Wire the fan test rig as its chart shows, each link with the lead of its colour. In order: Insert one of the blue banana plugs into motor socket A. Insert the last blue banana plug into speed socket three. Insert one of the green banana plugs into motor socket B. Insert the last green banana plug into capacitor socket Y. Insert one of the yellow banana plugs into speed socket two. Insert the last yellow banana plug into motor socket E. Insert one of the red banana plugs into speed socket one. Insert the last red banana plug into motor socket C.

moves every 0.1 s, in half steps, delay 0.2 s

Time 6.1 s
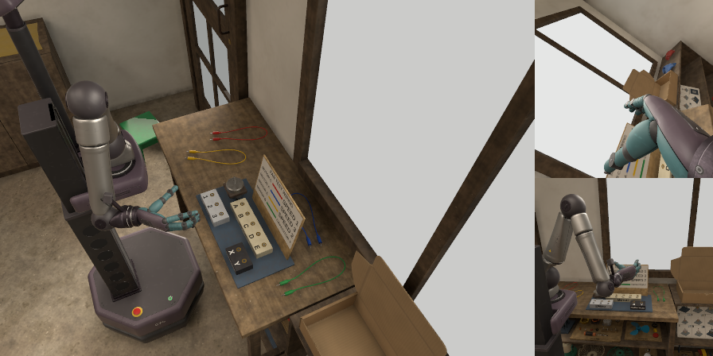C550 R443745435580488559559500420096t515488623i521606624m504606625r487607622l472604602e388675463

hold
Rm500498500
Ri498500500m500481499r500489501l500498501
Ri496500500m500456485r500458494l502476507
Ri495500500m502444462r502436467l506446496
Rm502458456r503448447l507438468
Ri498500500m502481468r502475456l504461454
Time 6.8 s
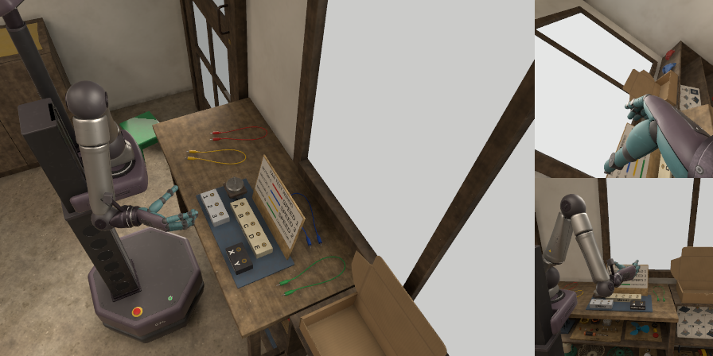C550 R443745435580488559559500420086t515488623i518605624m504574618r487579621l473590608e388675463

Rl502488462
Rm500499493
R500500502t500501500i499499500m500500495r500501495l501501494
R503482508t500511501i499489501l500500498
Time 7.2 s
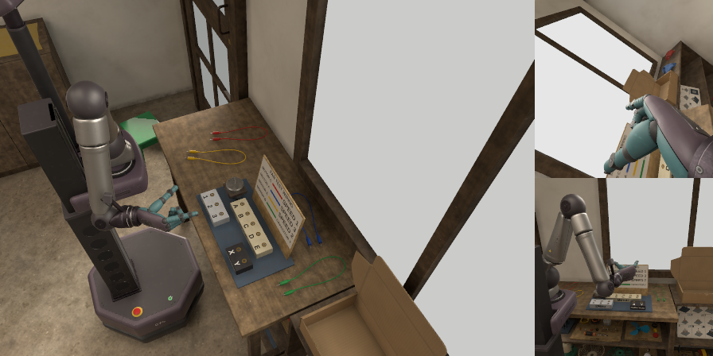C550 R443745435580488559559500420071t515488623i516605624m506544579r490539571l478539563e388675463

R510454517498498504500t500514501
R529430541494494515500t500514499i500485496
R550422571487490528500t500511493i500487489
R567434595480486538500t500513485i501486483
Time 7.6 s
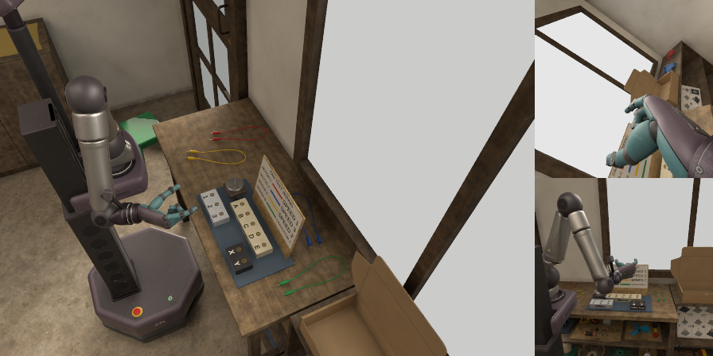C550 R445741436580489560560501420055t515499624i515595625m506544574r490540567l478539560e387673466

R577452606473482547500t500511485i501489487
R579470608469480550500t501512489i502490493
R581484608465478550500t502512495i502490499
R581496608461478547500t501508498i501492500
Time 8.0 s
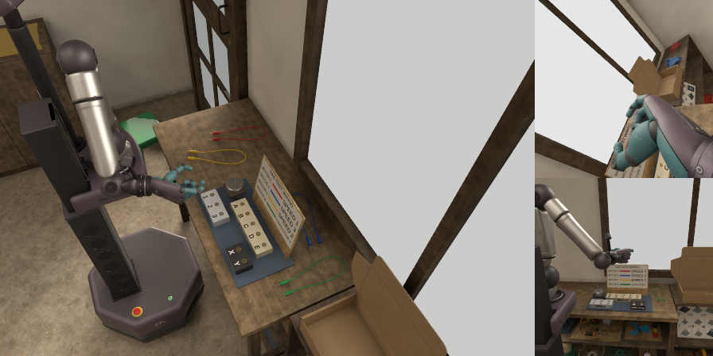C550 R456732452573514567566506426030t516515610i516577608m506544574r490540567l478539560e377664493

R583506607459478545500t501509499
R583516607455476543500t500501500i500499499
R582522605452476542500t500503498i501492497m500500498r500500498l501500499
R580530606450474538500t500500499i500497500m501500500r500500499l501500500
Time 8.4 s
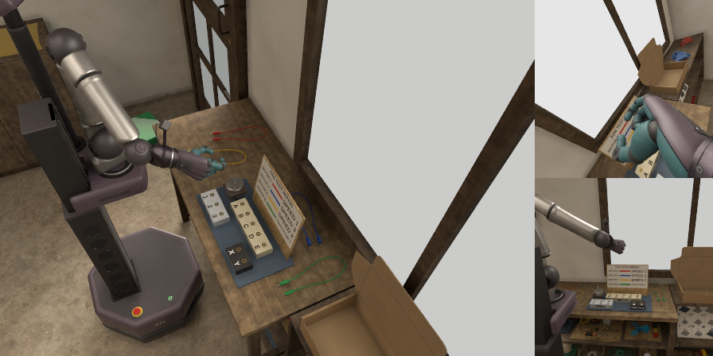C550 R469733471555547569574510433015t517526607i517568608m506544574r490540567l478539560e365664506

R580536606450474536500t500502500m500500501
R576542602449474532500t501506498i501494498m500500501l500500499
R573546596451474528500t502515495i503486493m500500497r500500497l500500497
R569550591451474526500t501500500i500502500m500500501r500500501l500500501
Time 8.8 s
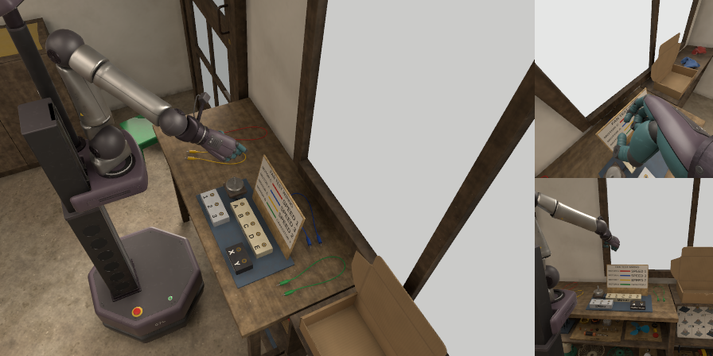C550 R481739489531576557581511443011t517528606i518564608m506543574r490540566l479539559e366664505

R567558591450474522500t500496502m500500501r500500501l500500501
R565566589446474520500
R565576589444474519500
R562584587442474517500
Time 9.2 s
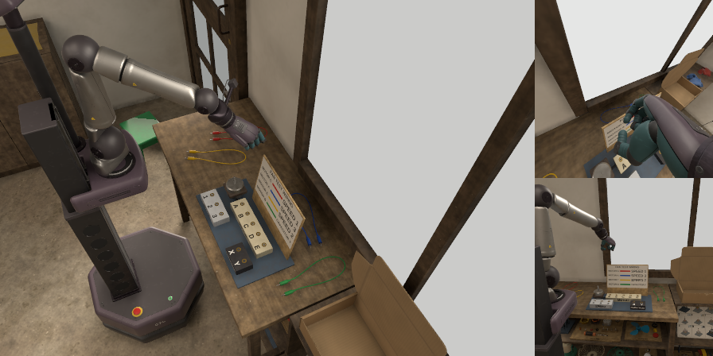C550 R493749504510593536588508453008t518531605i518564607m506543574r490540566l479539559e378664498

R558594584441472515500
R553600578441472511500
R547606573440472507500
R540612568440472505500
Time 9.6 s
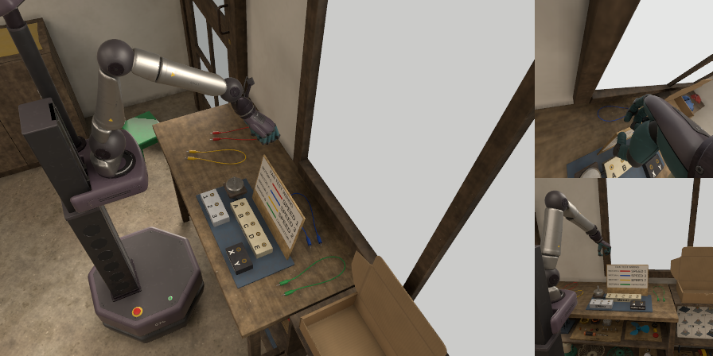C550 R503764518497600504594505466010t518529606i518565607m506543574r490540566l478539559e399669500

R535618560440474503500
R530624553442474501500
R523630544443474496500
R516632536445476494500
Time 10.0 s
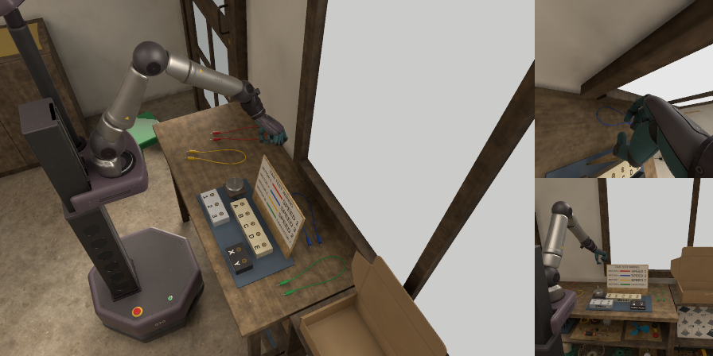C550 R510784528495595469598499481010t518529606i518565607m506543574r490540566l478539559e418679515

R511632527453480493500
R506622517463484494500e544604588
R503598508477490495500e535584558
R500570502488494497500
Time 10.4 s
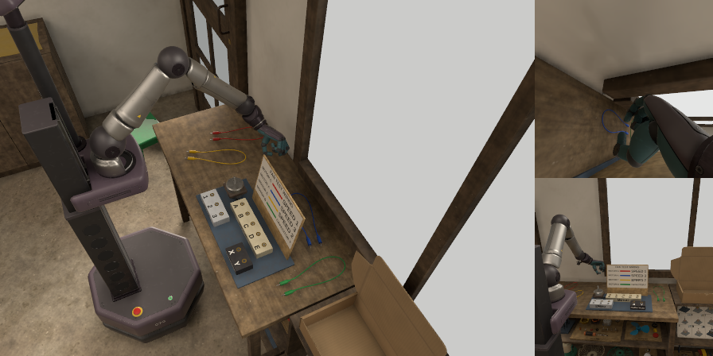C550 R513805533503581441600493495010t518529606i518565607m506543574r490540566l478539559e429696535

R500538498
hold
R500502498
hold
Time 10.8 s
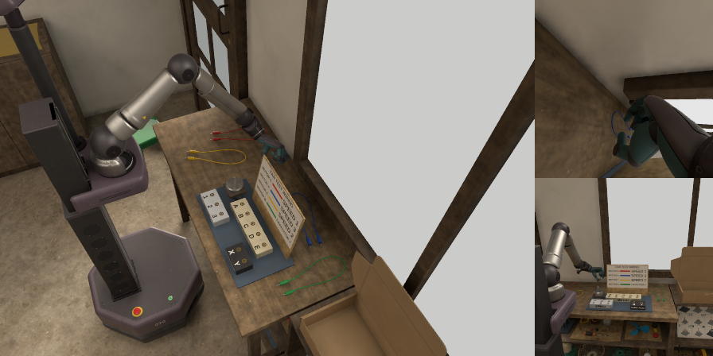C550 R514817534506576435600491500010t518529606i518565607m506543574r490540566l478539559e434707543

hold
hold
hold
R498498496
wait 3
R510504479t500502500i500498500
R523512455t500505500i500496500
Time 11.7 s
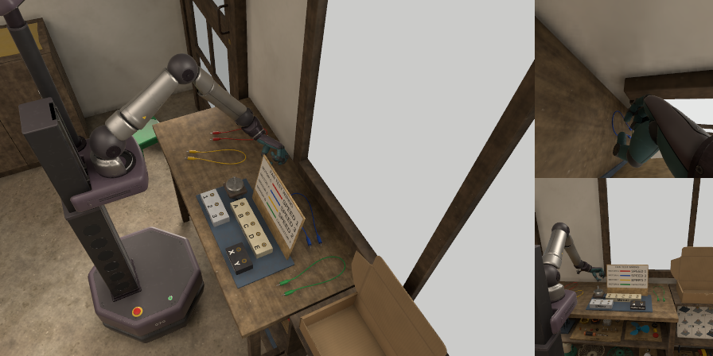C550 R514817534506576435600492500010t518529606i518565607m506543574r490540566l478539559e434707543

R542526423
R553540401i501496500
R558548393i501496500
R556550395i501496500e546550461
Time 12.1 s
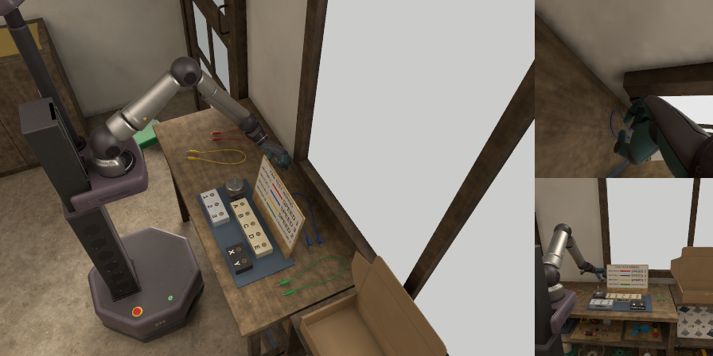C550 R518820526506576435600492500004t518533606i518562607m506543574r490540566l478539559e436709541

R548544410t500496500i500496500e540546463
R538536427i500496500e533540468
R525526451i500496500
R514520468i501495500
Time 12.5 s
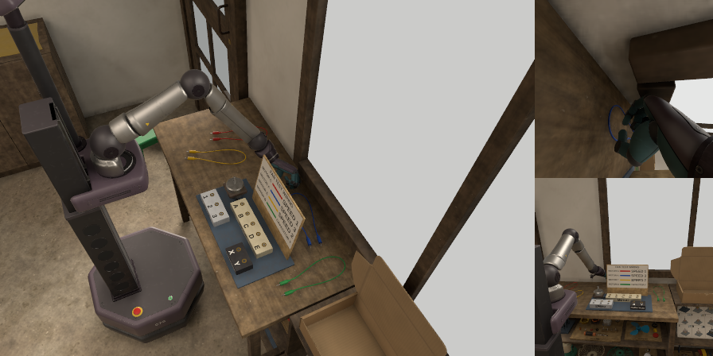C550 R528828509506576435600492499003t518532606i519557608m506543574r490540566l478539559e444717535

hold
R501506492t500504499i500498499
Rt501513495i502491494m500500497r500501498l500500498
Rt500504500i500499500m500501500r500501500l501500500
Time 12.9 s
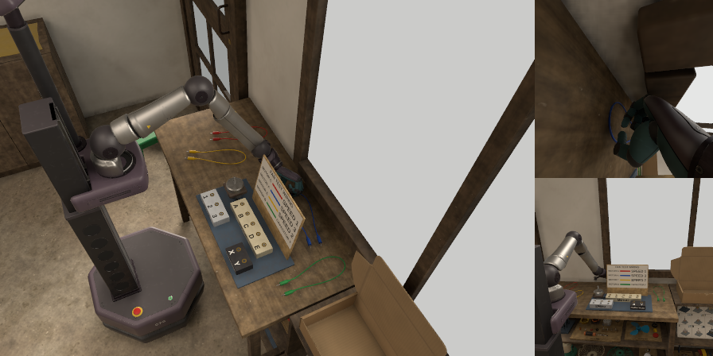C550 R531831504506576435600492500002t518530606i520552608m506543574r490540566l478539559e447721532

Rt500503502m500500501r500500501
Rt499502502
R498500500l500500501
R498504500t500505500
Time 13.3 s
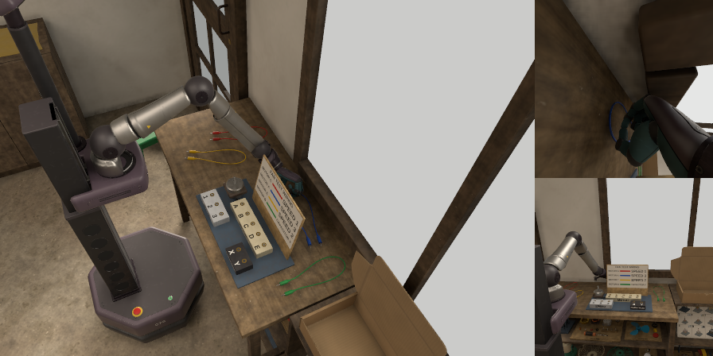C550 R531832504506576435600492500000t518537606i520551607m506543574r490540566l479539559e447721532

R498508500t500505500
R498510500t501509495i501491495m500500498r500500498l500500499
R500510500t501505496i501493496m500500497r500500497l501500497
R500510500t501501498i500497498m500500497r500500497
R500512498i499498499m500500497r500500497l501500497
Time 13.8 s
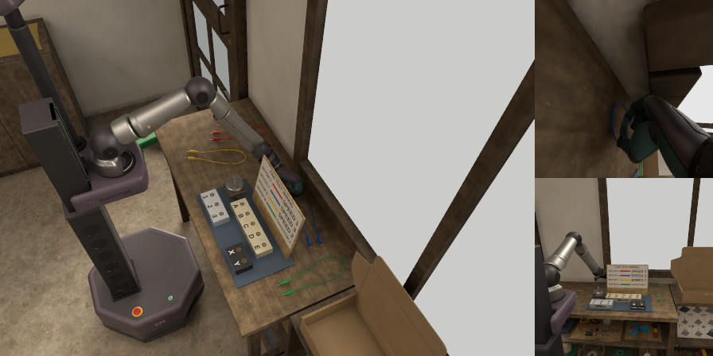C550 R530833504506576435600492500000t517541607i520552608m506543574r490540566l479539560e447722532

R498512498i500499499m500500497r500500497l500500498
R498510498t500502499m500500497
R498510500r500501498l500501499
R498508500t501506497i501494497
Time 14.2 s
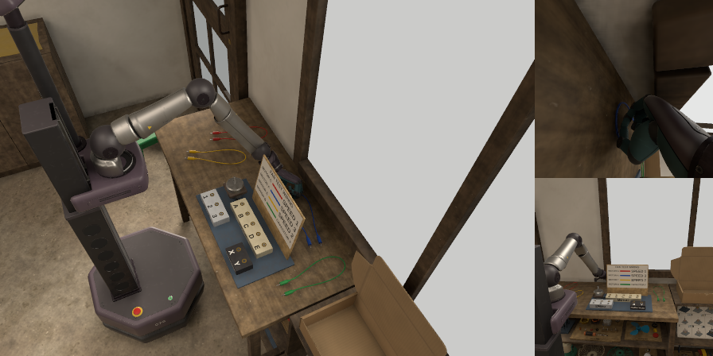C550 R531835504506576435600492500000t517540606i519551607m506543570r490540562l479539556e448724533

Rt503516489i503485489
R498498498t505525481i505478481m500501498r500501498l500501499
Rt505526480i505477480m500500497r500501497l500501498
Rm500500497
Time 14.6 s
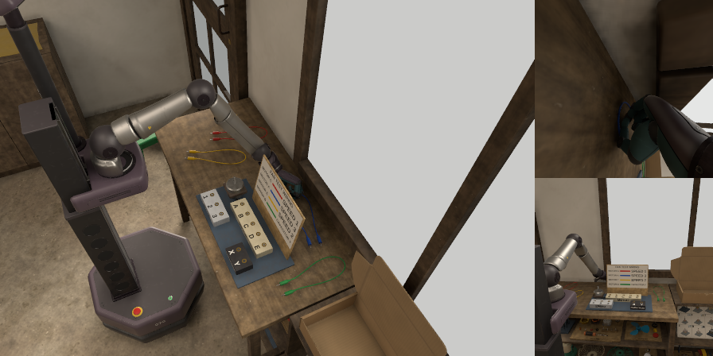C550 R531836504506576435600491500000t517540606i520550607m506543568r490541561l479540555e448725533

Ri506477480m500500497r500501497l500501498
Ri506477479l500501498
Rt506525479m500501498
Rr499501499
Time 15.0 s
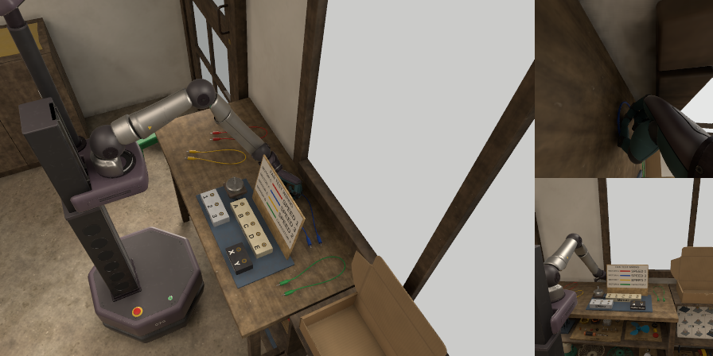C550 R531836504506576435600492500000t517541606i520550607m507544564r490542557l478541552e448725533

Rm500501499
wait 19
R495500507
R490498517502500498500
R483498530
R480498538
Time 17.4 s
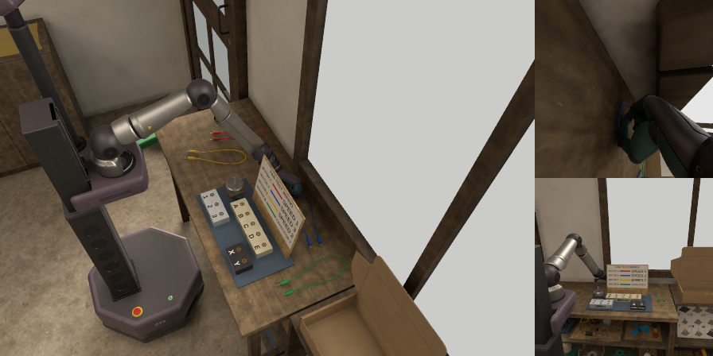C550 R530836505506576435600491500000t517541606i519550607m507545563r490543556l478542551e448725533

R477498547
R472498556
R466500568
R462500577
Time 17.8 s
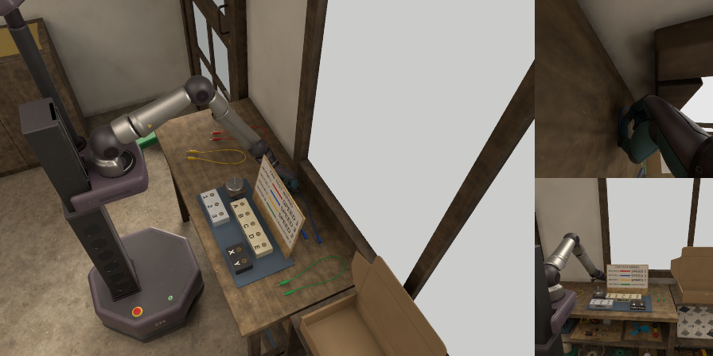C550 R527836511507577436600491500000t517541606i519550607m507545563r490543556l478542551e446724536

R457500585
R452498590e478496535
R448498592
R446498595
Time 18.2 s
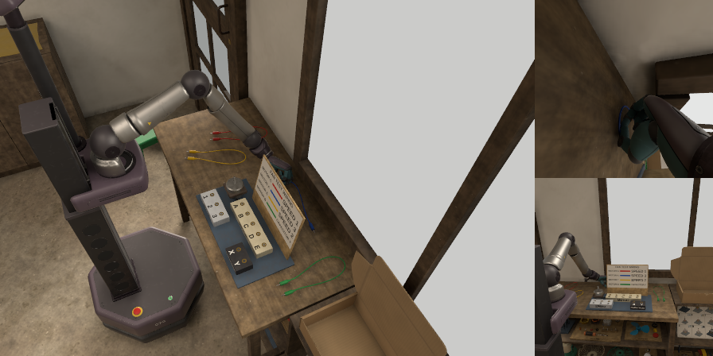C550 R521836525507577436600491500000t517541606i519550607m507545563r490543556l478542551e442723543

R447500597
R447500597
R447500597
R447498597e476508535
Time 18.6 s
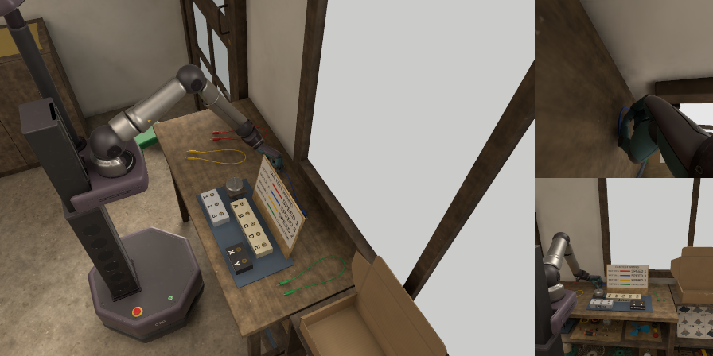C550 R512836541507577436600490500000t517541606i519550607m507545563r490543556l478542551e438722549

R445498597
R446500595
R448500592
R452500588
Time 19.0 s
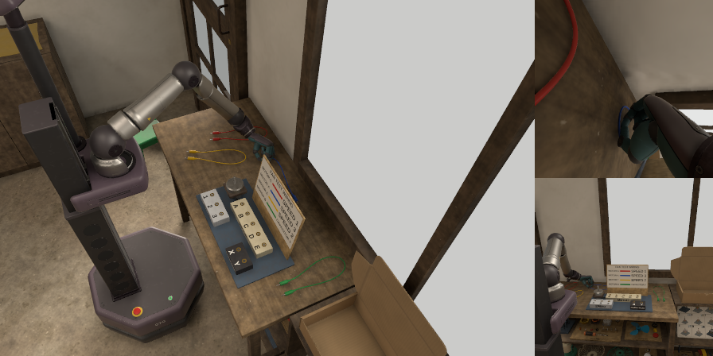C550 R503836558507577436600491500000t517541606i519550607m507545563r490543556l478542551e433723556

R457498579
R462498571
R468498556
R475498543e491514513
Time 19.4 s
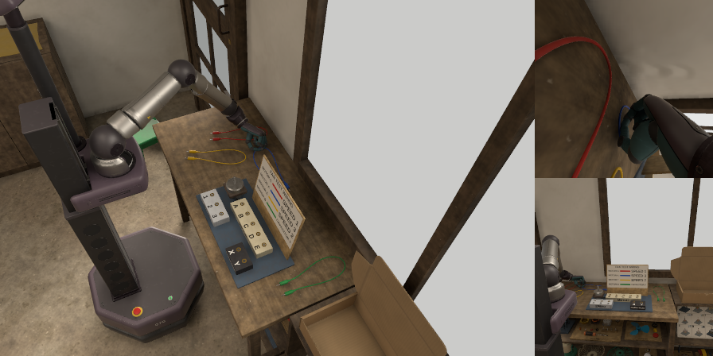C550 R495836573507576436600491500000t517541606i519550607m507545563r490543556l478542551e428726562

R483498530
R488500517
R493500509
hold
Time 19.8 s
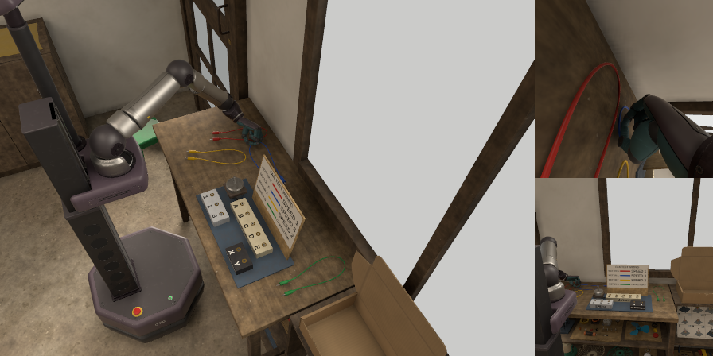C550 R491836581507576436600491500000t517541606i519550607m507545563r490543556l478542551e426728565

R498498500
hold
hold
hold
hold
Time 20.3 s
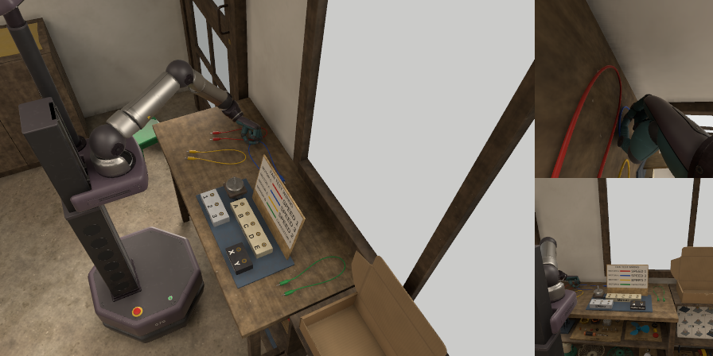C550 R490836582507576436600491500000t517541606i519550607m507545563r490543556l478542551e425729566

R505482471498498500500t505523482i505479482m500500501
R512466442498494498500t503510492i502492492m500501503r500498504l500499501
R521454401493488495500t501495499i499508499m500497507r500497508l501499504
R528456372491480495500t501488500i498515500m500498510r500498506l501498505e502426462
R531464351490476499500e505430455
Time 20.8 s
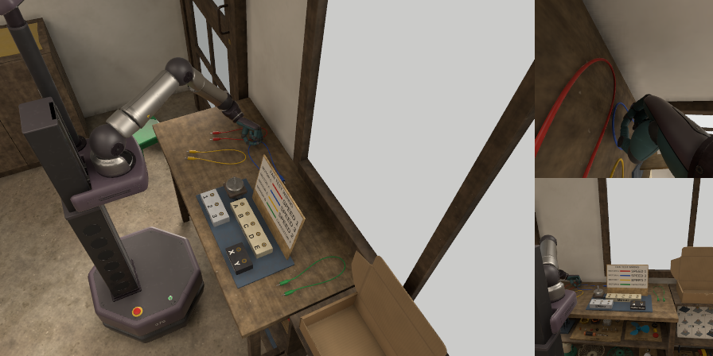C550 R492833576509576435599490502000t517541606i520551607m507545565r490542558l478541552e425726564

R531470346490472503500r500500502e508434449
R529478352493472509500l500500502
R527486366495476511500r500500502
R522496393497484510500r500500502l500500502
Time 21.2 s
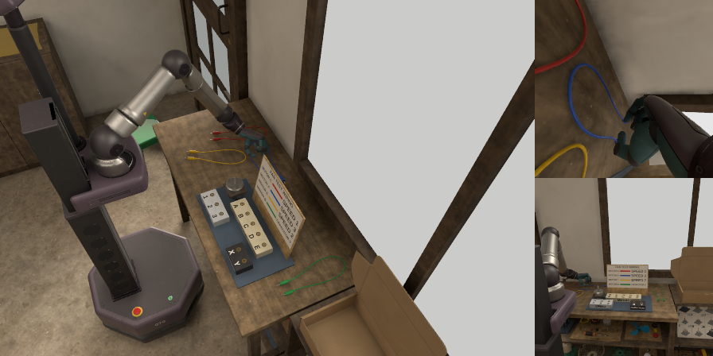C550 R498826552519572433598490517009t518530606i518565607m507543574r490540564l479540556e426713557

R515504422499490506500
R507504455
R501502478l501499501
hold
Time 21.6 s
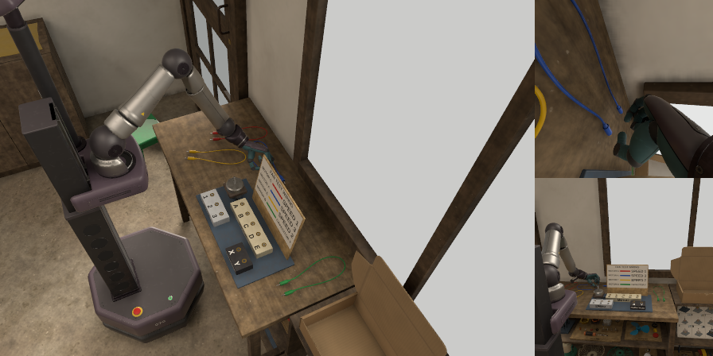C550 R502826535521572434596496526010t518529606i518565607m507543574r490540566l478540558e428707550

hold
hold
R500516496
R500532496
R500538496
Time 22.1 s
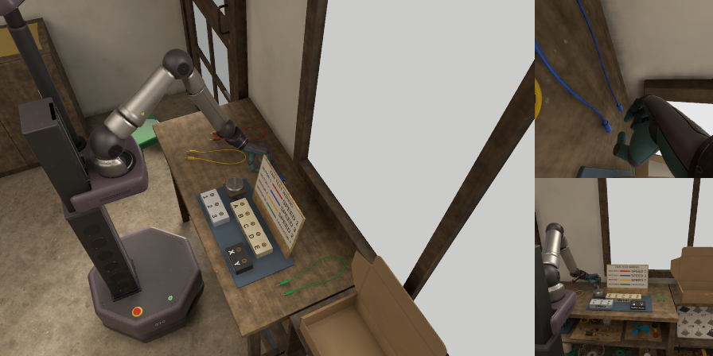C550 R502826534522572434596496527010t518529606i518565607m507543574r490540566l479539559e429707550

R500532498
R498524498
R498516498
R498512498
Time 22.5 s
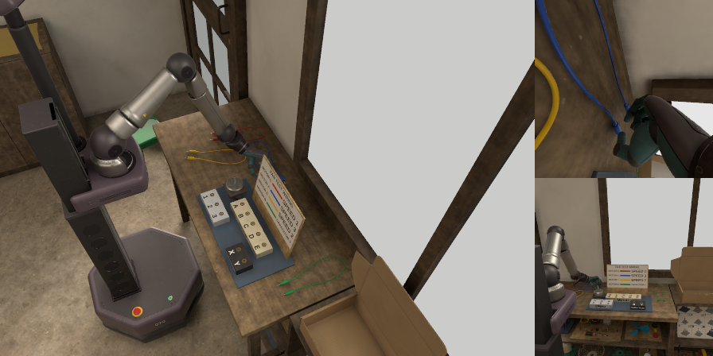C550 R502832533522572434596496527010t518529606i518565607m507543574r490540566l479539559e431712551

R500510498
hold
hold
hold
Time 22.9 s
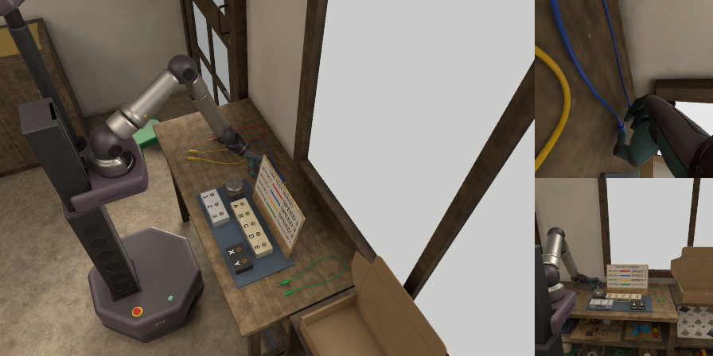C550 R502834533522572434596496527010t518529606i518565607m507543574r490540566l479539559e432714552

hold
R498500498
R498504498
R498506498
R500508498
R500508498
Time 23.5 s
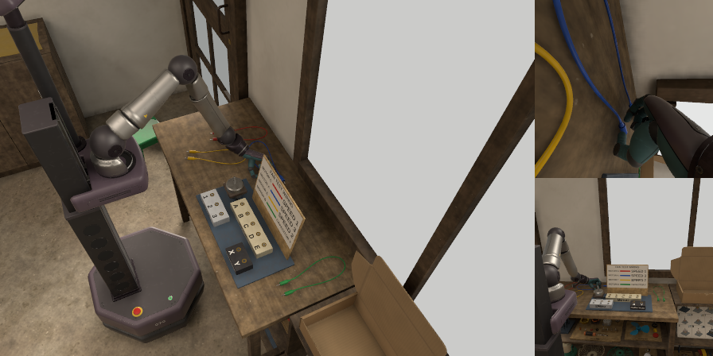C550 R502835533522572434596496527010t518529606i518565607m507543574r490540566l479539559e432715552

R500508498
R500498498t501499501
hold
hold
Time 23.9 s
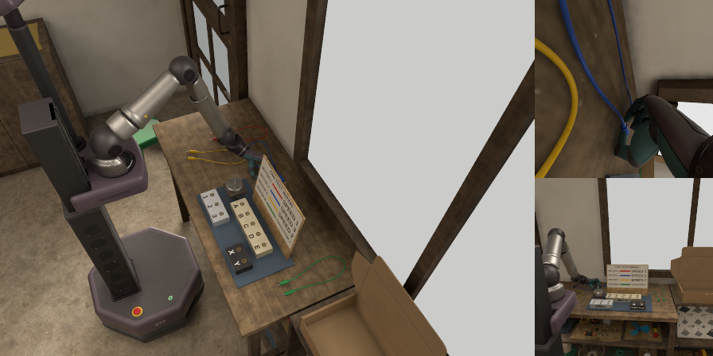C550 R502836533522572434596496527009t516530605i518565607m507543574r490540566l479539559e432716552

Rt501499501
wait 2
R498498496
R497496494
R497498494t501498501
hold
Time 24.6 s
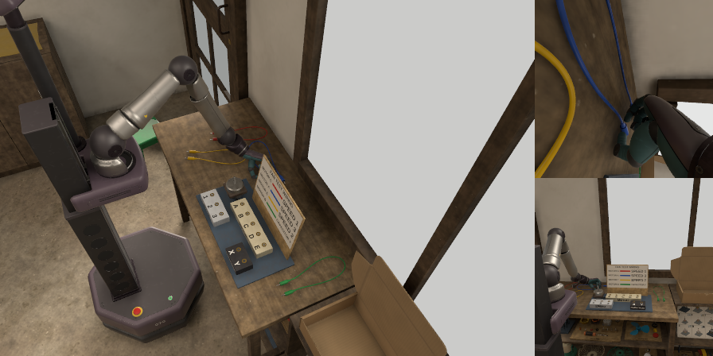C550 R502836533522572434596496527010t517529606i518565607m507543574r490540566l479539559e432715552

Rt500499500
Rt500501500
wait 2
R500500498t500505500i501496501
hold
R500502498i500495500
Rt500502500i500495500
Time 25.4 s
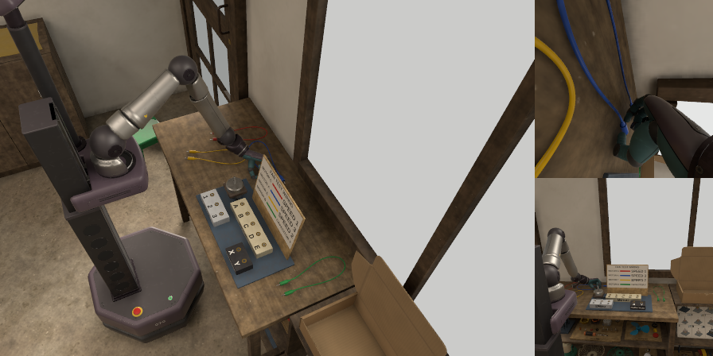C550 R501835533522572434596496527009t518529607i518565608m507543574r490540566l479539559e432715552

R498500498i500495500
Rt501498500i501495500
Rt501501498i501496497
Rt501510494i502490493m500500498r500500497l500501498
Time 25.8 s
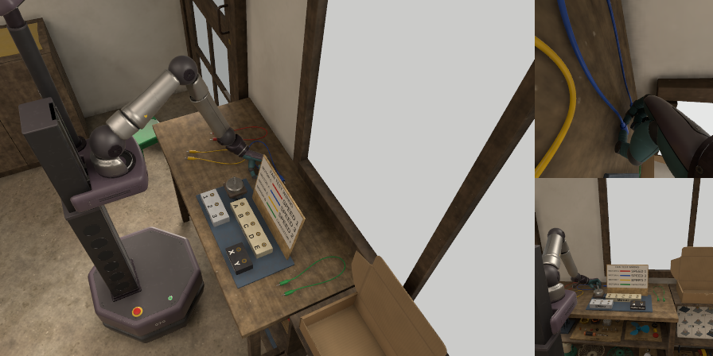C550 R502836533522572434596496527003t517533606i518559608m507543574r490540566l479539559e432715552

Rt502519490i503485489m500500497
Rt502515493i503487492m500500497l501500497
Rt501510495i502491494m500500497r500500497l501501498
Rt501507496i501492495m500500497l501501498
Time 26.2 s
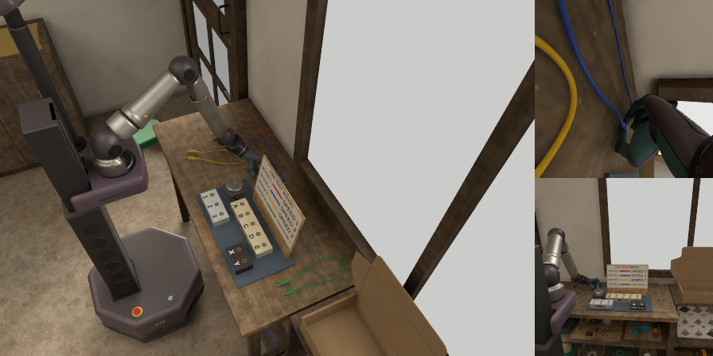C550 R501836533522572434596496527002t517534606i518557607m507543572r490540564l479540558e432715552

Rt501509495i502490494m500500497r500500497l500500498
Rt501507496i502492495m500500497r500500497l500500498
Rm500500497l500500498
Rm500500497r500501497l500501498
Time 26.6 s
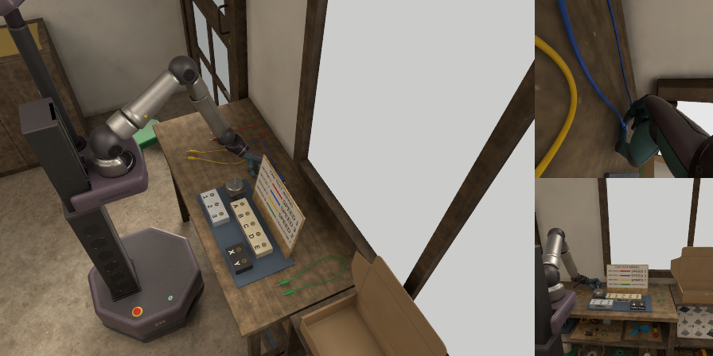C550 R501836533522572434596496527002t517534606i518558608m507543568r490540561l479540555e432715552

Rt501508496i501491495m500500497l500501498
R500500498t501510494i501489493m500501498r500501498l500501498
Rt501509495i502490494m500501498r500501498l500501498
R500496498t501507496i502492495
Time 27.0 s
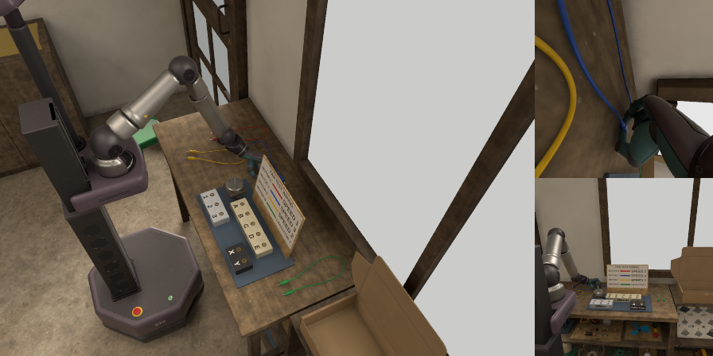C550 R501836533522572434596496527001t518534606i519558608m507543565r490541558l478541552e432715552

R498490498t501508496i502491495m500501499r500501499
R491466505503504506500t501507496i501492495r500502499
R481440512506510513500e484436466
R470416520518524534500e503402401
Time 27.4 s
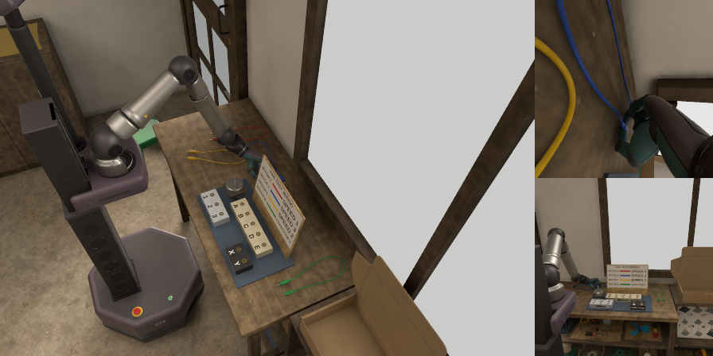C550 R501835533522572434596496527002t518534606i519558608m507545563r490542556l478542551e432715552

R458404521528536553500e519396345
R449400514541542564500t500508496i501491495e518402319
R441402509551542563500t501510494i502489493e504420324
R431410498561542555500t501512493i502487492
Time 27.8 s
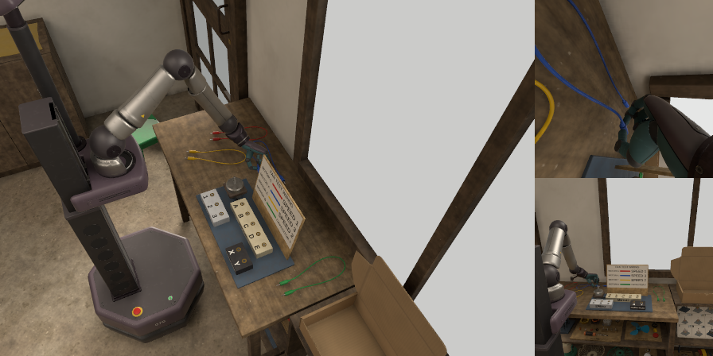C550 R496824536502579438598509515002t518534606i519558608m507545562r490543555l478542550e432701539

R426416484567542545500t501514492i502486491
R420424467570542534500t502516491i501484489
R418432451571542522500t502518489i501482487
R421444439568540510500
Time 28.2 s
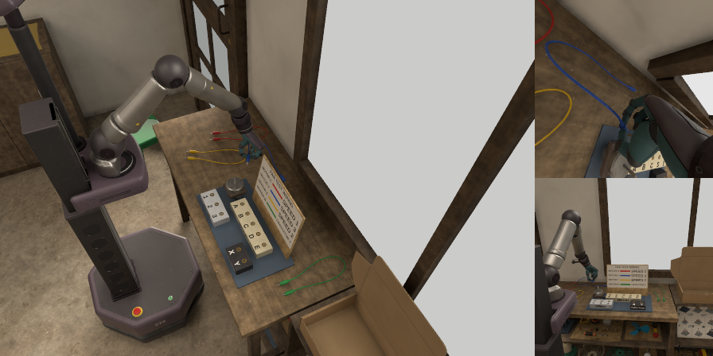C550 R484810537463588470592539500002t518535605i521557608m507545562r490543555l478542550e430688511

R428456430563540501500
R437468423558540493500
R447480420551538488500
R452488415546538483500
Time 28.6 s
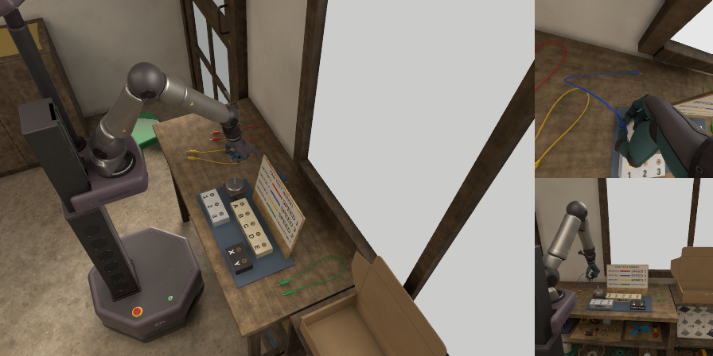C550 R471800530454587515588547497002t518534606i519558608m507545562r490543555l478542550e417679487

R461496408541542475500
R468504399539546469500
R480514392534552460500
R494526392527558455500
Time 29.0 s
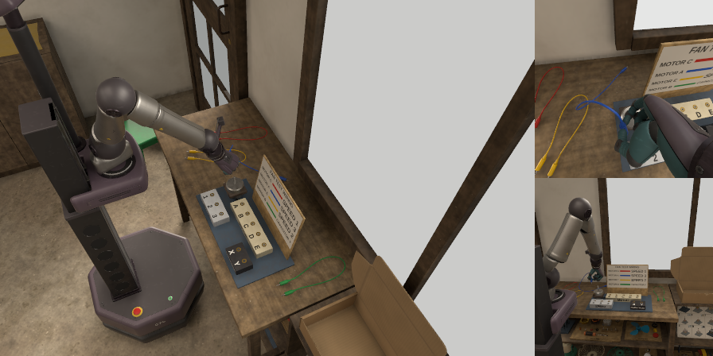C550 R463797518469582548591541489002t518534606i519558608m507545562r490543555l478542550e402678466

R511538398519562452500e443596372
R528548410510566450500t501516490i503484489
R540558427503564453500t501518488i503482487
R548566442495560460500
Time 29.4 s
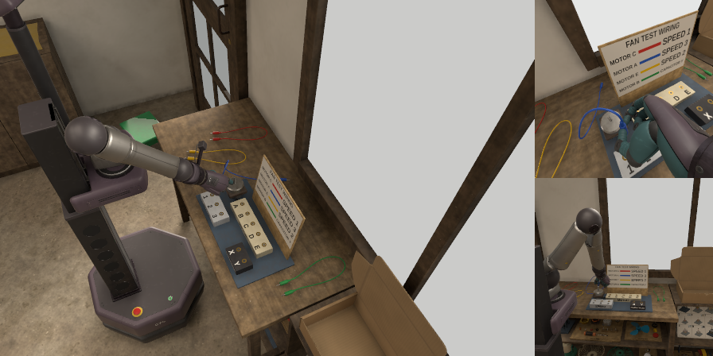C550 R463800500507575566591522465002t518534606i519558608m507545562r490543555l478542550e387690441

R544566459491546473500
R535560476492530485500i503482487
R523544487493514493500
Rt502517489
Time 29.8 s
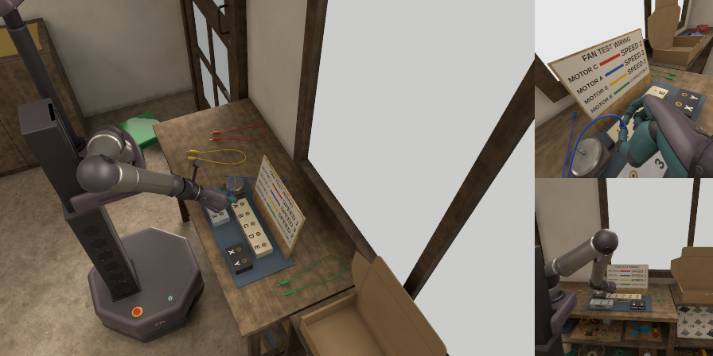C550 R472810489546568557577501436002t518535606i520558608m507545562r490543555l478542550e395710428

Rt501513492i502486491
Rt501509495i502490494m500500499r499501499
Rt500506496i501492495
hold
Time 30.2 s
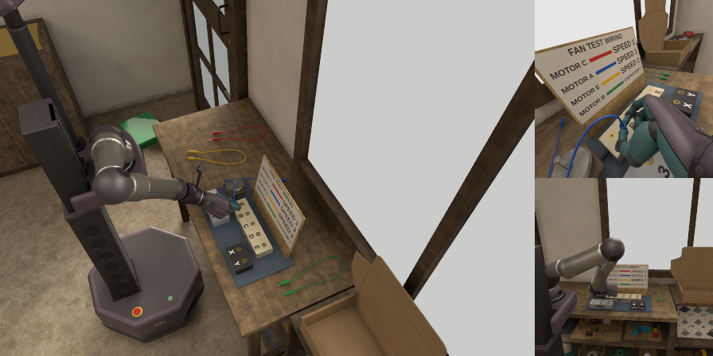C550 R475816487552568552573497431002t518535606i519558608m507545562r490543555l478542550e401717427

Rr500499500
hold
R500498504
hold
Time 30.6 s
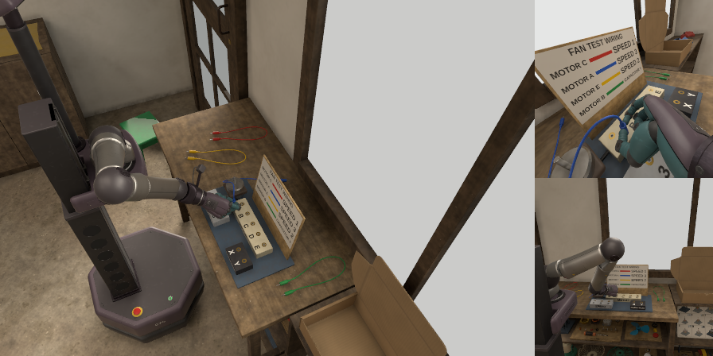C550 R475816487552568552573497431002t517534606i519558608m507545562r490544555l478542550e402717427

hold
hold
R510502515
R523504528
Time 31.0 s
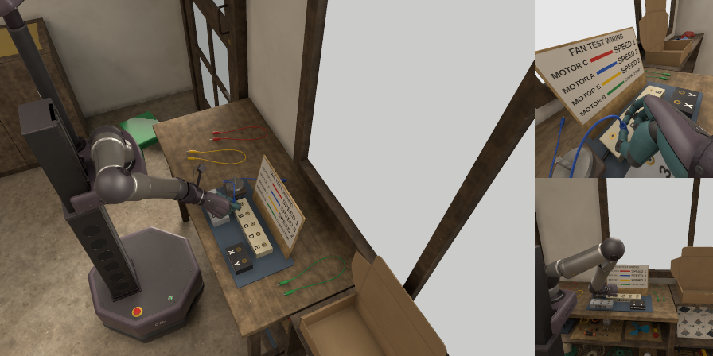C550 R475816487552568552573497431002t517534606i519558608m507545562r490543555l478542550e402717427

R532508537
R532512537
R523512528
R512512519
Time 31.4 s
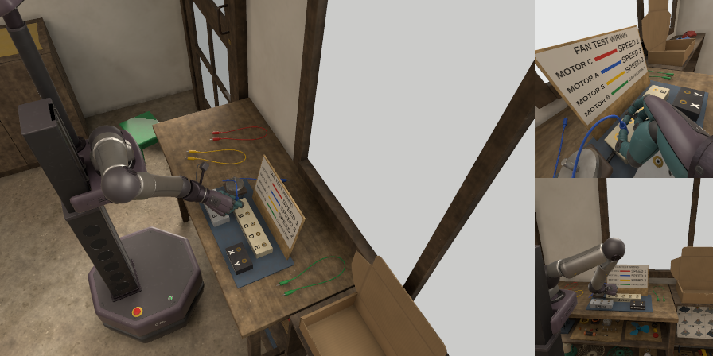C550 R478816491552568552573497431002t517534606i519558608m507545561r490543555l478542550e407718429

hold
R500504502
hold
hold
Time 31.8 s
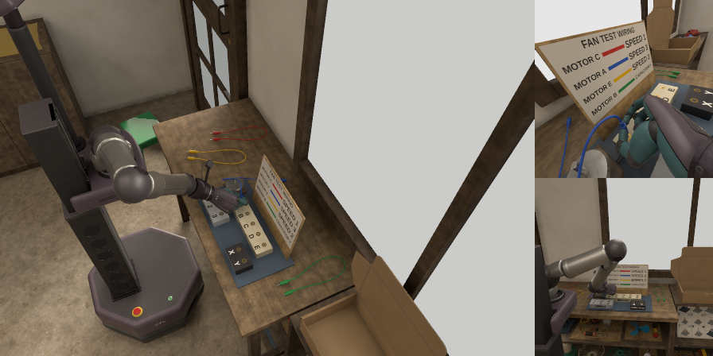C550 R482818495552568552573497431002t517534606i519558608m507545561r490543555l478542550e413721431

hold
R498500500
R498502502
R498504502
R500504502
R500504500
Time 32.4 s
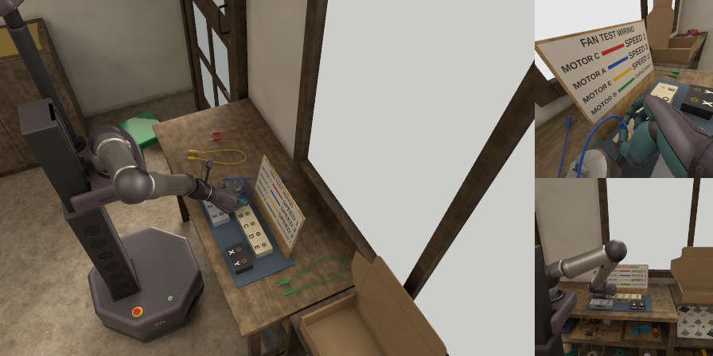C550 R482819494552568552573497431002t517534606i519558608m507545561r490543555l478542550e413721431

R498504500
R498504500
R498504500
R498504502
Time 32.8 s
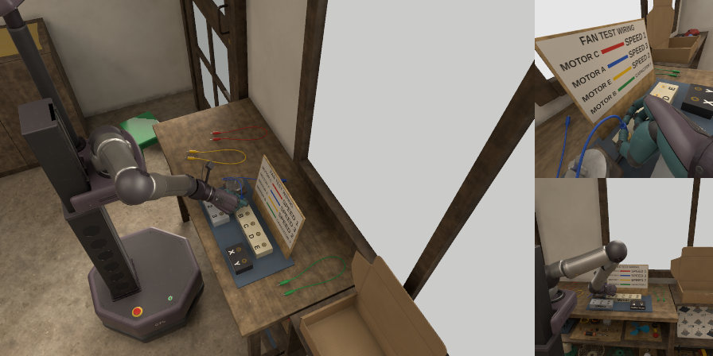C550 R482820494552568552573497431002t517534606i519558608m507545561r490543555l478542550e413722431

R498504502
R498504502
R498504500
R498504500t501507496i501491494m500500501
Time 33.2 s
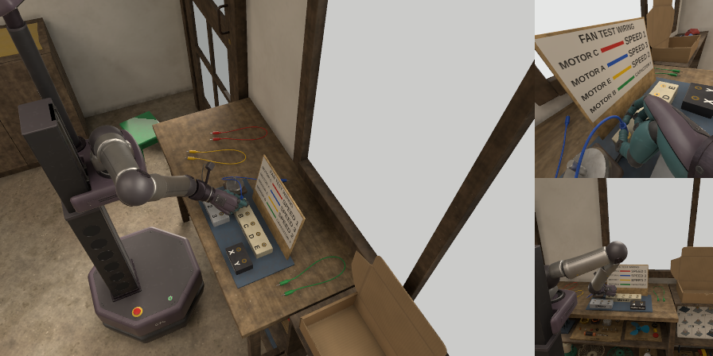C550 R482821494552568552573497431002t517534606i519558608m507545561r490543555l478542550e414723430

R498506500t502510495i502489493
Rt502512494i503487492
R498506502t501514492i503485490
R498500500t501516491i503484490
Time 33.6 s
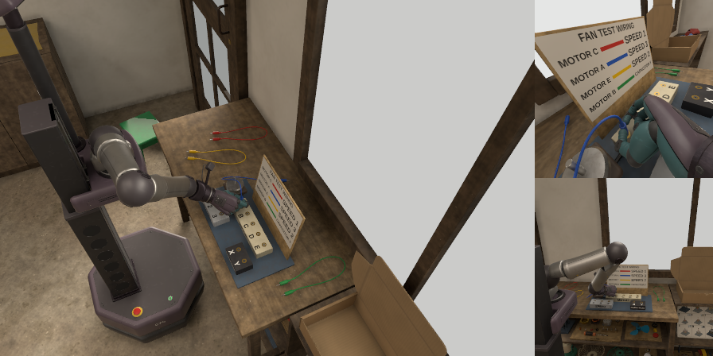C550 R482821494552568552573497431002t518534606i519558607m507545562r490543555l478542550e414724430

R498498502t502518489i504482488
hold
Rt502520488i504480487
hold
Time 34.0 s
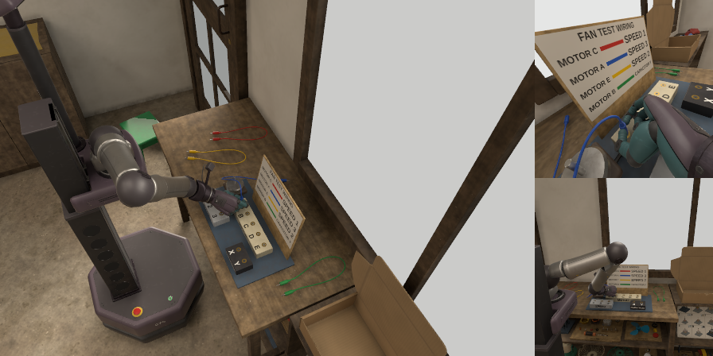C550 R482821494552568552573497431002t518534606i519558607m507545562r490543555l478542550e414724430

hold
R498500502
R496504502t502522485i504478484
R496508500500502500500t502523485
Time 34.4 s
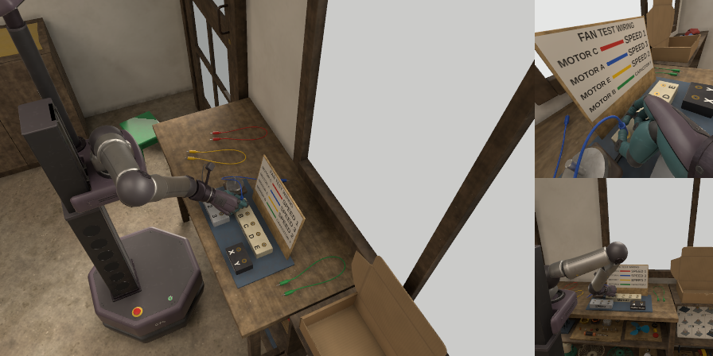C550 R482821494552568552573497431002t518534606i519557608m507545562r490543555l478542550e414724430

R494512501
R496516500i504478484
hold
hold
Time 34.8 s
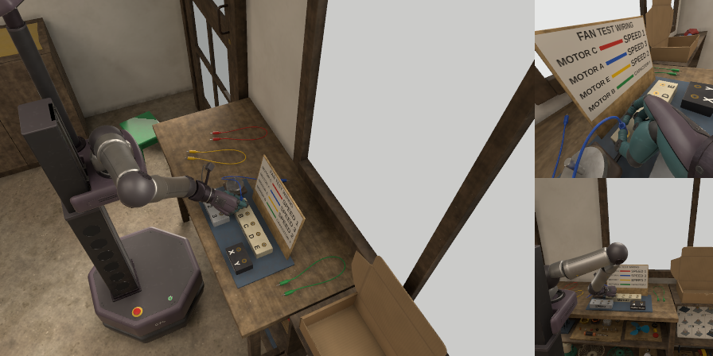C550 R482822494552568551572497431002t518534606i519558608m507545562r490543555l478542550e414725430

hold
R496504502500500500500t503525482i505476481
R498500502t502520488i504480487
R498498502t500507496i501492496
Rt500499500i500501500
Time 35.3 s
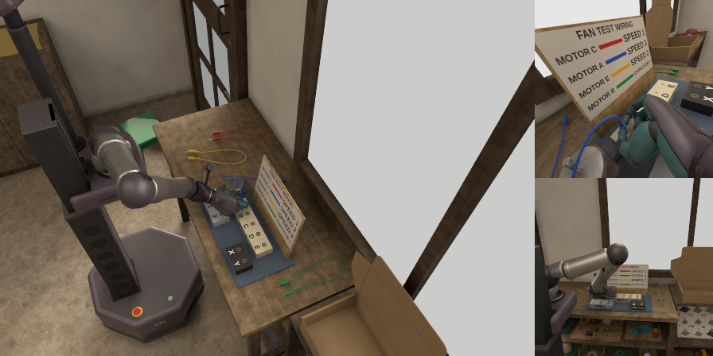C550 R482822494552568551572496431002t518534606i519558608m507545562r490543555l478542550e414726430

Rt500498500i500502500
Ri500502500
hold
Rt500497500i500503500
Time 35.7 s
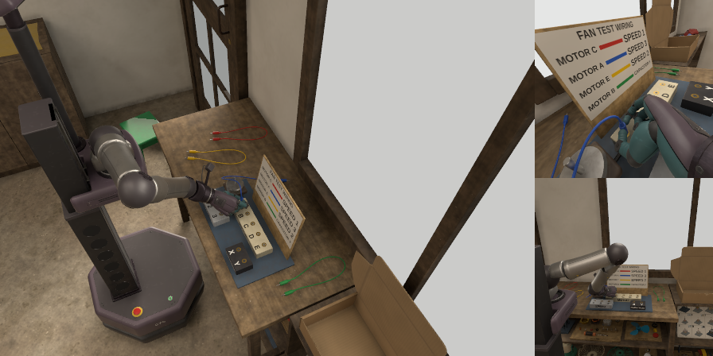C550 R482822494552568551572496431003t518534606i519559608m507545562r490543555l478542550e414725430

R498496500491502509500t500498500
R500490500482502520500i500503500m500500501r500500501
R500484502470502534500m500499505r500497503l500498504
R500480504461504543500m500498507r500498506l501497504e551366627
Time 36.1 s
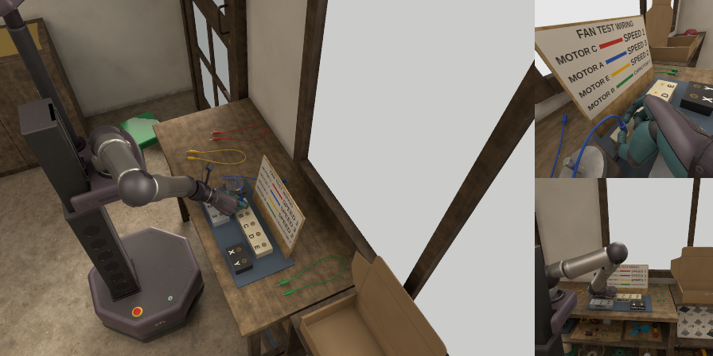C550 R481822494551571549572497431008t518531606i519562608m507545562r490543555l478542550e415724431

R500478504453504550500i499500500m500498508r500499504l500499504e546360654
R500476504453504550500t499501500i499499500m499500508r500500508l501499506
R503478506459504545500t500503499i500497498m500500504r500500505
R503480506468502536500t500505500i501495500m500501503r500500505
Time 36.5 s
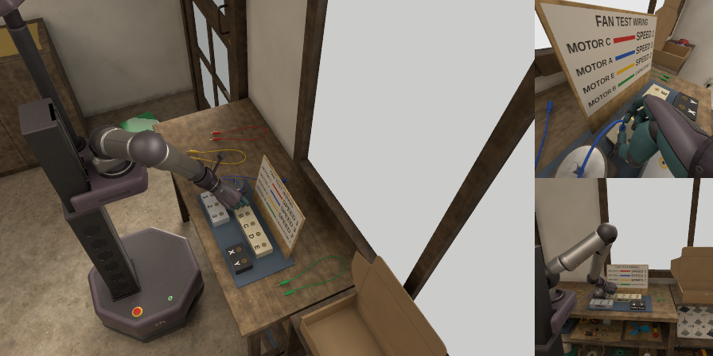C550 R481820493532590530571499430007t518531606i518563608m507543570r490541560l478540555e423705449

R501486506480502522500i501495500
R498494502i500496500
R498498498496500504500
R498500498498500502500t500501500i500499500
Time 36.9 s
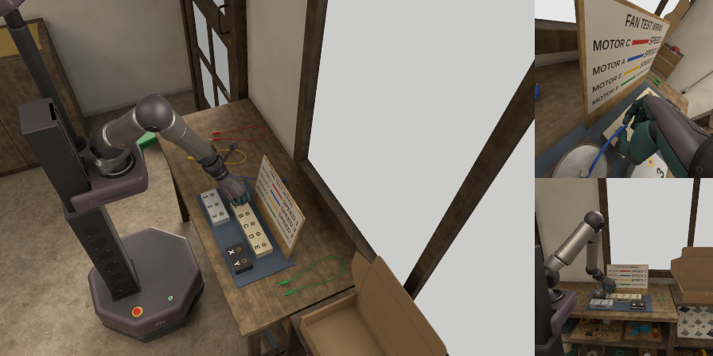C550 R481818494514598514570500429001t518535606i519558608m507544574r490541566l479539559e426691469

Rt500500499i500499500
Rt500505496i501493496m500500498r500500498l500500499
Rt500501500i500499500m499500500r500499500l501500500
Rt500503498i501496498m500500499r500500499l500500499
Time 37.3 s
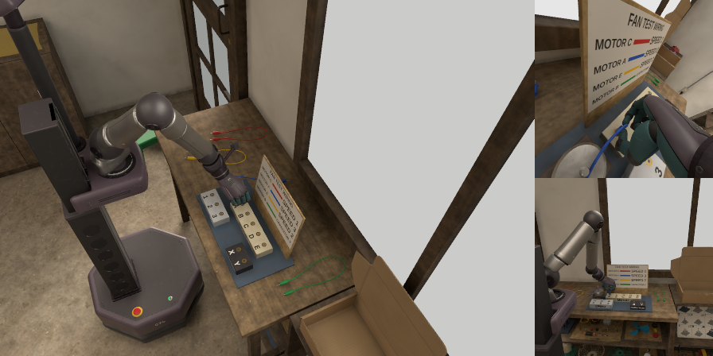C550 R481818494512598512570500429000t518536606i519557608m507544574r490541566l479539559e426691471

Rt500507497i501493497m500500497r500500497l501500497
Rt501508496i502492496
Rm500500497r500500497
R498502500t500506497i501493497m500500497r500500497l501501498
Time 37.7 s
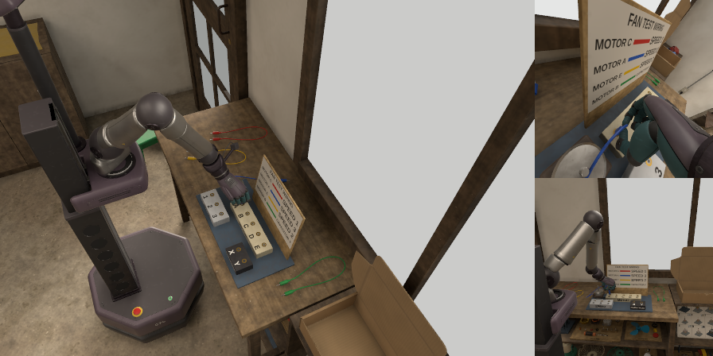C550 R481818494512598512570500429000t518537605i519555607m506544572r490540564l479539557e426691471

Rt500505498i499495498m500500497l501501498
Rt500504498i499496498m500500497r500500497l500500498
Rt501503499m500500497r500501497l500500498
Ri501497499m500500497
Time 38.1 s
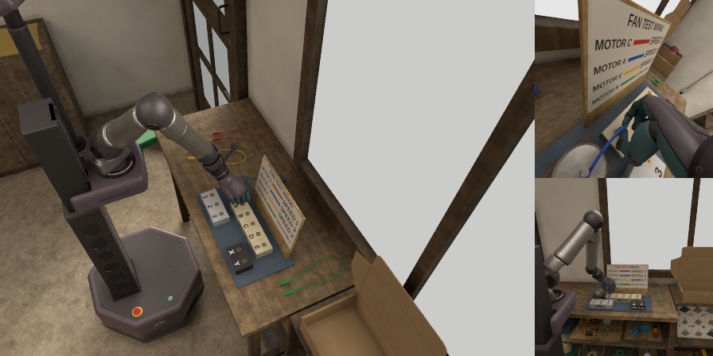C550 R481818494513598512570500429000t517537606i519555607m506544568r490540561l479540554e426691471

R498504498t500502499i500498499l500501499
R498510498t500502500m500500501r500501500l500501500
R498516496r500501501l500500501
R498520496t500502500
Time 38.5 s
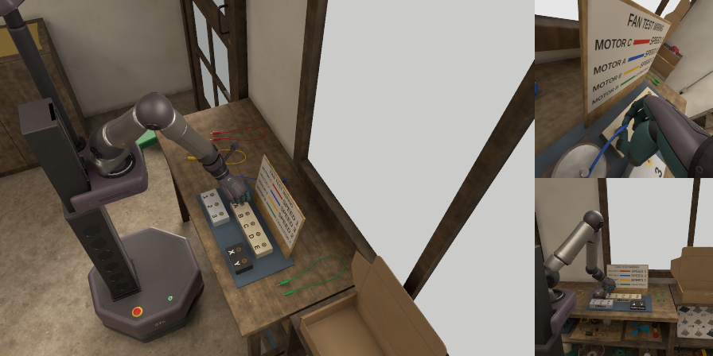C550 R481818494512598512570500429000t518537605i519555607m507544565r490541558l479540553e426691471

R498520498t501504499i501496499
R496520500i501495499m500500499r499500499l500501499
R496520500t501507498i501493498m500501498r499501498
R496522502t501508497i501492497l500501498
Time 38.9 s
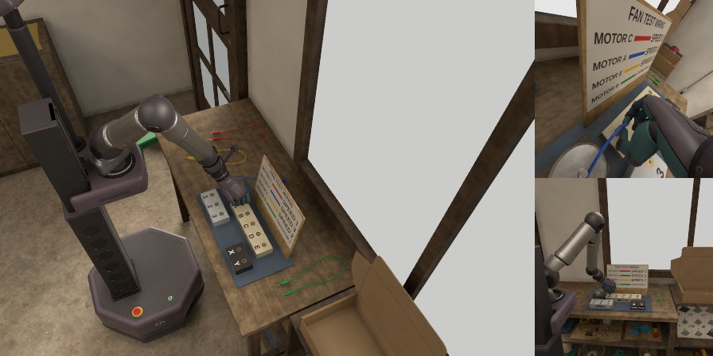C550 R481820493513598512570500429000t518537605i519556607m507544567r490542559l478540554e427692470

Rm500501498r500501498
Rm500500498
hold
R496514502t501509496i502491496
Ri502490496l500501499
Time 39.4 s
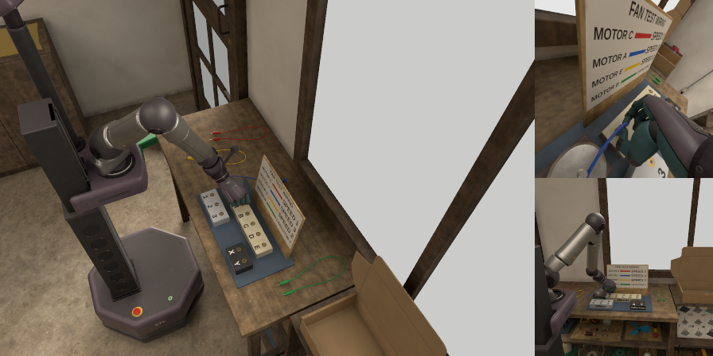C550 R481821493513598512570499429000t518537605i519556607m507545563r490543557l478541552e428694470

Rt501510496
Rt501513494i502487494
R496518504t502521488i503480487m500500501l501499501
R496522504t504525483i505476483
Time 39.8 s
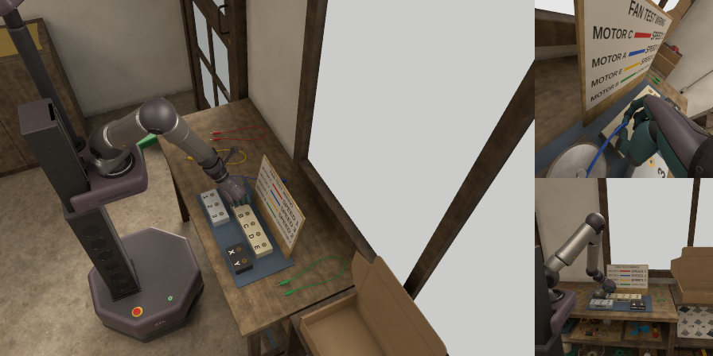C550 R481821493513598512570499429000t518537605i520556607m507545563r490543556l478542551e428694470

R496522504t504526483l501500500
Rm500500499
hold
hold
R496510502500500502500
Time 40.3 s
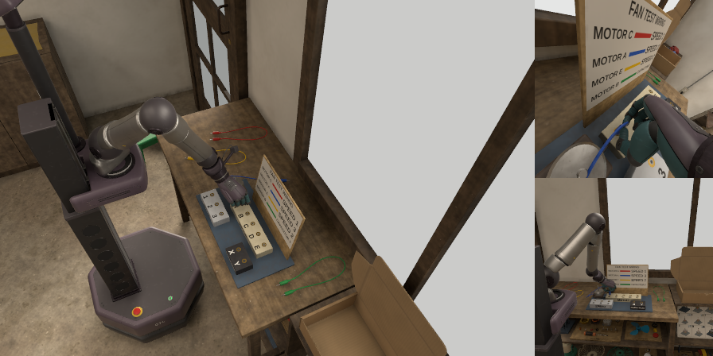C550 R481821493514598512570499429000t518537604i519556607m507545563r490543556l478542551e429694470

R498498502500502500500t503520488i504480488
R498496502t501507496i502492496
R498496502t500498499i500501499
R498494502t500496499i499503499
R498492502t500494499i499505499
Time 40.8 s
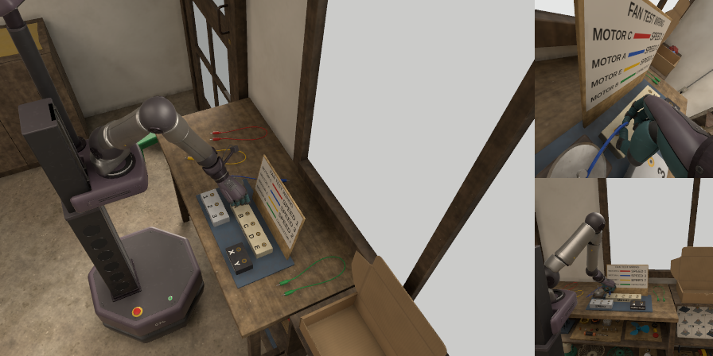C550 R481820493514598512570499428000t518538606i519556608m507545563r490543556l478542551e428693470

R496486498t500492502i499508500m500499505r500499502l500498504
R494478497t500495502i499506501m500498507r500497504l500499503
R491466493m500498508r500498506l501498506e470472499
R489456489m500500506r500499503l500499503
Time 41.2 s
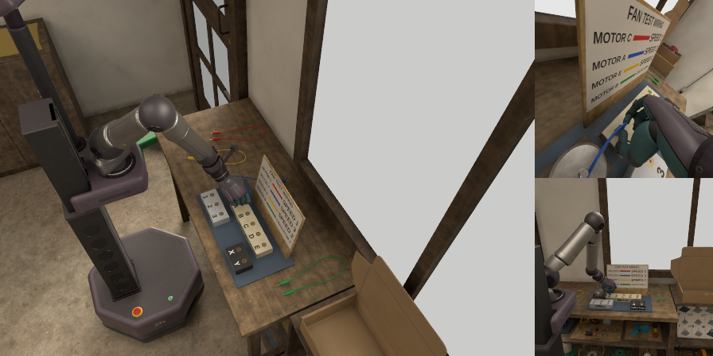C550 R481819493514598512570499428006t517532605i518561607m507544564r490543557l478541552e427692471

R484452486t500499500m500501504r500500502l500500503
R484454486m500501503r500500502l500500502
R487468489
Rr500500502
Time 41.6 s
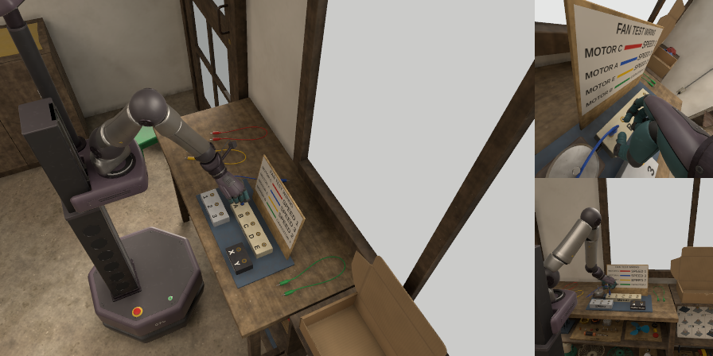C550 R479813491514598512570499428009t518529606i518565608m507543572r490541562l478540557e421686471

Rr500500502l501500501
Rr500500502
hold
hold
hold
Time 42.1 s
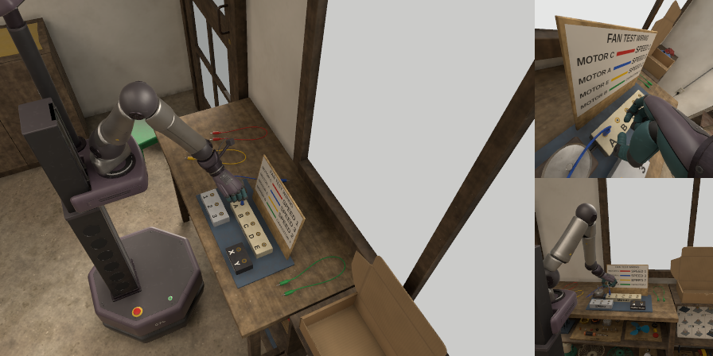C550 R478809490514598512570499428010t518529606i518565608m507543574r490540565l479540559e417683473

Rl500499501
hold
R498498498
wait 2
R477482511498496500500
R457464529496488498500
R443448567486466498500
R445448603475444497500e456458555
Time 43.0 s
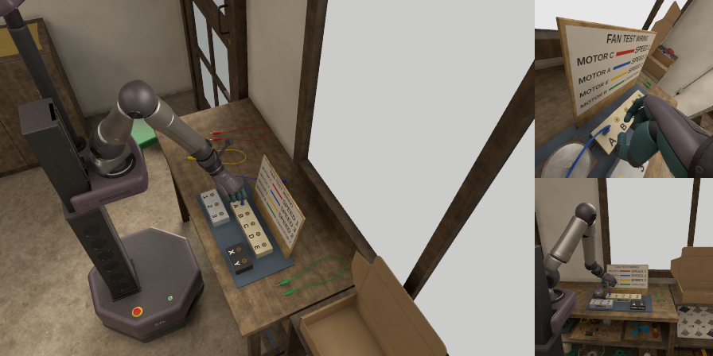C550 R476808491513598512570499429010t518529606i518565608m507543574r490540566l479539560e416682473

R475460630465426496500e490478557
R508476640461420494500e528502551
R548494637457418495500e564524547
R577508630455418493500e583542543
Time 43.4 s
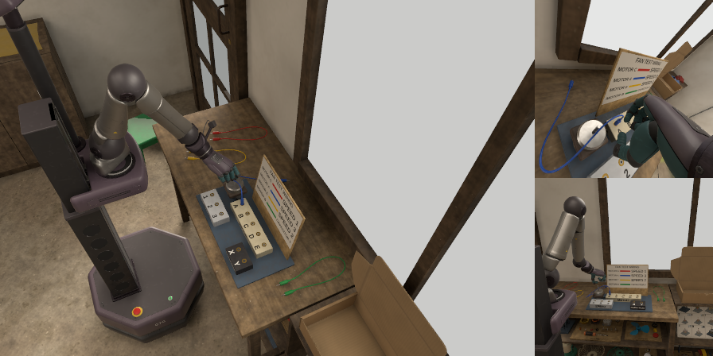C550 R469800507513599501589488456010t517529606i518565608m507543574r490540566l479539560e409675482

R601522611453420491500e593556538
R615532592450420490500e591564536
R625544568448420488500e588570530
R630554546446418486500e583576523
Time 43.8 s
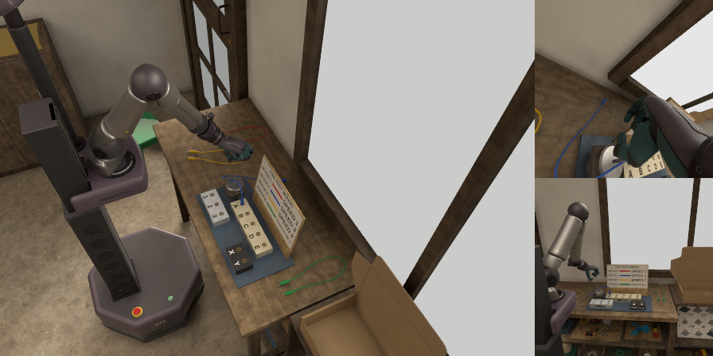C550 R483801528521596482598480506010t517529606i518565608m507543574r490540566l479539560e421681489

R629566519446418484500e580584511
R627574498444420482500e576590497
R610582477448428482500
R593582465456440483500
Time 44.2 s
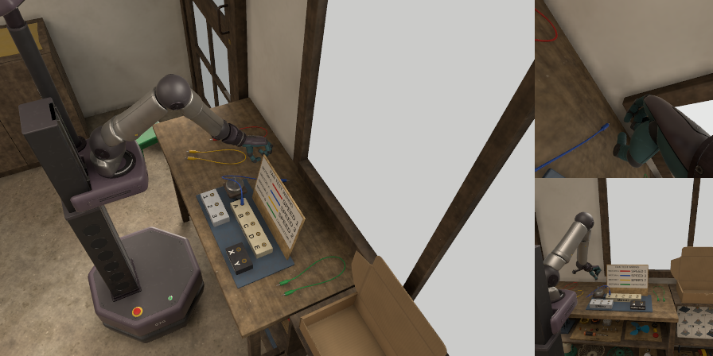C550 R505810536540586468581483556010t517529606i518565608m507543574r490540566l479539560e435693494

R564574462470458487500
R541558467483476494500
R520536478
hold
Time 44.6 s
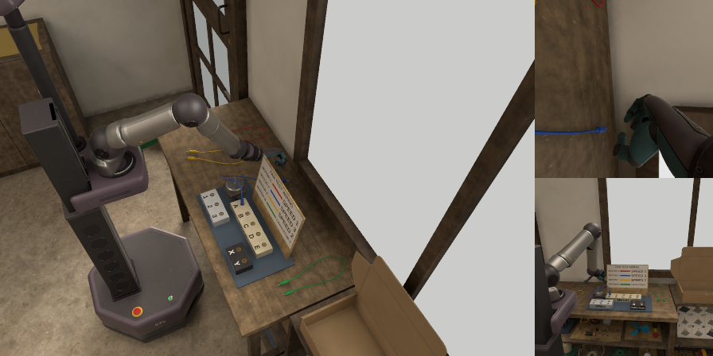C550 R521823532559573465557495582010t517529606i518565608m507543574r490540566l479539560e446707492

hold
hold
hold
R498518498
R498536496
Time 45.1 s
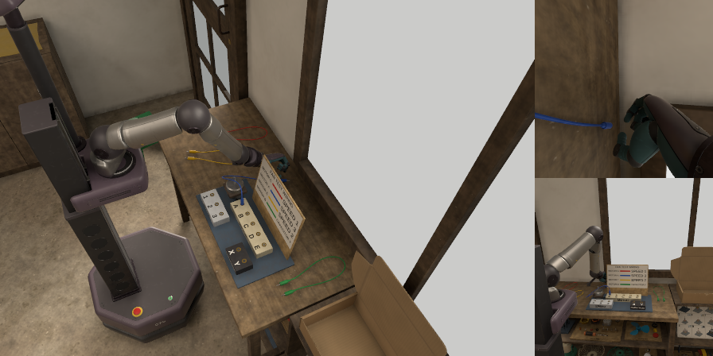C550 R523826530560572465555496584010t517529606i518565608m507543574r490540566l479539560e448712490

R498546496
R500542498e517542492
R498532498
R498520498
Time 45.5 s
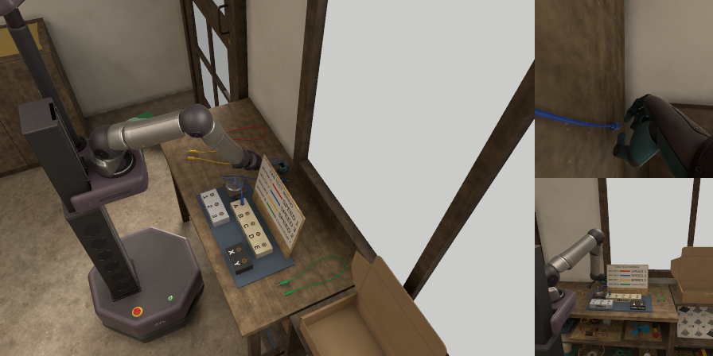C550 R523832529560572465555496584010t517529606i518565608m507543574r490540566l479539560e450716490

R500510498
hold
hold
hold
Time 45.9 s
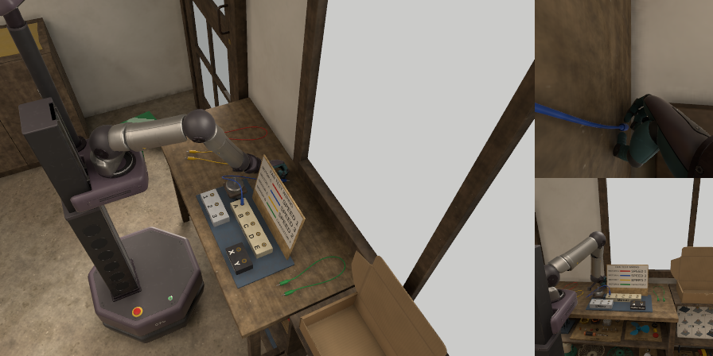C550 R523835529560572465555496584010t517529606i518565608m507543574r490540566l479539560e451720488

R498498500
hold
Rt500505500i501495500
hold
Ri501495500
Ri500495500
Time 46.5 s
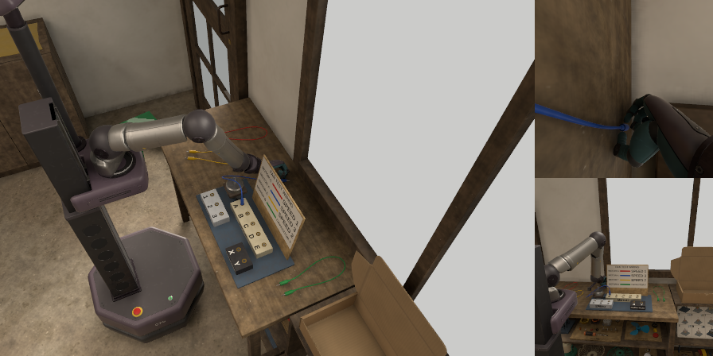C550 R523836529560572465555496584007t517531606i518563608m507543574r490540566l479539560e451720488

Rt500497500i500499500
Rt501505497i501493496m500500499r500500499l500501498
Rt502514492i503487491m500500497r500500497l501500497
Rt502521488i504481487l501500497
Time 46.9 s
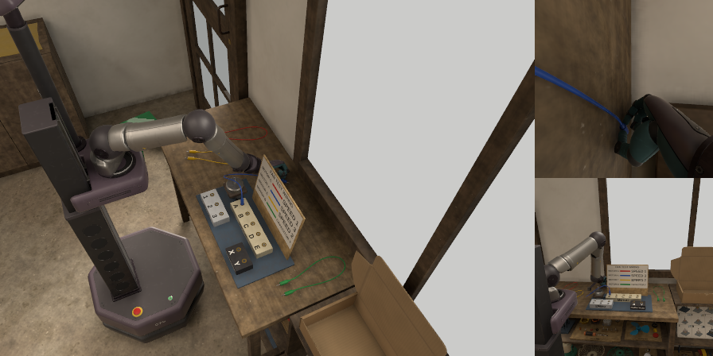C550 R523836529560572465555496584004t517532606i518559608m507543574r490540566l479539560e451720488

Rt502519489m500500497r500500497l501501497
Rt502520489i504481488m500500497r500500497l501501497
Rt502520488i504480487m500500497
Rm500500497r500500497l500500498
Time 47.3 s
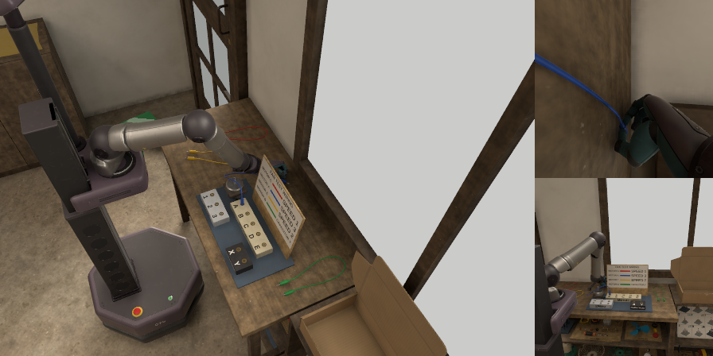C550 R523835529560572465555496584001t518534606i519558608m507544570r490540562l479540556e451720488

Rm500500497l500500498
hold
Rm500500497r500501498l500501498
hold
hold
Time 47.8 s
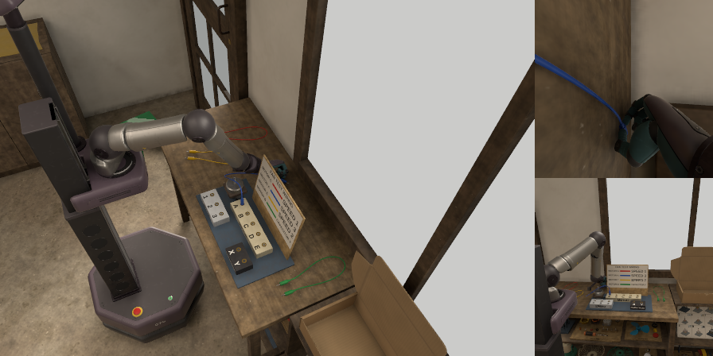C550 R523835529560572465555496584001t518534606i519558608m507544566r490540559l479540553e451720489

R498498498m500501498r500501498l500501499
R496490500
R485468508
R470442518r499502499
R442414525499504508500
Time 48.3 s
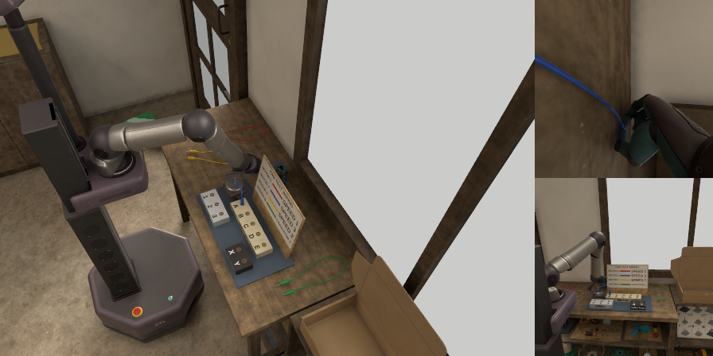C550 R522835529560572465555496584002t518534607i519557608m507545563r490542556l478542551e451720489

R424400525498510518500
R421404517498516532500
R428418508499520542500e407376599
R436430501501524546500e398394626
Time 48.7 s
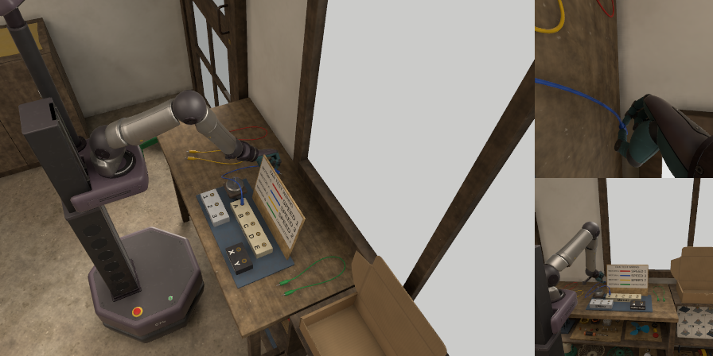C550 R513821533554575463557500582002t519534607i519557608m507545563r490543556l478542551e445706493

R443436498505524546500
R449440498509522541500
R455442495510520539500
R459444493510520537500e420486626
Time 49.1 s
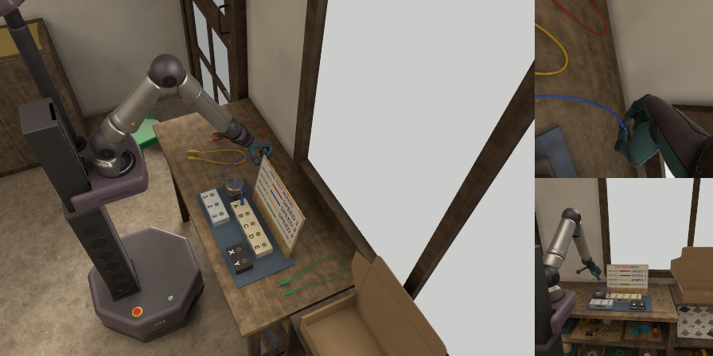C550 R501811532528586458565516574002t519534607i519557608m507545563r490543556l478542551e429687512

R454440485512524539500e434490590
R436430469520532548500e446484542
R418422455529540557500
R409416442537546558500
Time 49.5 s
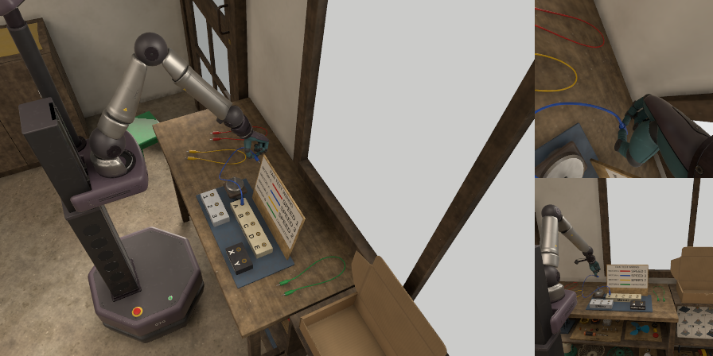C550 R493802531503593462569525567002t519534607i519557608m507545563r490543556l478542551e415682532

R403418430545550555500
R404422418548554547500
R403430410553556538500e473464425
R404438400554560528500
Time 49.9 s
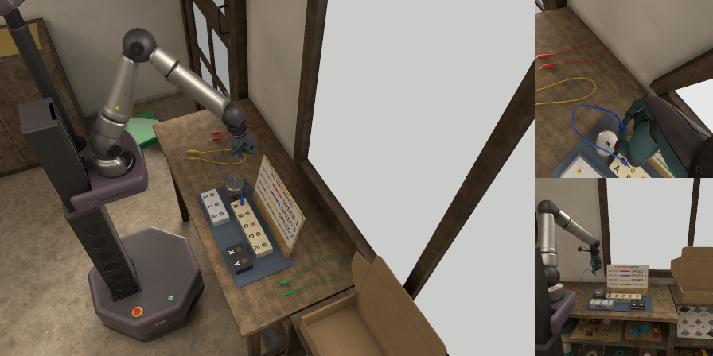C550 R476788523466593488576535555002t519534607i519557608m507545563r490543556l478542551e408677529

R407448392554564518500
R410462381551568508500
R417482375548572501500
R431512369541574491500
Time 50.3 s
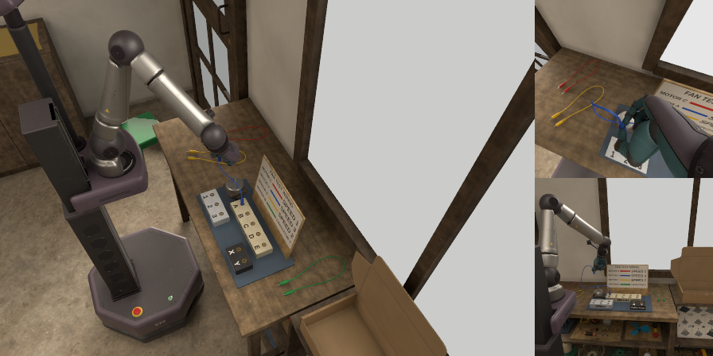C550 R460777508455584530587534536002t519534607i519557608m507545563r490543556l478542551e402671516

R449542375536576484500e565524434
R471576389528580477500e598546426
R492602410519582474500e617566416
R506618433511584471500e621582410
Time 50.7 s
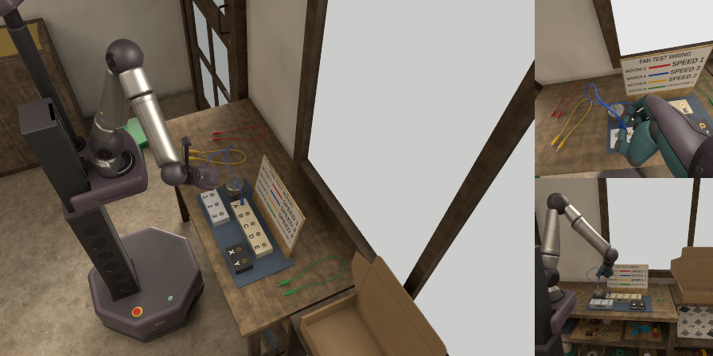C550 R450779488481573565597523502002t519534607i519557608m507545563r490543556l478542551e404671504

R515626454503582470500e621602412
R517626470495576472500e618618422
R514618480490562479500
R509596491488542487500
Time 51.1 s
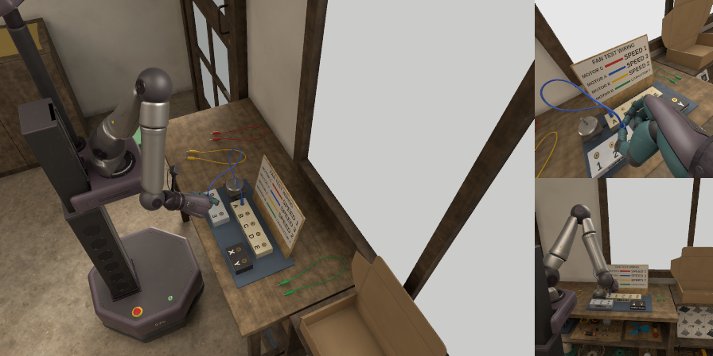C550 R454799477526568569590508458002t519534607i519557608m507545563r490543556l478542551e425683490

R506570497493522493500
R504540500
hold
R500504502
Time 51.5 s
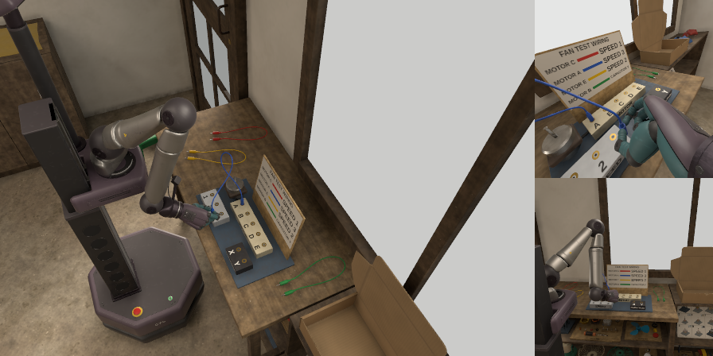C550 R456814475547568557578499437002t519534607i519557608m507545563r490543556l478542551e440702481

hold
R498498502t500520487i504480485
hold
hold
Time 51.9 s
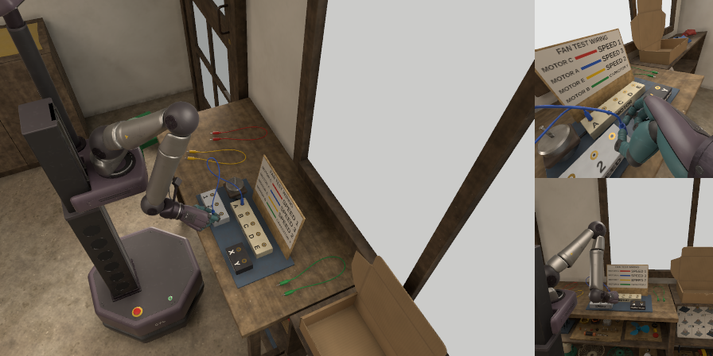C550 R456816475547568556578498437002t519534607i519557608m507545563r490543556l478542551e441705480

hold
R510502515
R521504528
R529508539
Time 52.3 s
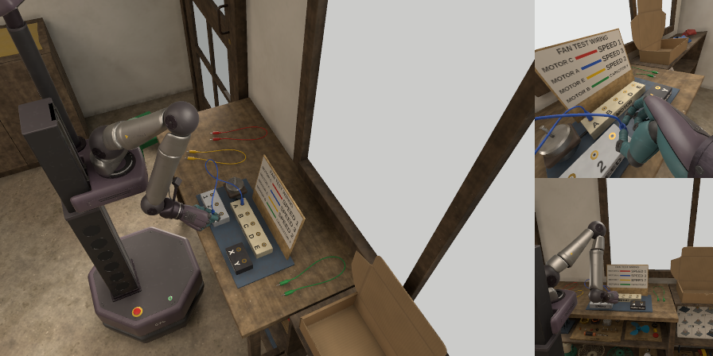C550 R456816475547568556578498437001t517535606i519558609m507545563r490543556l478542551e441705480

R528510537
R521512528
R512512517
hold
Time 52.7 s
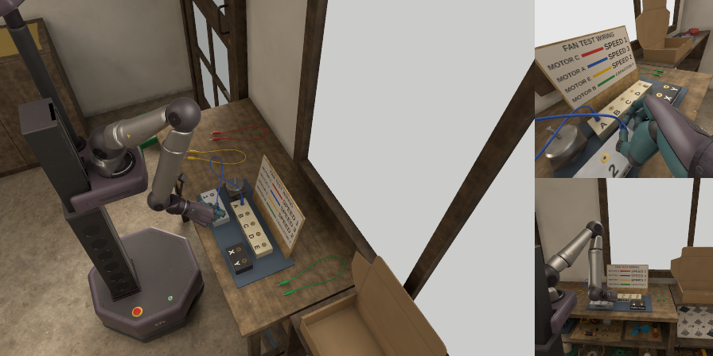C550 R461817481547568556578498437001t517535606i519558609m507545563r490543556l478542551e442705484

hold
hold
hold
R498500500
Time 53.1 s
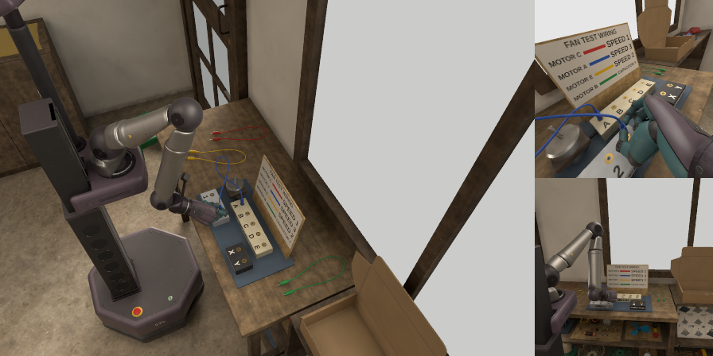C550 R462818482547568556578498437001t517535606i519558609m507545563r490543556l478542551e444706485

R500502502
R500504502
R500504502
R498504500
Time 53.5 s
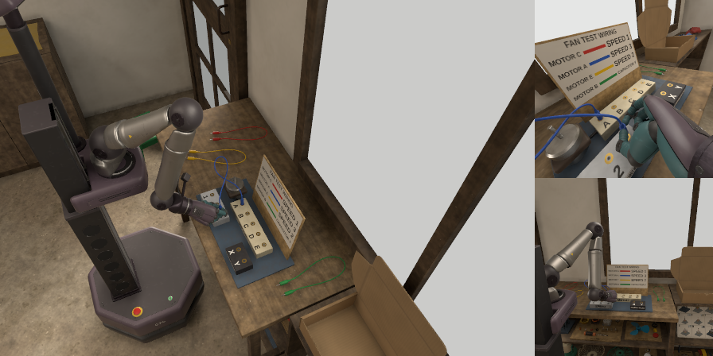C550 R462819482547568556578498437001t517535606i519558609m507545563r490543556l478542551e444706486

R498504500t503519488i504480484
hold
R498498500
hold
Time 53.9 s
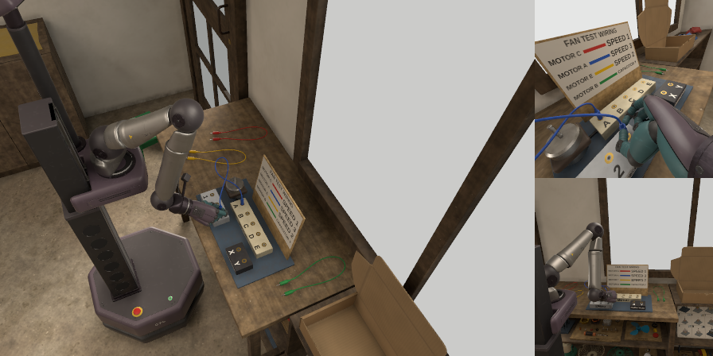C550 R462819483547568556578498437001t517535606i519558609m507545563r490543556l478542551e444707485

hold
hold
hold
hold
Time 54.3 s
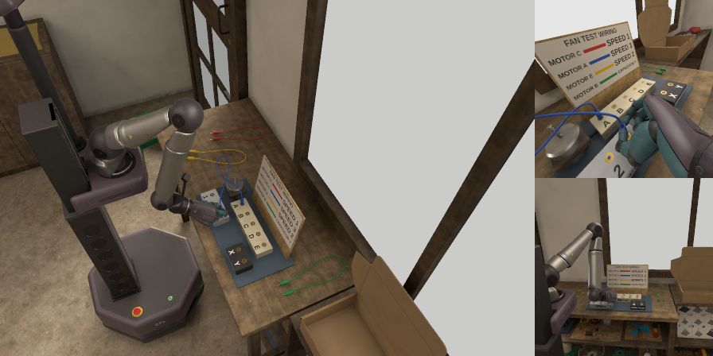C550 R462819483547568556578498437001t517535606i519558609m507545563r490543556l478542551e444707486

R498494500498502500500
R498488500
hold
hold
hold
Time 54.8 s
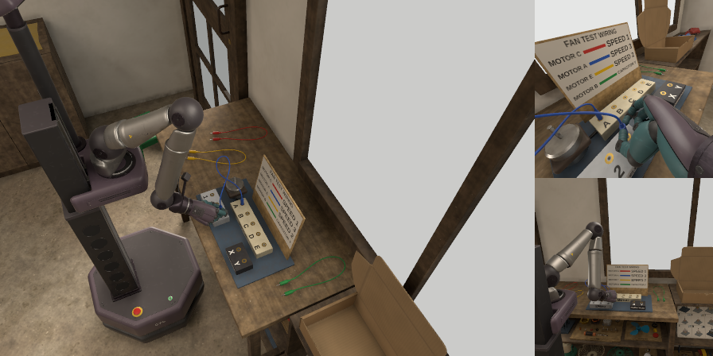C550 R463819483547568556577498437001t517535606i519558609m507545563r490543556l478542551e444706486

R496500498
hold
hold
hold
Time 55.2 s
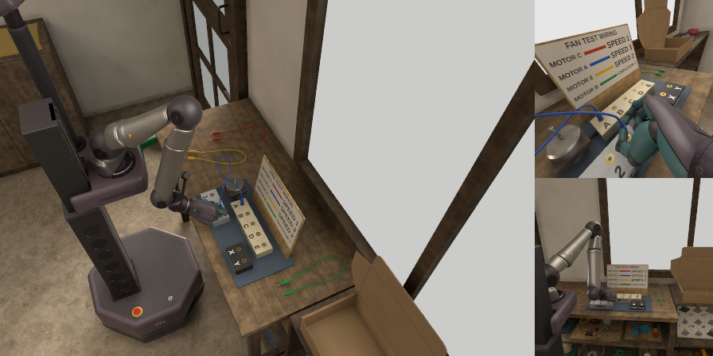C550 R462818483547568555577498437001t517535606i519558609m507545563r490543556l478542551e443705487

hold
R498500500
R496502500
R496504500
R498504500
R498504500
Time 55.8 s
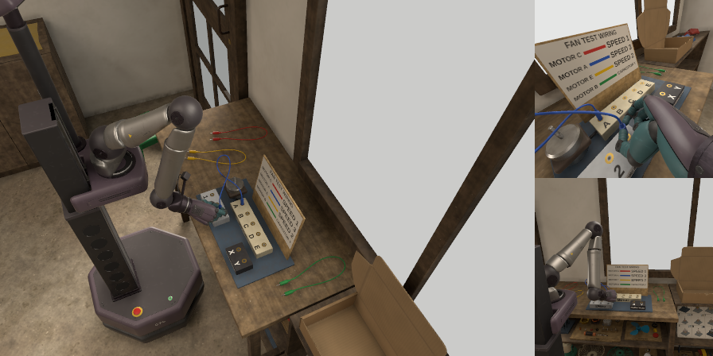C550 R462818483547568555577498437001t517535606i519558609m507545563r490543556l478542551e443705486

R498504500
R498504500
R498504500
R498504500
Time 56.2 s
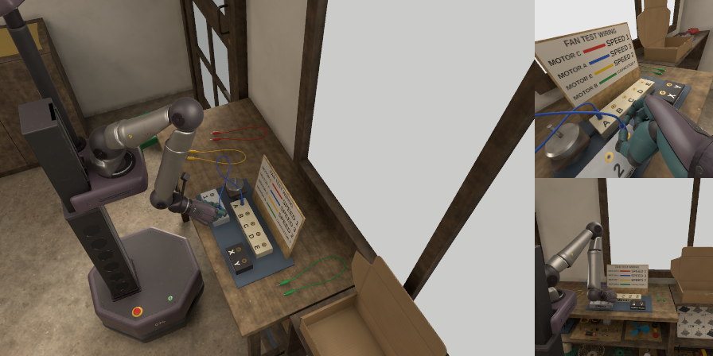C550 R462819483547568555577498437001t517535606i519558609m507545563r490543556l478542551e444706486

R498504500
R498506500
hold
R498504500
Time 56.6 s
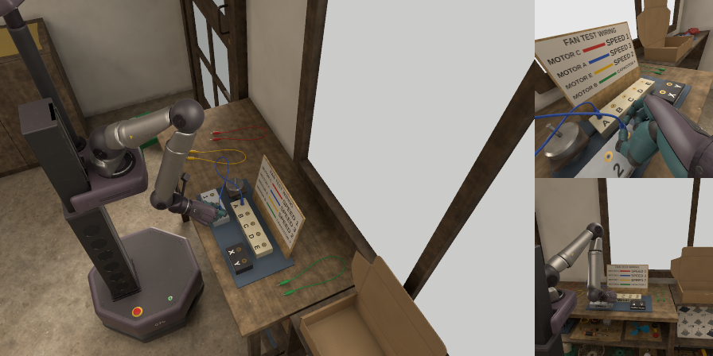C550 R462820483547568555577498437001t517535606i519558609m507545563r490543556l478542551e445707486

R498506500
hold
R498498500
hold
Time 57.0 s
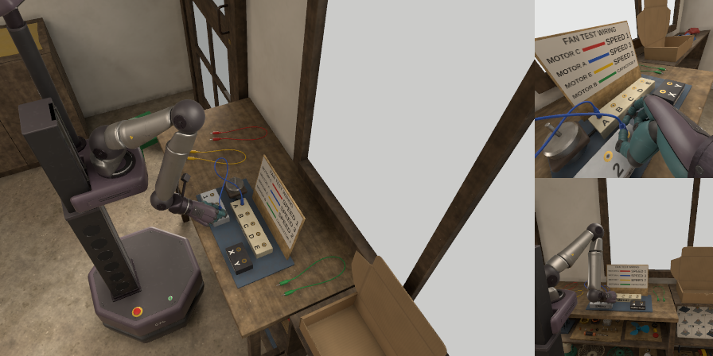C550 R462820483547568555577498437001t517535606i519558609m507545563r490543556l478542551e445708486

hold
hold
hold
hold
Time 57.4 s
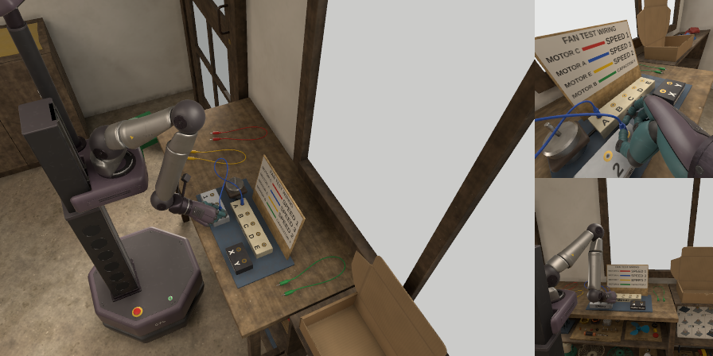C550 R462821483547569555577498437001t517535606i519558609m507545563r490543556l478542551e445708486

hold
hold
R496502498t504521486i505478482
R494506499502498500500
R494510499
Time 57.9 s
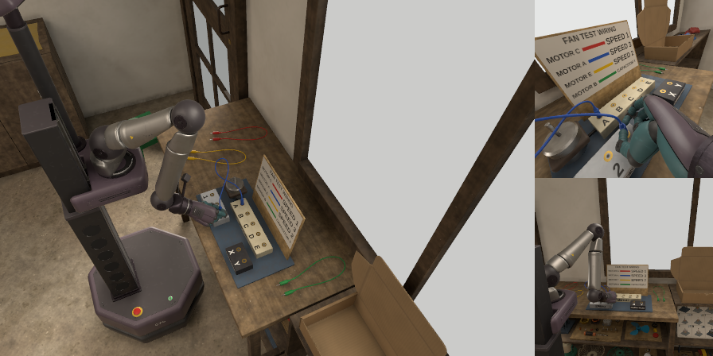C550 R462821483547568555577498437001t517535606i519558609m507545563r490543556l478542551e445708486

R494512499t503522486i505478482
hold
hold
hold
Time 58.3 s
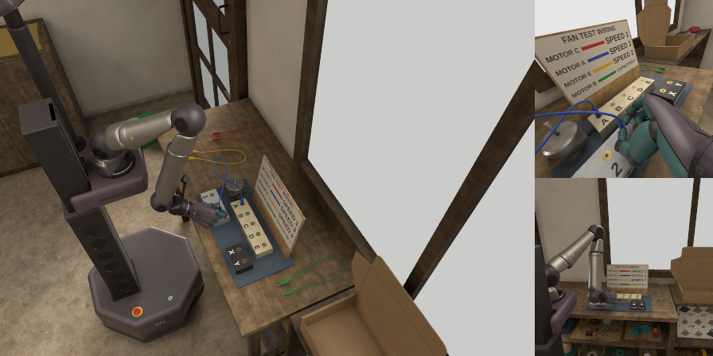C550 R462821482547568556578498437002t519534607i519557608m507545563r490543556l478542551e446710485

R494508503
R494512503
hold
hold
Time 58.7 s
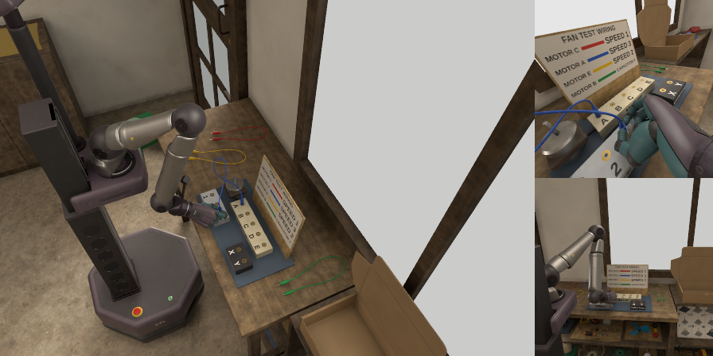C550 R462822482547568556578498437002t519534607i519557608m507545563r490543556l478542551e446710484

hold
Rt502522485i505479485
hold
hold
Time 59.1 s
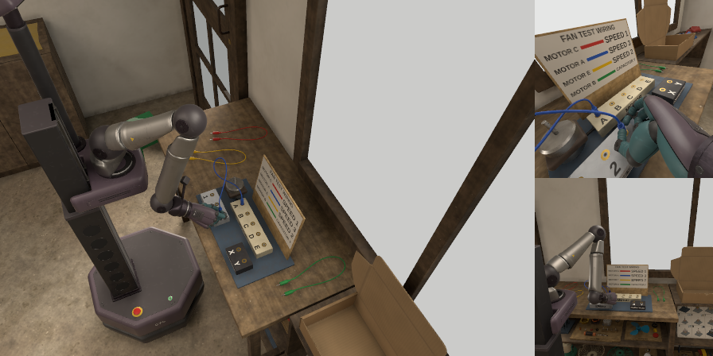C550 R462822482547568556578498437001t519534607i519557607m507545563r490543556l478542551e446711484

R496502500t501524483i505478483
R496496500500500500500t501520488i504482488
Rt500507497i501493497
Rt500499500i500501500
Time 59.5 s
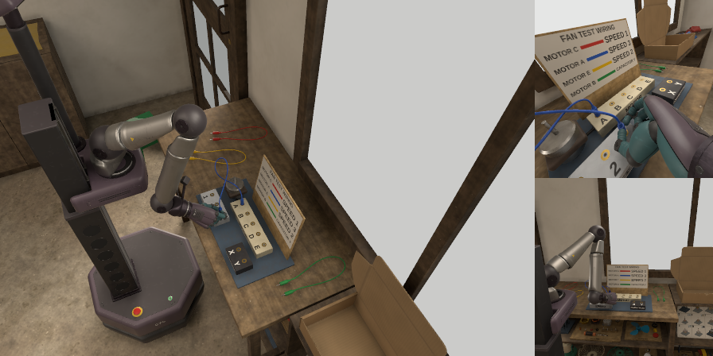C550 R462822482547568556578498437001t519534607i519557607m507545563r490543556l478542551e446711484

Rt501497499i500502499
Rt501497500
hold
Rt500498500i500503500
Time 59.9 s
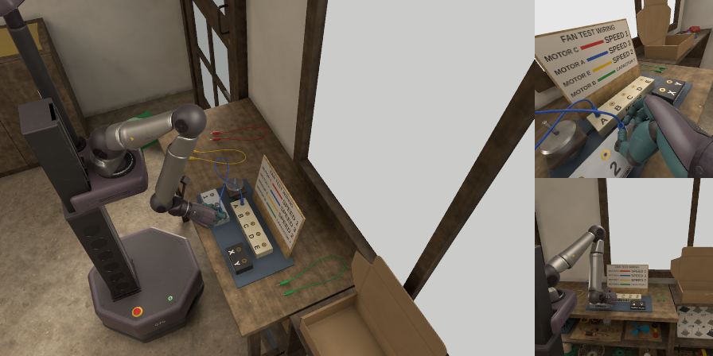C550 R462822482547568556578498437003t519534607i518558607m507545563r490543556l478542551e446710484

R500494500491500509500t499498500i499504501m500499504r500498504l501498502
R500490500480500518500m500499507r500499504l501498503
R502484502465500530500t498500500m500499508r500498507l500498505
R502482504456502537500m500500506
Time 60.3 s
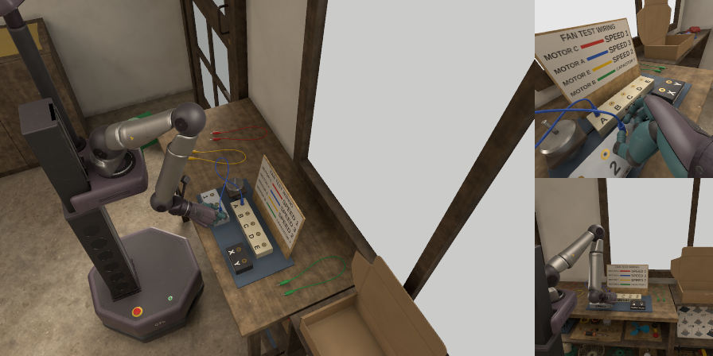C550 R462822482546570555578498437007t519531607i518562607m507544565r490542558l479541552e446710485

R503480506450502542500m499500505r500500503
R501480506452504542500t500502500i500499500r500499504l501500504e422422644
R499482506456504539500t500502499i500498499r500499503l501500503e429454657
R499484506463502532500t500501500i500499500e439484656
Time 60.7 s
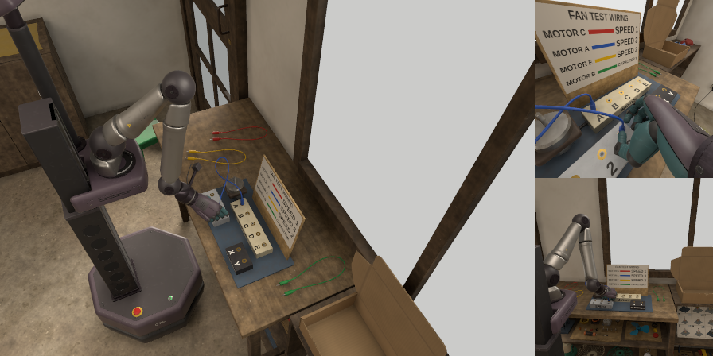C550 R462820482529589534578499437007t517531607i518563608m506543573r490541563l478539556e438695503

R502488504472502523500t500504500i501495500e458502624
Re475510579
Ri501495500
Rt500502500
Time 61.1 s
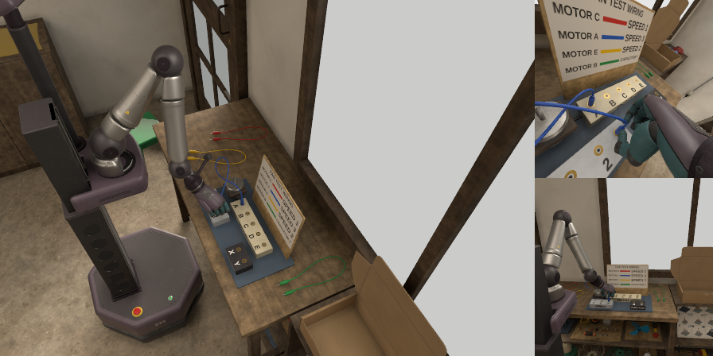C550 R461818482512598515577500436003t518534607i518560608m506543574r490540566l479539559e427690527

Rt500502500
Rt500499499i500498499
Rt501506496i501492496m500500498r500501498l500500498
Rt500499500i500499500m500500501r500501500l500500501
Rt500505498i500496498m500500499r500500499l500500499
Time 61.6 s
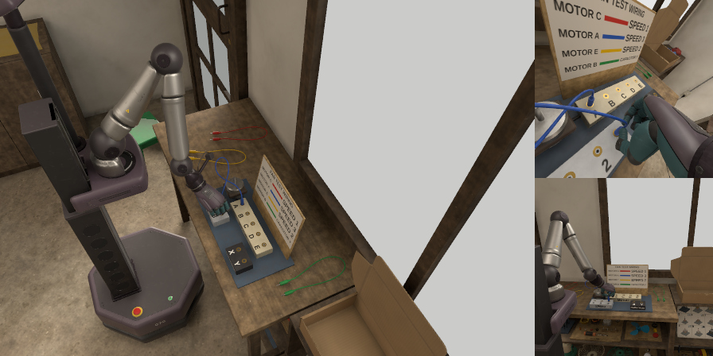C550 R461818482511598514577500436000t518537606i519557608m506543574r490540566l479539559e426691532

Rm500500497r500500497l501500497e503508512
R498502498t500502499i500498499r500500497l501501497
Rm500500497r500500497
Ri500498500m500500497r500500497l500501498
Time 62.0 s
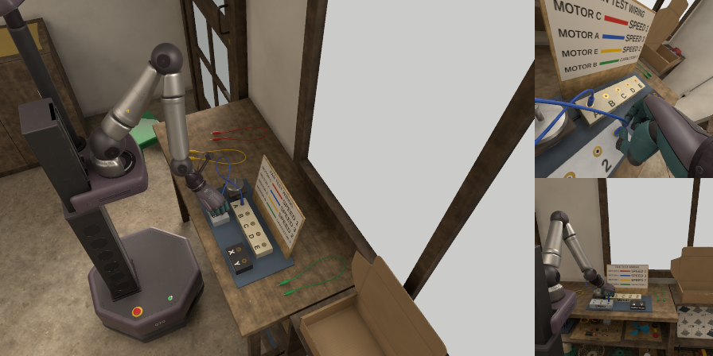C550 R461818482511598514577500436000t518537606i519555607m506543572r490540564l478539558e426691532

Rr500501498
R498500500m500501498
hold
R498502500t500501500i500499500m500500501
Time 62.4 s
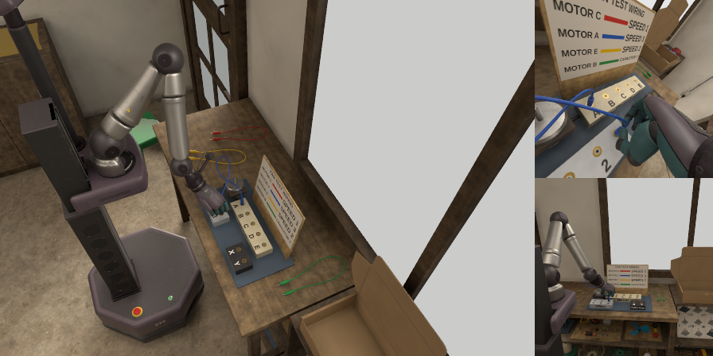C550 R461818482511598514577500436000t518537606i519555607m506543568r490541560l479540555e426692533

R498506498r500500501l500499501
R498510498m500500502r500500502e512518513
R498514498m500500502l501499502e514528520
R498518498i500499500m500500502r500500502e517534526
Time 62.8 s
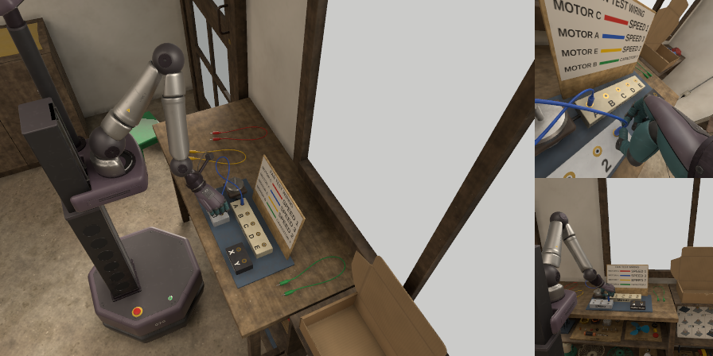C550 R461818482511598514577500436000t518537605i519555608m506543568r490541561l478540555e426692533

R498518500m500500502l501500502e515534524
R498516500l500500501e513532525
R498516500t500503499i501496499m500500499r500500499l500500499e513530525
R496514500t500504499i501495498m500500497r500500497l500500498e511528523
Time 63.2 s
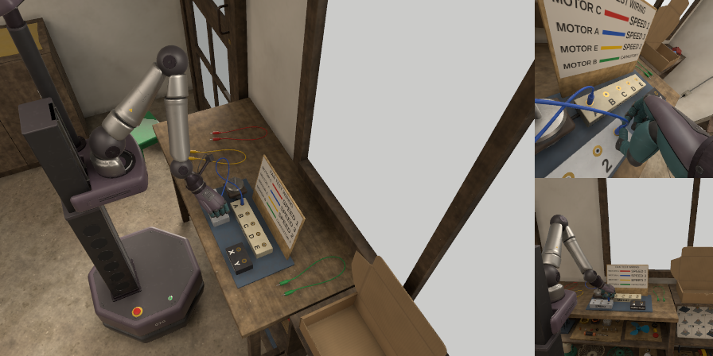C550 R461820481512598514577500436000t518537606i519556608m506543571r490541563l479539557e428696537

R496512502t500506498i501494498e508522517
Rt500507497i501492497m500500497r500500497l501501498e507518511
Rt501509497i502491496m500500497r500500497l501501498
Ri502490496m500500497l501501498
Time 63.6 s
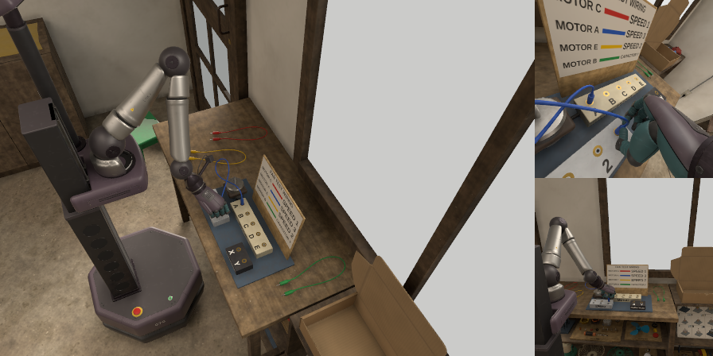C550 R461821481512598514576500435000t518537605i519556607m506543568r490541561l479539555e429699540

R498512502m500500497r500501497l500500498
Rt500510496m500501498l500501498
Rt500511495i500489495
R498516504i500488494m500501501r499500501l500500501e510524515
R498520504t501512495m500500503r499500502e510530519
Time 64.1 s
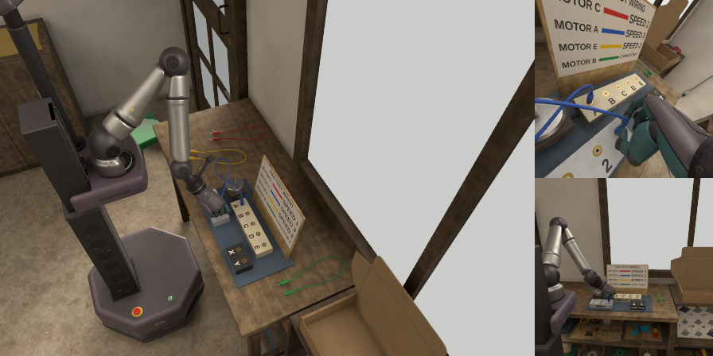C550 R461821481512598514576500435000t519537605i521556607m506544564r490542557l479540552e429699540

Ri501487494l500499502e510528517
Rt500513494i499487494r500500502
hold
Rt501514494i500485493
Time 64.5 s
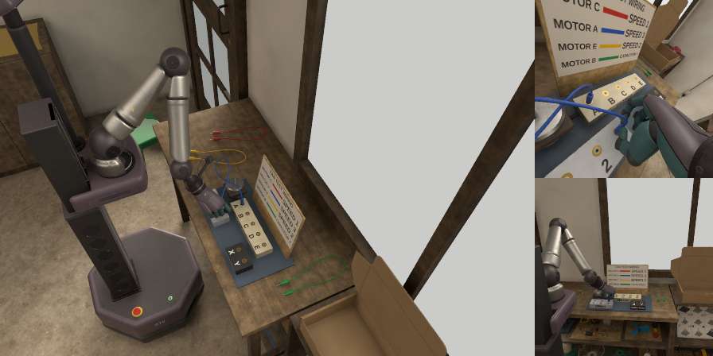C550 R461821481512598514576499435000t519537605i523556606m506544566r490542558l478540553e430701541

R496518502
Rt503515493i503484492
R496520502
R496524504t503517492i503483491r500500499e514534520
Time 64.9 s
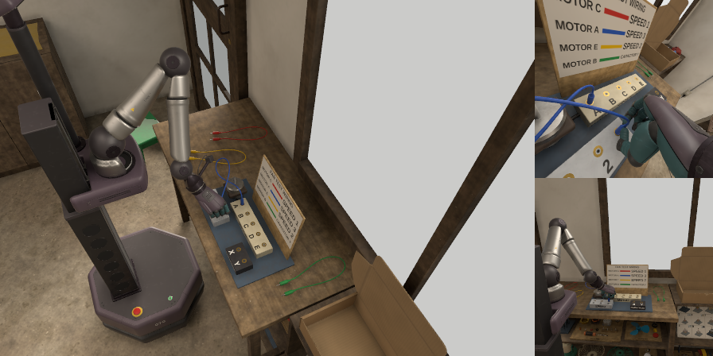C550 R461821481512598514576499435000t517537604i519556606m506544567r490542560l478540554e429701542

R496526504e515538524
hold
Rt503518492i503482491m500500499l500501499
hold
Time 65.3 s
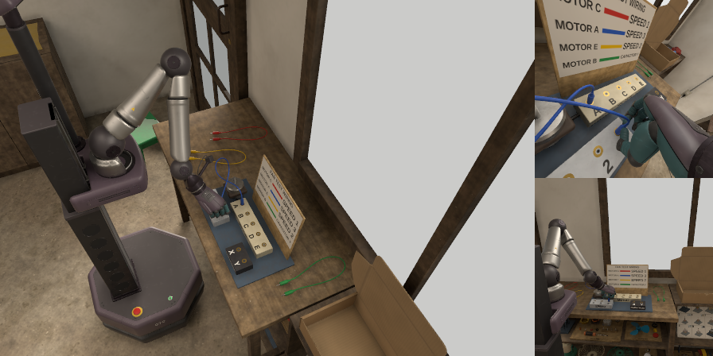C550 R461821481513598514576499435000t517537604i519557606m506544567r490542559l478540554e430702543

Rt504519491i504481490
hold
R496522504t504520490i504480489r500501499
R496508502500498502500e502518516
R496496498500500500500t503515493i503485493r500500499e494514521
R496494498t501504498i501495498r500499500e494512519
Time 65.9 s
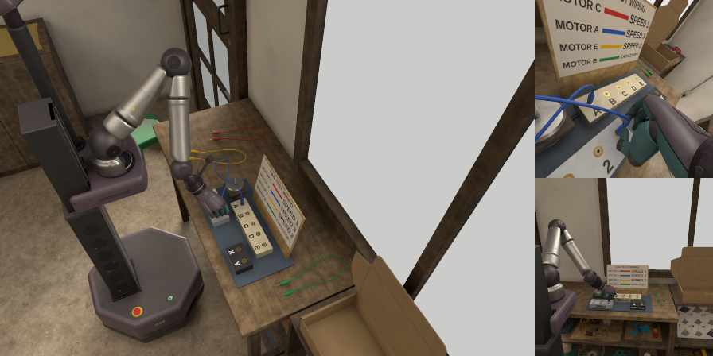C550 R462821481513598514576499435000t516537604i519557606m506544566r490542558l478541553e430703544

R496494498t500498499i500501499r500499501e495506513
R496494498t500496499i500503498
R498490498t500494500i500505499
R498486496
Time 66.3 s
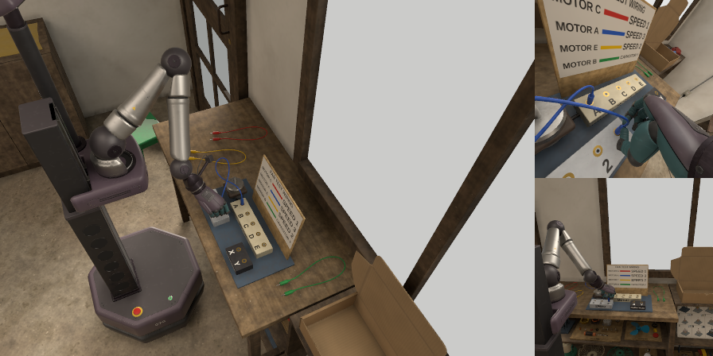C550 R461820481512598514576499435000t516537604i519557607m506544566r490541559l478541553e429704546

R497478494t500496501i499505501m500499504r500500502l500500502
R493466491t501497501m500500506r500500503
R491456489t501498501i499503501m500500506r500500504l501498503
R486452485t501498501m500500505l501498503
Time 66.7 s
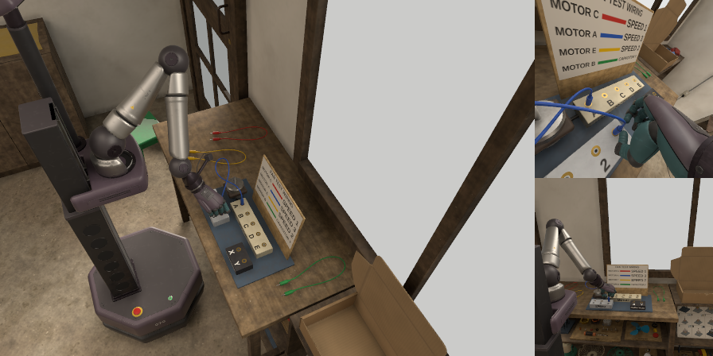C550 R461818481513598514576499435007t516531605i518563606m506544568r490541560l478541554e427702546

R486456483i500501501m500500502r500500502l500500503
R488470487t500499501m500500502r500500502l500500503
Rr500500502
hold
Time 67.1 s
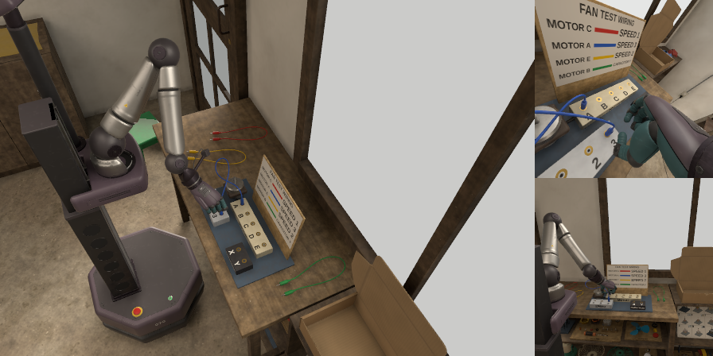C550 R459810479513598514576499435010t517529606i518565607m506543573r490541563l478540557e422693542

Rr500499501l501500501
Rr500499501
hold
R509486489
R521464475502498500500
R541442457502498504500e460426410
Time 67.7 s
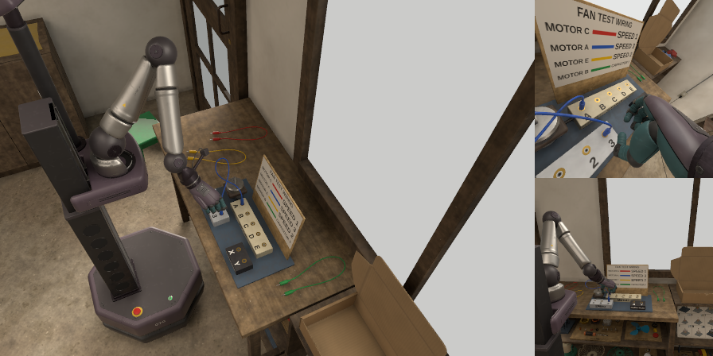C550 R459809478513598514576499435010t517529606i518565608m506544574r490540566l479539559e420691541

R557430439503496506500e449414375
R570426428503494508500e448422361
R572430421501494508500e463448383
R572436423499494506500e493482436
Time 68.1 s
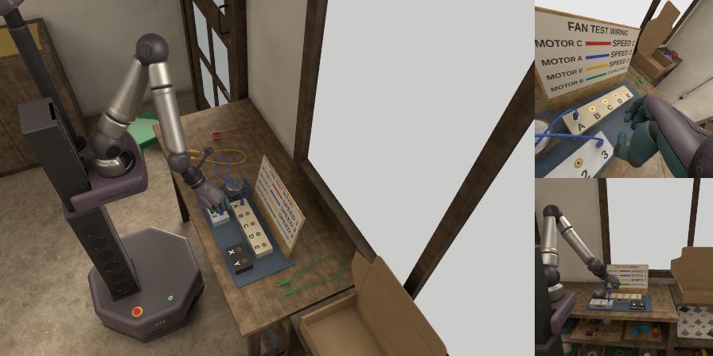C550 R464802473511598515577502436010t517529606i518565608m506544574r490540566l479539560e415681528

R574442421497494508500
R581444416499496510500
R590448405499496510500
R597456396499498510500
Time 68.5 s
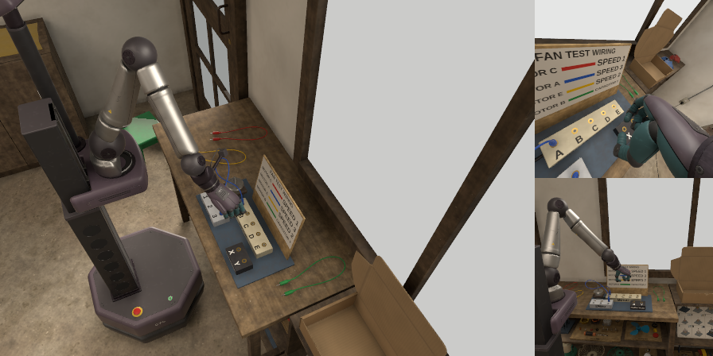C550 R477790460506599516579505439010t517529606i518565608m506544574r490540566l479539560e412675514

R601470394497498506500
R603486394494498505500e595580455
R603508396e592588441
R599536400494500501500
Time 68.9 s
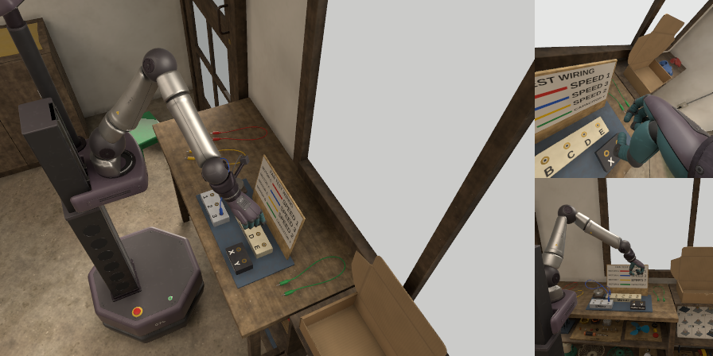C550 R493783443500599515580509441010t517529606i518565608m506544574r490540566l479539560e426685512

R590568409494502499500
R576596423491504495500
R559618439491504491500
R543634457490506487500e543586451
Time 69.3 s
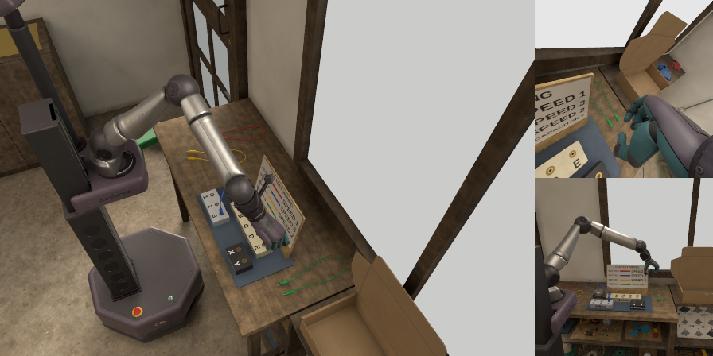C550 R510787426498599512580509441010t517529606i518565608m506544574r490540566l479539560e442700501

R529640473490506487500
R516636484490508487500
R507618493491506489500
R500592496493506493500
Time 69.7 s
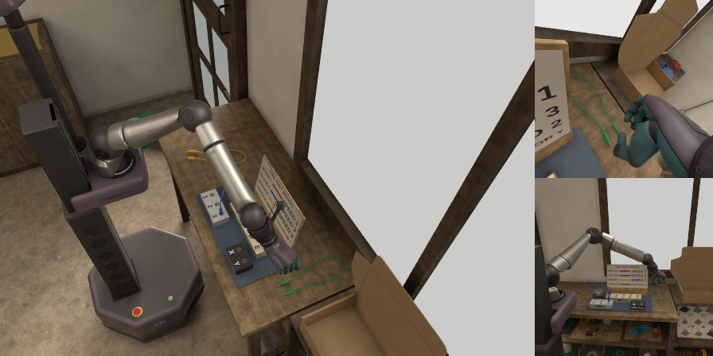C550 R520809417503600508579503438010t517529606i518565608m506544574r490540566l479539560e450716492

R498562500
hold
R498512502
hold
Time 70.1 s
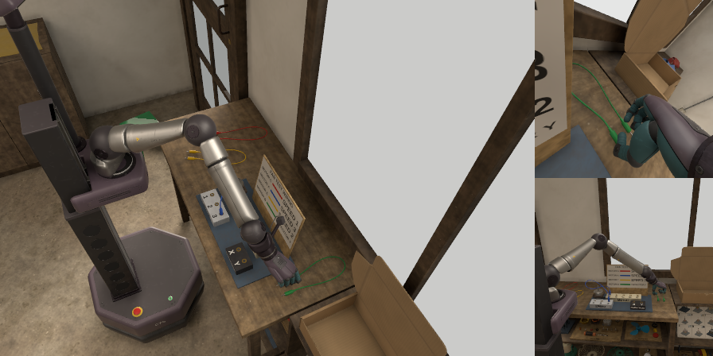C550 R521826416507600504577497436010t517529606i518565608m506544574r490540566l479539560e452723486

hold
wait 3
R496496502
hold
hold
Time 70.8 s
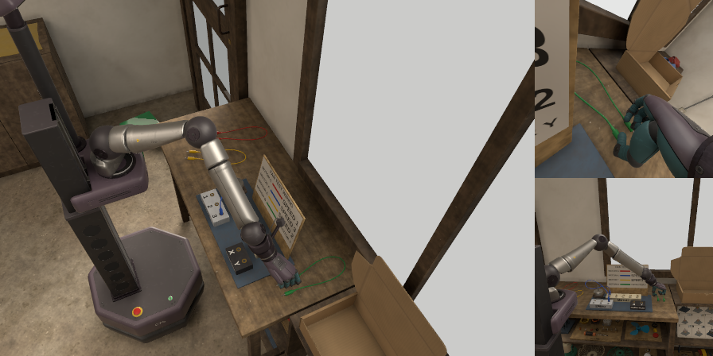C550 R521828416508600503576496436010t517529606i518565608m506544574r490540566l479539560e452724486

hold
R498516500e504514498
R498534498e505524491
R496544498e506528485
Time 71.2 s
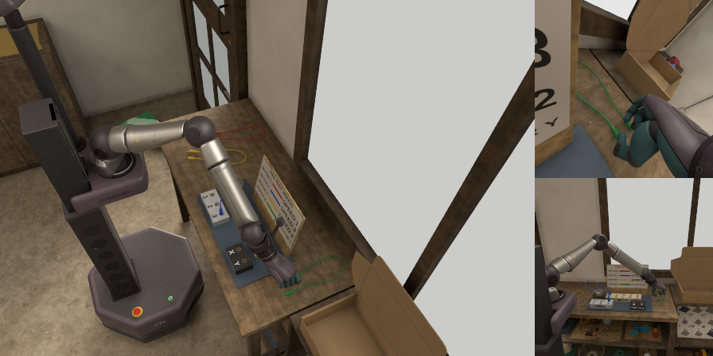C550 R521828416508600503576496436010t517529606i518565608m506544574r490540566l479539560e452724486

R496542498e502522486
R496530500e503518490
R498520502e503516494
Re502508498
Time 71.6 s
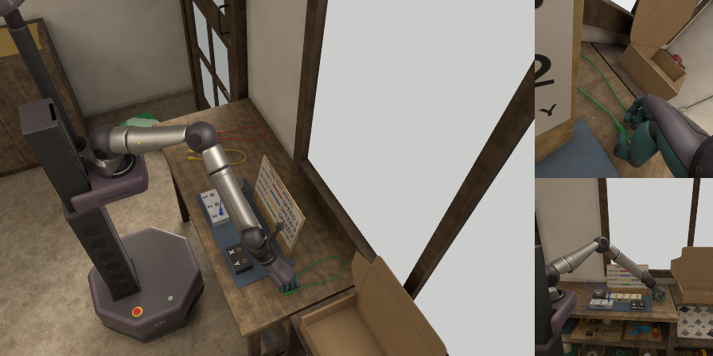C550 R521835415507600503576496436010t517529606i518565608m506544574r490540566l479539560e453728484

hold
hold
Rt500505500i500495500
hold
R498498500i500495500
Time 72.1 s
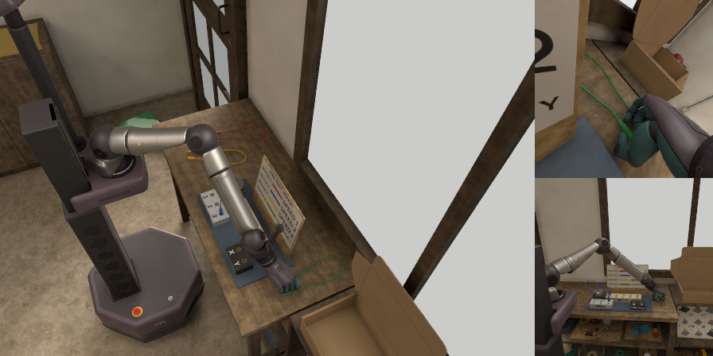C550 R521837416508600503576496436010t517529606i518565608m506544574r490540566l479539560e453729483

Ri501495500
Rt500499499i500497499
Rt501505496i502492495m500500498r500500498l500500498
Rt502512493i503489492m500500497r500500497
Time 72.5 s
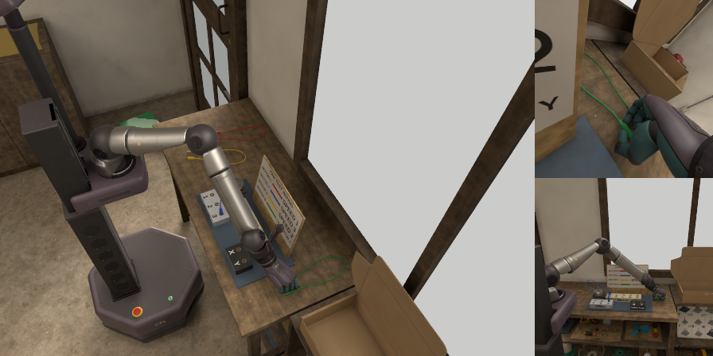C550 R521837416508600503576496436004t517533607i518560608m506544574r490540566l479539560e453729483

Rt502513493i503489493m500500497l501500497
Rt502514494i502488494m500500497r500500497
Rt501511495i499489495m500500497r500500497l501500498
Rt501506498i498493497m500500497l500500498
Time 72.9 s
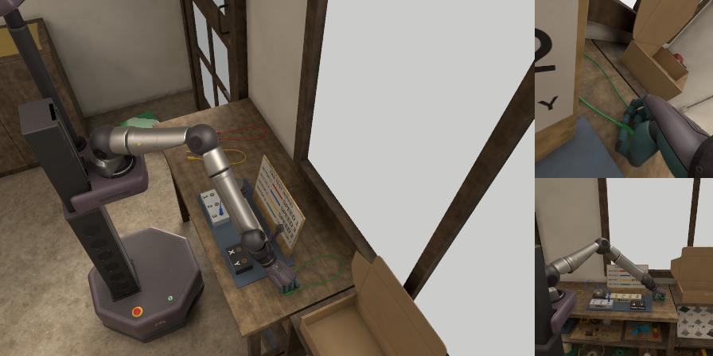C550 R521837416508600503576496436000t518535604i522557606m506544571r490540563l479539557e453729483

Rt501504498i501495498m500500497r500500497l500500498
Rm500500497l500500498
Rm500500497r500501497l500501498
Rm500500497l500501498
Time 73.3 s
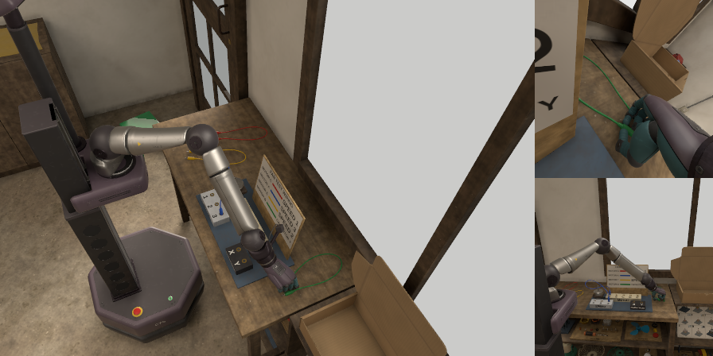C550 R521837416508600503576496436001t517535605i518557607m506544568r490540560l479540555e453729483

hold
Rm500501498r500501498l500501498
hold
R498494500
R492488497498502498500r499502499
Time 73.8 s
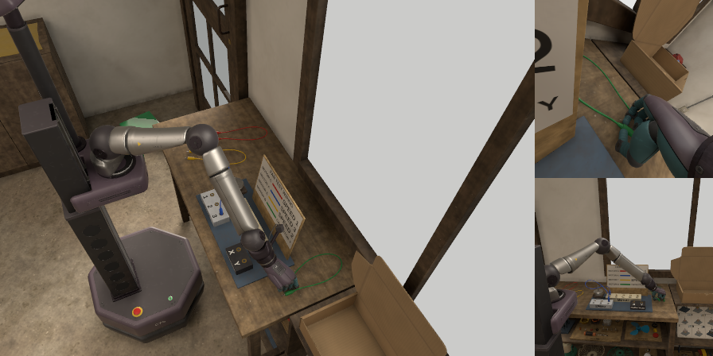C550 R521837416508600503576496436001t517535605i519557607m506544563r490541557l478541552e453729483

R481478492498506498500
R463476480498512500500
R444482468500518500500
R431490458500524500500e491480493
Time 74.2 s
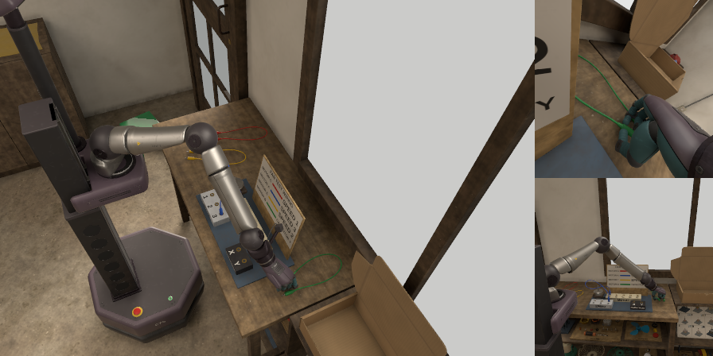C550 R519835415508600502575495434001t517535605i519557607m506545563r490543556l478541551e453728483

R424496452500528500500
R424498452500528500500
R424498448500528500500
R423500446500528500500
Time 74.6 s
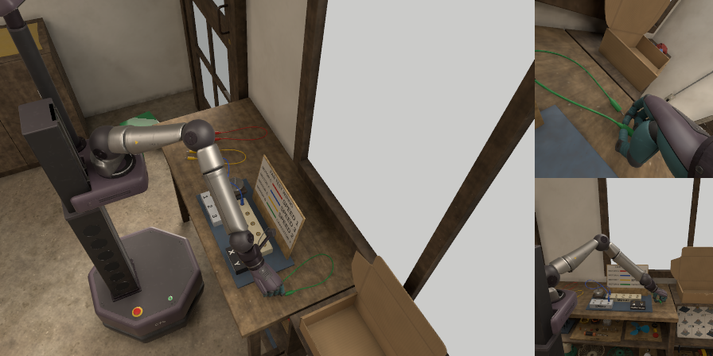C550 R509833407508600501565496424001t517535605i519557607m506545563r490543556l478541551e451724482

R425498444500528500500
R436504449500526500500
R449514458500520500500
R467520472500512502500
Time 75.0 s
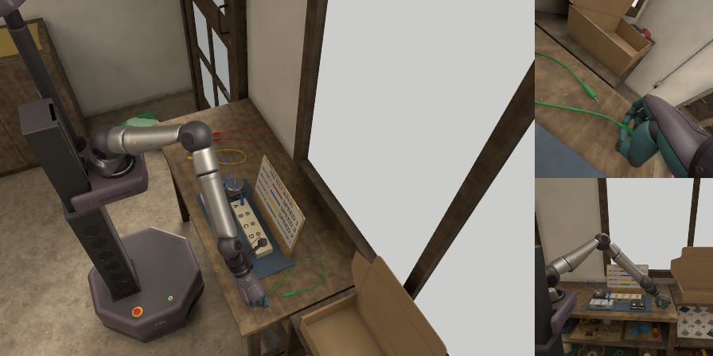C550 R496833398509600500552496415001t517535605i519557607m506545563r490543556l478541551e450722479

R482518486
R491510495
hold
hold
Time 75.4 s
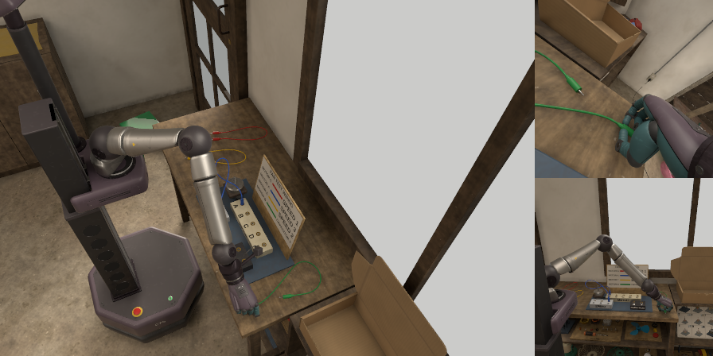C550 R491837393508600500546496411001t517535605i519557607m506545563r490543556l478541551e449724475

hold
hold
hold
hold
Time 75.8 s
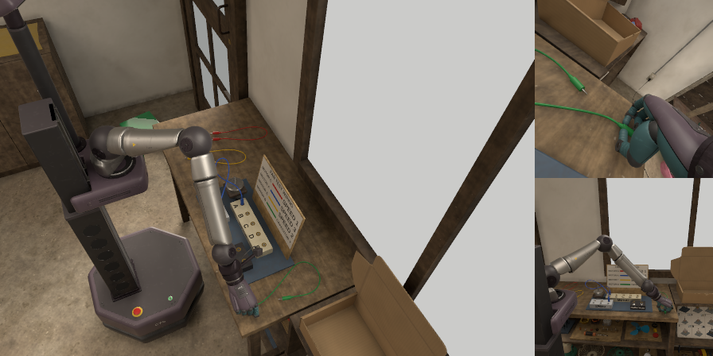C550 R491837393508600500546496411001t518535605i519557607m506545563r490543556l478541551e449724475

hold
hold
hold
hold
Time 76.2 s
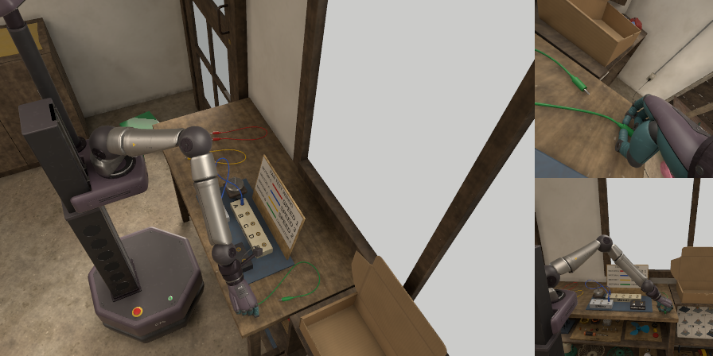C550 R491837393508600500546496411001t518535605i519557607m506545563r490543556l478541551e449724475

R498498502500502498500t502503499i501496498
Rt500501499i500499499
Rt500499500i500501500
R498500500500500500500t500496501i500503500
Rt500494501i500505500
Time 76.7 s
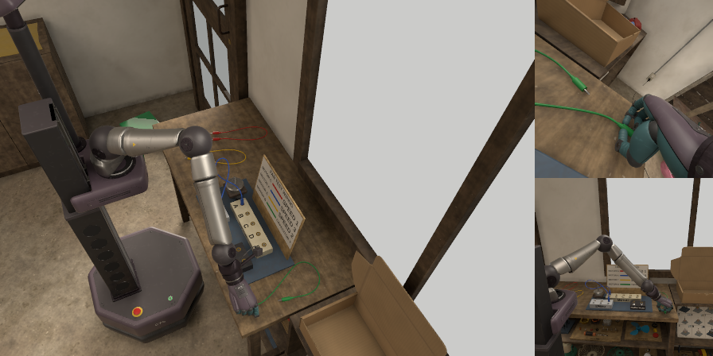C550 R491837393508600500545496411001t518535606i519557607m506545563r490543556l478541551e450724475

Rt500493502i499507500m500499505r500498504l500500503
Rt500497500i499505500m500498507r500499504l500499503
Rm500498508r500498507l501498506
Rm500500506r500500504l500499504
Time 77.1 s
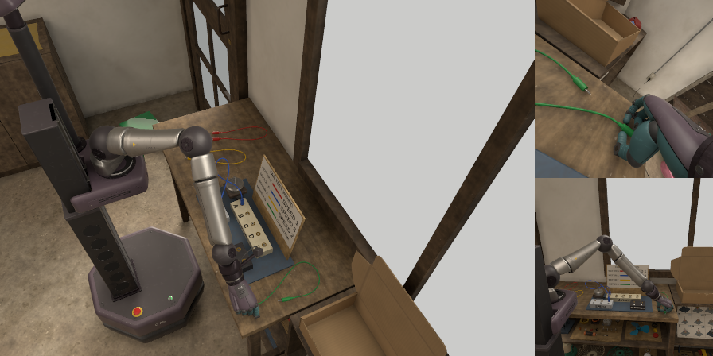C550 R491837393508600500545496411009t518529606i518563607m506544564r490543556l478541551e450725475

R498494500m500501504r500500504l500500503
R498490500m500501503r500500502l500500502e501496508
R498482502497500506500r500500502e504494518
R498478502492500515500
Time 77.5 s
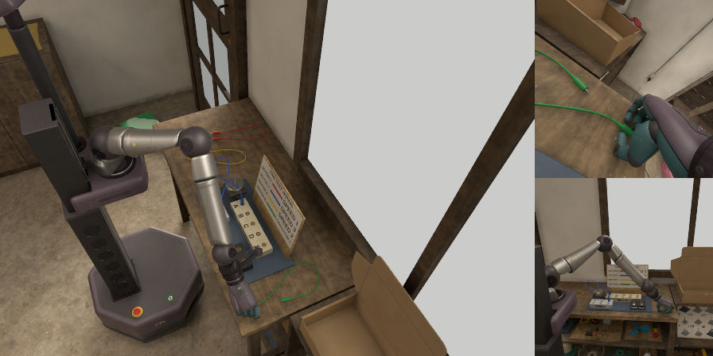C550 R491837393508600500545496411011t518528606i518565607m506543573r490541563l478540557e449724475

R498476502485500528500r500499501l501500501
R498474500480500538500r500499501
R500472502473500549500
R500468502468500558500r500500501
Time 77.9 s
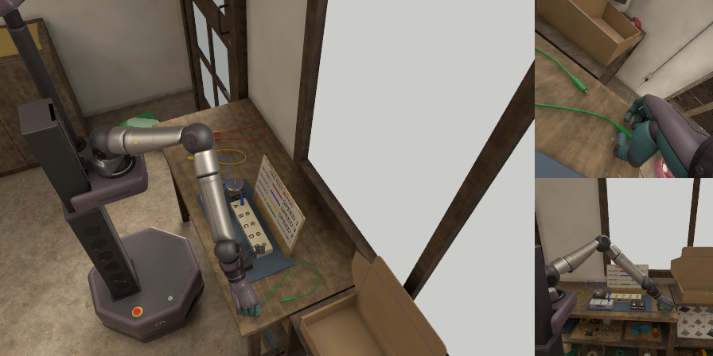C550 R491834393501600496546496411011t518528606i518565607m506543574r490541565l478540559e452727482

R500472502465502562500
R500474502463502563500l500499501
R502480502466502558500
R500486502470500552500
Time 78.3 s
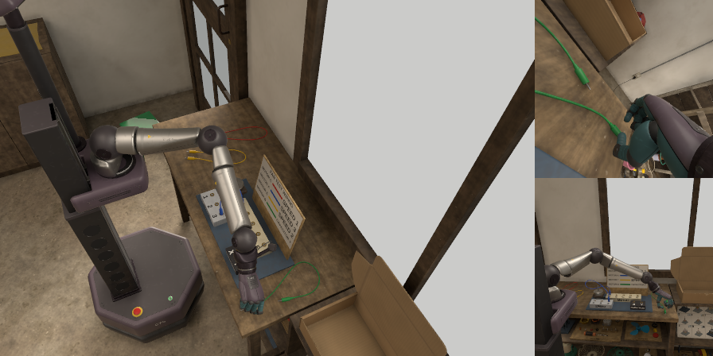C550 R490830393470593480548497412011t518528606i518565607m506543574r490540566l479540559e458751503

R500492500478500537500
R498496500488500521500
hold
hold
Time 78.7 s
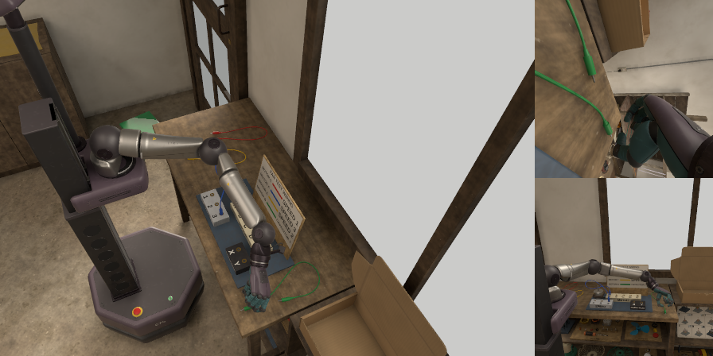C550 R489826392444575465548496413011t518528606i518565607m506543574r490540566l478539560e456768506

hold
R496518500500510500500
R496536498500520500500
R494546499500520500500
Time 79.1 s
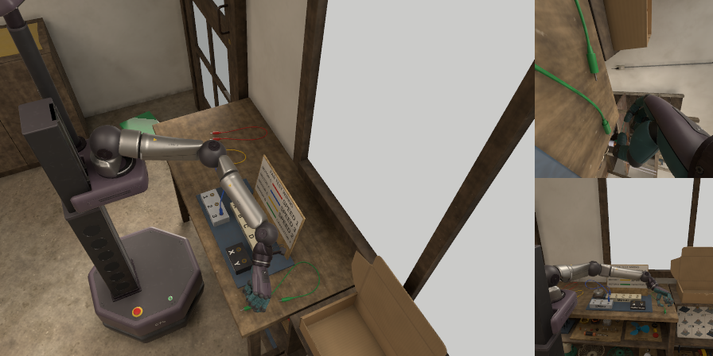C550 R489826392441572464548496412011t518528606i518565607m506543574r490540566l478539560e456769506

R496542500e491532475
R496530502e494526487
R498520502
R498510500
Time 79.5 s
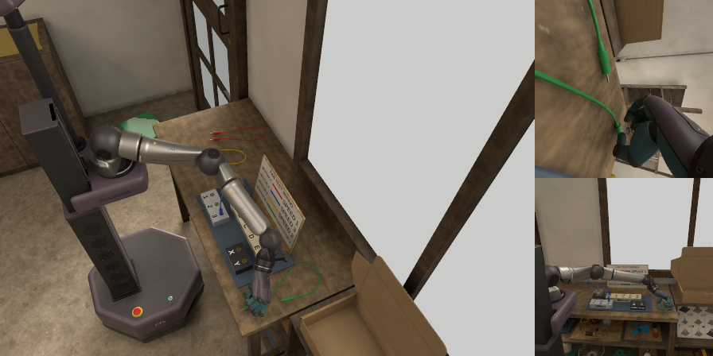C550 R489833392437572470540496408011t518528606i518565607m506543574r490540566l478539560e455774501

hold
R498500500
hold
Rt500501500
hold
Rt500505500i500495500
hold
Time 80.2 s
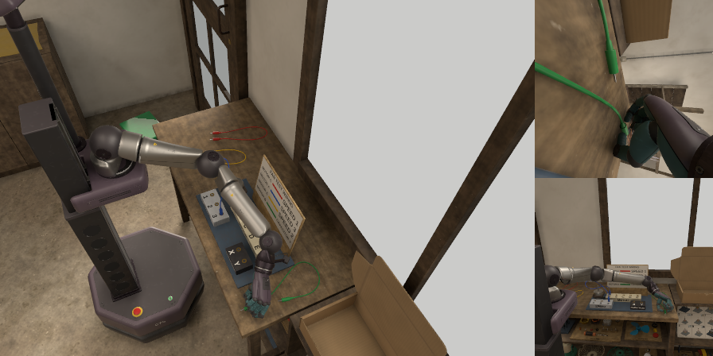C550 R489836392437572470539496408011t517529606i518565607m506543574r490540566l478539560e454776500

hold
Ri500495500
Rt500501500
Rt500498500i500495500
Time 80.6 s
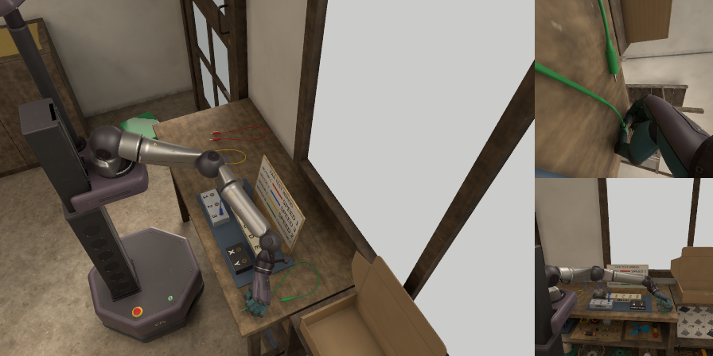C550 R489836392437572470540496408004t517533606i518561608m507543574r490540566l478539560e454776500

Rt501501499i501497498l500500499
Rt502509496i502492495m500500497r500500497l501501498
Rt502516492i503487491l501500497
Rt502517490i503485490m500500497r500500497l501501497
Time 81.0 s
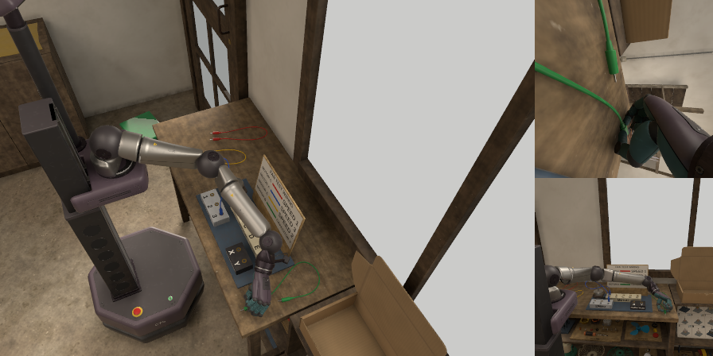C550 R489836392437572470539496408003t518533606i519557607m507543574r490540566l478539560e454776500

Rt502517491m500500497r500500497
Rt501513494i502488494m500500497r500500497l501500497
Rt501510495i502491495m500500497r500500497l500500498
Rm500500497r500500497l500500498
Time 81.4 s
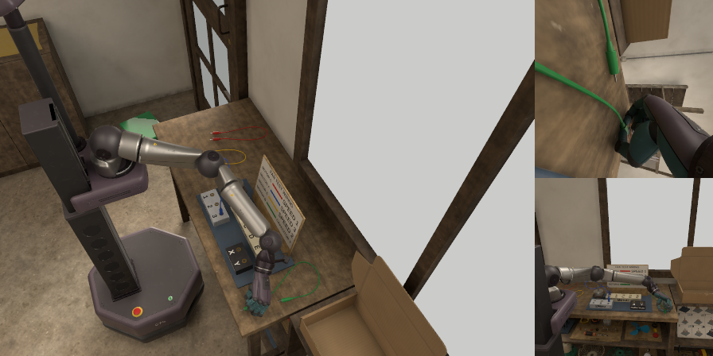C550 R489836392437572470540496408002t518534606i518558608m507544570r490540562l479540556e454776500

Rm500500497r500501497l500500498
Rt501511495i501489494m500500497l500501498
Rt501510495i501490494m500500497r500501498l500501498
Rt501509495r500501498
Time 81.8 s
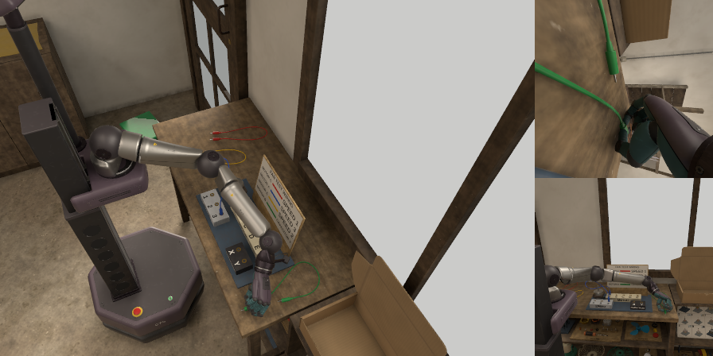C550 R489836392437572470539496408001t518534606i519558608m507544566r490541559l479540553e454776500

Rm500501498l500501499
R498496500r499501499l500501499
R498488500m500501499r499501499
R496460502500502496500
R497428506497504494500
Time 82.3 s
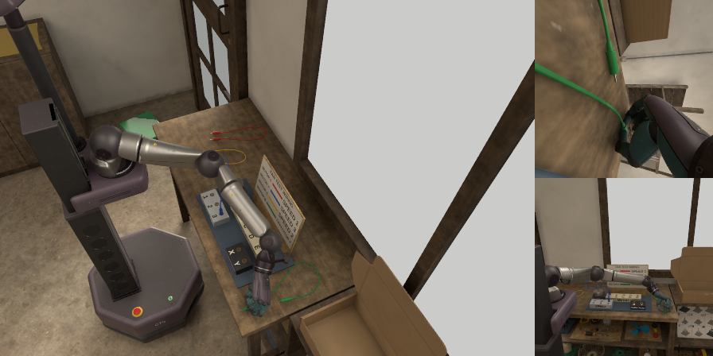C550 R489835392437572470540496408002t517534606i518558608m507545563r490542556l478541551e454776500

R496392515496510484500
R493372525496516478500e512432549
R492362539497520474500e509424557
R490364553501518474500e505420562
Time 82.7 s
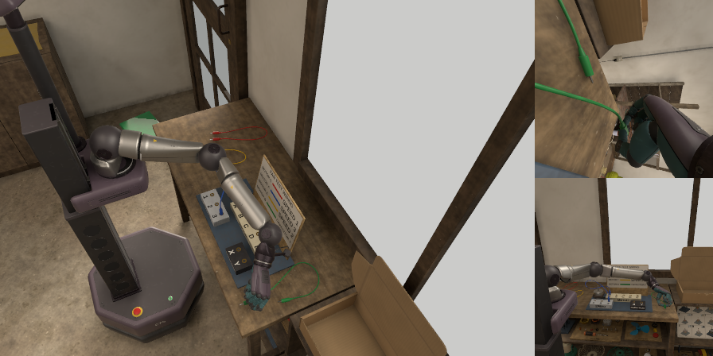C550 R488823394440575471536493407002t518534606i518558608m507545563r490542556l478542551e456770503

R490374570505514473500t501512494i502488493r500501500
R487384582511508475500t501511495i502489494
R485398596515502474500t502513493i503487492
R484410608519498472500t502515492i503486491e468396594
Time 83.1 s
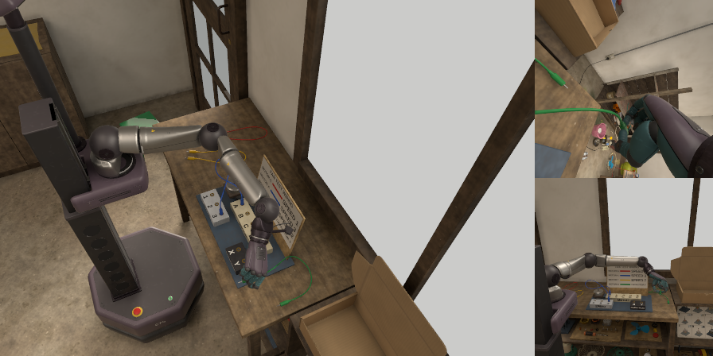C550 R488801403450584477525489404002t517534606i518558608m507545563r490543556l478542551e457757514

R481428619525492469500t502517490i503484489e453392602
R480442625528486465500t502519489i504482488e441386597
R479462631532480460500t503521487i504480486e426374591
R479478633533476456500e410364579
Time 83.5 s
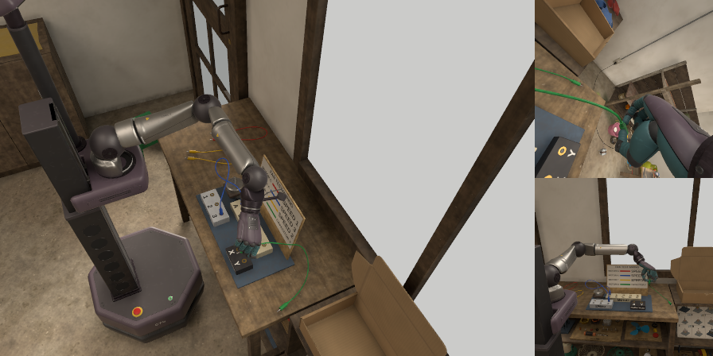C550 R486787422466593486526495404002t518534606i520558608m507545563r490543556l478542551e452739530

R479496633537472450500i504479485e398350556
R479514629540470445500t503522486e390338521
R480526611536470446500e399342477
R482536591533474450500e417358439
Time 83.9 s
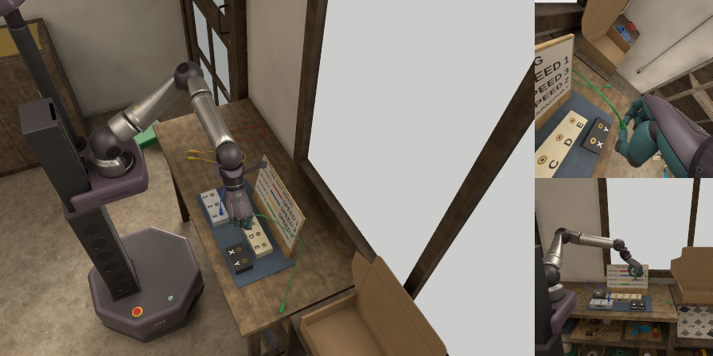C550 R484784445494600503540505409002t518534607i519557608m507545563r490543556l478542551e438716545

R485540576529476456500e441388422
R485546566527478459500e478438430
R488552556525476459500
R491556547525476457500t502520487i504481487e558534459
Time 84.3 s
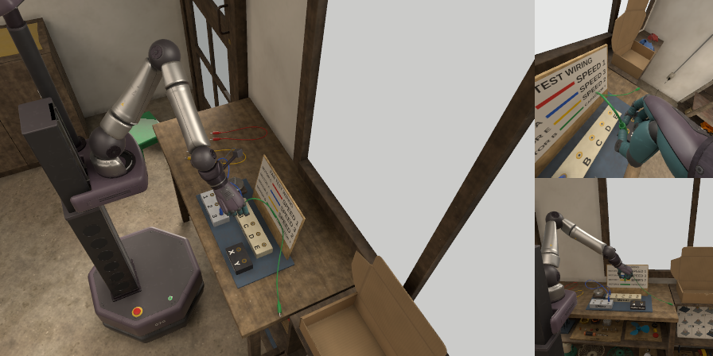C550 R482790462520595524556509418002t518534607i519557609m507545563r490543556l478542551e423691538

R493562541525474453500t502522486i504480485e584556446
R494578535529474450500e614594423
R493594527529474450500e628628407
R494590515522480463500
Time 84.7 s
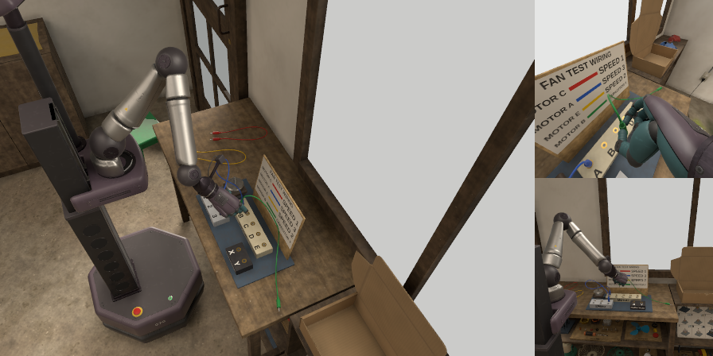C550 R481800472537583542569505428002t518534607i519557609m507545563r490543556l478542551e429693530

R493572507513488476500
R494540503
R496520502t501518489i503483489r500500499
Rt501513492i503487492m500501499r500501498l500501499
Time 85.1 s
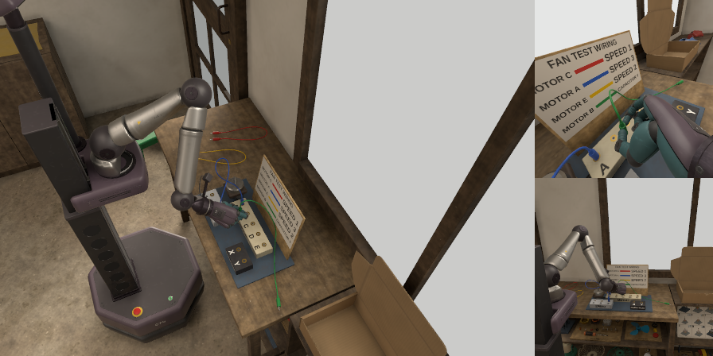C550 R481814476547569555577499436002t518534607i519557609m507545563r490543556l478542551e447712517

Rt501511494i502489494r500501499
Rt501511494
hold
hold
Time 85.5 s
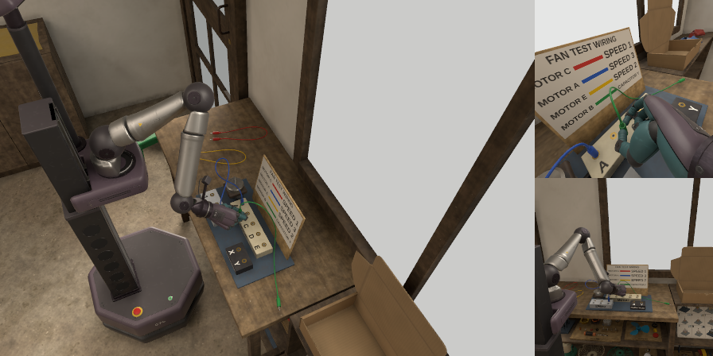C550 R481815476547568556577498437002t518534607i519557609m507546562r490544555l478543550e449715515

hold
hold
R500500498
hold
hold
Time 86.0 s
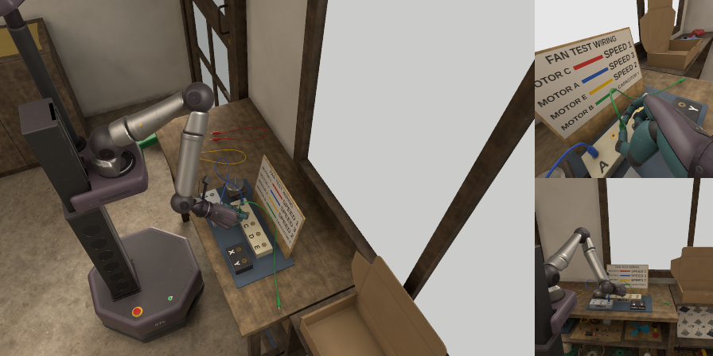C550 R481815476547568556577498437002t517534606i521557609m507546562r490544555l478543550e449715515

hold
R508500513500500502500
R519502526500502504500
R528506535498502504500
R528512533498504504500
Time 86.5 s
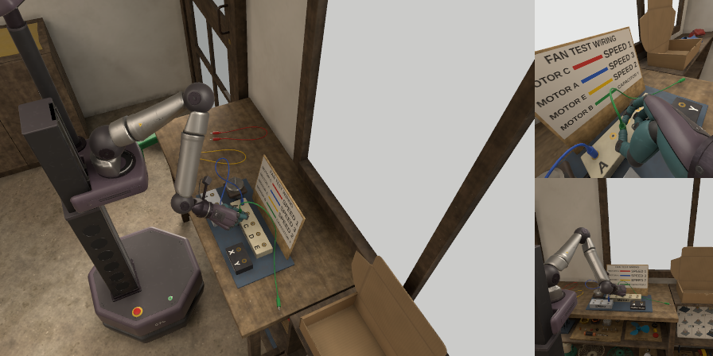C550 R481816476547568556577499437002t517534606i521557609m507546562r490544555l478543550e449715516

R521512526
R512512517
R503508506500502502500
R500504502
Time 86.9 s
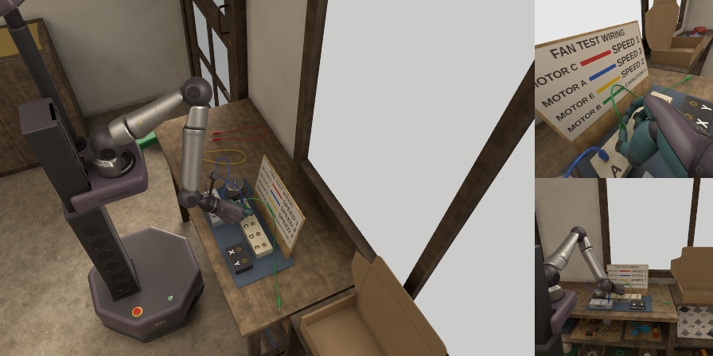C550 R486817482546570555576500435002t517534606i521557609m507546562r490544555l478543550e447714521

hold
Rt503510495i500489493m500499501r500499501l501499501
hold
hold
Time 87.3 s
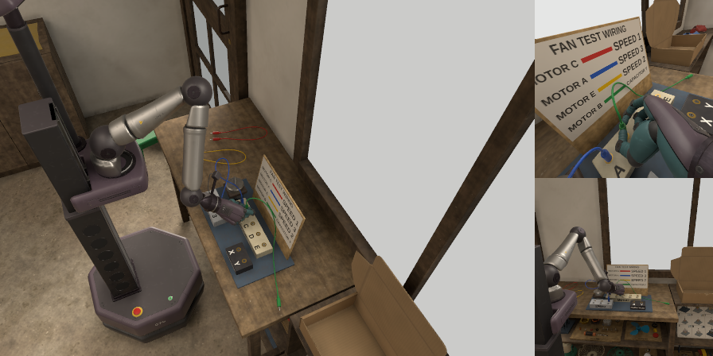C550 R487818482546570555576501435002t517534606i521557609m507546562r490544555l478543550e447714522

hold
R498500498
R498502498
R498504498
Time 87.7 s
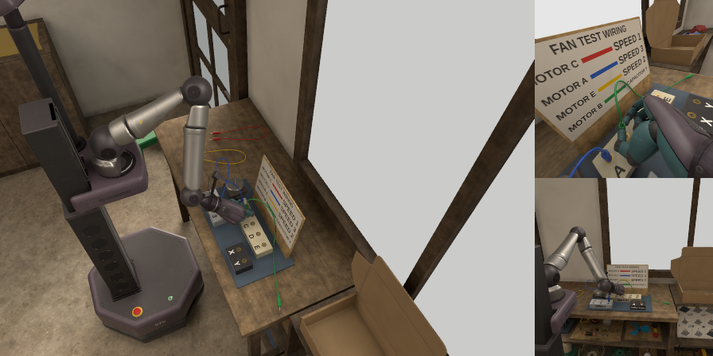C550 R487818482546570554576501435002t519534607i518557608m507545563r490543556l478542551e447714522

R498506500
hold
R498504500
R500504498
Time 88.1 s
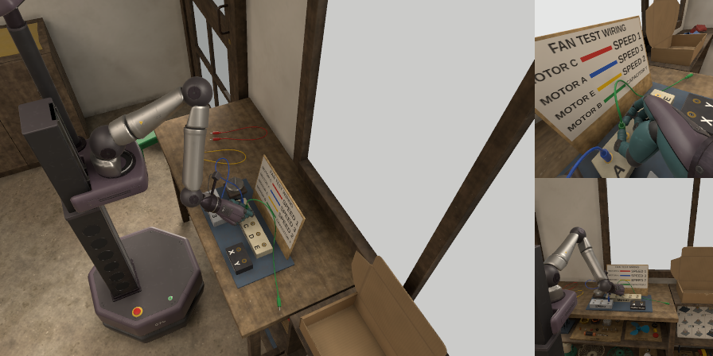C550 R487819482546570555576501435002t519534607i518557608m507545563r490543556l478542551e447715522

R500504498
R498504498
R498504500
hold
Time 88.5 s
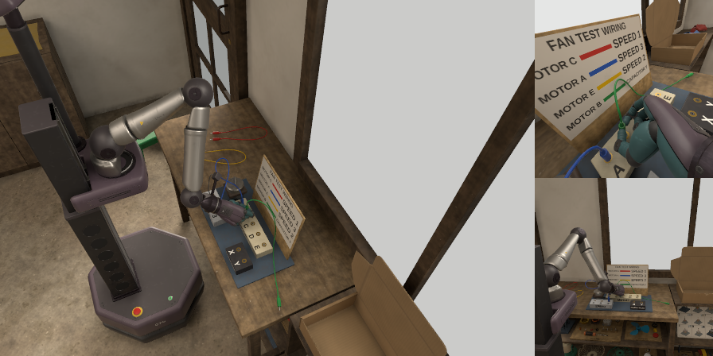C550 R487820482546570555576501435002t519534607i518557608m507545563r490543556l478542551e448716522

R498498500t500513493i503488493
Rt500515492i503487492
hold
Ri503486491
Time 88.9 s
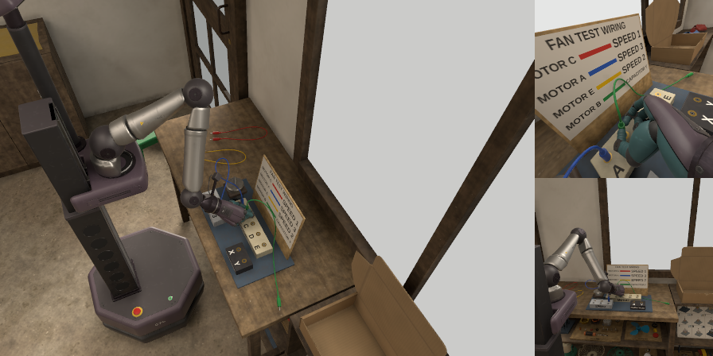C550 R487820482546570554576501435002t520534607i518557608m507545563r490543556l478542551e448716522

hold
hold
hold
hold
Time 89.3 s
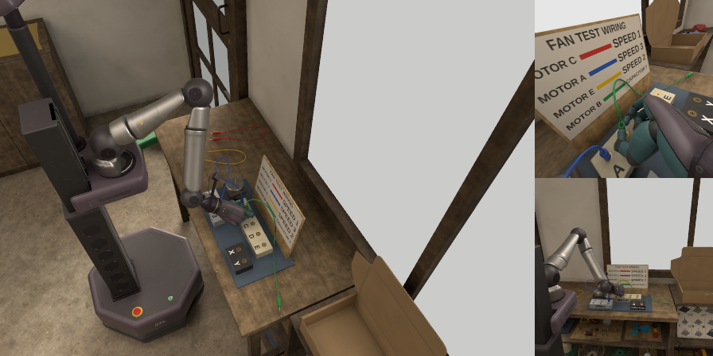C550 R487820482546570554576501435002t520534607i519557608m507545563r490543556l478542551e448716522

R498502500t500517491i503484490
R498506498498498500500t500517490
R496510498i503484489
R496514498t501519488i504482487
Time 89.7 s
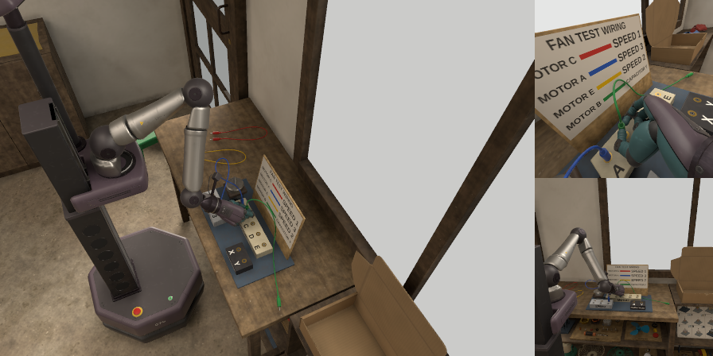C550 R487820482546570554576501435001t519534607i519557609m507545563r490543556l478542551e448716522

R496514500t501521487i504480486
R498510500t502521486i504481486
Rt502519487i504483488
Rt498498502i499501503m500499505r500498504l501499504
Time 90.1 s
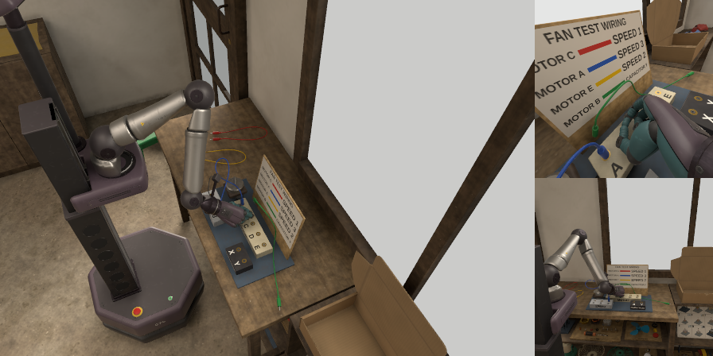C550 R487822482545571554576501435000t519540604i520551605m507545563r490543556l478542551e449717522

Rt499502502i500498502m500499512r500497510l501497509
Rt499503502i500497501r500498509
Rt500505500l500499505
R496496496t500489499i498514499
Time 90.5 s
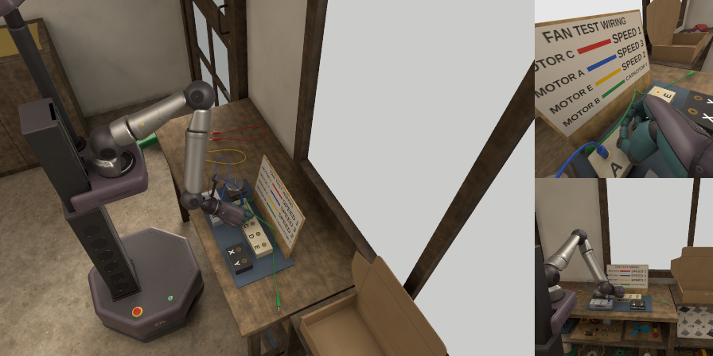C550 R486822482545571554576501435000t518539607i519551608m507543570r490540563l479539557e449718521

R491490489t500489499
R482480480
R475470471
R468458465
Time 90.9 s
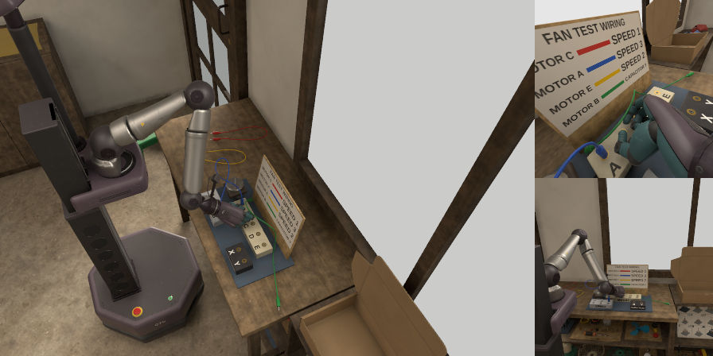C550 R486822481545571554576501435007t517531606i518563607m507544575r490540566l479539560e449718521

R465444462
R473434459498500500500
R493426457494498501500
R516422442482492502500
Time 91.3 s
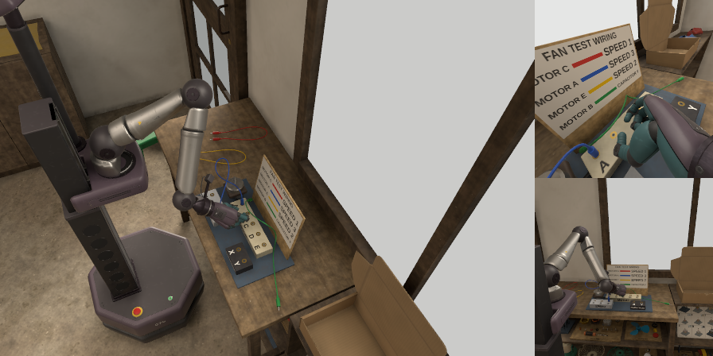C550 R481814475545571554576500435010t517529607i518565607m507544575r490540566l479539560e448713518

R539422415462484504500
R554430389444478506500e493490507
R562442372432474508500e510518503
R565458366429474510500e526540495
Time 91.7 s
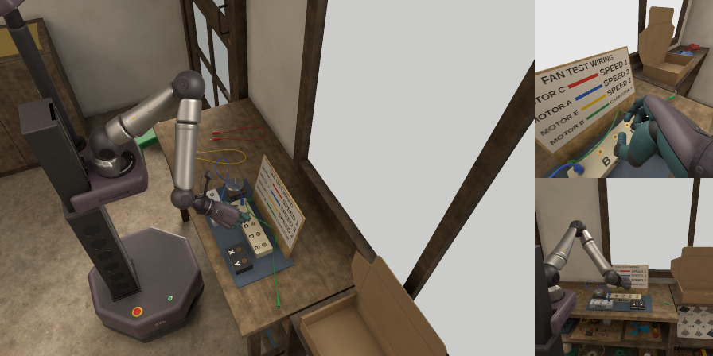C550 R484802464541578547580493440010t517529607i518565607m507544575r490540566l479539560e443704516

R567472362427474512500e535556486
R567488362427472516500e542572477
R567502362426472519500
R567520366426472519500
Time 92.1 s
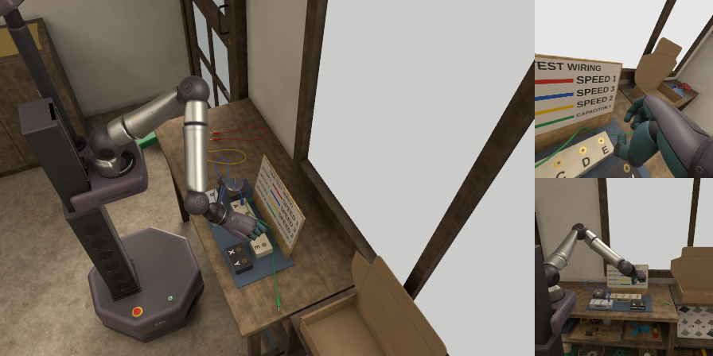C550 R495796440531594516589478460010t517529607i518565607m507544575r490540566l479539560e446709516

R565538368426472521500
R560560376426472523500e539624457
R556584387426472525500e532640466
R546606408430474524500
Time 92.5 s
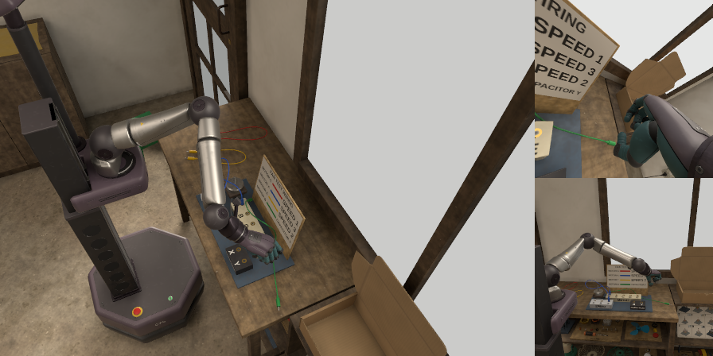C550 R506799416519596479596478486010t517529607i518565607m507544575r490540566l479539560e453724509

R535620434436478523500
R519612458452482518500
R508594479469490512500
R499562492
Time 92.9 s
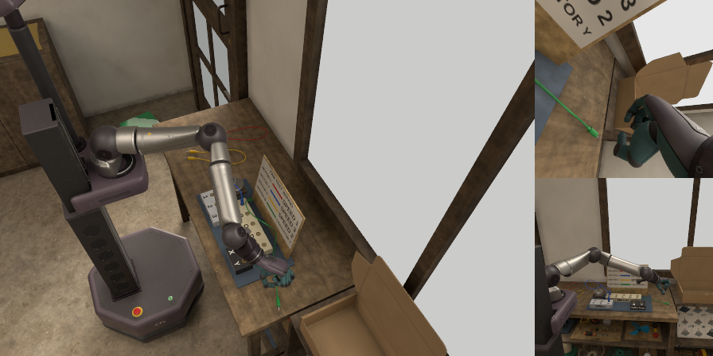C550 R514816399511583445599491507010t517529607i518565607m507544575r490540566l479539560e458747504

R498534498494498501500
hold
hold
hold
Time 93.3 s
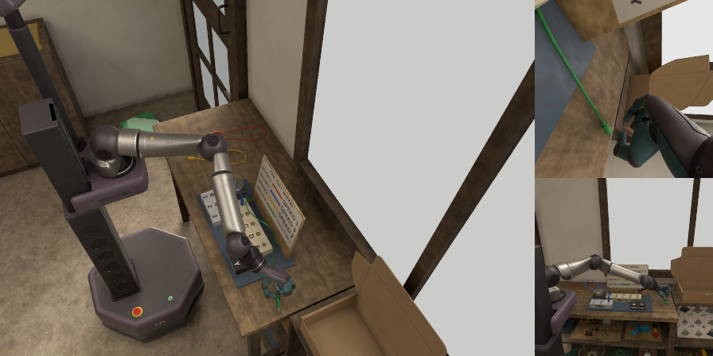C550 R515826397511578438599496512010t517529607i518565607m507544575r490540566l479539560e458758503

hold
hold
hold
R496496502
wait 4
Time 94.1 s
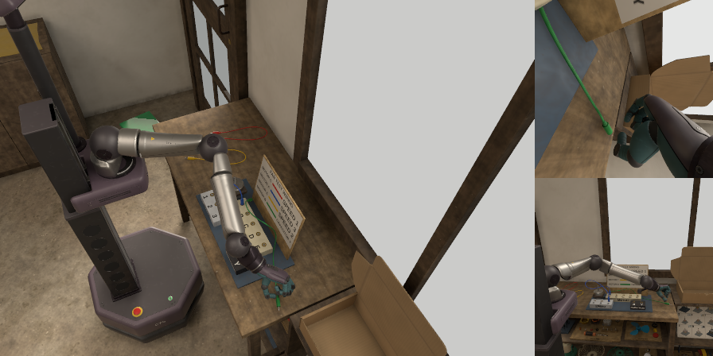C550 R515826397511578438599495512010t517529607i518565607m507544575r490540566l479539560e458759503

R498518498
R498536498
R496546498
R498540500
R498530500
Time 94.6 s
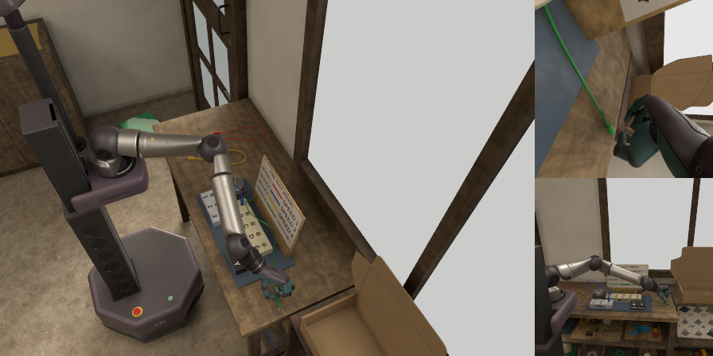C550 R515829397511578438599496512010t517529607i518565607m507544575r490540566l479539560e458761503

R498520500
hold
hold
hold
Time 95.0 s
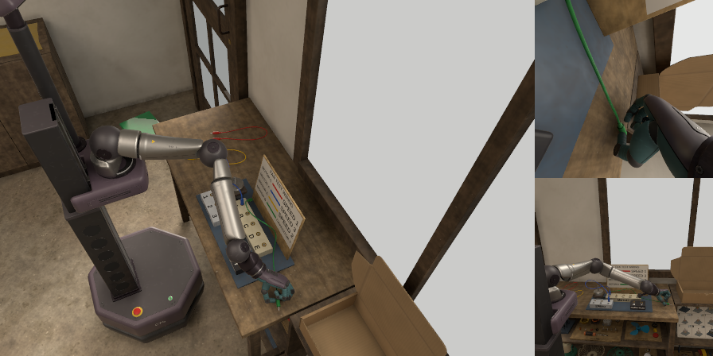C550 R515835397511578438599495512010t517529607i518565607m507544575r490540566l479539560e457764502

Rt500505500i500496501
hold
Ri500495500
Ri501494500
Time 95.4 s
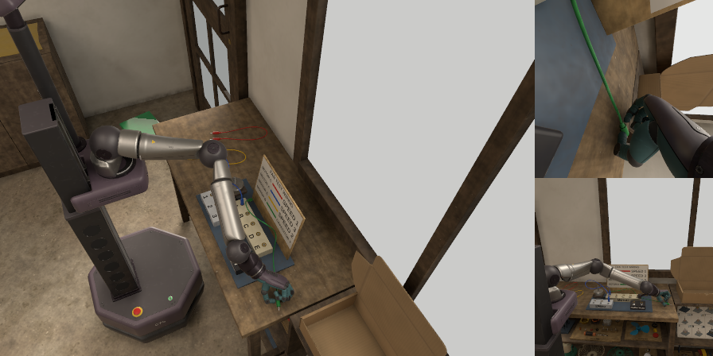C550 R514836397511578438599495512007t517531607i518563608m507544575r490540566l479539560e457765502

Rt500501500i501494500
Rt500498500i500499500
Rt501505496i501494495m500500498r500500499l500500499
Rt502514491i503487490m500500497r500500497l501500497
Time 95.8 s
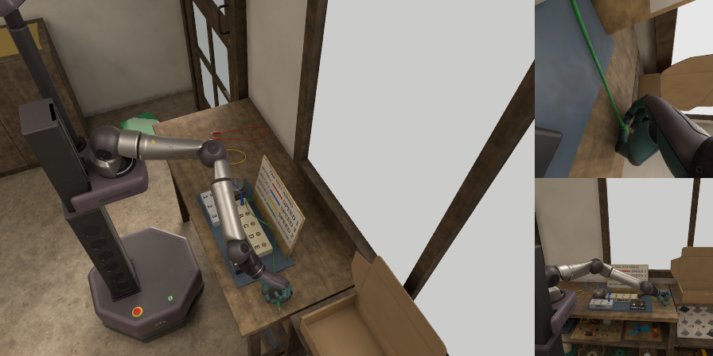C550 R514836397511578438599495512002t517533607i518558609m507544575r490540566l479539560e457765502

Rt503520488i504482488m500500497
Rt502515491i503486491m500500497r500500497l501501497
Rt501513494i502488494m500500497r500500497l501501497
Rt501509496i502491496m500500497
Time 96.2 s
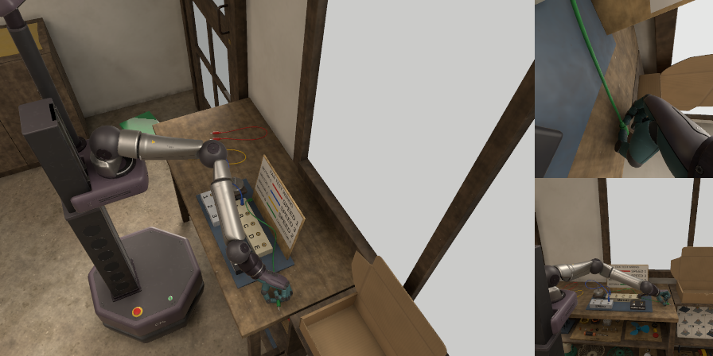C550 R514836397511578438599495512002t518534606i518558607m507544572r490540563l479539557e457765502

Rm500500497r500500497l500500498
Rt501510495i502491495m500500497r500501497l500500498
hold
Rm500500497r500501497l500501498
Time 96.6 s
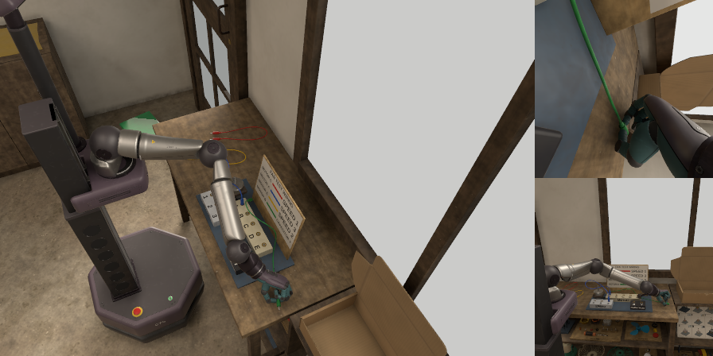C550 R514836397511578438599495512002t518534606i520557608m507544568r490540560l479540554e457765502

hold
R498498500m500500497r500501498l500501498
R498494498
R500478498
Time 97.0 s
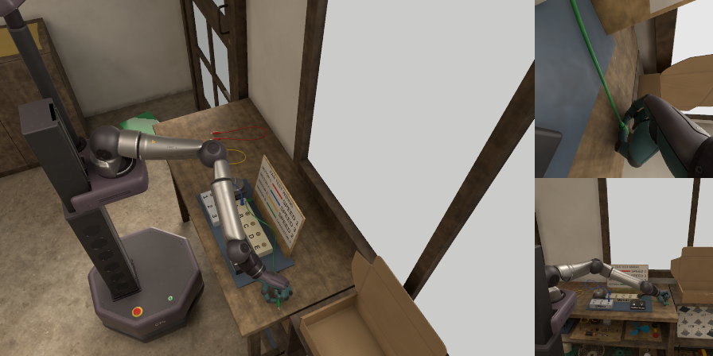C550 R514836397511578438599495512002t518534606i519557608m507544565r490541557l479541552e457765502

R504454498498500498500m500501499r499501499l500501500
R510424499494500497500
R516396500491500495500e503456526
R522372501489500493500
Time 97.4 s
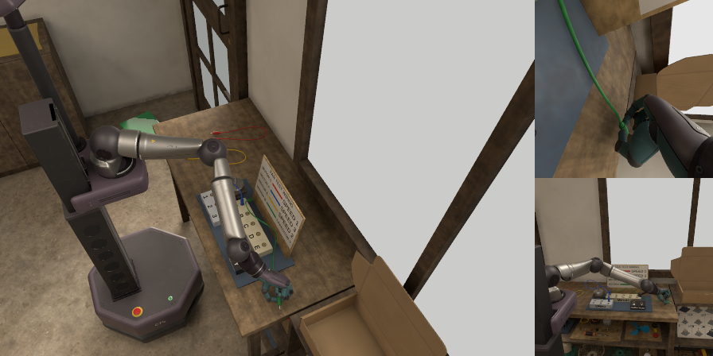C550 R515831396511577438599495512002t518534606i519557608m507545563r490542556l478542551e457763502

R526354501487500489500
R530342499483500488500
R532336496480500486500
R531334492480500486500
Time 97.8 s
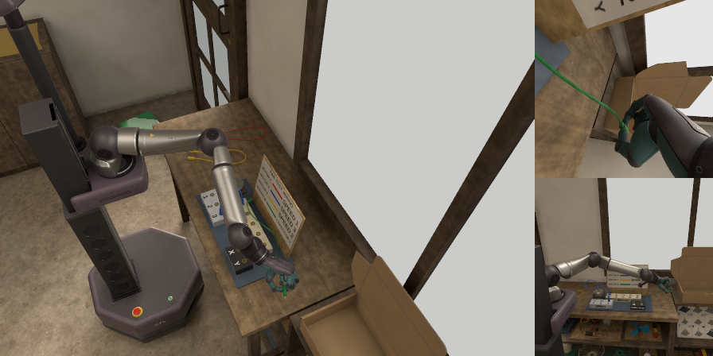C550 R519810396515572432599491512002t518534606i519557608m507545563r490543556l478542551e458754506

R531338488478500486500
R529338487478498484500
R522342483478498484500
R514344478478498484500e495460493
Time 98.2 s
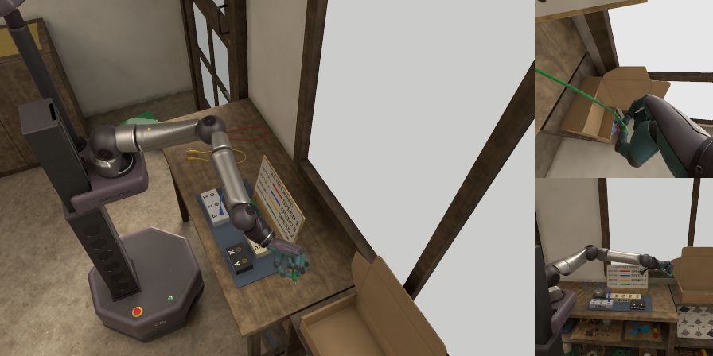C550 R525782394520562424598485514002t518534606i519557608m507545563r490543556l478542551e457743509

R507350477480498486500e495462489
R503358477483498488500
R498368478485498490500
R493380477485498490500
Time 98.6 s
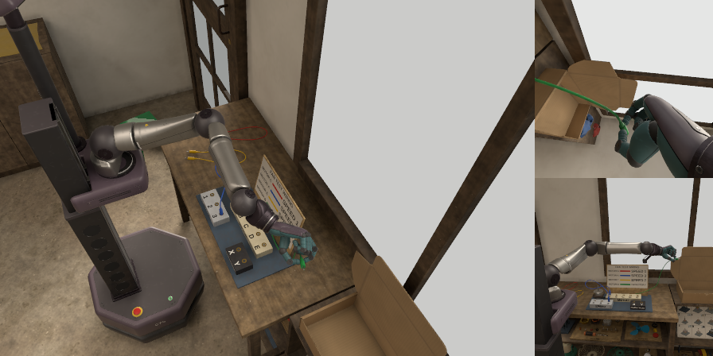C550 R529756391526551418596479517002t518534606i519557608m507545563r490543556l478542551e456736508

R490390479487498491500
R488404483489498493500
R488412487491498495500
R487424489493498495500
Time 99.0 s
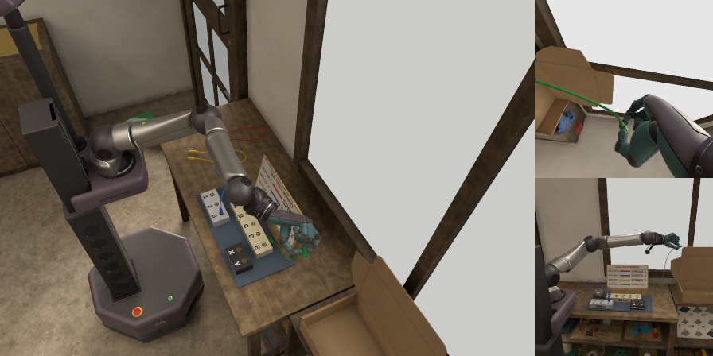C550 R528735387529543414595475520002t518534606i519557608m507545563r490543556l478542551e455729505

R487432491494498497500
R487440493496498496500e494482487
R487448495
R488456497498500498500
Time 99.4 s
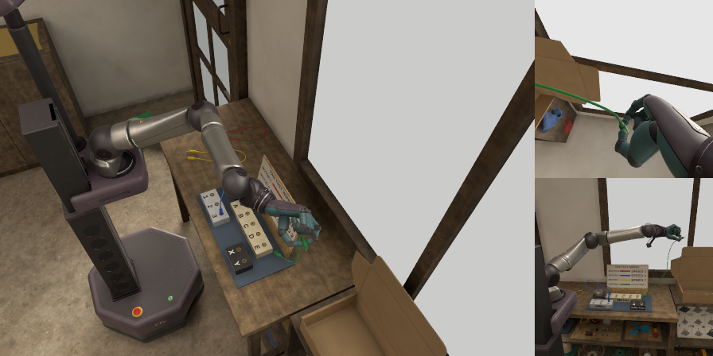C550 R527722385531538413594474522002t518534606i519557608m507545563r490543556l478542551e453723503

R490464499498500498500
R490470501
R492478501498500498500
R492484501
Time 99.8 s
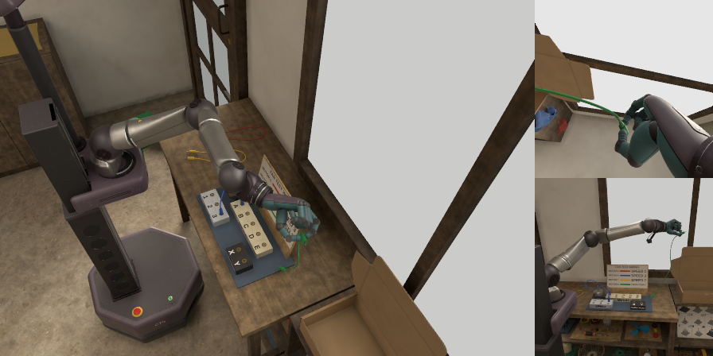C550 R525715384532537413594473523002t518534606i519557608m507545563r490543556l478542551e452720501

hold
hold
hold
hold
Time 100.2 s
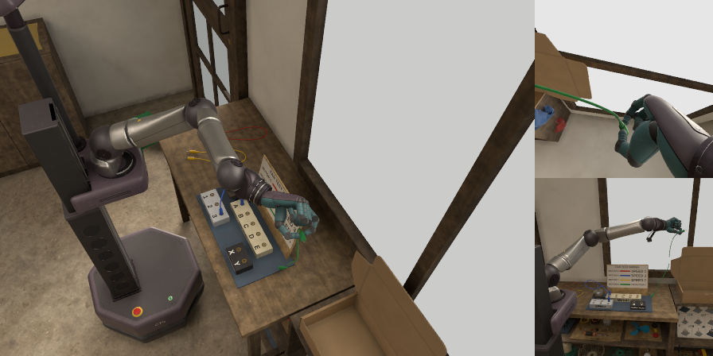C550 R525713384532536412593473523002t518534606i519557608m507545563r490543556l478542551e452719501

R499492494
R500484484
R503476470
R505474459
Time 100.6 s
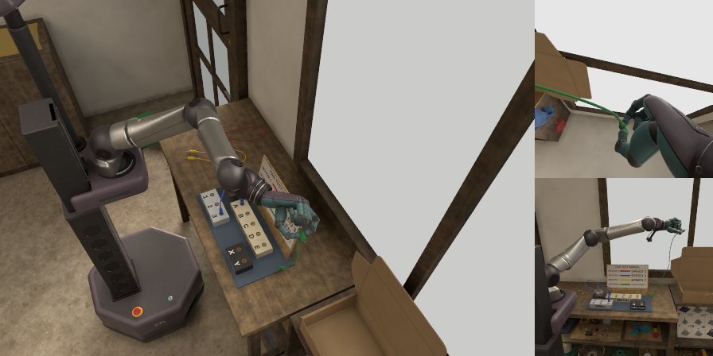C550 R525713383532536412593473523002t518534606i519557608m507545563r490543556l478542551e452719501

R506474449
R508474447
R507478453
R506482461
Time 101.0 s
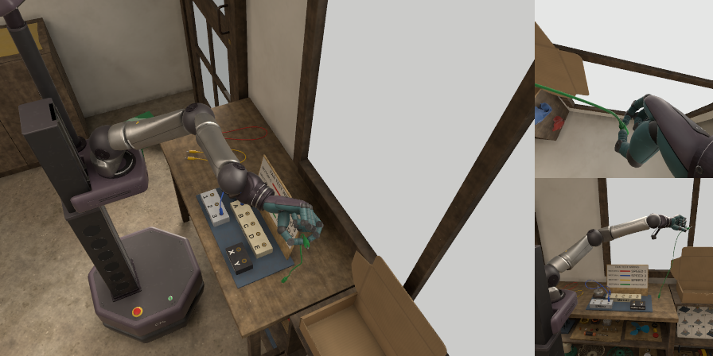C550 R526709376532536412594473523002t518534606i519557608m507545563r490543556l478542551e451718493

R503486473
R500490482
hold
hold
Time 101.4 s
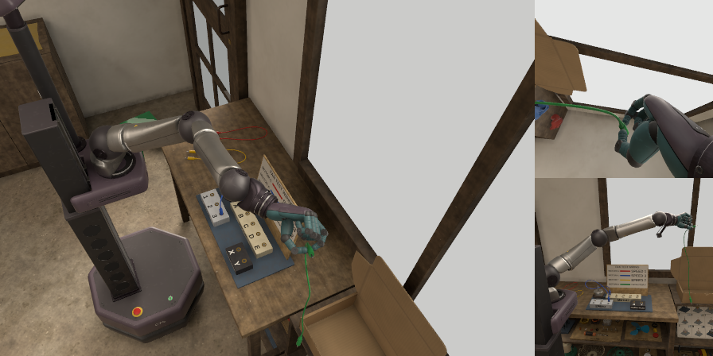C550 R528706370532536412594473523002t518534606i519557608m507545563r490543556l478542551e449717484

R498498500
hold
hold
hold
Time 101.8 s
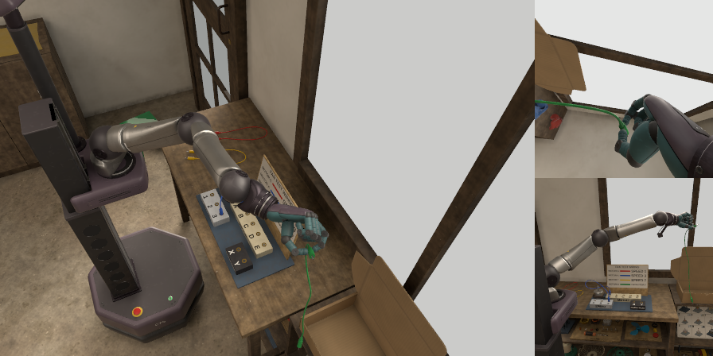C550 R528706369532536412593473523002t518534606i519557608m507545563r490543556l478542551e449717482

hold
hold
hold
hold
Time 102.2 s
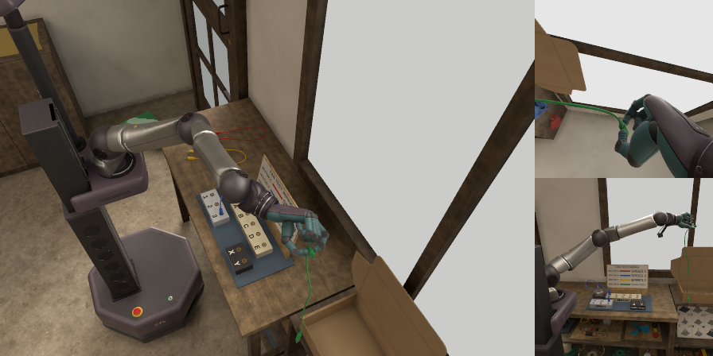C550 R528706369532536412593473523002t518534606i519557608m507545563r490543556l478542551e449717482

hold
hold
hold
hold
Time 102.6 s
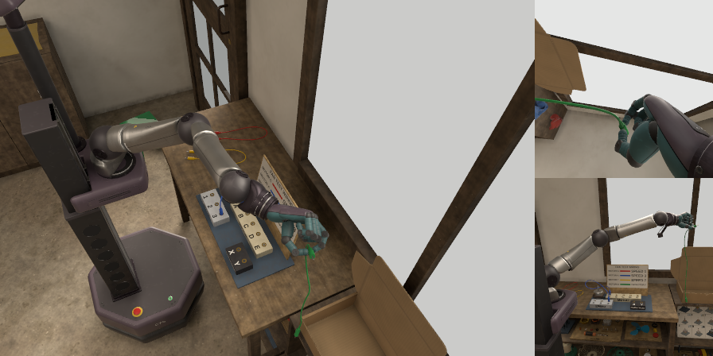C550 R528706369532536412593473523002t518534606i519557608m507545563r490543556l478542551e449717482

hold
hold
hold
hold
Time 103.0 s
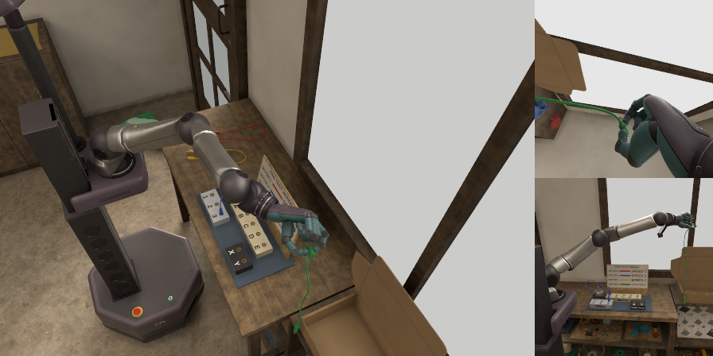C550 R528706369532536412593473523002t518534606i519557608m507545563r490543556l478542551e449717482

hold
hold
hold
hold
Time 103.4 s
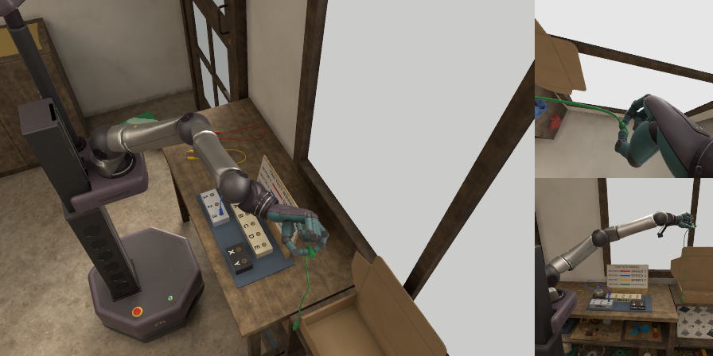C550 R528706369532536412593473523002t518534606i519557608m507545563r490543556l478542551e449717482

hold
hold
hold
Rt502510495
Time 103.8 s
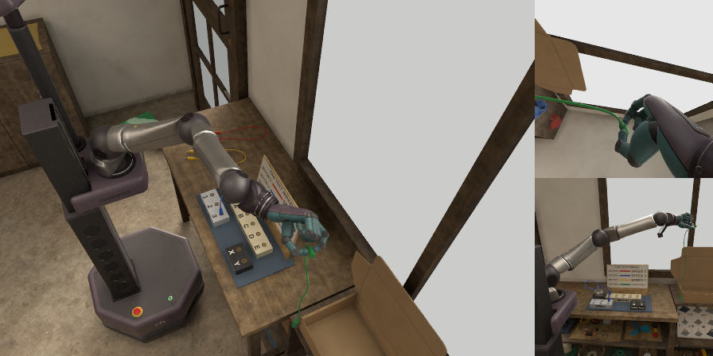C550 R528706369532536412593473523002t518534606i519557608m507545563r490543556l478542551e449717482

hold
hold
hold
hold
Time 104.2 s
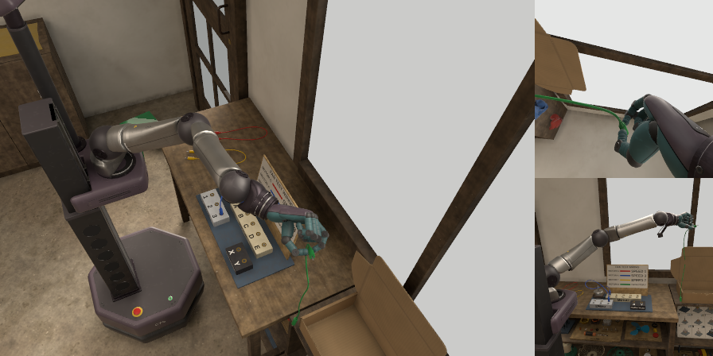C550 R528706369532536412593473523002t518534606i519557608m507545563r490543556l478542551e449717482

hold
hold
hold
hold
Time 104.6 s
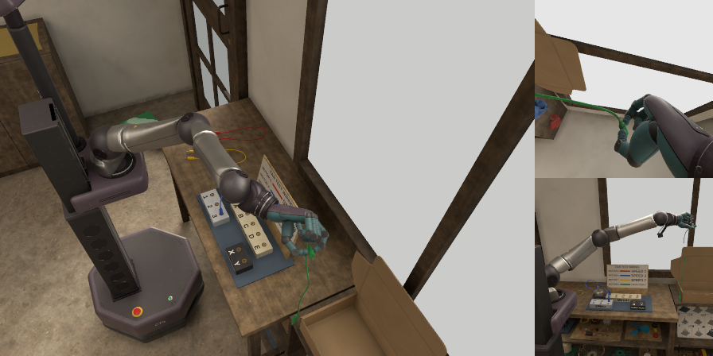C550 R528706369532536412593473523002t519534606i519557608m507545563r490543556l478542551e449717482

hold
hold
hold
hold
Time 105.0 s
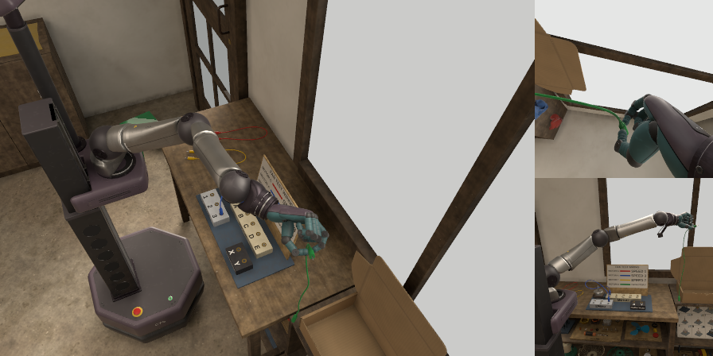C550 R528706369532536412593473523002t519534606i519557608m507545563r490543556l478542551e449717482

hold
hold
hold
hold
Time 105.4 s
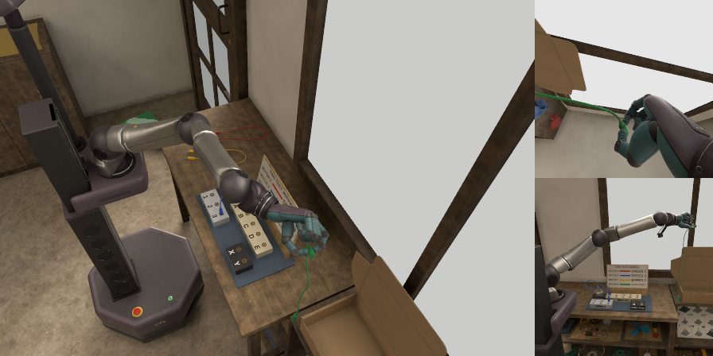C550 R528706369532536412593473523002t519534606i519557608m507545563r490543556l478542551e449717482

hold
R496496502
R492490503
R490482503e500498498
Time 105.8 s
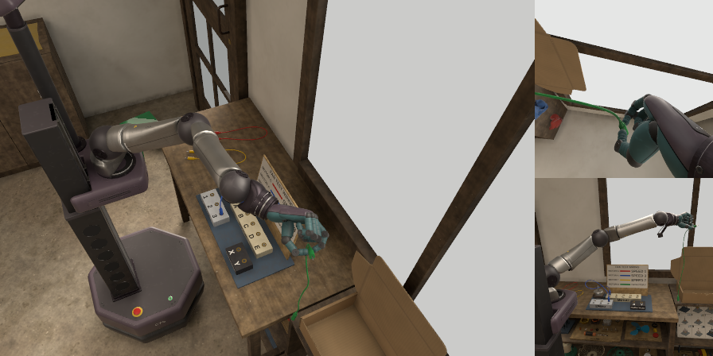C550 R528706369532536412593473523002t519534606i519557608m507545563r490543556l478542551e449717482

R485474510e499494506
R482470516e499490512
R475474527
R472480535
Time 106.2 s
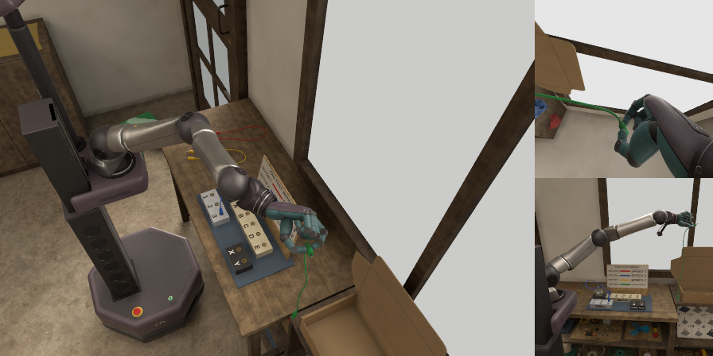C550 R527704369532536412593473523002t519534606i519557608m507545563r490543556l478542551e449717482

R469490544
R467496550
R466506552
R466516554e504500570
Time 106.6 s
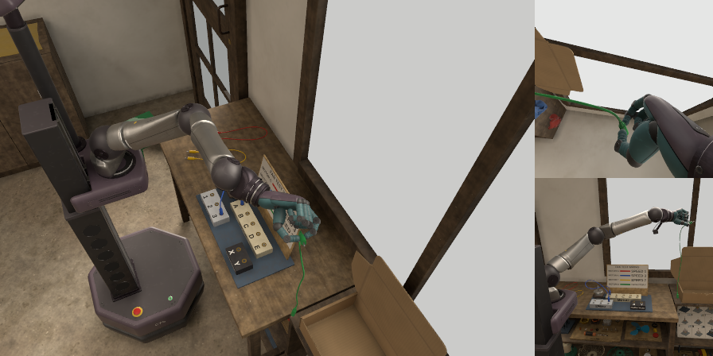C550 R523701375532536412593473523002t519534606i519557608m507545563r490543556l478542551e449714489

R468530554e506508570
R470538552t501511494i501490494e506512568
R472546552e504512568
R472552552t501510495i502491495e504518566
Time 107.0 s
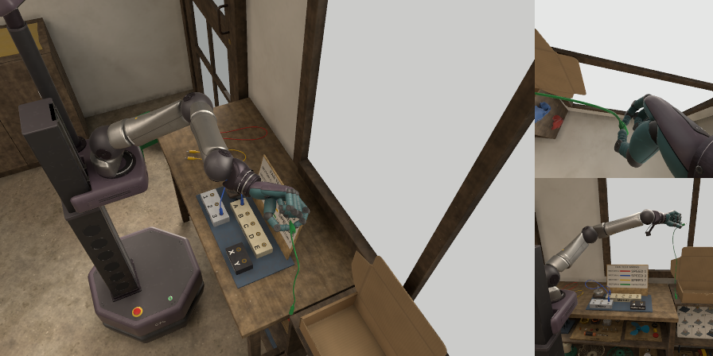C550 R517704384532536412593473523002t519534606i519557608m507545563r490543556l478542551e449713501

R470562554e504524568
R468570558e502530572
R469570562506506499500t501511494i502490494e497528579
R471566564512514497500e488522586
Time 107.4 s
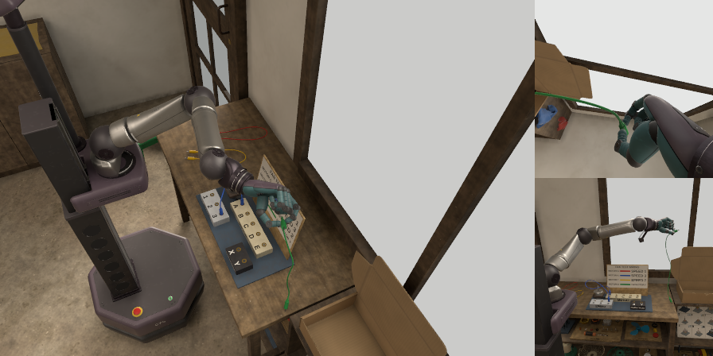C550 R513714393532536412593473523002t519534607i519557608m507545563r490543556l478542551e450716512

R473560565525534493500t502513493i502488493
R475558565537552490500t502515491i502486491
R479548561539556488500t502513493i502488493r500501500
R483536548531548488500t501515492i502487492
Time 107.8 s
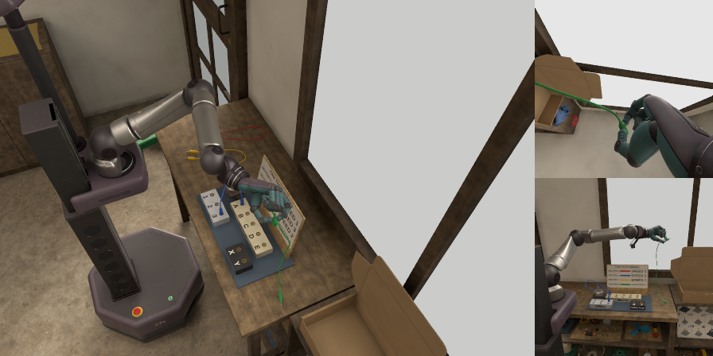C550 R508726404523543413595469510002t519534607i519557608m507545563r490543556l478542551e448720526

R490524537521538490500t502517490i503485490e455448531
R493518529517532492500t501519488i503483489
R495518527517530492500t502521487i503482487
R490526533521538492500t501517490i503486491r500500499l500500499
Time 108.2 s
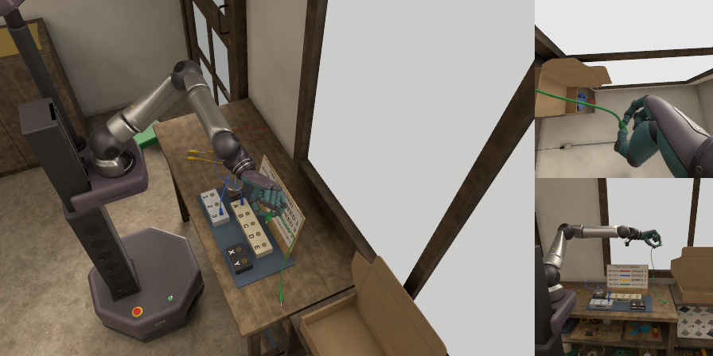C550 R505733412503558418591464478002t519534607i519557608m507545563r490543556l478542551e439709537

R485538542525548491500t501512493i502489494m500501499r500501499
R480548553527554489500t500510494i501491495
R476554557527558487500t501512493i502490494
R475558561525556487500t501514492i501487492m500499501r500499500
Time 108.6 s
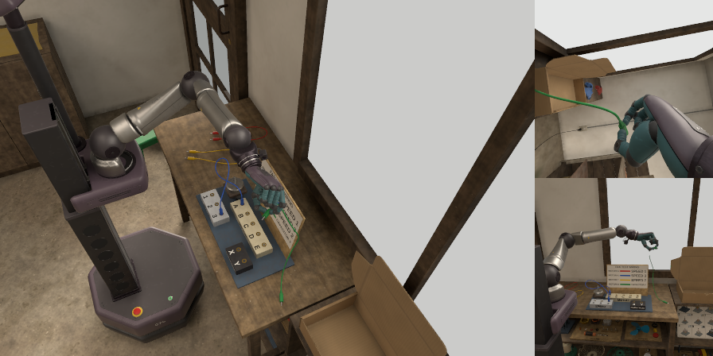C550 R503738419489568427582464455002t519534607i520557608m507546562r490544555l478542550e443724543

R473560561523550487500t501516490i503486491
R473562563519542490500t501518489i502484489e496570519
R473562563517534490500t502520488i501482487l501500501
R475564563515526490500t503521487i503481487
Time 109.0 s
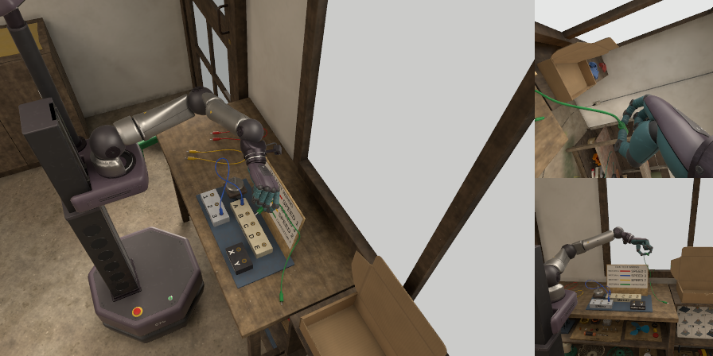C550 R499749430474578443561468428002t518534606i520557608m507545563r490543555l478542550e445743546

R475566563515518486500
R473566561514510484500t502518489i503484489
R471566562516504480500t501513492i502488492m500501499r500501499l500500499e458528555
R471566562518496478500t501510495i502491495e449520562
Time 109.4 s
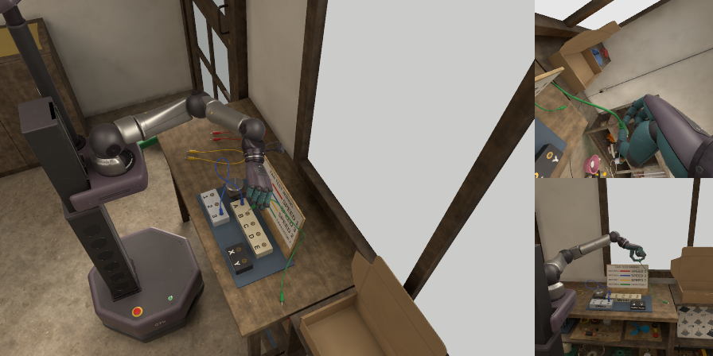C550 R494760441472584454547470417002t519534607i519557608m507545563r490543555l478542551e442752551

R471566562519490474500i502491495r500501500e443508563
R471566560522484467500
R468568556526480461500e433468564
R468574554533476456500m500499501l500500501e438452553
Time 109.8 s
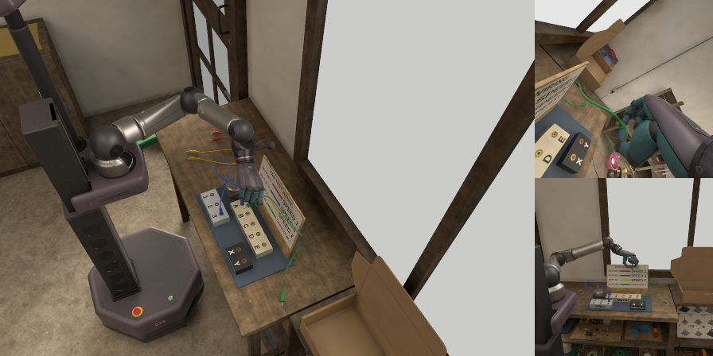C550 R490772452486592463546473415002t518534607i520557608m507546562r490544555l478542550e434755561

R468574552539472453500r500499500e450452540
R467574548545472451500t501512493i501489493e468442522
R469572542548472448500t502514492i502487492l501500500
R472572537554472447500t502516490i503485490
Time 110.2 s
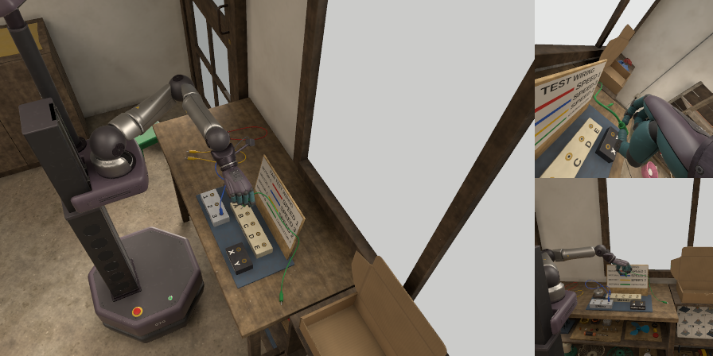C550 R486785463514597482552477417002t518534607i520557608m507545563r490543555l478542551e424749571

R476576533562470445500t502518489i504484489e564518446
R479578529568468444500t502520487i504482487
R482578522565468448500t502521486
R484578518560472457500e612504366
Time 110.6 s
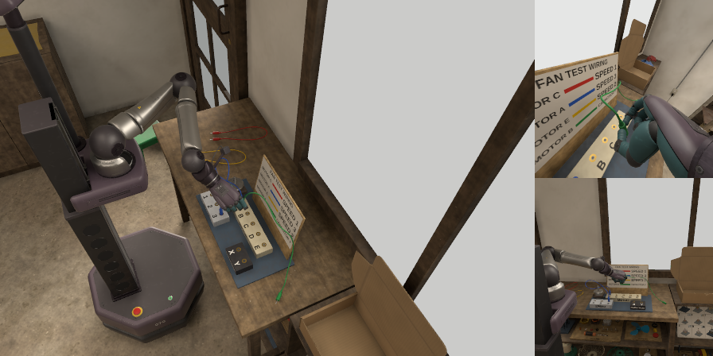C550 R483799471542589518559488421002t519534607i518557608m507545563r490543555l478542551e426744569

R487572514547478468500e600460354
R493562511534486480500e577438364
R499544506519490488500e549452404
Re523478451
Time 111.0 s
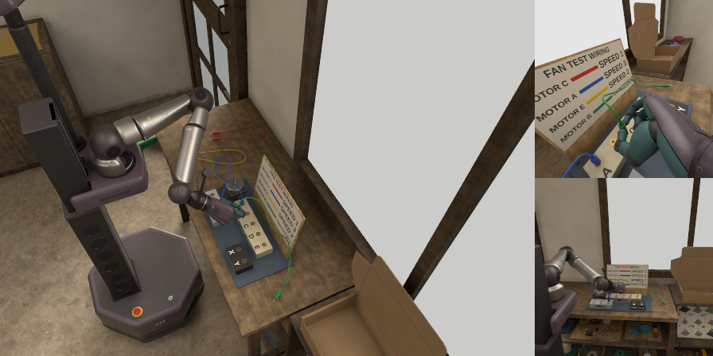C550 R480811475555566550569497428002t519534607i519557608m507545563r490543555l478542551e443746549

Rt501519488i503483488
Rt500515491i502487491m500500499r499501500
Rt500510494i502491494m500501499r499501499
Rr500501500
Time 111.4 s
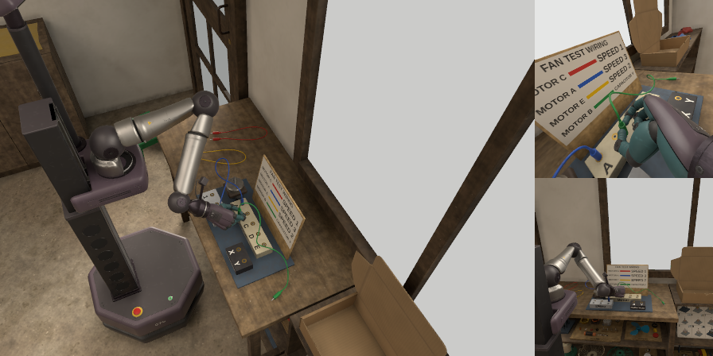C550 R480815476556562556571499430002t519534607i519557608m507545563r490543555l478542551e449740537

Rt501509495i499491494
Rm500500501
R500500498
hold
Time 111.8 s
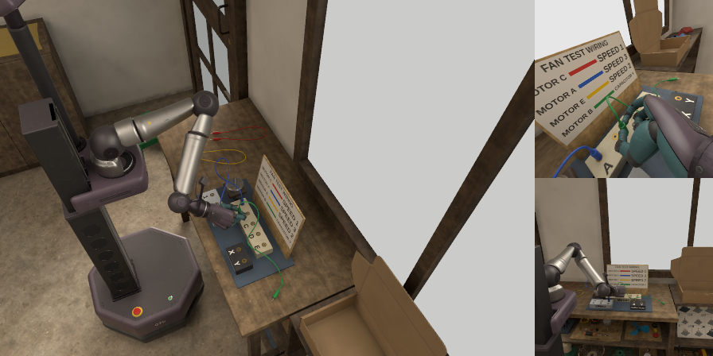C550 R481815476556562556571499430002t518534606i519557608m507546562r490544555l478542551e449740537

hold
hold
R512502513e496478502
R525504525e492458503
R534508532e492444497
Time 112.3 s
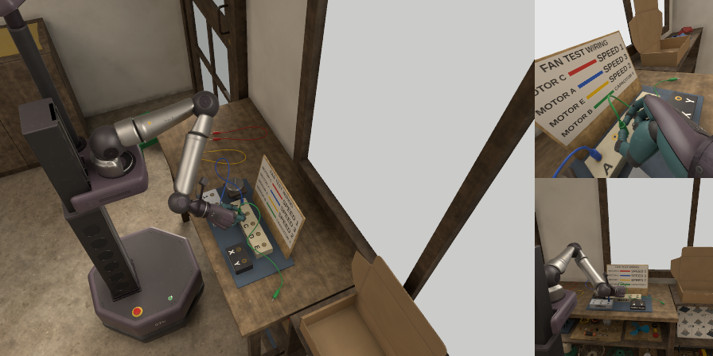C550 R481815476556562556571499430003t518534606i518557608m507546563r490544555l478542551e450741537

R532512531e494440487
R523514524e498452478
R516512514e501464476
hold
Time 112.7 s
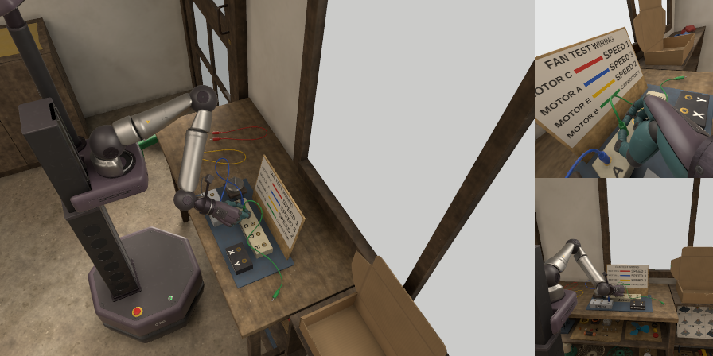C550 R485817481556561556571499430003t518534606i518557608m507546563r490544555l478542551e449733536

hold
R498500500
hold
hold
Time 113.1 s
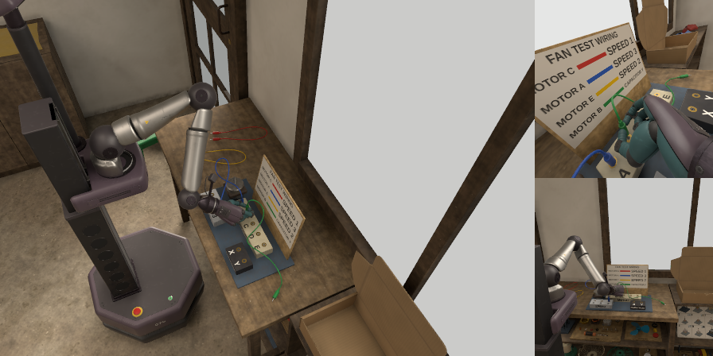C550 R488818483556562556571499430003t518534606i518557608m507546563r490544555l478542551e449728533

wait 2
R498502500
R498504498e503494492
R498506498e504494485
R500504498e503492488
R500504498e503494490
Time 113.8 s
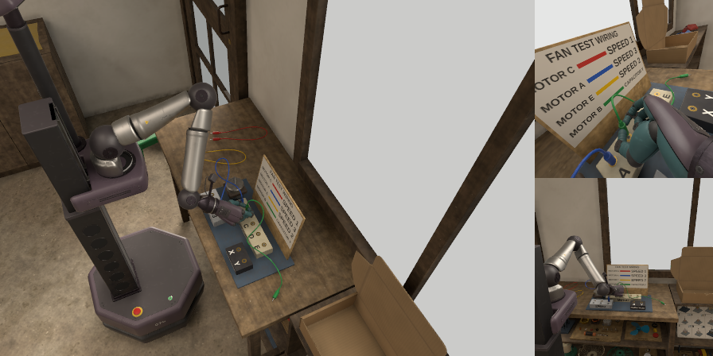C550 R487819483556562556571499430003t518534606i518557608m507546563r490544555l478542551e449729533

R500504500e501496494
R498504500e503496492
R498504500e503496490
R498504498
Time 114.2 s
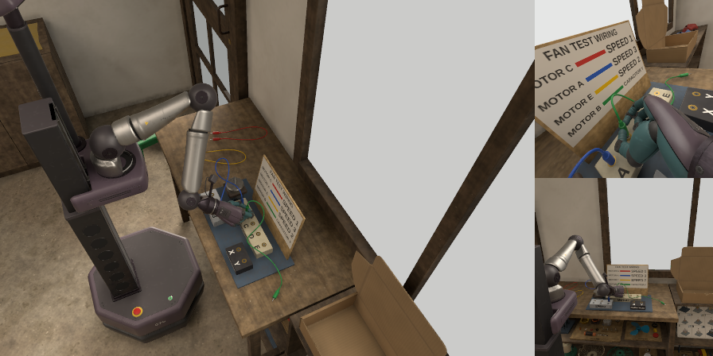C550 R488820483556562556571499430003t518534606i518557608m507546563r490544555l478542551e449727531

hold
R498498500t500513493i502488493r500499500
Rt500514492i503487492
hold
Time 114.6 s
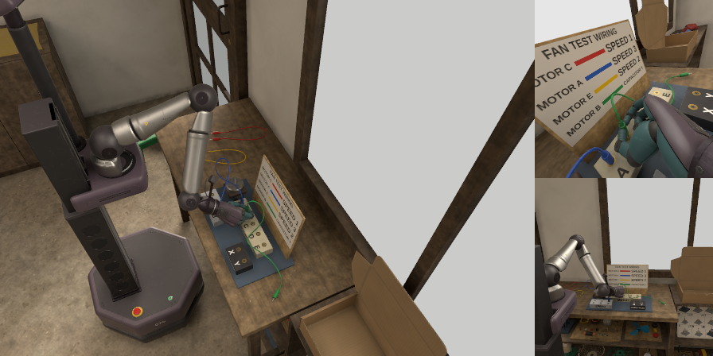C550 R488820483556562556571499430003t519534606i518557608m507546563r490544555l478542551e450727529

hold
hold
hold
Rt500512493i502489493
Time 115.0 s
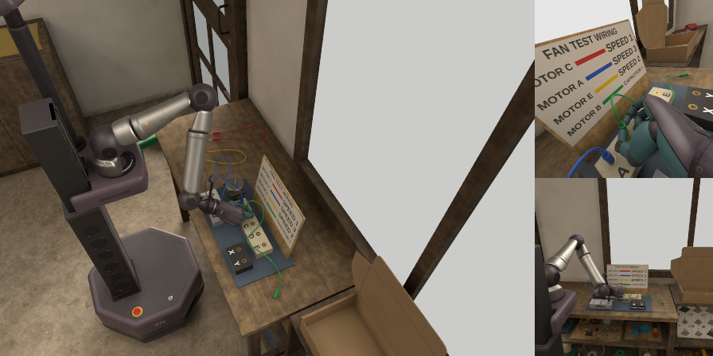C550 R488820483556562556571499430003t518534606i518557608m507546563r490543556l478542551e450727529

R500498498500502500500t500509495i502491495
hold
hold
hold
R498502498
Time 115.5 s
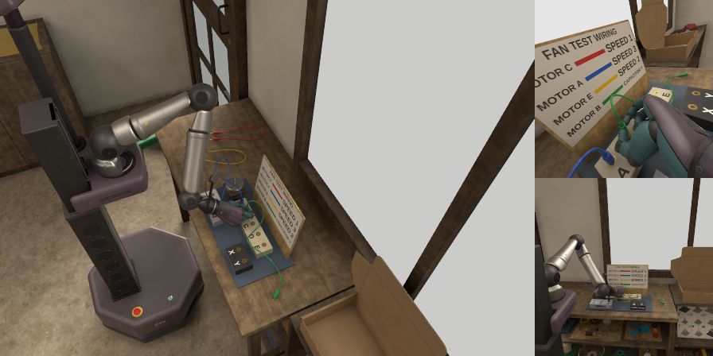C550 R488820483556562555571499429003t518534606i519557608m507546563r490543556l478542551e450726530

hold
R500504498e503498490
R500504500e503494488
R500504500e502494486
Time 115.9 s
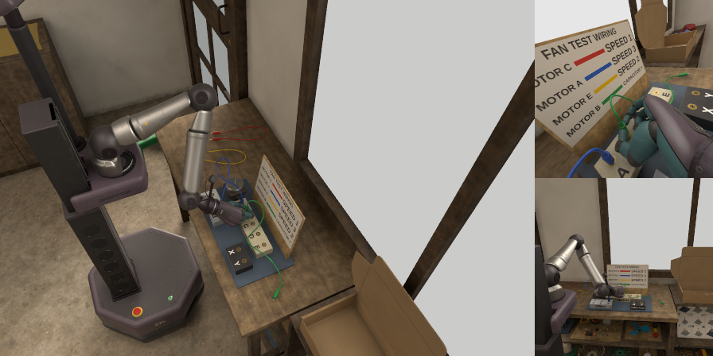C550 R488820483556562555571499429002t518534606i519557608m507546563r490543556l478542551e450727529

R498504500
R498506498t501511494i502489493
R498506498t501514493i502487492e503500490
R498498500t501516491i502485490e500500498
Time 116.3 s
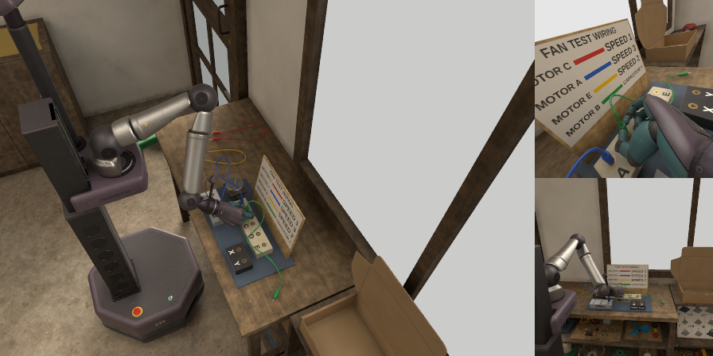C550 R488821483556562555571499429002t518534606i519557608m507546563r490543556l478542551e450726528

Rt500517490i501485490e498498502
R500496500
Rt501517490
hold
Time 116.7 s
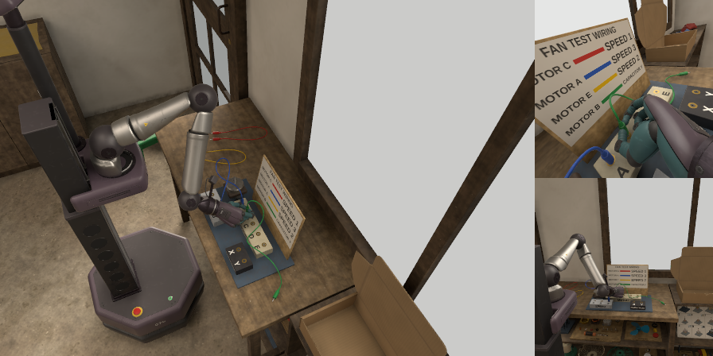C550 R488821483556562555571499429002t518534606i520557608m507546563r490543556l478542551e450725527

hold
R498504496t501514492i502487492m500500499r499501500
R496508496t501511494i501490494
R496514496502500500500e508508481
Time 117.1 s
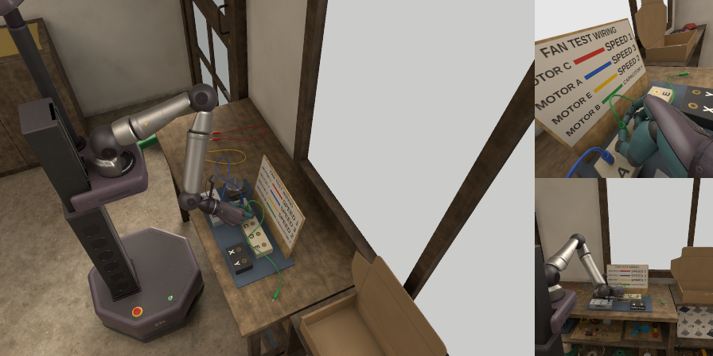C550 R488821483556562555571499429002t518534606i519557608m507546563r490543556l478542551e450725527

R496514498t501513493i503488493e507504477
Rt501516491i503485491m500500501
R496506500t501518489i504484489
Rt501520487i504482487
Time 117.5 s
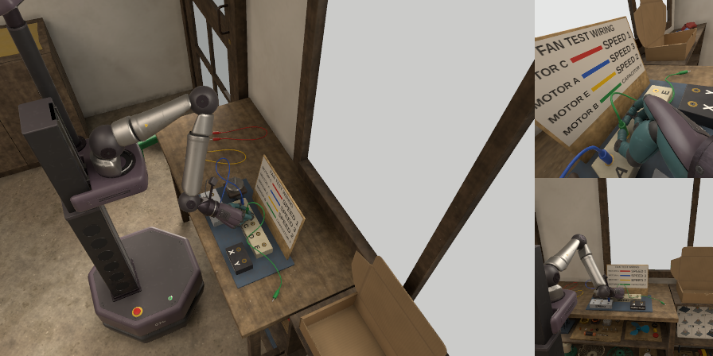C550 R488822482557561556571499429003t519534606i518557608m507546562r490544556l478542551e451726525

Rt501522486i505480486
Rt501523484i505479485
hold
R496506500
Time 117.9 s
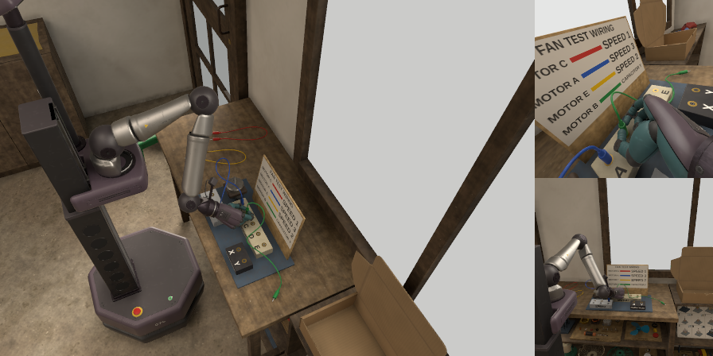C550 R488822482557561556571499429002t520534607i518557607m507546563r490544556l478542551e451726524

R496510500e503504492
R496512500e503502490
Re503502490
hold
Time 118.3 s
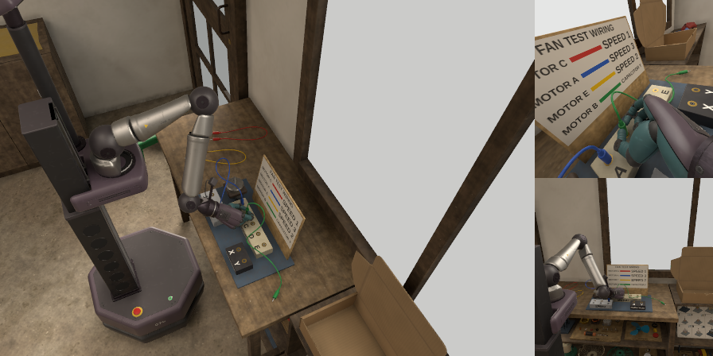C550 R488823482557561556571499429002t520534607i519557607m507546563r490544556l478542551e451726524

hold
hold
hold
R498500500t499524482i505478483
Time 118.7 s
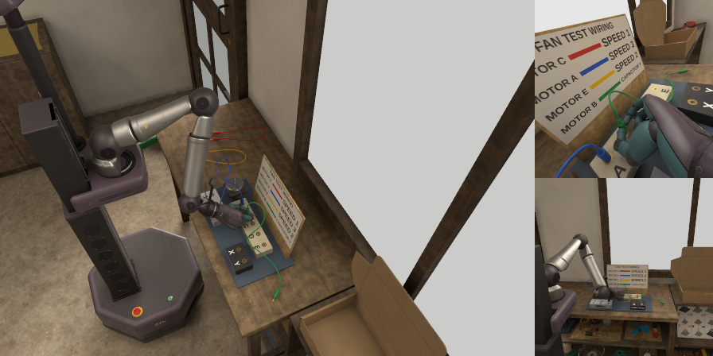C550 R487824482556561556571499429002t521534607i518557608m507546563r490544556l478542551e451726523

R498498498t499520487i504482488
R500498498502500500500t499507496i501493496
Rt501499500i500501500
Rt501497500i500502500
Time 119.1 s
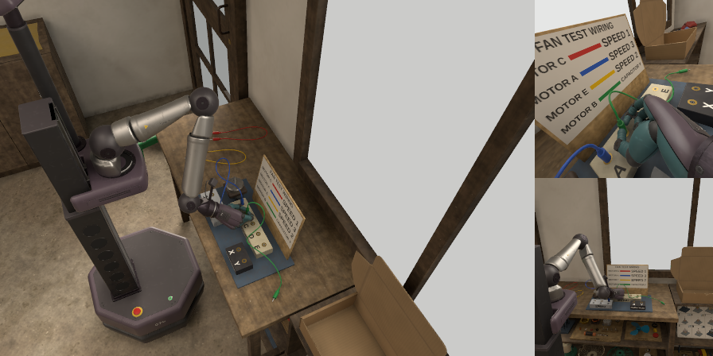C550 R487823482556561556571499429002t520534607i519557608m507546563r489544556l478542551e451726523

hold
hold
R498498500498500500500t500498500i499503500
R498494500489500509500
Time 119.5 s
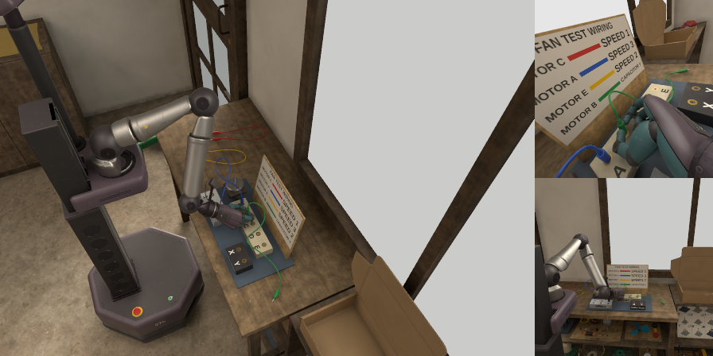C550 R488823482556561556571500429006t521532607i518559608m507546563r489544556l478542551e452726522

R498490502478500523500
R498484504464500536500t499500500i500502500m500499503r500498502l500499502
R499478506453500548500t498500500m500498507r500499503l500499503
R499476506446500554500m500498507r500498506l501498506
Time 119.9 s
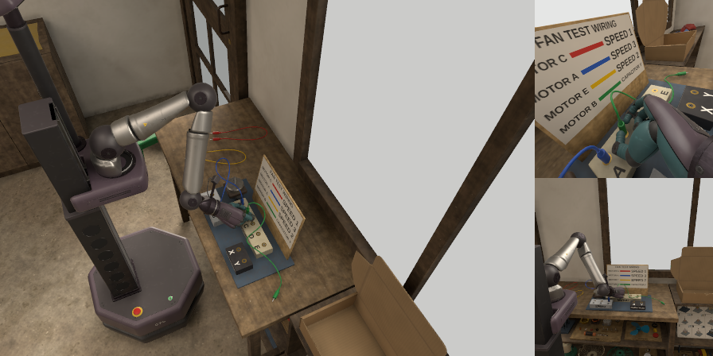C550 R487823482551569551571500429009t521530607i518562608m507546563r490544556l478542551e450723525

R498474504446500556500t498501500i500499500m499499509r500498509l501498507
R500476502451502550500t499504499i501497499m499500505r500498506
R502480502460502539500t499505500i501495500m500500504r500499504
R500488500473500525500i500495500
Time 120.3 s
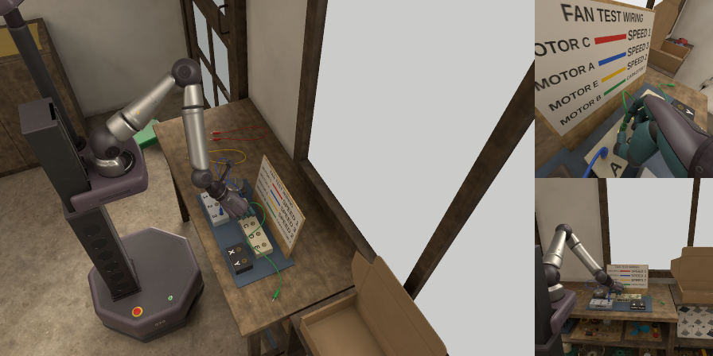C550 R486821482526593527571501429007t518531607i518563608m506543572r490541564l478539558e437710540

R500494500i500496500
Rt500502500
hold
Rt500499499i500498499
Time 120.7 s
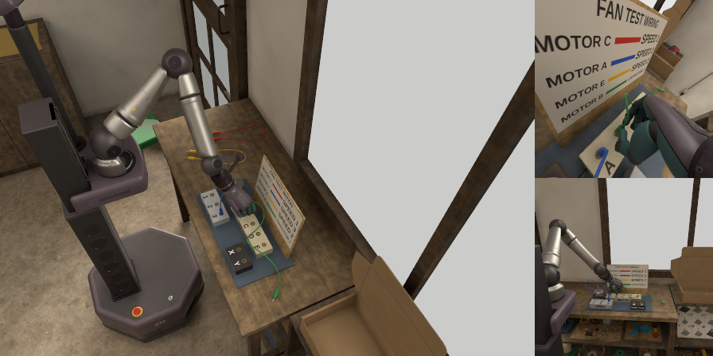C550 R486819482512598513571500429000t518535607i518558608m507543574r490540566l478539559e430702543

Rt501505496i502492496m500500498r500500498l500500499
Rt501511493i502487493m500500497r500500497l501500497
Ri502489494m500500497
Rt501509496i500491495m500500497r500500497
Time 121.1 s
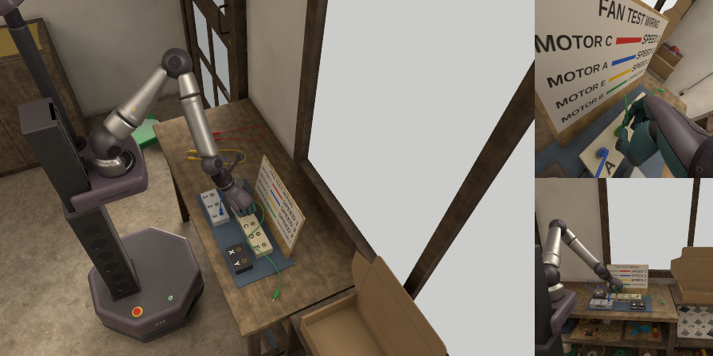C550 R486819482512598513571500429000t518536605i520555607m507543574r490540565l478539559e430702543

R498502500t501507497i498492496m500500497r500500497l501501498
Rt501505498i500493497m500500497l501501498
Ri501494498m500500497r500500497l500500498
Rt501504498i501496498m500500497l500500498
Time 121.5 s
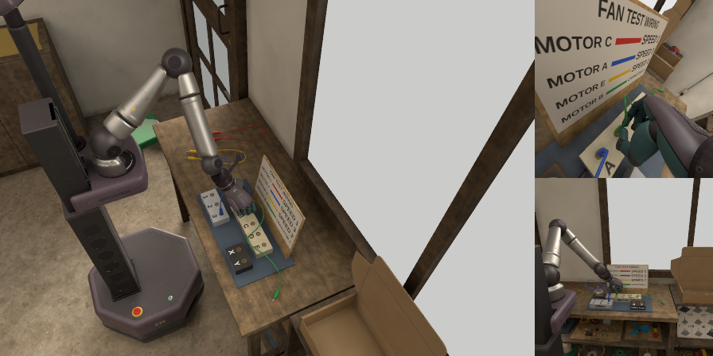C550 R486819482512598513571500429000t517537606i519554607m507543570r490540561l479540555e430702543

Rt500503499i500497499m500500497r500501497l500500498
Rt500502499m500501498r500501499l500501499
Rt500501500i500498500m500501500r500502500l500501500
Rm500500502r500501502l500500502
R500504498i500499499m500500503r500500503
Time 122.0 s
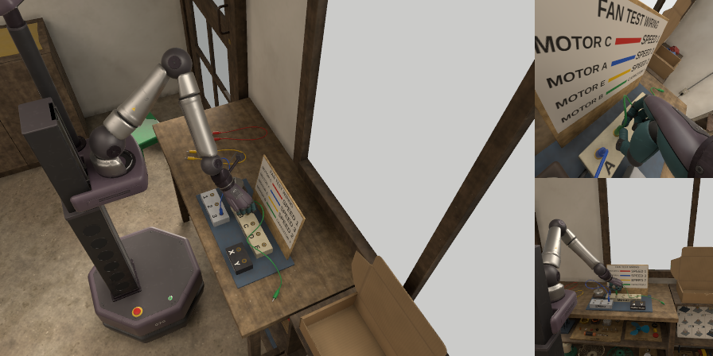C550 R486819482512598513571500429000t517536606i519554608m507544566r490541558l479540553e430702543

R500508498i500499499m500500503l501499503
R500514498m500500503r500499503
R498518500t500501500m500500503
R496522500t500502500i500497500r500500501
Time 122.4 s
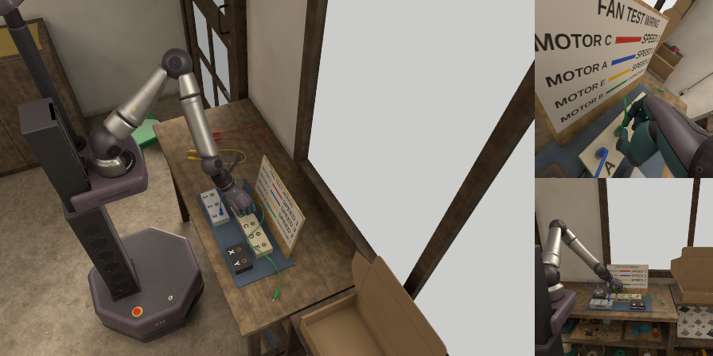C550 R486819482512598513571500429000t517536606i519555607m507544568r490541561l478540555e430703543

R496524500t501504499i501495499m500500498r500501498l500500499
R496526500t501507498i501492498r500500497l500500498
R496526502t502509497i502491497m500500497r500500497
Rm500500497r500500497l501501498
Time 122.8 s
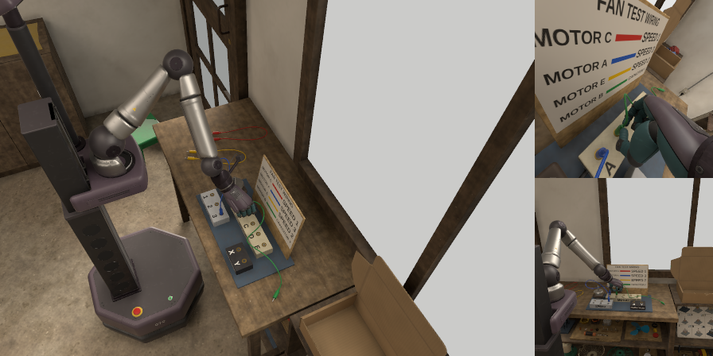C550 R486820481513598513570500429000t517536605i519555606m507544570r490541562l479540556e431705544

Rt501510497m500500497l501501498
Ri500490496m500500497r500501497l500501498
Rm500500497l500501498
R501518508m500501498
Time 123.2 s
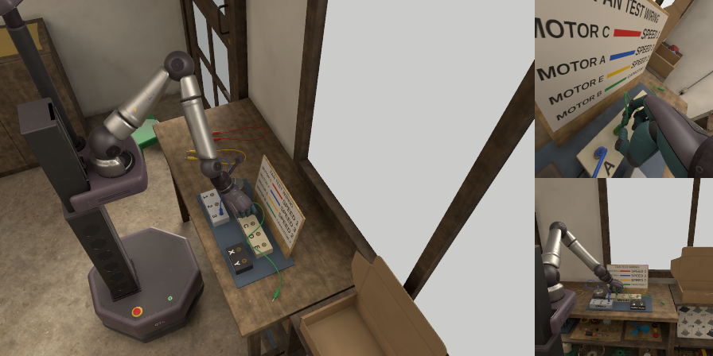C550 R486821481513598513570500429000t519536604i522555606m507544566r490541559l479540553e432706545

Rt500512496i499489496r499501499l500501499
R501522508t501519490i500482490
R501526508t504526484i503476483
R499528506t505526484r500501500
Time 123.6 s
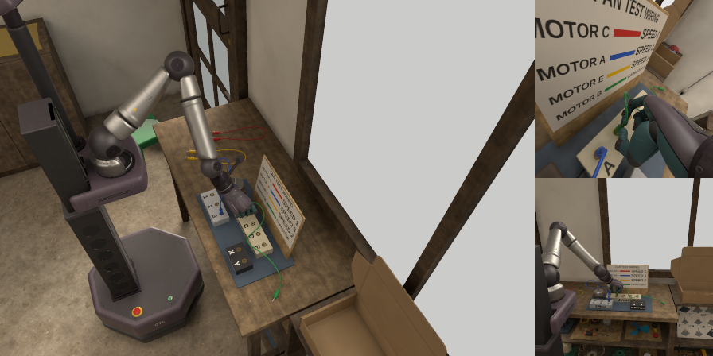C550 R486821481513598513570500429000t518536604i521555606m507544563r490542557l479541551e432706545

hold
hold
R498512502500500500500e502506502
R498498498t504520489i504481489e497494494
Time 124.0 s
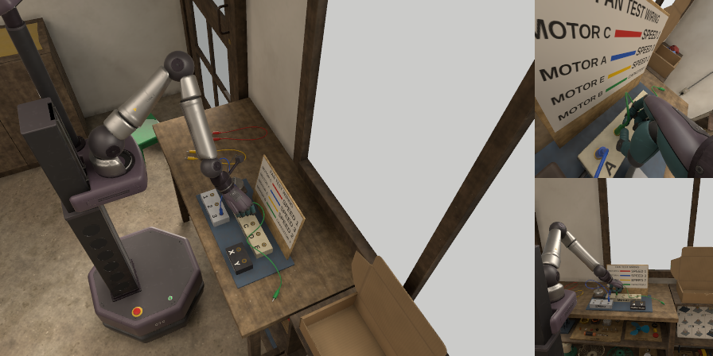C550 R486821481514598513570500429000t516536604i519555606m507545563r490543556l478542551e432706545

R498496498t501507497i501493497
R498496498500500500500t500498499i500501499
R498496498t500496499i500503499
R498492498t500494499i500505499
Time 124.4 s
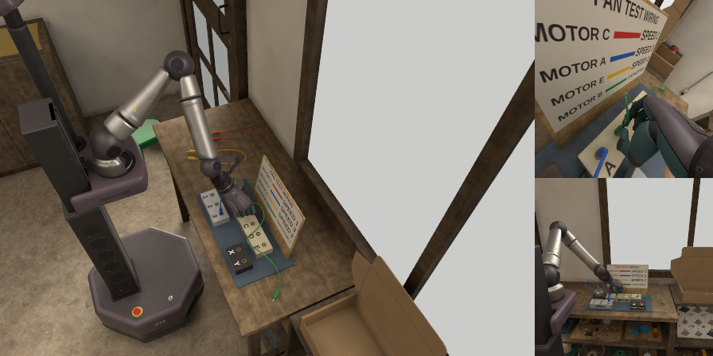C550 R486821481514598513570500429000t516537605i519555607m507545563r490543556l478542551e431705544

R498484496t501494502i499508501m500499505r500500503l501498502
R495478494i499507501m500500506r500498506l500499503
R493466491i499505501m499500506r500499504l501498506
R488458487t500499501m499500506r500497504
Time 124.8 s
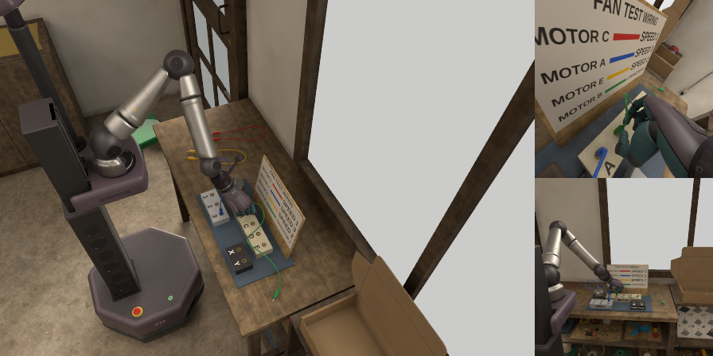C550 R486820481514598513570500429006t516531604i519560606m507544564r490543557l478541552e431704544

R486452485r500498503l500500503
R484454484t500499500m500500502r500499503l500500502
R487468489m500500502r500500502l500500502
R493482493r500500502
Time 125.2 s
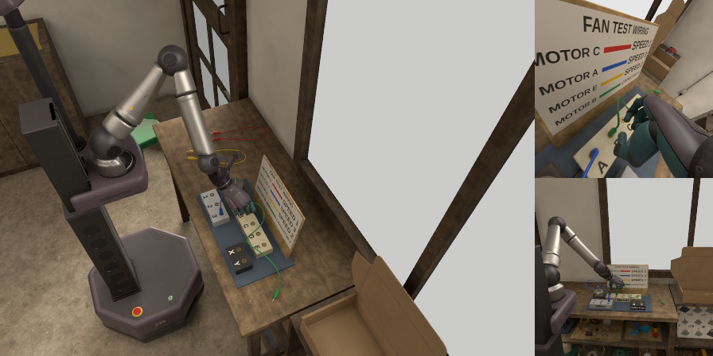C550 R484813479514598513570499429010t517530606i518565607m506544572r490540563l479540557e427697541

Rr500500502
hold
R498500498
hold
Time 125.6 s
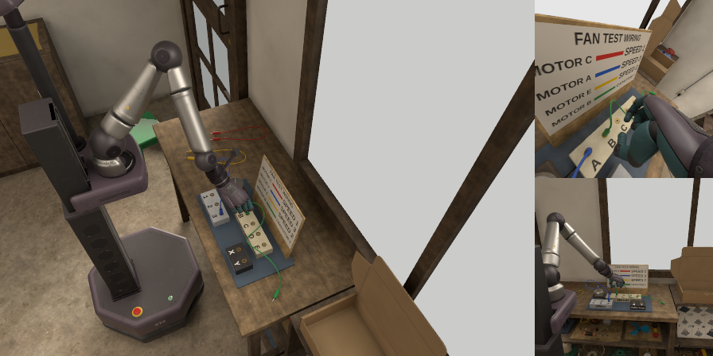C550 R483809478514598513570499429010t517529606i518565607m506544574r490540566l479540559e424693538

R501488492500498502500
R508462479499496506500
R512450468497494508500
R512456466495494511500
R509476469493492513500
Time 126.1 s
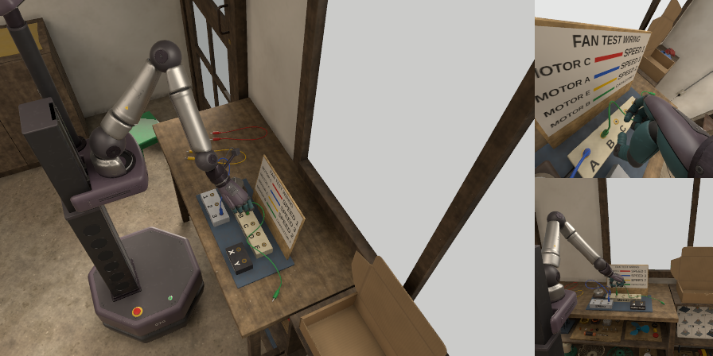C550 R483807477513598513571500429010t517529606i518565607m506544574r490540566l479540559e423690534

R509488475493492513500
R513484474493492509500
R517478472493492509500
R515476474493492509500
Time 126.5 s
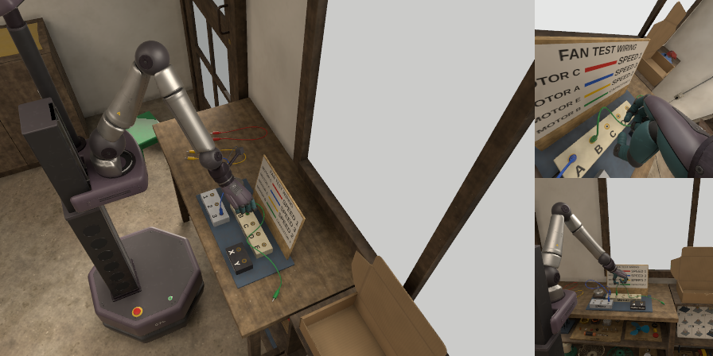C550 R485802472505599510573504432010t517529606i518565607m506544574r490540566l479540559e418679515

R513480474493492511500
R513482470491490513500
R522480449486482522500
R534478424483474530500e500522395
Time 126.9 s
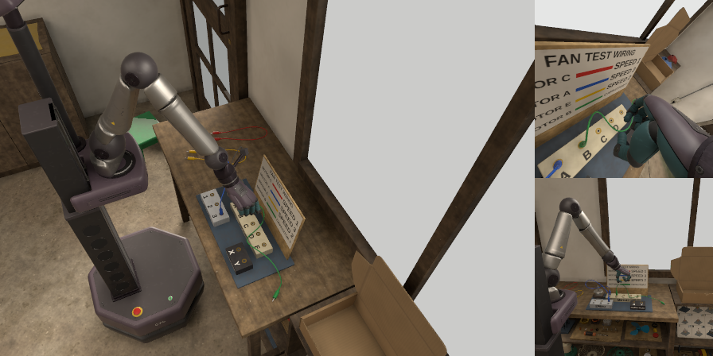C550 R488799467499600506576505435010t517529606i518565607m506544574r490540566l479540559e414676495

R541480405480468533500
R543484397480464533500
R542492395479464527500
R542498395478466523500
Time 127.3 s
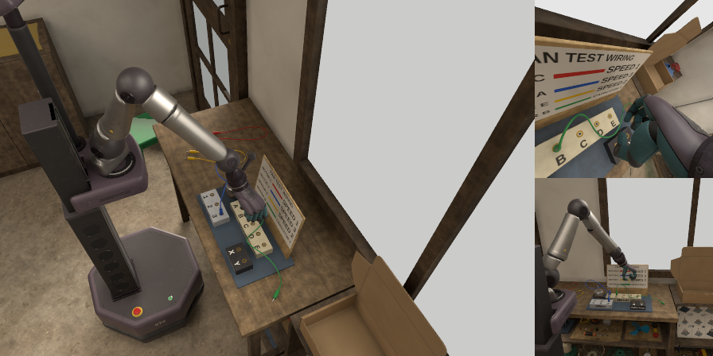C550 R492796456484599496583511445010t517529606i518565607m506544574r490540566l479540559e414678479

R542508393478468517500
R540514395477470511500
R539524397476474505500
R537534399476476499500e537548474
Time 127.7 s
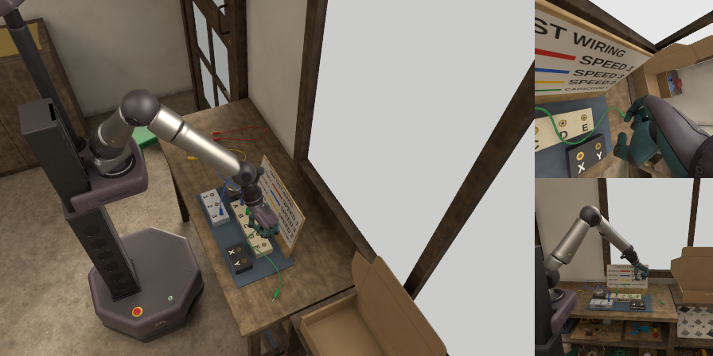C550 R500795437472594479590518460010t517529606i518565607m506544574r490540566l479540559e418686467

R535546405473480495500e545550489
R532558412473484491500e557552508
R529574422468490488500e577558536
R523584435468496486500e592568564
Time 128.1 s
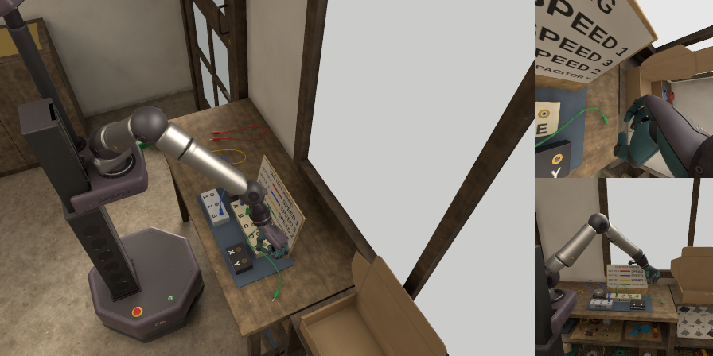C550 R507800419475589463595515471010t517529606i518565607m506544574r490540566l479540559e424695461

R517590454470498485500e593576574
R513588470472502485500e579582559
R508580485479502488500e556574532
R505566493487502491500
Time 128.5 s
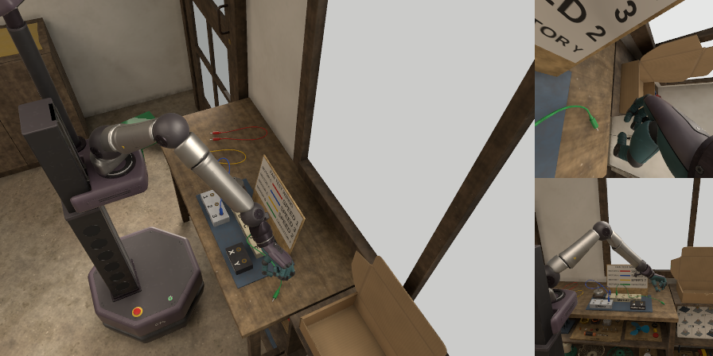C550 R511814406482583447596504473010t517529606i518565607m506544574r490540566l479540559e438706468

R502542498
R498522500
R498506500498500498500
hold
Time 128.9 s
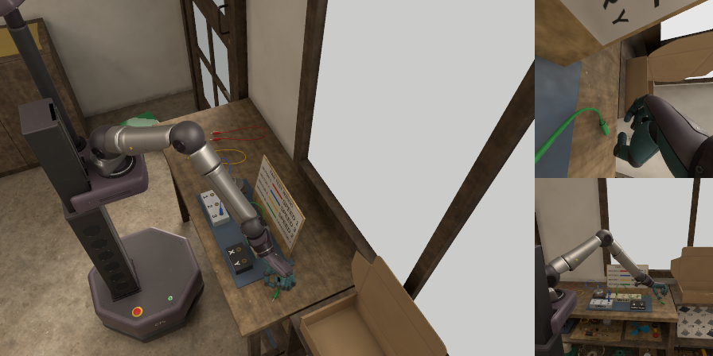C550 R513826403485578439596496472010t517529606i518565607m506544574r490540566l479540559e445717472

hold
hold
R496516500
R494534501
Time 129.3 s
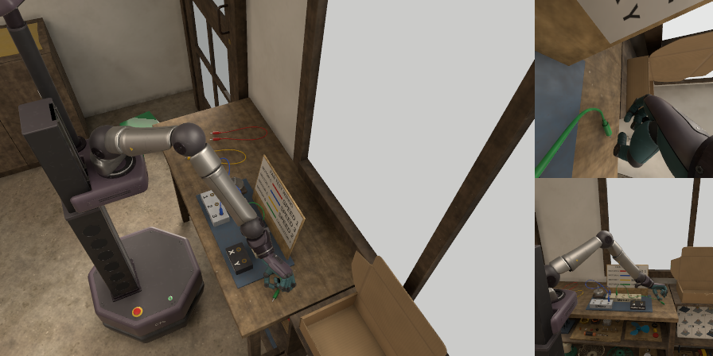C550 R513827403486578439596495472010t517529606i518565607m506544574r490540566l479540559e446718471

R494544501
R496540500
R498530502
R498520502
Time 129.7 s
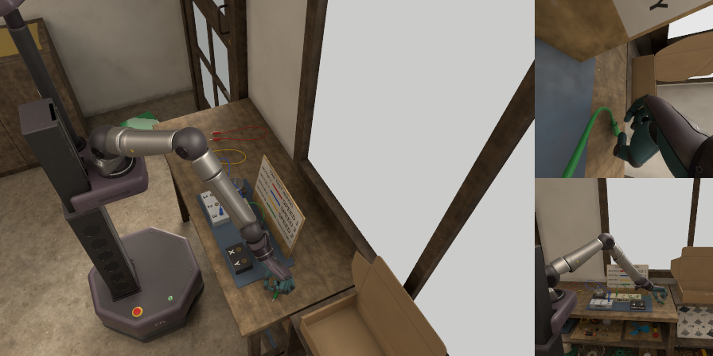C550 R513832403486578439596496472010t517529606i518565607m506544574r490540566l479540559e446721470

hold
hold
hold
hold
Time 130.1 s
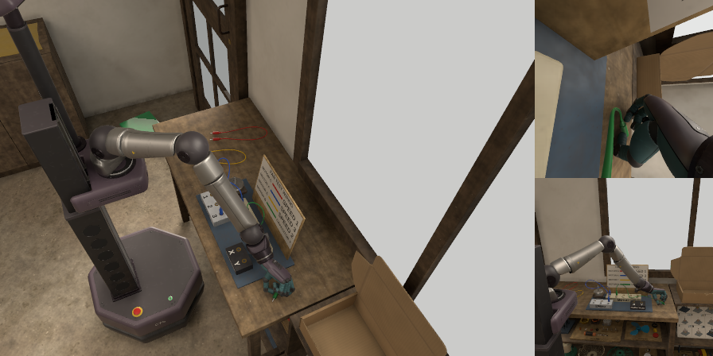C550 R513836403486578439596495472010t517529606i518565607m506544574r490540566l479540559e447724469

hold
hold
hold
R496496502
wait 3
Rt500505500i500496500
hold
Ri500496500
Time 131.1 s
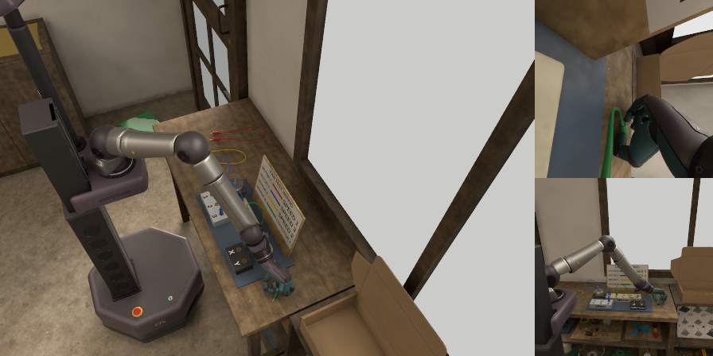C550 R512836404486578439596495472010t517529606i518565607m506544574r490540566l479540559e447724469

Ri500495500
hold
Rt500501500i500495500
Rt501501499i501497499r500500499
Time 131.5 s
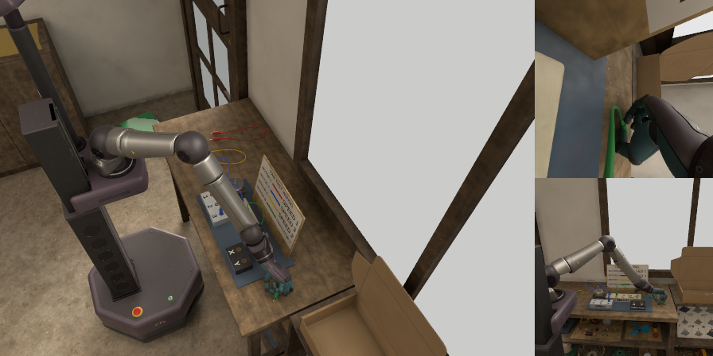C550 R512836404486578439596495472003t517534606i518560608m506544574r490540566l479540559e447724469

Rt502509495i502491495m500500497r500500497l500500498
Rt502516490i503486490
Rt502517490i503485490m500500497r500500497l501500497
Rt502519489i503482489m500500497r500500497
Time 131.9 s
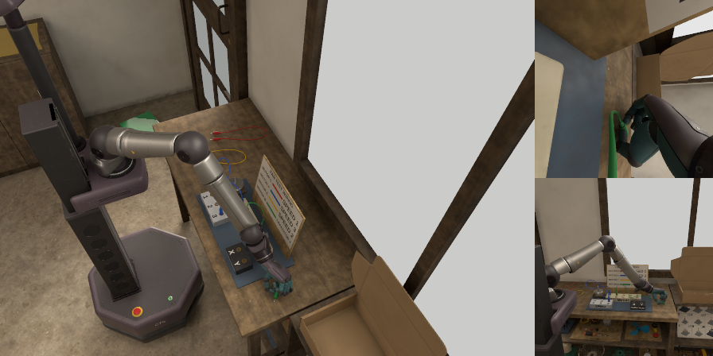C550 R512836404486578439596495472002t518534606i519558607m506544572r490540565l479540558e447724469

Rt502519489m500500497r500500497l501501498
Rt503520488i504482488m500500497r500500497l500500498
R498500500t503521487i504481487m500500497r500500497l500500498
Rt503521486m500500497l500500498
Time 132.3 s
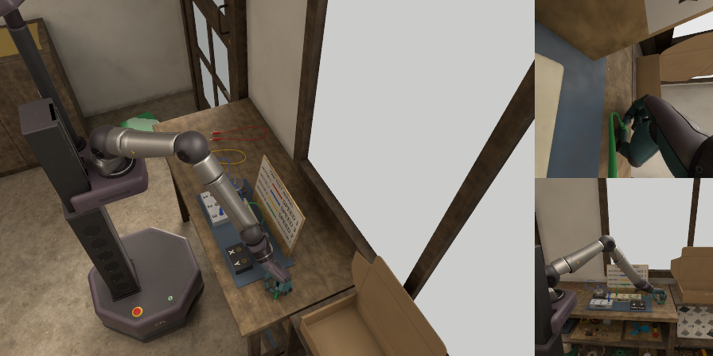C550 R512835404486578439596495472001t517534606i519558608m506544569r490540561l479540555e447724470

Rm500500497r500501497l500501498
Rm500500497l500501498
hold
hold
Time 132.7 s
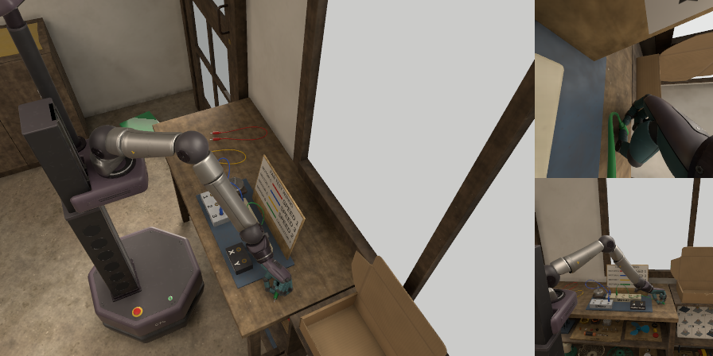C550 R513835404486578439596495472001t517534607i518558608m506544565r490540558l479541553e447724470

Rm500501499r500501499l500501499e507506509
Re516508536
Re527516559
Rr499502499e530522569
Re528526569
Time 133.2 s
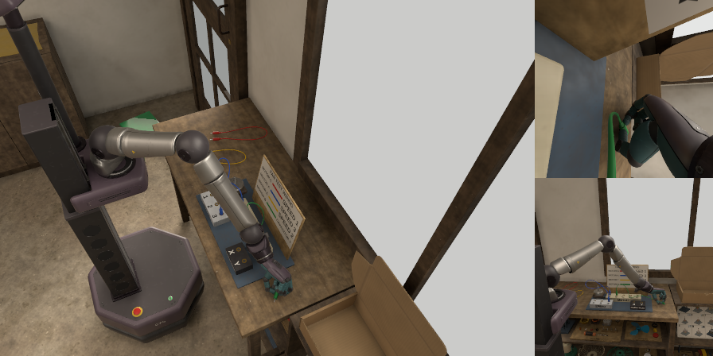C550 R513835404486578439596495472002t517534607i518558608m506545563r490541556l478542551e448724471

Re526530566
Re521530560
Re518530554
Re515530547
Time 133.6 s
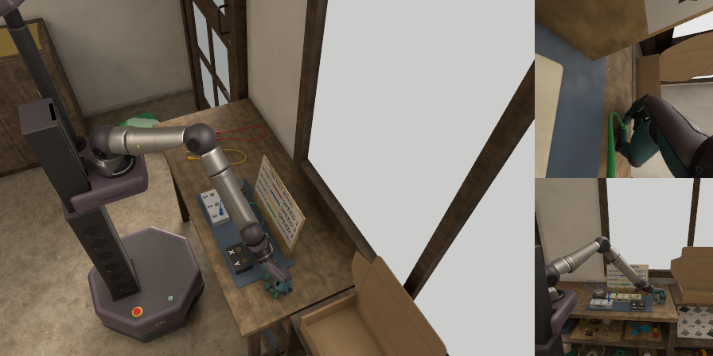C550 R513835404486578439596495472002t517534607i518558608m506545563r490543556l478542551e453728483

Re513528541
hold
R496496500
R496482500502502502500
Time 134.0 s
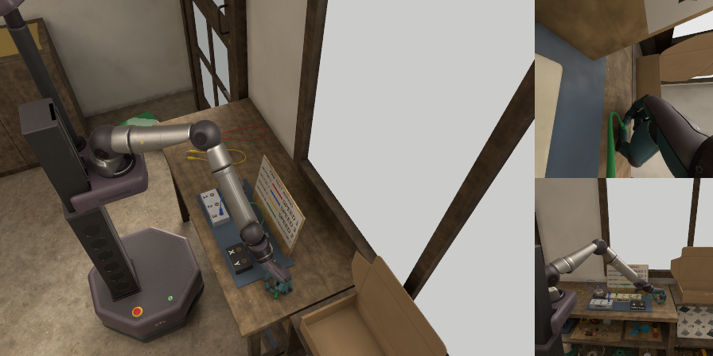C550 R513835404486578439596495472002t517534607i518558608m506545563r490543556l478542551e455732491

R494452501508504501500
R490418503524508501500
R479388506552518500500
R465374510576526499500e441374438
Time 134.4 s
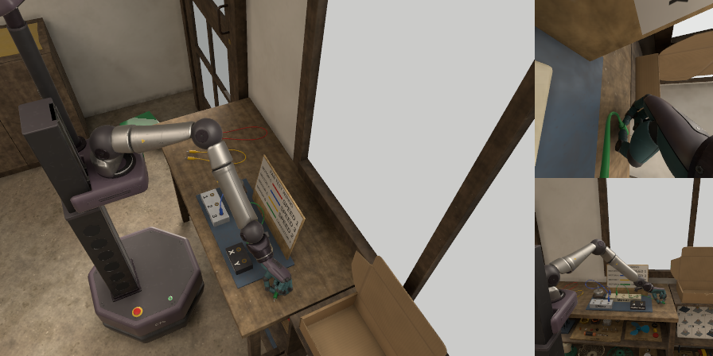C550 R512833404485579440596497471002t517534607i518558608m506545563r490543556l478542551e455731493

R452370518590530492500e424374420
R438374525591530484500
R427384532590530474500
R416398542586532464500
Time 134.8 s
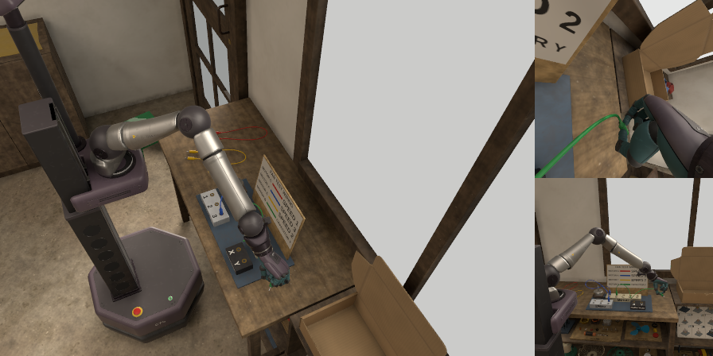C550 R508815407480595474591508460002t517534607i518558608m506545563r490543556l478542551e447711484

R403420551582532456500
R396454558576534447500e374426422
R396506558570534440500e384464404
R409554553561536437500e408510386
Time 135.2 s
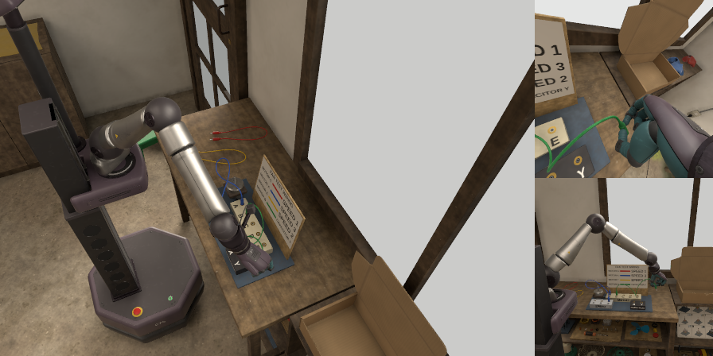C550 R495798415498597525585515450002t517534607i518558608m506545563r490543556l478542551e428693470

R432590536549538438500e439558368
R456600521536534446500e468586375
R475590507520526462500
R488566501510516479500
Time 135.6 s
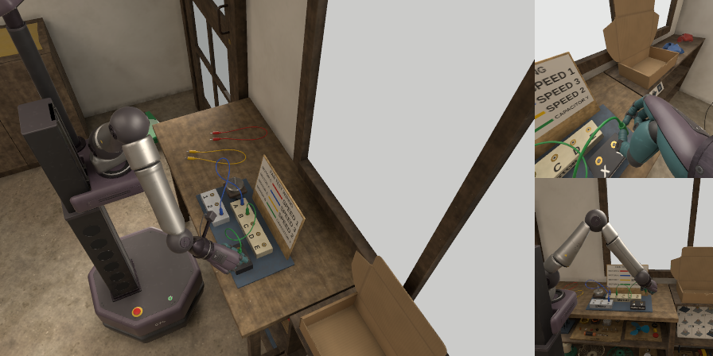C550 R481802425537575555578507438002t517534607i518558608m506545563r490543556l478542551e412691453

R494536503
hold
R498504502
hold
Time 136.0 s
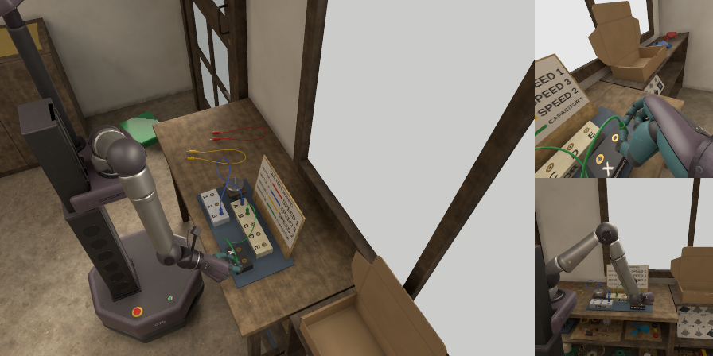C550 R479815426556562556571500429002t517534607i518558608m506545563r490543556l478542551e411703440

hold
hold
hold
R512500515
R523504528
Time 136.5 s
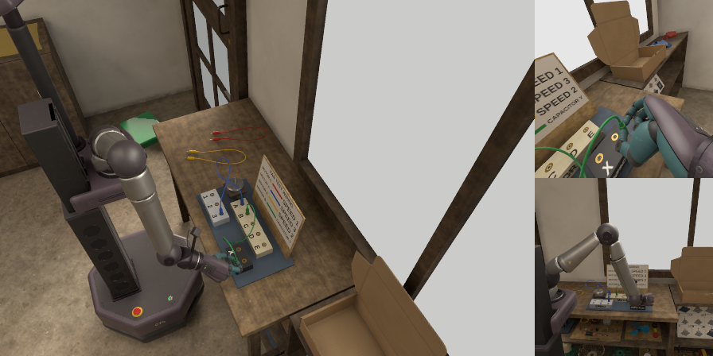C550 R479815426556562556570500429002t517534607i518558608m506545563r490543556l478542551e411704440

R532508537
R532512535
R523512526
R514512517
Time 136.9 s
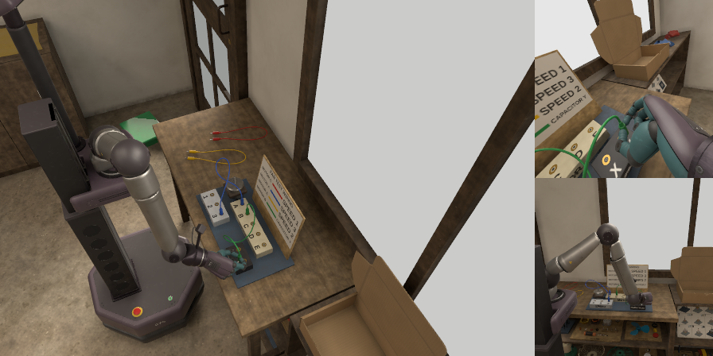C550 R483816430556562556570500429002t517534607i518558608m506545563r490543556l478542551e413704441

R505508507
hold
hold
hold
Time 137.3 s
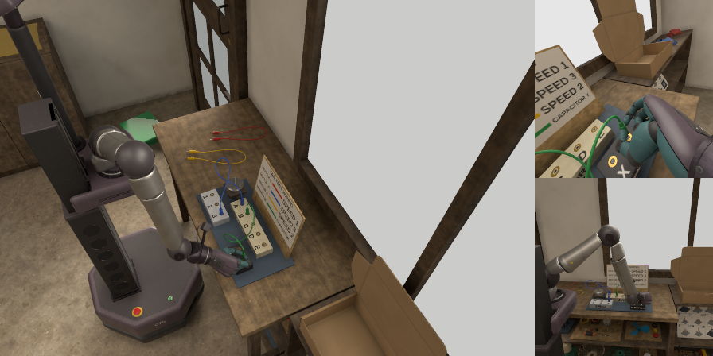C550 R485818432556562556570500429002t517534607i518558608m506545563r490543556l478542551e415706441

hold
R500500502
R500502502
R500504502
R498504500
R498504500
R498504500
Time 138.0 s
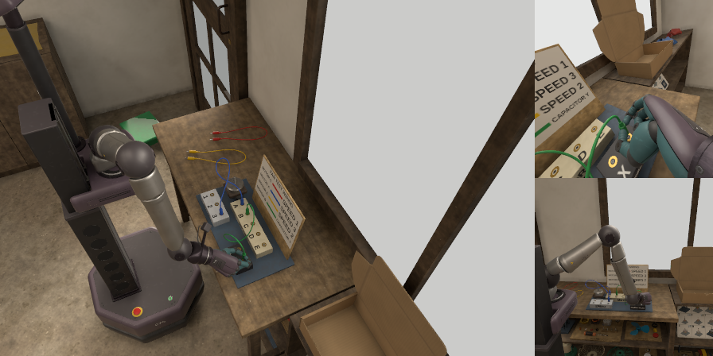C550 R486819432556562556570500429002t517534607i518558608m506545563r490543556l478542551e416706441

R498504502
R498504502
hold
R498502502t503522485i504481488
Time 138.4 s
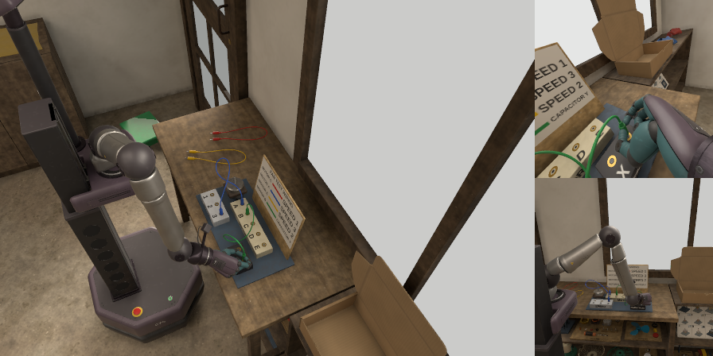C550 R486820432556562556570500429002t517534607i518558608m506545563r490543556l478542551e416707441

R498504502
R498504502
R498504502
R498506502
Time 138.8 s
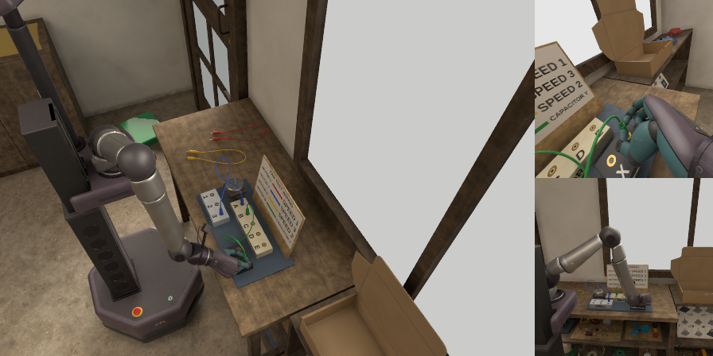C550 R486820432556562556570500429002t517535607i519558608m506545563r490543556l478542551e416708440

R498498502
hold
hold
hold
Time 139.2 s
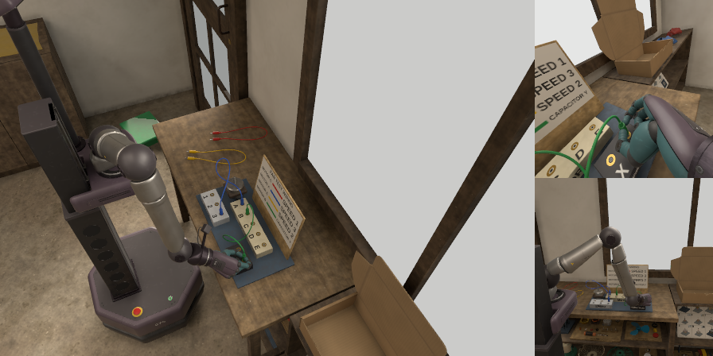C550 R486821432556562556570500429001t517535607i519558608m506545563r490543556l478542551e416708440

hold
hold
R498504500
R498510500500500498500t505523483i505479485
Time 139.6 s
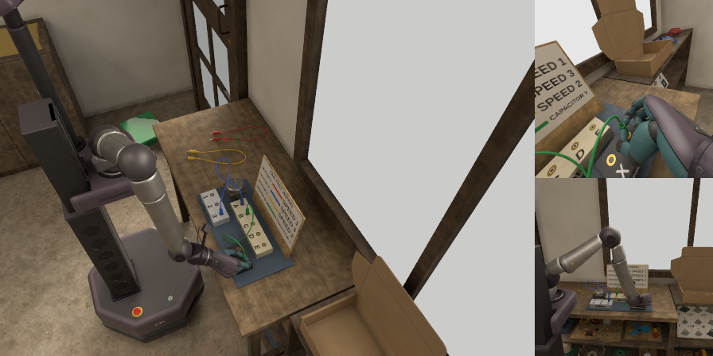C550 R486821432556562556570500429001t517535607i519558609m506545563r490543556l478542551e416708440

R496514500i505479484
R496514500
Rt503523483
hold
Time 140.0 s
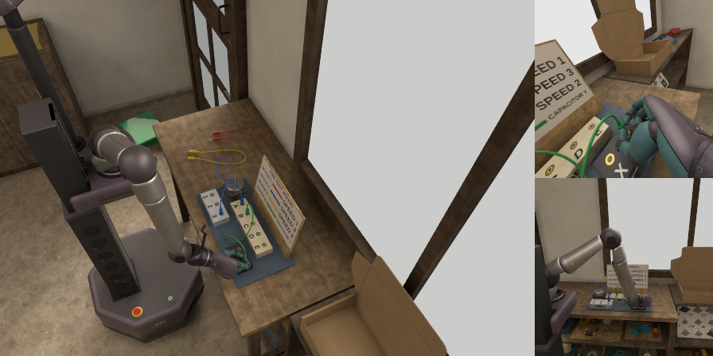C550 R486822432556561556570500429001t519535606i518557608m506545563r490543556l478542551e417709440

R498506502
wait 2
R498510504
R496512504
hold
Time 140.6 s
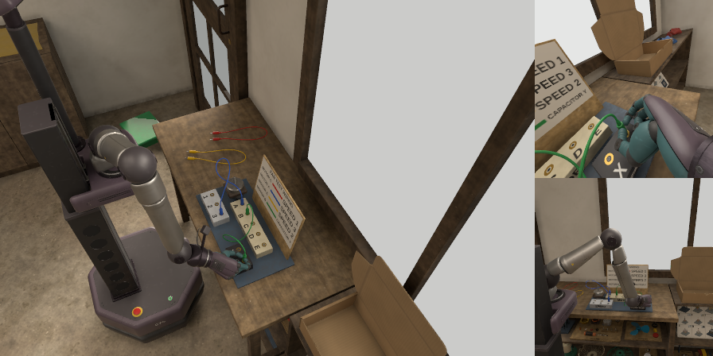C550 R485822432556561555570499429001t519535606i518557608m506545563r490543556l478542551e417710439

R498512504
hold
R498510504
hold
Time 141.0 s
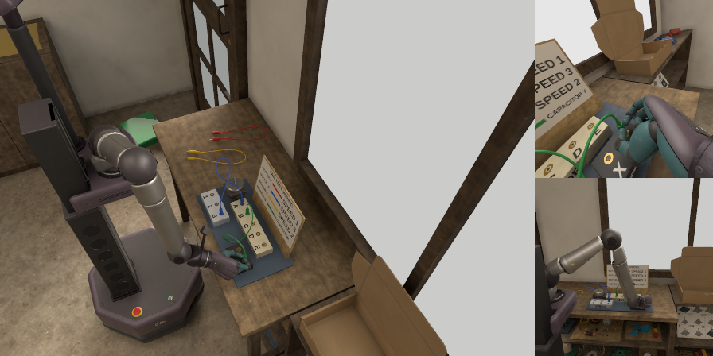C550 R485823432557561555570499429001t520535606i518557608m506545563r490543556l478542551e417710439

Rt502517490i504482488
R503502510
R501504510t502517490i504482489
R501506512t502517489i504481488
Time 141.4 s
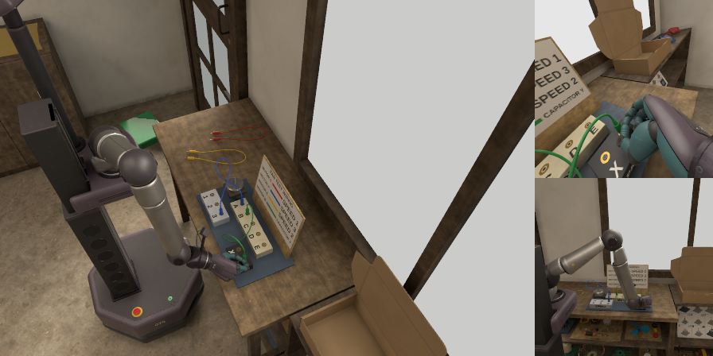C550 R485824431557561555570500429000t519542602i519553605m506545563r490543556l478542551e417711439

Rt499498503i499501502m500499511r500497510l501497508
R503504512t500507498i501492497m500499509r500498508l501497507
Rt501512494i502488493m500500503r500500503l501499502
Rt501507497i502491496m500500497r500500497
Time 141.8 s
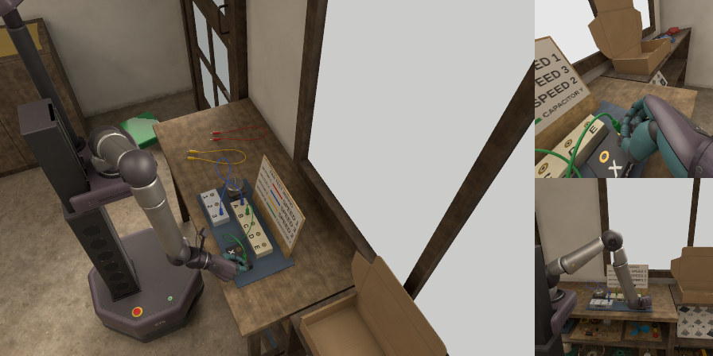C550 R484824431557561555570500429000t518542604i519553606m506543568r490541560l479540555e417711438

R500498502500500500500t501502499i501496498r500500497
Rt500497501i500500501m500500497r500501497l500501498
Rm500500497r500501497l500501498
Rm500501498r500501499
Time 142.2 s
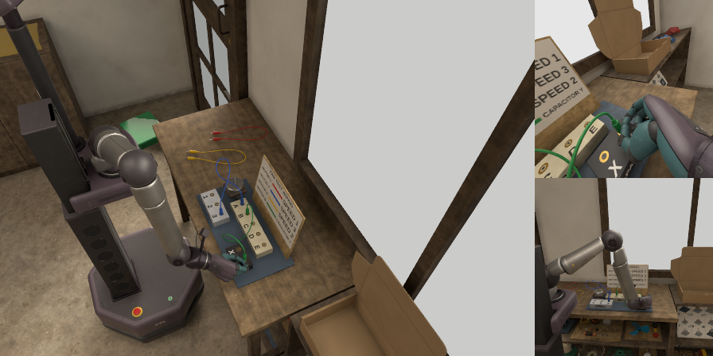C550 R484824431557561555570500429000t518543604i519553606m506543568r490541560l479540555e417711438

Rm500500501l501500500
Rt501509495i501492495m500500502r500500502l501499502
Rt503518488i504483488r500500501l500500501
Rt503517489i504484489r500500501l500500501
Rt502507496i502492495m500500502r500500502l500500502
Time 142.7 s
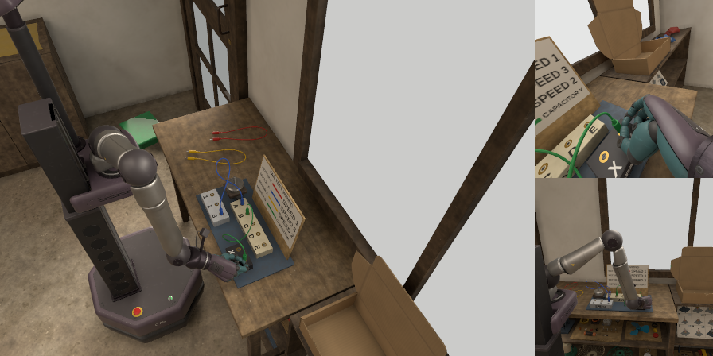C550 R484824431557561555570500429000t518541604i519553607m506544566r490542559l479541554e417711438

Rt500496501i500503500m500500505r500500503
Rt500491503i499508502r500501504l501498504
Rt500491503m500501504r500500502
Rt500492503m500500502r500500502l500499503
Rt500494502m500500502
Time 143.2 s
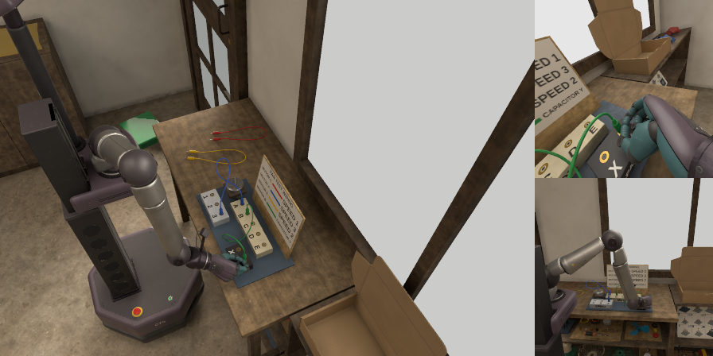C550 R484824431557561555570500429000t518541604i519556606m506543571r490542562l479540557e417711438

Rt500498500r500499501
R498496502494500505500t500497500i499503500m500500501r500499501
R500492502485500514500t500498500r500499502
R501484506473500527500
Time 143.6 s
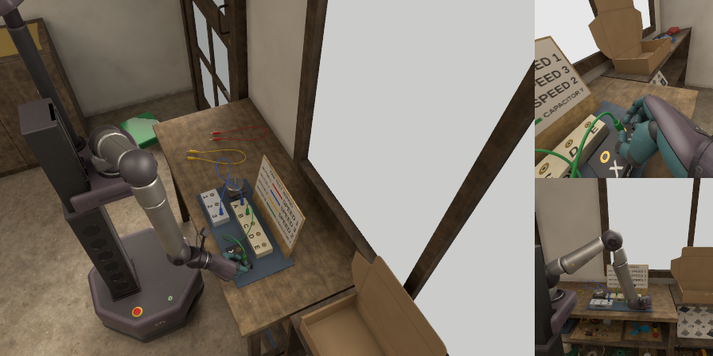C550 R485824431557561555570500429005t517532607i518561608m506544573r490541564l478539559e417711438

R503478508458500541500
R505474509450500552500
R505474511444500557500
R505474511448500554500t500502499i500498499
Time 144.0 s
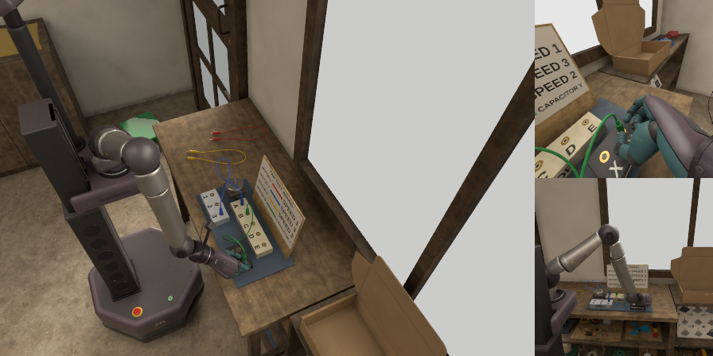C550 R484823431548575546570500429008t517531607i518563608m507544574r490540566l478539560e420704446

R506478513455500545500t501505498i501495498m500500499r500500498l501500499
R505482511468500534500t500505500i501495500m500500501r499500500l501500500
R505490507480500520500i501496501m500500501
Ri500497501r500500501
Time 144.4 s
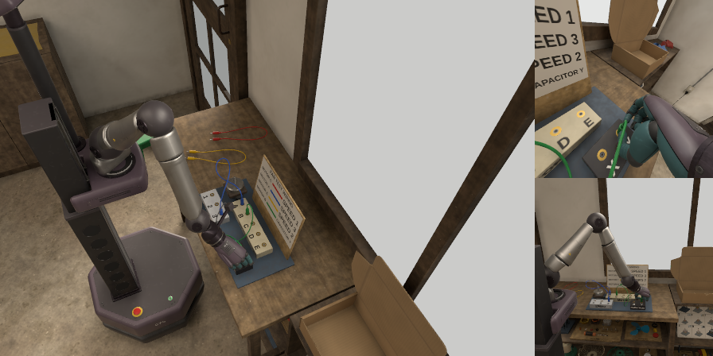C550 R485820432521596520570500429005t518532606i518562607m507544574r490540566l479539559e428693469

Rt500501500
Rt500502500
Rt501502498i501495498m500500499r500500499
Rt501507496i502490495m500500497r500500497l500500498
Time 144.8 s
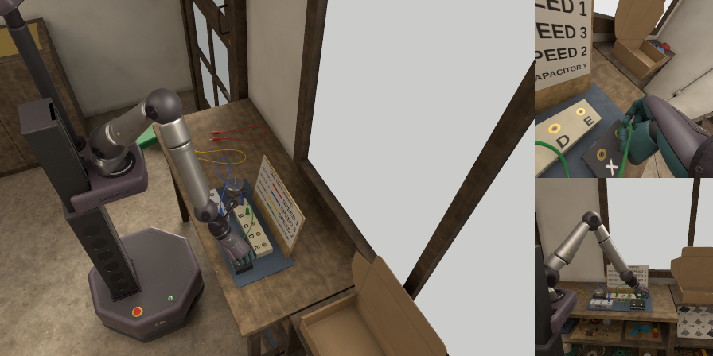C550 R485819432512598512570500429000t517536606i518557608m507543575r490540566l479539560e431692478

Rt501510494i502487493
Rt501510495i502489494m500500497r500500497l501500497
Rt501508496i501491495m500500497r500500497l501501497
Rt501507496i498493496m500500497r500500497
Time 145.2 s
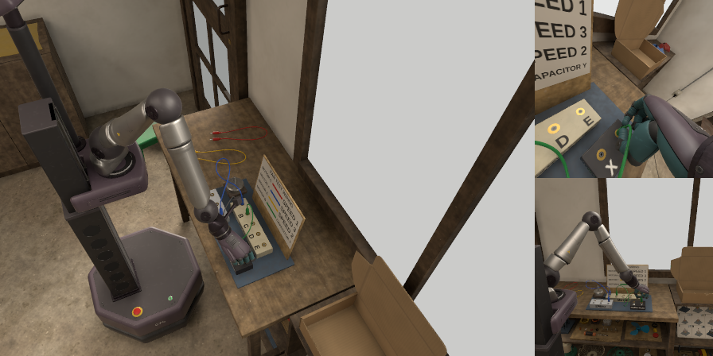C550 R485819432512599512570500429000t518536606i520555608m507544572r490540564l479539558e431692478

R496500500t500501500i497499500m500500497r500500497l500500498
Rt500499501i498501502m500500497r500500497l500500498
Rr500501498l500501498
Rl500501499
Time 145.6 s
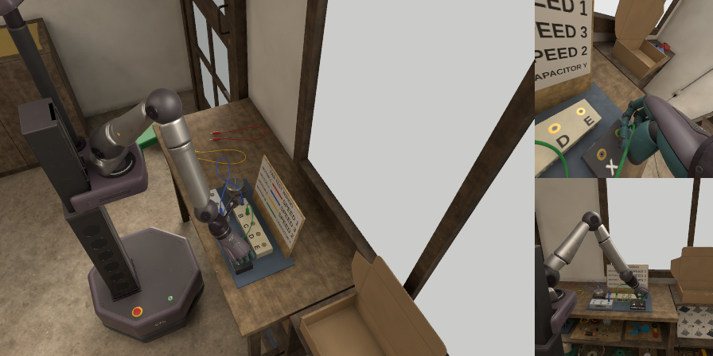C550 R485819433512599512570500429000t517540604i521550606m507544569r490540561l479540555e431692478

R498500500t500499501i499506501m500500506r500500506l500499505
Ri498507501m499500508
R498502496i498508501m499500508
R497504494i499505501m499501506
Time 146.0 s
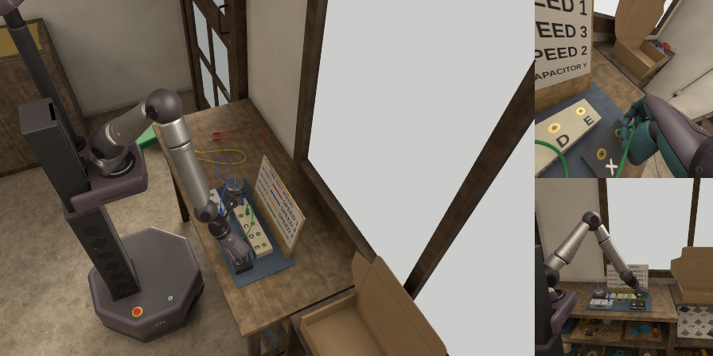C550 R485819432512599512570500429000t517539605i519552607m507543568r490541560l479540554e431692478

Rm500501505r500500502l500500501
Rm500501503
R498498500i499500501
hold
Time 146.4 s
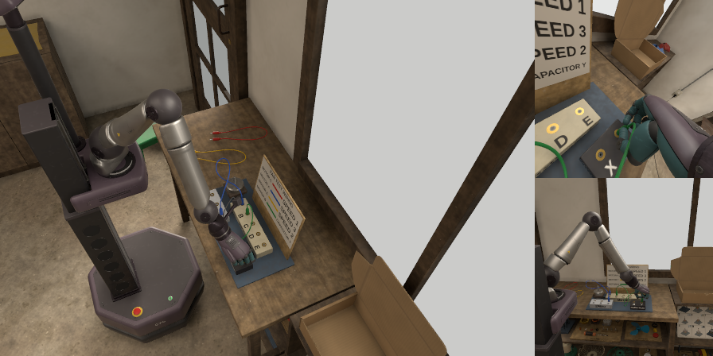C550 R485819432512599512570500429000t517537607i518559607m506544577r490540565l479539559e431692478

hold
Ri500499502m500500498
hold
Ri500498501
Rm500500498
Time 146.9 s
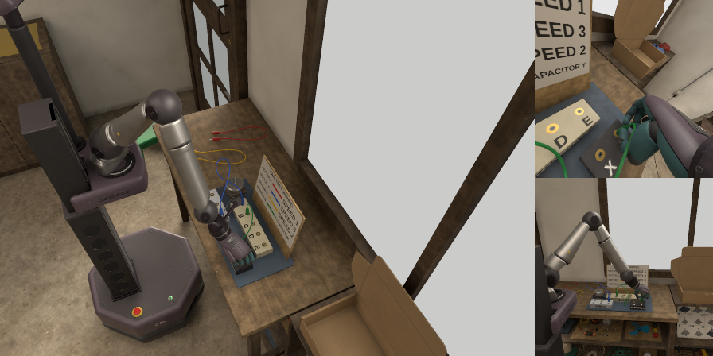C550 R485819432512599512570500429000t517537607i518559608m506544577r490540566l478539559e431692478

R498498500t500499499i499500500
Rt500491499i498508500
R498496500t500490499i498510499
Rt500493500i498510499
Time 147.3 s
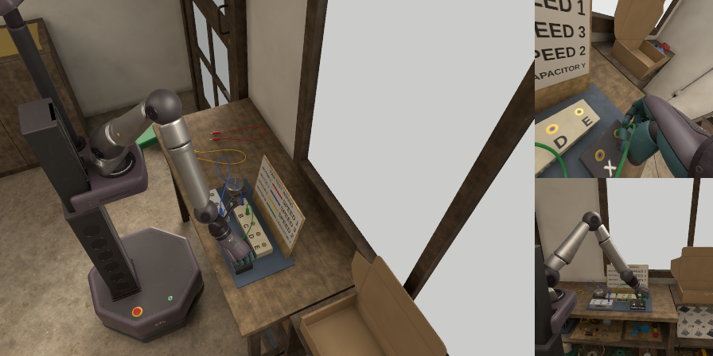C550 R485819432512599512570500429000t517536607i518558609m506544575r490540566l478539559e431692478

R498492500t500498500i500502499
R496488500t500501501
R496480498t500501500i500497500
R494470497
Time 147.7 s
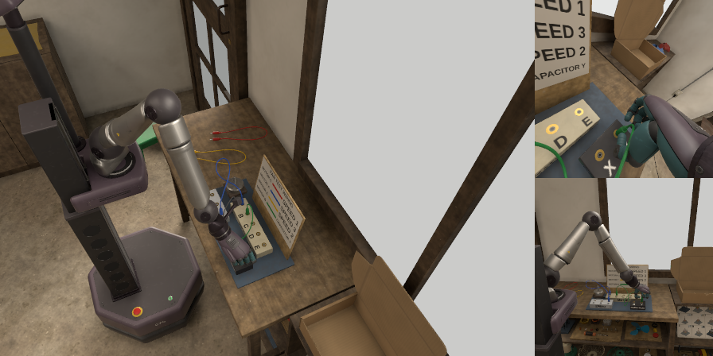C550 R485819432512599512570500429013t517528606i517568608m506544574r490540566l478539559e430692477

R491458493i500499500
R486452487
R482450486
R485460488
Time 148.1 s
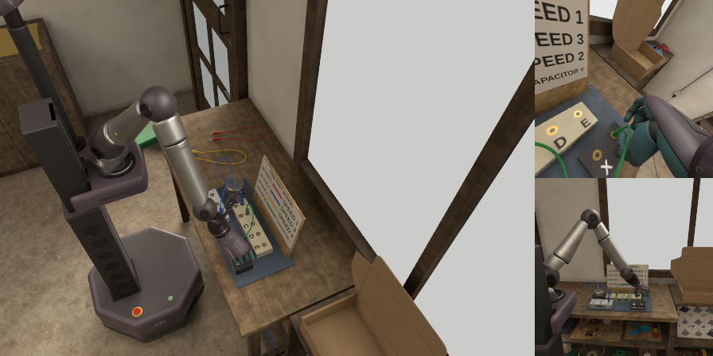C550 R484814431512599512570500429011t517529606i517565608m506544574r490540566l478539559e427689477

R489476493
hold
hold
hold
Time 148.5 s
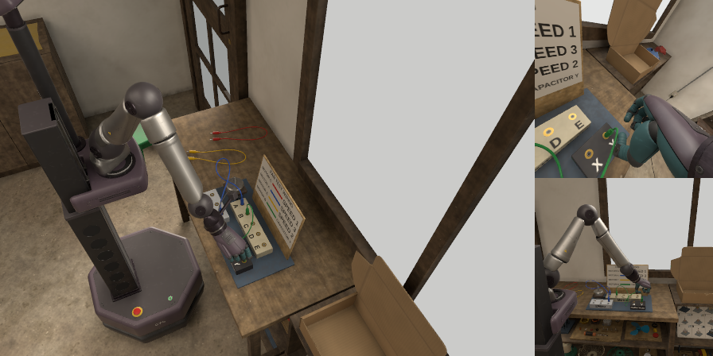C550 R482808429512599512570500429011t517529606i517565608m506544574r490540566l478539559e419684474

hold
R498502500
R498520502
R498540504t500501500e539526506
R505546509t501504499i501496498m500500499r500500499e546532511
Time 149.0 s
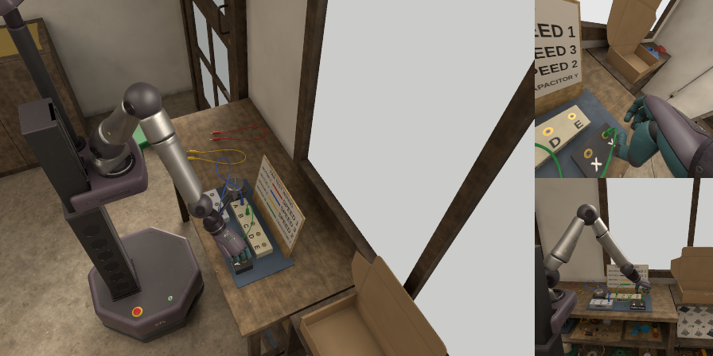C550 R482808429512599512570500429011t517529606i517565608m506544574r490540566l478539559e419684474

R510540513t500503500i500496500m500499500
R512526515t501506498i501494498m500500499
R510516513t500501501i500499501m500500501
R505508507t501505498i501494497m500500499r500500499l501500499
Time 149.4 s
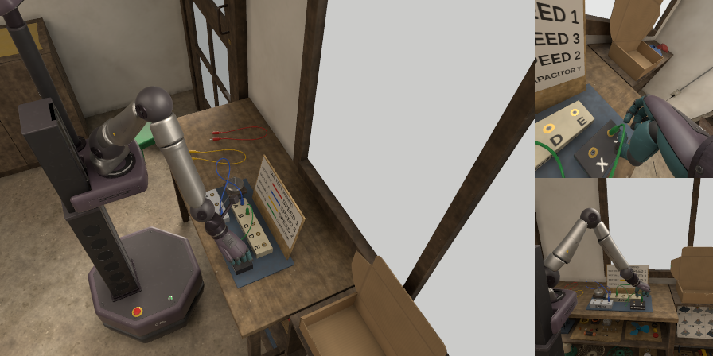C550 R483815430512598512570500429006t518532606i518562607m506543574r490540566l478539559e425688475

Rt500498501i500501501m500500501r500500501l501500500
hold
Rt499501502i500498502l500500501
hold
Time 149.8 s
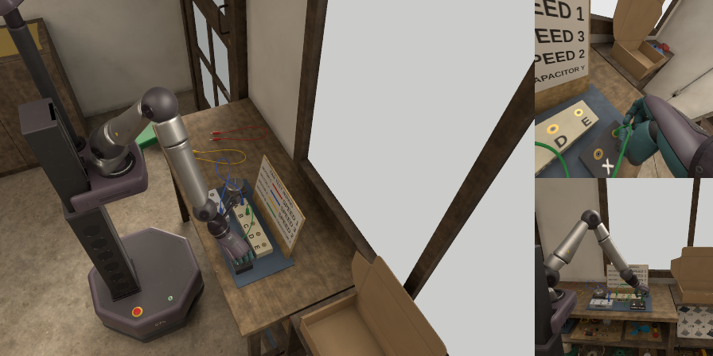C550 R484817432512599512570500429002t518534605i518560607m506543573r490540566l479539559e429690477

Rt500504500
Rt501505497i501495497r500500499
Rt502514492i503487492m500500497r500500497l500500498
Rt503519488i504483488l501500497
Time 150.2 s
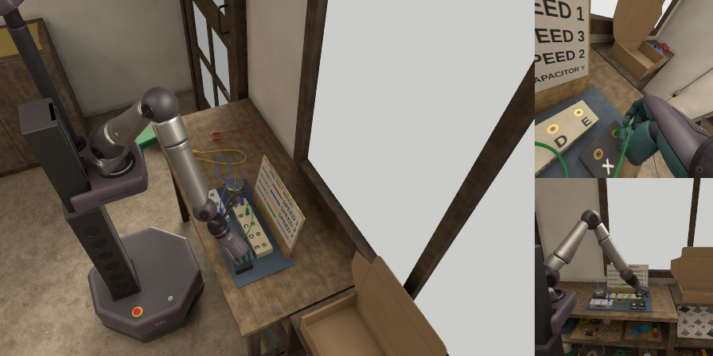C550 R484817432512599512570500429000t518536606i519557608m506543574r490540566l479539560e429690477

Rt502514491i503487491m500500497r500500497
R498498500t501512493i502489493m500500497r500500497l501501497
Rt501509496i502491496m500500497
R498500500t500506497i501493497m500500497r499500497l500500498
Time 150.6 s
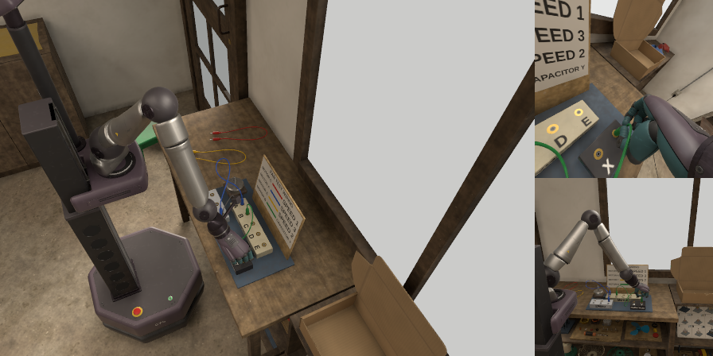C550 R484817432512599512570500429000t518540604i519554606m506543571r491540563l479539557e429690477

Rt500504498i499495498m500500497r499500497l500500498
Rt500502499i498497499m500500497l500500498
Rt501502500i499498500m500500497r500501497l500501498
Rt501501500i500499500m500501498
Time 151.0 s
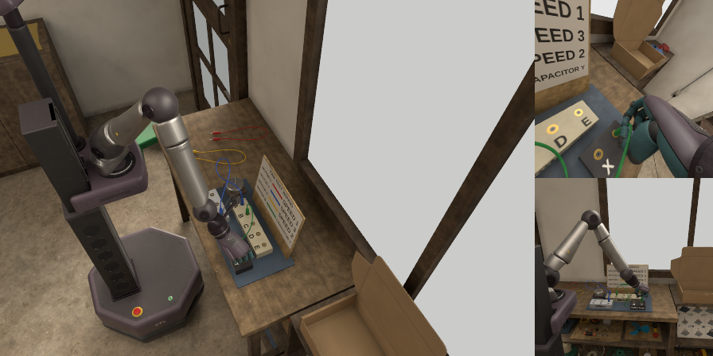C550 R485817432512599512570500429000t517541605i520553606m506543567r490540560l479540554e429690477

Rt501500500m500501500r500502500l500501500
R498504500t501500500i500500501m500500502r500501502l500500501
R498512500t501500501m500500503r500500503l500500502
R498522500t501500501i500501501m500500504r500499503l501499503
R496530502t501499501m500500504r500499503l501499503
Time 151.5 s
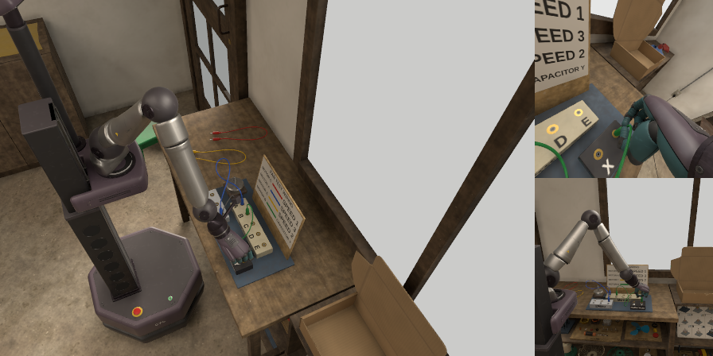C550 R485817432512599512570500429000t517540605i519553607m506544565r490542559l478541553e429690477

R494534503m500500504r500500503l501499503
R492538503
R492534501
R490536503t500502502i499499502
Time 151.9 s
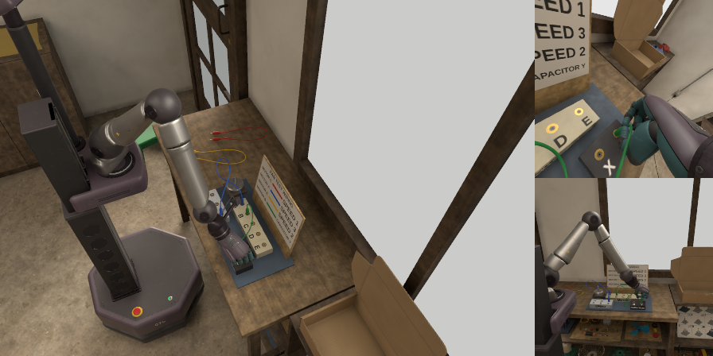C550 R485819432513598512571499429000t517540603i520553605m506544570r490541562l479539556e431692478

R490538503t501505501i500497501m500500497r500500498l500501498
Rt501508500i500494500r500500497
Rt501509499i501492499m500500497l500500498
Rt501510499i501491499m500500497r500500497l500500498
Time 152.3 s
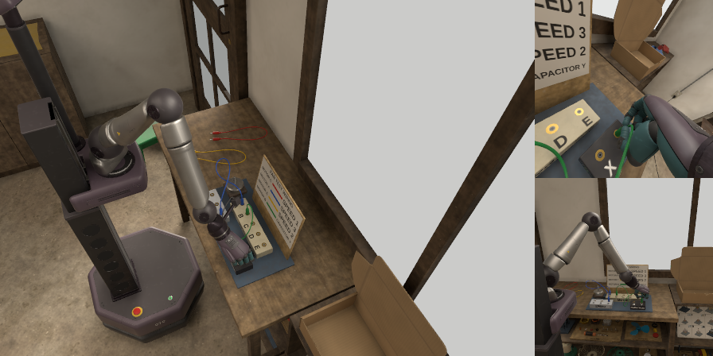C550 R485819432514598511571498429000t517540602i520553603m506544571r490541563l479539557e432693479

Rt502511499m500500497l500501498
Rm500500497r500501497l501501498
Rt501510499m500500497l500501498
R492538501t502516494i501486495m500501498
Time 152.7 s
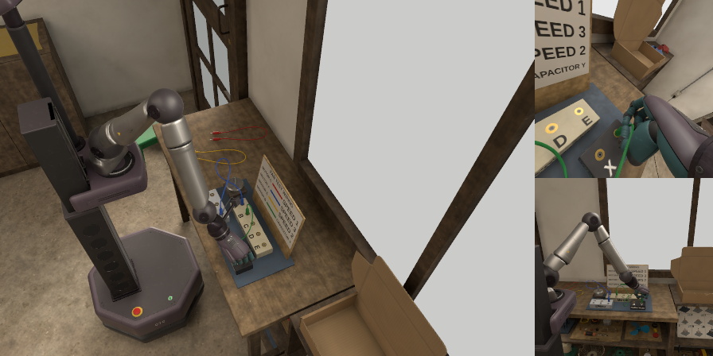C550 R485819432514598511570498429000t518541601i521552603m506544567r490541560l479540554e433693479

R490542501t503522489i502481490r499501498
R488544501t504522488i503480489m500501499l500501499
R488544499
Rr500501499
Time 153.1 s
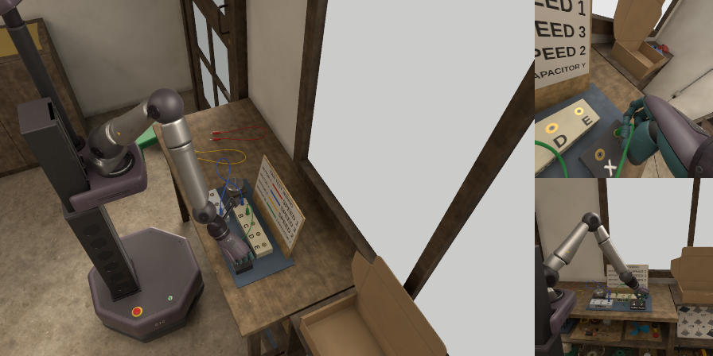C550 R485819432514598511571498429000t517541601i520552603m506545564r490542557l478541552e433693479

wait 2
R486548500
R486552500
R484554500
hold
Rt504522490i503481491
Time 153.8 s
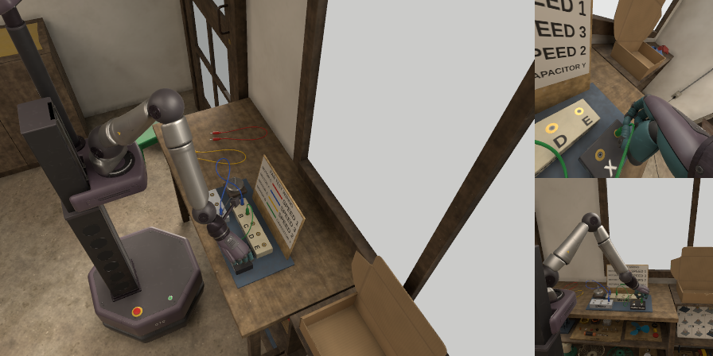C550 R485820432515598511571497429000t517541600i520552602m506545563r490543556l478542551e433694479

hold
hold
R492524501502500504500e507510493
R498502500500500500500t504521490i503481492e496496498
R498496500t503514496i502488497m500499502r500499502l501499501e494494501
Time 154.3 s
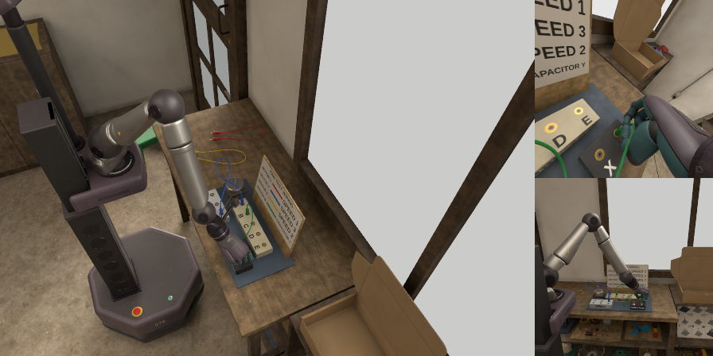C550 R485820432515598511571497429000t518541599i520552601m506545563r490543556l478542551e433694479

R498498500t501499502i499502502m500500506r500496504l501499503
R498500500t501489504i498513503m500499510r500498508l501497506
R498498498t501486505i498515503r500499507l501498506
R495490494t501484505i498516503r500500505
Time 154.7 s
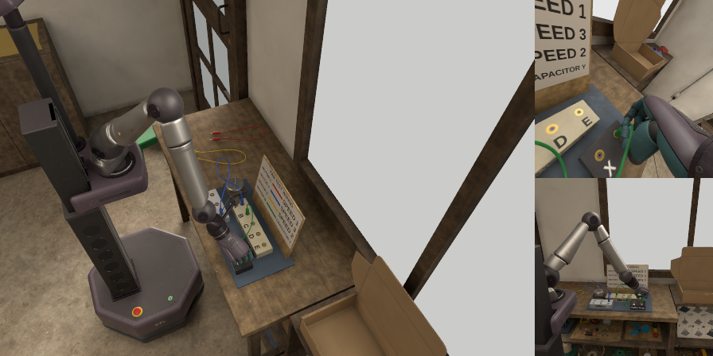C550 R485819432515598510571497429000t517541603i520552605m507544567r490540559l479541553e432693480

R493482495t500490502i499506501l500500502
R491466493t500498499i499500500m500500501r500500502l500500502
R487456491t500502499i500498500r500500501l500500501
R485450490
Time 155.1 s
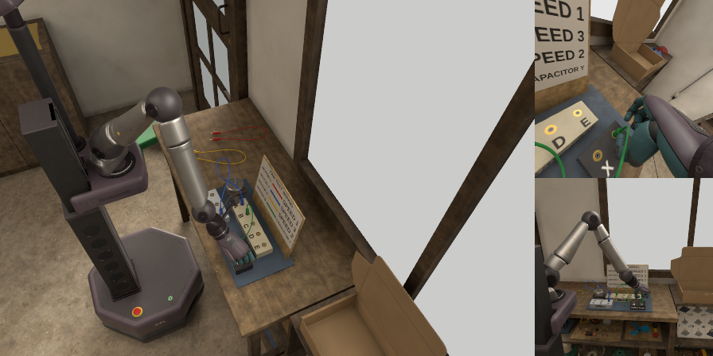C550 R485817431515598511571497429015t518526607i517567608m507544573r490540565l479539559e431692479

R482454486t500502500
R487466489
hold
hold
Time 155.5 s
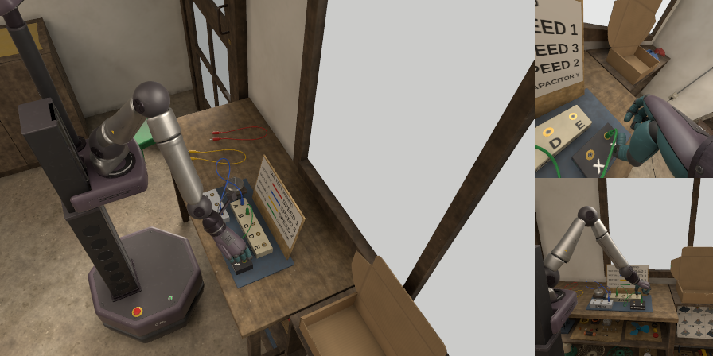C550 R482809429515598511571497429012t518528607i517566608m507544574r490540566l479539560e424686477

hold
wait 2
R498502500
hold
hold
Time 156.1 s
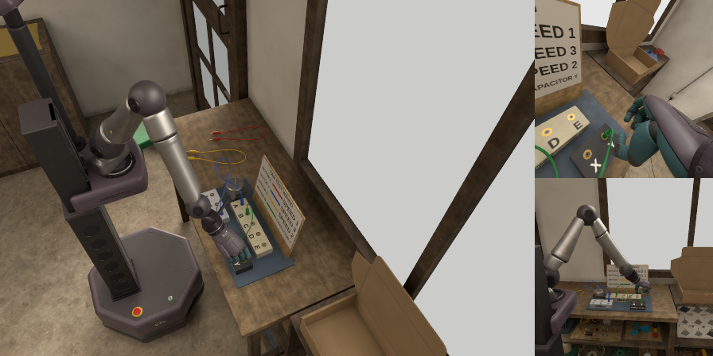C550 R482808429515598511571497429011t518529607i517566608m507544574r490540566l479539560e421684476

hold
R500516504502500502500
R503534506503500506500
R505546509e531530492
R509546511t500501500e538532502
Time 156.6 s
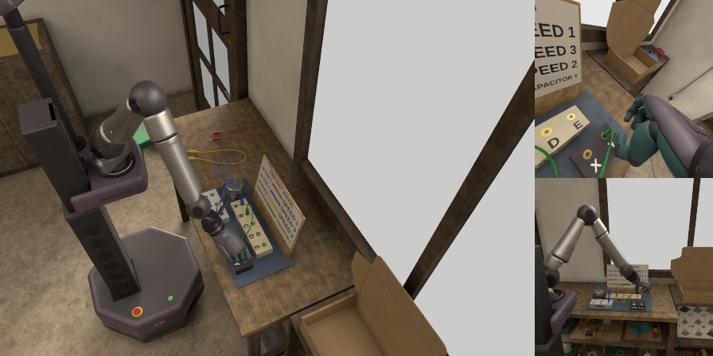C550 R482808429515598511571497429011t518529607i517566608m507544574r490540566l479539560e422685476

R510538513t500504498i501495498m500500499r500500499l500500499e537530508
R507530511t500503500i501496500m499500500r500501500l500500501e532524512
R507518509t500506497i501493497m500500499r500500499l500500499e521518512
R503512506t500501501i500499501m500500501r500500501l500500501e513512507
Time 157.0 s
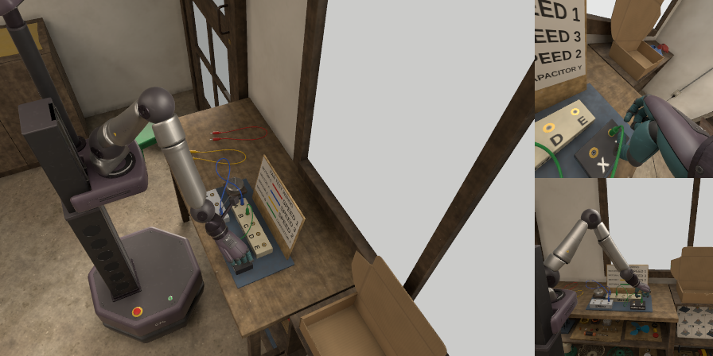C550 R483816430512599512571500429009t518530606i518565607m507544574r490540566l479539559e428690476

Rt500505498i500494498m500500499r500500499l500500499e507506505
Rt499498502i499502502m500500501r500500501l500500501
hold
Rt500502501i500498501
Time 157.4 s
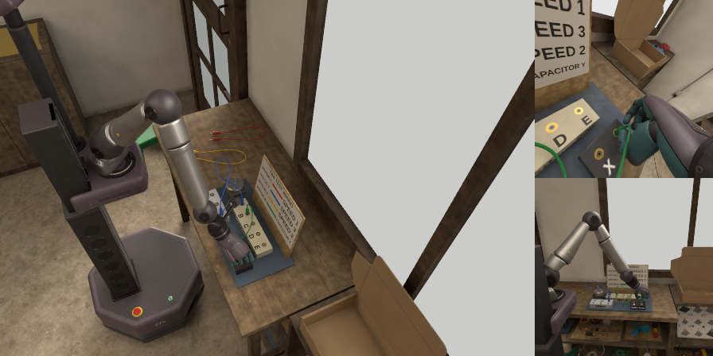C550 R485819432512599512571500429003t518534605i518560607m506544574r490540566l478539559e430692477

hold
R498500500t500503499i500497499r500500499l501500499
Rt501510495i502491495m500500498r500500497l501500498
Rt500502499i500497499m500500499r500500499l500500499
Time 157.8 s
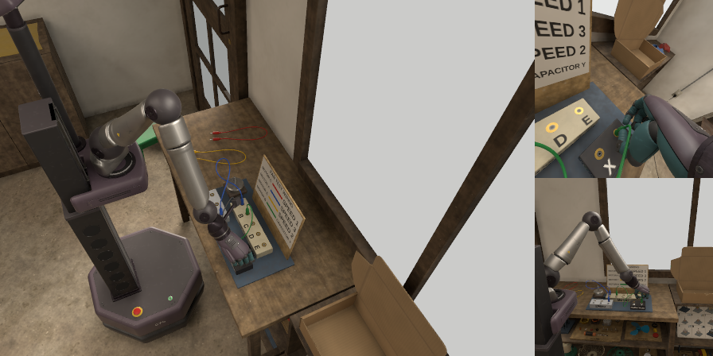C550 R485819432512599512571500429000t518535606i518558608m506544574r490540566l478539560e431692478

Rt501507496i501492496m500500498r500500498l500500498
Rt501512493i502488493m500500497r500500497l500500497
Ri502489494
R498500500t501510495i502490495m500500497r500500497l501501497
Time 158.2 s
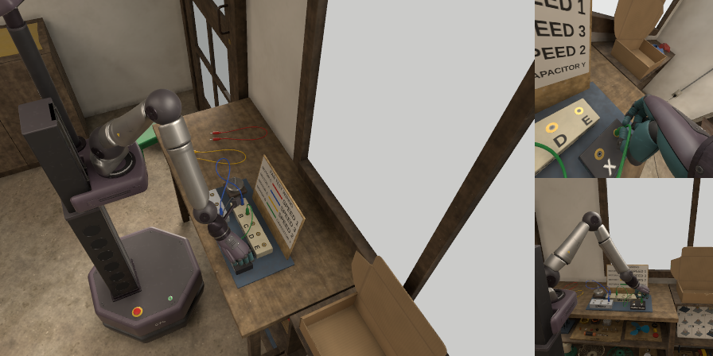C550 R485819432512599512571500429000t518538605i519556607m506544572r490540564l479539558e431692478

R498502500t501508496i499491496m500500497r500500497
Rt501506497i498494497m500500497l501501498
Rt501505498i499494498m500500497r500501497l500500498
Rt501504498i501496498m500500497l500500498
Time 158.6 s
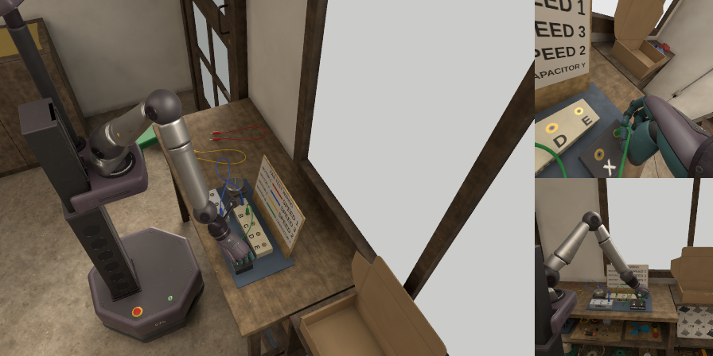C550 R485819432513598512571499429000t517538606i519555608m506544568r490540560l479540555e431692477

Rt501503499i500497499m500500497l500501498
Rt501502499m500501499r499501499l500501500
Rt500501500i500498500m500500501r500501501l500500501
R496506500i500499500m500500503r500500503l500499503
R494510501m500499504
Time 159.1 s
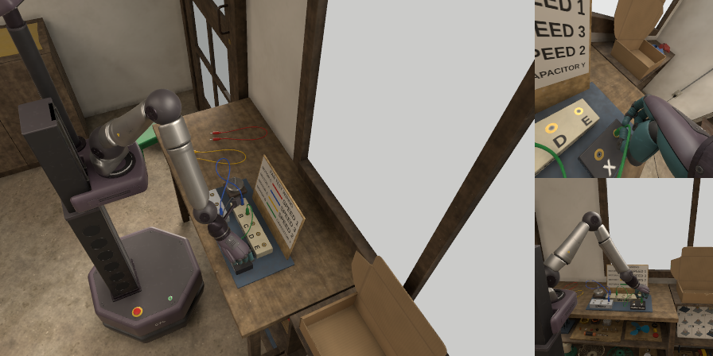C550 R485819432513599512571499429000t517537606i519555608m507544565r490541558l479541552e431692477

R494516501m500500504r500499503l500499503
R494518503m500500503r500499503
R494518503m500500503l501500502
R493518505i500497499
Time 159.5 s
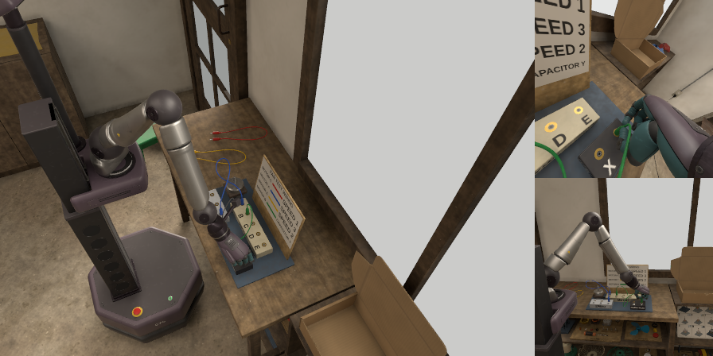C550 R484820431513598512571499429000t517537606i519556608m507543568r490541561l478540555e431693477

R493520505t501504499i501495498m500500499r500501499l501500499
Rt501506498i501492497m500500497r500500497l500500498
Rt501510497i502489496
Rt502512495i503487494m500500497r500500497l500500498
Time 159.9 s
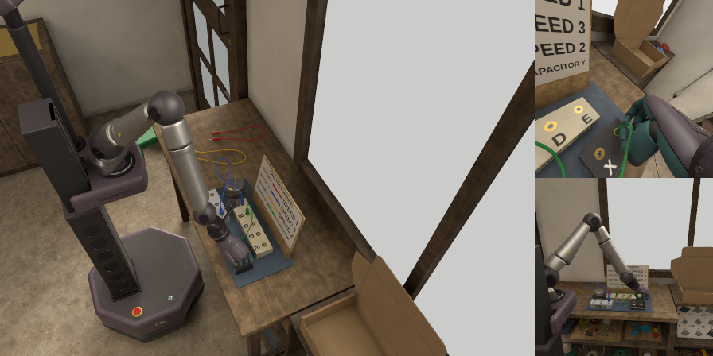C550 R484821431513598511571499429000t517537605i519557607m507543571r490540563l479540557e433694478

Rm500500497r500500497l501501498
Rm500500497l501501498
Rm500500497r499501498l500501498
R494520503t502515493i503484492m500501498
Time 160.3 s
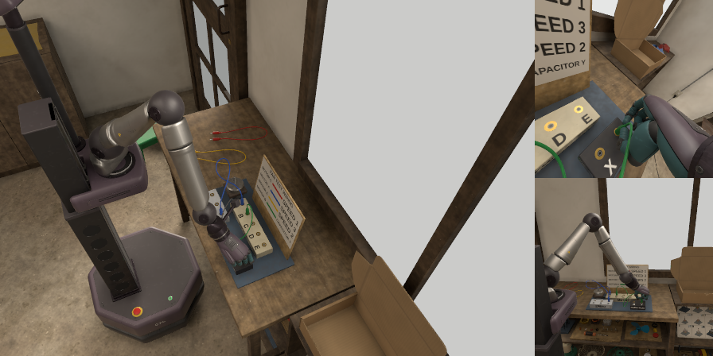C550 R484821431513598511571498429000t517537605i519557607m507544567r490541559l479540554e433694478

R492524503t504523486i505478485l500501499
R493528505t504525483i506475482m500501499r500501499l500501499
R493528505t504526483
Rr500501499
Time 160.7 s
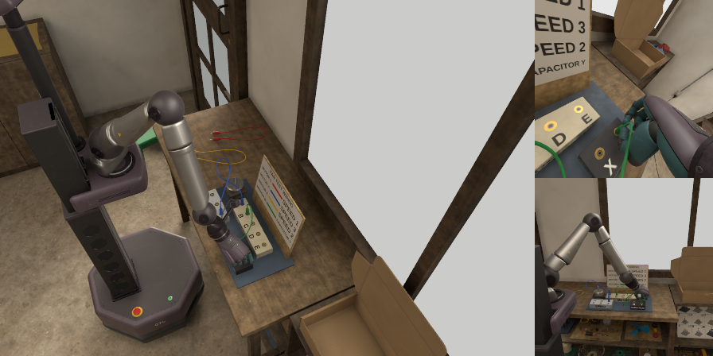C550 R484821431514598511571498429000t518538604i519557607m507544564r490541557l478541552e433694478

R493528505502500504500r500501499
hold
hold
hold
R496514502500500502500
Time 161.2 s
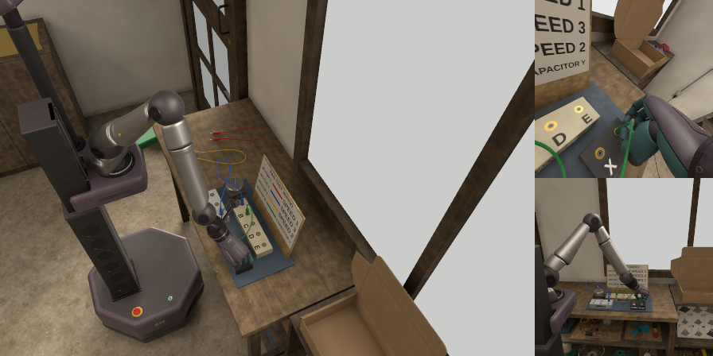C550 R484821431514598511571498429000t517538604i519557607m507545563r490543556l478542551e433694478

R498500500500500500500t504525484i506475483
R498498500t503518490i504481489m500500502r500499502l501499501
R500498500t501503499i501496496m500499507r500499504l501498505
R498496500t500492501i499507499m500500508r500499506l500499505
R498494500t500490503i499509500m500499508r500499505l500499504
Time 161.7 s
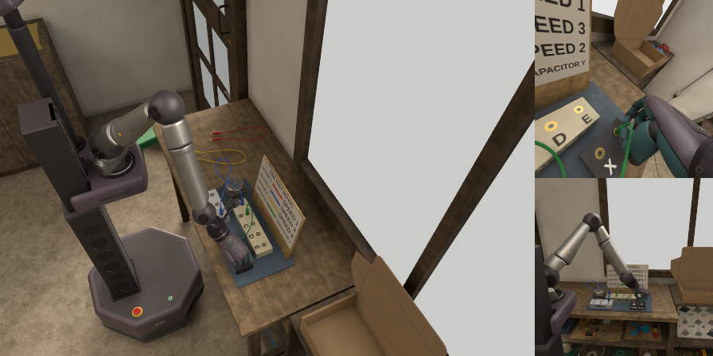C550 R484820431514598511571498429000t517538606i518557608m507545563r490542556l478542551e433694479

R498486500t500488503i498510501m499500505r500500502
R496478498t500495500i499504501r500500502l500500502
R491464495t500499498r500500502l500500502
R489456491i500499500
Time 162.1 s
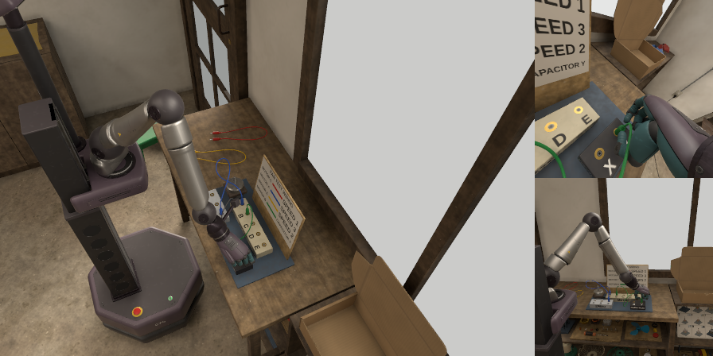C550 R484820431514598512571498429010t517529608i518565608m507544573r490541562l478540557e432693479

R485450488t500501500r500500502
R482452486t500501500l501500501
R487466489r500499501
Rr500499501l501499501
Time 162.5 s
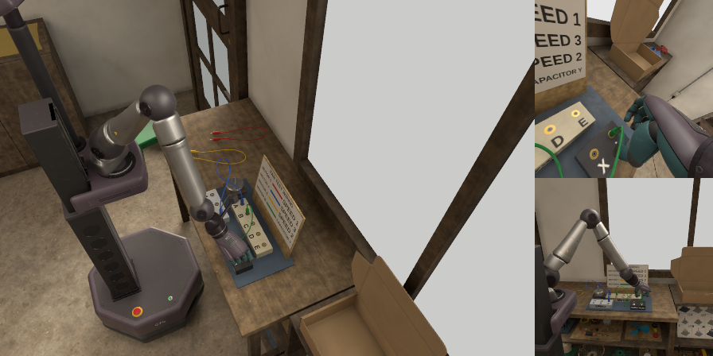C550 R483813430514598511571498429012t517528606i517566608m506544574r490541564l478540559e426688477

hold
hold
R498476500
R496454504
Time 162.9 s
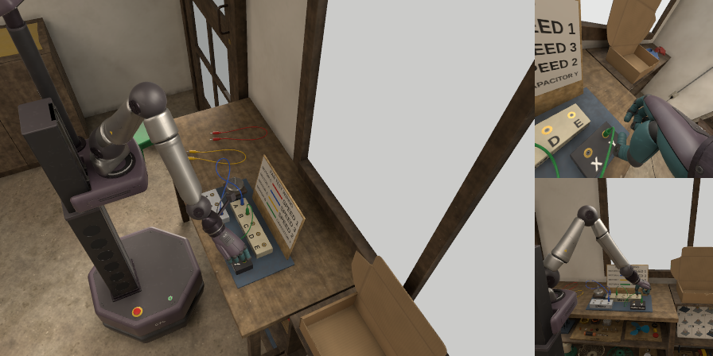C550 R482809429514598512571498429011t517529606i517566608m506544574r490540566l479539560e422685476

R485446526502500500500
R474452553504502504500
R458464589513508511500
R449470617520516520500e417452512
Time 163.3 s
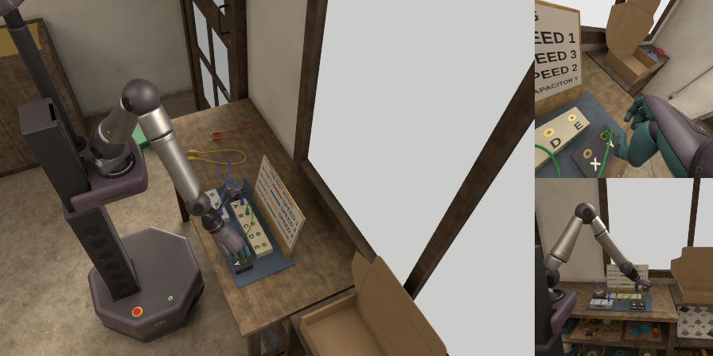C550 R481804430514598512571498429011t517529606i517566608m506544574r490540566l479539560e416681476

R441476632525522527500e416458504
R437480640528524533500e429466510
R438486642526526537500
R438490644523528540500
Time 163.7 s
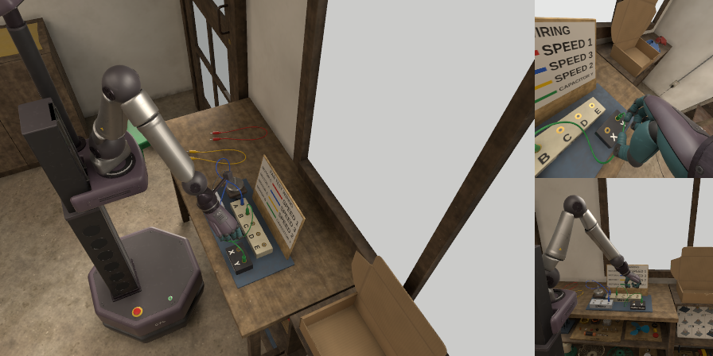C550 R473798447507598520564511424011t517529606i517566608m506544574r490540566l479539560e404673479

R438494644519528542500
R438496646513528543500
R438498646507528543500
R438502646503526544500
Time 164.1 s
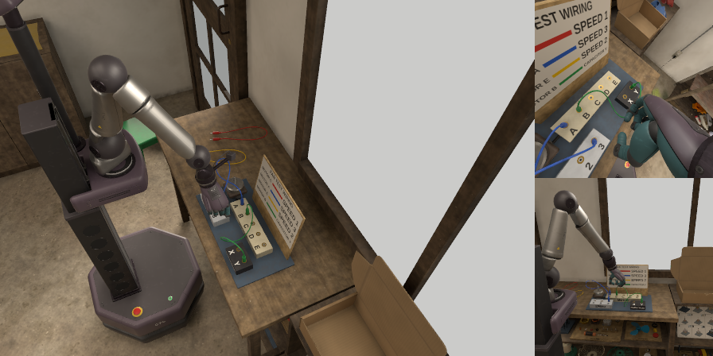C550 R462796471490594533547534418011t517529606i517566608m506544574r490540566l479539560e397669484

R438506646497526545500
R438510646493524545500
R438514646487522544500e574526546
R438518646481520544500
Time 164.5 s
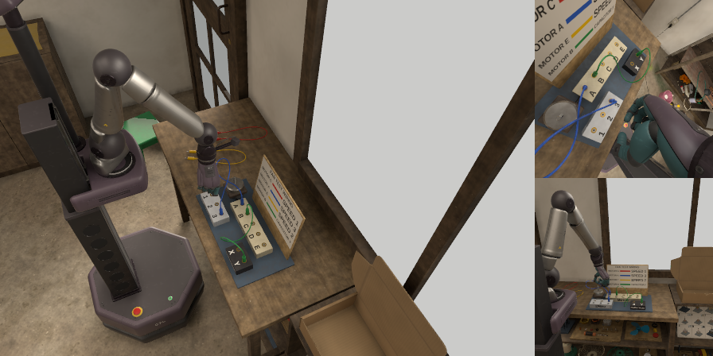C550 R451796496473589538523544413011t517529606i517566608m506544574r490540566l479539560e400669490

R438524648477516543500e603552553
R438530646473514541500e623576538
R440538644468510538500e637602539
R441546640464506534500e645630550
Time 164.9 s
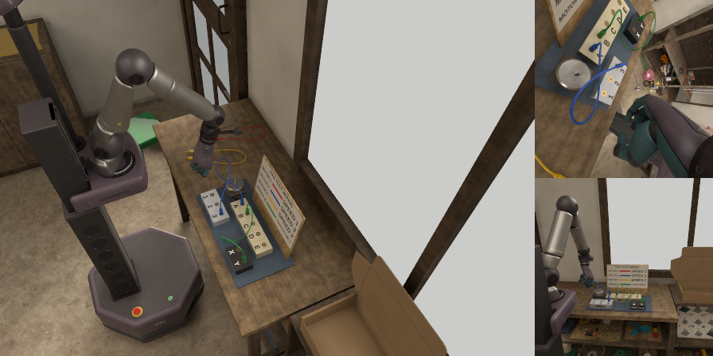C550 R441798520456583533502538408011t517529606i517566608m506544574r490540566l479539560e414675498

R443562635461502533500e639654575
R446576627459498529500e615664608
R455592604464496522500
R465600579470496516500
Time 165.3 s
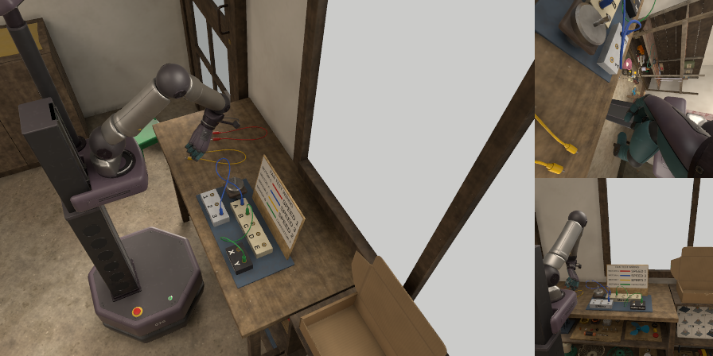C550 R430806544440578519492517402011t517529606i517566608m506544574r490540566l479539560e437694507

R477590547481496510500
R487570524491498505500
R495542507
hold
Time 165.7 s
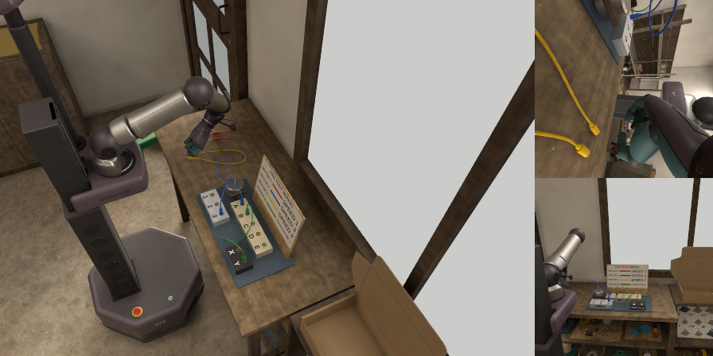C550 R424821559431572502493497400011t517529606i517566608m506544574r490540566l479539560e448719526

hold
hold
hold
hold
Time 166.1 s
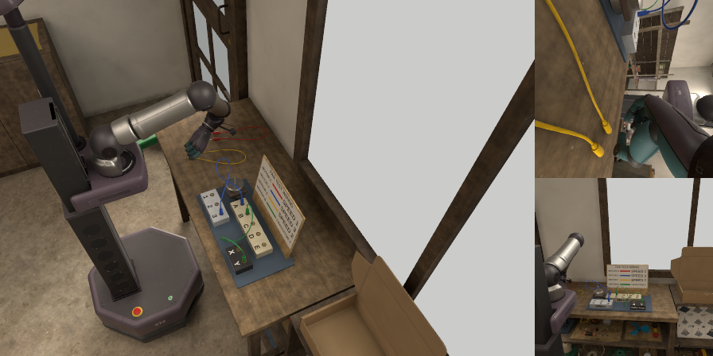C550 R423827560431572501494496400011t517529606i517566608m506544574r490540566l479539560e449724529

hold
R500496496
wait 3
R500500498
hold
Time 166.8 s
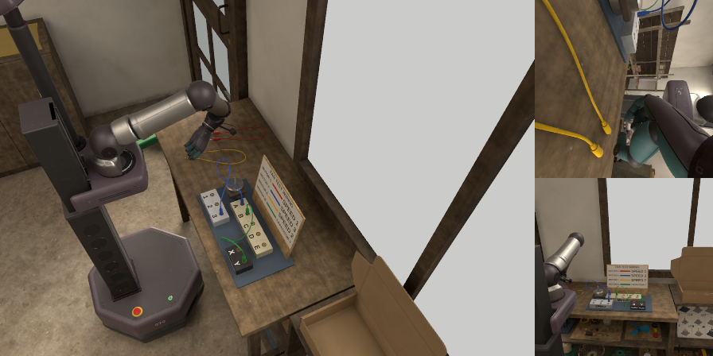C550 R423826560431572501494496400011t517529606i517566608m506544574r490540566l479539560e449723528

hold
R500518498e509524495
R500536498e515544494
R500542496e517548492
R499534492
R498524486
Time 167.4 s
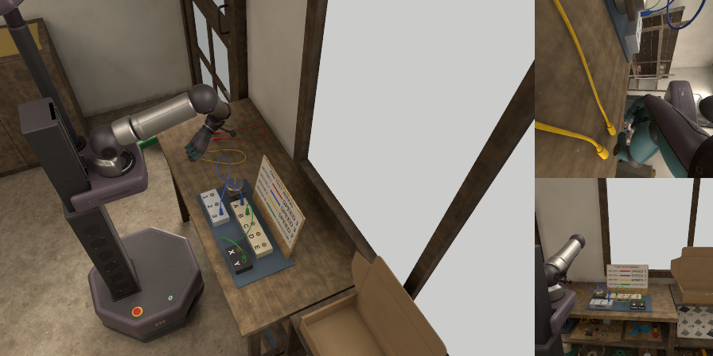C550 R423830560430572501494496400011t517529606i517566608m506544574r490540566l479539560e450726528

R498516480
R498512480
R498508482
R498506486
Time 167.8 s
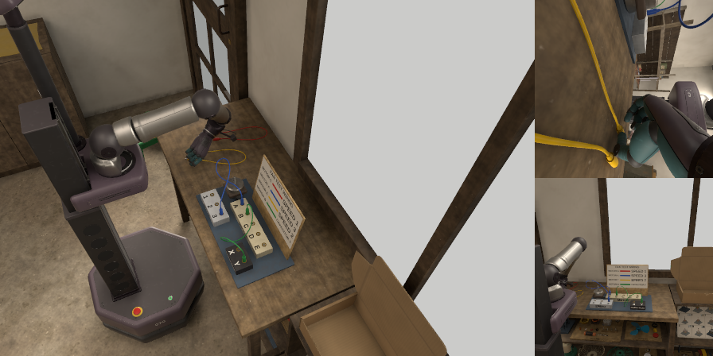C550 R423834558431572501494496400011t517529606i517566608m506544574r490540566l479539560e452731527

R499504490
hold
hold
hold
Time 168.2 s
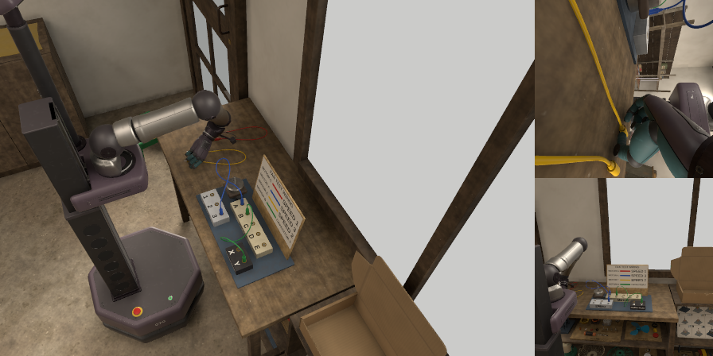C550 R423836556431572501494496400011t517529606i517566608m506544574r490540566l479539560e452731525

Ri500499500
Rt500504500i500495500
hold
Rt500504500i500495500
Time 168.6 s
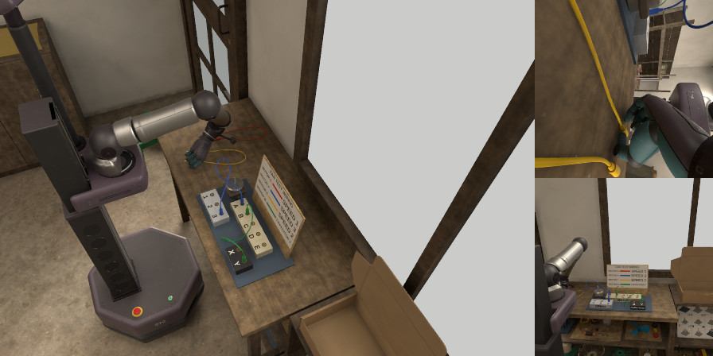C550 R423836556431572501494496400010t517529606i517565608m506544574r490540566l479539560e452731525

Ri500495500
Rt500502500i501495500
Rt500497500i501495500
Rt500498500i500499499
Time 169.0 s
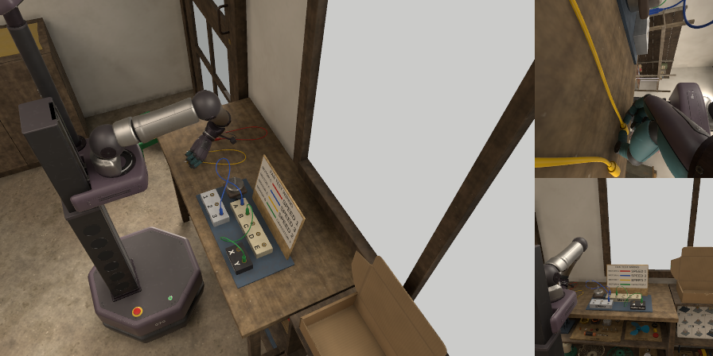C550 R423836556431572501494496400003t517533606i518560608m506544574r490540566l479539560e452731525

Rt501508496i501492495m500500499r500500498l500500498
Rt502517492i503486490m500500497r500500497l500500497
R498500498t502515492l501500497
Rt501509495i502490494m500500497r500500497l501501497
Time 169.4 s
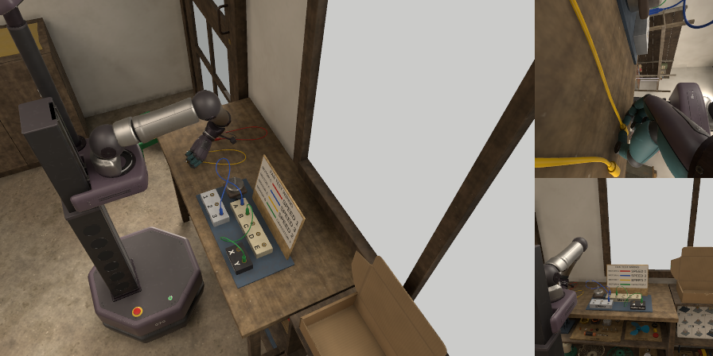C550 R423836556431572501494496400002t517533606i518557607m506544573r490540565l479539559e452731525

Rt501507496i502492495m500500497r500500497
Rm500500497l500500498
Rt501508496i502491495m500500497r500500497l500500498
Rt501510494i502489493m500500497l500500498
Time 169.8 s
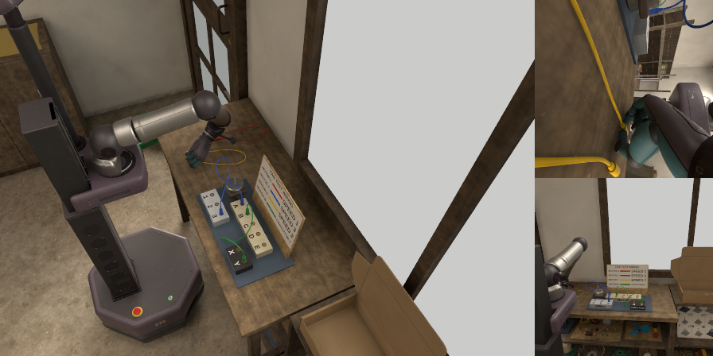C550 R423836556431572501494496400002t518534606i519557608m506544569r490540561l479540555e452731525

Rt501512493i502487491m500500497r500501497l500501498
Rt502514492i502485490m500500497l500501498
Rt502516491i502483489
Rt502515491i502484489m500501498r499501498
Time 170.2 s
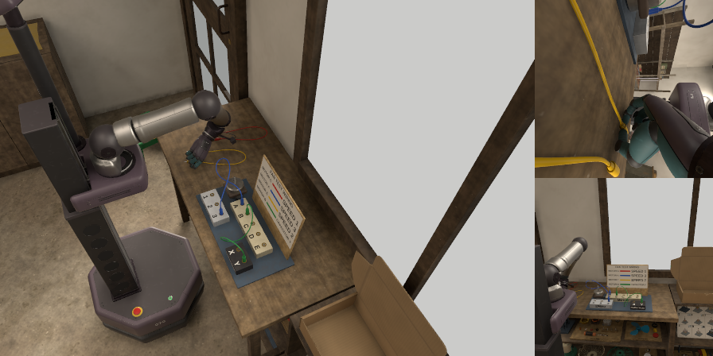C550 R423835556431572501494496400001t518534606i520558608m506544565r491540558l479540553e452731525

Ri504483489l500501499
Ri504484489r499501499
R500496498t502517489i504482487r500502499
R500480496498500498500t501514492i503485490m500501499l500501499
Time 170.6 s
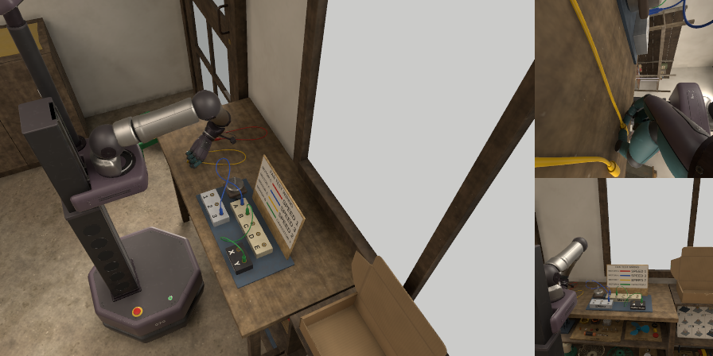C550 R423836556431572501494496400002t518534606i519558608m506545563r490541556l478541551e452731525

R501452492495500494500t501511494i503488492
R504422483488500481500t501507496i502491495
R509396469473498459500t500507496
R513386452463498440500
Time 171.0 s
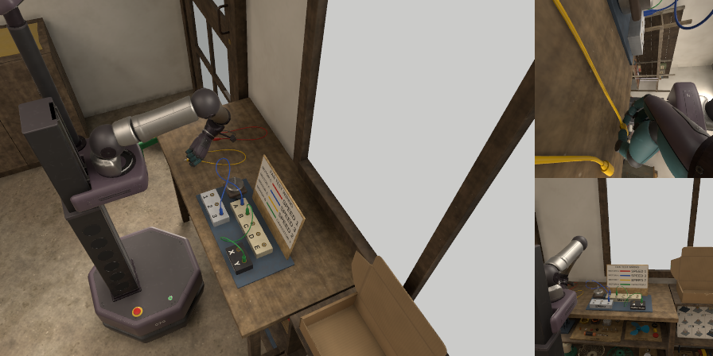C550 R423831555432573500494494400003t518534606i518558608m506546562r490543556l478542550e452729525

R515388440460498428500t500508496i501490494
R520396429463498426500t501510494i502488492
R525406419467498425500t501512493i502486491
R528416410473498427500t501515491i503485489
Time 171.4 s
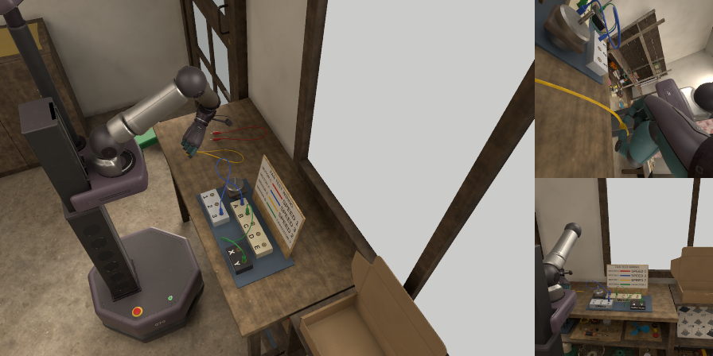C550 R427814547461590483489477403003t518534606i518557608m506546562r490543556l478542550e443708526

R531428404478498428500t502516490i504483488
R535438397484498429500t502518489i502482487
R536452393488500431500i503482486
R539466387493500434500
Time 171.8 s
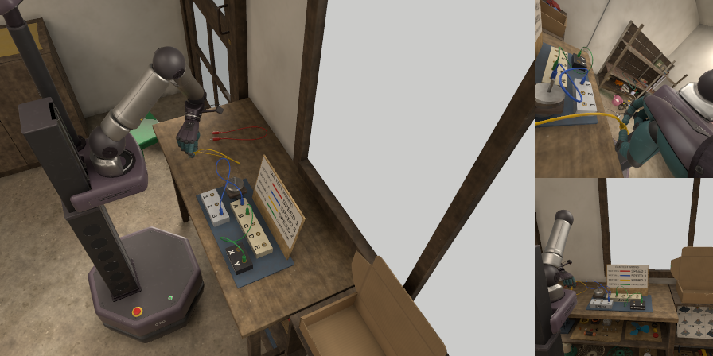C550 R434800531502595469479470407002t517534606i519557608m506546562r490543556l478542550e429690525

R541486385497500436500
R539512387501502439500
R536542395505502441500
R528570410508504447500
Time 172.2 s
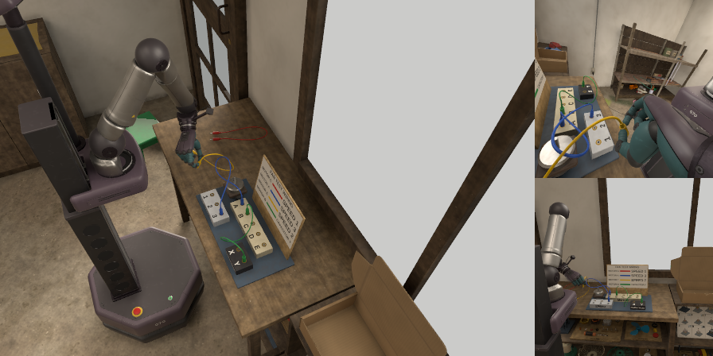C550 R442795512538586465468477408002t517534606i518557608m506546562r490543556l478542550e418680520

R521592435511504454500
R511596458510504465500
R503584477507502477500
R499560490
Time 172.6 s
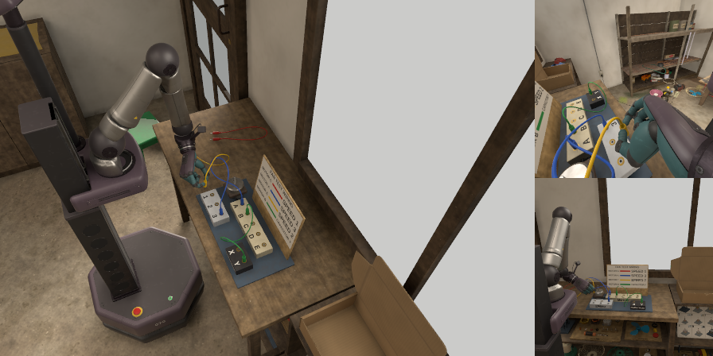C550 R448806498561572468461492408002t517534606i518557608m506546562r490543556l478542550e425686523

R497534494
Rt502517489i504483487
Rt501513492i503486491
Rt501508495i502490494m500500499r500501499
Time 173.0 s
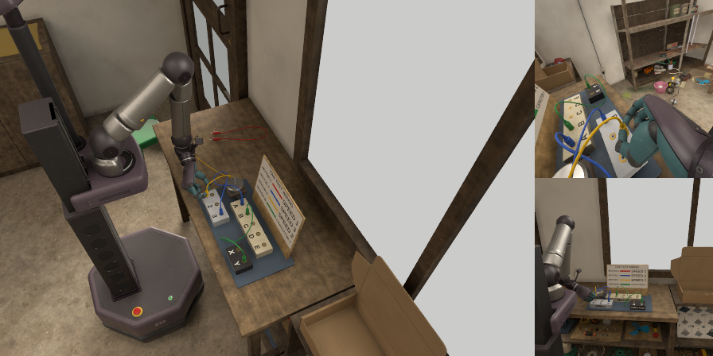C550 R449815496566568469460497408002t517534606i518557608m506546562r490543556l478542550e434697530

Rt501507496i502491495
Ri502491494m501500500
hold
hold
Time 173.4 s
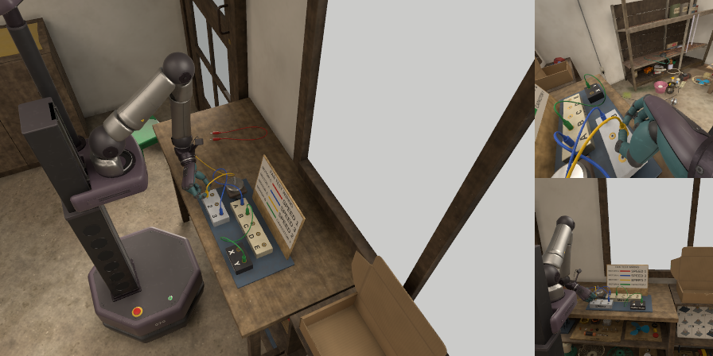C550 R449816496566568469460497408003t518534606i519557608m506546561r490544555l478542550e434698530

R515500490502502498500
R532504482502502496500
R544508477501504494500r500500501
R542510477
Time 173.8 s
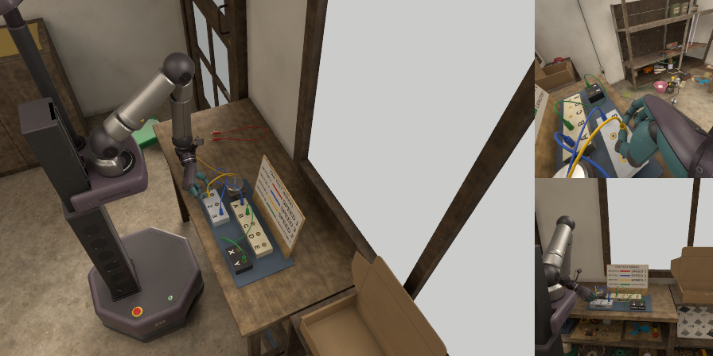C550 R450816496567568469460498408003t518534606i519557608m507546562r490544555l478542550e434698530

R530512484500502496500
R519510490
hold
hold
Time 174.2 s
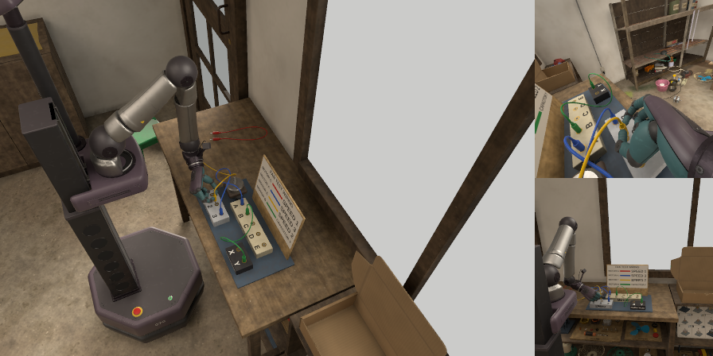C550 R457818493568566468458499409003t518534606i519557608m507546562r490544556l478542550e436699527

hold
R498500498
hold
R498502498
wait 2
R498500498
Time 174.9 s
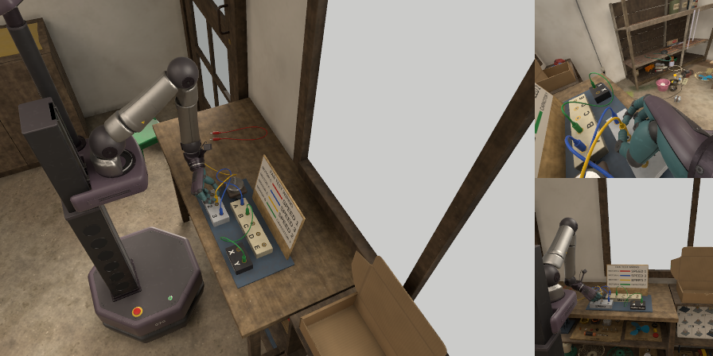C550 R457818492568566468458499409003t518534606i519557608m507546562r490544556l478542550e437700528

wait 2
R498500500
R498502500
R498504502
R498506500
hold
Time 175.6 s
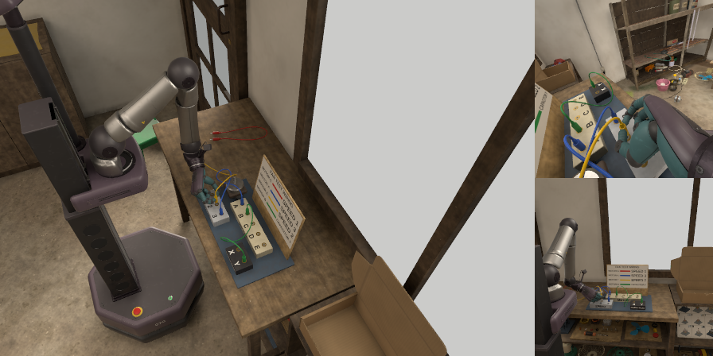C550 R457819492568566468458499409003t518534606i519557608m507546562r490544556l478542550e437701528

R498504498
R498504498
hold
R500504498
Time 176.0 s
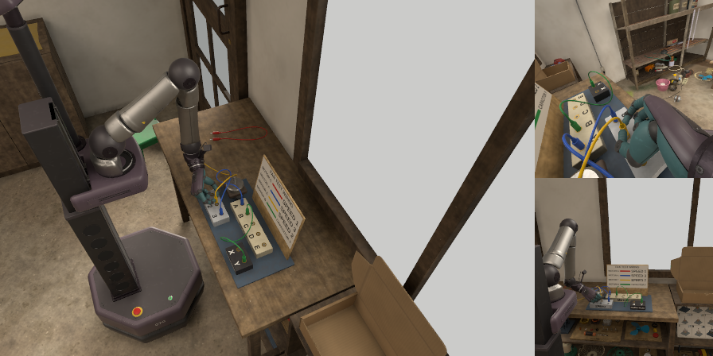C550 R457820493568566468458499409003t518534606i519557608m507546562r490544556l478542550e438702528

R500506500
hold
R500500498t500510494i501489493
R500498498t501512493i502488492
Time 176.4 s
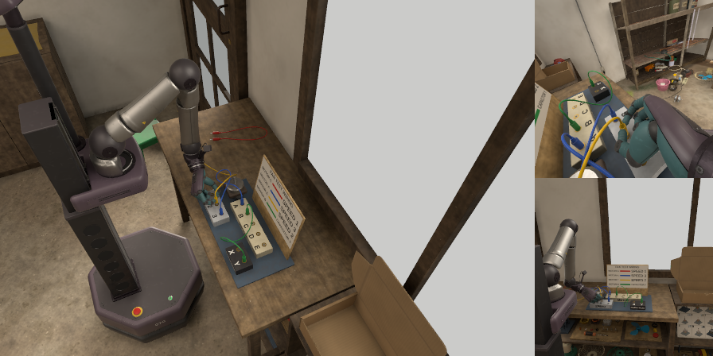C550 R457820493568566468458499409003t518534606i519557607m507546562r490544556l478542550e438702529

hold
hold
Rt500511493
hold
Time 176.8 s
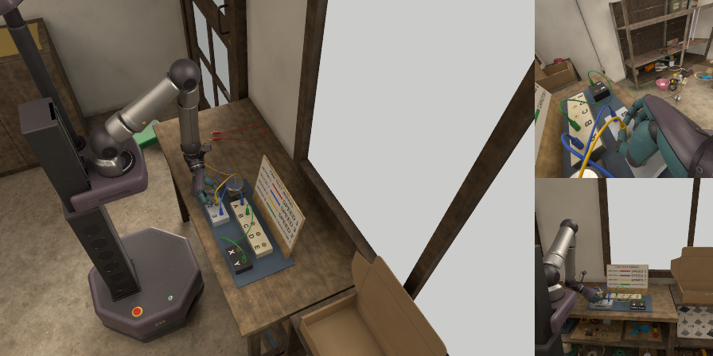C550 R457820493568566468458499409003t519534606i518557607m507546562r490544556l478542550e438702528

Rt500511494i503489493
Rt500507496i502492495
hold
R498498496t500509495i497491494
Rt500507496i499492495
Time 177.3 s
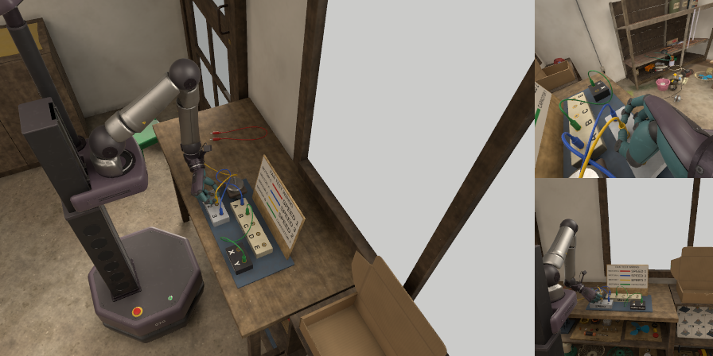C550 R457820493568566468458499409002t518534606i524556607m507546562r490544556l478542550e438702529

hold
hold
hold
hold
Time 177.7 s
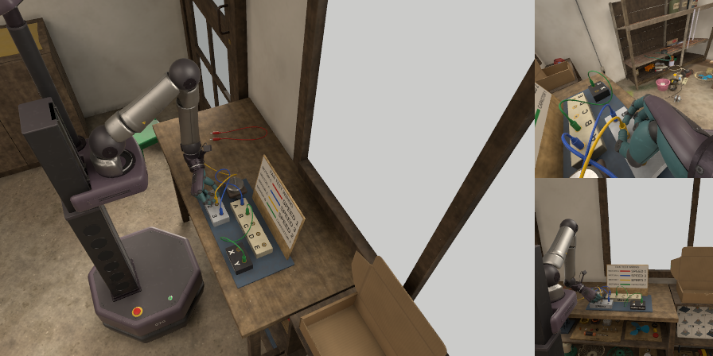C550 R457820493568566468458499409003t518534606i519558607m507546562r490544556l478542550e438702528

R498502500i502490495
R498506500t501508495
R498510502t500509495i502489494
R498514502t501512493i503487492
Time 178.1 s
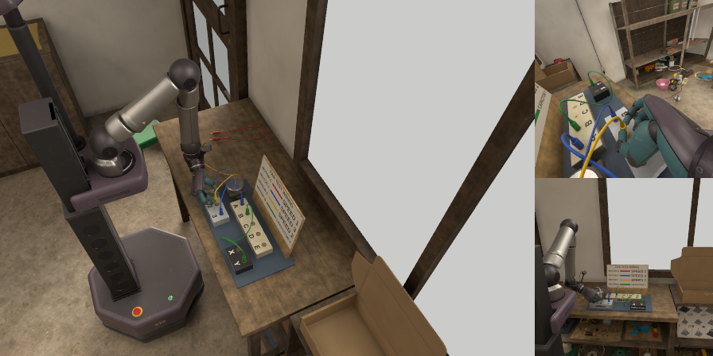C550 R457820493568566468458499409003t518534606i519558607m507546562r490544556l478542550e438702528

R498512500t500514492i503485491
R498508500502500500500t501517490i503484490
Rt502517490i503486492
Rt502518489i503484490
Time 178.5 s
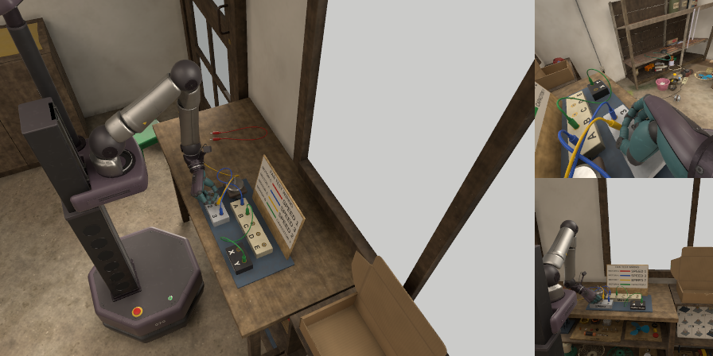C550 R457822493568566468458499409000t518539603i520551604m507546562r490544556l478542550e439704529

Rt499500503i499500503m499498512r500497510l501497509
R500500498t499502502
Rt500503502
Rt501508496i501493496m500500502r500500502l500500502
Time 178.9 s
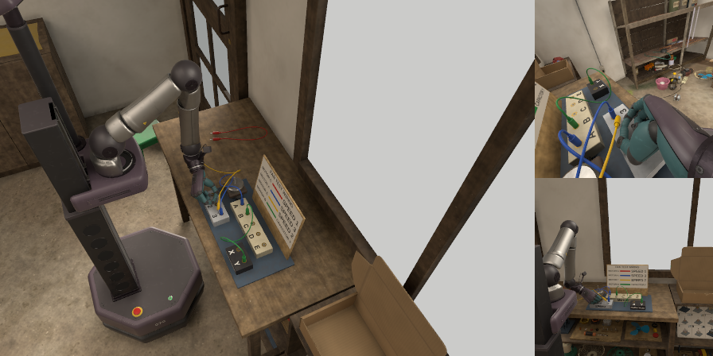C550 R457822493568566468458499409000t518540605i519550607m507544568r490541561l479540555e439704529

R498498498t503517489i504484489m500500497r500500497l500500498
Rt504523482i505478482
Rt504522483i505479483l501500498
R492494503t503517487i504485487
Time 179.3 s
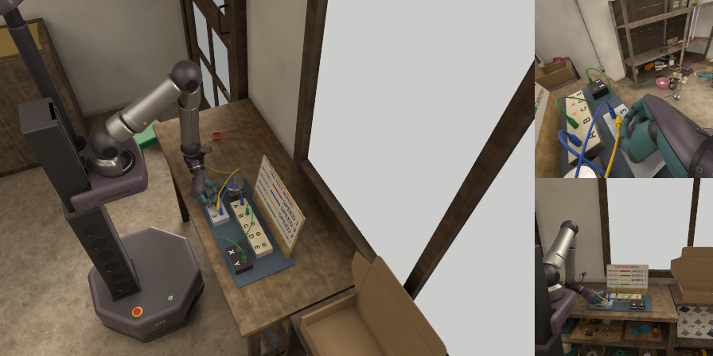C550 R457822493568566468458499409000t517541606i519551607m506543571r490541564l479539558e439704529

R485484506t501504496i500499496m500500502r500500502l500500501
R483464506498492502500t500490500i498512500l500500502
R488444501495480507500t500487501i498514501m500500502
R494432497488458515500m500500502r500500502l500500502
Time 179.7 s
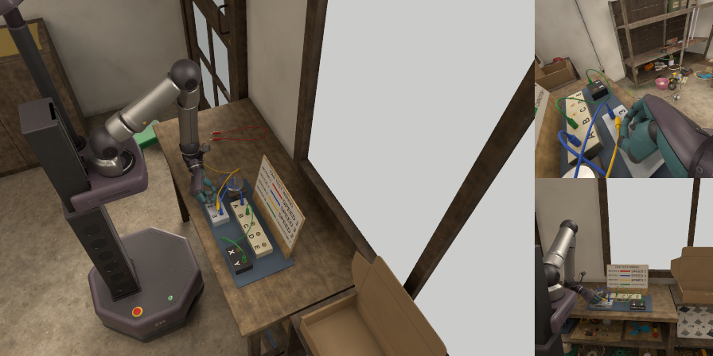C550 R455821494568566468458499409000t518541605i519552606m506543571r490541563l479539557e439703529

R499428492479438525500t500494501m500500502
R499426492471424531500
R501426492466418534500
R501424492462418537500
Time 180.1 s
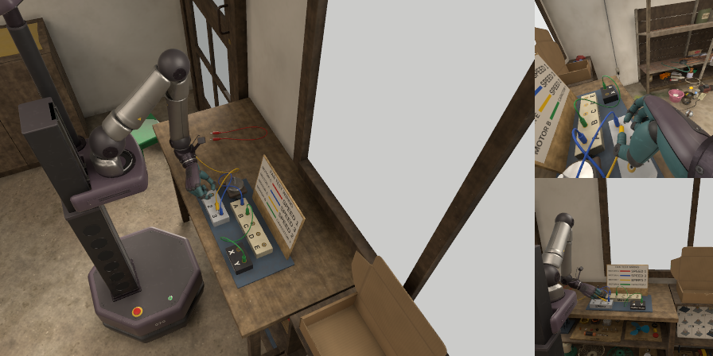C550 R455810494568571480484489402010t517529607i517565608m506543574r490541566l479539559e431694528

R503426492458420539500
R505426489456422539500
R507430489452422542500
R508458483450424542500
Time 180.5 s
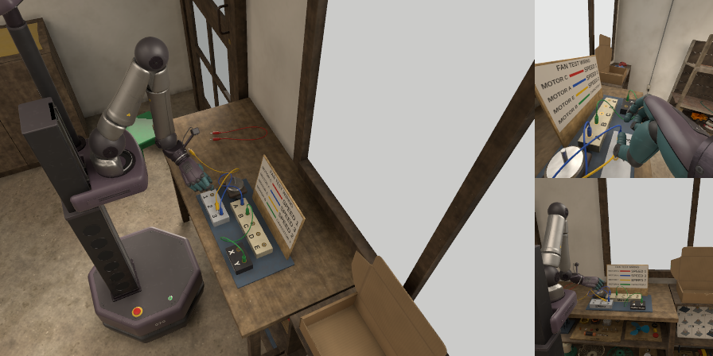C550 R455798494556582494535469411010t517529607i517565608m506543574r490541566l479539560e418680522

R512498479448424542500
R514536478446426542500
R516558484447428544500
R513566490445428545500
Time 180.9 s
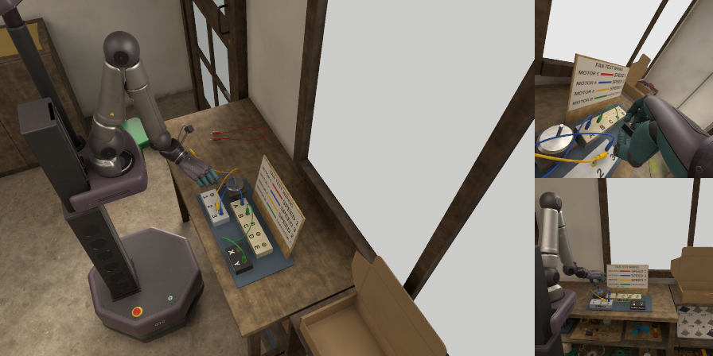C550 R456793491538592489576463447010t517529607i517565608m506543574r490541566l479539560e401669512

R511568493445430545500
R509568495448434542500
R509566495452440538500
R510560497465454528500
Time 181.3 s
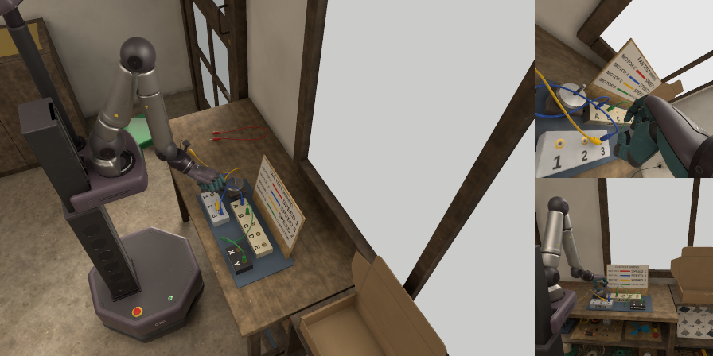C550 R458804488521593471597476495010t517529607i517565608m506543574r490541566l479539560e411674512

R510554497476470519500
R506538497489484509500
hold
hold
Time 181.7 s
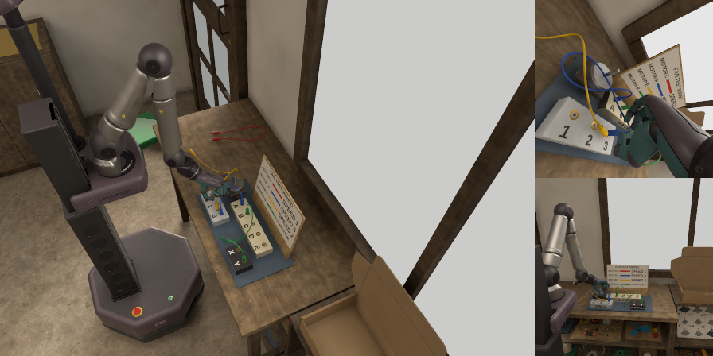C550 R459814487515589457597494523010t517529607i517565608m506543574r490541566l479539560e421681516

hold
hold
R500500500
hold
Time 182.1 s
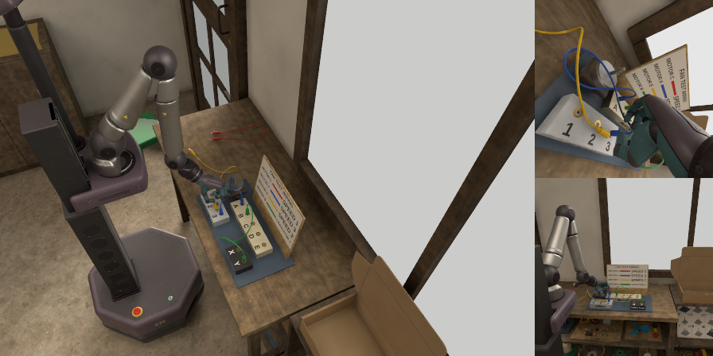C550 R460815487515589456597495525010t517529607i517565608m506543574r490541566l479539560e424683517

R496502500494498499500
R490502503483494496500
R486504504475490493500
R485504506471488491500i500500499
R484506504469488489500e525546562
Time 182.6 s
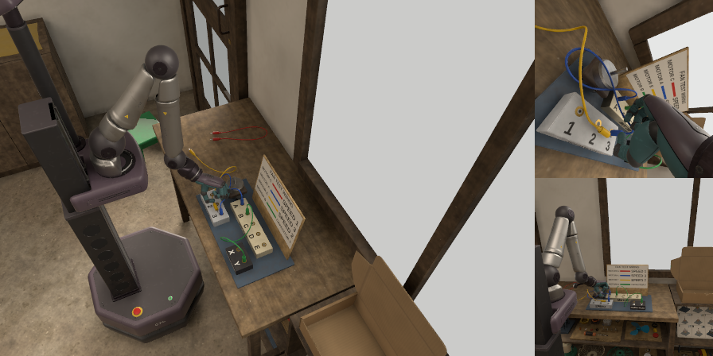C550 R459816487517586452596495527010t517529607i517565608m506543574r490541566l479539560e425684519

R484506504469486489500e525552564
R486504502475490491500
hold
Ri500500501
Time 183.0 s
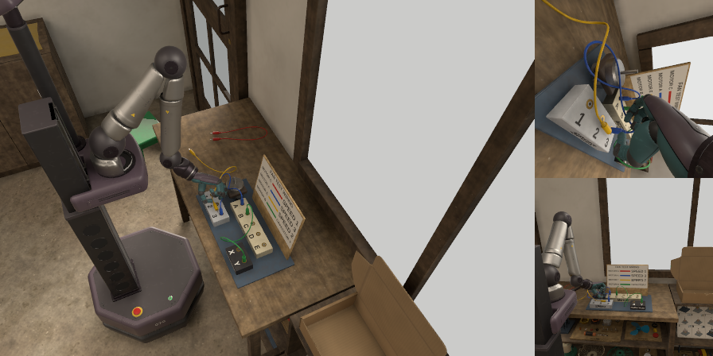C550 R457816488526575439594495535010t518529607i518565607m506543574r490541566l479539560e429692529

R498500498498498500500
hold
hold
R500516498
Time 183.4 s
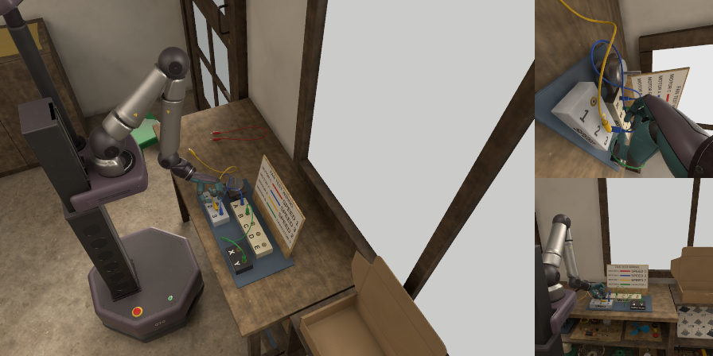C550 R457816488528572437593496537011t518529607i518565608m506543574r490541566l479539560e430695533

R500532498
R500538498
R500532498
R500524498
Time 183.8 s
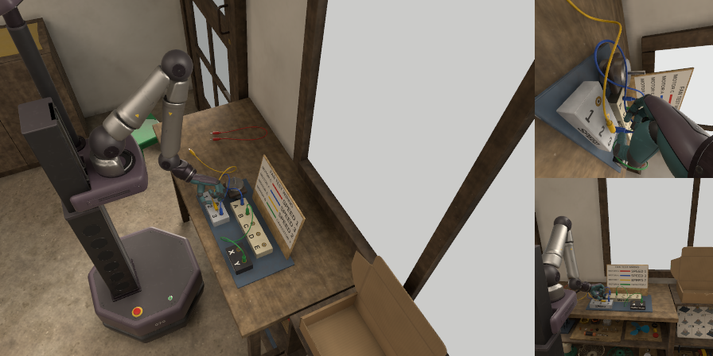C550 R457819488528572437593496537011t518529607i518565608m506543574r490541566l479539560e432698534

R498518498
R498514498
R500510498
R500506498i500500499
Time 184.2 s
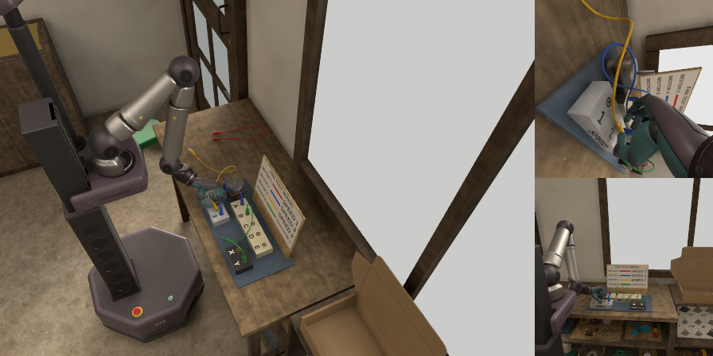C550 R457824488528572437593496537010t518529607i518565608m506543574r490541566l479539560e436704535

hold
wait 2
R500502498
R500504498i500500501
R500508498
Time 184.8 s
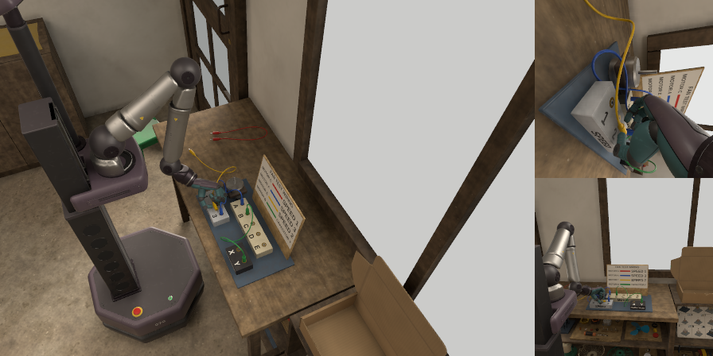C550 R457825488528572437593496537010t518529607i518565607m506543574r490541566l479539560e437706536

R498508498
R498510498
R500498498
hold
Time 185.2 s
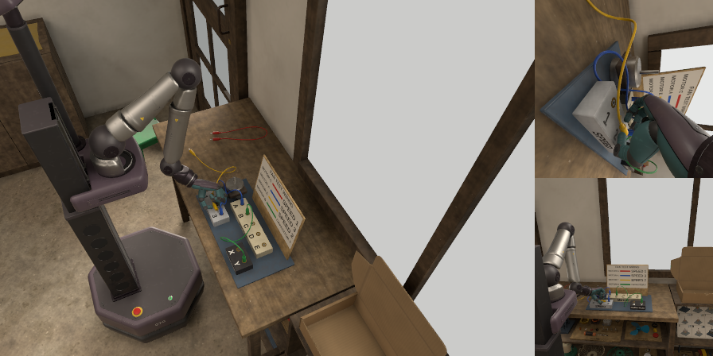C550 R457826488529572437593496537010t517529606i517565608m506543574r490541566l479539560e438707536

hold
hold
hold
R498500498
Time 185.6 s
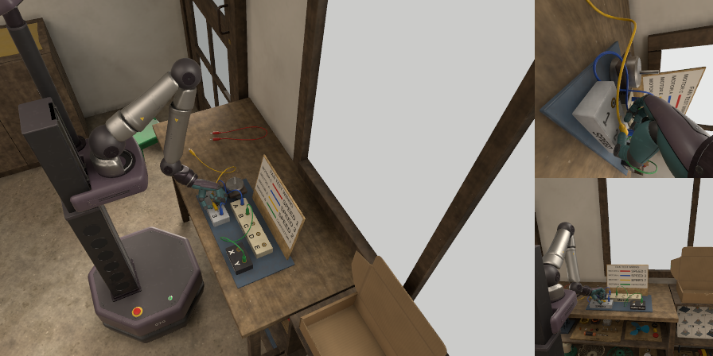C550 R457826488528572437593496537010t517529606i518565608m506543574r490541566l479539560e438707536

hold
R496498498
R496498498500500498500
hold
R498502498
hold
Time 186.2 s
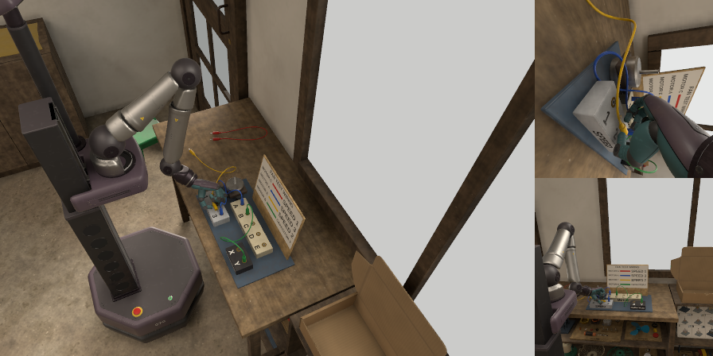C550 R457825488529572437593496537010t517529607i518565608m506543574r490541566l479539560e438707536

hold
hold
Rt500504500i500495500
Rt500505500
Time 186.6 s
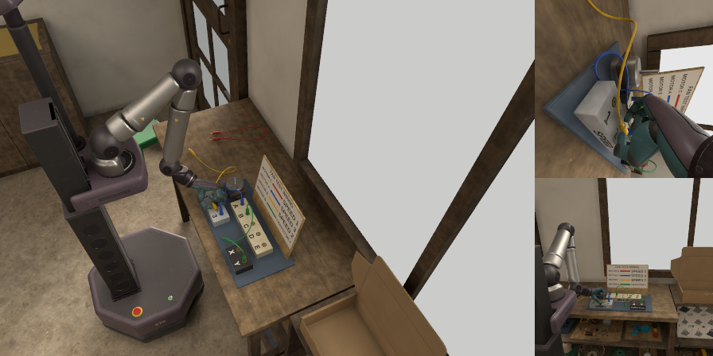C550 R456825488529572436593495537010t517529607i518565608m506543574r490541566l479539560e438708536

Ri501495500
Ri501495500
Ri501495500
Ri500499500
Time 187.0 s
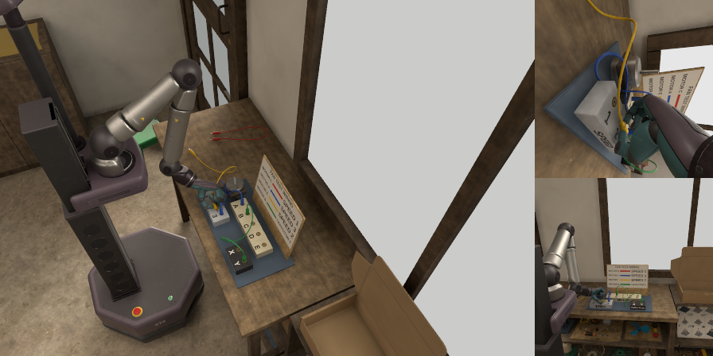C550 R456826488529572437593495537004t517533607i518561608m506543574r490541566l479539560e438708536

Rt501505497i501492496m500500499r500500499l500500499
Rt502514492i503485491m500500497r500500497l500500497
Rt503518489i504482488l501500497
Rt502514492i503485491m500500497r500500497
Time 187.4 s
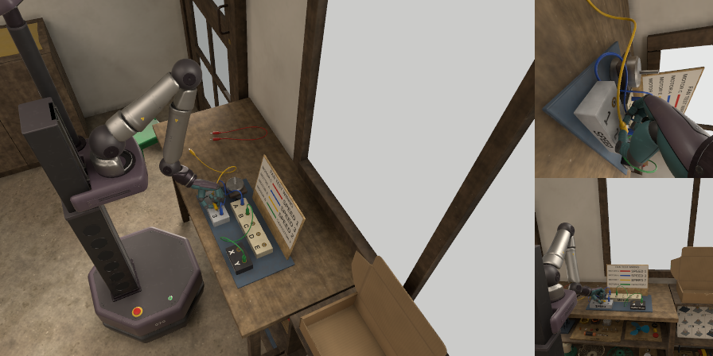C550 R457826488529572437593495537002t517534606i518558608m506543574r490541566l479539559e438708536

Rt501510495i502489494m500500497r500500497l501501498
Rm500500497l501501498
Rm500500497r500500497l500500498
Rm500500497r499500497l500500498
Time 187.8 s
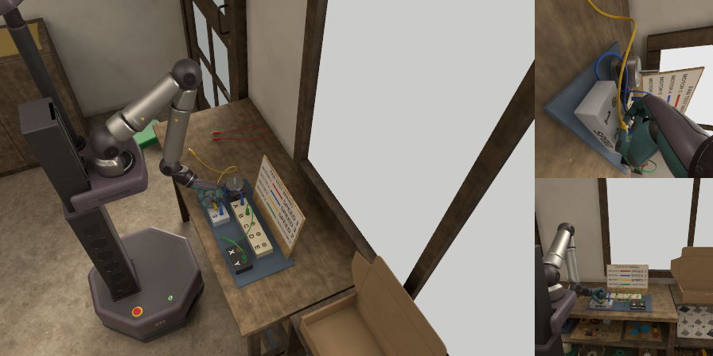C550 R456825488529572436593495537001t518534606i518558608m506543570r491541562l479539556e438708536

hold
Rm500500497r500501497l500501498
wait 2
R500496498m500501498r499501499l500501499
R498482498504504498500
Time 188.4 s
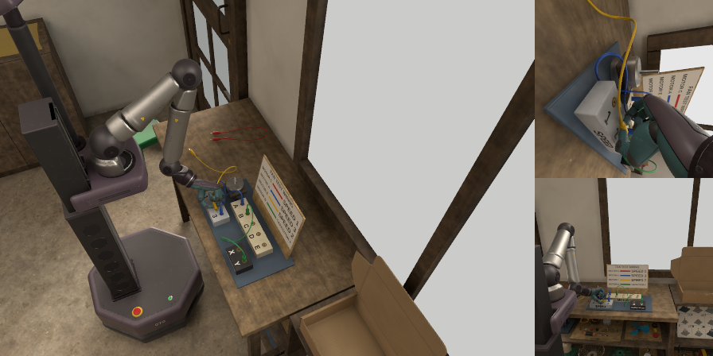C550 R457826488529572437593495537001t517534606i518558608m507543564r490541557l479541552e438708536

R498454498509512495500
R498428498520528486500r500501499
R500412498535548474500
R498406498546564463500
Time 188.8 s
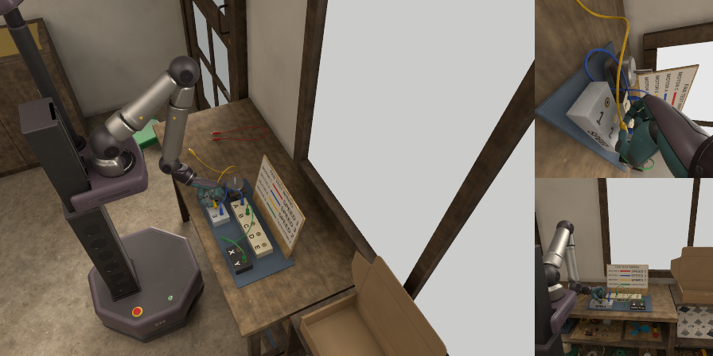C550 R456821488528573438594493533002t517534606i518557608m507544563r490542556l478542552e436704535

R496406500553572456500
R492408501555574453500
R488410503557574451500t502512494i503487493m500501500
R487412506557574449500t501511494i502488493
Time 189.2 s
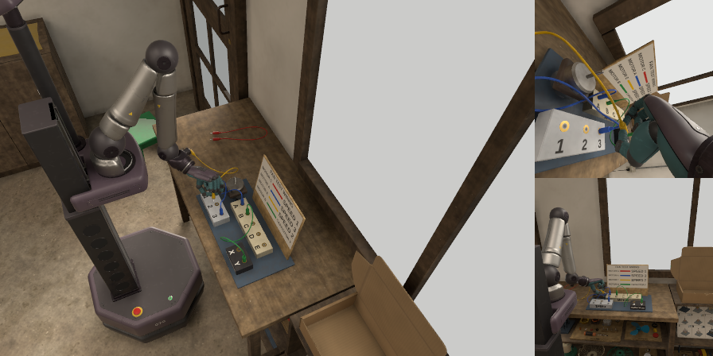C550 R456806488524583449595468493002t517534606i518557608m507544563r490543556l478542551e423686528

R483414510554574447500t502513493i503486492
R476434517554572447500t502516491i504484490
R469468526554572447500t502518489i504483488
R467510528552572446500t502520488i504481486
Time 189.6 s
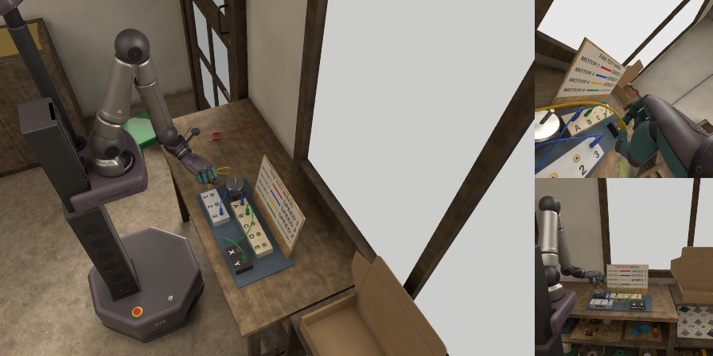C550 R454791490532589467568454443002t518534607i518557609m507545563r490543556l478542551e405673521

R472548523550574446500t503521486i505479484
R480574516548576444500
R485586510546576442500
R489588507544574445500
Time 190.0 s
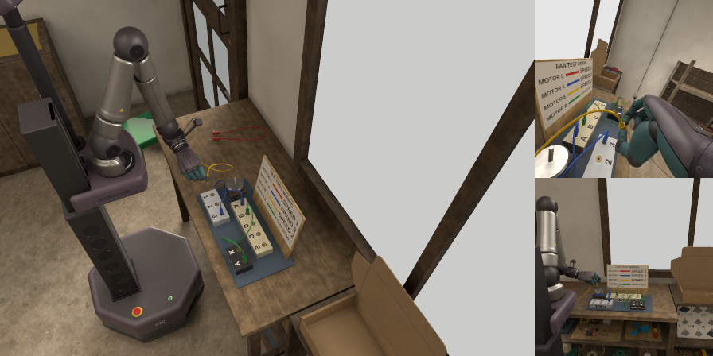C550 R450793495548585477522463410002t518534607i519557609m507545563r490543556l478542551e404673524

R490586503540570447500
R494578501533558456500
R496568500521540471500
R496552498512524485500
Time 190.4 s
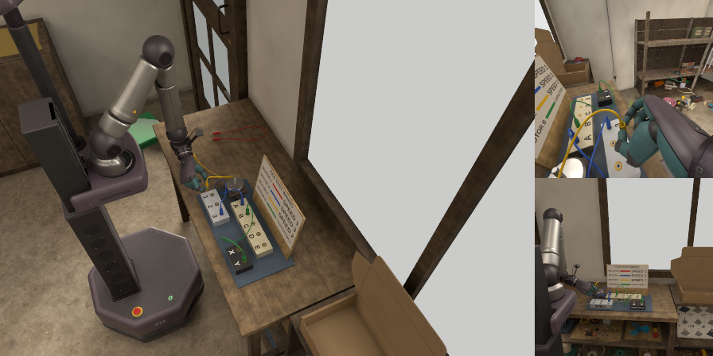C550 R449808497563572473473487404002t518534607i519557609m507545563r490543556l478542551e419687536

R498530498t501520487i504480486l500500499
Rt501516490i504484489m500500499r500501499
Rt500511494i502488493l500501499
Rt500510494i502489493
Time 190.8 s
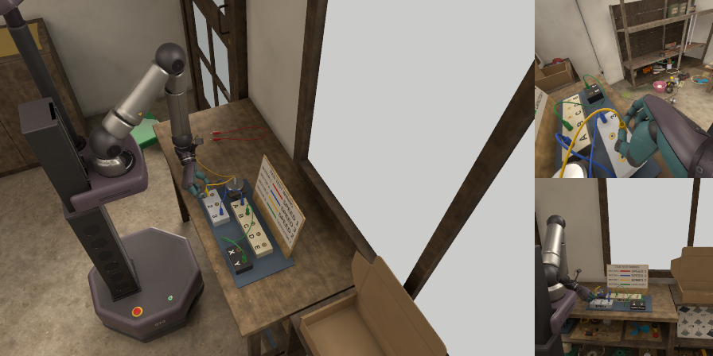C550 R449816497566568468459497409002t518534607i519557609m507545563r490543556l478542551e426696541

hold
hold
R498500498
R504500496
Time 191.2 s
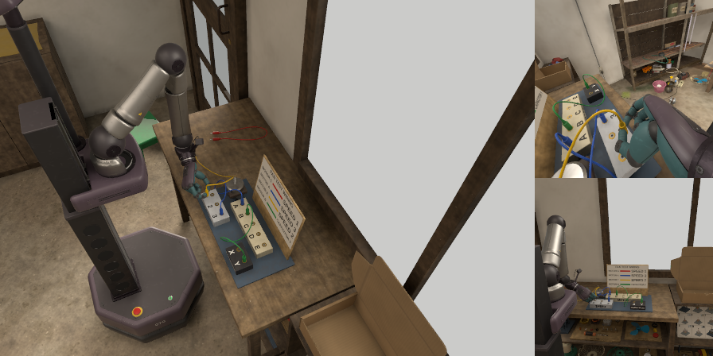C550 R449816497566568468459498409002t518534607i518557609m507545562r490543555l478543550e427696541

R519502488
R534506480
R543510475
R542512477
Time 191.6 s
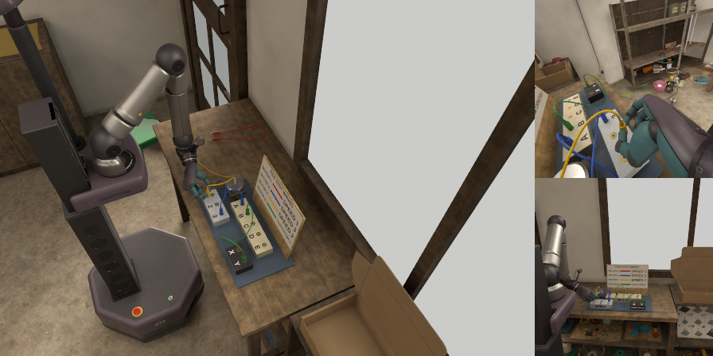C550 R450816496566568469459498409002t518534606i518557609m507545562r490543555l478543550e427697540

R528512485
R515512490
hold
R502504496
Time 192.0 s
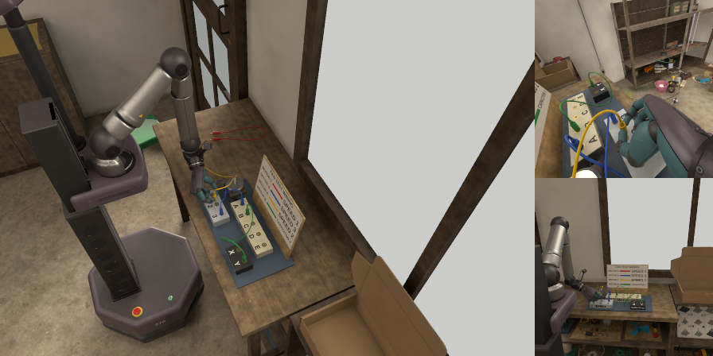C550 R457818493566568468459497409002t518534606i518557609m507545562r490543555l478543550e430698538

hold
hold
hold
hold
R500502500
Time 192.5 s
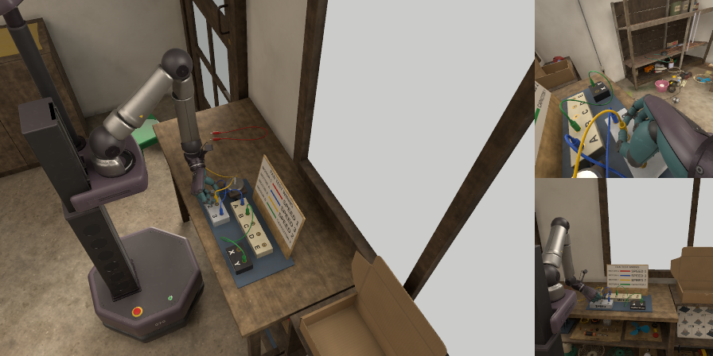C550 R457819492566568468459498409002t518534606i518557609m507545562r490543555l478543550e431700538

R500504500
R500504500
R500504498
R498504498
R498504498
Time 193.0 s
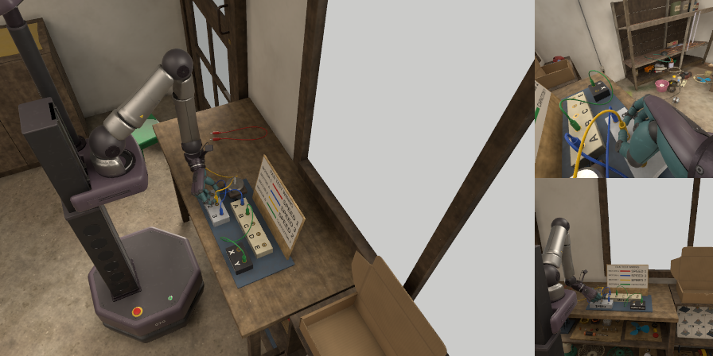C550 R458820492566568468459498409002t518534606i518557609m507545562r490543555l478543550e431700539

R498504498
R500504498
R500504498
R500504498
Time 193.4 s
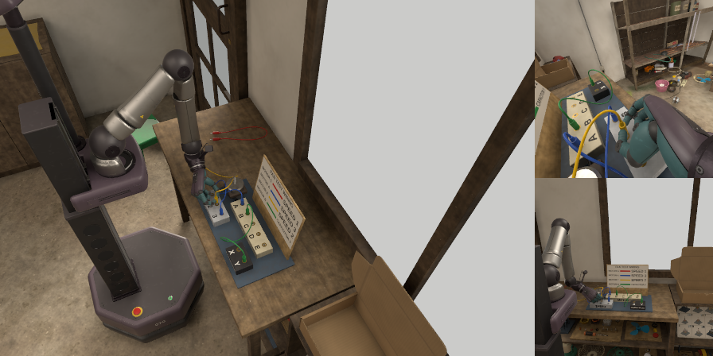C550 R457820492566568468459497409002t518534606i518557609m507545562r490543555l478543550e432701539

R500504498
R500504498
R500506498m500500501r500500501l501499501
Rt501513493i503487491
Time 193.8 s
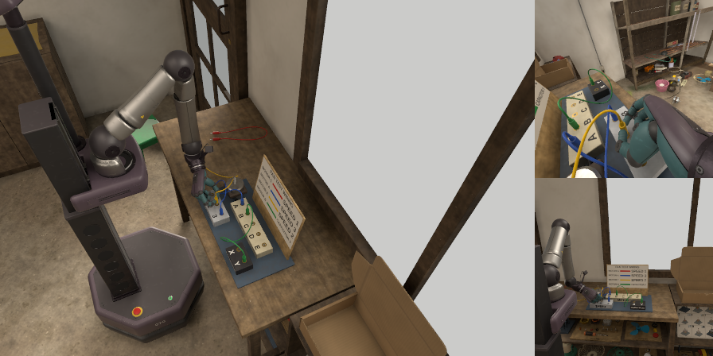C550 R457821492566568468459497409002t518534606i518557609m507545562r490543555l478543550e432702539

R500500498t501515492i503485490
Rt501517491i503483489
hold
R498498498i503483489
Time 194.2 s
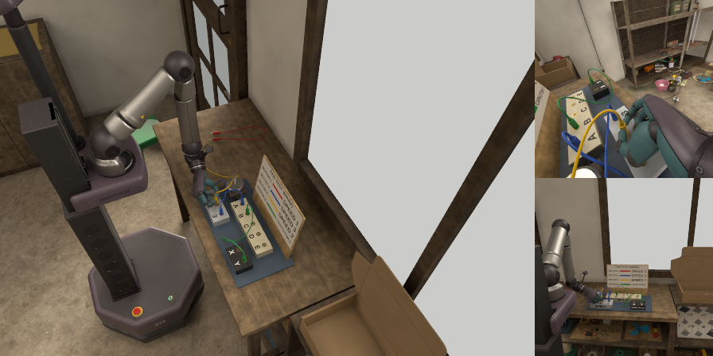C550 R458821492566568468459498409002t518534606i519557609m507545563r490543556l478542551e433702539

hold
hold
R498504498t502516491i503484489
R498510498502498500500t501511494i502488492m500500499r500500499l500500499
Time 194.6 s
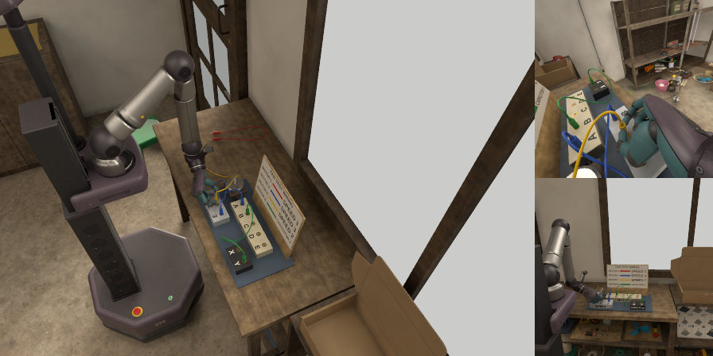C550 R457821492566568468459498409002t517534606i519557609m507545563r490543556l478542551e432702539

R498514500t502513493i503487491
R498514500t502515492i503485490
R498512500500500500500t501518490i503483488
Rt501520488i504481486m500500501l500500501
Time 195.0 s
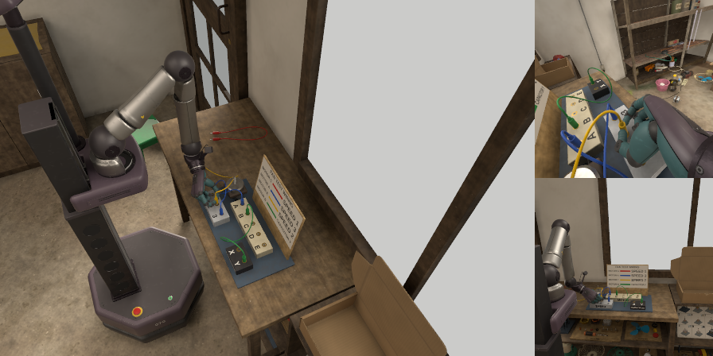C550 R457822492566568469460498409002t518534606i518557609m507545562r490543555l478542550e433703540

Rt502522486i505479484
Rt502524484i505477482
hold
hold
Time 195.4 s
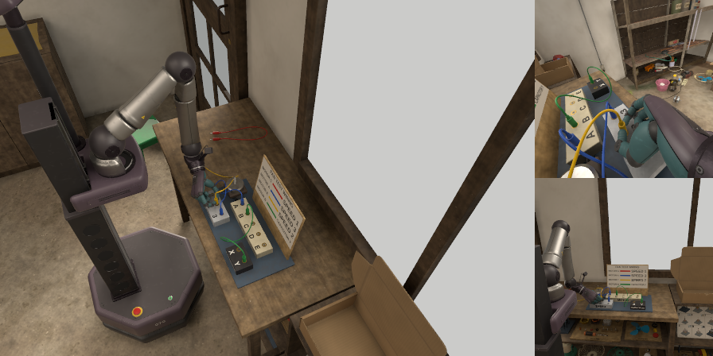C550 R457823492566568469459498409002t519534606i519557609m507545563r490543555l478542551e433704540

R500502498t503526482i506475480
R500500498t501521487i504480485
Rt500508496i501492496
Rt500499500i500501500
R498500498t500497500i500503500
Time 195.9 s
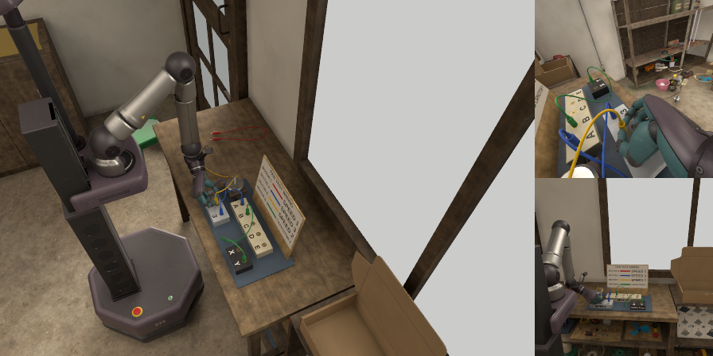C550 R457823492566568469460498409002t519534607i519557609m507545563r490543555l478542551e433704540

hold
hold
R500498498t500498500i500504500m500499503r500499502l500500501
R500494498507500509500t499499500i499504499m500499506r500498506l500500503
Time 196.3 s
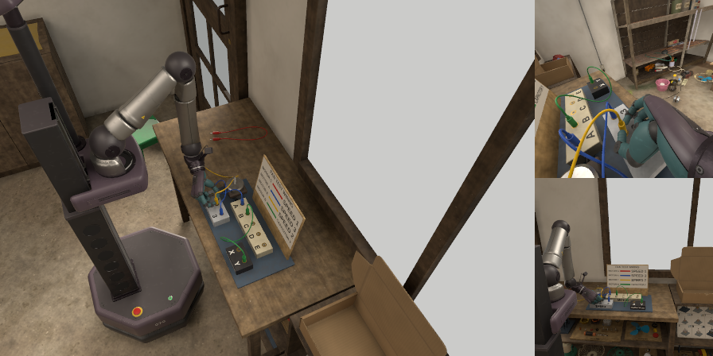C550 R457823492566568469460498409006t519531607i519560609m507545563r490543555l478542551e433704540

R502488498513500523500t499500500i499503499r500499504l501499503
R502484498521502540500m500500506r500497504l501498506
R504480496526502553500m500500505r500499505
R506478497529502561500m500499505l500500503
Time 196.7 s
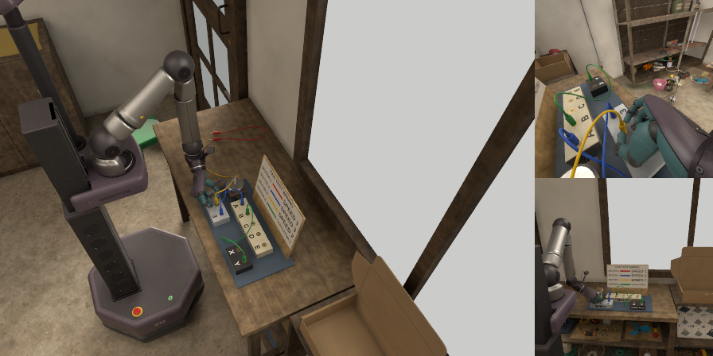C550 R457822493561574472459499409008t518530607i518563608m507544568r490541560l478541554e433701537

R506476497531502561500r500500504l501499503
R506478499528502553500t500504499i500497499m500500501l501499501
R504484500523500544500t500505500i501495500m500500501l501499501
R502490500515500528500
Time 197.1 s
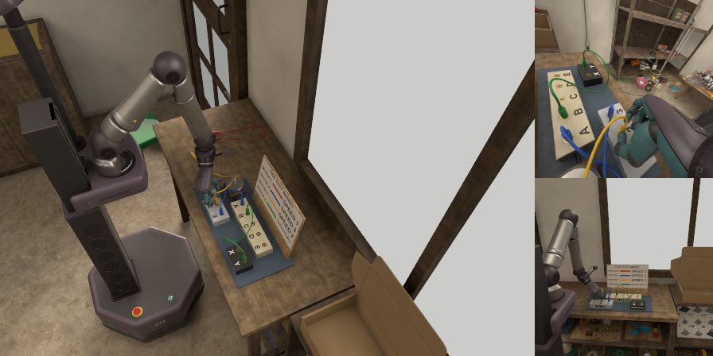C550 R457819493532594485458500409008t518531607i518564608m507543574r490540565l479539559e430689518

R500496500i501496500
Ri500497500
Rt500501500
Ri499500500
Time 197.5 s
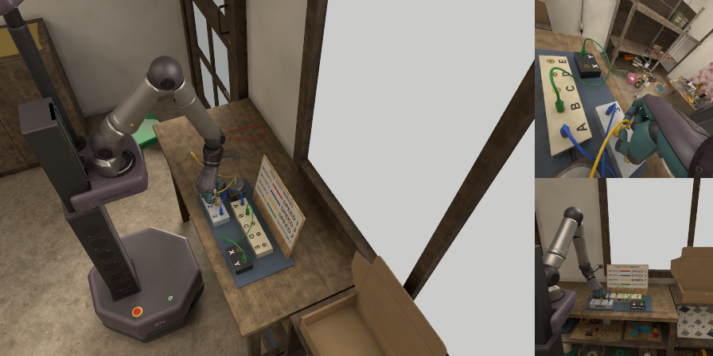C550 R457818493516598493457501410000t518536607i519558608m507543574r490540566l479539559e429686508

Rt501505497i501493497m500500498r500501499l500500499
R498500498t500501500i500499500m499500500r500501500l500500501
Rt501503498i501496498m500500499r500500499l500500499
Rt501508496i502492496m500500497r500500497l500500498
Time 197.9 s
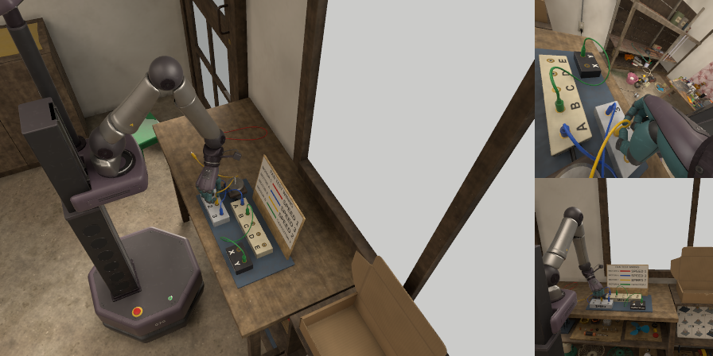C550 R457818493516598493457501410000t518537606i519556607m507543573r490540565l479539559e429686507

Rt501509495i502491495
Rt500507496i501492496m500500497r500500497l501500497
R498502500t500506497i500493497m500500497r500500497
Rt500505497i500494497m500500497l501501498
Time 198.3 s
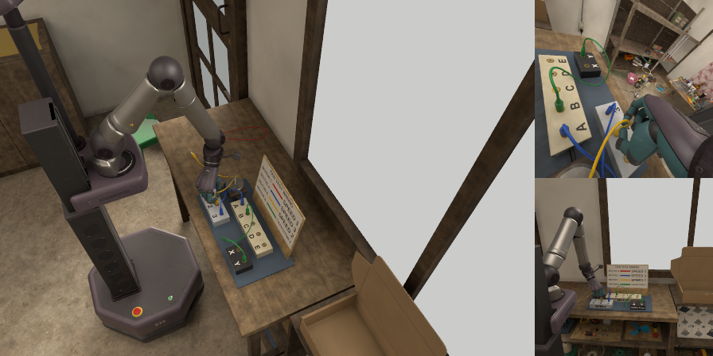C550 R456818493516598493457500410000t518537606i520556608m506543571r491540563l479539557e429686507

Rt501504498i501495498m500500497r500500497l500500498
Rt501503498i501496498m500500497l500500498
Rt500503499i500497499r499501498l500501498
R500502498i500497499m500501498
Rt500503499m500501500r499502500l500501500
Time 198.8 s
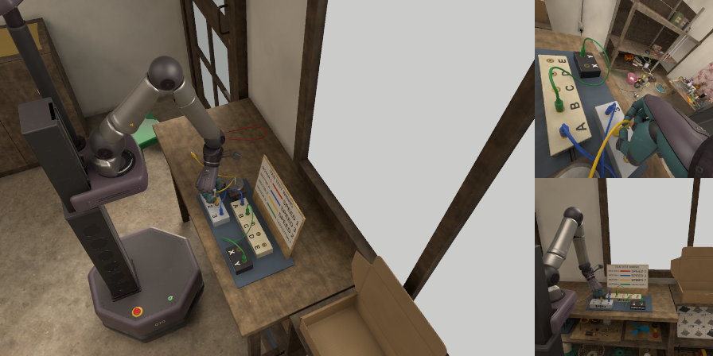C550 R456818493516598493457500410000t518537606i519555607m507543566r491540559l479539554e429686508

R500504498
R498508498m500500501
R498512498t500502499m500500501
R498514500m500500501r500500501l500500501
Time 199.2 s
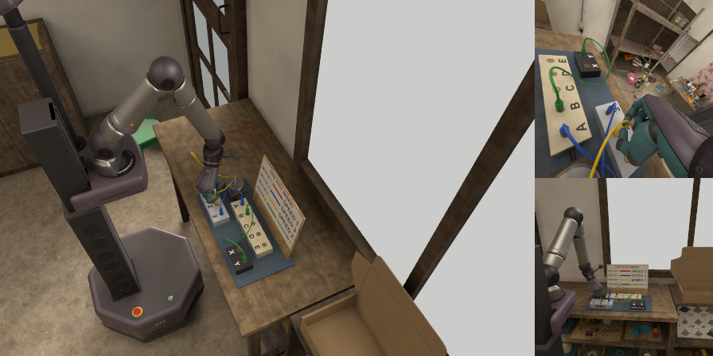C550 R457818493516598493457500410000t518537606i519556608m507544566r490542559l479541553e429686507

R498516500m500500501
R498518500t501505499i501495498
R498520500t501507498i501493497m500500499r500501498l501500499
R498520500t501509497i502491496m500501498l500501498
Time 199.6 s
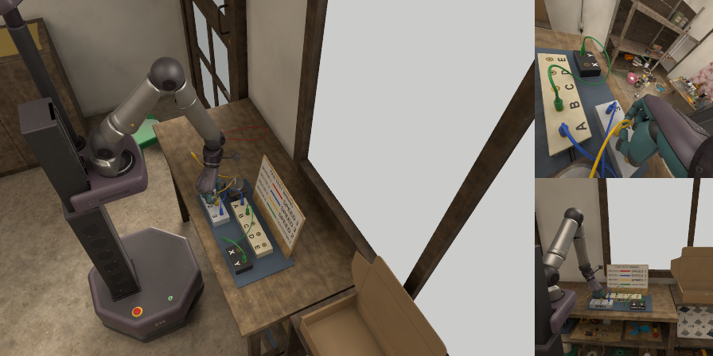C550 R456819493516598493457500410000t518536605i519556607m507544567r490542560l478541554e430687508

Rt501511496i502490496m500500497r500501497
Ri502489495m500501498l500501498
R500512500m500500498
hold
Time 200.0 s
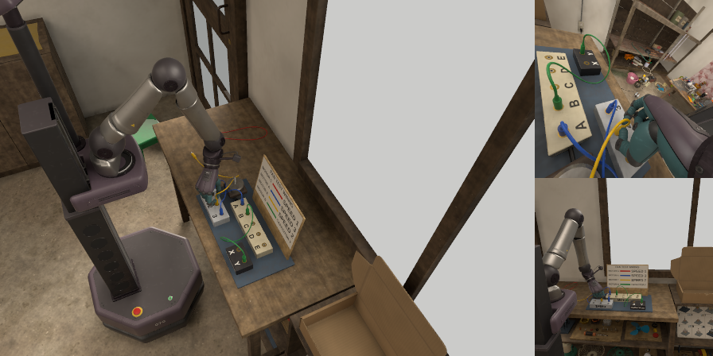C550 R456821493516598493457500410000t518537605i520556607m507545564r490543557l478542552e431688508

hold
R500516500t501518491i502484490m500500501
R500518500t503525484i504477483
R498520500t503526483i504476482
Rm500500499
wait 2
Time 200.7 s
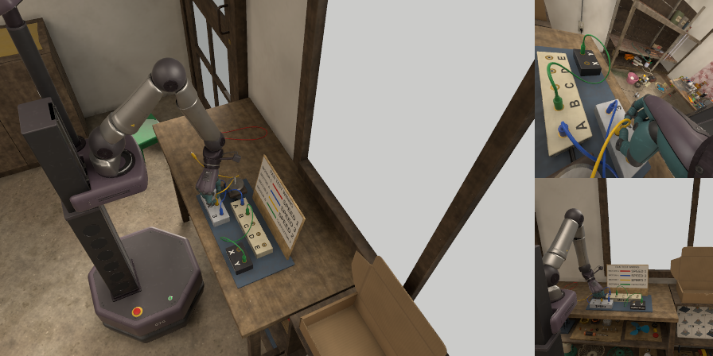C550 R456821493517598493457500410000t518537604i519556607m507545564r490543556l478542551e431688508

R496522500
R496526500
hold
hold
R496526500
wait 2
R498512500
R498498498500500500500t504525485i505476484
R498496498t502518490i503482489m500500502r500499501l501499501
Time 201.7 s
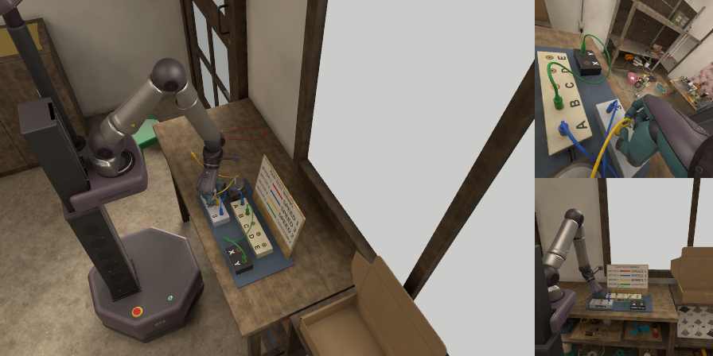C550 R456821493517598493457500410000t518537604i519557606m507545563r490543556l478542551e432688508

R498496498t501504498i501496497m500499506r500499504l501498505
R498496498t500493501i499507500m500497509r500499506
R498492498t500491501i498510500m500499508r500499505
R498486498t500489502i498511501m500500506r500500502
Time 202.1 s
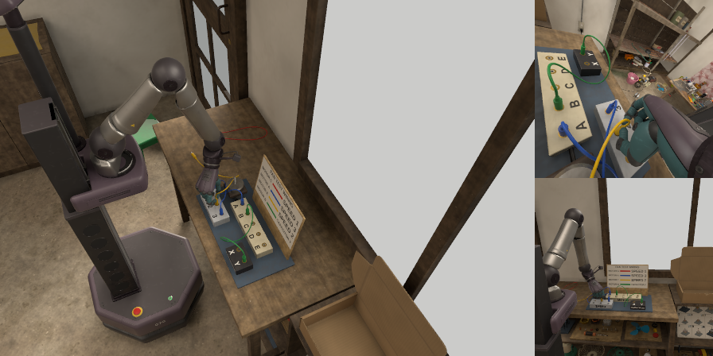C550 R456820493516598493457500410000t518537605i519556607m507544566r490542559l479540554e431688508

R494478501t500495501i499505501r500500502l500500502
R490468503t500499500i500501500r500500502
R487458506i500499500
R483452506r500500502l500500502
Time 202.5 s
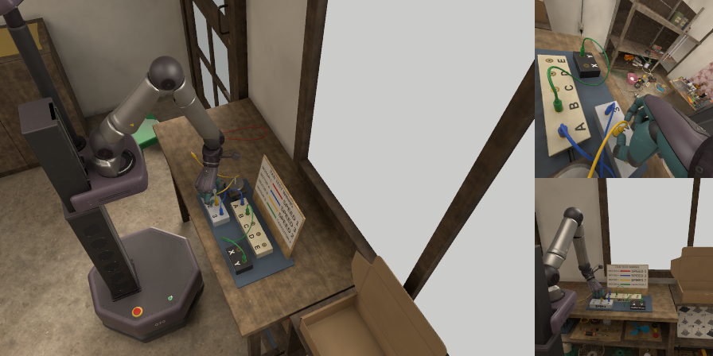C550 R456818493517598492457500410012t518527607i517567608m507543574r490541563l479540557e429686508

R481454506i500499500
R484468504r500499501
Rr500499501l501499501
hold
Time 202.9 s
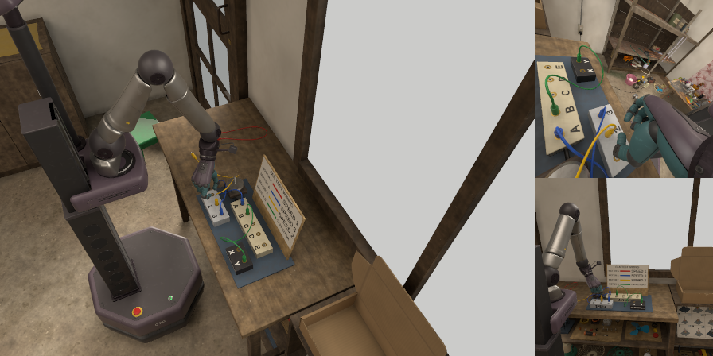C550 R453810494517598493458500409011t518528606i517566608m507543574r490541565l478540559e423681507

hold
R497470508502500502500
R490446521504502504500
R480436553508506513500
R469448580513510523500
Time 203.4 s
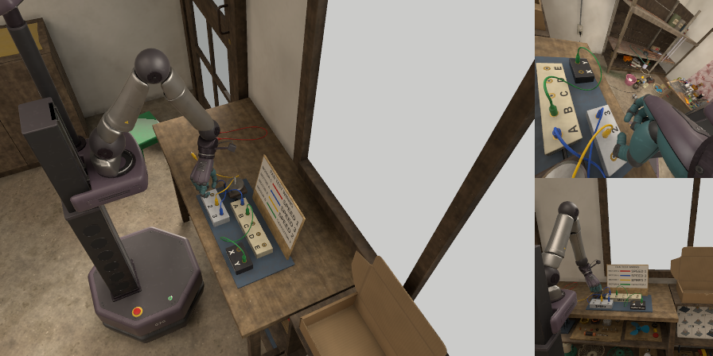C550 R453808495516598493457500410011t518528606i517565608m507543574r490540566l479539560e420679506

R464476605518514530500
R461498613522516534500
R459520613524518535500
R458532611526522535500e566544500
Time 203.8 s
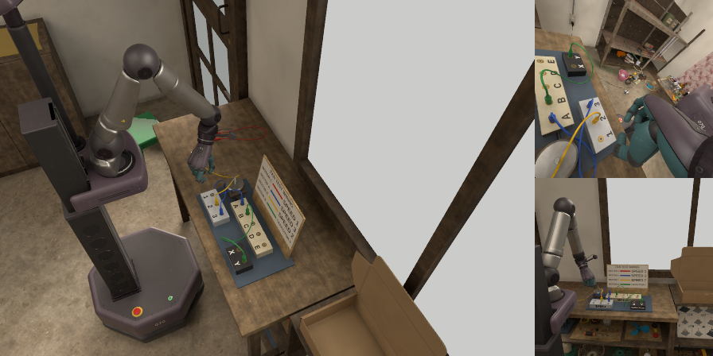C550 R448799507506600498453501412011t518528606i517565608m507543574r490540566l479539560e414675505

R458542609528524537500e584564476
R458550607530526537500e599584452
R460554605533528539500e609606431
R459558603533530539500e610628423
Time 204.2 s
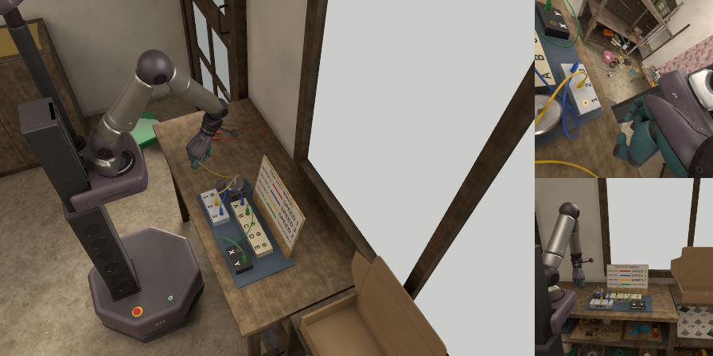C550 R440803526486598512442502418011t518528606i517565608m507543574r490540566l479539560e424682506

R461562603535534540500e607652415
R461564601535534540500e595674415
R463564595533534539500e579688416
R466564586530530535500e558690427
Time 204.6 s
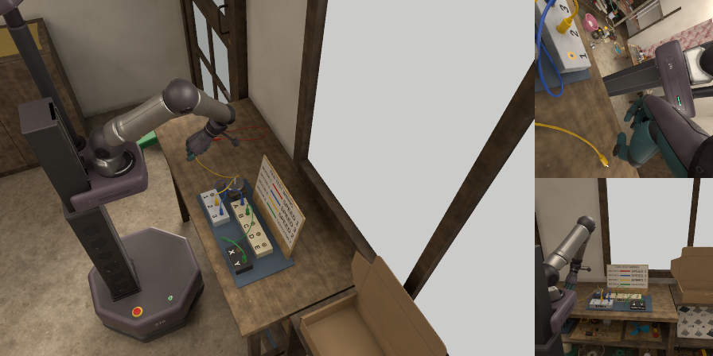C550 R433813545469589533429501429011t518528606i517565608m507543574r490540566l479539560e442701494

R472556570521522524500e538664449
R480544551514512513500e521622473
R487526530507506505500e509568487
Re504532498
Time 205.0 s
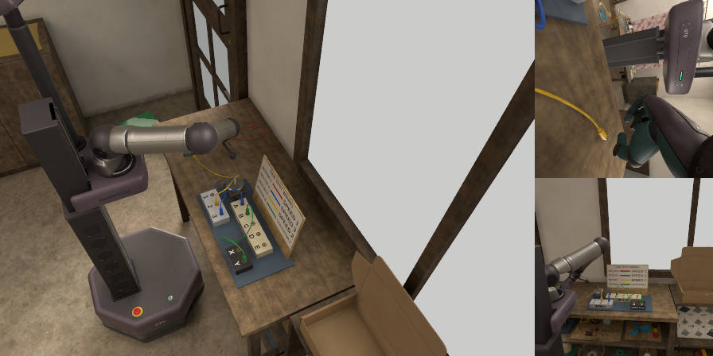C550 R427823561459574553418496442011t518528606i517565608m507543574r490540566l479539560e454732483

hold
R498500500
hold
hold
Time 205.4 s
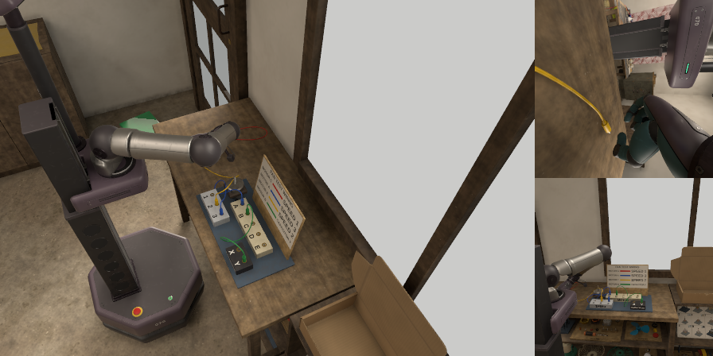C550 R425826565459572556417496444011t518528606i517565608m507543574r490540566l479539560e455740481

R498520498e501526494
R498538498e503554494
R500548498e502574486
R500542498
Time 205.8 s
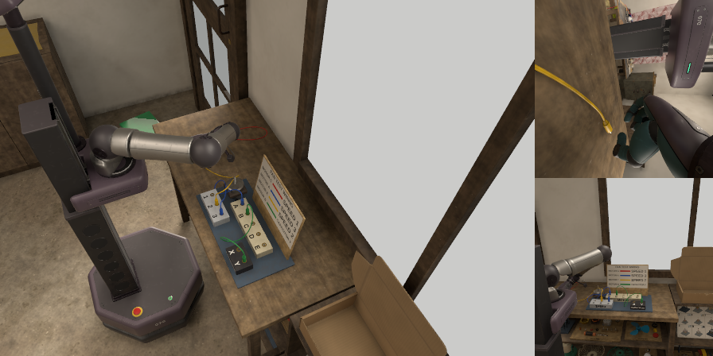C550 R425828565459572556417496444011t518528606i517565608m507543574r490540566l479539560e455741481

R500534498
R498520498e497532494
R498512500
hold
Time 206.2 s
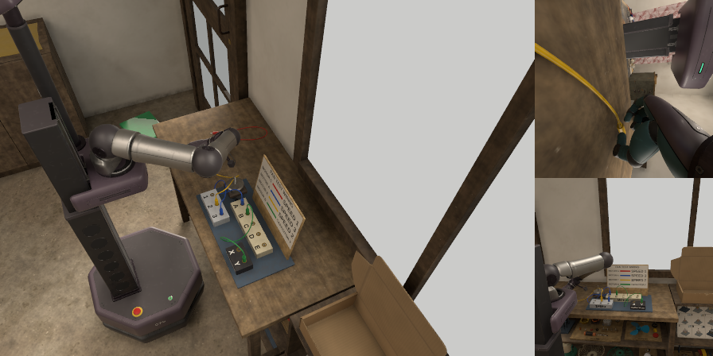C550 R426835565459571556417496444011t518528606i517565608m507543574r490540566l479539560e455751479

hold
hold
Rt500505500i500495500
hold
R498498498i501495500
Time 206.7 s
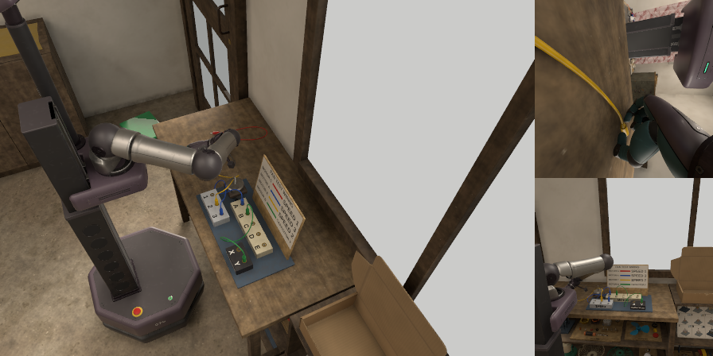C550 R426836565459572556417496444010t517529606i517565608m507543574r490540566l479539560e455754479

Ri501495500
Ri501495500
R500498500t500501500i500495500
Rt501502499i501496498l500500499
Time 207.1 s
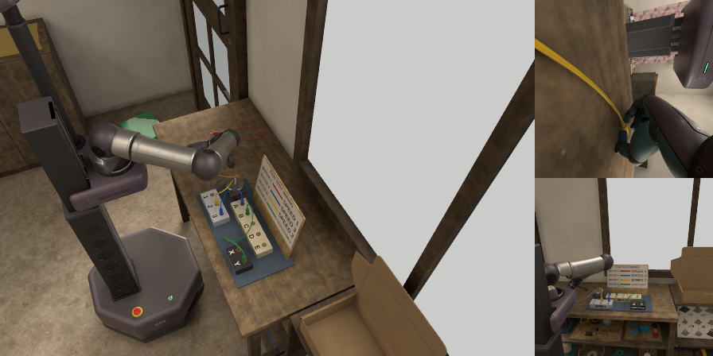C550 R425836565459572556417496444003t517533606i518559608m507543574r490540566l479539560e455754479

Rt502510494i502490493m500500497r500500497l500500498
Rt503517490i504485489l501500497
Rt501512493i502489492m500500497r500500497
Rt500508496i501493495m500500497r500500497l501501497
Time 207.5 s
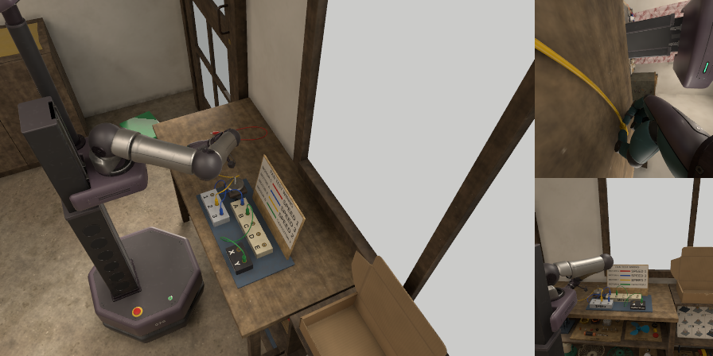C550 R426836565459572556417496444002t518534606i519557608m507543573r490540565l479539559e455754479

Rm500500497r500500497
Ri502492495m500500497r500500497l500500498
Rt500507496m500500497r500500497l500500498
hold
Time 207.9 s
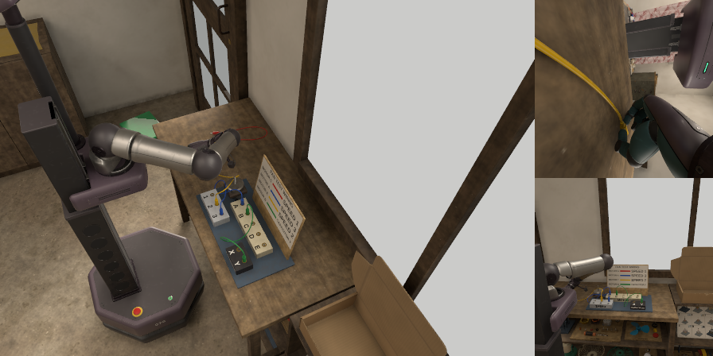C550 R426836565459572556417496444001t518534606i518558608m507543569r490540561l479540555e455754479

Rm500500497r500501497l500501498
hold
hold
R498496498m500501498r499501499l500501498
R498490498498500498500
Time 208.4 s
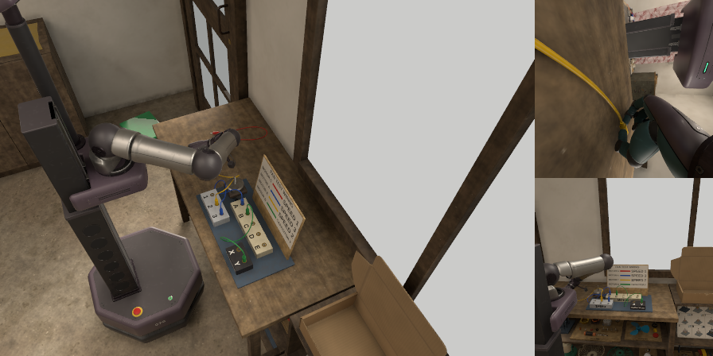C550 R426836565459572556417496444001t518534606i519558608m507543565r491541558l479540553e455754479

R495464493498500496500
R494434483495498491500m500501499r500501499l500501499
R493402458487496477500
R496384434478492462500
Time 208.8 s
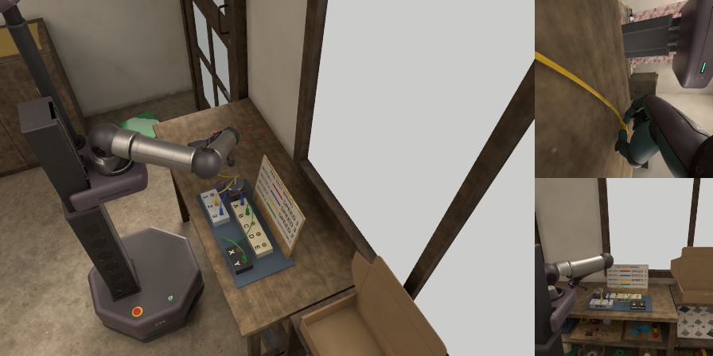C550 R425832564460573556417496444002t518534606i519558608m507544563r490541557l478541551e455752478

R504380411470490449500
R512388396465488442500t500508496i501491495r500501500
R521404385465486440500t501510494i502489493
R528416378463484440500t501512493i502487492
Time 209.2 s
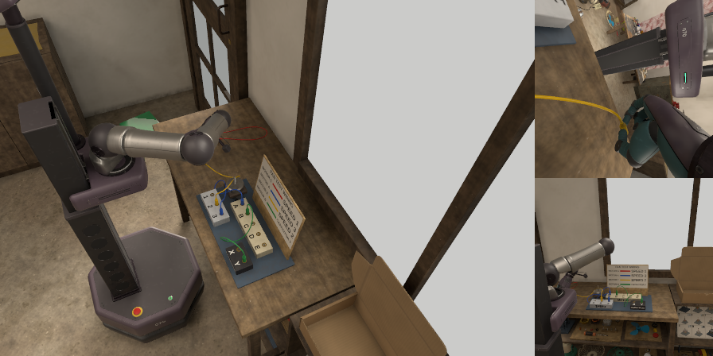C550 R426814553476586544420508441002t518534606i519558608m507545563r490542556l478542551e451729473

R538428373465482442500t502514492i502485491
R544436372465480442500t502516491i500484489
R552446369467480443500t502518489i503482487e390396486
R555454369468478445500t502518488e392412488
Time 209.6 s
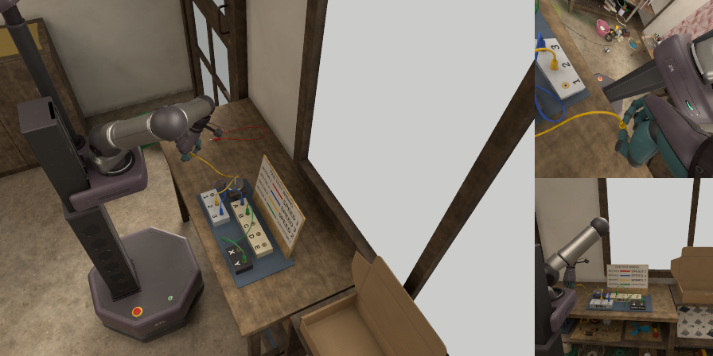C550 R433800531506597525431522431002t518534606i519558608m507545563r490543556l478542551e435699469

R559464366468476449500t502521487i504479486e396428490
R563470368470474451500e403440495
R569476367470474453500e413454496
R573482367473472457500e429466492
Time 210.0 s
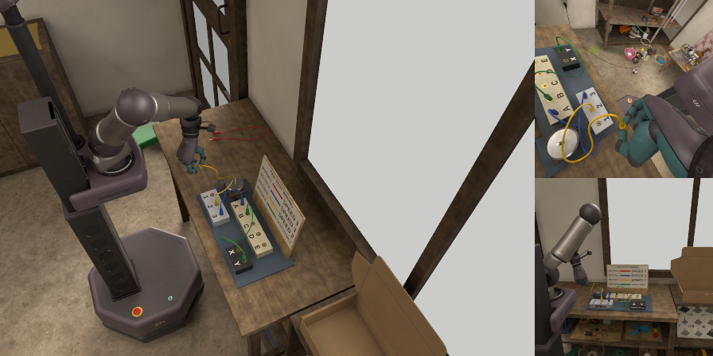C550 R444793508534594510449527418002t518534606i519558608m507545563r490543556l478542551e416683466

R578490368473470461500e448482486
R580496370474468463500e467498474
R584506372474468467500e485516459
R588516373476466470500e499534442
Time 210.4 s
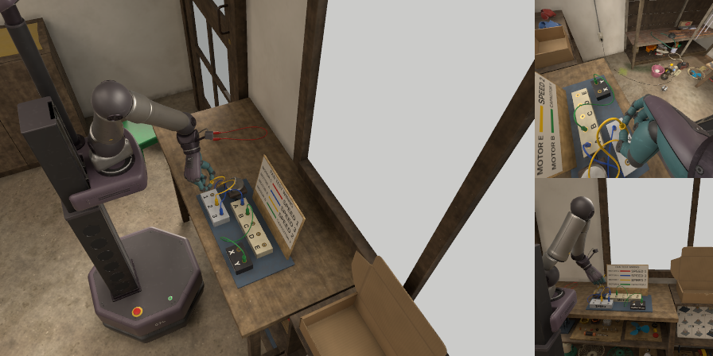C550 R457790486555583503470523407002t516535606i519557609m507545563r490543556l478542551e403676464

R593528377477466474500e512552426
R595538380479464476500e519570415
R596556390480464480500e528588408
R593572401480464486500e534602410
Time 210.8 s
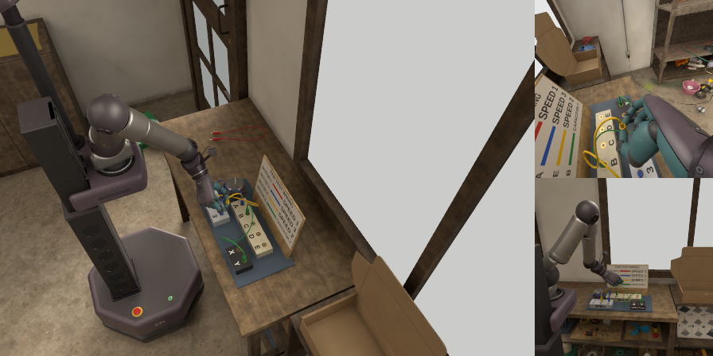C550 R473792465568573505493513401002t516535606i519557609m507545563r490543556l478542550e401680456

R584590424483470490500e543612419
R570598444485478494500e549614434
R547590468492486497500e545600453
R529572487496492498500
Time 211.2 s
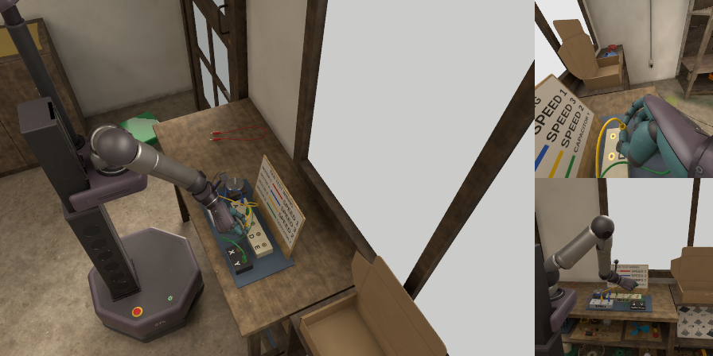C550 R489803449572568511513502401002t516535606i519557609m507545563r490543556l478542550e406695442

R512546497t504522486i504478484
Rt504518489i504481487r500501499
Rt503514493i503485491m500500499
Rt503511495i502488493
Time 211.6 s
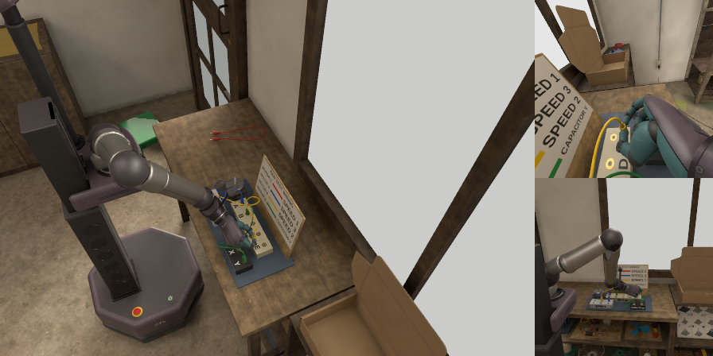C550 R494815446572568513518500402002t516535606i519557609m507545563r490543556l478542550e412709435

hold
hold
hold
hold
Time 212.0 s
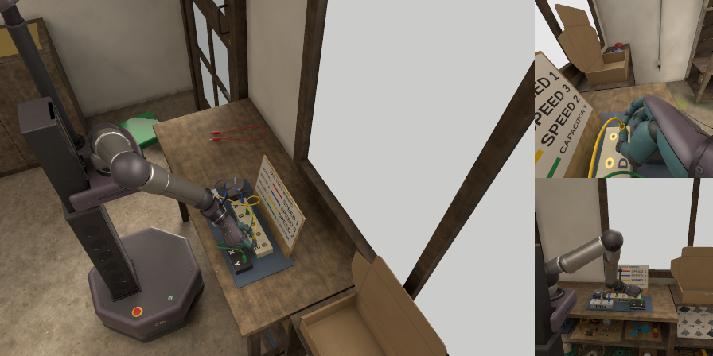C550 R494815446572568513518499402002t517534607i520557609m507545562r490544555l478542550e412710435

R500498502
R500498504
hold
R498498502
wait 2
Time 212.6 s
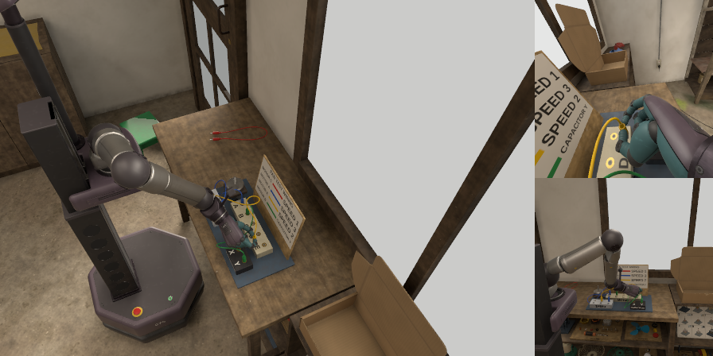C550 R494815447572568513518500402002t517534607i520557610m507545562r490544555l478542550e413710435

R514500502500500496500
R531504507501500494500
R543510509501500492500
R541512509501500492500
R531514507
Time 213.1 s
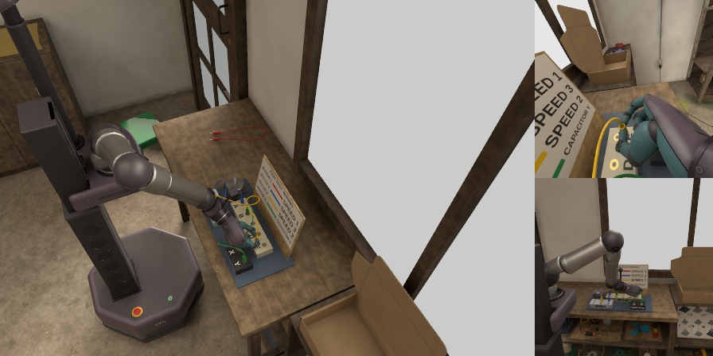C550 R497816447574566513518499402002t517534607i520557610m507545562r490544555l478542550e414711435

R519512504502500496500e506526499
hold
hold
hold
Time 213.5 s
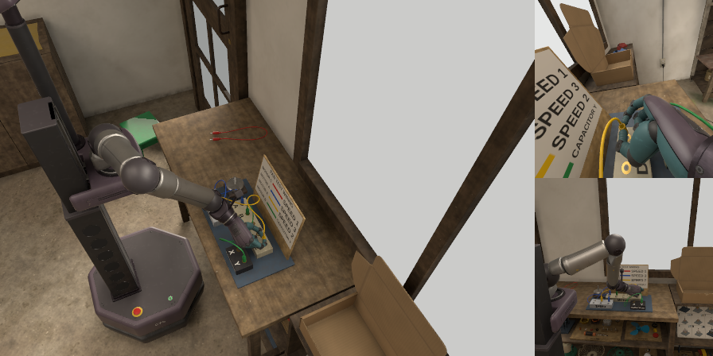C550 R503818448576564513518500402002t517534607i520557610m507545562r490544555l478542550e418716435

R498498500
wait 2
R498500500
R496502500
R496504500
R496504500
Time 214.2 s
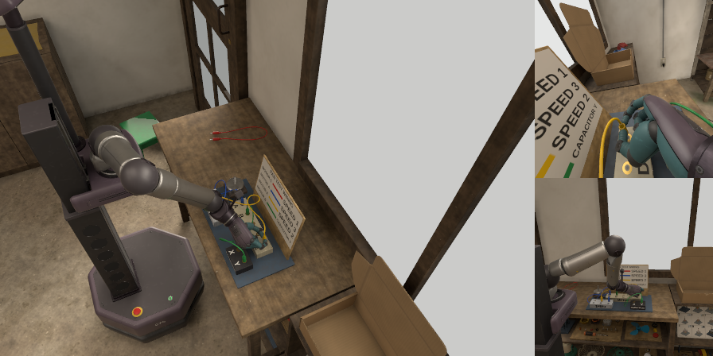C550 R503818448576564514518500402002t517534607i520557610m507545562r490544555l478542550e417717435

R498504500
hold
R498502500
R498502500
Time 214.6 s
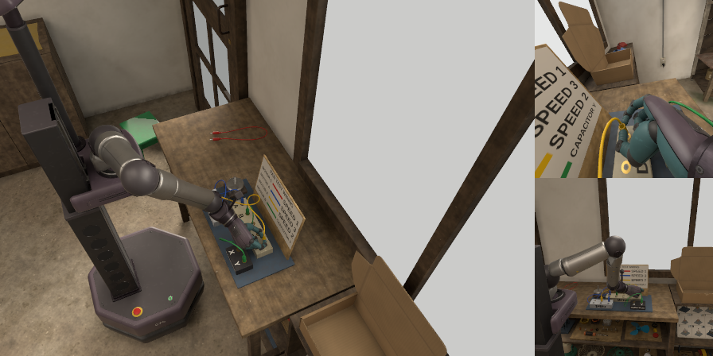C550 R503819448576564514518500402002t517534607i520557610m507545562r490544555l478542550e417718435

R498504500
hold
R498504502
R498504500
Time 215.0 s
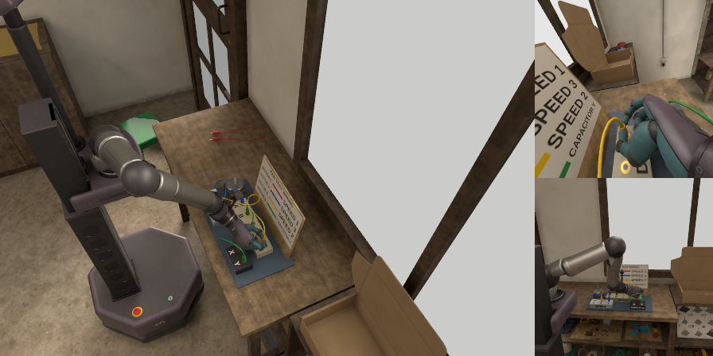C550 R503820448576564514518500402002t517534607i520557609m507545562r490544555l478542550e417719435

R498504500
R498504500t502512494i501487492m500500501
R500506500t501515492i501485490r499500500
Rt502517491i503483489
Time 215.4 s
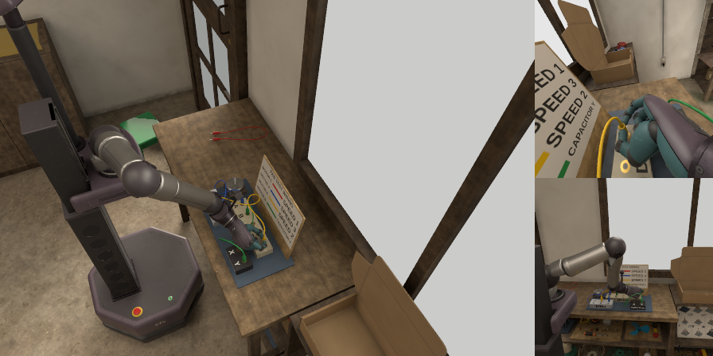C550 R503820448576564514518500402002t517534607i520557609m507545562r490544555l478542550e418719435

R498498502t502520488i504481486
Rt502521487i504480485
hold
hold
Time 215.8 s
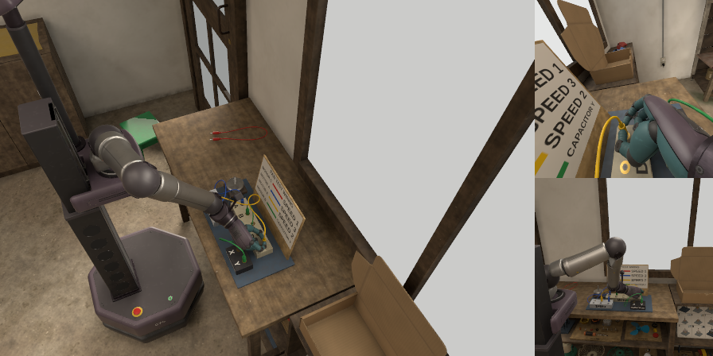C550 R503821447576564513518500402002t518534607i518557609m507545563r489544555l478542550e418720435

hold
hold
R498504502t502519488i504481486
R496508502498502498500t501515491i503485490m500500499
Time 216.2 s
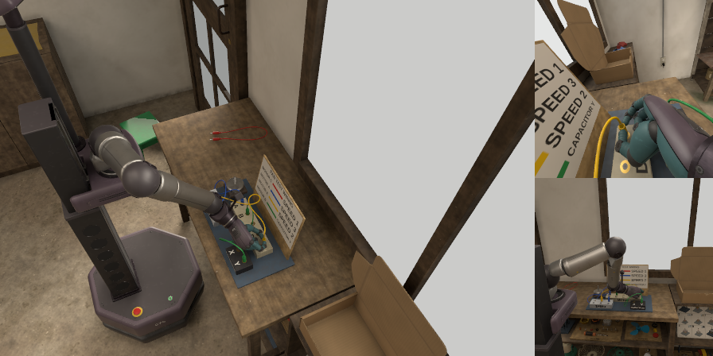C550 R503820448576564514518500402002t517534607i519557609m507545563r489544555l478542550e418719435

R494514503t501513493i503487492
R494516505t501515491i503484490
R496512502t502518490i504482488m500500501
Rt502520488i505480486
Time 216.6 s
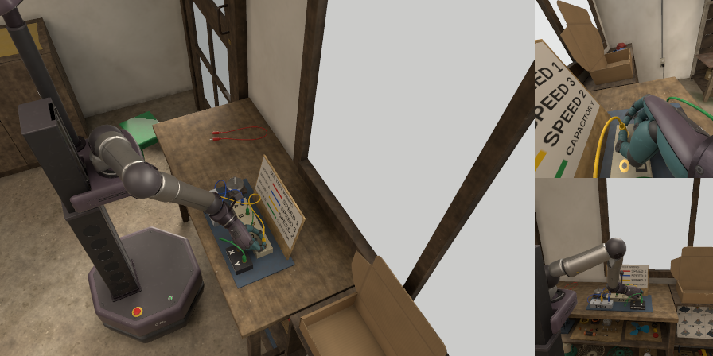C550 R503821448577563512517499401002t517534607i518557609m507545562r489544555l478542550e418720435

Rt502522486i505479484
Rt502524484i505477482
Rt503525483i506476481
Rt502525483
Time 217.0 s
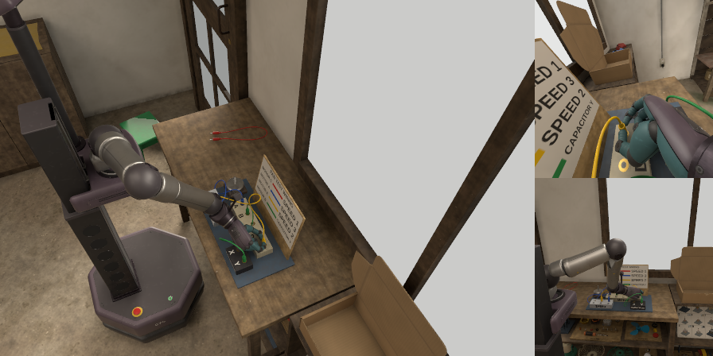C550 R502822448577563512517498401002t517534607i518557609m507545563r489544555l478542550e419721434

R498504502t503527480i506474478
R498500502500500500500t503528480
R500498500t501515491i503485490
Rt500499500i500499500
R500498500t500497500i500502500
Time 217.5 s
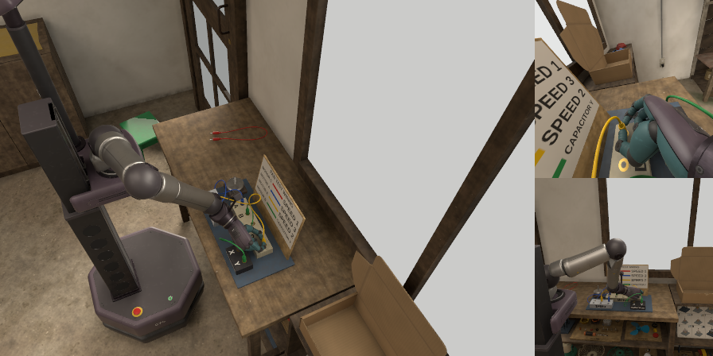C550 R502822448577563512517499401002t518535607i519557609m507545563r489544555l478542550e419721435

Rt500496501i499503500
R498498502
Rt500498500i500502500
R498496502497502506500i500505499m500499504r500499502l500499501
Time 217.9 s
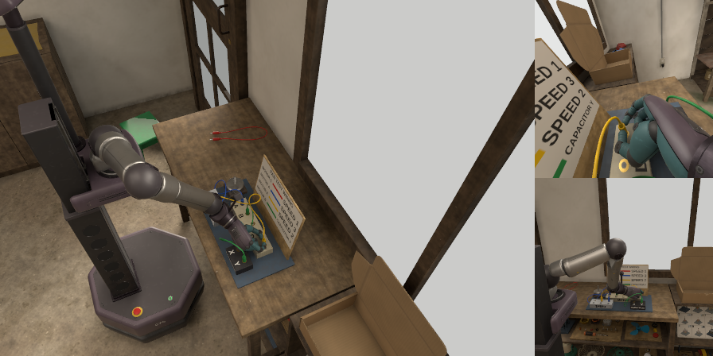C550 R503822448577563512517499401005t517532607i518558610m507545563r489544555l478542550e419721435

R498492500496502521500t500500499i500504499m500498507r501497504l501498505
R500488500492502539500m500498507r500498504l500498504
R502482502490500557500m499500506r500498507l501498506
R504478504490500570500i500500499m499500505e533408595
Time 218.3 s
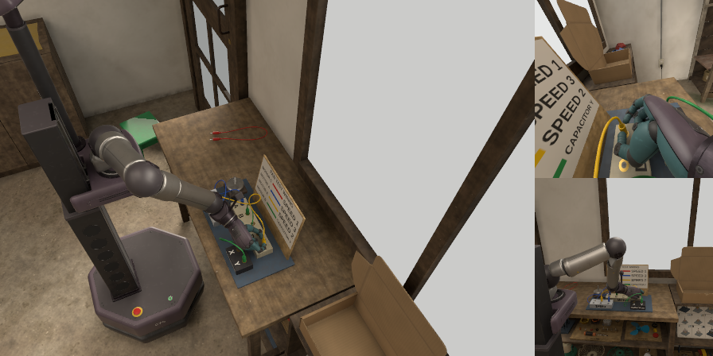C550 R503822448574566511516498401008t517530607i518563609m507544566r490542557l478541552e419719436

R507474505490500574500l501500504e533426593
R507476507492502569500t500502499i500497499m500500502r500500503e530454573
R505480507493500561500t501505498i501494498m500500499r500500501l501500500
R503488508495500545500t501512495i502488495m500500497r500501498l500500498
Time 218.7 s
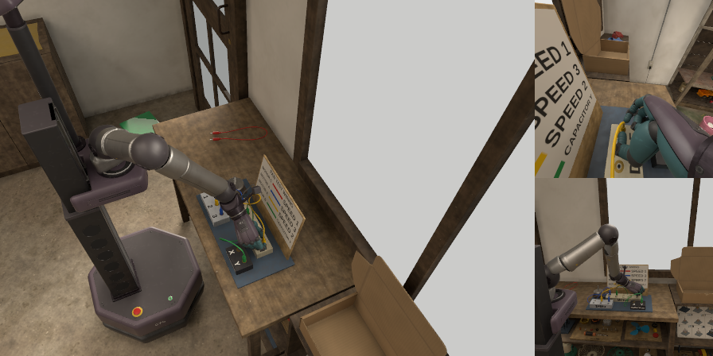C550 R502820447546589506516498401008t517530607i518564608m506543573r490540564l479539558e424705450

R498494504t500503500i500496500m500500501r500500501l500500501
Rt500500502i500499502
R496500500500500504500t500501500i500497500m500501501r500500501l501500501
Rt501510494i502488493m500500497r500500497l501500498
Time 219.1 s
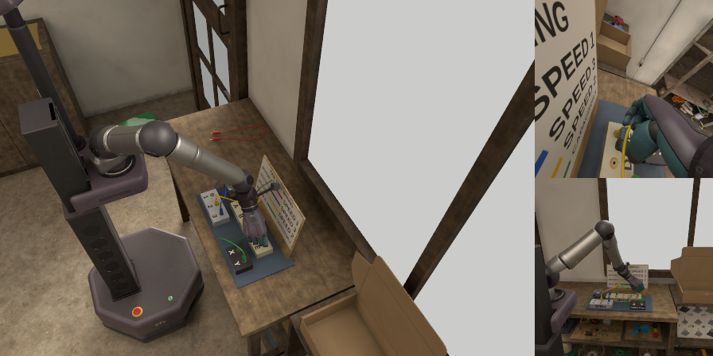C550 R502818448519598502517499401000t518538604i519555605m506543572r490541564l478539558e428702457

Rt502518488i504482488r500500497
Rt500503499i500497499m500500501r500500501l500500501
Rt500502500i498499501m500501498r500501498l500501498
R496500498t500498503i499503503m500500497r500500497
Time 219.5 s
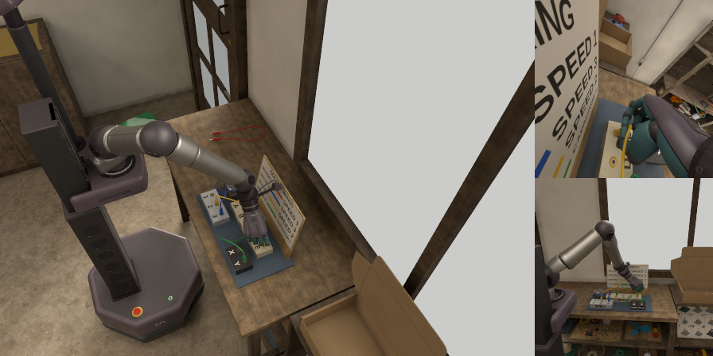C550 R502818448517598503517500401000t518540603i521551604m506543571r490540563l479539557e428703457

Rt500497502m500500497r500500497
Rt500498501m500500501r500501500
Rr500500502l500499502
Rt500500501i499504501m500500505r500500505l500498503
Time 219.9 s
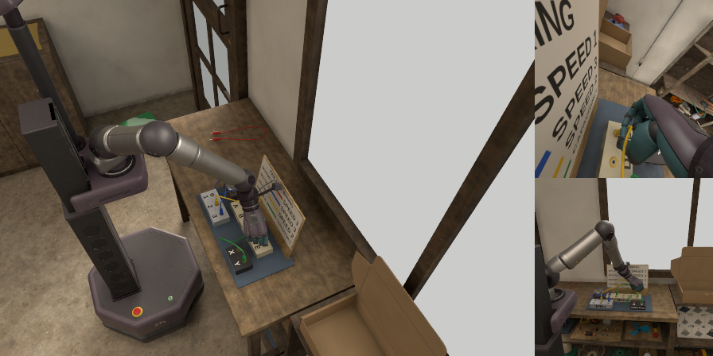C550 R502818448517598503517500401000t517539606i519553607m506543569r490540561l479540556e428703457

Ri499505502m500499503r500499503
Ri498505502m500500502r500500502l500500502
Ri499504501m500501501r500500501
Rt500503500i500498500m500501501
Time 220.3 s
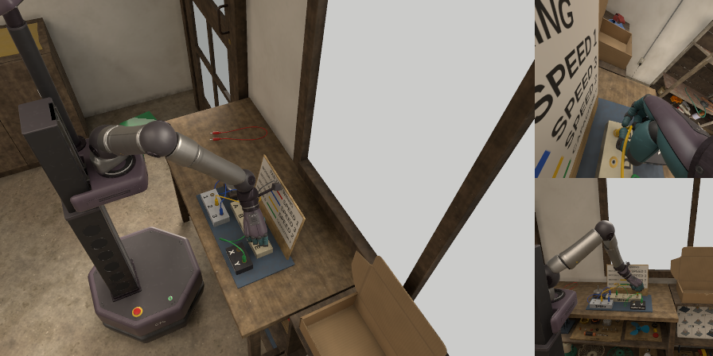C550 R502818448517598503517500401000t517538606i519555607m506543573r490540565l478538558e428703457

Rt500505499i501494499
R498496500t500497499i500499499
R498494500t500488500i499509498
Rt500486500i499511498
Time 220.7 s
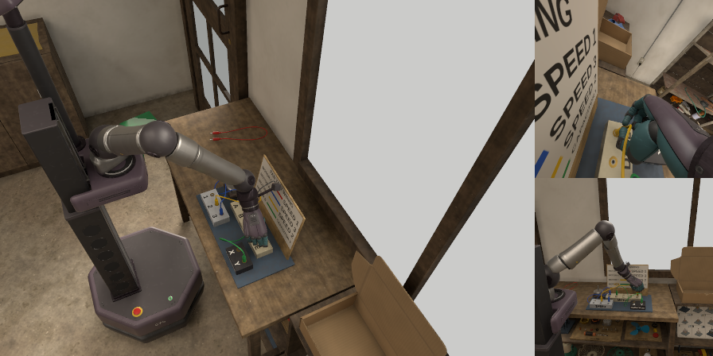C550 R502818448517598503517500401000t517539607i518557609m506544574r490540566l478539559e428703457

R498492500t500492501i499508500
R496492500t500499500i500502501
R496488500t500502499
R494480501i500499500
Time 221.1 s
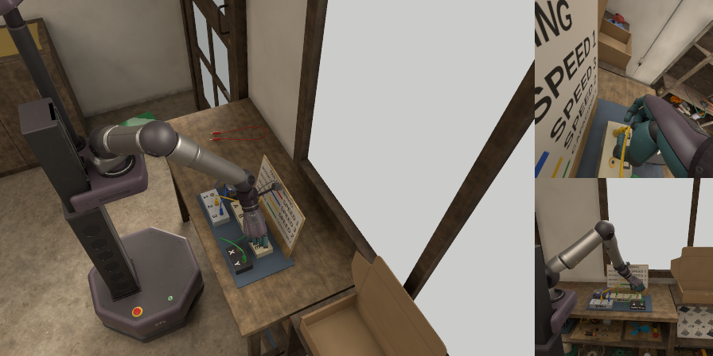C550 R502817448517598503517500401014t517526607i518566607m506544574r490540566l478539559e428702457

R490468499
R486456500
R480452498
R478450499
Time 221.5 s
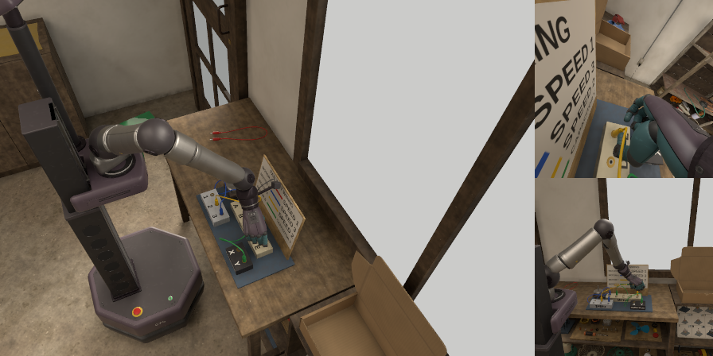C550 R501815448517598503517500401011t517528606i518566608m506544574r490540566l478539559e427700457

R482462498
R488478499
hold
hold
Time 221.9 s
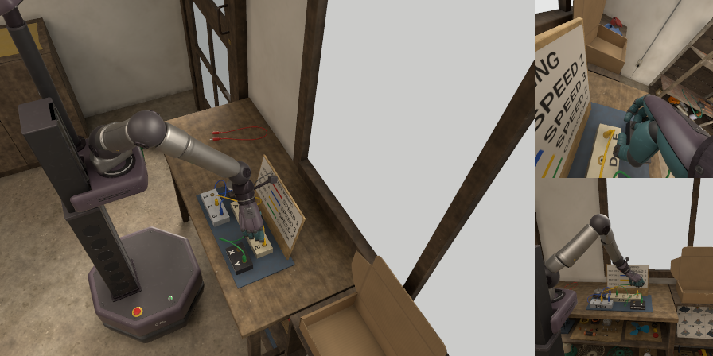C550 R498807447517598503517500401011t517528606i518566608m506544574r490540566l478539559e422694458

R500518500
R504538502
R510550503
R514548502t500501500
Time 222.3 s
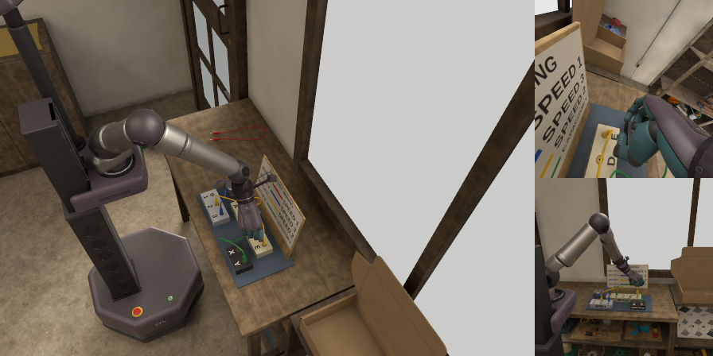C550 R498807447517598503517500401011t517528606i518566608m506544574r490540566l478539559e421694458

R514538502t501504498i501495498m500500499r500500499
R510530503t500504500i500496500m500499500r499500500
R508518503t501506498i501493498m500500499r500500499l501500499
R506510501t500501501i500499501m500500501r500500501l501500500
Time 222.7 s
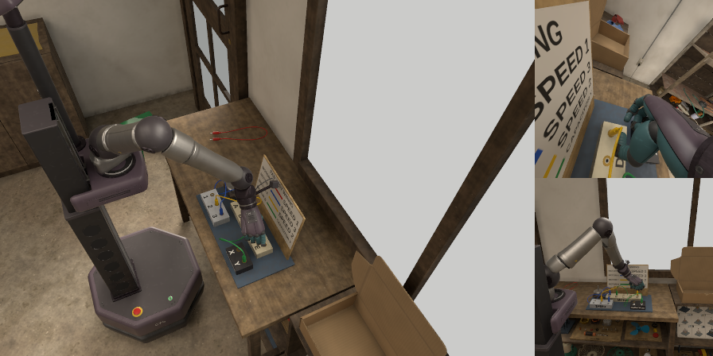C550 R500815448517599503517500401010t517529606i518565607m506544574r490540566l478539559e426700457

R502504502t500504498i501495497m500500499r500500499l501500499
Rt500498501i500502501m500500501r500500501l500500501
hold
R498498500t500502502i500498502
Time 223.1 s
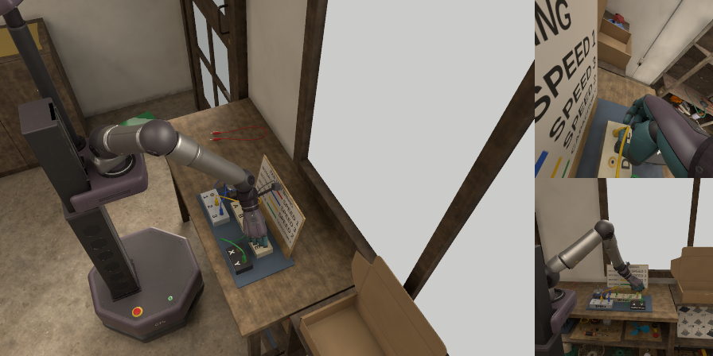C550 R502818448517598503517500401003t518534605i518560607m506543574r490540566l479539559e428702457

hold
hold
Rt500501499i500498499r500500499
Rt500507496i501493496m500500498r500500497l500500498
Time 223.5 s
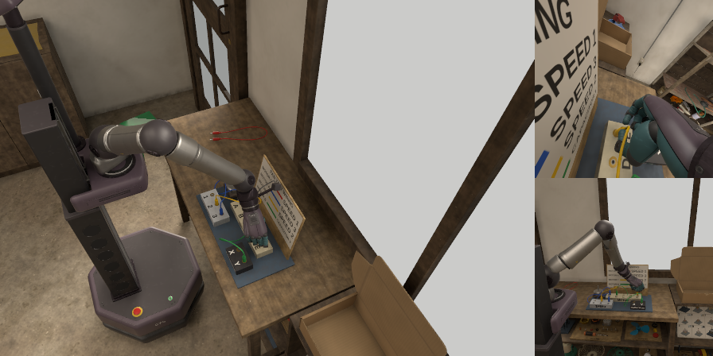C550 R502818448517598503517500401001t518535607i519558608m506543574r490540567l479539560e429702457

Rt501512493i502489494m500500497l501500497
Rt501512493i502489494m500500497r500500497
Rt501510495i502491496m500500497r500500497l501501497
R498500500t501509495i501492496m500500497r500500497
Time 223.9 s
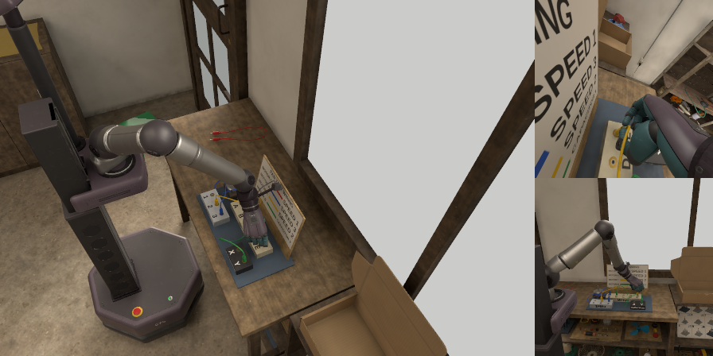C550 R502818448517598503517500401000t518537606i519556607m506543572r490540564l479539558e429702457

Rt501504498i499497499m500500497r500500497l500500498
R496502500t500500501i498501502m500500497r500500497l500500498
Rm500500497l500500498
Rm500501498r500501499l500501499
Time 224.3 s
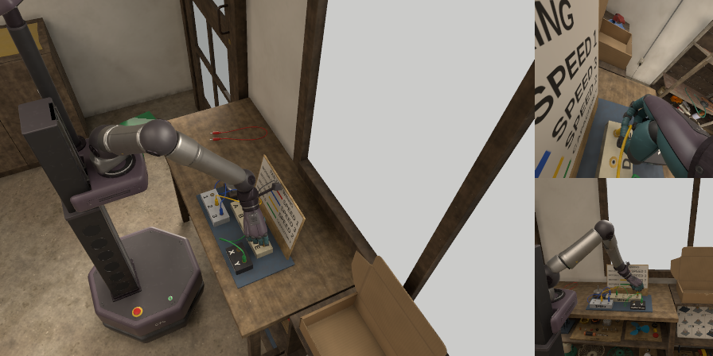C550 R502818448517598503517500401000t518541604i520551605m506543569r490540561l479540555e429702457

Rr500502500
Rm500500501l500500501
Rm500500502r500500502
Rm500499503l500499502
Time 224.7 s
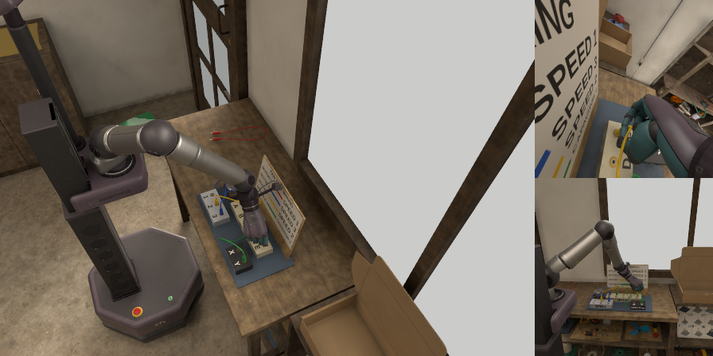C550 R502818448517598502517500401000t518540605i519552606m506544566r490541559l479541553e429702457

R496504498t500500501i500501501m500500503r500499503
R494510497m500500503l501500502
R494516497r500500502l501500502
R492522499m500500502
R490524499t499500500r500500501
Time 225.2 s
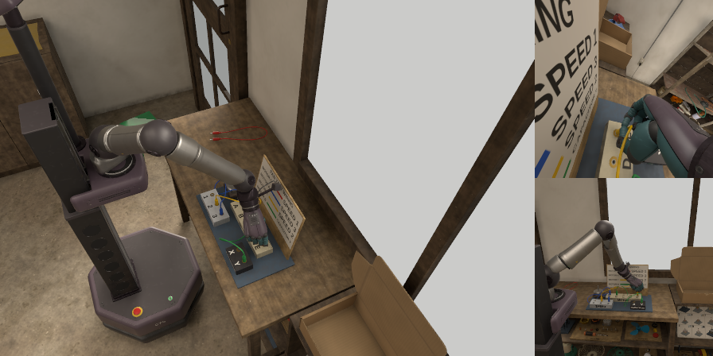C550 R502818448517598502517500401000t518540606i519552607m507544570r490541562l478540556e429703457

R490528499m500500502l500500501
R490530497r500500501e507520489
R490532499502500502500
hold
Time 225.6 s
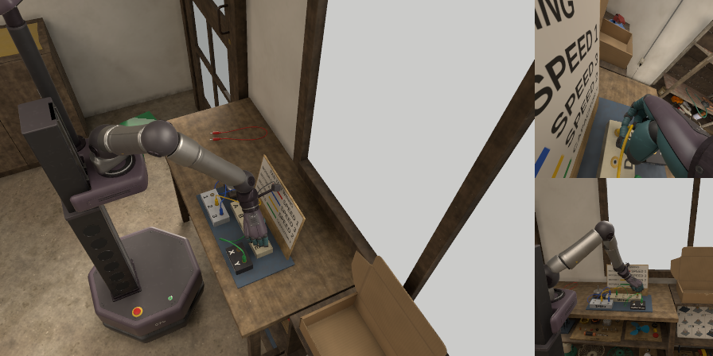C550 R502819448518598502517499401000t519540604i520552606m507544571r490541563l479540557e430703457

R488532499t499501502i499499502
Rt499503501i500498501m500500498r500500497l500500498
Rt499504501i500497501m500500497
Rm500500497l501500498
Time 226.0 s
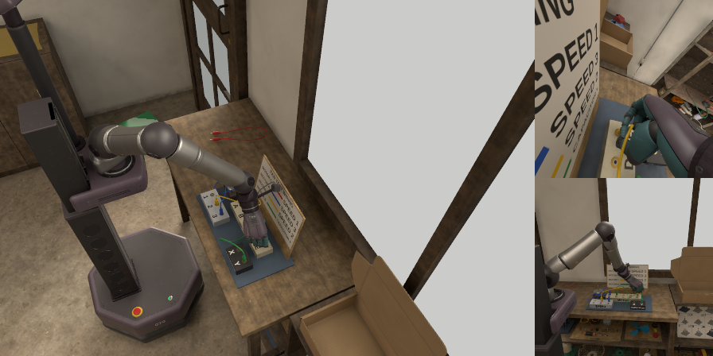C550 R502820448518598502517499402000t519540603i520552605m507544571r490541564l479540558e430704456

Rt499505501i500496501m500500497r499500497l501501498
Rt499506500i500495500m500500497l501501498
R486534498t501513496i502489496m500500497r500501497l500500498
R484538498t502521489i504482490m500500497r500501498l500501498
R484540498t503524485i505479486m500500497r500501498
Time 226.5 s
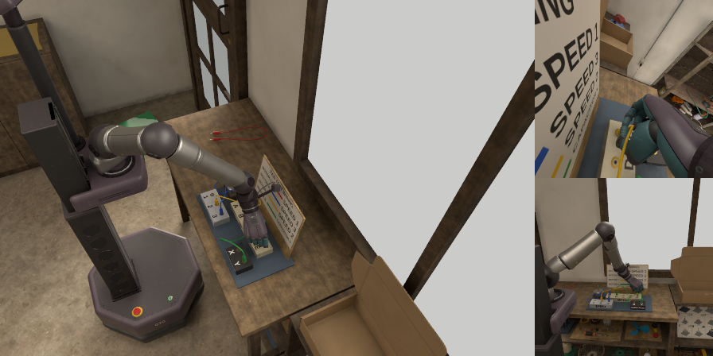C550 R502820448518598502517499402000t519540603i520552604m507544567r490541560l479540554e429704456

Rr500501498l500501498
Rm500501498
Ri504480487r500501498
hold
Rm500500499
R486532498t503524486
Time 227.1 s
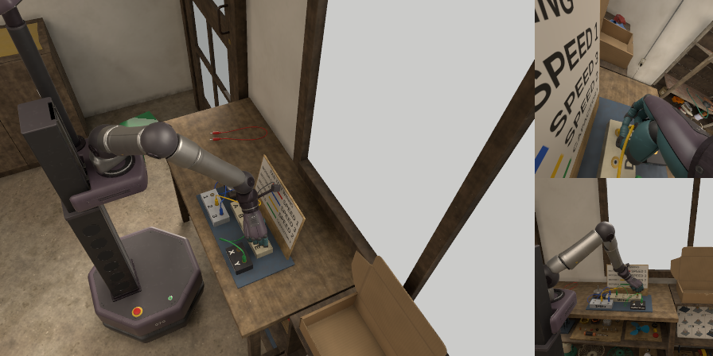C550 R502820448519598502517499402000t519541602i520552603m507545564r490543556l478541551e429704456

R492514499500500502500
R496498500500500500500t503523487i504481489
R498496500t501513493i502489494m500499503r500499502l500500501
R498496500t499498500i499504500m500499506r500498506l501498505
R496496500t499488502i498513502m500499506l500498504
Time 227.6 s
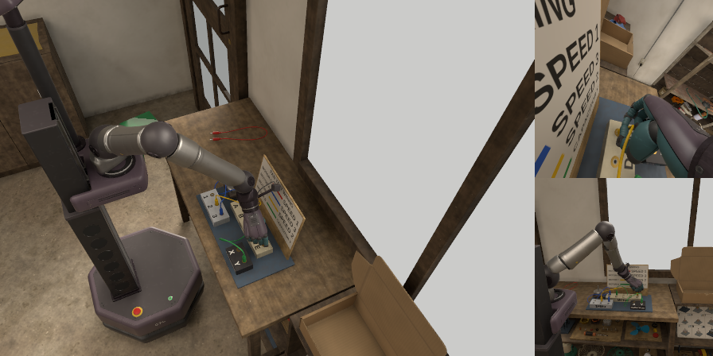C550 R502819448518598502518499402000t519542605i520551606m507545563r490543556l478541551e429704457

R496492498t499487502i498513502m499500509l501498506
R494484499t499488503i498512503m499500508r500500502
R494476501t499495501i499505501m500500505r500500502l500500504
R488464499t500499500i500501500r500500502l500500502
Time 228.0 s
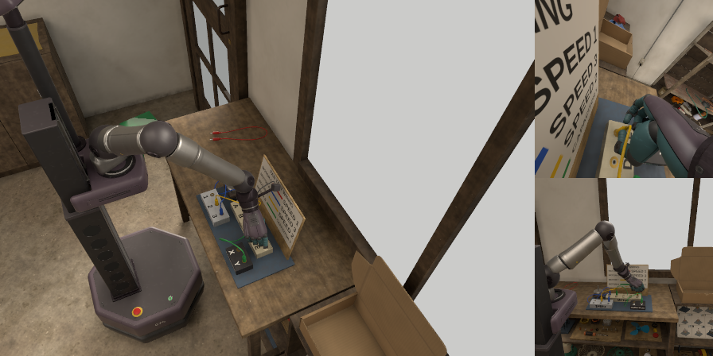C550 R502819448518598502517499402007t518531606i518563607m506543572r490541562l479539557e429703457

R484454498r500500502
R479450496r500500502
R480454498
R484470500
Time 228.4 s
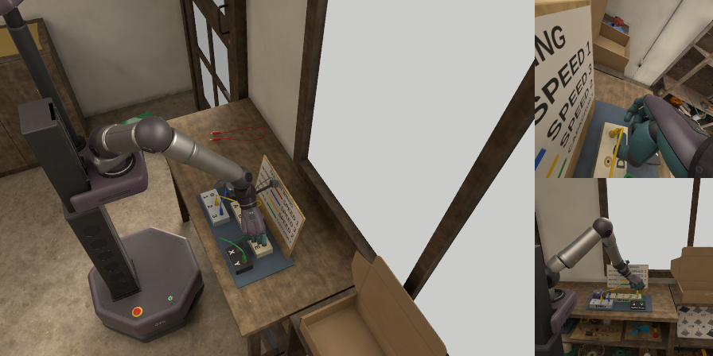C550 R500813448518598502517499402011t517529607i518566608m507543575r490541564l479539560e426699457

Rr500500501
hold
hold
R500516500
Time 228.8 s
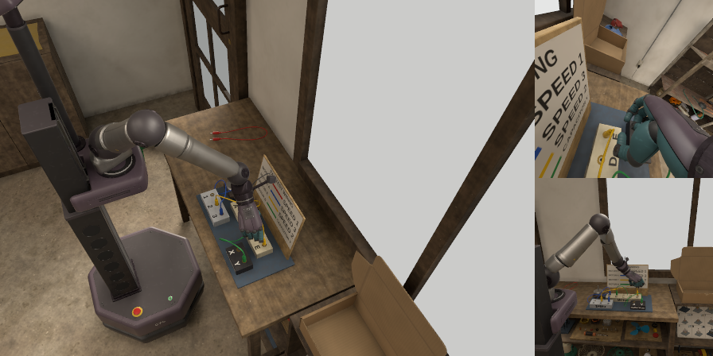C550 R498808448518598502517499402011t518529606i518566608m507543575r490541566l479539560e422694458

R500532500500500502500
R506546501
R512546503t500501500
R514538502t500504499i500496499m500500499r500500499l500500499
R512530503t500503500i500496500r499500500l500501500
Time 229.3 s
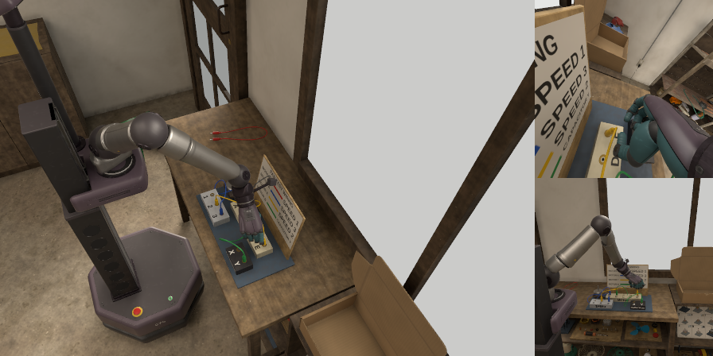C550 R499812448517598503517500402011t518529606i518566608m507543575r490541566l479539560e424697458

R508518501t500506498i501494498m500500498r500500499l500500499
R504510502t500501500i500499500m499500500r500500501l500500501
R502504502t500505498i501494498m500500499r500500499l500500499
Rt500498501i500501501m500500501r500500501l501500500
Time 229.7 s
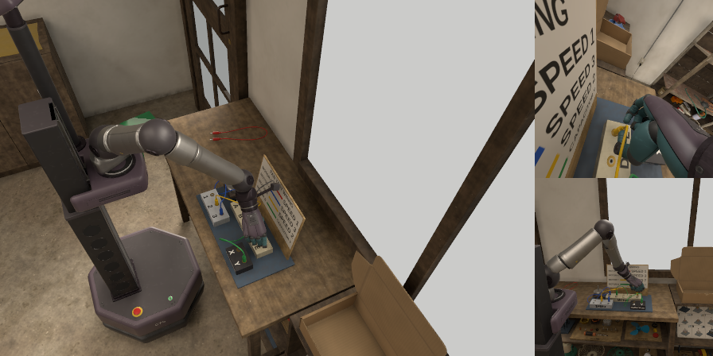C550 R501818448517598503517500402005t518532606i518562607m507543574r490540566l478539559e428702457

Rt501502499i501496499m500500499r500500499l501500499
Rt500502502i500498502m500500501r500500501l500500501
Rt500503501
Rt500501500i500499500
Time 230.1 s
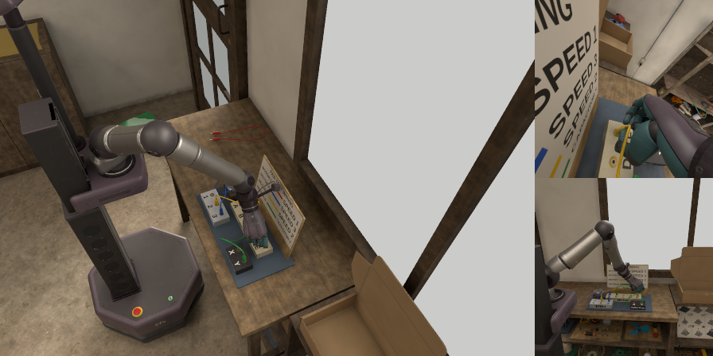C550 R502819448517598503517500402002t518534605i519559607m506543573r490540566l479539559e429703457

Rt500508496i501492496m500500498r500500498l500500498
Rm500500497r500500497l501500497
R496500500t500506497i501494497m500500497
R496502500m500500497r500500497l501501497
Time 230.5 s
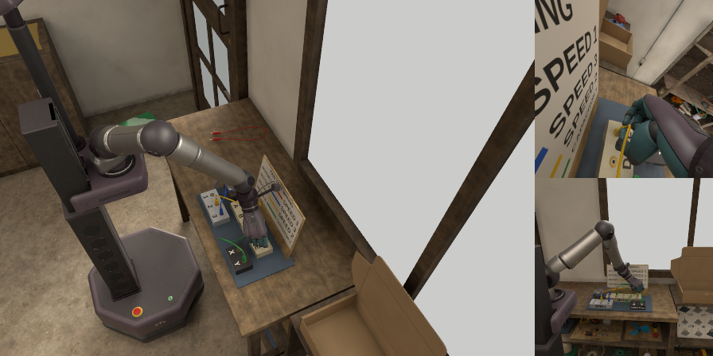C550 R502819448517598503517500402000t518537606i519557607m506543574r490540566l478539560e429703457

Rm500500497r500500497
Rm500500497l501501498
Rm500500497r500500497l500500498
hold
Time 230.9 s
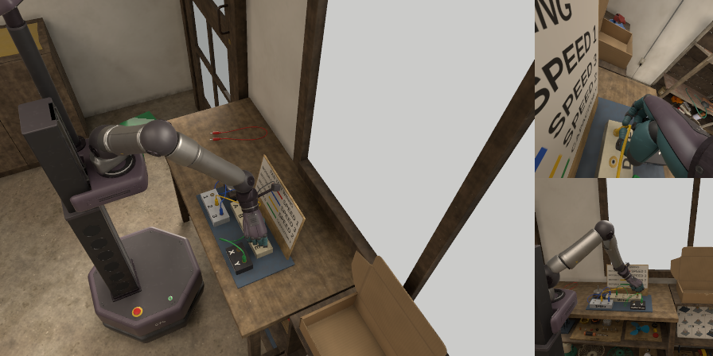C550 R502819448517598503517499402000t518537606i519556607m507543569r490540562l479540556e429703457

Rt501507497i501493497m500500497r500501497l500500498
Rm500500497r500501497l500501498
R498502500i501494497
R498506498m500501498r499501498l500501498e501510492
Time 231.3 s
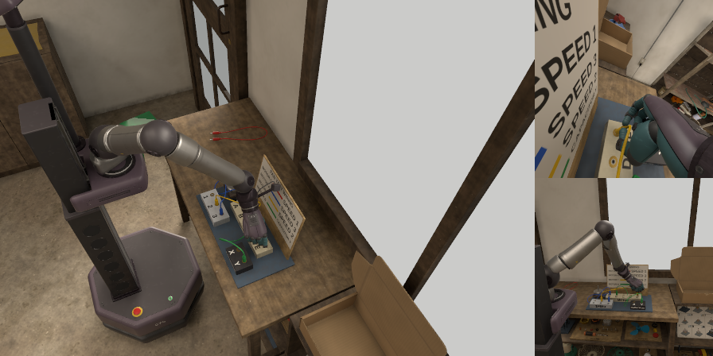C550 R502819448517598503517499402000t517537606i519556607m507543566r490541559l479540554e429703457

R498512498t501506497
R498518498r500501499l500501499
R496522500m500501499r500502499
R496526502t501508497i502492496r500501500
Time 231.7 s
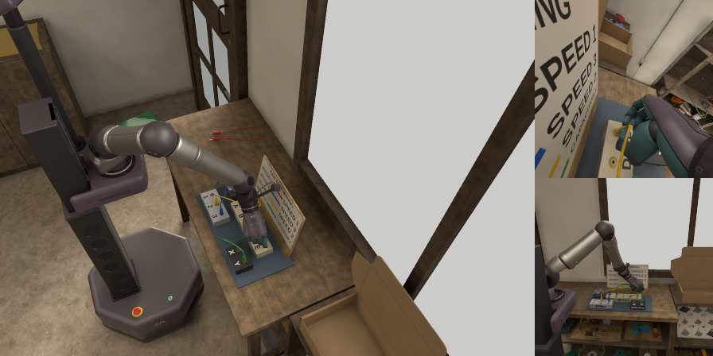C550 R502819448517598502517499402000t518537606i519556607m507544563r490542556l478541551e429703457

R496526502t501510496i502490495
R496522500t501511496
R494522501t500512495i501489494
Rt501513495i502488494
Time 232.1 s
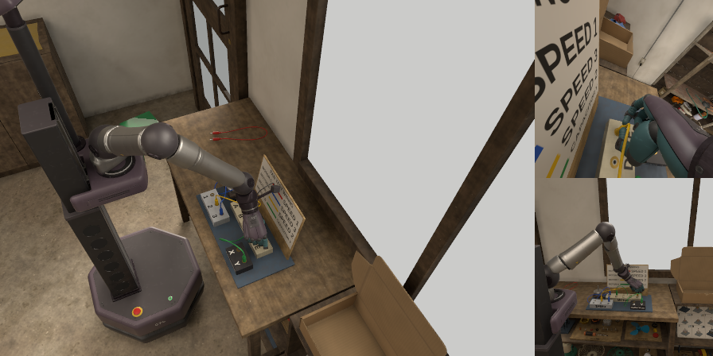C550 R502821448518598502517499402000t519537605i519557607m507545562r490543556l478542551e430704456

R494522501t501513494
R494522501t502515494i503486493
Rt502515493
Ri503485492
Rt502518491i504483490
R492526501t503525485i505477485m500500501
R492530503t503525484i505476484
R492532503i506476483
hold
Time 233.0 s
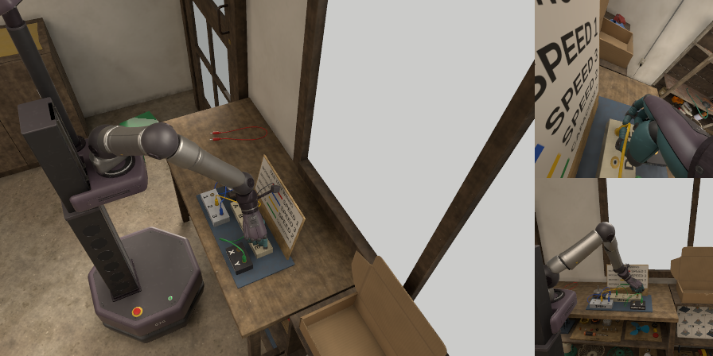C550 R502821448518598502518499402000t518537604i519557606m507545563r490543556l478542551e430705456

hold
R494514501
R498498500500500500500i505476484
R498496500t502518490i504482489m500499502r500499502l500499501
R498494500t501504499i501496497m500500506r500499504l501498505
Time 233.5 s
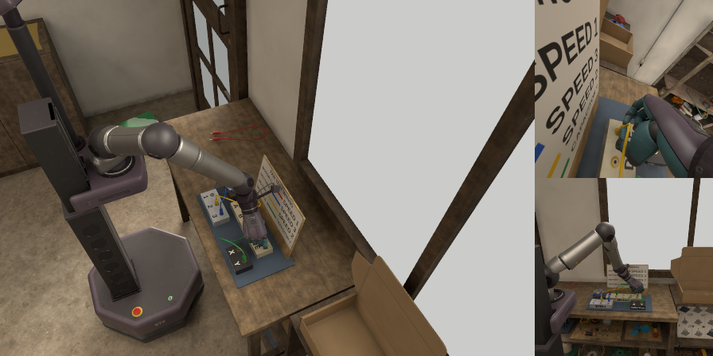C550 R502821448518598502518499402000t518537604i519557607m507545563r490543556l478542551e430705456

Rt500493502i499507500m500498508r500498508l501498507
R498492500t500490503i499509500m500499507l501498506
R496484500t499489503i498510501m500500505l500499504
R494476501t499495500i499504501m500500502r500500502
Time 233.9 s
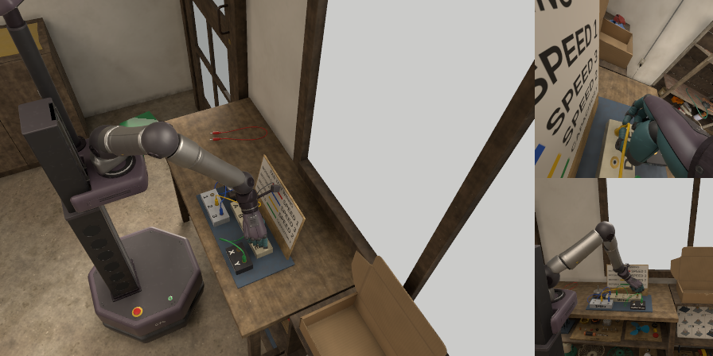C550 R502820448518598502518499402001t518535606i518559607m507544570r490541562l479540556e429704457

R488466499m500500502r500500502l500500501
R484456498t500501498i500499500
R479450496t500501499
R478452499
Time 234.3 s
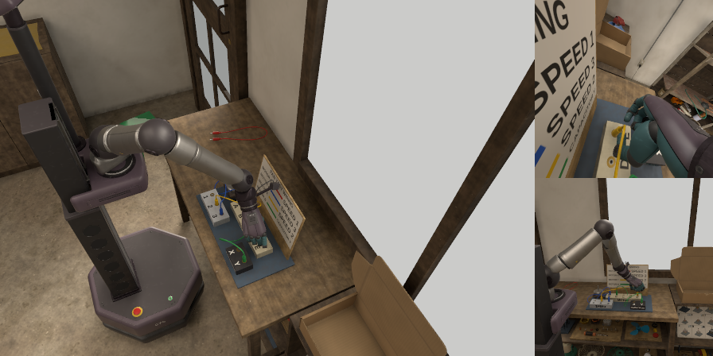C550 R501816448518598502518498402012t517528607i517566608m507543574r490540565l478539559e428701457

R482468500
R490482499
hold
hold
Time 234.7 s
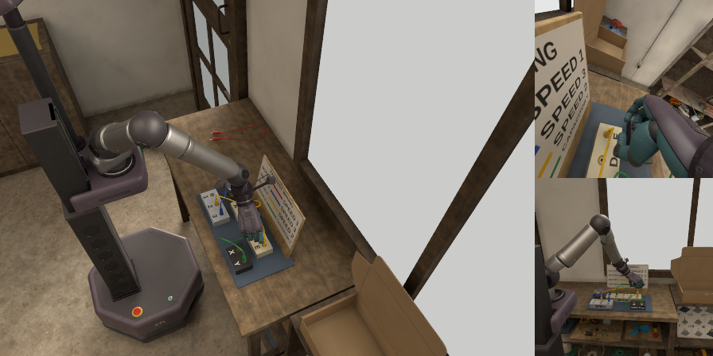C550 R498809447519598502518498402011t517529606i517565608m507543574r490540566l478539559e423695458

hold
R495468507502498496500
R490434517505496489500e455456507
R479402543515490472500e413426514
R465392566529484456500e384412521
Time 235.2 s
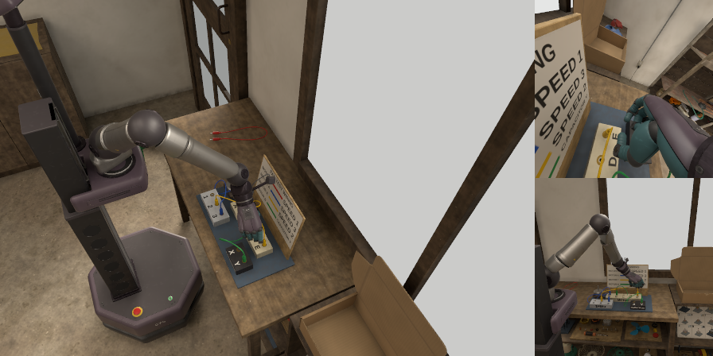C550 R498808447519598502518499402011t517529606i517565608m507543574r490540566l478539559e422694458

R456400590542478449500e368414525
R450416604555472449500e372430521
R449438617563468457500
R448454623569464466500
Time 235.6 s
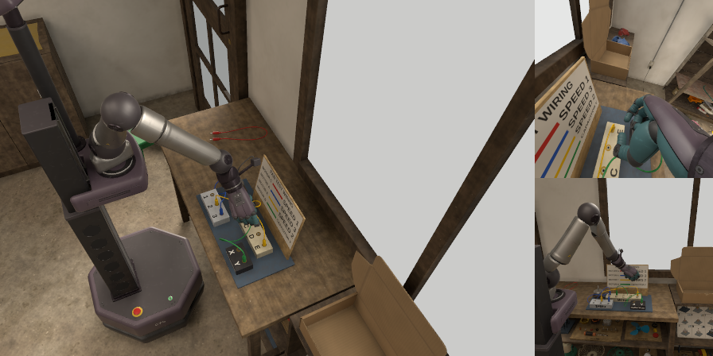C550 R495791457538591517526507404011t517529606i517565608m507543574r490540566l478539559e405681461

R448466627570462480500
R450472626570460492500
R454478630567458506500
R457484634565456519500
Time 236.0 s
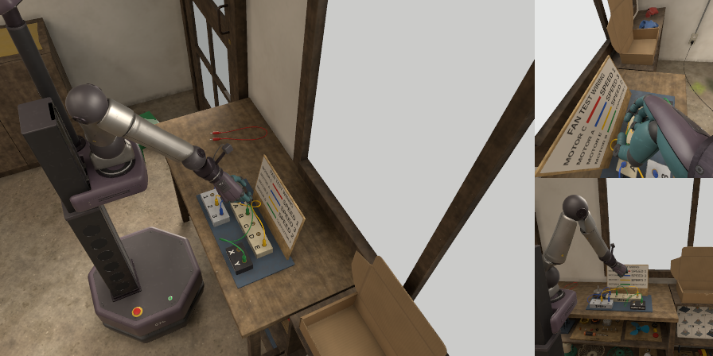C550 R487781479549568555547533418011t517529606i517565608m507543574r490540566l478539559e387676459

R459488638558456532500
R459494636549456543500
R457502636538458554500
R457510636527458561500
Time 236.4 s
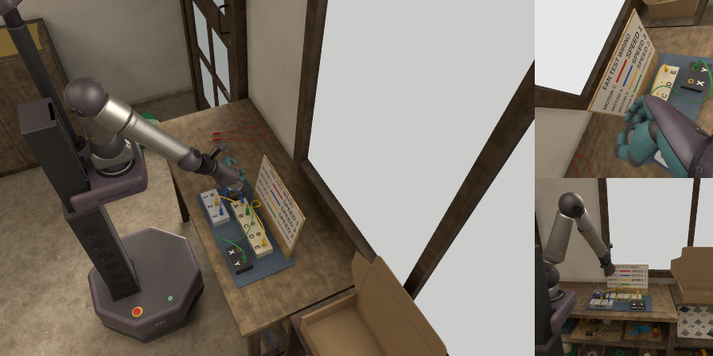C550 R478777502527544586560562449011t517529606i517565608m507543574r490540566l478539559e388673465

R458516640512460569500
R460520639498462573500e593522556
R458524640484466574500
R459530638472468574500
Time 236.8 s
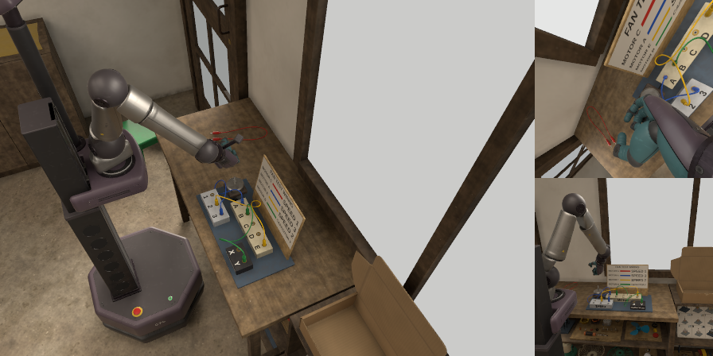C550 R470778526493529595543587476011t517529606i517565608m507543574r490540566l478539559e401673474

R459536638458472569500
R459542638443476567500
R457550636430478558500
R457558634419482551500
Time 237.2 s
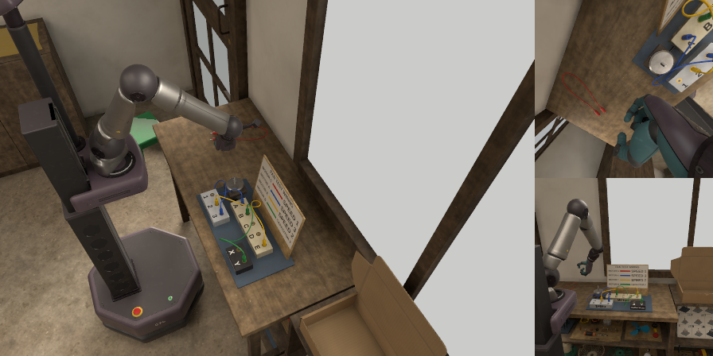C550 R462782549461531587508595469011t517529606i517565608m507543574r490540566l478539559e418678487

R458570628410484538500
R462582623400486527500
R463596613395488514500
R465606601394490502500
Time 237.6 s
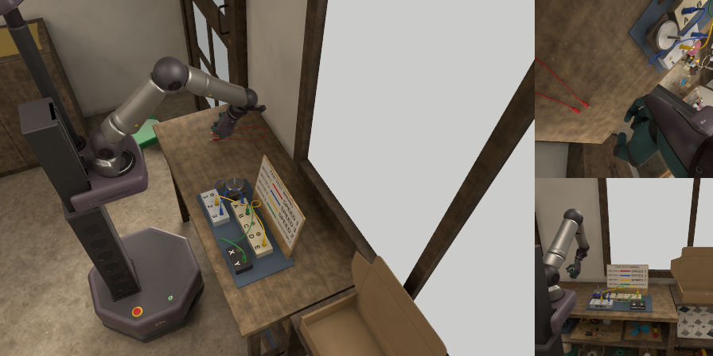C550 R455793571439549563486571431011t517529606i517565608m507543574r490540566l478539559e433690514

R471614580407492493500
R476616557424494489500
R486600532450496490500
R492576515473498493500e492604549
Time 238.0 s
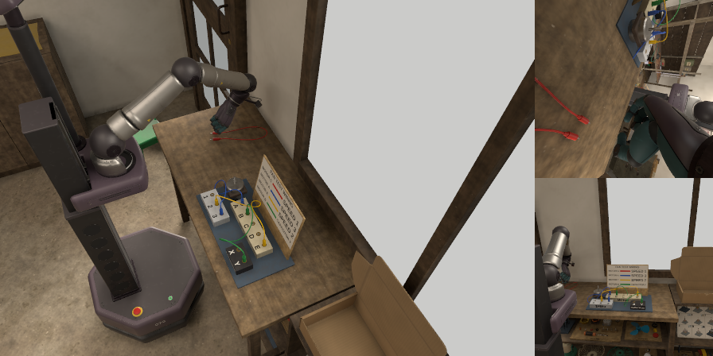C550 R449811587433572521489518402011t517529606i517565608m507543574r490540566l478539559e435716549

R496544504e500556516
R498520500498500498500
hold
hold
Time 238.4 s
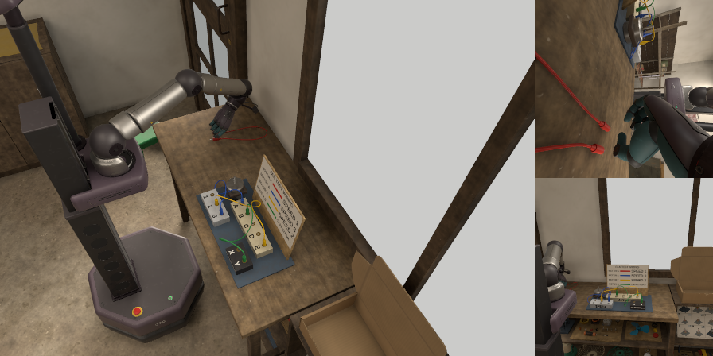C550 R448826590437577502491495401011t517529606i517565608m507543574r490540566l478539559e433736561

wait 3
R500498496
R499498494
hold
hold
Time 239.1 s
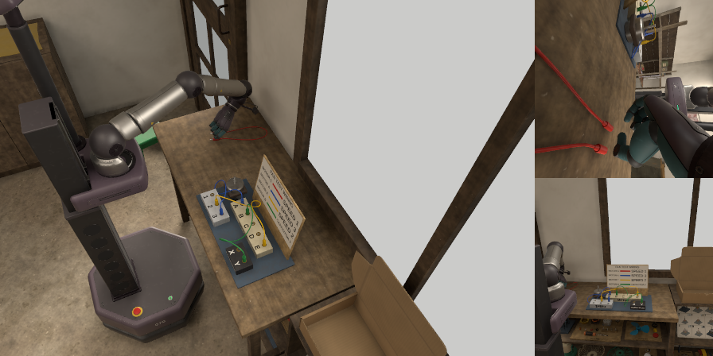C550 R448827591437578502491496401011t517529606i517565608m507543574r490540566l478539559e433737561

hold
R500516498
R500532498
R499540494
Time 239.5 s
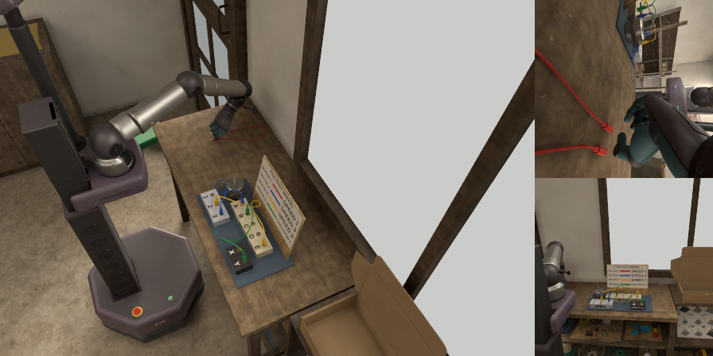C550 R448827590437578502491496401011t517529606i517565608m507543574r490540566l478539559e433737561

R499534492
R498524486
R498516484
R498512482
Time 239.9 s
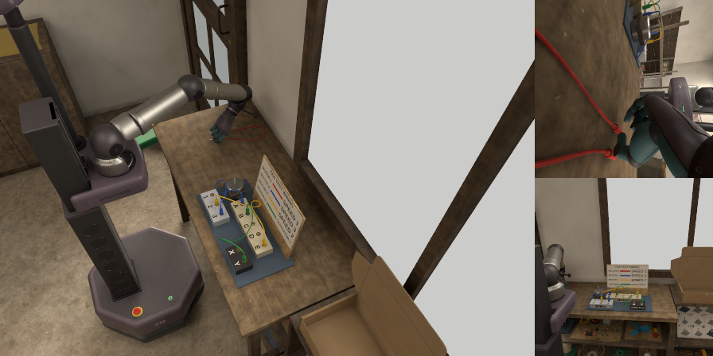C550 R448833590437578502491495401011t517529606i517565608m507543574r490540566l478539559e434741561

R498508486
R499506488
R497504492
R497502494
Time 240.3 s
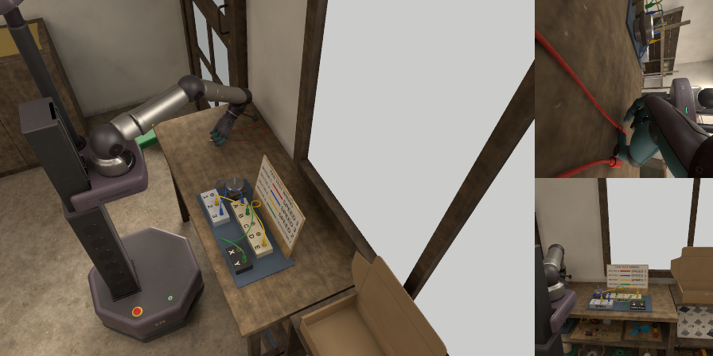C550 R448835587437578502491496401011t517529606i517565608m507543574r490540566l478539559e434741561

hold
hold
Rt501504500i501495500
hold
Rt500502500i500495500
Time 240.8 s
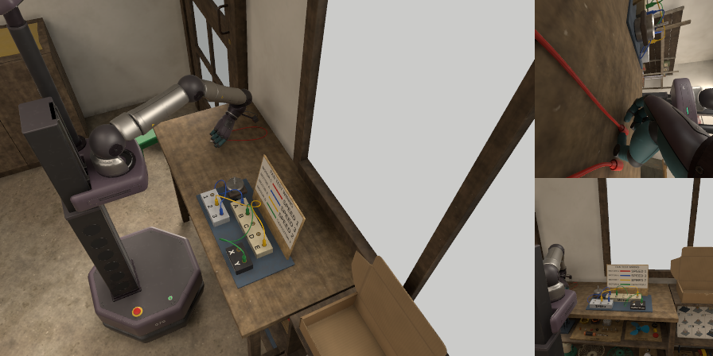C550 R448836587437578502491496401011t517529606i517565608m507543574r490540566l478539559e434741560

Rt500497500i501495500
Ri501495500
Ri501495500
Ri500495500
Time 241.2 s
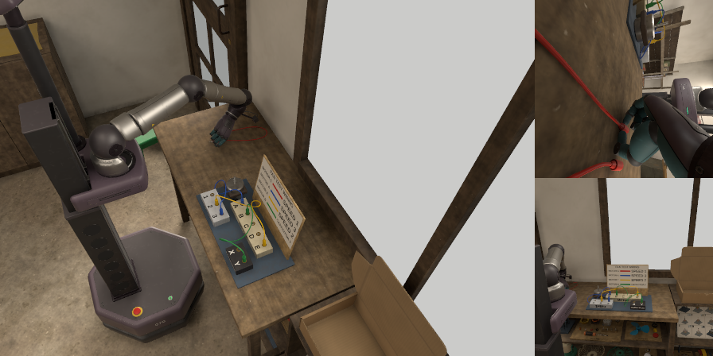C550 R447836587437578502491496401006t518530606i518559608m507543574r490540566l478539559e434741560

Ri500495500
Rt500504499i500497498
Rt501513495i502491493m500500497r500500497l501501498
Rt502519491i504486488
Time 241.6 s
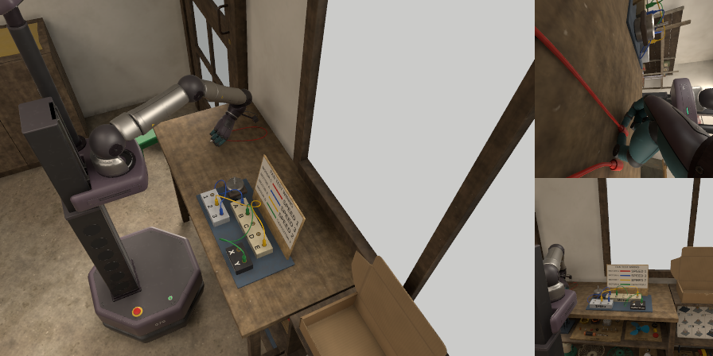C550 R447836587437578502491496401006t518528606i519554609m507543574r490540566l478539559e434741560

Rt501513494i503487491m500500497r500500497l501501497
Rt500506496i502490493m500500497r500500497
Rm500500497l500500498
Rt500508494i503488491m500500497r500500497l500500498
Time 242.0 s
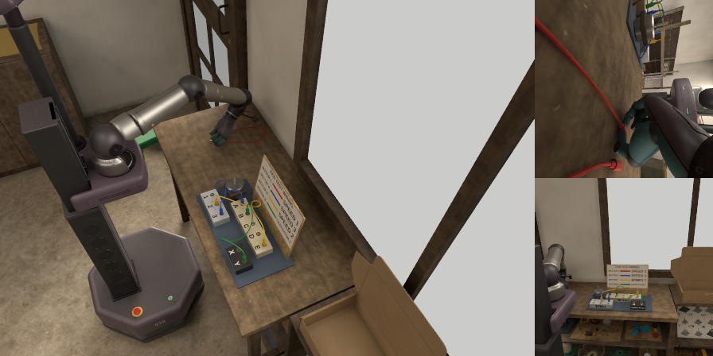C550 R447835587437578502491496401002t519532607i518556609m507543571r490541563l479540557e434741560

Rt499506496i502489493m500500497r500500497l500500498
Rt499508495i503487492m500500497l500501498
Rt499510494i503485490m500500497r500501497l500501498
Rt500512492i504484488m500500497l500501498
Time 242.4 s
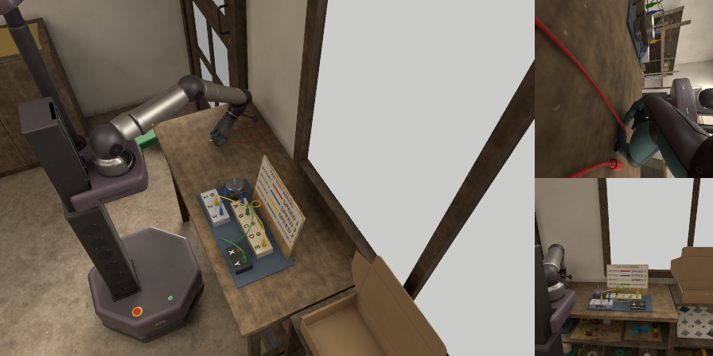C550 R447835587437578502491496401002t519533607i518556609m507544567r490540559l479540554e434741560

Rt500514491i504482487m500501498l500501498
Rt501516490i505480485m500501498r500501499
Rt501517489i505479484
R498496498r499501499
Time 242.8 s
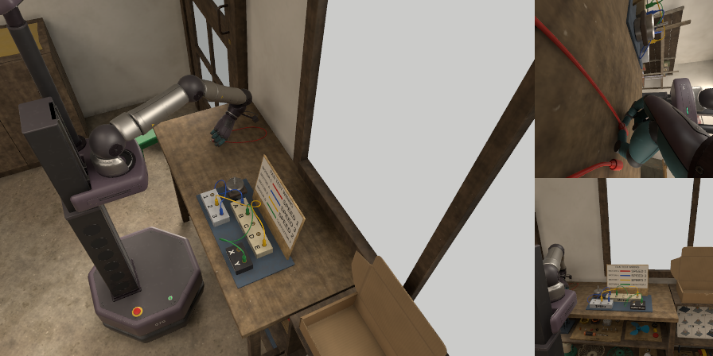C550 R448836587437578502491496401002t518533607i519556609m507544564r490541557l478542552e434741560

R499482488r499501499
R497460470498498498500t500515490i504481485
R498438446492496497500t499511493i503484489m500501499r500501499l500500499
R496424426481492492500t498506495i502488492
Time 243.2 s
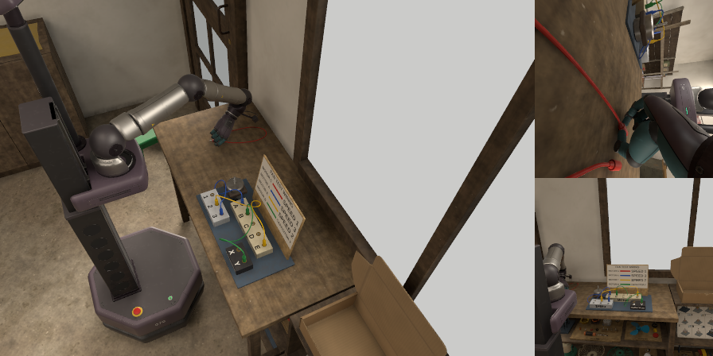C550 R447834586437578502491495401002t519533607i519556609m507545563r490542556l478542551e434740560

R494422412474492487500i502489493
R492424408470492481500t499507494i501487491e476412487
R489428405469494475500t500509494i499486490e468412488
R489430405468496469500t502510494i500484488
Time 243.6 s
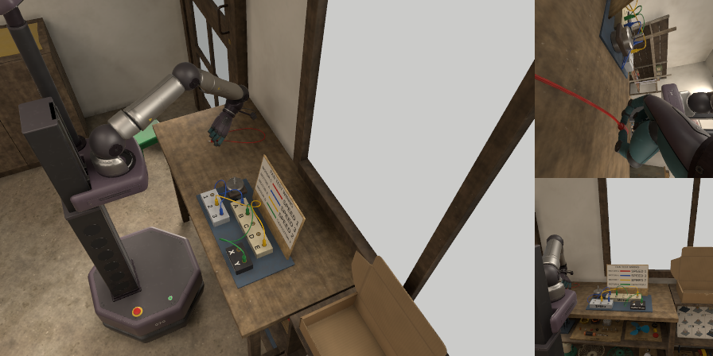C550 R447823574441581492494486401002t517534606i523556609m507546562r490543555l478542550e432726558

R489434403470498463500t502512492i502481485m500500501
R489436401471500455500t503515491i504479484
R488440397474500449500t502516489i505479483
R486444395477500442500
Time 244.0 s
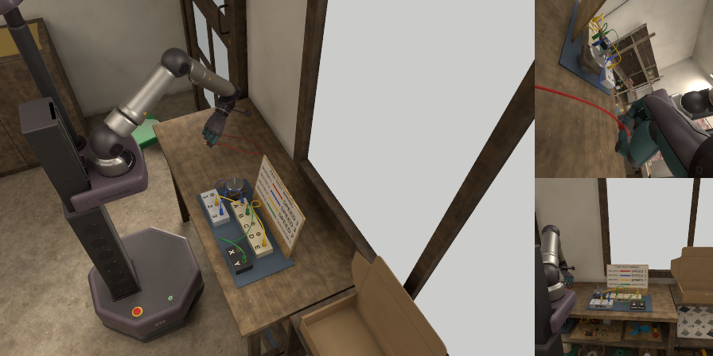C550 R446811557457587476492470405002t517533607i519556609m507546562r490543555l478542550e426710556

R484448393483500436500e427414478
R484456391488500429500e414422484
R484466397492498430500e401436499
R486478409495496436500e397460518
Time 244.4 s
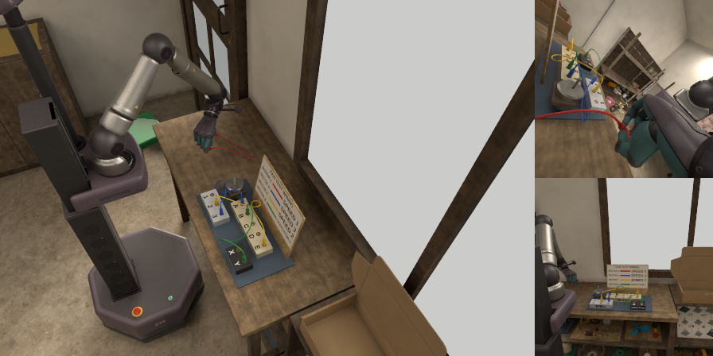C550 R445802539489593465480463409003t518533607i518556609m507546563r490543555l478542550e414695553

R485488421498496444500e385488547
R486498427500496448500e362522580
R486510427502496445500e336564611
R488520427505494441500e325610623
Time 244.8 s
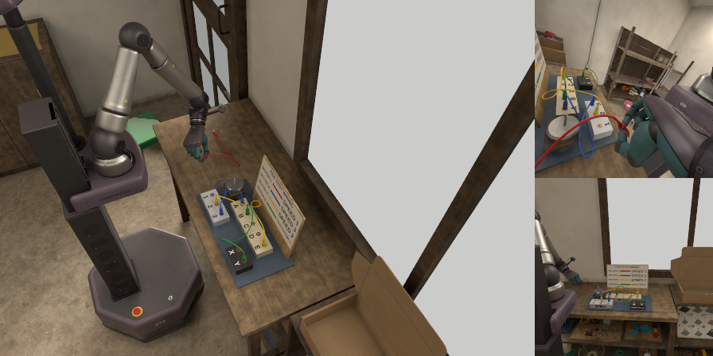C550 R444799524523590462469470410003t518533607i518556609m507546563r490543555l478542550e397687555

R490532429507492437500e329652620
R493550438511490434500e339694607
R494568450511490436500e358720583
R498568466508492451500e397692552
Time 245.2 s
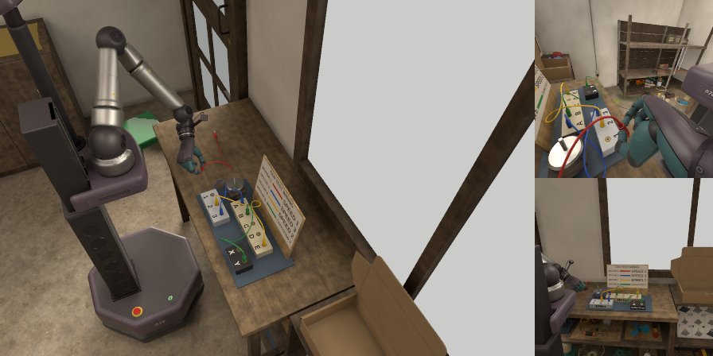C550 R443803512553578466464484408003t518533607i518556609m507546563r490543555l478542550e370702574

R500558480507494471500e440640523
R501538488505498487500
hold
Rt501515490i505480485
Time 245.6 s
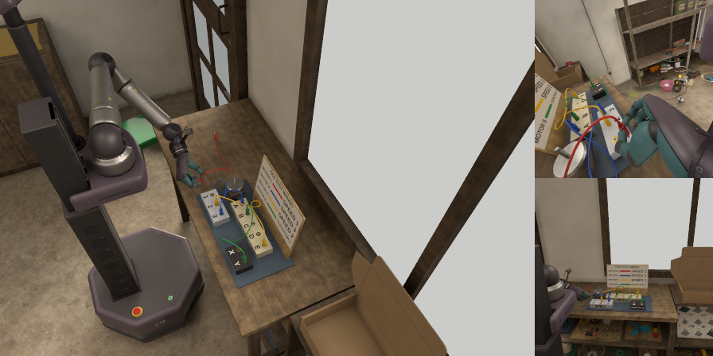C550 R443813507574562472466498406003t518533607i518556609m507546563r490543555l478542550e351734585

Rt500510493i504484488m500500499
Rt500505495i503488491r500501499
Ri503488492
hold
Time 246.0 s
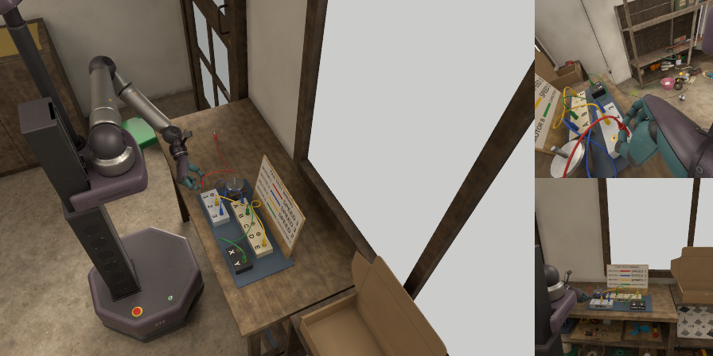C550 R443815507574561473466499406003t518533607i518556609m507546562r490543555l478542550e350738585

Rt499505496r500500501
R500500500
hold
hold
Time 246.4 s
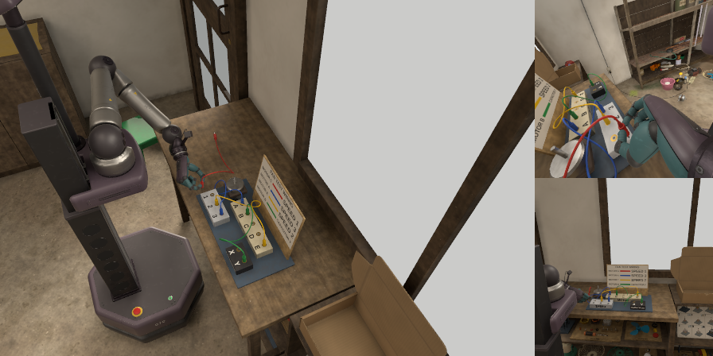C550 R443815507574561473466499406003t518533607i518556609m507546562r490544555l478542550e350738585

R500500498
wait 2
R517504490497500492500e494540505
R532508484494500485500e494580505
R544512481492498481500
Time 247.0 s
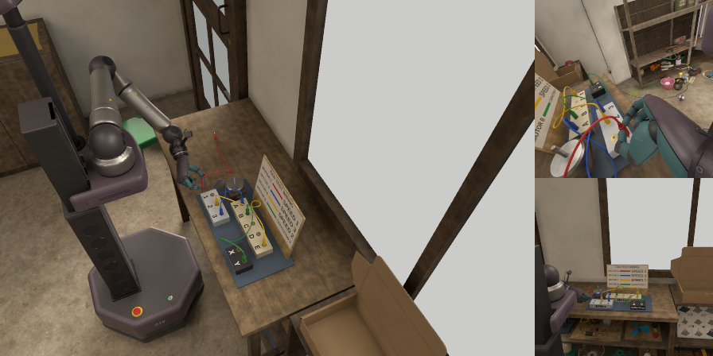C550 R443815507574561473466499406003t518533607i518556609m507546562r490544556l478542550e350738585

R544514481492498481500e492608499
R534514484494500485500e493592495
R521512490497500490500e491566493
R509508495e491536495
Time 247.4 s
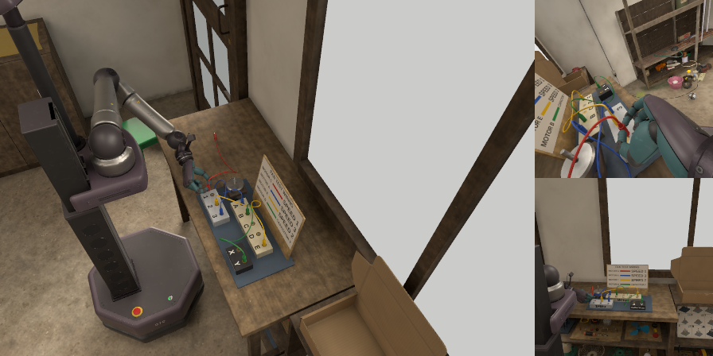C550 R451817504580552471466499406003t518533607i518556609m507546562r490544556l478542550e349752586

Re496516496
hold
hold
hold
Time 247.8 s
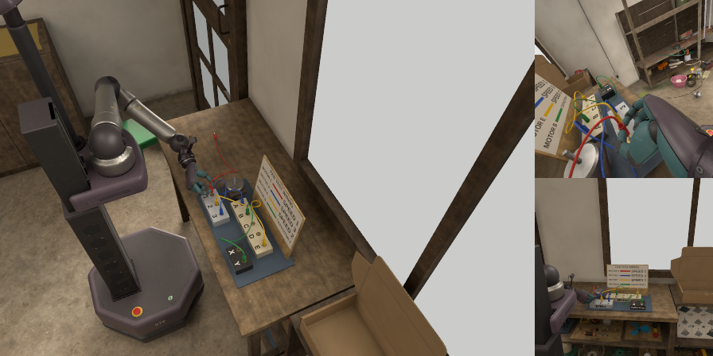C550 R452818503582549470466499406003t518533607i519556609m507546562r490544556l478542550e348762585

R500502498
R500504498
Re491516495
R500504498
R500504498
R500506498e489520493
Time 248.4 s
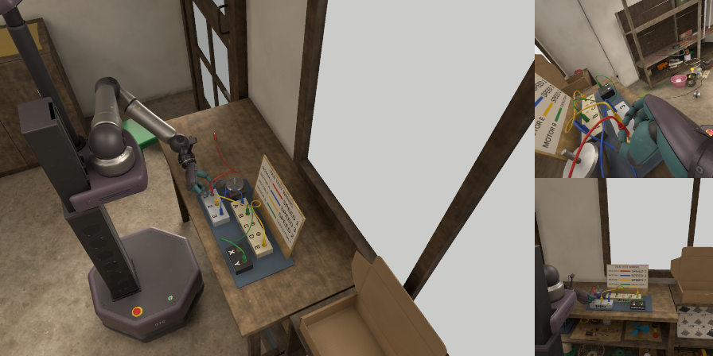C550 R453819503582549470466499406003t518533607i519556609m507546562r490544556l478542550e348762585

Re487524491
R500504500
R500504498e489520493
R500504498e489518493
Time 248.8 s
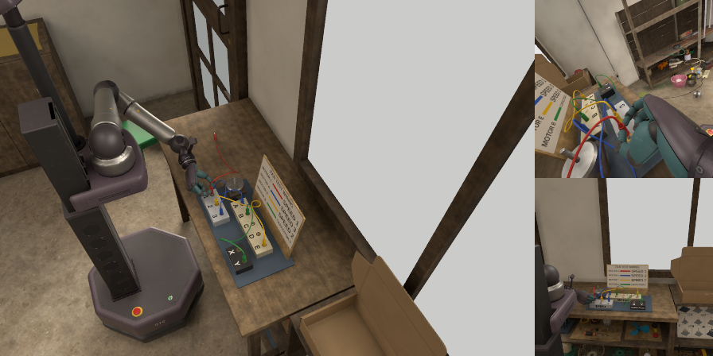C550 R453820503582549470466499406003t518533607i519556609m507546562r490544556l478542550e346766584

R500504498e489522491
R500504498e489524489
R500506498
R500506498t499506495i503488492m500500501l501500501
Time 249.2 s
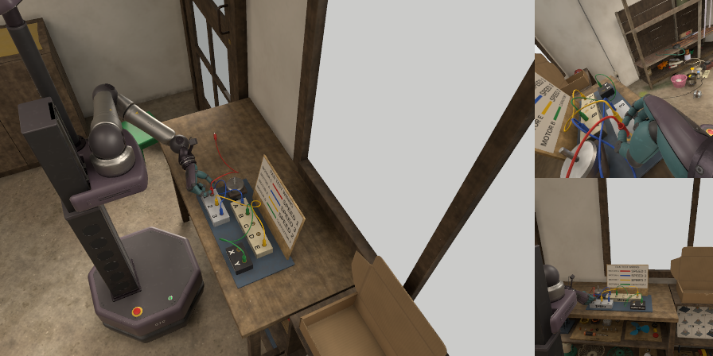C550 R453820503582549470466499406003t518533607i519556609m507546562r490544556l478542550e345769583

R500506498t499508494i503486490e491520491
R500498498t499511493i504484489e500498500
hold
hold
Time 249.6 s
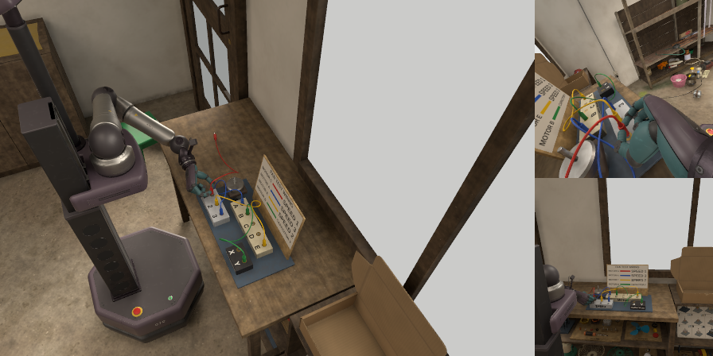C550 R452821503582549470466499406003t519533607i518556609m507546563r490544556l478542551e343772582

hold
hold
hold
R502504498t498506495i503488492m500500499r500500499
R502510498500500498500e491522491
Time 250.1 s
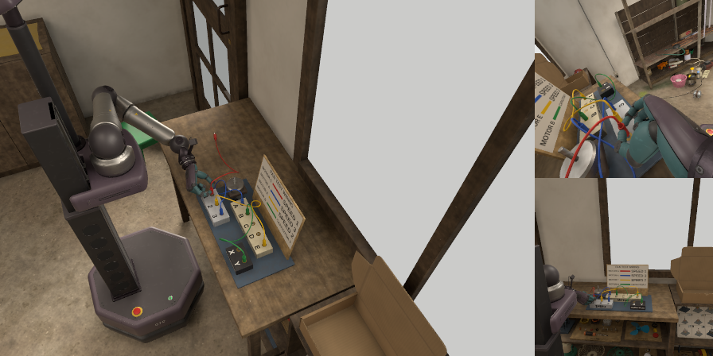C550 R452821504582549470466499406003t518533607i518556609m507546563r490544556l478542551e344771582

R502514498e491528489
R500516500t498509494i503485490e491522491
Rt499511492i504483488m500500501e496510496
Rt499514491i504481486
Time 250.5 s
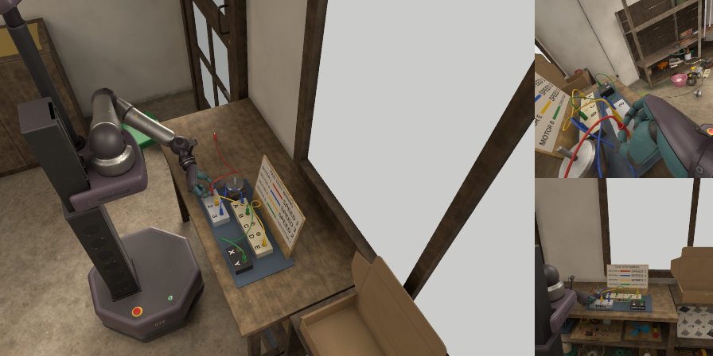C550 R453822503582549470466499406003t518533607i518556609m507546562r490544556l478542551e343773581

Rt499516489i504480484
Rt500518487i505478482
Rt500519486i505477481
hold
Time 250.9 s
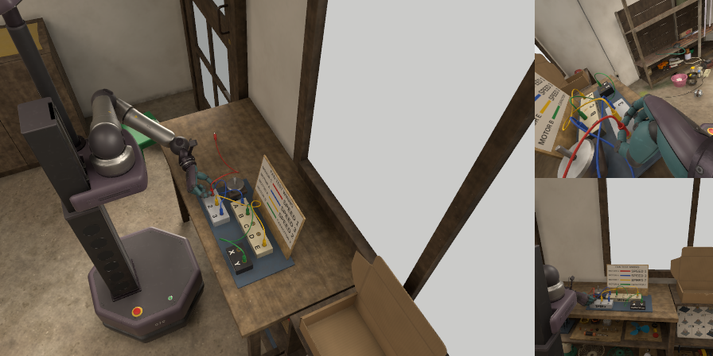C550 R453822504582549470466499406003t519533607i519556608m507546563r490544556l478542551e342774581

R500504498t500522484i506475479
R502500498i506475478
R502498498t500513493i503485490
R500498498500500498500t500499500i500499500
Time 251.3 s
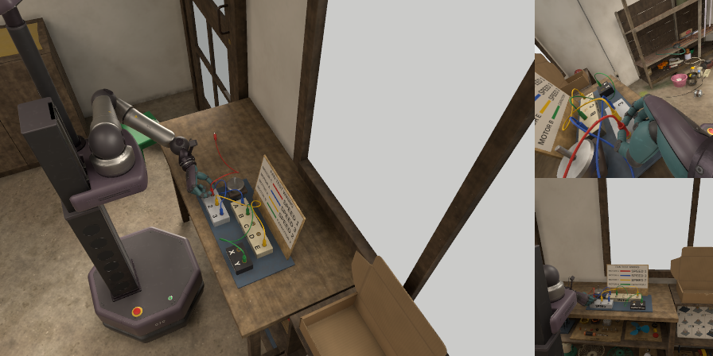C550 R453822503582549470466499406002t519533607i519556609m507546563r490544556l478542551e343774581

Rt500497500i500502500
Rt500496500i500503500
hold
Rt500499500
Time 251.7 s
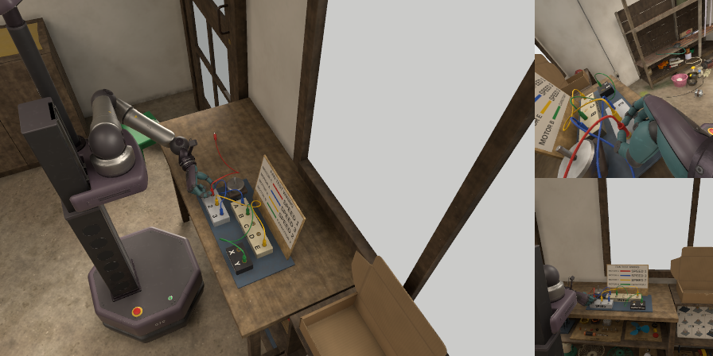C550 R453822503582548470466499406005t519532607i519557609m507546563r490544556l478542551e342774581

R502498498503500510500i500503500
R502494498509500525500
R502488498517502546500i500504499m500500501r500499501l500500501e596364549
R504482500526502566500t500500499m500499505r500498504l500498504
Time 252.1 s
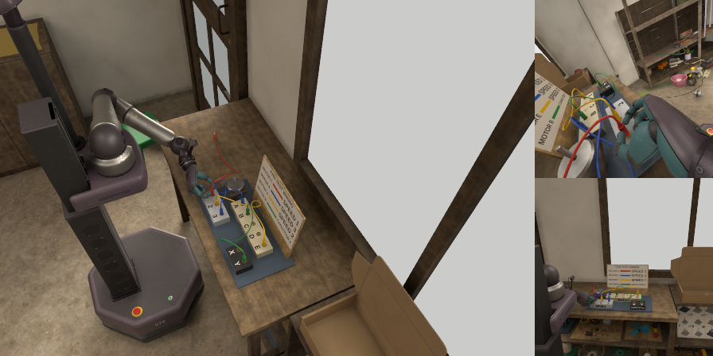C550 R453822503581550470466499406008t519530607i518560609m507546563r490544556l478542551e343773581

R504480500531502579500t499501499i499502499m500498507l500499503
R506478497534500585500i499500500m500498508r500498506l501498505
R508478497531500581500t499502499i499498499m499499507r500498507l501499506
R506480497528500571500t500505498i501495498m499500503r500499504l501499504
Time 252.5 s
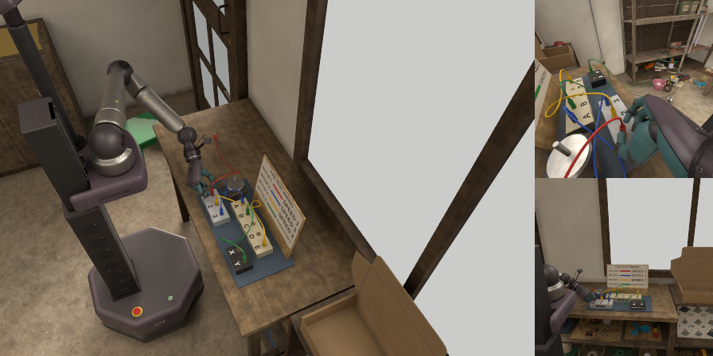C550 R452820504555581479465499406008t518530606i518563608m507544568r490542559l478540554e364745588

R506486497520500552500t500505500i501495500m500500502r500500504l500500503
R502492498514500531500l500500501
Ri500497501
hold
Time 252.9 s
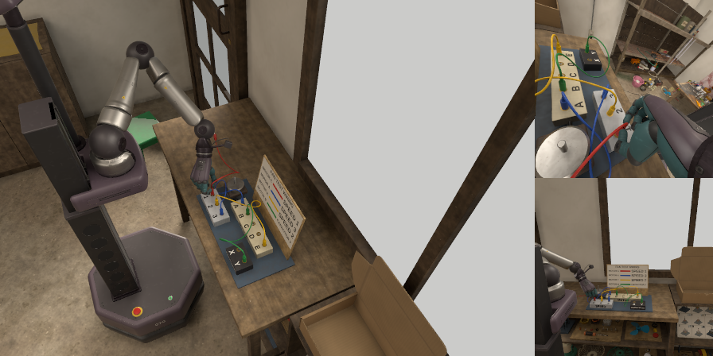C550 R452818504520598492465500406001t518535606i519559607m506543573r490540565l479539559e389720581

R500500500500500500500t500501500
R500500498t500502498i500496498r500500499
Rt501508495i502490495m500500498r500500497l500500498
Rt500500499i500499500m500501500r500500499l501500500
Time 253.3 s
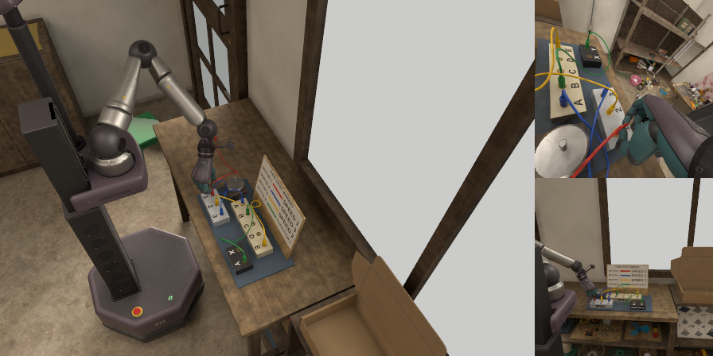C550 R452818505516598494465500406000t518536606i518557608m507543574r490540566l479539560e393718579

Rt501504498i501495498m500501499r500500499l500500499
Rt501509496i502492496m500500497r500500497l500500497
Rt501508496l501500497
R500502498t501507497i501493497m500500497
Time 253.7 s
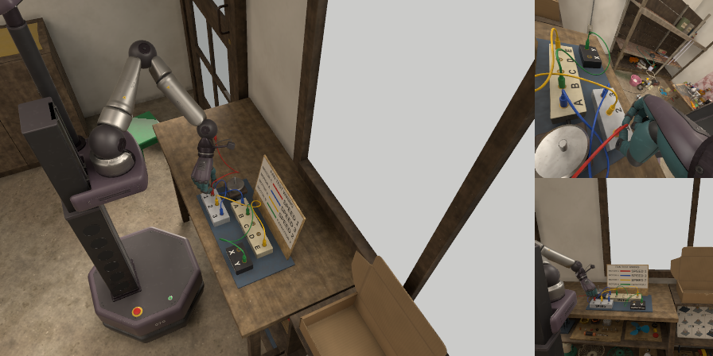C550 R452818505516598494465500406000t518537605i519555607m507544573r490540565l479539559e393718580

Rt500505498i499495497m500500497r500500497l501501498
Rt500504499i499496498m500500497l500500498
Rt500503499i499497499m500500497r500500497l500500498
Rt500502499m500500497r500501498l500501498
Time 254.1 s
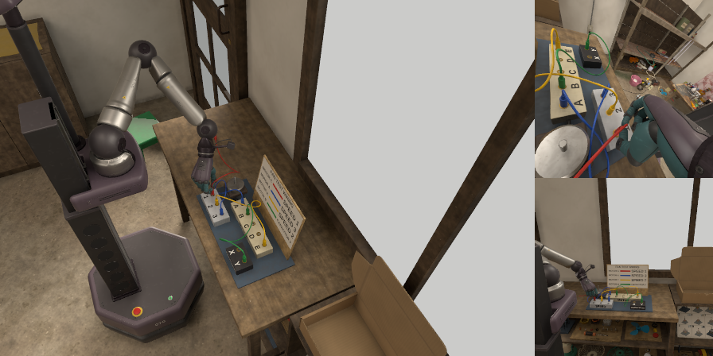C550 R452818504516598494465500406000t518537606i519555608m507544568r490540561l479540555e393718580

Ri500498499m500501499l500501499
Rt500501500m500500501r499501500l500501500
Rm500500502r499500502l500500502
R498506498m500500503
R496510498t500502499
R494516499m500500501
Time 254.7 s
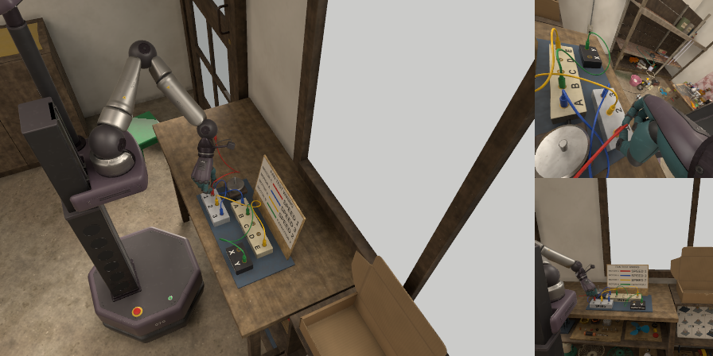C550 R452818505516598494465500406000t517537606i519555607m507544567r490541559l479541554e393718580

R496518498t500503499i500497499m500500499
R496520498t501504499i501496499m500500498r500501499l500500499
R498522498t501506498i501494498m500500497r500501498l500500498
R498522498t501508497i501493497m500500497r500501497l500501498
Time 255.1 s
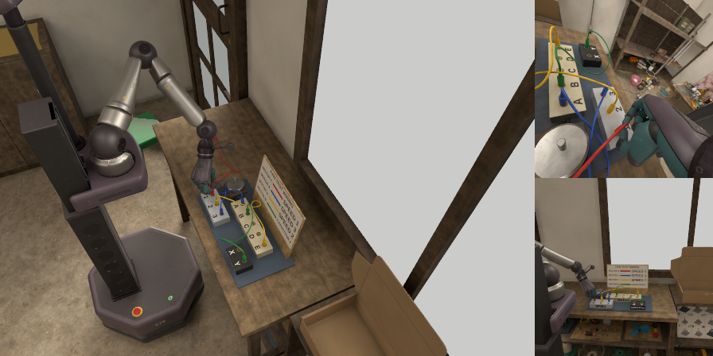C550 R451819505517598494465500406000t517536605i519555607m507544568r490541560l478541555e393719580

R500518498l501501498
Rt501509497i501492497m500501498r500501498l500501498
Rt502510497i502490496r500501498
Rt502512496i502489495
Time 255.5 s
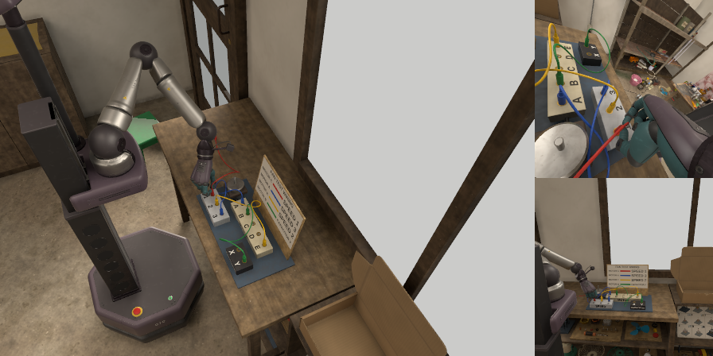C550 R451821504517598494465500406000t517536604i519556606m507544565r490542558l478541553e393720580

Rt502513495i502488495m500500499
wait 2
R502520498t501516493i501485493
R502522498t503523487i503479486
R502524498t503526484i504476483
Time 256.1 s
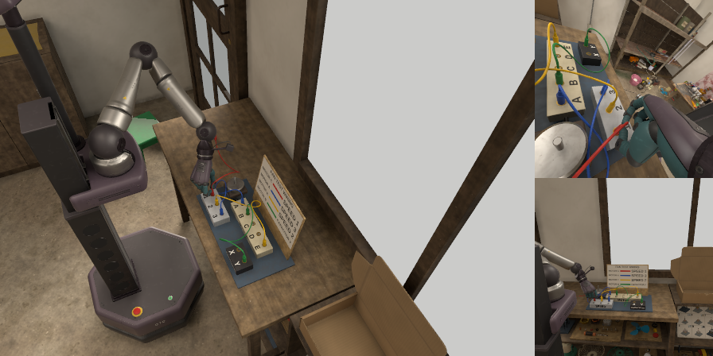C550 R451821505517598494465500406000t518536604i520556606m507545563r490543556l478542551e393720580

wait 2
R500510498500500500500
R500498498t503520489i504481489
R500496498t501507497i501493497
R502496498t500498499i500501499
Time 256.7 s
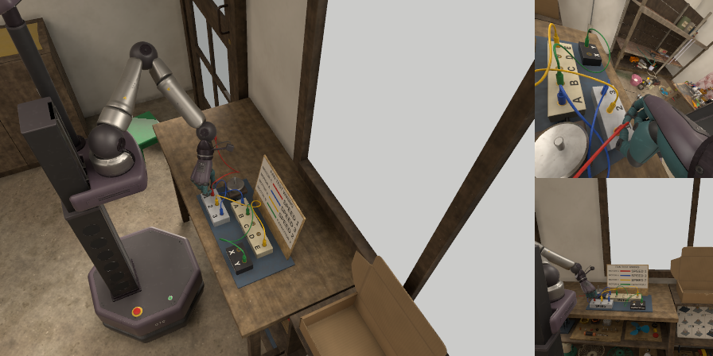C550 R451821504517598494465500406000t517537604i519556606m507545563r490543556l478542551e393720580

R502496498t500496500i500503499
R500492498t500494500i500505499
R496486498t500493502i499508501m500499505r500499502l501498502
R494478499t500496501m500498507r500498506l500499502
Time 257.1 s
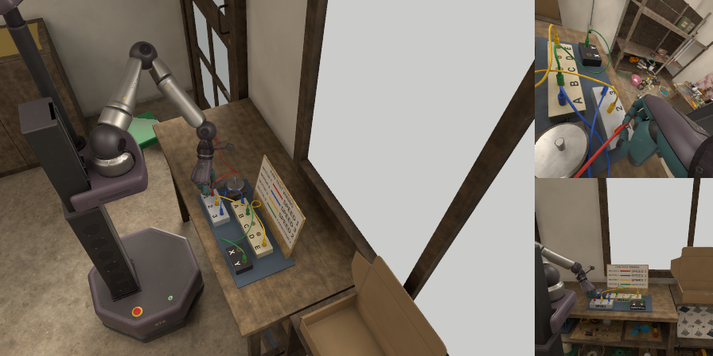C550 R451820504517598493465500406000t517536604i519556606m507545563r490543556l478542551e393720580

R490468501m499499509r500499505l501498505
R486458502r500499503
R480452504t500499500m500501504r500500502
R480454504r500500502l500500502
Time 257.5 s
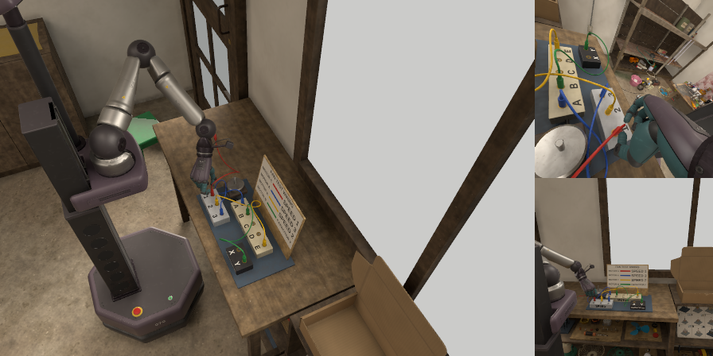C550 R451817505517598493466500406009t517530606i518564607m507543570r490541561l478540554e391717580

R484468504r500500502
Rt500500501m500500501r500500502l500500502
Rr500500502
Rr500500502l501500502
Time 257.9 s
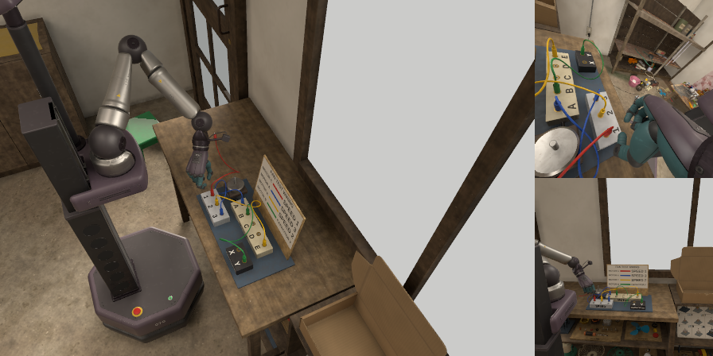C550 R447810506517598494465500406010t517529606i518564607m507544573r490541563l478539557e384712579

hold
Rr500499501
R500482500
R498452504502504500500
R499422528510512503500
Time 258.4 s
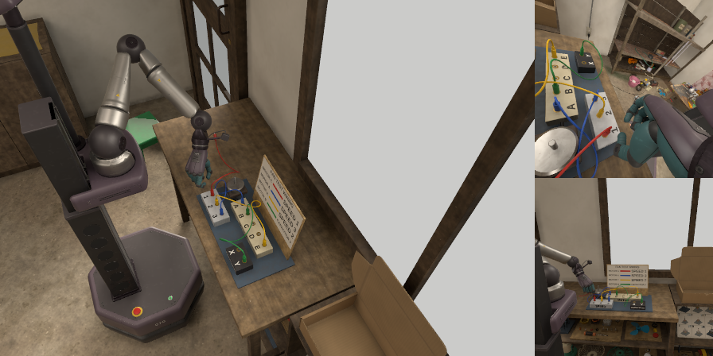C550 R447809506517598493465500406010t517529607i518564607m507543574r490540566l479539560e384712579

R499408563521526506500
R501422600529538511500e485450472
R501454631534546516500
R501492647537548520500
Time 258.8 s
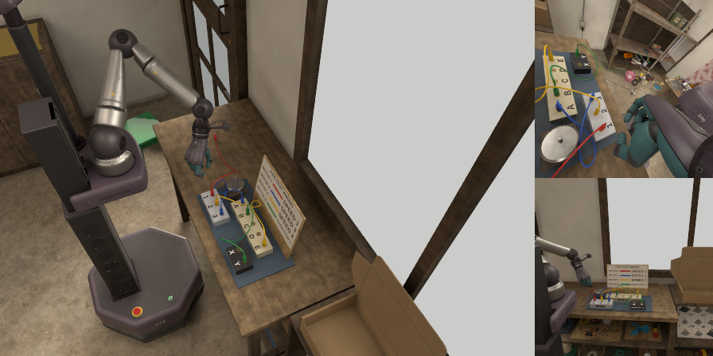C550 R447797513515599499457506410010t517529607i518564607m507543574r490540566l479539560e379705576

R501522653539550524500
R501542651541550527500
R501554649542552531500
R500564645544550535500e588534496
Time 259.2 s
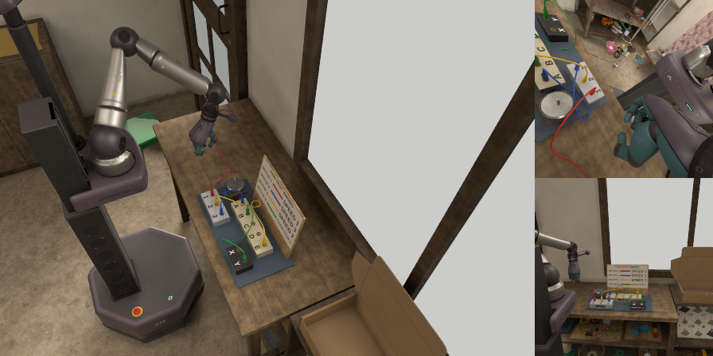C550 R447795538506598516433516428010t517529607i518564607m507543574r490540566l479539560e382702573

R500572643545550537500e594546497
R500580641547548541500e600558495
R500584639547546543500e604566490
R499586629545542543500e601576486
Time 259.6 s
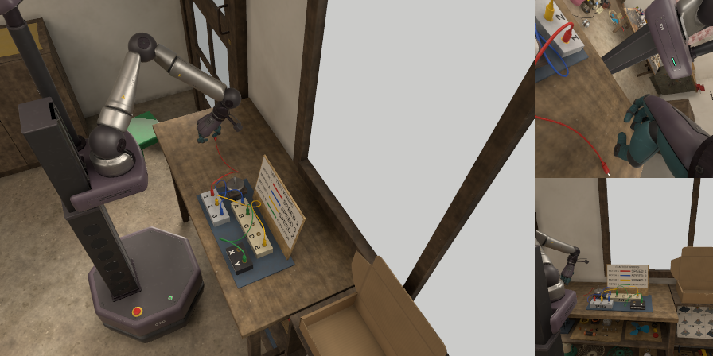C550 R447806564495592539412515454010t517529607i518564607m507543574r490540566l479539560e396707572

R499584619543536539500e591580486
R499576599534526530500
R498562575522516520500
R499542546
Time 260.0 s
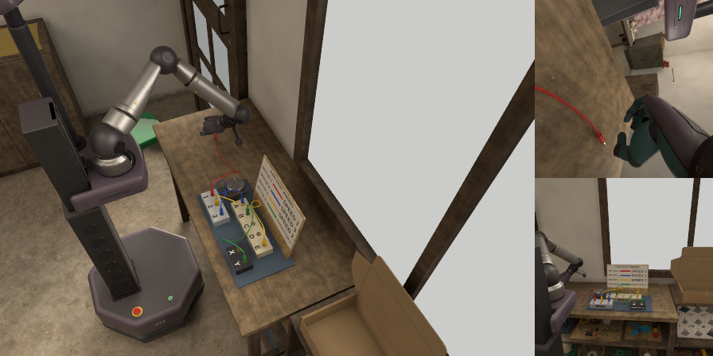C550 R447820586486578561402500478010t517529607i518564607m507543574r490540566l479539560e412718571

R499524522
hold
R498502500502502500500
hold
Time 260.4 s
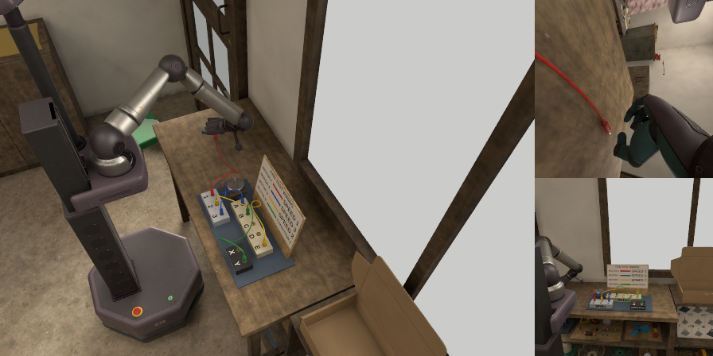C550 R446826595485573567402496482010t517529607i518564607m507543574r490540566l479539560e418726570

hold
R501516494
R503534492
R503544492
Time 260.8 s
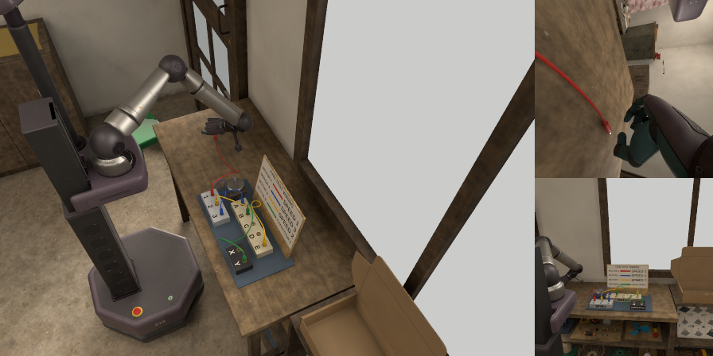C550 R446827595485572568402496483010t517529607i518564607m507543574r490540566l479539560e419727570

R501542494e510534503
R500530496e506528503
R498520498e502520504
R500510498
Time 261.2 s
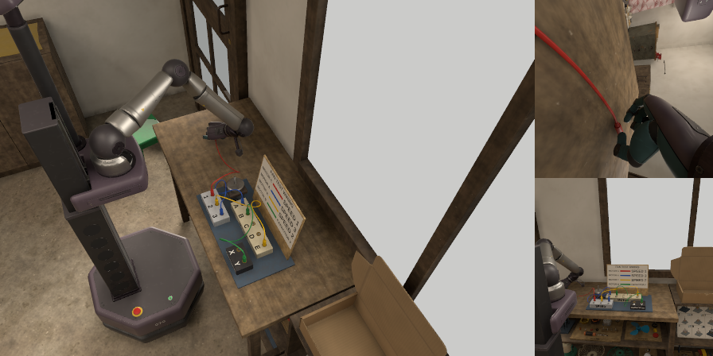C550 R447833594485572568402496483010t517529607i518564607m507543574r490540566l479539560e421731570

hold
hold
hold
Rt500505500i500496501
hold
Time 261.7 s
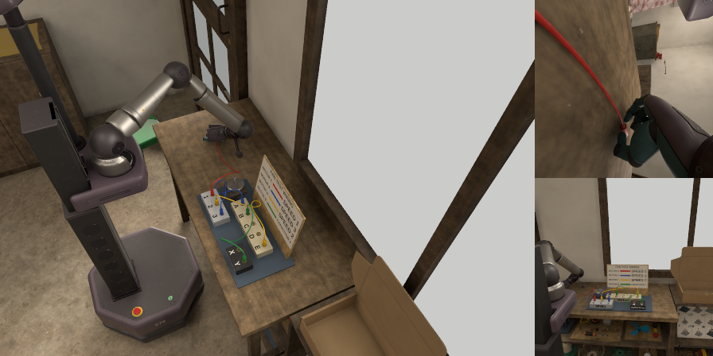C550 R447836594485572568402496483010t517529607i518564607m507543574r490540566l479539560e421734571

Ri500495500
Ri501494500
Rt501501500
Rt500497499i500499499
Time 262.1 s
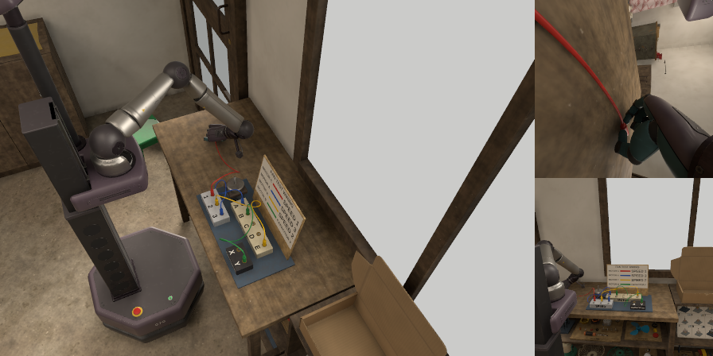C550 R447836594485572568402496483003t517534607i518560608m507543574r490540566l479539560e421734571

Rt501506496i501493495m500500499r500500499l500500499
Rt502514491i503487490m500500497r500500497l500500497
Rt503520488i504483488
Rm500500497r500500497
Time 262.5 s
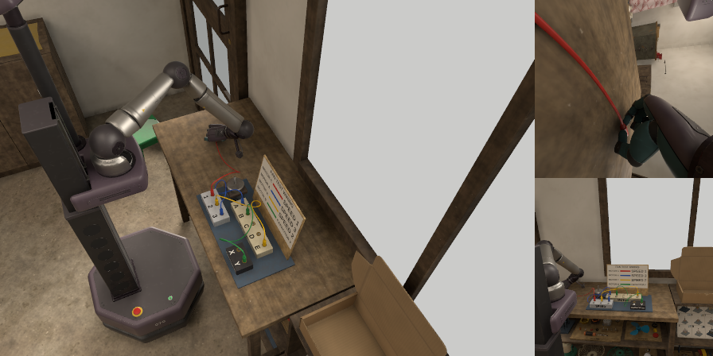C550 R447836594485572568402496483002t517533606i518557607m507543574r490540565l479539559e421734571

Rt501517491i503484491m500500497r500500497l501501498
Rt500512494i502488494m500500497l501501498
Rt500509495i501491495m500500497r500500497l501501498
R498500498i502491495m500500497r500500497l500500498
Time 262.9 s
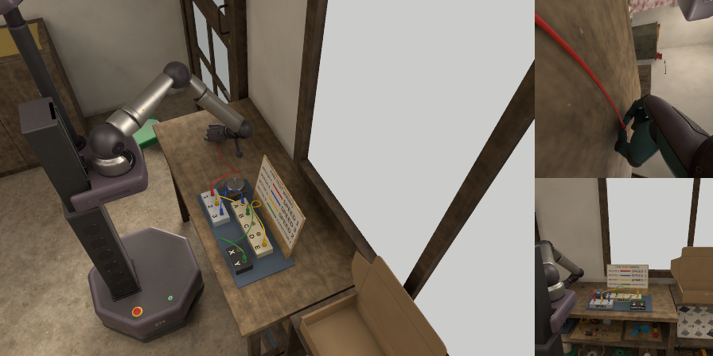C550 R447835594485572568402496483001t518534606i519558608m507544569r490540562l479540556e421734571

Rm500500497l500500498
Rm500500497r500501497l500500498
Rt501510495i501490494m500500497l500501498
R500498498t502513493i502487492m500501498
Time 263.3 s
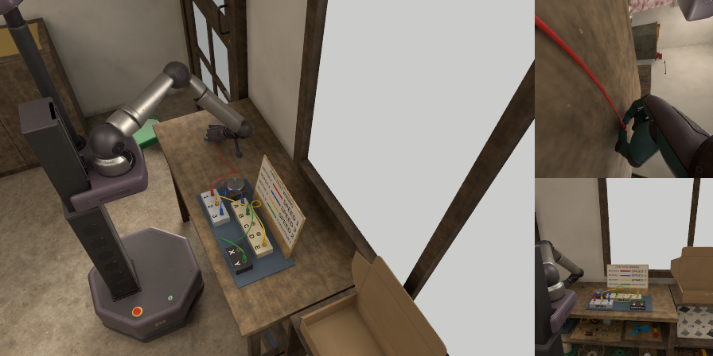C550 R447835594485572568402496483001t517534606i519558608m507544566r490540559l479540553e421734571

R500494498m500501498r500501499l500501499
R500478496t501509495i502491495l500501499
R497450492m500501499r499501499
R488432479500500498500r499501499
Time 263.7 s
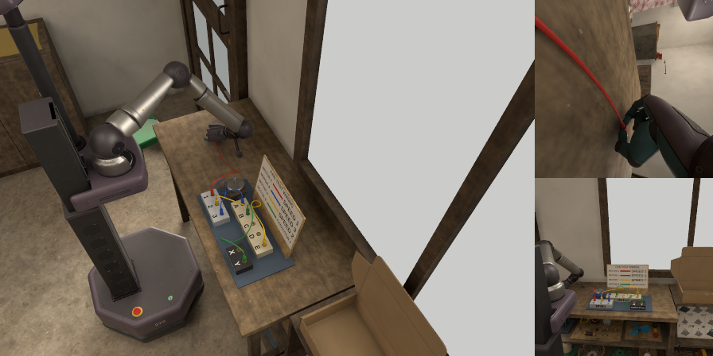C550 R447835594485572568402496483002t518534606i518557608m507545563r490541557l478541552e421733571

R473430459500500496500r499502499e468434500
R462432428495500489500e450424504
R456426400489502475500e428406502
R460418378482498462500t501510495i502490494e409390496
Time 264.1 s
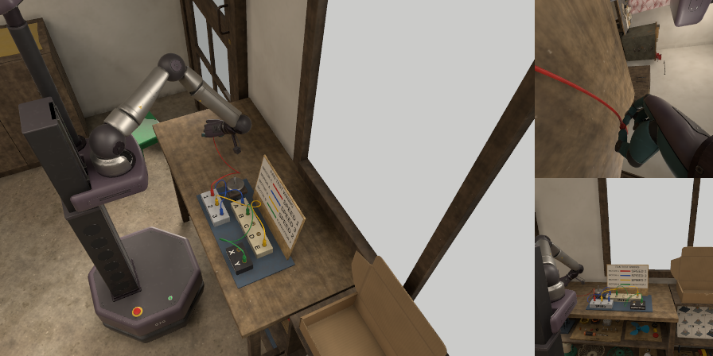C550 R445825590487573567401497483002t518534606i519557608m507545562r490543556l478542551e418725570

R466412365477494454500t501512493i502488492e396388490
R478412360474486451500t501514492i502486491e393398484
R490414358472478451500t502516491i501484490e399412479
R498416357472470453500t503518490i501483488e408424474
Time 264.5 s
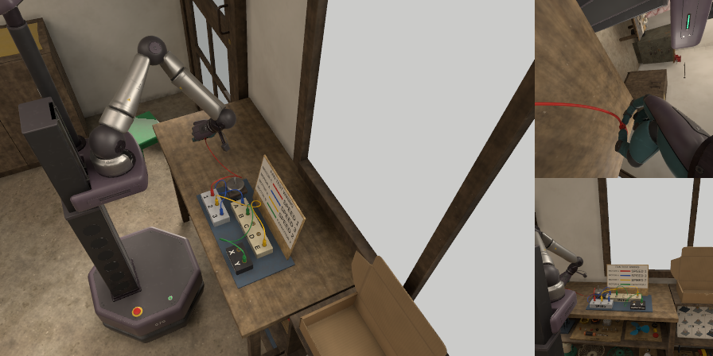C550 R439812569502580560403517481002t518534606i521557608m507545562r490543556l478542551e405708570

R508418356473464455500t503520488i502481486e420434471
R513422354475456457500e432442468
R521424353475452457500e444450464
R529428352477446458500e455454461
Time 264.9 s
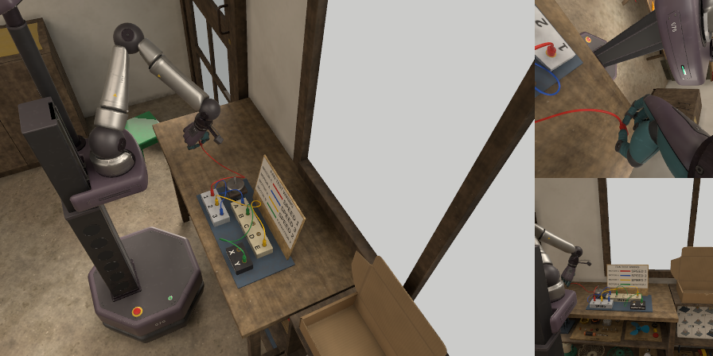C550 R439798545516585549416538462002t517534607i519557608m507545562r490543556l478542551e389694565

R537432351477444458500
R543438350479440458500
R549444347479438456500
R557454349481436454500
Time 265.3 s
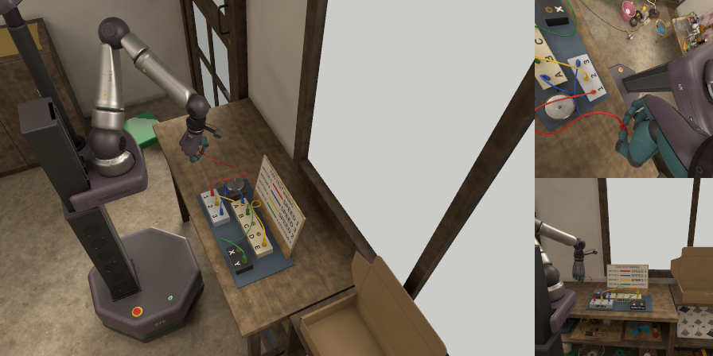C550 R445786521523586545443550434002t517534606i519557608m507545562r490543556l478542551e381685558

R565464348478434452500
R569478361481440454500e529442380
R561492386483450460500e536458393
R556502411486460465500e540472409
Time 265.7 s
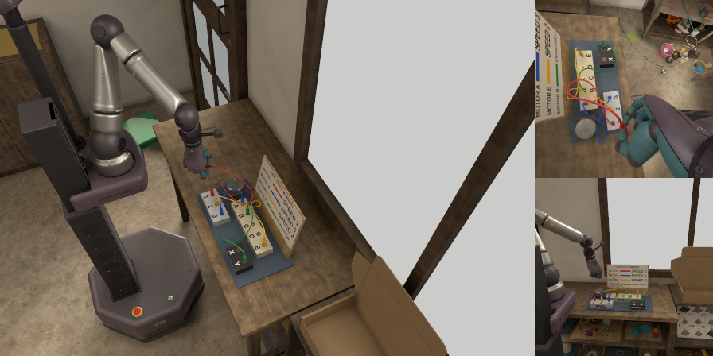C550 R454779496528584547486552416002t517534606i519557608m507545562r490543556l478542551e381675544

R550508424486464469500e543480415
R547514434487468471500e543484415
R544520443487472471500e543490417
R539524453489476473500e543496421
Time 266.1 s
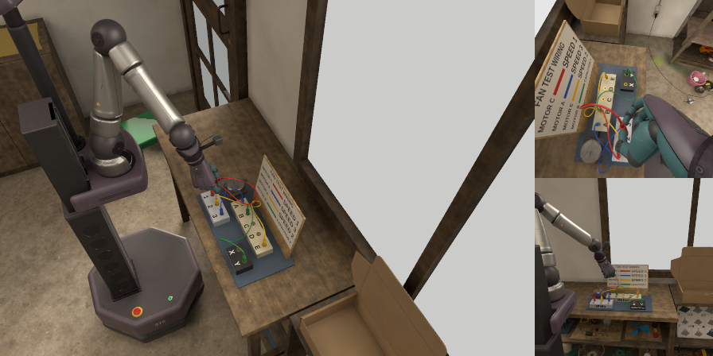C550 R464780481532581548517545413002t517534606i519557608m507545562r490543556l478542551e388669526

R536528460489478475500e545502422
R534530462491480477500e552508430
R534532462491480477500
R535542468491476473500
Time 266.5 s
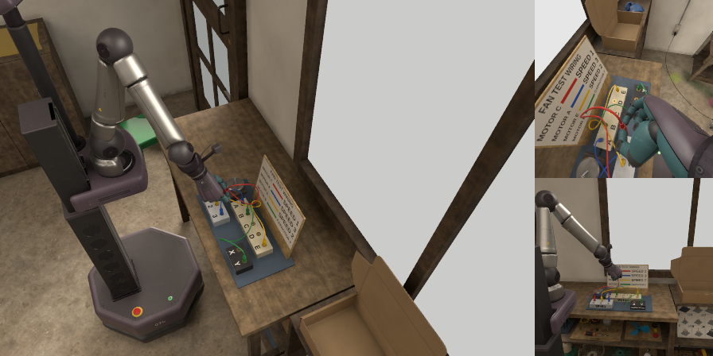C550 R470784474537579549536536414002t517534606i519557608m507545562r490543556l478542551e396668513

R537554472488474467500
R537564474484472464500e632574477
R537570474484474462500e630584455
R536586478484474462500e631606435
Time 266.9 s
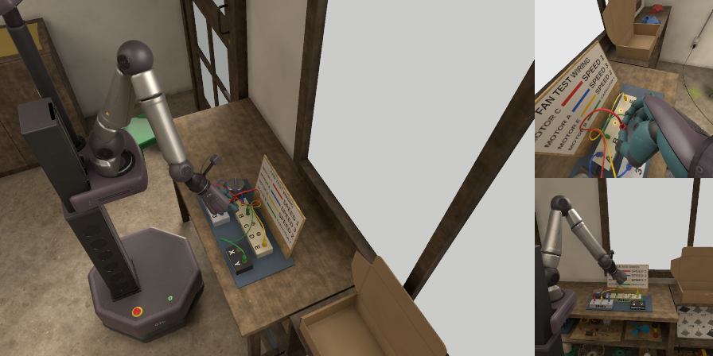C550 R476792470541575551553526419002t517534606i519557608m507545562r490543556l478542551e410673506

R532602484486474461500e637632432
R523600491488480469500e616628444
R514580496492488479500
R504548500
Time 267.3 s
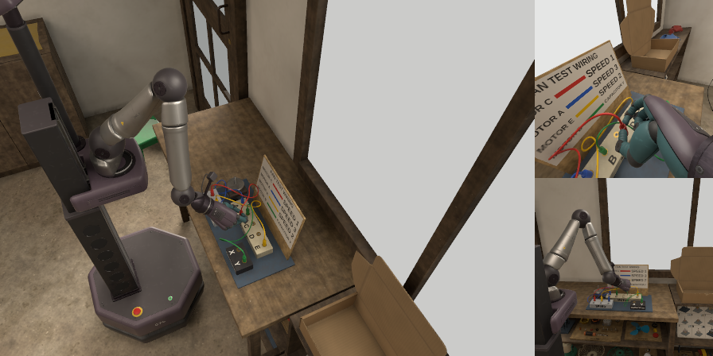C550 R483807466549570552568506427002t517534606i519557608m507545562r490543556l478542551e433689498

R500522502t504519488i504482487
Rt503515491i502485490
Rt503510495i502490494m500500499r500501499l500500499
Rt501509495i502491495
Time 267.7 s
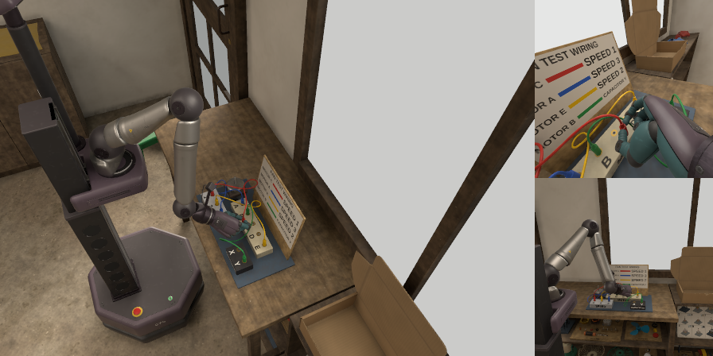C550 R484815466552568551571499430002t518534607i518557608m507545562r490543556l478542551e443703493

Ri500491494
Rm500500501
hold
Ri502491495r500499501l501500501
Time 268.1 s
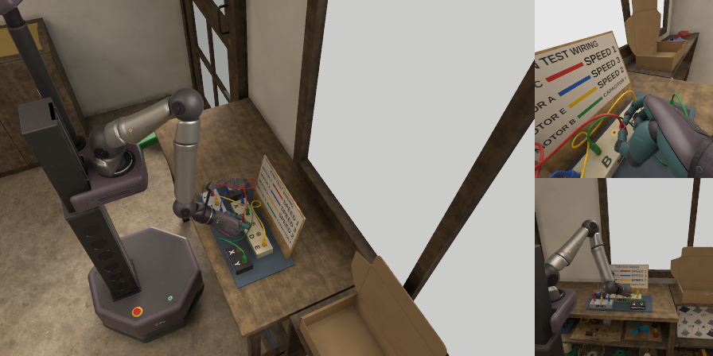C550 R485815466552568551571499430002t518534607i518557608m507545561r490544555l478542550e444703493

R496498500
hold
hold
R498498500
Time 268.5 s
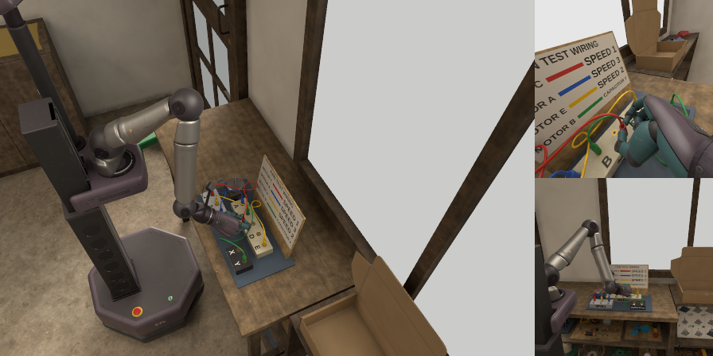C550 R484815466552568551571499430002t518534607i519557608m507545562r490543556l478542551e444703493

hold
hold
hold
R515500508
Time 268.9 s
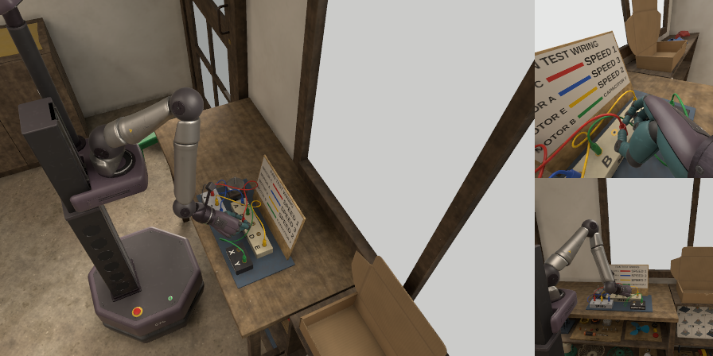C550 R484815466552568551571499430002t518534607i519557608m507545562r490543556l478542551e444703493

R530504517
R541508524
R541510524
R530512519t500511495i501490495
R517510512
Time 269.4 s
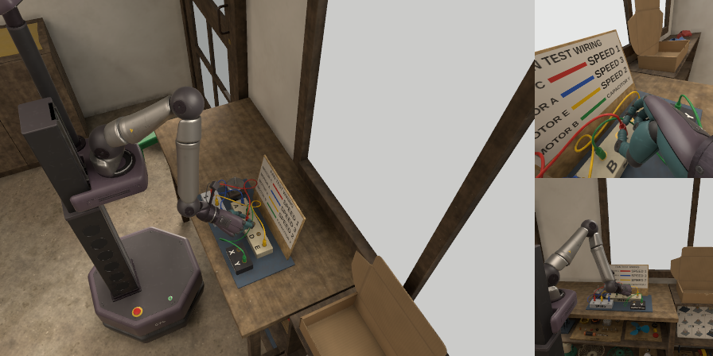C550 R489816468552568551571499430002t518534607i519557608m507545562r490543556l478542551e444703495

R507508505
hold
R500500500
hold
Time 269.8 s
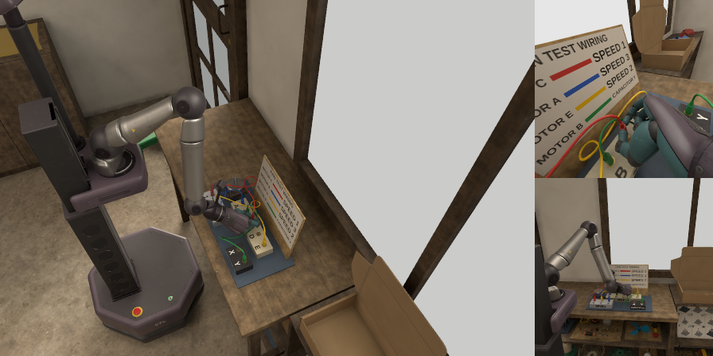C550 R493818471552568551571499430002t517534607i518557608m507545562r490543556l478542551e445705497

hold
R498500500
R498502500
R498504500
R498504500
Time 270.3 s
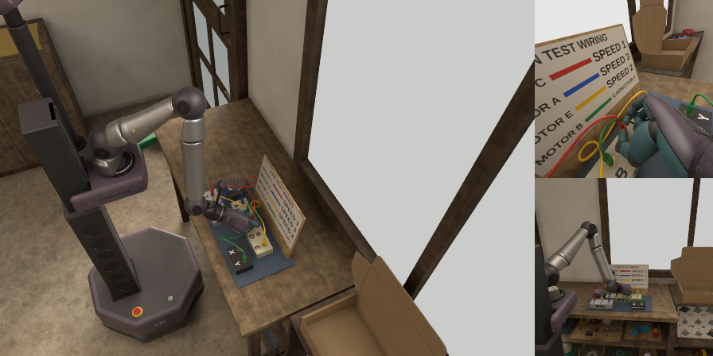C550 R493818471552568551571499430002t517534607i518557608m507545562r490543556l478542551e445705497

R498504500
R498504500
R498504500
hold
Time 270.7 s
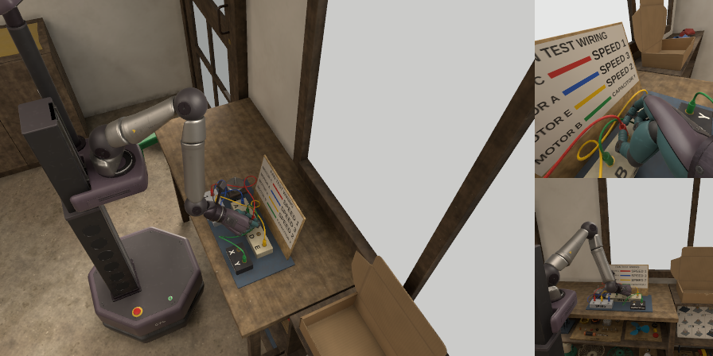C550 R493819471552568551571499430002t517534607i518557608m507545562r490543556l478542551e446706497

R498504500
R498504500
R498504500
R498504500
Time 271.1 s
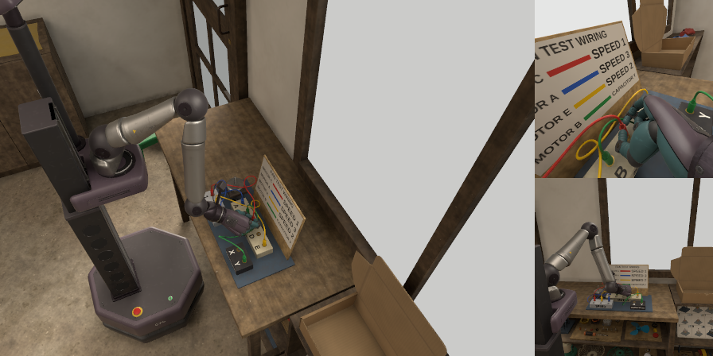C550 R493820471552568551571499430002t517534607i518557608m507545562r490543556l478542551e446707497

R498506500t502513493i503487493
Rt502515491i503485491
R498498500t502517490i504484490
Rt502519489i504483489
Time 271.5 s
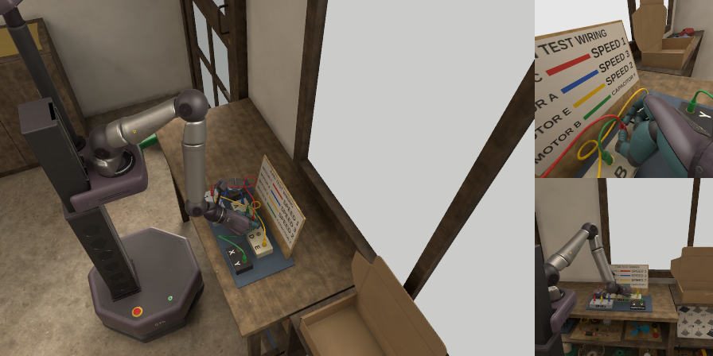C550 R493820471552568551571499430002t518534607i518557608m507545562r490543556l478542551e447707497

hold
hold
hold
hold
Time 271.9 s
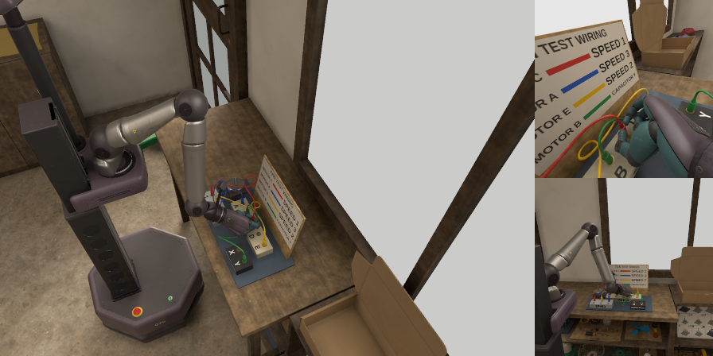C550 R493820471552568551571499430002t518534607i518557609m507545562r490543556l478542551e446707497

R496500498502500500500t501517491i503484490m500500499r500501499
R496502498t501512494i503488493l500500499
R496504498t501511494i502489493
R498506500t501512493i502488492
Rt501515492i503486491m500500501l500500501
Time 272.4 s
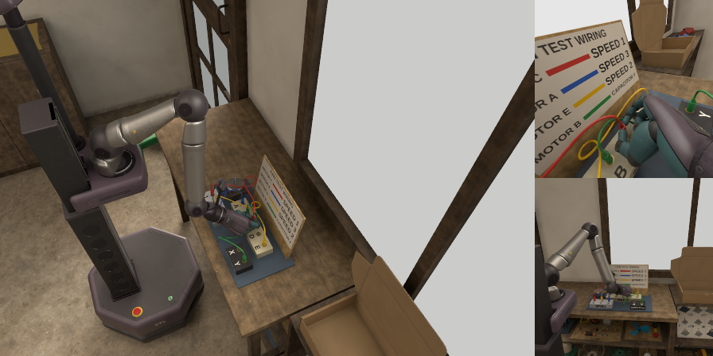C550 R493820471552568552571499430002t518534607i519557609m507545562r490544555l478542551e446707497

R498504500t502517491i504484490r500500501
Rt502519489i504482488
Rt502521487i504481486
Rt503523486i505479485
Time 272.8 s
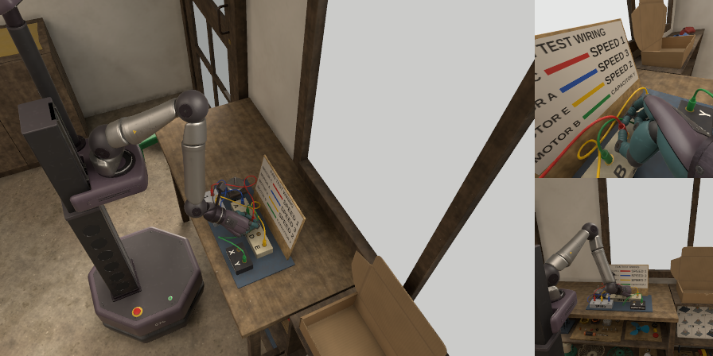C550 R493821471552568552571500430002t518534607i519557609m507545562r490544555l478542551e447708496

hold
R498502500t503525484i505478483
R496506498t503525483i505477482
R494510499
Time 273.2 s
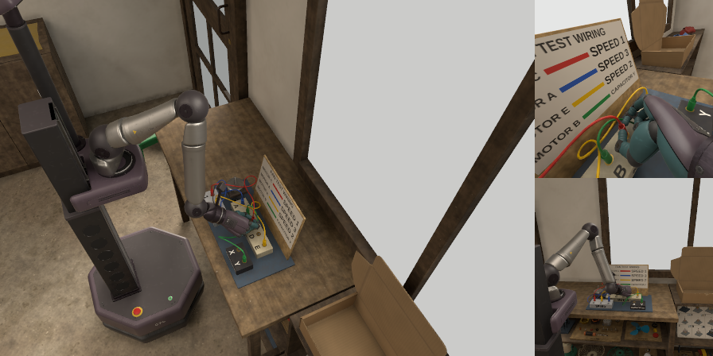C550 R493821471552568552571500430002t518534607i518557609m507545563r490544556l478542551e447708496

R494512499
R496512498
hold
hold
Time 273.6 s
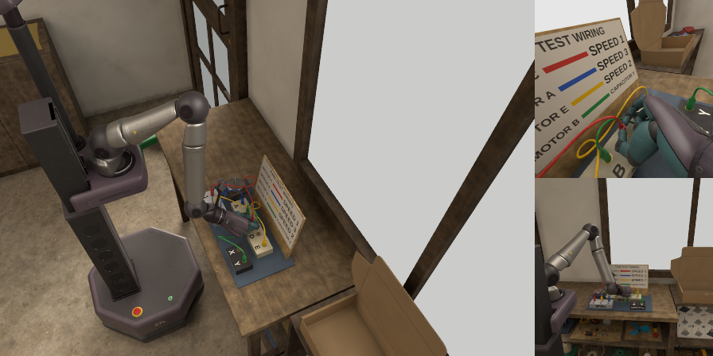C550 R492821471552568552571499430002t518534607i519556609m507545563r490544556l478542551e447709496

hold
R498502500t504528480i506475479
R498498500502500500500t503528480
Rt502522485i504481485m500499503r500499501l501499502
Rt501510494i502493494m500499506r500497505l500499503
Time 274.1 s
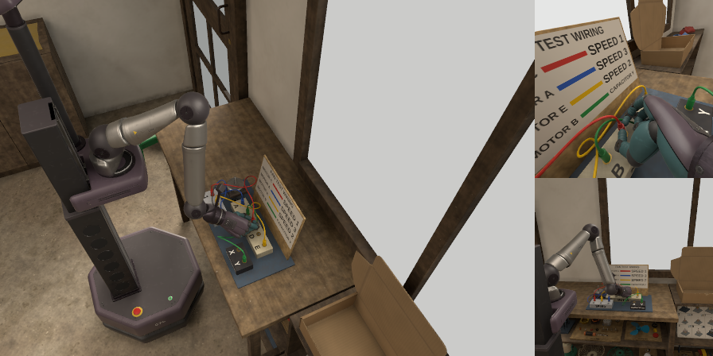C550 R492822470552568552571499430002t518534607i519556609m507545563r490544556l478542551e447709496

Rt500500499i500503499m500497509r500498506l501497507
R498498498t499499499i499505499m500499508r500499504l501499504
Rm499500506r500500502
R498498498t500498500i499504500r500500502l500500502
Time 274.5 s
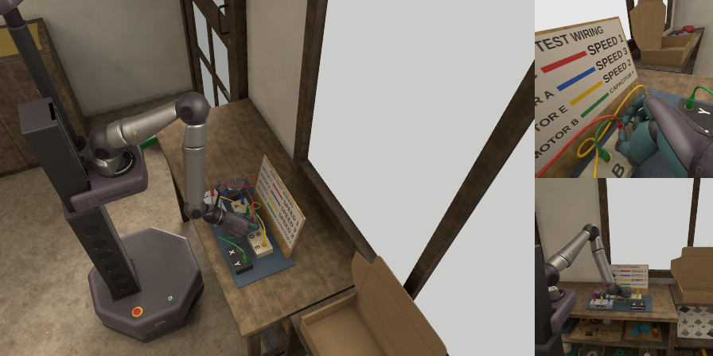C550 R492822470552567553571500429001t518535607i519557608m507544568r490541560l478541554e447709496

Rt500499500
R498498500498500502500t500497500i499504500r500500502
R498496502491500509500r500500502l501500501
R500492504480500520500i499503500
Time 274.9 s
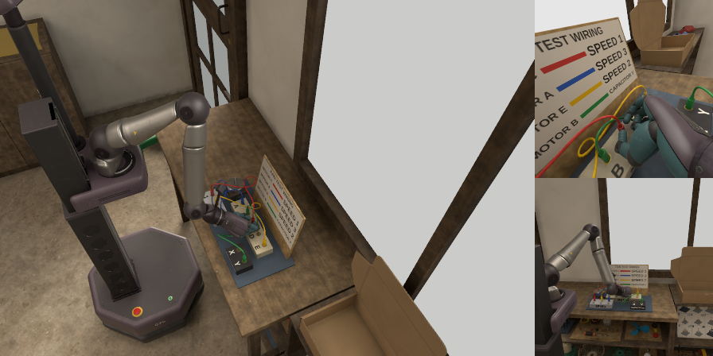C550 R492821470552567553571500429005t517533606i518562608m506544574r490541563l478540558e447709495

R501486506467500532500r500499501
R501482506458502541500r500499501
R501480506453502548500
R501480506451502550500t500501500
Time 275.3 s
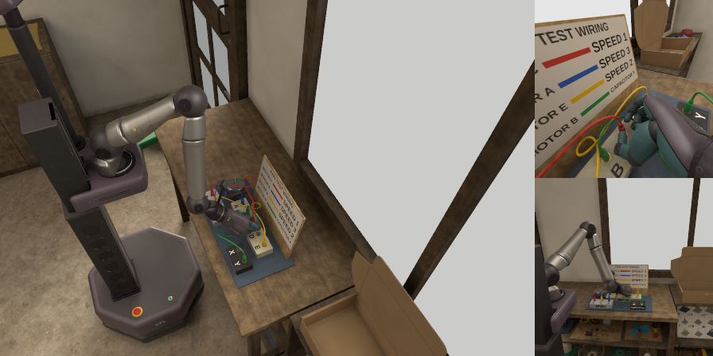C550 R492821470545576546571500430008t517531606i518565607m506544574r490541565l479540559e445705502

R501482506457500545500t501505499i501496499m500500499r500500499e461476595
R500486504464500536500t500504500i500496500m501500500r500500501e471490578
R502490502i500495500e484500552
R502494500489500509500i500496501m500500501r500500501e493502525
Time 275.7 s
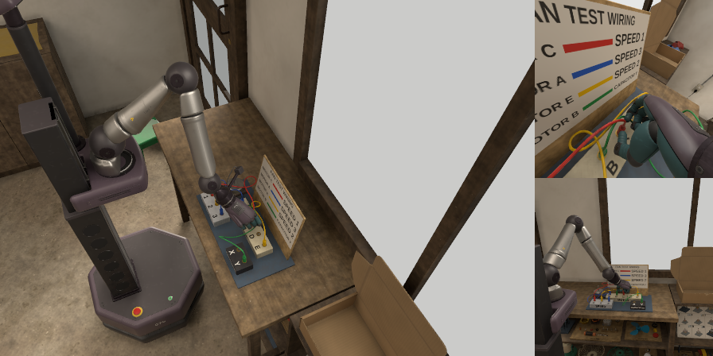C550 R491819471522595523570501429007t517532606i518565607m506544574r490540566l479540559e437697518

R500498498t500501500i501495500
R498500498498500502500t500501500
Rt500502500
Rt500502498i500496498r500500499
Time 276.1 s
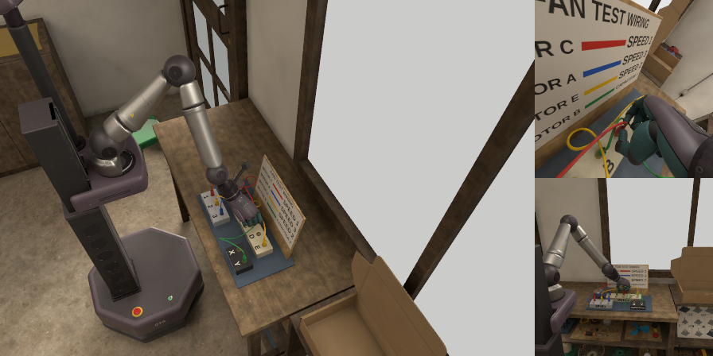C550 R492818470513598513570500429001t517535606i518559608m506543574r490540566l479540559e435696525

Rt501509495i501490495m500500497r500500497l500500498
Rt500500499i500498499m500500499r500500499l500499500
Rt501505498i501494498m500500498r500500498l500500499
Rt501508496i501492496m500500497r500500497l500500498
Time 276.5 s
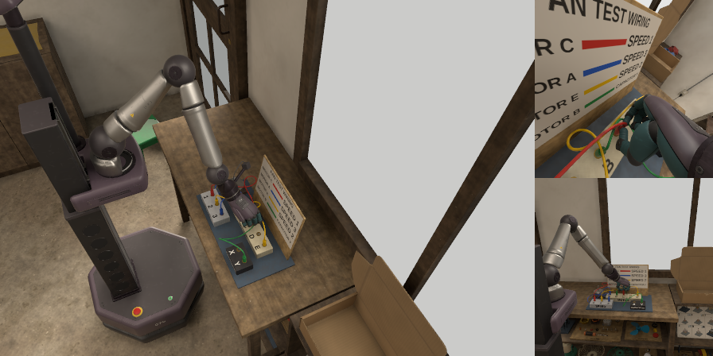C550 R491818470512598513570501429000t518538605i519555607m506543574r490540565l479540559e435696525

R498500500l501500497
R498502500t501507497i501493497m500500497r500500497l501501498
Rt501505498i501495498m500500497r500500497l501501498
Rt501504499i501496499m500500497l500500498
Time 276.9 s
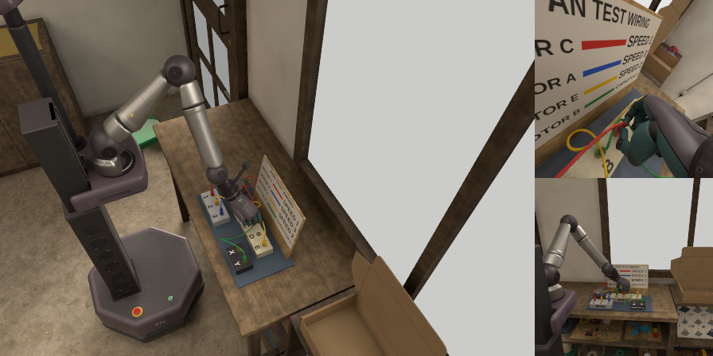C550 R491818470512598513570501429000t518537605i519555607m506544570r490540562l479539556e435696525

Rt500503499i500497499m500500497r500500497l500500498
Rt500502499i500498499r500501498
Rt500501500m500501499r499502499l500501499
Ri500499500m500500501r499501501l500500501
R498504500m500500503r500500503l500500502
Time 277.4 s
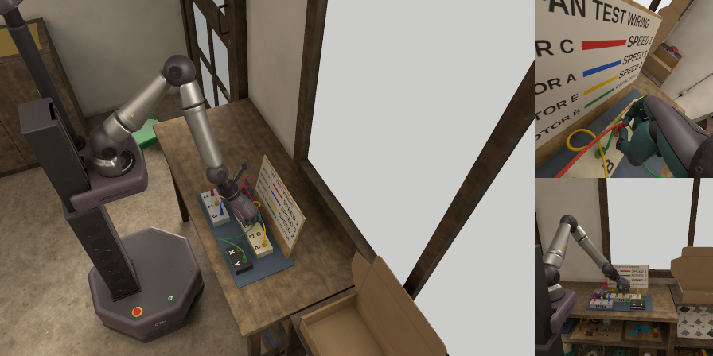C550 R491818470512598513570500429000t518537606i519555607m506544566r490541558l479540553e435696525

R500510500m500500504r500500503l500499503
R500516500t500500501i500499500r500500503
R500520500m500500503l501500502
R498520500r500500502
R494524501500500500500t500501500e515532524
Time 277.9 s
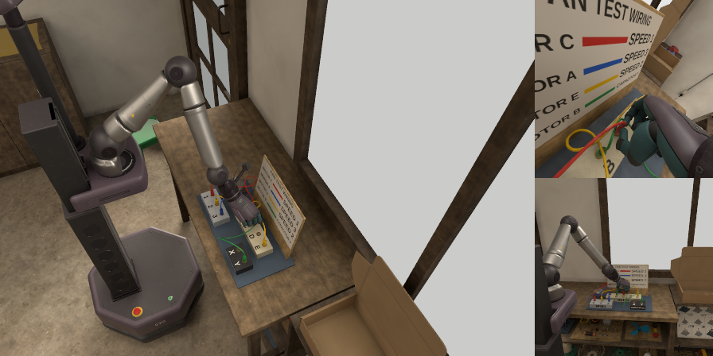C550 R492819470512598513570500429000t517537606i519555608m506544569r490541562l478540556e436698525

R494526501t500503499i500497499e517534526
R496526502t501506498i501495498m500500498r500500498l500500498
R496520504t501508497i501492497m500500497r500500497
Rt502510496i502490496m500500497l500500498
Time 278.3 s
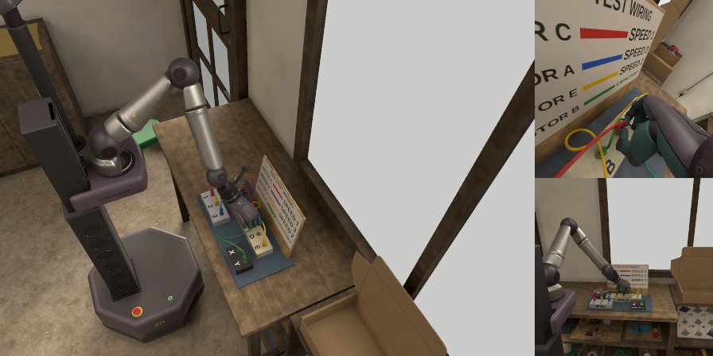C550 R491821470513598513570500429000t517536605i519556606m506543571r490541563l479540557e438701527

Rt502512495i502488495m500500497r500500497l500501498
Rt502513495i503487495m500500497l500501498
Ri501487494m500500497r500501497l500501498
Rm500500497l500501498
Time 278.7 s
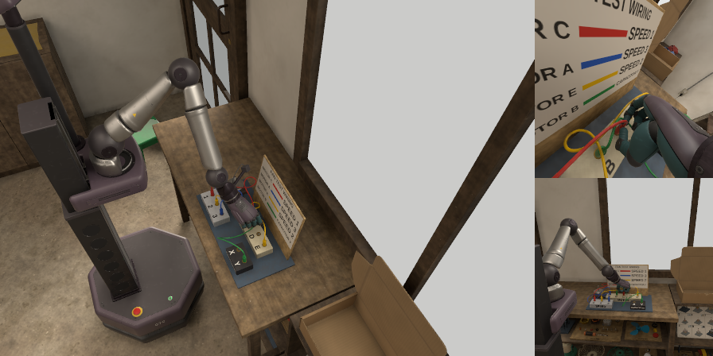C550 R491821470513598513570500428000t518537604i520556606m506544567r490541560l478541554e438702528

Rt502514494i503486494m500501498r500501498l500501498
R499522506t503521488i504480488r500501499
R499526508t504526484i505476484m500501499
R499528508i505476483r499501499
hold
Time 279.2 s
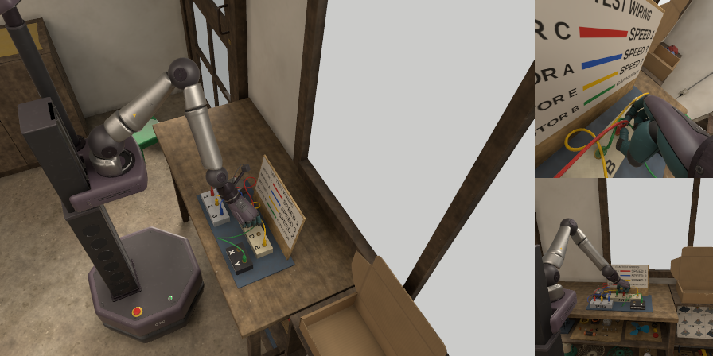C550 R491821470513598513570500428000t517537604i519556606m507544564r490542557l478542552e438702528

hold
R498512504500500502500
R498498500500500500500t504525484
R498494498t503518490i504482489m500500502r500500502l501499501
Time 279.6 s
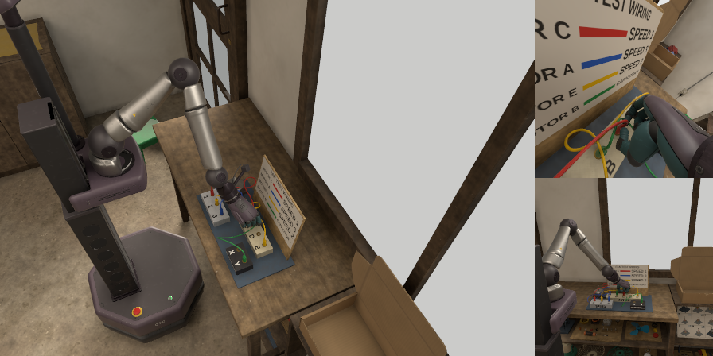C550 R491821470514598513570499428000t517537604i519557606m507545563r489543556l478542551e438702529

R498494498500500500500t501504498i500496497m500499507r501497504l501499503
R498494500t500493501i499508500m500500508r500498506l501498504
R498492500t501490501i499510500m500499508r500499504l501498507
R496486498t500489502i498511501m500500505r500500503
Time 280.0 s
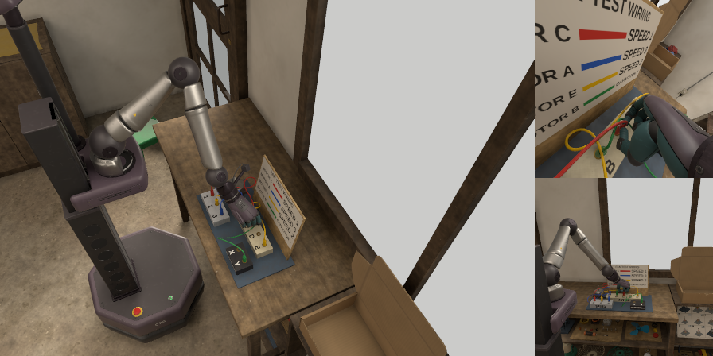C550 R491820470514598513570500428000t517538606i519556607m507544567r490541559l478541553e437701529

R495478494t500495501i499508501r500500502l500499504
R491466491t500499500r500500502
R489456489r500500502
R484452486i500499500r500500502
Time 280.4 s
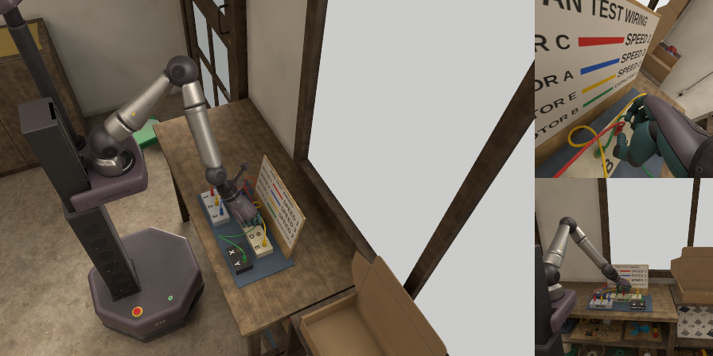C550 R491818470514598513570500428013t517528607i517568608m507544574r490541563l479539559e436699528

R484454484i500497500
R488468487
R493482495i500498500
hold
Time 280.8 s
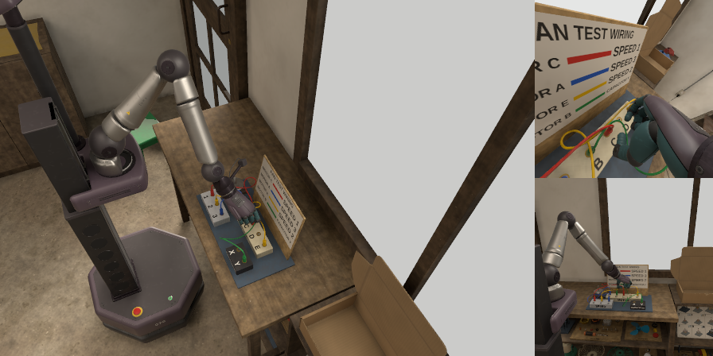C550 R489810467514598513569499428012t518528607i517567608m507544574r490540565l478539560e431692524

Ri500499500
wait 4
R498502498
hold
hold
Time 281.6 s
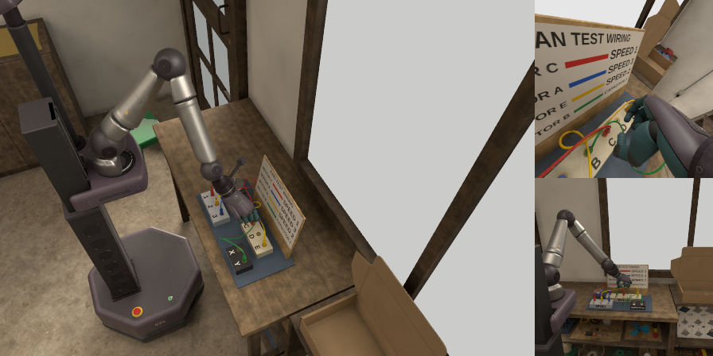C550 R488809467514598513570500428011t518528607i517565608m507544574r490541566l478539560e430689523

hold
R496482496504500498500e484480480
R491464491505500493500e470462463
R479446478513500488500e457448444
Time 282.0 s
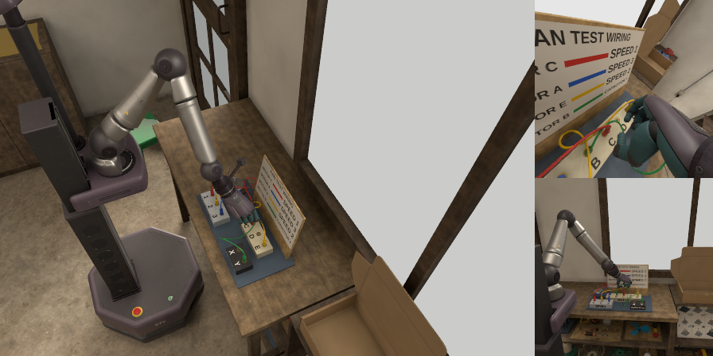C550 R488809467514598513570500428011t518528607i517565608m507544574r490541566l478539560e430690523

R466440468516500482500e452446435
R450444451522498479500e457454424
R437454439524498477500e465464419
R423466426524498477500e478478414
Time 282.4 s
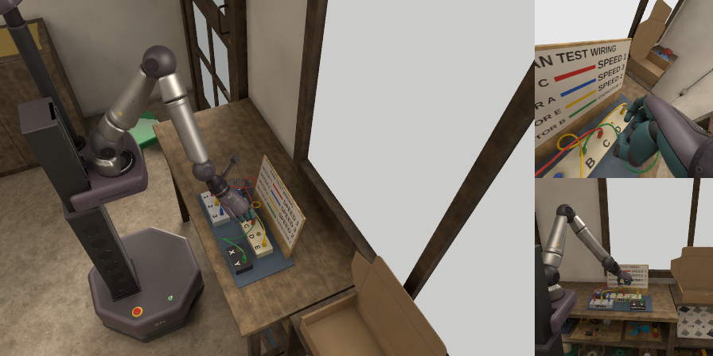C550 R485801464521596520570500428011t518528607i517565608m507544574r490541566l478539560e424682515

R416476421524500477500
R418484421522500479500
R423490426518500482500
R439496443513498486500
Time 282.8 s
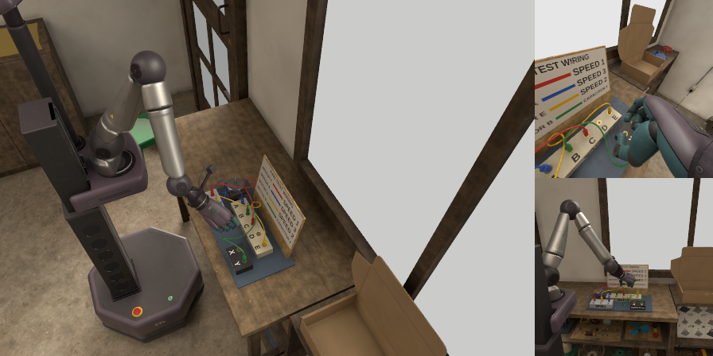C550 R473795452533589532570500429011t518528607i517565608m507544574r490541566l478539560e419678501

R455500459509500491500
R473500477506500495500
hold
hold
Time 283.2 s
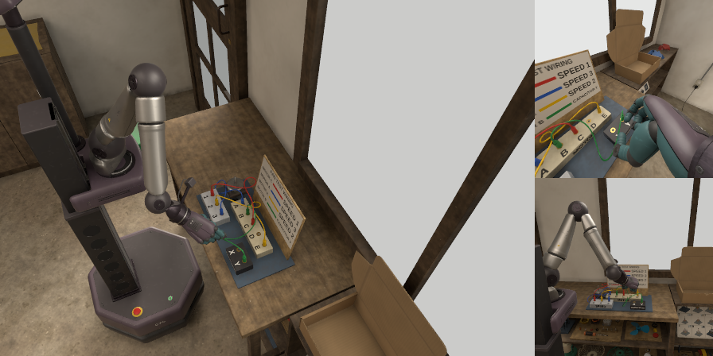C550 R464794442539583539570500429011t518528607i517565608m507544574r490541566l478539560e421680489

hold
hold
hold
hold
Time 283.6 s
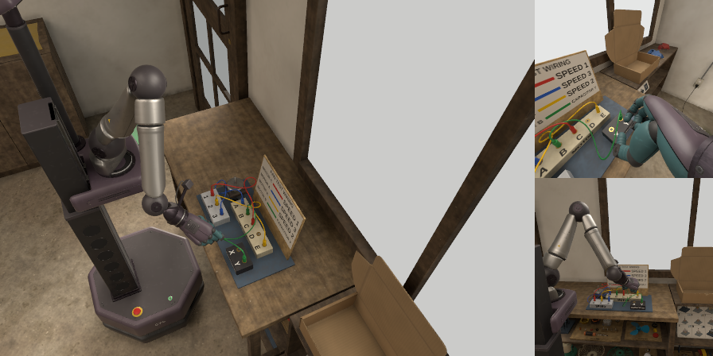C550 R463794442540583540570500429011t518528607i517565608m507544574r490541566l478539560e421680488

hold
hold
hold
hold
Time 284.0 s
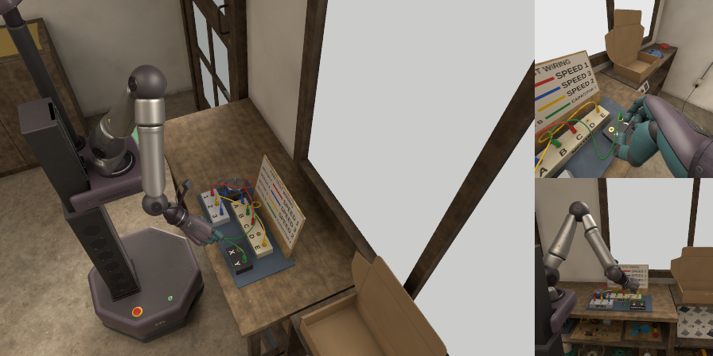C550 R463794442540583539570500429011t518528607i517565608m507544574r490541566l478539560e421680488

hold
hold
hold
hold
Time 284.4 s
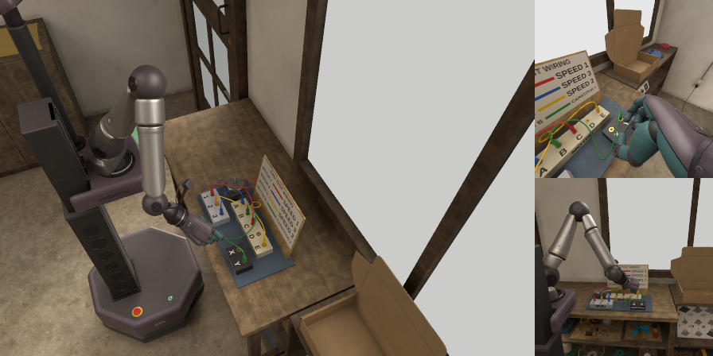C550 R463794442540583539570500429011t518528607i517565608m507544574r490541566l478539560e421680488

done
